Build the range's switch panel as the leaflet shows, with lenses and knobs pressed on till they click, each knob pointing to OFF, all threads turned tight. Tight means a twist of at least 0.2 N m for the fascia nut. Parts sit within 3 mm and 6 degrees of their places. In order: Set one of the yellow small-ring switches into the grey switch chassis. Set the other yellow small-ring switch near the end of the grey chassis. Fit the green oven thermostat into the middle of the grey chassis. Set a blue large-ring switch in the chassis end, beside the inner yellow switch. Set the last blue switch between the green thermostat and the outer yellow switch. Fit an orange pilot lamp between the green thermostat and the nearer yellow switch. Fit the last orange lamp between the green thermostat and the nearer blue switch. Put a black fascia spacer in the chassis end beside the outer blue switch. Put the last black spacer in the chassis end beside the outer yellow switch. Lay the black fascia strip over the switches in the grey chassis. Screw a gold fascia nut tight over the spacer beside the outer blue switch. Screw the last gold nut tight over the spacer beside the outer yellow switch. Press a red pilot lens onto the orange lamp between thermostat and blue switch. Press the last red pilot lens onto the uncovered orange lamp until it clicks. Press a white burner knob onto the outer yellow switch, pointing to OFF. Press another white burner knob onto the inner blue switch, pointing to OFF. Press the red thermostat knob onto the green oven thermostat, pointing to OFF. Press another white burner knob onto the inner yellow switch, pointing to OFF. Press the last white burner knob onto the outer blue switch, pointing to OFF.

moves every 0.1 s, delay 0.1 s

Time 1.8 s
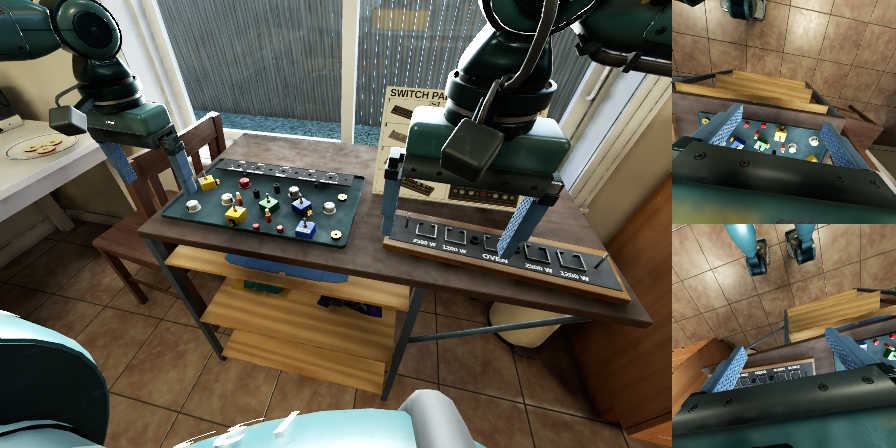C542 R527555303499600500404499529110e596512275 L425567348500600500404500529110e384507285

hold
R503500499
R509499496501500500500
R518498492503500499500
R528497488505500498500
R538496485506500498500
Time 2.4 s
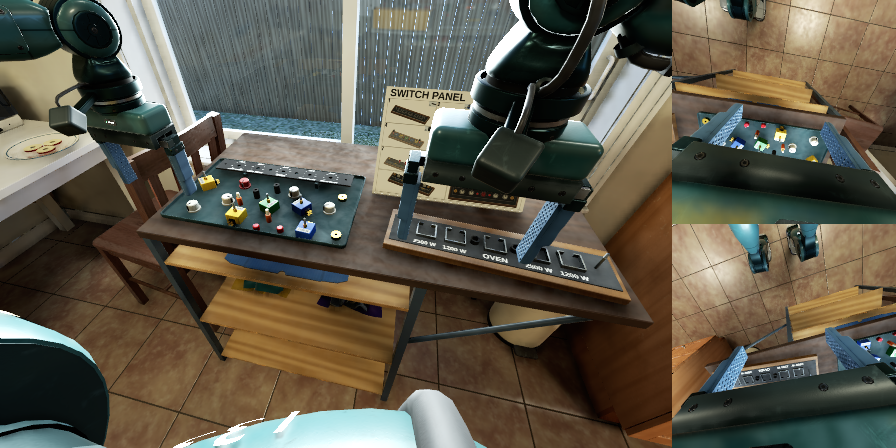C542 R533554300500600503404499529110e600512273 L425567348500600500404500529110e384507285

R546495482506500498500
R552495479507500498500e538506454
R556494476508500497500e540509444
R560493474509500497500e538515435
R562493474509500497500
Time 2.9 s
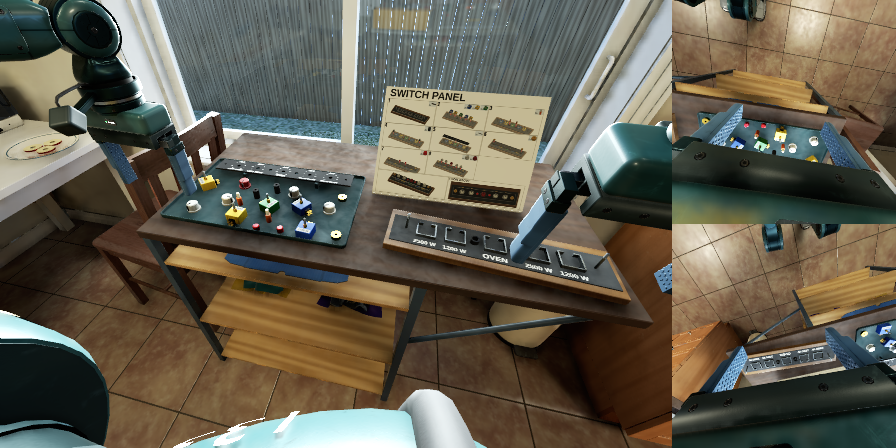C542 R560552289504598517404499529110e620516250 L425567348500600500404500529110e384507285

R563493474509500497500
R562493474508500496500
R557494476508500496500
R553495478507500497500
R548495480507501498500
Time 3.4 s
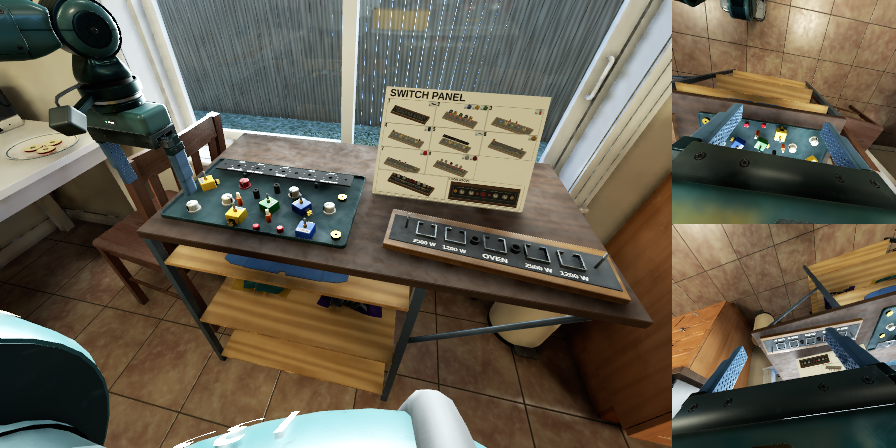C542 R592548275510594534404500529110e631530211 L425567348500600500404500529110e384507285

R540495484506501498500
R530496488504500498500
R520498492502500498500
R512499496
hold
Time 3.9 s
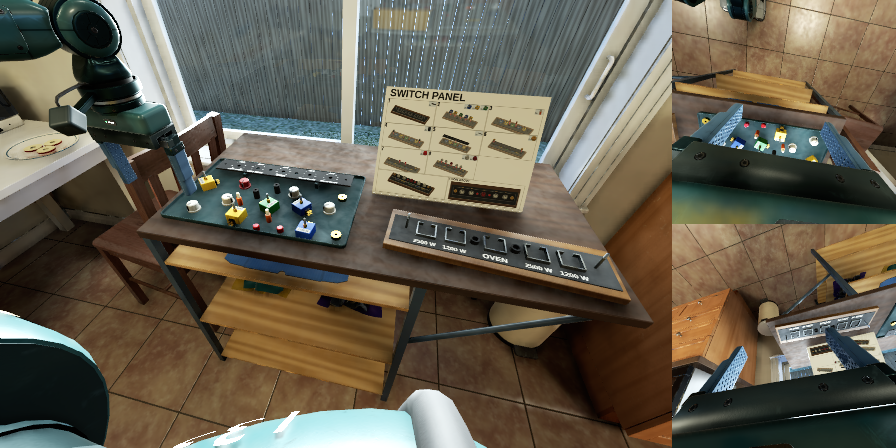C542 R609546268513590541404500529110e627539190 L425567348500600500404500529110e384507285

R501500500500500500500
R499500500
hold
B504501498
B514502493
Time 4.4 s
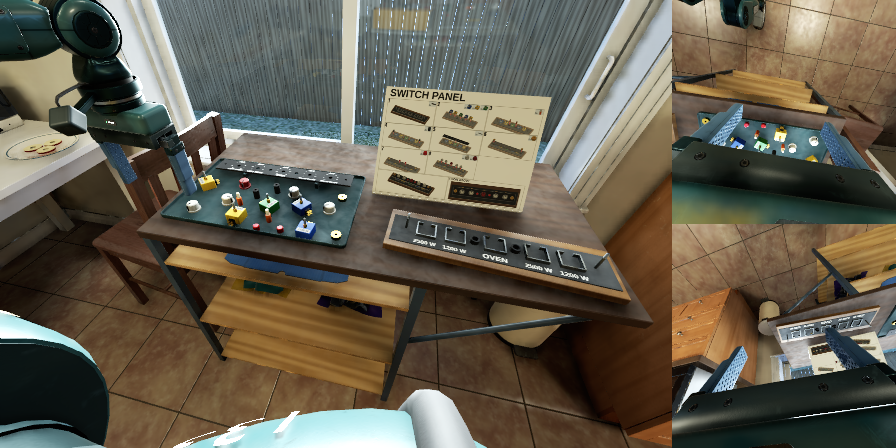C542 R609546268513590541404500529110e627539189 L425567348500600500404500529110e384507285

B528504485
B541506478
B551507473
B557508470
R501500500 B561508468
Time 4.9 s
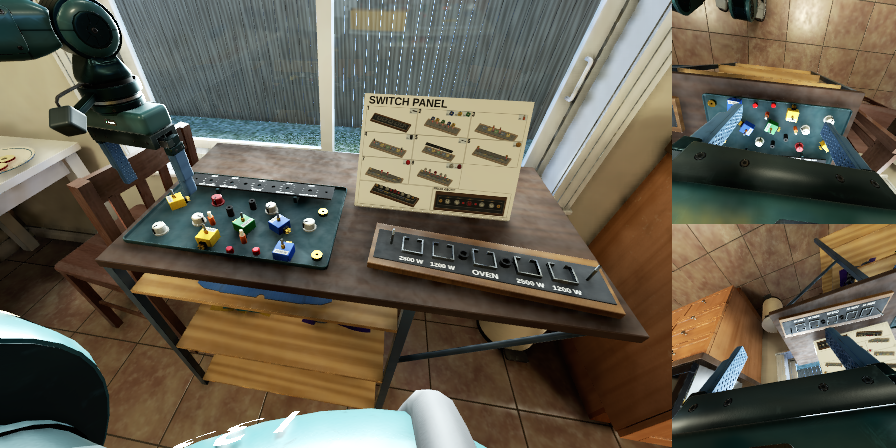C542 R609546268513590541404500529110e627539188 L425567348500600500404500529110e383507281

B561508468
B556508470
B548507474
B537505480
B525503487
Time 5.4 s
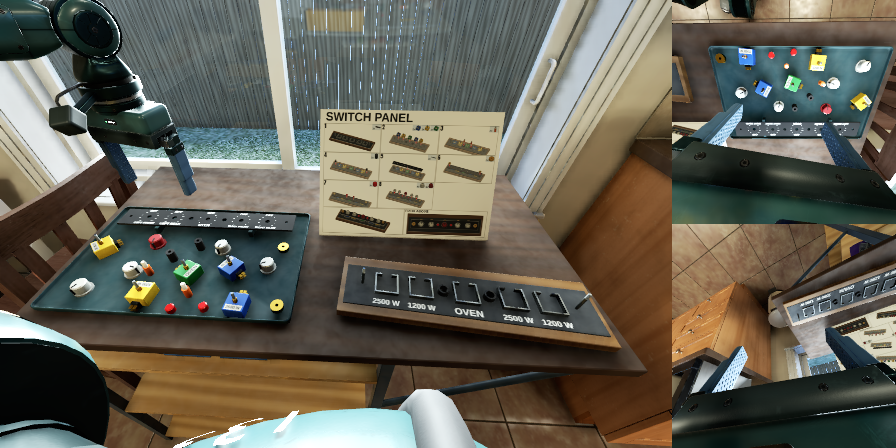C542 R610546268513590541404500529110e627539188 L425567348500600499404500529110e383507282

B512502494
hold
hold
hold
hold
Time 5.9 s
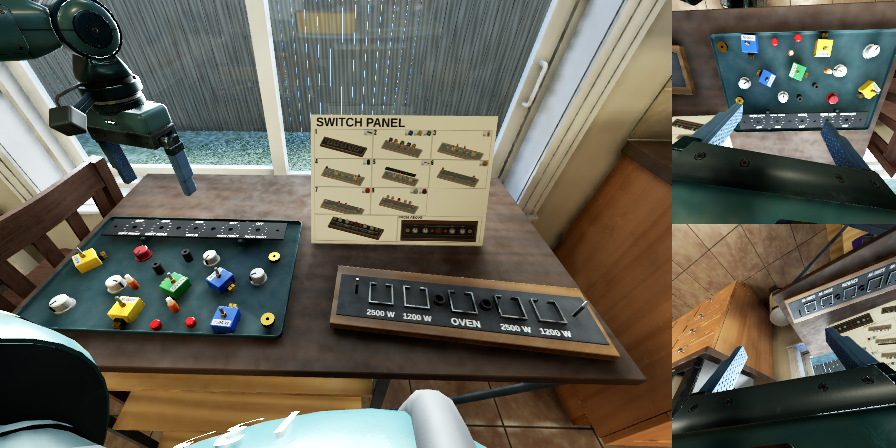C542 R610546268513590541404500529110e627539189 L425567348500600500404500529110e384507286

hold
hold
hold
L499500501
L497500503502499500500
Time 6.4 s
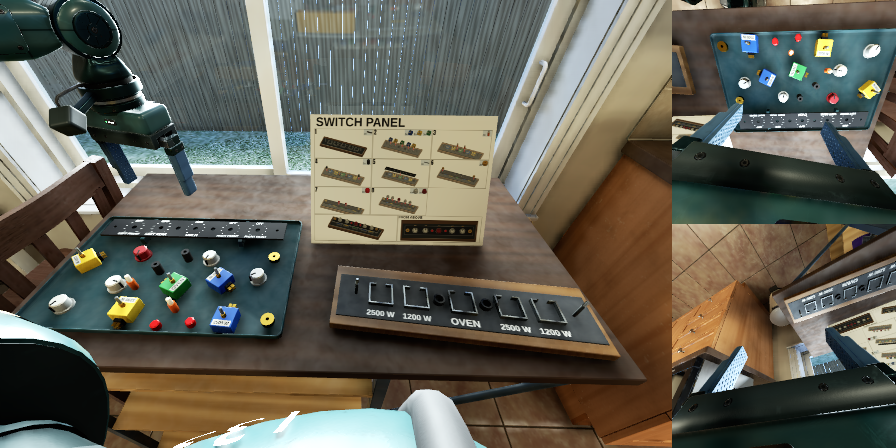C542 R610546268513590541404500529110e627539189 L425567348500600500404500529110e384507285

L494500507504499501500
L491500512506498502500
L487500516508497502500
L483500520510497502500e496501494
L478499523513496503500e496500493
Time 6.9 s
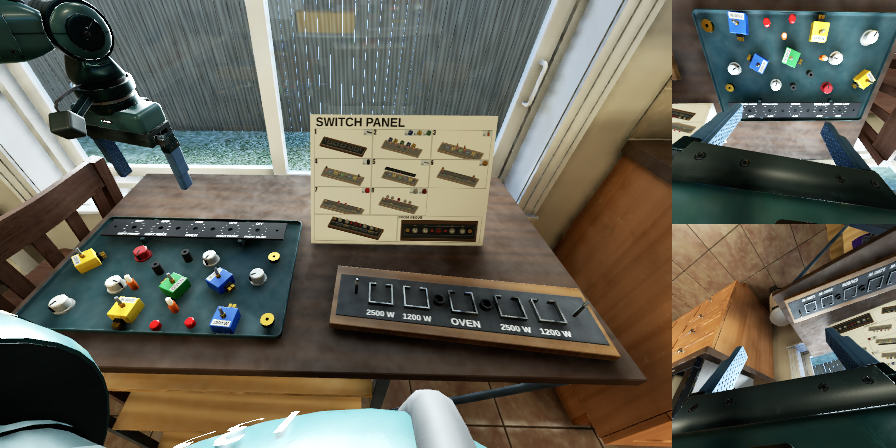C542 R610546268513590541404500529110e627539189 L420567354497599510403495525110e383508284

L475497527515496504500e495502493
L471495529516496505500e494505493
L467492531518497506500e494506492
L464490533520497506500e493506491
L462488533520498507500e493507491
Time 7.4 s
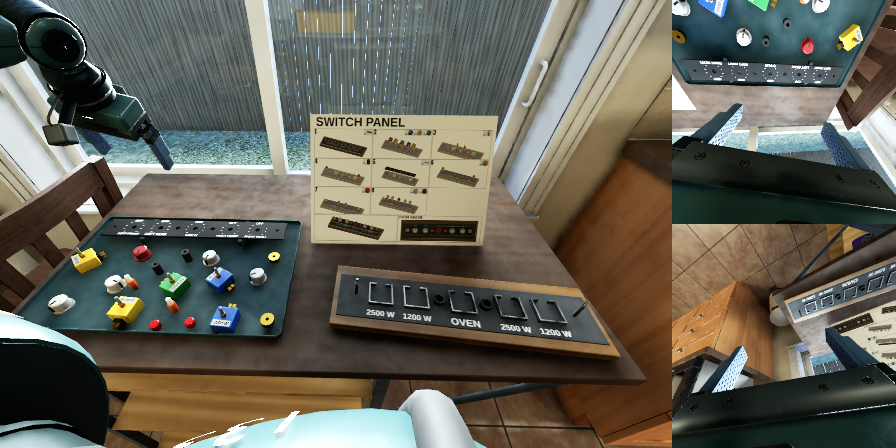C542 R610546268513590541404500529110e627539189 L405564369488591538403480515110e380509281

L461485532521499508500e493508491
L460483531522500510500e492510491
L460480529522502511500e492511491
L463479527522504512500e492512491
L467479524521505513500e493513493
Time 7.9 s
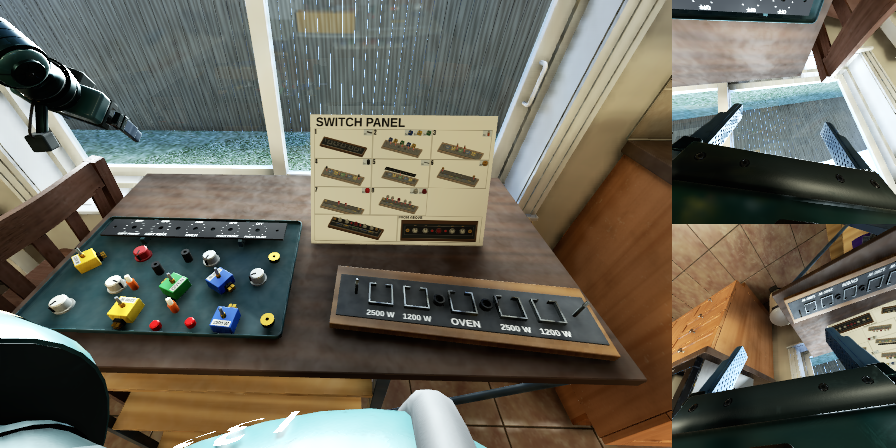C542 R610546268513590541404500529110e627539189 L384556386475566570408461504110e376514276

L472480522520507514500e493514492
L478482519519510515500e493516493
L485485516517513516500e494515494
L493489514515515517500e495516496
L502495512512516518500
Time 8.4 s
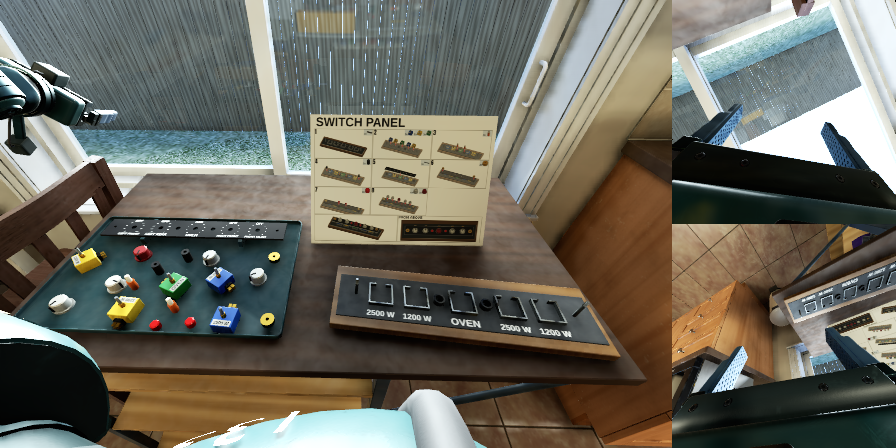C542 R610546268513590541404500529110e627539189 L372546397478531593423436503110e373521272

L509500510510518516500
L513502508510519511500
L516504507508520504500
L520509506503521500500
L521519503498520499500e501513508
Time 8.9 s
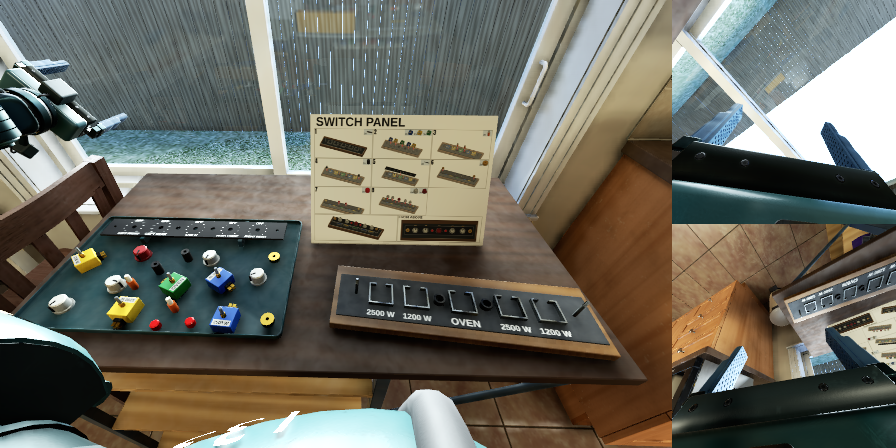C542 R610546268513590541404500529110e627539189 L378547402508512599439422514110e371532272

Re500500501 L522529499493520500500e502520508
L522537496487520501500e503520510
L520545492482518502500e503517512
L516551488479515504500
L510554485476512505500
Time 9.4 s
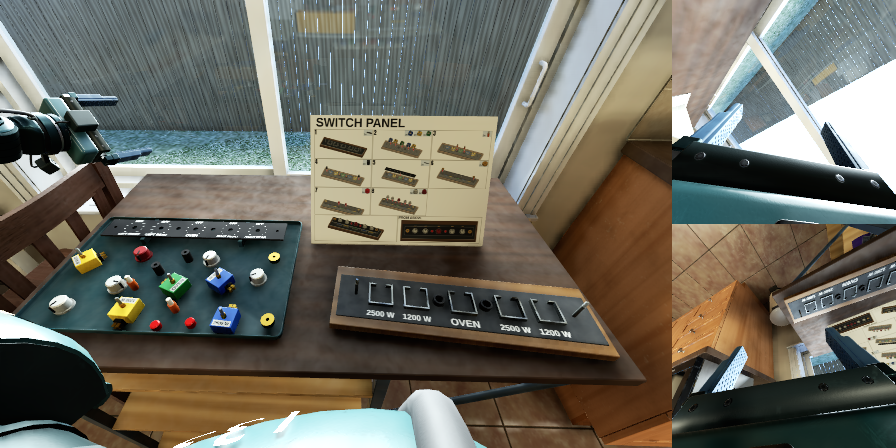C542 R610546268513590541404500529110e627539189 L389567399541532585451429551110e372541277

L503554482473509507500e506511515
Re501502501 L497551479471505509500e507500516
L490547476470502511500e507499516
L483541475470499511500e509502516
L478535474471495512500e508502516
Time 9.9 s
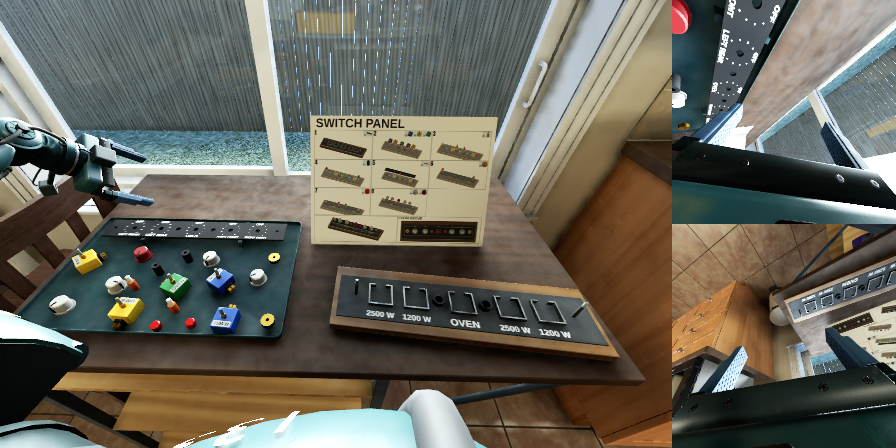C542 R610546268513590541404500529110e627539189 L388594388541575552467459585110e376545285

L475527474473492514500
L472518474475491515500
L471511474477490515500
L471505476479488516500
L471500477481487516500
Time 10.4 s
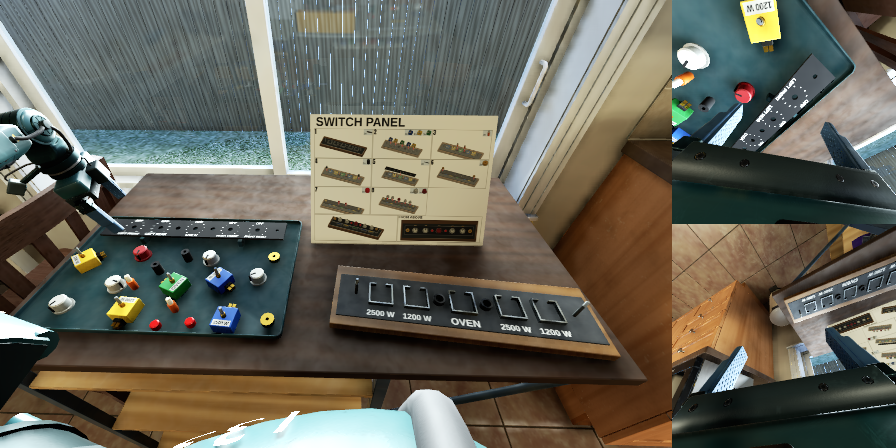C542 R610546268513590541404500529110e627539190 L373604374512598514458493591110e380545292

L474494479483487515500
L477491481486488514500
L480489483488489513500e505492506
L482488485490490512500e505492506
L486488488492491511500
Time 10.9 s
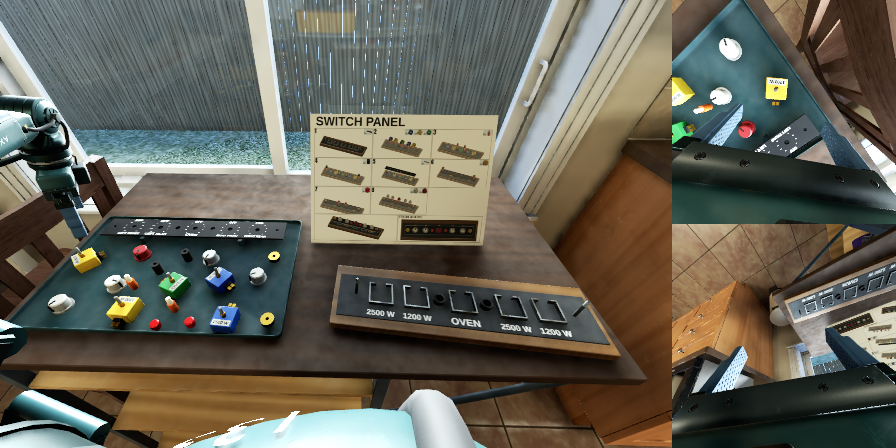C542 R610546268513590541404500529110e627539190 L360600363485598486439502579110e384543297

L489491490494492509500
L492493493496494507500
L494494495497496504500
L497497497498498502500
hold
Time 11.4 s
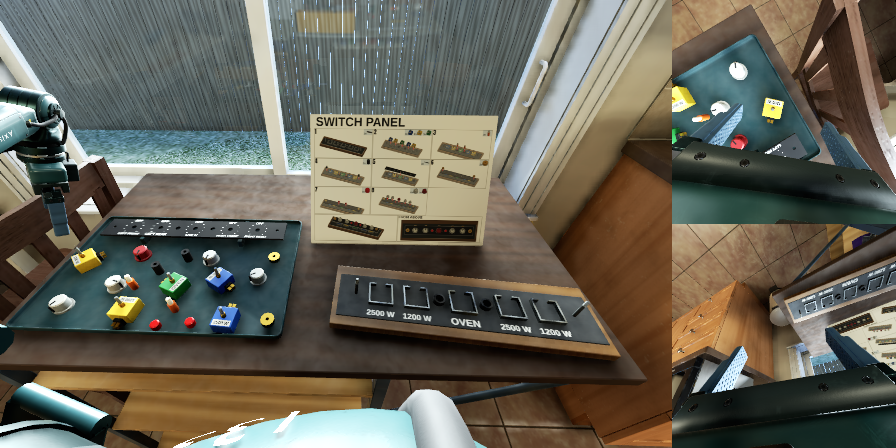C542 R610546268513590541404500529110e627539189 L355595359475594475429500571110e385542300

hold
hold
L501503500500501500460
L501507500500501500460
L500511500500500500460
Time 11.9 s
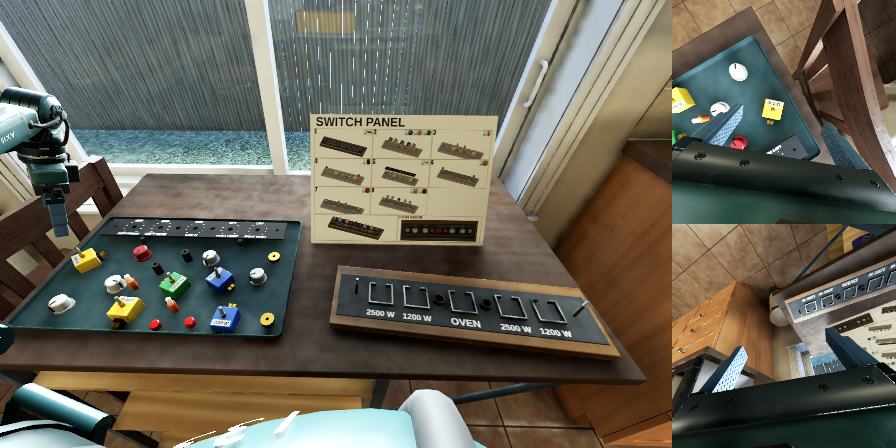C542 R610546268513590541404500529110e627539190 L355596359474593475430500571105e386542300

L500513500500500500460
L500512500500500500463
L500510500
L500506500
hold
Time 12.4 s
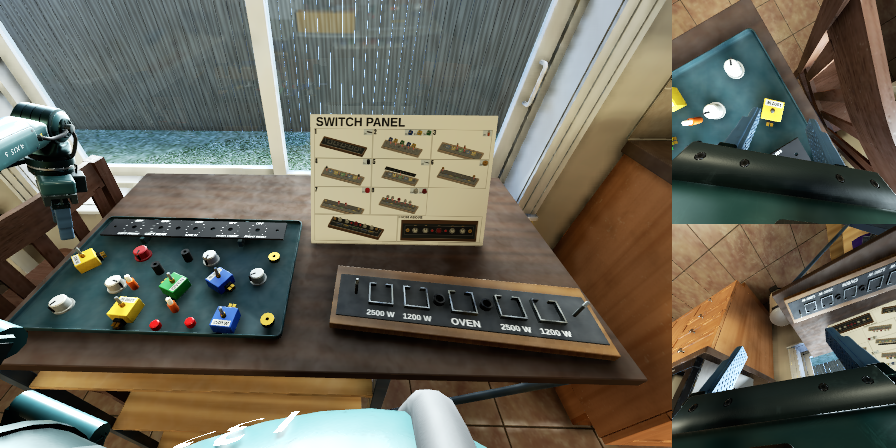C542 R610546268513590541404500529110e627539189 L355602359474593475430500571060e386544300

hold
hold
L502503496
L504507492
L504510490
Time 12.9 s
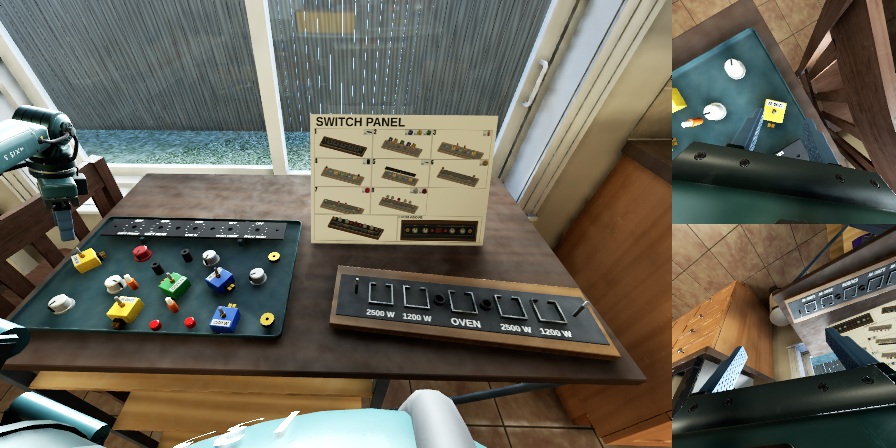C542 R610546268513590541404500529110e627539189 L356603358474593475430500571054e385544299

L503512491
L502512495
L501510498
L500506500
hold
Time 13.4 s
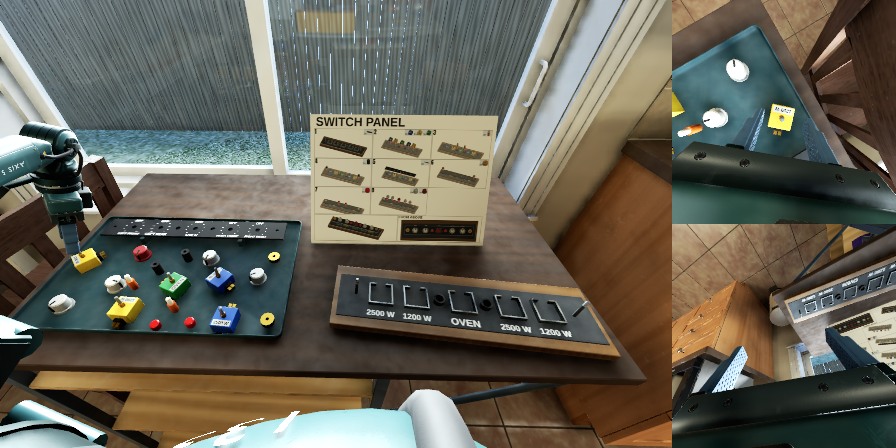C542 R610546268513590541404500529110e627539189 L357609355474593475430500571054e382545295

hold
hold
L501505500499500500500
L501512500
L500521500
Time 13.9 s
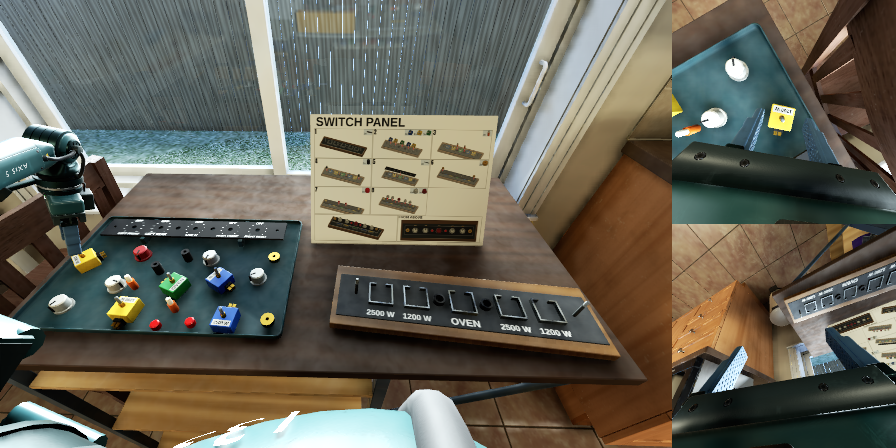C542 R610546268513590541404500529110e627539190 L357611355474593474430501571054e383546296

L500525500
L500522499
L500515500500500500460
L500507500500500500460
L501503500500500500460
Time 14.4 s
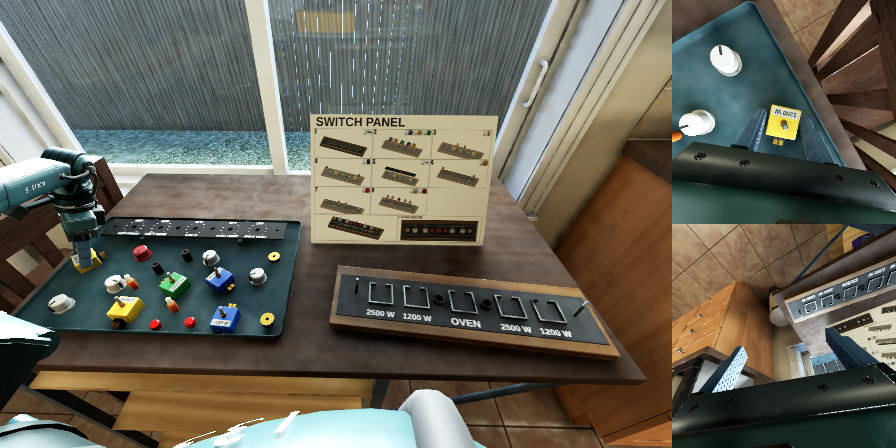C542 R610546268513590541404500529110e627539189 L357621355474593474430501571044e385549298

L500500500500500500460
L500499500
L500493500
L500484500501501500500
L503471500500503500500
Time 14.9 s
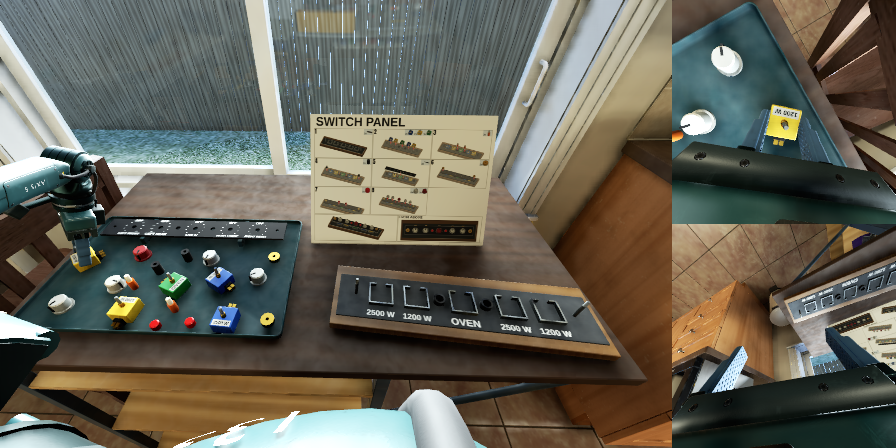C542 R610546268513590541404500529110e627539189 L357619355474593474430501571039e385549298

L507462499500507500500
L518463498500517500500
L529469497500527500500
L540482497500537500500
L548493497499544500500
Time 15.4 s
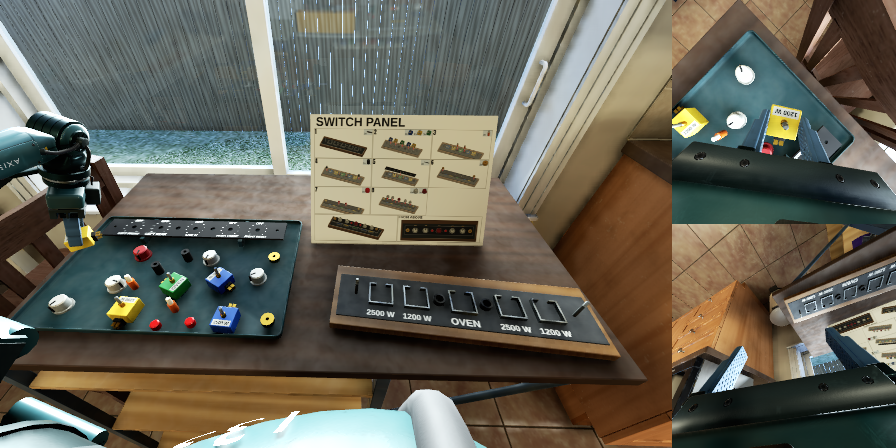C542 R610546268513590541404500529110e627539190 L367602354467593484456500590039e378543289

L553499497499549500500
L555501497500549500500
L556501496500550499500
L557500496499550499500
L558501496499549500500
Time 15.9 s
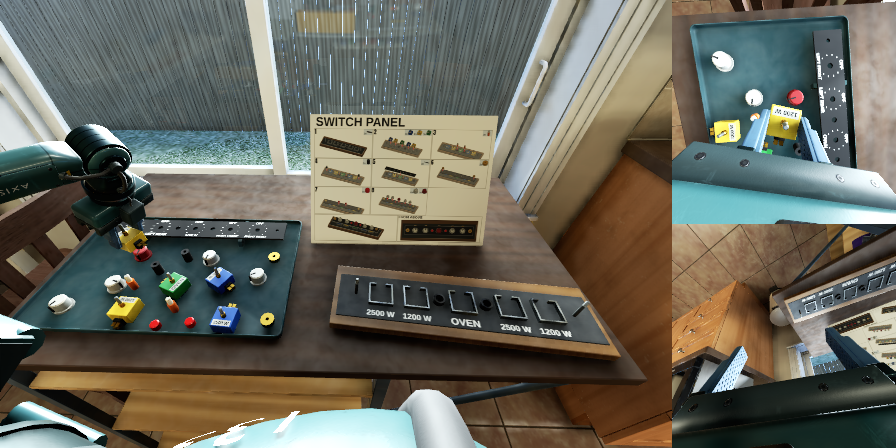C542 R610546268513590541404500529110e627539190 L396601352467593516545501589039e374541281

L558501496500549500500
L558500495500549499500
L559500494500550499500
L560500494500550499500
L560500493500550500500e506502514
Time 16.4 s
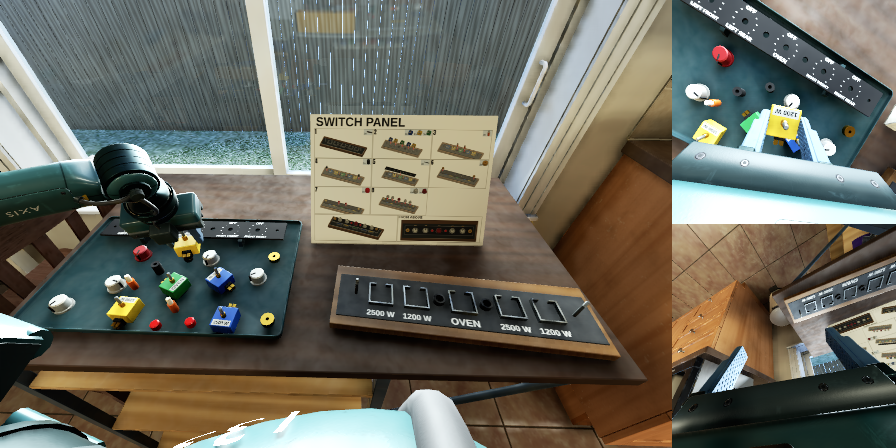C542 R610546268513590541404500529110e627539190 L427601349493593535599501517039e374541281

L560500492500549500500e509502519
L560500491500550499500e512502522
L558500490500550499500
L557500490500549500500
L558500489500549500500
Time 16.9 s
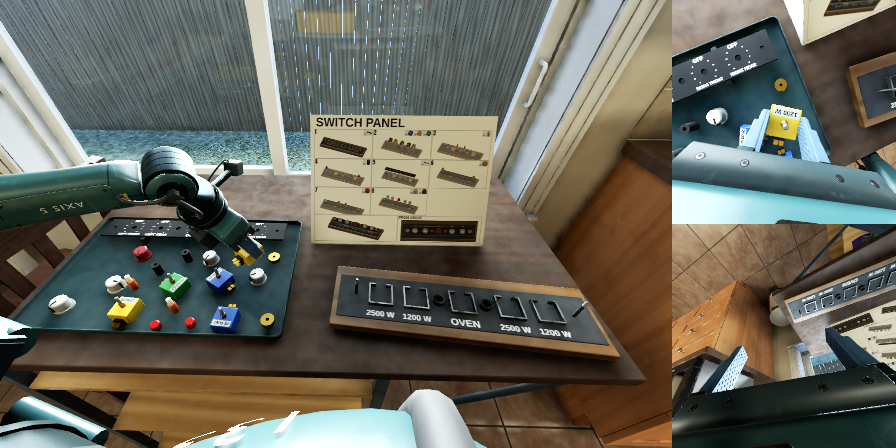C542 R610546268513590541404500529110e627540189 L460602344525593526572500430039e379543291

L557499489500549500500
L555499488500549500500e536503537
L555500488500550500500
L554500488500550500500
L553500487500549500500
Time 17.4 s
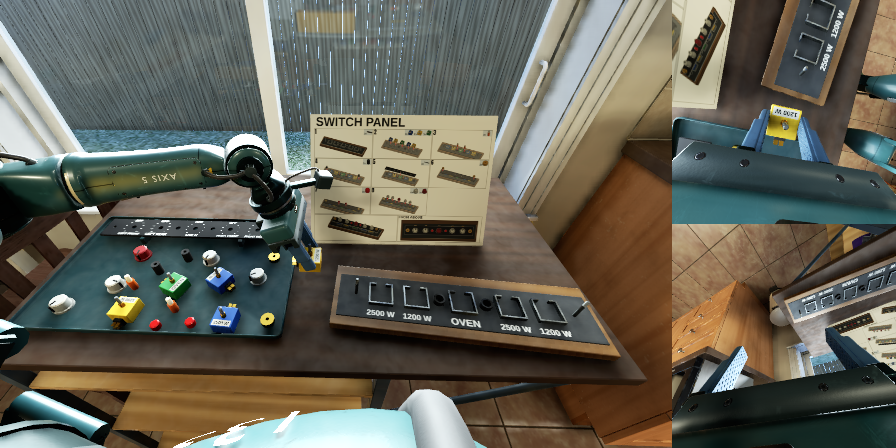C542 R610546268513590541404500529110e627539189 L490602337535593495487500401039e398546311

L552499488500549499500
L552499489501550499500
L551500489501549499500
L551500489501549500500
L548501491501546500500
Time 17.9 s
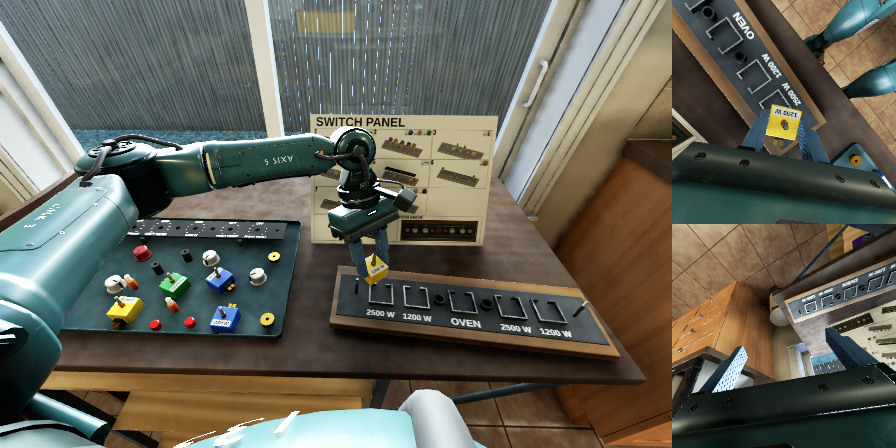C542 R610546268513590541404500529110e627539189 L519602331518593468413500451039e433550325

L544504492500543500500
L533513494500534499500
L522521497501523499500
L511520499501512499500
L505515500
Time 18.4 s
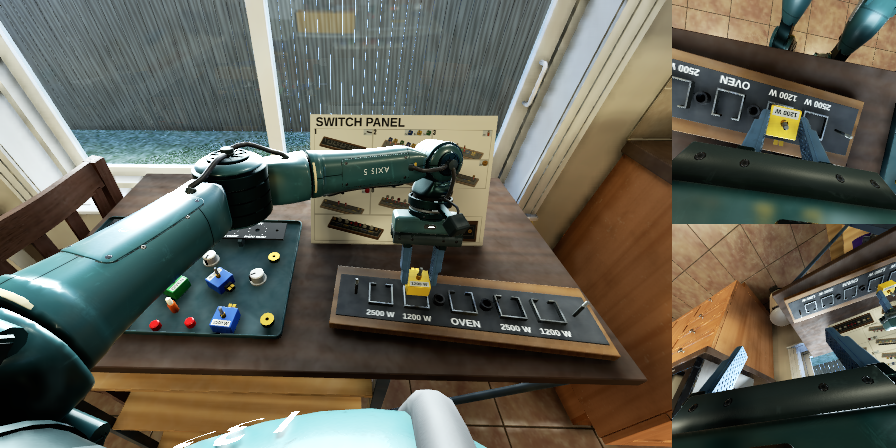C542 R610546268513590541404500529110e627539189 L537608327496593464401500512039e467551323

L501508500
L500502500500500500500
hold
hold
L500500500
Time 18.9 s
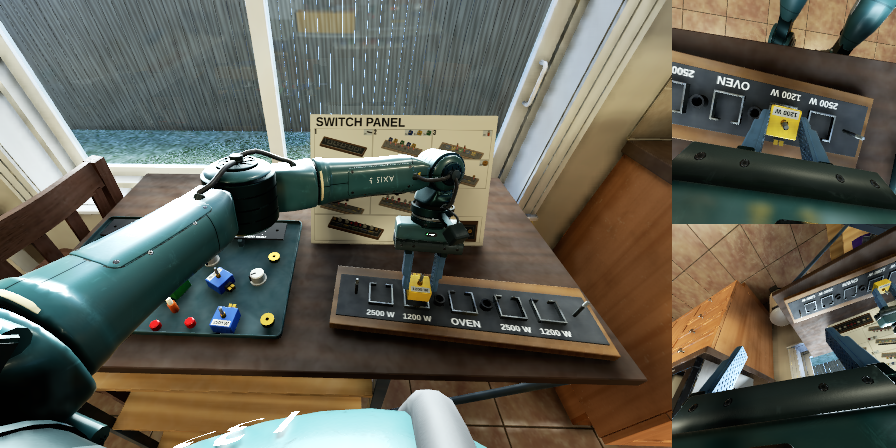C542 R610546268513590541404500529110e627539189 L537611327496593464401500513039e469553322

L500503501
L501505501
L501506500
L500505500
L500505500
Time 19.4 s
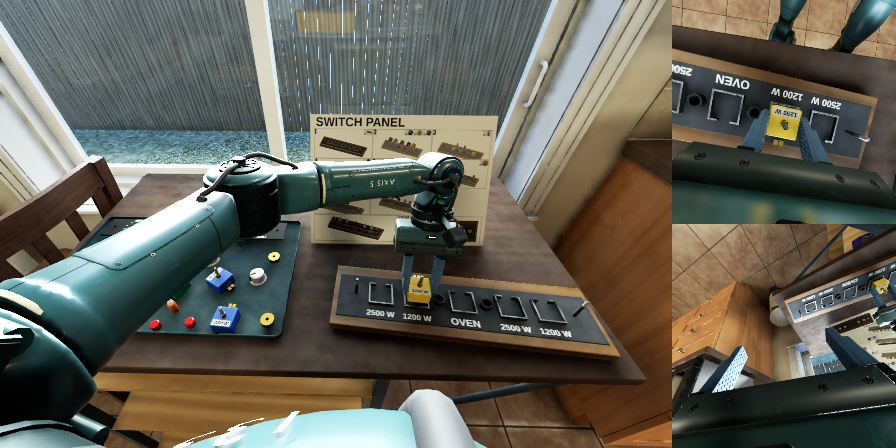C542 R610546268513590541404500529110e627539189 L537613327496593464401500513039e470553322

L500505500
L500506500
L500506500
L500505500
L500505500
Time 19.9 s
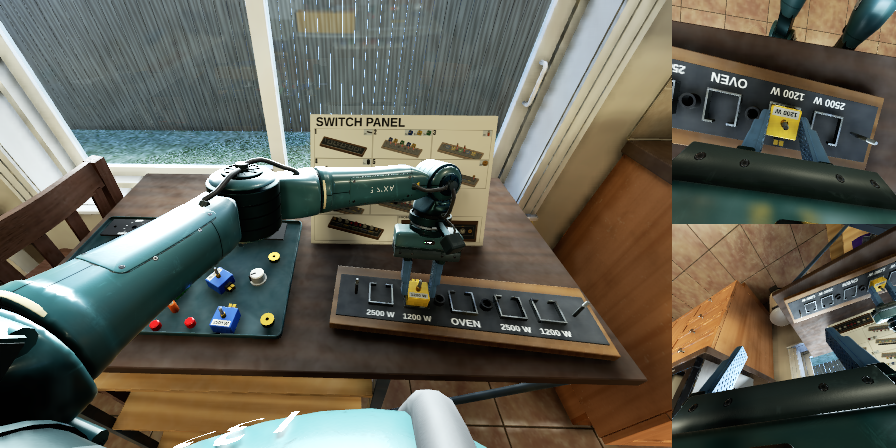C542 R610546268513590541404500529110e627539189 L537616327496593464401500513039e470555321

L500505500
hold
L500503500
hold
hold
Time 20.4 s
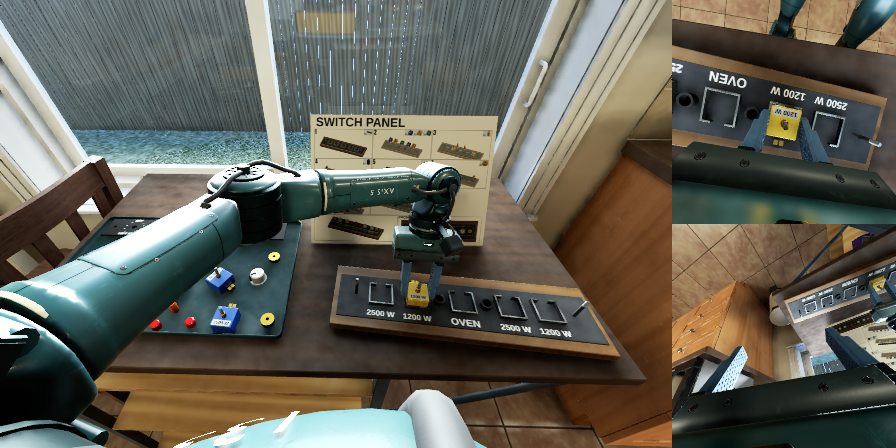C542 R610546268513590541404500529110e627540190 L538617328496593464401500513039e470556321

L500502500500500500510
L500500501
L500492500
L500482500500500500505
L500472500
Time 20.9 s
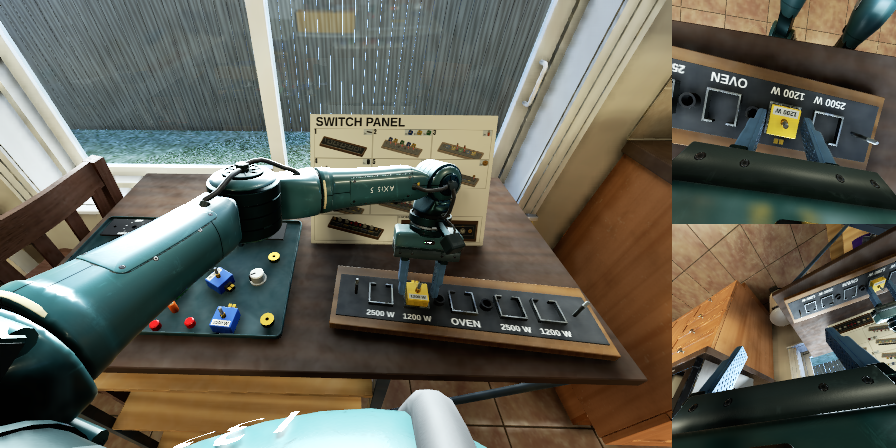C542 R610546268513590541404500529110e627539189 L537615327496593464401500513053e470555321

L498468500500499500500
L491476499501494500500
L480487499501487500500
L465495500502477501500
L452499500504467501500e429496508
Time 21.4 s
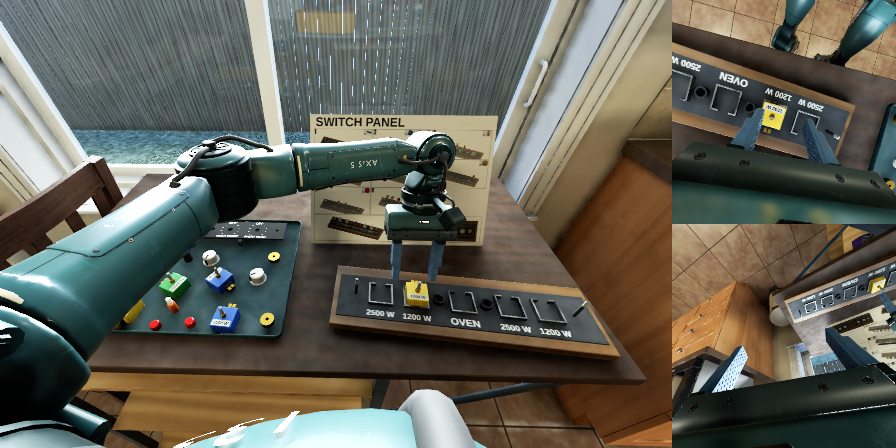C542 R610546268513590541404500529110e627540189 L531603327501594465400500499054e462549324

L442500499504461501500
L436500498504457502500
L434501498503456503500
L433501499503456503500
L432501500502456504500
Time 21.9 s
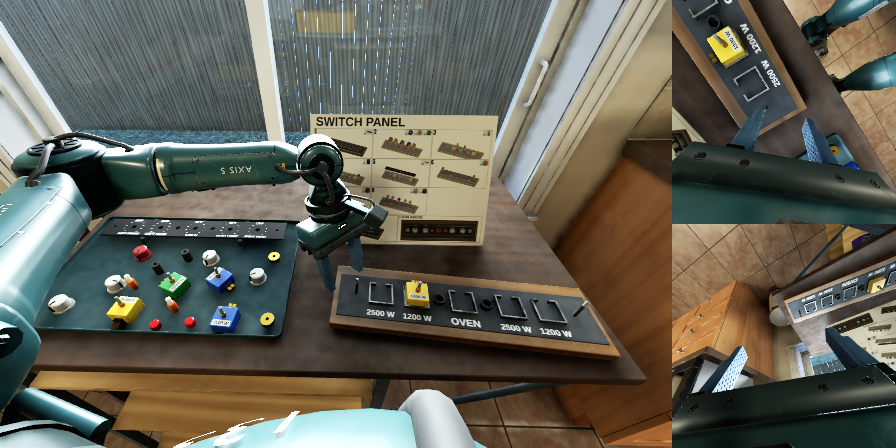C542 R610546268513590541404500529110e627539189 L499603327518597482429500430054e419547322

L432501500501456505500
L431501499501456506500
L430501499500456506500
L431501499499456506500
L431501498499456506500
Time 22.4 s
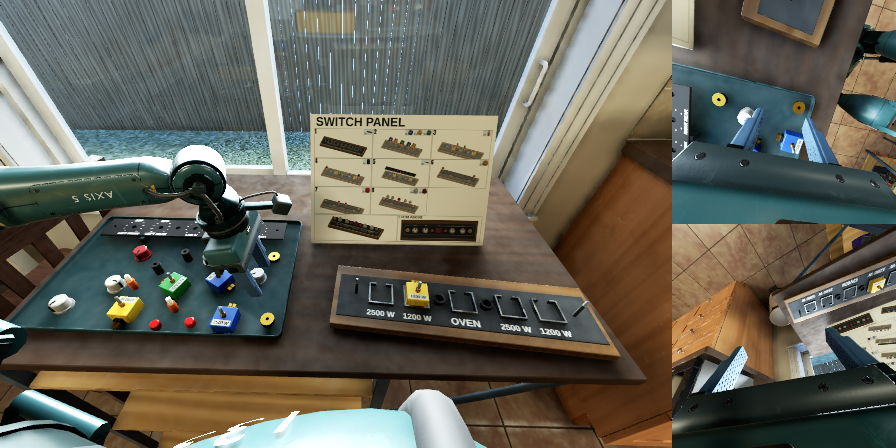C542 R610546268513590541404500529110e627539190 L461603327517599500504499400054e385544299

L431500498498456506500
L430500498497456505500
L430501497496457505500
L431501496496457504500
L434500497496458503500e491495463
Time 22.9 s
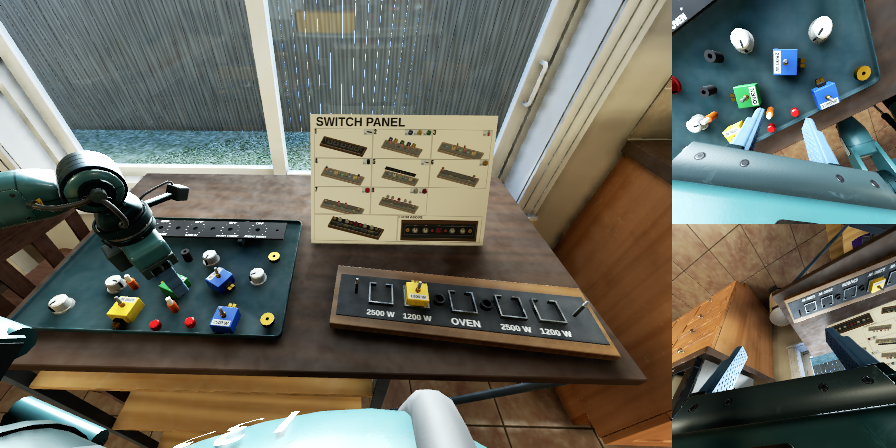C542 R610546268513590541404500529110e627539190 L423603326505600504577499436054e370539271

L439501497496461503500e495499471
L453508497496470502500
L467515497497480501500
L483516499499489501500
L494514500
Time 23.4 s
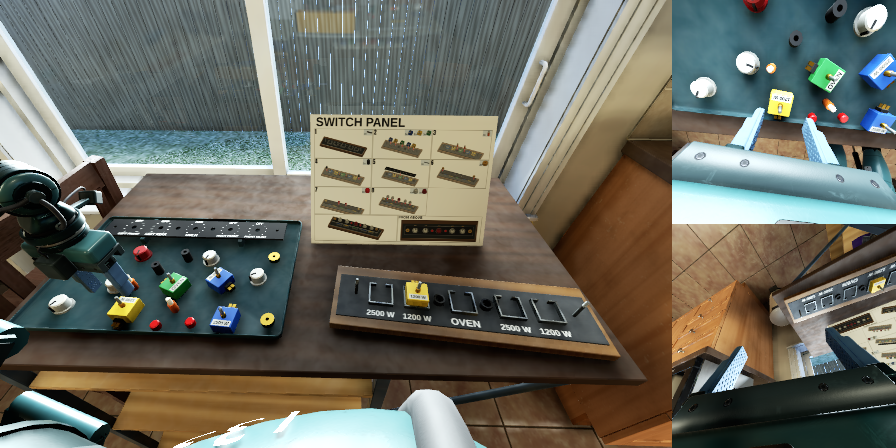C542 R610546268513590541404500529110e627540189 L397608324500600499599499488054e368537257

L499508501
L500503500500500500500
hold
hold
L501505500
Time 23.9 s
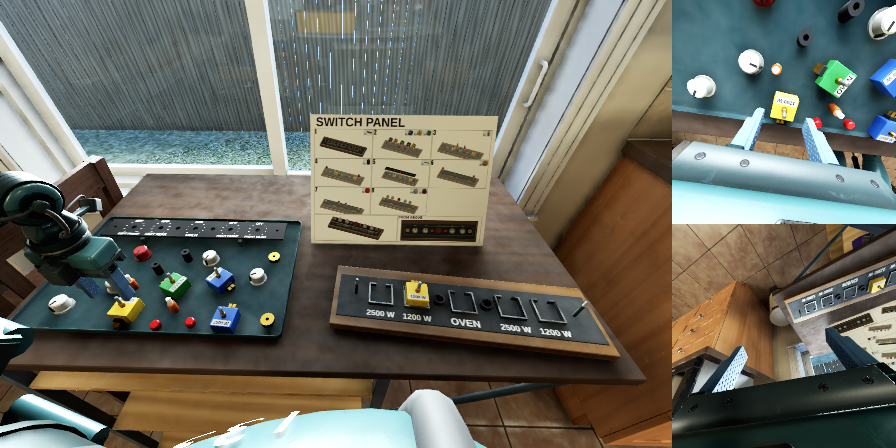C542 R610546268513590541404500529110e627540189 L397611324500600500599500490054e368537257

L501511500
L500520500
L500525500
L500522500
L501515500
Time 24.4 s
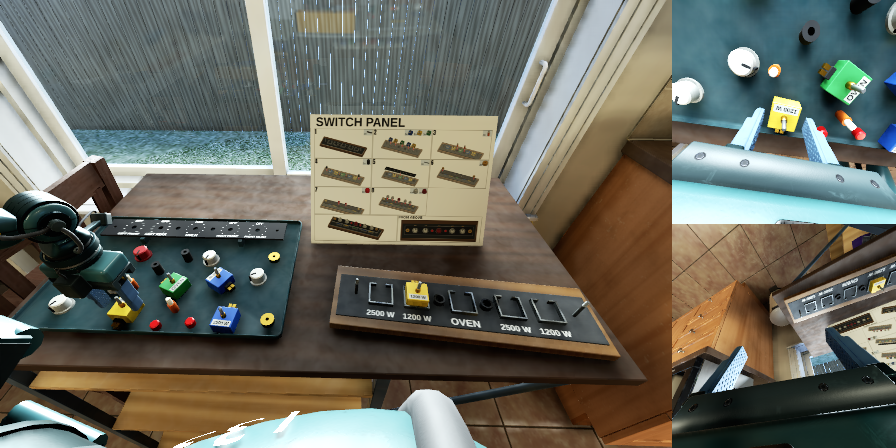C542 R610546268513590541404500529110e627540189 L397620324500600499599500489054e368537260

L500508500
hold
hold
L500499500500500500460
L500499500500500500460
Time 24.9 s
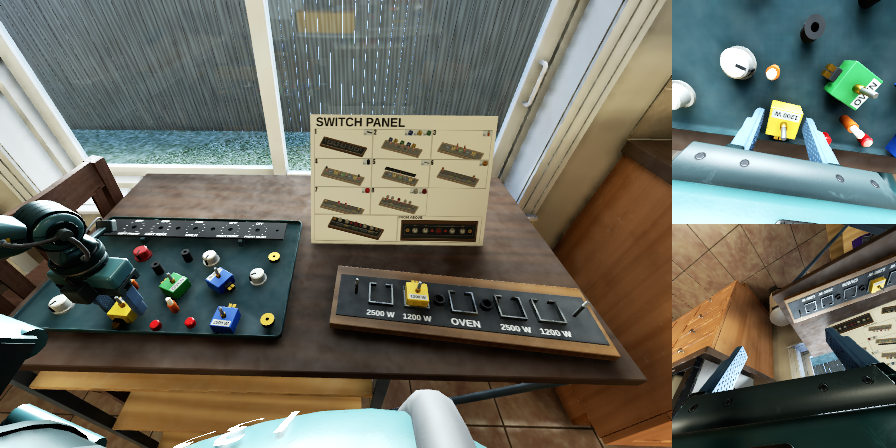C542 R610546268513590541404500529110e627539189 L397623324500600500599500489054e368537262

L500500500500500500460
L500500500500500500460
L500500500500500500490
L500500500500500500490
L500499500500500500490
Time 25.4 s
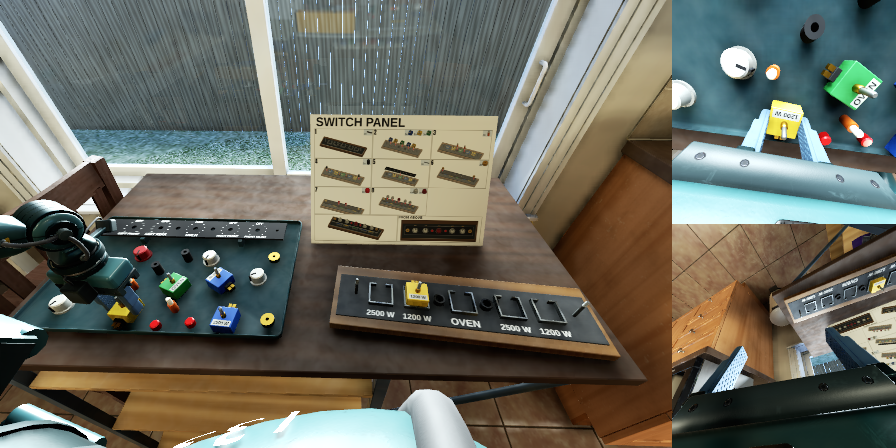C542 R610546268513590541404500529110e627539189 L397622324500600500599500489039e368537261

L500494500
L500486500
L500474500
L500464500e499501490
L500459500e499501489
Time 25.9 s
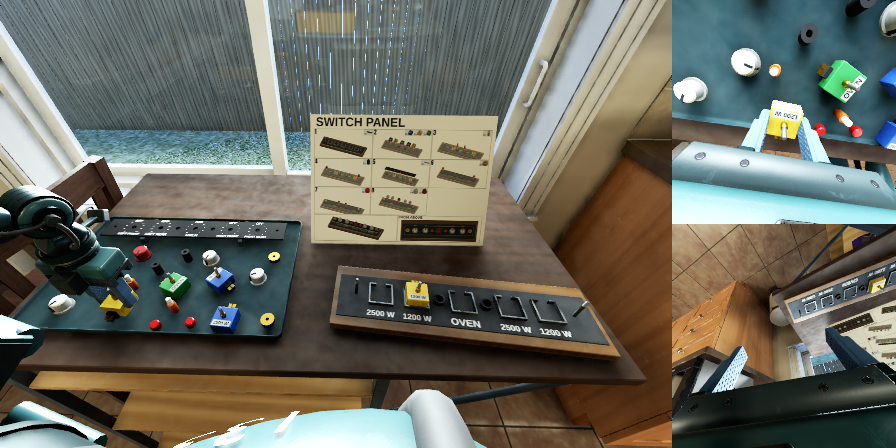C542 R610546268513590541404500529110e627540189 L397614324500600500599500489039e368537259

L500461500e500501494
L500471500e500501497
L500481500
L500491500
hold
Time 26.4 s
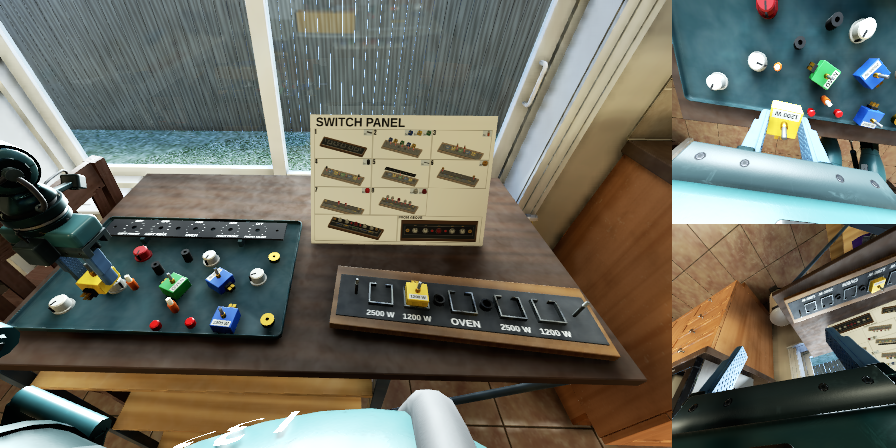C542 R610546268513590541404500529110e627540189 L397598324500600500599500489039e367537255

hold
B500499499
B502495490
B505488475
B508479459
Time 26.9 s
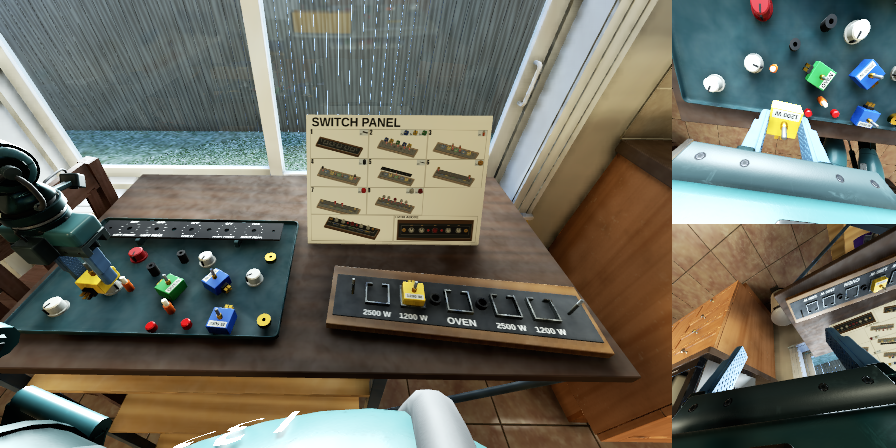C542 R610546268513590541404501529110e627540191 L397598324500600500599500489039e367537254

B510473447
B511471442
B511472444
B509476452
L500499500 B506484467
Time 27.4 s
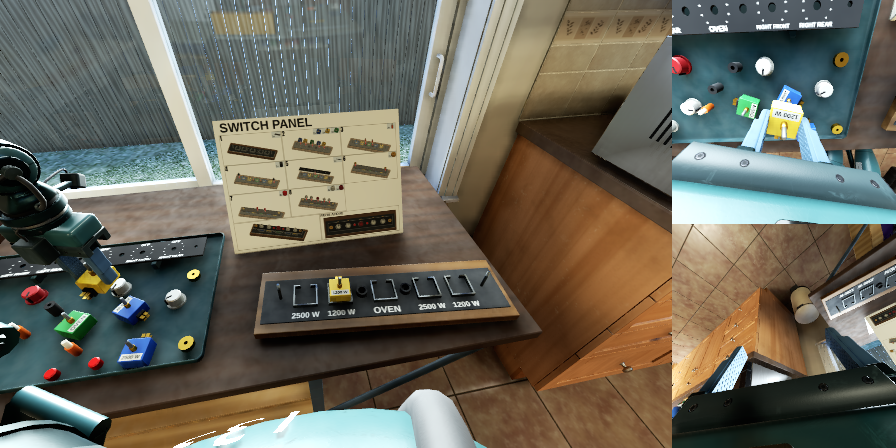C542 R610546268513590541404500529110e626540191 L397598324500600499599500489039e365537253

B503493484
hold
hold
hold
hold
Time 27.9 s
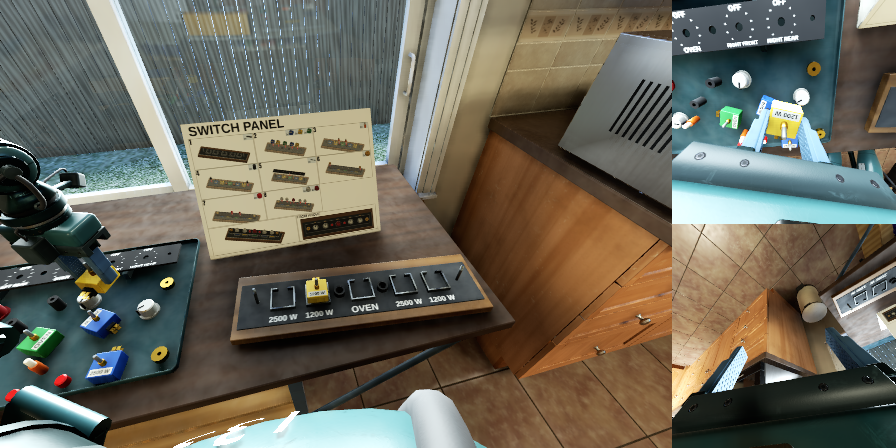C542 R610546268513590541404500529110e627540189 L397598324500600499599500489039e368537255

hold
hold
L507504501500504500500
L517507502500509500500
L532506503500517500500
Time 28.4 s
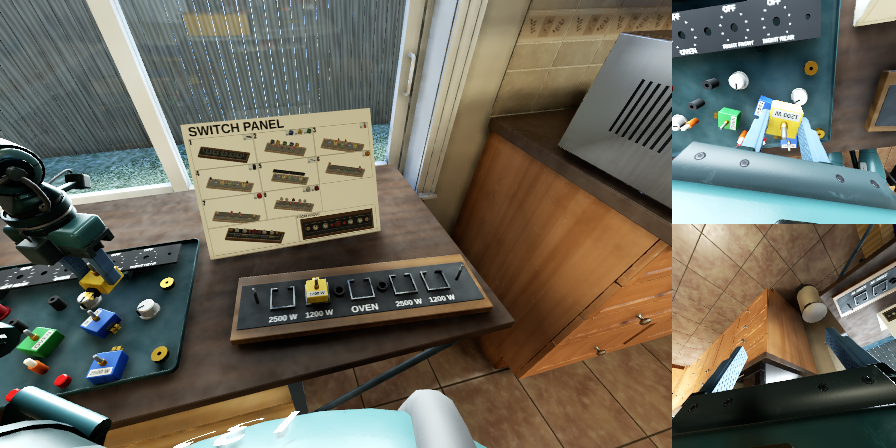C542 R610546268513590541404500529110e627540189 L399599324500600500599500485039e367537256

L546504504500525500500
L558501506500532500500
L564500507500535500500
L567500506500537500500
L568500506500537499500
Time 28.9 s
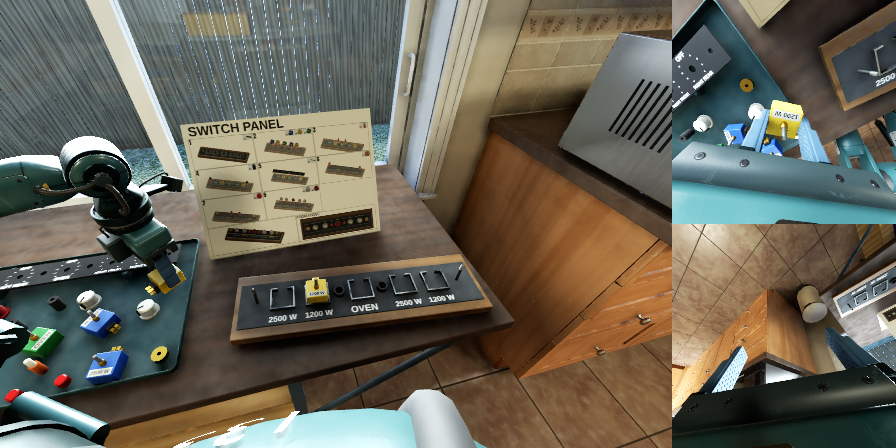C542 R610546268513590541404500529110e627540189 L428601327499600499577500436039e371539274

L568499507500537499500e532505558
L568499507500537499500
L568499507500537500500
L567500506500537500500
L568500507501537499500
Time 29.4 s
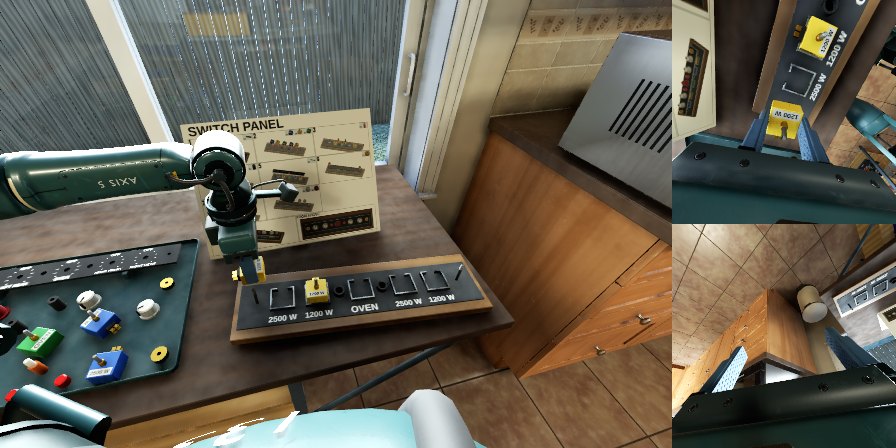C542 R610546268513590541404500529110e627540189 L465601330499600499517499401039e391543305

L568500507501536499500
L568499507500537499500
L568499507500537499500e565497525
L568499508500537499500e565497518
L568500508501537500500
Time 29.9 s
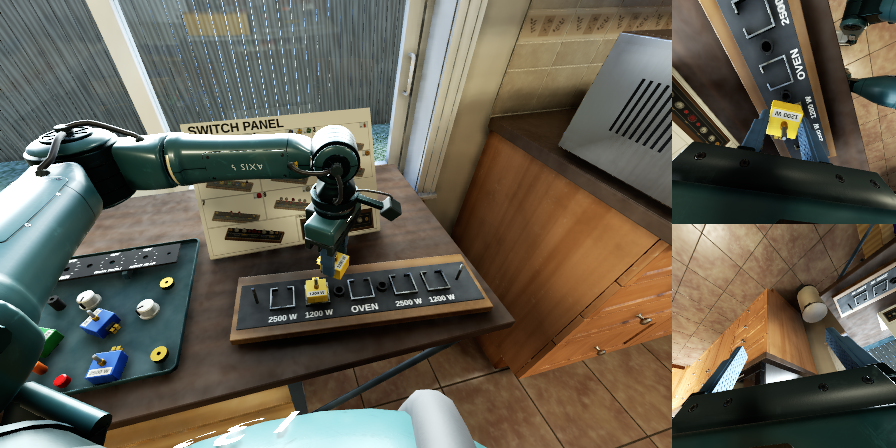C542 R610546268513590541404500529110e627539190 L502600334499600499449499414039e424544324

L568500507501537499500
L567500507500537499500
L565499508500535499500
L559500507501532499500
L546505506501525499500
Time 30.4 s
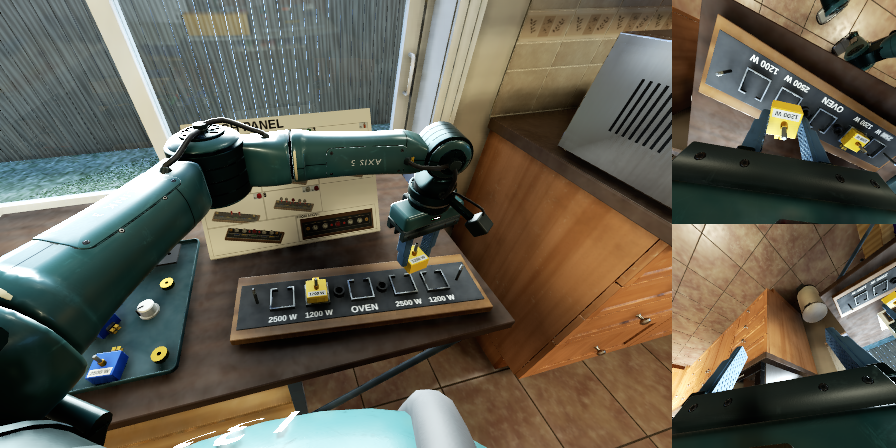C542 R610546268513590541404500529110e627540189 L538601337499600499406499465039e461544325

L531512505501517499500
L516523504500509499500
L505530503
L500526502
L499517501501500500500
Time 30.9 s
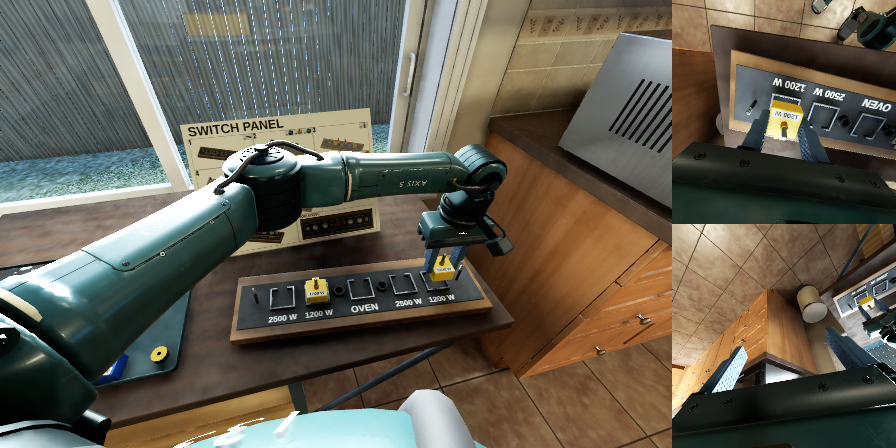C542 R610546268513590541404500529110e627539189 L550611338500600499401499487039e477548319

L499508501
hold
hold
L500500500
hold
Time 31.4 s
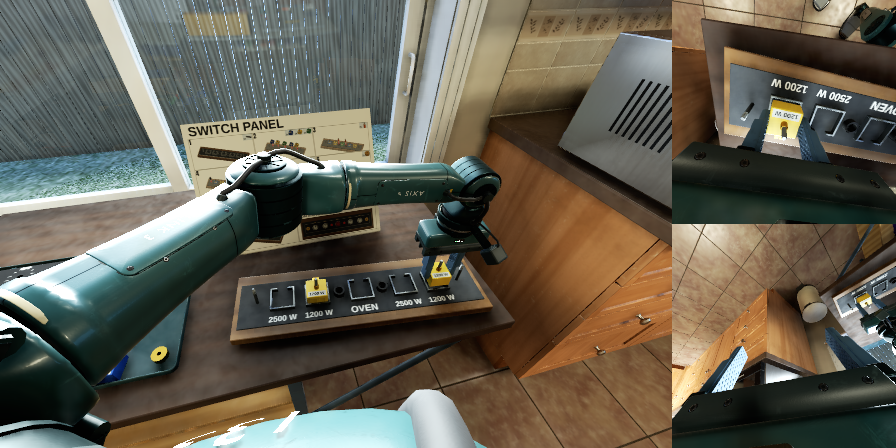C542 R610546268513590541404500529110e627540189 L549614338500600500401500487039e477550319

L500501500
L500502500
L500504500
L500505500
L500505500
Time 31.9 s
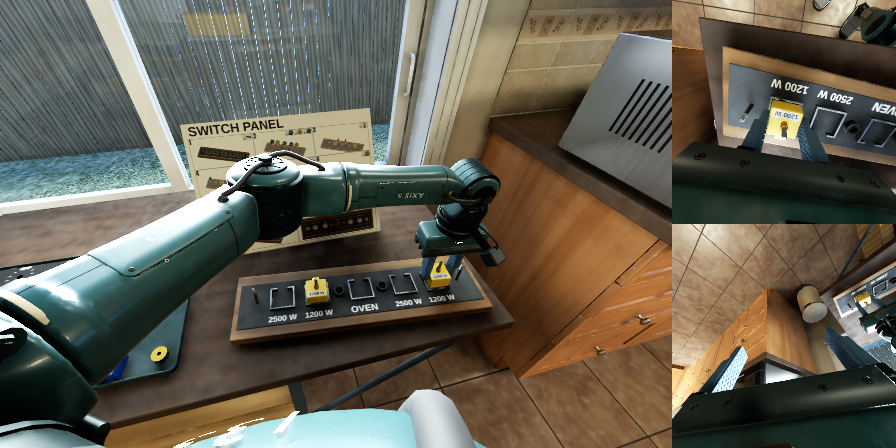C542 R610546268513590541404500529110e627540189 L549616338500600500401500487039e478551319

L501505500
L500506500
L500505500
hold
hold
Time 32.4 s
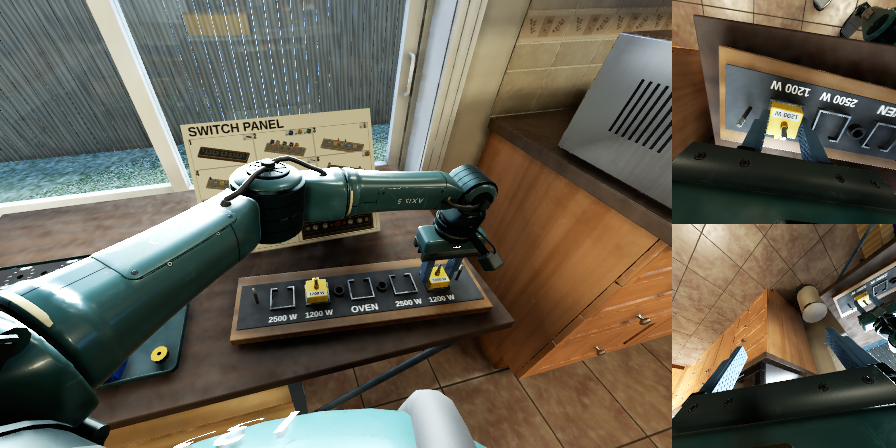C542 R610546268513590541404500529110e627540189 L550618339500600500401500487039e478552318

L500501500500500500510
L500499500
L500492500
L500483500500500500505
L500473500
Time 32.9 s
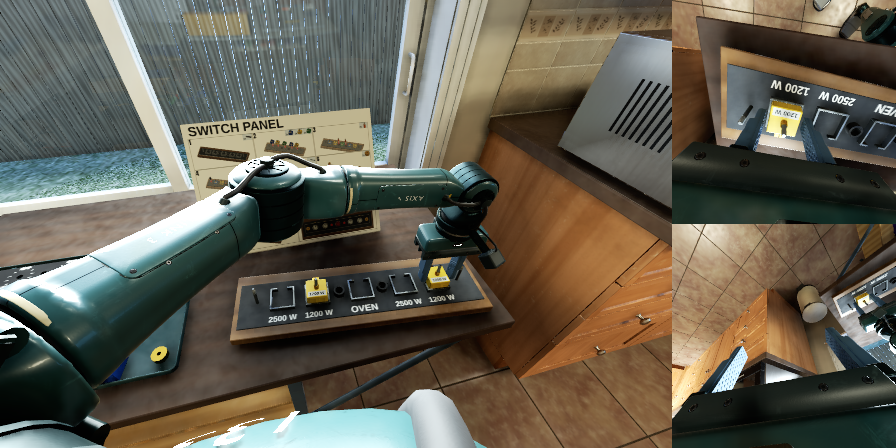C542 R610546268513590541404500529110e627540189 L550616338499600500401499487053e478552318

L498468500500499500500
L490475498500498500500
L480486496500496500500
L465495494500493500500
L451499492500490500500
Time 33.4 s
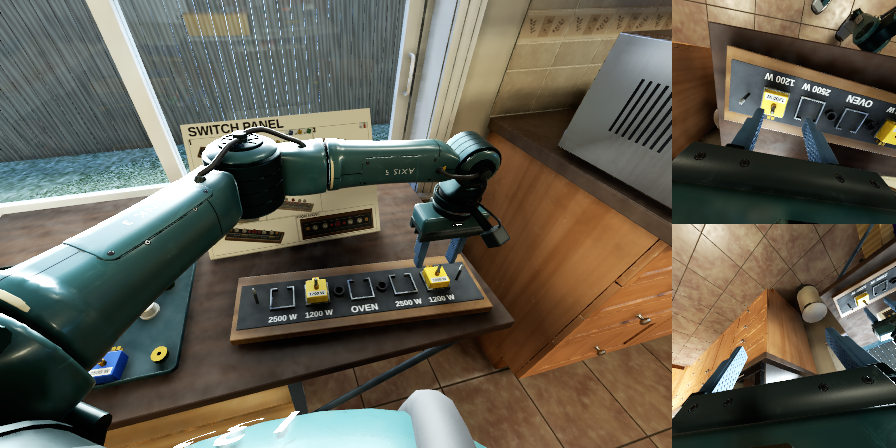C542 R610546268513590541404500529110e627540189 L544604337500600500402500483054e472545322

L440500490499488500500
L435501489499487500500
L433501489499486501500
L433501488499486501500
L433501488499487501500
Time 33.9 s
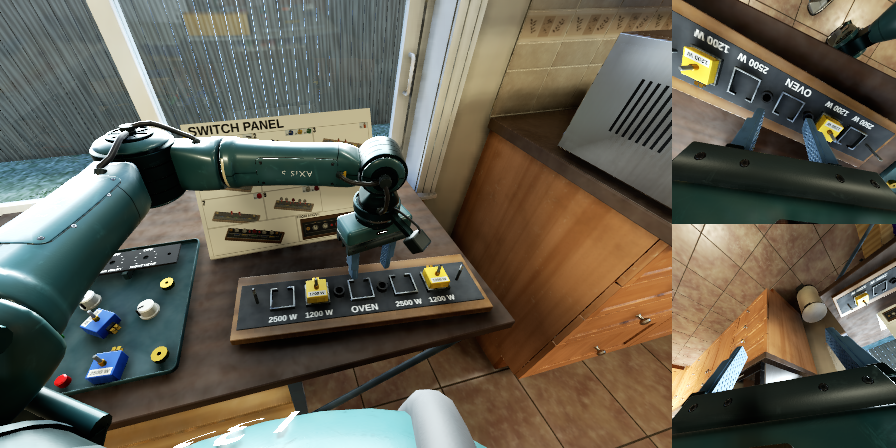C542 R610546268513590541404500529110e627540189 L510604332500600500408500460054e439545327

L432501488499487501500
L432501488499486500500
L433501488499486500500
L432501488499487501500
L432500488500487501500
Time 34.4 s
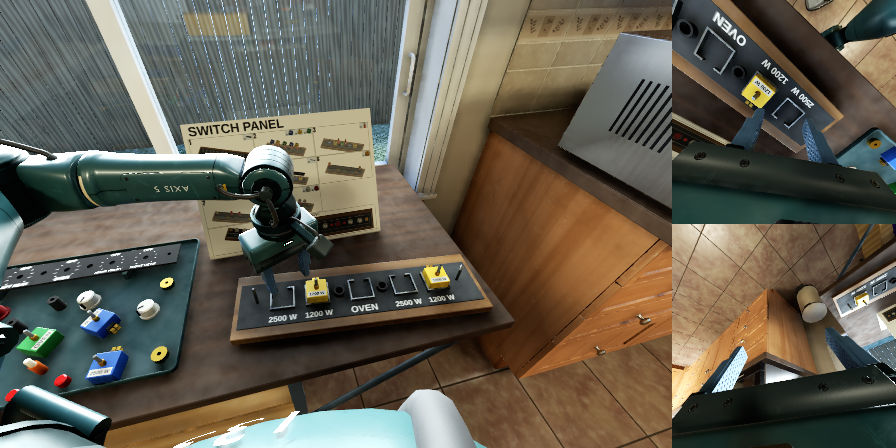C542 R610546268513590541404500529110e627540189 L474604326501600500421500438054e403545315

L432500488500486501500
L433501489499486501500
L433501489499487500500
L432501489500487500500
L433500488500487501500
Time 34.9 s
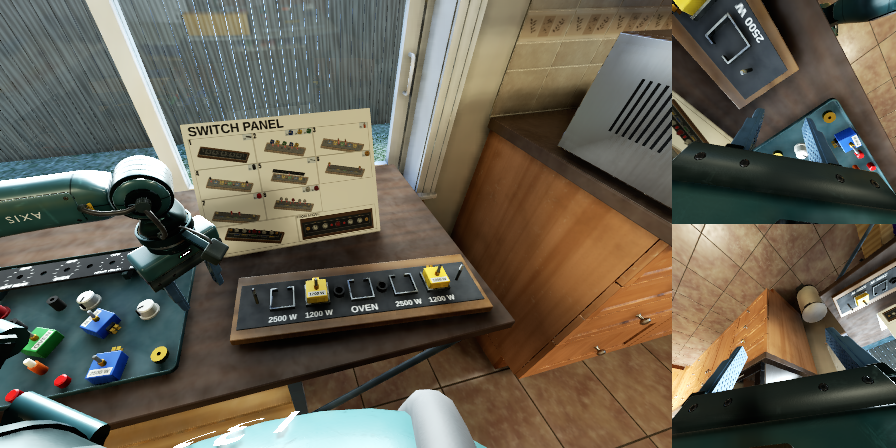C542 R610546268513590541404500529110e627540189 L437604320501600500439500421054e375541284

L433500488499486501500e484492437
L434500489499486501500e490495441
L433500489500487500500e497495447
L434500489500487500500e500494453
L434501488500486501500e503495462
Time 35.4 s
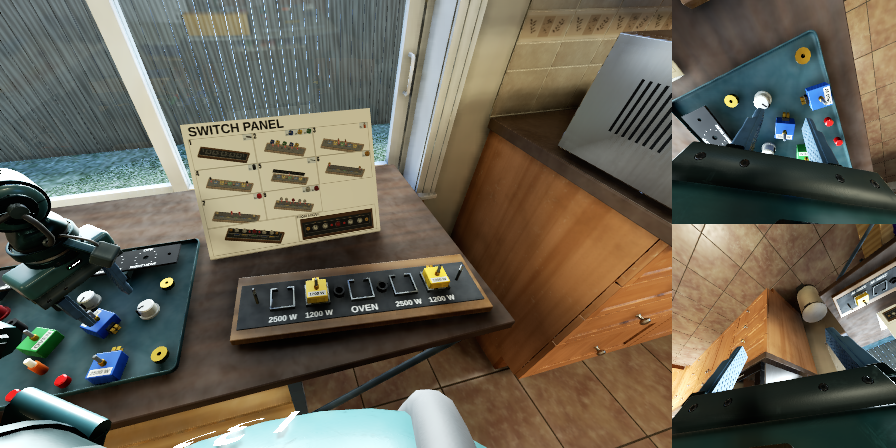C542 R610546268513590541404500529110e627539189 L401604313501600500461500408054e367537250

L437500489500487501500e503498470
Re500498499 L441501490500489500500
L454508492500491500500e502499489
L469514494499493501500
L483515498
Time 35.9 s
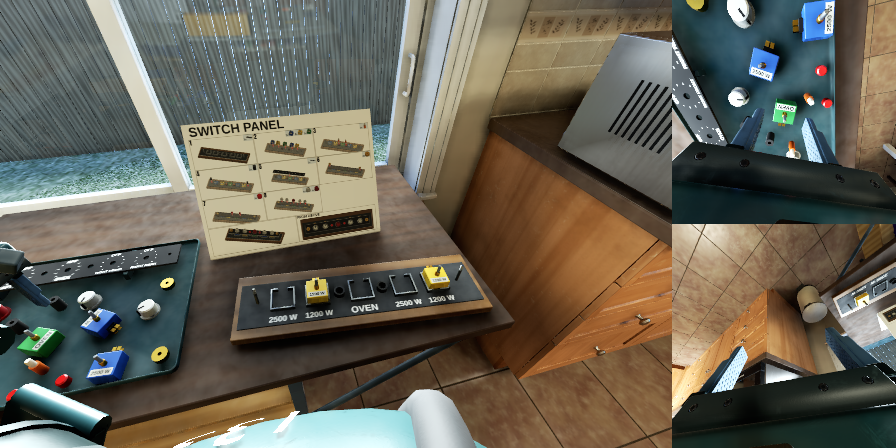C542 R610547268513590541404500529110e627540189 L371607308501600499481500402054e369537235

L493514500
L499508500
hold
hold
hold
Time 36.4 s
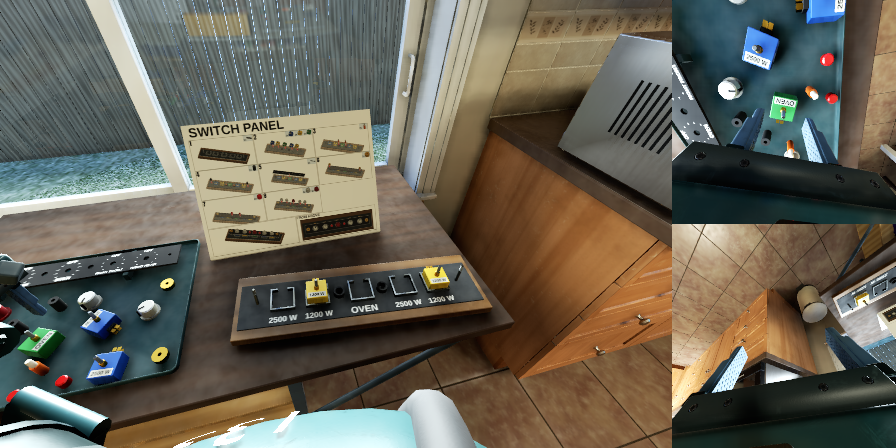C542 R610547268513590541404500529110e627540189 L368611308500600499483499402054e368536236

L500505501501499500500
L500511501
L500520500
L500525500
L500522500
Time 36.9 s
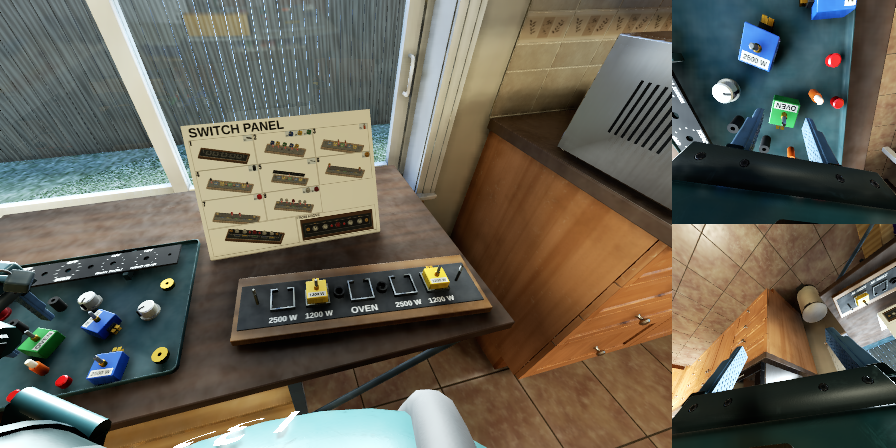C542 R610547268513590541404500529110e627540189 L368618308500600500484500401054e368536237

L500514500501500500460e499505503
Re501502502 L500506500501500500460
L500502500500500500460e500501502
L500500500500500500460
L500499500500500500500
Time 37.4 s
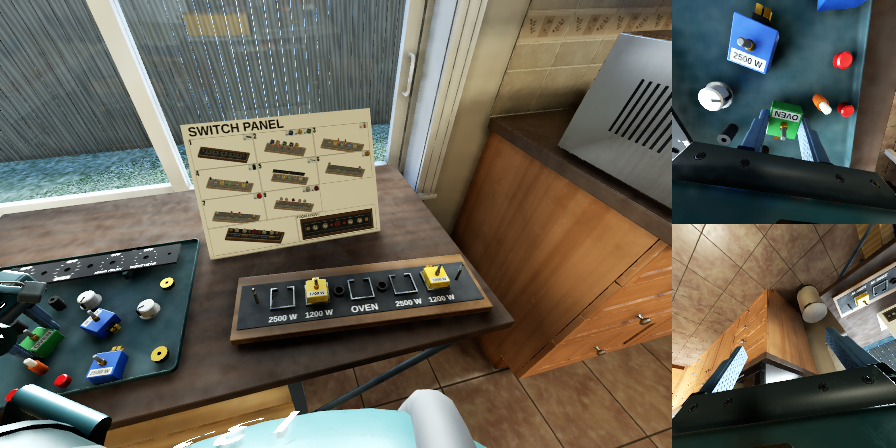C542 R610546268513590541404500529110e627540189 L368623308500600500484500401040e368538239

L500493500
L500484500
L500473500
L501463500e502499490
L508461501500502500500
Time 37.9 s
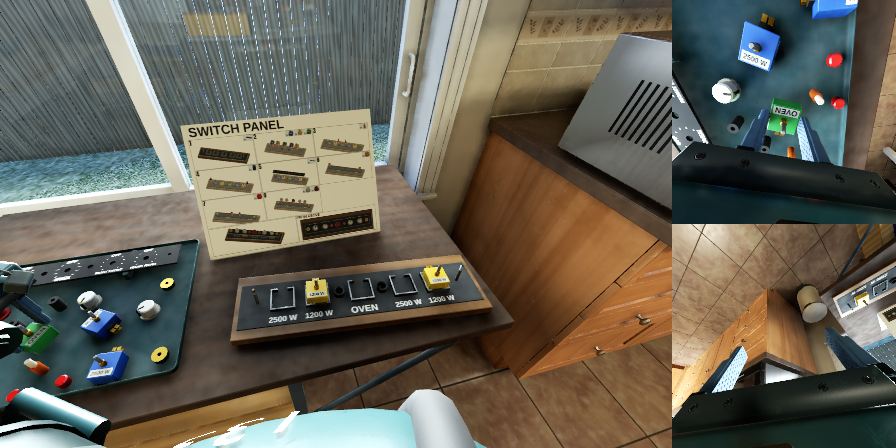C542 R610547268513590541404500529110e627540189 L368614308500600500484500401040e368536237

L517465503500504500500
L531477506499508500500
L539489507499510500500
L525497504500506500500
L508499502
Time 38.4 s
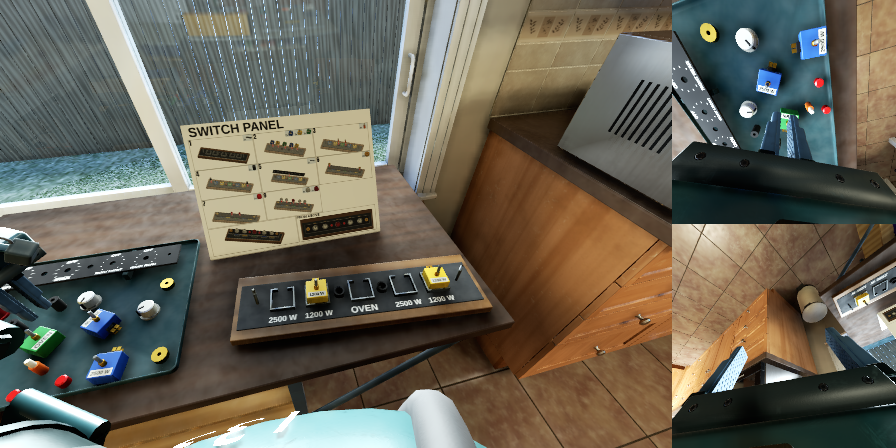C542 R610546268513590541404500529110e627540189 L382601310500600500472500404006e368535237

hold
L499501500500500500540
L495504498500500500540
L489508497500499500540
L480513495500498500540
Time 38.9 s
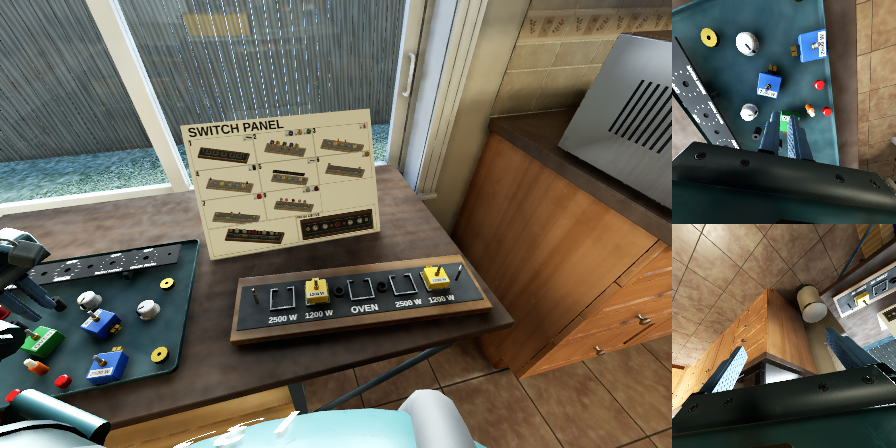C542 R610546268513590541404500529110e627540189 L381602310500600500472500404017e368535237

L472517494500497500533
L473516494499497500500
L479511496499498500500
L488508498500499500500
L496508499
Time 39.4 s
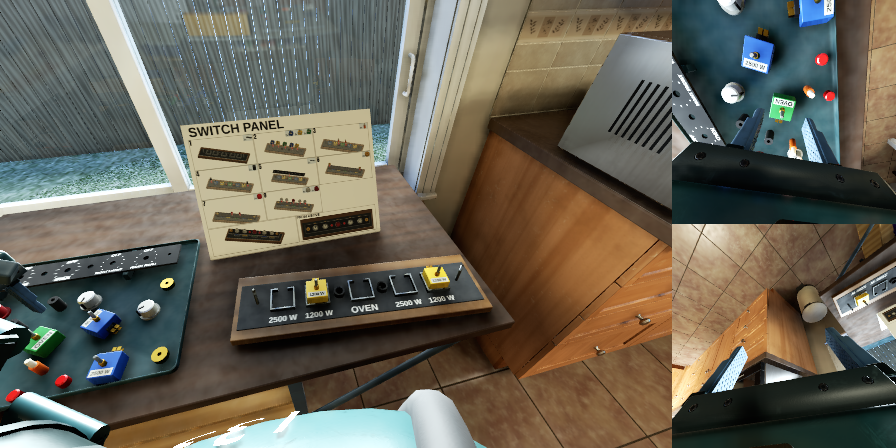C542 R610546268513590541404500529110e627540189 L368609307500600499476499403054e369534235

L500505500
hold
L500500500
hold
hold
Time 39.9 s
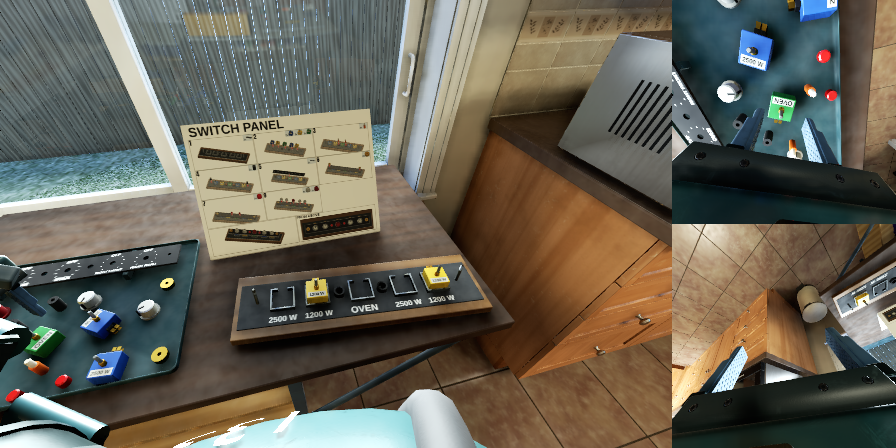C542 R610546268513590541404500529110e627540189 L368611307500600500476500403054e369534236

L500505502e499505502
L500510503
L500519503
L500526501
L500522500
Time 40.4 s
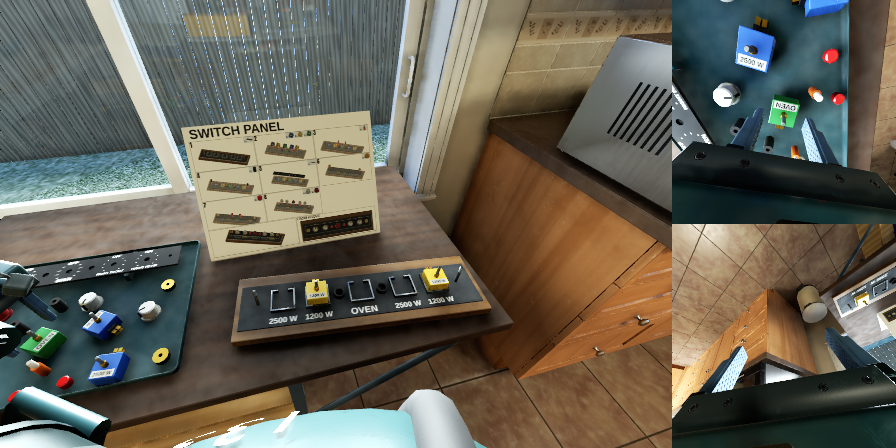C542 R609548268513590541404500529110e627540188 L368618308500600499476499403054e368536238

L499515500500500500460
L500508500501500500460
L501503500501500500460
L500500500500500500460
L500500500500500500490
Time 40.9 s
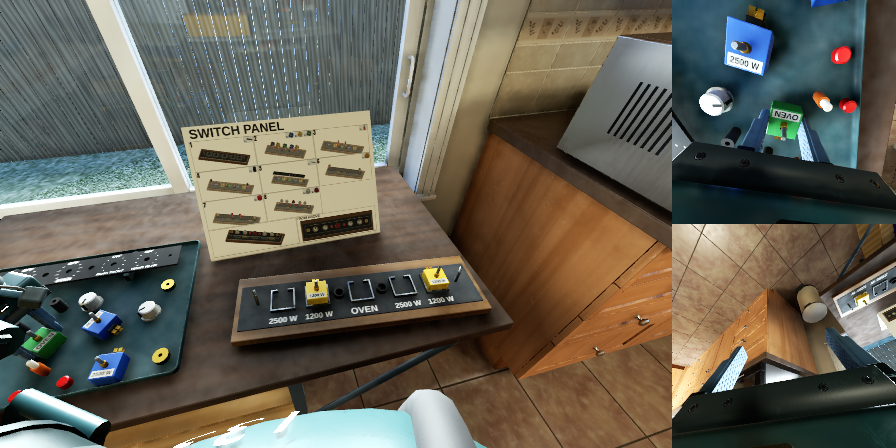C542 R610548268513590541404500529110e627540189 L368624308500600500476500403040e368537240

L500500500500500500490
L500499500500500500490
L500493500
L500485500e501501495
L500474500e502499489
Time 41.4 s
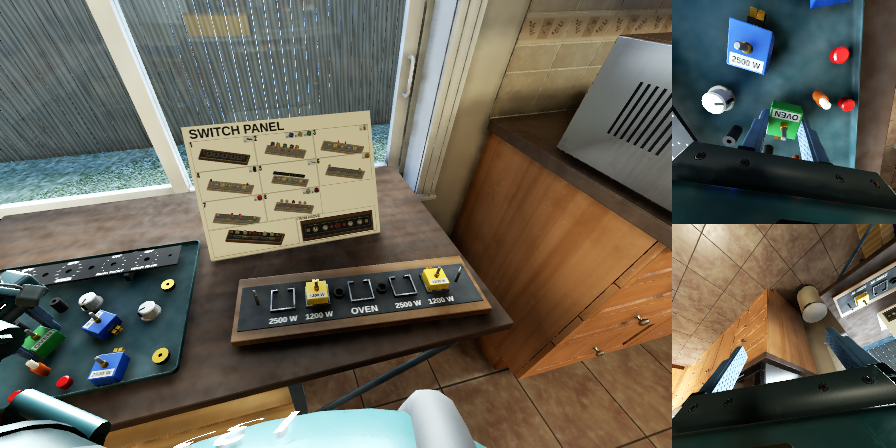C542 R610547268513590541404500529110e627540188 L368622308500600500476500403039e368536240

L501464500e502499488
L507460501499501500500
L515464503500503500500
L530477505500507500500
L543488507499511500500e498502511
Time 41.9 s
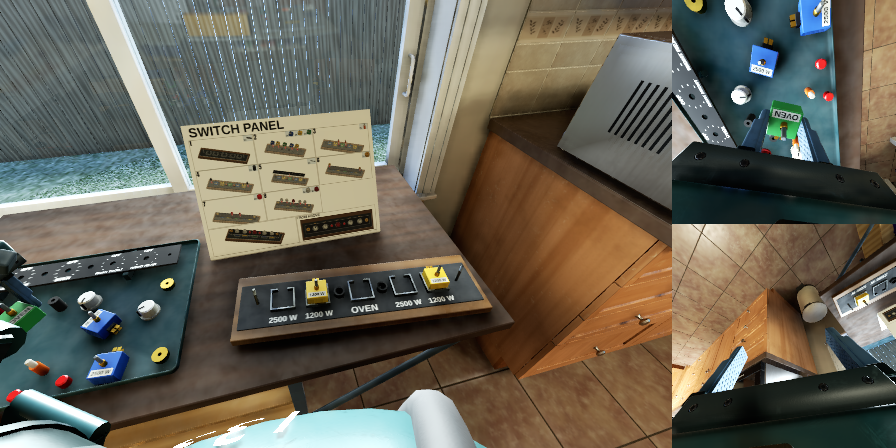C542 R610547268513590541404500529110e627540189 L373603309500600501473500404039e369534235

L554495510499513500500e496504519
L560499511500514500500e497504529
L563500512500515500500e497505537
L564500511500516499500
L563499512500516499500
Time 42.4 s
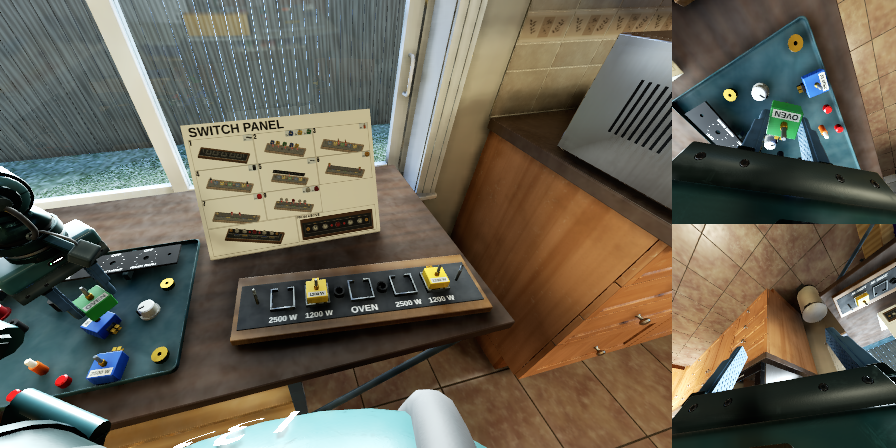C542 R610547268513590541404500529110e627540189 L404601315499600500449499414039e367536248

L563501511500515499500
L564500512500515499500
L563500511500515500500
L563500511500515500500
L563500511500516499500
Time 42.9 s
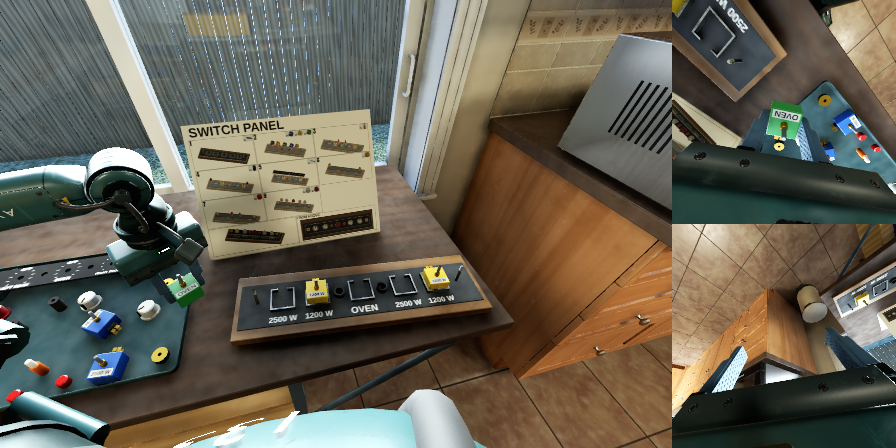C542 R610547268513590541404500529110e627540189 L438601321499600500427499432039e373540279

L563499512500516499500
L563499512500515500500e548505556
L564500512501515500500e553502551
L564500511501515499500
L563500511500515499500
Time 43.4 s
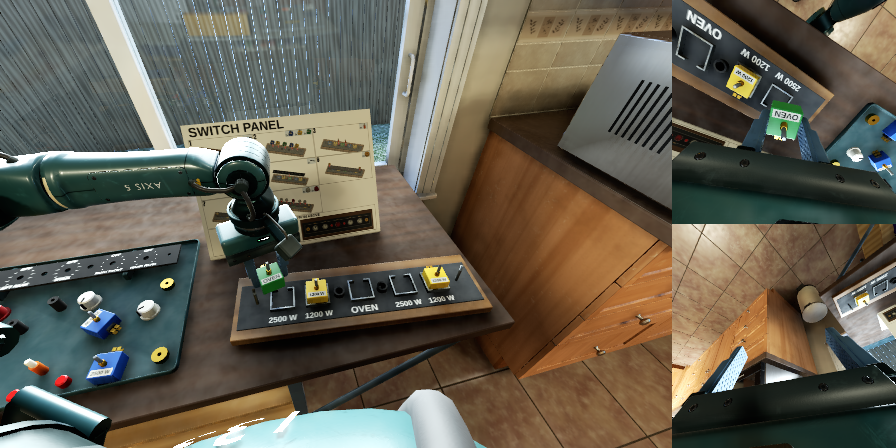C542 R609546268513590541404500529110e627539189 L473601327499600500410499456039e397544310

L563500512500516499500
L560506511500515499500
L554513510501513499500
L542522508501510500500
L529528506500507500500
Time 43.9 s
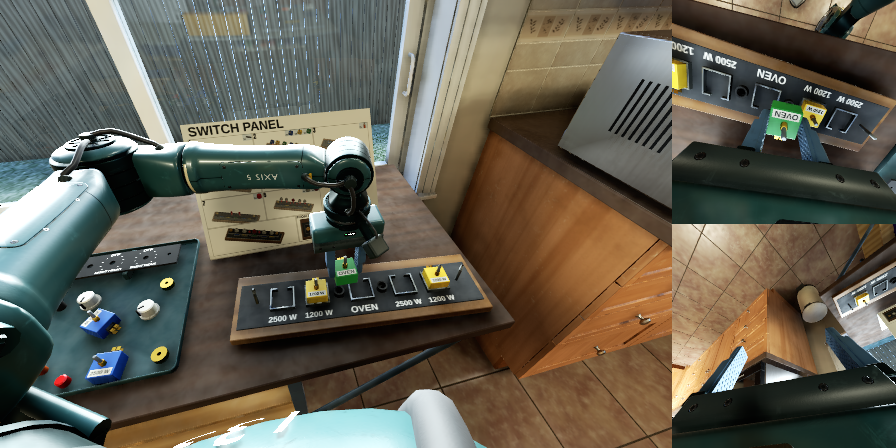C542 R609546268513590541404500529110e627540189 L505605332499600500402499481039e428547325

L516526504500504499500
L505517502
L500509501
hold
hold
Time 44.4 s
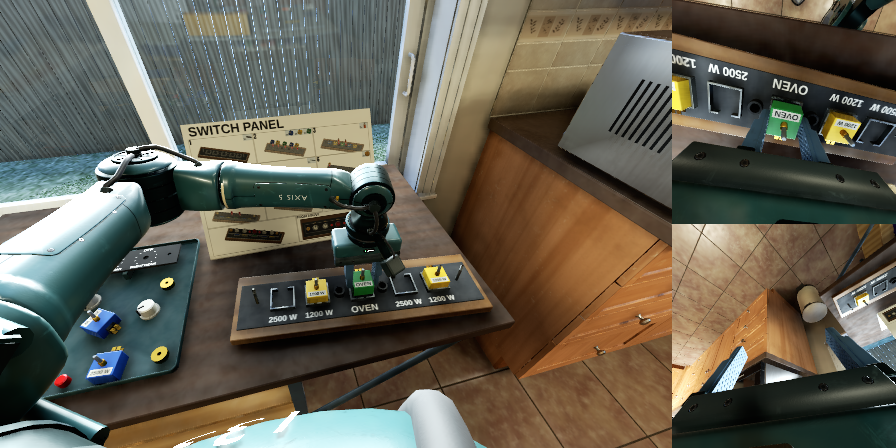C542 R610546268513590541404500529110e627540189 L511614333500600500401500486039e437552326

hold
hold
L499501500500501500500
L500502501
L500504501
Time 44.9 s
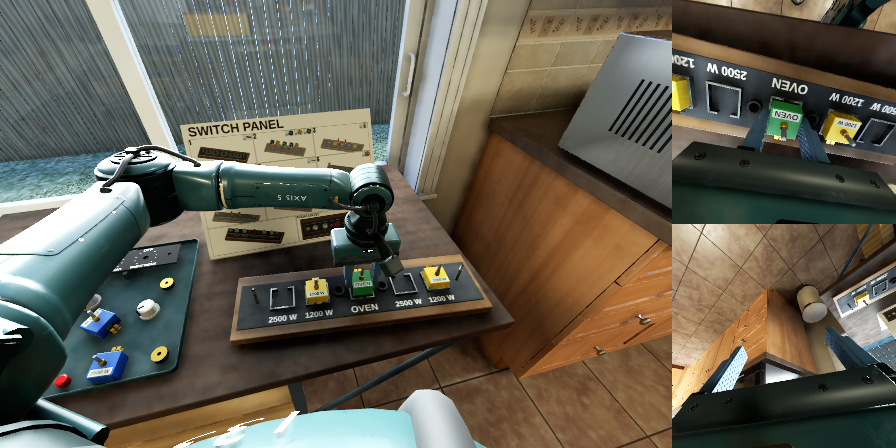C542 R610546268513590541404500529110e627540189 L511615333500600500401500487039e436552325

L500505500
L500505500
L500505500
L500506500
L500505500
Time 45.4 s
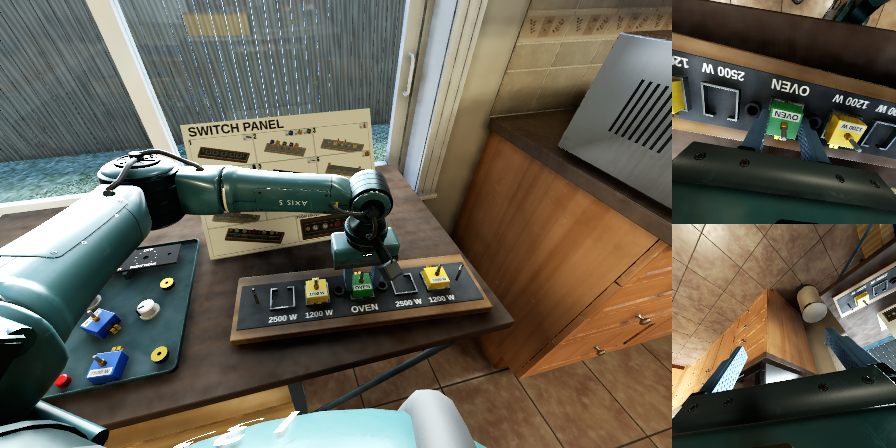C542 R610546268513590541404500529110e627540189 L511617333500600500401500487039e437554325

L500503500
hold
hold
L499501500500500500510
L499499500
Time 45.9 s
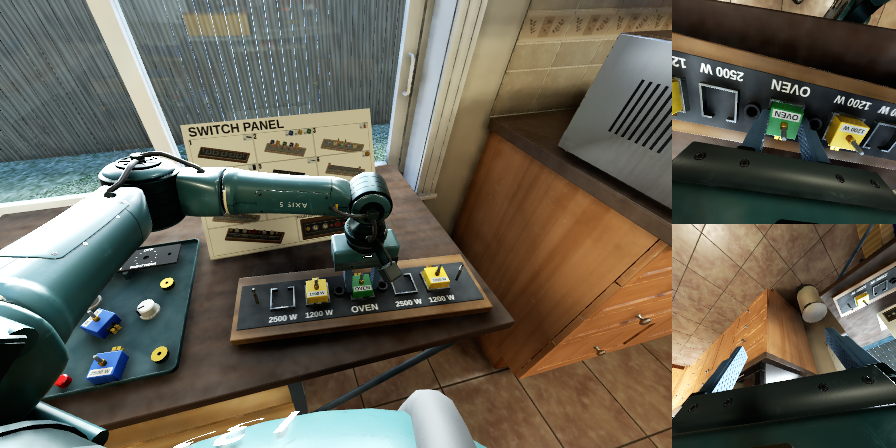C542 R610546268513590541404500529110e627540189 L511618334500600500401500487040e437554325

L500493500
L500484500500500500505
L500473500
L499467499
L491474498500498501500
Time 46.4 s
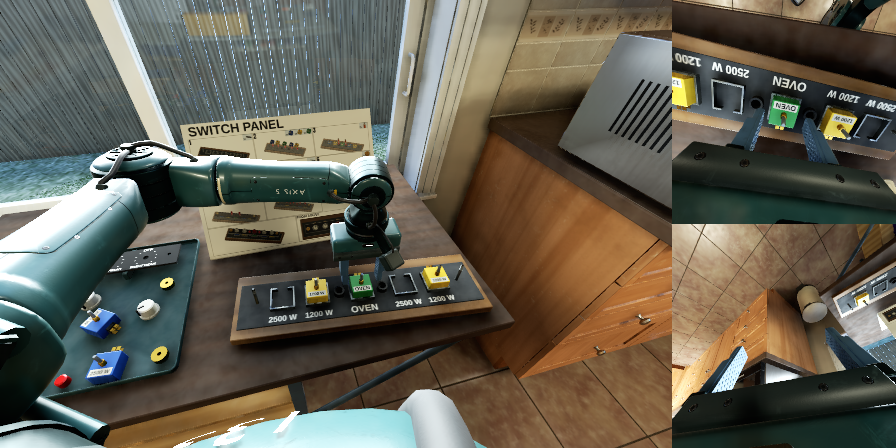C542 R610546268513590541404500529110e627540189 L511610333500600500401500487054e436551326

L481486497500495500500
L466495496500490500500
L452499493500487500500
L441500491499484500500
L436500491499483500500e440493474
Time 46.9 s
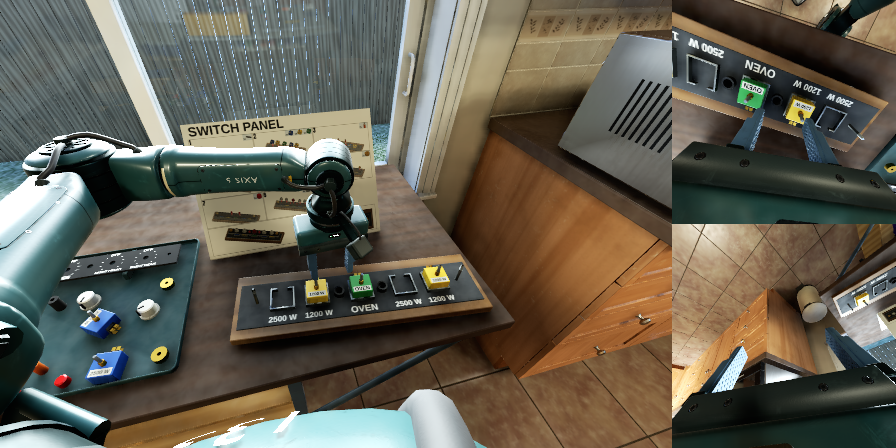C542 R610546268513590541404500529110e627540189 L493604331500600500404500471054e422547323

L434500491500482500500
L433500491500482501500
L433501490499482501500
L435501491499482500500
L434500491500482500500
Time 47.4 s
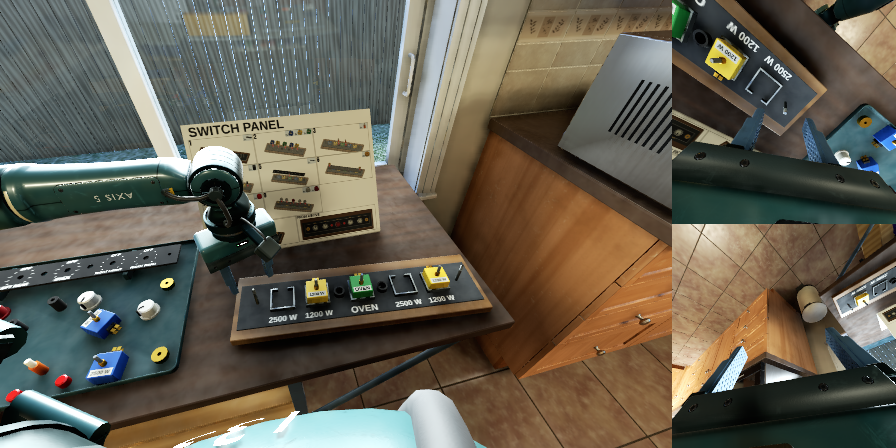C542 R610546268513590541404500529110e627540189 L457604326500600500420500441054e389544304

L434500491500482501500
L433500490499482501500
L434500490499482501500
L435500491500482500500
L434500491500483500500e490492447
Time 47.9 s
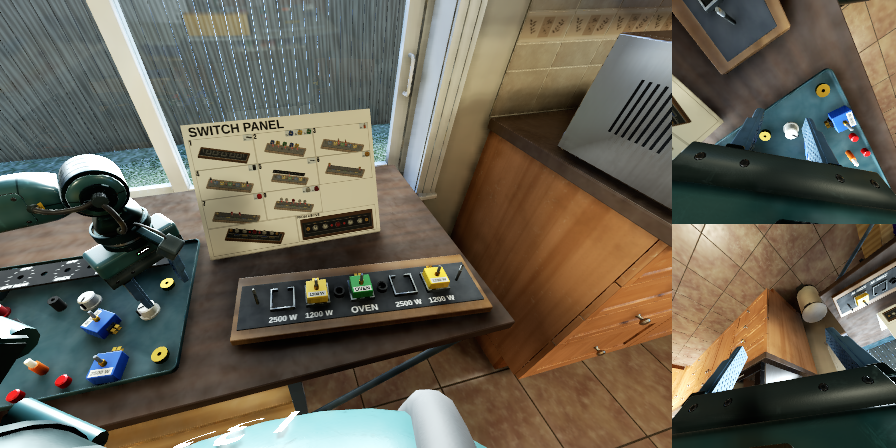C542 R610546268513590541404500529110e627540189 L421604321500600500444500417054e370539271

L437500491500483501500
L443502492500484501500
L454508494500488501500
L469513496500492500500
L484515498500495500500
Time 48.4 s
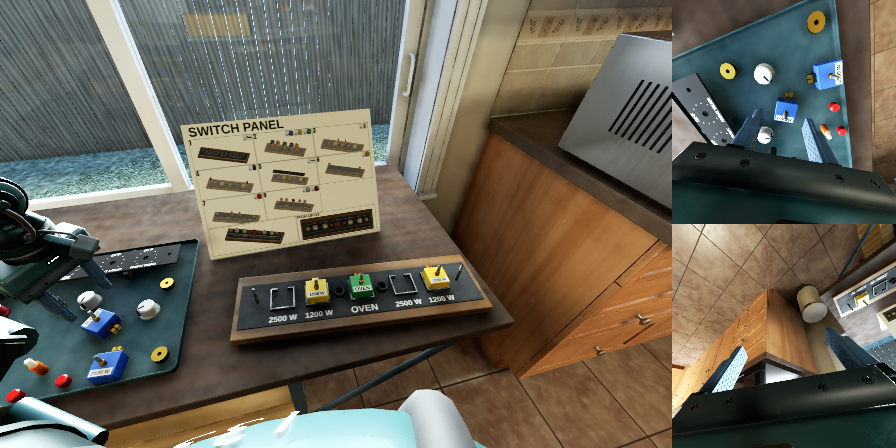C542 R610546268513590541404500529110e627540189 L392606317500600500469500405054e367534249

L494513499
L499508500
L500503500
hold
hold
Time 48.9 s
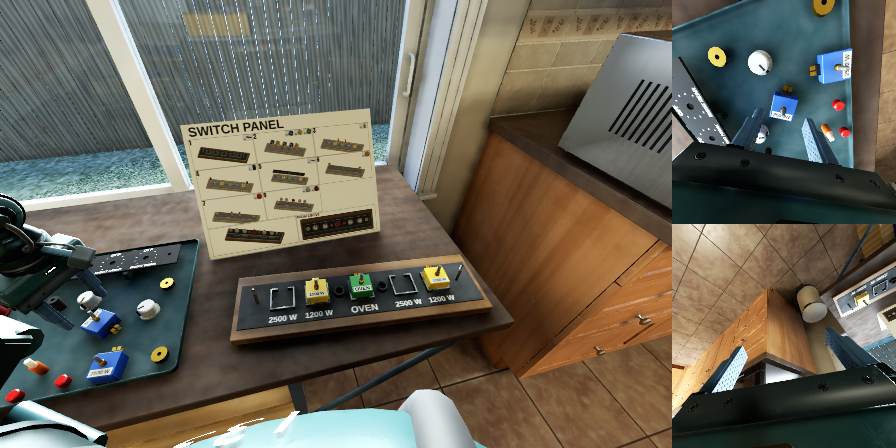C542 R610546268513590541404500529110e627540189 L389611317500600500472500404054e367534248

L500505501
L500511501
L501520501e500505509
L501525500e500505510
L500522500e500503508
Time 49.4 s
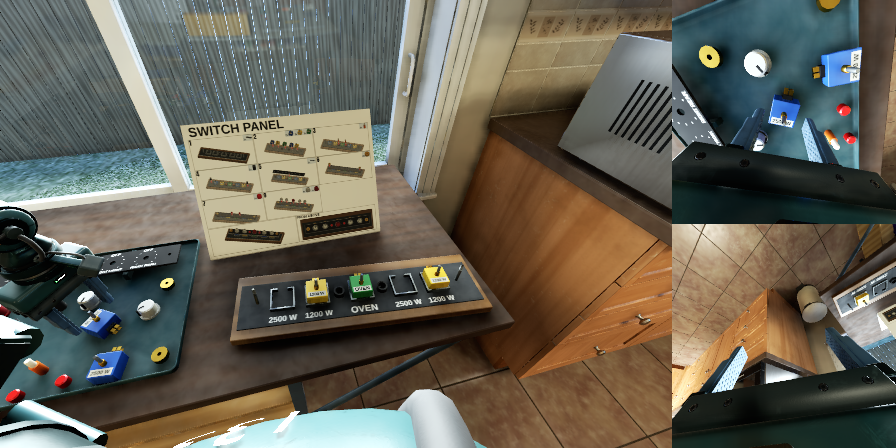C542 R610546268513590541404500529110e627540189 L389617317500600500471500404054e367535250

L500515500500500501460
L500507500500500501460
L500502500500500500460
L500500500500500499460
L500500500500500500490
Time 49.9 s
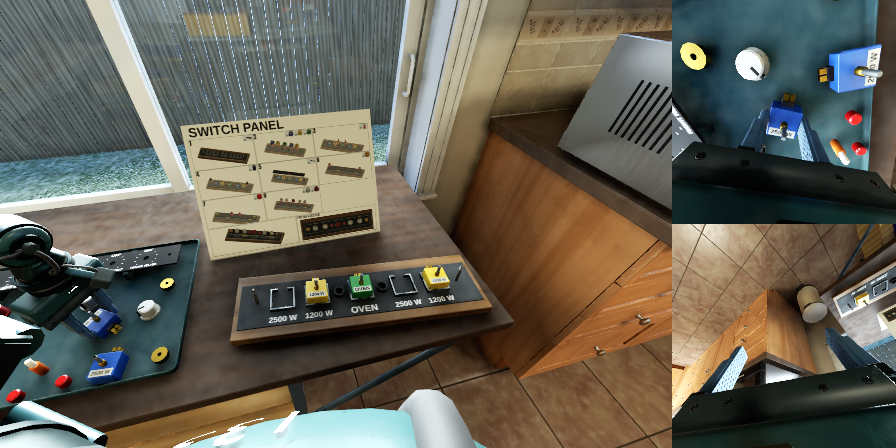C542 R610547268513590541404500529110e627540189 L389623317499600500471499404040e367536253

L500500500500500500490
L500499500500500500490
L500493500
L501483500
L505470500500497500500
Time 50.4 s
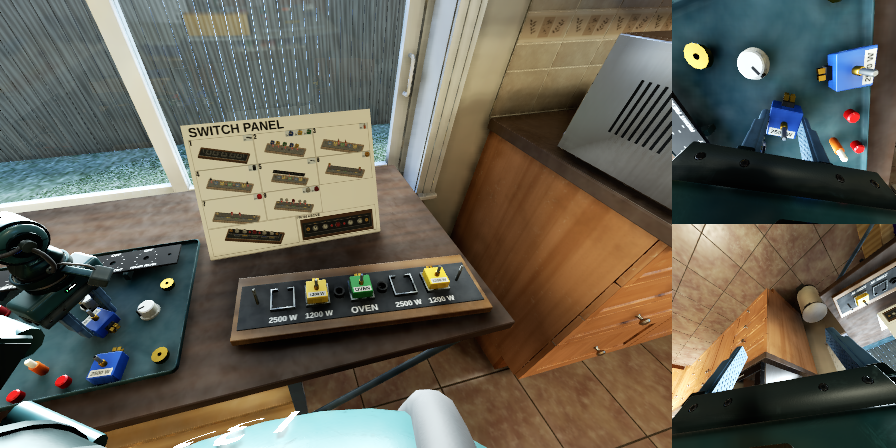C542 R610547268513590541404500529110e627540189 L389621317499600500472499404039e367536252

L510461501500493500500
L524460504500484500500
L538466506499474500500
L551479507499465500500e501509529
L558491508500460500500
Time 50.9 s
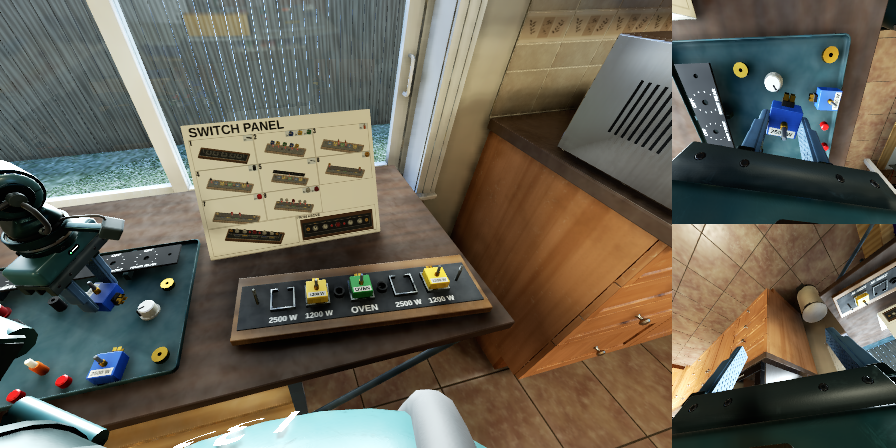C542 R610547268513590541404500529110e627540189 L402602319499600499502499400039e367535252

L562497509500458499500
L561500509500458499500
L561501508500457500500
L562500509500456500500
L564499509500455499500
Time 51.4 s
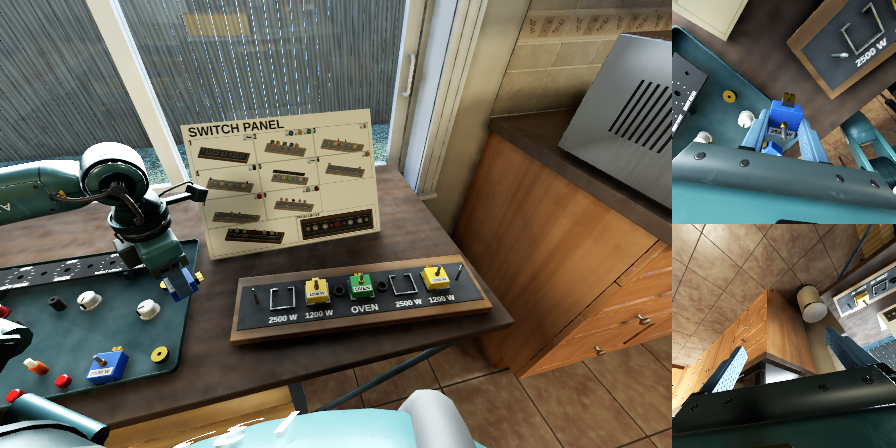C542 R610546268513590541404500529110e627540189 L435601323499600499572500431039e373540278

L565500509501455499500e537508557
L561500508501457500500e540503552
L554499508500462500500e542504544
L541503506500471499500e533505530
L526510503500481499500e522508517
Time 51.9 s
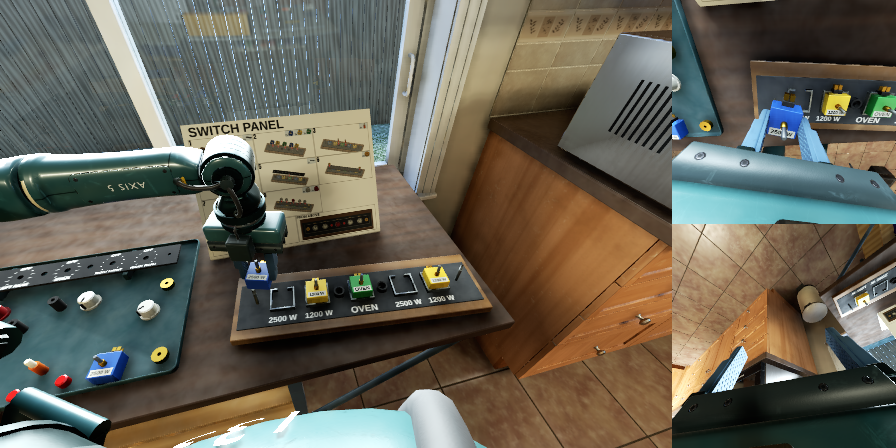C542 R609546268513590541404500529110e627540189 L467601327500600499600500499039e393544307

L513519502500489500500e511510508
L505528501e506511503
L501527501
L500520500
L500511500
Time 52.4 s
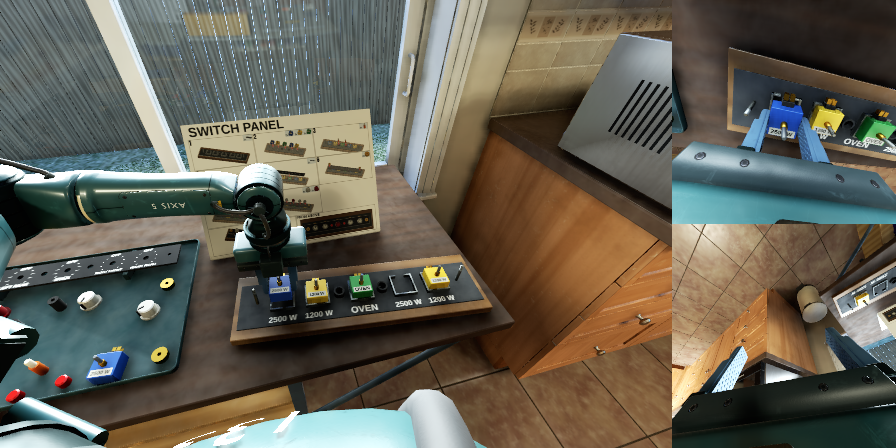C542 R610546268513590541404500529110e627540189 L473613328500600499599500513039e400549312

hold
L499500500
hold
hold
L500500500
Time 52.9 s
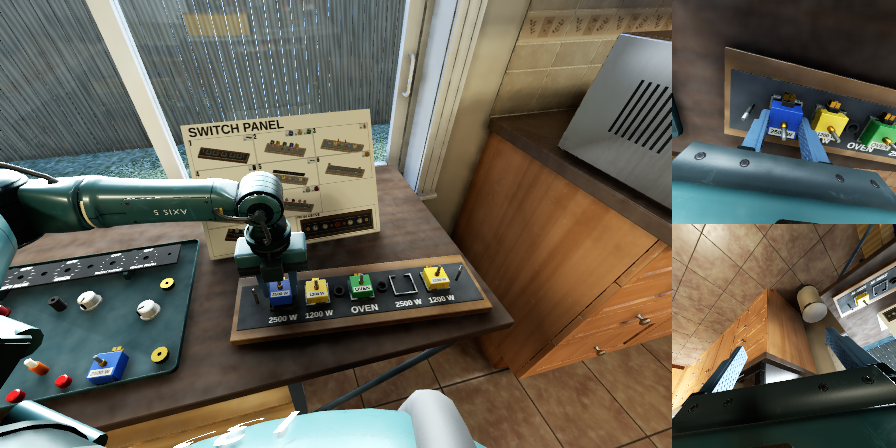C542 R610546268513590541404500529110e627540189 L472615328500600499599500513039e400550312

L500502500
L500504500
L500505499
L500505499
L500505500
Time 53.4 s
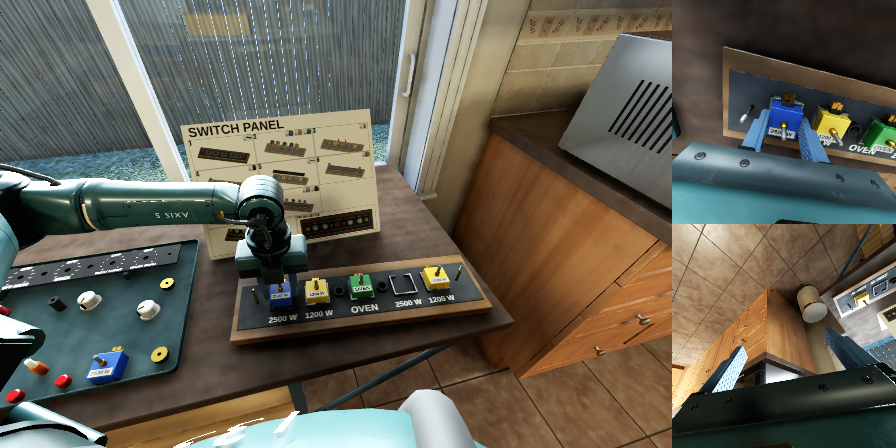C542 R610546268513590541404500529110e627540189 L472616328500600499599500513039e400551312

L500506500
L500506500
hold
hold
L500501501501500500510
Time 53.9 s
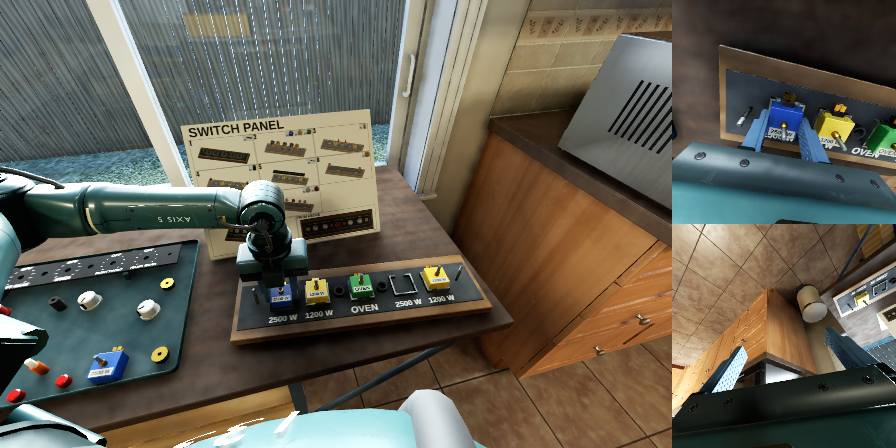C542 R610546268513590541404500529110e627540189 L472618328500600499599500513039e400552312

L500499501
L499492500
L499483500500500500505
L500473500
L500468499500501500500
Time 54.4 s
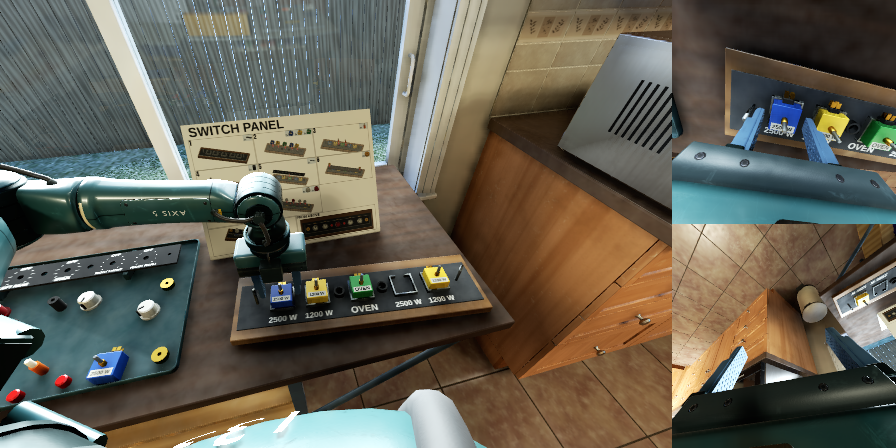C542 R610546268513590541404500529110e627540189 L472613328500600500599500513054e399551311

L498475499500508500500
L495486498500517500500
L491495496500530500500
L489499495500542500500e489494492
L486500494500549500500
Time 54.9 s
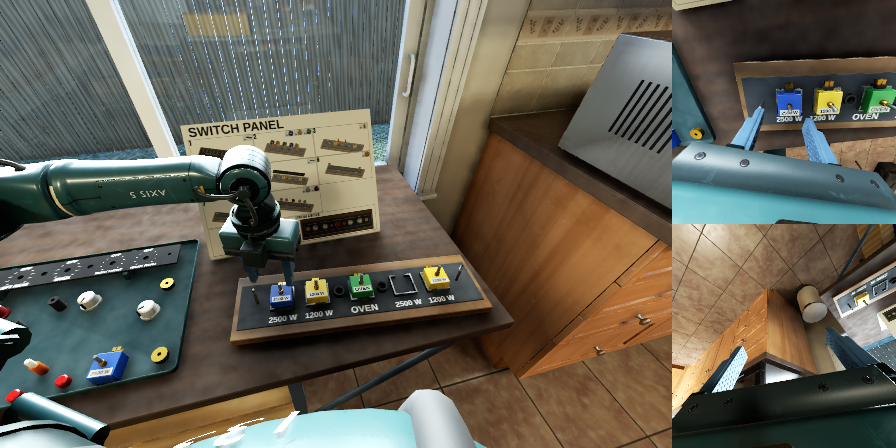C542 R610546268513590541404500529110e627540189 L469604327500600500598500479054e397546310

L485500493501552499500
L484500492501552499500
L484500492500549500500
L484500493500547500500
L484500493500546499500
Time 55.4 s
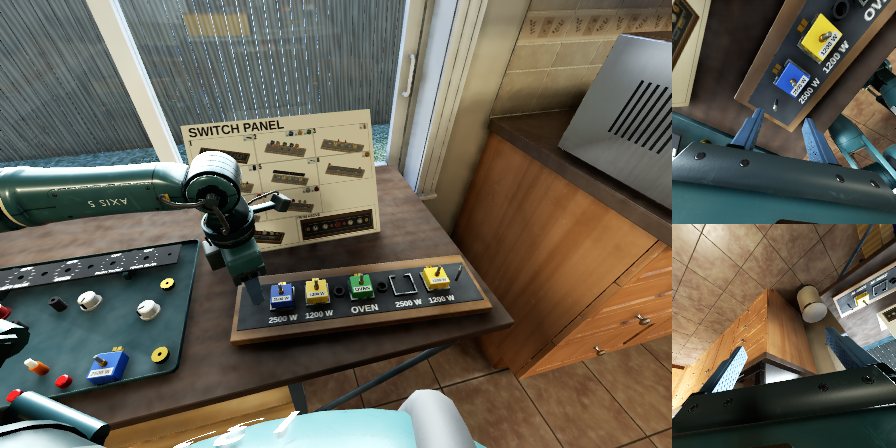C542 R610547268513590541404500529110e627540189 L461604323501600500540499409054e389545303

L484500493500543499500
L484500493500540499500
L484500492500539499500
L484500492500537499500
L484501492499534500500
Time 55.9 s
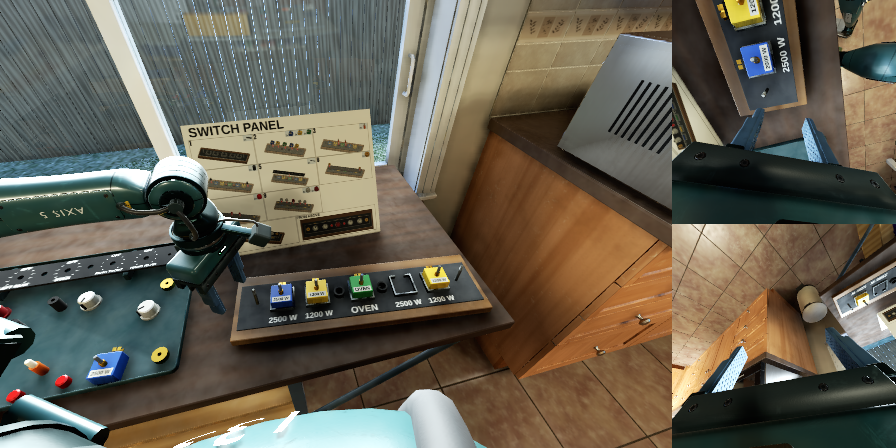C542 R610547268513590541404500529110e627540189 L452604319503600498464500407054e381544294

L484500493499531500500
L484500493499529500500
L484500493500527499500
L484500492499525499500
L484500492499523500500
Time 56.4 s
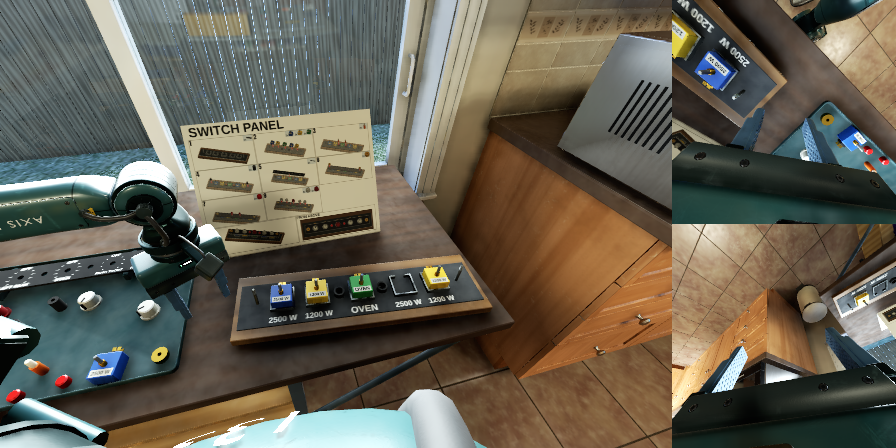C542 R610547268513590541404500529110e627540189 L443604315503600496420500439054e376542285

L484500492499521500500
L483500493499519500500
L483500493499516500500
L484500493499514500500
L484500492499511500500
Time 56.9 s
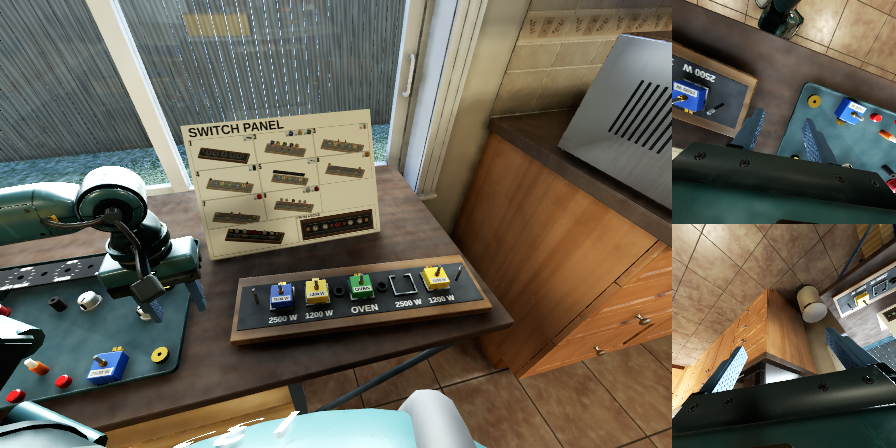C542 R610547268513590541404500529110e627540189 L435604311501600493404499471054e372540275

L484500492499509500500e494498481
L484500492499507500500e494500481
L484500493499505500500e495499481
L484500493e495497480
L484500493499501500500
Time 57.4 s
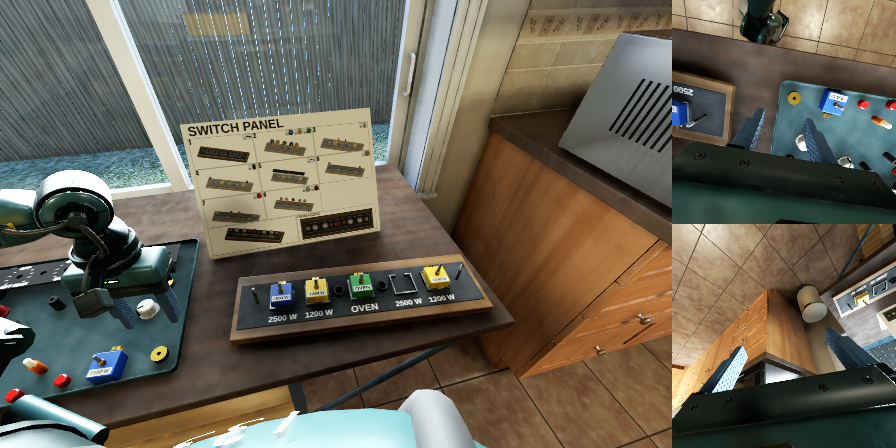C542 R610546268513590541404500529110e627540190 L426603307501600491401499485054e369538265

L484500493
L483500493499500500500
L484500493
L484500493499500500500
L484500492
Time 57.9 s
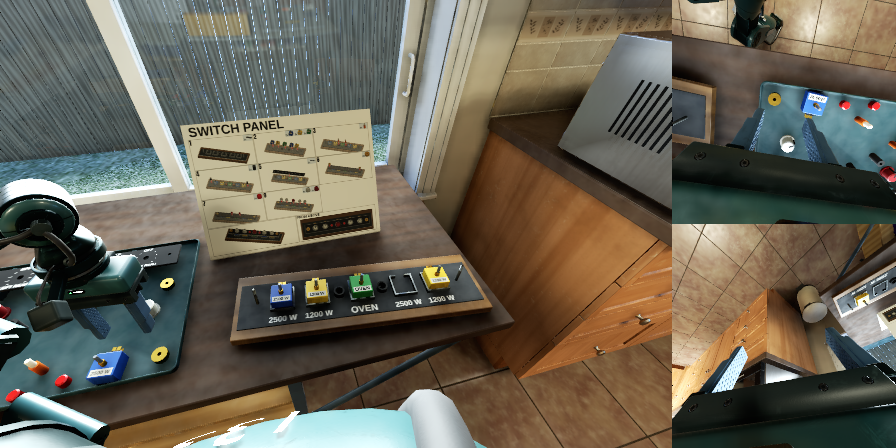C542 R610546268513590541404500529110e627540189 L417604303501599490401500486054e367536254

L484500492499500500500
L484500492
L484500493499500500500
L485500493
L486502494499500500500e501501487
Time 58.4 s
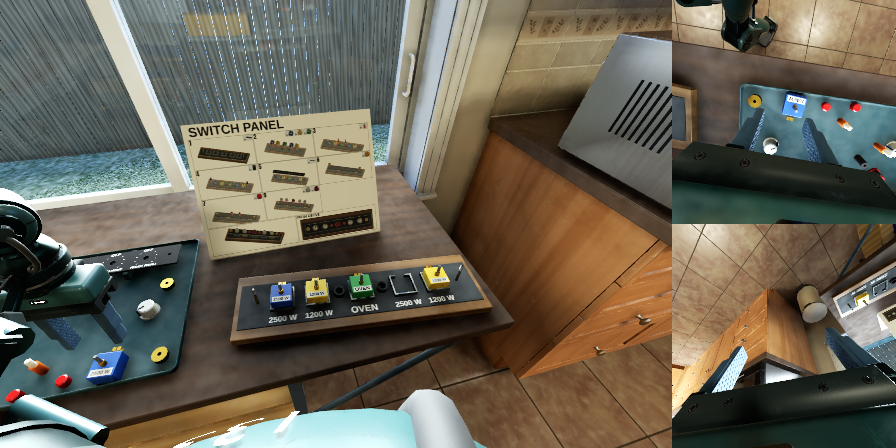C542 R610546268513590541404500529110e627540189 L408604299501599488401500486054e367534244

L489508495
L492514497
L496515498
L499513499
L500508500
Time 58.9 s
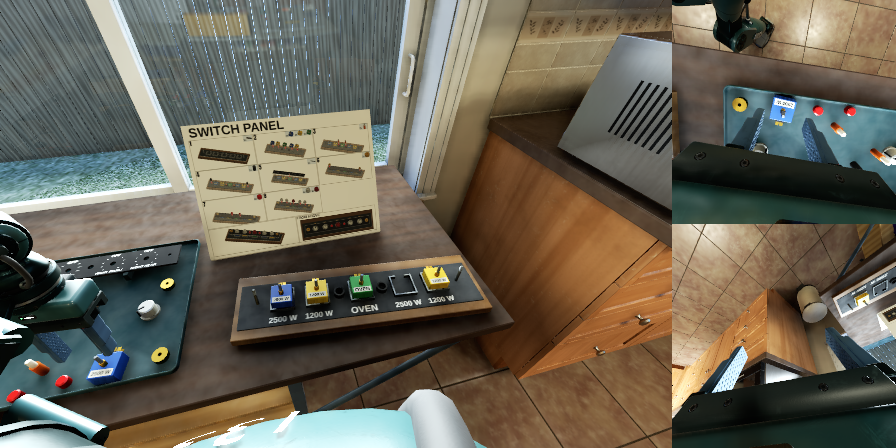C542 R610547268513590541404500529110e627540189 L404610297501599487401500486054e368534240

hold
hold
hold
L500505500
L500511500
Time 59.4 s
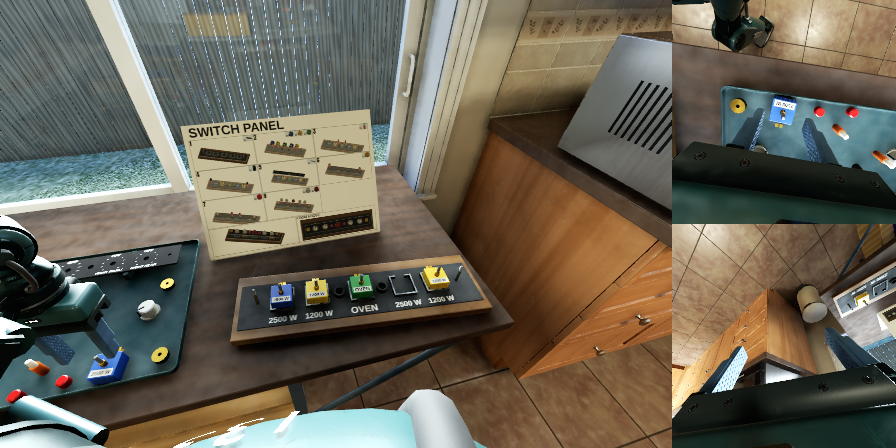C542 R610547268513590541404500529110e627540189 L404611297501599487401499486054e368534241

L500519501
L500525500
L500522500
L500514500500500499460e499504503
L500506500500500499460
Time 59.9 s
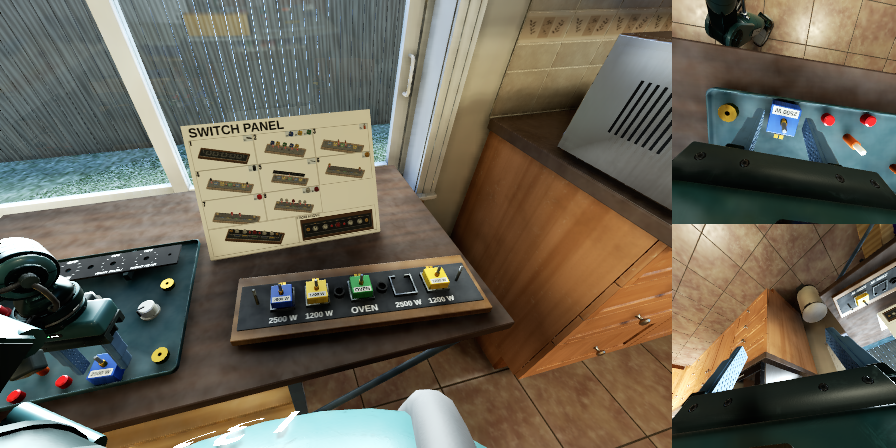C542 R610547268513590541404500529110e627540189 L404622297501599487401499486054e367534246

L500502500501500500460
L500500500500500500460
L500500500500500500490
L500500500500500500490
L500499500500500500490
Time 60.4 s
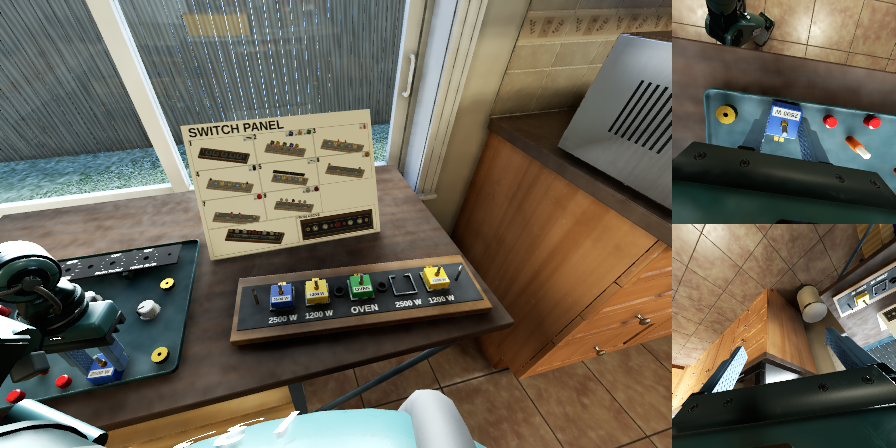C542 R610547268513590541404500529110e627540189 L404622297502599487401500486039e367535246

L500493500
L501485500
L504472502
L508462505
L519461510
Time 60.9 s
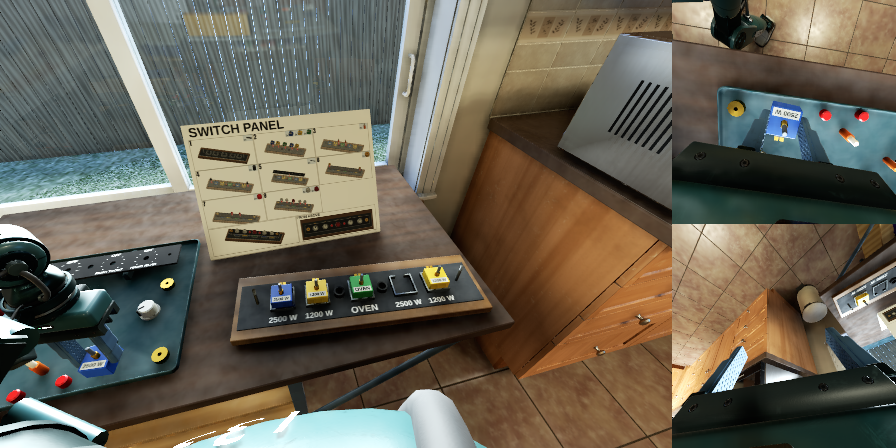C542 R610547268513590541404500529110e627540189 L405613298502599488401500485039e368534244

L531465516
L544477523
L553489527
L558496528
L559499527
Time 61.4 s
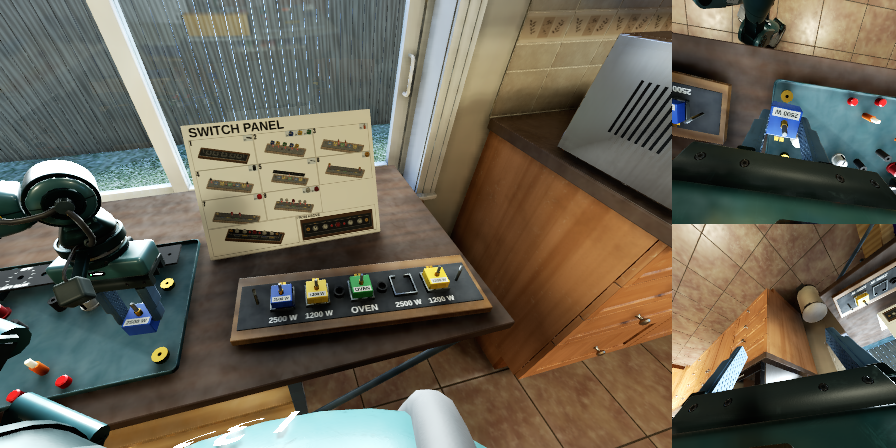C542 R610547268513590541404500529110e627540189 L426600309502599487401500486039e368537262

L560500525501501500500
L561500524e537508567
L561500523e541504560
L562500522
L561500519
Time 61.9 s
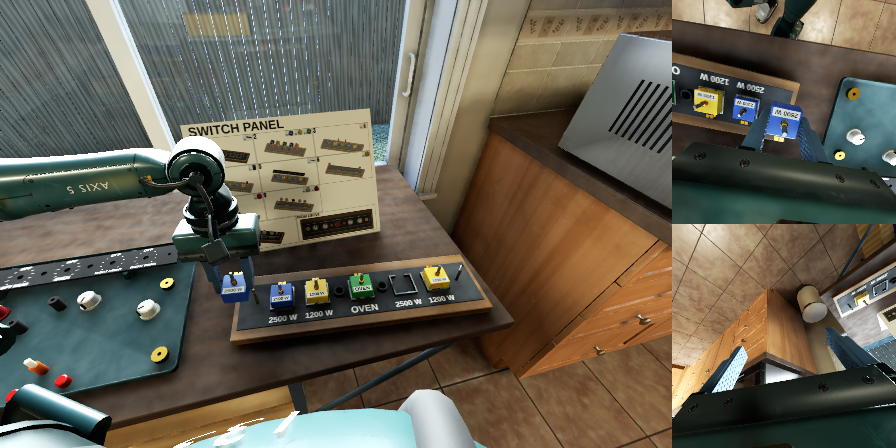C542 R610546268513590541404500529110e627540189 L459600322501599488401499486039e386542300

L562500518
L562500517
L562500516
L564500514
L563500513
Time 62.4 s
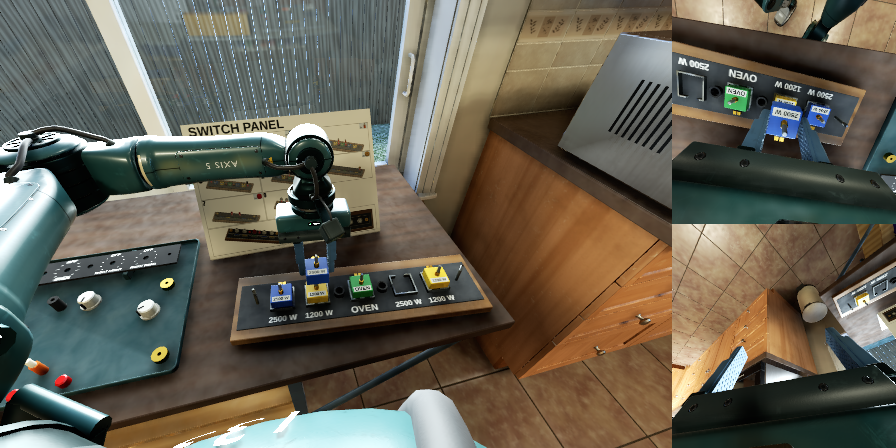C542 R610546268513590541404500529110e627540189 L493600330501599487401499486039e416545321

L563500512e561499512
L563500510500500499500e563496507
L556500508e557497502
L546502506e547500498
L530507505e530505496
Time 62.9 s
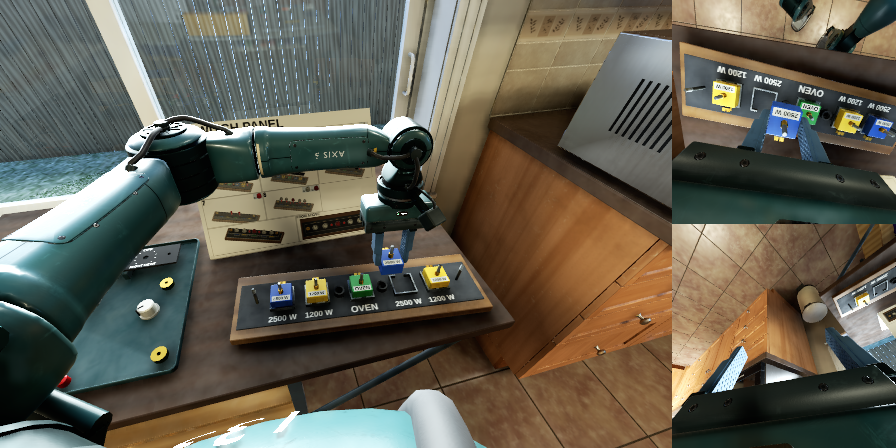C542 R609546268513590541404500529110e627539189 L526600335501599487401499486039e449544327

L517514503e519508497
L507524502
L502530501
L499524502
L499516501
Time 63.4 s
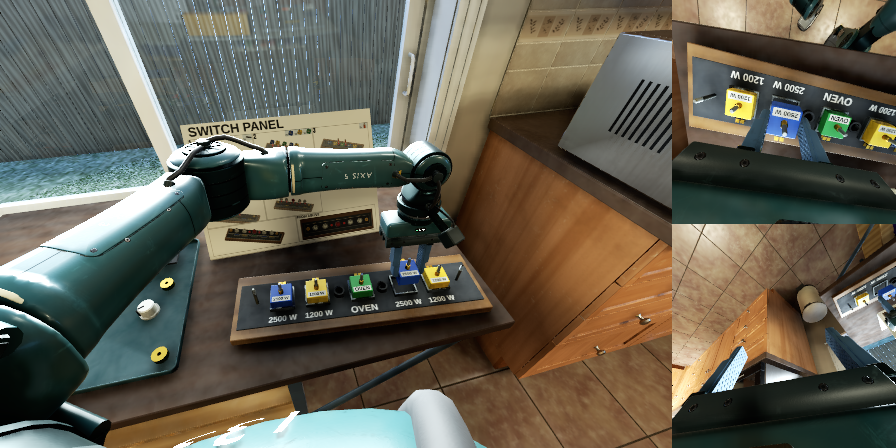C542 R610546268513590541404500529110e627540189 L533611336501599487401499486039e459549325

L500508500
hold
hold
hold
hold
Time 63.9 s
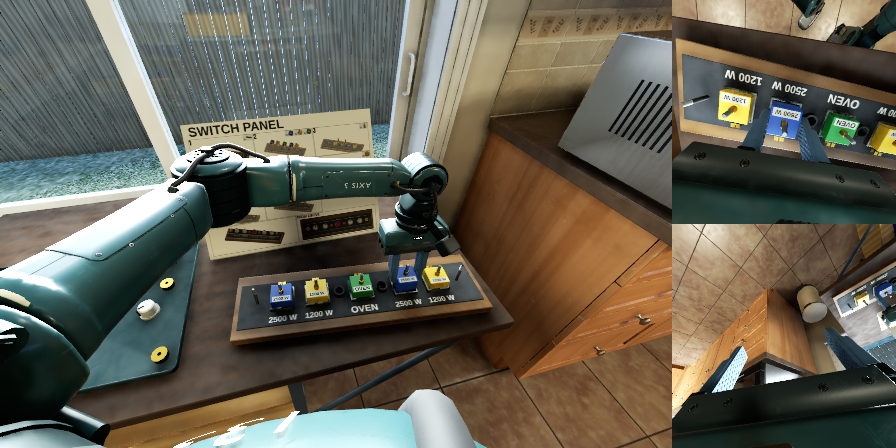C542 R610546268513590541404500529110e627540189 L533614336501599488401500486039e459552325

L499501500500501500500
L499503500
L500505500
L500505501
L500505500
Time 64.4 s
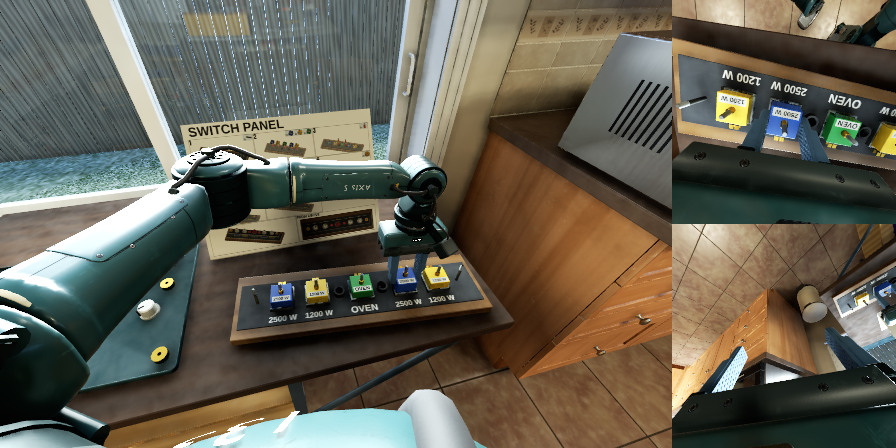C542 R610546268513590541404500529110e627540189 L533616336501599488401500487039e459552325

L500505500
L500506500
L500504500
hold
hold
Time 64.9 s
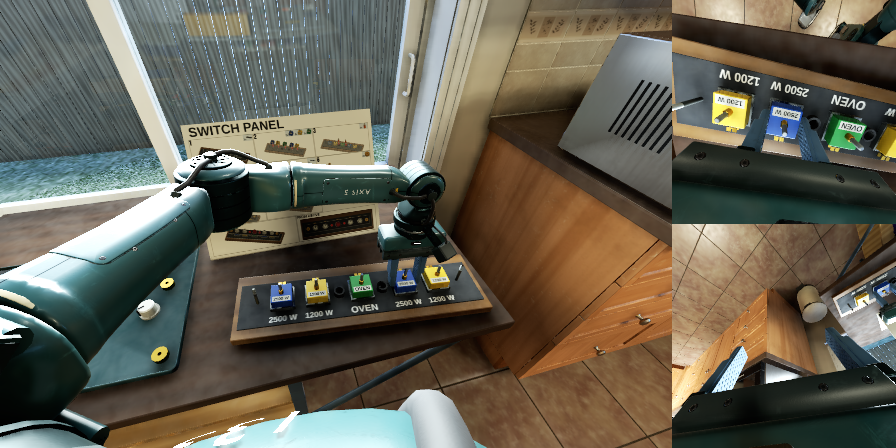C542 R610546268513590541404500529110e627540189 L533618336501599488401500487039e460553324

L500502500500500500510
L500500500
L500493500
L500484500500500500479
L500474500
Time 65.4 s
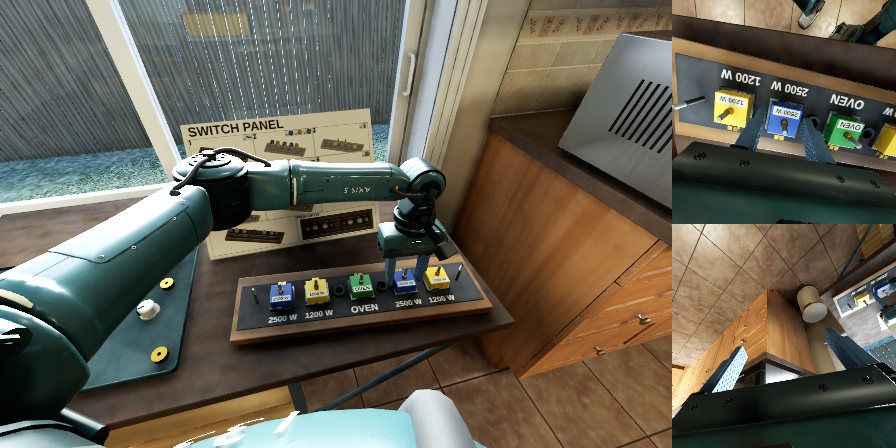C542 R610546268513590541404500529110e627540189 L533616336502599487401500487049e460553324

L498468500
L492475498500498500500
L483486497500496500500
L470494494500492501500
L456498492501489501500
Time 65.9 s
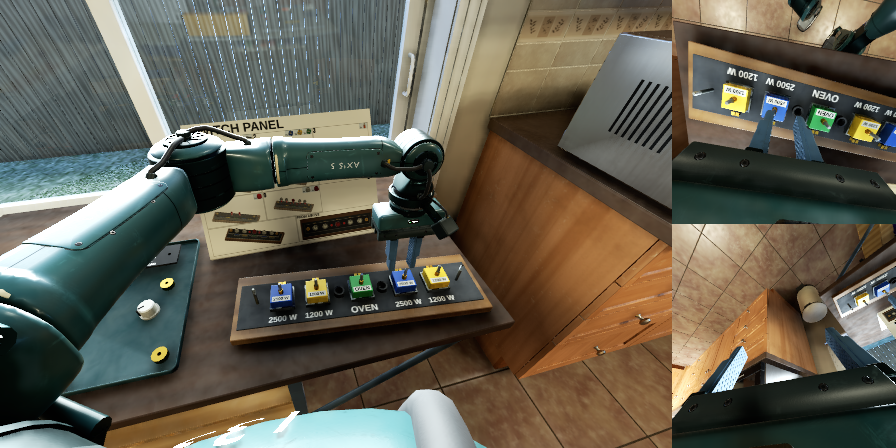C542 R610546268513590541404500529110e627540189 L527604335502599488401500483028e454547326

L445500490501487500500
L439501489501485500500
L436500488501484501500
L435500488500484501500
L435501488500483501500
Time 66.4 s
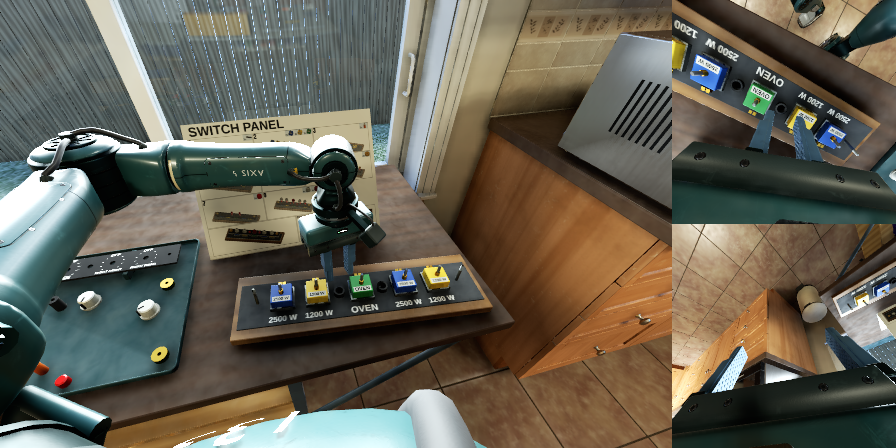C542 R610546268513590541404500529110e627540189 L496604330504600492410500457028e423546324

L435501488500484501500
L434501488500484501500
L436501488500484502500
L435501489501484502500
L435501489501484501500
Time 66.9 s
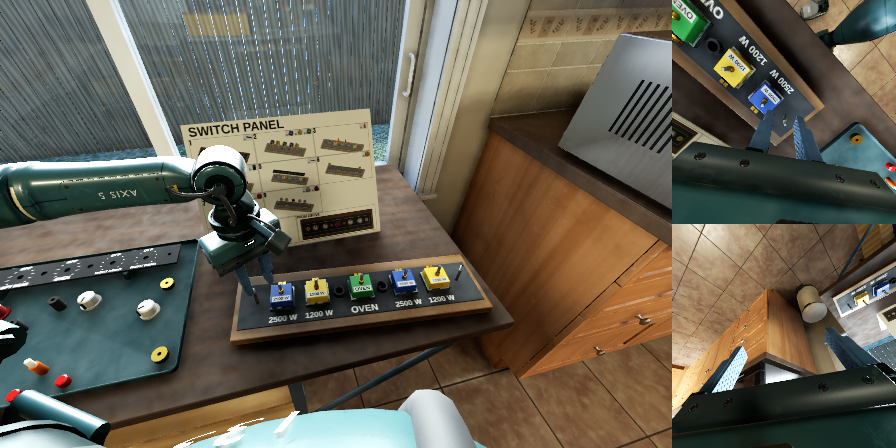C542 R610546268513590541404500529110e627540189 L461604323505600494427500432028e390545304

L435500488500484501500
L435500488500484502500
L436500488500484502500
L436500488500484502500e483489440
L435500489500484502500e489493442
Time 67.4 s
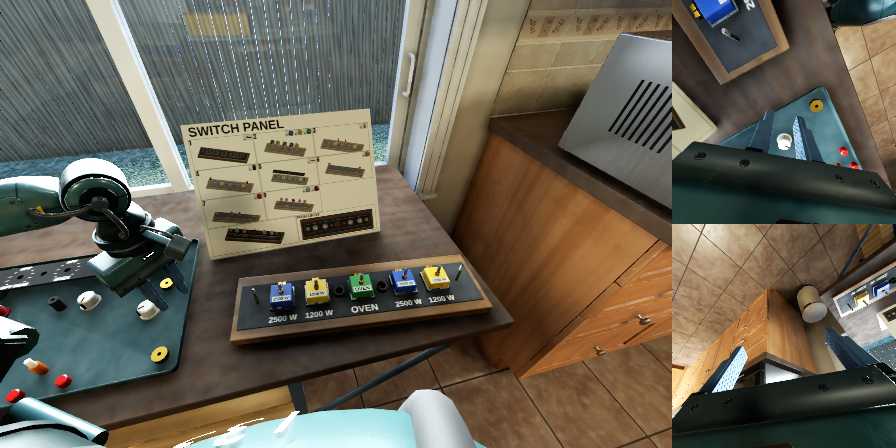C542 R610546268513590541404500529110e627540189 L426604317504600497451500413028e370539271

L436500489501484501500
L436501488501484501500
L435500488500484502500
L434500488500484502500e504497468
L435500488500484502500e504499473
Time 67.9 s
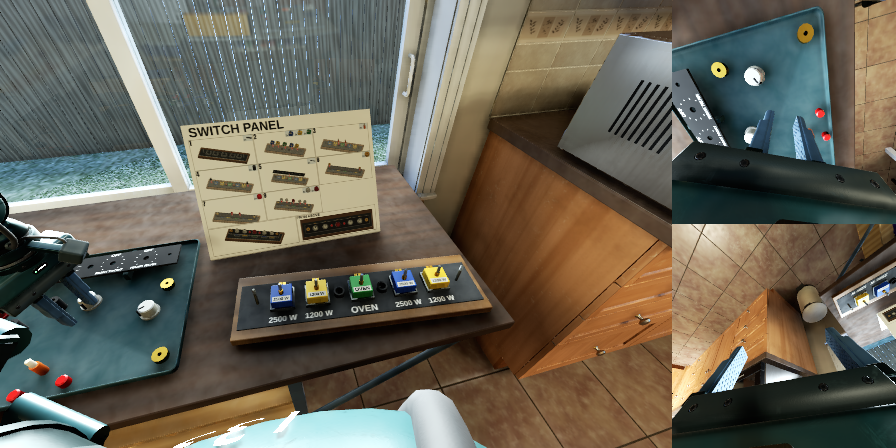C542 R610547268513590541404500529110e627540189 L390604311503600499479500402028e367534243

L436500488500484502500e504498480
L436500488500484502500e503498486
L440503489500486502500e501502494
L446507491500487502500e500502498
L459516493500490501500
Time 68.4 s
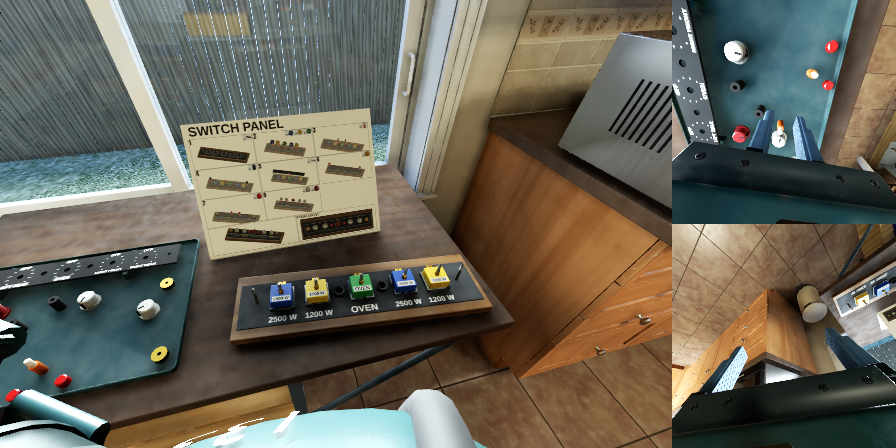C542 R610546268513590541404500529110e627540189 L356605305501600499507499400028e369534232

L472522496500493501500
L486521499
L496515500500499501500
L499507500
L500502500
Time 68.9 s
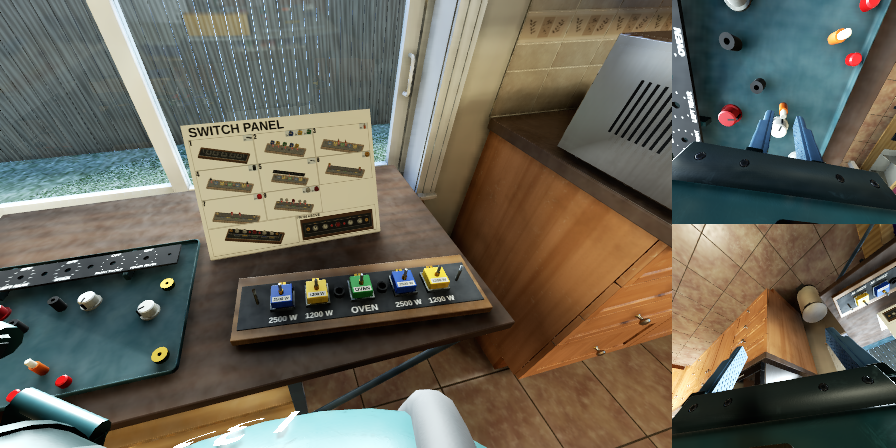C542 R610547268513590541404500529110e627540189 L346614303500600499517499401028e369536235

hold
hold
L501503501
L501508501
L500515501
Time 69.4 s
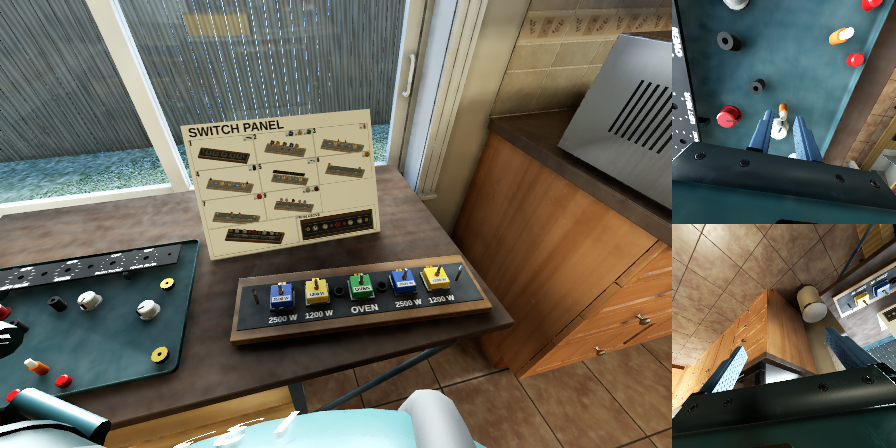C542 R610547268513590541404500529110e627540189 L346615303499600499516499401028e368536235

L500519501
L500516500e499506504
L500510500500500499472
L500505500
hold
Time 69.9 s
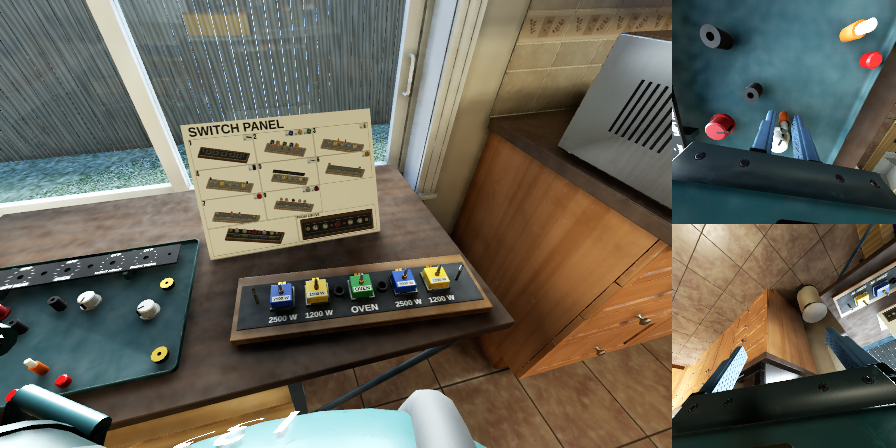C542 R610546268513590541404500529110e627540189 L346622303500600499517499401019e368538238

hold
L500499500
L500492500
L501483500
L502471500
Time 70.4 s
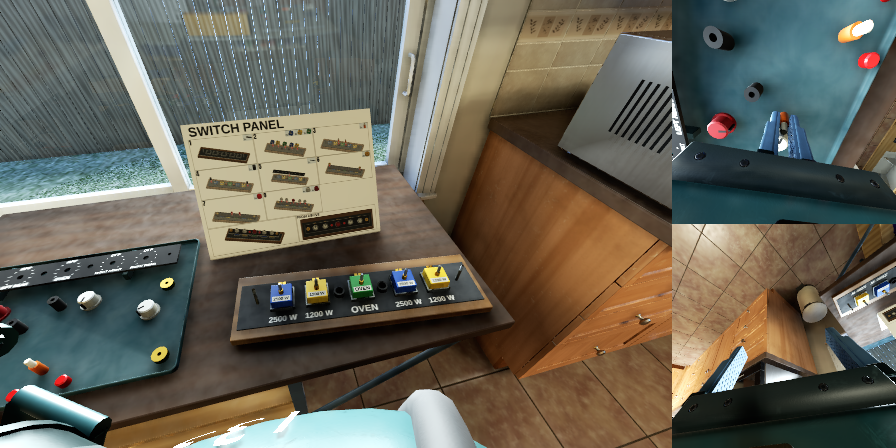C542 R610546268513590541404500529110e627540189 L346620303500600499516499401013e368537238

L506461500500502500500e503493487
L518460503500505500500e503494487
L531466506500509500500e502495492
L546479509500514500500e501496497
L558491511500518500500e499500505
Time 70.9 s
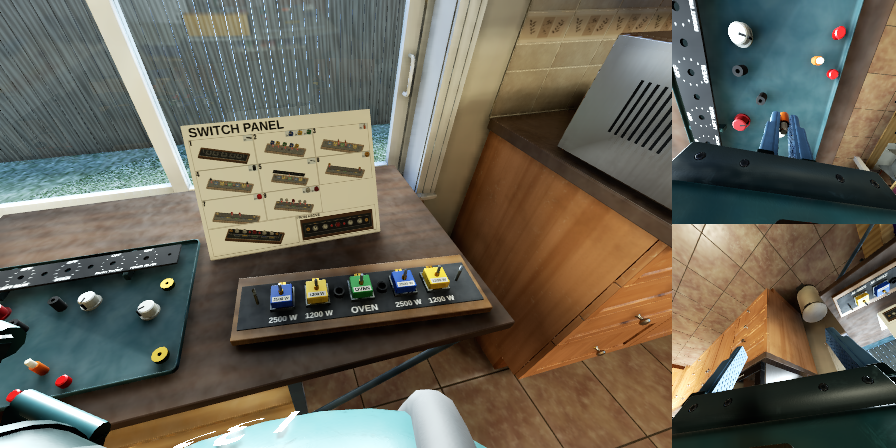C542 R610547268513590541404500529110e627540189 L356602305500600500506500400013e369534232

Re500500500 L564498513500519500500e498501511
L567500513500520499500e497500520
L568501512499520499500e496502527
L568499513500520499500e496504534
L566500513500520499500e497507541
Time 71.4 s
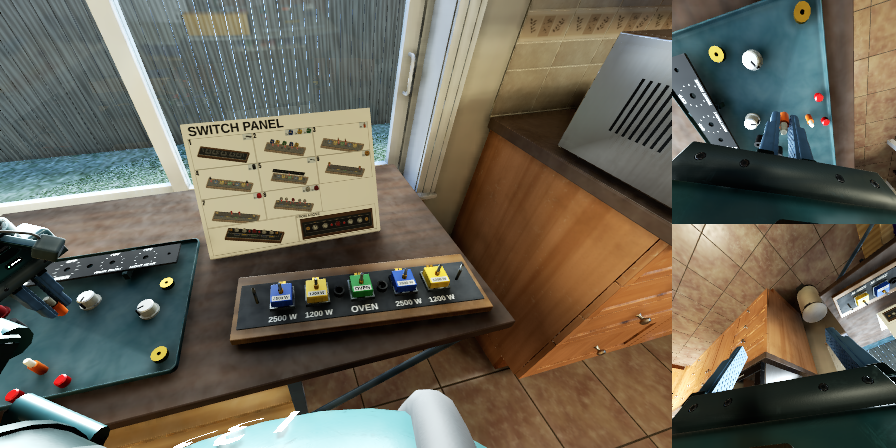C542 R609546268513590541404500529110e627540189 L391600311499600499470499405013e368534240

L567501513500520500500
L566501513500520500500
L566500512500520499500
L567500513500520499500
L567500513500520500500
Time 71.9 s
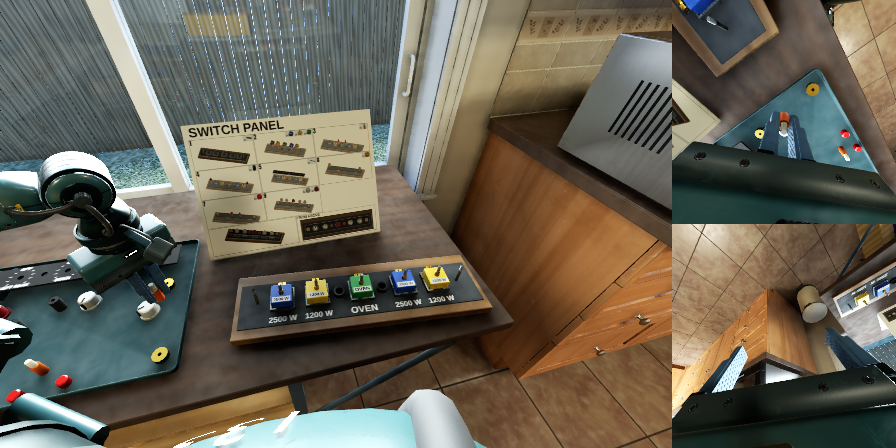C542 R610547268513590541404500529110e627540189 L428601318500600500437499423013e369538267

L566500513500520500500
L567500513500520499500
L567500513500520499500e548507560
L567500513500520499500e553503554
L567499513500520500500
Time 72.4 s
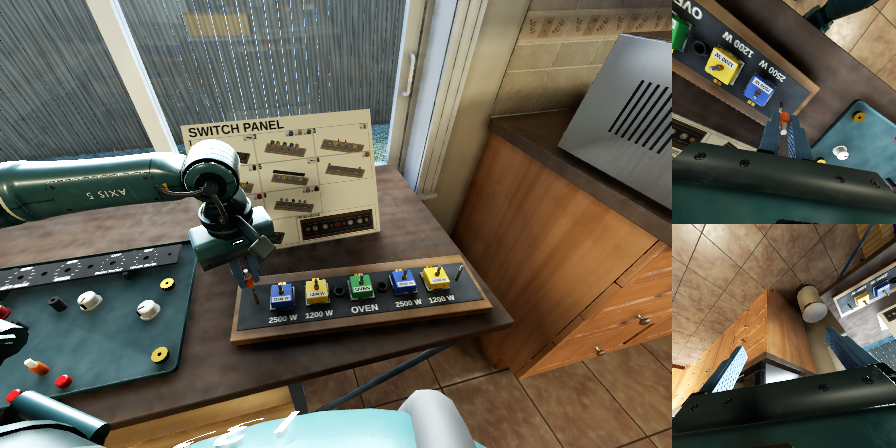C542 R610546268513590541404500529110e627539189 L464601325499600499412499452013e389544303

L566499512500520500500
L560500511501518499500
L552501510501515499500
L538505508500511499500
L523511505500507499500
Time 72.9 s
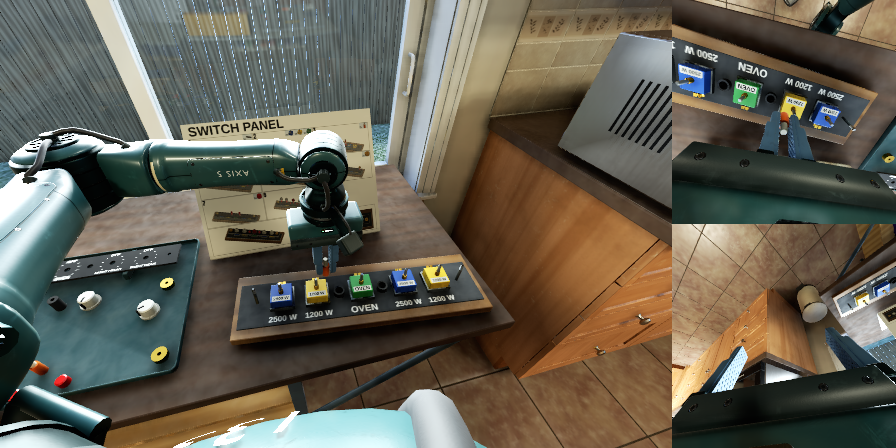C542 R610546268513590541404500529110e627539189 L496601331499600499402499482013e420546323

L510522503
L503529501
L500526501
L499517500501501500500
L500508500
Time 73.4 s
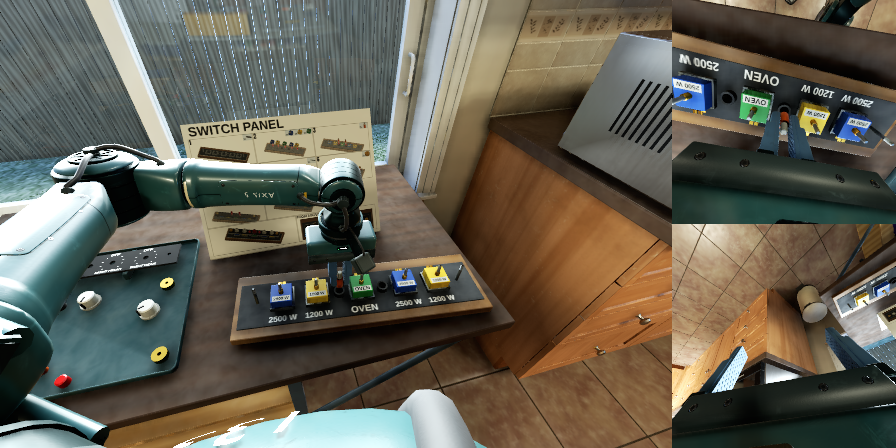C542 R610546268513590541404500529110e627539189 L500612332500600500401500486013e426551324

L500502500500500500500
L500500500
hold
L499500500501500500500
L499500500509500501500
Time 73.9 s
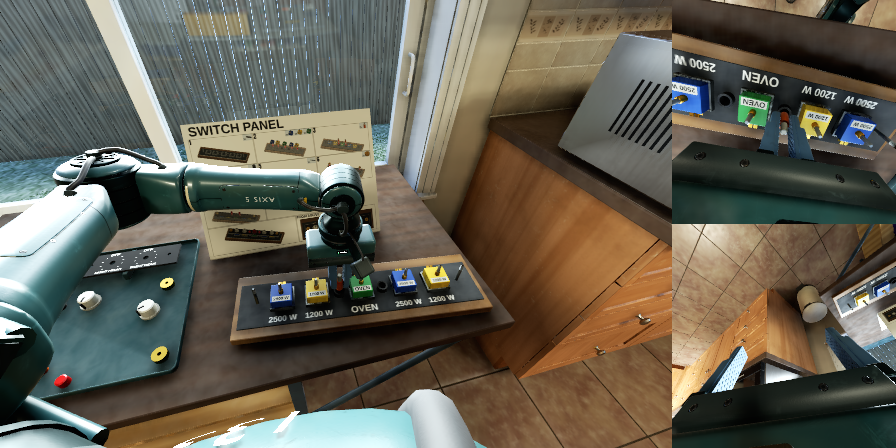C542 R610546268513590541404500529110e627539189 L500614332500600500401500487013e426552324

L499500501517500502500
L500502500513500502500
L500505500
L500506500
L500506500
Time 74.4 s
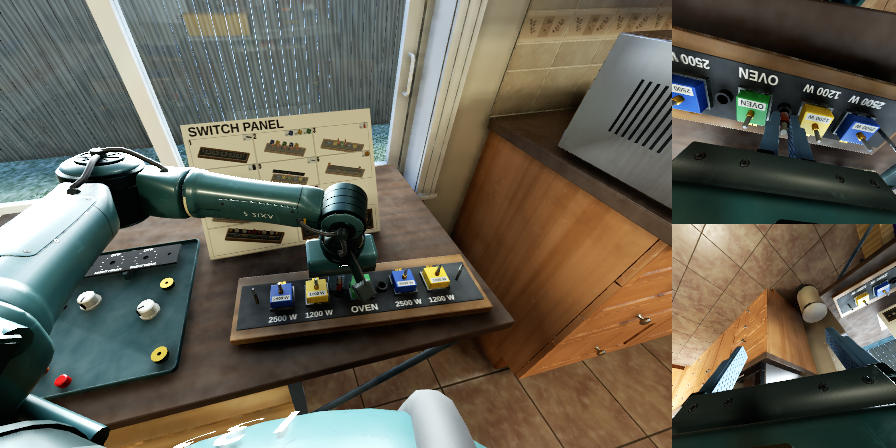C542 R610546268513590541404500529110e627539189 L500615332497599517401500487013e427552324

L500506500
L500500500500500500500
hold
hold
hold
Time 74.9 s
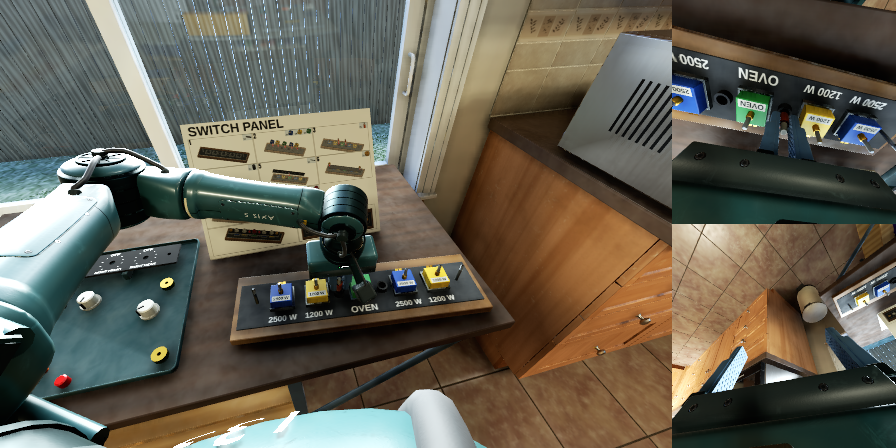C542 R610546268513590541404500529110e627539189 L500615332497598517401500487013e427552324

hold
hold
hold
L500499500
L500497500
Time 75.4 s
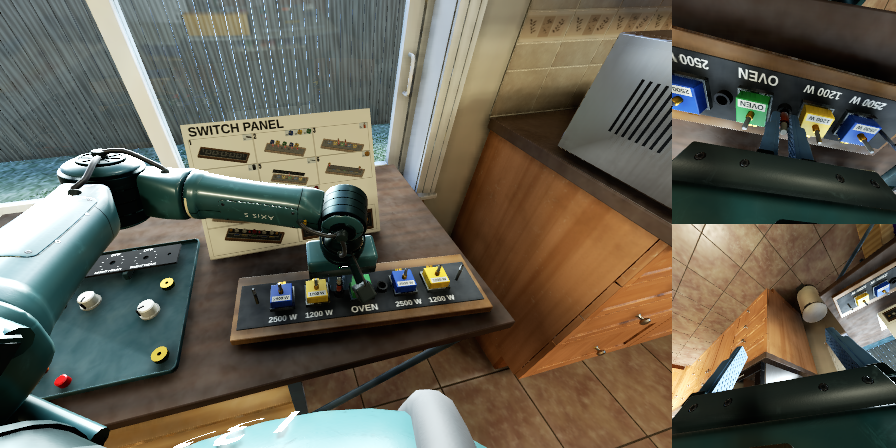C542 R610546268513590541404500529110e627539189 L500615332497598517401500487013e427552324

hold
hold
hold
L500500500501500500500
L500500500504500500500
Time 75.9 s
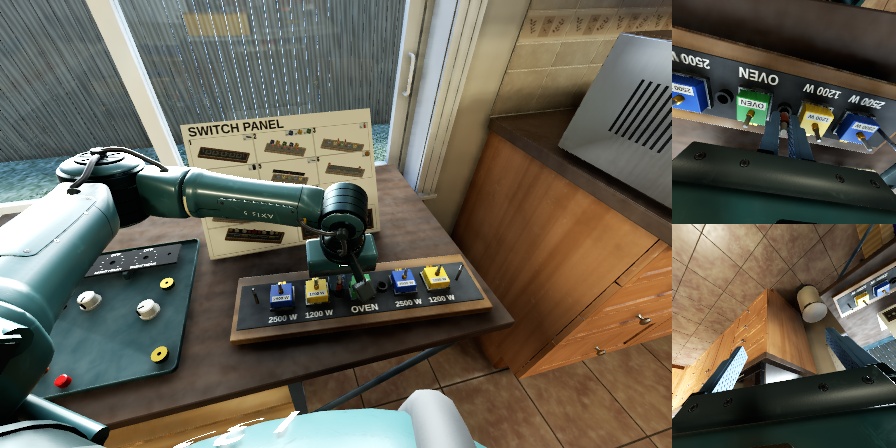C542 R610546268513590541404500529110e627539189 L500615332497598517401500487013e427552324

L500501500505500500500
L500503500
L500505500
L500506500
L500508500
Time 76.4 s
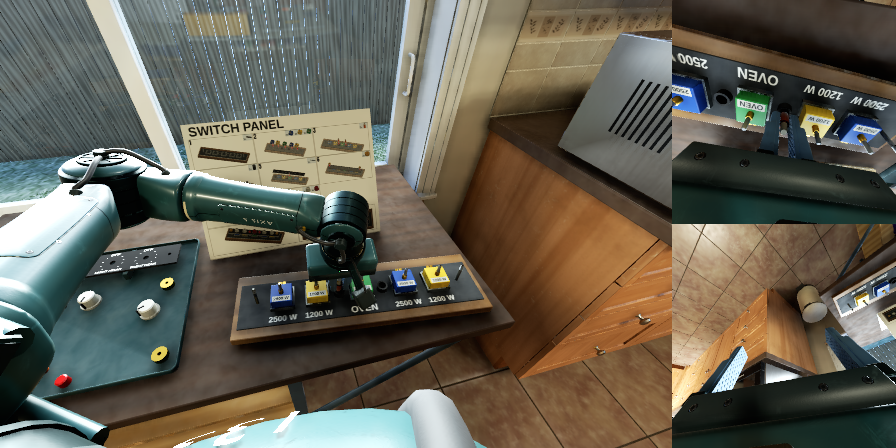C542 R610546268513590541404500529110e627539189 L500615332497597522401500487013e427552324

L500500500
hold
hold
hold
hold
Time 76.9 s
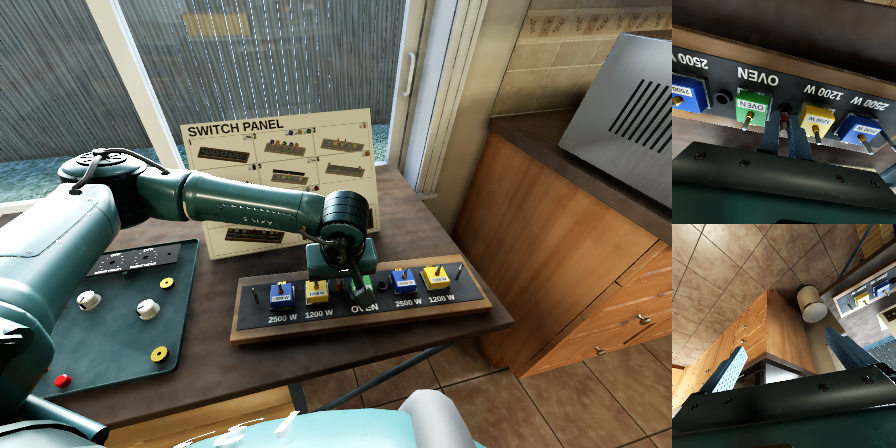C542 R610546268513590541404500529110e627539189 L500615332497598522401500487013e427552324

hold
hold
hold
L501500501500500501500
hold
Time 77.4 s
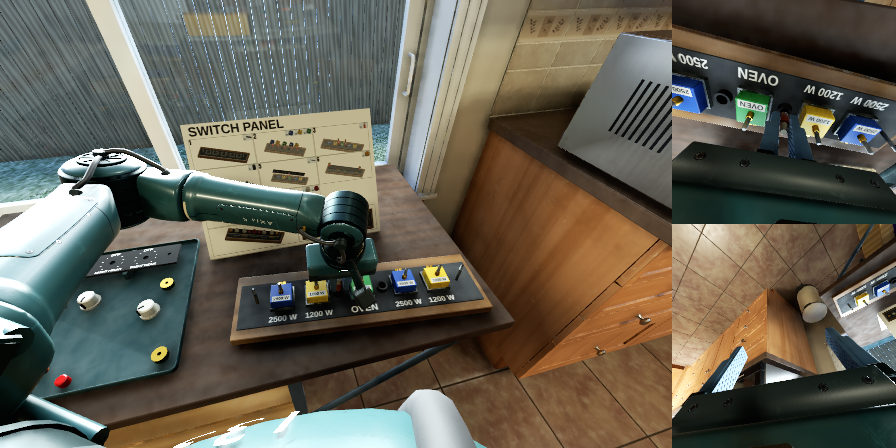C542 R610546268513590541404500529110e627539189 L500615332497598522401500487013e427552324

hold
L500503500
L500505500
L500508500
L500500500
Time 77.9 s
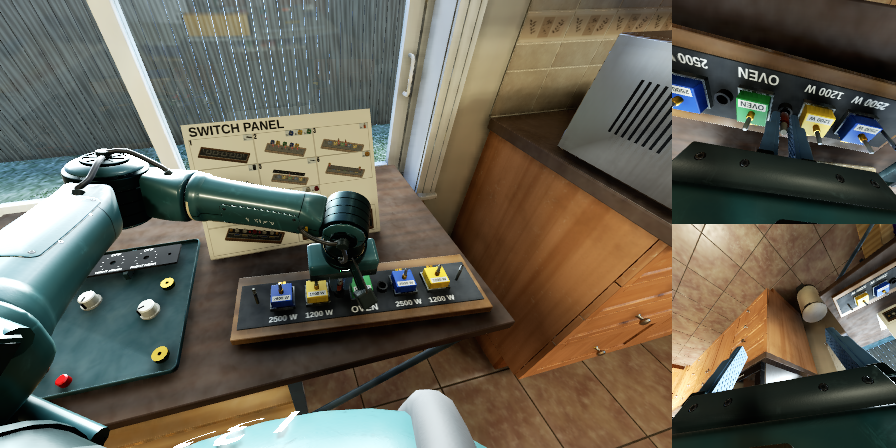C542 R610546268513590541404500529110e627540190 L500615332497597523401500487013e428552324

hold
hold
hold
hold
hold
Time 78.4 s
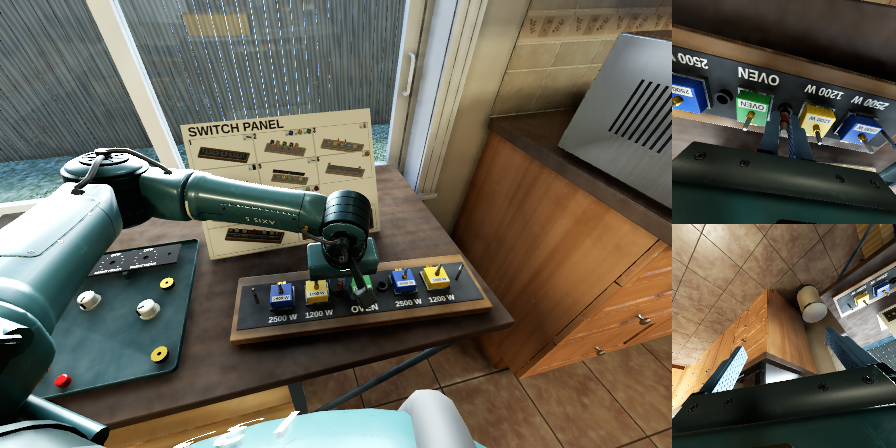C542 R610546268513590541404500529110e627539189 L500615332497598522401499487013e428552324

L500499500
L500497500
hold
hold
hold
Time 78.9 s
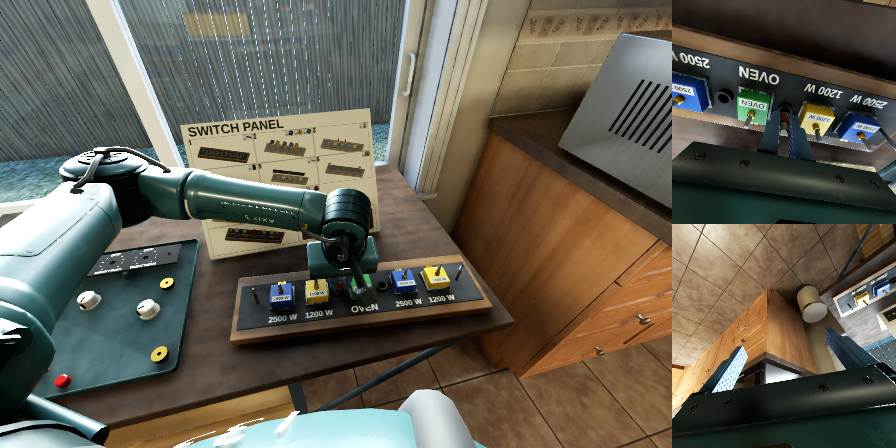C542 R610546268513590541404500529110e627539189 L500615332497598522401499487013e427552324

L500500500493500499500
L500500499481500497500
L500501499479500496500
L500503499
L500505499
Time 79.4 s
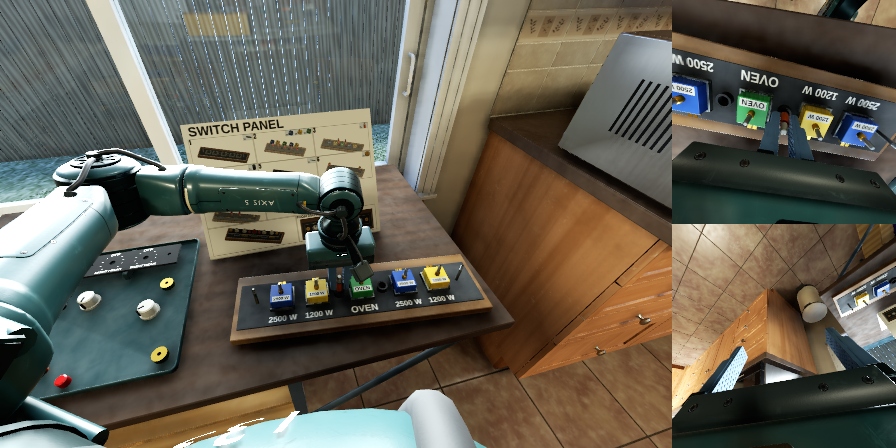C542 R610546268513590541404500529110e627539189 L500615332500600500401500487013e426552323

L500506499500500500500
L500506500
L500506501
L500505500
L500503500
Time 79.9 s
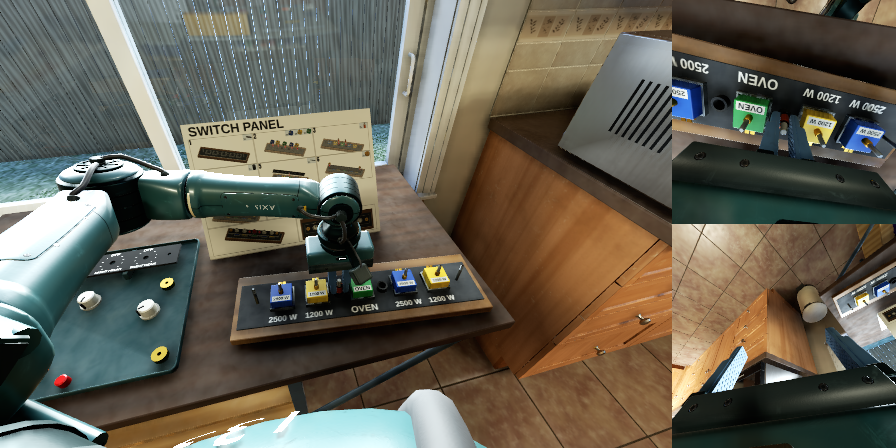C542 R610546268513590541404500529110e627539189 L500618332500600499401500487013e426554323

hold
hold
L500501500500500500510
L500499500
L500493500
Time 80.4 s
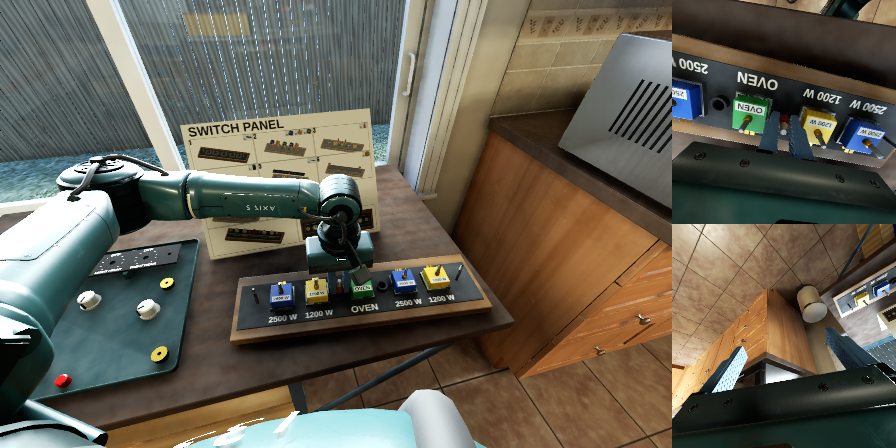C542 R610546268513590541404500529110e627539189 L500618332500600499401500487019e426554323

L500484500500500500506
L500474500
L499468499
L493473498500499500500
L485484496499498500500
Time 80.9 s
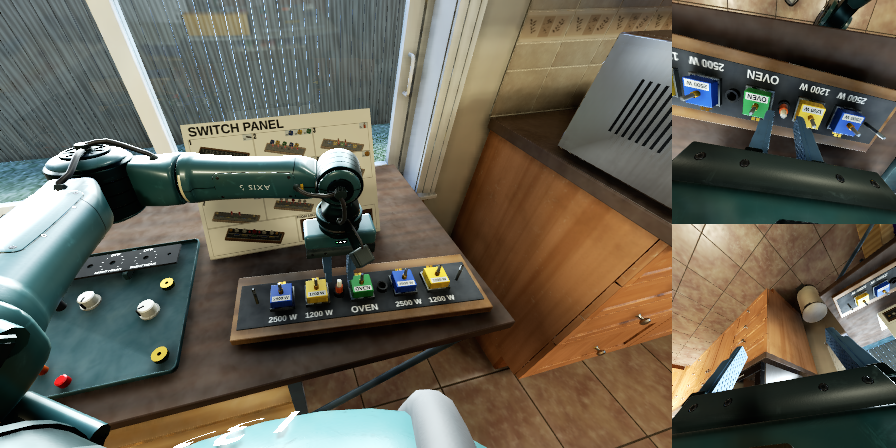C542 R610546268513590541404500529110e627539189 L500606331501600500401501487029e425550324

L473493492498496500500
L460498488497495500500
L447500485497494500500
L441501483497492499500
L439501482496492499500
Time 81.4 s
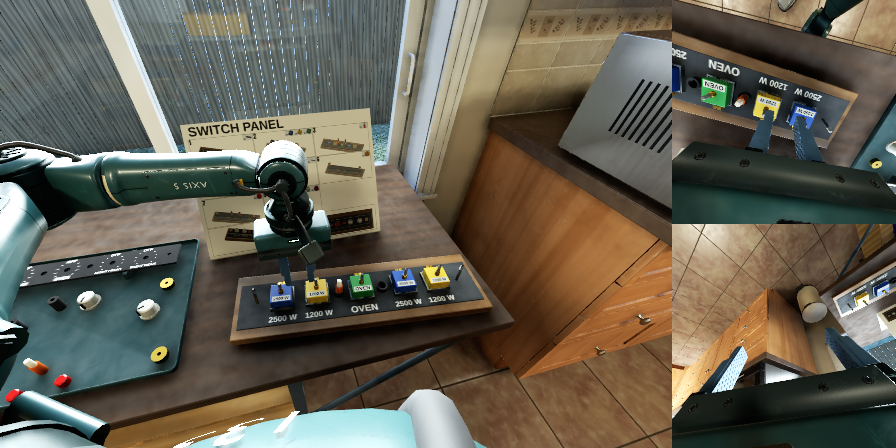C542 R610546268513590541404500529110e627539189 L479603326501600496402500478029e407547317

L438500482496492500500
L438500482496492500500
L437500482496492499500
L438500482496492499500
L439500482497492500500
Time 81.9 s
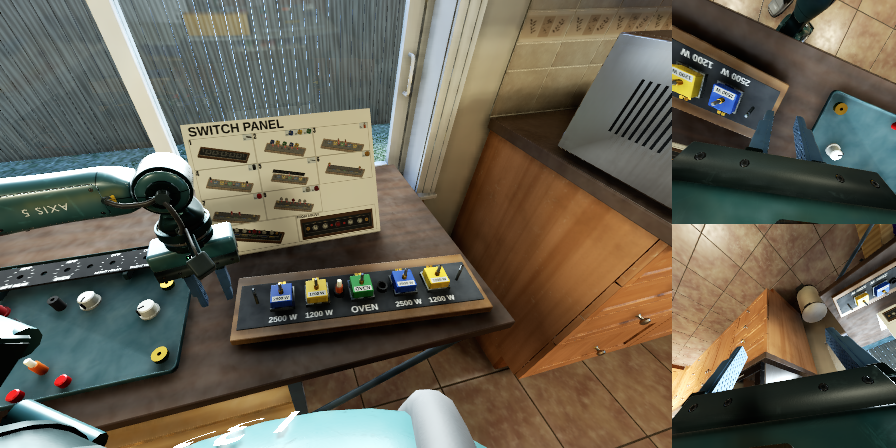C542 R610546268513590541404500529110e627539189 L445603316505599490407501463029e379543290

L439500482497492499500
L439500482496492499500e484487437
L438500483496492499500
L439500483497493499500
L438500482497492499500
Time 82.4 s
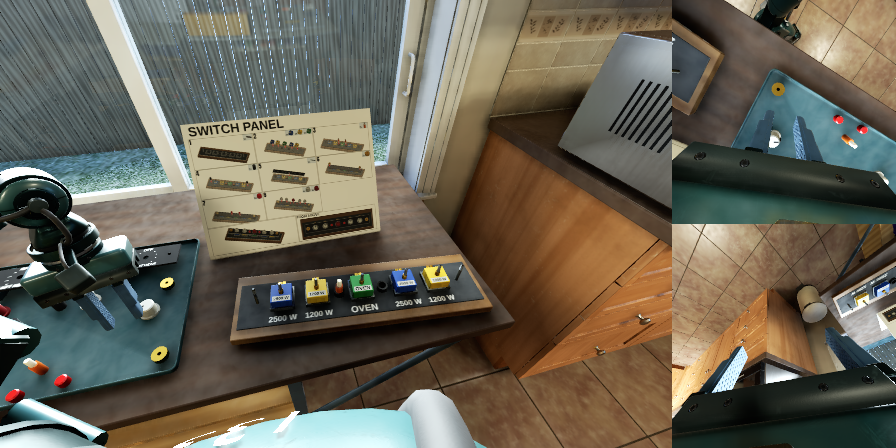C542 R610546268513590541404500529110e627539189 L412603307509598485414500449029e367535255

L439501483497492499500e503494463
L442503484497493499500e503498470
L448506486497494499500
L461515489498495499500
L473522492499496500500
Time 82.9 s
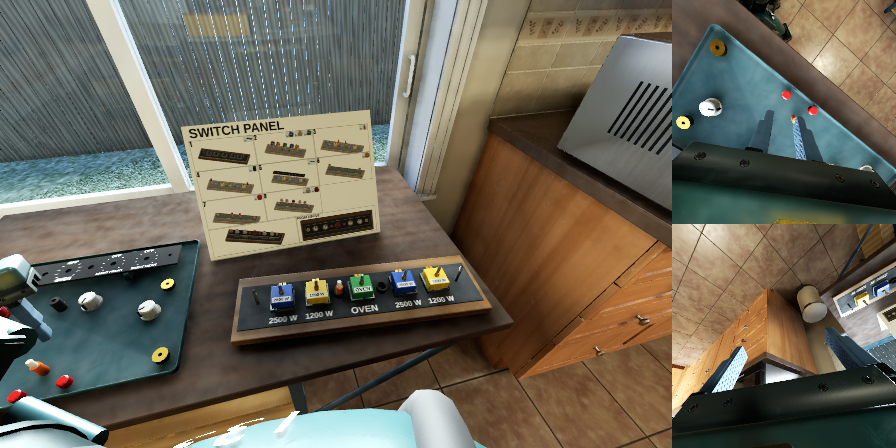C542 R610547268513590541404500529110e627540189 L381606298515597481421500438029e369533236

L485520496
L494514499
L499508500
hold
hold
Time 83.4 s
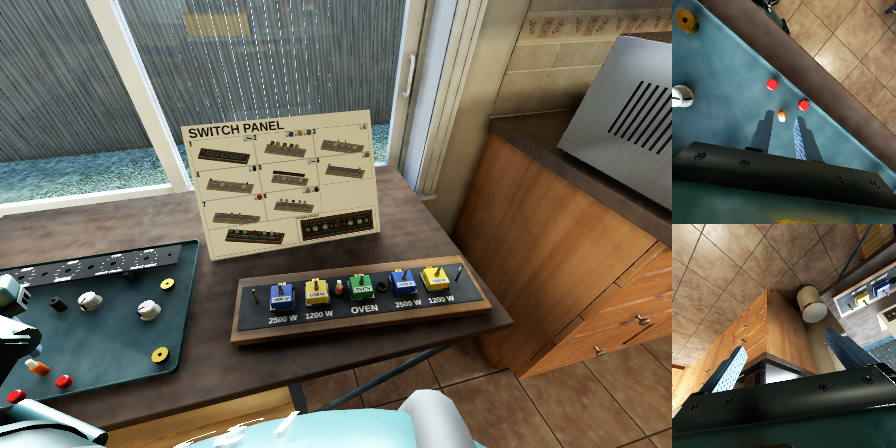C542 R610547268513590541404500529110e627540189 L375614296515597481423500436029e368532237

hold
L501504501
L501508502
L500515501500499500500
L500519500
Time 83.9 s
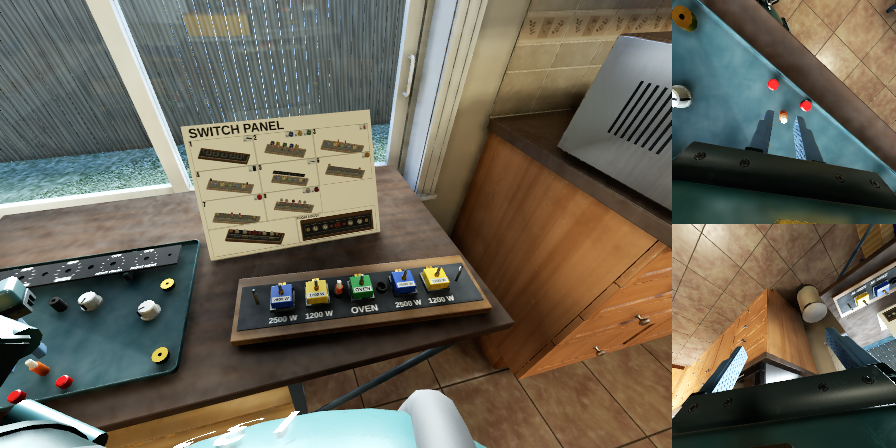C542 R610547268513590541404500529110e627540189 L376616297515597481423499436029e368533238

L500516500
L500511500500500500471
Le500503501
hold
hold
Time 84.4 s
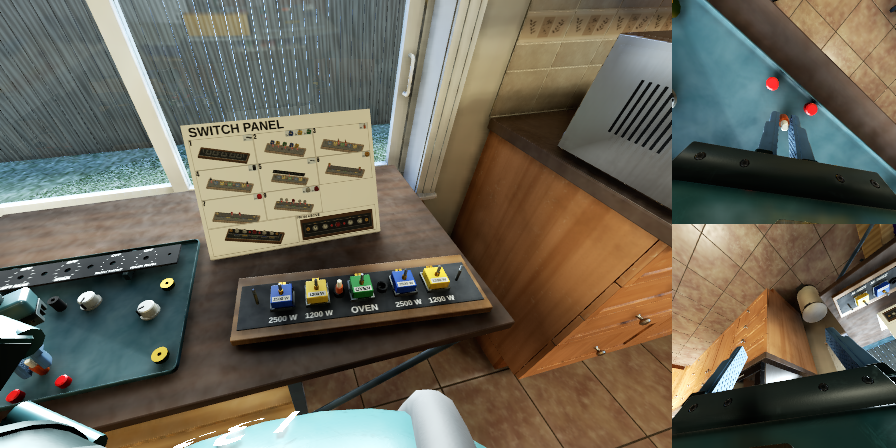C542 R610546268513590541404500529110e627539189 L376622297515597481423499436014e368533241

L500499500
L500494500
L500485500
L503472501
L509463502500499500500e502498489
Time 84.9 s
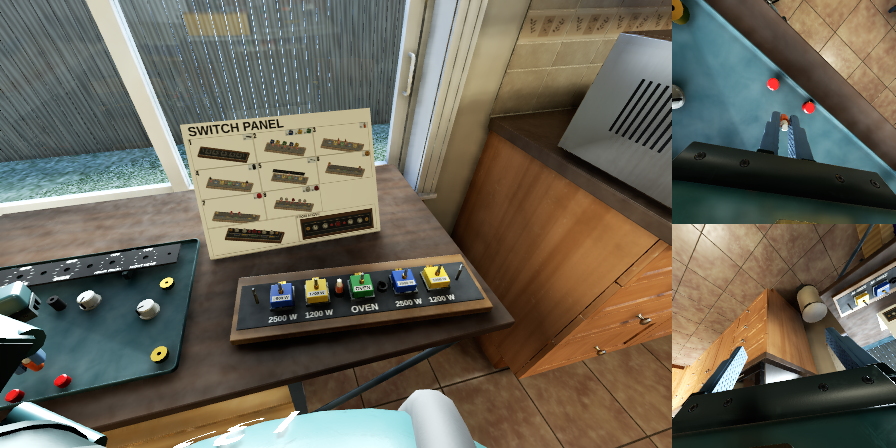C542 R610546268513590541404500529110e627539189 L376617297515597481423499436013e368532239

L521462505500497500500
L534465509500495499500
L548477513499493499500
L558489515499492500500
L563496516500491500500e496508528
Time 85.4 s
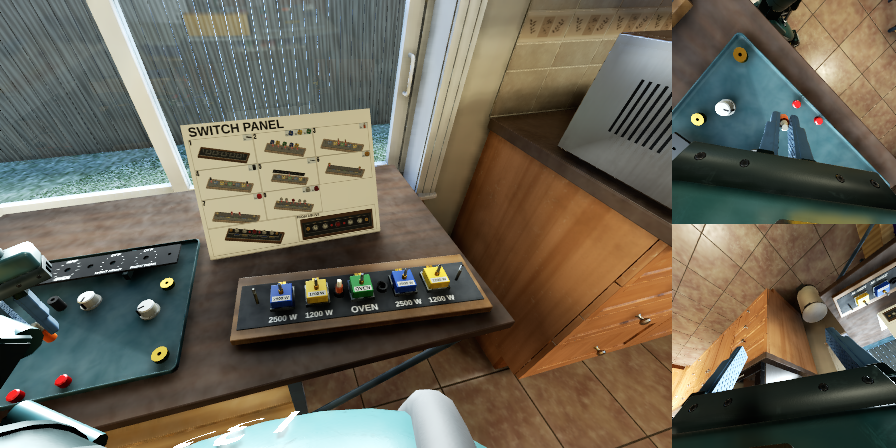C542 R610546268513590541404500529110e627539189 L393601301517597482429499429013e368531238

L563499517500490499500e497511535
L564500517500490499500
L564500517500491499500
L564500517500491499500
L564500517500490499500
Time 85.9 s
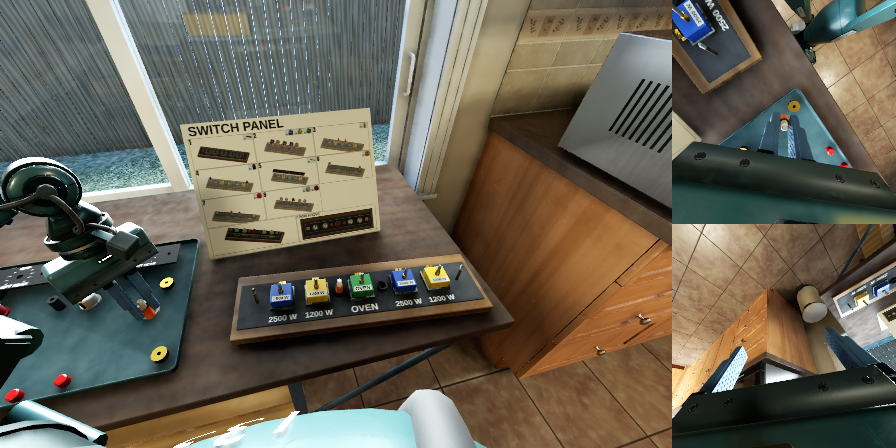C542 R610546268513590541404500529110e627539189 L428600310519597485442499418013e368536259

L563500517501490500500
L563500517501491500500
L564500517500491499500e532511560
L563500517500490499500e539508557
L563500518501490500500
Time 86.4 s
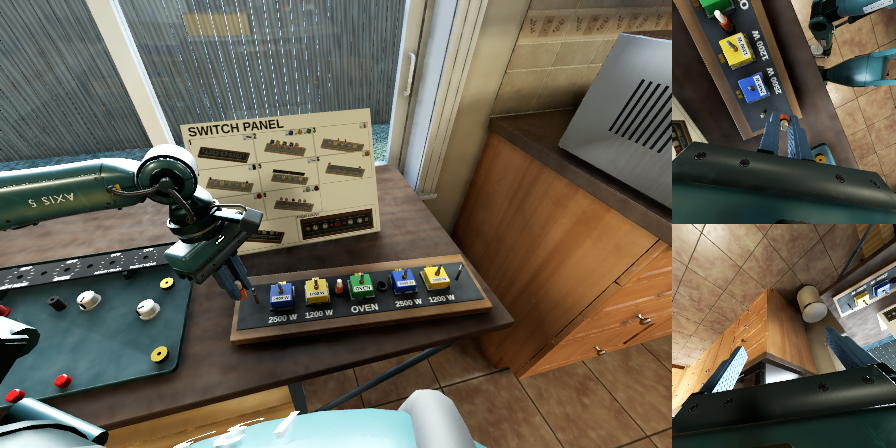C542 R610546268513590541404500529110e627540189 L463600319522597489457499410013e380543292

L563500517501490500500
L564499518500490499500
L562499518500490499500
L563500518501490500500
L561500517501491500500e558500525
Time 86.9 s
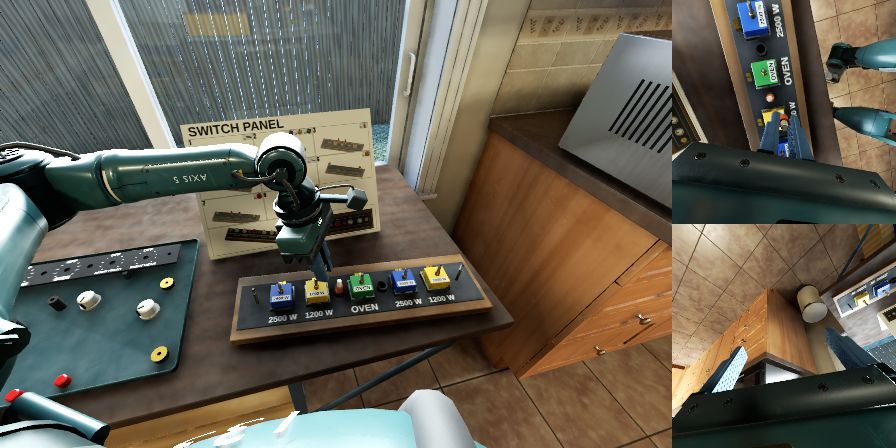C542 R610546268513590541404500529110e627539189 L497600328523597493474499403013e407548317

L555500516501492499500e552497518
L544501514501493499500e542500511
L530506510501495499500
L518513507501497500500
L507523504500498500500
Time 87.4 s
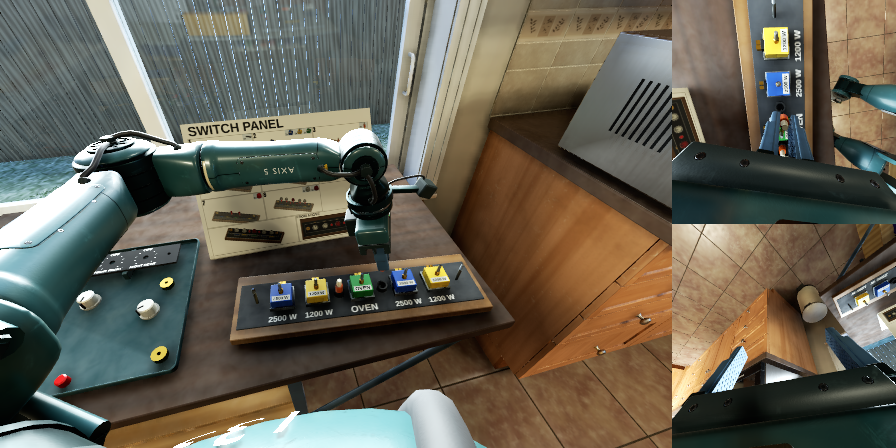C542 R610546268513590541404500529110e627539189 L521602334524597496486500401013e433548326

L501528502
L499525501
L500516501
L500508500
hold
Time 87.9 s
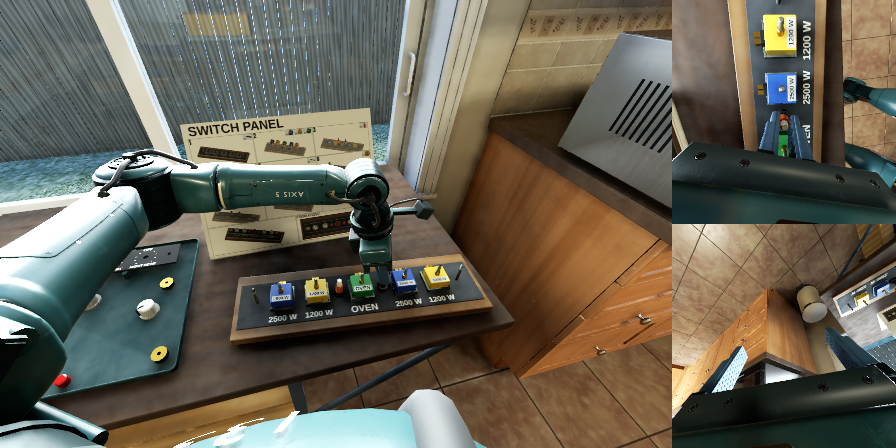C542 R610546268513590541404500529110e627539189 L523613335524597497487500401013e435554325

hold
hold
hold
L499501500
L499503500
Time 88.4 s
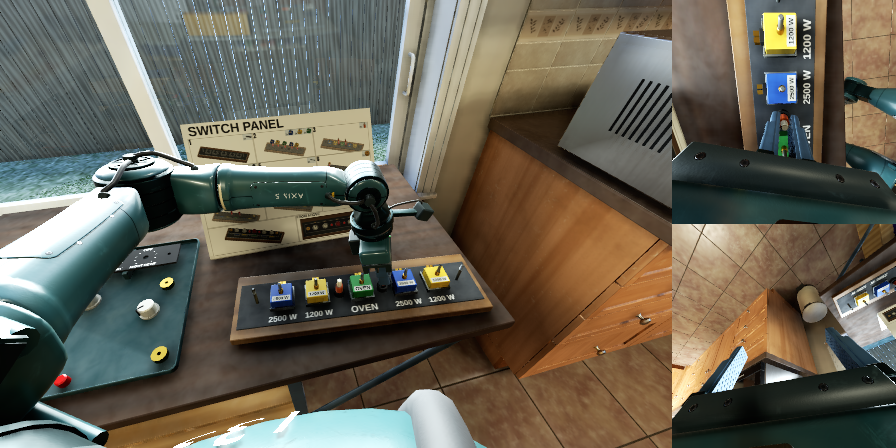C542 R610546268513590541404500529110e627539189 L522613335524597497487500401013e435554325

L499505500
L500506501
L500506500
L500506500
L500506500
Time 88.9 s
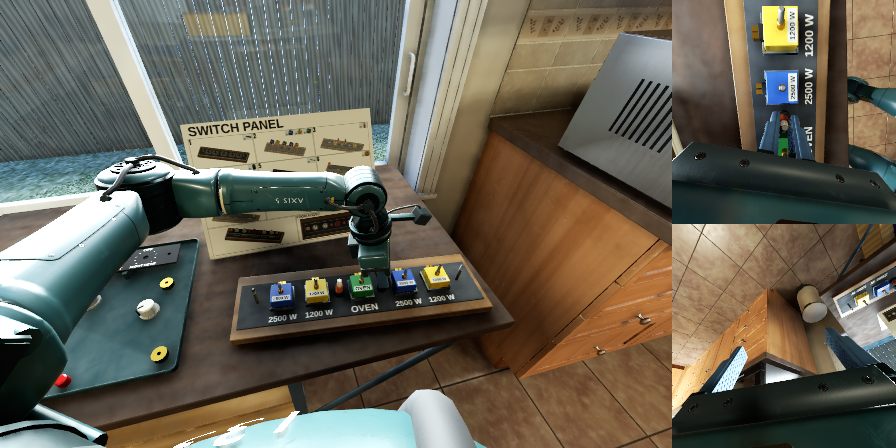C542 R610546268513590541404500529110e627539189 L522616335524597497487500401013e435555325

L500506500
hold
hold
L500501500500500500510
L499499500
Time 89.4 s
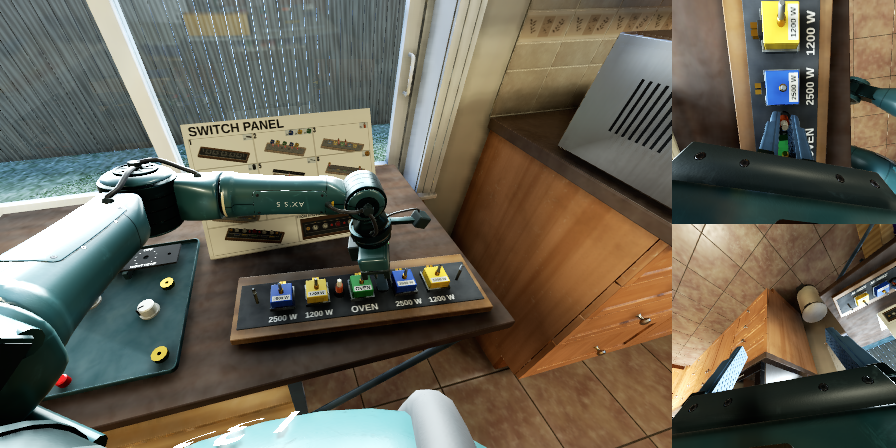C542 R610546268513590541404500529110e627539189 L522617335524597497487500401013e435556325

L499492500
L500483500500500500509
L500473500
L499467500
L490474499500498501500
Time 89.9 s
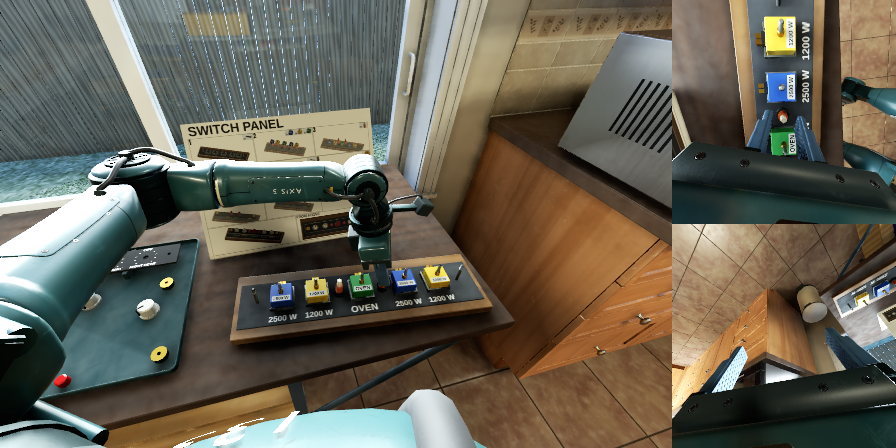C542 R610546268513590541404500529110e627539189 L522609335524597497487500401032e435553325

L479486498500494501500
L464495496500490501500
L450499495500487502500
L439500494500484503500
L434500493499482503500e444492475
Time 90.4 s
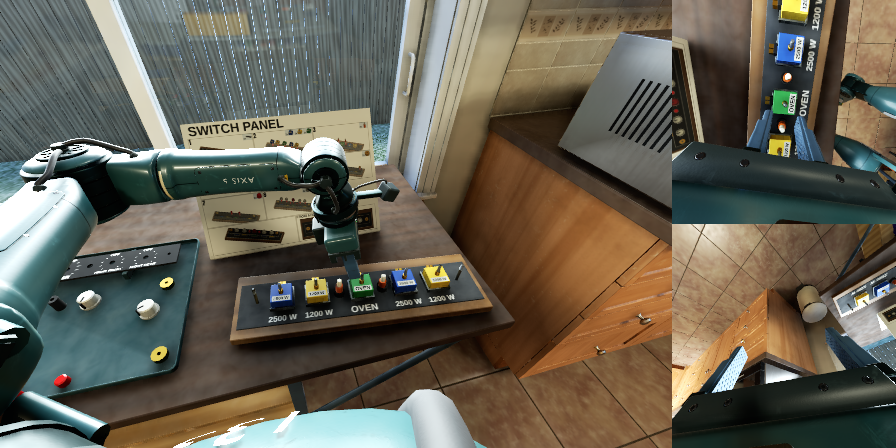C542 R610546268513590541404500529110e627539189 L504603333522598501504500400032e420549322

L432501492499482503500e442491468
L431501492499482503500e446493462
L430501492499481503500e449492456
L431500492499481503500
L432501492498482503500
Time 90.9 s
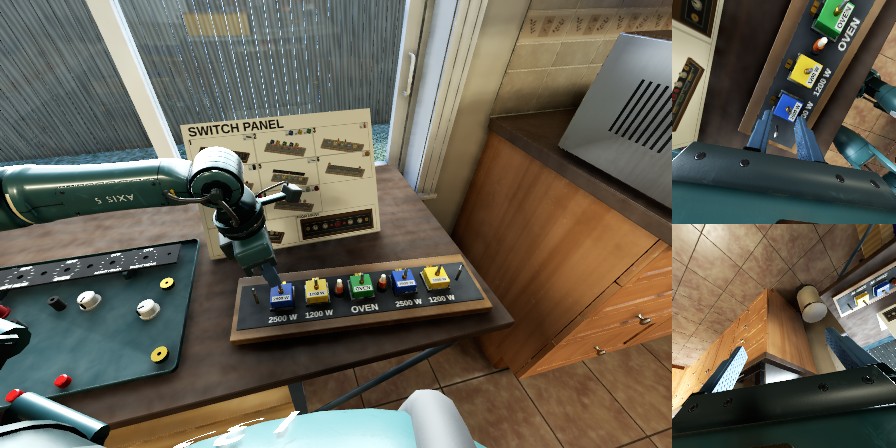C542 R610546268513590541404500529110e627539189 L467603329516599507538500408032e390545304

L430501492498482503500
L431501492498482503500
L431500492498481503500
L432500492498482503500
L431500492497482503500
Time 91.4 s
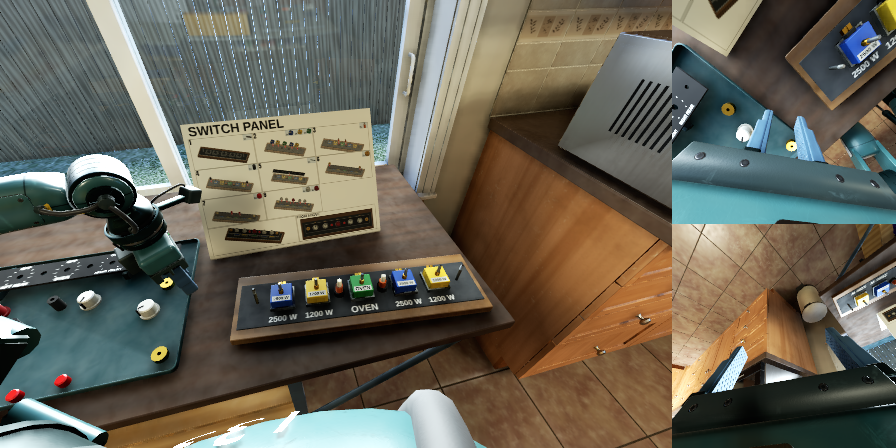C542 R610546268513590541404500529110e627539189 L429603325508599508568500426032e371539273

L432500492497482502500e493493454
L432500492498481502500
L432501492498481502500
L432501491497482502500
L432500491497482502500e501498480
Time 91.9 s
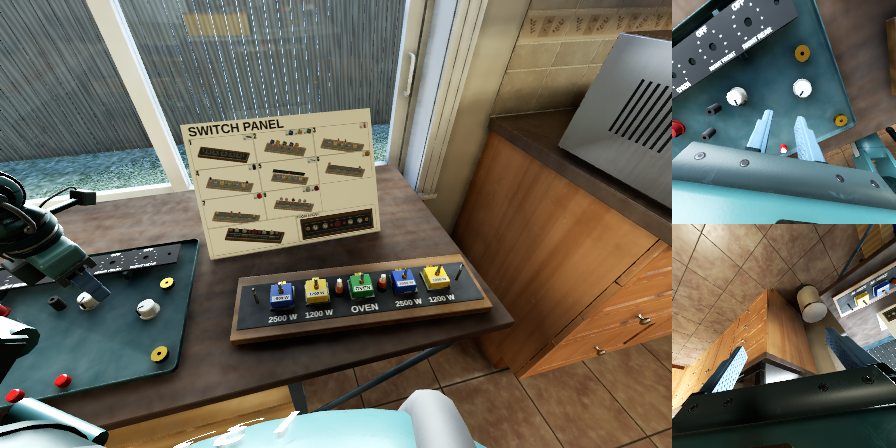C542 R610546268513590541404500529110e627539189 L392603320503600505589500454032e367534249

L433501492497482502500e501499487
L436506492497483501500e500501495
L441513493498484501500
L453523495499487501500
L468530496499491501500
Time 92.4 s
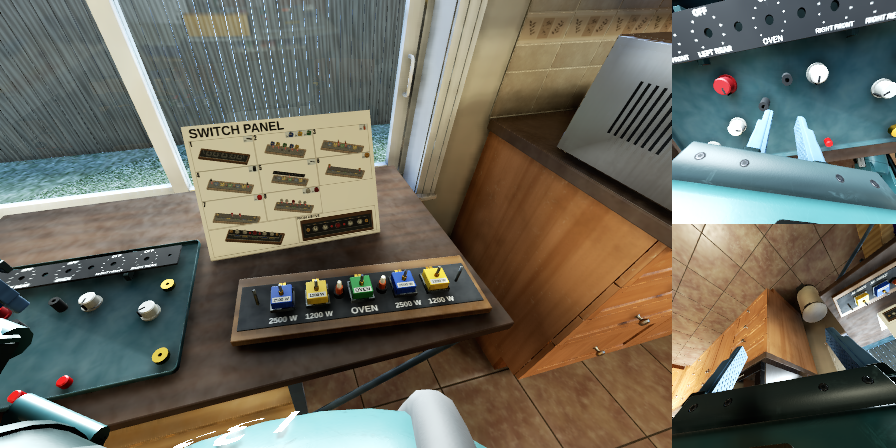C542 R610547268513590541404500529110e627540189 L357608316500600501599500484032e368535243

L484525499499496501500
L494517500
L499508500
hold
hold
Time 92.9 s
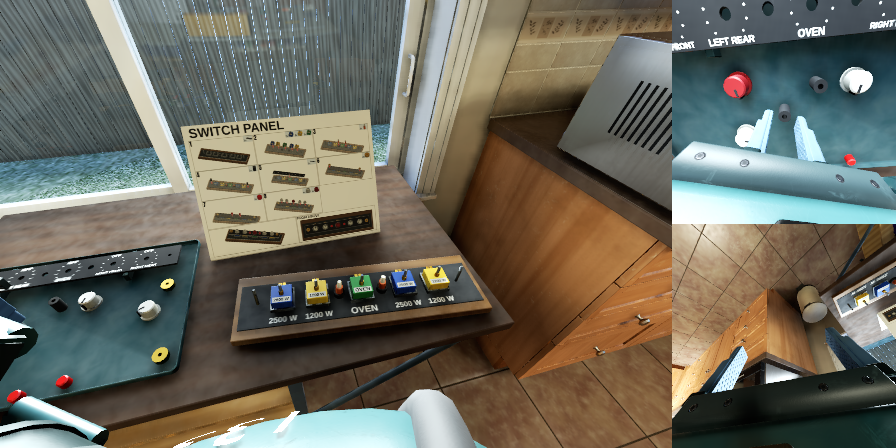C542 R610547268513590541404500529110e627540189 L351618315500600499599500490032e367535247

hold
L501507501500499500500
L501513501
L501515501
L501514500500500500468
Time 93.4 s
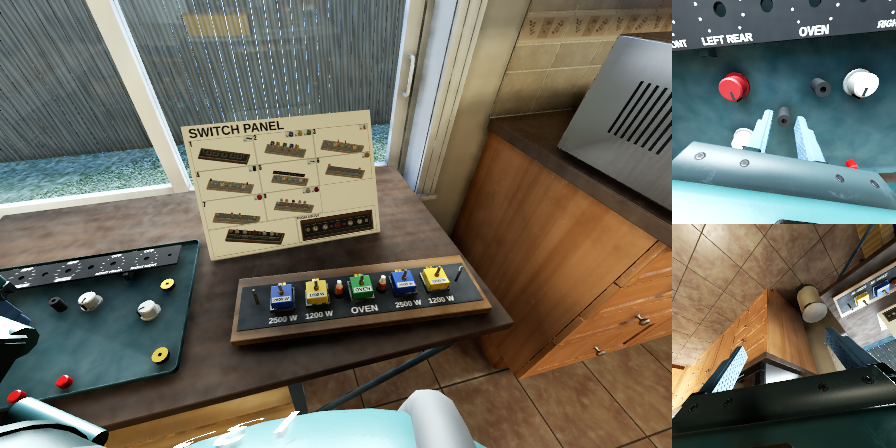C542 R610547268513590541404500529110e627540189 L351621315500600499600500491032e367536248

L500508500e500504502
hold
hold
hold
hold
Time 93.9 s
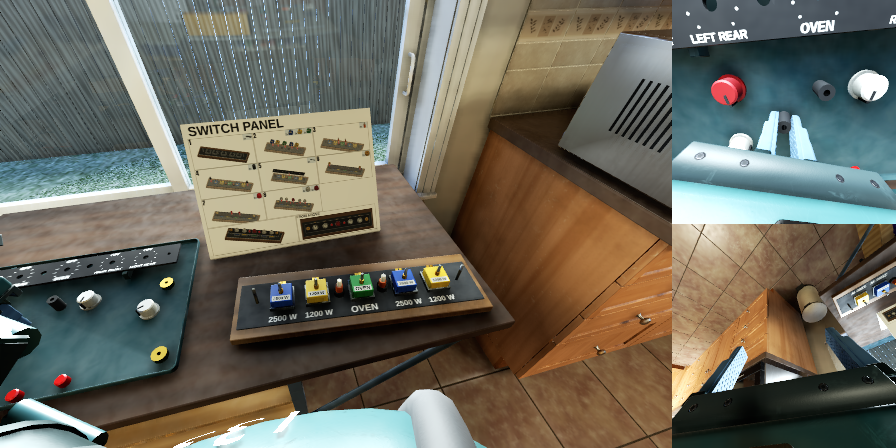C542 R609546268513590541404500529110e627539189 L351623315500600499600500491017e367536250

L500499500
L500493500
L500485500
L502472500
L505462500500502500500
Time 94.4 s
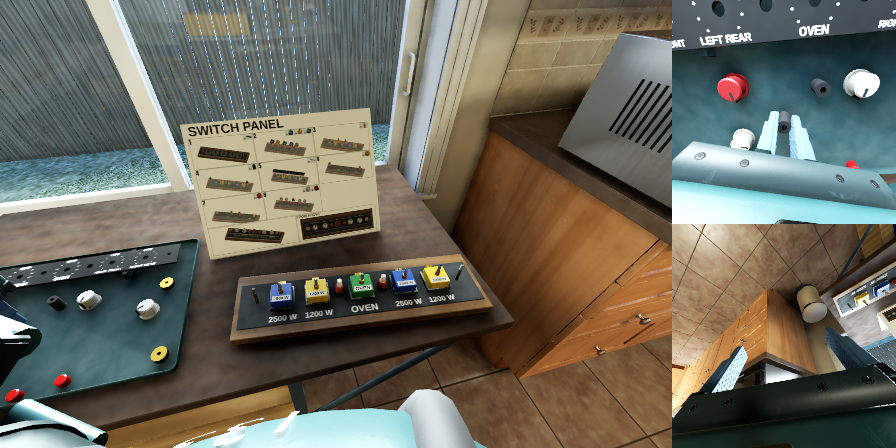C542 R610546268513590541404500529110e627539189 L351619315500600500600500491017e367535248

L516460501500506500500e501497486
L529464503500510500500e501498489
L543476505499515500500e500499497
L555489506499519500500e500499505
L562496507500522500500e499502509
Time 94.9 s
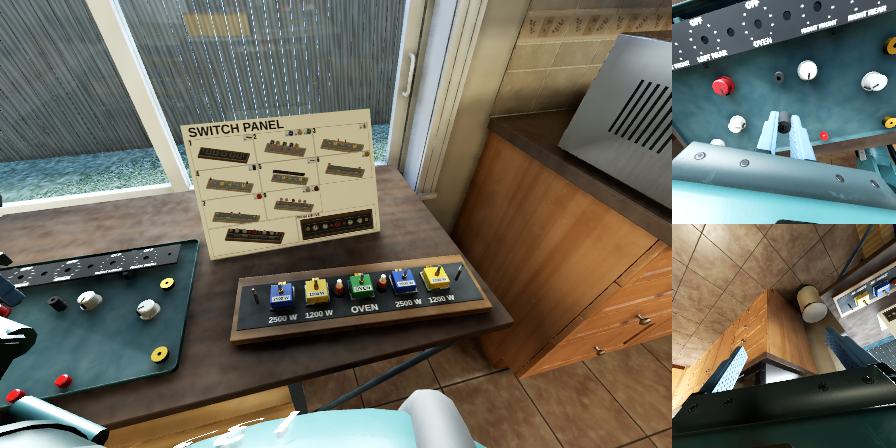C542 R610547268513590541404500529110e627540189 L366602317499600500596501473017e368534243

L564499507500523499500
L565500508500523499500
L566502506499523499500
L565500507499523499500
L565500507500523499500
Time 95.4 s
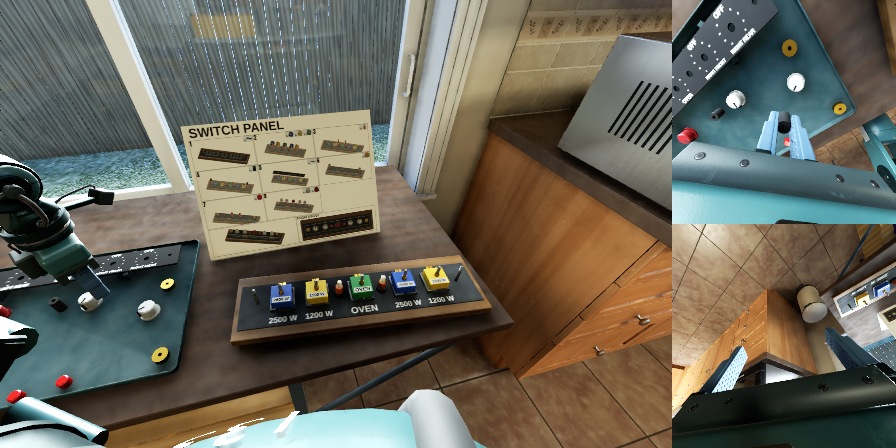C542 R610547268513590541404500529110e627540189 L401602320499600500576500435017e367535253

L565500507500523500500
L565500507500523500500
L566500508500523499500
L564500507500523499500
L561500506500522500500
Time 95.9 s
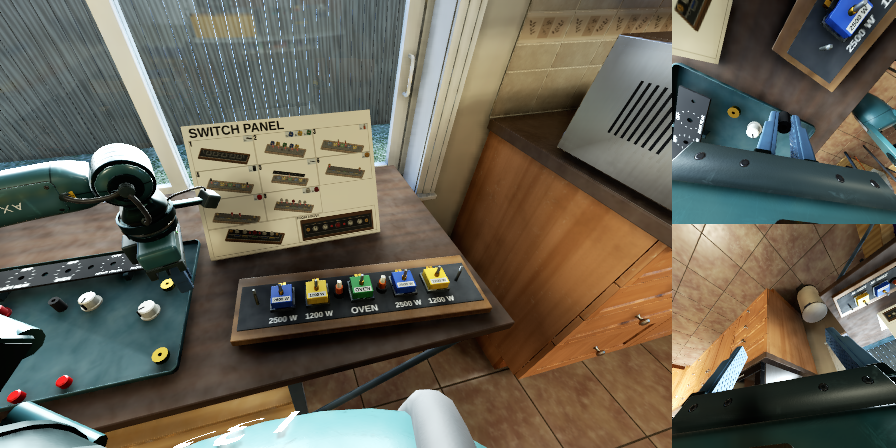C542 R610547268513590541404500529110e627540189 L437602324500600500541500409017e373541280

L554501505500519500500
L541504505500514499500e527505535
L527508504500509499500e519503522
L514511502500505499500
L505512500500502500500
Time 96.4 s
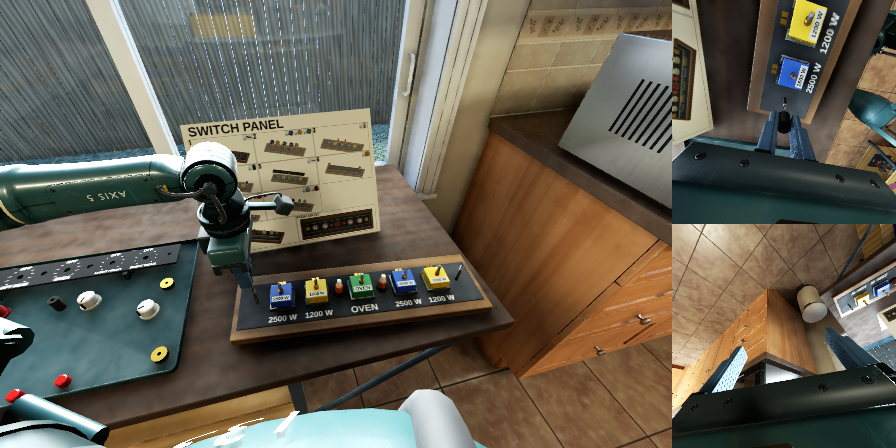C542 R610546268513590541404500529110e627540189 L460603327500600499514500401017e388545302

L501507500
L500502500
hold
hold
L500501500
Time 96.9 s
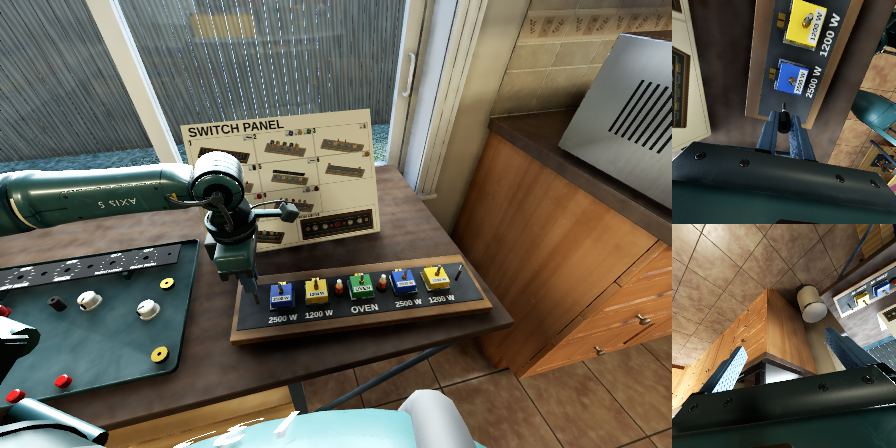C542 R610546268513590541404500529110e627540189 L460606327499600500514500401017e389547303

L500502500
L499504500
L499505500
L500505500
L500505500
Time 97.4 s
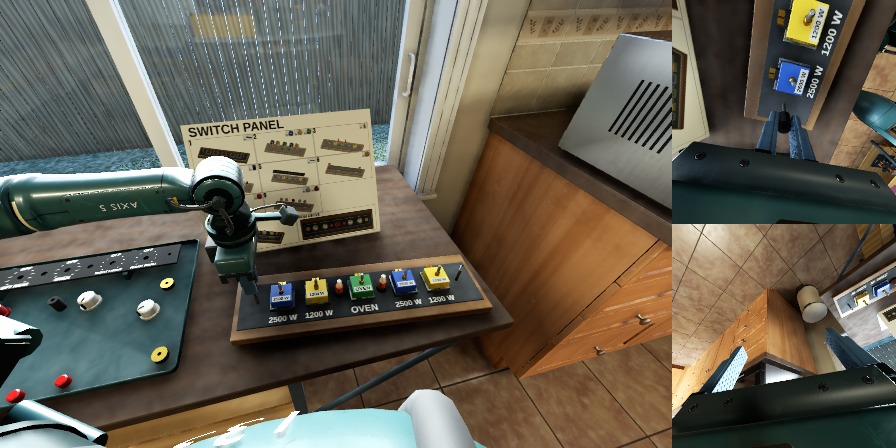C542 R610546268513590541404500529110e627540189 L460608327499600500514500401017e389547303

L500506500
L500506500
L500506500
L500506500
L500506500
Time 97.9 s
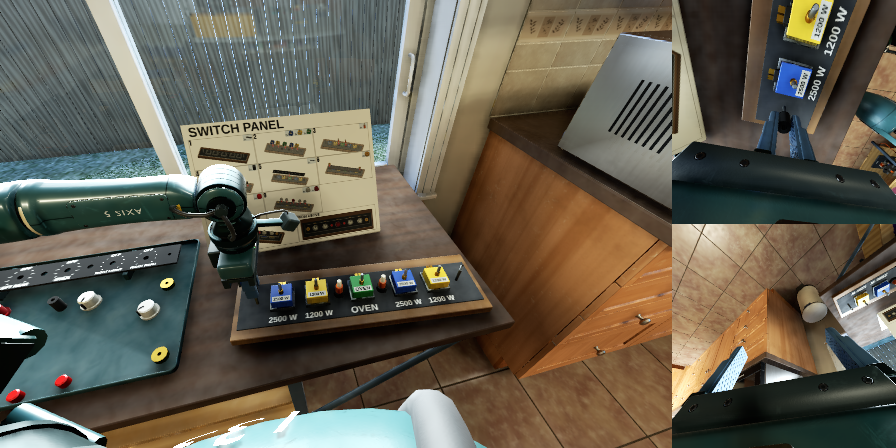C542 R610546268513590541404500529110e627540189 L460611327499600500514500401017e389548303

L500505500
L500505500
L500506500
L500506500
L500506500
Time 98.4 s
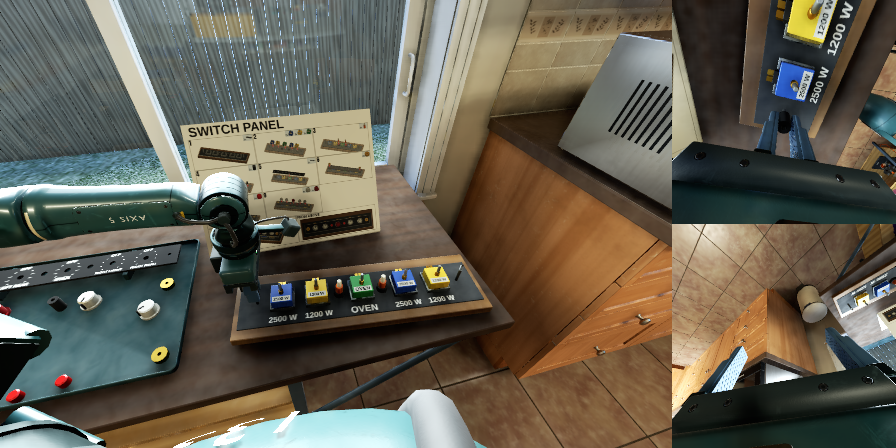C542 R610546268513590541404500529110e627540189 L460614327499600500514500401017e390549303

L500506500
L501505500
L501505500
L500506500
L499506500
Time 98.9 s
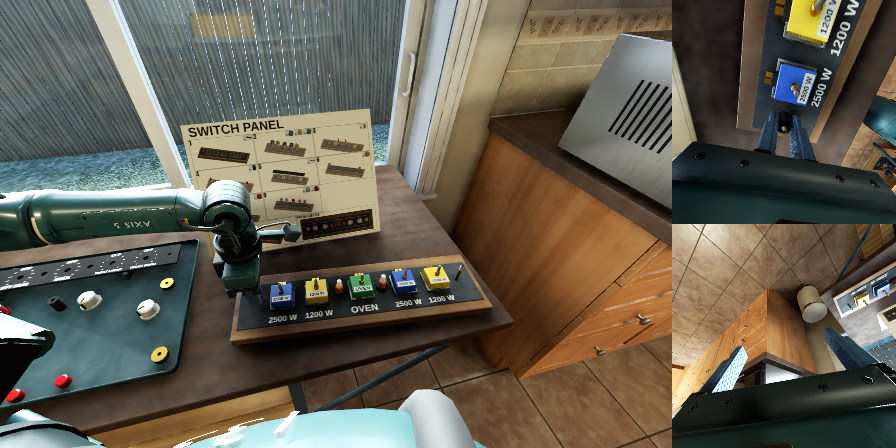C542 R610546268513590541404500529110e627540189 L460617327499600500514500401017e390550303

L500506500
L500505500
L500503500
hold
hold
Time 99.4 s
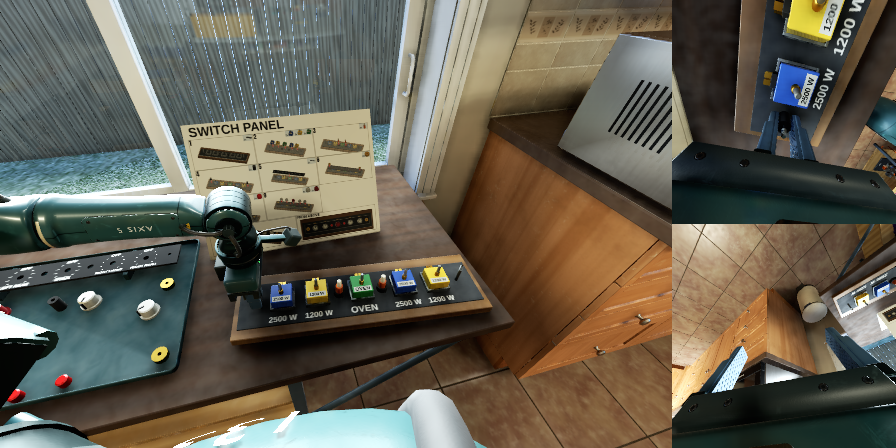C542 R610546268513590541404500529110e627540189 L460619327500600500513500401017e390551303

L500501500500500500511
L500499500
L500493500
L500484500
L500473500
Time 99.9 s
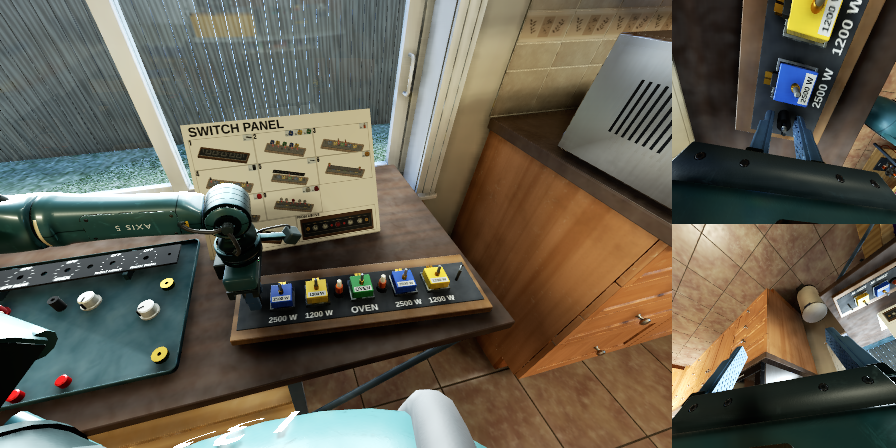C542 R610546268513590541404500529110e627540189 L460617326500600500513500401028e390551303

L499466500500500500505
L494471500500498500500
L488482500500495499500
L475491499500490498500
L462497500501485497500
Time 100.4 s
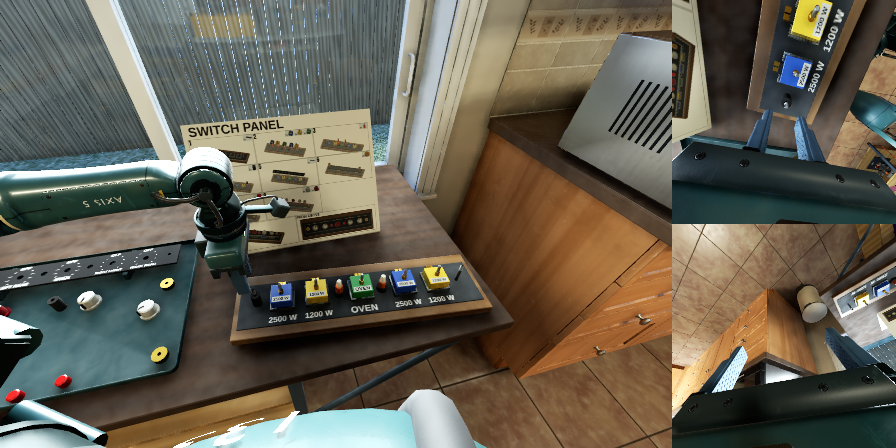C542 R610546268513590541404500529110e627540189 L457604327501600500519500402033e387546301

L450500500501480497500
L441500500501477496500
L437500500502476496500
L436500500503475497500
L437500500503475497500e488489449
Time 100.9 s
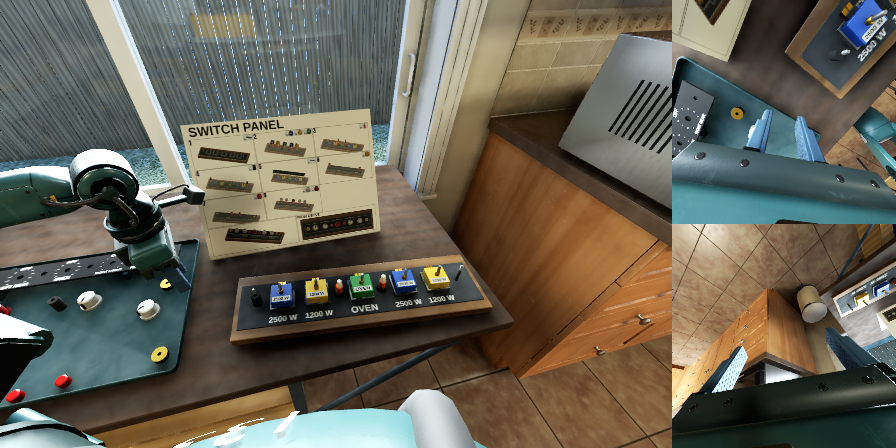C542 R610546268513590541404500529110e627540189 L427603327507600505556500417033e371539274

L436500501503475497500e492491451
L436500501503476497500e496494459
L435500501503476498500
L435500501504475498500
L435502500504475498500
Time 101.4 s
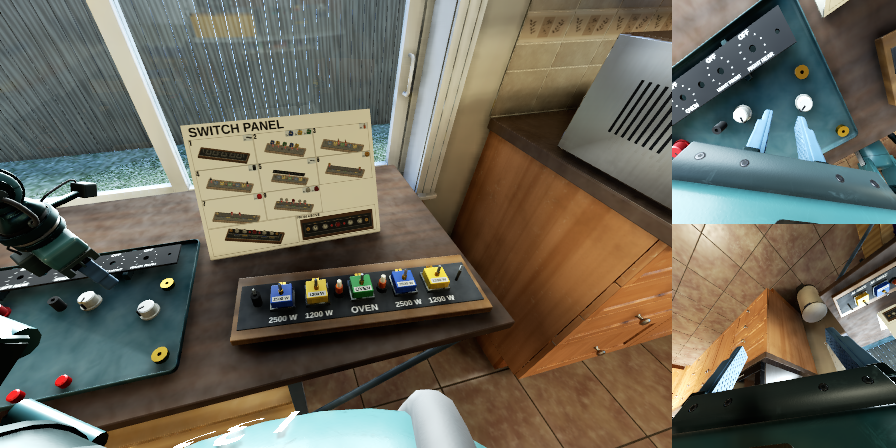C542 R610546268513590541404500529110e627540189 L392603327508599514587500451033e367534250

L440507500504477499500
L446513501504479500500e501502492
Re500500501 L458522501503484500500e500504499
L471528501502489500500e499505504
L485523501502494500500
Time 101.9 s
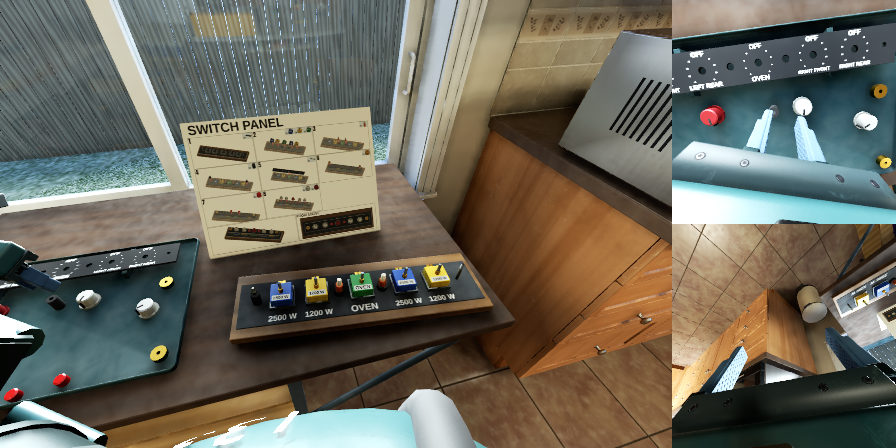C542 R609546268513590541404500529110e627540190 L363610327503597523599500487033e368533243

L495516500
L500507500500500501500
L501502500
hold
hold
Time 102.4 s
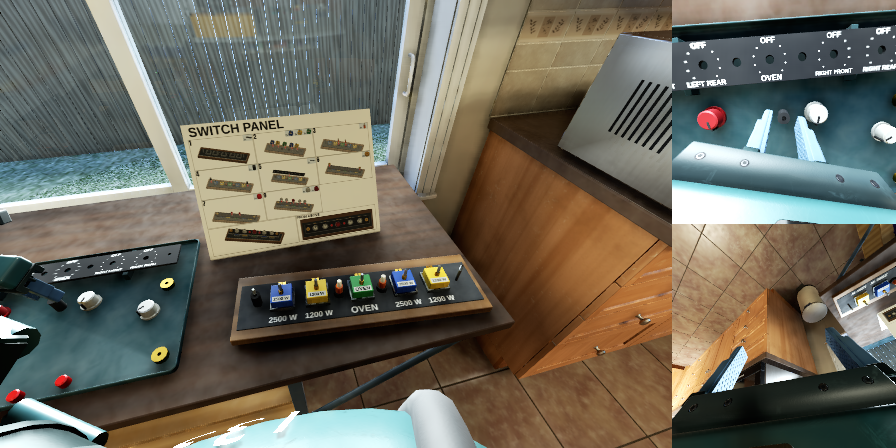C542 R610546268513590541404500529110e627539189 L361617328502597524600501490033e367534245

L501507500
L501513501
L500515501
L500514500500500500468
L500509499
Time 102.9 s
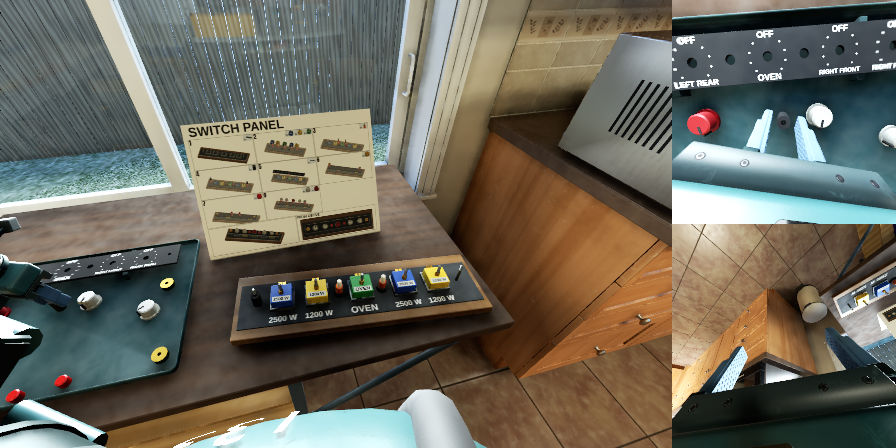C542 R610546268513590541404500529110e627539189 L361622328502597524600501490031e367535247

hold
L500500500
L500499500
L500493500
L501484500
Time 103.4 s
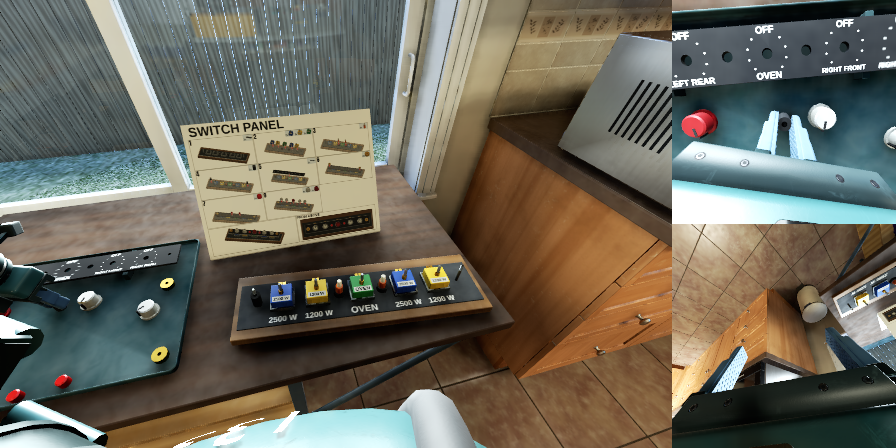C542 R610546268513590541404500529110e627539189 L361623328502597524600501490017e367535248

L503471500
L508462500500501500500e501498487
L520460501499504499500e501499488
L533464503499507499500e501498494
L548476504500509500500e500498500
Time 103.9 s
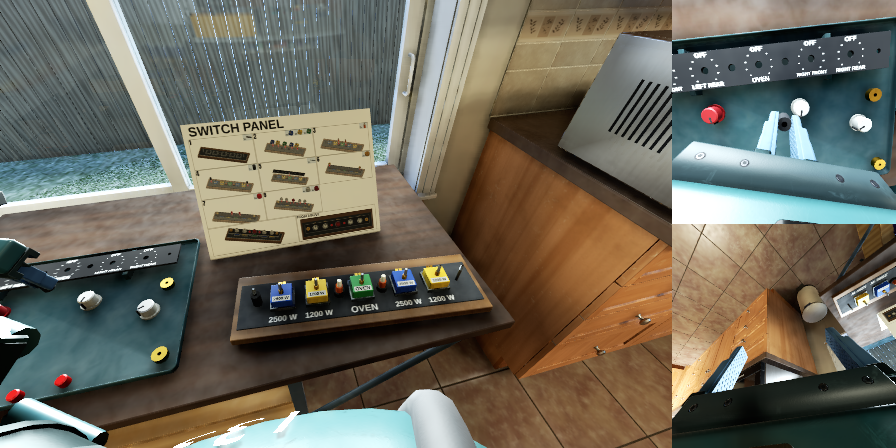C542 R610546268513590541404500529110e627539189 L367605328503597524599500486017e368533243

L560489504500511500500e499502507
L565496505500513500500
L567500505500513500500
L567500505500513499500
L567500505500513499500
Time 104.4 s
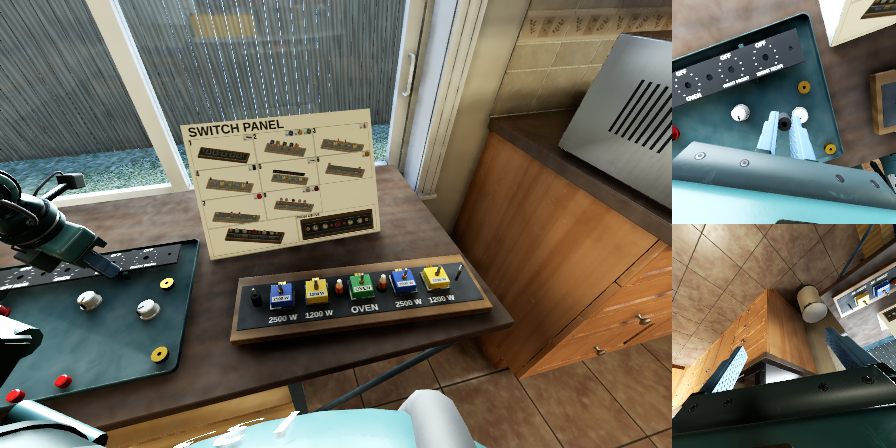C542 R610546268513590541404500529110e627539189 L401601330508597522594501465017e367534248

L567500505500513500500
L567501505500513500500
L566500505500512499500
L567500504500513499500
L566500504500513500500
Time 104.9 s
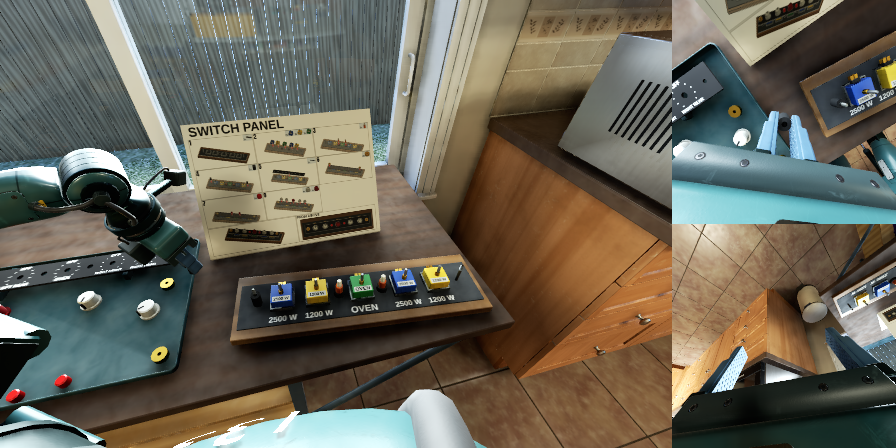C542 R610546268513590541404500529110e627539189 L437601333513597520583500444017e370539272

L567500505500513500500e532513560
L567500505500513500500
L566499505500513500500
L566500504500512499500
L567500504500513499500
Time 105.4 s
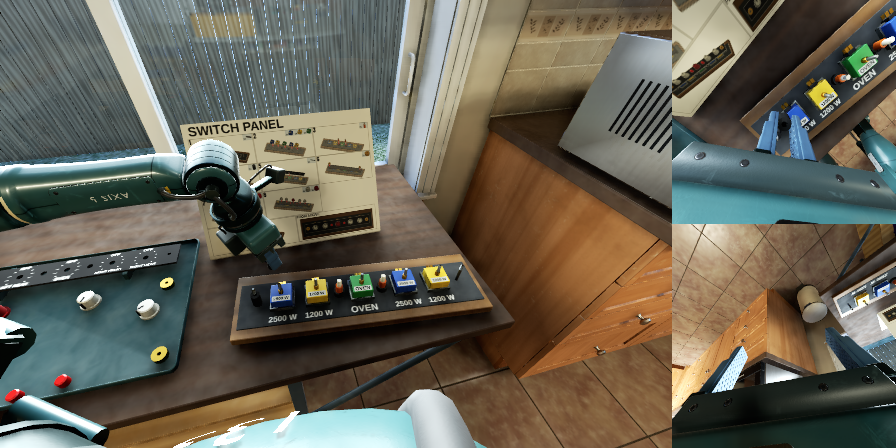C542 R610546268513590541404500529110e627539189 L473600335517597515566500425017e389546303

L567500504500513499500e556505538
L567499504500513499500e557502532
L566499504501513499500
L567500504501513500500
L567500505500513500500
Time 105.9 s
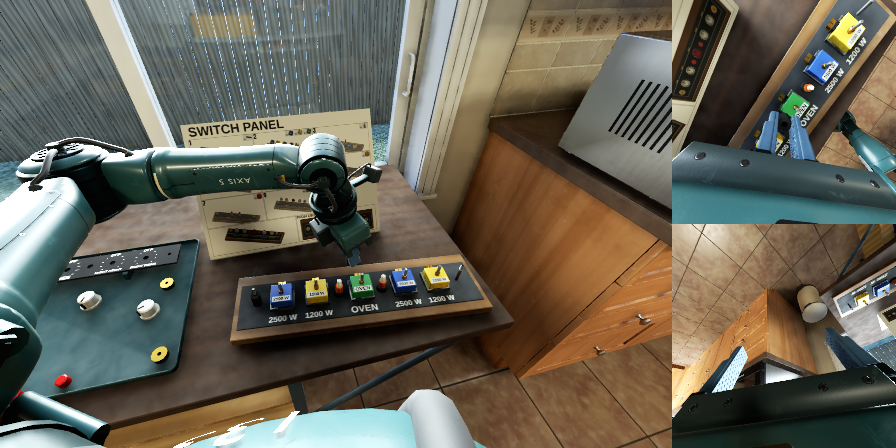C542 R610546268513590541404500529110e627539189 L510601337521597511546500411017e420549322

L566500505500513499500
L566500504500513499500
L565500505501512499500
L562500505501512499500
L555500504501511499500
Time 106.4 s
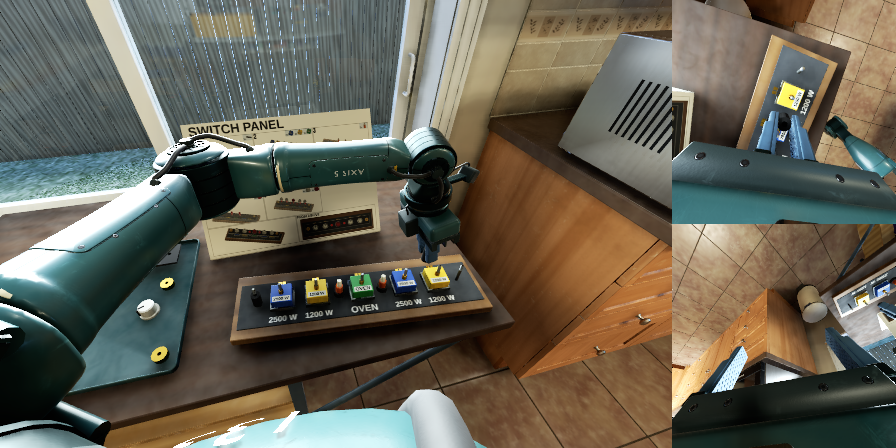C542 R610546268513590541404500529110e627539189 L546601339522597505524500403017e455549326

L542503504501508499500
L528508503501505499500
L514512503
L505512502500501500500
L500508501
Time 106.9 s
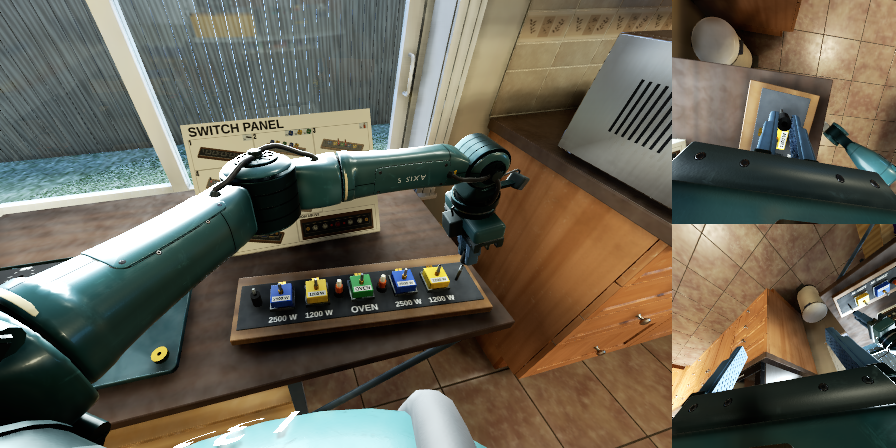C542 R610546268513590541404500529110e627539189 L562604340523597503513500401017e476550320

L499503501
hold
hold
hold
hold
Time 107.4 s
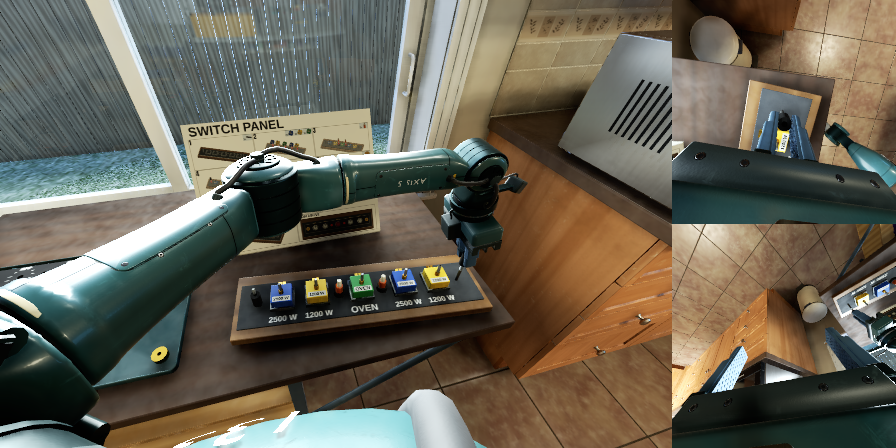C542 R610546268513590541404500529110e627539189 L562606340523597503513500401017e477551319

L500501500
L500502500
L500503500
L500505500
L500506500
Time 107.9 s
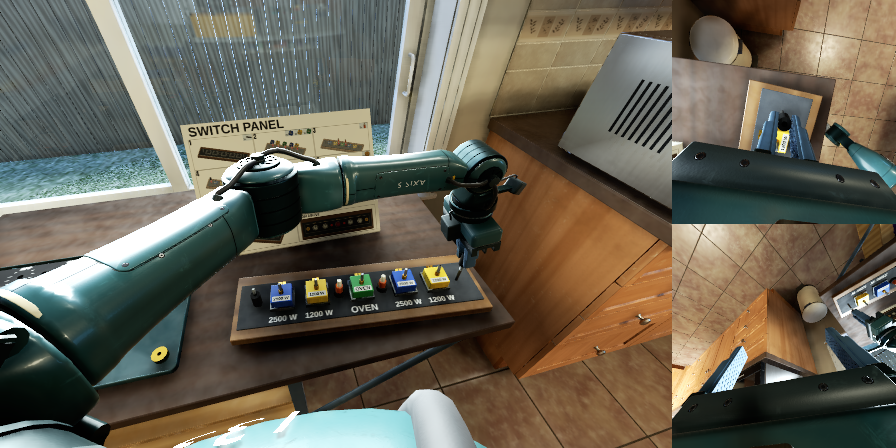C542 R610546268513590541404500529110e627539189 L562606340523597503513500401017e477551319

L500506500
L500505500
L500505500
L500506500
L500506500
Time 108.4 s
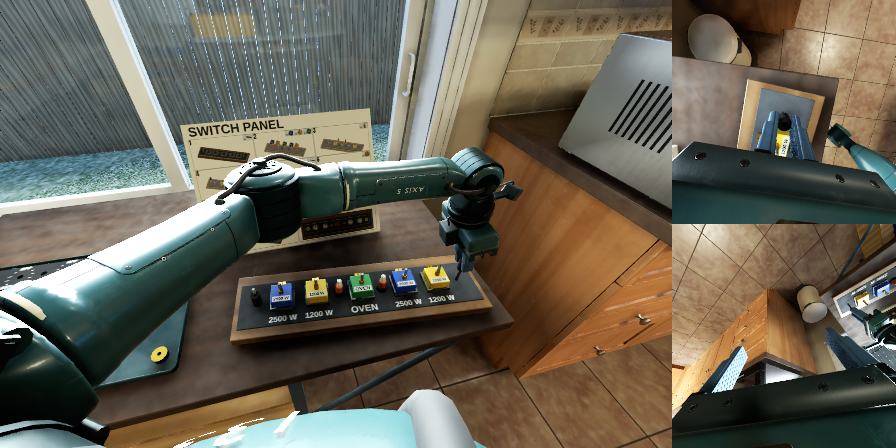C542 R610546268513590541404500529110e627539189 L562610340523597503513500401017e477552319

L500506500
L500506500
L500506500
L500505500
L500506500
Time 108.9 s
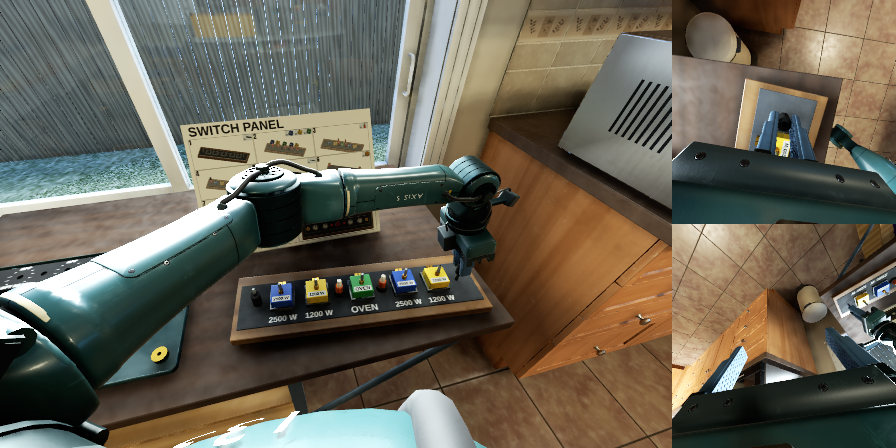C542 R610546268513590541404500529110e627539189 L562613340523597503513500401017e477554318

L500506500
L500506500
L500505500
L500506500
L500506500
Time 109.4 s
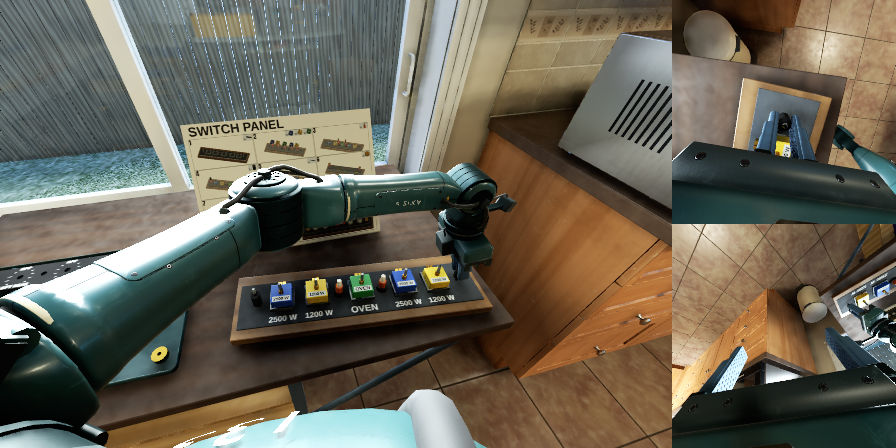C542 R610546268513590541404500529110e627539189 L562616340523597503513500401017e477556318

L500506500
L500505500
L500505500
hold
hold
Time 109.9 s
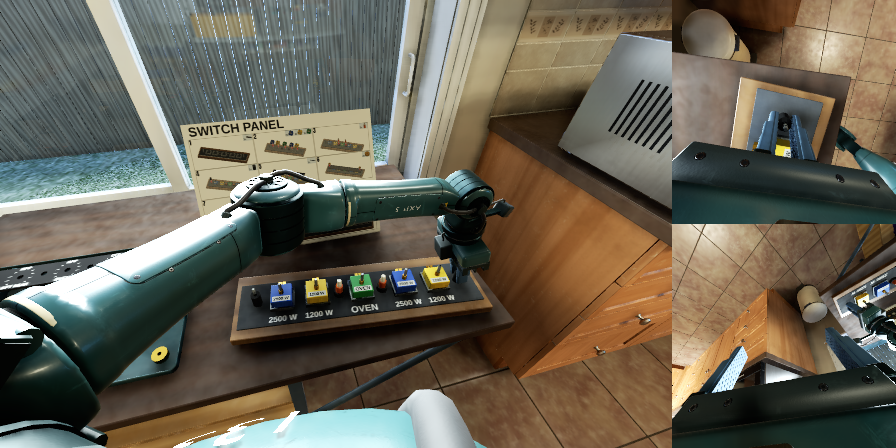C542 R610546268513590541404500529110e627539189 L562619340523597503513500401017e478557318

L500502500500500500510
L500501500
L500499500
L500492500
L500484500500500500540
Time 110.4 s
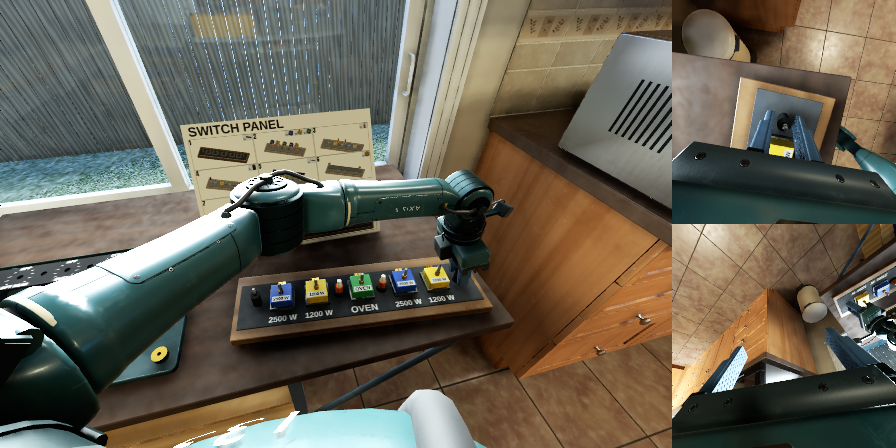C542 R610546268513590541404500529110e627539189 L562618340523597503513500401027e478557318

L500472500500500500540
L499466500500500500537
L492472500
L484483500
L470493501499500501500
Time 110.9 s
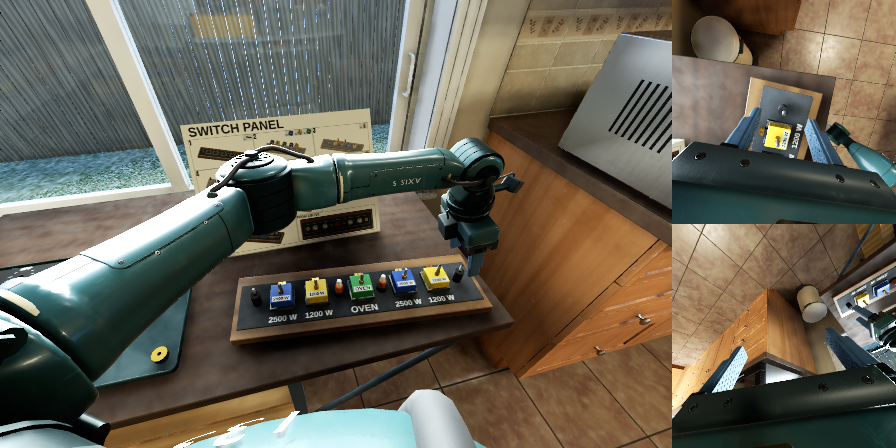C542 R610546268513590541404500529110e627539189 L560605340523597504513500401067e475551320

L457498501499499502500
L444501502
L436501502499499502500
L432501501499499503500
L432501501499500503500
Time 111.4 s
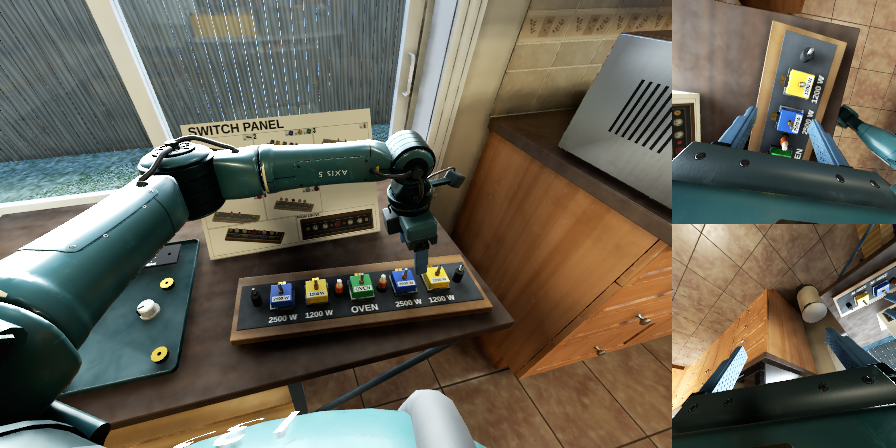C542 R610546268513590541404500529110e627539189 L532603341521598503515500401072e450550326

L433501501499500503500
L433501502499499503500
L433501502499499503500
L432501502499499503500
L432501502
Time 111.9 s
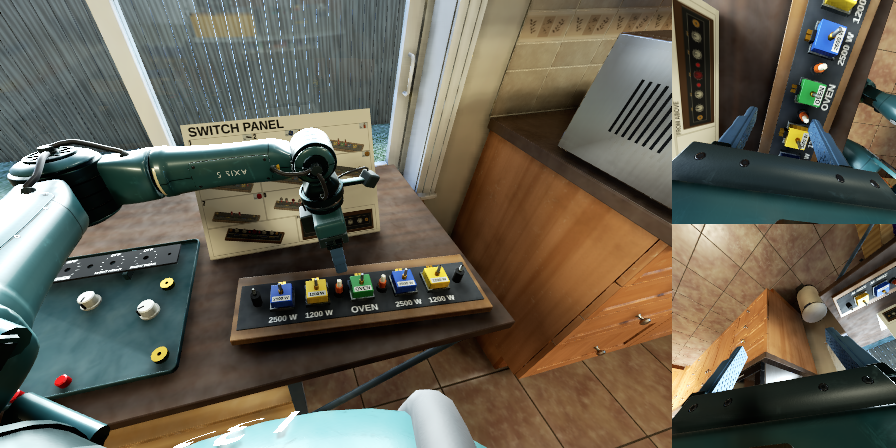C542 R610546268513590541404500529110e627539189 L496603342516599503516500401072e418549321

L432501502499500503500
L432500501499499503500
L433500501499499503500
L434501502
L433501502499499503500
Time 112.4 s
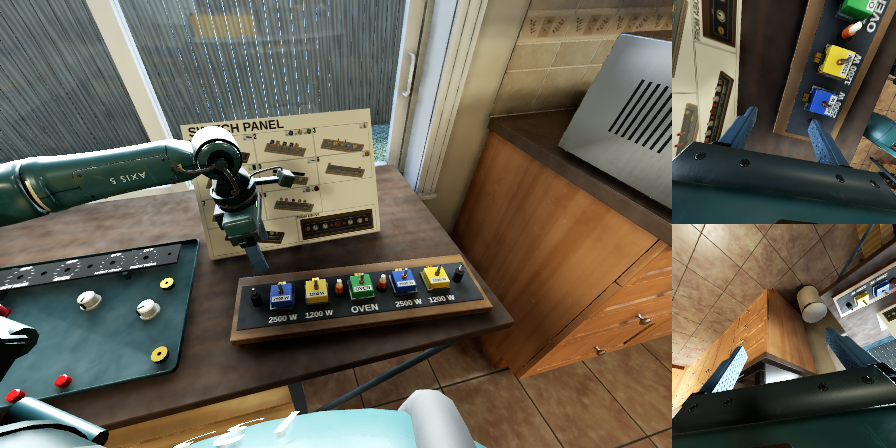C542 R610546268513590541404500529110e627539189 L459604343512599502517500401072e391546305

L432500502
L433500502500499503500
L434500502500499503500
L434500502499499503500
L433500502
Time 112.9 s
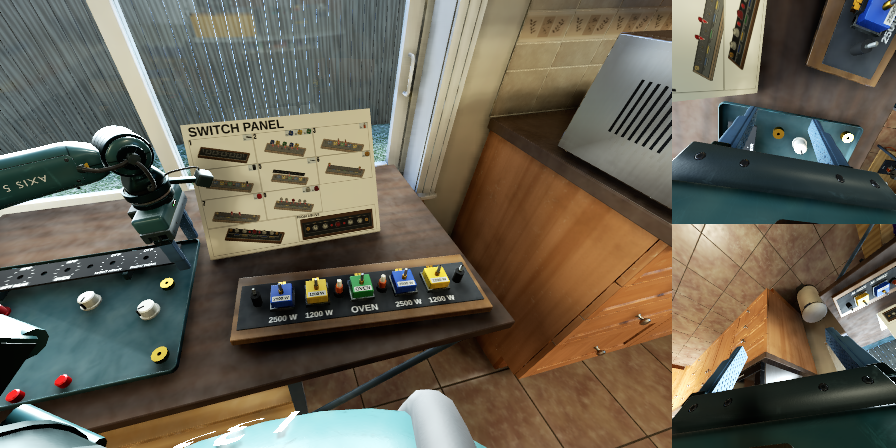C542 R610546268513590541404500529110e627539189 L423604345508600501519500402072e376542285

L433500502499499502500
L432500502500499503500
L434500502500500503500
L433501502500499503500
L434502502499499503500
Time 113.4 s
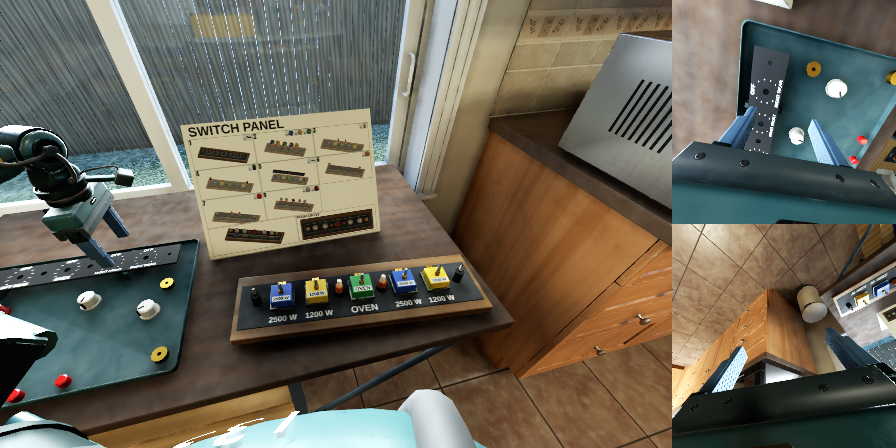C542 R610546268513590541404500529110e627539189 L386604346504600500520500402072e371539273

L438509502
L443517502500499502500
L455526502500499503500
L470531501
L484527501
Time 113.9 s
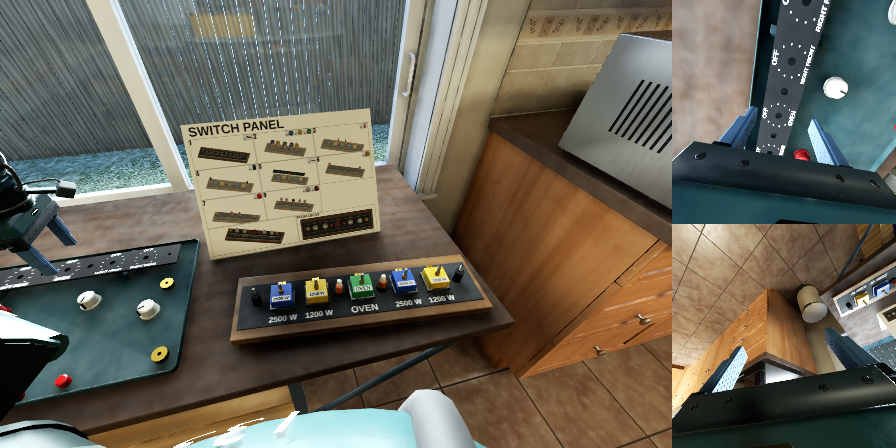C542 R610546268513590541404500529110e627539189 L356612346501600499522499402072e371540274

L494517501
L500508501
hold
L500501500
hold
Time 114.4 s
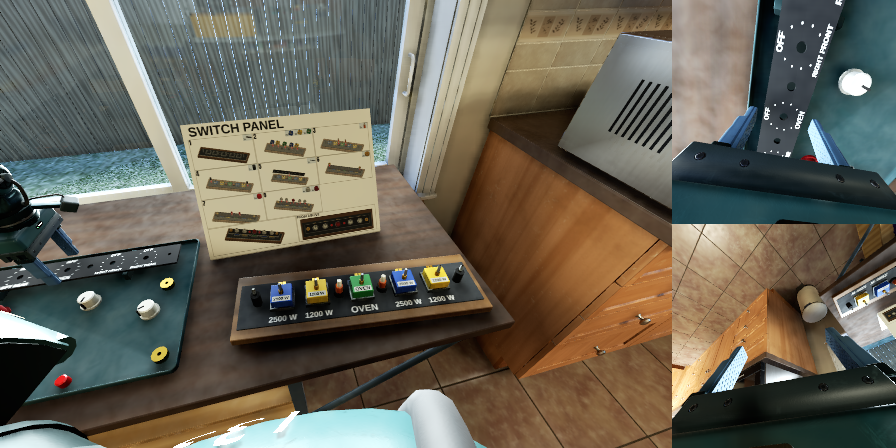C542 R610546268513590541404500529110e627539189 L354618347500600499522499402072e372542277

hold
L501504500
L501507500500500501500
L500509500
L500509501500500500460
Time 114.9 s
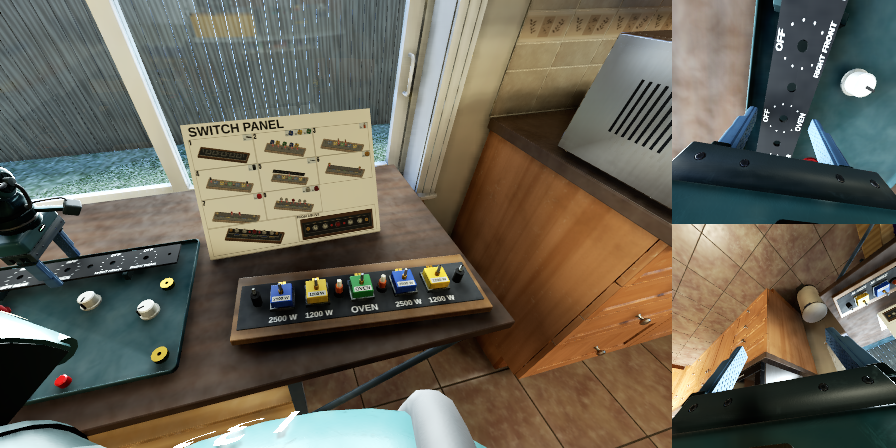C542 R610546268513590541404500529110e627539189 L354621347499600499522500402072e372542278

L500506501500500500460
L501502500500500500460
L500500499500500500460
L500499500500500500490
L500499500500500500490
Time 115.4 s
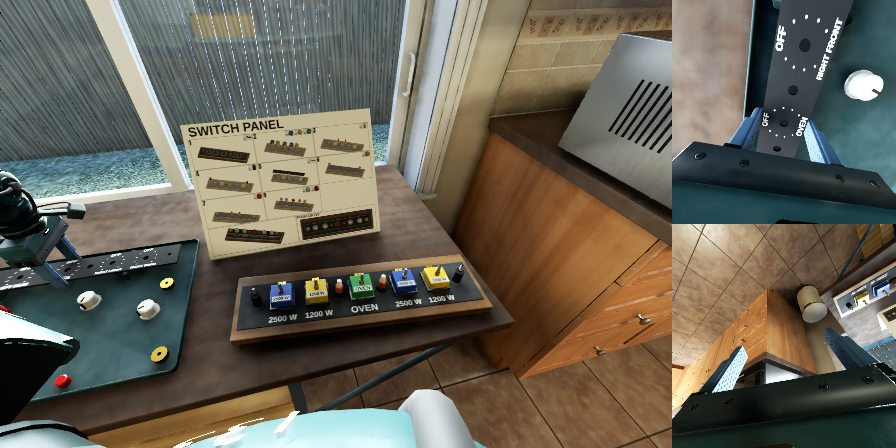C542 R610546268513590541404500529110e627539189 L354623347499600499522499402058e373543279

L500498500500500500490
L500492500
L501483500
L507470496
L515461490
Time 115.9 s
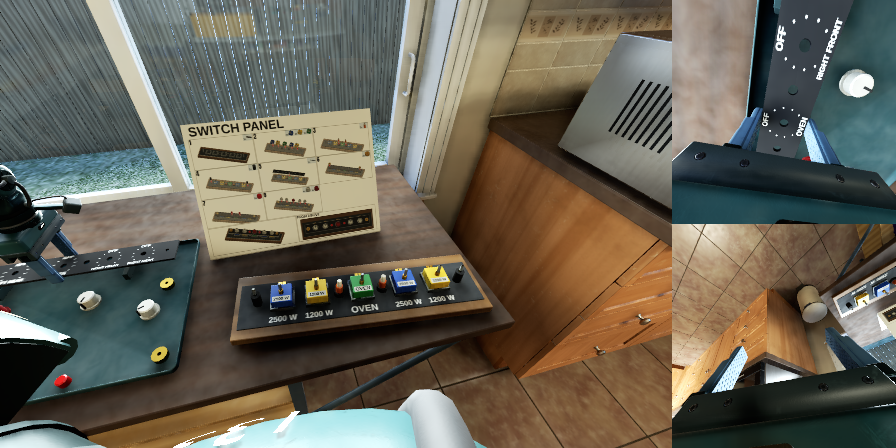C542 R610546268513590541404500529110e627539189 L354618346499600499522499402058e372542277

L529462481
L542470475500501499500
L552483471
L558493469500501499500
L563499470e498495481
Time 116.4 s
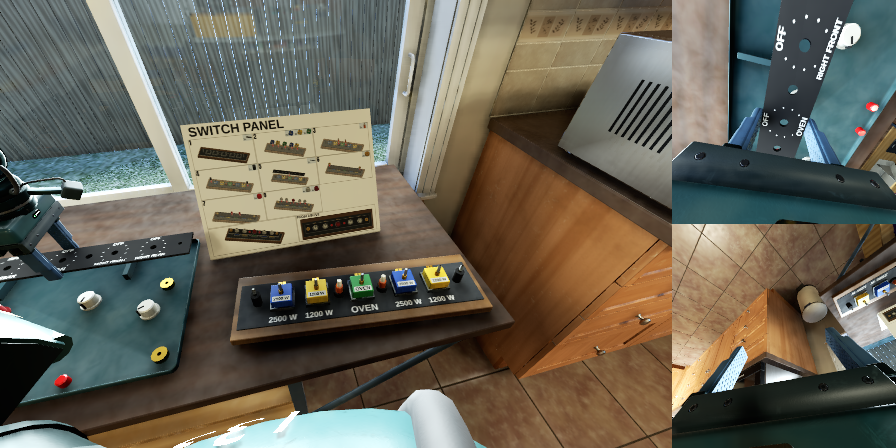C542 R610546268513590541404500529110e627539189 L375603334499600500521500402058e368534262

L563500473499501499500
L563500477499502499500
L564501480
L564501484
L564501487499501500500
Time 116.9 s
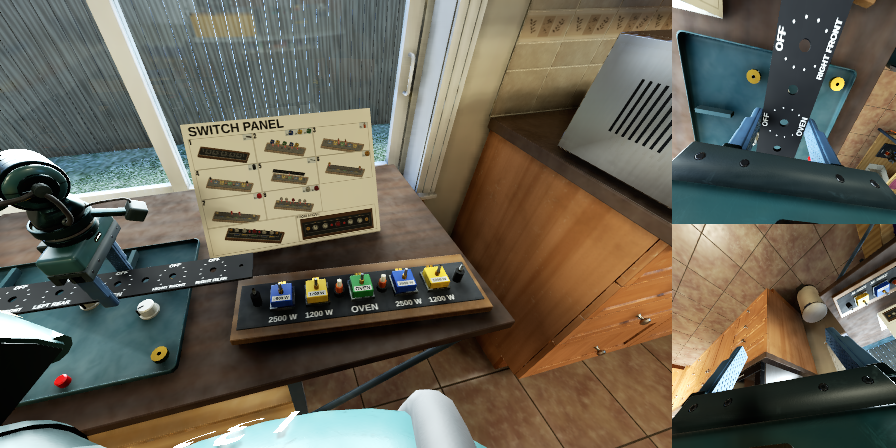C542 R610546268513590541404500529110e627539189 L409602321499600500519500402058e368532259

L564500490499502500500
L564500493500502499500
L564500497
L565500500500501499500e530525560
L565500503e539522561
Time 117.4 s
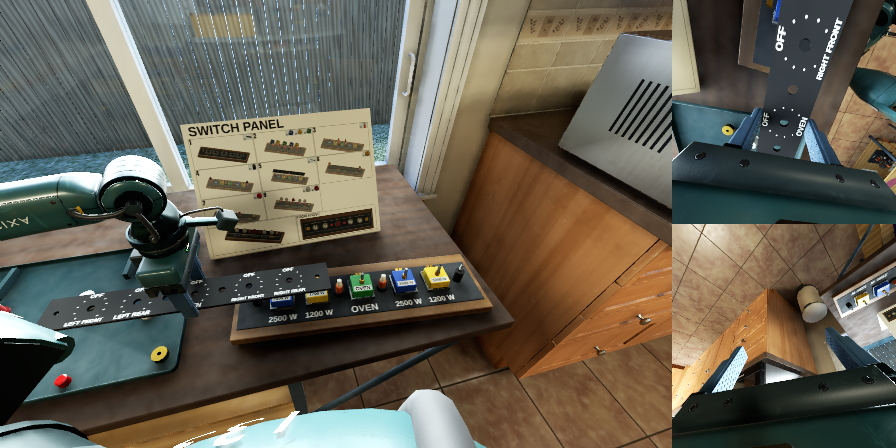C542 R610546268513590541404500529110e627539189 L443602317499600500517500401058e374543282

L565500506500501499500e547520558
L565500509500502499500
L565499512
L565499515
L565499518500501500500
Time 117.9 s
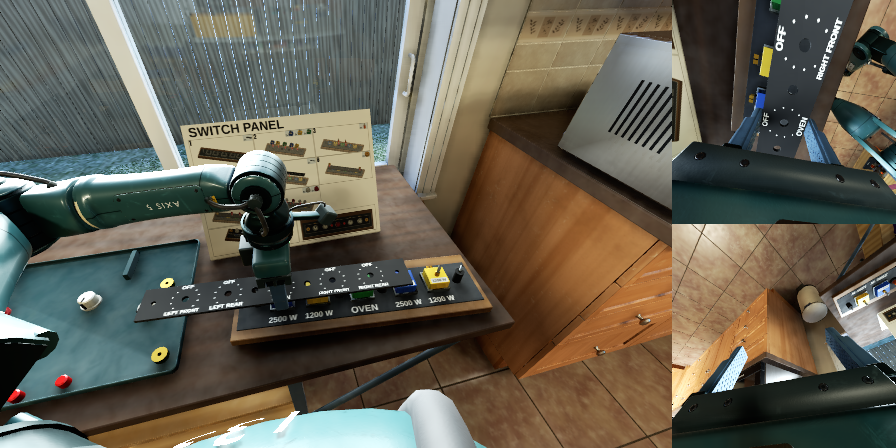C542 R610547268513590541404500529110e627539189 L479603322499600499515500401058e401554312

L563499521500502500500
L558500521
L545503518
L530508513
L516511508501501499500
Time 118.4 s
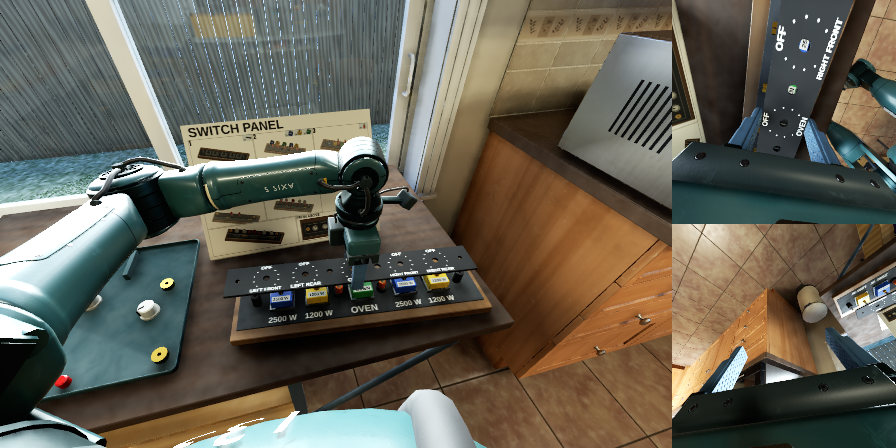C542 R609547268513590541404500529110e627539189 L508604332498600499514499401058e433557324

L506512504
L501507502
hold
hold
L499500500
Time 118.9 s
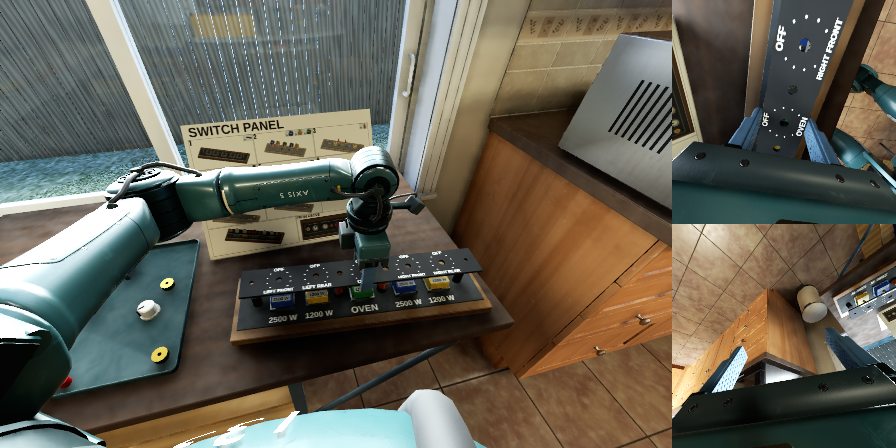C542 R610547268513590541404500529110e627539189 L511608333499600500513500401058e437558324

L499502500
L499503499
L500504500
L500505500
L500505500
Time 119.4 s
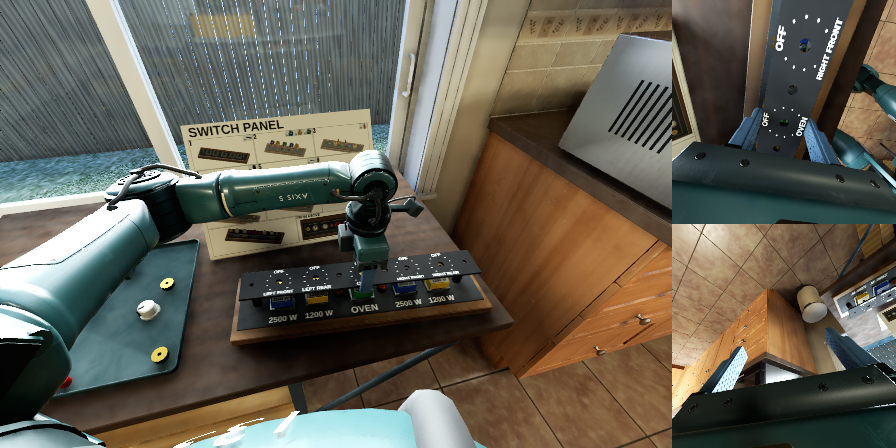C542 R610547268513590541404500529110e627539189 L511609333499600500513500401058e437559324

L500505500
L500505500
L500505500
L500505500
L500505500
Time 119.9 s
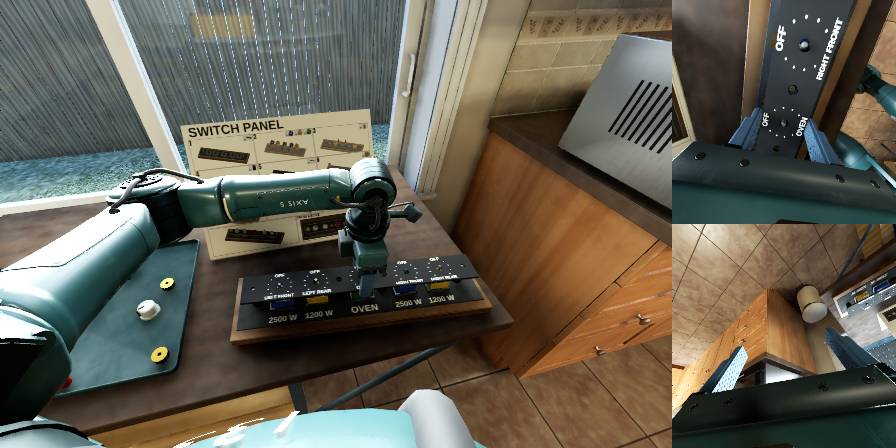C542 R610547268513590541404500529110e627539189 L511612333499600500513500401058e437560324

L500505500
L500505500
L500505500
L500505500
L500505500
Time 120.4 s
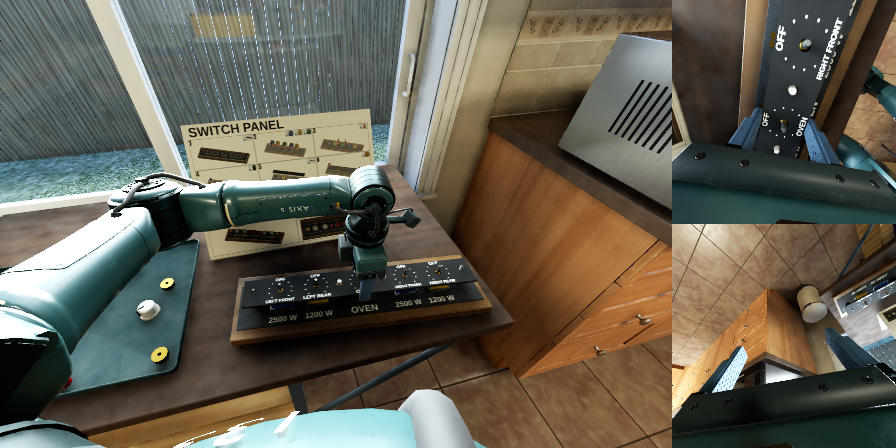C542 R610547268513590541404500529110e627539189 L511616333499600500513500401058e437562323

hold
hold
L500502500500500500512
L500500500
L500495500
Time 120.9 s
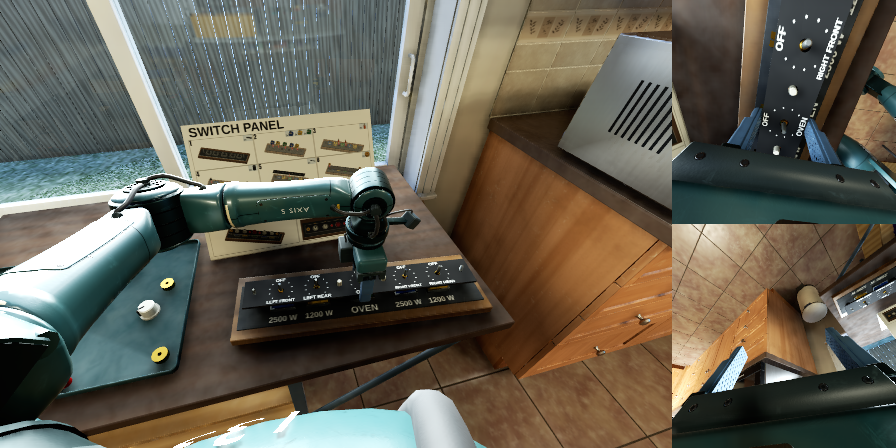C542 R610547268513590541404500529110e627539189 L511616333499600500513500401064e437562323

L500486500
L499476500
L499469500
L500474500
L501482500
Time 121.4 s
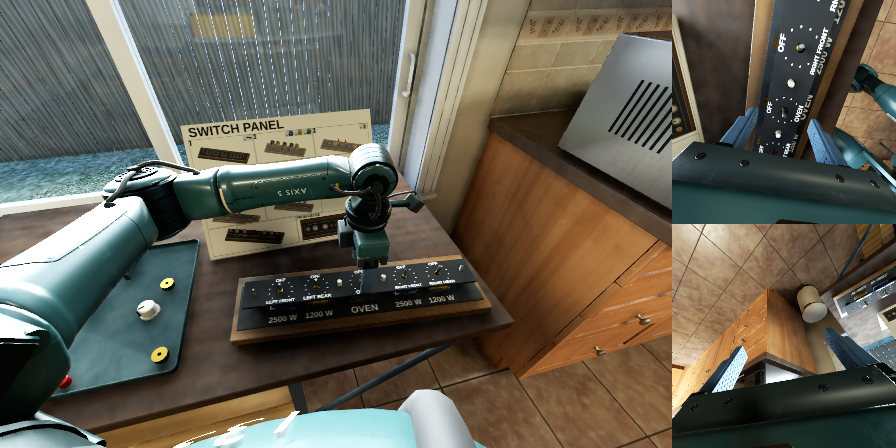C542 R610547268513590541404500529110e627539189 L511605333499600500513500401070e437558324

L500491500
hold
hold
hold
B500499502
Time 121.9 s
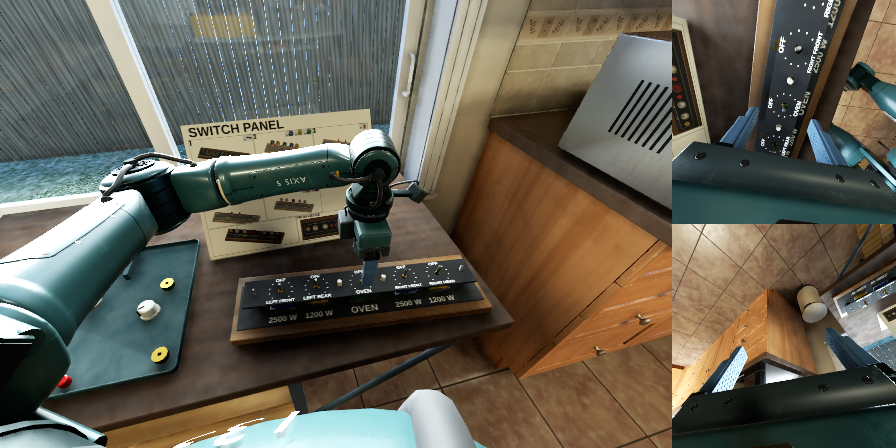C542 R610547268513590541404500529110e627539189 L511602333499600500513500401070e437556325

B502494506
B504487512
B507481518
B509476524
B510472528
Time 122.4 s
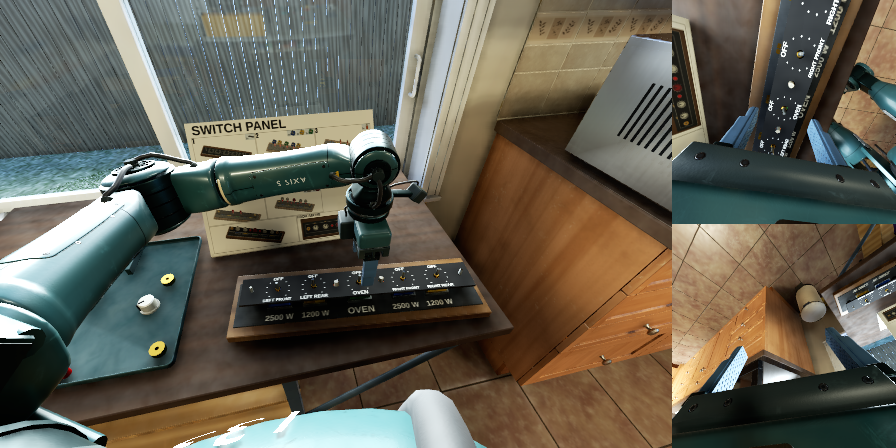C542 R610546268513590541404500529110e625539188 L511602333499600500513500401070e437556325

B511468531
B512466533
B512466535
B512467534
B511469532
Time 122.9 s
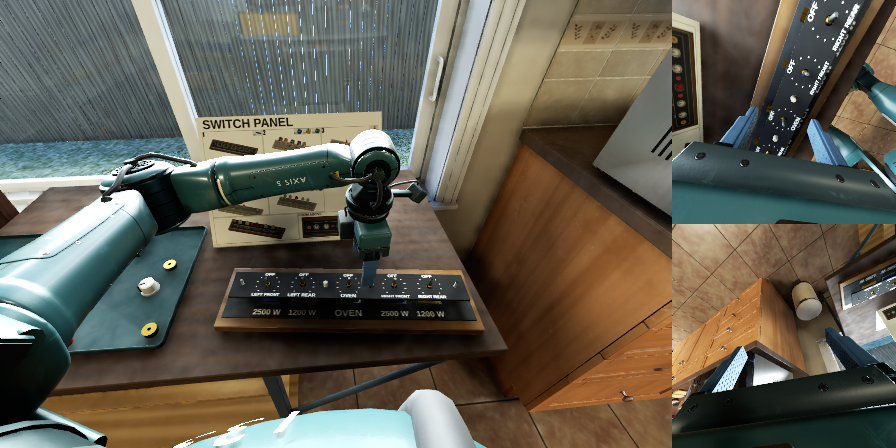C542 R610547268513590541404500529110e624539187 L511602333499600500513500401070e436556326

B510472528
B509476524
B507481519
B504487513
B502493507
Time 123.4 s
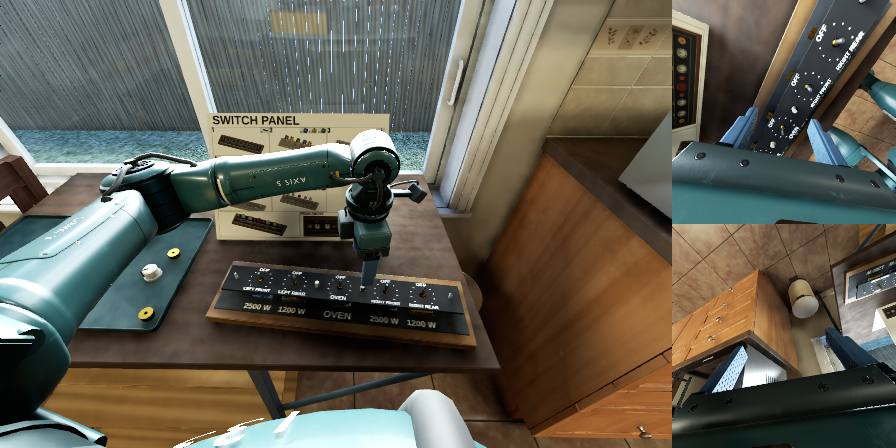C542 R609547268513590541404500529110e626539188 L511602333499600500513500401070e436556325

hold
hold
hold
hold
hold
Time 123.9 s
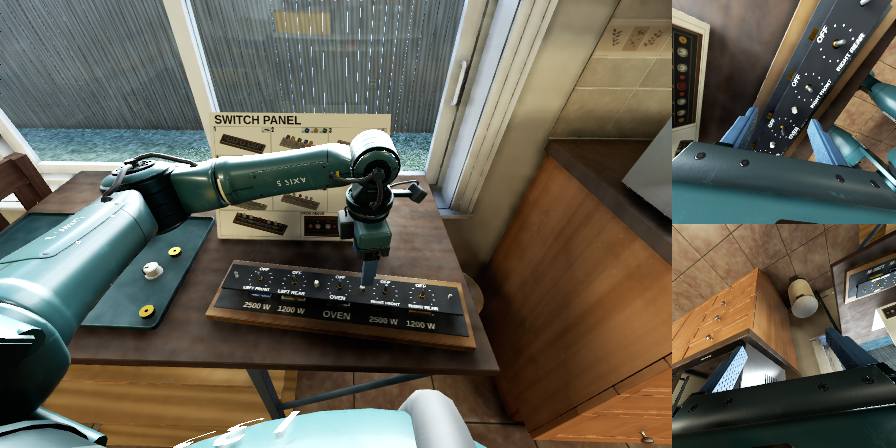C542 R610547268513590541404500529110e627539189 L511602333499600500513500401070e437556325

L494504502500497500470
L486507504500494500500
L473506507500489500500
L462503510500484500500
L451501513500479500500
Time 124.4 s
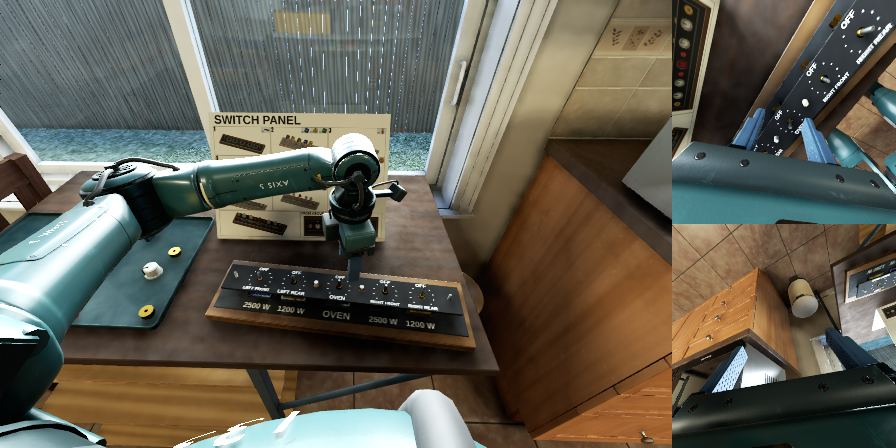C542 R610547268513590541404500529110e627539189 L502604336499600500525500403048e431557324

L444500515500476500500
L440500516500474500500
L439500516500474500500
L440500516500474500500
L441500516500474500500
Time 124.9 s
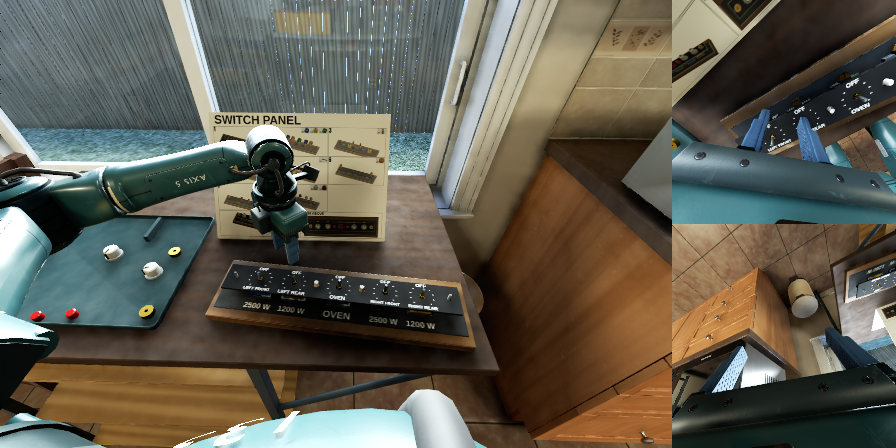C542 R610547268513590541404500529110e627539189 L471604344500600500566500425040e405555314

L440500515500475500500
L439500516500474500500
L440500516500474500500
L440500517500474500500
L440501516500474501500
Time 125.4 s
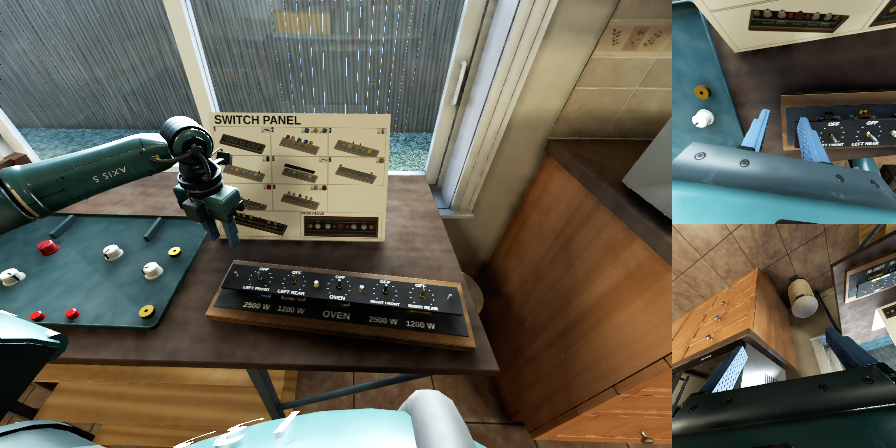C542 R610547268513590541404500529110e627539189 L438604353500600500594500466040e387551300

L441503516500475501500
L445510515500477500500
L451519513500479500500
L462527510500484501500
L474530507500489501500
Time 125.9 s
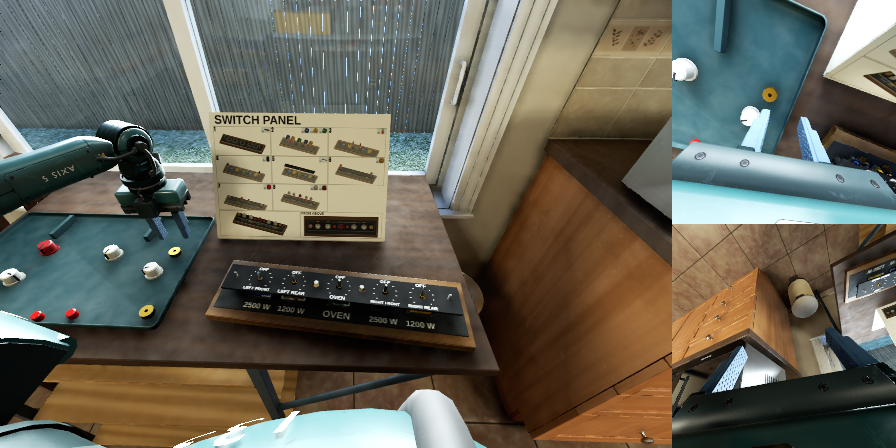C542 R610546268513590541404500529110e627539189 L409610361500600499600500509040e381548292

L487524504501494500500
L496515502501498500500
L499507500
hold
hold
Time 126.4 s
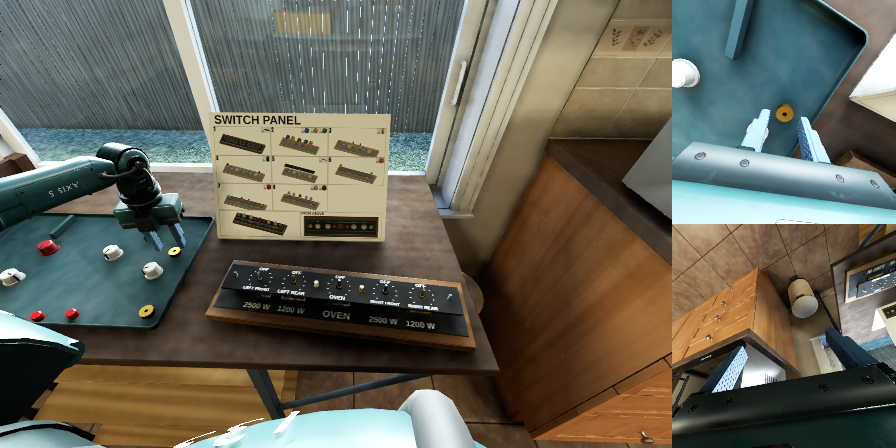C542 R610547268513590541404500529110e627539189 L403619362500600500599500517040e381551292

L501506501
L501512501
L501515501
L501514500500501500460
L501508500
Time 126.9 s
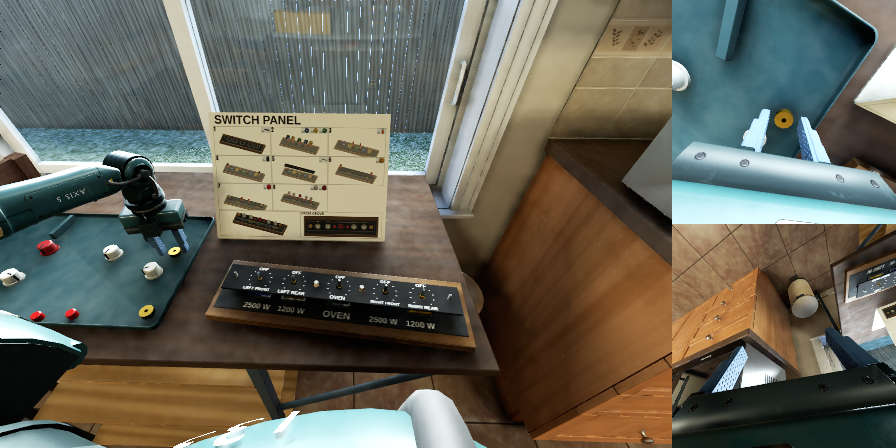C542 R610547268513590541404500529110e627539189 L404624363500600500599500516040e382552293

L500502500
hold
hold
hold
L500499500
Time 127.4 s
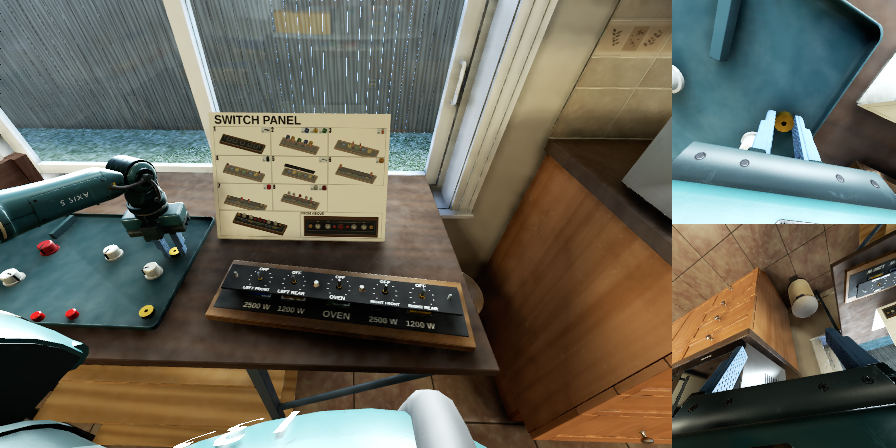C542 R610547268513590541404500529110e627539189 L404626363500600500599500516025e382553293

L500493500
L500484500
L502472499500498500500
L506462496500495500500e495487496
L516460491500487500500e495486496
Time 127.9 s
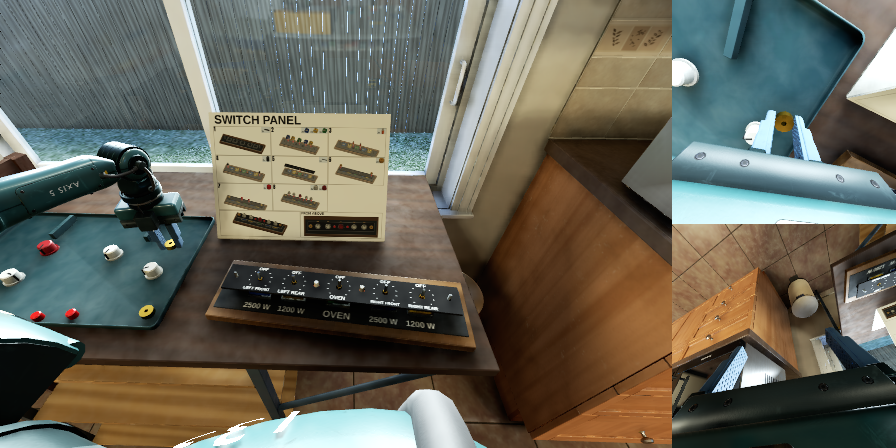C542 R610547268513590541404500529110e627539189 L405617362500600500598500518025e381551292

L527463484500478500500
L539476477499469500500
L548487473499461500500
L553496470499458500500
L555499469499457499500
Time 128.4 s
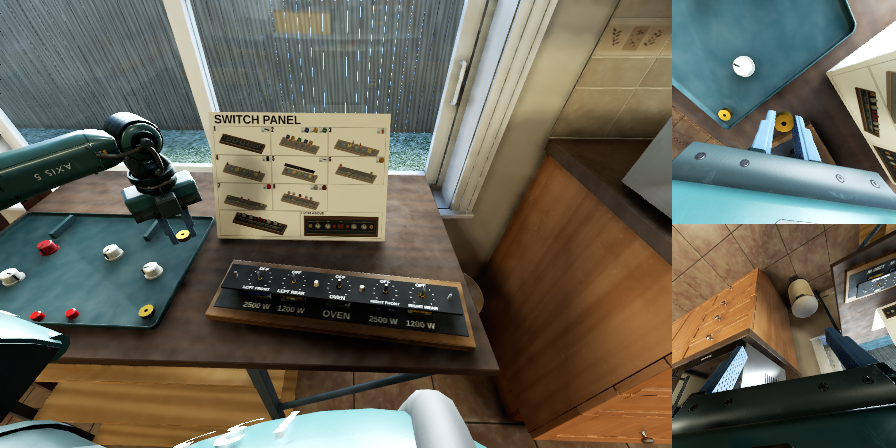C542 R610546268513590541404500529110e627539189 L424602351499600500575501566025e379546291

L552501471500459499500
L548502474500462500500
L536505479499471500500
L524508486499480499500
L512511493500489499500
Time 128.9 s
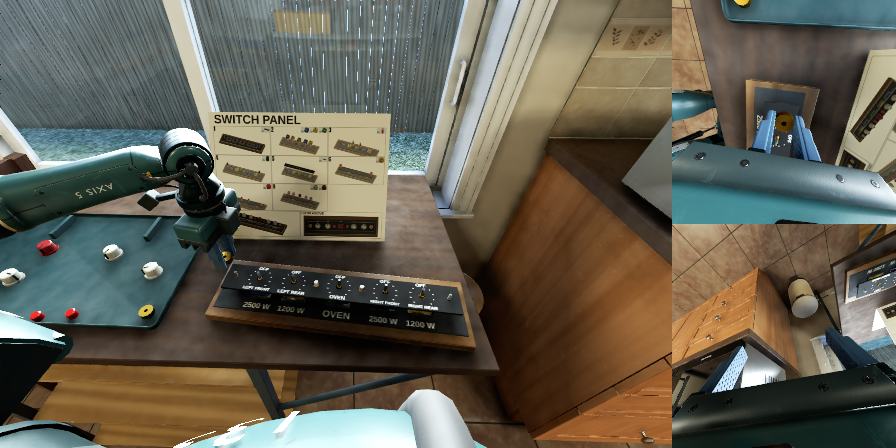C542 R609546268513590541404500529110e627539189 L447604338499600500520501598025e384550297

L505512498
L501508500
hold
hold
hold
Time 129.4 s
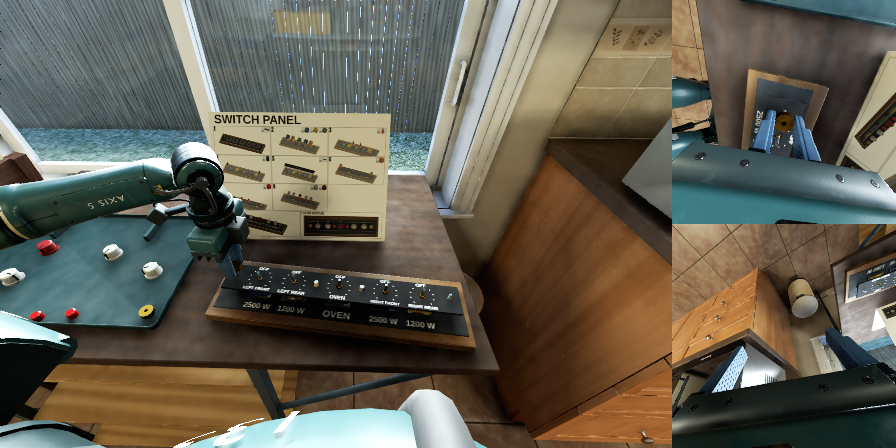C542 R610546268513590541404500529110e627539189 L449608337500600500514500599025e385552298

hold
L499501500
L499503500
L499505500
L500506500
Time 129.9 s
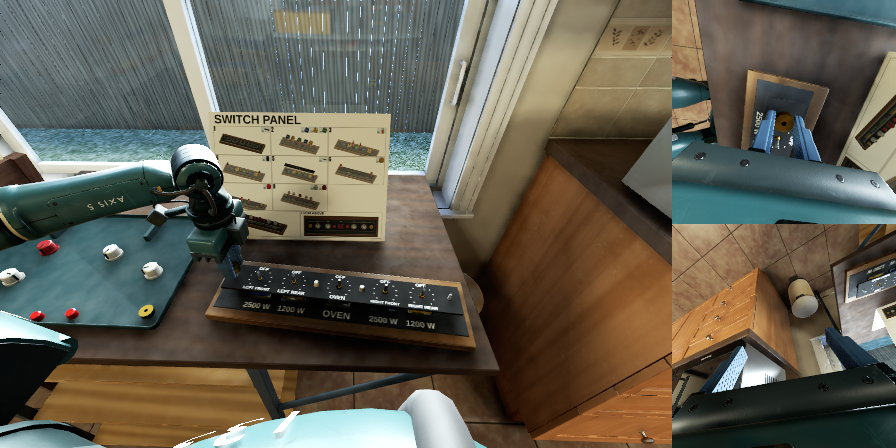C542 R610546268513590541404500529110e627539189 L449608337500600500514500599025e385552298

L500506500
L500506500
L500506500
hold
hold
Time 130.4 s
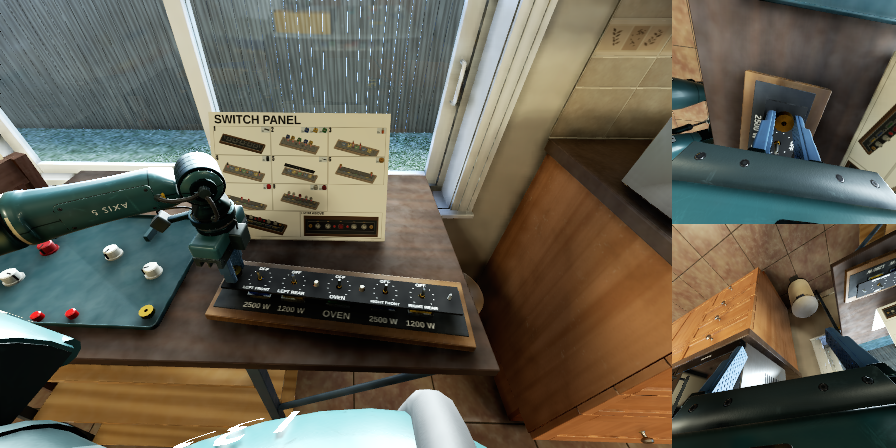C542 R610546268513590541404500529110e627539189 L449611337500600500514500599025e385553298

L500501500500514500500
L500500500500529500500
L500500500500542500500e500495501
L500500500500551500500
L500500500500554500500
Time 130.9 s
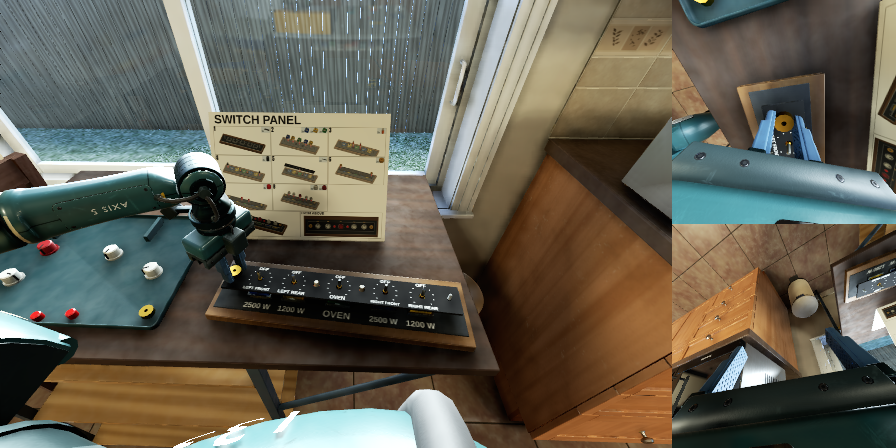C542 R610546268513590541404500529110e627539189 L449611337500600500559500581025e385552298

L500501500500554501500
L500501500500554501500
L500501500500554500500
L500501500500555500500
L500501500500555500500
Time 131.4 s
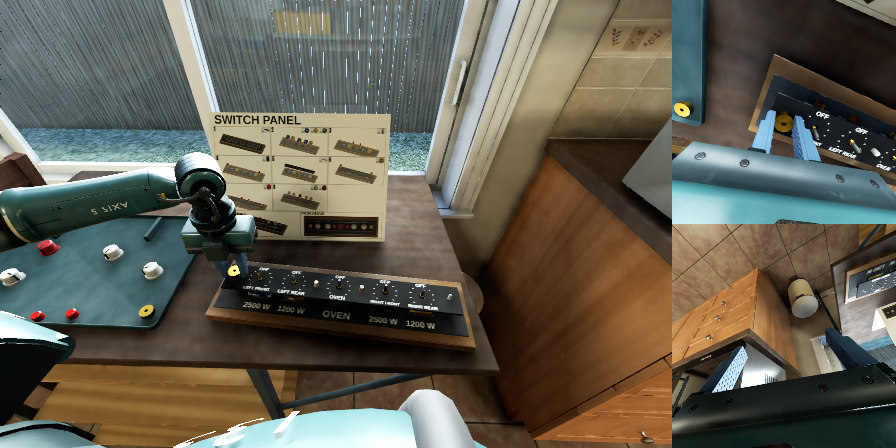C542 R610547268513590541404500529110e627539189 L449611337500600500600500493025e385552298

L500501500500554500500
L500501500500554500500e500495501
L500501500500555500500
L500501500500555500500
L500501500500554500500
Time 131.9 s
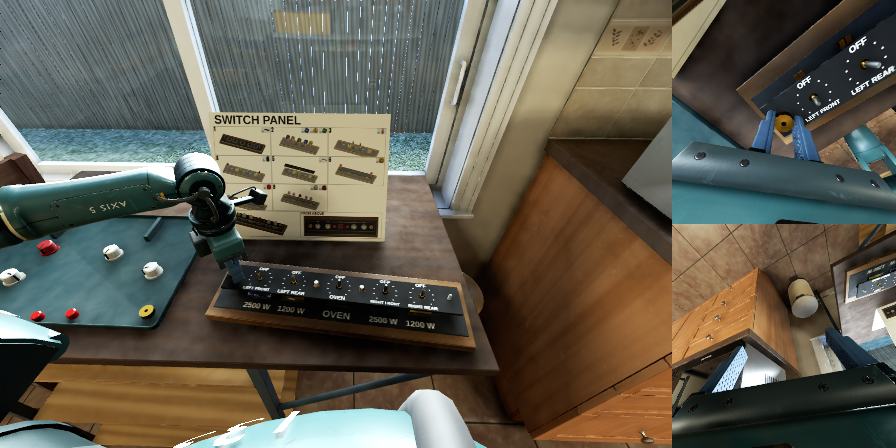C542 R610547268513590541404500529110e627539189 L449612337500600500546500411025e385550298

L500501500500555500500
L500501500500555500500
L500501500500555500500
L500501500500554500500
L500501500500554500500
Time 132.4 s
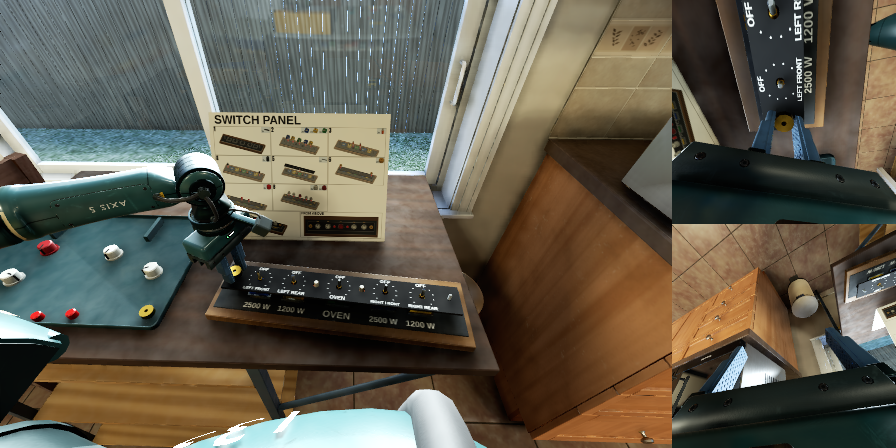C542 R610546268513590541404500529110e627539189 L449612337500600500448500415025e385550298

L500501500500555500500
L500501500501555500500e501497501
L500501500501555500500
L500501500500555500500
L500501500500555500500
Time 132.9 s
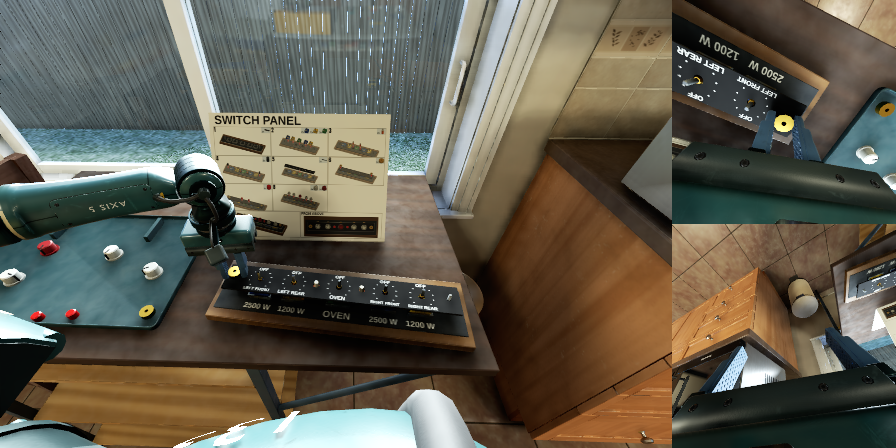C542 R610547268513590541404500529110e627539189 L449612337500600500400500501025e385550298

L500501500500553500500
L500501500500545501500
L500501500500535501500
L500501500500520500500
L500501500500507500500
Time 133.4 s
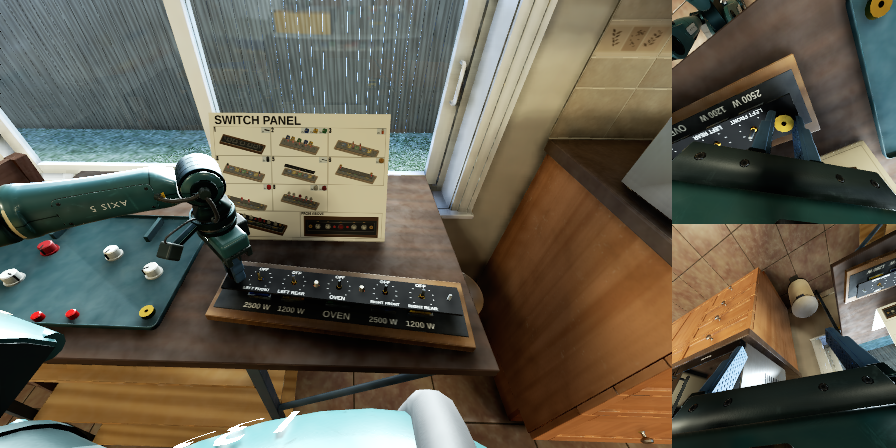C542 R610547268513590541404500529110e627539189 L449612337500600500432500573025e385550298

hold
L500501500500500500500
L500501500500500500510
L500500500500500500509
L500499500500497500500
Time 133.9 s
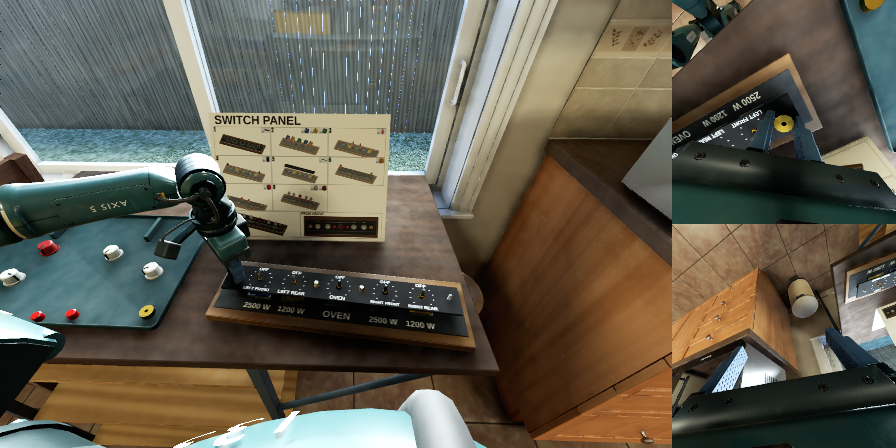C542 R610547268513590541404500529110e627539189 L449612337500600500434500576031e385550298

L500499500500486500500
L500499500500473500500e499497500
L500500500500458500500
L500499500500447500500
L500500500500443500500
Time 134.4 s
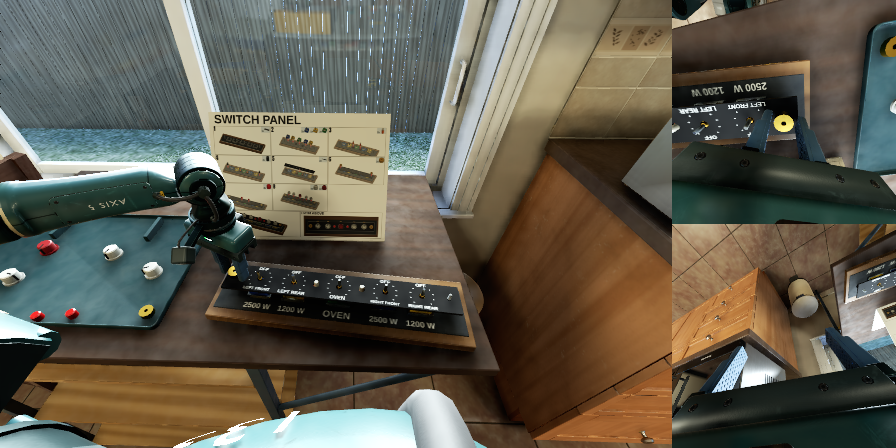C542 R610546268513590541404500529110e627539189 L449611336500600500407500536034e385549298

L500500500500441500500
L500500500500441500500
L500500500500441500500
L500500500500442500500e501498501
L500500500500442500500
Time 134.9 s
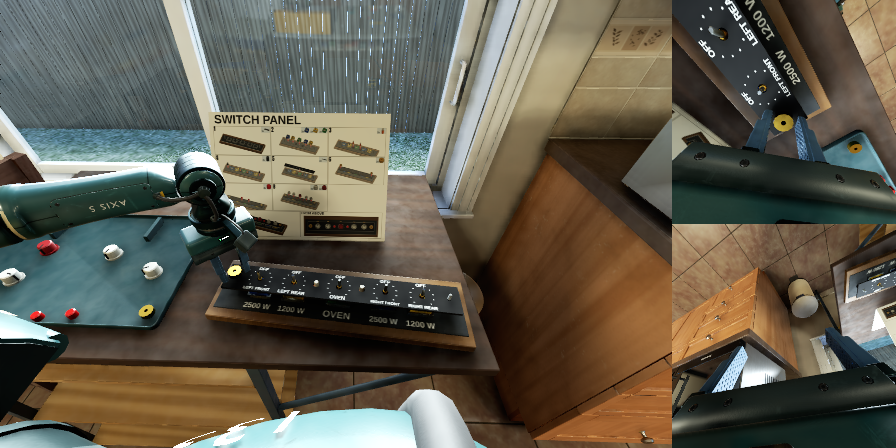C542 R610546268513590541404500529110e627539189 L449611337500600500426500433034e385550298

L500500500501441500500
L500500500500442500500
L500500500500442500500
L500500500500442500500
L500500500500442500500
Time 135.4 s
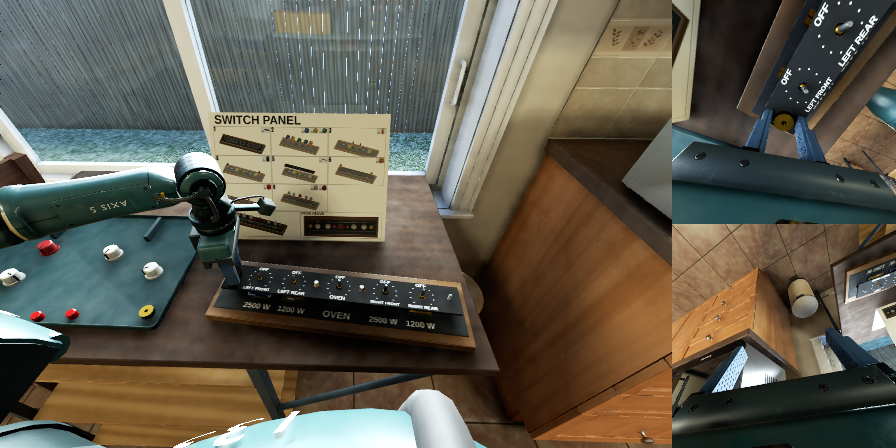C542 R610547268513590541404500529110e627539189 L449612336499600500526500403034e385551298

L500500500500441500500
L500500500500441500500
L500500500501442500500e500499500
L500500500501441500500
L500500500500441500500
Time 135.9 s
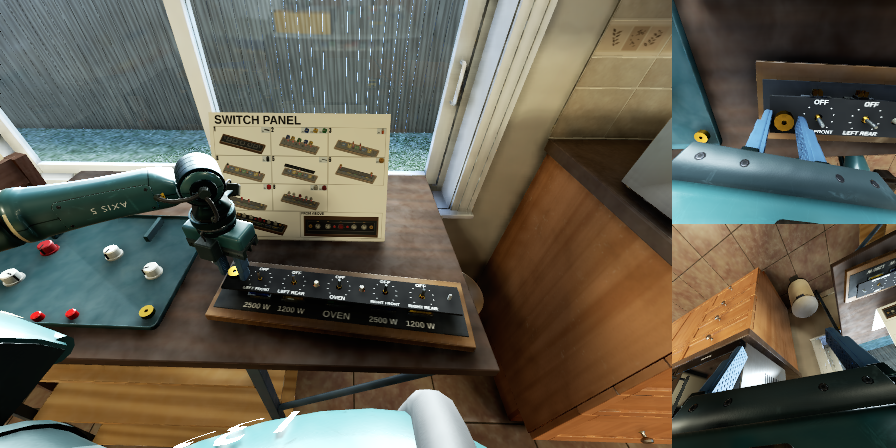C542 R610547268513590541404500529110e627539189 L449611336499600500598501479034e385552298

L500500500500441500500
L500500500500441500500
L500500500500442500500
L500500500500442500500e500500500
L500500500500442500500
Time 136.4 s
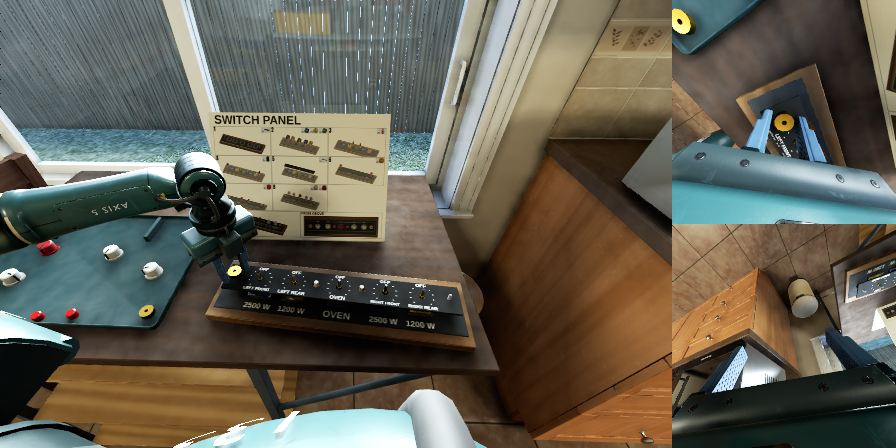C542 R610547268513590541404500529110e627539189 L449611337499600500563500578034e385553298

L500500500500443500500
L500501500500453500500
L500500500500464500467
L500500500500480500500
hold
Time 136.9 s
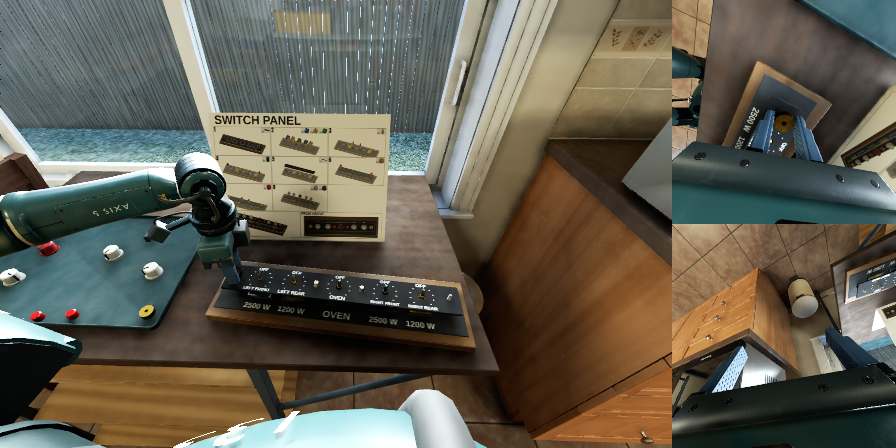C542 R610547268513590541404500529110e627539189 L449612337499600500482500598024e385554297

L500500499500499500500
L500500499500502500500
L500500499500514500500
L500500500500528500500
L500500499500542500500e500495501
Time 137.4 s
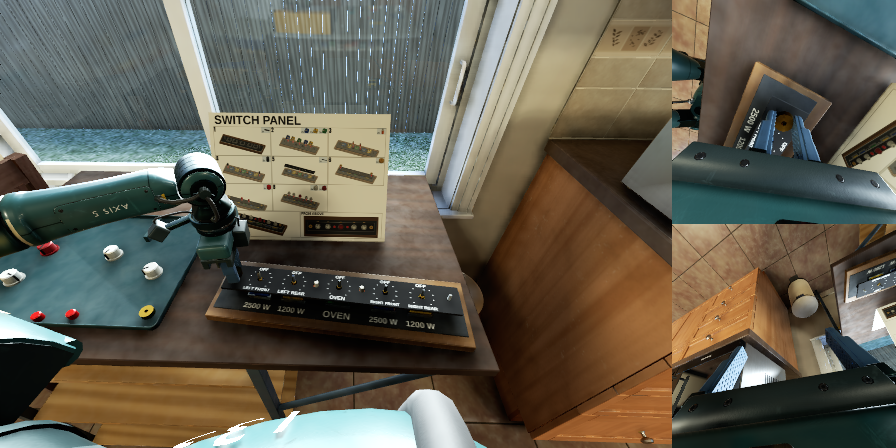C542 R610547268513590541404500529110e627539189 L449612337499600500494500600023e385554297

L500500499500553500500
L500500499499559500500
L500500499499559500500
L500500499500559500500
L500500499500559500500
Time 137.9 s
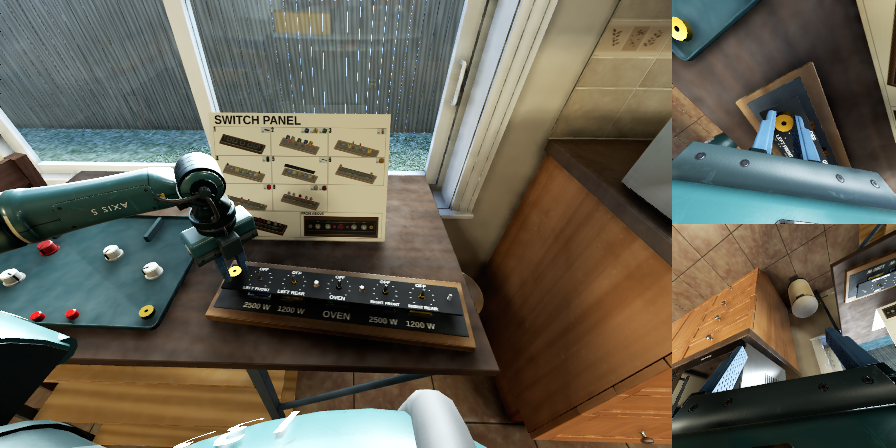C542 R610547268513590541404500529110e627539189 L449612337500600500581500559023e385552298

L500500499500559500500
L500500499500559500500
L500500499500559501500e500497501
L500500499500559501500
L500500499500558500500
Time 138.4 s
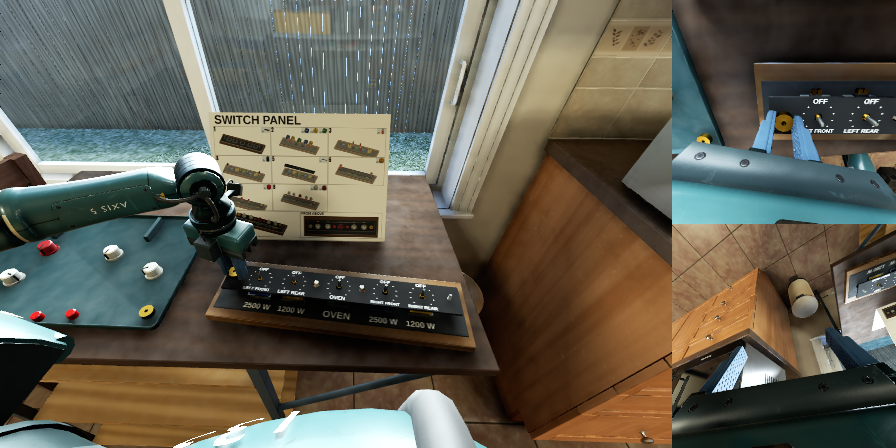C542 R610547268513590541404500529110e627539189 L449611337500600500589500455023e385552298

L499500499500559500500
L499500499500559501500
L499500499500559501500
L499500499500558501500e500496501
L499500499500558501500
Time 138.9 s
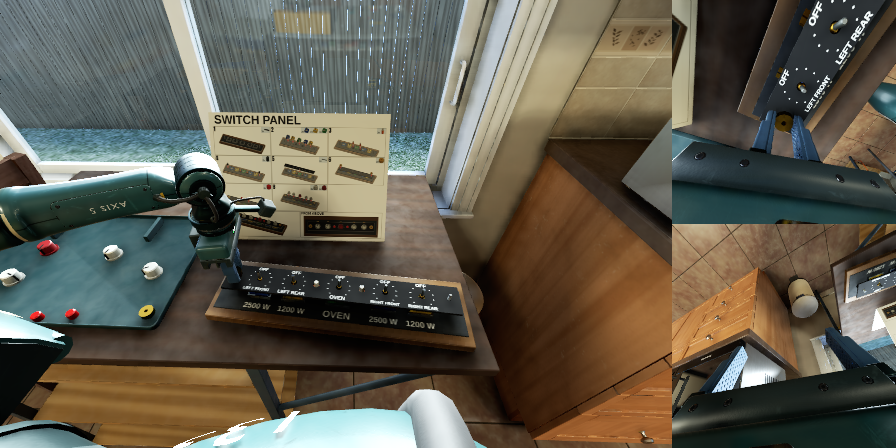C542 R610547268513590541404500529110e627539189 L449611337500600500500500400023e385551298

L499500499500559500500
L499500500500559500500
L500500500500559501500
L500500500500558501500
L500500500500559500500
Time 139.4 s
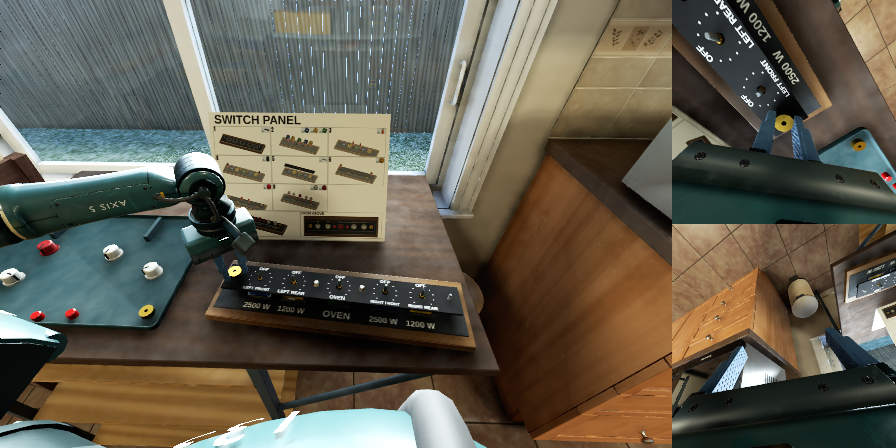C542 R610546268513590541404500529110e627539189 L449611337500600500411500455023e385550298

L500500500500559500500e499496500
L500500500500558500500
L500500500500556500500
L500500500500548500500
L500500500500537500500
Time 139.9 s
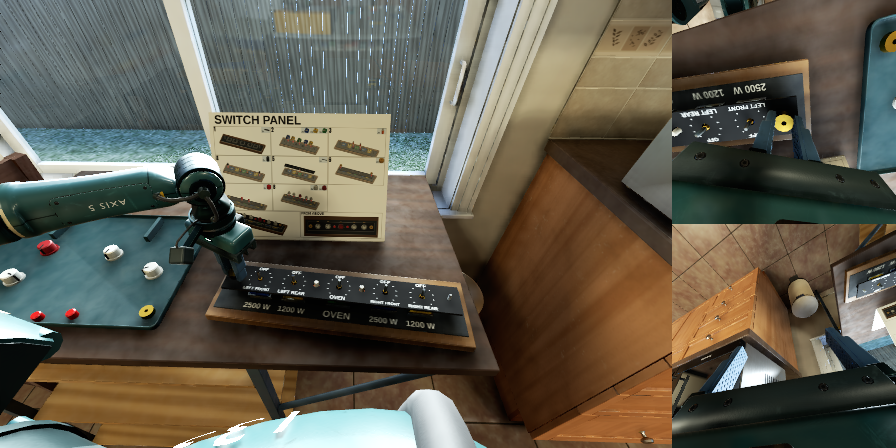C542 R610547268513590541404500529110e627539189 L449612337500600499417500556023e385549298

L500500500500520500500
hold
hold
hold
L500500500500500500510
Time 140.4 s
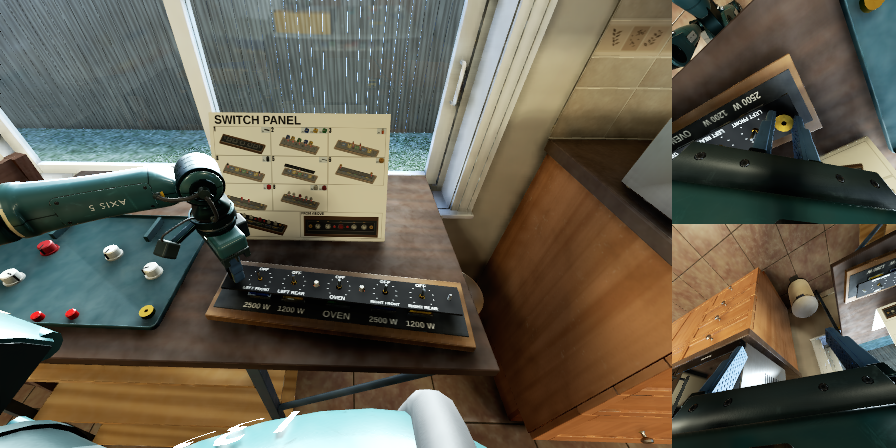C542 R610547268513590541404500529110e627539189 L449612337500600499434500575023e385549298

hold
hold
hold
L500500500500492500500
L500500500500479500500
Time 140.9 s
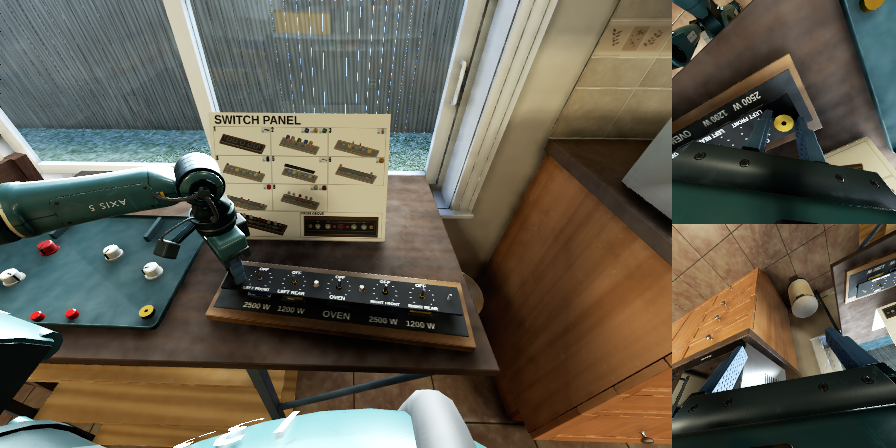C542 R610547268513590541404500529110e627539189 L449612337500600499433500574033e385549298

L500501500500465500500
L500501499500452501500
L500500499500445501500e502499502
L501500500500441500500
L500500500500441500500
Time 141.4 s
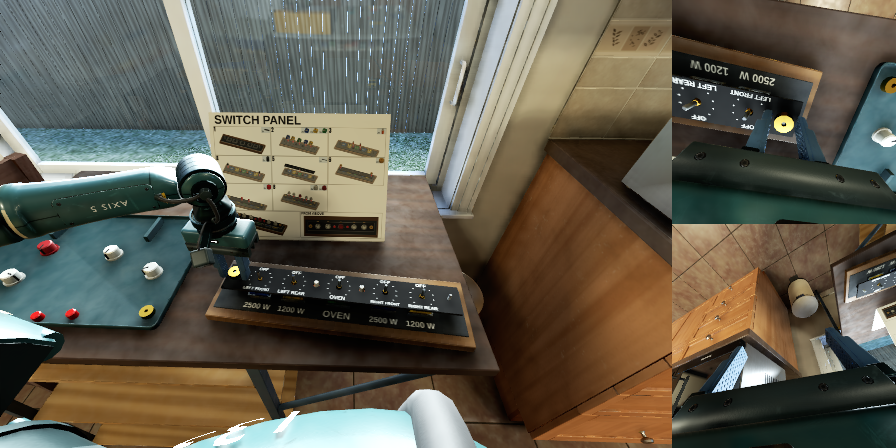C542 R610547268513590541404500529110e627539189 L449612336499600499400499504033e385550298

L500500500500441500500
L500500500501442500500
L500500500500442500500
L500500500500441500500
L500500500500442500500e498498499
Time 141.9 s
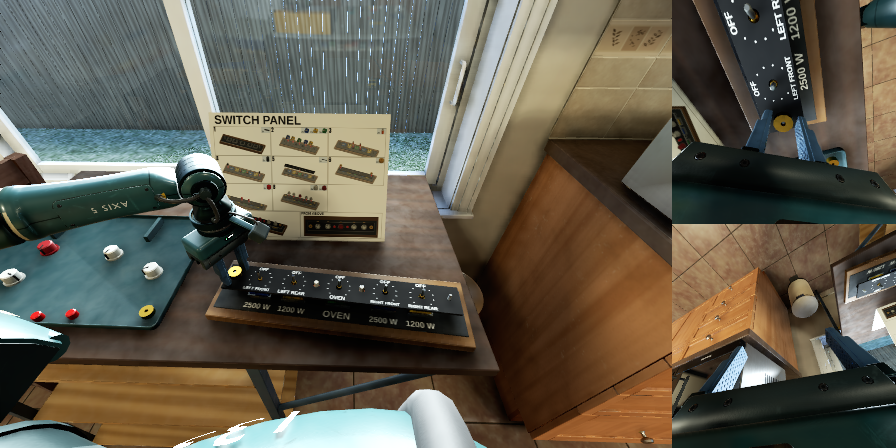C542 R610547268513590541404500529110e627539189 L449612336499600499452499412033e385551298

L500500500500442500500
L500500500500441500500
L500500500500441500500
L500500500501441500500
L500500500501442500500
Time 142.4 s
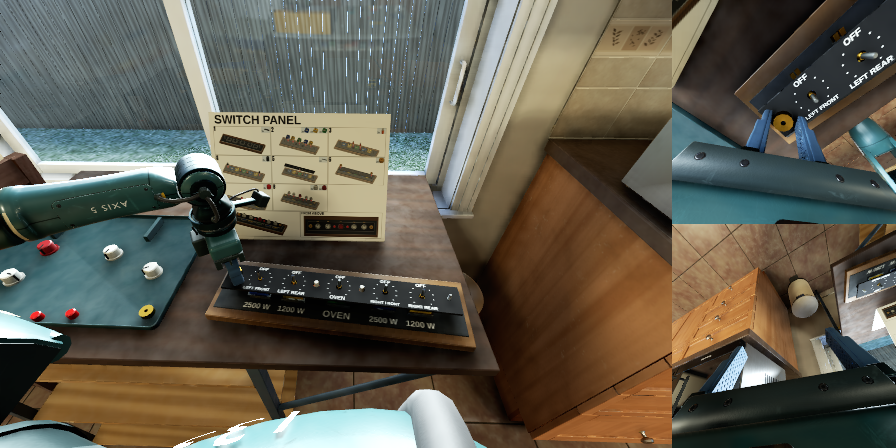C542 R610546268513590541404500529110e627539189 L449612336500600499556500417033e385551298

L500500500500441500500
L500500500500441500500
L500500500500441500500e499497500
L500500500500442500500
L500500501500441500500
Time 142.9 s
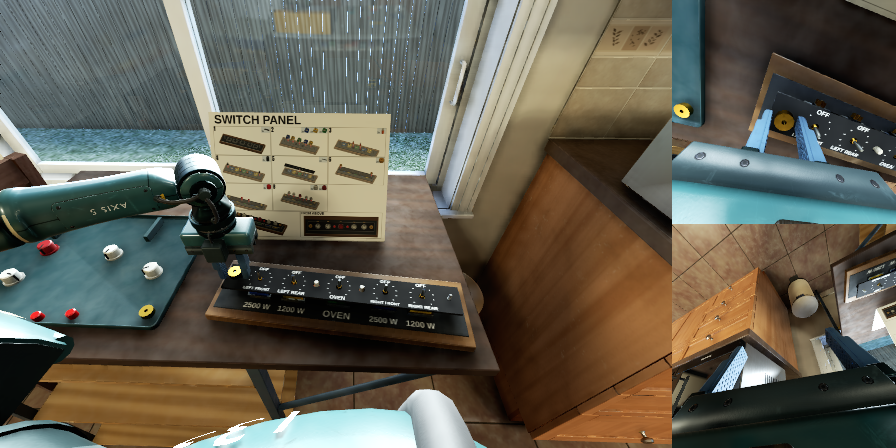C542 R610546268513590541404500529110e627539189 L449612336500600500599500513033e385551298

L500501500500442500500
L500500500500441500500
L500499500500442500500
L500500500500442500500
L500500500500447500500
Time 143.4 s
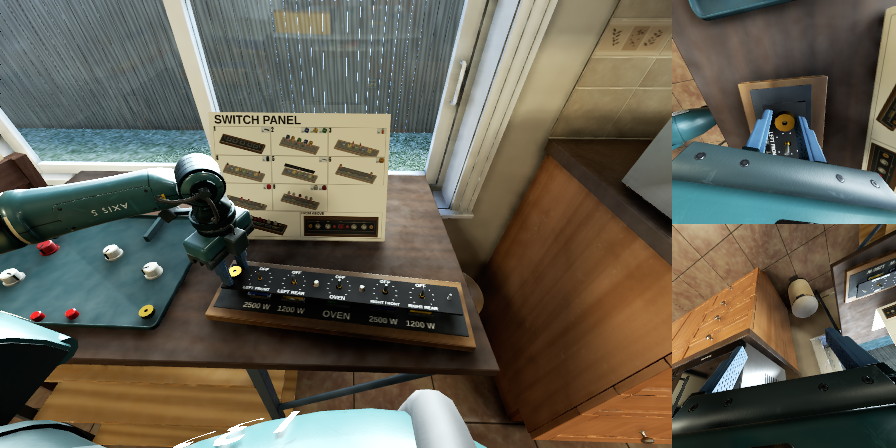C542 R610546268513590541404500529110e627539189 L449612336500600500534500594033e385552298

L500500500500458500500
L500500500500473500467
L500500500500487500500
hold
hold
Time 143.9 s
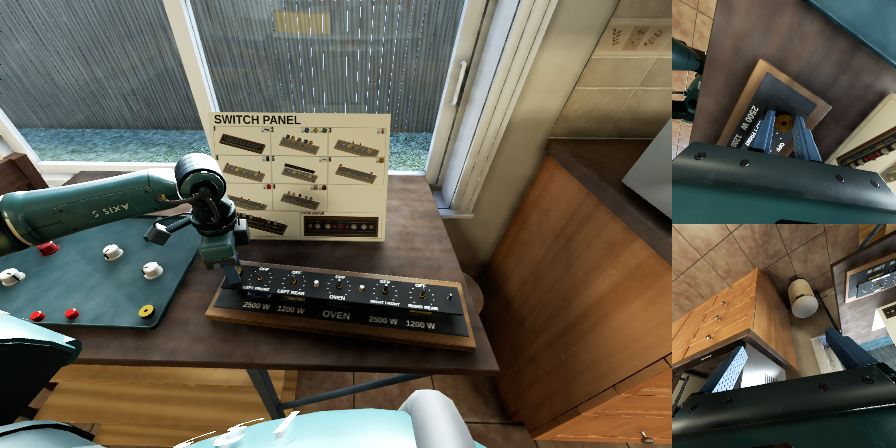C542 R610546268513590541404500529110e627539189 L449612337499600500479500598025e385553297

hold
hold
L500500499500508500500
L500500499500521500500
L500500499500535500500
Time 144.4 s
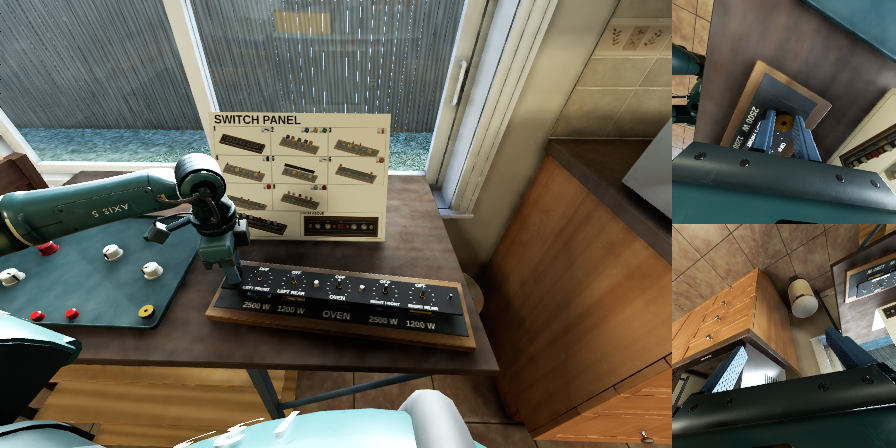C542 R610546268513590541404500529110e627539189 L449612337499600500488500599025e385553297

L500500499500549500500e500495501
L500500499500557500500
L500500499500559500500
L500500499500559500500
L500500499500559500500
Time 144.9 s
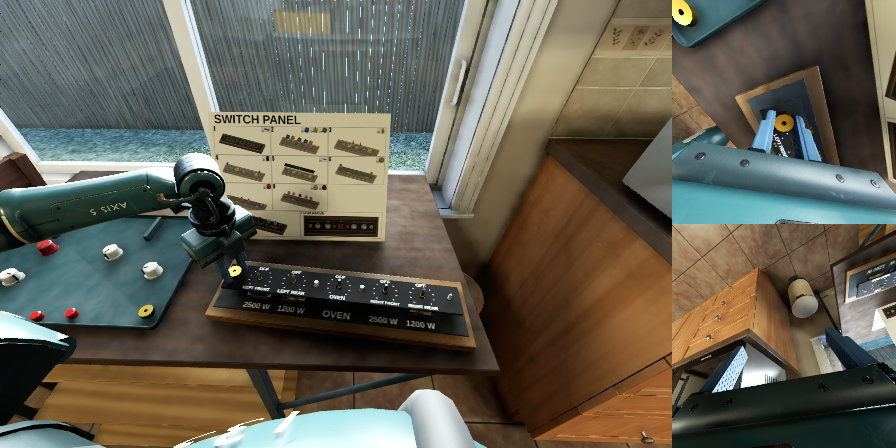C542 R610546268513590541404500529110e627539189 L449612337500600500573500568025e385552297

L500500499500560500500
L500500499500559500500
L500500499500560500500
L500500499500560500500e500495501
L500500499500559500500
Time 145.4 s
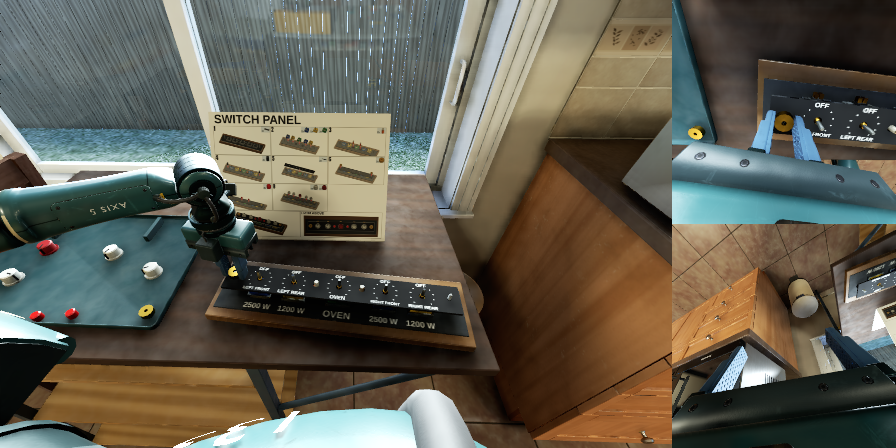C542 R610546268513590541404500529110e627539189 L449612337500600500594500465025e385552297

L500500499500559501500
L500500499500560501500
L500500499500559500500
L500500499500559500500
L500500499500560500500
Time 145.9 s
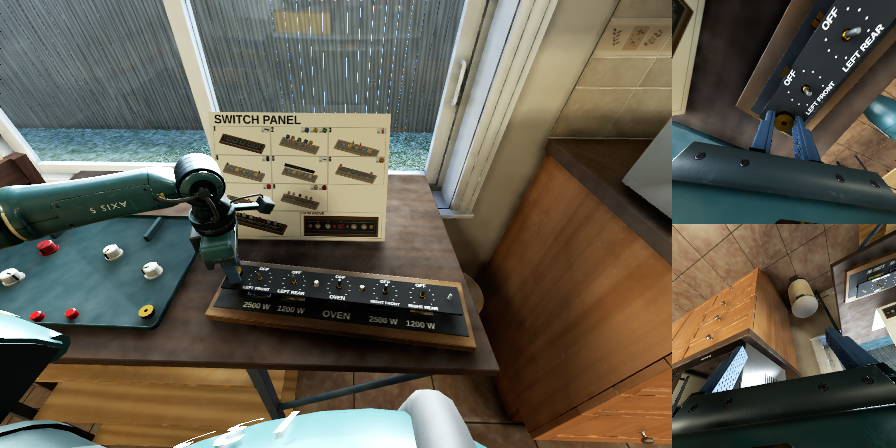C542 R610546268513590541404500529110e627539189 L449612337500600500512500401025e385551298

L500500499500560500500
L500500499500559501500e501496502
L500500499500559501500
L500500499499559500500
L500500499499559500500
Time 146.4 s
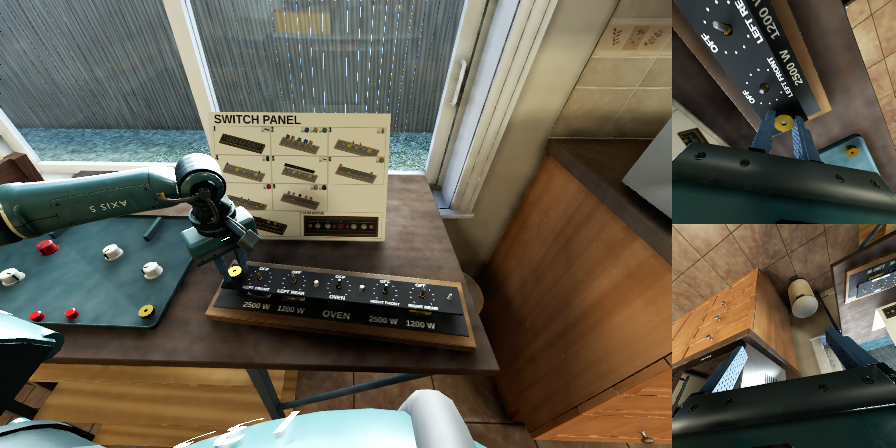C542 R610546268513590541404500529110e627539189 L449612337499600500417500445025e385550298

L500500499500560500500
L500500499500559500500
L500500499500559501500
L500500499500553501500
L500500499500544501500
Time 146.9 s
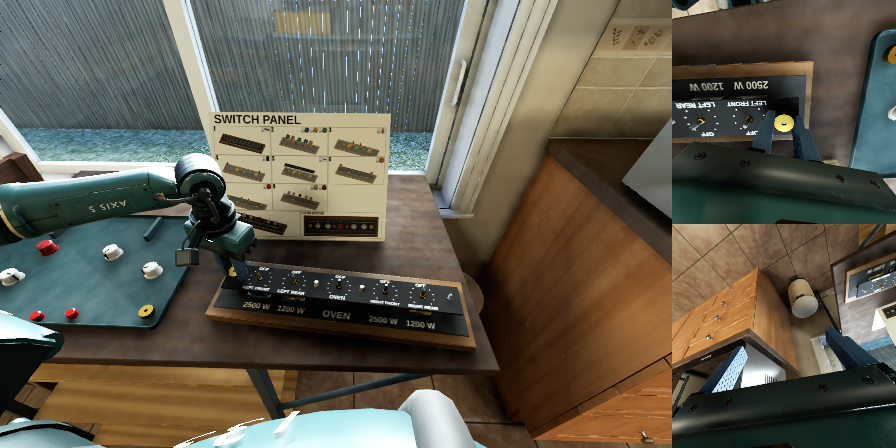C542 R610546268513590541404500529110e627539189 L449612337499600500412499548025e385549298

L500500499499529500500e500495501
L500500499499513500500
hold
hold
L500500499500500500510
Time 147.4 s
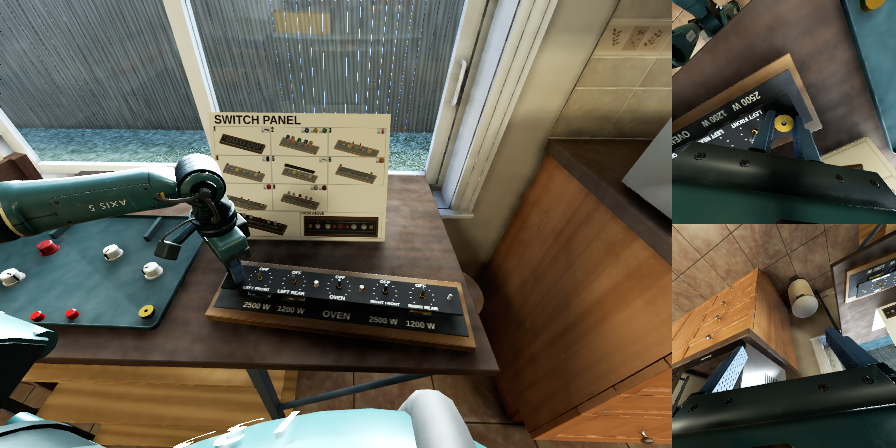C542 R610546268513590541404500529110e627539189 L449612337500600500434500575025e385548298

L500500499500500500508
hold
L500500501
L500500501500497500500
L500500500500486500500
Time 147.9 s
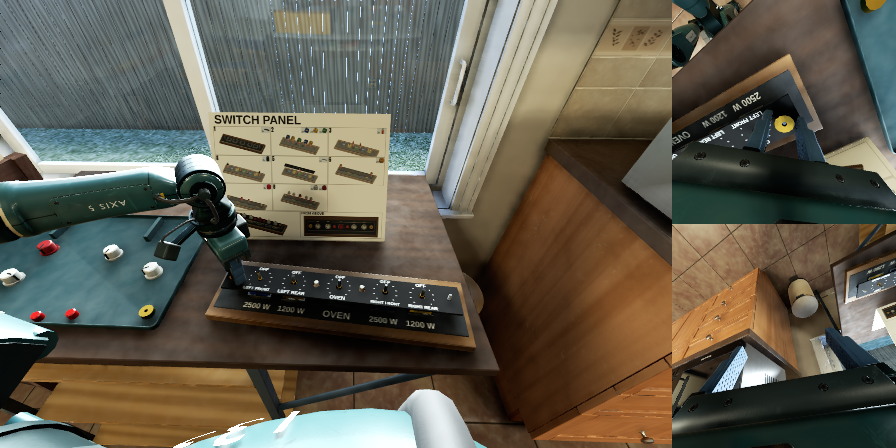C542 R610546268513590541404500529110e627539189 L449612336500600500434500575033e385548298

L500500500500473500500
L500500500500458500500
L500500500500447500500
L500500500500442500500
L500500500500441500500
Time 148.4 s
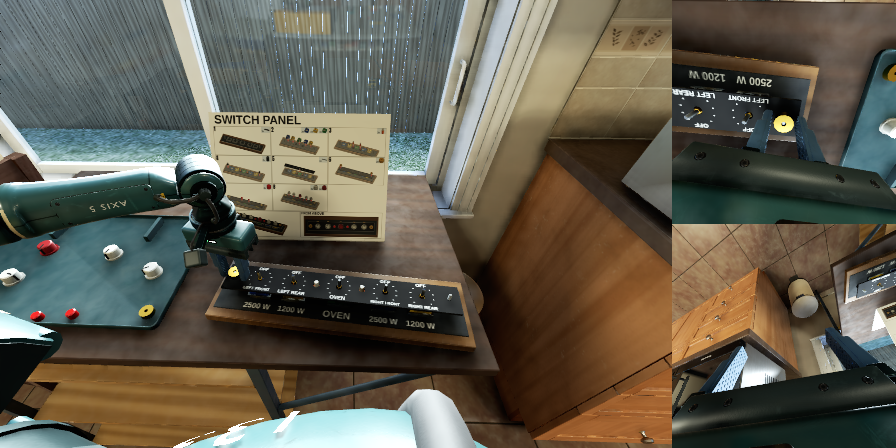C542 R610546268513590541404500529110e627539189 L449612336499600500401499514033e385549298

L500501499500442500500
L500500500500442500500
L500500500500441500500
L500500500500441499500
L500500500500442499500e499498499
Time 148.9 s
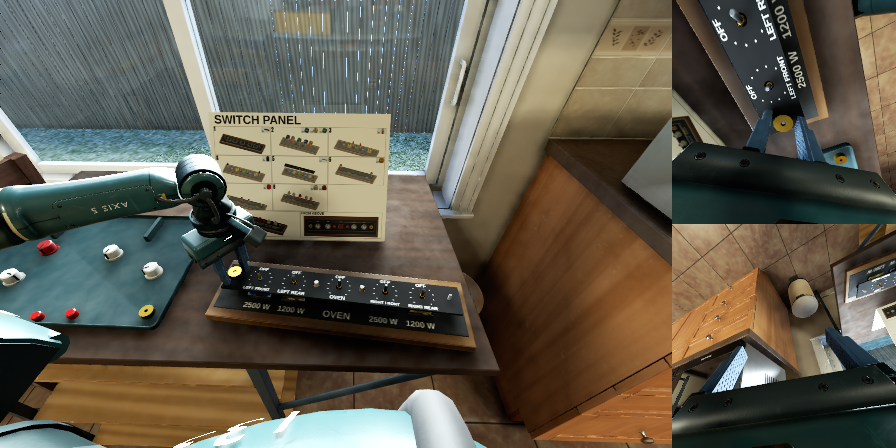C542 R610546268513590541404500529110e627539189 L449612336499600499443499418033e385551298

L500500500500442500500
L500500500500441500500
L500500500500442500500
L500500500500442500500
L501500500500441500500
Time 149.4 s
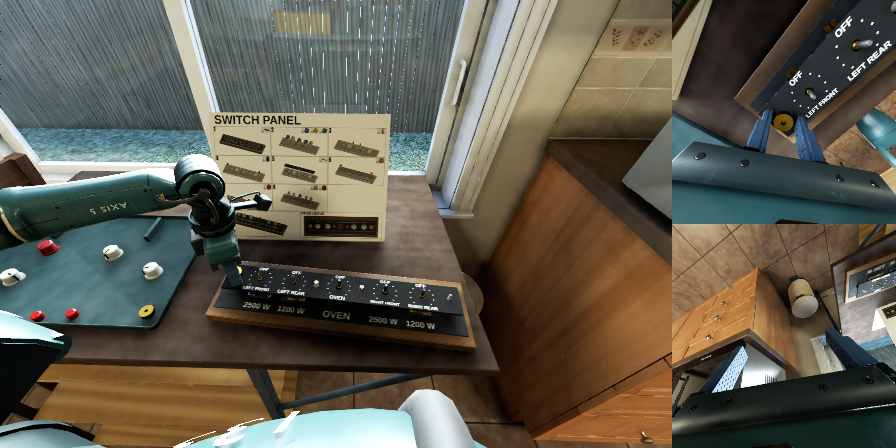C542 R610547268513590541404500529110e627539189 L449612336500600500547500412033e385551298

L500500500500441500500
L500500500500442500500e500500500
L500500500500442500500
L500500500500441500500
L500500500500442500500
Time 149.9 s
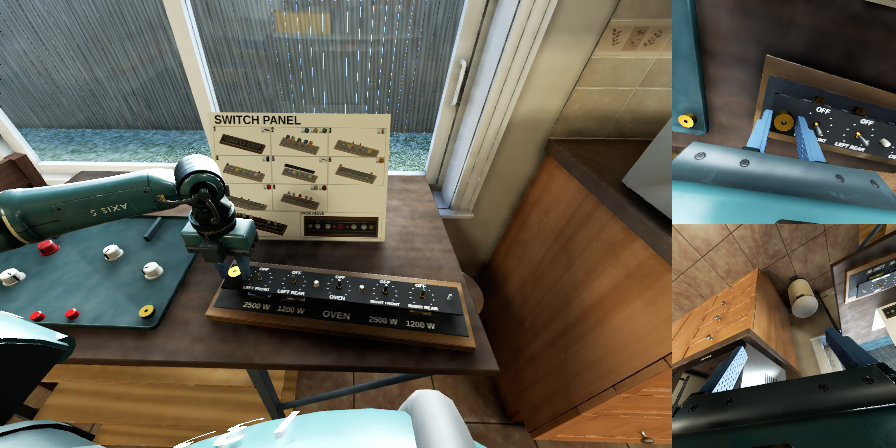C542 R610547268513590541404500529110e627539189 L449612336500600500600500502033e385552297

L500500500500442500500
L500500500500441500500e501499501
L500500500500442500500
L500500500500441500500
L500500500500444500500
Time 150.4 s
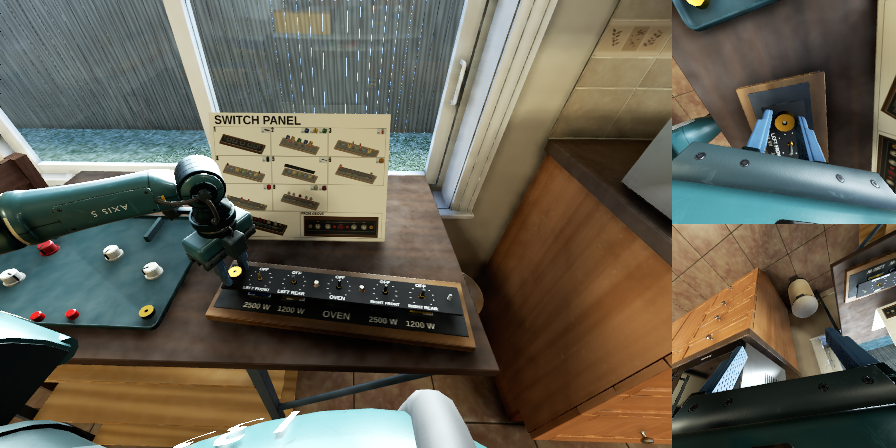C542 R610547268513590541404500529110e627539189 L449612336500600500544500590033e385552297

L500500500500453500500
L500500500500465500467
L500500500500480500500
hold
hold
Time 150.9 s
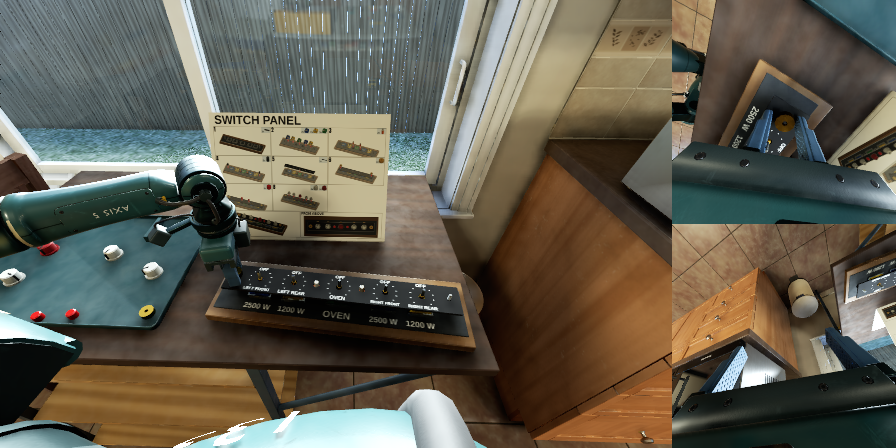C542 R610547268513590541404500529110e627539189 L449612336499600500480500598033e385554297

hold
hold
L500500499
hold
L500500499499502500500
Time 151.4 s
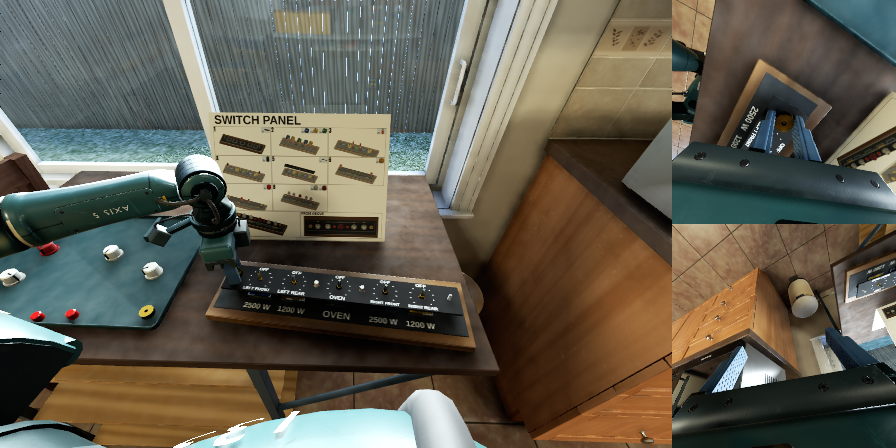C542 R610547268513590541404500529110e627539189 L449612337499600500480499598025e385554297

L500500499499514500500
L500500499500528500500
L500500499500542500500
L500500499500552500500e500495501
L500500499500558500500
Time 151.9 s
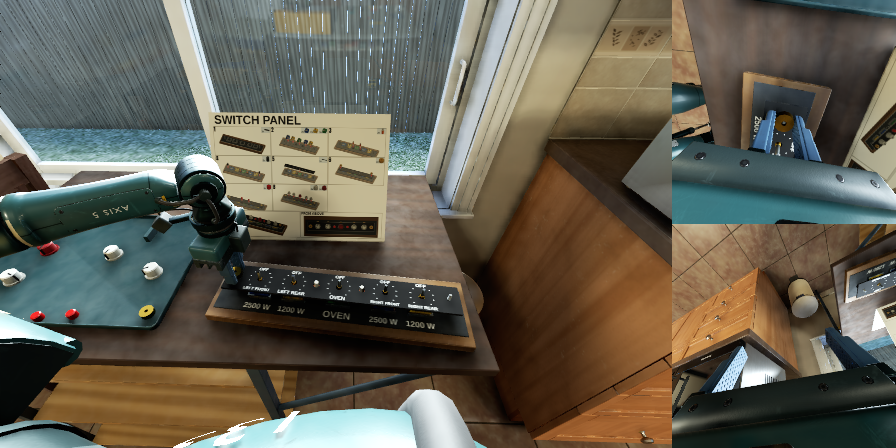C542 R610547268513590541404500529110e627539189 L449612337500600500528500596025e385554297

L500500499500559500500
L500500499500560500500
L500500499500560501500
L500500499500559501500
L500500499500559500500
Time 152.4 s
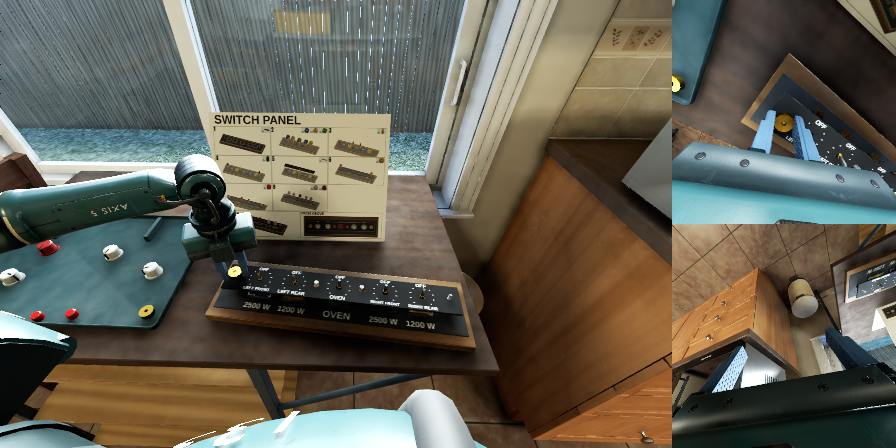C542 R610547268513590541404500529110e627539189 L449612337500600500598500519025e385552297

L500500499500560500500
L500500499500559500500e500495501
L500500499500559500500
L500500499500558501500
L500500499500559501500
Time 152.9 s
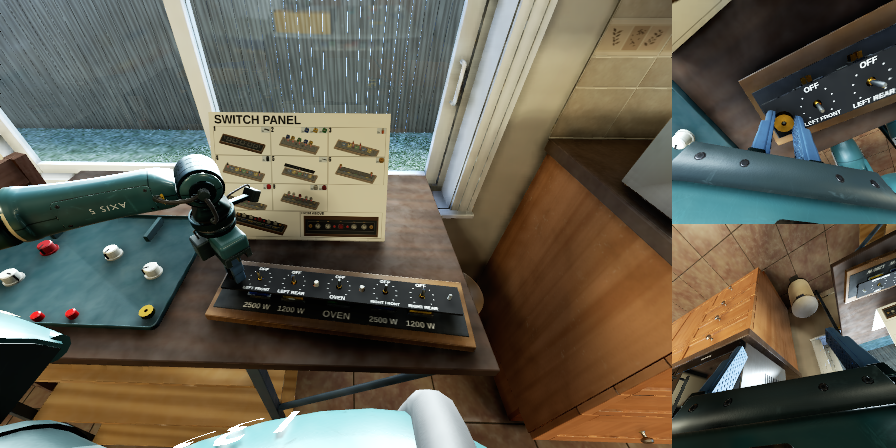C542 R610546268513590541404500529110e627539189 L449612337500600500561500421025e385551297

L500500499500559500500
L500500499500559500500
L500500499500560500500
L500500499500559500500
L500500499500558501500
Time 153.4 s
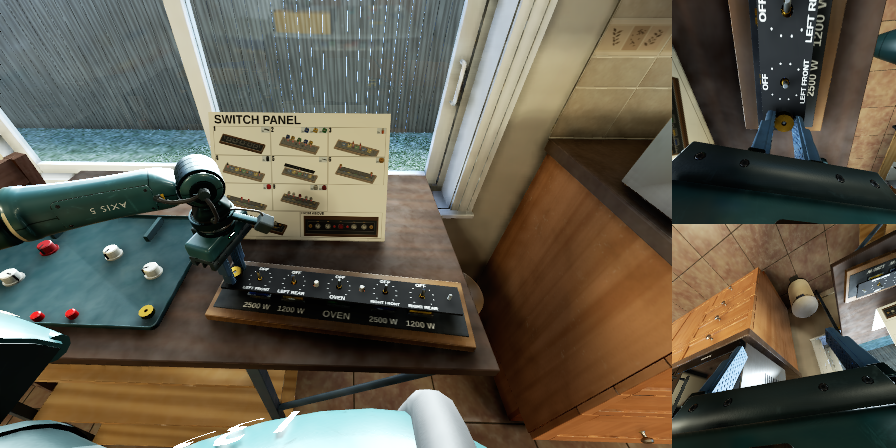C542 R610546268513590541404500529110e627539189 L449612337500600500457500410025e385551298

L500500499500560501500e501496502
L500500499499559500500
L500500499499559500500
L500500499500559501500
L500500499500559501500
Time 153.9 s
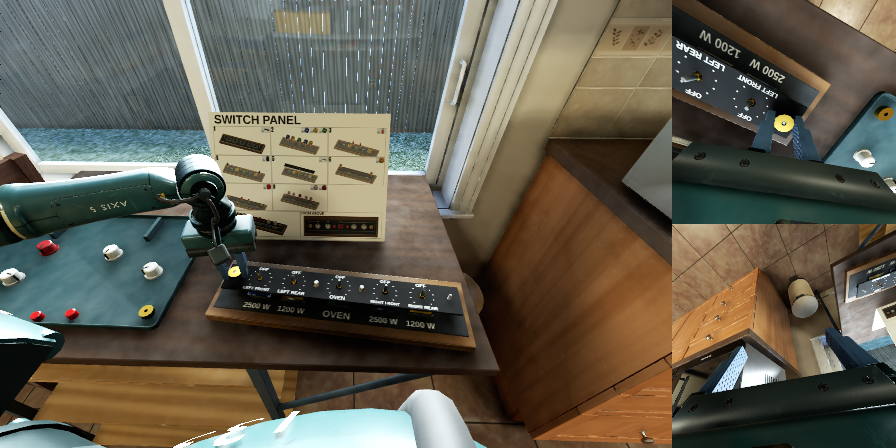C542 R610546268513590541404500529110e627539189 L449612337500600500400500497025e385550298

L500500499500558500500
L500500499500549500500
L500500499500535501500
L500500499500520501500
hold
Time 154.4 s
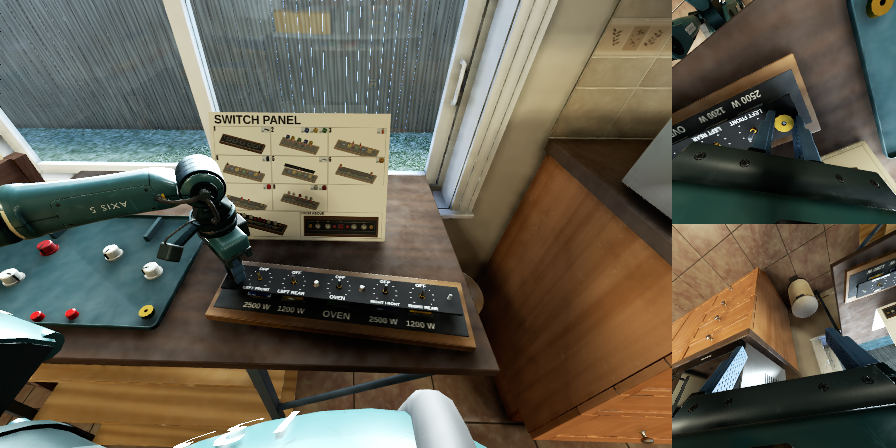C542 R610546268513590541404500529110e627539189 L449612337499600500432500574025e385550298

hold
hold
L500500499500500500510
L500500499500500500508
hold
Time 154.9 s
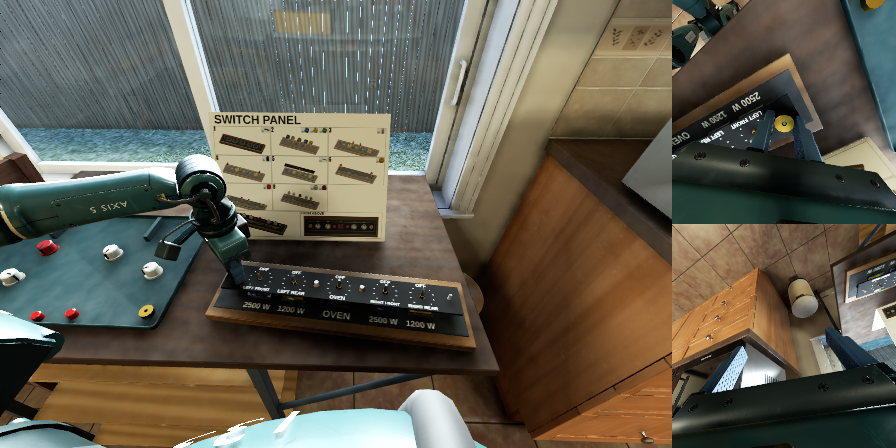C542 R610546268513590541404500529110e627539189 L449612336500600500435500576032e385550298

hold
L500500501500492500500
L500500500500480500500
L500500500500465500500e499497500
L500500500500452500500
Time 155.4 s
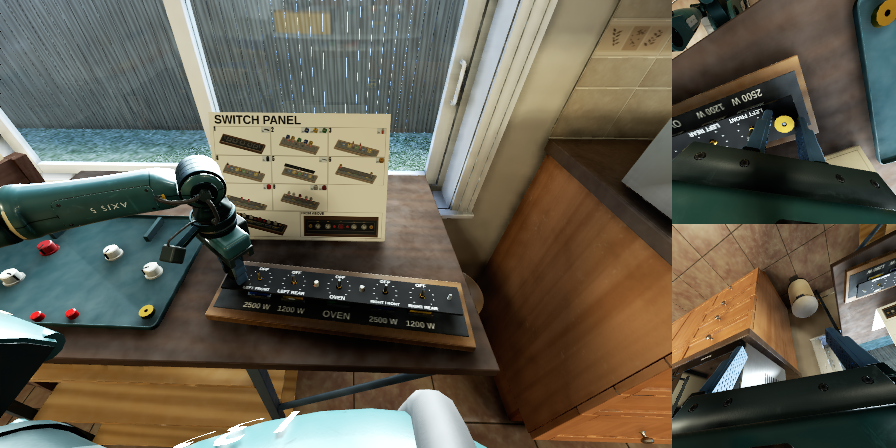C542 R610546268513590541404500529110e627539189 L449612336499600500421500561033e385550298

L500499500500444499500
L500500500500443499500
L500500500500442500500
L500500500500442500500
L500500500500442500500
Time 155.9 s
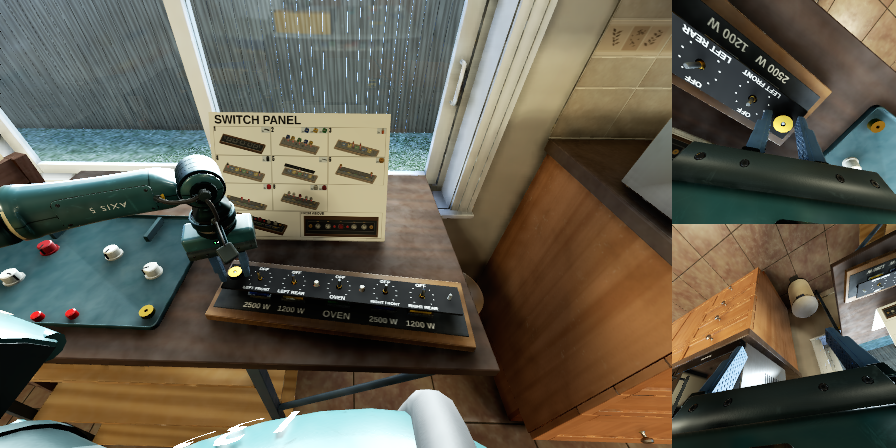C542 R610546268513590541404500529110e627539189 L449612336500600500408500462033e385550298

L500500500500441500500
L500500500500442500500e499497500
L500500500500442500500
L500500500500441500500
L500500500500442500500
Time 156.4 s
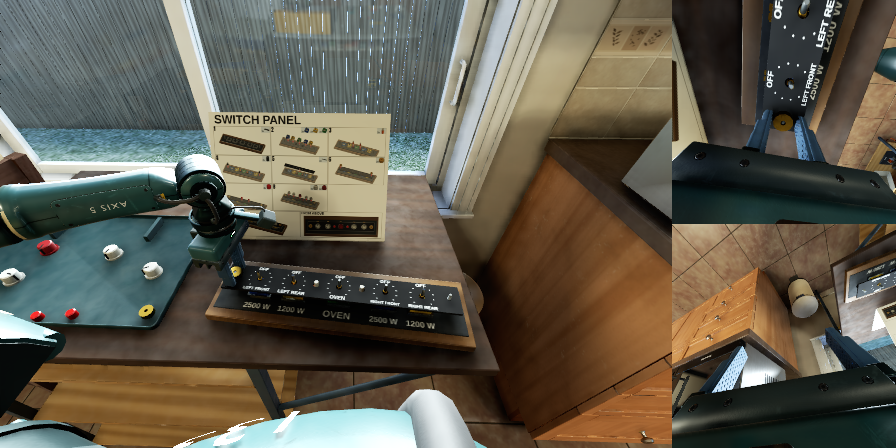C542 R610546268513590541404500529110e627539189 L449612336500600500492500400033e385550298

L500500500501442500500
L500500500501442500500
L500500500500442500500
L500500500500442500500
L500500500500442500500
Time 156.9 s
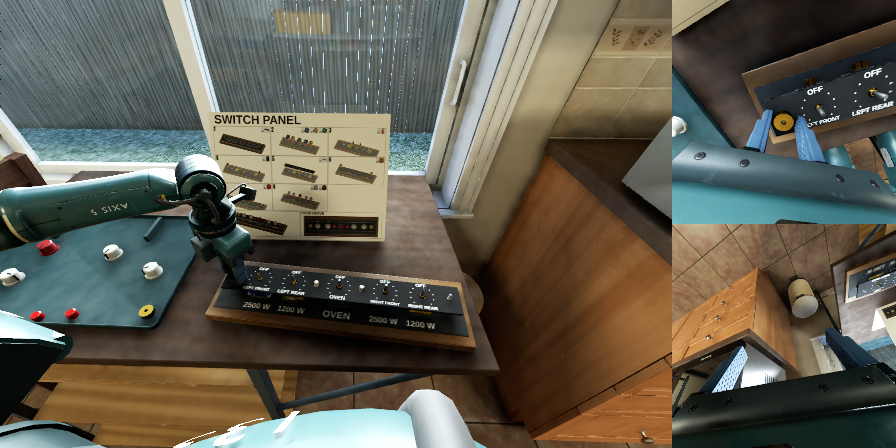C542 R610546268513590541404500529110e627539189 L449612336499600500584500446033e385551298

L500500500500441500500
L500500500500441500500e499497500
L500500500500442500500
L500499501501448500500
L500500500500458500500
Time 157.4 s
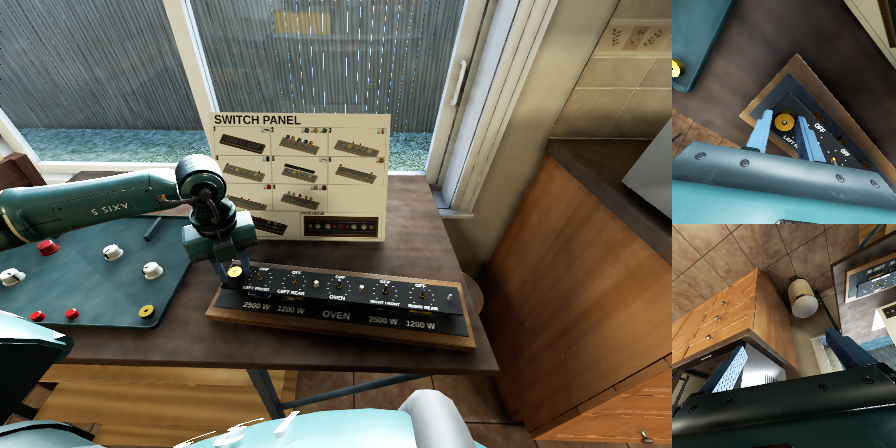C542 R610546268513590541404500529110e627539189 L449612336499600500587501550033e385551298

L500500500500472500467
L500500500500488500500
hold
hold
hold
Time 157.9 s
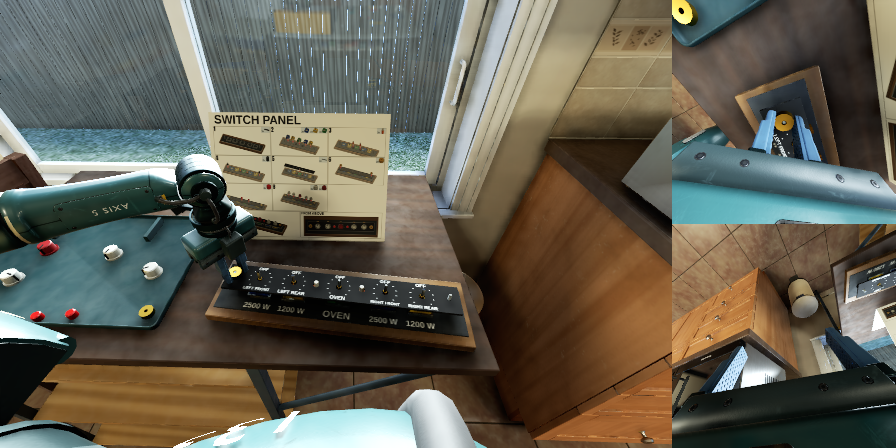C542 R610546268513590541404500529110e627539189 L449612336499600500565500576024e385552298

hold
hold
hold
L499501500500517500500
L499501500500535500500
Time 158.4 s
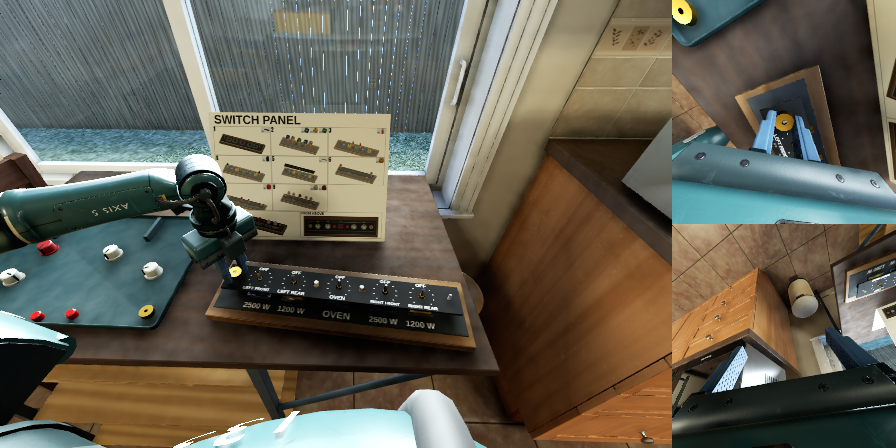C542 R610547268513590541404500529110e627539189 L449612336500600500568500573023e385552298

L499501500500546501500
L500501500500552501500
L500501500500554501500
L500501500500555501500
L500501500500555501500
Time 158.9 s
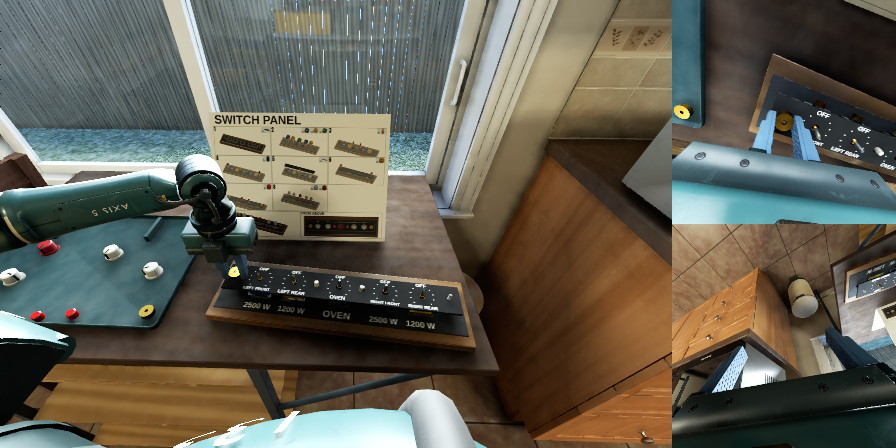C542 R610546268513590541404500529110e627539189 L449612336499600500600501491023e385552298

L500501500500555500500
L500501500500555500500e500495501
L500501500500554501500
L501501500500549501500
L501501500500542500500
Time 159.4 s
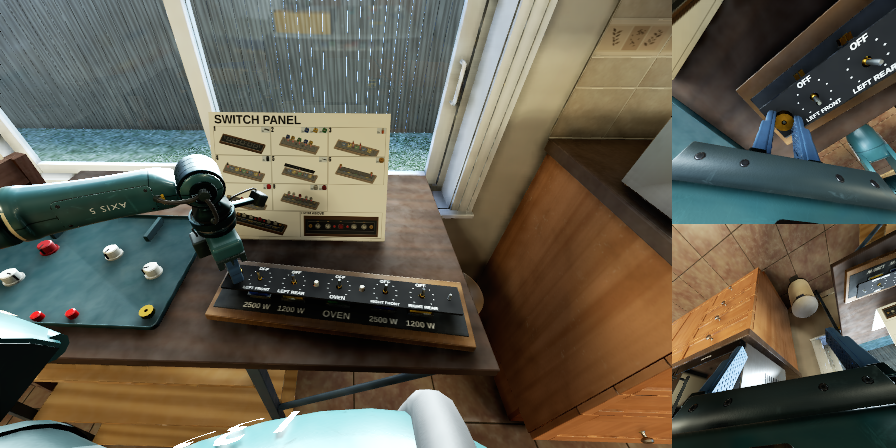C542 R610546268513590541404500529110e627539189 L449612337499600500545501411023e385550298

L501501500500530500500
L501501499500521500500
L501501499500516500500
L501500499500515500500
L501500499500514500500
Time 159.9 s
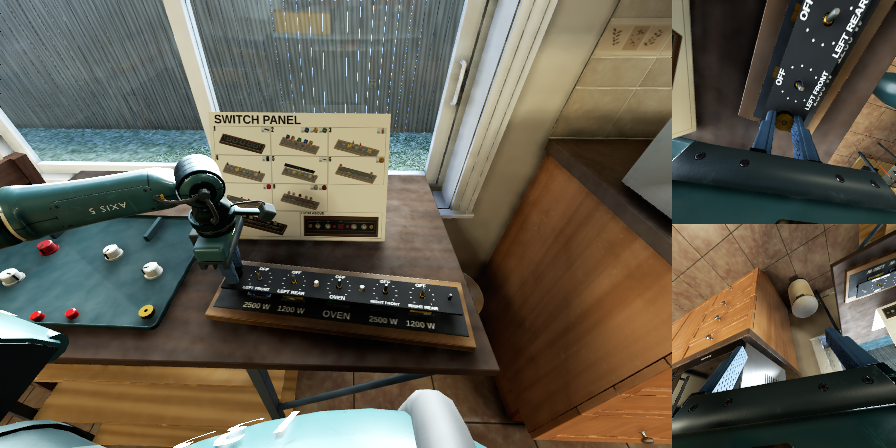C542 R610546268513590541404500529110e627539189 L449612337500600501499501400023e385550298

L501500499500515500500
L501500499500515500500
L501500499500514500500
L501500499499511500500
L501500499500508500500
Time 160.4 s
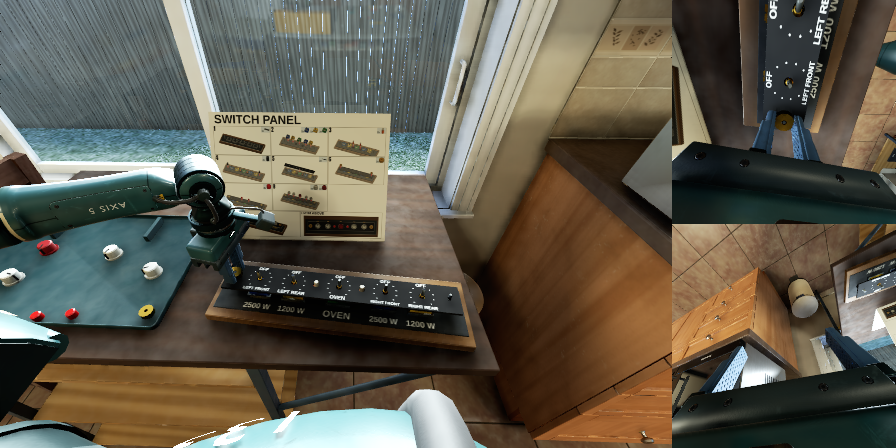C542 R610546268513590541404500529110e627539189 L449612337500600501474500403023e385550298

L501501499500506500500
L501501499500506500500
L501501499500506500500
L500500500500498500500
hold
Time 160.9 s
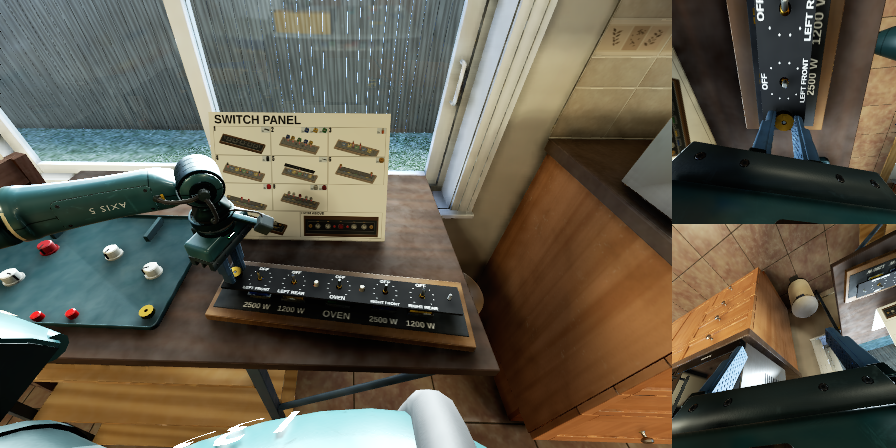C542 R610546268513590541404500529110e627539189 L449612337500600501465500406023e385550298

hold
hold
hold
L500500500500504500500
L500500500500509500500
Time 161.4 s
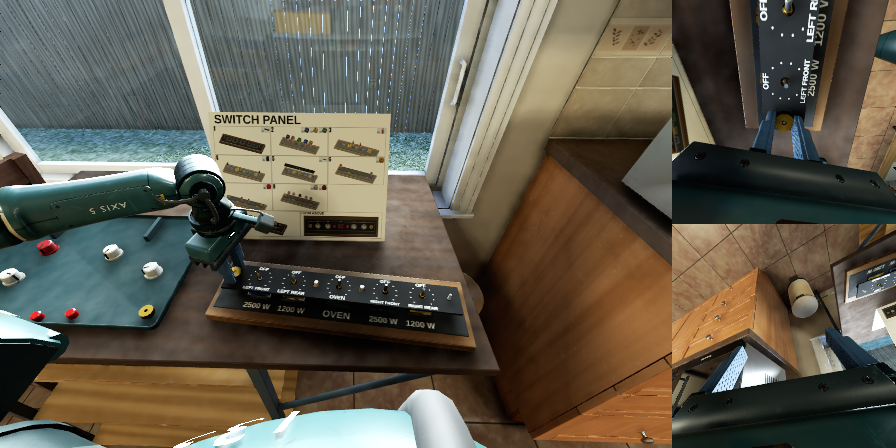C542 R610546268513590541404500529110e627539189 L449612337500600501468500405023e385550298

L500500500500510500500
L500500500500508500500
hold
hold
L500500500500502500511
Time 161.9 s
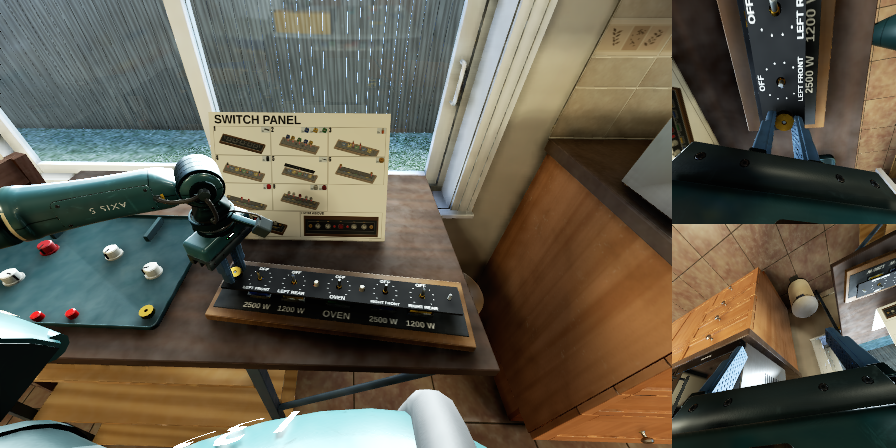C542 R610546268513590541404500529110e627539189 L449612337500600500458500409023e385550298

hold
hold
hold
hold
hold
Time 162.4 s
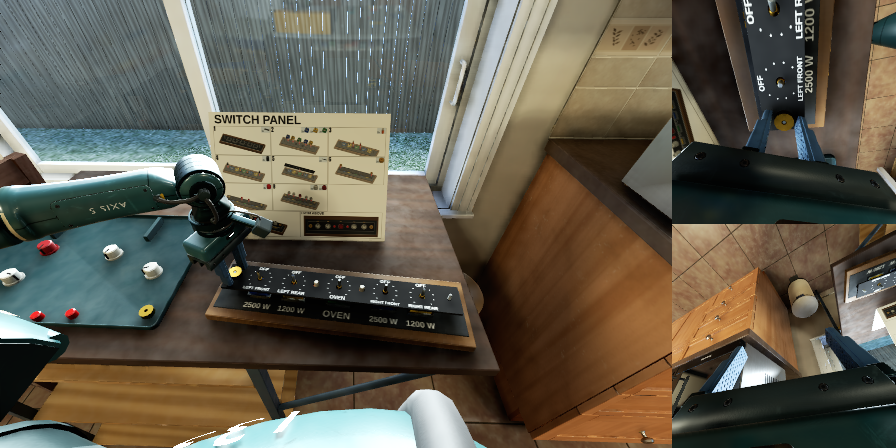C542 R610546268513590541404500529110e627539189 L449612337500600500457500410034e385550298

L500499500
L500492500
L499485499500499500497
L496482498500497500500
L490483497500493500500
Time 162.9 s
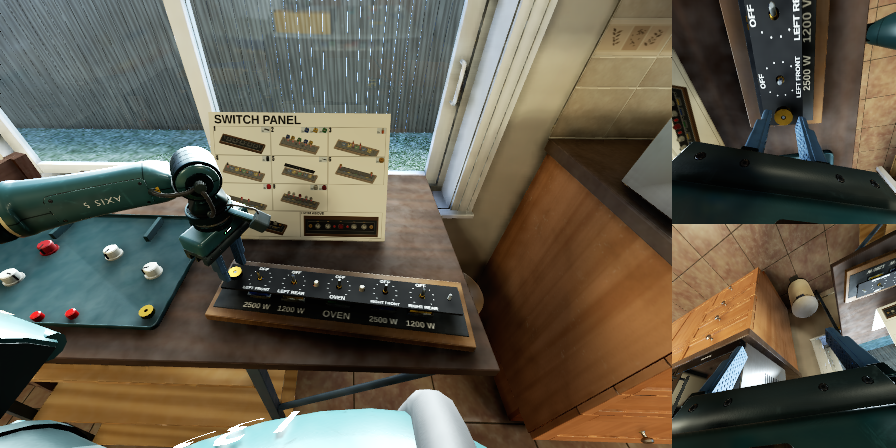C542 R610546268513590541404500529110e627539189 L449608336500600500457500410034e385549297

L477489493500483500500
L464496489500472500500
L451500484499463500500
L442502481499457500500
L441508481500456500500
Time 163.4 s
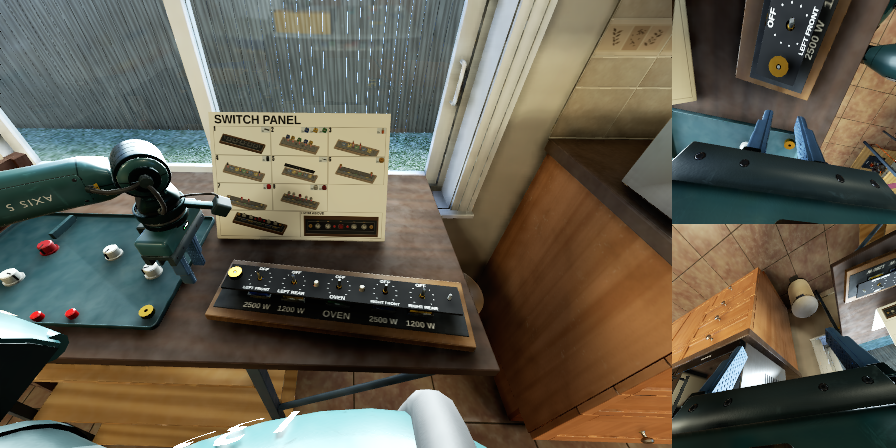C542 R610546268513590541404500529110e627539189 L430604331500600500504500400031e376543284

L446516482500458500500
L457526486500467500500
L470531491500478500500
L484526495500488500500
L494518498
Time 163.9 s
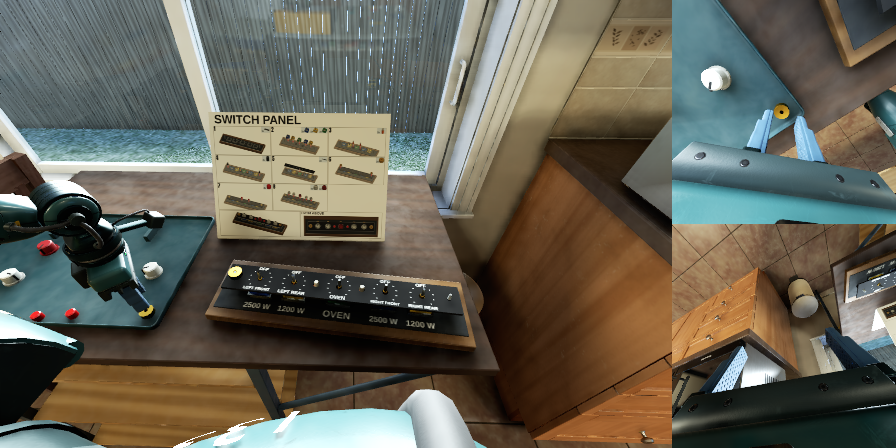C542 R610546268513590541404500529110e627539189 L407616323500600500561500420031e369534265

L499508500
L500502500
L500500500
hold
L500501500499499500500
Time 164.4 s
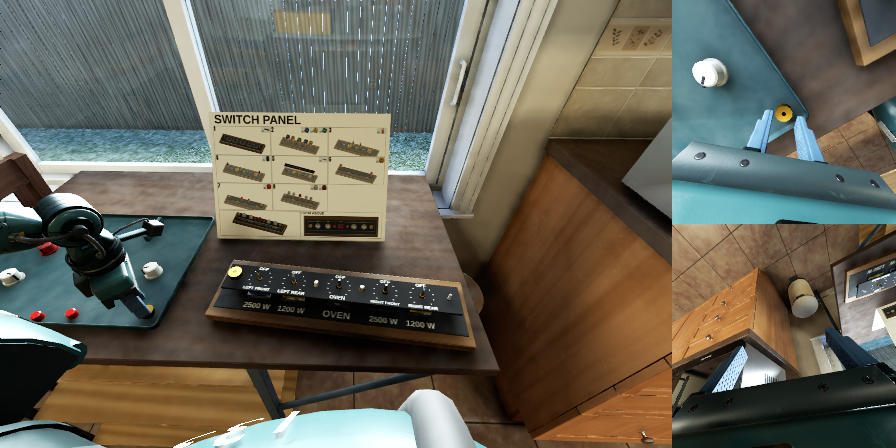C542 R610546268513590541404500529110e627539189 L406619323500600500562500421031e369534265

L501506500499498500500
L501511501500498500500
L501513501
L500512500500500500469
L500507500
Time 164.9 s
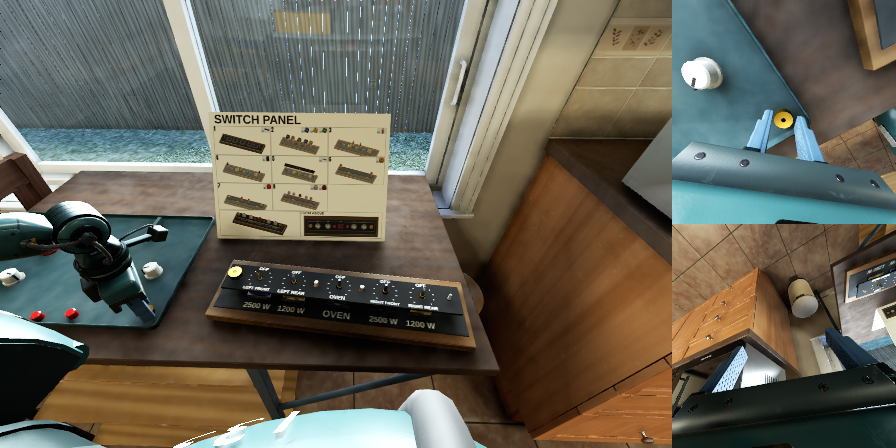C542 R610546268513590541404500529110e627539189 L407624323500600499563500423031e369535267

hold
hold
L500499500
L500493500
L500484501
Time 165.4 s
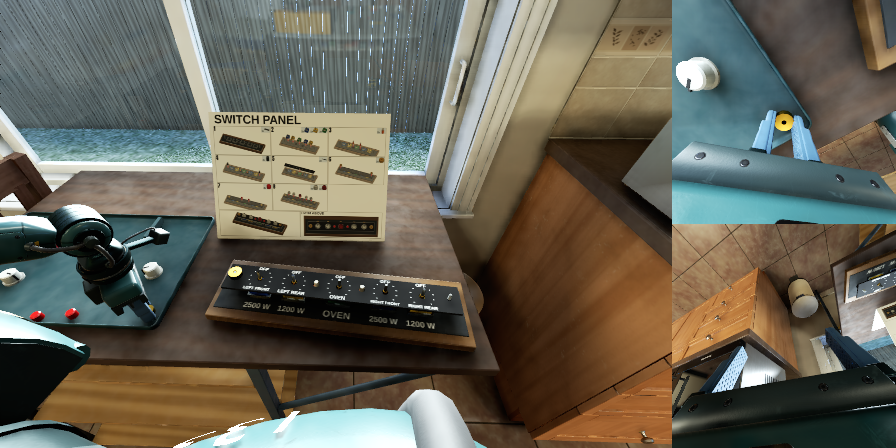C542 R610546268513590541404500529110e627539189 L407624323500600499563500423023e369536268

L504471500500498500500e498498491
L510462500500496500500
L523460500500493500500
L537465499499489500500
L551476500499485500500
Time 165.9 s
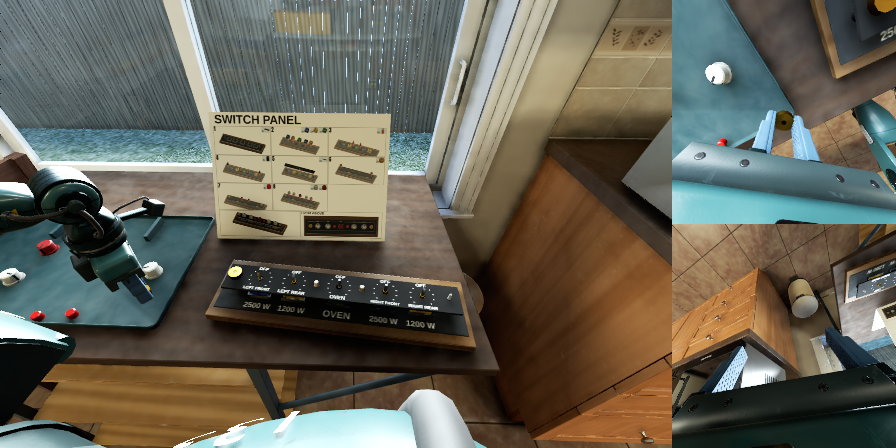C542 R610546268513590541404500529110e627539189 L414607323500600500570500428023e369535265

L561488501500482500500
L565497501500480500500
L567500500500479500500
L566500500500479500500e535522556
L567500500500479500500e542519555
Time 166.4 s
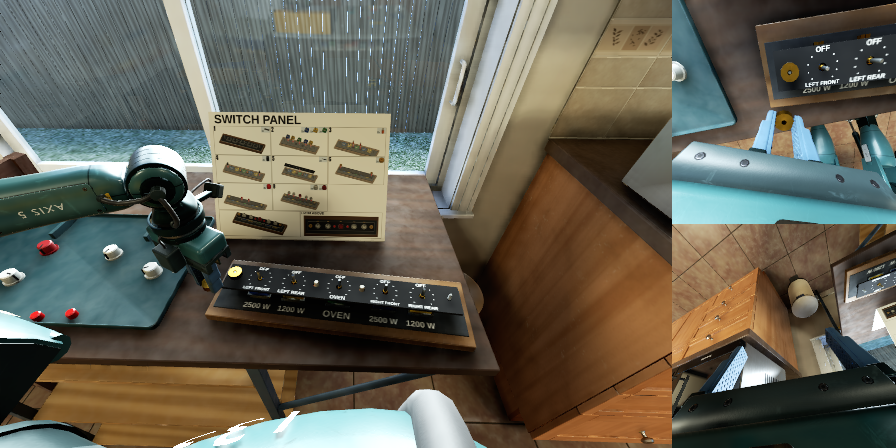C542 R610546268513590541404500529110e627539189 L448602323499600499590500457023e378545288

L566500501500480499500e550517551
L566500500500480499500
L566500500500479500500
L567500500500479500500
L567500500500480499500
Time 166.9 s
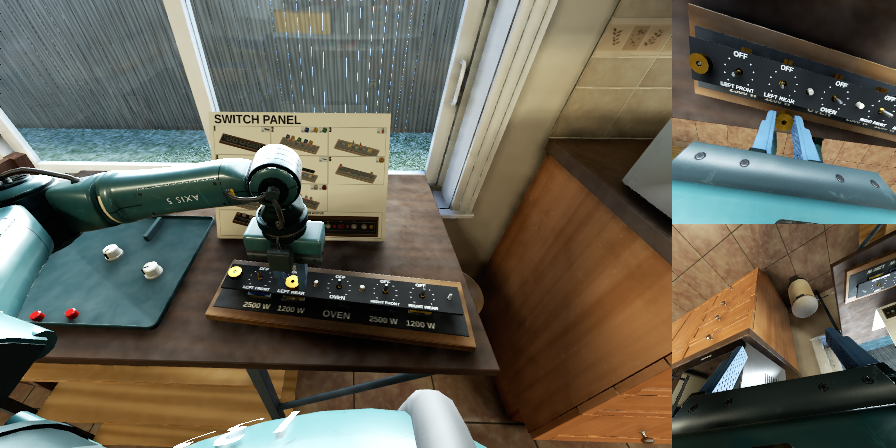C542 R610546268513590541404500529110e627539189 L483602323499600499600501494023e406555315

L567500500501480499500
L566500500501480499500
L567499500500479499500
L567499500500479499500
L565500501501480500500
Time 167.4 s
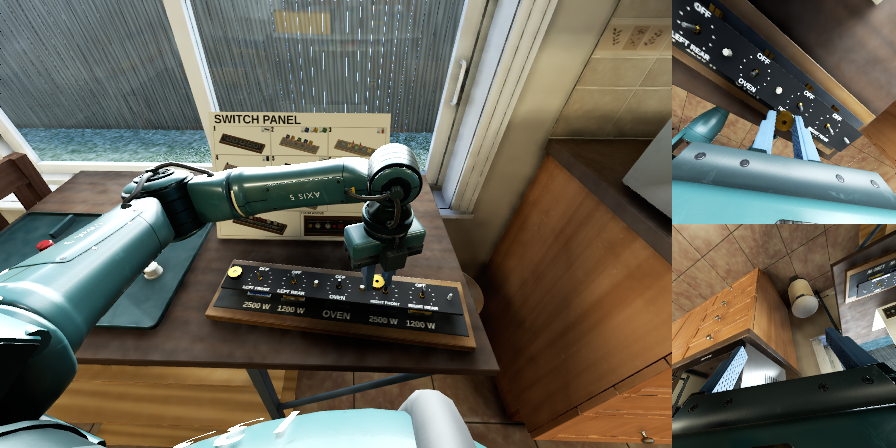C542 R610546268513590541404500529110e627539189 L520602323500600499595501532023e442559325

L561500501501481499500
L556501500500483499500
L544504501500487499500
L529508501501491499500
L514511501501495499500
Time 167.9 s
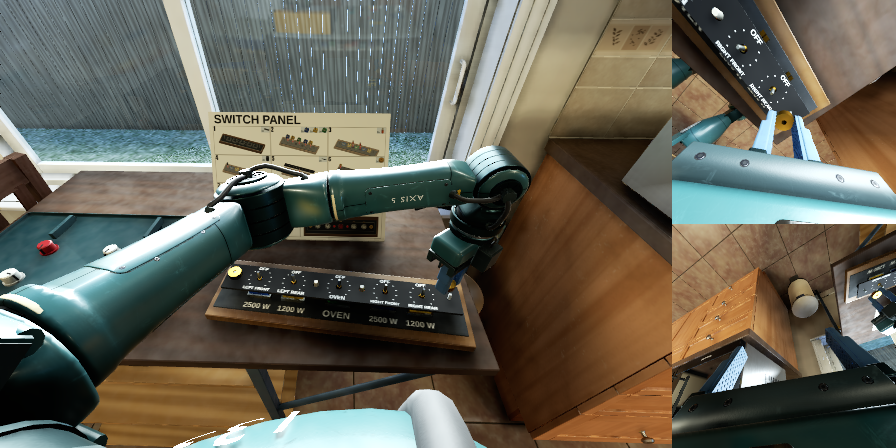C542 R609546268513590541404500529110e627539189 L549603323499600499581501559023e473557320

L505512502
L501508501
hold
hold
L499500501
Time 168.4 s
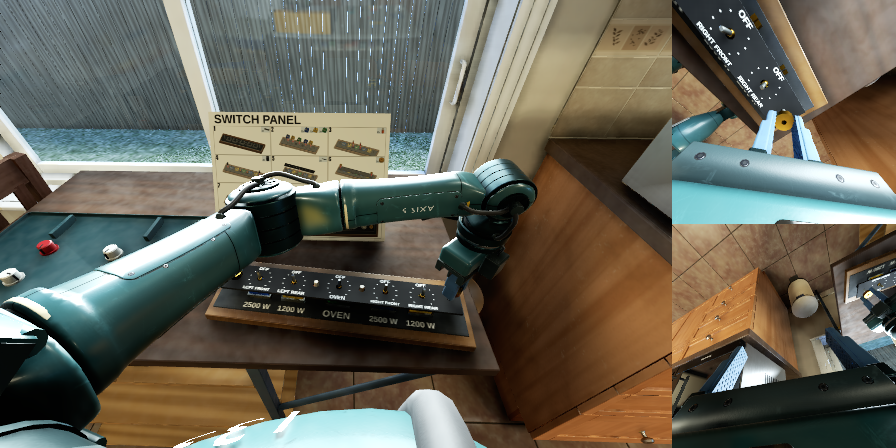C542 R610546268513590541404500529110e627539189 L551607323500600500579500561023e476558318

hold
hold
hold
L499501500
L499503500
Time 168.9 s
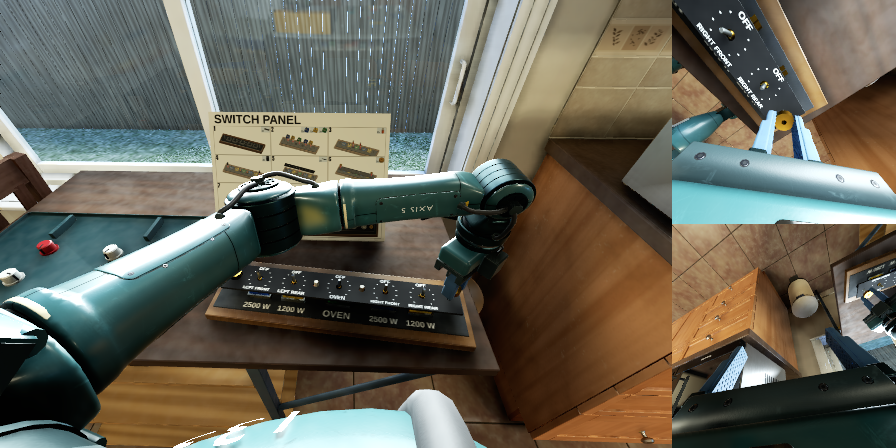C542 R610546268513590541404500529110e627539189 L551607323500600500580500561023e476558318

L500505500
L500506500
L500506499
L500507500
L500506500
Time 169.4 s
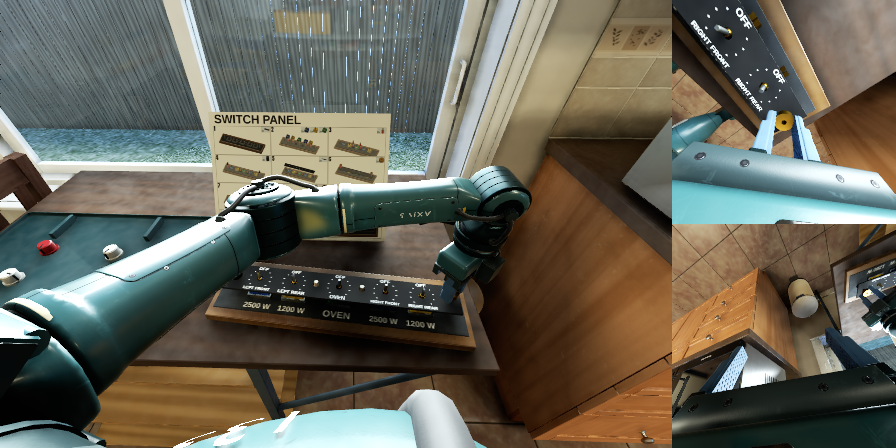C542 R610546268513590541404500529110e627539189 L551610323500600500580500561023e476559318

hold
hold
L500501501500516500500
L500501501500534500500
L500501501501546500500
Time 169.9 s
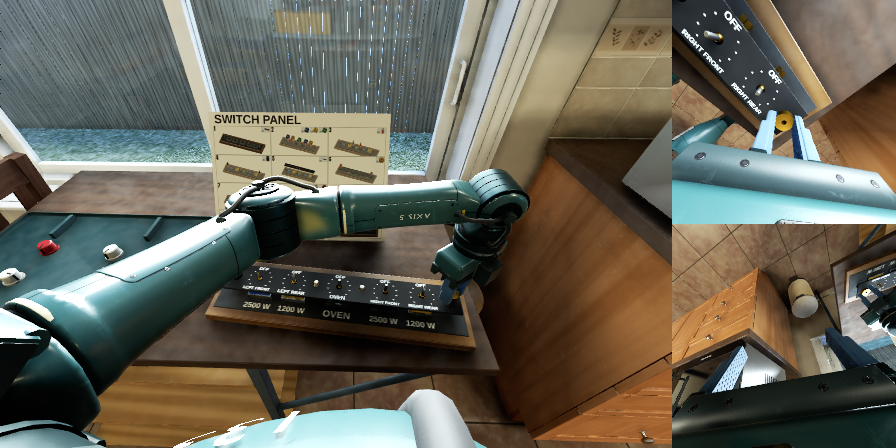C542 R610546268513590541404500529110e627539189 L551611323500600500588500547023e476560318

L500501501501552500500
L500501501501555500500
L500501501501554500500
L500501501501555500500
L500501501500555500500
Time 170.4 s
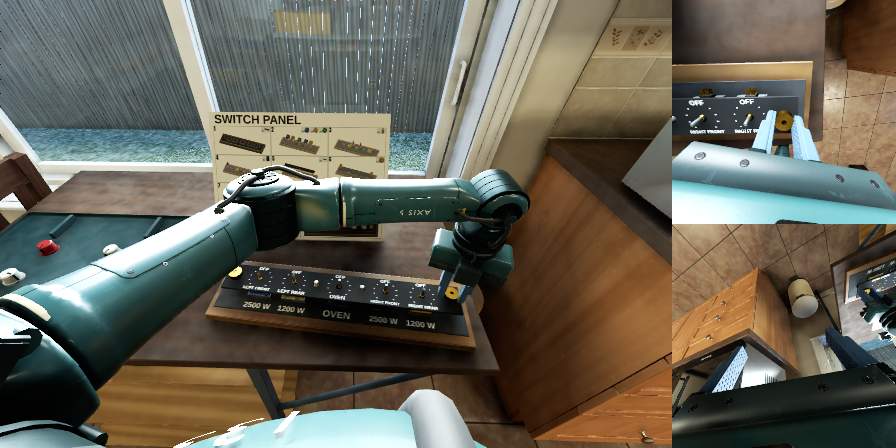C542 R610546268513590541404500529110e627539189 L551611323500600500588500453023e476556319

L500501501500555500500
L500501501501554499500
L500501500501555499500
L500501500500554500500
L500501500500555500500
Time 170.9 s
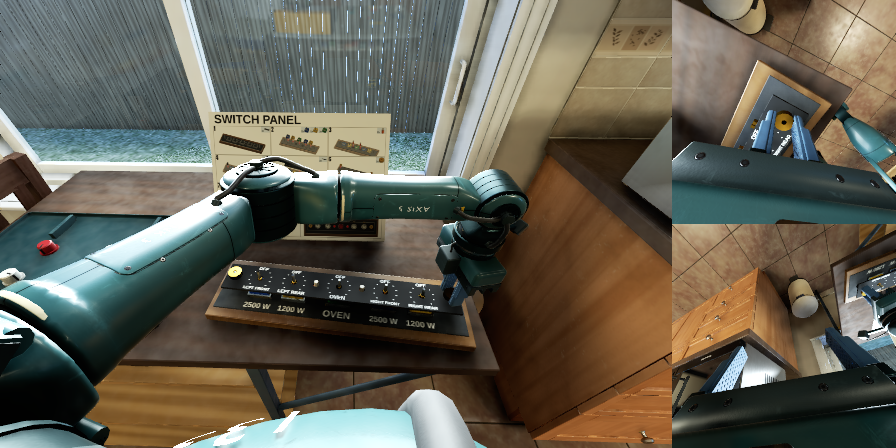C542 R610546268513590541404500529110e627539189 L551611323501600500506500400023e475553319

L500501500501555500500
L500501500501555500500
L500501500500555500500
L500501500500555500500
L500501500501554500500
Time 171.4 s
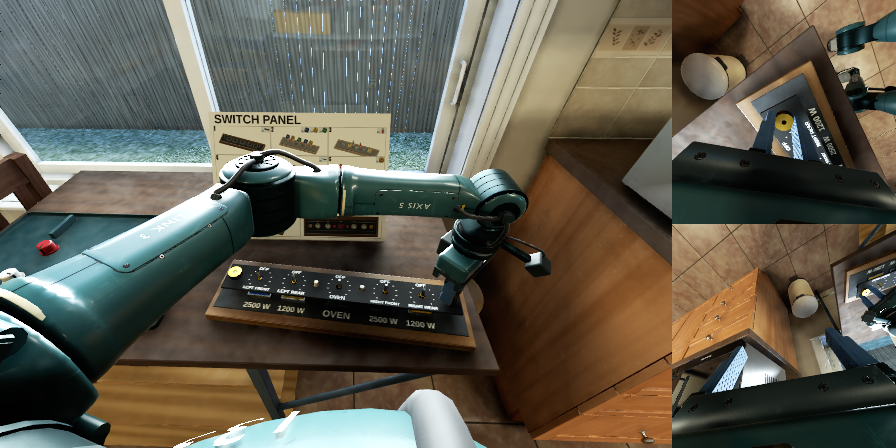C542 R610546268513590541404500529110e627539189 L551611323500600500417500444023e476551320

L500501500501555500500
L500501500500555500500
L500501500500555500500
L500501500501554500500
L500501500500555500500
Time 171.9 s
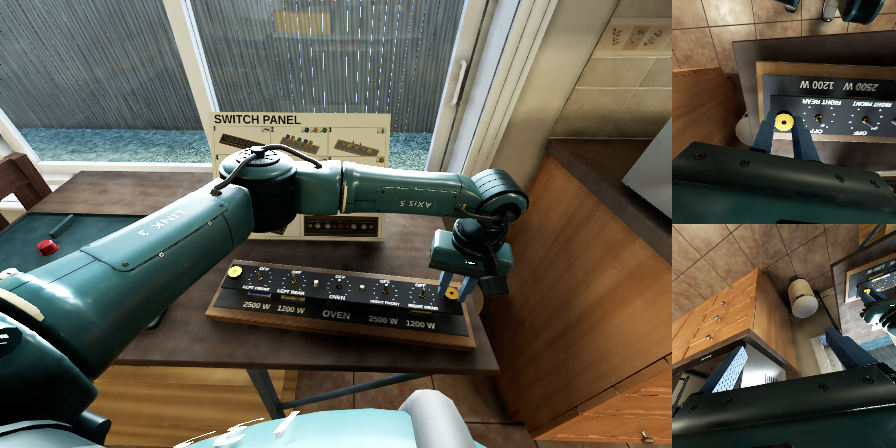C542 R610546268513590541404500529110e627539189 L551611323500600500409500541023e476549320

L500501500500554500500
L500501500500549500500
L500501500500540500500
L500501500500524500500
L500501500500509500500
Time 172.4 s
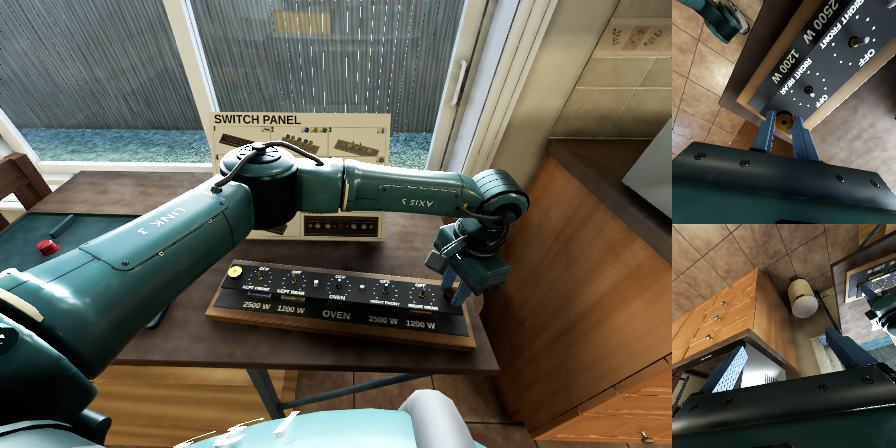C542 R610546268513590541404500529110e627539189 L551611323500600499472500596023e476548320

hold
hold
L500501500500500500510
L499500500500497500500
L500499500500486499500
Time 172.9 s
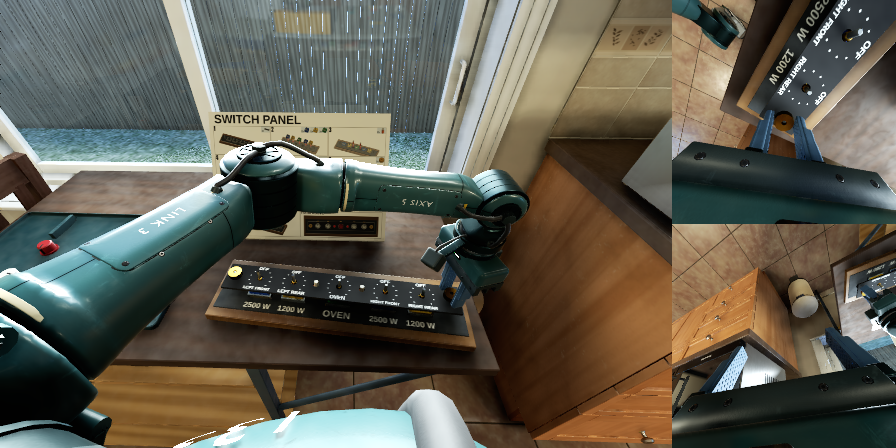C542 R610546268513590541404500529110e627539189 L551611323500600499475500597033e476548320

L500499500501473500500
L500500500501458500500
L500501500500447500500
L500501500500443500500e500506499
L500500499500442500500
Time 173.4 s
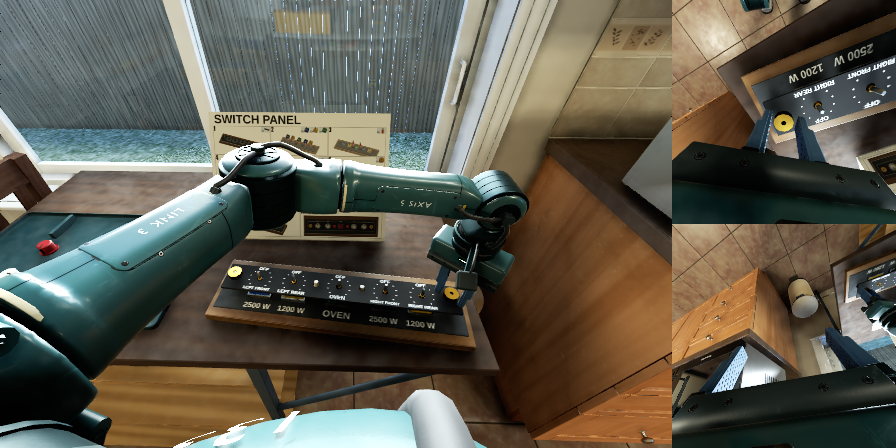C542 R610546268513590541404500529110e627539189 L551611323500600500419500558033e476548320

L500500499500441500500
L500500500500442500500
L500500500500441500500
L500500500500442500500
L500500500500442500500
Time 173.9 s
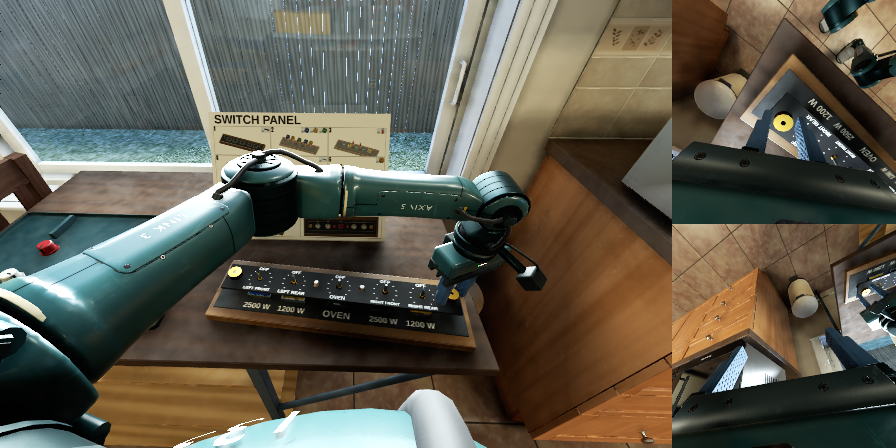C542 R610546268513590541404500529110e627539189 L551611323499600500411499454033e476550320

L500500500500441500500
L500500500500441500500
L500500500500441500500e499507499
L500500500500442500500
L500500500501442500500
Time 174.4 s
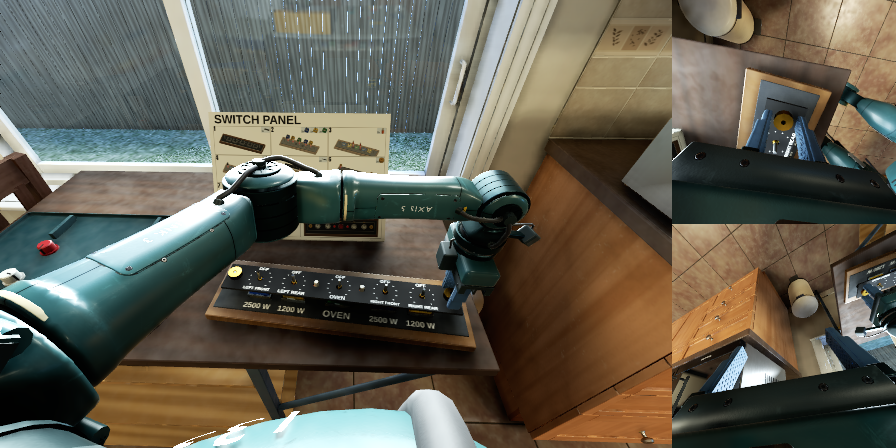C542 R610546268513590541404500529110e627539189 L551611323499600499501499400033e476553319

L500501500501442500500
L500500500500442500500
L500500500500442500500
L500500500500442500500
L500500500500442500500
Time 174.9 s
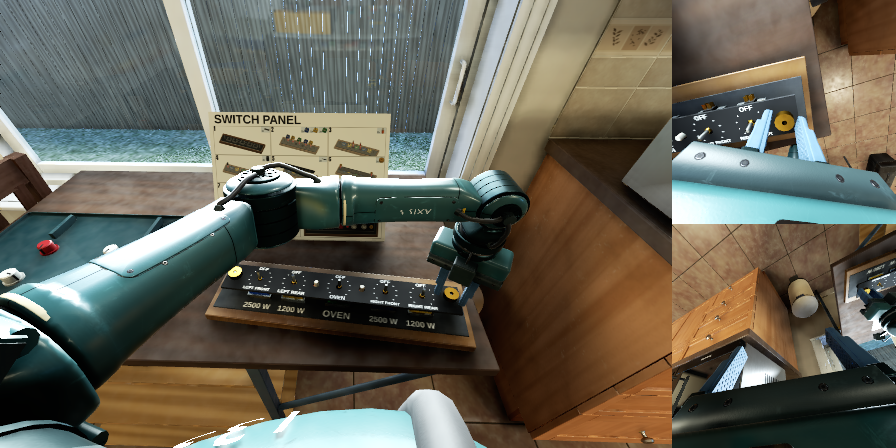C542 R610546268513590541404500529110e627539189 L551611323499600500589500455033e476555319

L500500500500441500500e499509498
L500500500500441500500
L500500500500442500500
L500500500500442500500
L500500500500443500500
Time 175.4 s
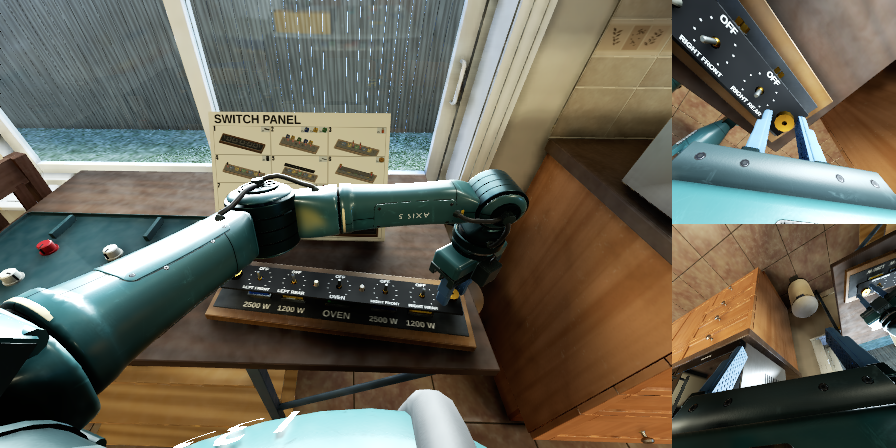C542 R610546268513590541404500529110e627539189 L551611323500600500581500559033e476559318

L500500499500452500500
L500500500500465500467
L500500500500481500500
hold
L500500499500499500500
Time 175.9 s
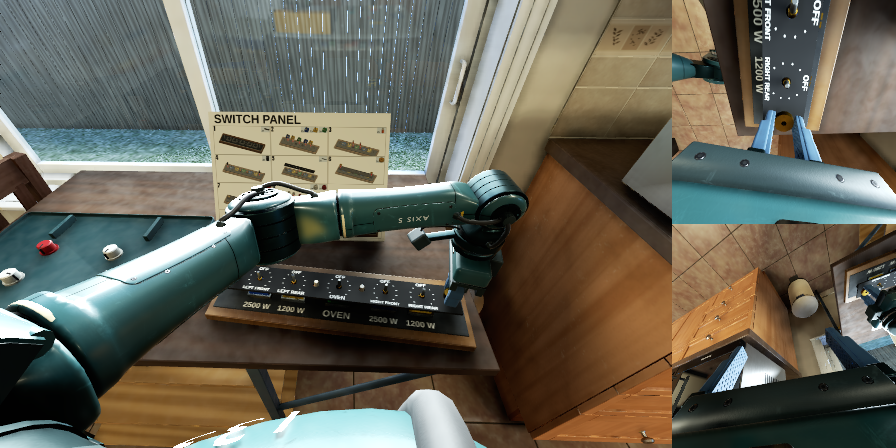C542 R610546268513590541404500529110e627539189 L551611323500600500528500596025e476561317

L500500499500502500500
L500500499500514500500
L500500499500528500500
L500500499500542500500
L500500499500554500500
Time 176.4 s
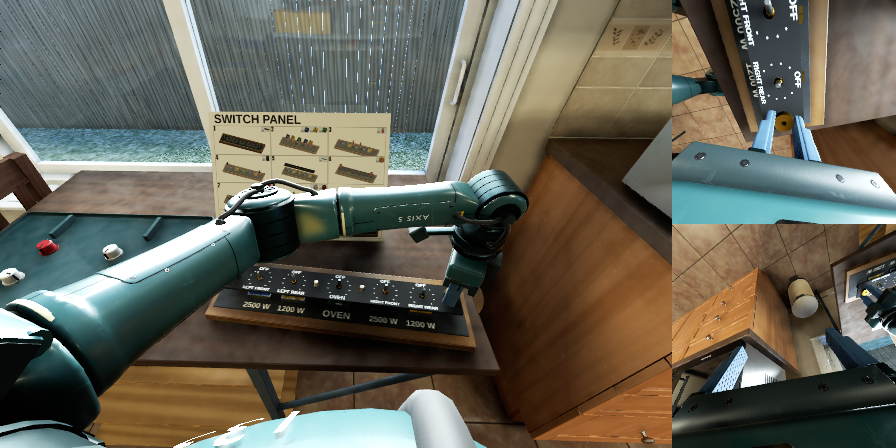C542 R610546268513590541404500529110e627539189 L551611323500600500554500584025e476561317

L500500499500558500500
L500500499500559500500
L500500499500560500500
L500500499500560500500
L499500499500560500500
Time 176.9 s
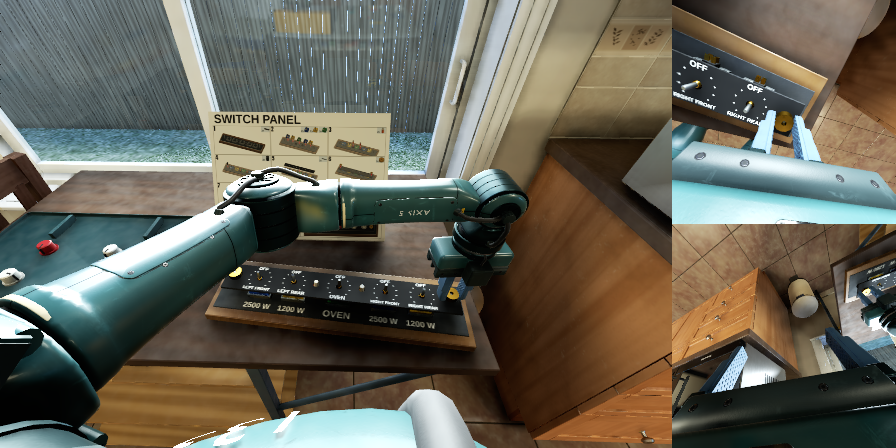C542 R610546268513590541404500529110e627539189 L551611323500600499600500493025e476557318

L499500499500559500500
L499500500500559500500
L500500500500559500500
L500500500500558500500
L500500500500558500500
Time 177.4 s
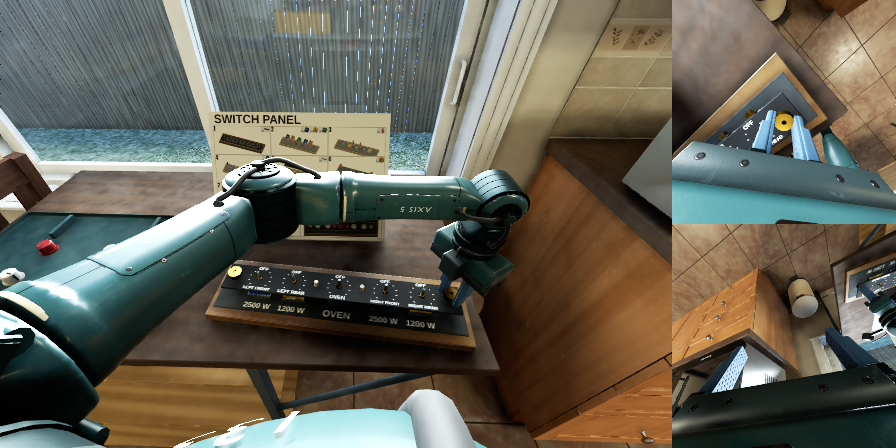C542 R610546268513590541404500529110e627539189 L551611323499600500538500408023e476553319

L500500500500559500500
L500500499500559500500
L500500499500559500500
L500500499500558500500
L500500499500558500500
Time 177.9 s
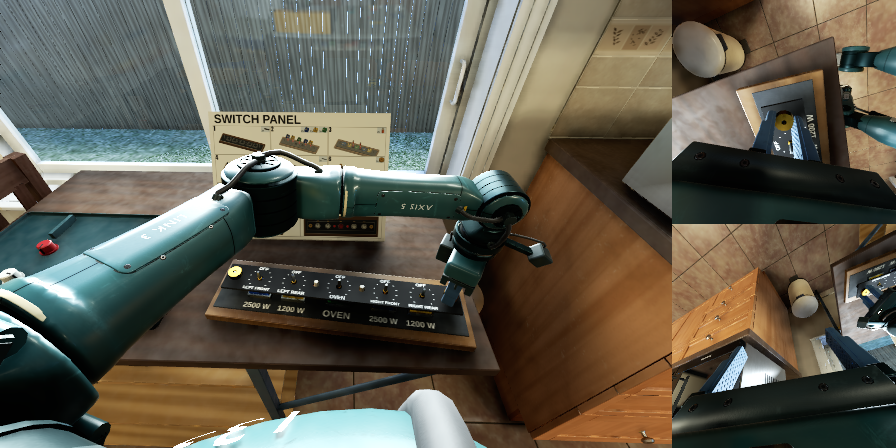C542 R610546268513590541404500529110e627539189 L551611323499600500435500424023e476551319

L500500499500559500500
L500500499500559500500
L500500499500559500500
L500500499500559500500
L500500499500559500500
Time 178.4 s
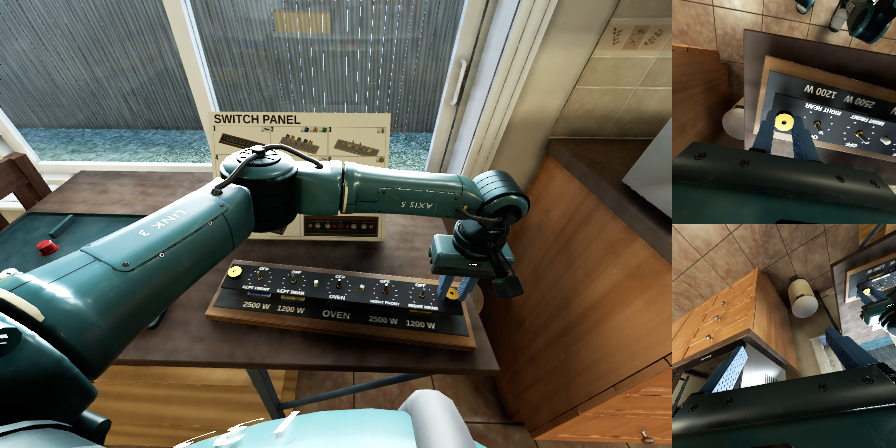C542 R610546268513590541404500529110e627539189 L551611323500600501403500522023e476549320

L499500499500559500500
L499500499500556500500
L499500499500548500500
L499500499500536500500
L499500499500520500500
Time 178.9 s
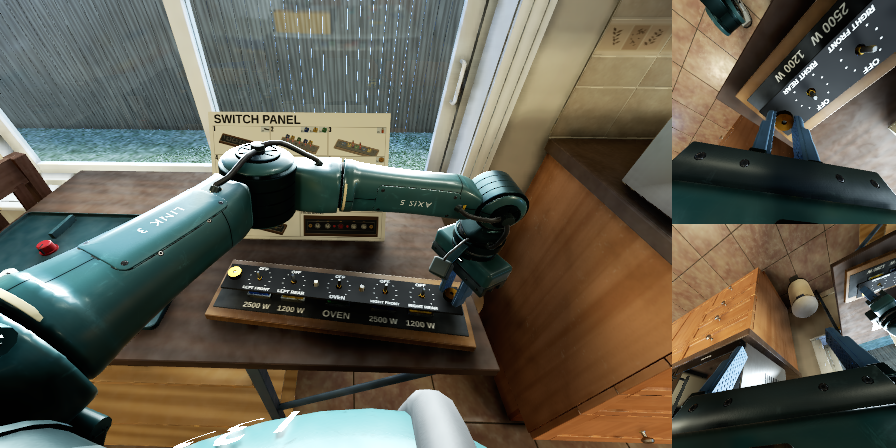C542 R610546268513590541404500529110e627539189 L551611323501600500465500594023e476548320

hold
hold
L500500500500500500500
hold
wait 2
L500500500500500500510
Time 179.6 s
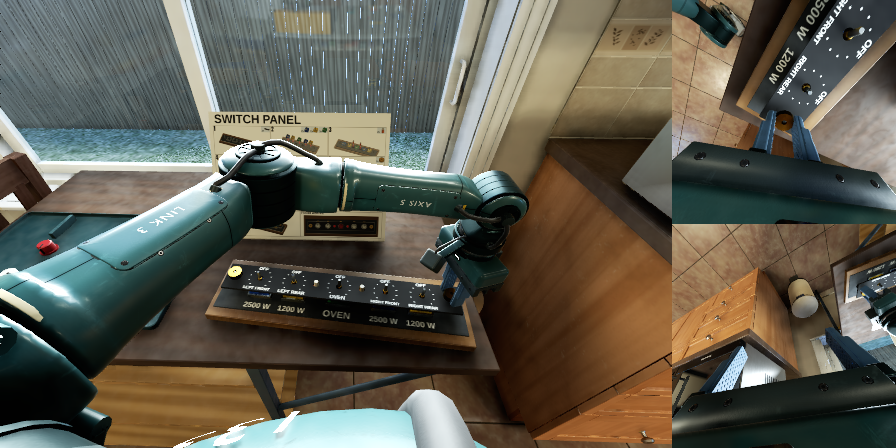C542 R610546268513590541404500529110e627539189 L551611323501600500476500597023e476547320

hold
L499500500
L499500500500499501500
hold
L501500500500489500500
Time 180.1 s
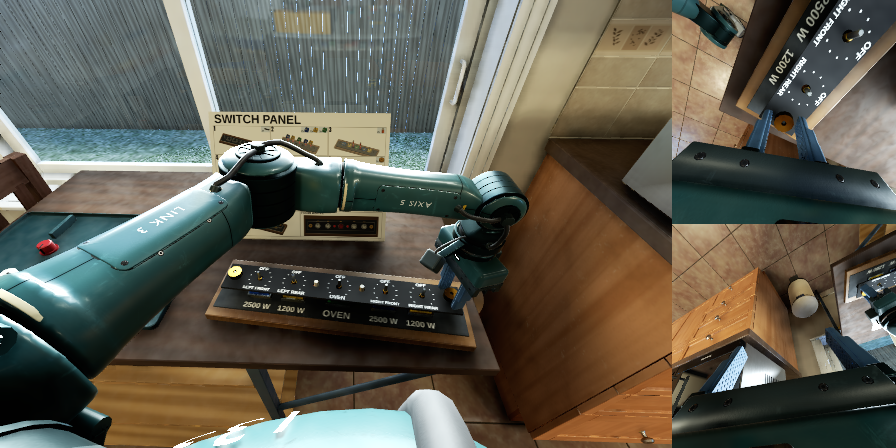C542 R610546268513590541404500529110e627539189 L551611323500600500476500597033e476547320

L500500500500475500500
L500501500499461500500
L500501500499449500500
L500500499500443500500
L499500499500441500500
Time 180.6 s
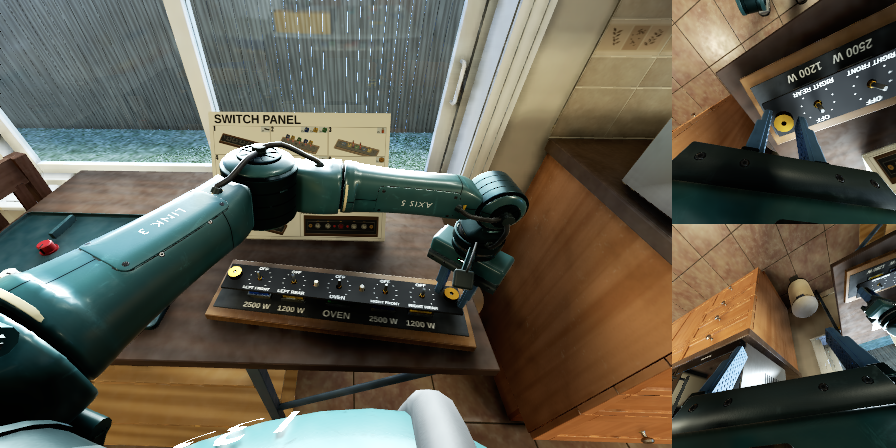C542 R610546268513590541404500529110e627539189 L551611323500600500421500561033e476548320

L499500500499442500500
L500500500499442500500
L500501500500442500500
L500501500500441500500
L500500500500441500500
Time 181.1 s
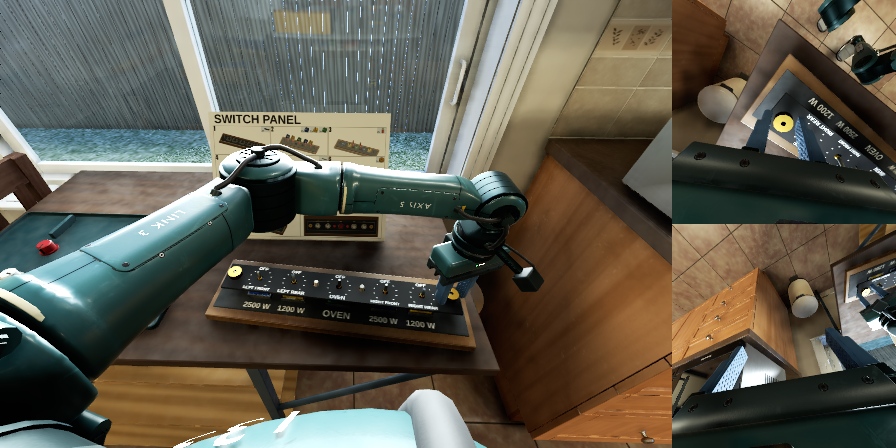C542 R610546268513590541404500529110e627539189 L551612323500600500409500458033e476549320

L500499500500442500500
L500500500500442500500
L500500500500441500500
L500500500500442500500
L500500500500442500500e500506499
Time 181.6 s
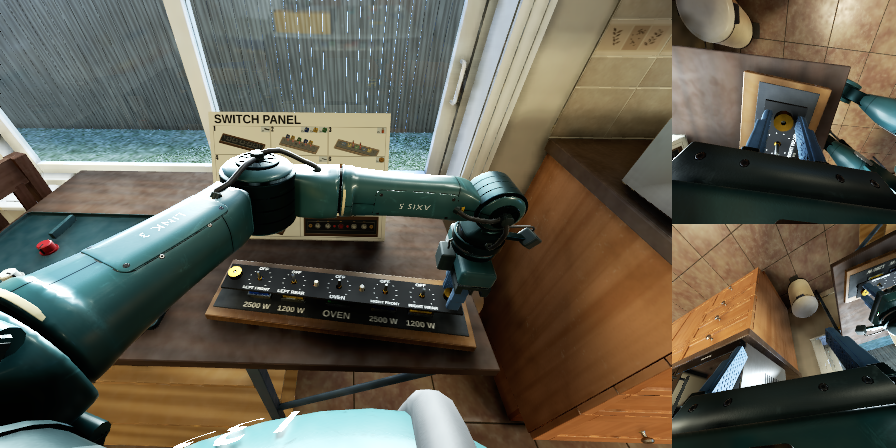C542 R610546268513590541404500529110e627539189 L551611323500600500495500400033e476550320

L500500500500442500500
L500500500500441500500
L500500500500442500500
L500500500500442500500
L500500500500442500500
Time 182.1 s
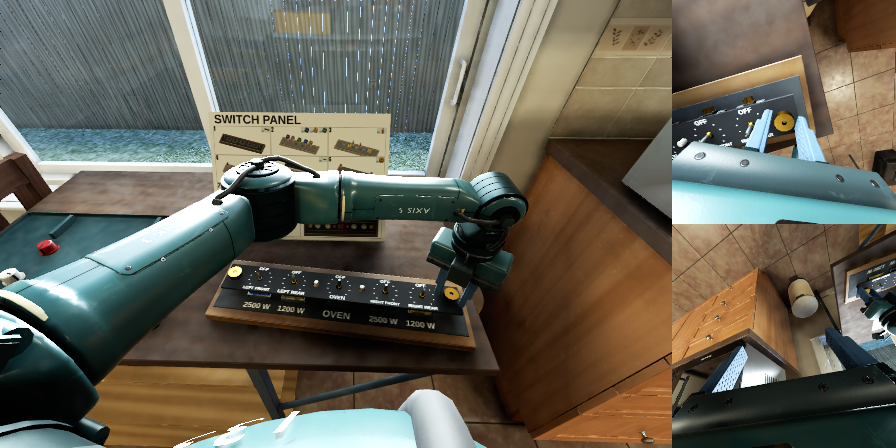C542 R610546268513590541404500529110e627539189 L551612323500600500587500450033e475553319

L500500500500442500500
L500500500500442500500
L500500500500441500500
L500500500500441500500
L500500500500443500500
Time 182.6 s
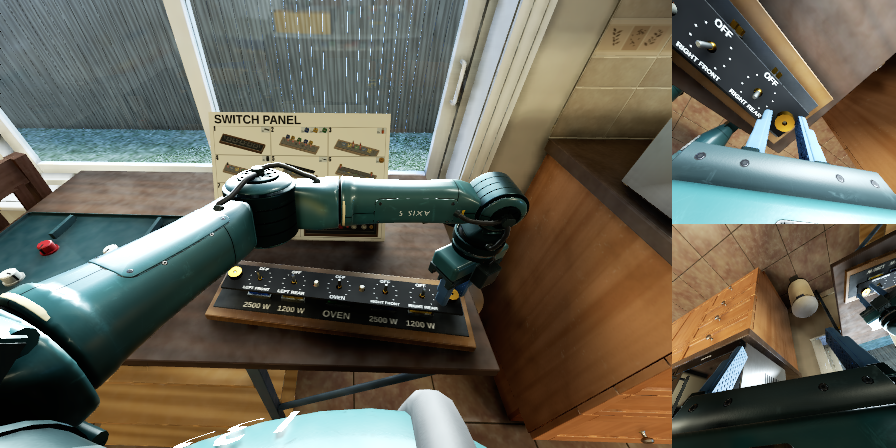C542 R610546268513590541404500529110e627539189 L551612323500600501584500554033e476555319

L500500500500451500500
L500500500500462500467
L500500500500477500500e501507498
hold
hold
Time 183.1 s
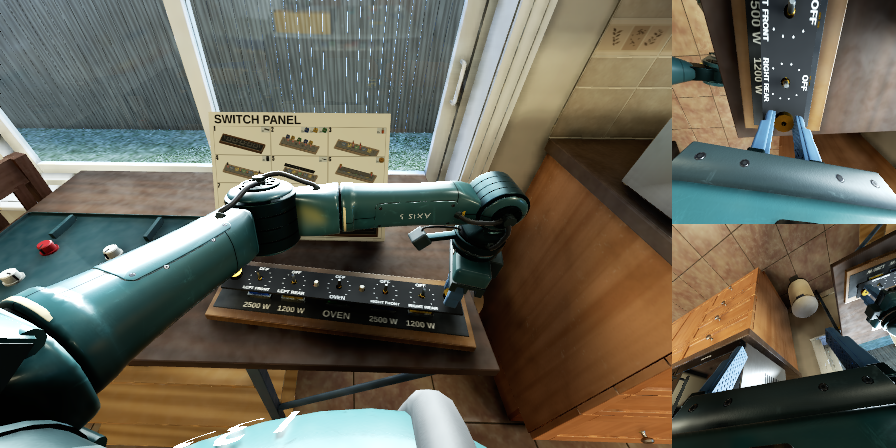C542 R610546268513590541404500529110e627539189 L551611323499600501530500596025e476558318

hold
L500501499500511500500
L500501499500525500500
L500501499500539501500
L500501499500551501500
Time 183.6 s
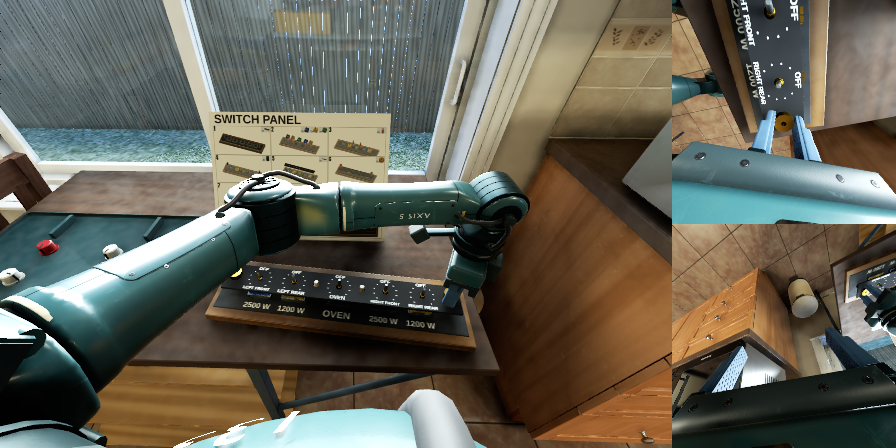C542 R610546268513590541404500529110e627539189 L551611323500600501552500585025e476558318

L500501499500558500500
L500501499499560500500
L500501499500559500500
L500501499500559500500
L500501499500559501500
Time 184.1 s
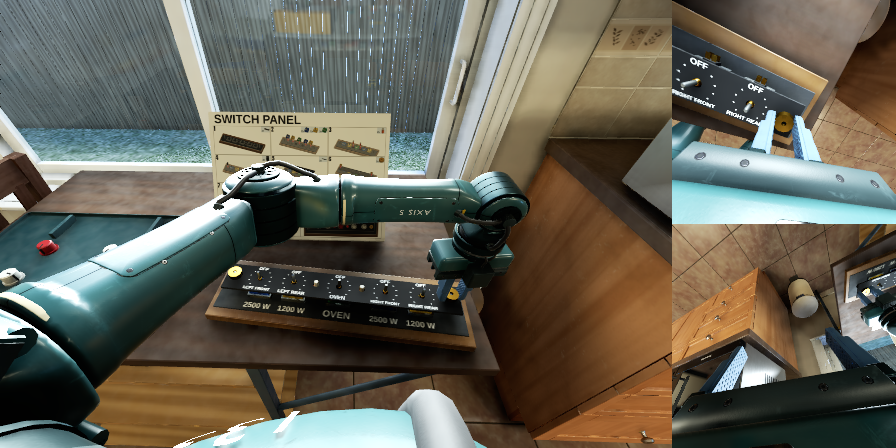C542 R610546268513590541404500529110e627539189 L551611323500600501600500496025e476554319

L499501499500559501500
L499501499500559500500
L500500500499558500500
L500500500499558500500
L500500500500559500500
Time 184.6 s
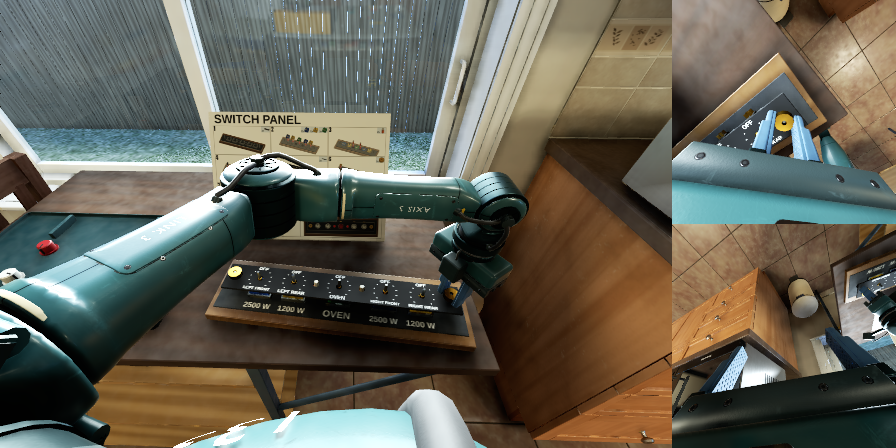C542 R610546268513590541404500529110e627539189 L551612323500600501541500409023e476552320

L500500500500558500500
L500500499500558500500
L500500499500558500500
L500500499500558500500
L500500499500559500500
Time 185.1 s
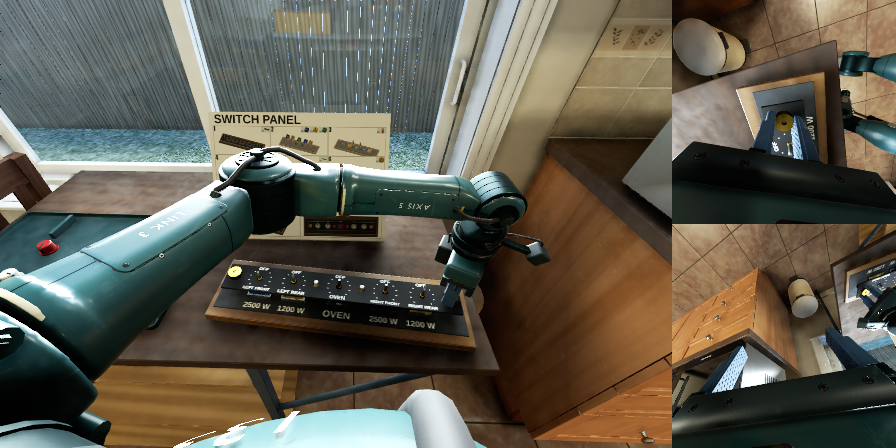C542 R610546268513590541404500529110e627539189 L551612323500600500439500421023e475550320

L500500499500560500500
L500500499500559500500
L500500498500558500500
L500500498500558500500
L499500498500559500500
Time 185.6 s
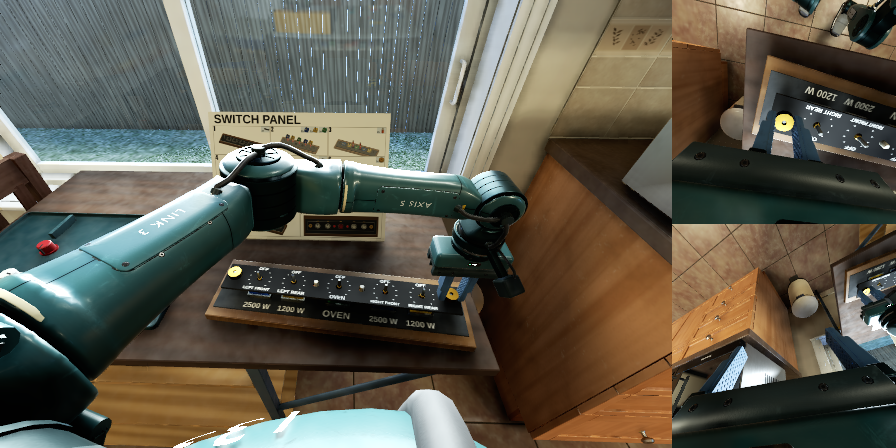C542 R610546268513590541404500529110e627539189 L551612323500600499402500519023e476548320

L499500499500559500500
L499500499500558501500
L499500499500550501500
L499500499500539500500
L499500499500523500500
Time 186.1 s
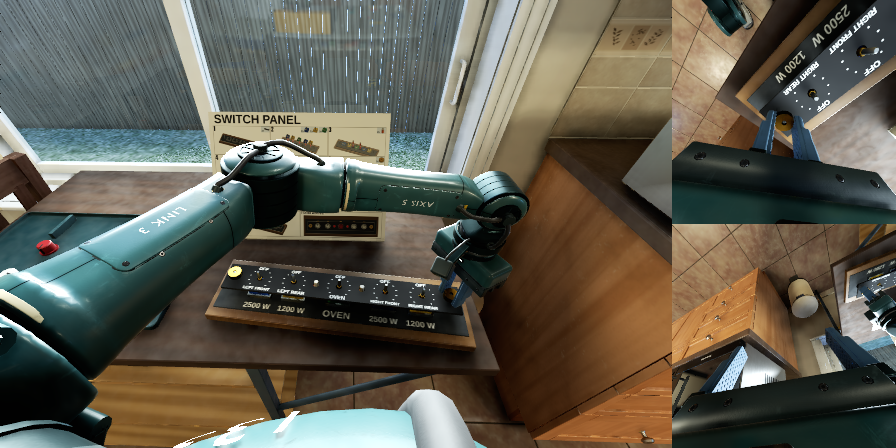C542 R610546268513590541404500529110e627539189 L551612323500600500463500593023e477547320

hold
hold
L500500500500500500500
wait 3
L500500500500500500510
hold
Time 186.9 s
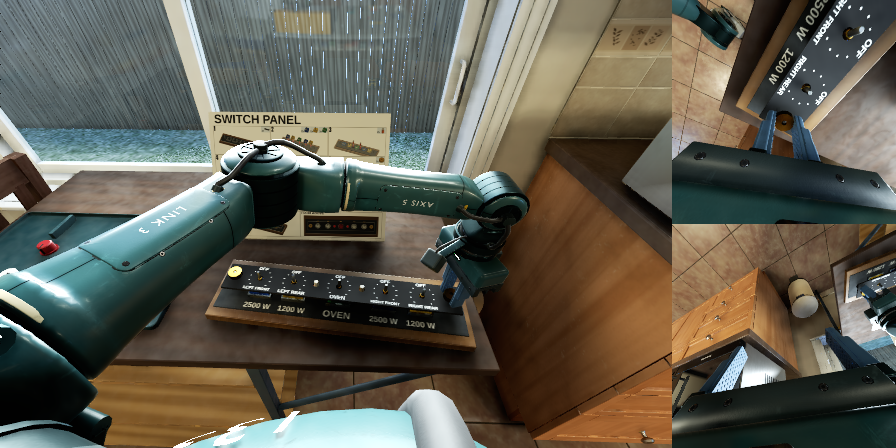C542 R610546268513590541404500529110e627539189 L551612323500600500477500597023e477547320

L499500499
hold
hold
L500500500500491501500
L500500500500478501500
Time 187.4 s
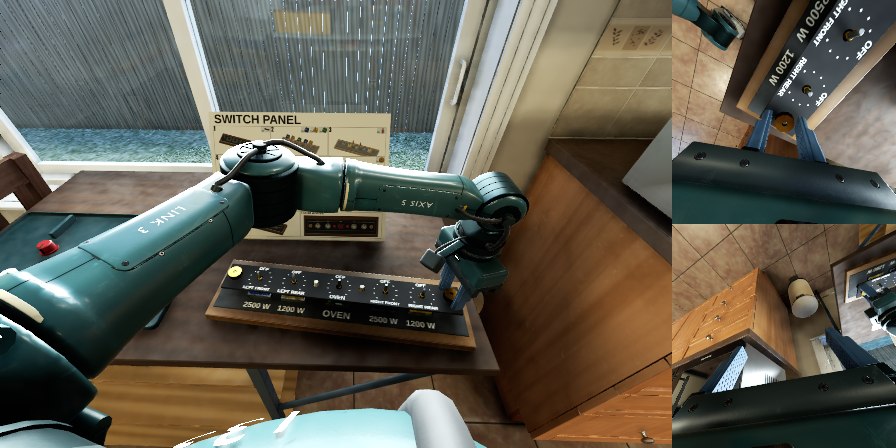C542 R610546268513590541404500529110e627539189 L551612323500600500477500597033e476547320

L500500500501463500500
L500500500501451500500
L500500500500444500500
L500500500500441500500
L499500500500442500500
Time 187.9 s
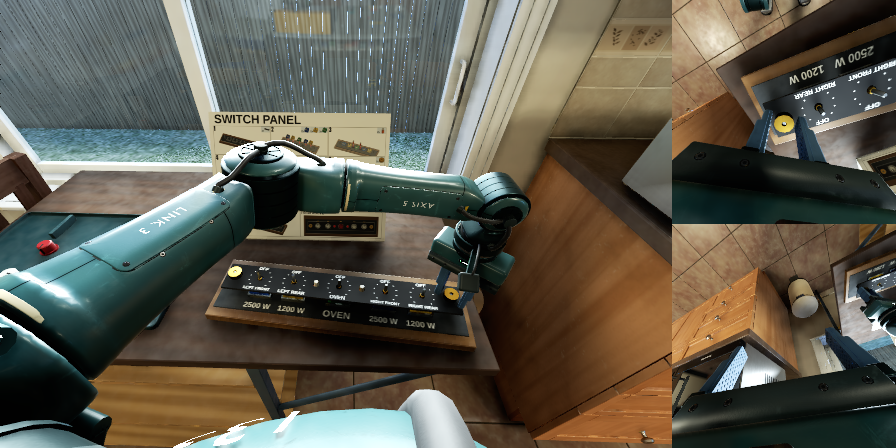C542 R610546268513590541404500529110e627539189 L551612323499600500418499557033e477547320

L499500500500441500500
L500500500500442500500
L501500500500442500500
L500500500500442500500
L500500500501441500500
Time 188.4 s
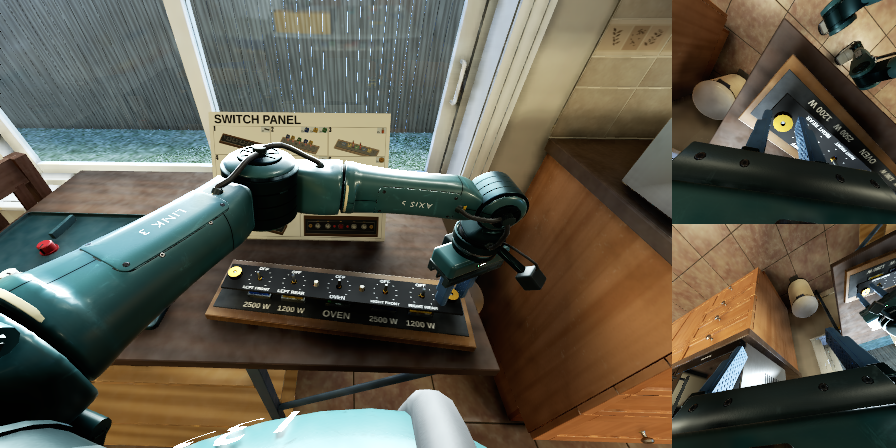C542 R610546268513590541404500529110e627539189 L551612323499600499412499453033e476548320

L500500500501441500500
L500500499500442500500
L500501500500442500500
L500501500500442500500
L500500500500442499500e499507500
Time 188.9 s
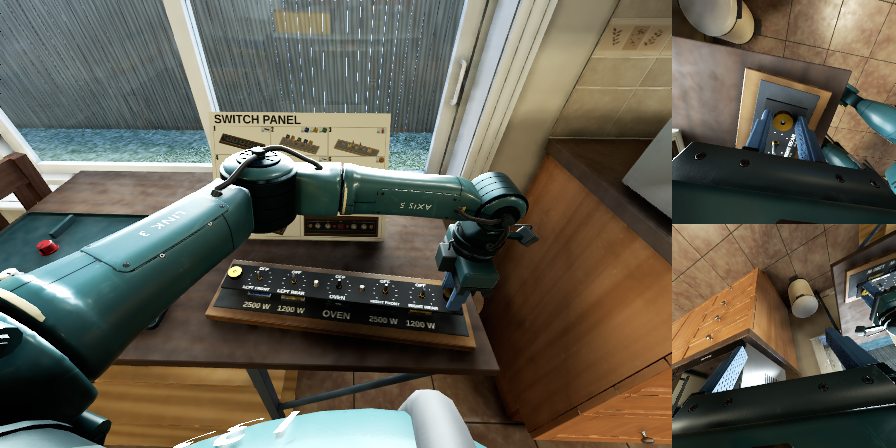C542 R610546268513590541404500529110e627539189 L551612323500600500502500400033e476549320

L500499500500441499500
L500500500500441500500
L500500500500442500500
L500500500500442500500
L500500501500441500500
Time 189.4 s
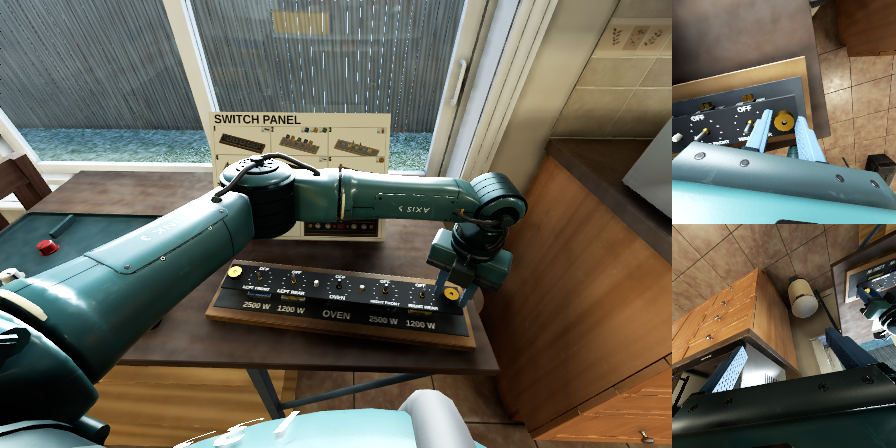C542 R610546268513590541404500529110e627539189 L551612323501600500590500456033e475552320

L500500501500441500500
L500500500500442500500
L500500499500442500500
L500500499500441500500
L500500500500448500500
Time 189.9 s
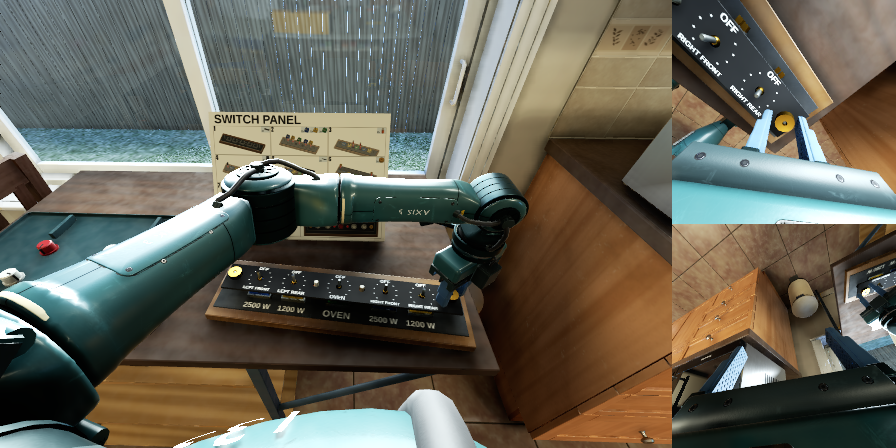C542 R610546268513590541404500529110e627539189 L551612323500600501580499560033e475554319

L500500500500459500467
L500500500500474500500
hold
L500500499499498500500
hold
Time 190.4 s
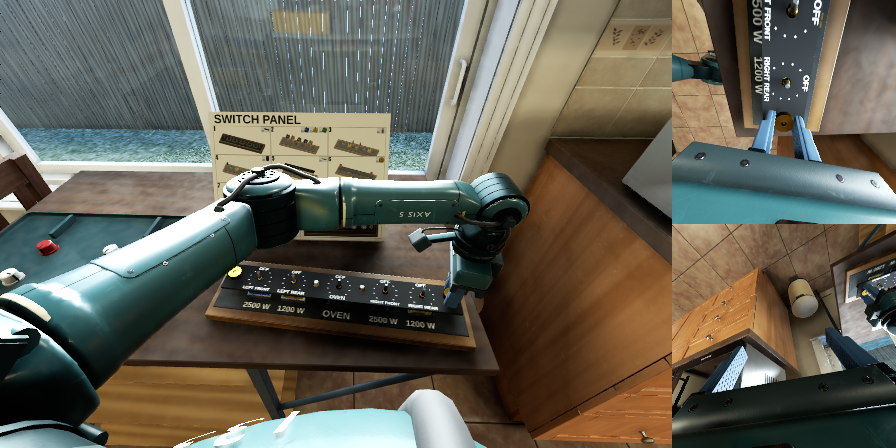C542 R610546268513590541404500529110e627539189 L551612323500600501529499596025e476556319

L500500499500509500500
L500500499500522500500
L500500499500537500500
L500500499500550500500
L500500499500557500500
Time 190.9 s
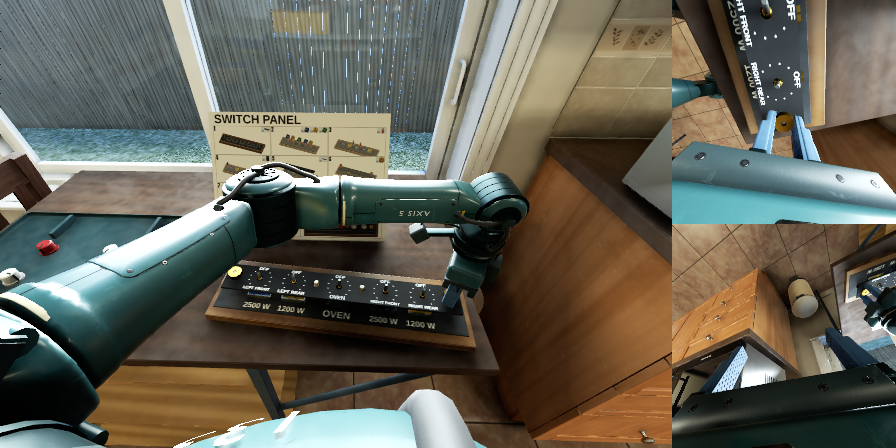C542 R610546268513590541404500529110e627539189 L551612323500600501556499583023e476555319

L500500498500559501500
L500500498500560501500
L500500498500561500500
L500500498499560500500
L499500498500559501500
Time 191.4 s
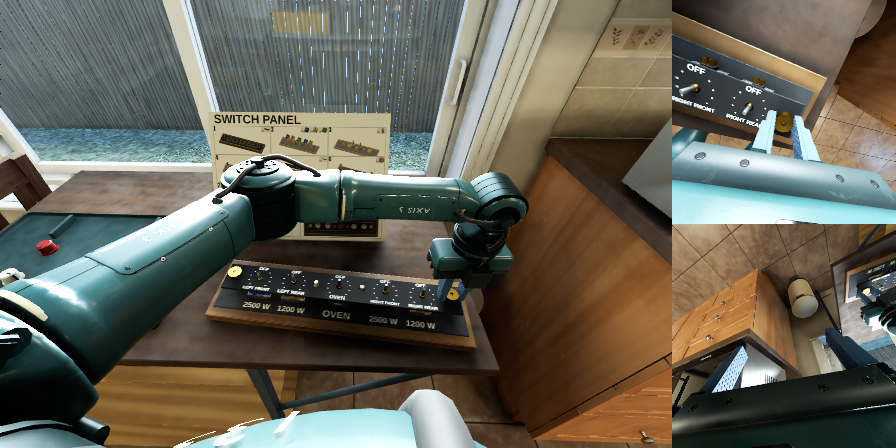C542 R610546268513590541404500529110e627539189 L551612323500600501599500490023e475552319

L499500498500559501500
L499500498499560501500
L499500498499560501500
L499500498500559501500
L499500498500559501500
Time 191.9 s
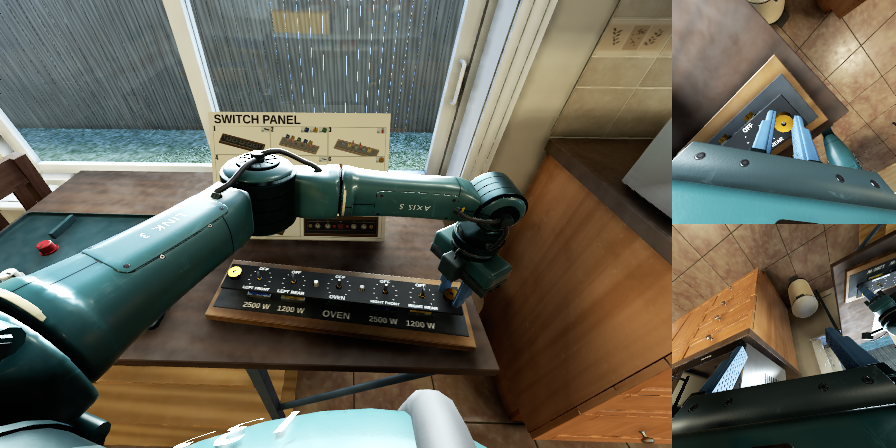C542 R610546268513590541404500529110e627539189 L551612323501600500536500407023e476550320

L499500498500560501500
L499500499500560501500
L499500499500560501500
L499500499500560501500
L499500499500560500500
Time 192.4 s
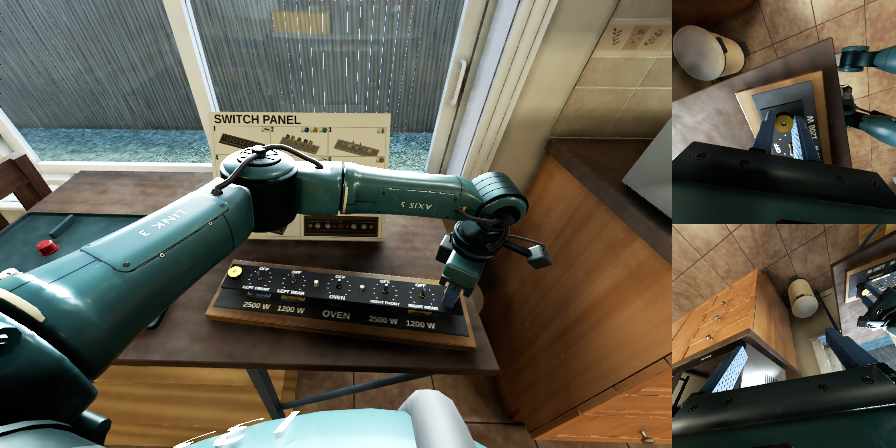C542 R610546268513590541404500529110e627539189 L551612323500600500434500425023e476549320

L499500499500559500500
L499500499500559501500
L499500499500559501500
L499500499500559500500
L499500499500560500500
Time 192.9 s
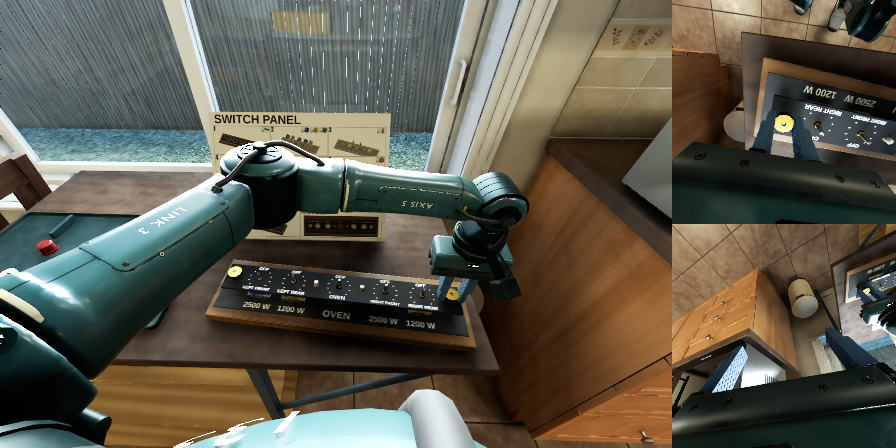C542 R610546268513590541404500529110e627539189 L551612323500600500403500525023e476547320

L500500499500560500500
L500500499500553500500
L500500499500542500500
L500500499500526500500
L500500499500512500500
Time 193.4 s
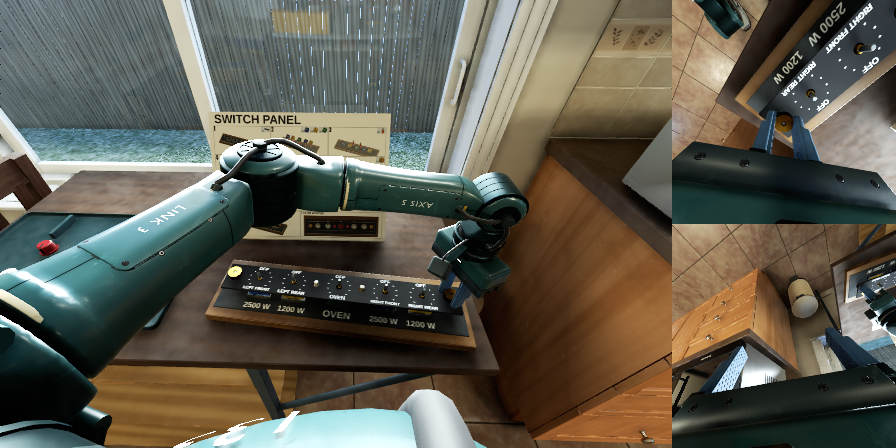C542 R610546268513590541404500529110e627539189 L551612323500600500467500594023e476547320

hold
hold
L500500499500501500510
hold
L500500500
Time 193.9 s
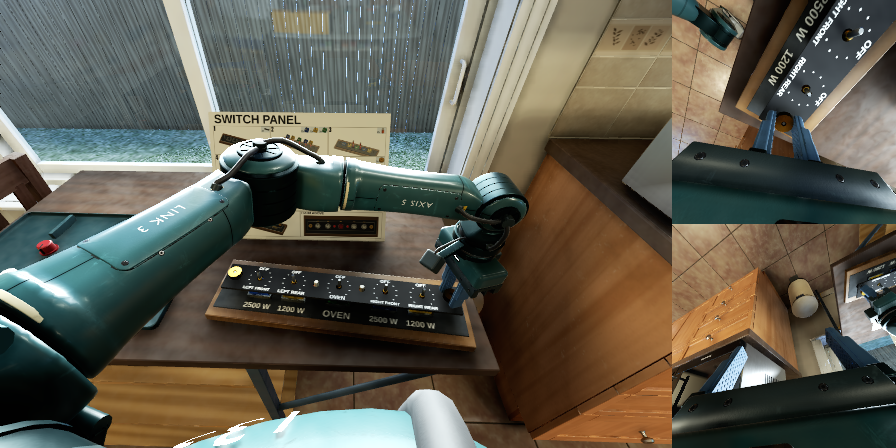C542 R610546268513590541404500529110e627539189 L551612323500600500477500597027e476547320

hold
L500500501501497500500
L500500500501485500500
L500500500500472500500
L500500500499458500500
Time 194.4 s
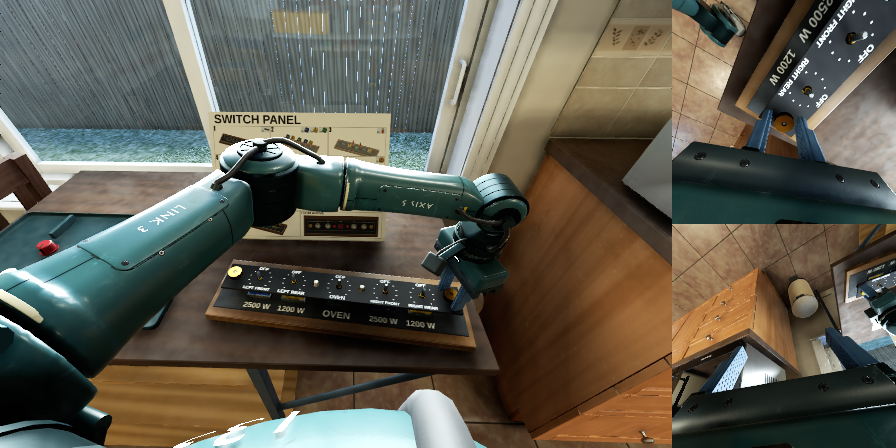C542 R610546268513590541404500529110e627539189 L551612323499600501468499595033e476547320

L500500500500448500500
L500500500500443500500
L500500500500442500500
L500501500500443500500
L500500500500443500500
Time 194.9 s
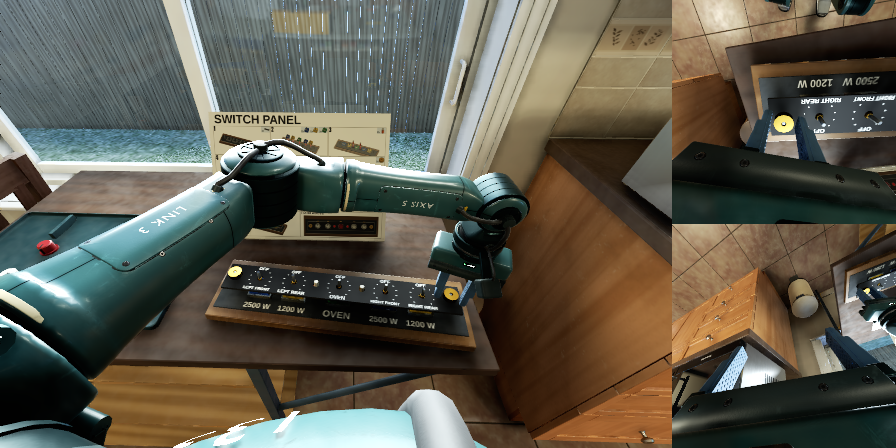C542 R610546268513590541404500529110e627539189 L551612323499600500405499530033e477547320

L500500500500442500500
L500500500500442500500e498505500
L500500500500443500500
L500500500500443500500
L500500500501442500500
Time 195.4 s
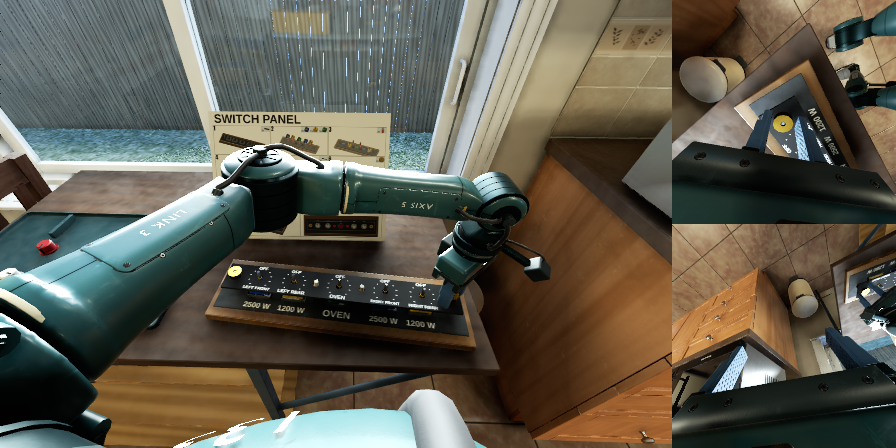C542 R610546268513590541404500529110e627539189 L551612323499600499428499431033e476549320

L500500500501443500500
L500500500500443500500
L500500500500443500500
L500500500500442500500
L501500500500443499500
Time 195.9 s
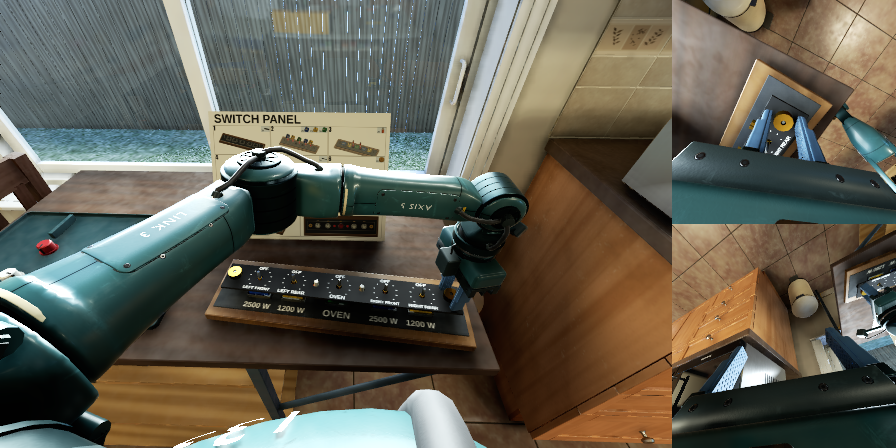C542 R610546268513590541404500529110e627539189 L551612323500600500527500404033e476550320

L500500500500443500500
L500500500500442500500e500506499
L500500500500443500500
L500500500500443500500
L500500500500443500500
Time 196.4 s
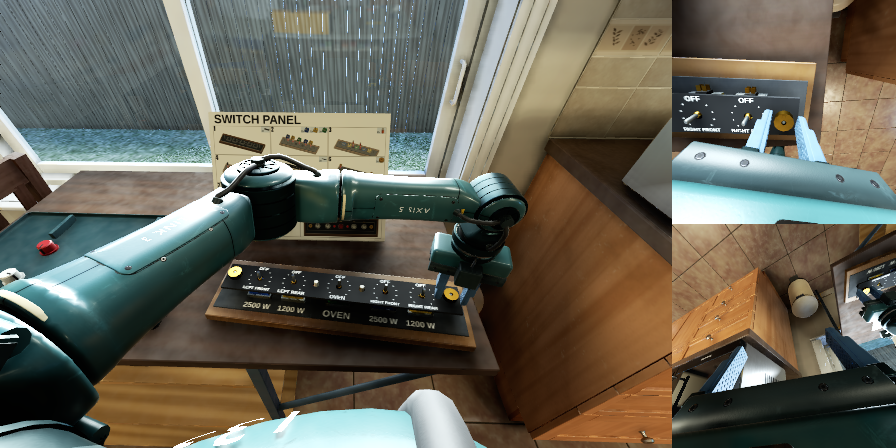C542 R610546268513590541404500529110e627539189 L551612323500600500598500478033e476552319

L500500500500446500500
L500500500500455500500
L500500500500466500467
L500500500500482500500
hold
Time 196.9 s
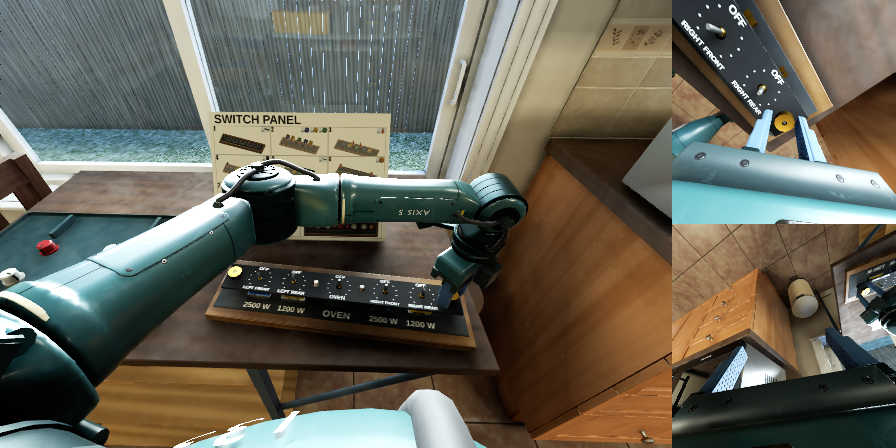C542 R610546268513590541404500529110e627539189 L551612323500600500578499562032e475554319

hold
hold
hold
L500500500500516501500
L500500500500533501500
L500500500500545500500
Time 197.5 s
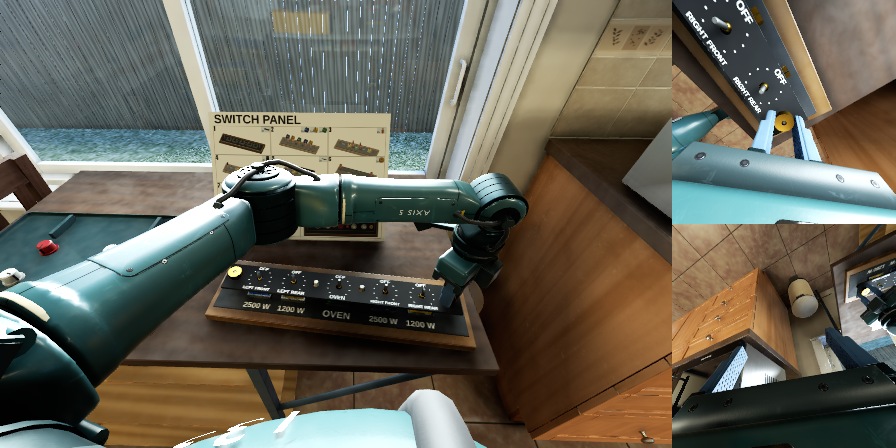C542 R610546268513590541404500529110e627539189 L551612323500600501581500559025e476554319

L500500500500551500500
L500500500501554500500
L500500500501555500500
L500500500501555501500
L500500500501555501500
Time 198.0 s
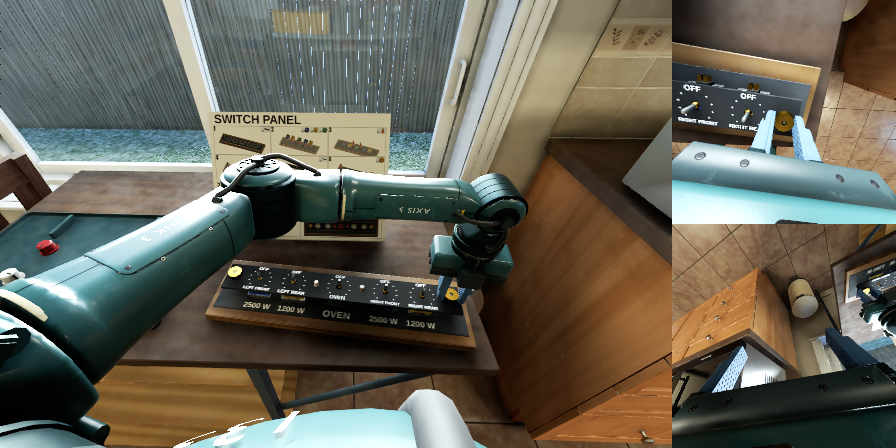C542 R610546268513590541404500529110e627539189 L551612323500600501595500469025e476552320

L500500500500555501500
L500500500500555500500
L501500500501554500500
L501500500501553500500
L501500500501548500500
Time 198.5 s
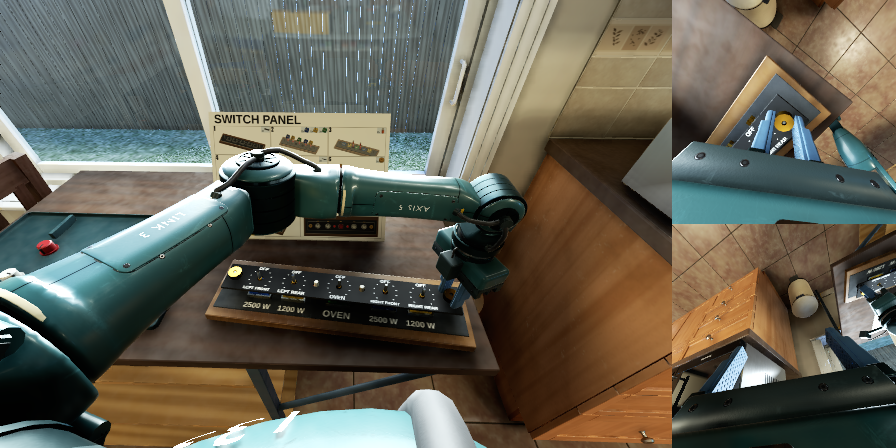C542 R610546268513590541404500529110e627539189 L551612323501600501524501403025e476550320

L501500500501541500500
L501500499501530500500
L501500499500520500500
L501500499500515500500
L501500499500514500500
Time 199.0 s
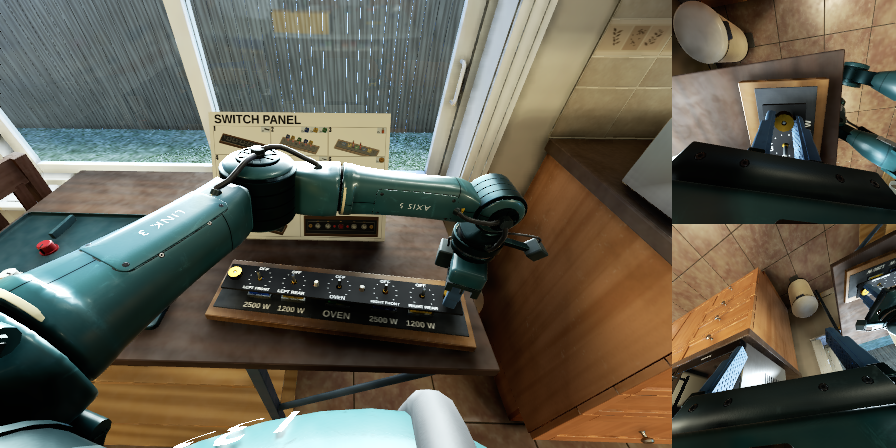C542 R610546268513590541404500529110e627539189 L551612323501600501458501409025e476549320

L501500499500514500500
L501500499500515500500
L501500499500514500500
L501500499500514500500
L501500499500514500500
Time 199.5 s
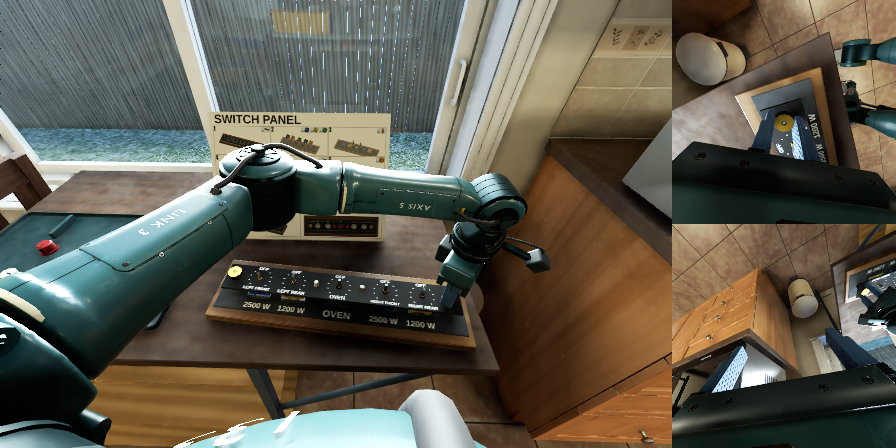C542 R610546268513590541404500529110e627539189 L551612323500600501435501424025e476548320

L501500499500515500500
L501500499500515500500
L501500499500514500500
L501500499500514500500
L501500499500514500500
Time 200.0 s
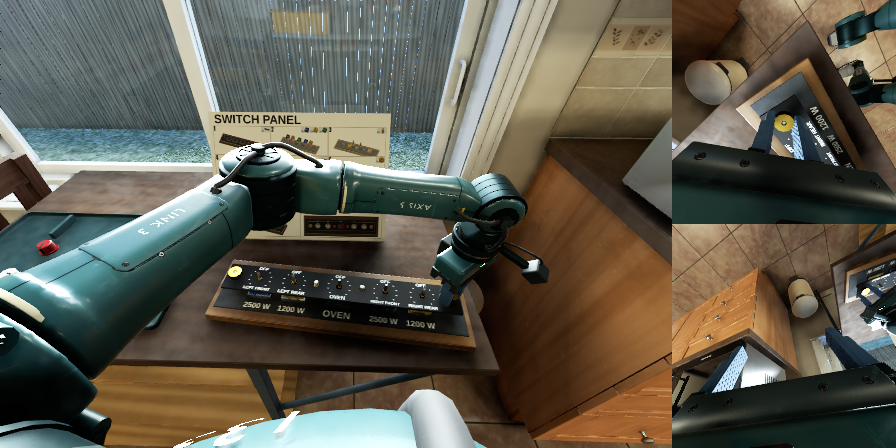C542 R610546268513590541404500529110e627539189 L551612323500600501417501444025e476548320

L500500499500515500500
L500500499500515500500
L500500499500514500500
L500500499500514500500
L500500499500515500500
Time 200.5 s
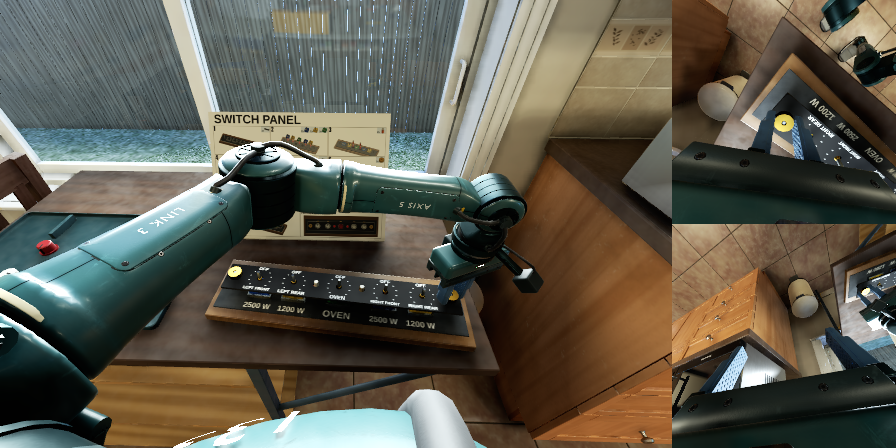C542 R610546268513590541404500529110e627539189 L551612323501600501405501469025e476548320

L500500499500515500500
L500500499500514500500
L500500499500514500500
L500500499500511500500
L500500499500508500500
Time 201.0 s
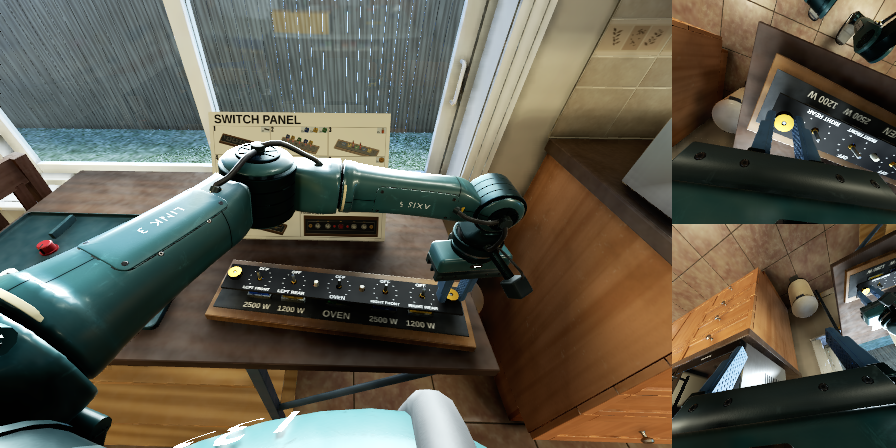C542 R610546268513590541404500529110e627539189 L551612323501600501400501495025e476548320

L500500500500506500500
L500500500500505500500
L500500500500505500500
L500500500500505500500
L500500500500505500500
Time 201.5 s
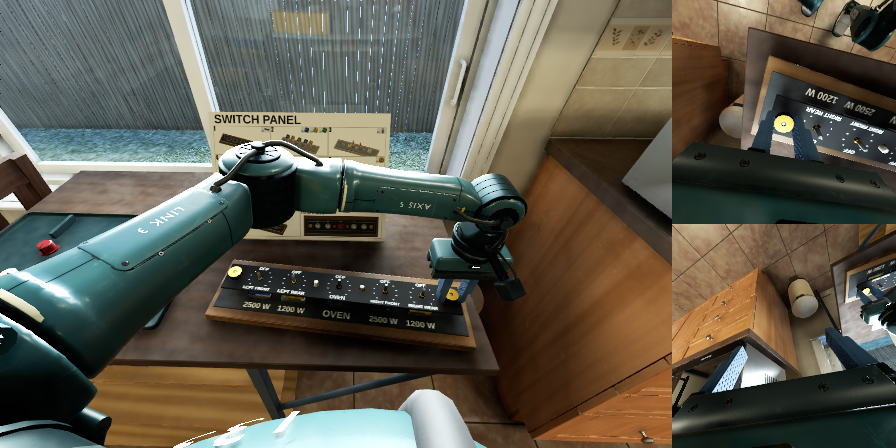C542 R610546268513590541404500529110e627539189 L551612323501600500400501506025e476548320

L500500500500505500500
L500500500500506500500
L500500500500505500500
L500500500500505500500
L500500500500506500500
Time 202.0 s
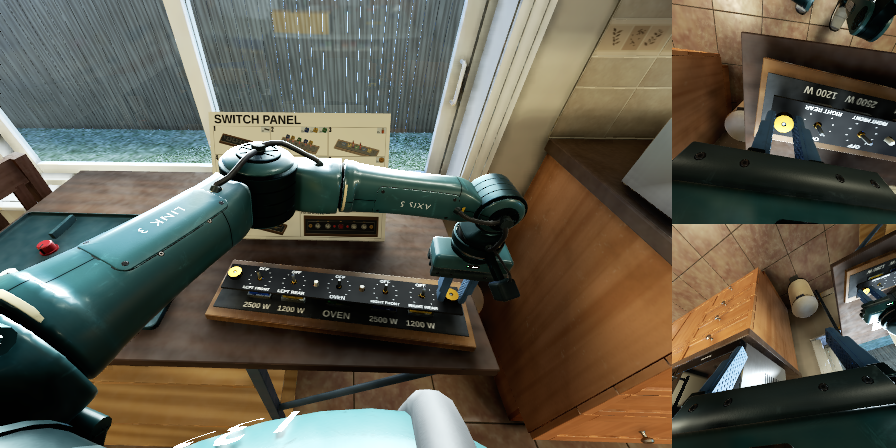C542 R610546268513590541404500529110e627539189 L551612323500600500401500515025e476547320

L500500500500509500500
L500500500500513500500
L500500500500514500500
L501500500500514500500
L501500500500515500500
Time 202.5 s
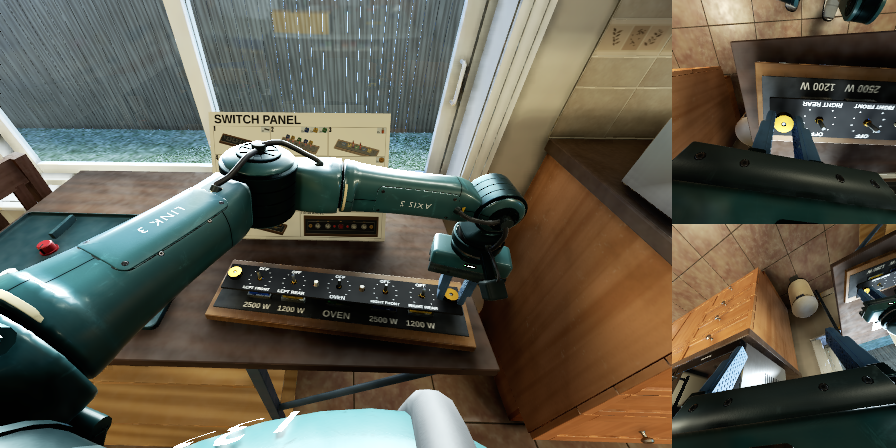C542 R610546268513590541404500529110e627539189 L551612323500600500406500534024e476547320

L500500500500515499500
L500500500500515499500
L500500500500515500500
L501500500500511500500
L500500500500496500500
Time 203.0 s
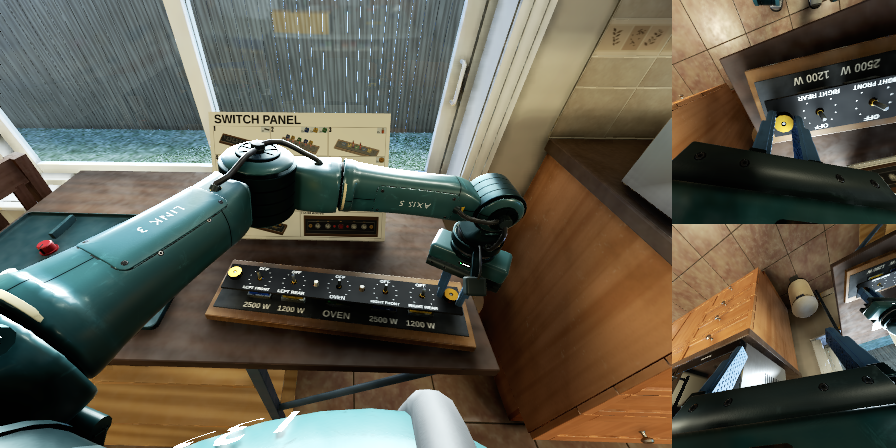C542 R610546268513590541404500529110e627539189 L551612323501600500418501557023e476547320

hold
hold
hold
hold
L500500500500504500500
L500500500500509500500
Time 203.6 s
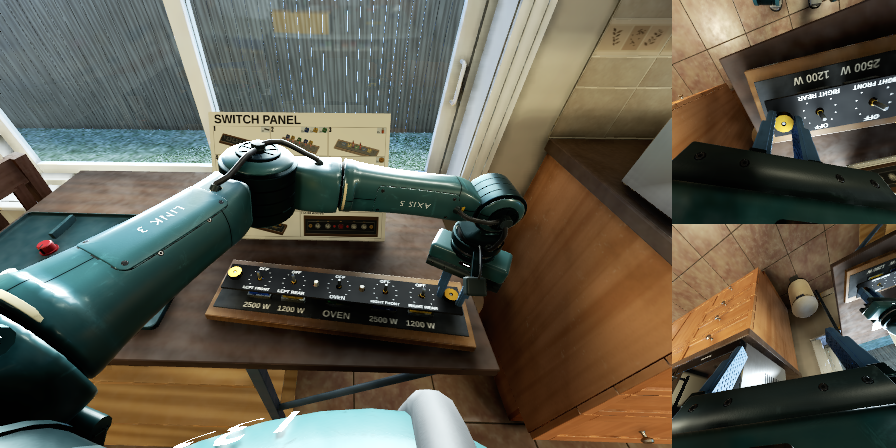C542 R610546268513590541404500529110e627539189 L551612323501600500417500555023e476547320

L500500500500510500500
L500500500500508500500
hold
hold
L500500500500502500511
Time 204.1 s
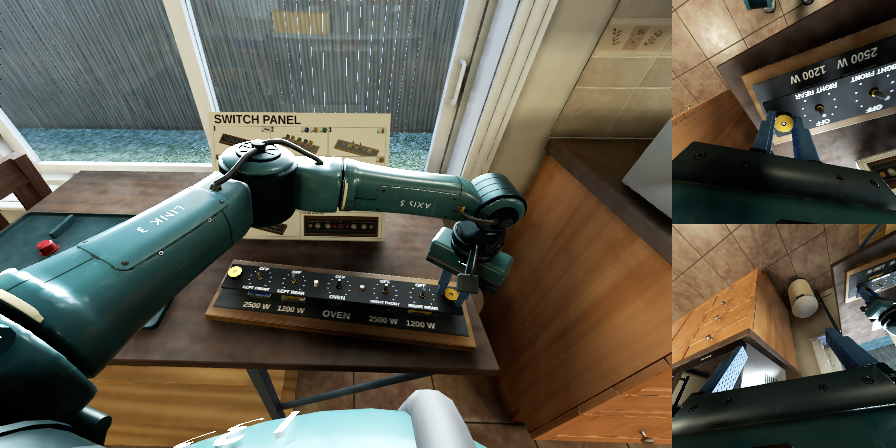C542 R610546268513590541404500529110e627539189 L551612323500600500423500564023e476547320

hold
hold
hold
L500499500
L500492500
L499485500500500500497
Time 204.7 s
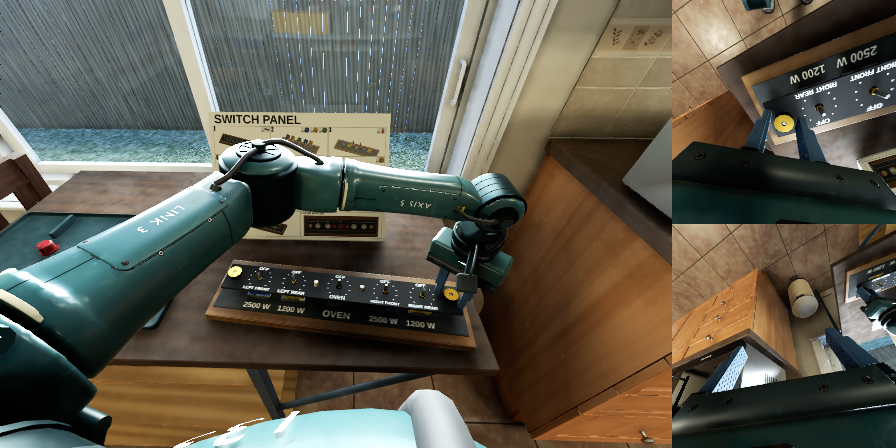C542 R610546268513590541404500529110e627539189 L551612323500600500424500565034e476547320

L495481499500498500500
L489482500500494500500
L476488500500485500500
L462496500500477500500
L447500500499469500500
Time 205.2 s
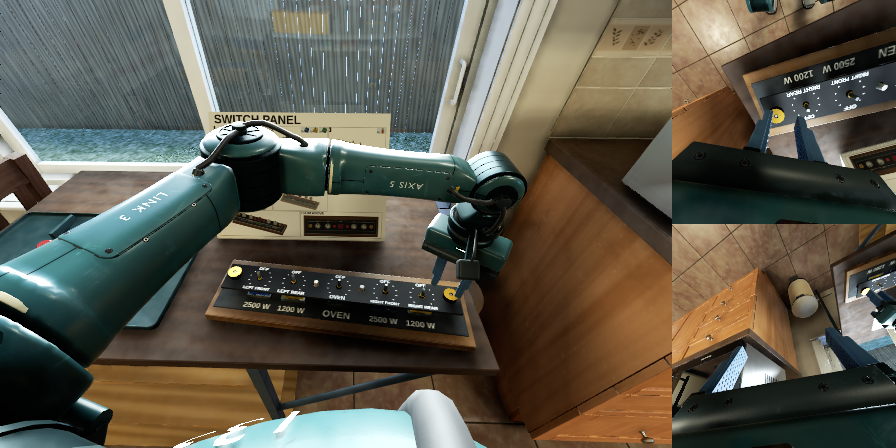C542 R610546268513590541404500529110e627539189 L545604323501600500417500556031e470542323

L436501500499462500500
L432500500499460501500
L430500499499459501500
L430501499500458501500
L431501500500459501500
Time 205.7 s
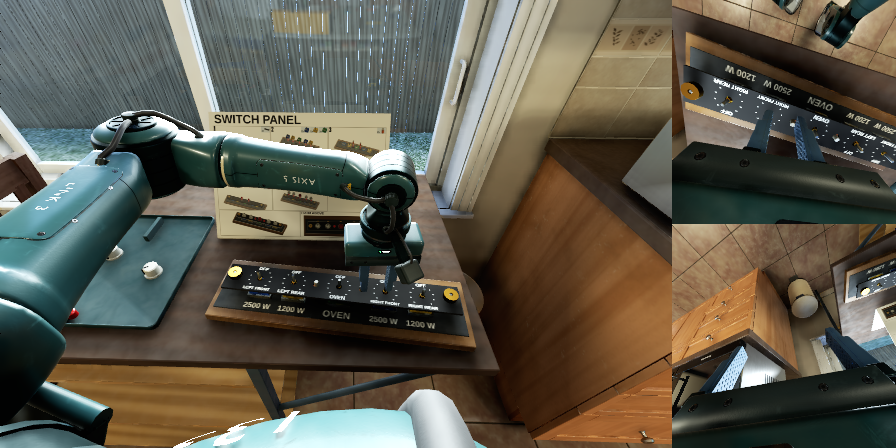C542 R610546268513590541404500529110e627539189 L512604323501600500400501492031e437542327

L430501500499459501500
L430500499499458500500
L431500499499459500500
L431501500499459501500
L431501500499459501500
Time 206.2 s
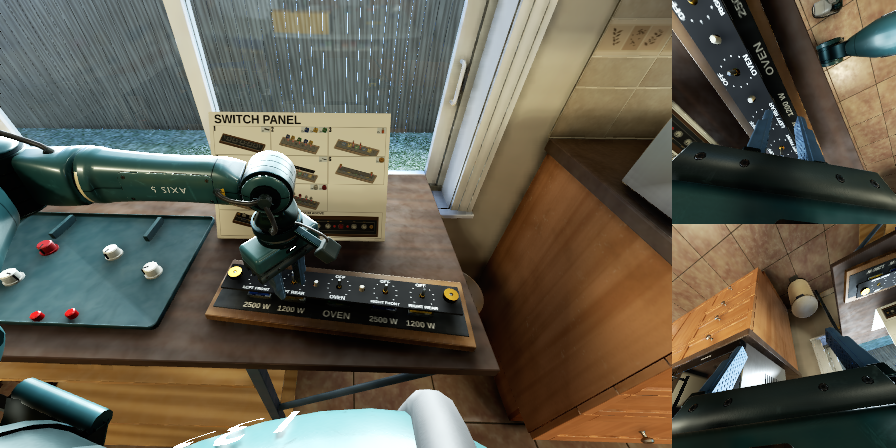C542 R610546268513590541404500529110e627539189 L475604323501600500434501425031e400542313

L431500499500459501500
L431500499500459501500
L431501500500459501500
L431501500499460500500
L432500500499460500500
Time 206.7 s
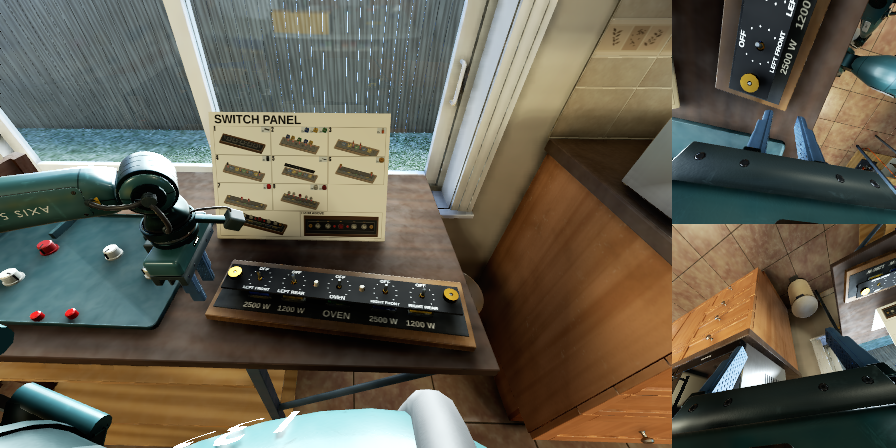C542 R610546268513590541404500529110e627539189 L437604323500600500506500400031e374541282

Re500499500 L432500500500460501500e487499450
L431500500500459501500e490500455
L432500499500459501500e494500462
L432502499500460501500e497499470
L434508500500461501500e498500479
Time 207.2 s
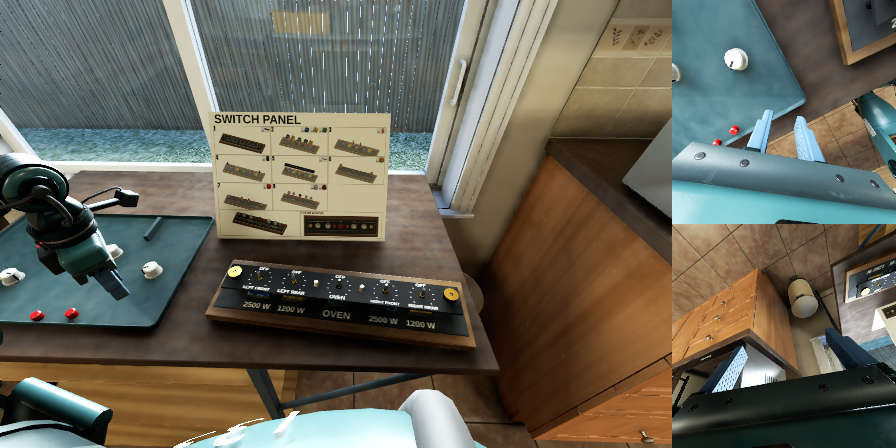C542 R610546268513590541404500529110e627539189 L400604323500600499574500433031e367539256

L440516500500465500500e499500488
L453526500500473501500e499500497
L468532500500481501500e499500504
L483527501500490501500e499500506
L494517501e499500505
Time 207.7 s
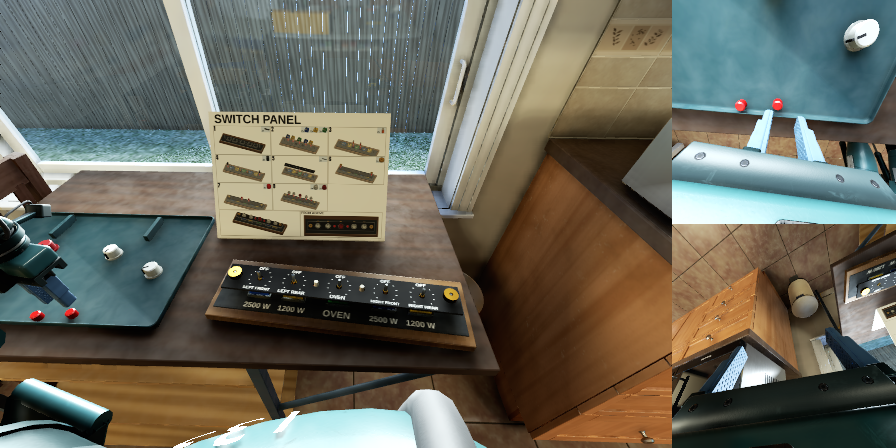C542 R610546268513590541404500529110e627539189 L371614322500600499599500485031e367539250

L499508501e500500503
L501502500501500500500e499500500
L501500500e500501499
L500500500500500500500
hold
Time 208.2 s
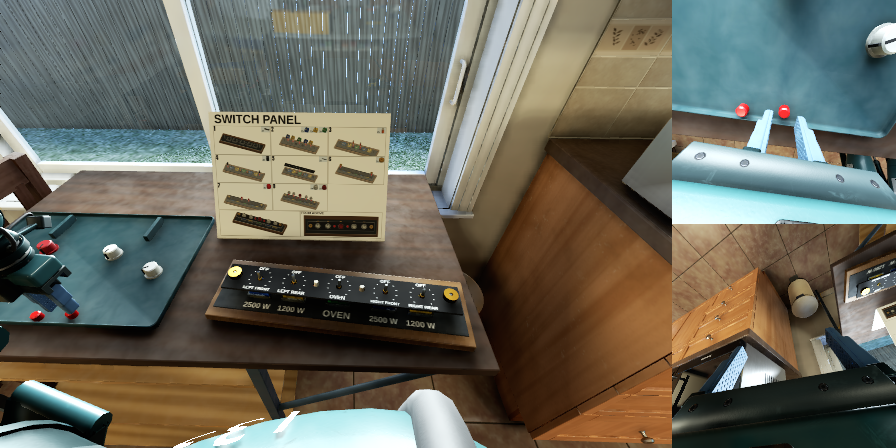C542 R610546268513590541404500529110e627539189 L370619322500600500599500488031e367539252

L500501501
L501506501500499500500
L501512502500498500500
L500514502
L500514500500500500469
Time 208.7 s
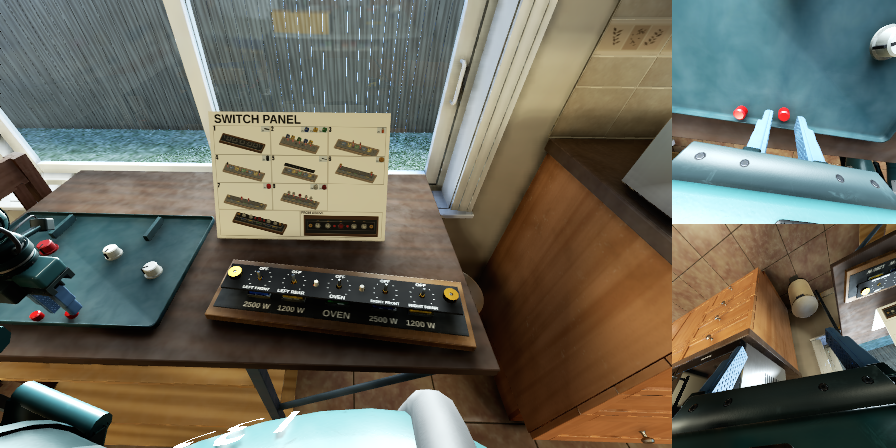C542 R610546268513590541404500529110e627539189 L370621323500600499599500490031e367539253

L500508499
hold
hold
hold
hold
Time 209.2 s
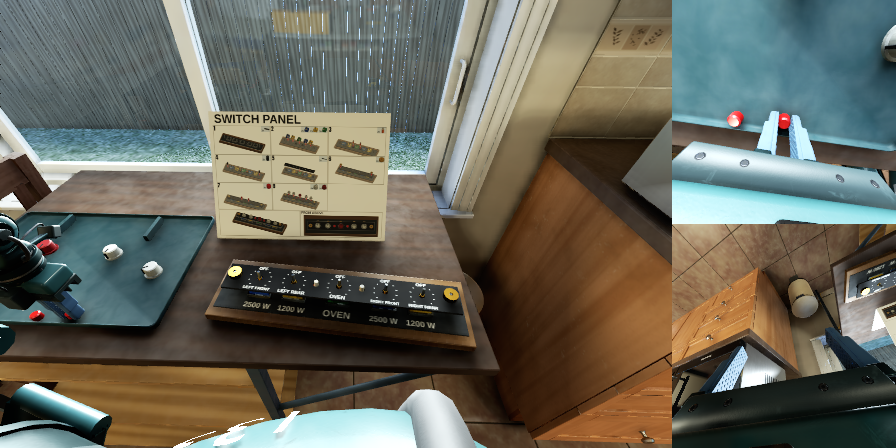C542 R610546268513590541404500529110e627539189 L370625323500600499599500490016e367539255

L500499500
L500493500
L501484500
L504472500500501500500
L509462500500503500500
L522461501500507500500e499501493
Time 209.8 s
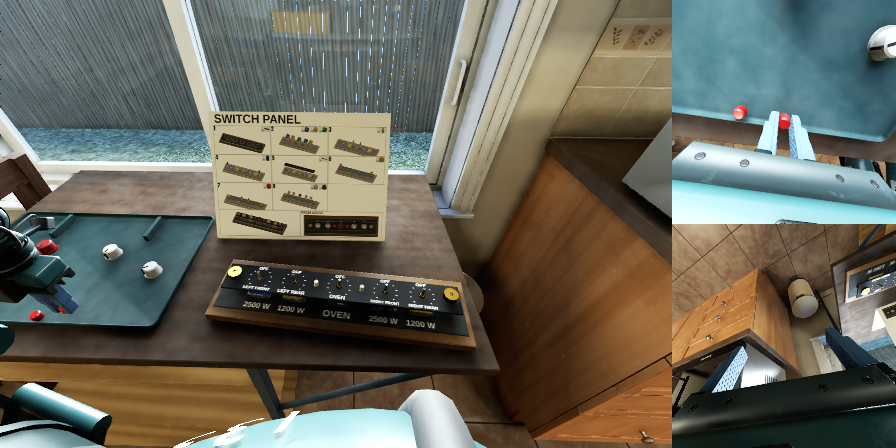C542 R610546268513590541404500529110e627539189 L371618323500600500599500489016e367539252

L536466502499512500500e500503500
L551478503499517500500e500502510
L561490503500520500500e501501519
L566496503500521500500e502501526
L567499503500521499500
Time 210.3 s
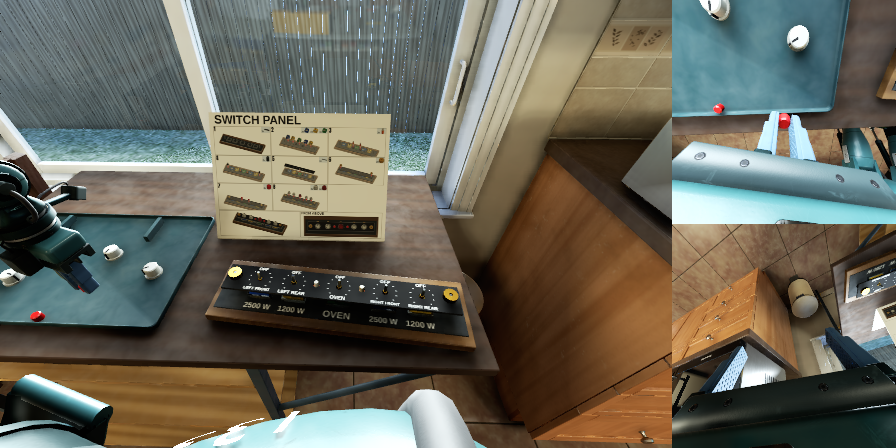C542 R610546268513590541404500529110e627539188 L392604324499600500594501465016e367540254

L565500503499521499500
L565500503500522499500
L566501503500522500500
L567501503500522500500
L567500503500521499500
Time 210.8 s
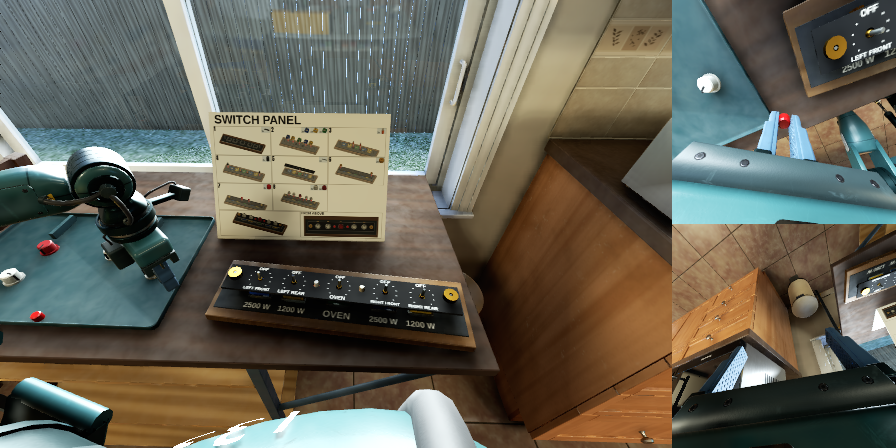C542 R610546268513590541404500529110e627539189 L428603325499600500572501430016e372540277

L566500503500521499500
L566500503500522499500e541499555
L566500503500522499500
L566499503500521500500
L566500503500521500500
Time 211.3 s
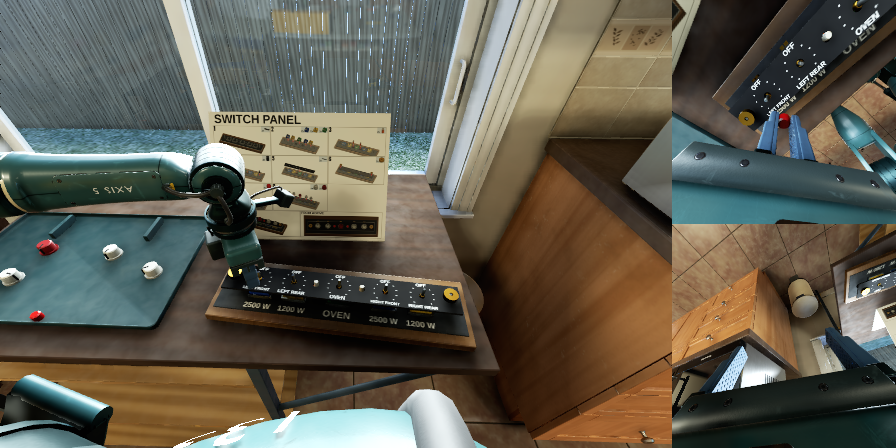C542 R610546268513590541404500529110e627539189 L465603327499600500538500408016e393540307

L566500503500522499500
L564500503500521499500
L559500503500519499500e557498520
L551501502500517499500e548498513
L537504502501512499500
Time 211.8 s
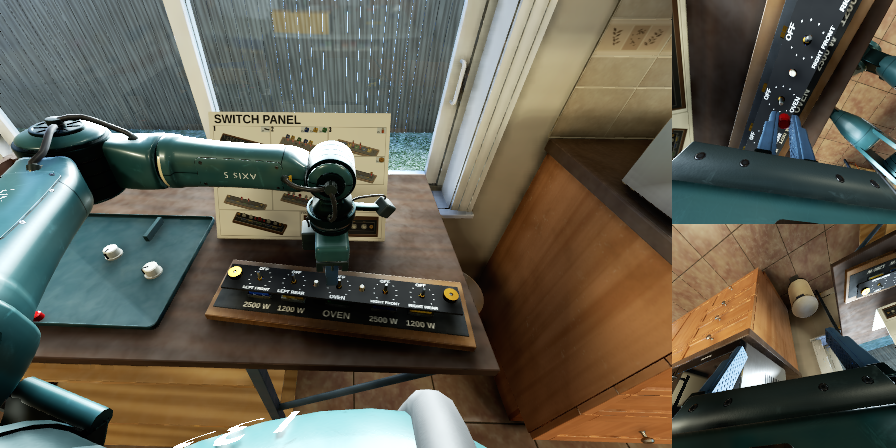C542 R610546268513590541404500529110e627539189 L500603328499600499500499400016e425541325

L523510502501507499500
L510513502500504500500
L502512501
L499507500
L499503500
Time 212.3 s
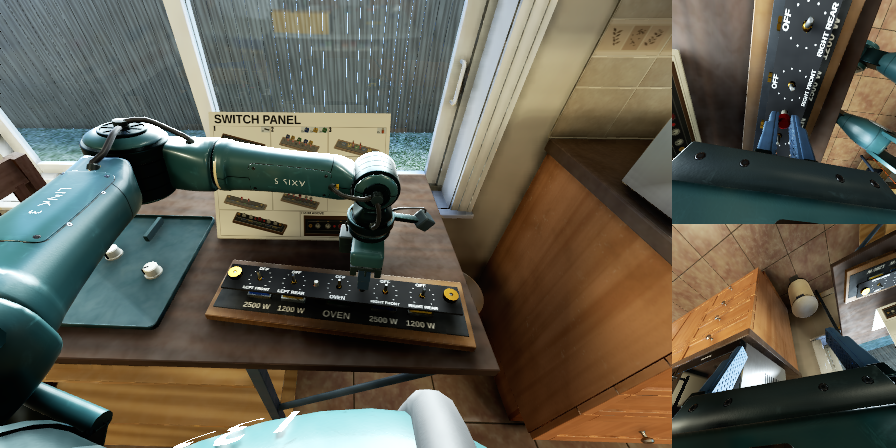C542 R610546268513590541404500529110e627539189 L511608329499600500486500401016e437544326

hold
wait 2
L500501500
L500503499
L500505499
L501505500
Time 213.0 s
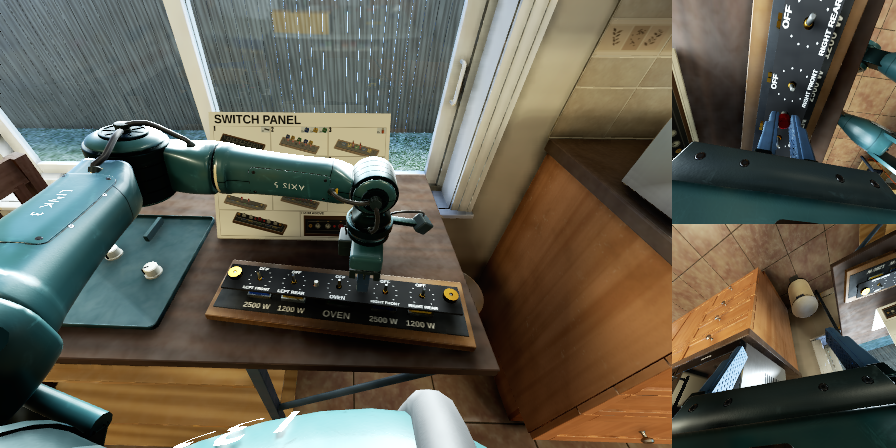C542 R610546268513590541404500529110e627539189 L511609329499600500486500401016e437545326

L501505500
L500506500
L499506500
L500506500
L500508500
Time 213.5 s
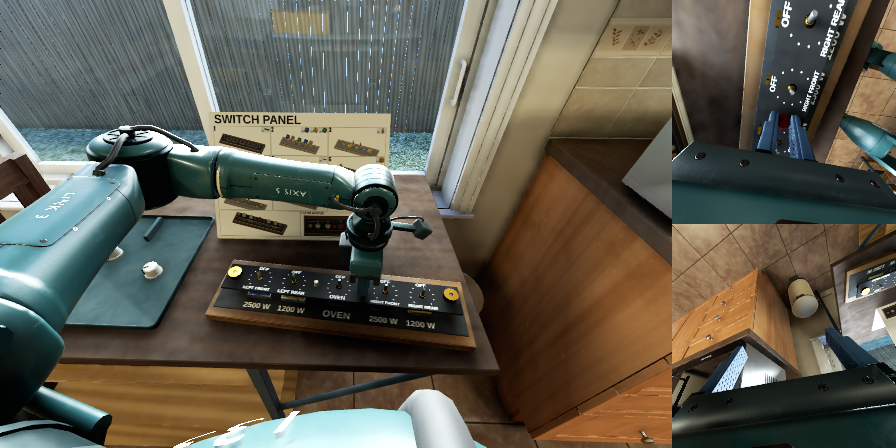C542 R610546268513590541404500529110e627539189 L511612329499600500486500401016e437546326

L499510500
L499512500
L499514500
L498515500
L499500500500500500500
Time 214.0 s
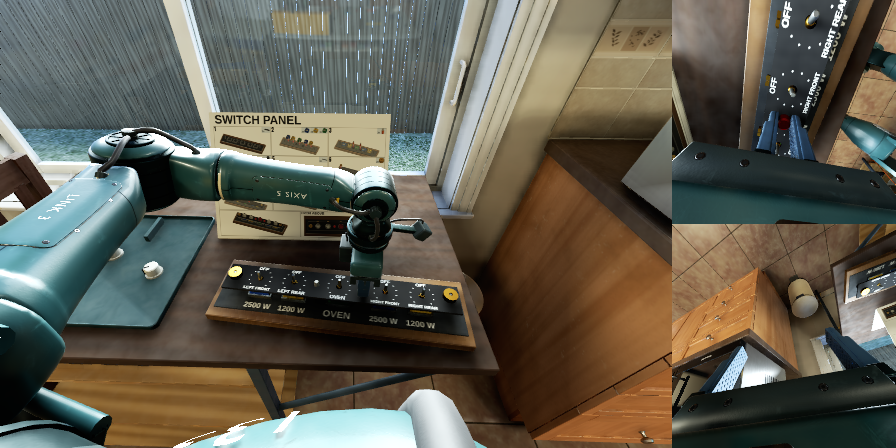C542 R610546268513590541404500529110e627539189 L512613329500600500486500401017e437547327

hold
hold
hold
hold
hold
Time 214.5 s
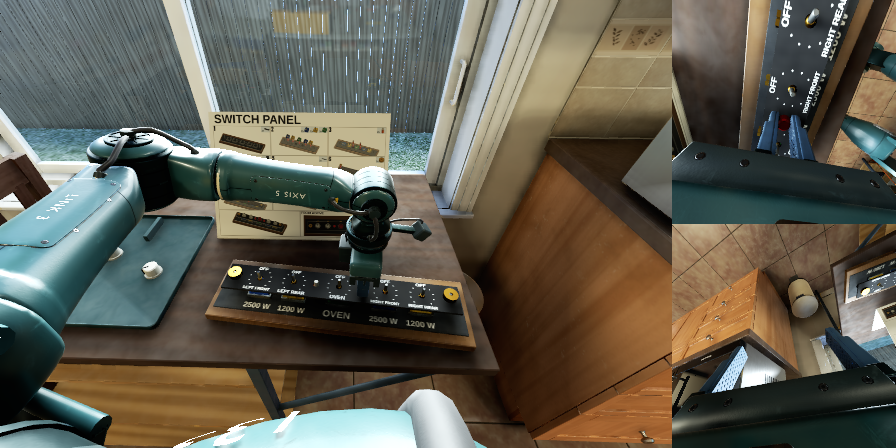C542 R610546268513590541404500529110e627539189 L511613329500600500486500401016e437546326

L499497500
L499495500
hold
L500496500
hold
hold
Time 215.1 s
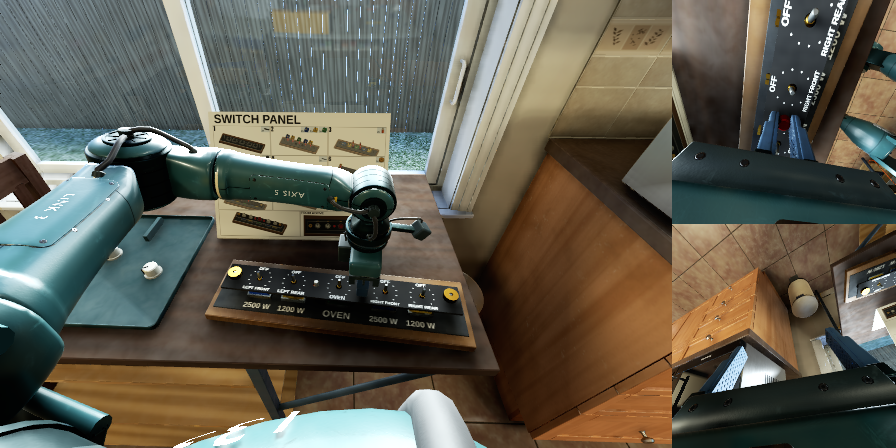C542 R610546268513590541404500529110e627539188 L511612328500600500486500401016e437546326

L500499500
L500501500500500500510
L500502500
hold
hold
L500500500
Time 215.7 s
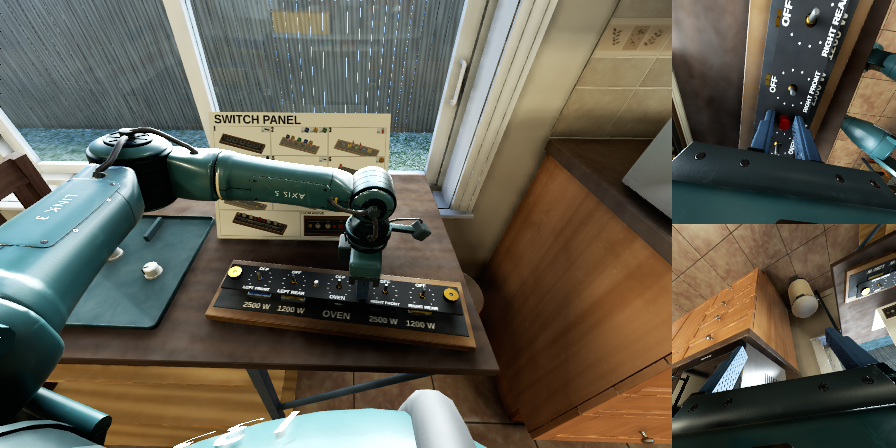C542 R610546268513590541404500529110e627539189 L511613329500600500486500401026e437546326

L500493500
L499485500
L496480499500499500497
L492480499500497500497
L481487499500494501500
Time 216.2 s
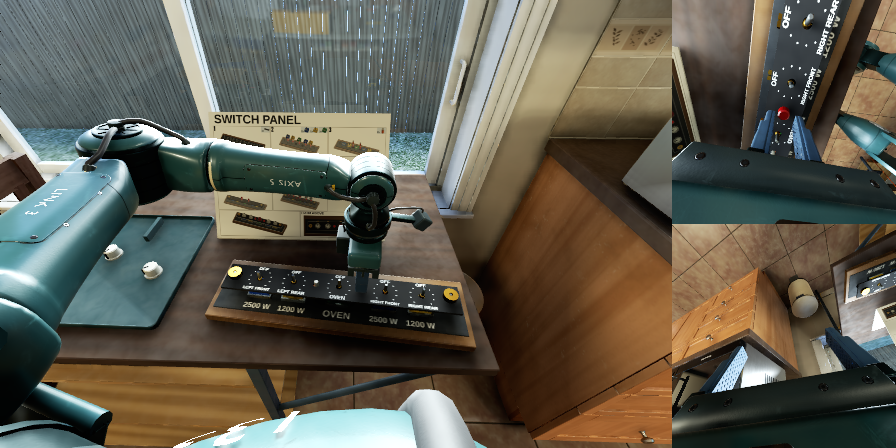C542 R610546268513590541404500529110e627539189 L510606328500600500488500401023e436544326

L467495498500490501500
L452499498500486500500
L441500497500483500500
L435501497499481500500
L434501497499481500500
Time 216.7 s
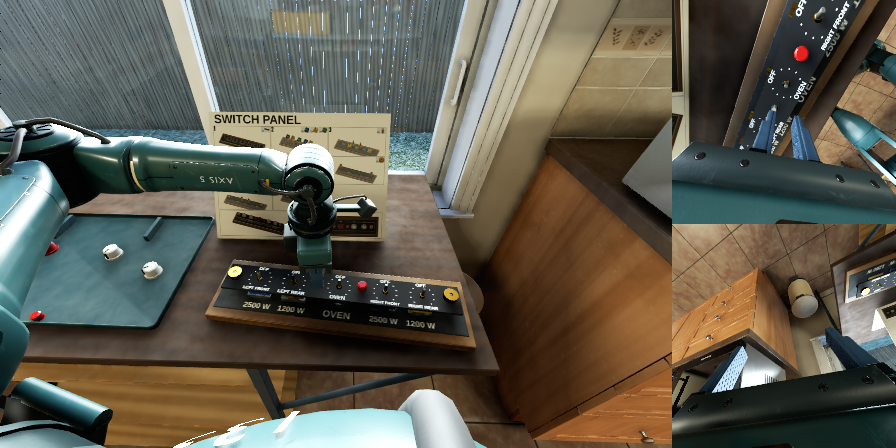C542 R610546268513590541404500529110e627539189 L487604327500600500512500401023e416542321

L434500497500481500500e441494460
L435500497500481501500
L435500497499481501500
L433501496499480501500
L434501496500480500500
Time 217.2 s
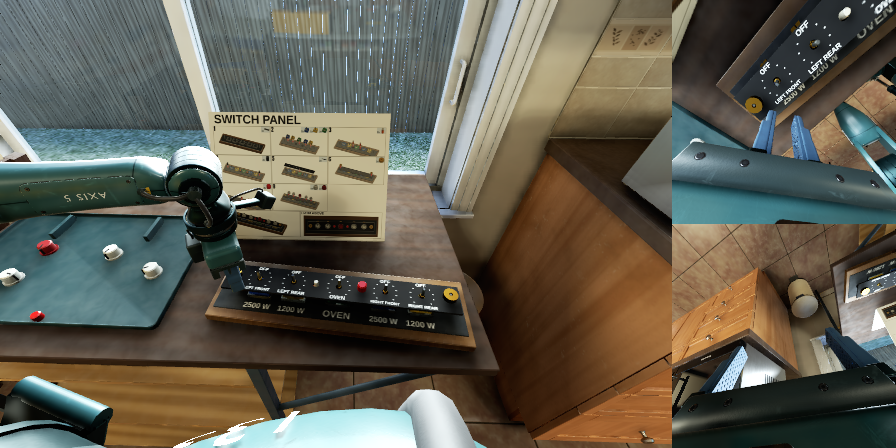C542 R610546268513590541404500529110e627539188 L450604326500600500547500412023e385541299

L435500497500481500500
L434500497500481501500
L435500497500481501500
L435500497500481501500
L434500497500481500500e492499459
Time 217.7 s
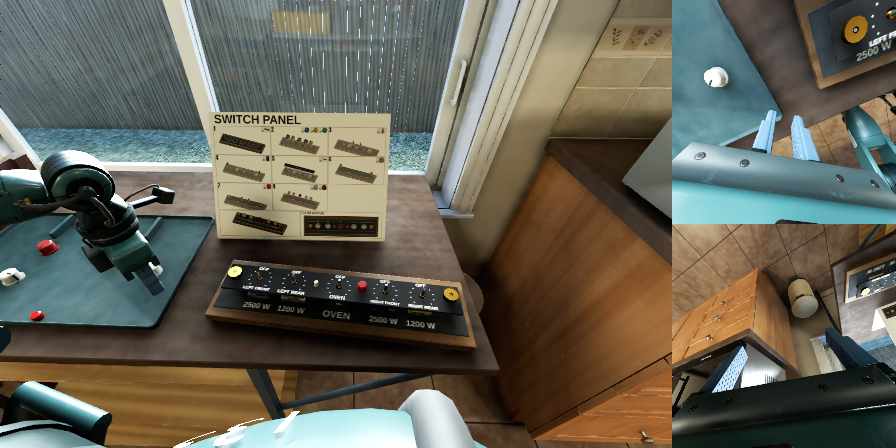C542 R610546268513590541404500529110e627539189 L415604324500600500575500434023e369539268

L434500497500480500500e495501465
L434500497500480501500e498502472
L434501497499481501500e499500480
L435502497499481500500e500500486
L438509497500482500500e499500492
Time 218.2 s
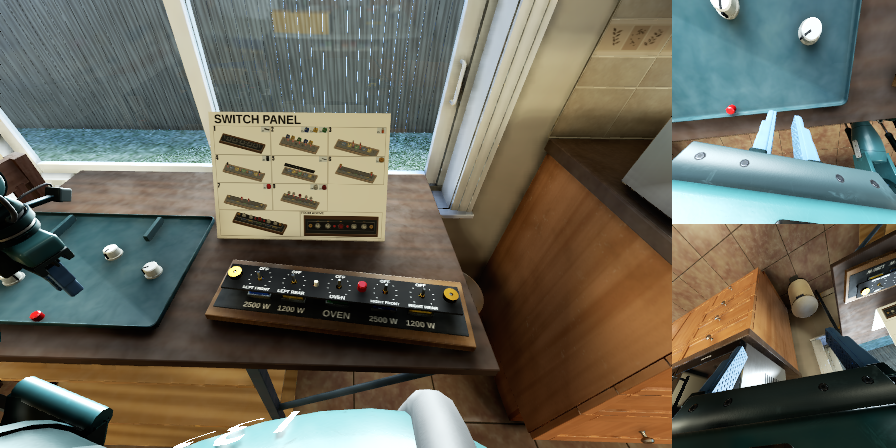C542 R610546268513590541404500529110e627539189 L379604323500600499594499466023e367539250

L444518497500484501500e499500499
L456526498500487501500e499500505
L471531500500491501500e499501509
L484526501e499502508
L495516501501499501500
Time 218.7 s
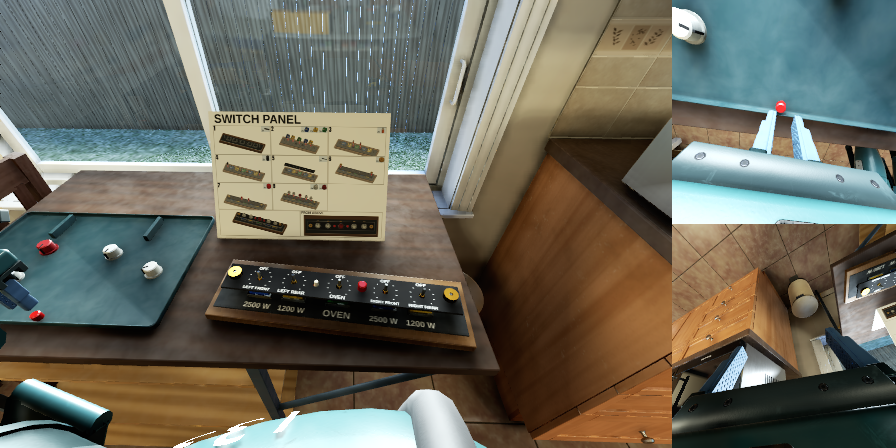C542 R610546268513590541404500529110e627539189 L355616321500600499599500490023e367539250

L499508500
hold
hold
hold
hold
L501506501
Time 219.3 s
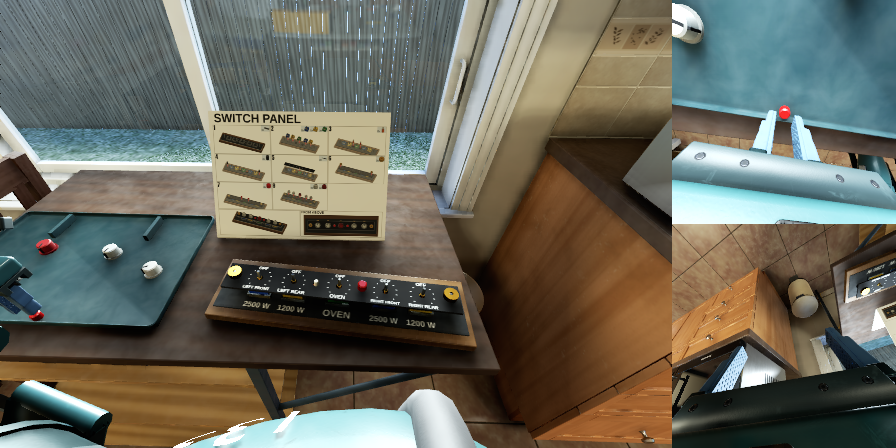C542 R610546268513590541404500529110e627539189 L354618321500600499599500490023e367539252

L502512501
L501514501
L500513501500499500477
L500508500
hold
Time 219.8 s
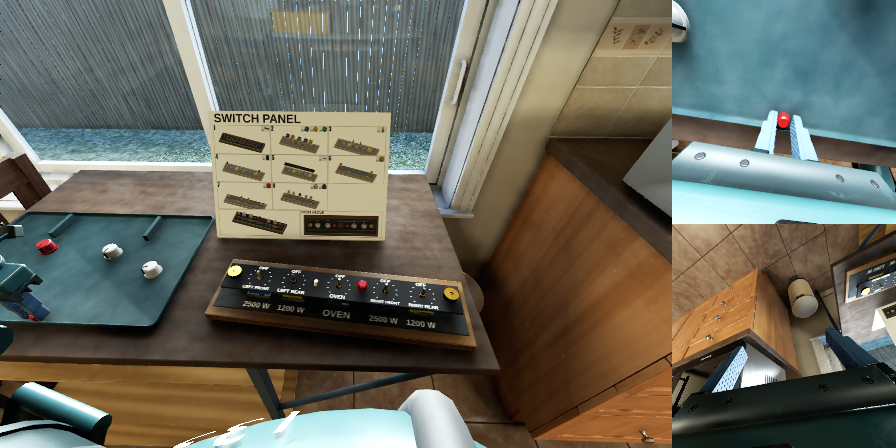C542 R610546268513590541404500529110e627539189 L354624322499600499600500491017e367539254

hold
hold
L500494500
L501486500
L504473500500502500500
L508463500500504500500e499499488
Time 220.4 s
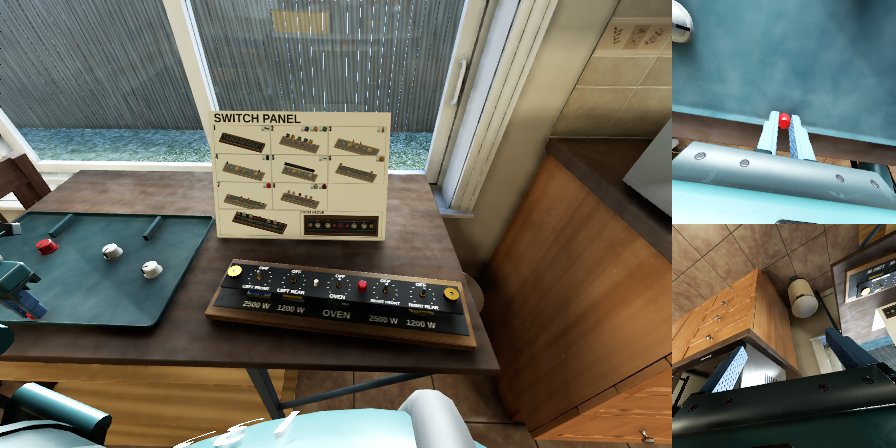C542 R610546268513590541404500529110e627539189 L355621322500600500600500491016e367539253

L520461501499507500500e500501489
L533465503499511499500e500501494
L547476504500516500500e499500499
L558488505500520500500e500499505
L563496505499521500500e500500513
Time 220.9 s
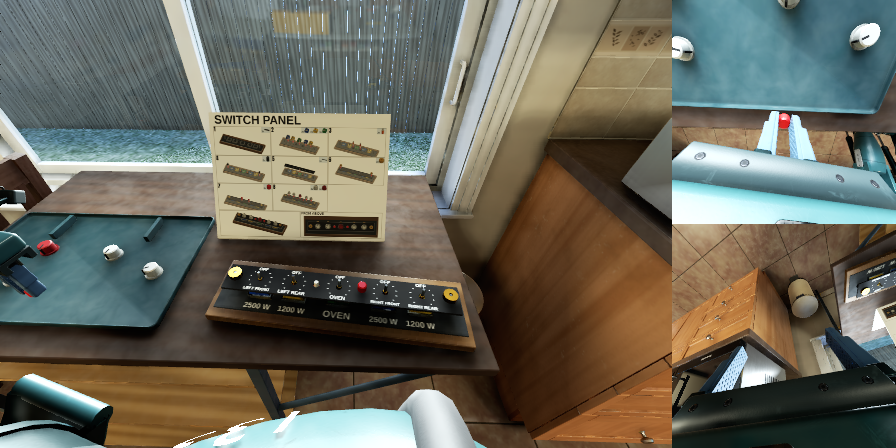C542 R610546268513590541404500529110e627539188 L369604323499600500596501474016e367540248

L564499505499522499500e500500520
L564501505500522499500e501500525
L564501505500522499500e503501531
L564500505500522499500
L565500505500522499500
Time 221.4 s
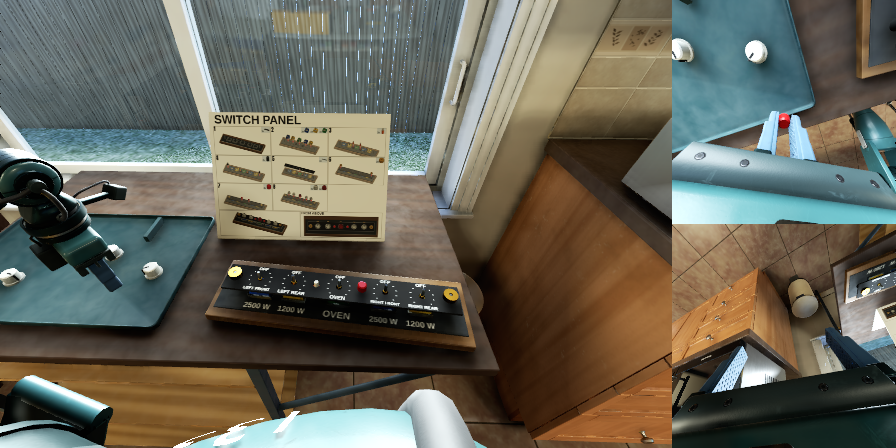C542 R610546268513590541404500529110e627539189 L403603325499600500578500437016e368540260

L564500505500521499500
L564500505500521500500
L564500505500522500500
L563500505500522499500e530501554
L564500505500522499500e536499553
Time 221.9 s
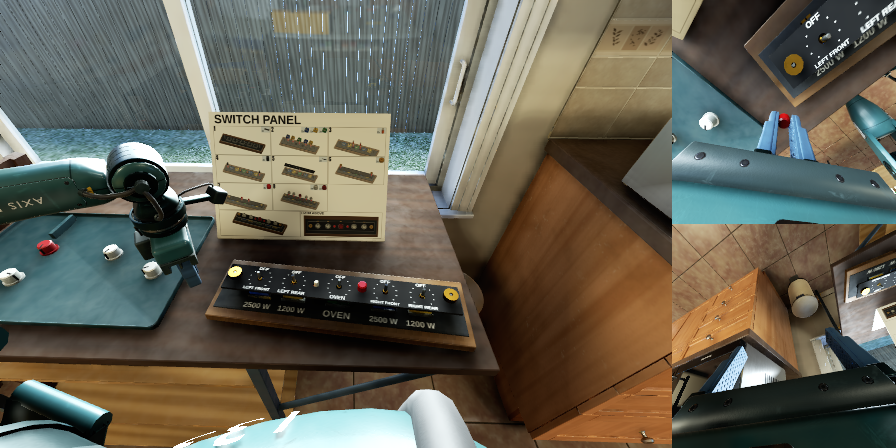C542 R610546268513590541404500529110e627539189 L438603328499600500546500411016e377541287

L564500505500522500500e541501551
L564500505500522500500e548501548
L563500505500521499500
L557500504500519499500
L548501503500516499500
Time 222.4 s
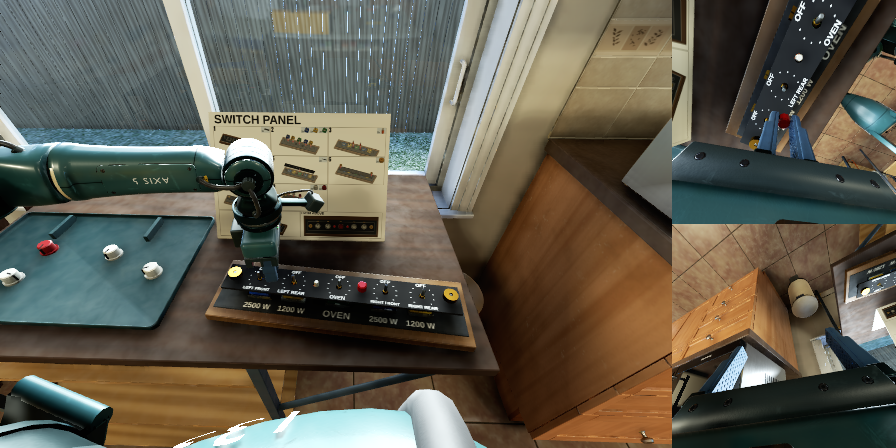C542 R610546268513590541404500529110e627539189 L473603330499600500506500400016e401541313

L533505503500512499500
L520510502500507500500
L509513501500503500500
L503512500
L500507500
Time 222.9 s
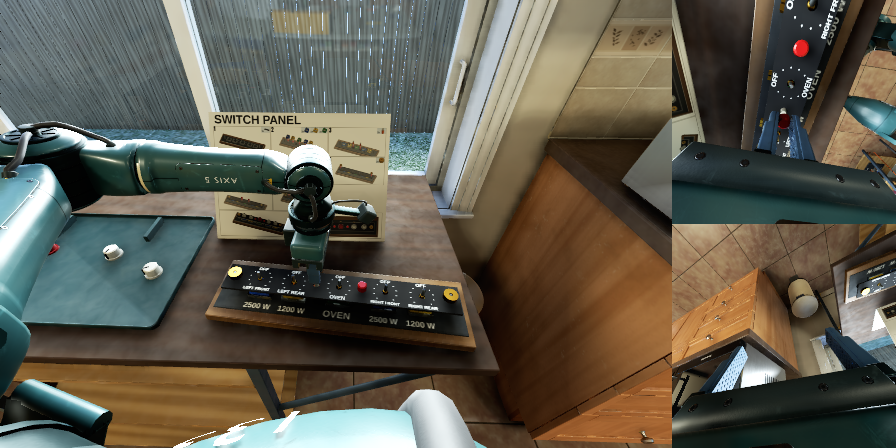C542 R610546268513590541404500529110e627539188 L489607331499600499487499401016e416543321

hold
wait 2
L499501500
L499503500
L499505500
L500506500
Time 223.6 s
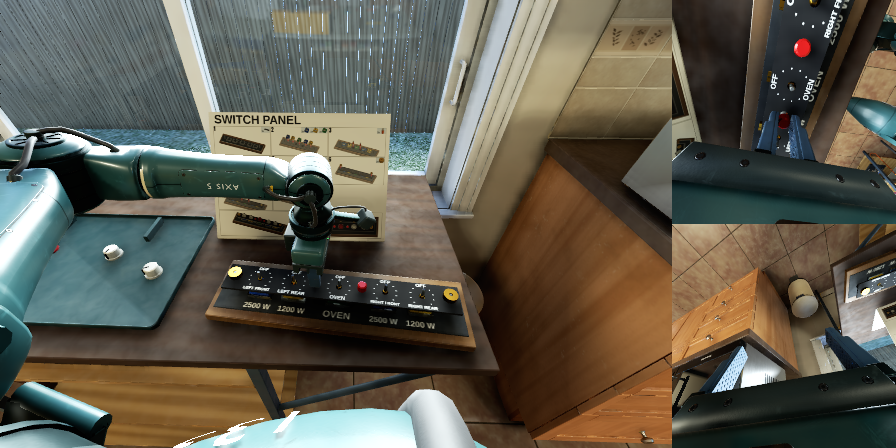C542 R610546268513590541404500529110e627539188 L489609331499600499487499401016e416545321

L500506500
L500506500
L500506500
L500507500
L499509500500500500500
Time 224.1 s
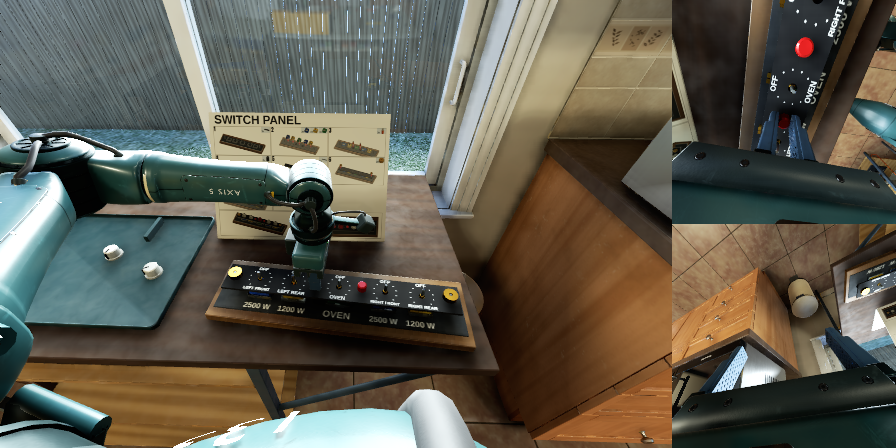C542 R610546268513590541404500529110e627539189 L489612332499600500487500401016e416546321

L499511500
L499513500
L498515499
L498515500
L500501501500500500500
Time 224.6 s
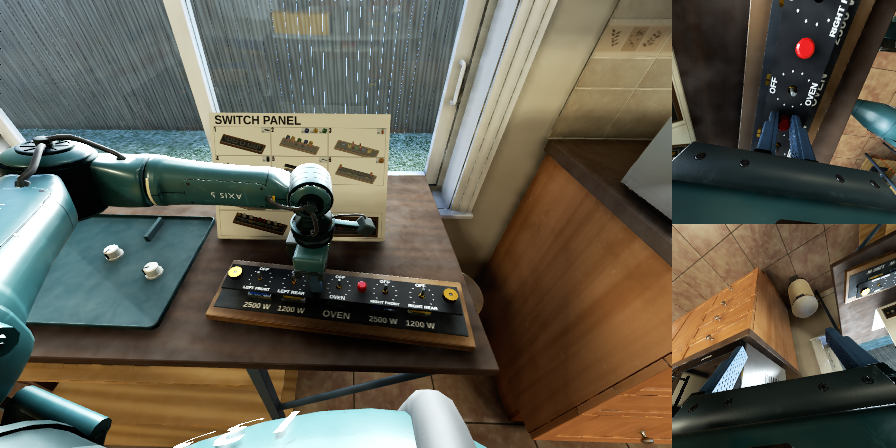C542 R610547268513590541404500529110e627539189 L490613332500600500487500401017e416547322

L499501501
hold
L499501500
hold
hold
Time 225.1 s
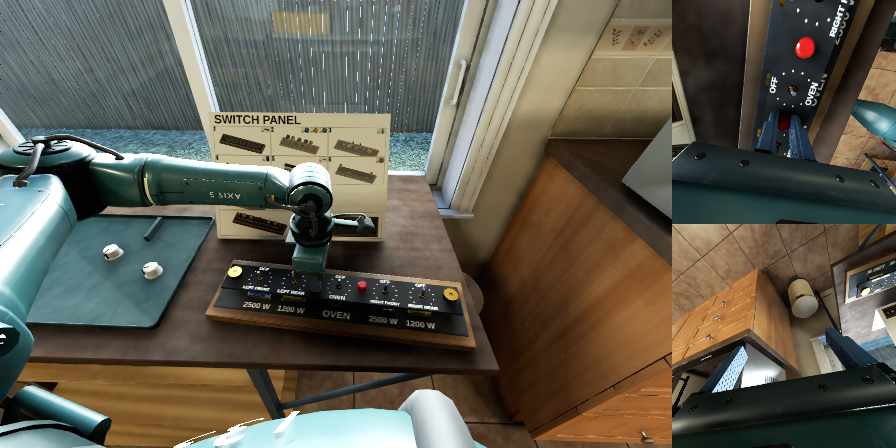C542 R610546268513590541404500529110e627539189 L489613332500600500487500401016e416547321

L499498500500500501500
L499496500
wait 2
L499499500
L499501500500500500510
hold
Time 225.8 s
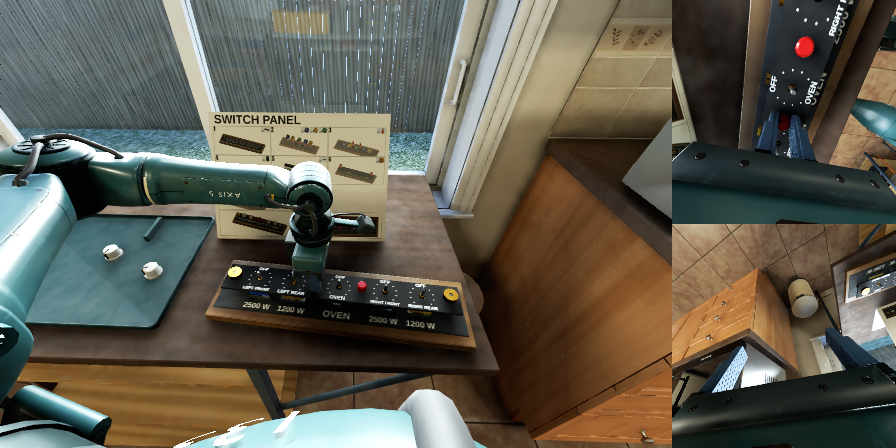C542 R610546268513590541404500529110e627539189 L489613331500600500487500401016e416546321

hold
hold
L501499500
L500493500
L500486500500500500517
L498481500500499500500
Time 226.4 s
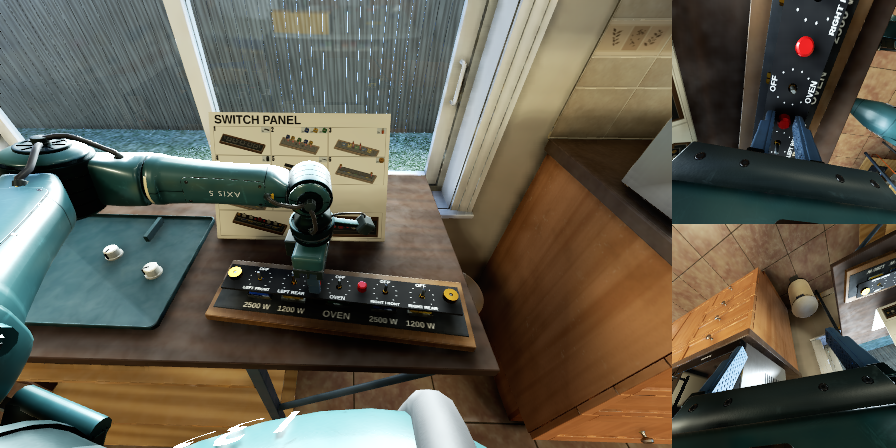C542 R610546268513590541404500529110e627539188 L489612331500600500487500401026e416546321

L494480501500498500500
L482486503500494500500
L470494505500490500500
L457499508500486500500
L446501510499482500500
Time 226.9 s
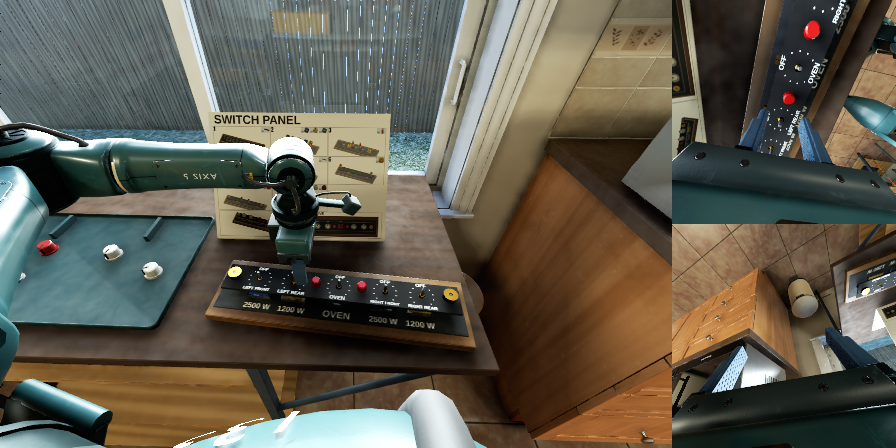C542 R610546268513590541404500529110e627539188 L482604333500600500496500400043e408542318

L440501511499480500500
L438500511500479500500
L438500511500479501500
L438500511500480501500
L438500512500480500500
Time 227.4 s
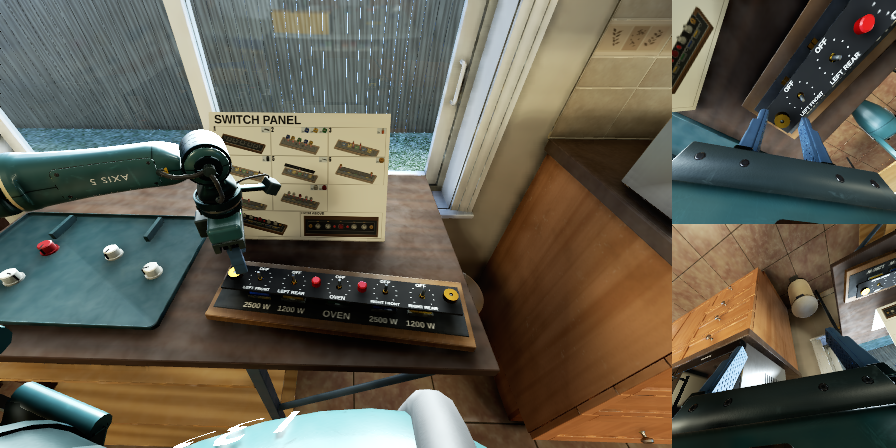C542 R610546268513590541404500529110e627539188 L450604339500600499532499405043e386542300

L437500512500479500500
L437501512500479501500
L439503511500479501500
L442509511500480500500
L448517510500483500500
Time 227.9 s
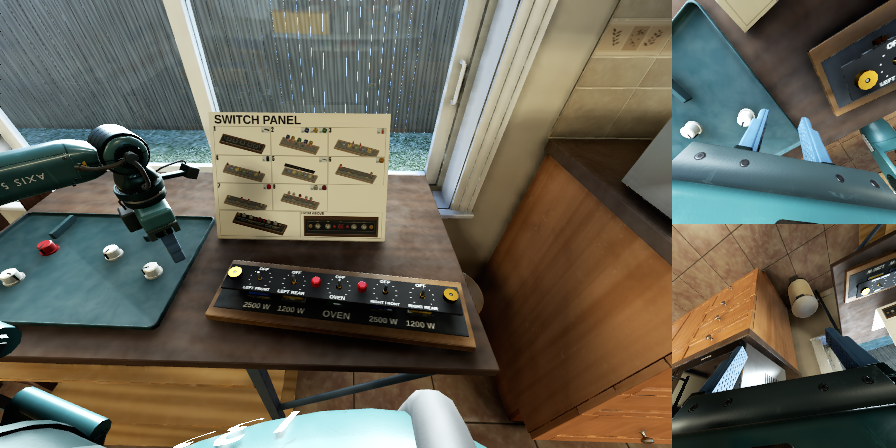C542 R610546268513590541404500529110e627539188 L416604345500600499566499425043e375541283

L460525507500487501500
L473529505501491501500
L486524503501495501500
L495516501
L500508500500500500500
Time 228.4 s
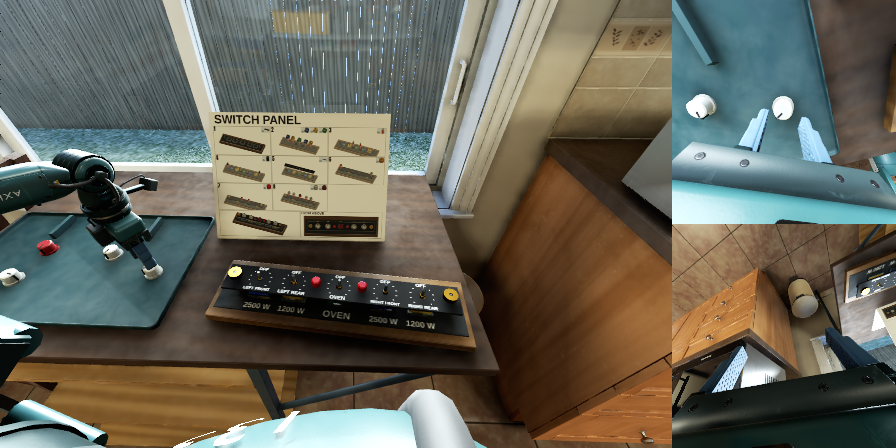C542 R610546268513590541404500529110e627539188 L397616349500600499581500441043e374542280

hold
hold
hold
L501506501
L501512501
L501514501
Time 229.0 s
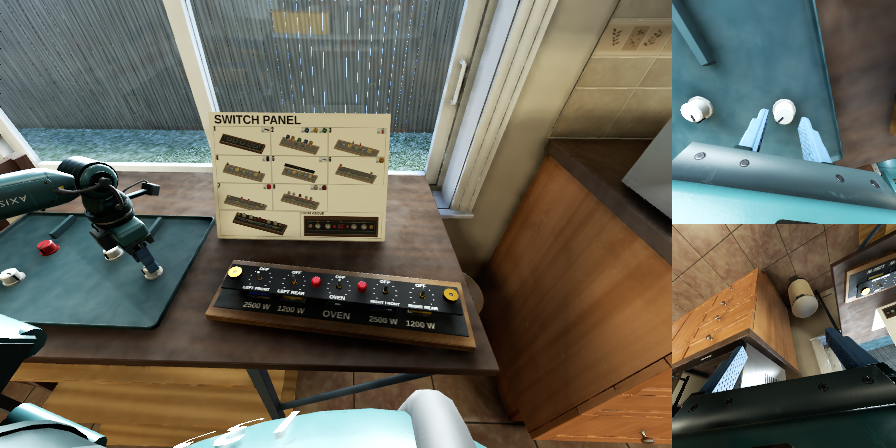C542 R610546268513590541404500529110e627539189 L397619349500600499581500441043e374542281

L500513500501500500460
L500508500501500500460
L500502500500500500460
L500500500
hold
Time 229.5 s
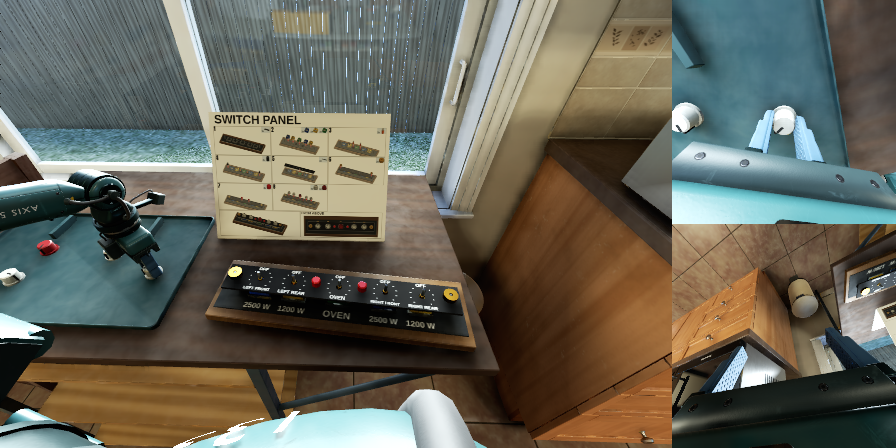C542 R610546268513590541404500529110e627539188 L397625349500600500581500441028e375543282

hold
L500499500
L500493500
L501484500
L504471499500502500500
L509461498500504500500
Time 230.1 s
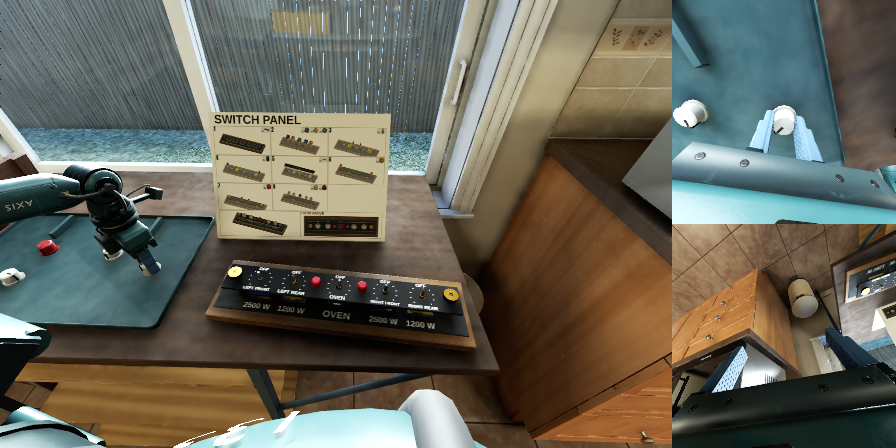C542 R610546268513590541404500529110e627539188 L397620349500600500581500441028e374542282

L522458496500509500500
L536461494500515500500
L549472492499521500500
Re500501500 L559483491499526500500e510497521
L564494490500528500500e513497528
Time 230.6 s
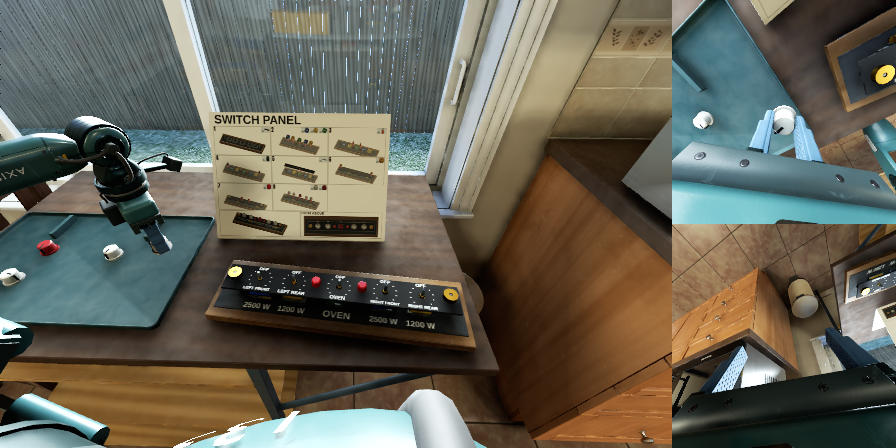C542 R610547268513590541404500529110e627539189 L416601346500600500562500421028e374541282

L565498489500528500500e517498532
L564501489499528500500
L565500490500528499500
L565500489500527499500
L564500489500527500500
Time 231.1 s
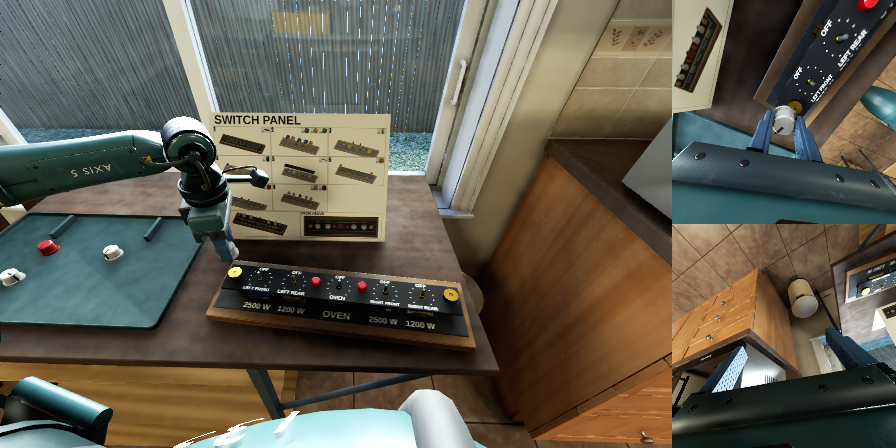C542 R610547268513590541404500529110e627540189 L451600340500600500513500401028e385540299

L564500490500528500500e544499538
L566500489500528499500e547498535
L565500489500528499500
L564500489500528500500
R500500500 L565500490500528500500
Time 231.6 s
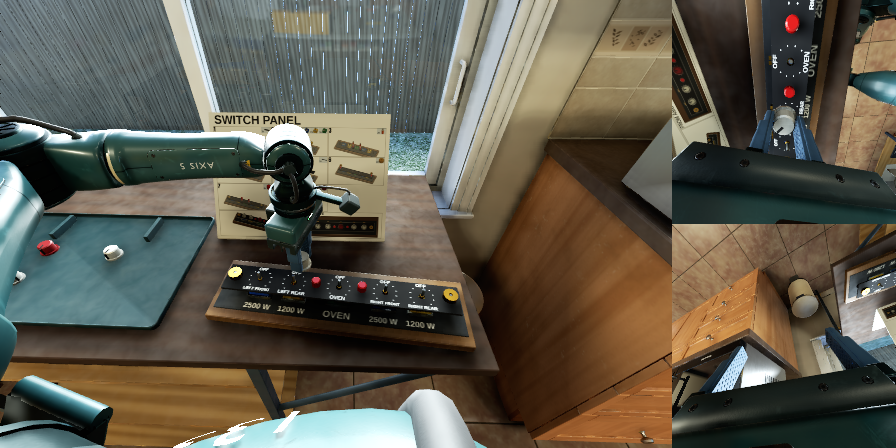C542 R610547268513590541404500529110e627540189 L486600334499600500461500408028e410541319

L565500489500527499500
L565500489500527499500
L563500490500528499500
L561499490500527499500
L556500491500524499500
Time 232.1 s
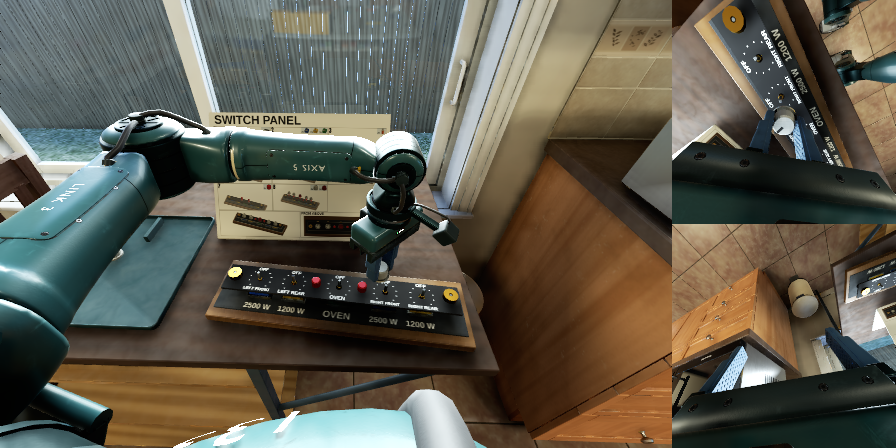C542 R610547268513590541404500529110e627540189 L521600328499600500420499440028e443542327

L543504493501518500500
L529508496501512500500
L515511499500507499500
L505512500
L501508501
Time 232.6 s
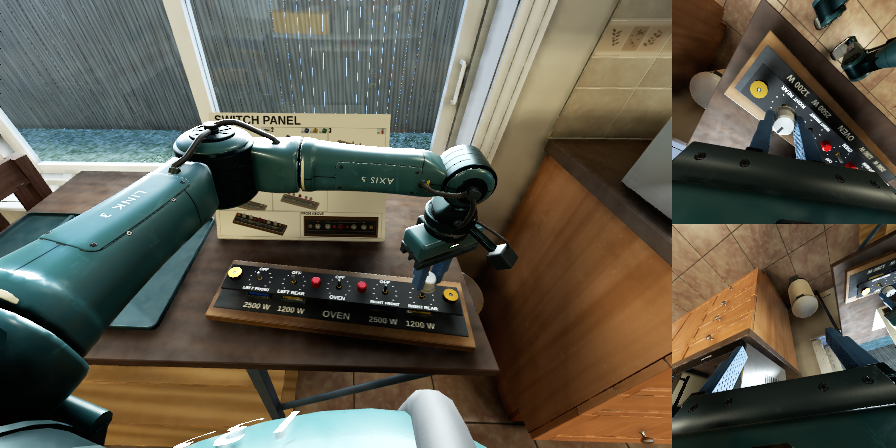C542 R610547268513590541404500529110e627540189 L539604325500600500407500462028e464544325

hold
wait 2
L499500500
L499501499
L499503499
L500505499
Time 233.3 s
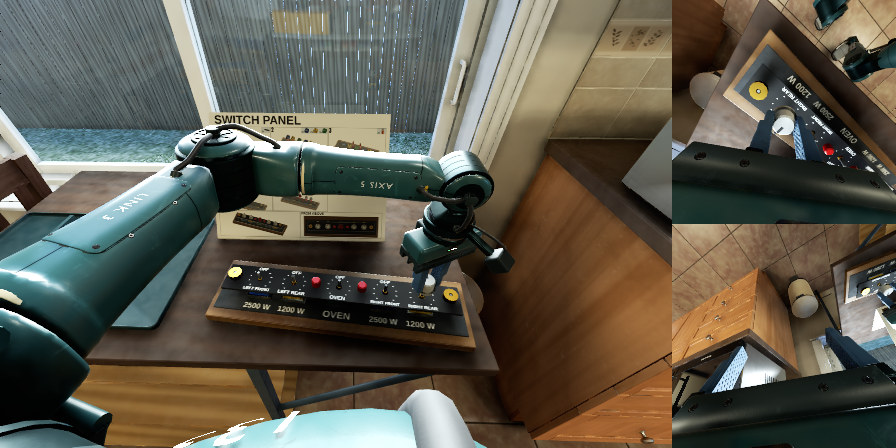C542 R610547268513590541404500529110e627540189 L539605325500600500407500462028e464545325

L500506500
L500506500
L500506500
L500506500
L500506500
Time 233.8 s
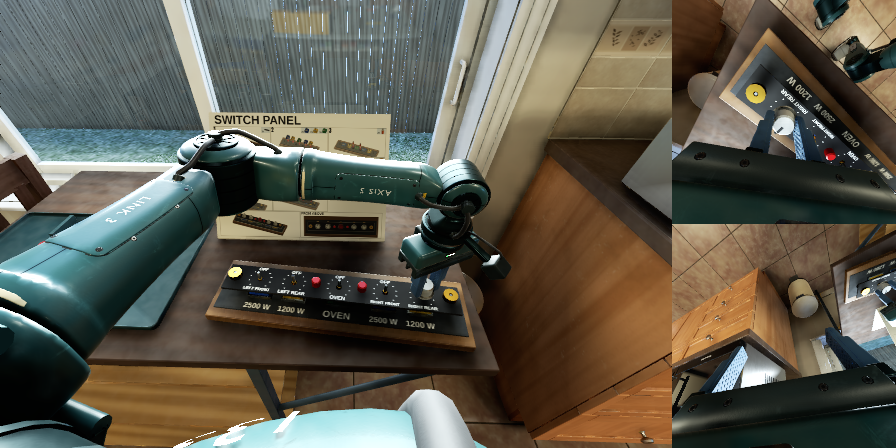C542 R610547268513590541404500529110e627540189 L538608325500600500407500462028e464546324

L500505500
L500505500
L500506500
L500507500
L500510500
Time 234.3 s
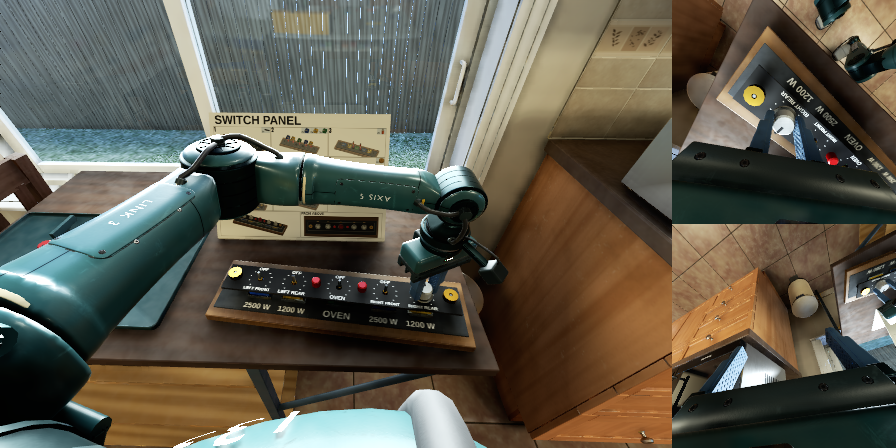C542 R610547268513590541404500529110e627540189 L539610325500600500407500462028e464548324

L500512500
L500500501
L500500500
hold
hold
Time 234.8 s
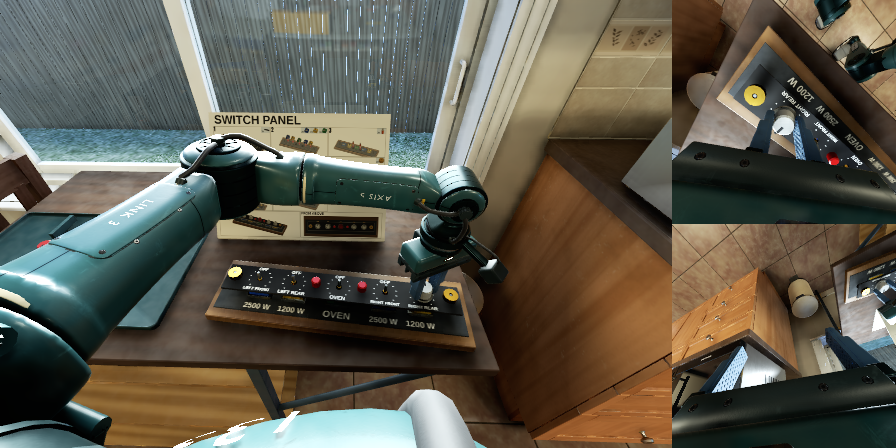C542 R610547268513590541404500529110e627540189 L539611325500600500407500462028e464548324

hold
hold
L500497500
L500495500
hold
hold
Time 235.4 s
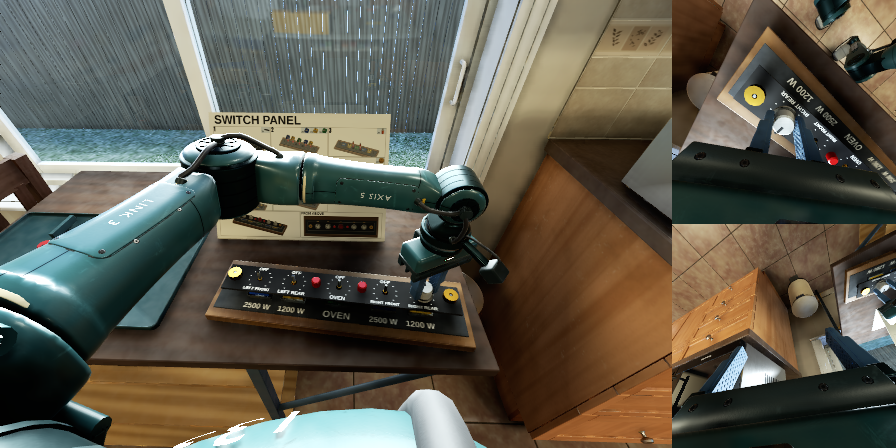C542 R610547268513590541404500529110e627540189 L539610324500600500407500462028e464547324

L500499500
L500501500500500500510
hold
hold
hold
L500499500
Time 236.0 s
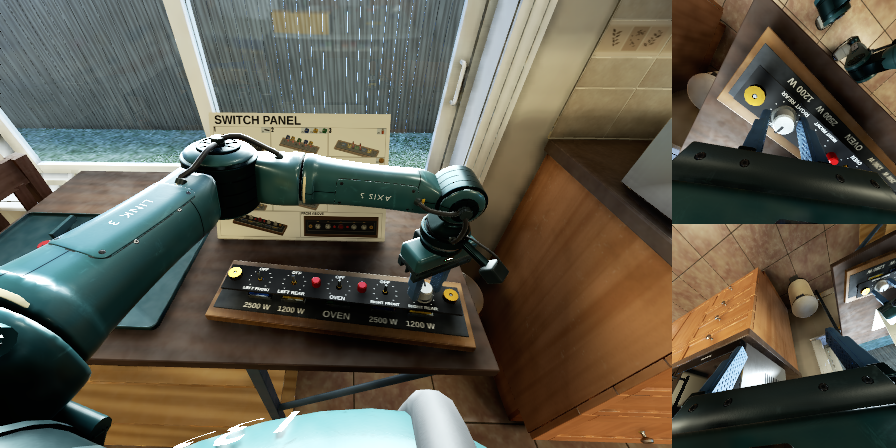C542 R610547268513590541404500529110e627540189 L539610325500600500407500462038e464548324

L500493500
L499486500500500500505
L495482501500499500500
L490482502500497500500
L477489504500493500500
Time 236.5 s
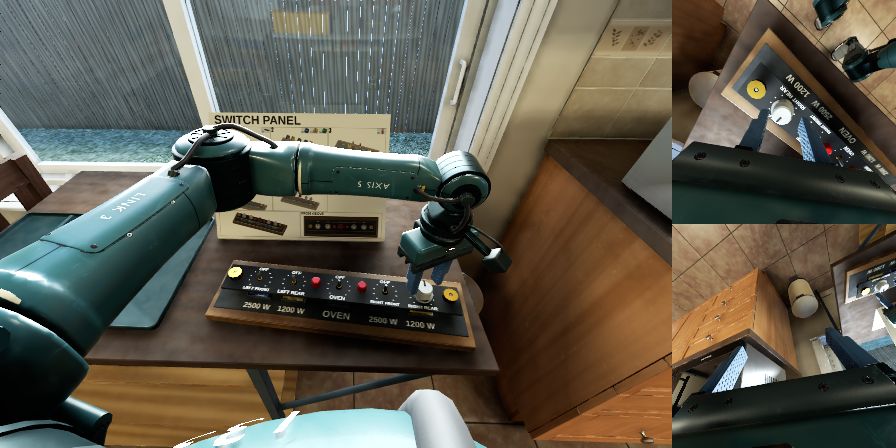C542 R610547268513590541404500529110e627540189 L537604325500600500408500461043e463545325

L464497508500489500500
L450500511500486500500
L440500513500483500500
L435500514500482501500
L435500514499481501500
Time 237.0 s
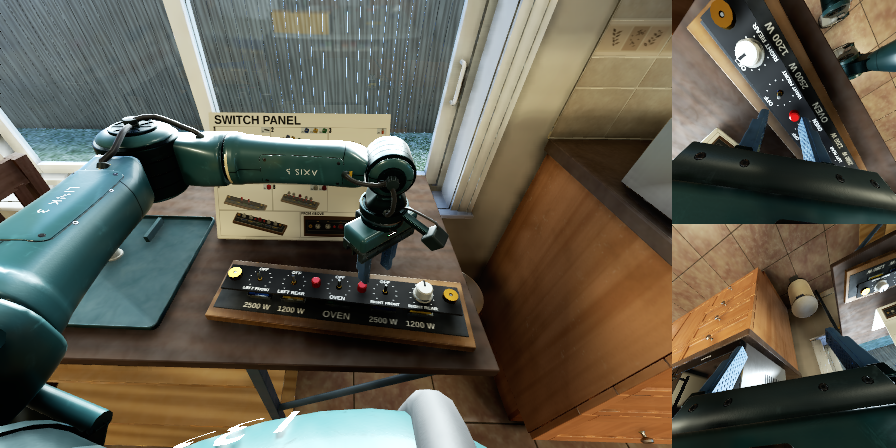C542 R610547268513590541404500529110e627540189 L512602330500600501420501439043e441543327

L435501514499481500500
L435501514500481500500
L435500513500481501500
L434500514500481501500
L435500514500482501500
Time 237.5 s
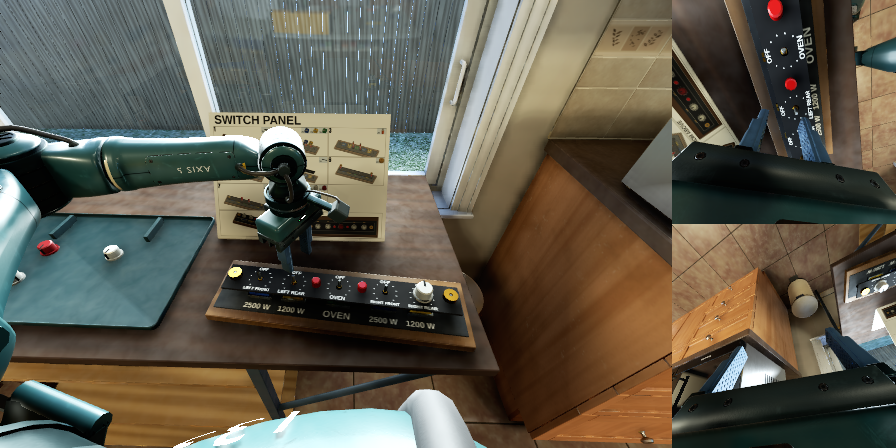C542 R610547268513590541404500529110e627540189 L477602338500600500447500415043e408543318

L435500514499482501500e459494468
L435500514499481500500
L435500515500481500500
L434500514500481501500
L435500514500481501500
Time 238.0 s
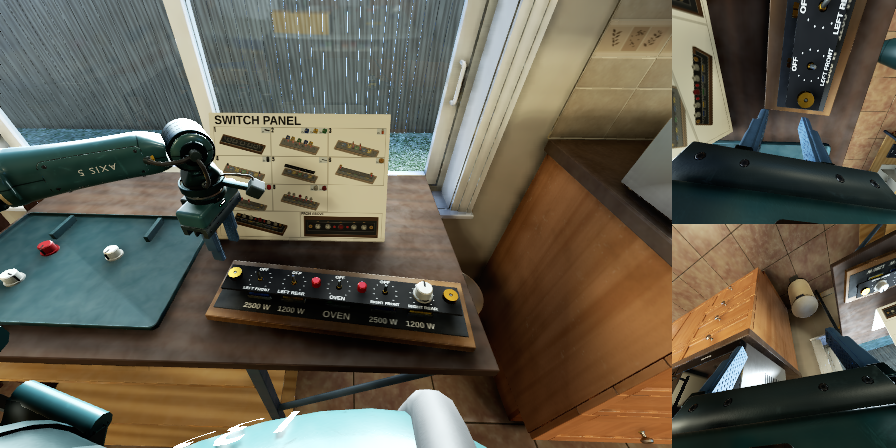C542 R610547268513590541404500529110e627540189 L441602346500600500480500402043e386541300

L436500514500482500500
L435500514500482500500
L435500514500481501500
L435500514500481501500
L436501514501482501500
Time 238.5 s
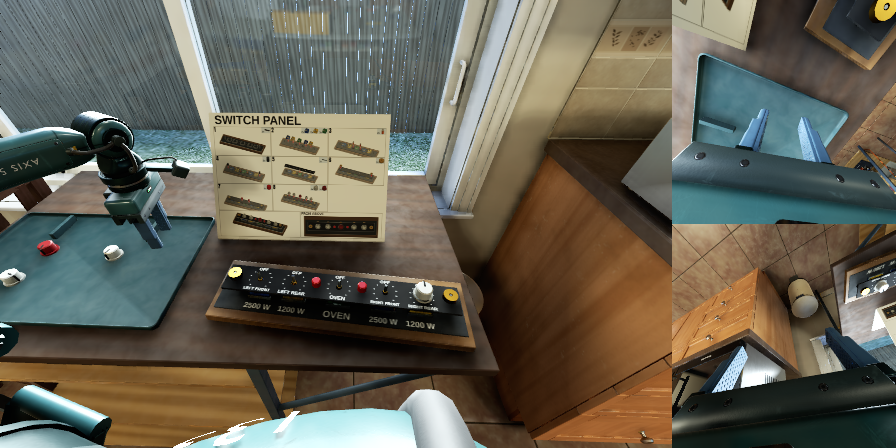C542 R610547268513590541404500529110e627540189 L406602354500600499515499401043e376541286

L436503514501482501500
L438511514500482501500
L444520513500484500500
L457529510500488500500
L470533507500491501500e508505514
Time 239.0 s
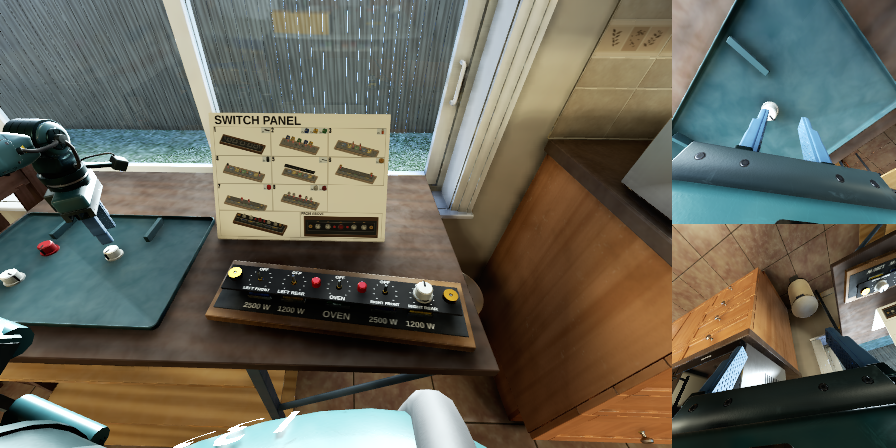C542 R610547268513590541404500529110e627540189 L373608361500600499546499411043e376542286

L485527505
L495516503501499501500
L499509500
hold
hold
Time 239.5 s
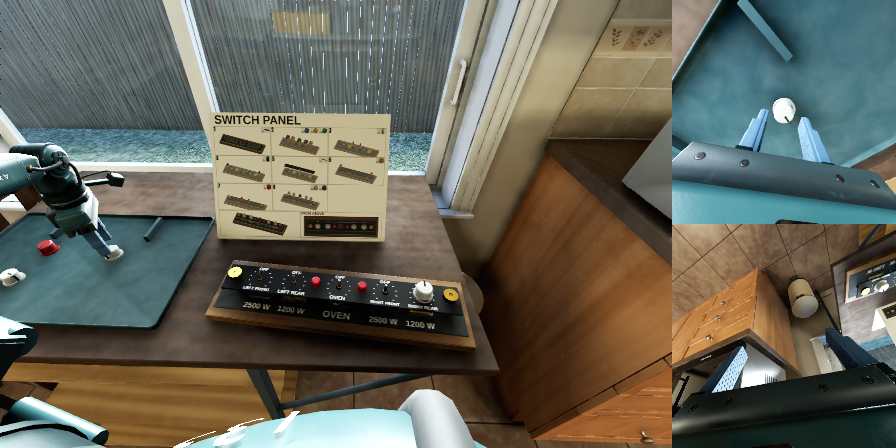C542 R610547268513590541404500529110e627540189 L367619362499600499551500414043e379544291

hold
L502506501
L502512502
L501515501
L500513500500499500460
L500508500500499500460
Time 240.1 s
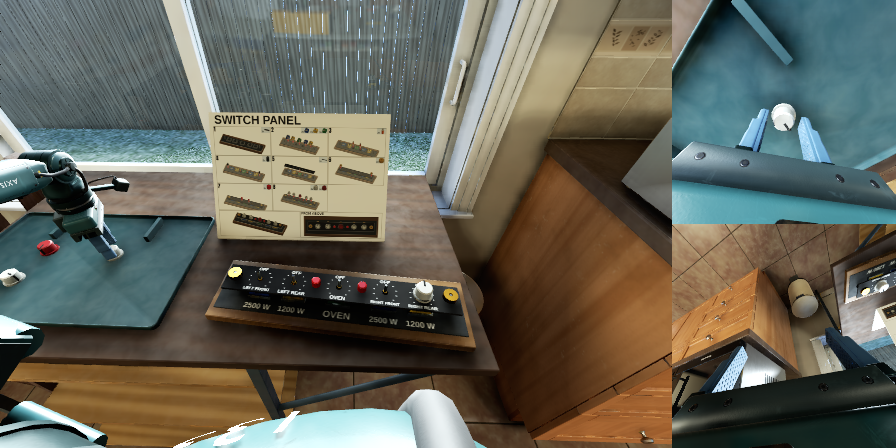C542 R610547268513590541404500529110e627540189 L367623363499600499551500414043e380545292

L500502500500500500462
L500500500
L500499500
L501493500
L501484500
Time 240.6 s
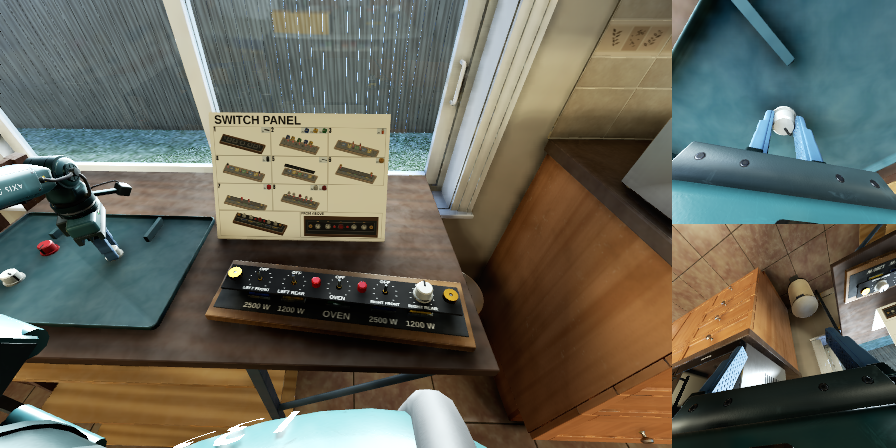C542 R610547268513590541404500529110e627540189 L367625363499600499551500414028e381546293

L504471499500502500500
L509462498500506499500
L522458495500513499500
L535460492500520500500
L549471489500527500500
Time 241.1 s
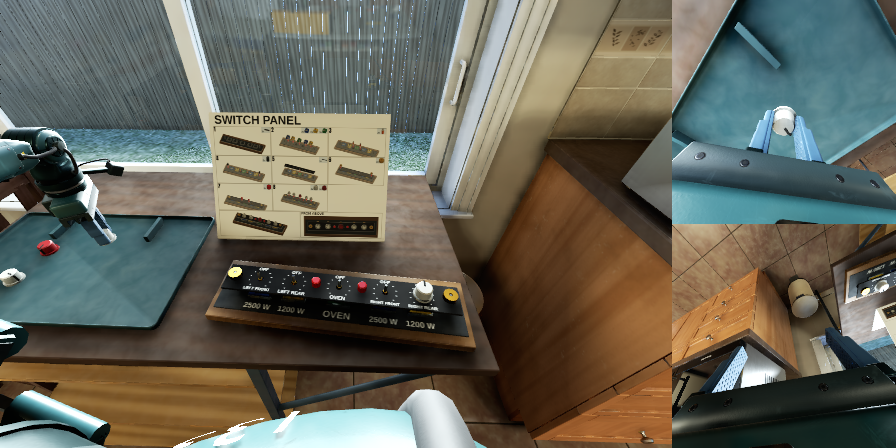C542 R610547268513590541404500529110e627540189 L372609362500600500543500410028e377542287

L558484487499533500500
L563494486499536500500
L566498485499536500500
L566501485499536500500
L565501486499536499500e507499515
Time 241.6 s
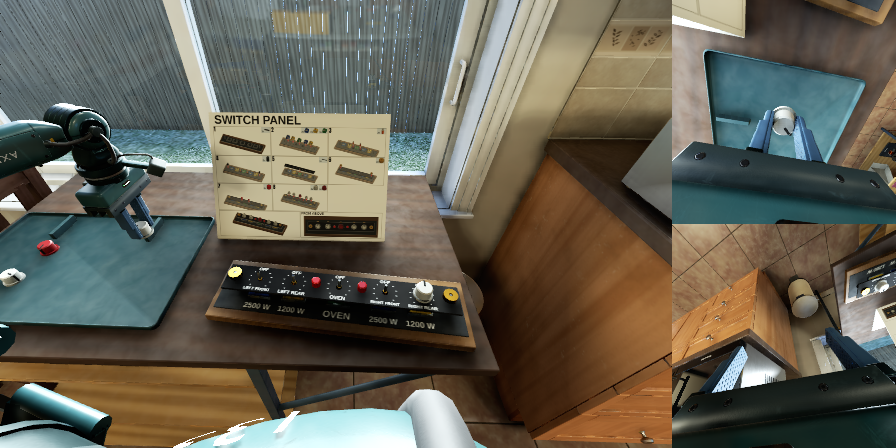C542 R610547268513590541404500529110e627540189 L403600355499600500484500401028e376540285

L565501485499537499500e511498521
L566500485500537499500e515499524
L565501486500536499500
L565500486499536500500
L565500485499536500500
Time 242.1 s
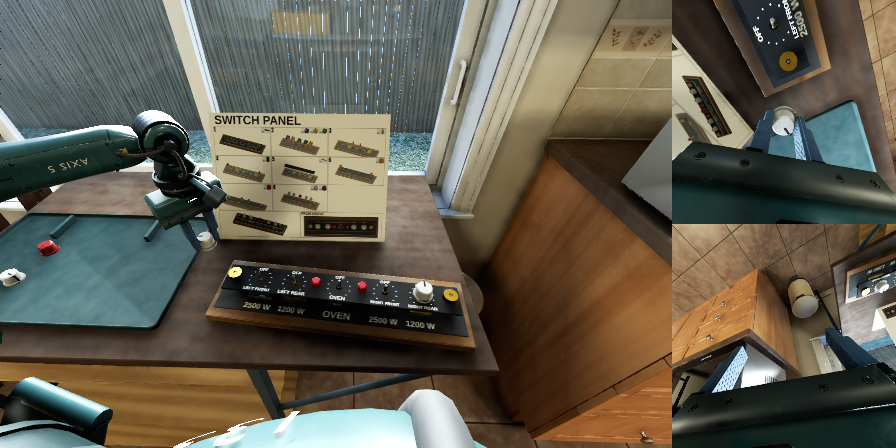C542 R610547268513590541404500529110e627540189 L438600347500600500425500434028e383541296

L564500486500536499500
L564501486500536499500e537500533
L565500485500536500500e543499533
L565500485500536500500e548499531
L564500486500536500500
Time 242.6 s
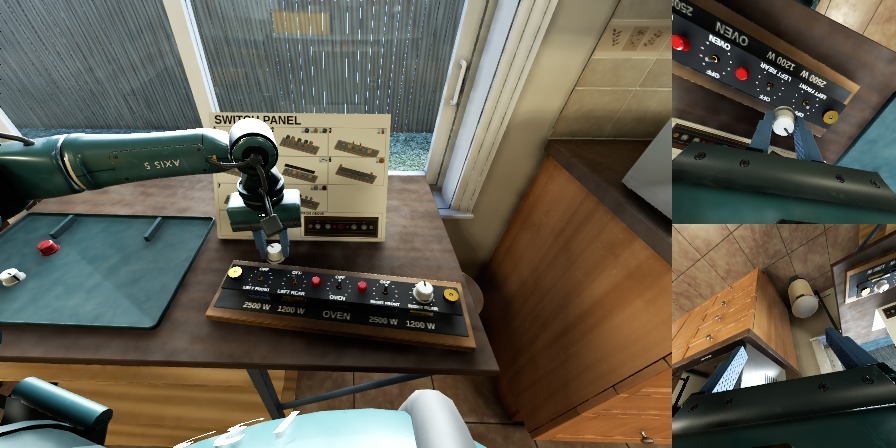C542 R610547268513590541404500529110e627540189 L474600338499600500400499497028e403541315

L563500487500536499500
L563500486500535499500
L561500486500534500500
L555500488500531500500
L543504491500524499500
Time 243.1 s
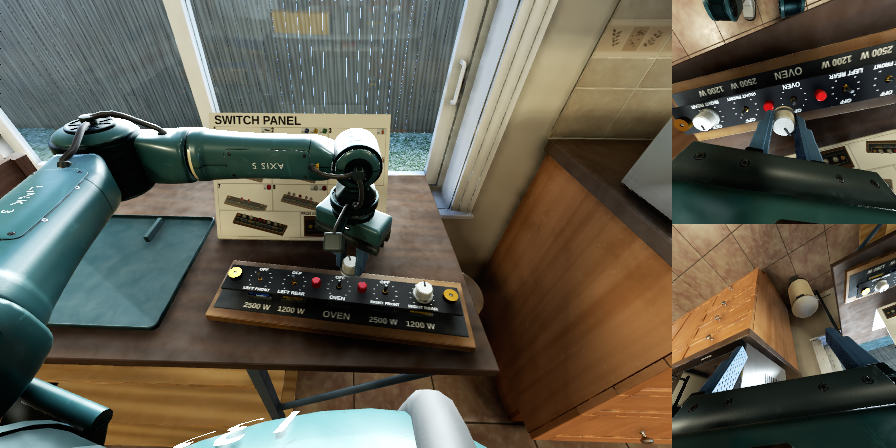C542 R610547268513590541404500529110e627540189 L508600330499600500420499560028e434542326

L529508494500516499500
L514511497500508499500
L505511499
L501508500
L500502500500500500500
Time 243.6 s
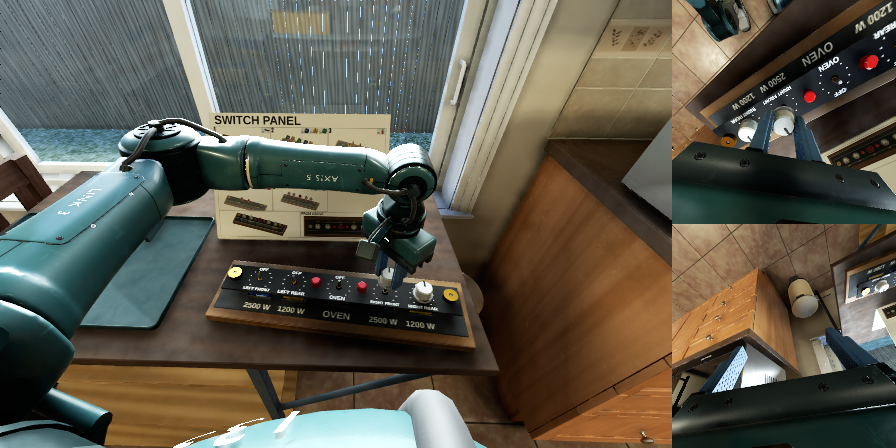C542 R610547268513590541404500529110e627540189 L522605327500600500439500579028e447545327

hold
hold
hold
L499501500
L498502499
L498504499
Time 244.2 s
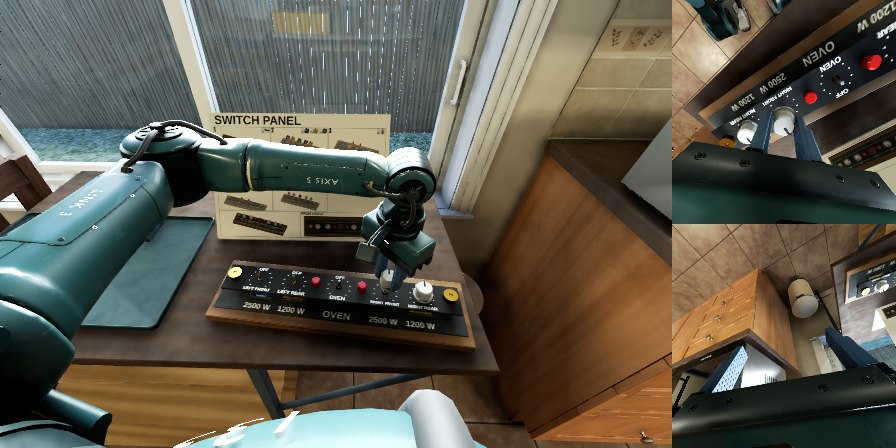C542 R610547268513590541404500529110e627540189 L522605327500600500439500579028e447545327

L499506500
L500506500
L500506500
L500506500
L500506500
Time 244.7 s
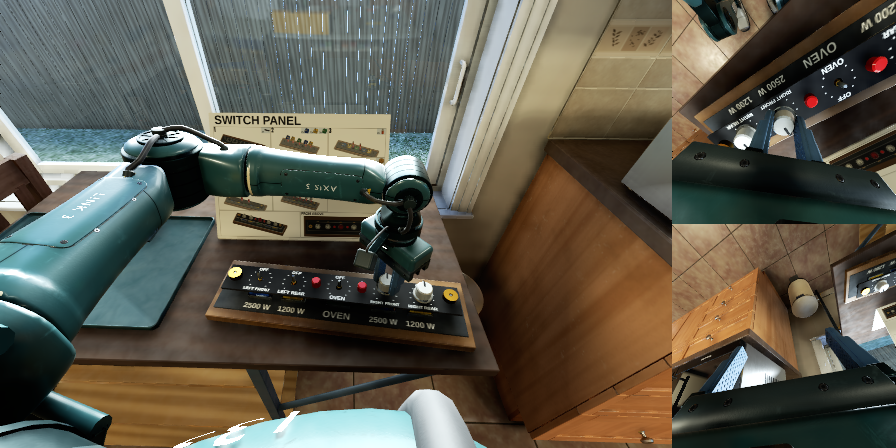C542 R610547268513590541404500529110e627540189 L521608327500600500439500579028e447546327

L500505500
L500505500
L500506500
L500506500
L500509500
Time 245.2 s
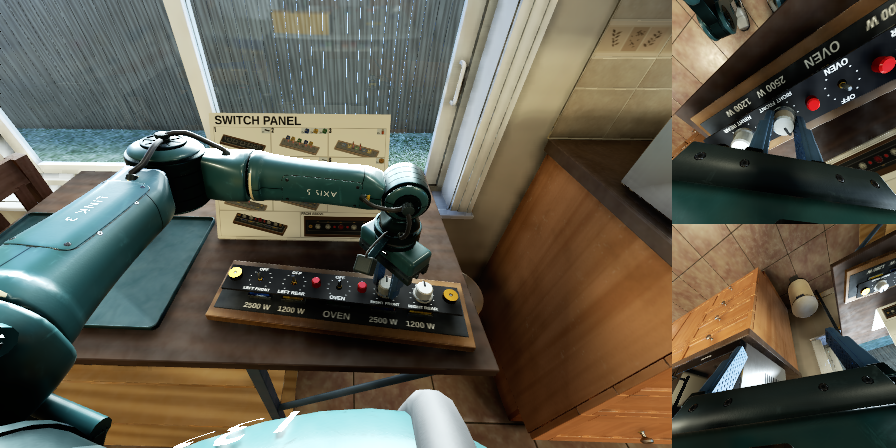C542 R610547268513590541404500529110e627540189 L522611327500600500439500579028e447548327

L500511500
L500513500
L500500501
hold
hold
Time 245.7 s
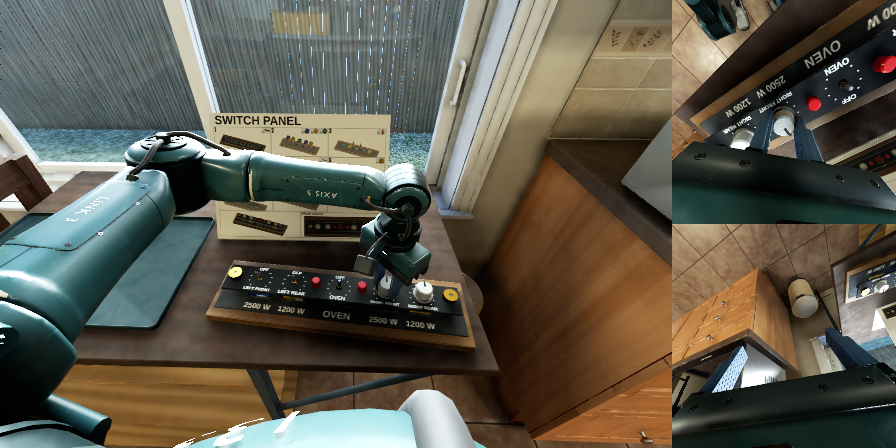C542 R610547268513590541404500529110e627540189 L522611327500600499439500579028e447548326

L500499500501500500500
hold
hold
L499497500
L499495500
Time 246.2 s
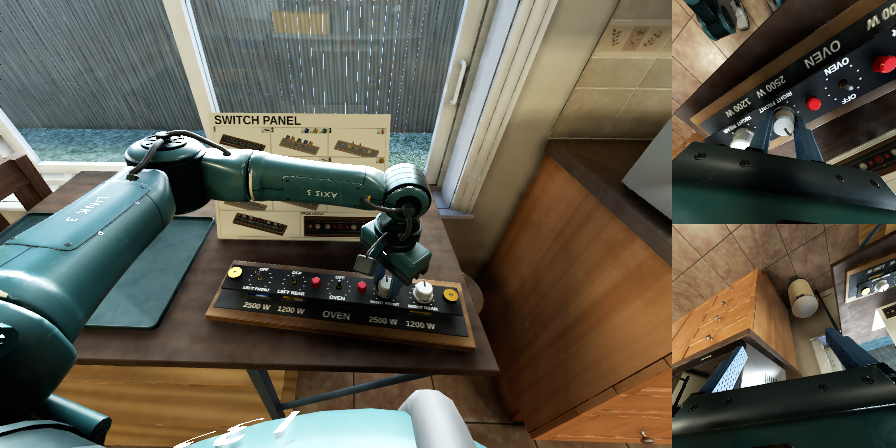C542 R610547268513590541404500529110e627540189 L522611327500600500439500579028e447548327

L500496500
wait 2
L500498500
L500500500500499500510
L500501500
hold
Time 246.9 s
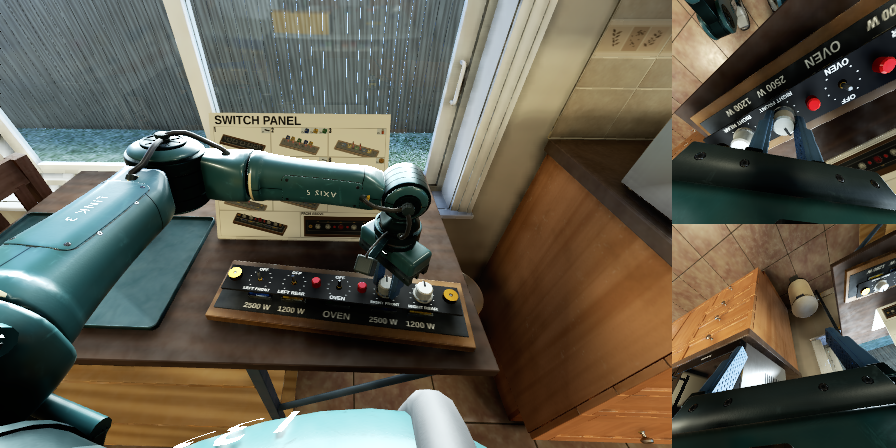C542 R610547268513590541404500529110e627540189 L522611327500600500438500579033e447548327

hold
L499500500
L499496500
L500490500
L500482500
L500477499
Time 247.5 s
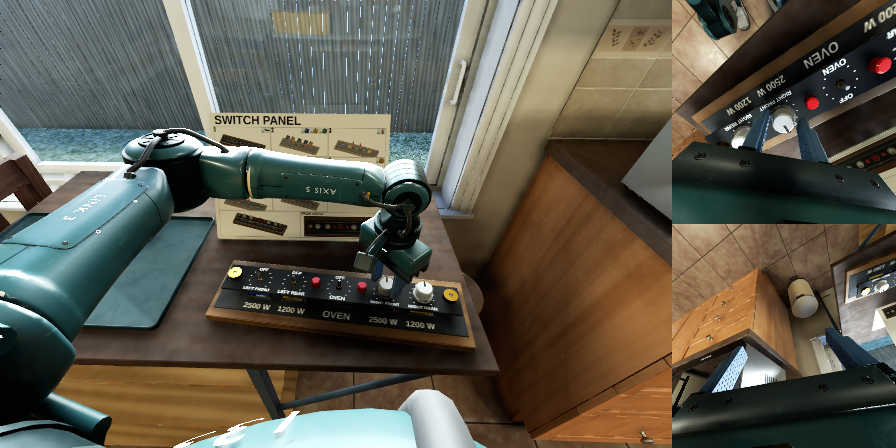C542 R610547268513590541404500529110e627540189 L522609327500600500438500579038e447547327

L500480499
L500487500
L500494500
hold
hold
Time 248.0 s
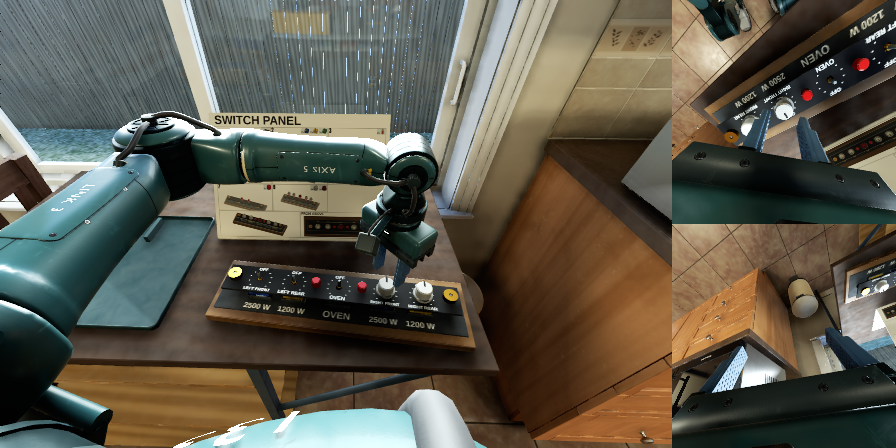C542 R610547268513590541404500529110e627540189 L521600327500600500438500579038e446542327

hold
B499503500
B497509500
B496516500
B494522500
B493527500
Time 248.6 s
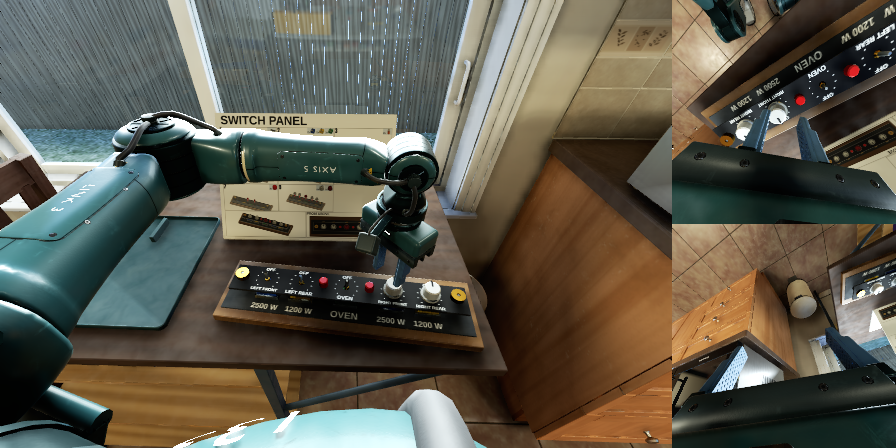C542 R610547268513590541404500529110e628540189 L521600327500600500438500579038e448542327

B491530500
B491533500
B490535500
B491534500
B491533500
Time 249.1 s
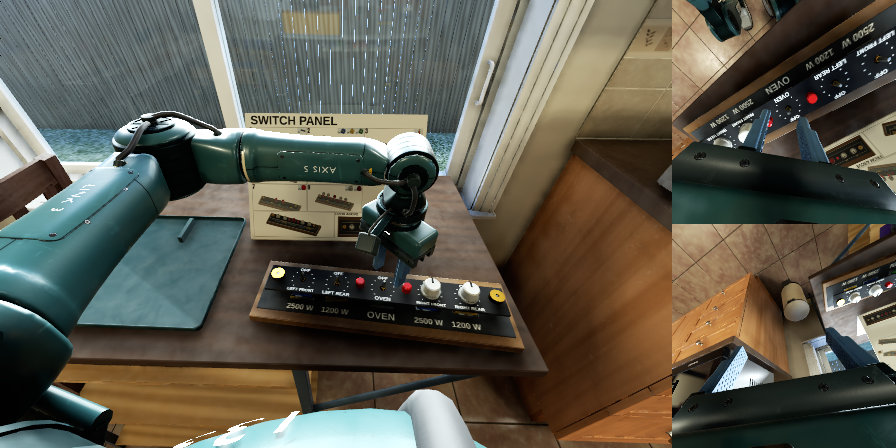C542 R610547268513590541404500529110e629540189 L522600327500600500438500579038e448542327

B492530500
B492527500
B494522500
B495517500
B497510500
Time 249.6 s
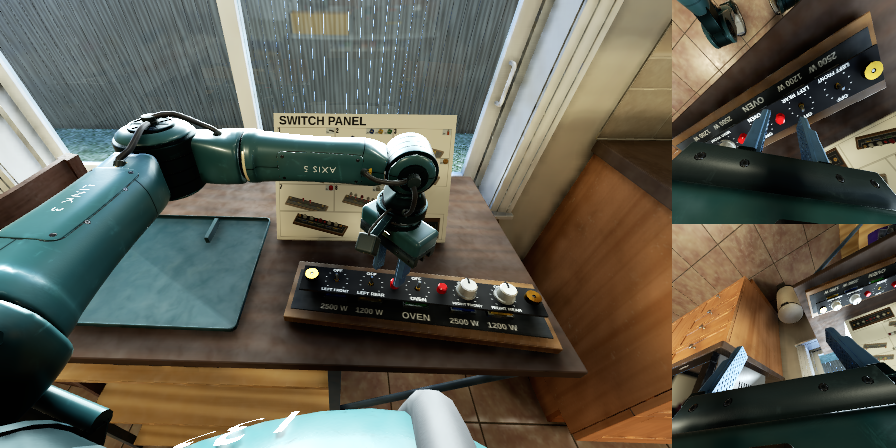C542 R610547268513590541404500529110e628540189 L522600327500600500438500579038e448542327

hold
hold
hold
hold
hold
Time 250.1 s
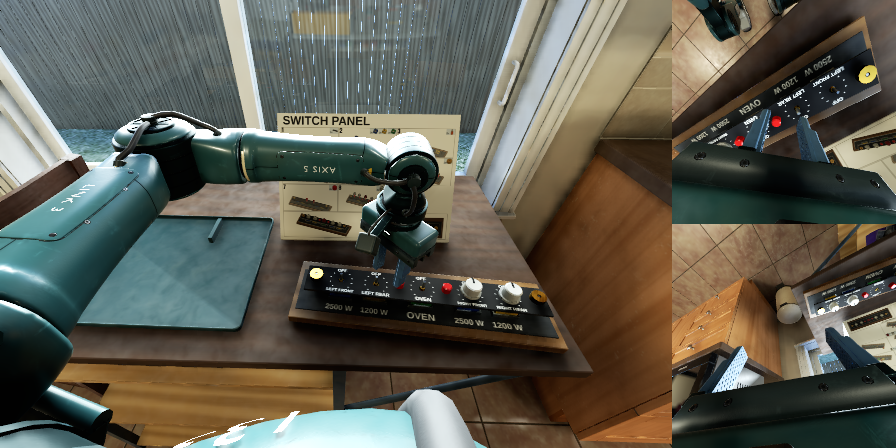C542 R610547268513590541404500529110e627540189 L521600327500600500438500579038e446542327

hold
hold
L493504501500496500505
L485508504500490500500
L471510507500481500500
L458510510500472500500
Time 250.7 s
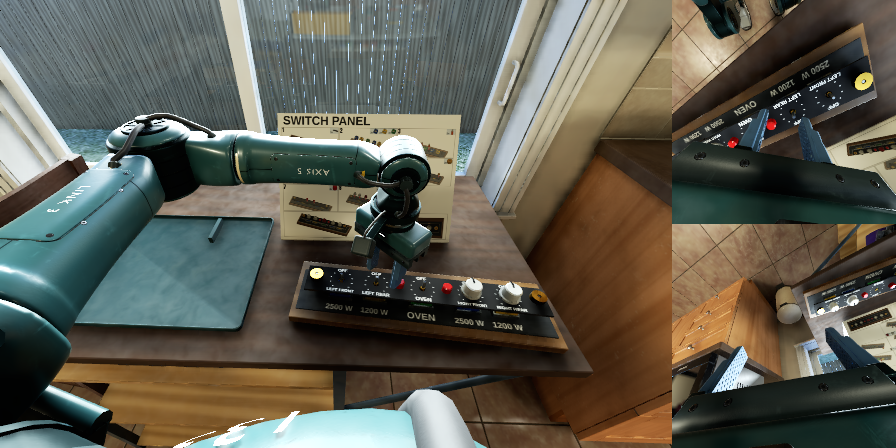C542 R610547268513590541404500529110e627540189 L518602328500600500433500574043e443543327

L447507513500465500500
L441502515500461500500
L437500515499458500500
L437500515499458500500
L436500515500457501500
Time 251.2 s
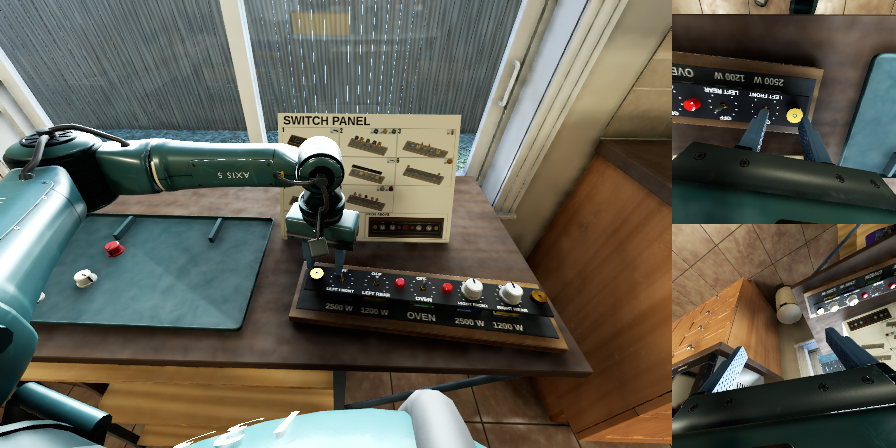C542 R610547268513590541404500529110e627540189 L490604335500600500402500518043e416545321

L436500515500457501500
L437500515500458500500
L437500516500458500500
L436500516499458501500e468494469
L436500515499458501500e473494470
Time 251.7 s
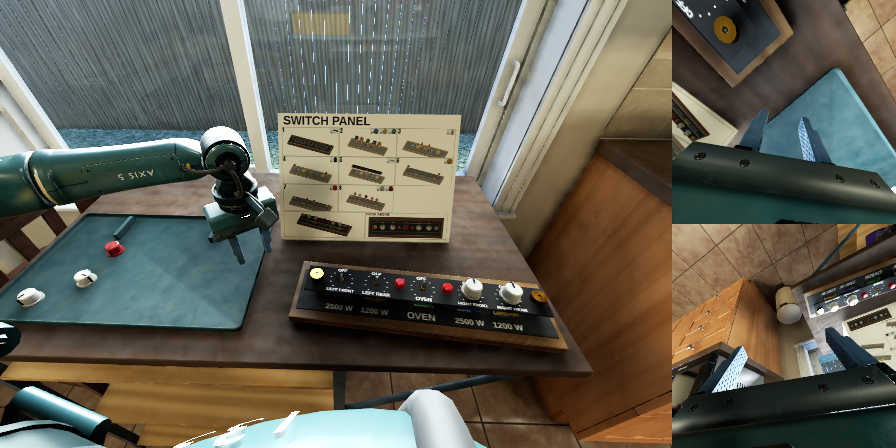C542 R610547268513590541404500529110e627540189 L455604343500600500419500441043e391544305

L436500515500457500500e476494471
L437500515500458500500
L438500516500459501500
L437500516500458501500
L436500515500458501500
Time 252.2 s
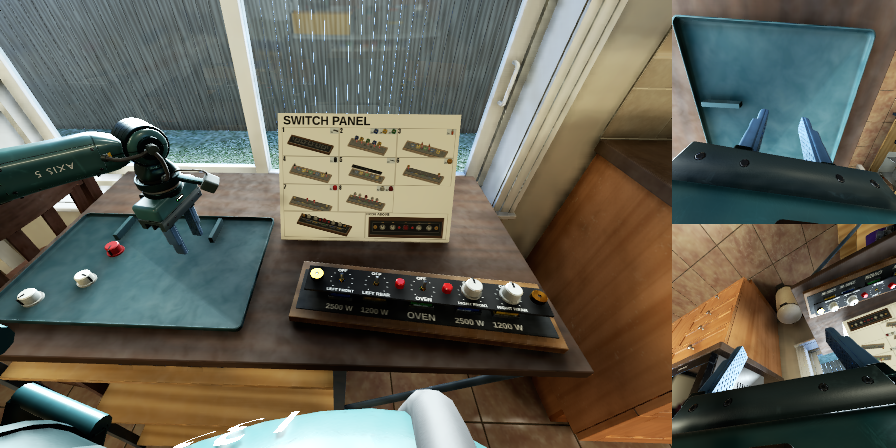C542 R610547268513590541404500529110e627540189 L421604352500600499486499401043e379541290

L436500515500458501500
L436500516500458501500
L437502516501458500500
L441509515501460500500
L447516513500464501500
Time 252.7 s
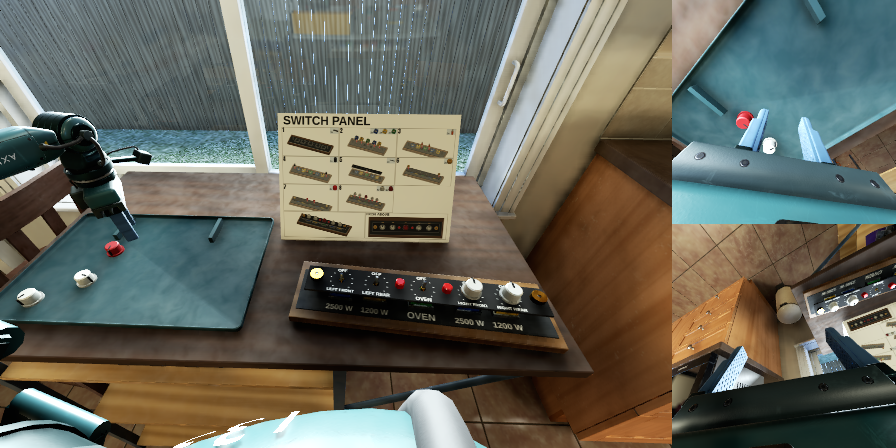C542 R610547268513590541404500529110e627540189 L386605360501600499562499421043e377541287

L459525511500473501500
L471531508500481501500
L485526505501490501500
L495517503
L500508501
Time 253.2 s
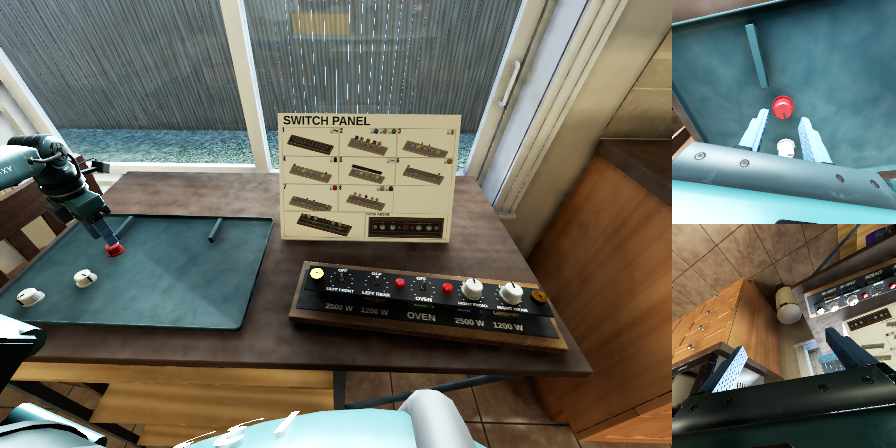C542 R610547268513590541404500529110e627540189 L366617365500600499591499458043e381546294

hold
hold
hold
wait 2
L501499501
hold
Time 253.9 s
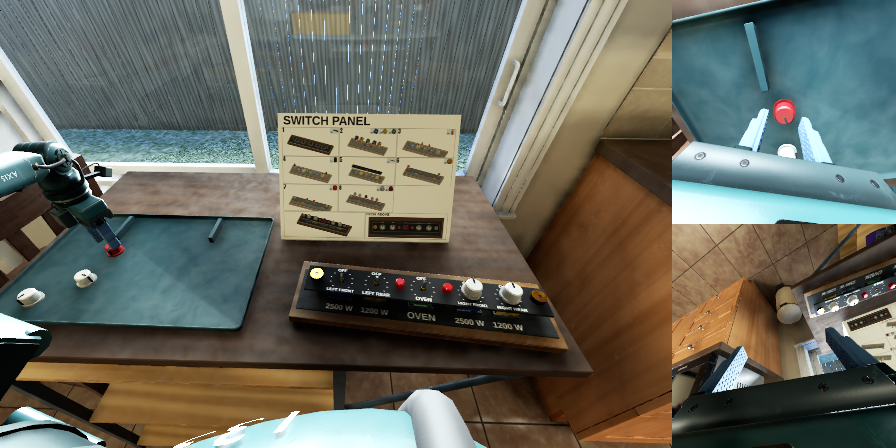C542 R610547268513590541404500529110e627540189 L366619365500600500590500457043e382546294

hold
hold
L501507500499499500500
L501513500
L501515501
L500513500500500500460
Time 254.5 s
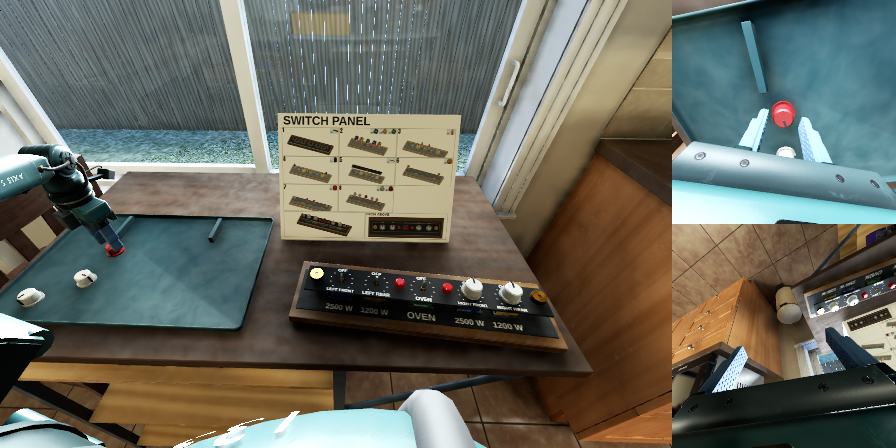C542 R610547268513590541404500529110e627540189 L366622366500600499591500458043e383547295

L500508500500500500460
L500502500500500500463
hold
L500499500
L500492500
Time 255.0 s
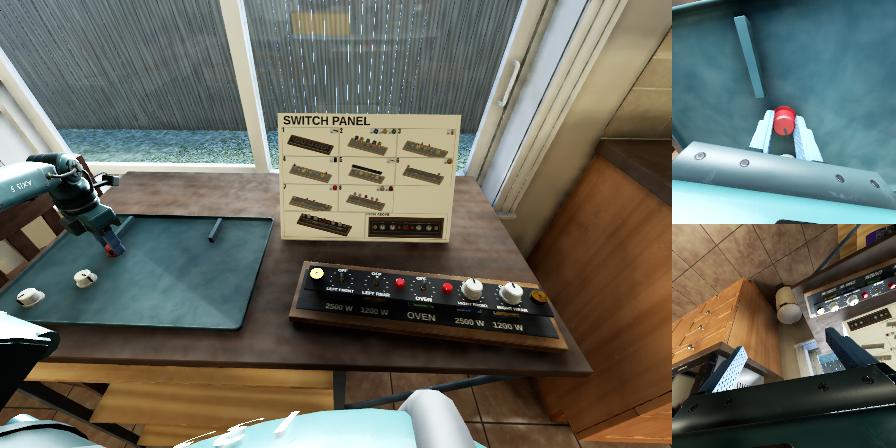C542 R610547268513590541404500529110e627540189 L366625366500600499591500458028e383549296

L501483500
L504471499500502500500
L510461498500506500500
L524458495500513500500
L538460492500521500500
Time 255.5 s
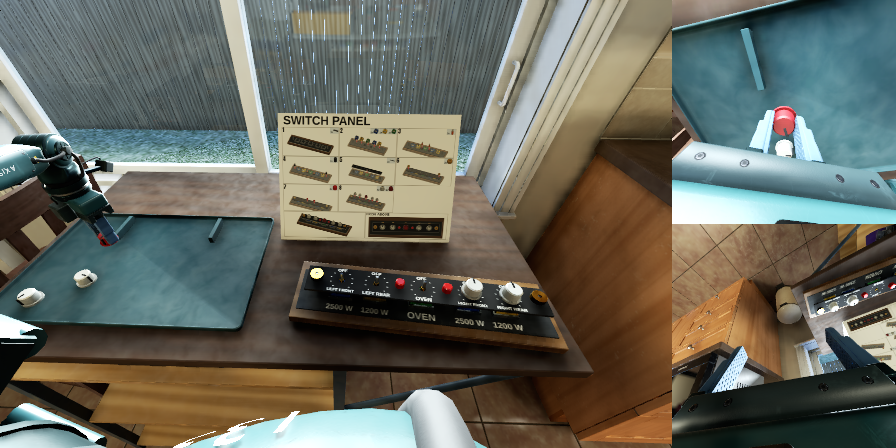C542 R610547268513590541404500529110e627540189 L368613365500600499589500454028e381545293

L551472489500528500500
L561485487499534500500
L566494486499537500500e499496500
L567499487499537499500e502497505
L568501486499537499500e505499511
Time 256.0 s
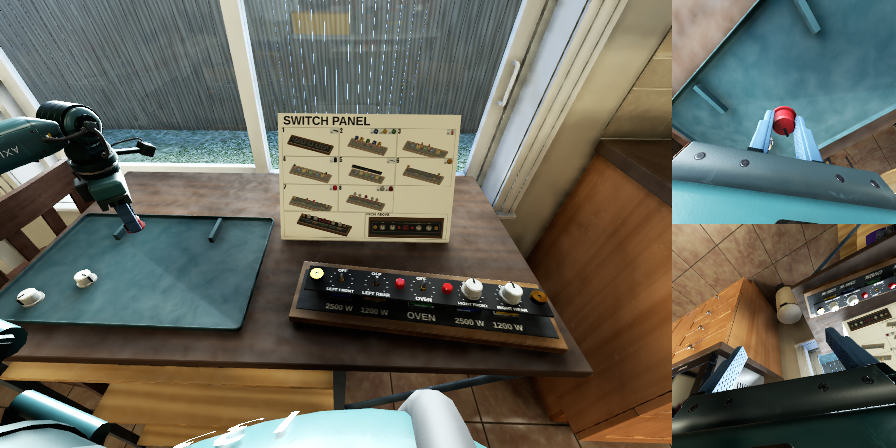C542 R610547268513590541404500529110e627540189 L396600359498600500553501415028e377541287

L568502486499538499500e509500516
L567500486499537499500
L567501486499537499500
L566501487500537500500
L566501487500536500500
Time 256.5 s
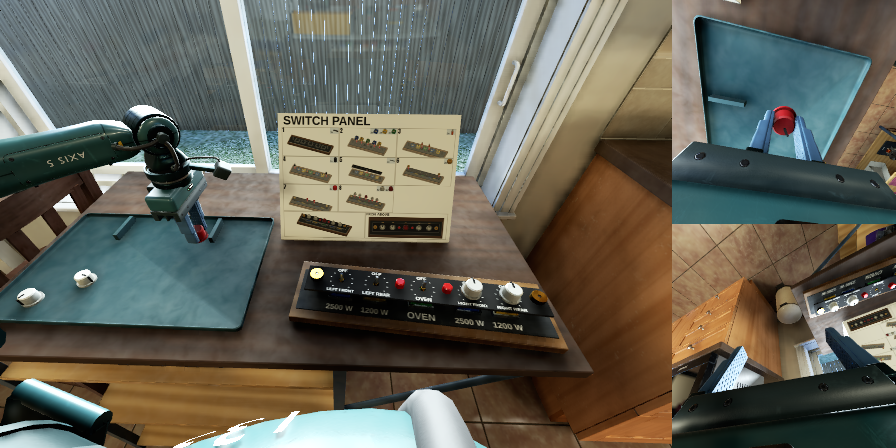C542 R610547268513590541404500529110e627540189 L432600352499600500486500401028e383541296

L567500486500536500500
L565500486500536499500
L566500487500537499500e540499532
L566500487500536500500
L565499487500536500500
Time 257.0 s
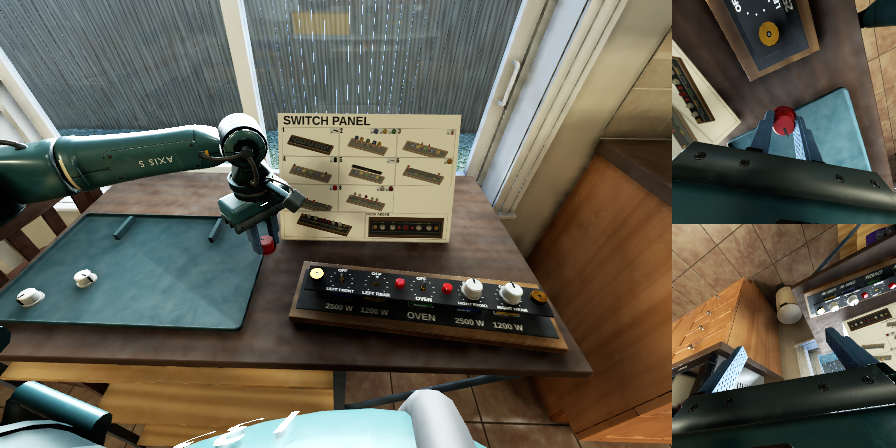C542 R610547268513590541404500529110e627540189 L469600344499600500425500433028e401542313

L566500486500537500500
L565500487500536499500
L565500487500536499500
L566500486500536500500
L565500486500536500500
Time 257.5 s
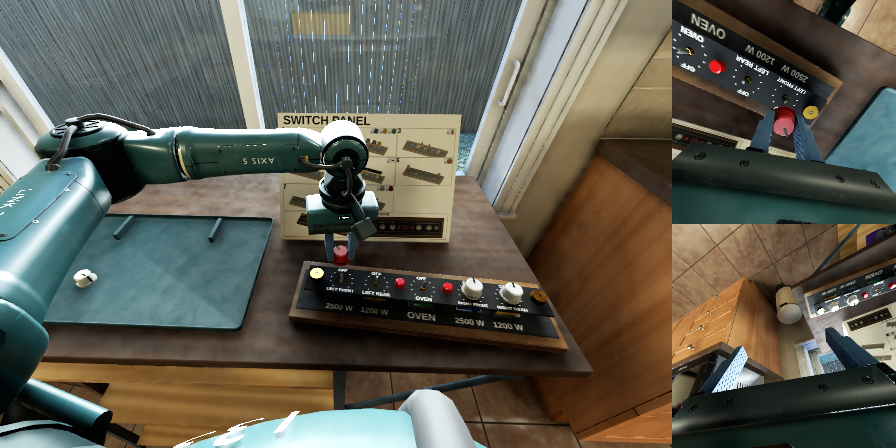C542 R610547268513590541404500529110e627540189 L504600337499600500400499497028e430543326

L562500487500535499500
L557500489500532499500
L545504492500525499500
L531508495501517499500
L516512498501509500500
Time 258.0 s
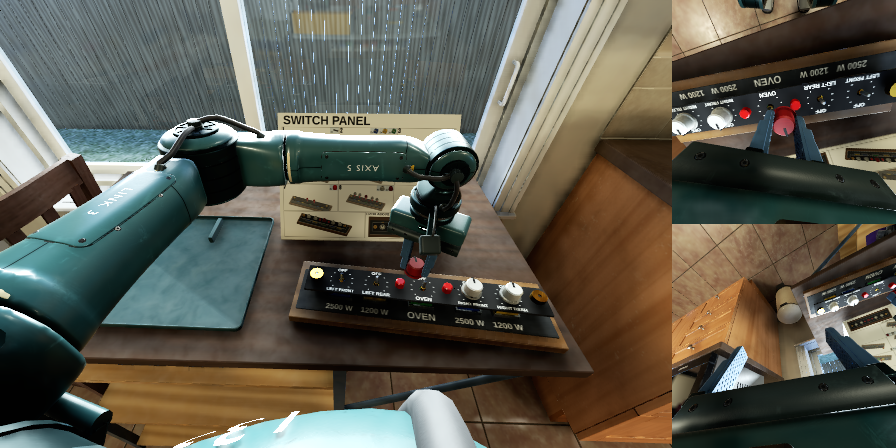C542 R610547268513590541404500529110e627540189 L536601330499600500416500554028e461543325

L505512499500503500500
L501507500
hold
hold
hold
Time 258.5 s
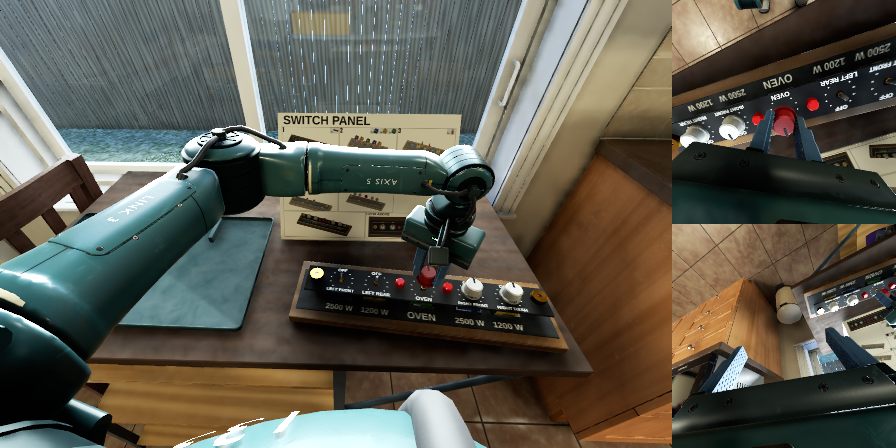C542 R610547268513590541404500529110e627540189 L540605329500600500421500561028e465546324

L499501500
L499502500
L499504500
L499505500
L500505500
L500506500
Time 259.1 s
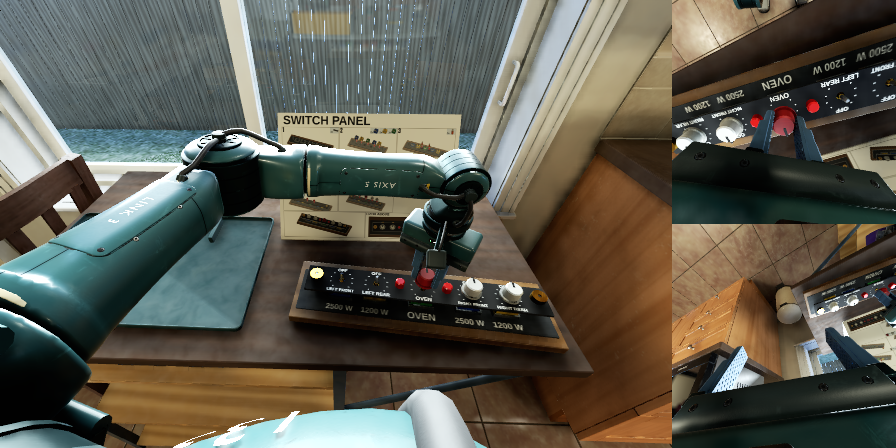C542 R610547268513590541404500529110e627540189 L540607329500600500421500561028e465546324

L500506500
L500506500
L500505500
L500505500
L500506500
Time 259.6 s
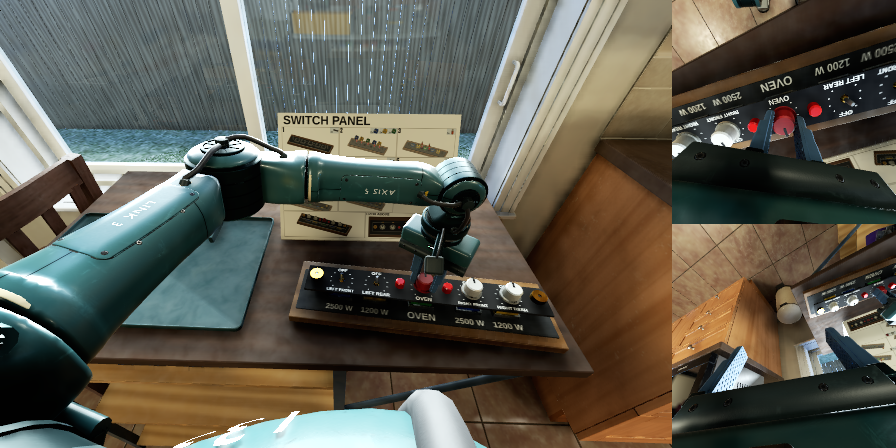C542 R610547268513590541404500529110e627540189 L540610329500600500421500561028e465548324

L500506500
L500508500
L500510500
L500513500
L500515500
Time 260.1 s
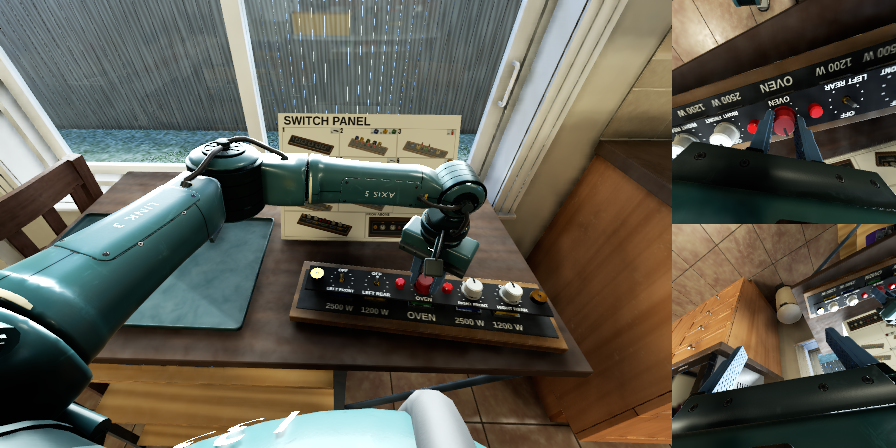C542 R610547268513590541404500529110e627540189 L540611329500600501421500561028e466548324

L500501501
hold
L500501500
L500501500
hold
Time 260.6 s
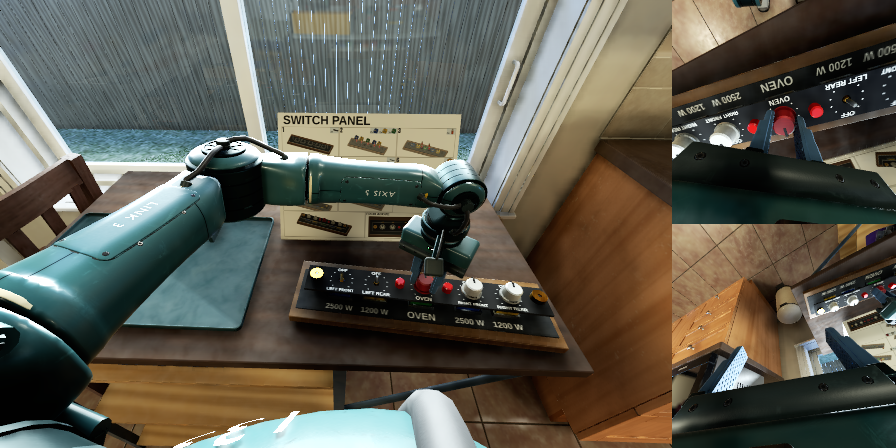C542 R610547268513590541404500529110e627540189 L540611329500600501421500561028e465548324

hold
L500498500
L500496500
L500496500
hold
L500497500
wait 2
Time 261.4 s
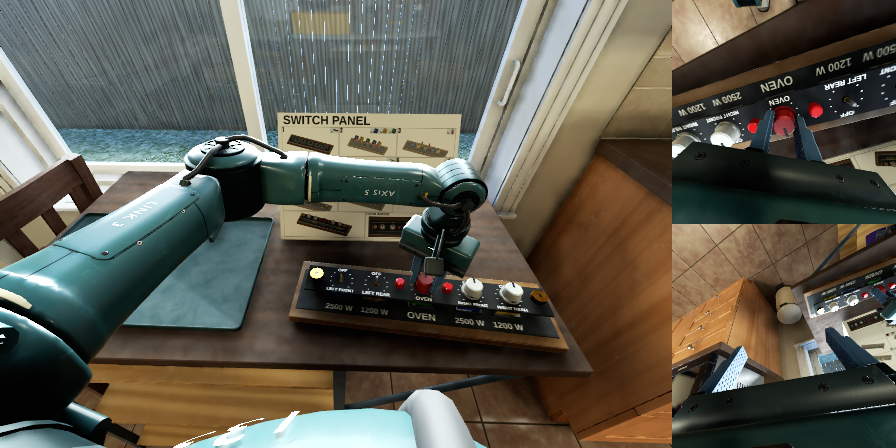C542 R610547268513590541404500529110e627540189 L540610329500600500421500561028e465548324

L500499500
L500501500500500500510
hold
hold
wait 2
L500494499
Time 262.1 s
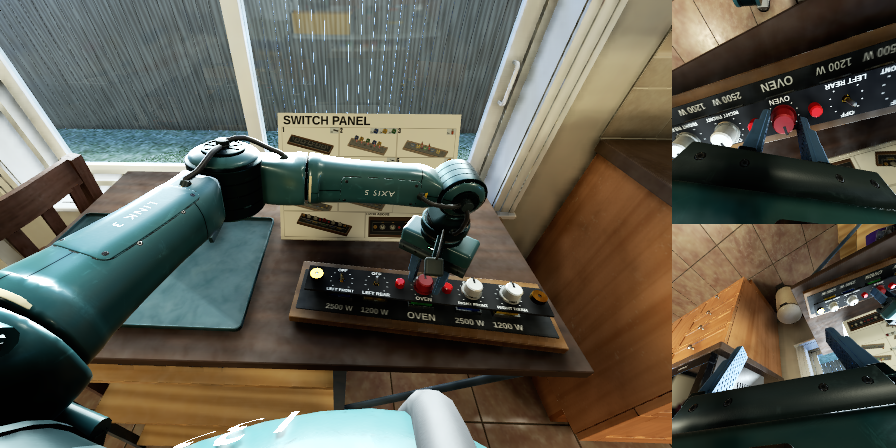C542 R610547268513590541404500529110e627540189 L540610329500600500421500561038e465548324

L499486500500500500505
L496481500500499500500
L489482501500497500500
L476489502500492500500
L461496503500488500500
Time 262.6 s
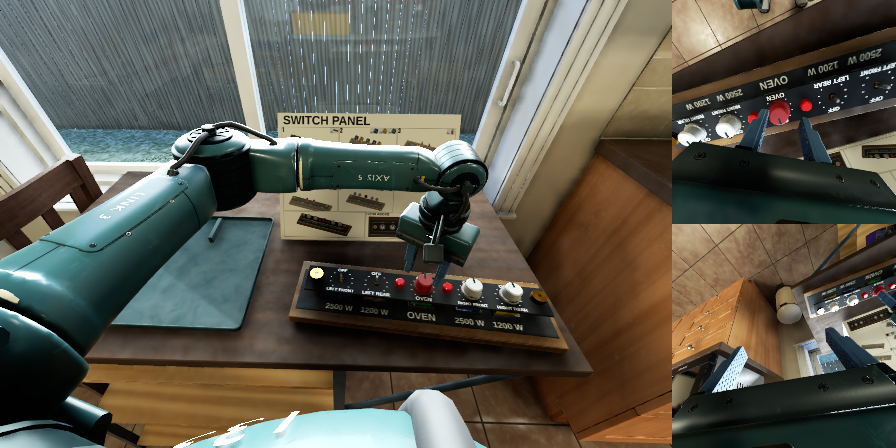C542 R610547268513590541404500529110e627540189 L537603329500600501419500558043e463545325

L447500504500484500500
L438500505499480500500
L434500505499479501500
L432500506499479501500
L432501506500479501500
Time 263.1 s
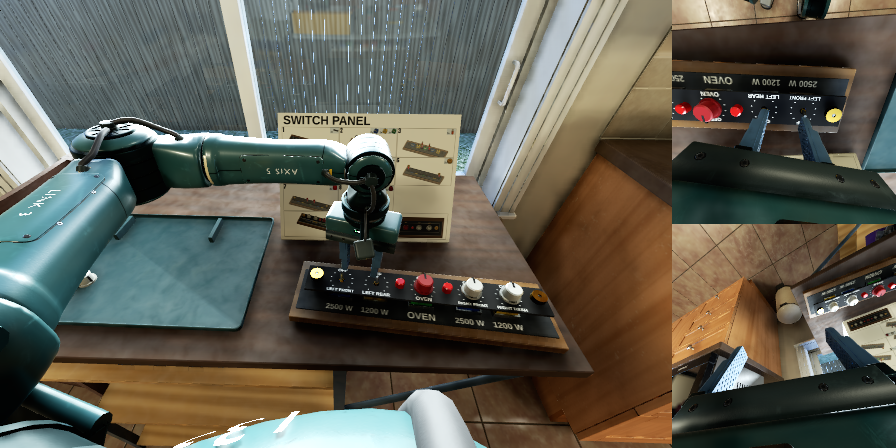C542 R610547268513590541404500529110e627540189 L506602332500600501404500528043e434544326

L431501505500478500500
L432500505499479500500
L433500505499479501500
L433501505500478501500
L432501505500479501500
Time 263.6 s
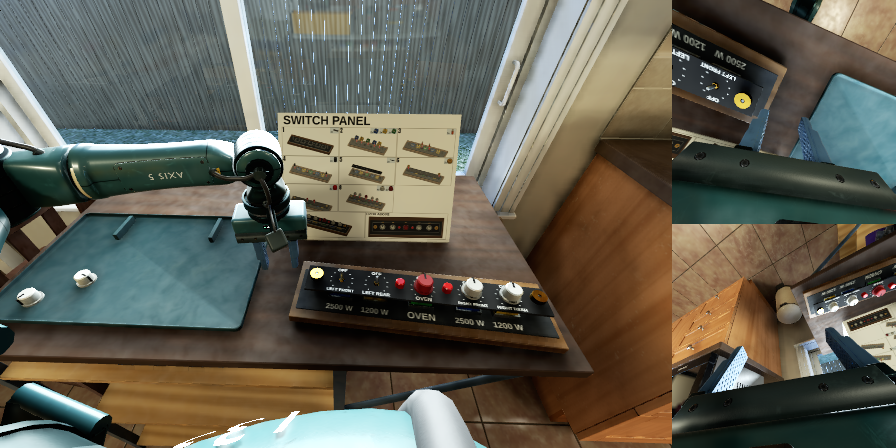C542 R610547268513590541404500529110e627540189 L469602335500600500401500488043e401544313

L433500506499479500500
L434500506499479500500
L433500505500479501500
L433500505500479501500
L434500505500479500500
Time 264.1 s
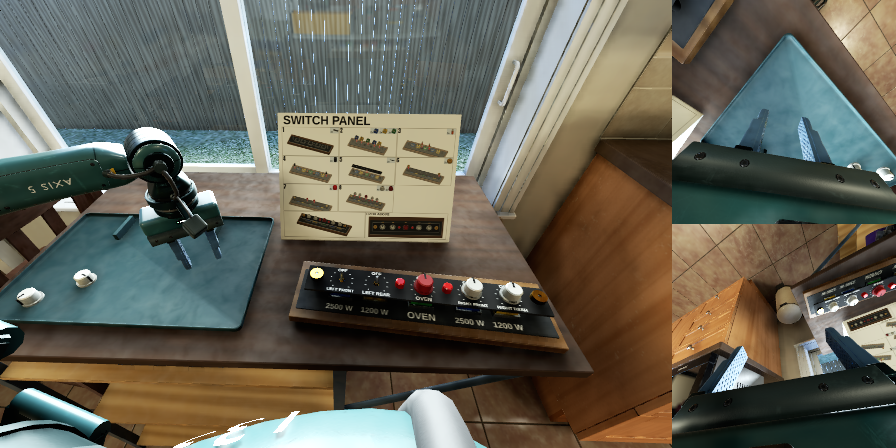C542 R610547268513590541404500529110e627540189 L432602338500600500413500450043e378542290

L433500505500479500500
L433500506500479501500
L433500506500479501500
L433501505500479500500
L434503505500480500500
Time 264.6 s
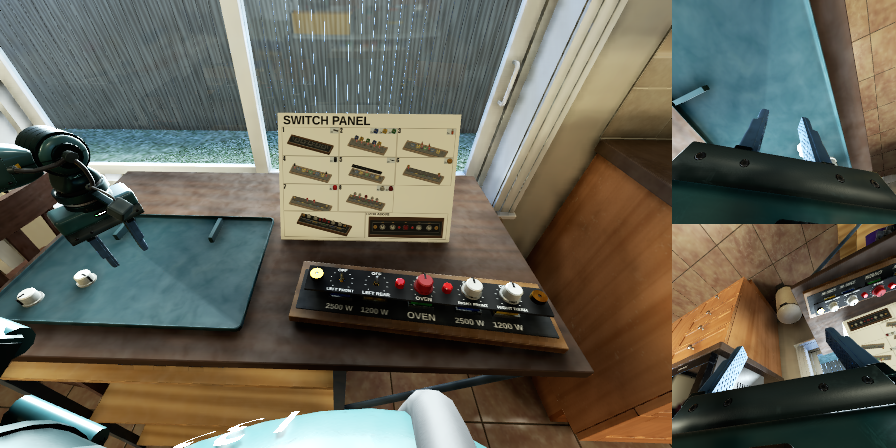C542 R610547268513590541404500529110e627540189 L396602341500600499440499420043e370539272

L436511505500480501500
L442520505500481501500
L455528504500486501500
L469533503500491501500
L484528502500495500500
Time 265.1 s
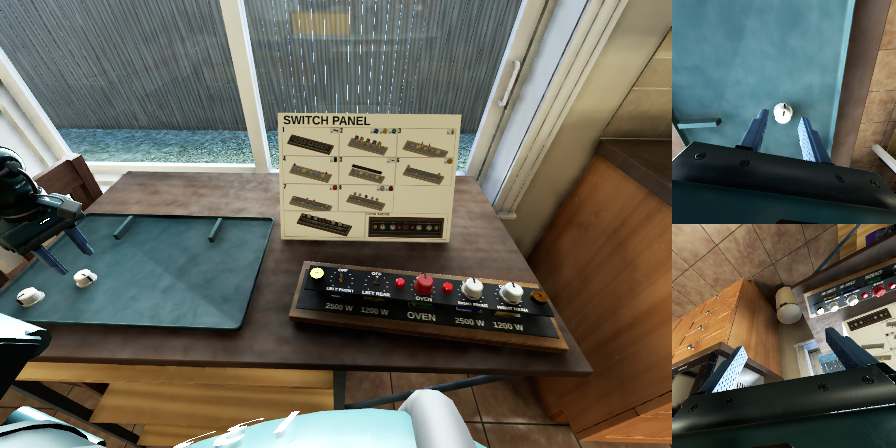C542 R610547268513590541404500529110e627540189 L366612343500600499469499405043e370539270

L494518501
L499508501
L501502500501500501500
L501500500
hold
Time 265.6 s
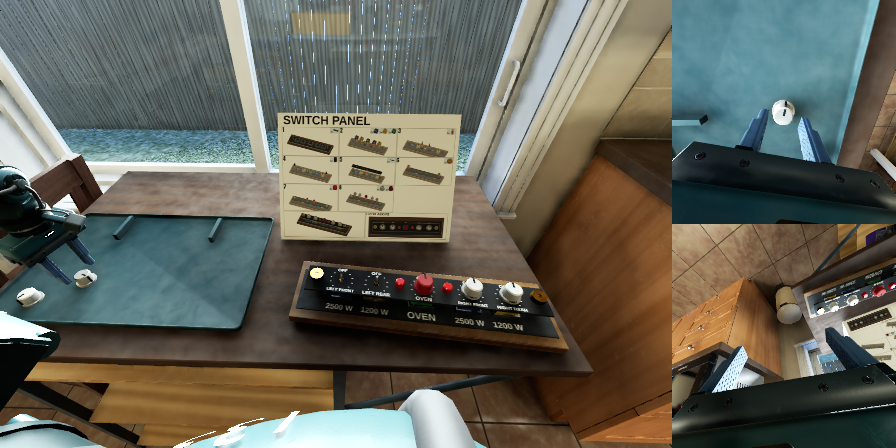C542 R610547268513590541404500529110e627540189 L363619344500600500471500404043e371540273

L500501500
L500506500
L500512501499500500500
L500514501
L501513500500500500460
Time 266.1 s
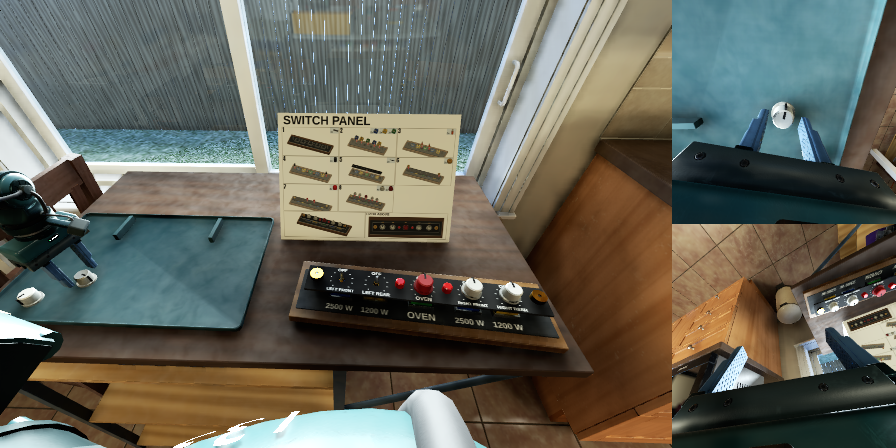C542 R610547268513590541404500529110e627540189 L363622344500600499472499404043e371540274

L500508499500500500460
L500503500500500500460
hold
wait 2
L500499500
L500493500
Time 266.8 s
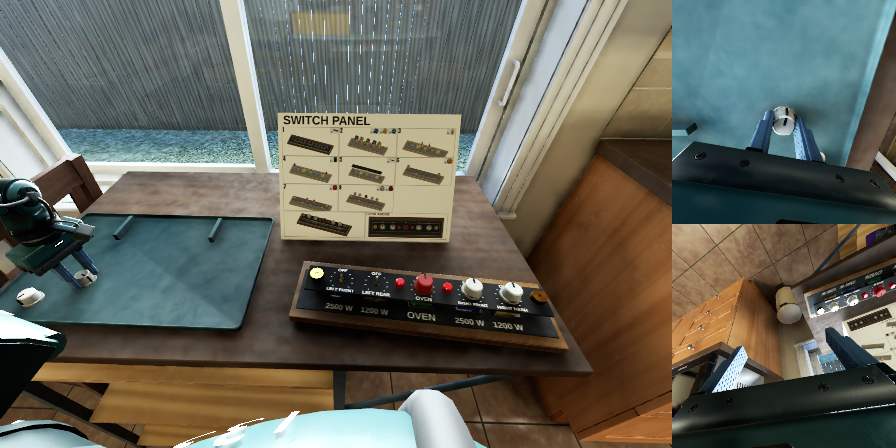C542 R610547268513590541404500529110e627540189 L363625344499600499472499404028e372541276

L501484500
L504472500500499500500
L509462499500497500500
L521459498500493500500
L534461497500489500500
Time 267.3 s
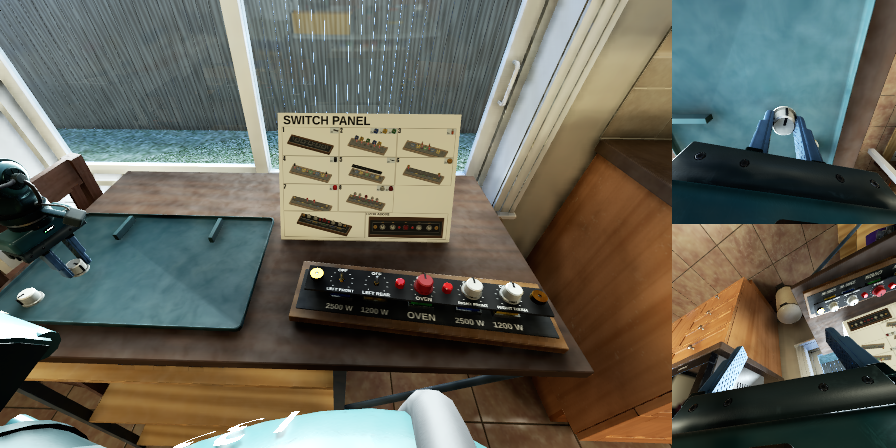C542 R610547268513590541404500529110e627540189 L365613344499600499473499404028e370539272

L549471497500484500500
L558483496499481499500
L564493495499480499500
L566498495500479499500
L565500496500479499500
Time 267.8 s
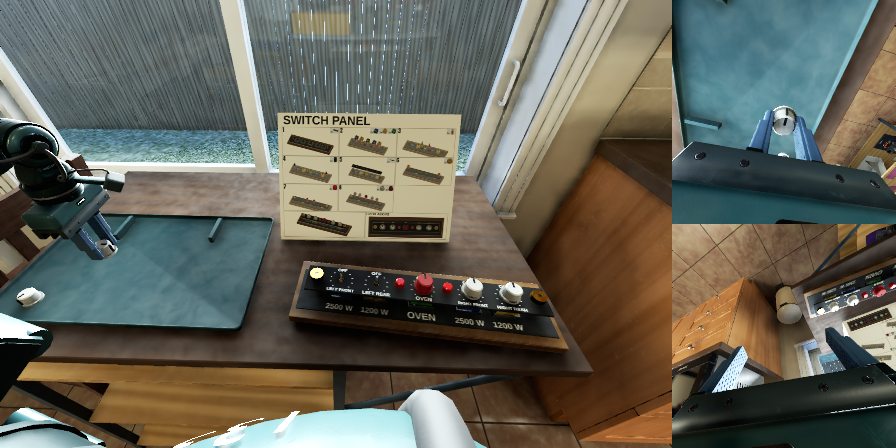C542 R610547268513590541404500529110e627540189 L392600342499600499503499400028e370538270

L566501496500479499500
L565501495500479500500
L565500495499479500500
L564500496500479499500e519506538
L565500496500479499500e525507540
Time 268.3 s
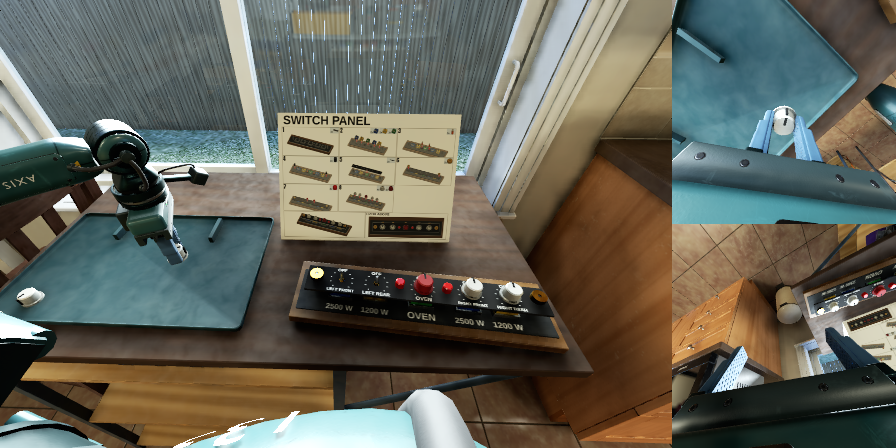C542 R610547268513590541404500529110e627540189 L427600339499600499541500409028e376542285

L565499495500479500500e530508542
L565501494500479500500e535509542
L565500496500478500500e540509541
L565500496500478499500e546507539
L565500496500479499500
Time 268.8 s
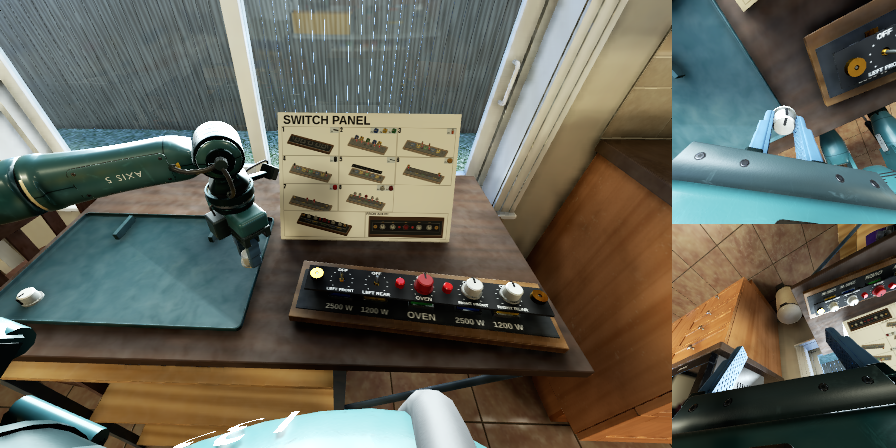C542 R610546268513590541404500529110e627540189 L462600336499600500573500431028e394546307

L564500495500479499500
L565500495500479500500
L564500496501480500500
L562500496501480499500
L555501496500482499500
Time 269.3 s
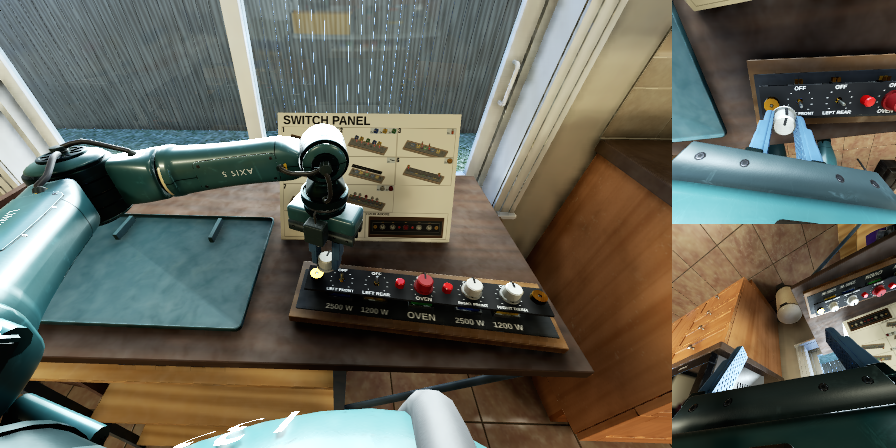C542 R610547268513590541404500529110e627540189 L498600334499600500593501464028e424550323

L542504497500486499500
L528508498501491500500
L514511499500495500500
L505511500500498499500
L501508501
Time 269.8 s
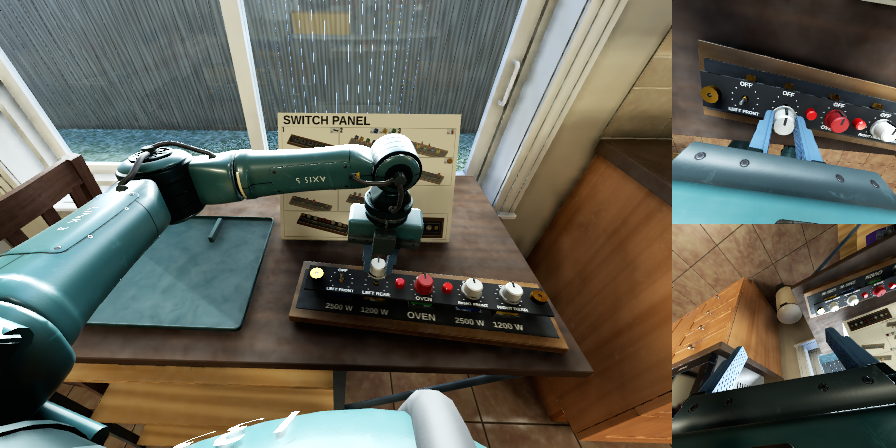C542 R610547268513590541404500529110e627540189 L518603332499600500599501486028e443552326

hold
hold
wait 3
L499499499
hold
hold
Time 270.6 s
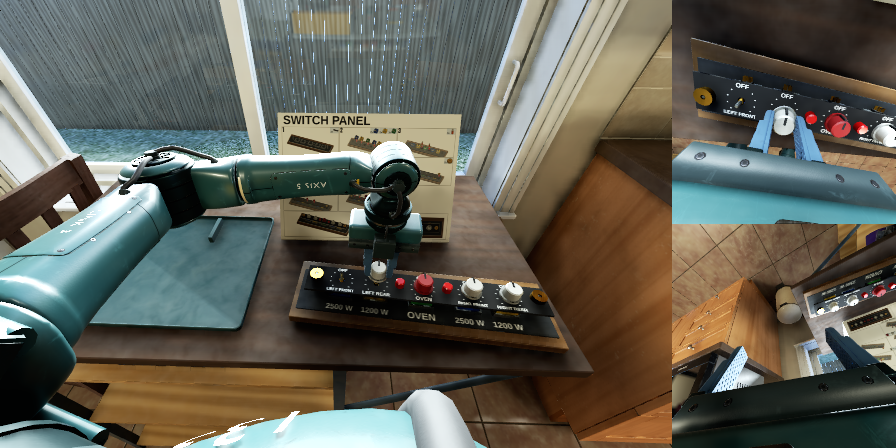C542 R610547268513590541404500529110e627540189 L518605332500600500599500487028e443553326

hold
L500501501
L500502501
L500504500
L501505500
L501506500
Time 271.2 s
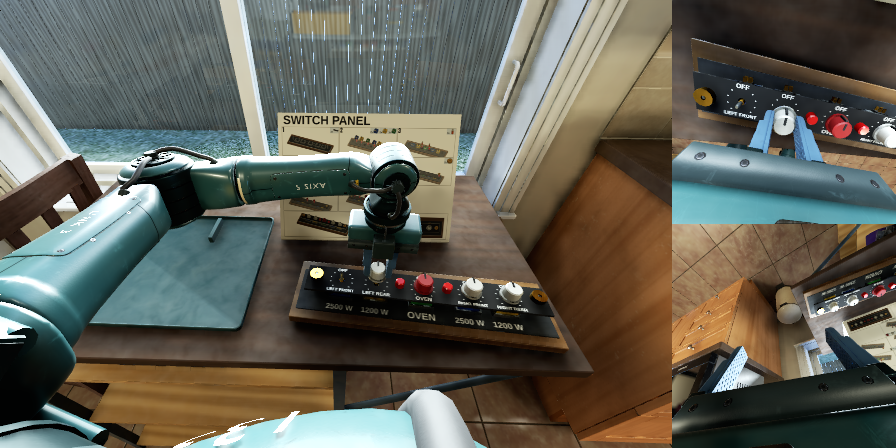C542 R610547268513590541404500529110e627540189 L518606332500600500599500487028e443554326

L500506500
L500506500
L500506500
L500506500
L500505500
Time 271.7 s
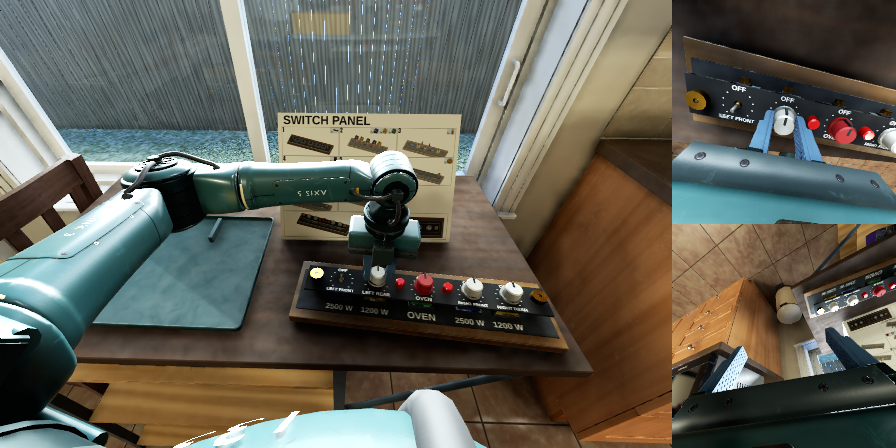C542 R610547268513590541404500529110e627540189 L518609332500600500599500487028e443555325

L500505500
L500506500
L500508500
L500510500
L500513500
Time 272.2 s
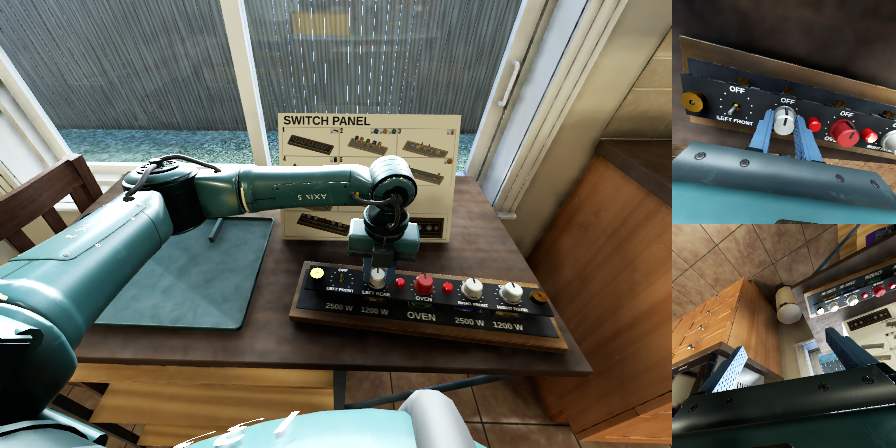C542 R610547268513590541404500529110e627540189 L518611332501600500599500487028e443556326

L500515500
L500500500
hold
hold
hold
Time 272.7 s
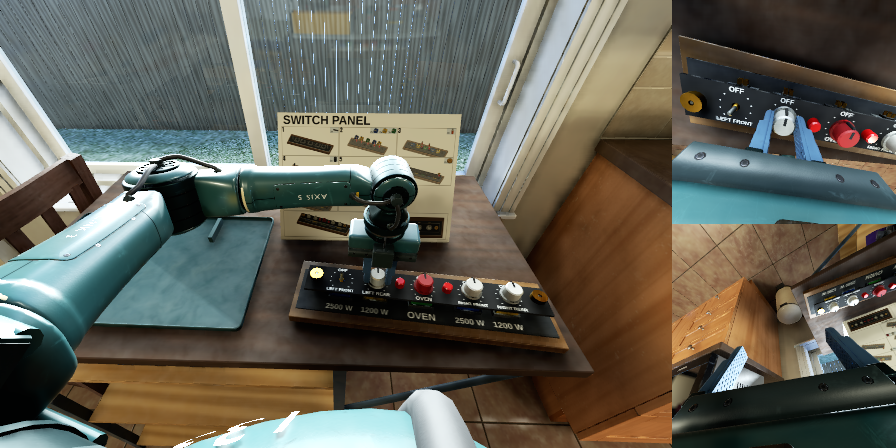C542 R610547268513590541404500529110e627540189 L518611332500600500599500487028e443556325

hold
hold
L500497500
L499495500
L500495500
L500496500
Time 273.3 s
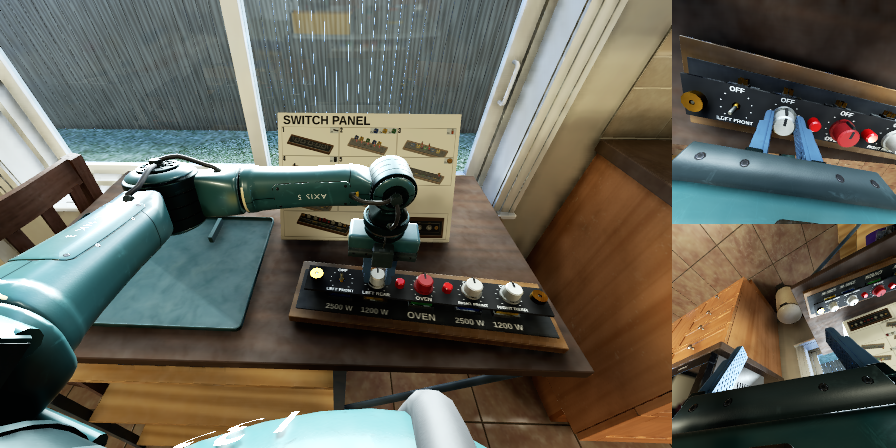C542 R610547268513590541404500529110e627540189 L518610332500600500599500487028e443556325

hold
hold
L500499500
L500501500500500500510
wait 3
L500500500
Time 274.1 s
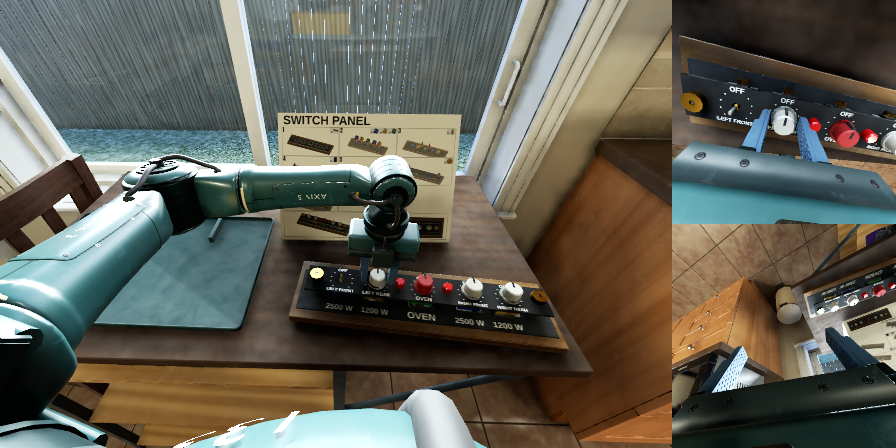C542 R610547268513590541404500529110e627540189 L518611332500600500599500487038e443556325

L500494500
L499486500500500500505
L496481500
L490481500
L478488499
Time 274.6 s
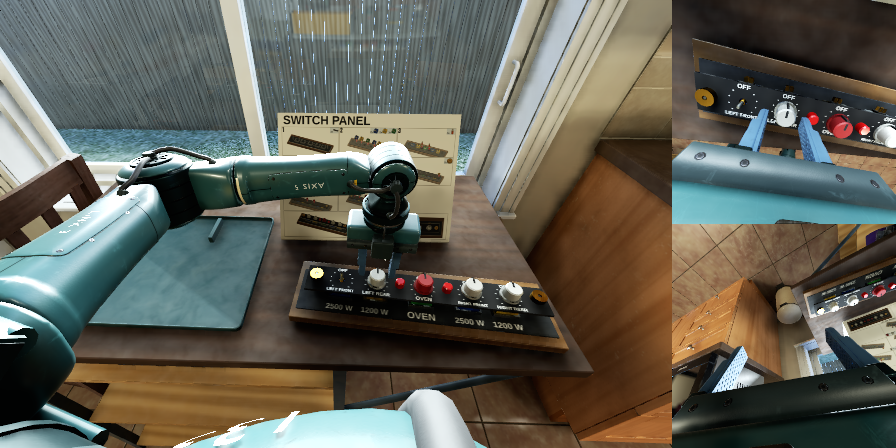C542 R610547268513590541404500529110e627540189 L517604332500600500599500487043e442554326

L464496500500499501500
L449500500
L439500500499498500500
L435500499
L433500499500498500500
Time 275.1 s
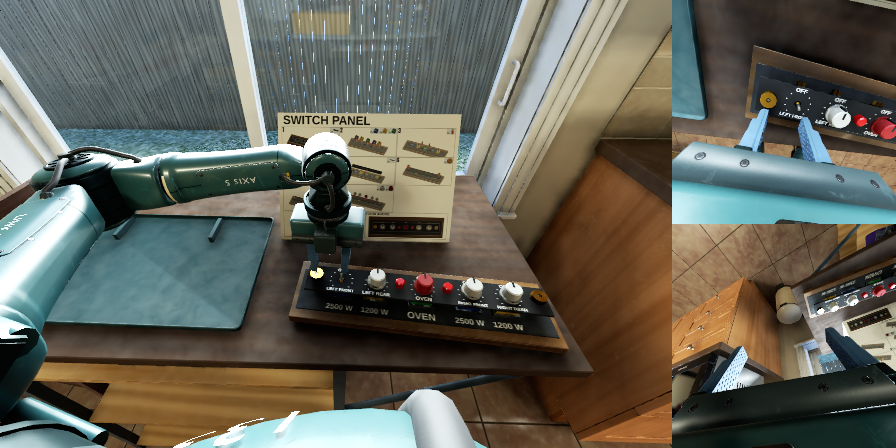C542 R610547268513590541404500529110e627540189 L492602332500600500599500489043e421552322

L432500499500498501500
L432500500500498501500
L433501500499498501500
L434501500499498500500
L433500500500498500500
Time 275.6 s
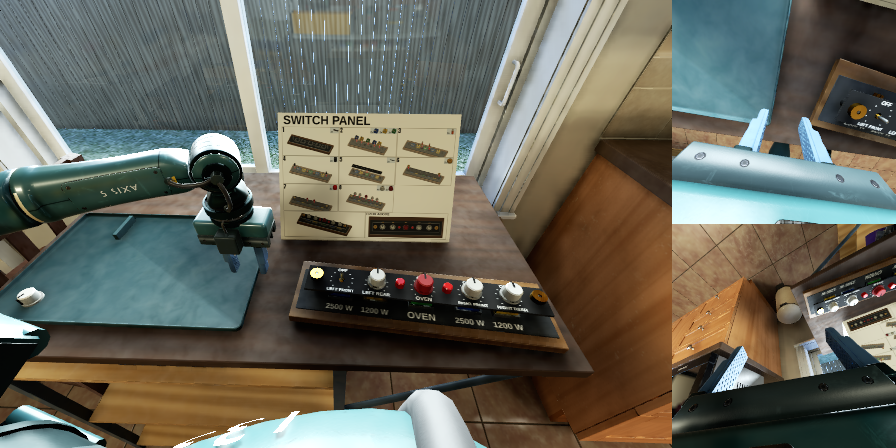C542 R610547268513590541404500529110e627540189 L456602332500600500600500493043e390548303

L433500499500498501500
L434500499
L433500500500498500500
L433500500500498500500
L434500500500498501500
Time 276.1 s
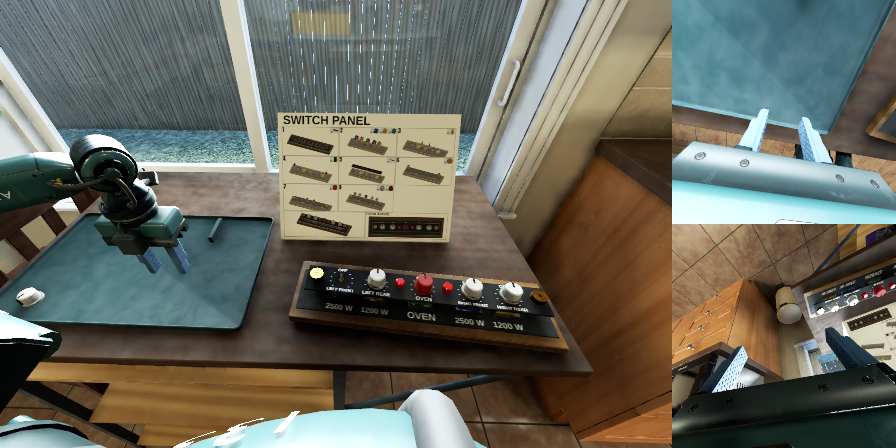C542 R610547268513590541404500529110e627540189 L419602332500600500600500496043e372540277

L433500500500498501500e492491469
L434500500e495494474
L434500500500498500500e497494480
L434500499e498496485
L433501499500498501500e499499491
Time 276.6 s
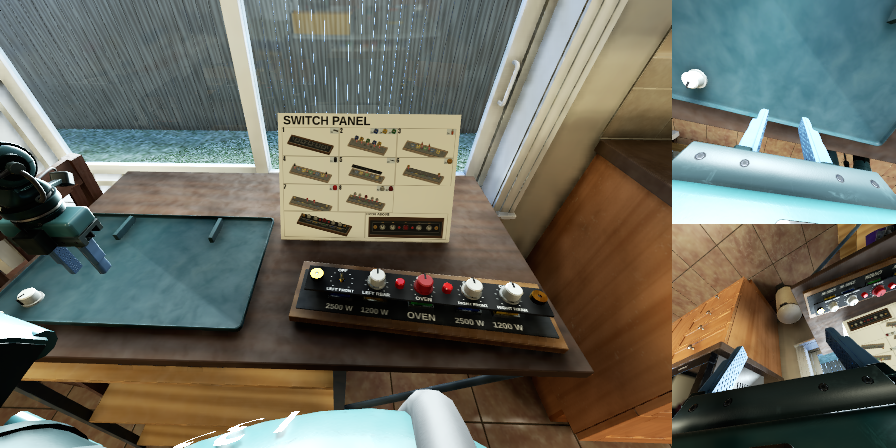C542 R610547268513590541404500529110e627540189 L383602332500600499600500500043e368535261

L433503500500498501500
L437511500500498501500
L443520501
L455529501500499500500
L469533500
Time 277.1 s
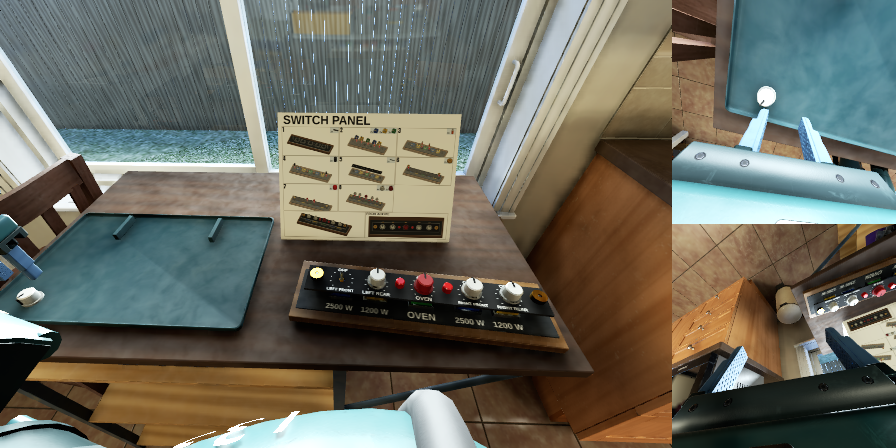C542 R610546268513590541404500529110e627540189 L349608332500600499600500503043e368535261

L483527500
L494517501
L500508501
L501503500500500501500
hold
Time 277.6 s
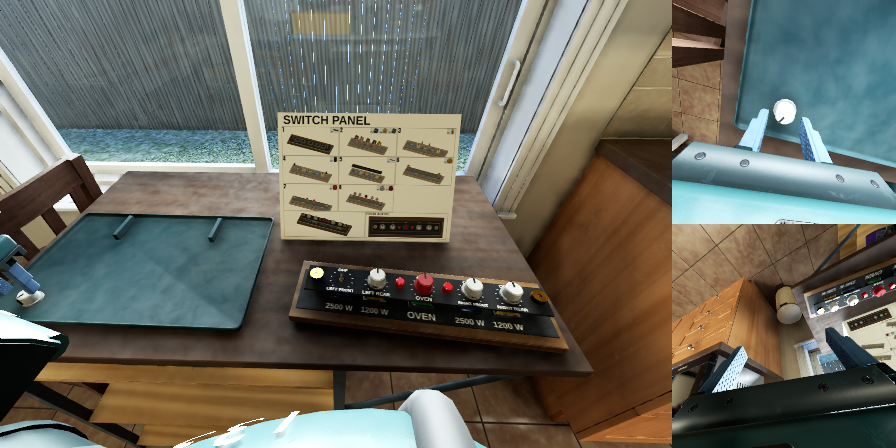C542 R610546268513590541404500529110e627540189 L342618332500600499600500503043e369537267

hold
L501506501500499500500
L501512501
L501515501500499500500
L500513501501499500460
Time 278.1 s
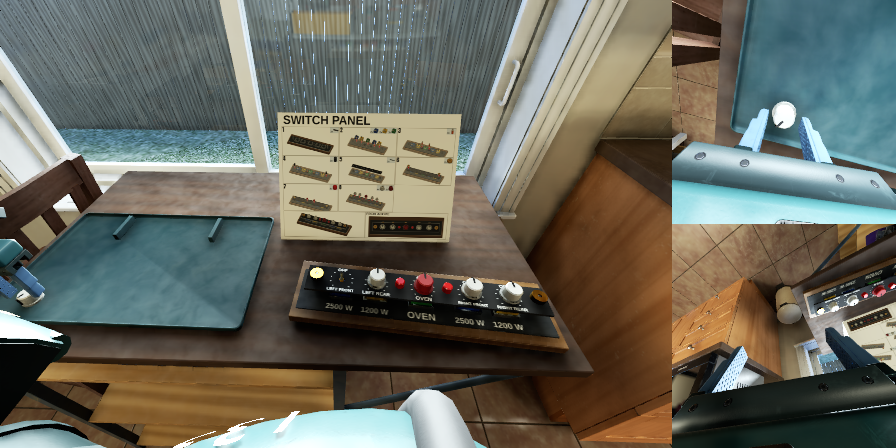C542 R610546268513590541404500529110e627540189 L343622332499600499600501504043e369538268

L500508500500500500460
L500503500500500500460
hold
hold
hold
L500498500
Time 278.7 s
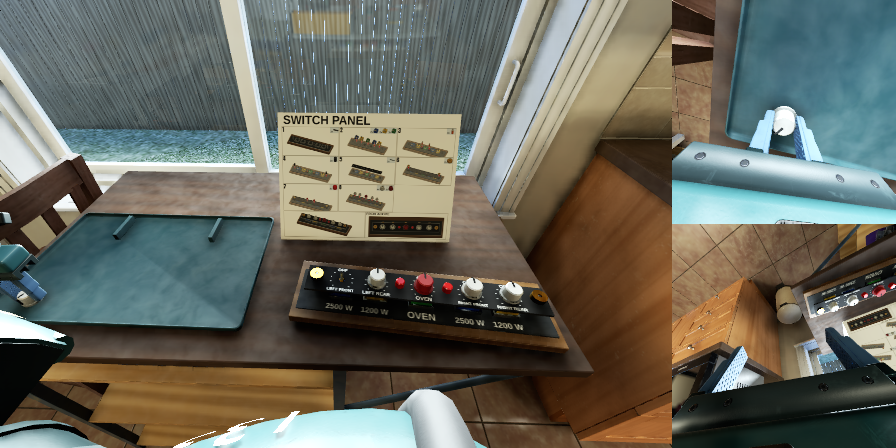C542 R610546268513590541404500529110e627540189 L343625332499600500600501505028e370539269

L500492500
L501484500500501500500
L504472500500502500500
L510462500500505500500
L522458500500511500500e496495482
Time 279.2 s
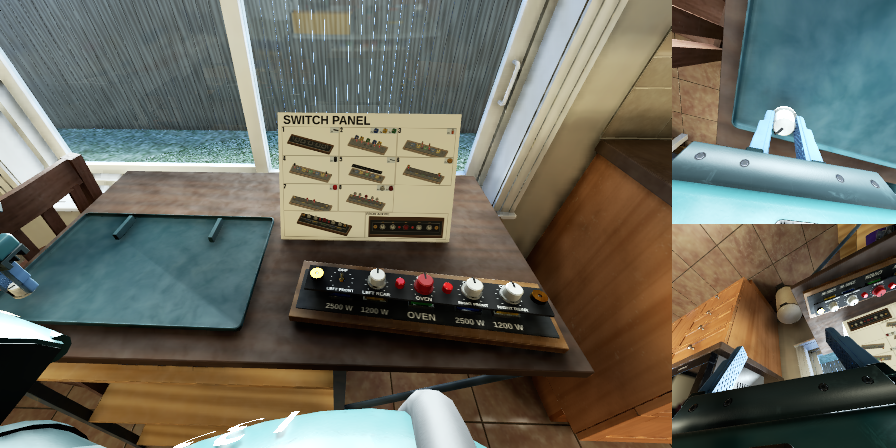C542 R610546268513590541404500529110e627540189 L344615332499600500600501502028e369537266

L536461500500518500500
L550472501500526499500
L560484501499531499500
L566493501499533500500
L567498501499534500500
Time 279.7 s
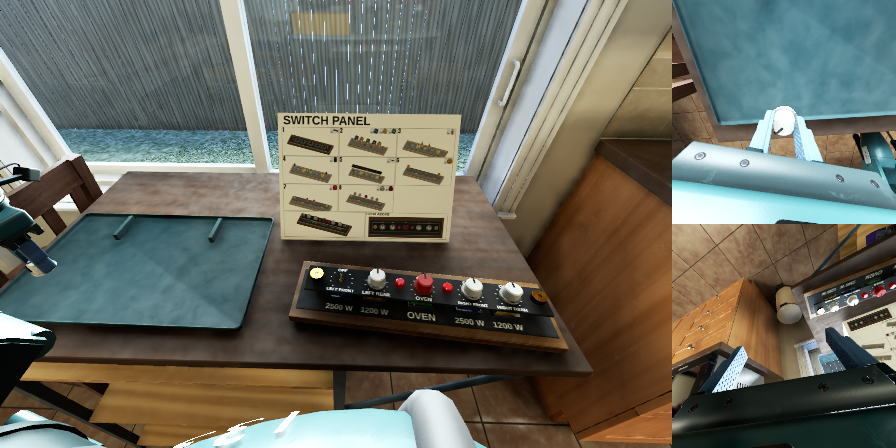C542 R610547268513590541404500529110e627540189 L369600333499600500592501460028e368534258

L567501501499534499500
L568501501500534499500
L567501501500533499500
L567501501499533499500
L566501501499533499500
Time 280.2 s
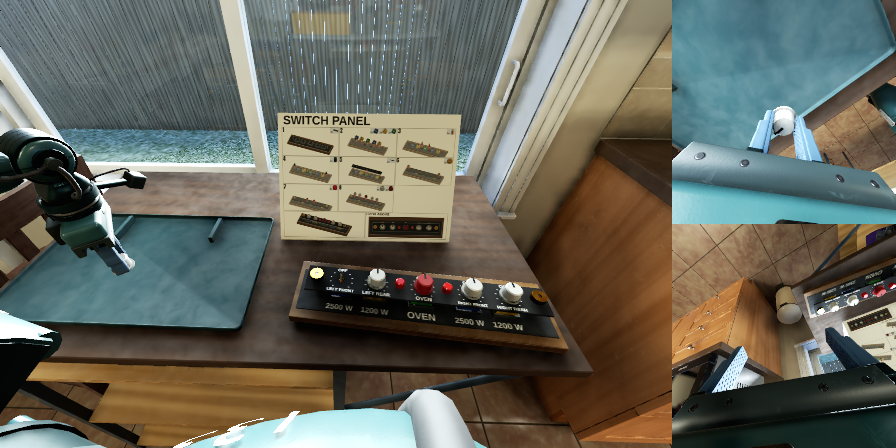C542 R610547268513590541404500529110e627540189 L405600333499600500550500414028e369536266

L566500501500534500500
L565500501500533500500
L566500501500533499500e523512547
L566500501500533499500
L566499502500533500500
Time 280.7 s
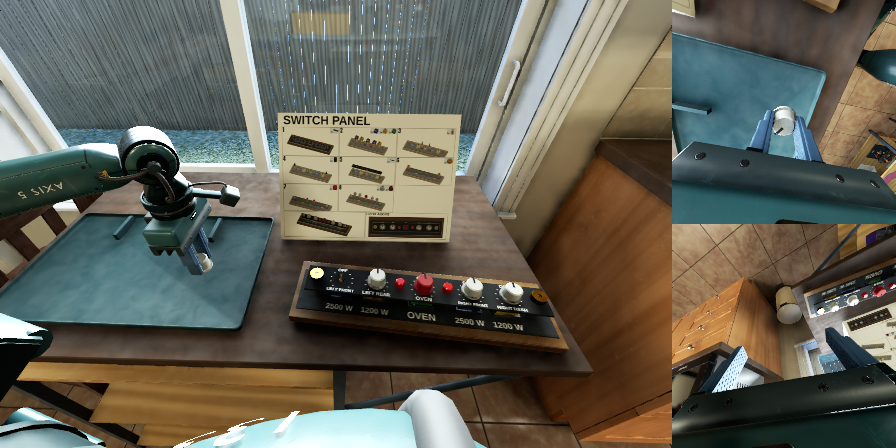C542 R610547268513590541404500529110e627540189 L441600333500600500489500401028e378543288

L566500501500533500500
L566500501500533499500
L565500501500533499500
L565500501500533500500e554504536
L563500501500532500500e554501530
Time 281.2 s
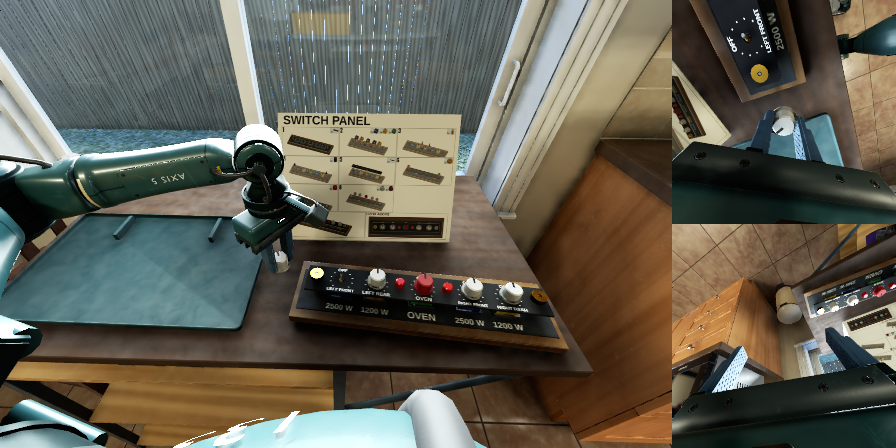C542 R610547268513590541404500529110e627540189 L477600334499600499432499426028e401549313

L557501501500529499500e552500523
L544504501500522499500e539502514
L530508501501515499500
L515511500501508499500
L505512500
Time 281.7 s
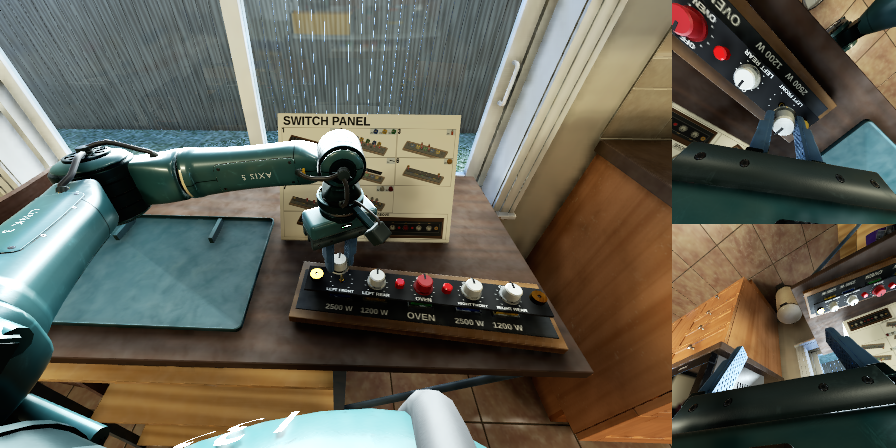C542 R610547268513590541404500529110e627540189 L501603334500600500408500461028e426551324

L501508500
hold
hold
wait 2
L499501500
L499502500
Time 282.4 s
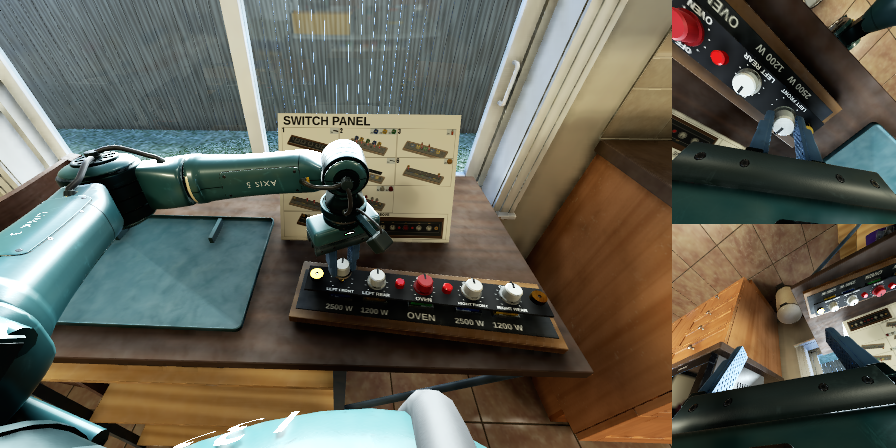C542 R610547268513590541404500529110e627540189 L501605334500600500408500462028e427552324

L499504500500501500500
L500505500
L500506500
L500506500
L500506500
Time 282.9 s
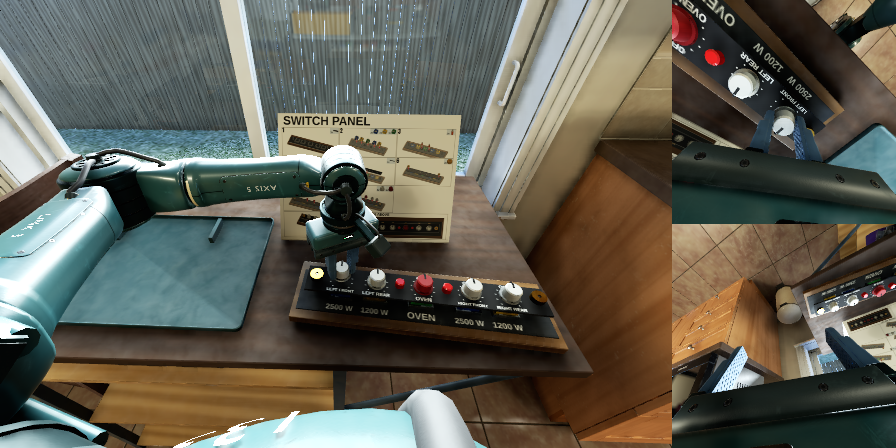C542 R610547268513590541404500529110e627540189 L501608334500600500407500462028e427553324

L500506500
L500506500
L500506500
L500506500
L500506500
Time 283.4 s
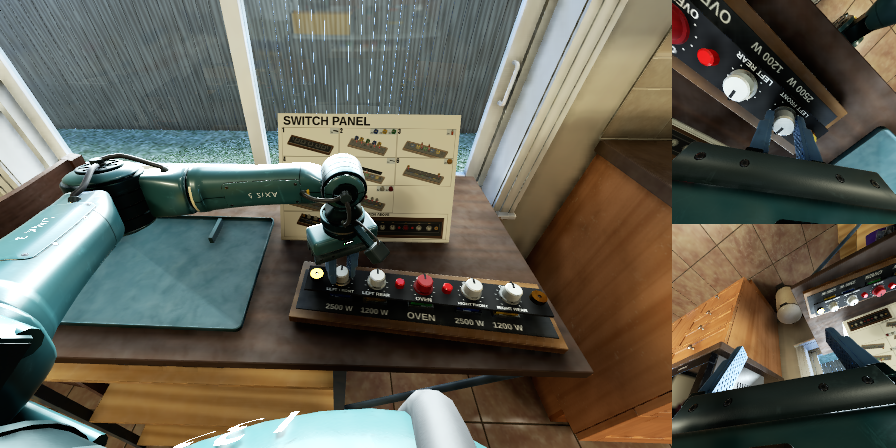C542 R610547268513590541404500529110e627540189 L501611334500600500407500462028e427555323

L500509500
L500511500
L500513500
L500500501
hold
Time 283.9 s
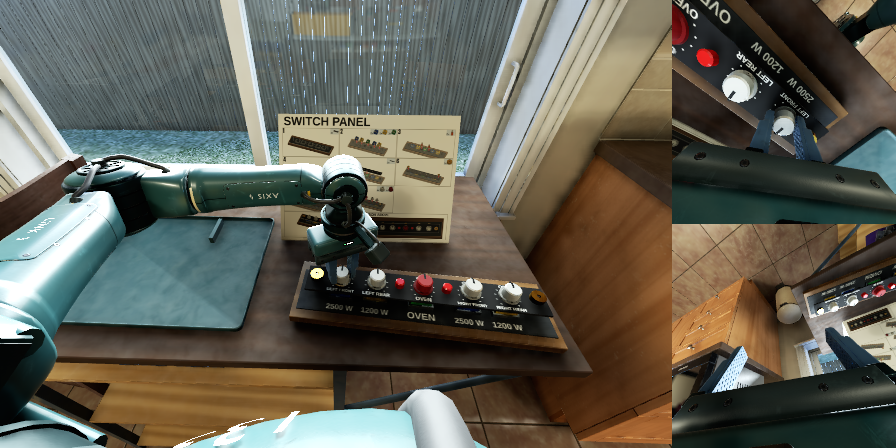C542 R610547268513590541404500529110e627540189 L501611335500600500407500462028e427555324

hold
hold
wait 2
L499498499
L499495499
hold
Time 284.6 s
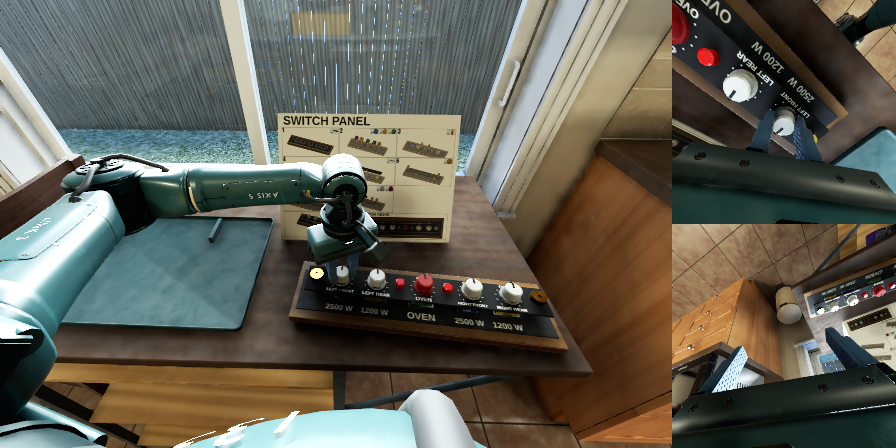C542 R610547268513590541404500529110e627540189 L501611334500600500407500462028e427555323

hold
L500499500
L500501500500500500510
hold
L500501500
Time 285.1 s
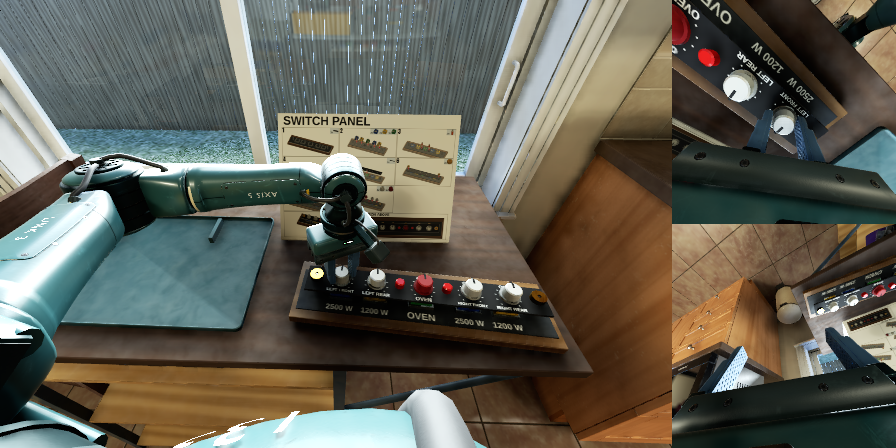C542 R610547268513590541404500529110e627540189 L501611334500600500407500462036e427555323

hold
L500500500
L500494500
L500486500500500500532
L498474500
L493465499
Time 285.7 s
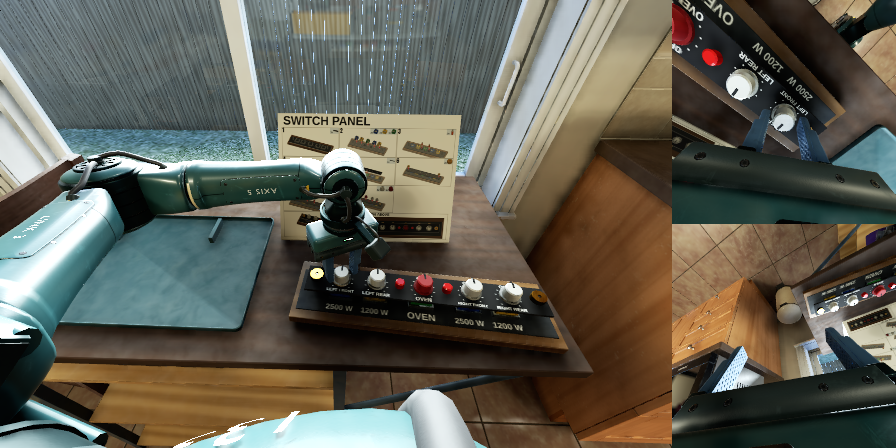C542 R610547268513590541404500529110e627540189 L501608334500600500407500462043e427553324

L482460497
L471459496
L458459494499500501500
L448462493
L443473492
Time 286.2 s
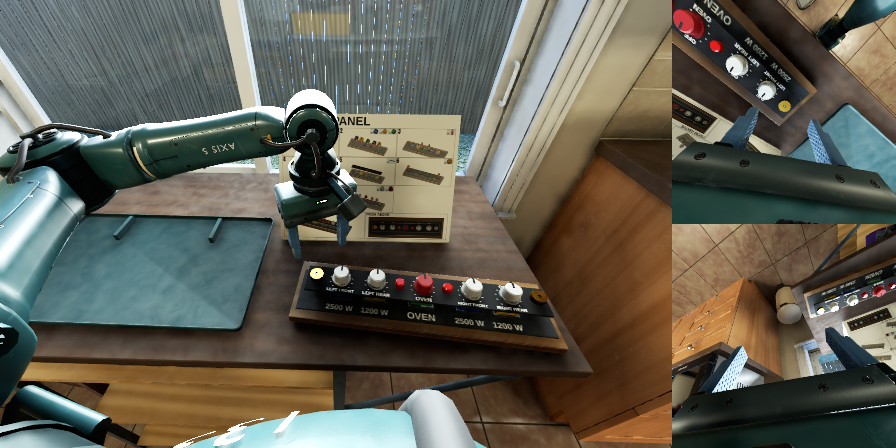C542 R610547268513590541404500529110e627540189 L489587332500600500407500462070e415544321

L442483492
L449492493
L457498494500500501500
L470501495
L482501497
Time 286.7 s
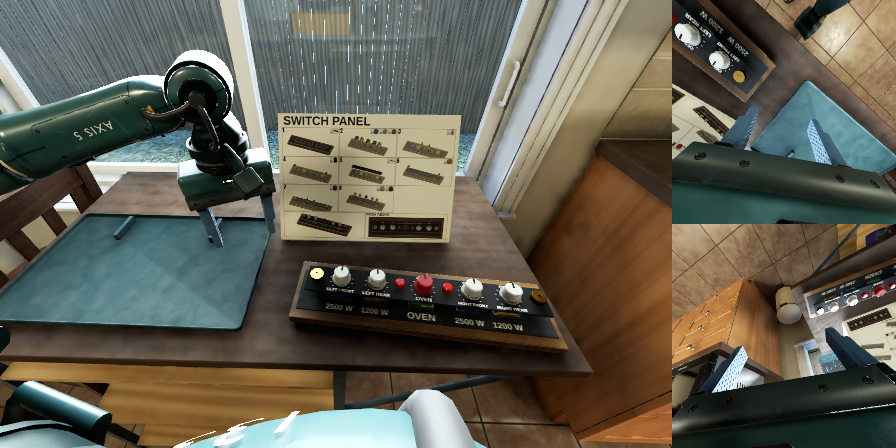C542 R610547268513590541404500529110e627540189 L461578329500600500407500462070e392541306

L492500499
hold
hold
hold
hold
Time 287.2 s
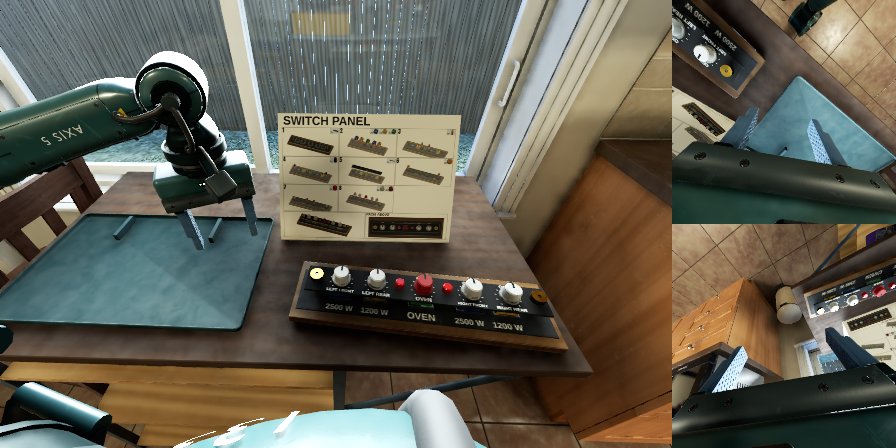C542 R610547268513590541404500529110e627540189 L456578328499600500407499462070e388541302

hold
hold
hold
hold
hold
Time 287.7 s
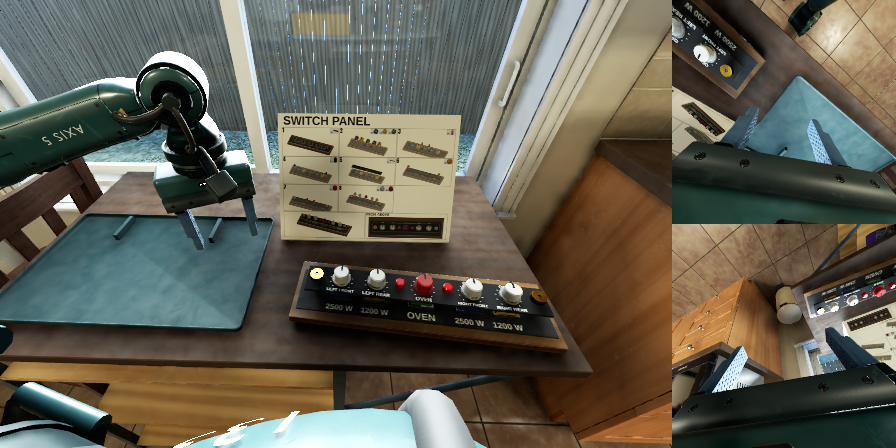C542 R610547268513590541404500529110e627540189 L456578328499600500407499462070e388541303

done
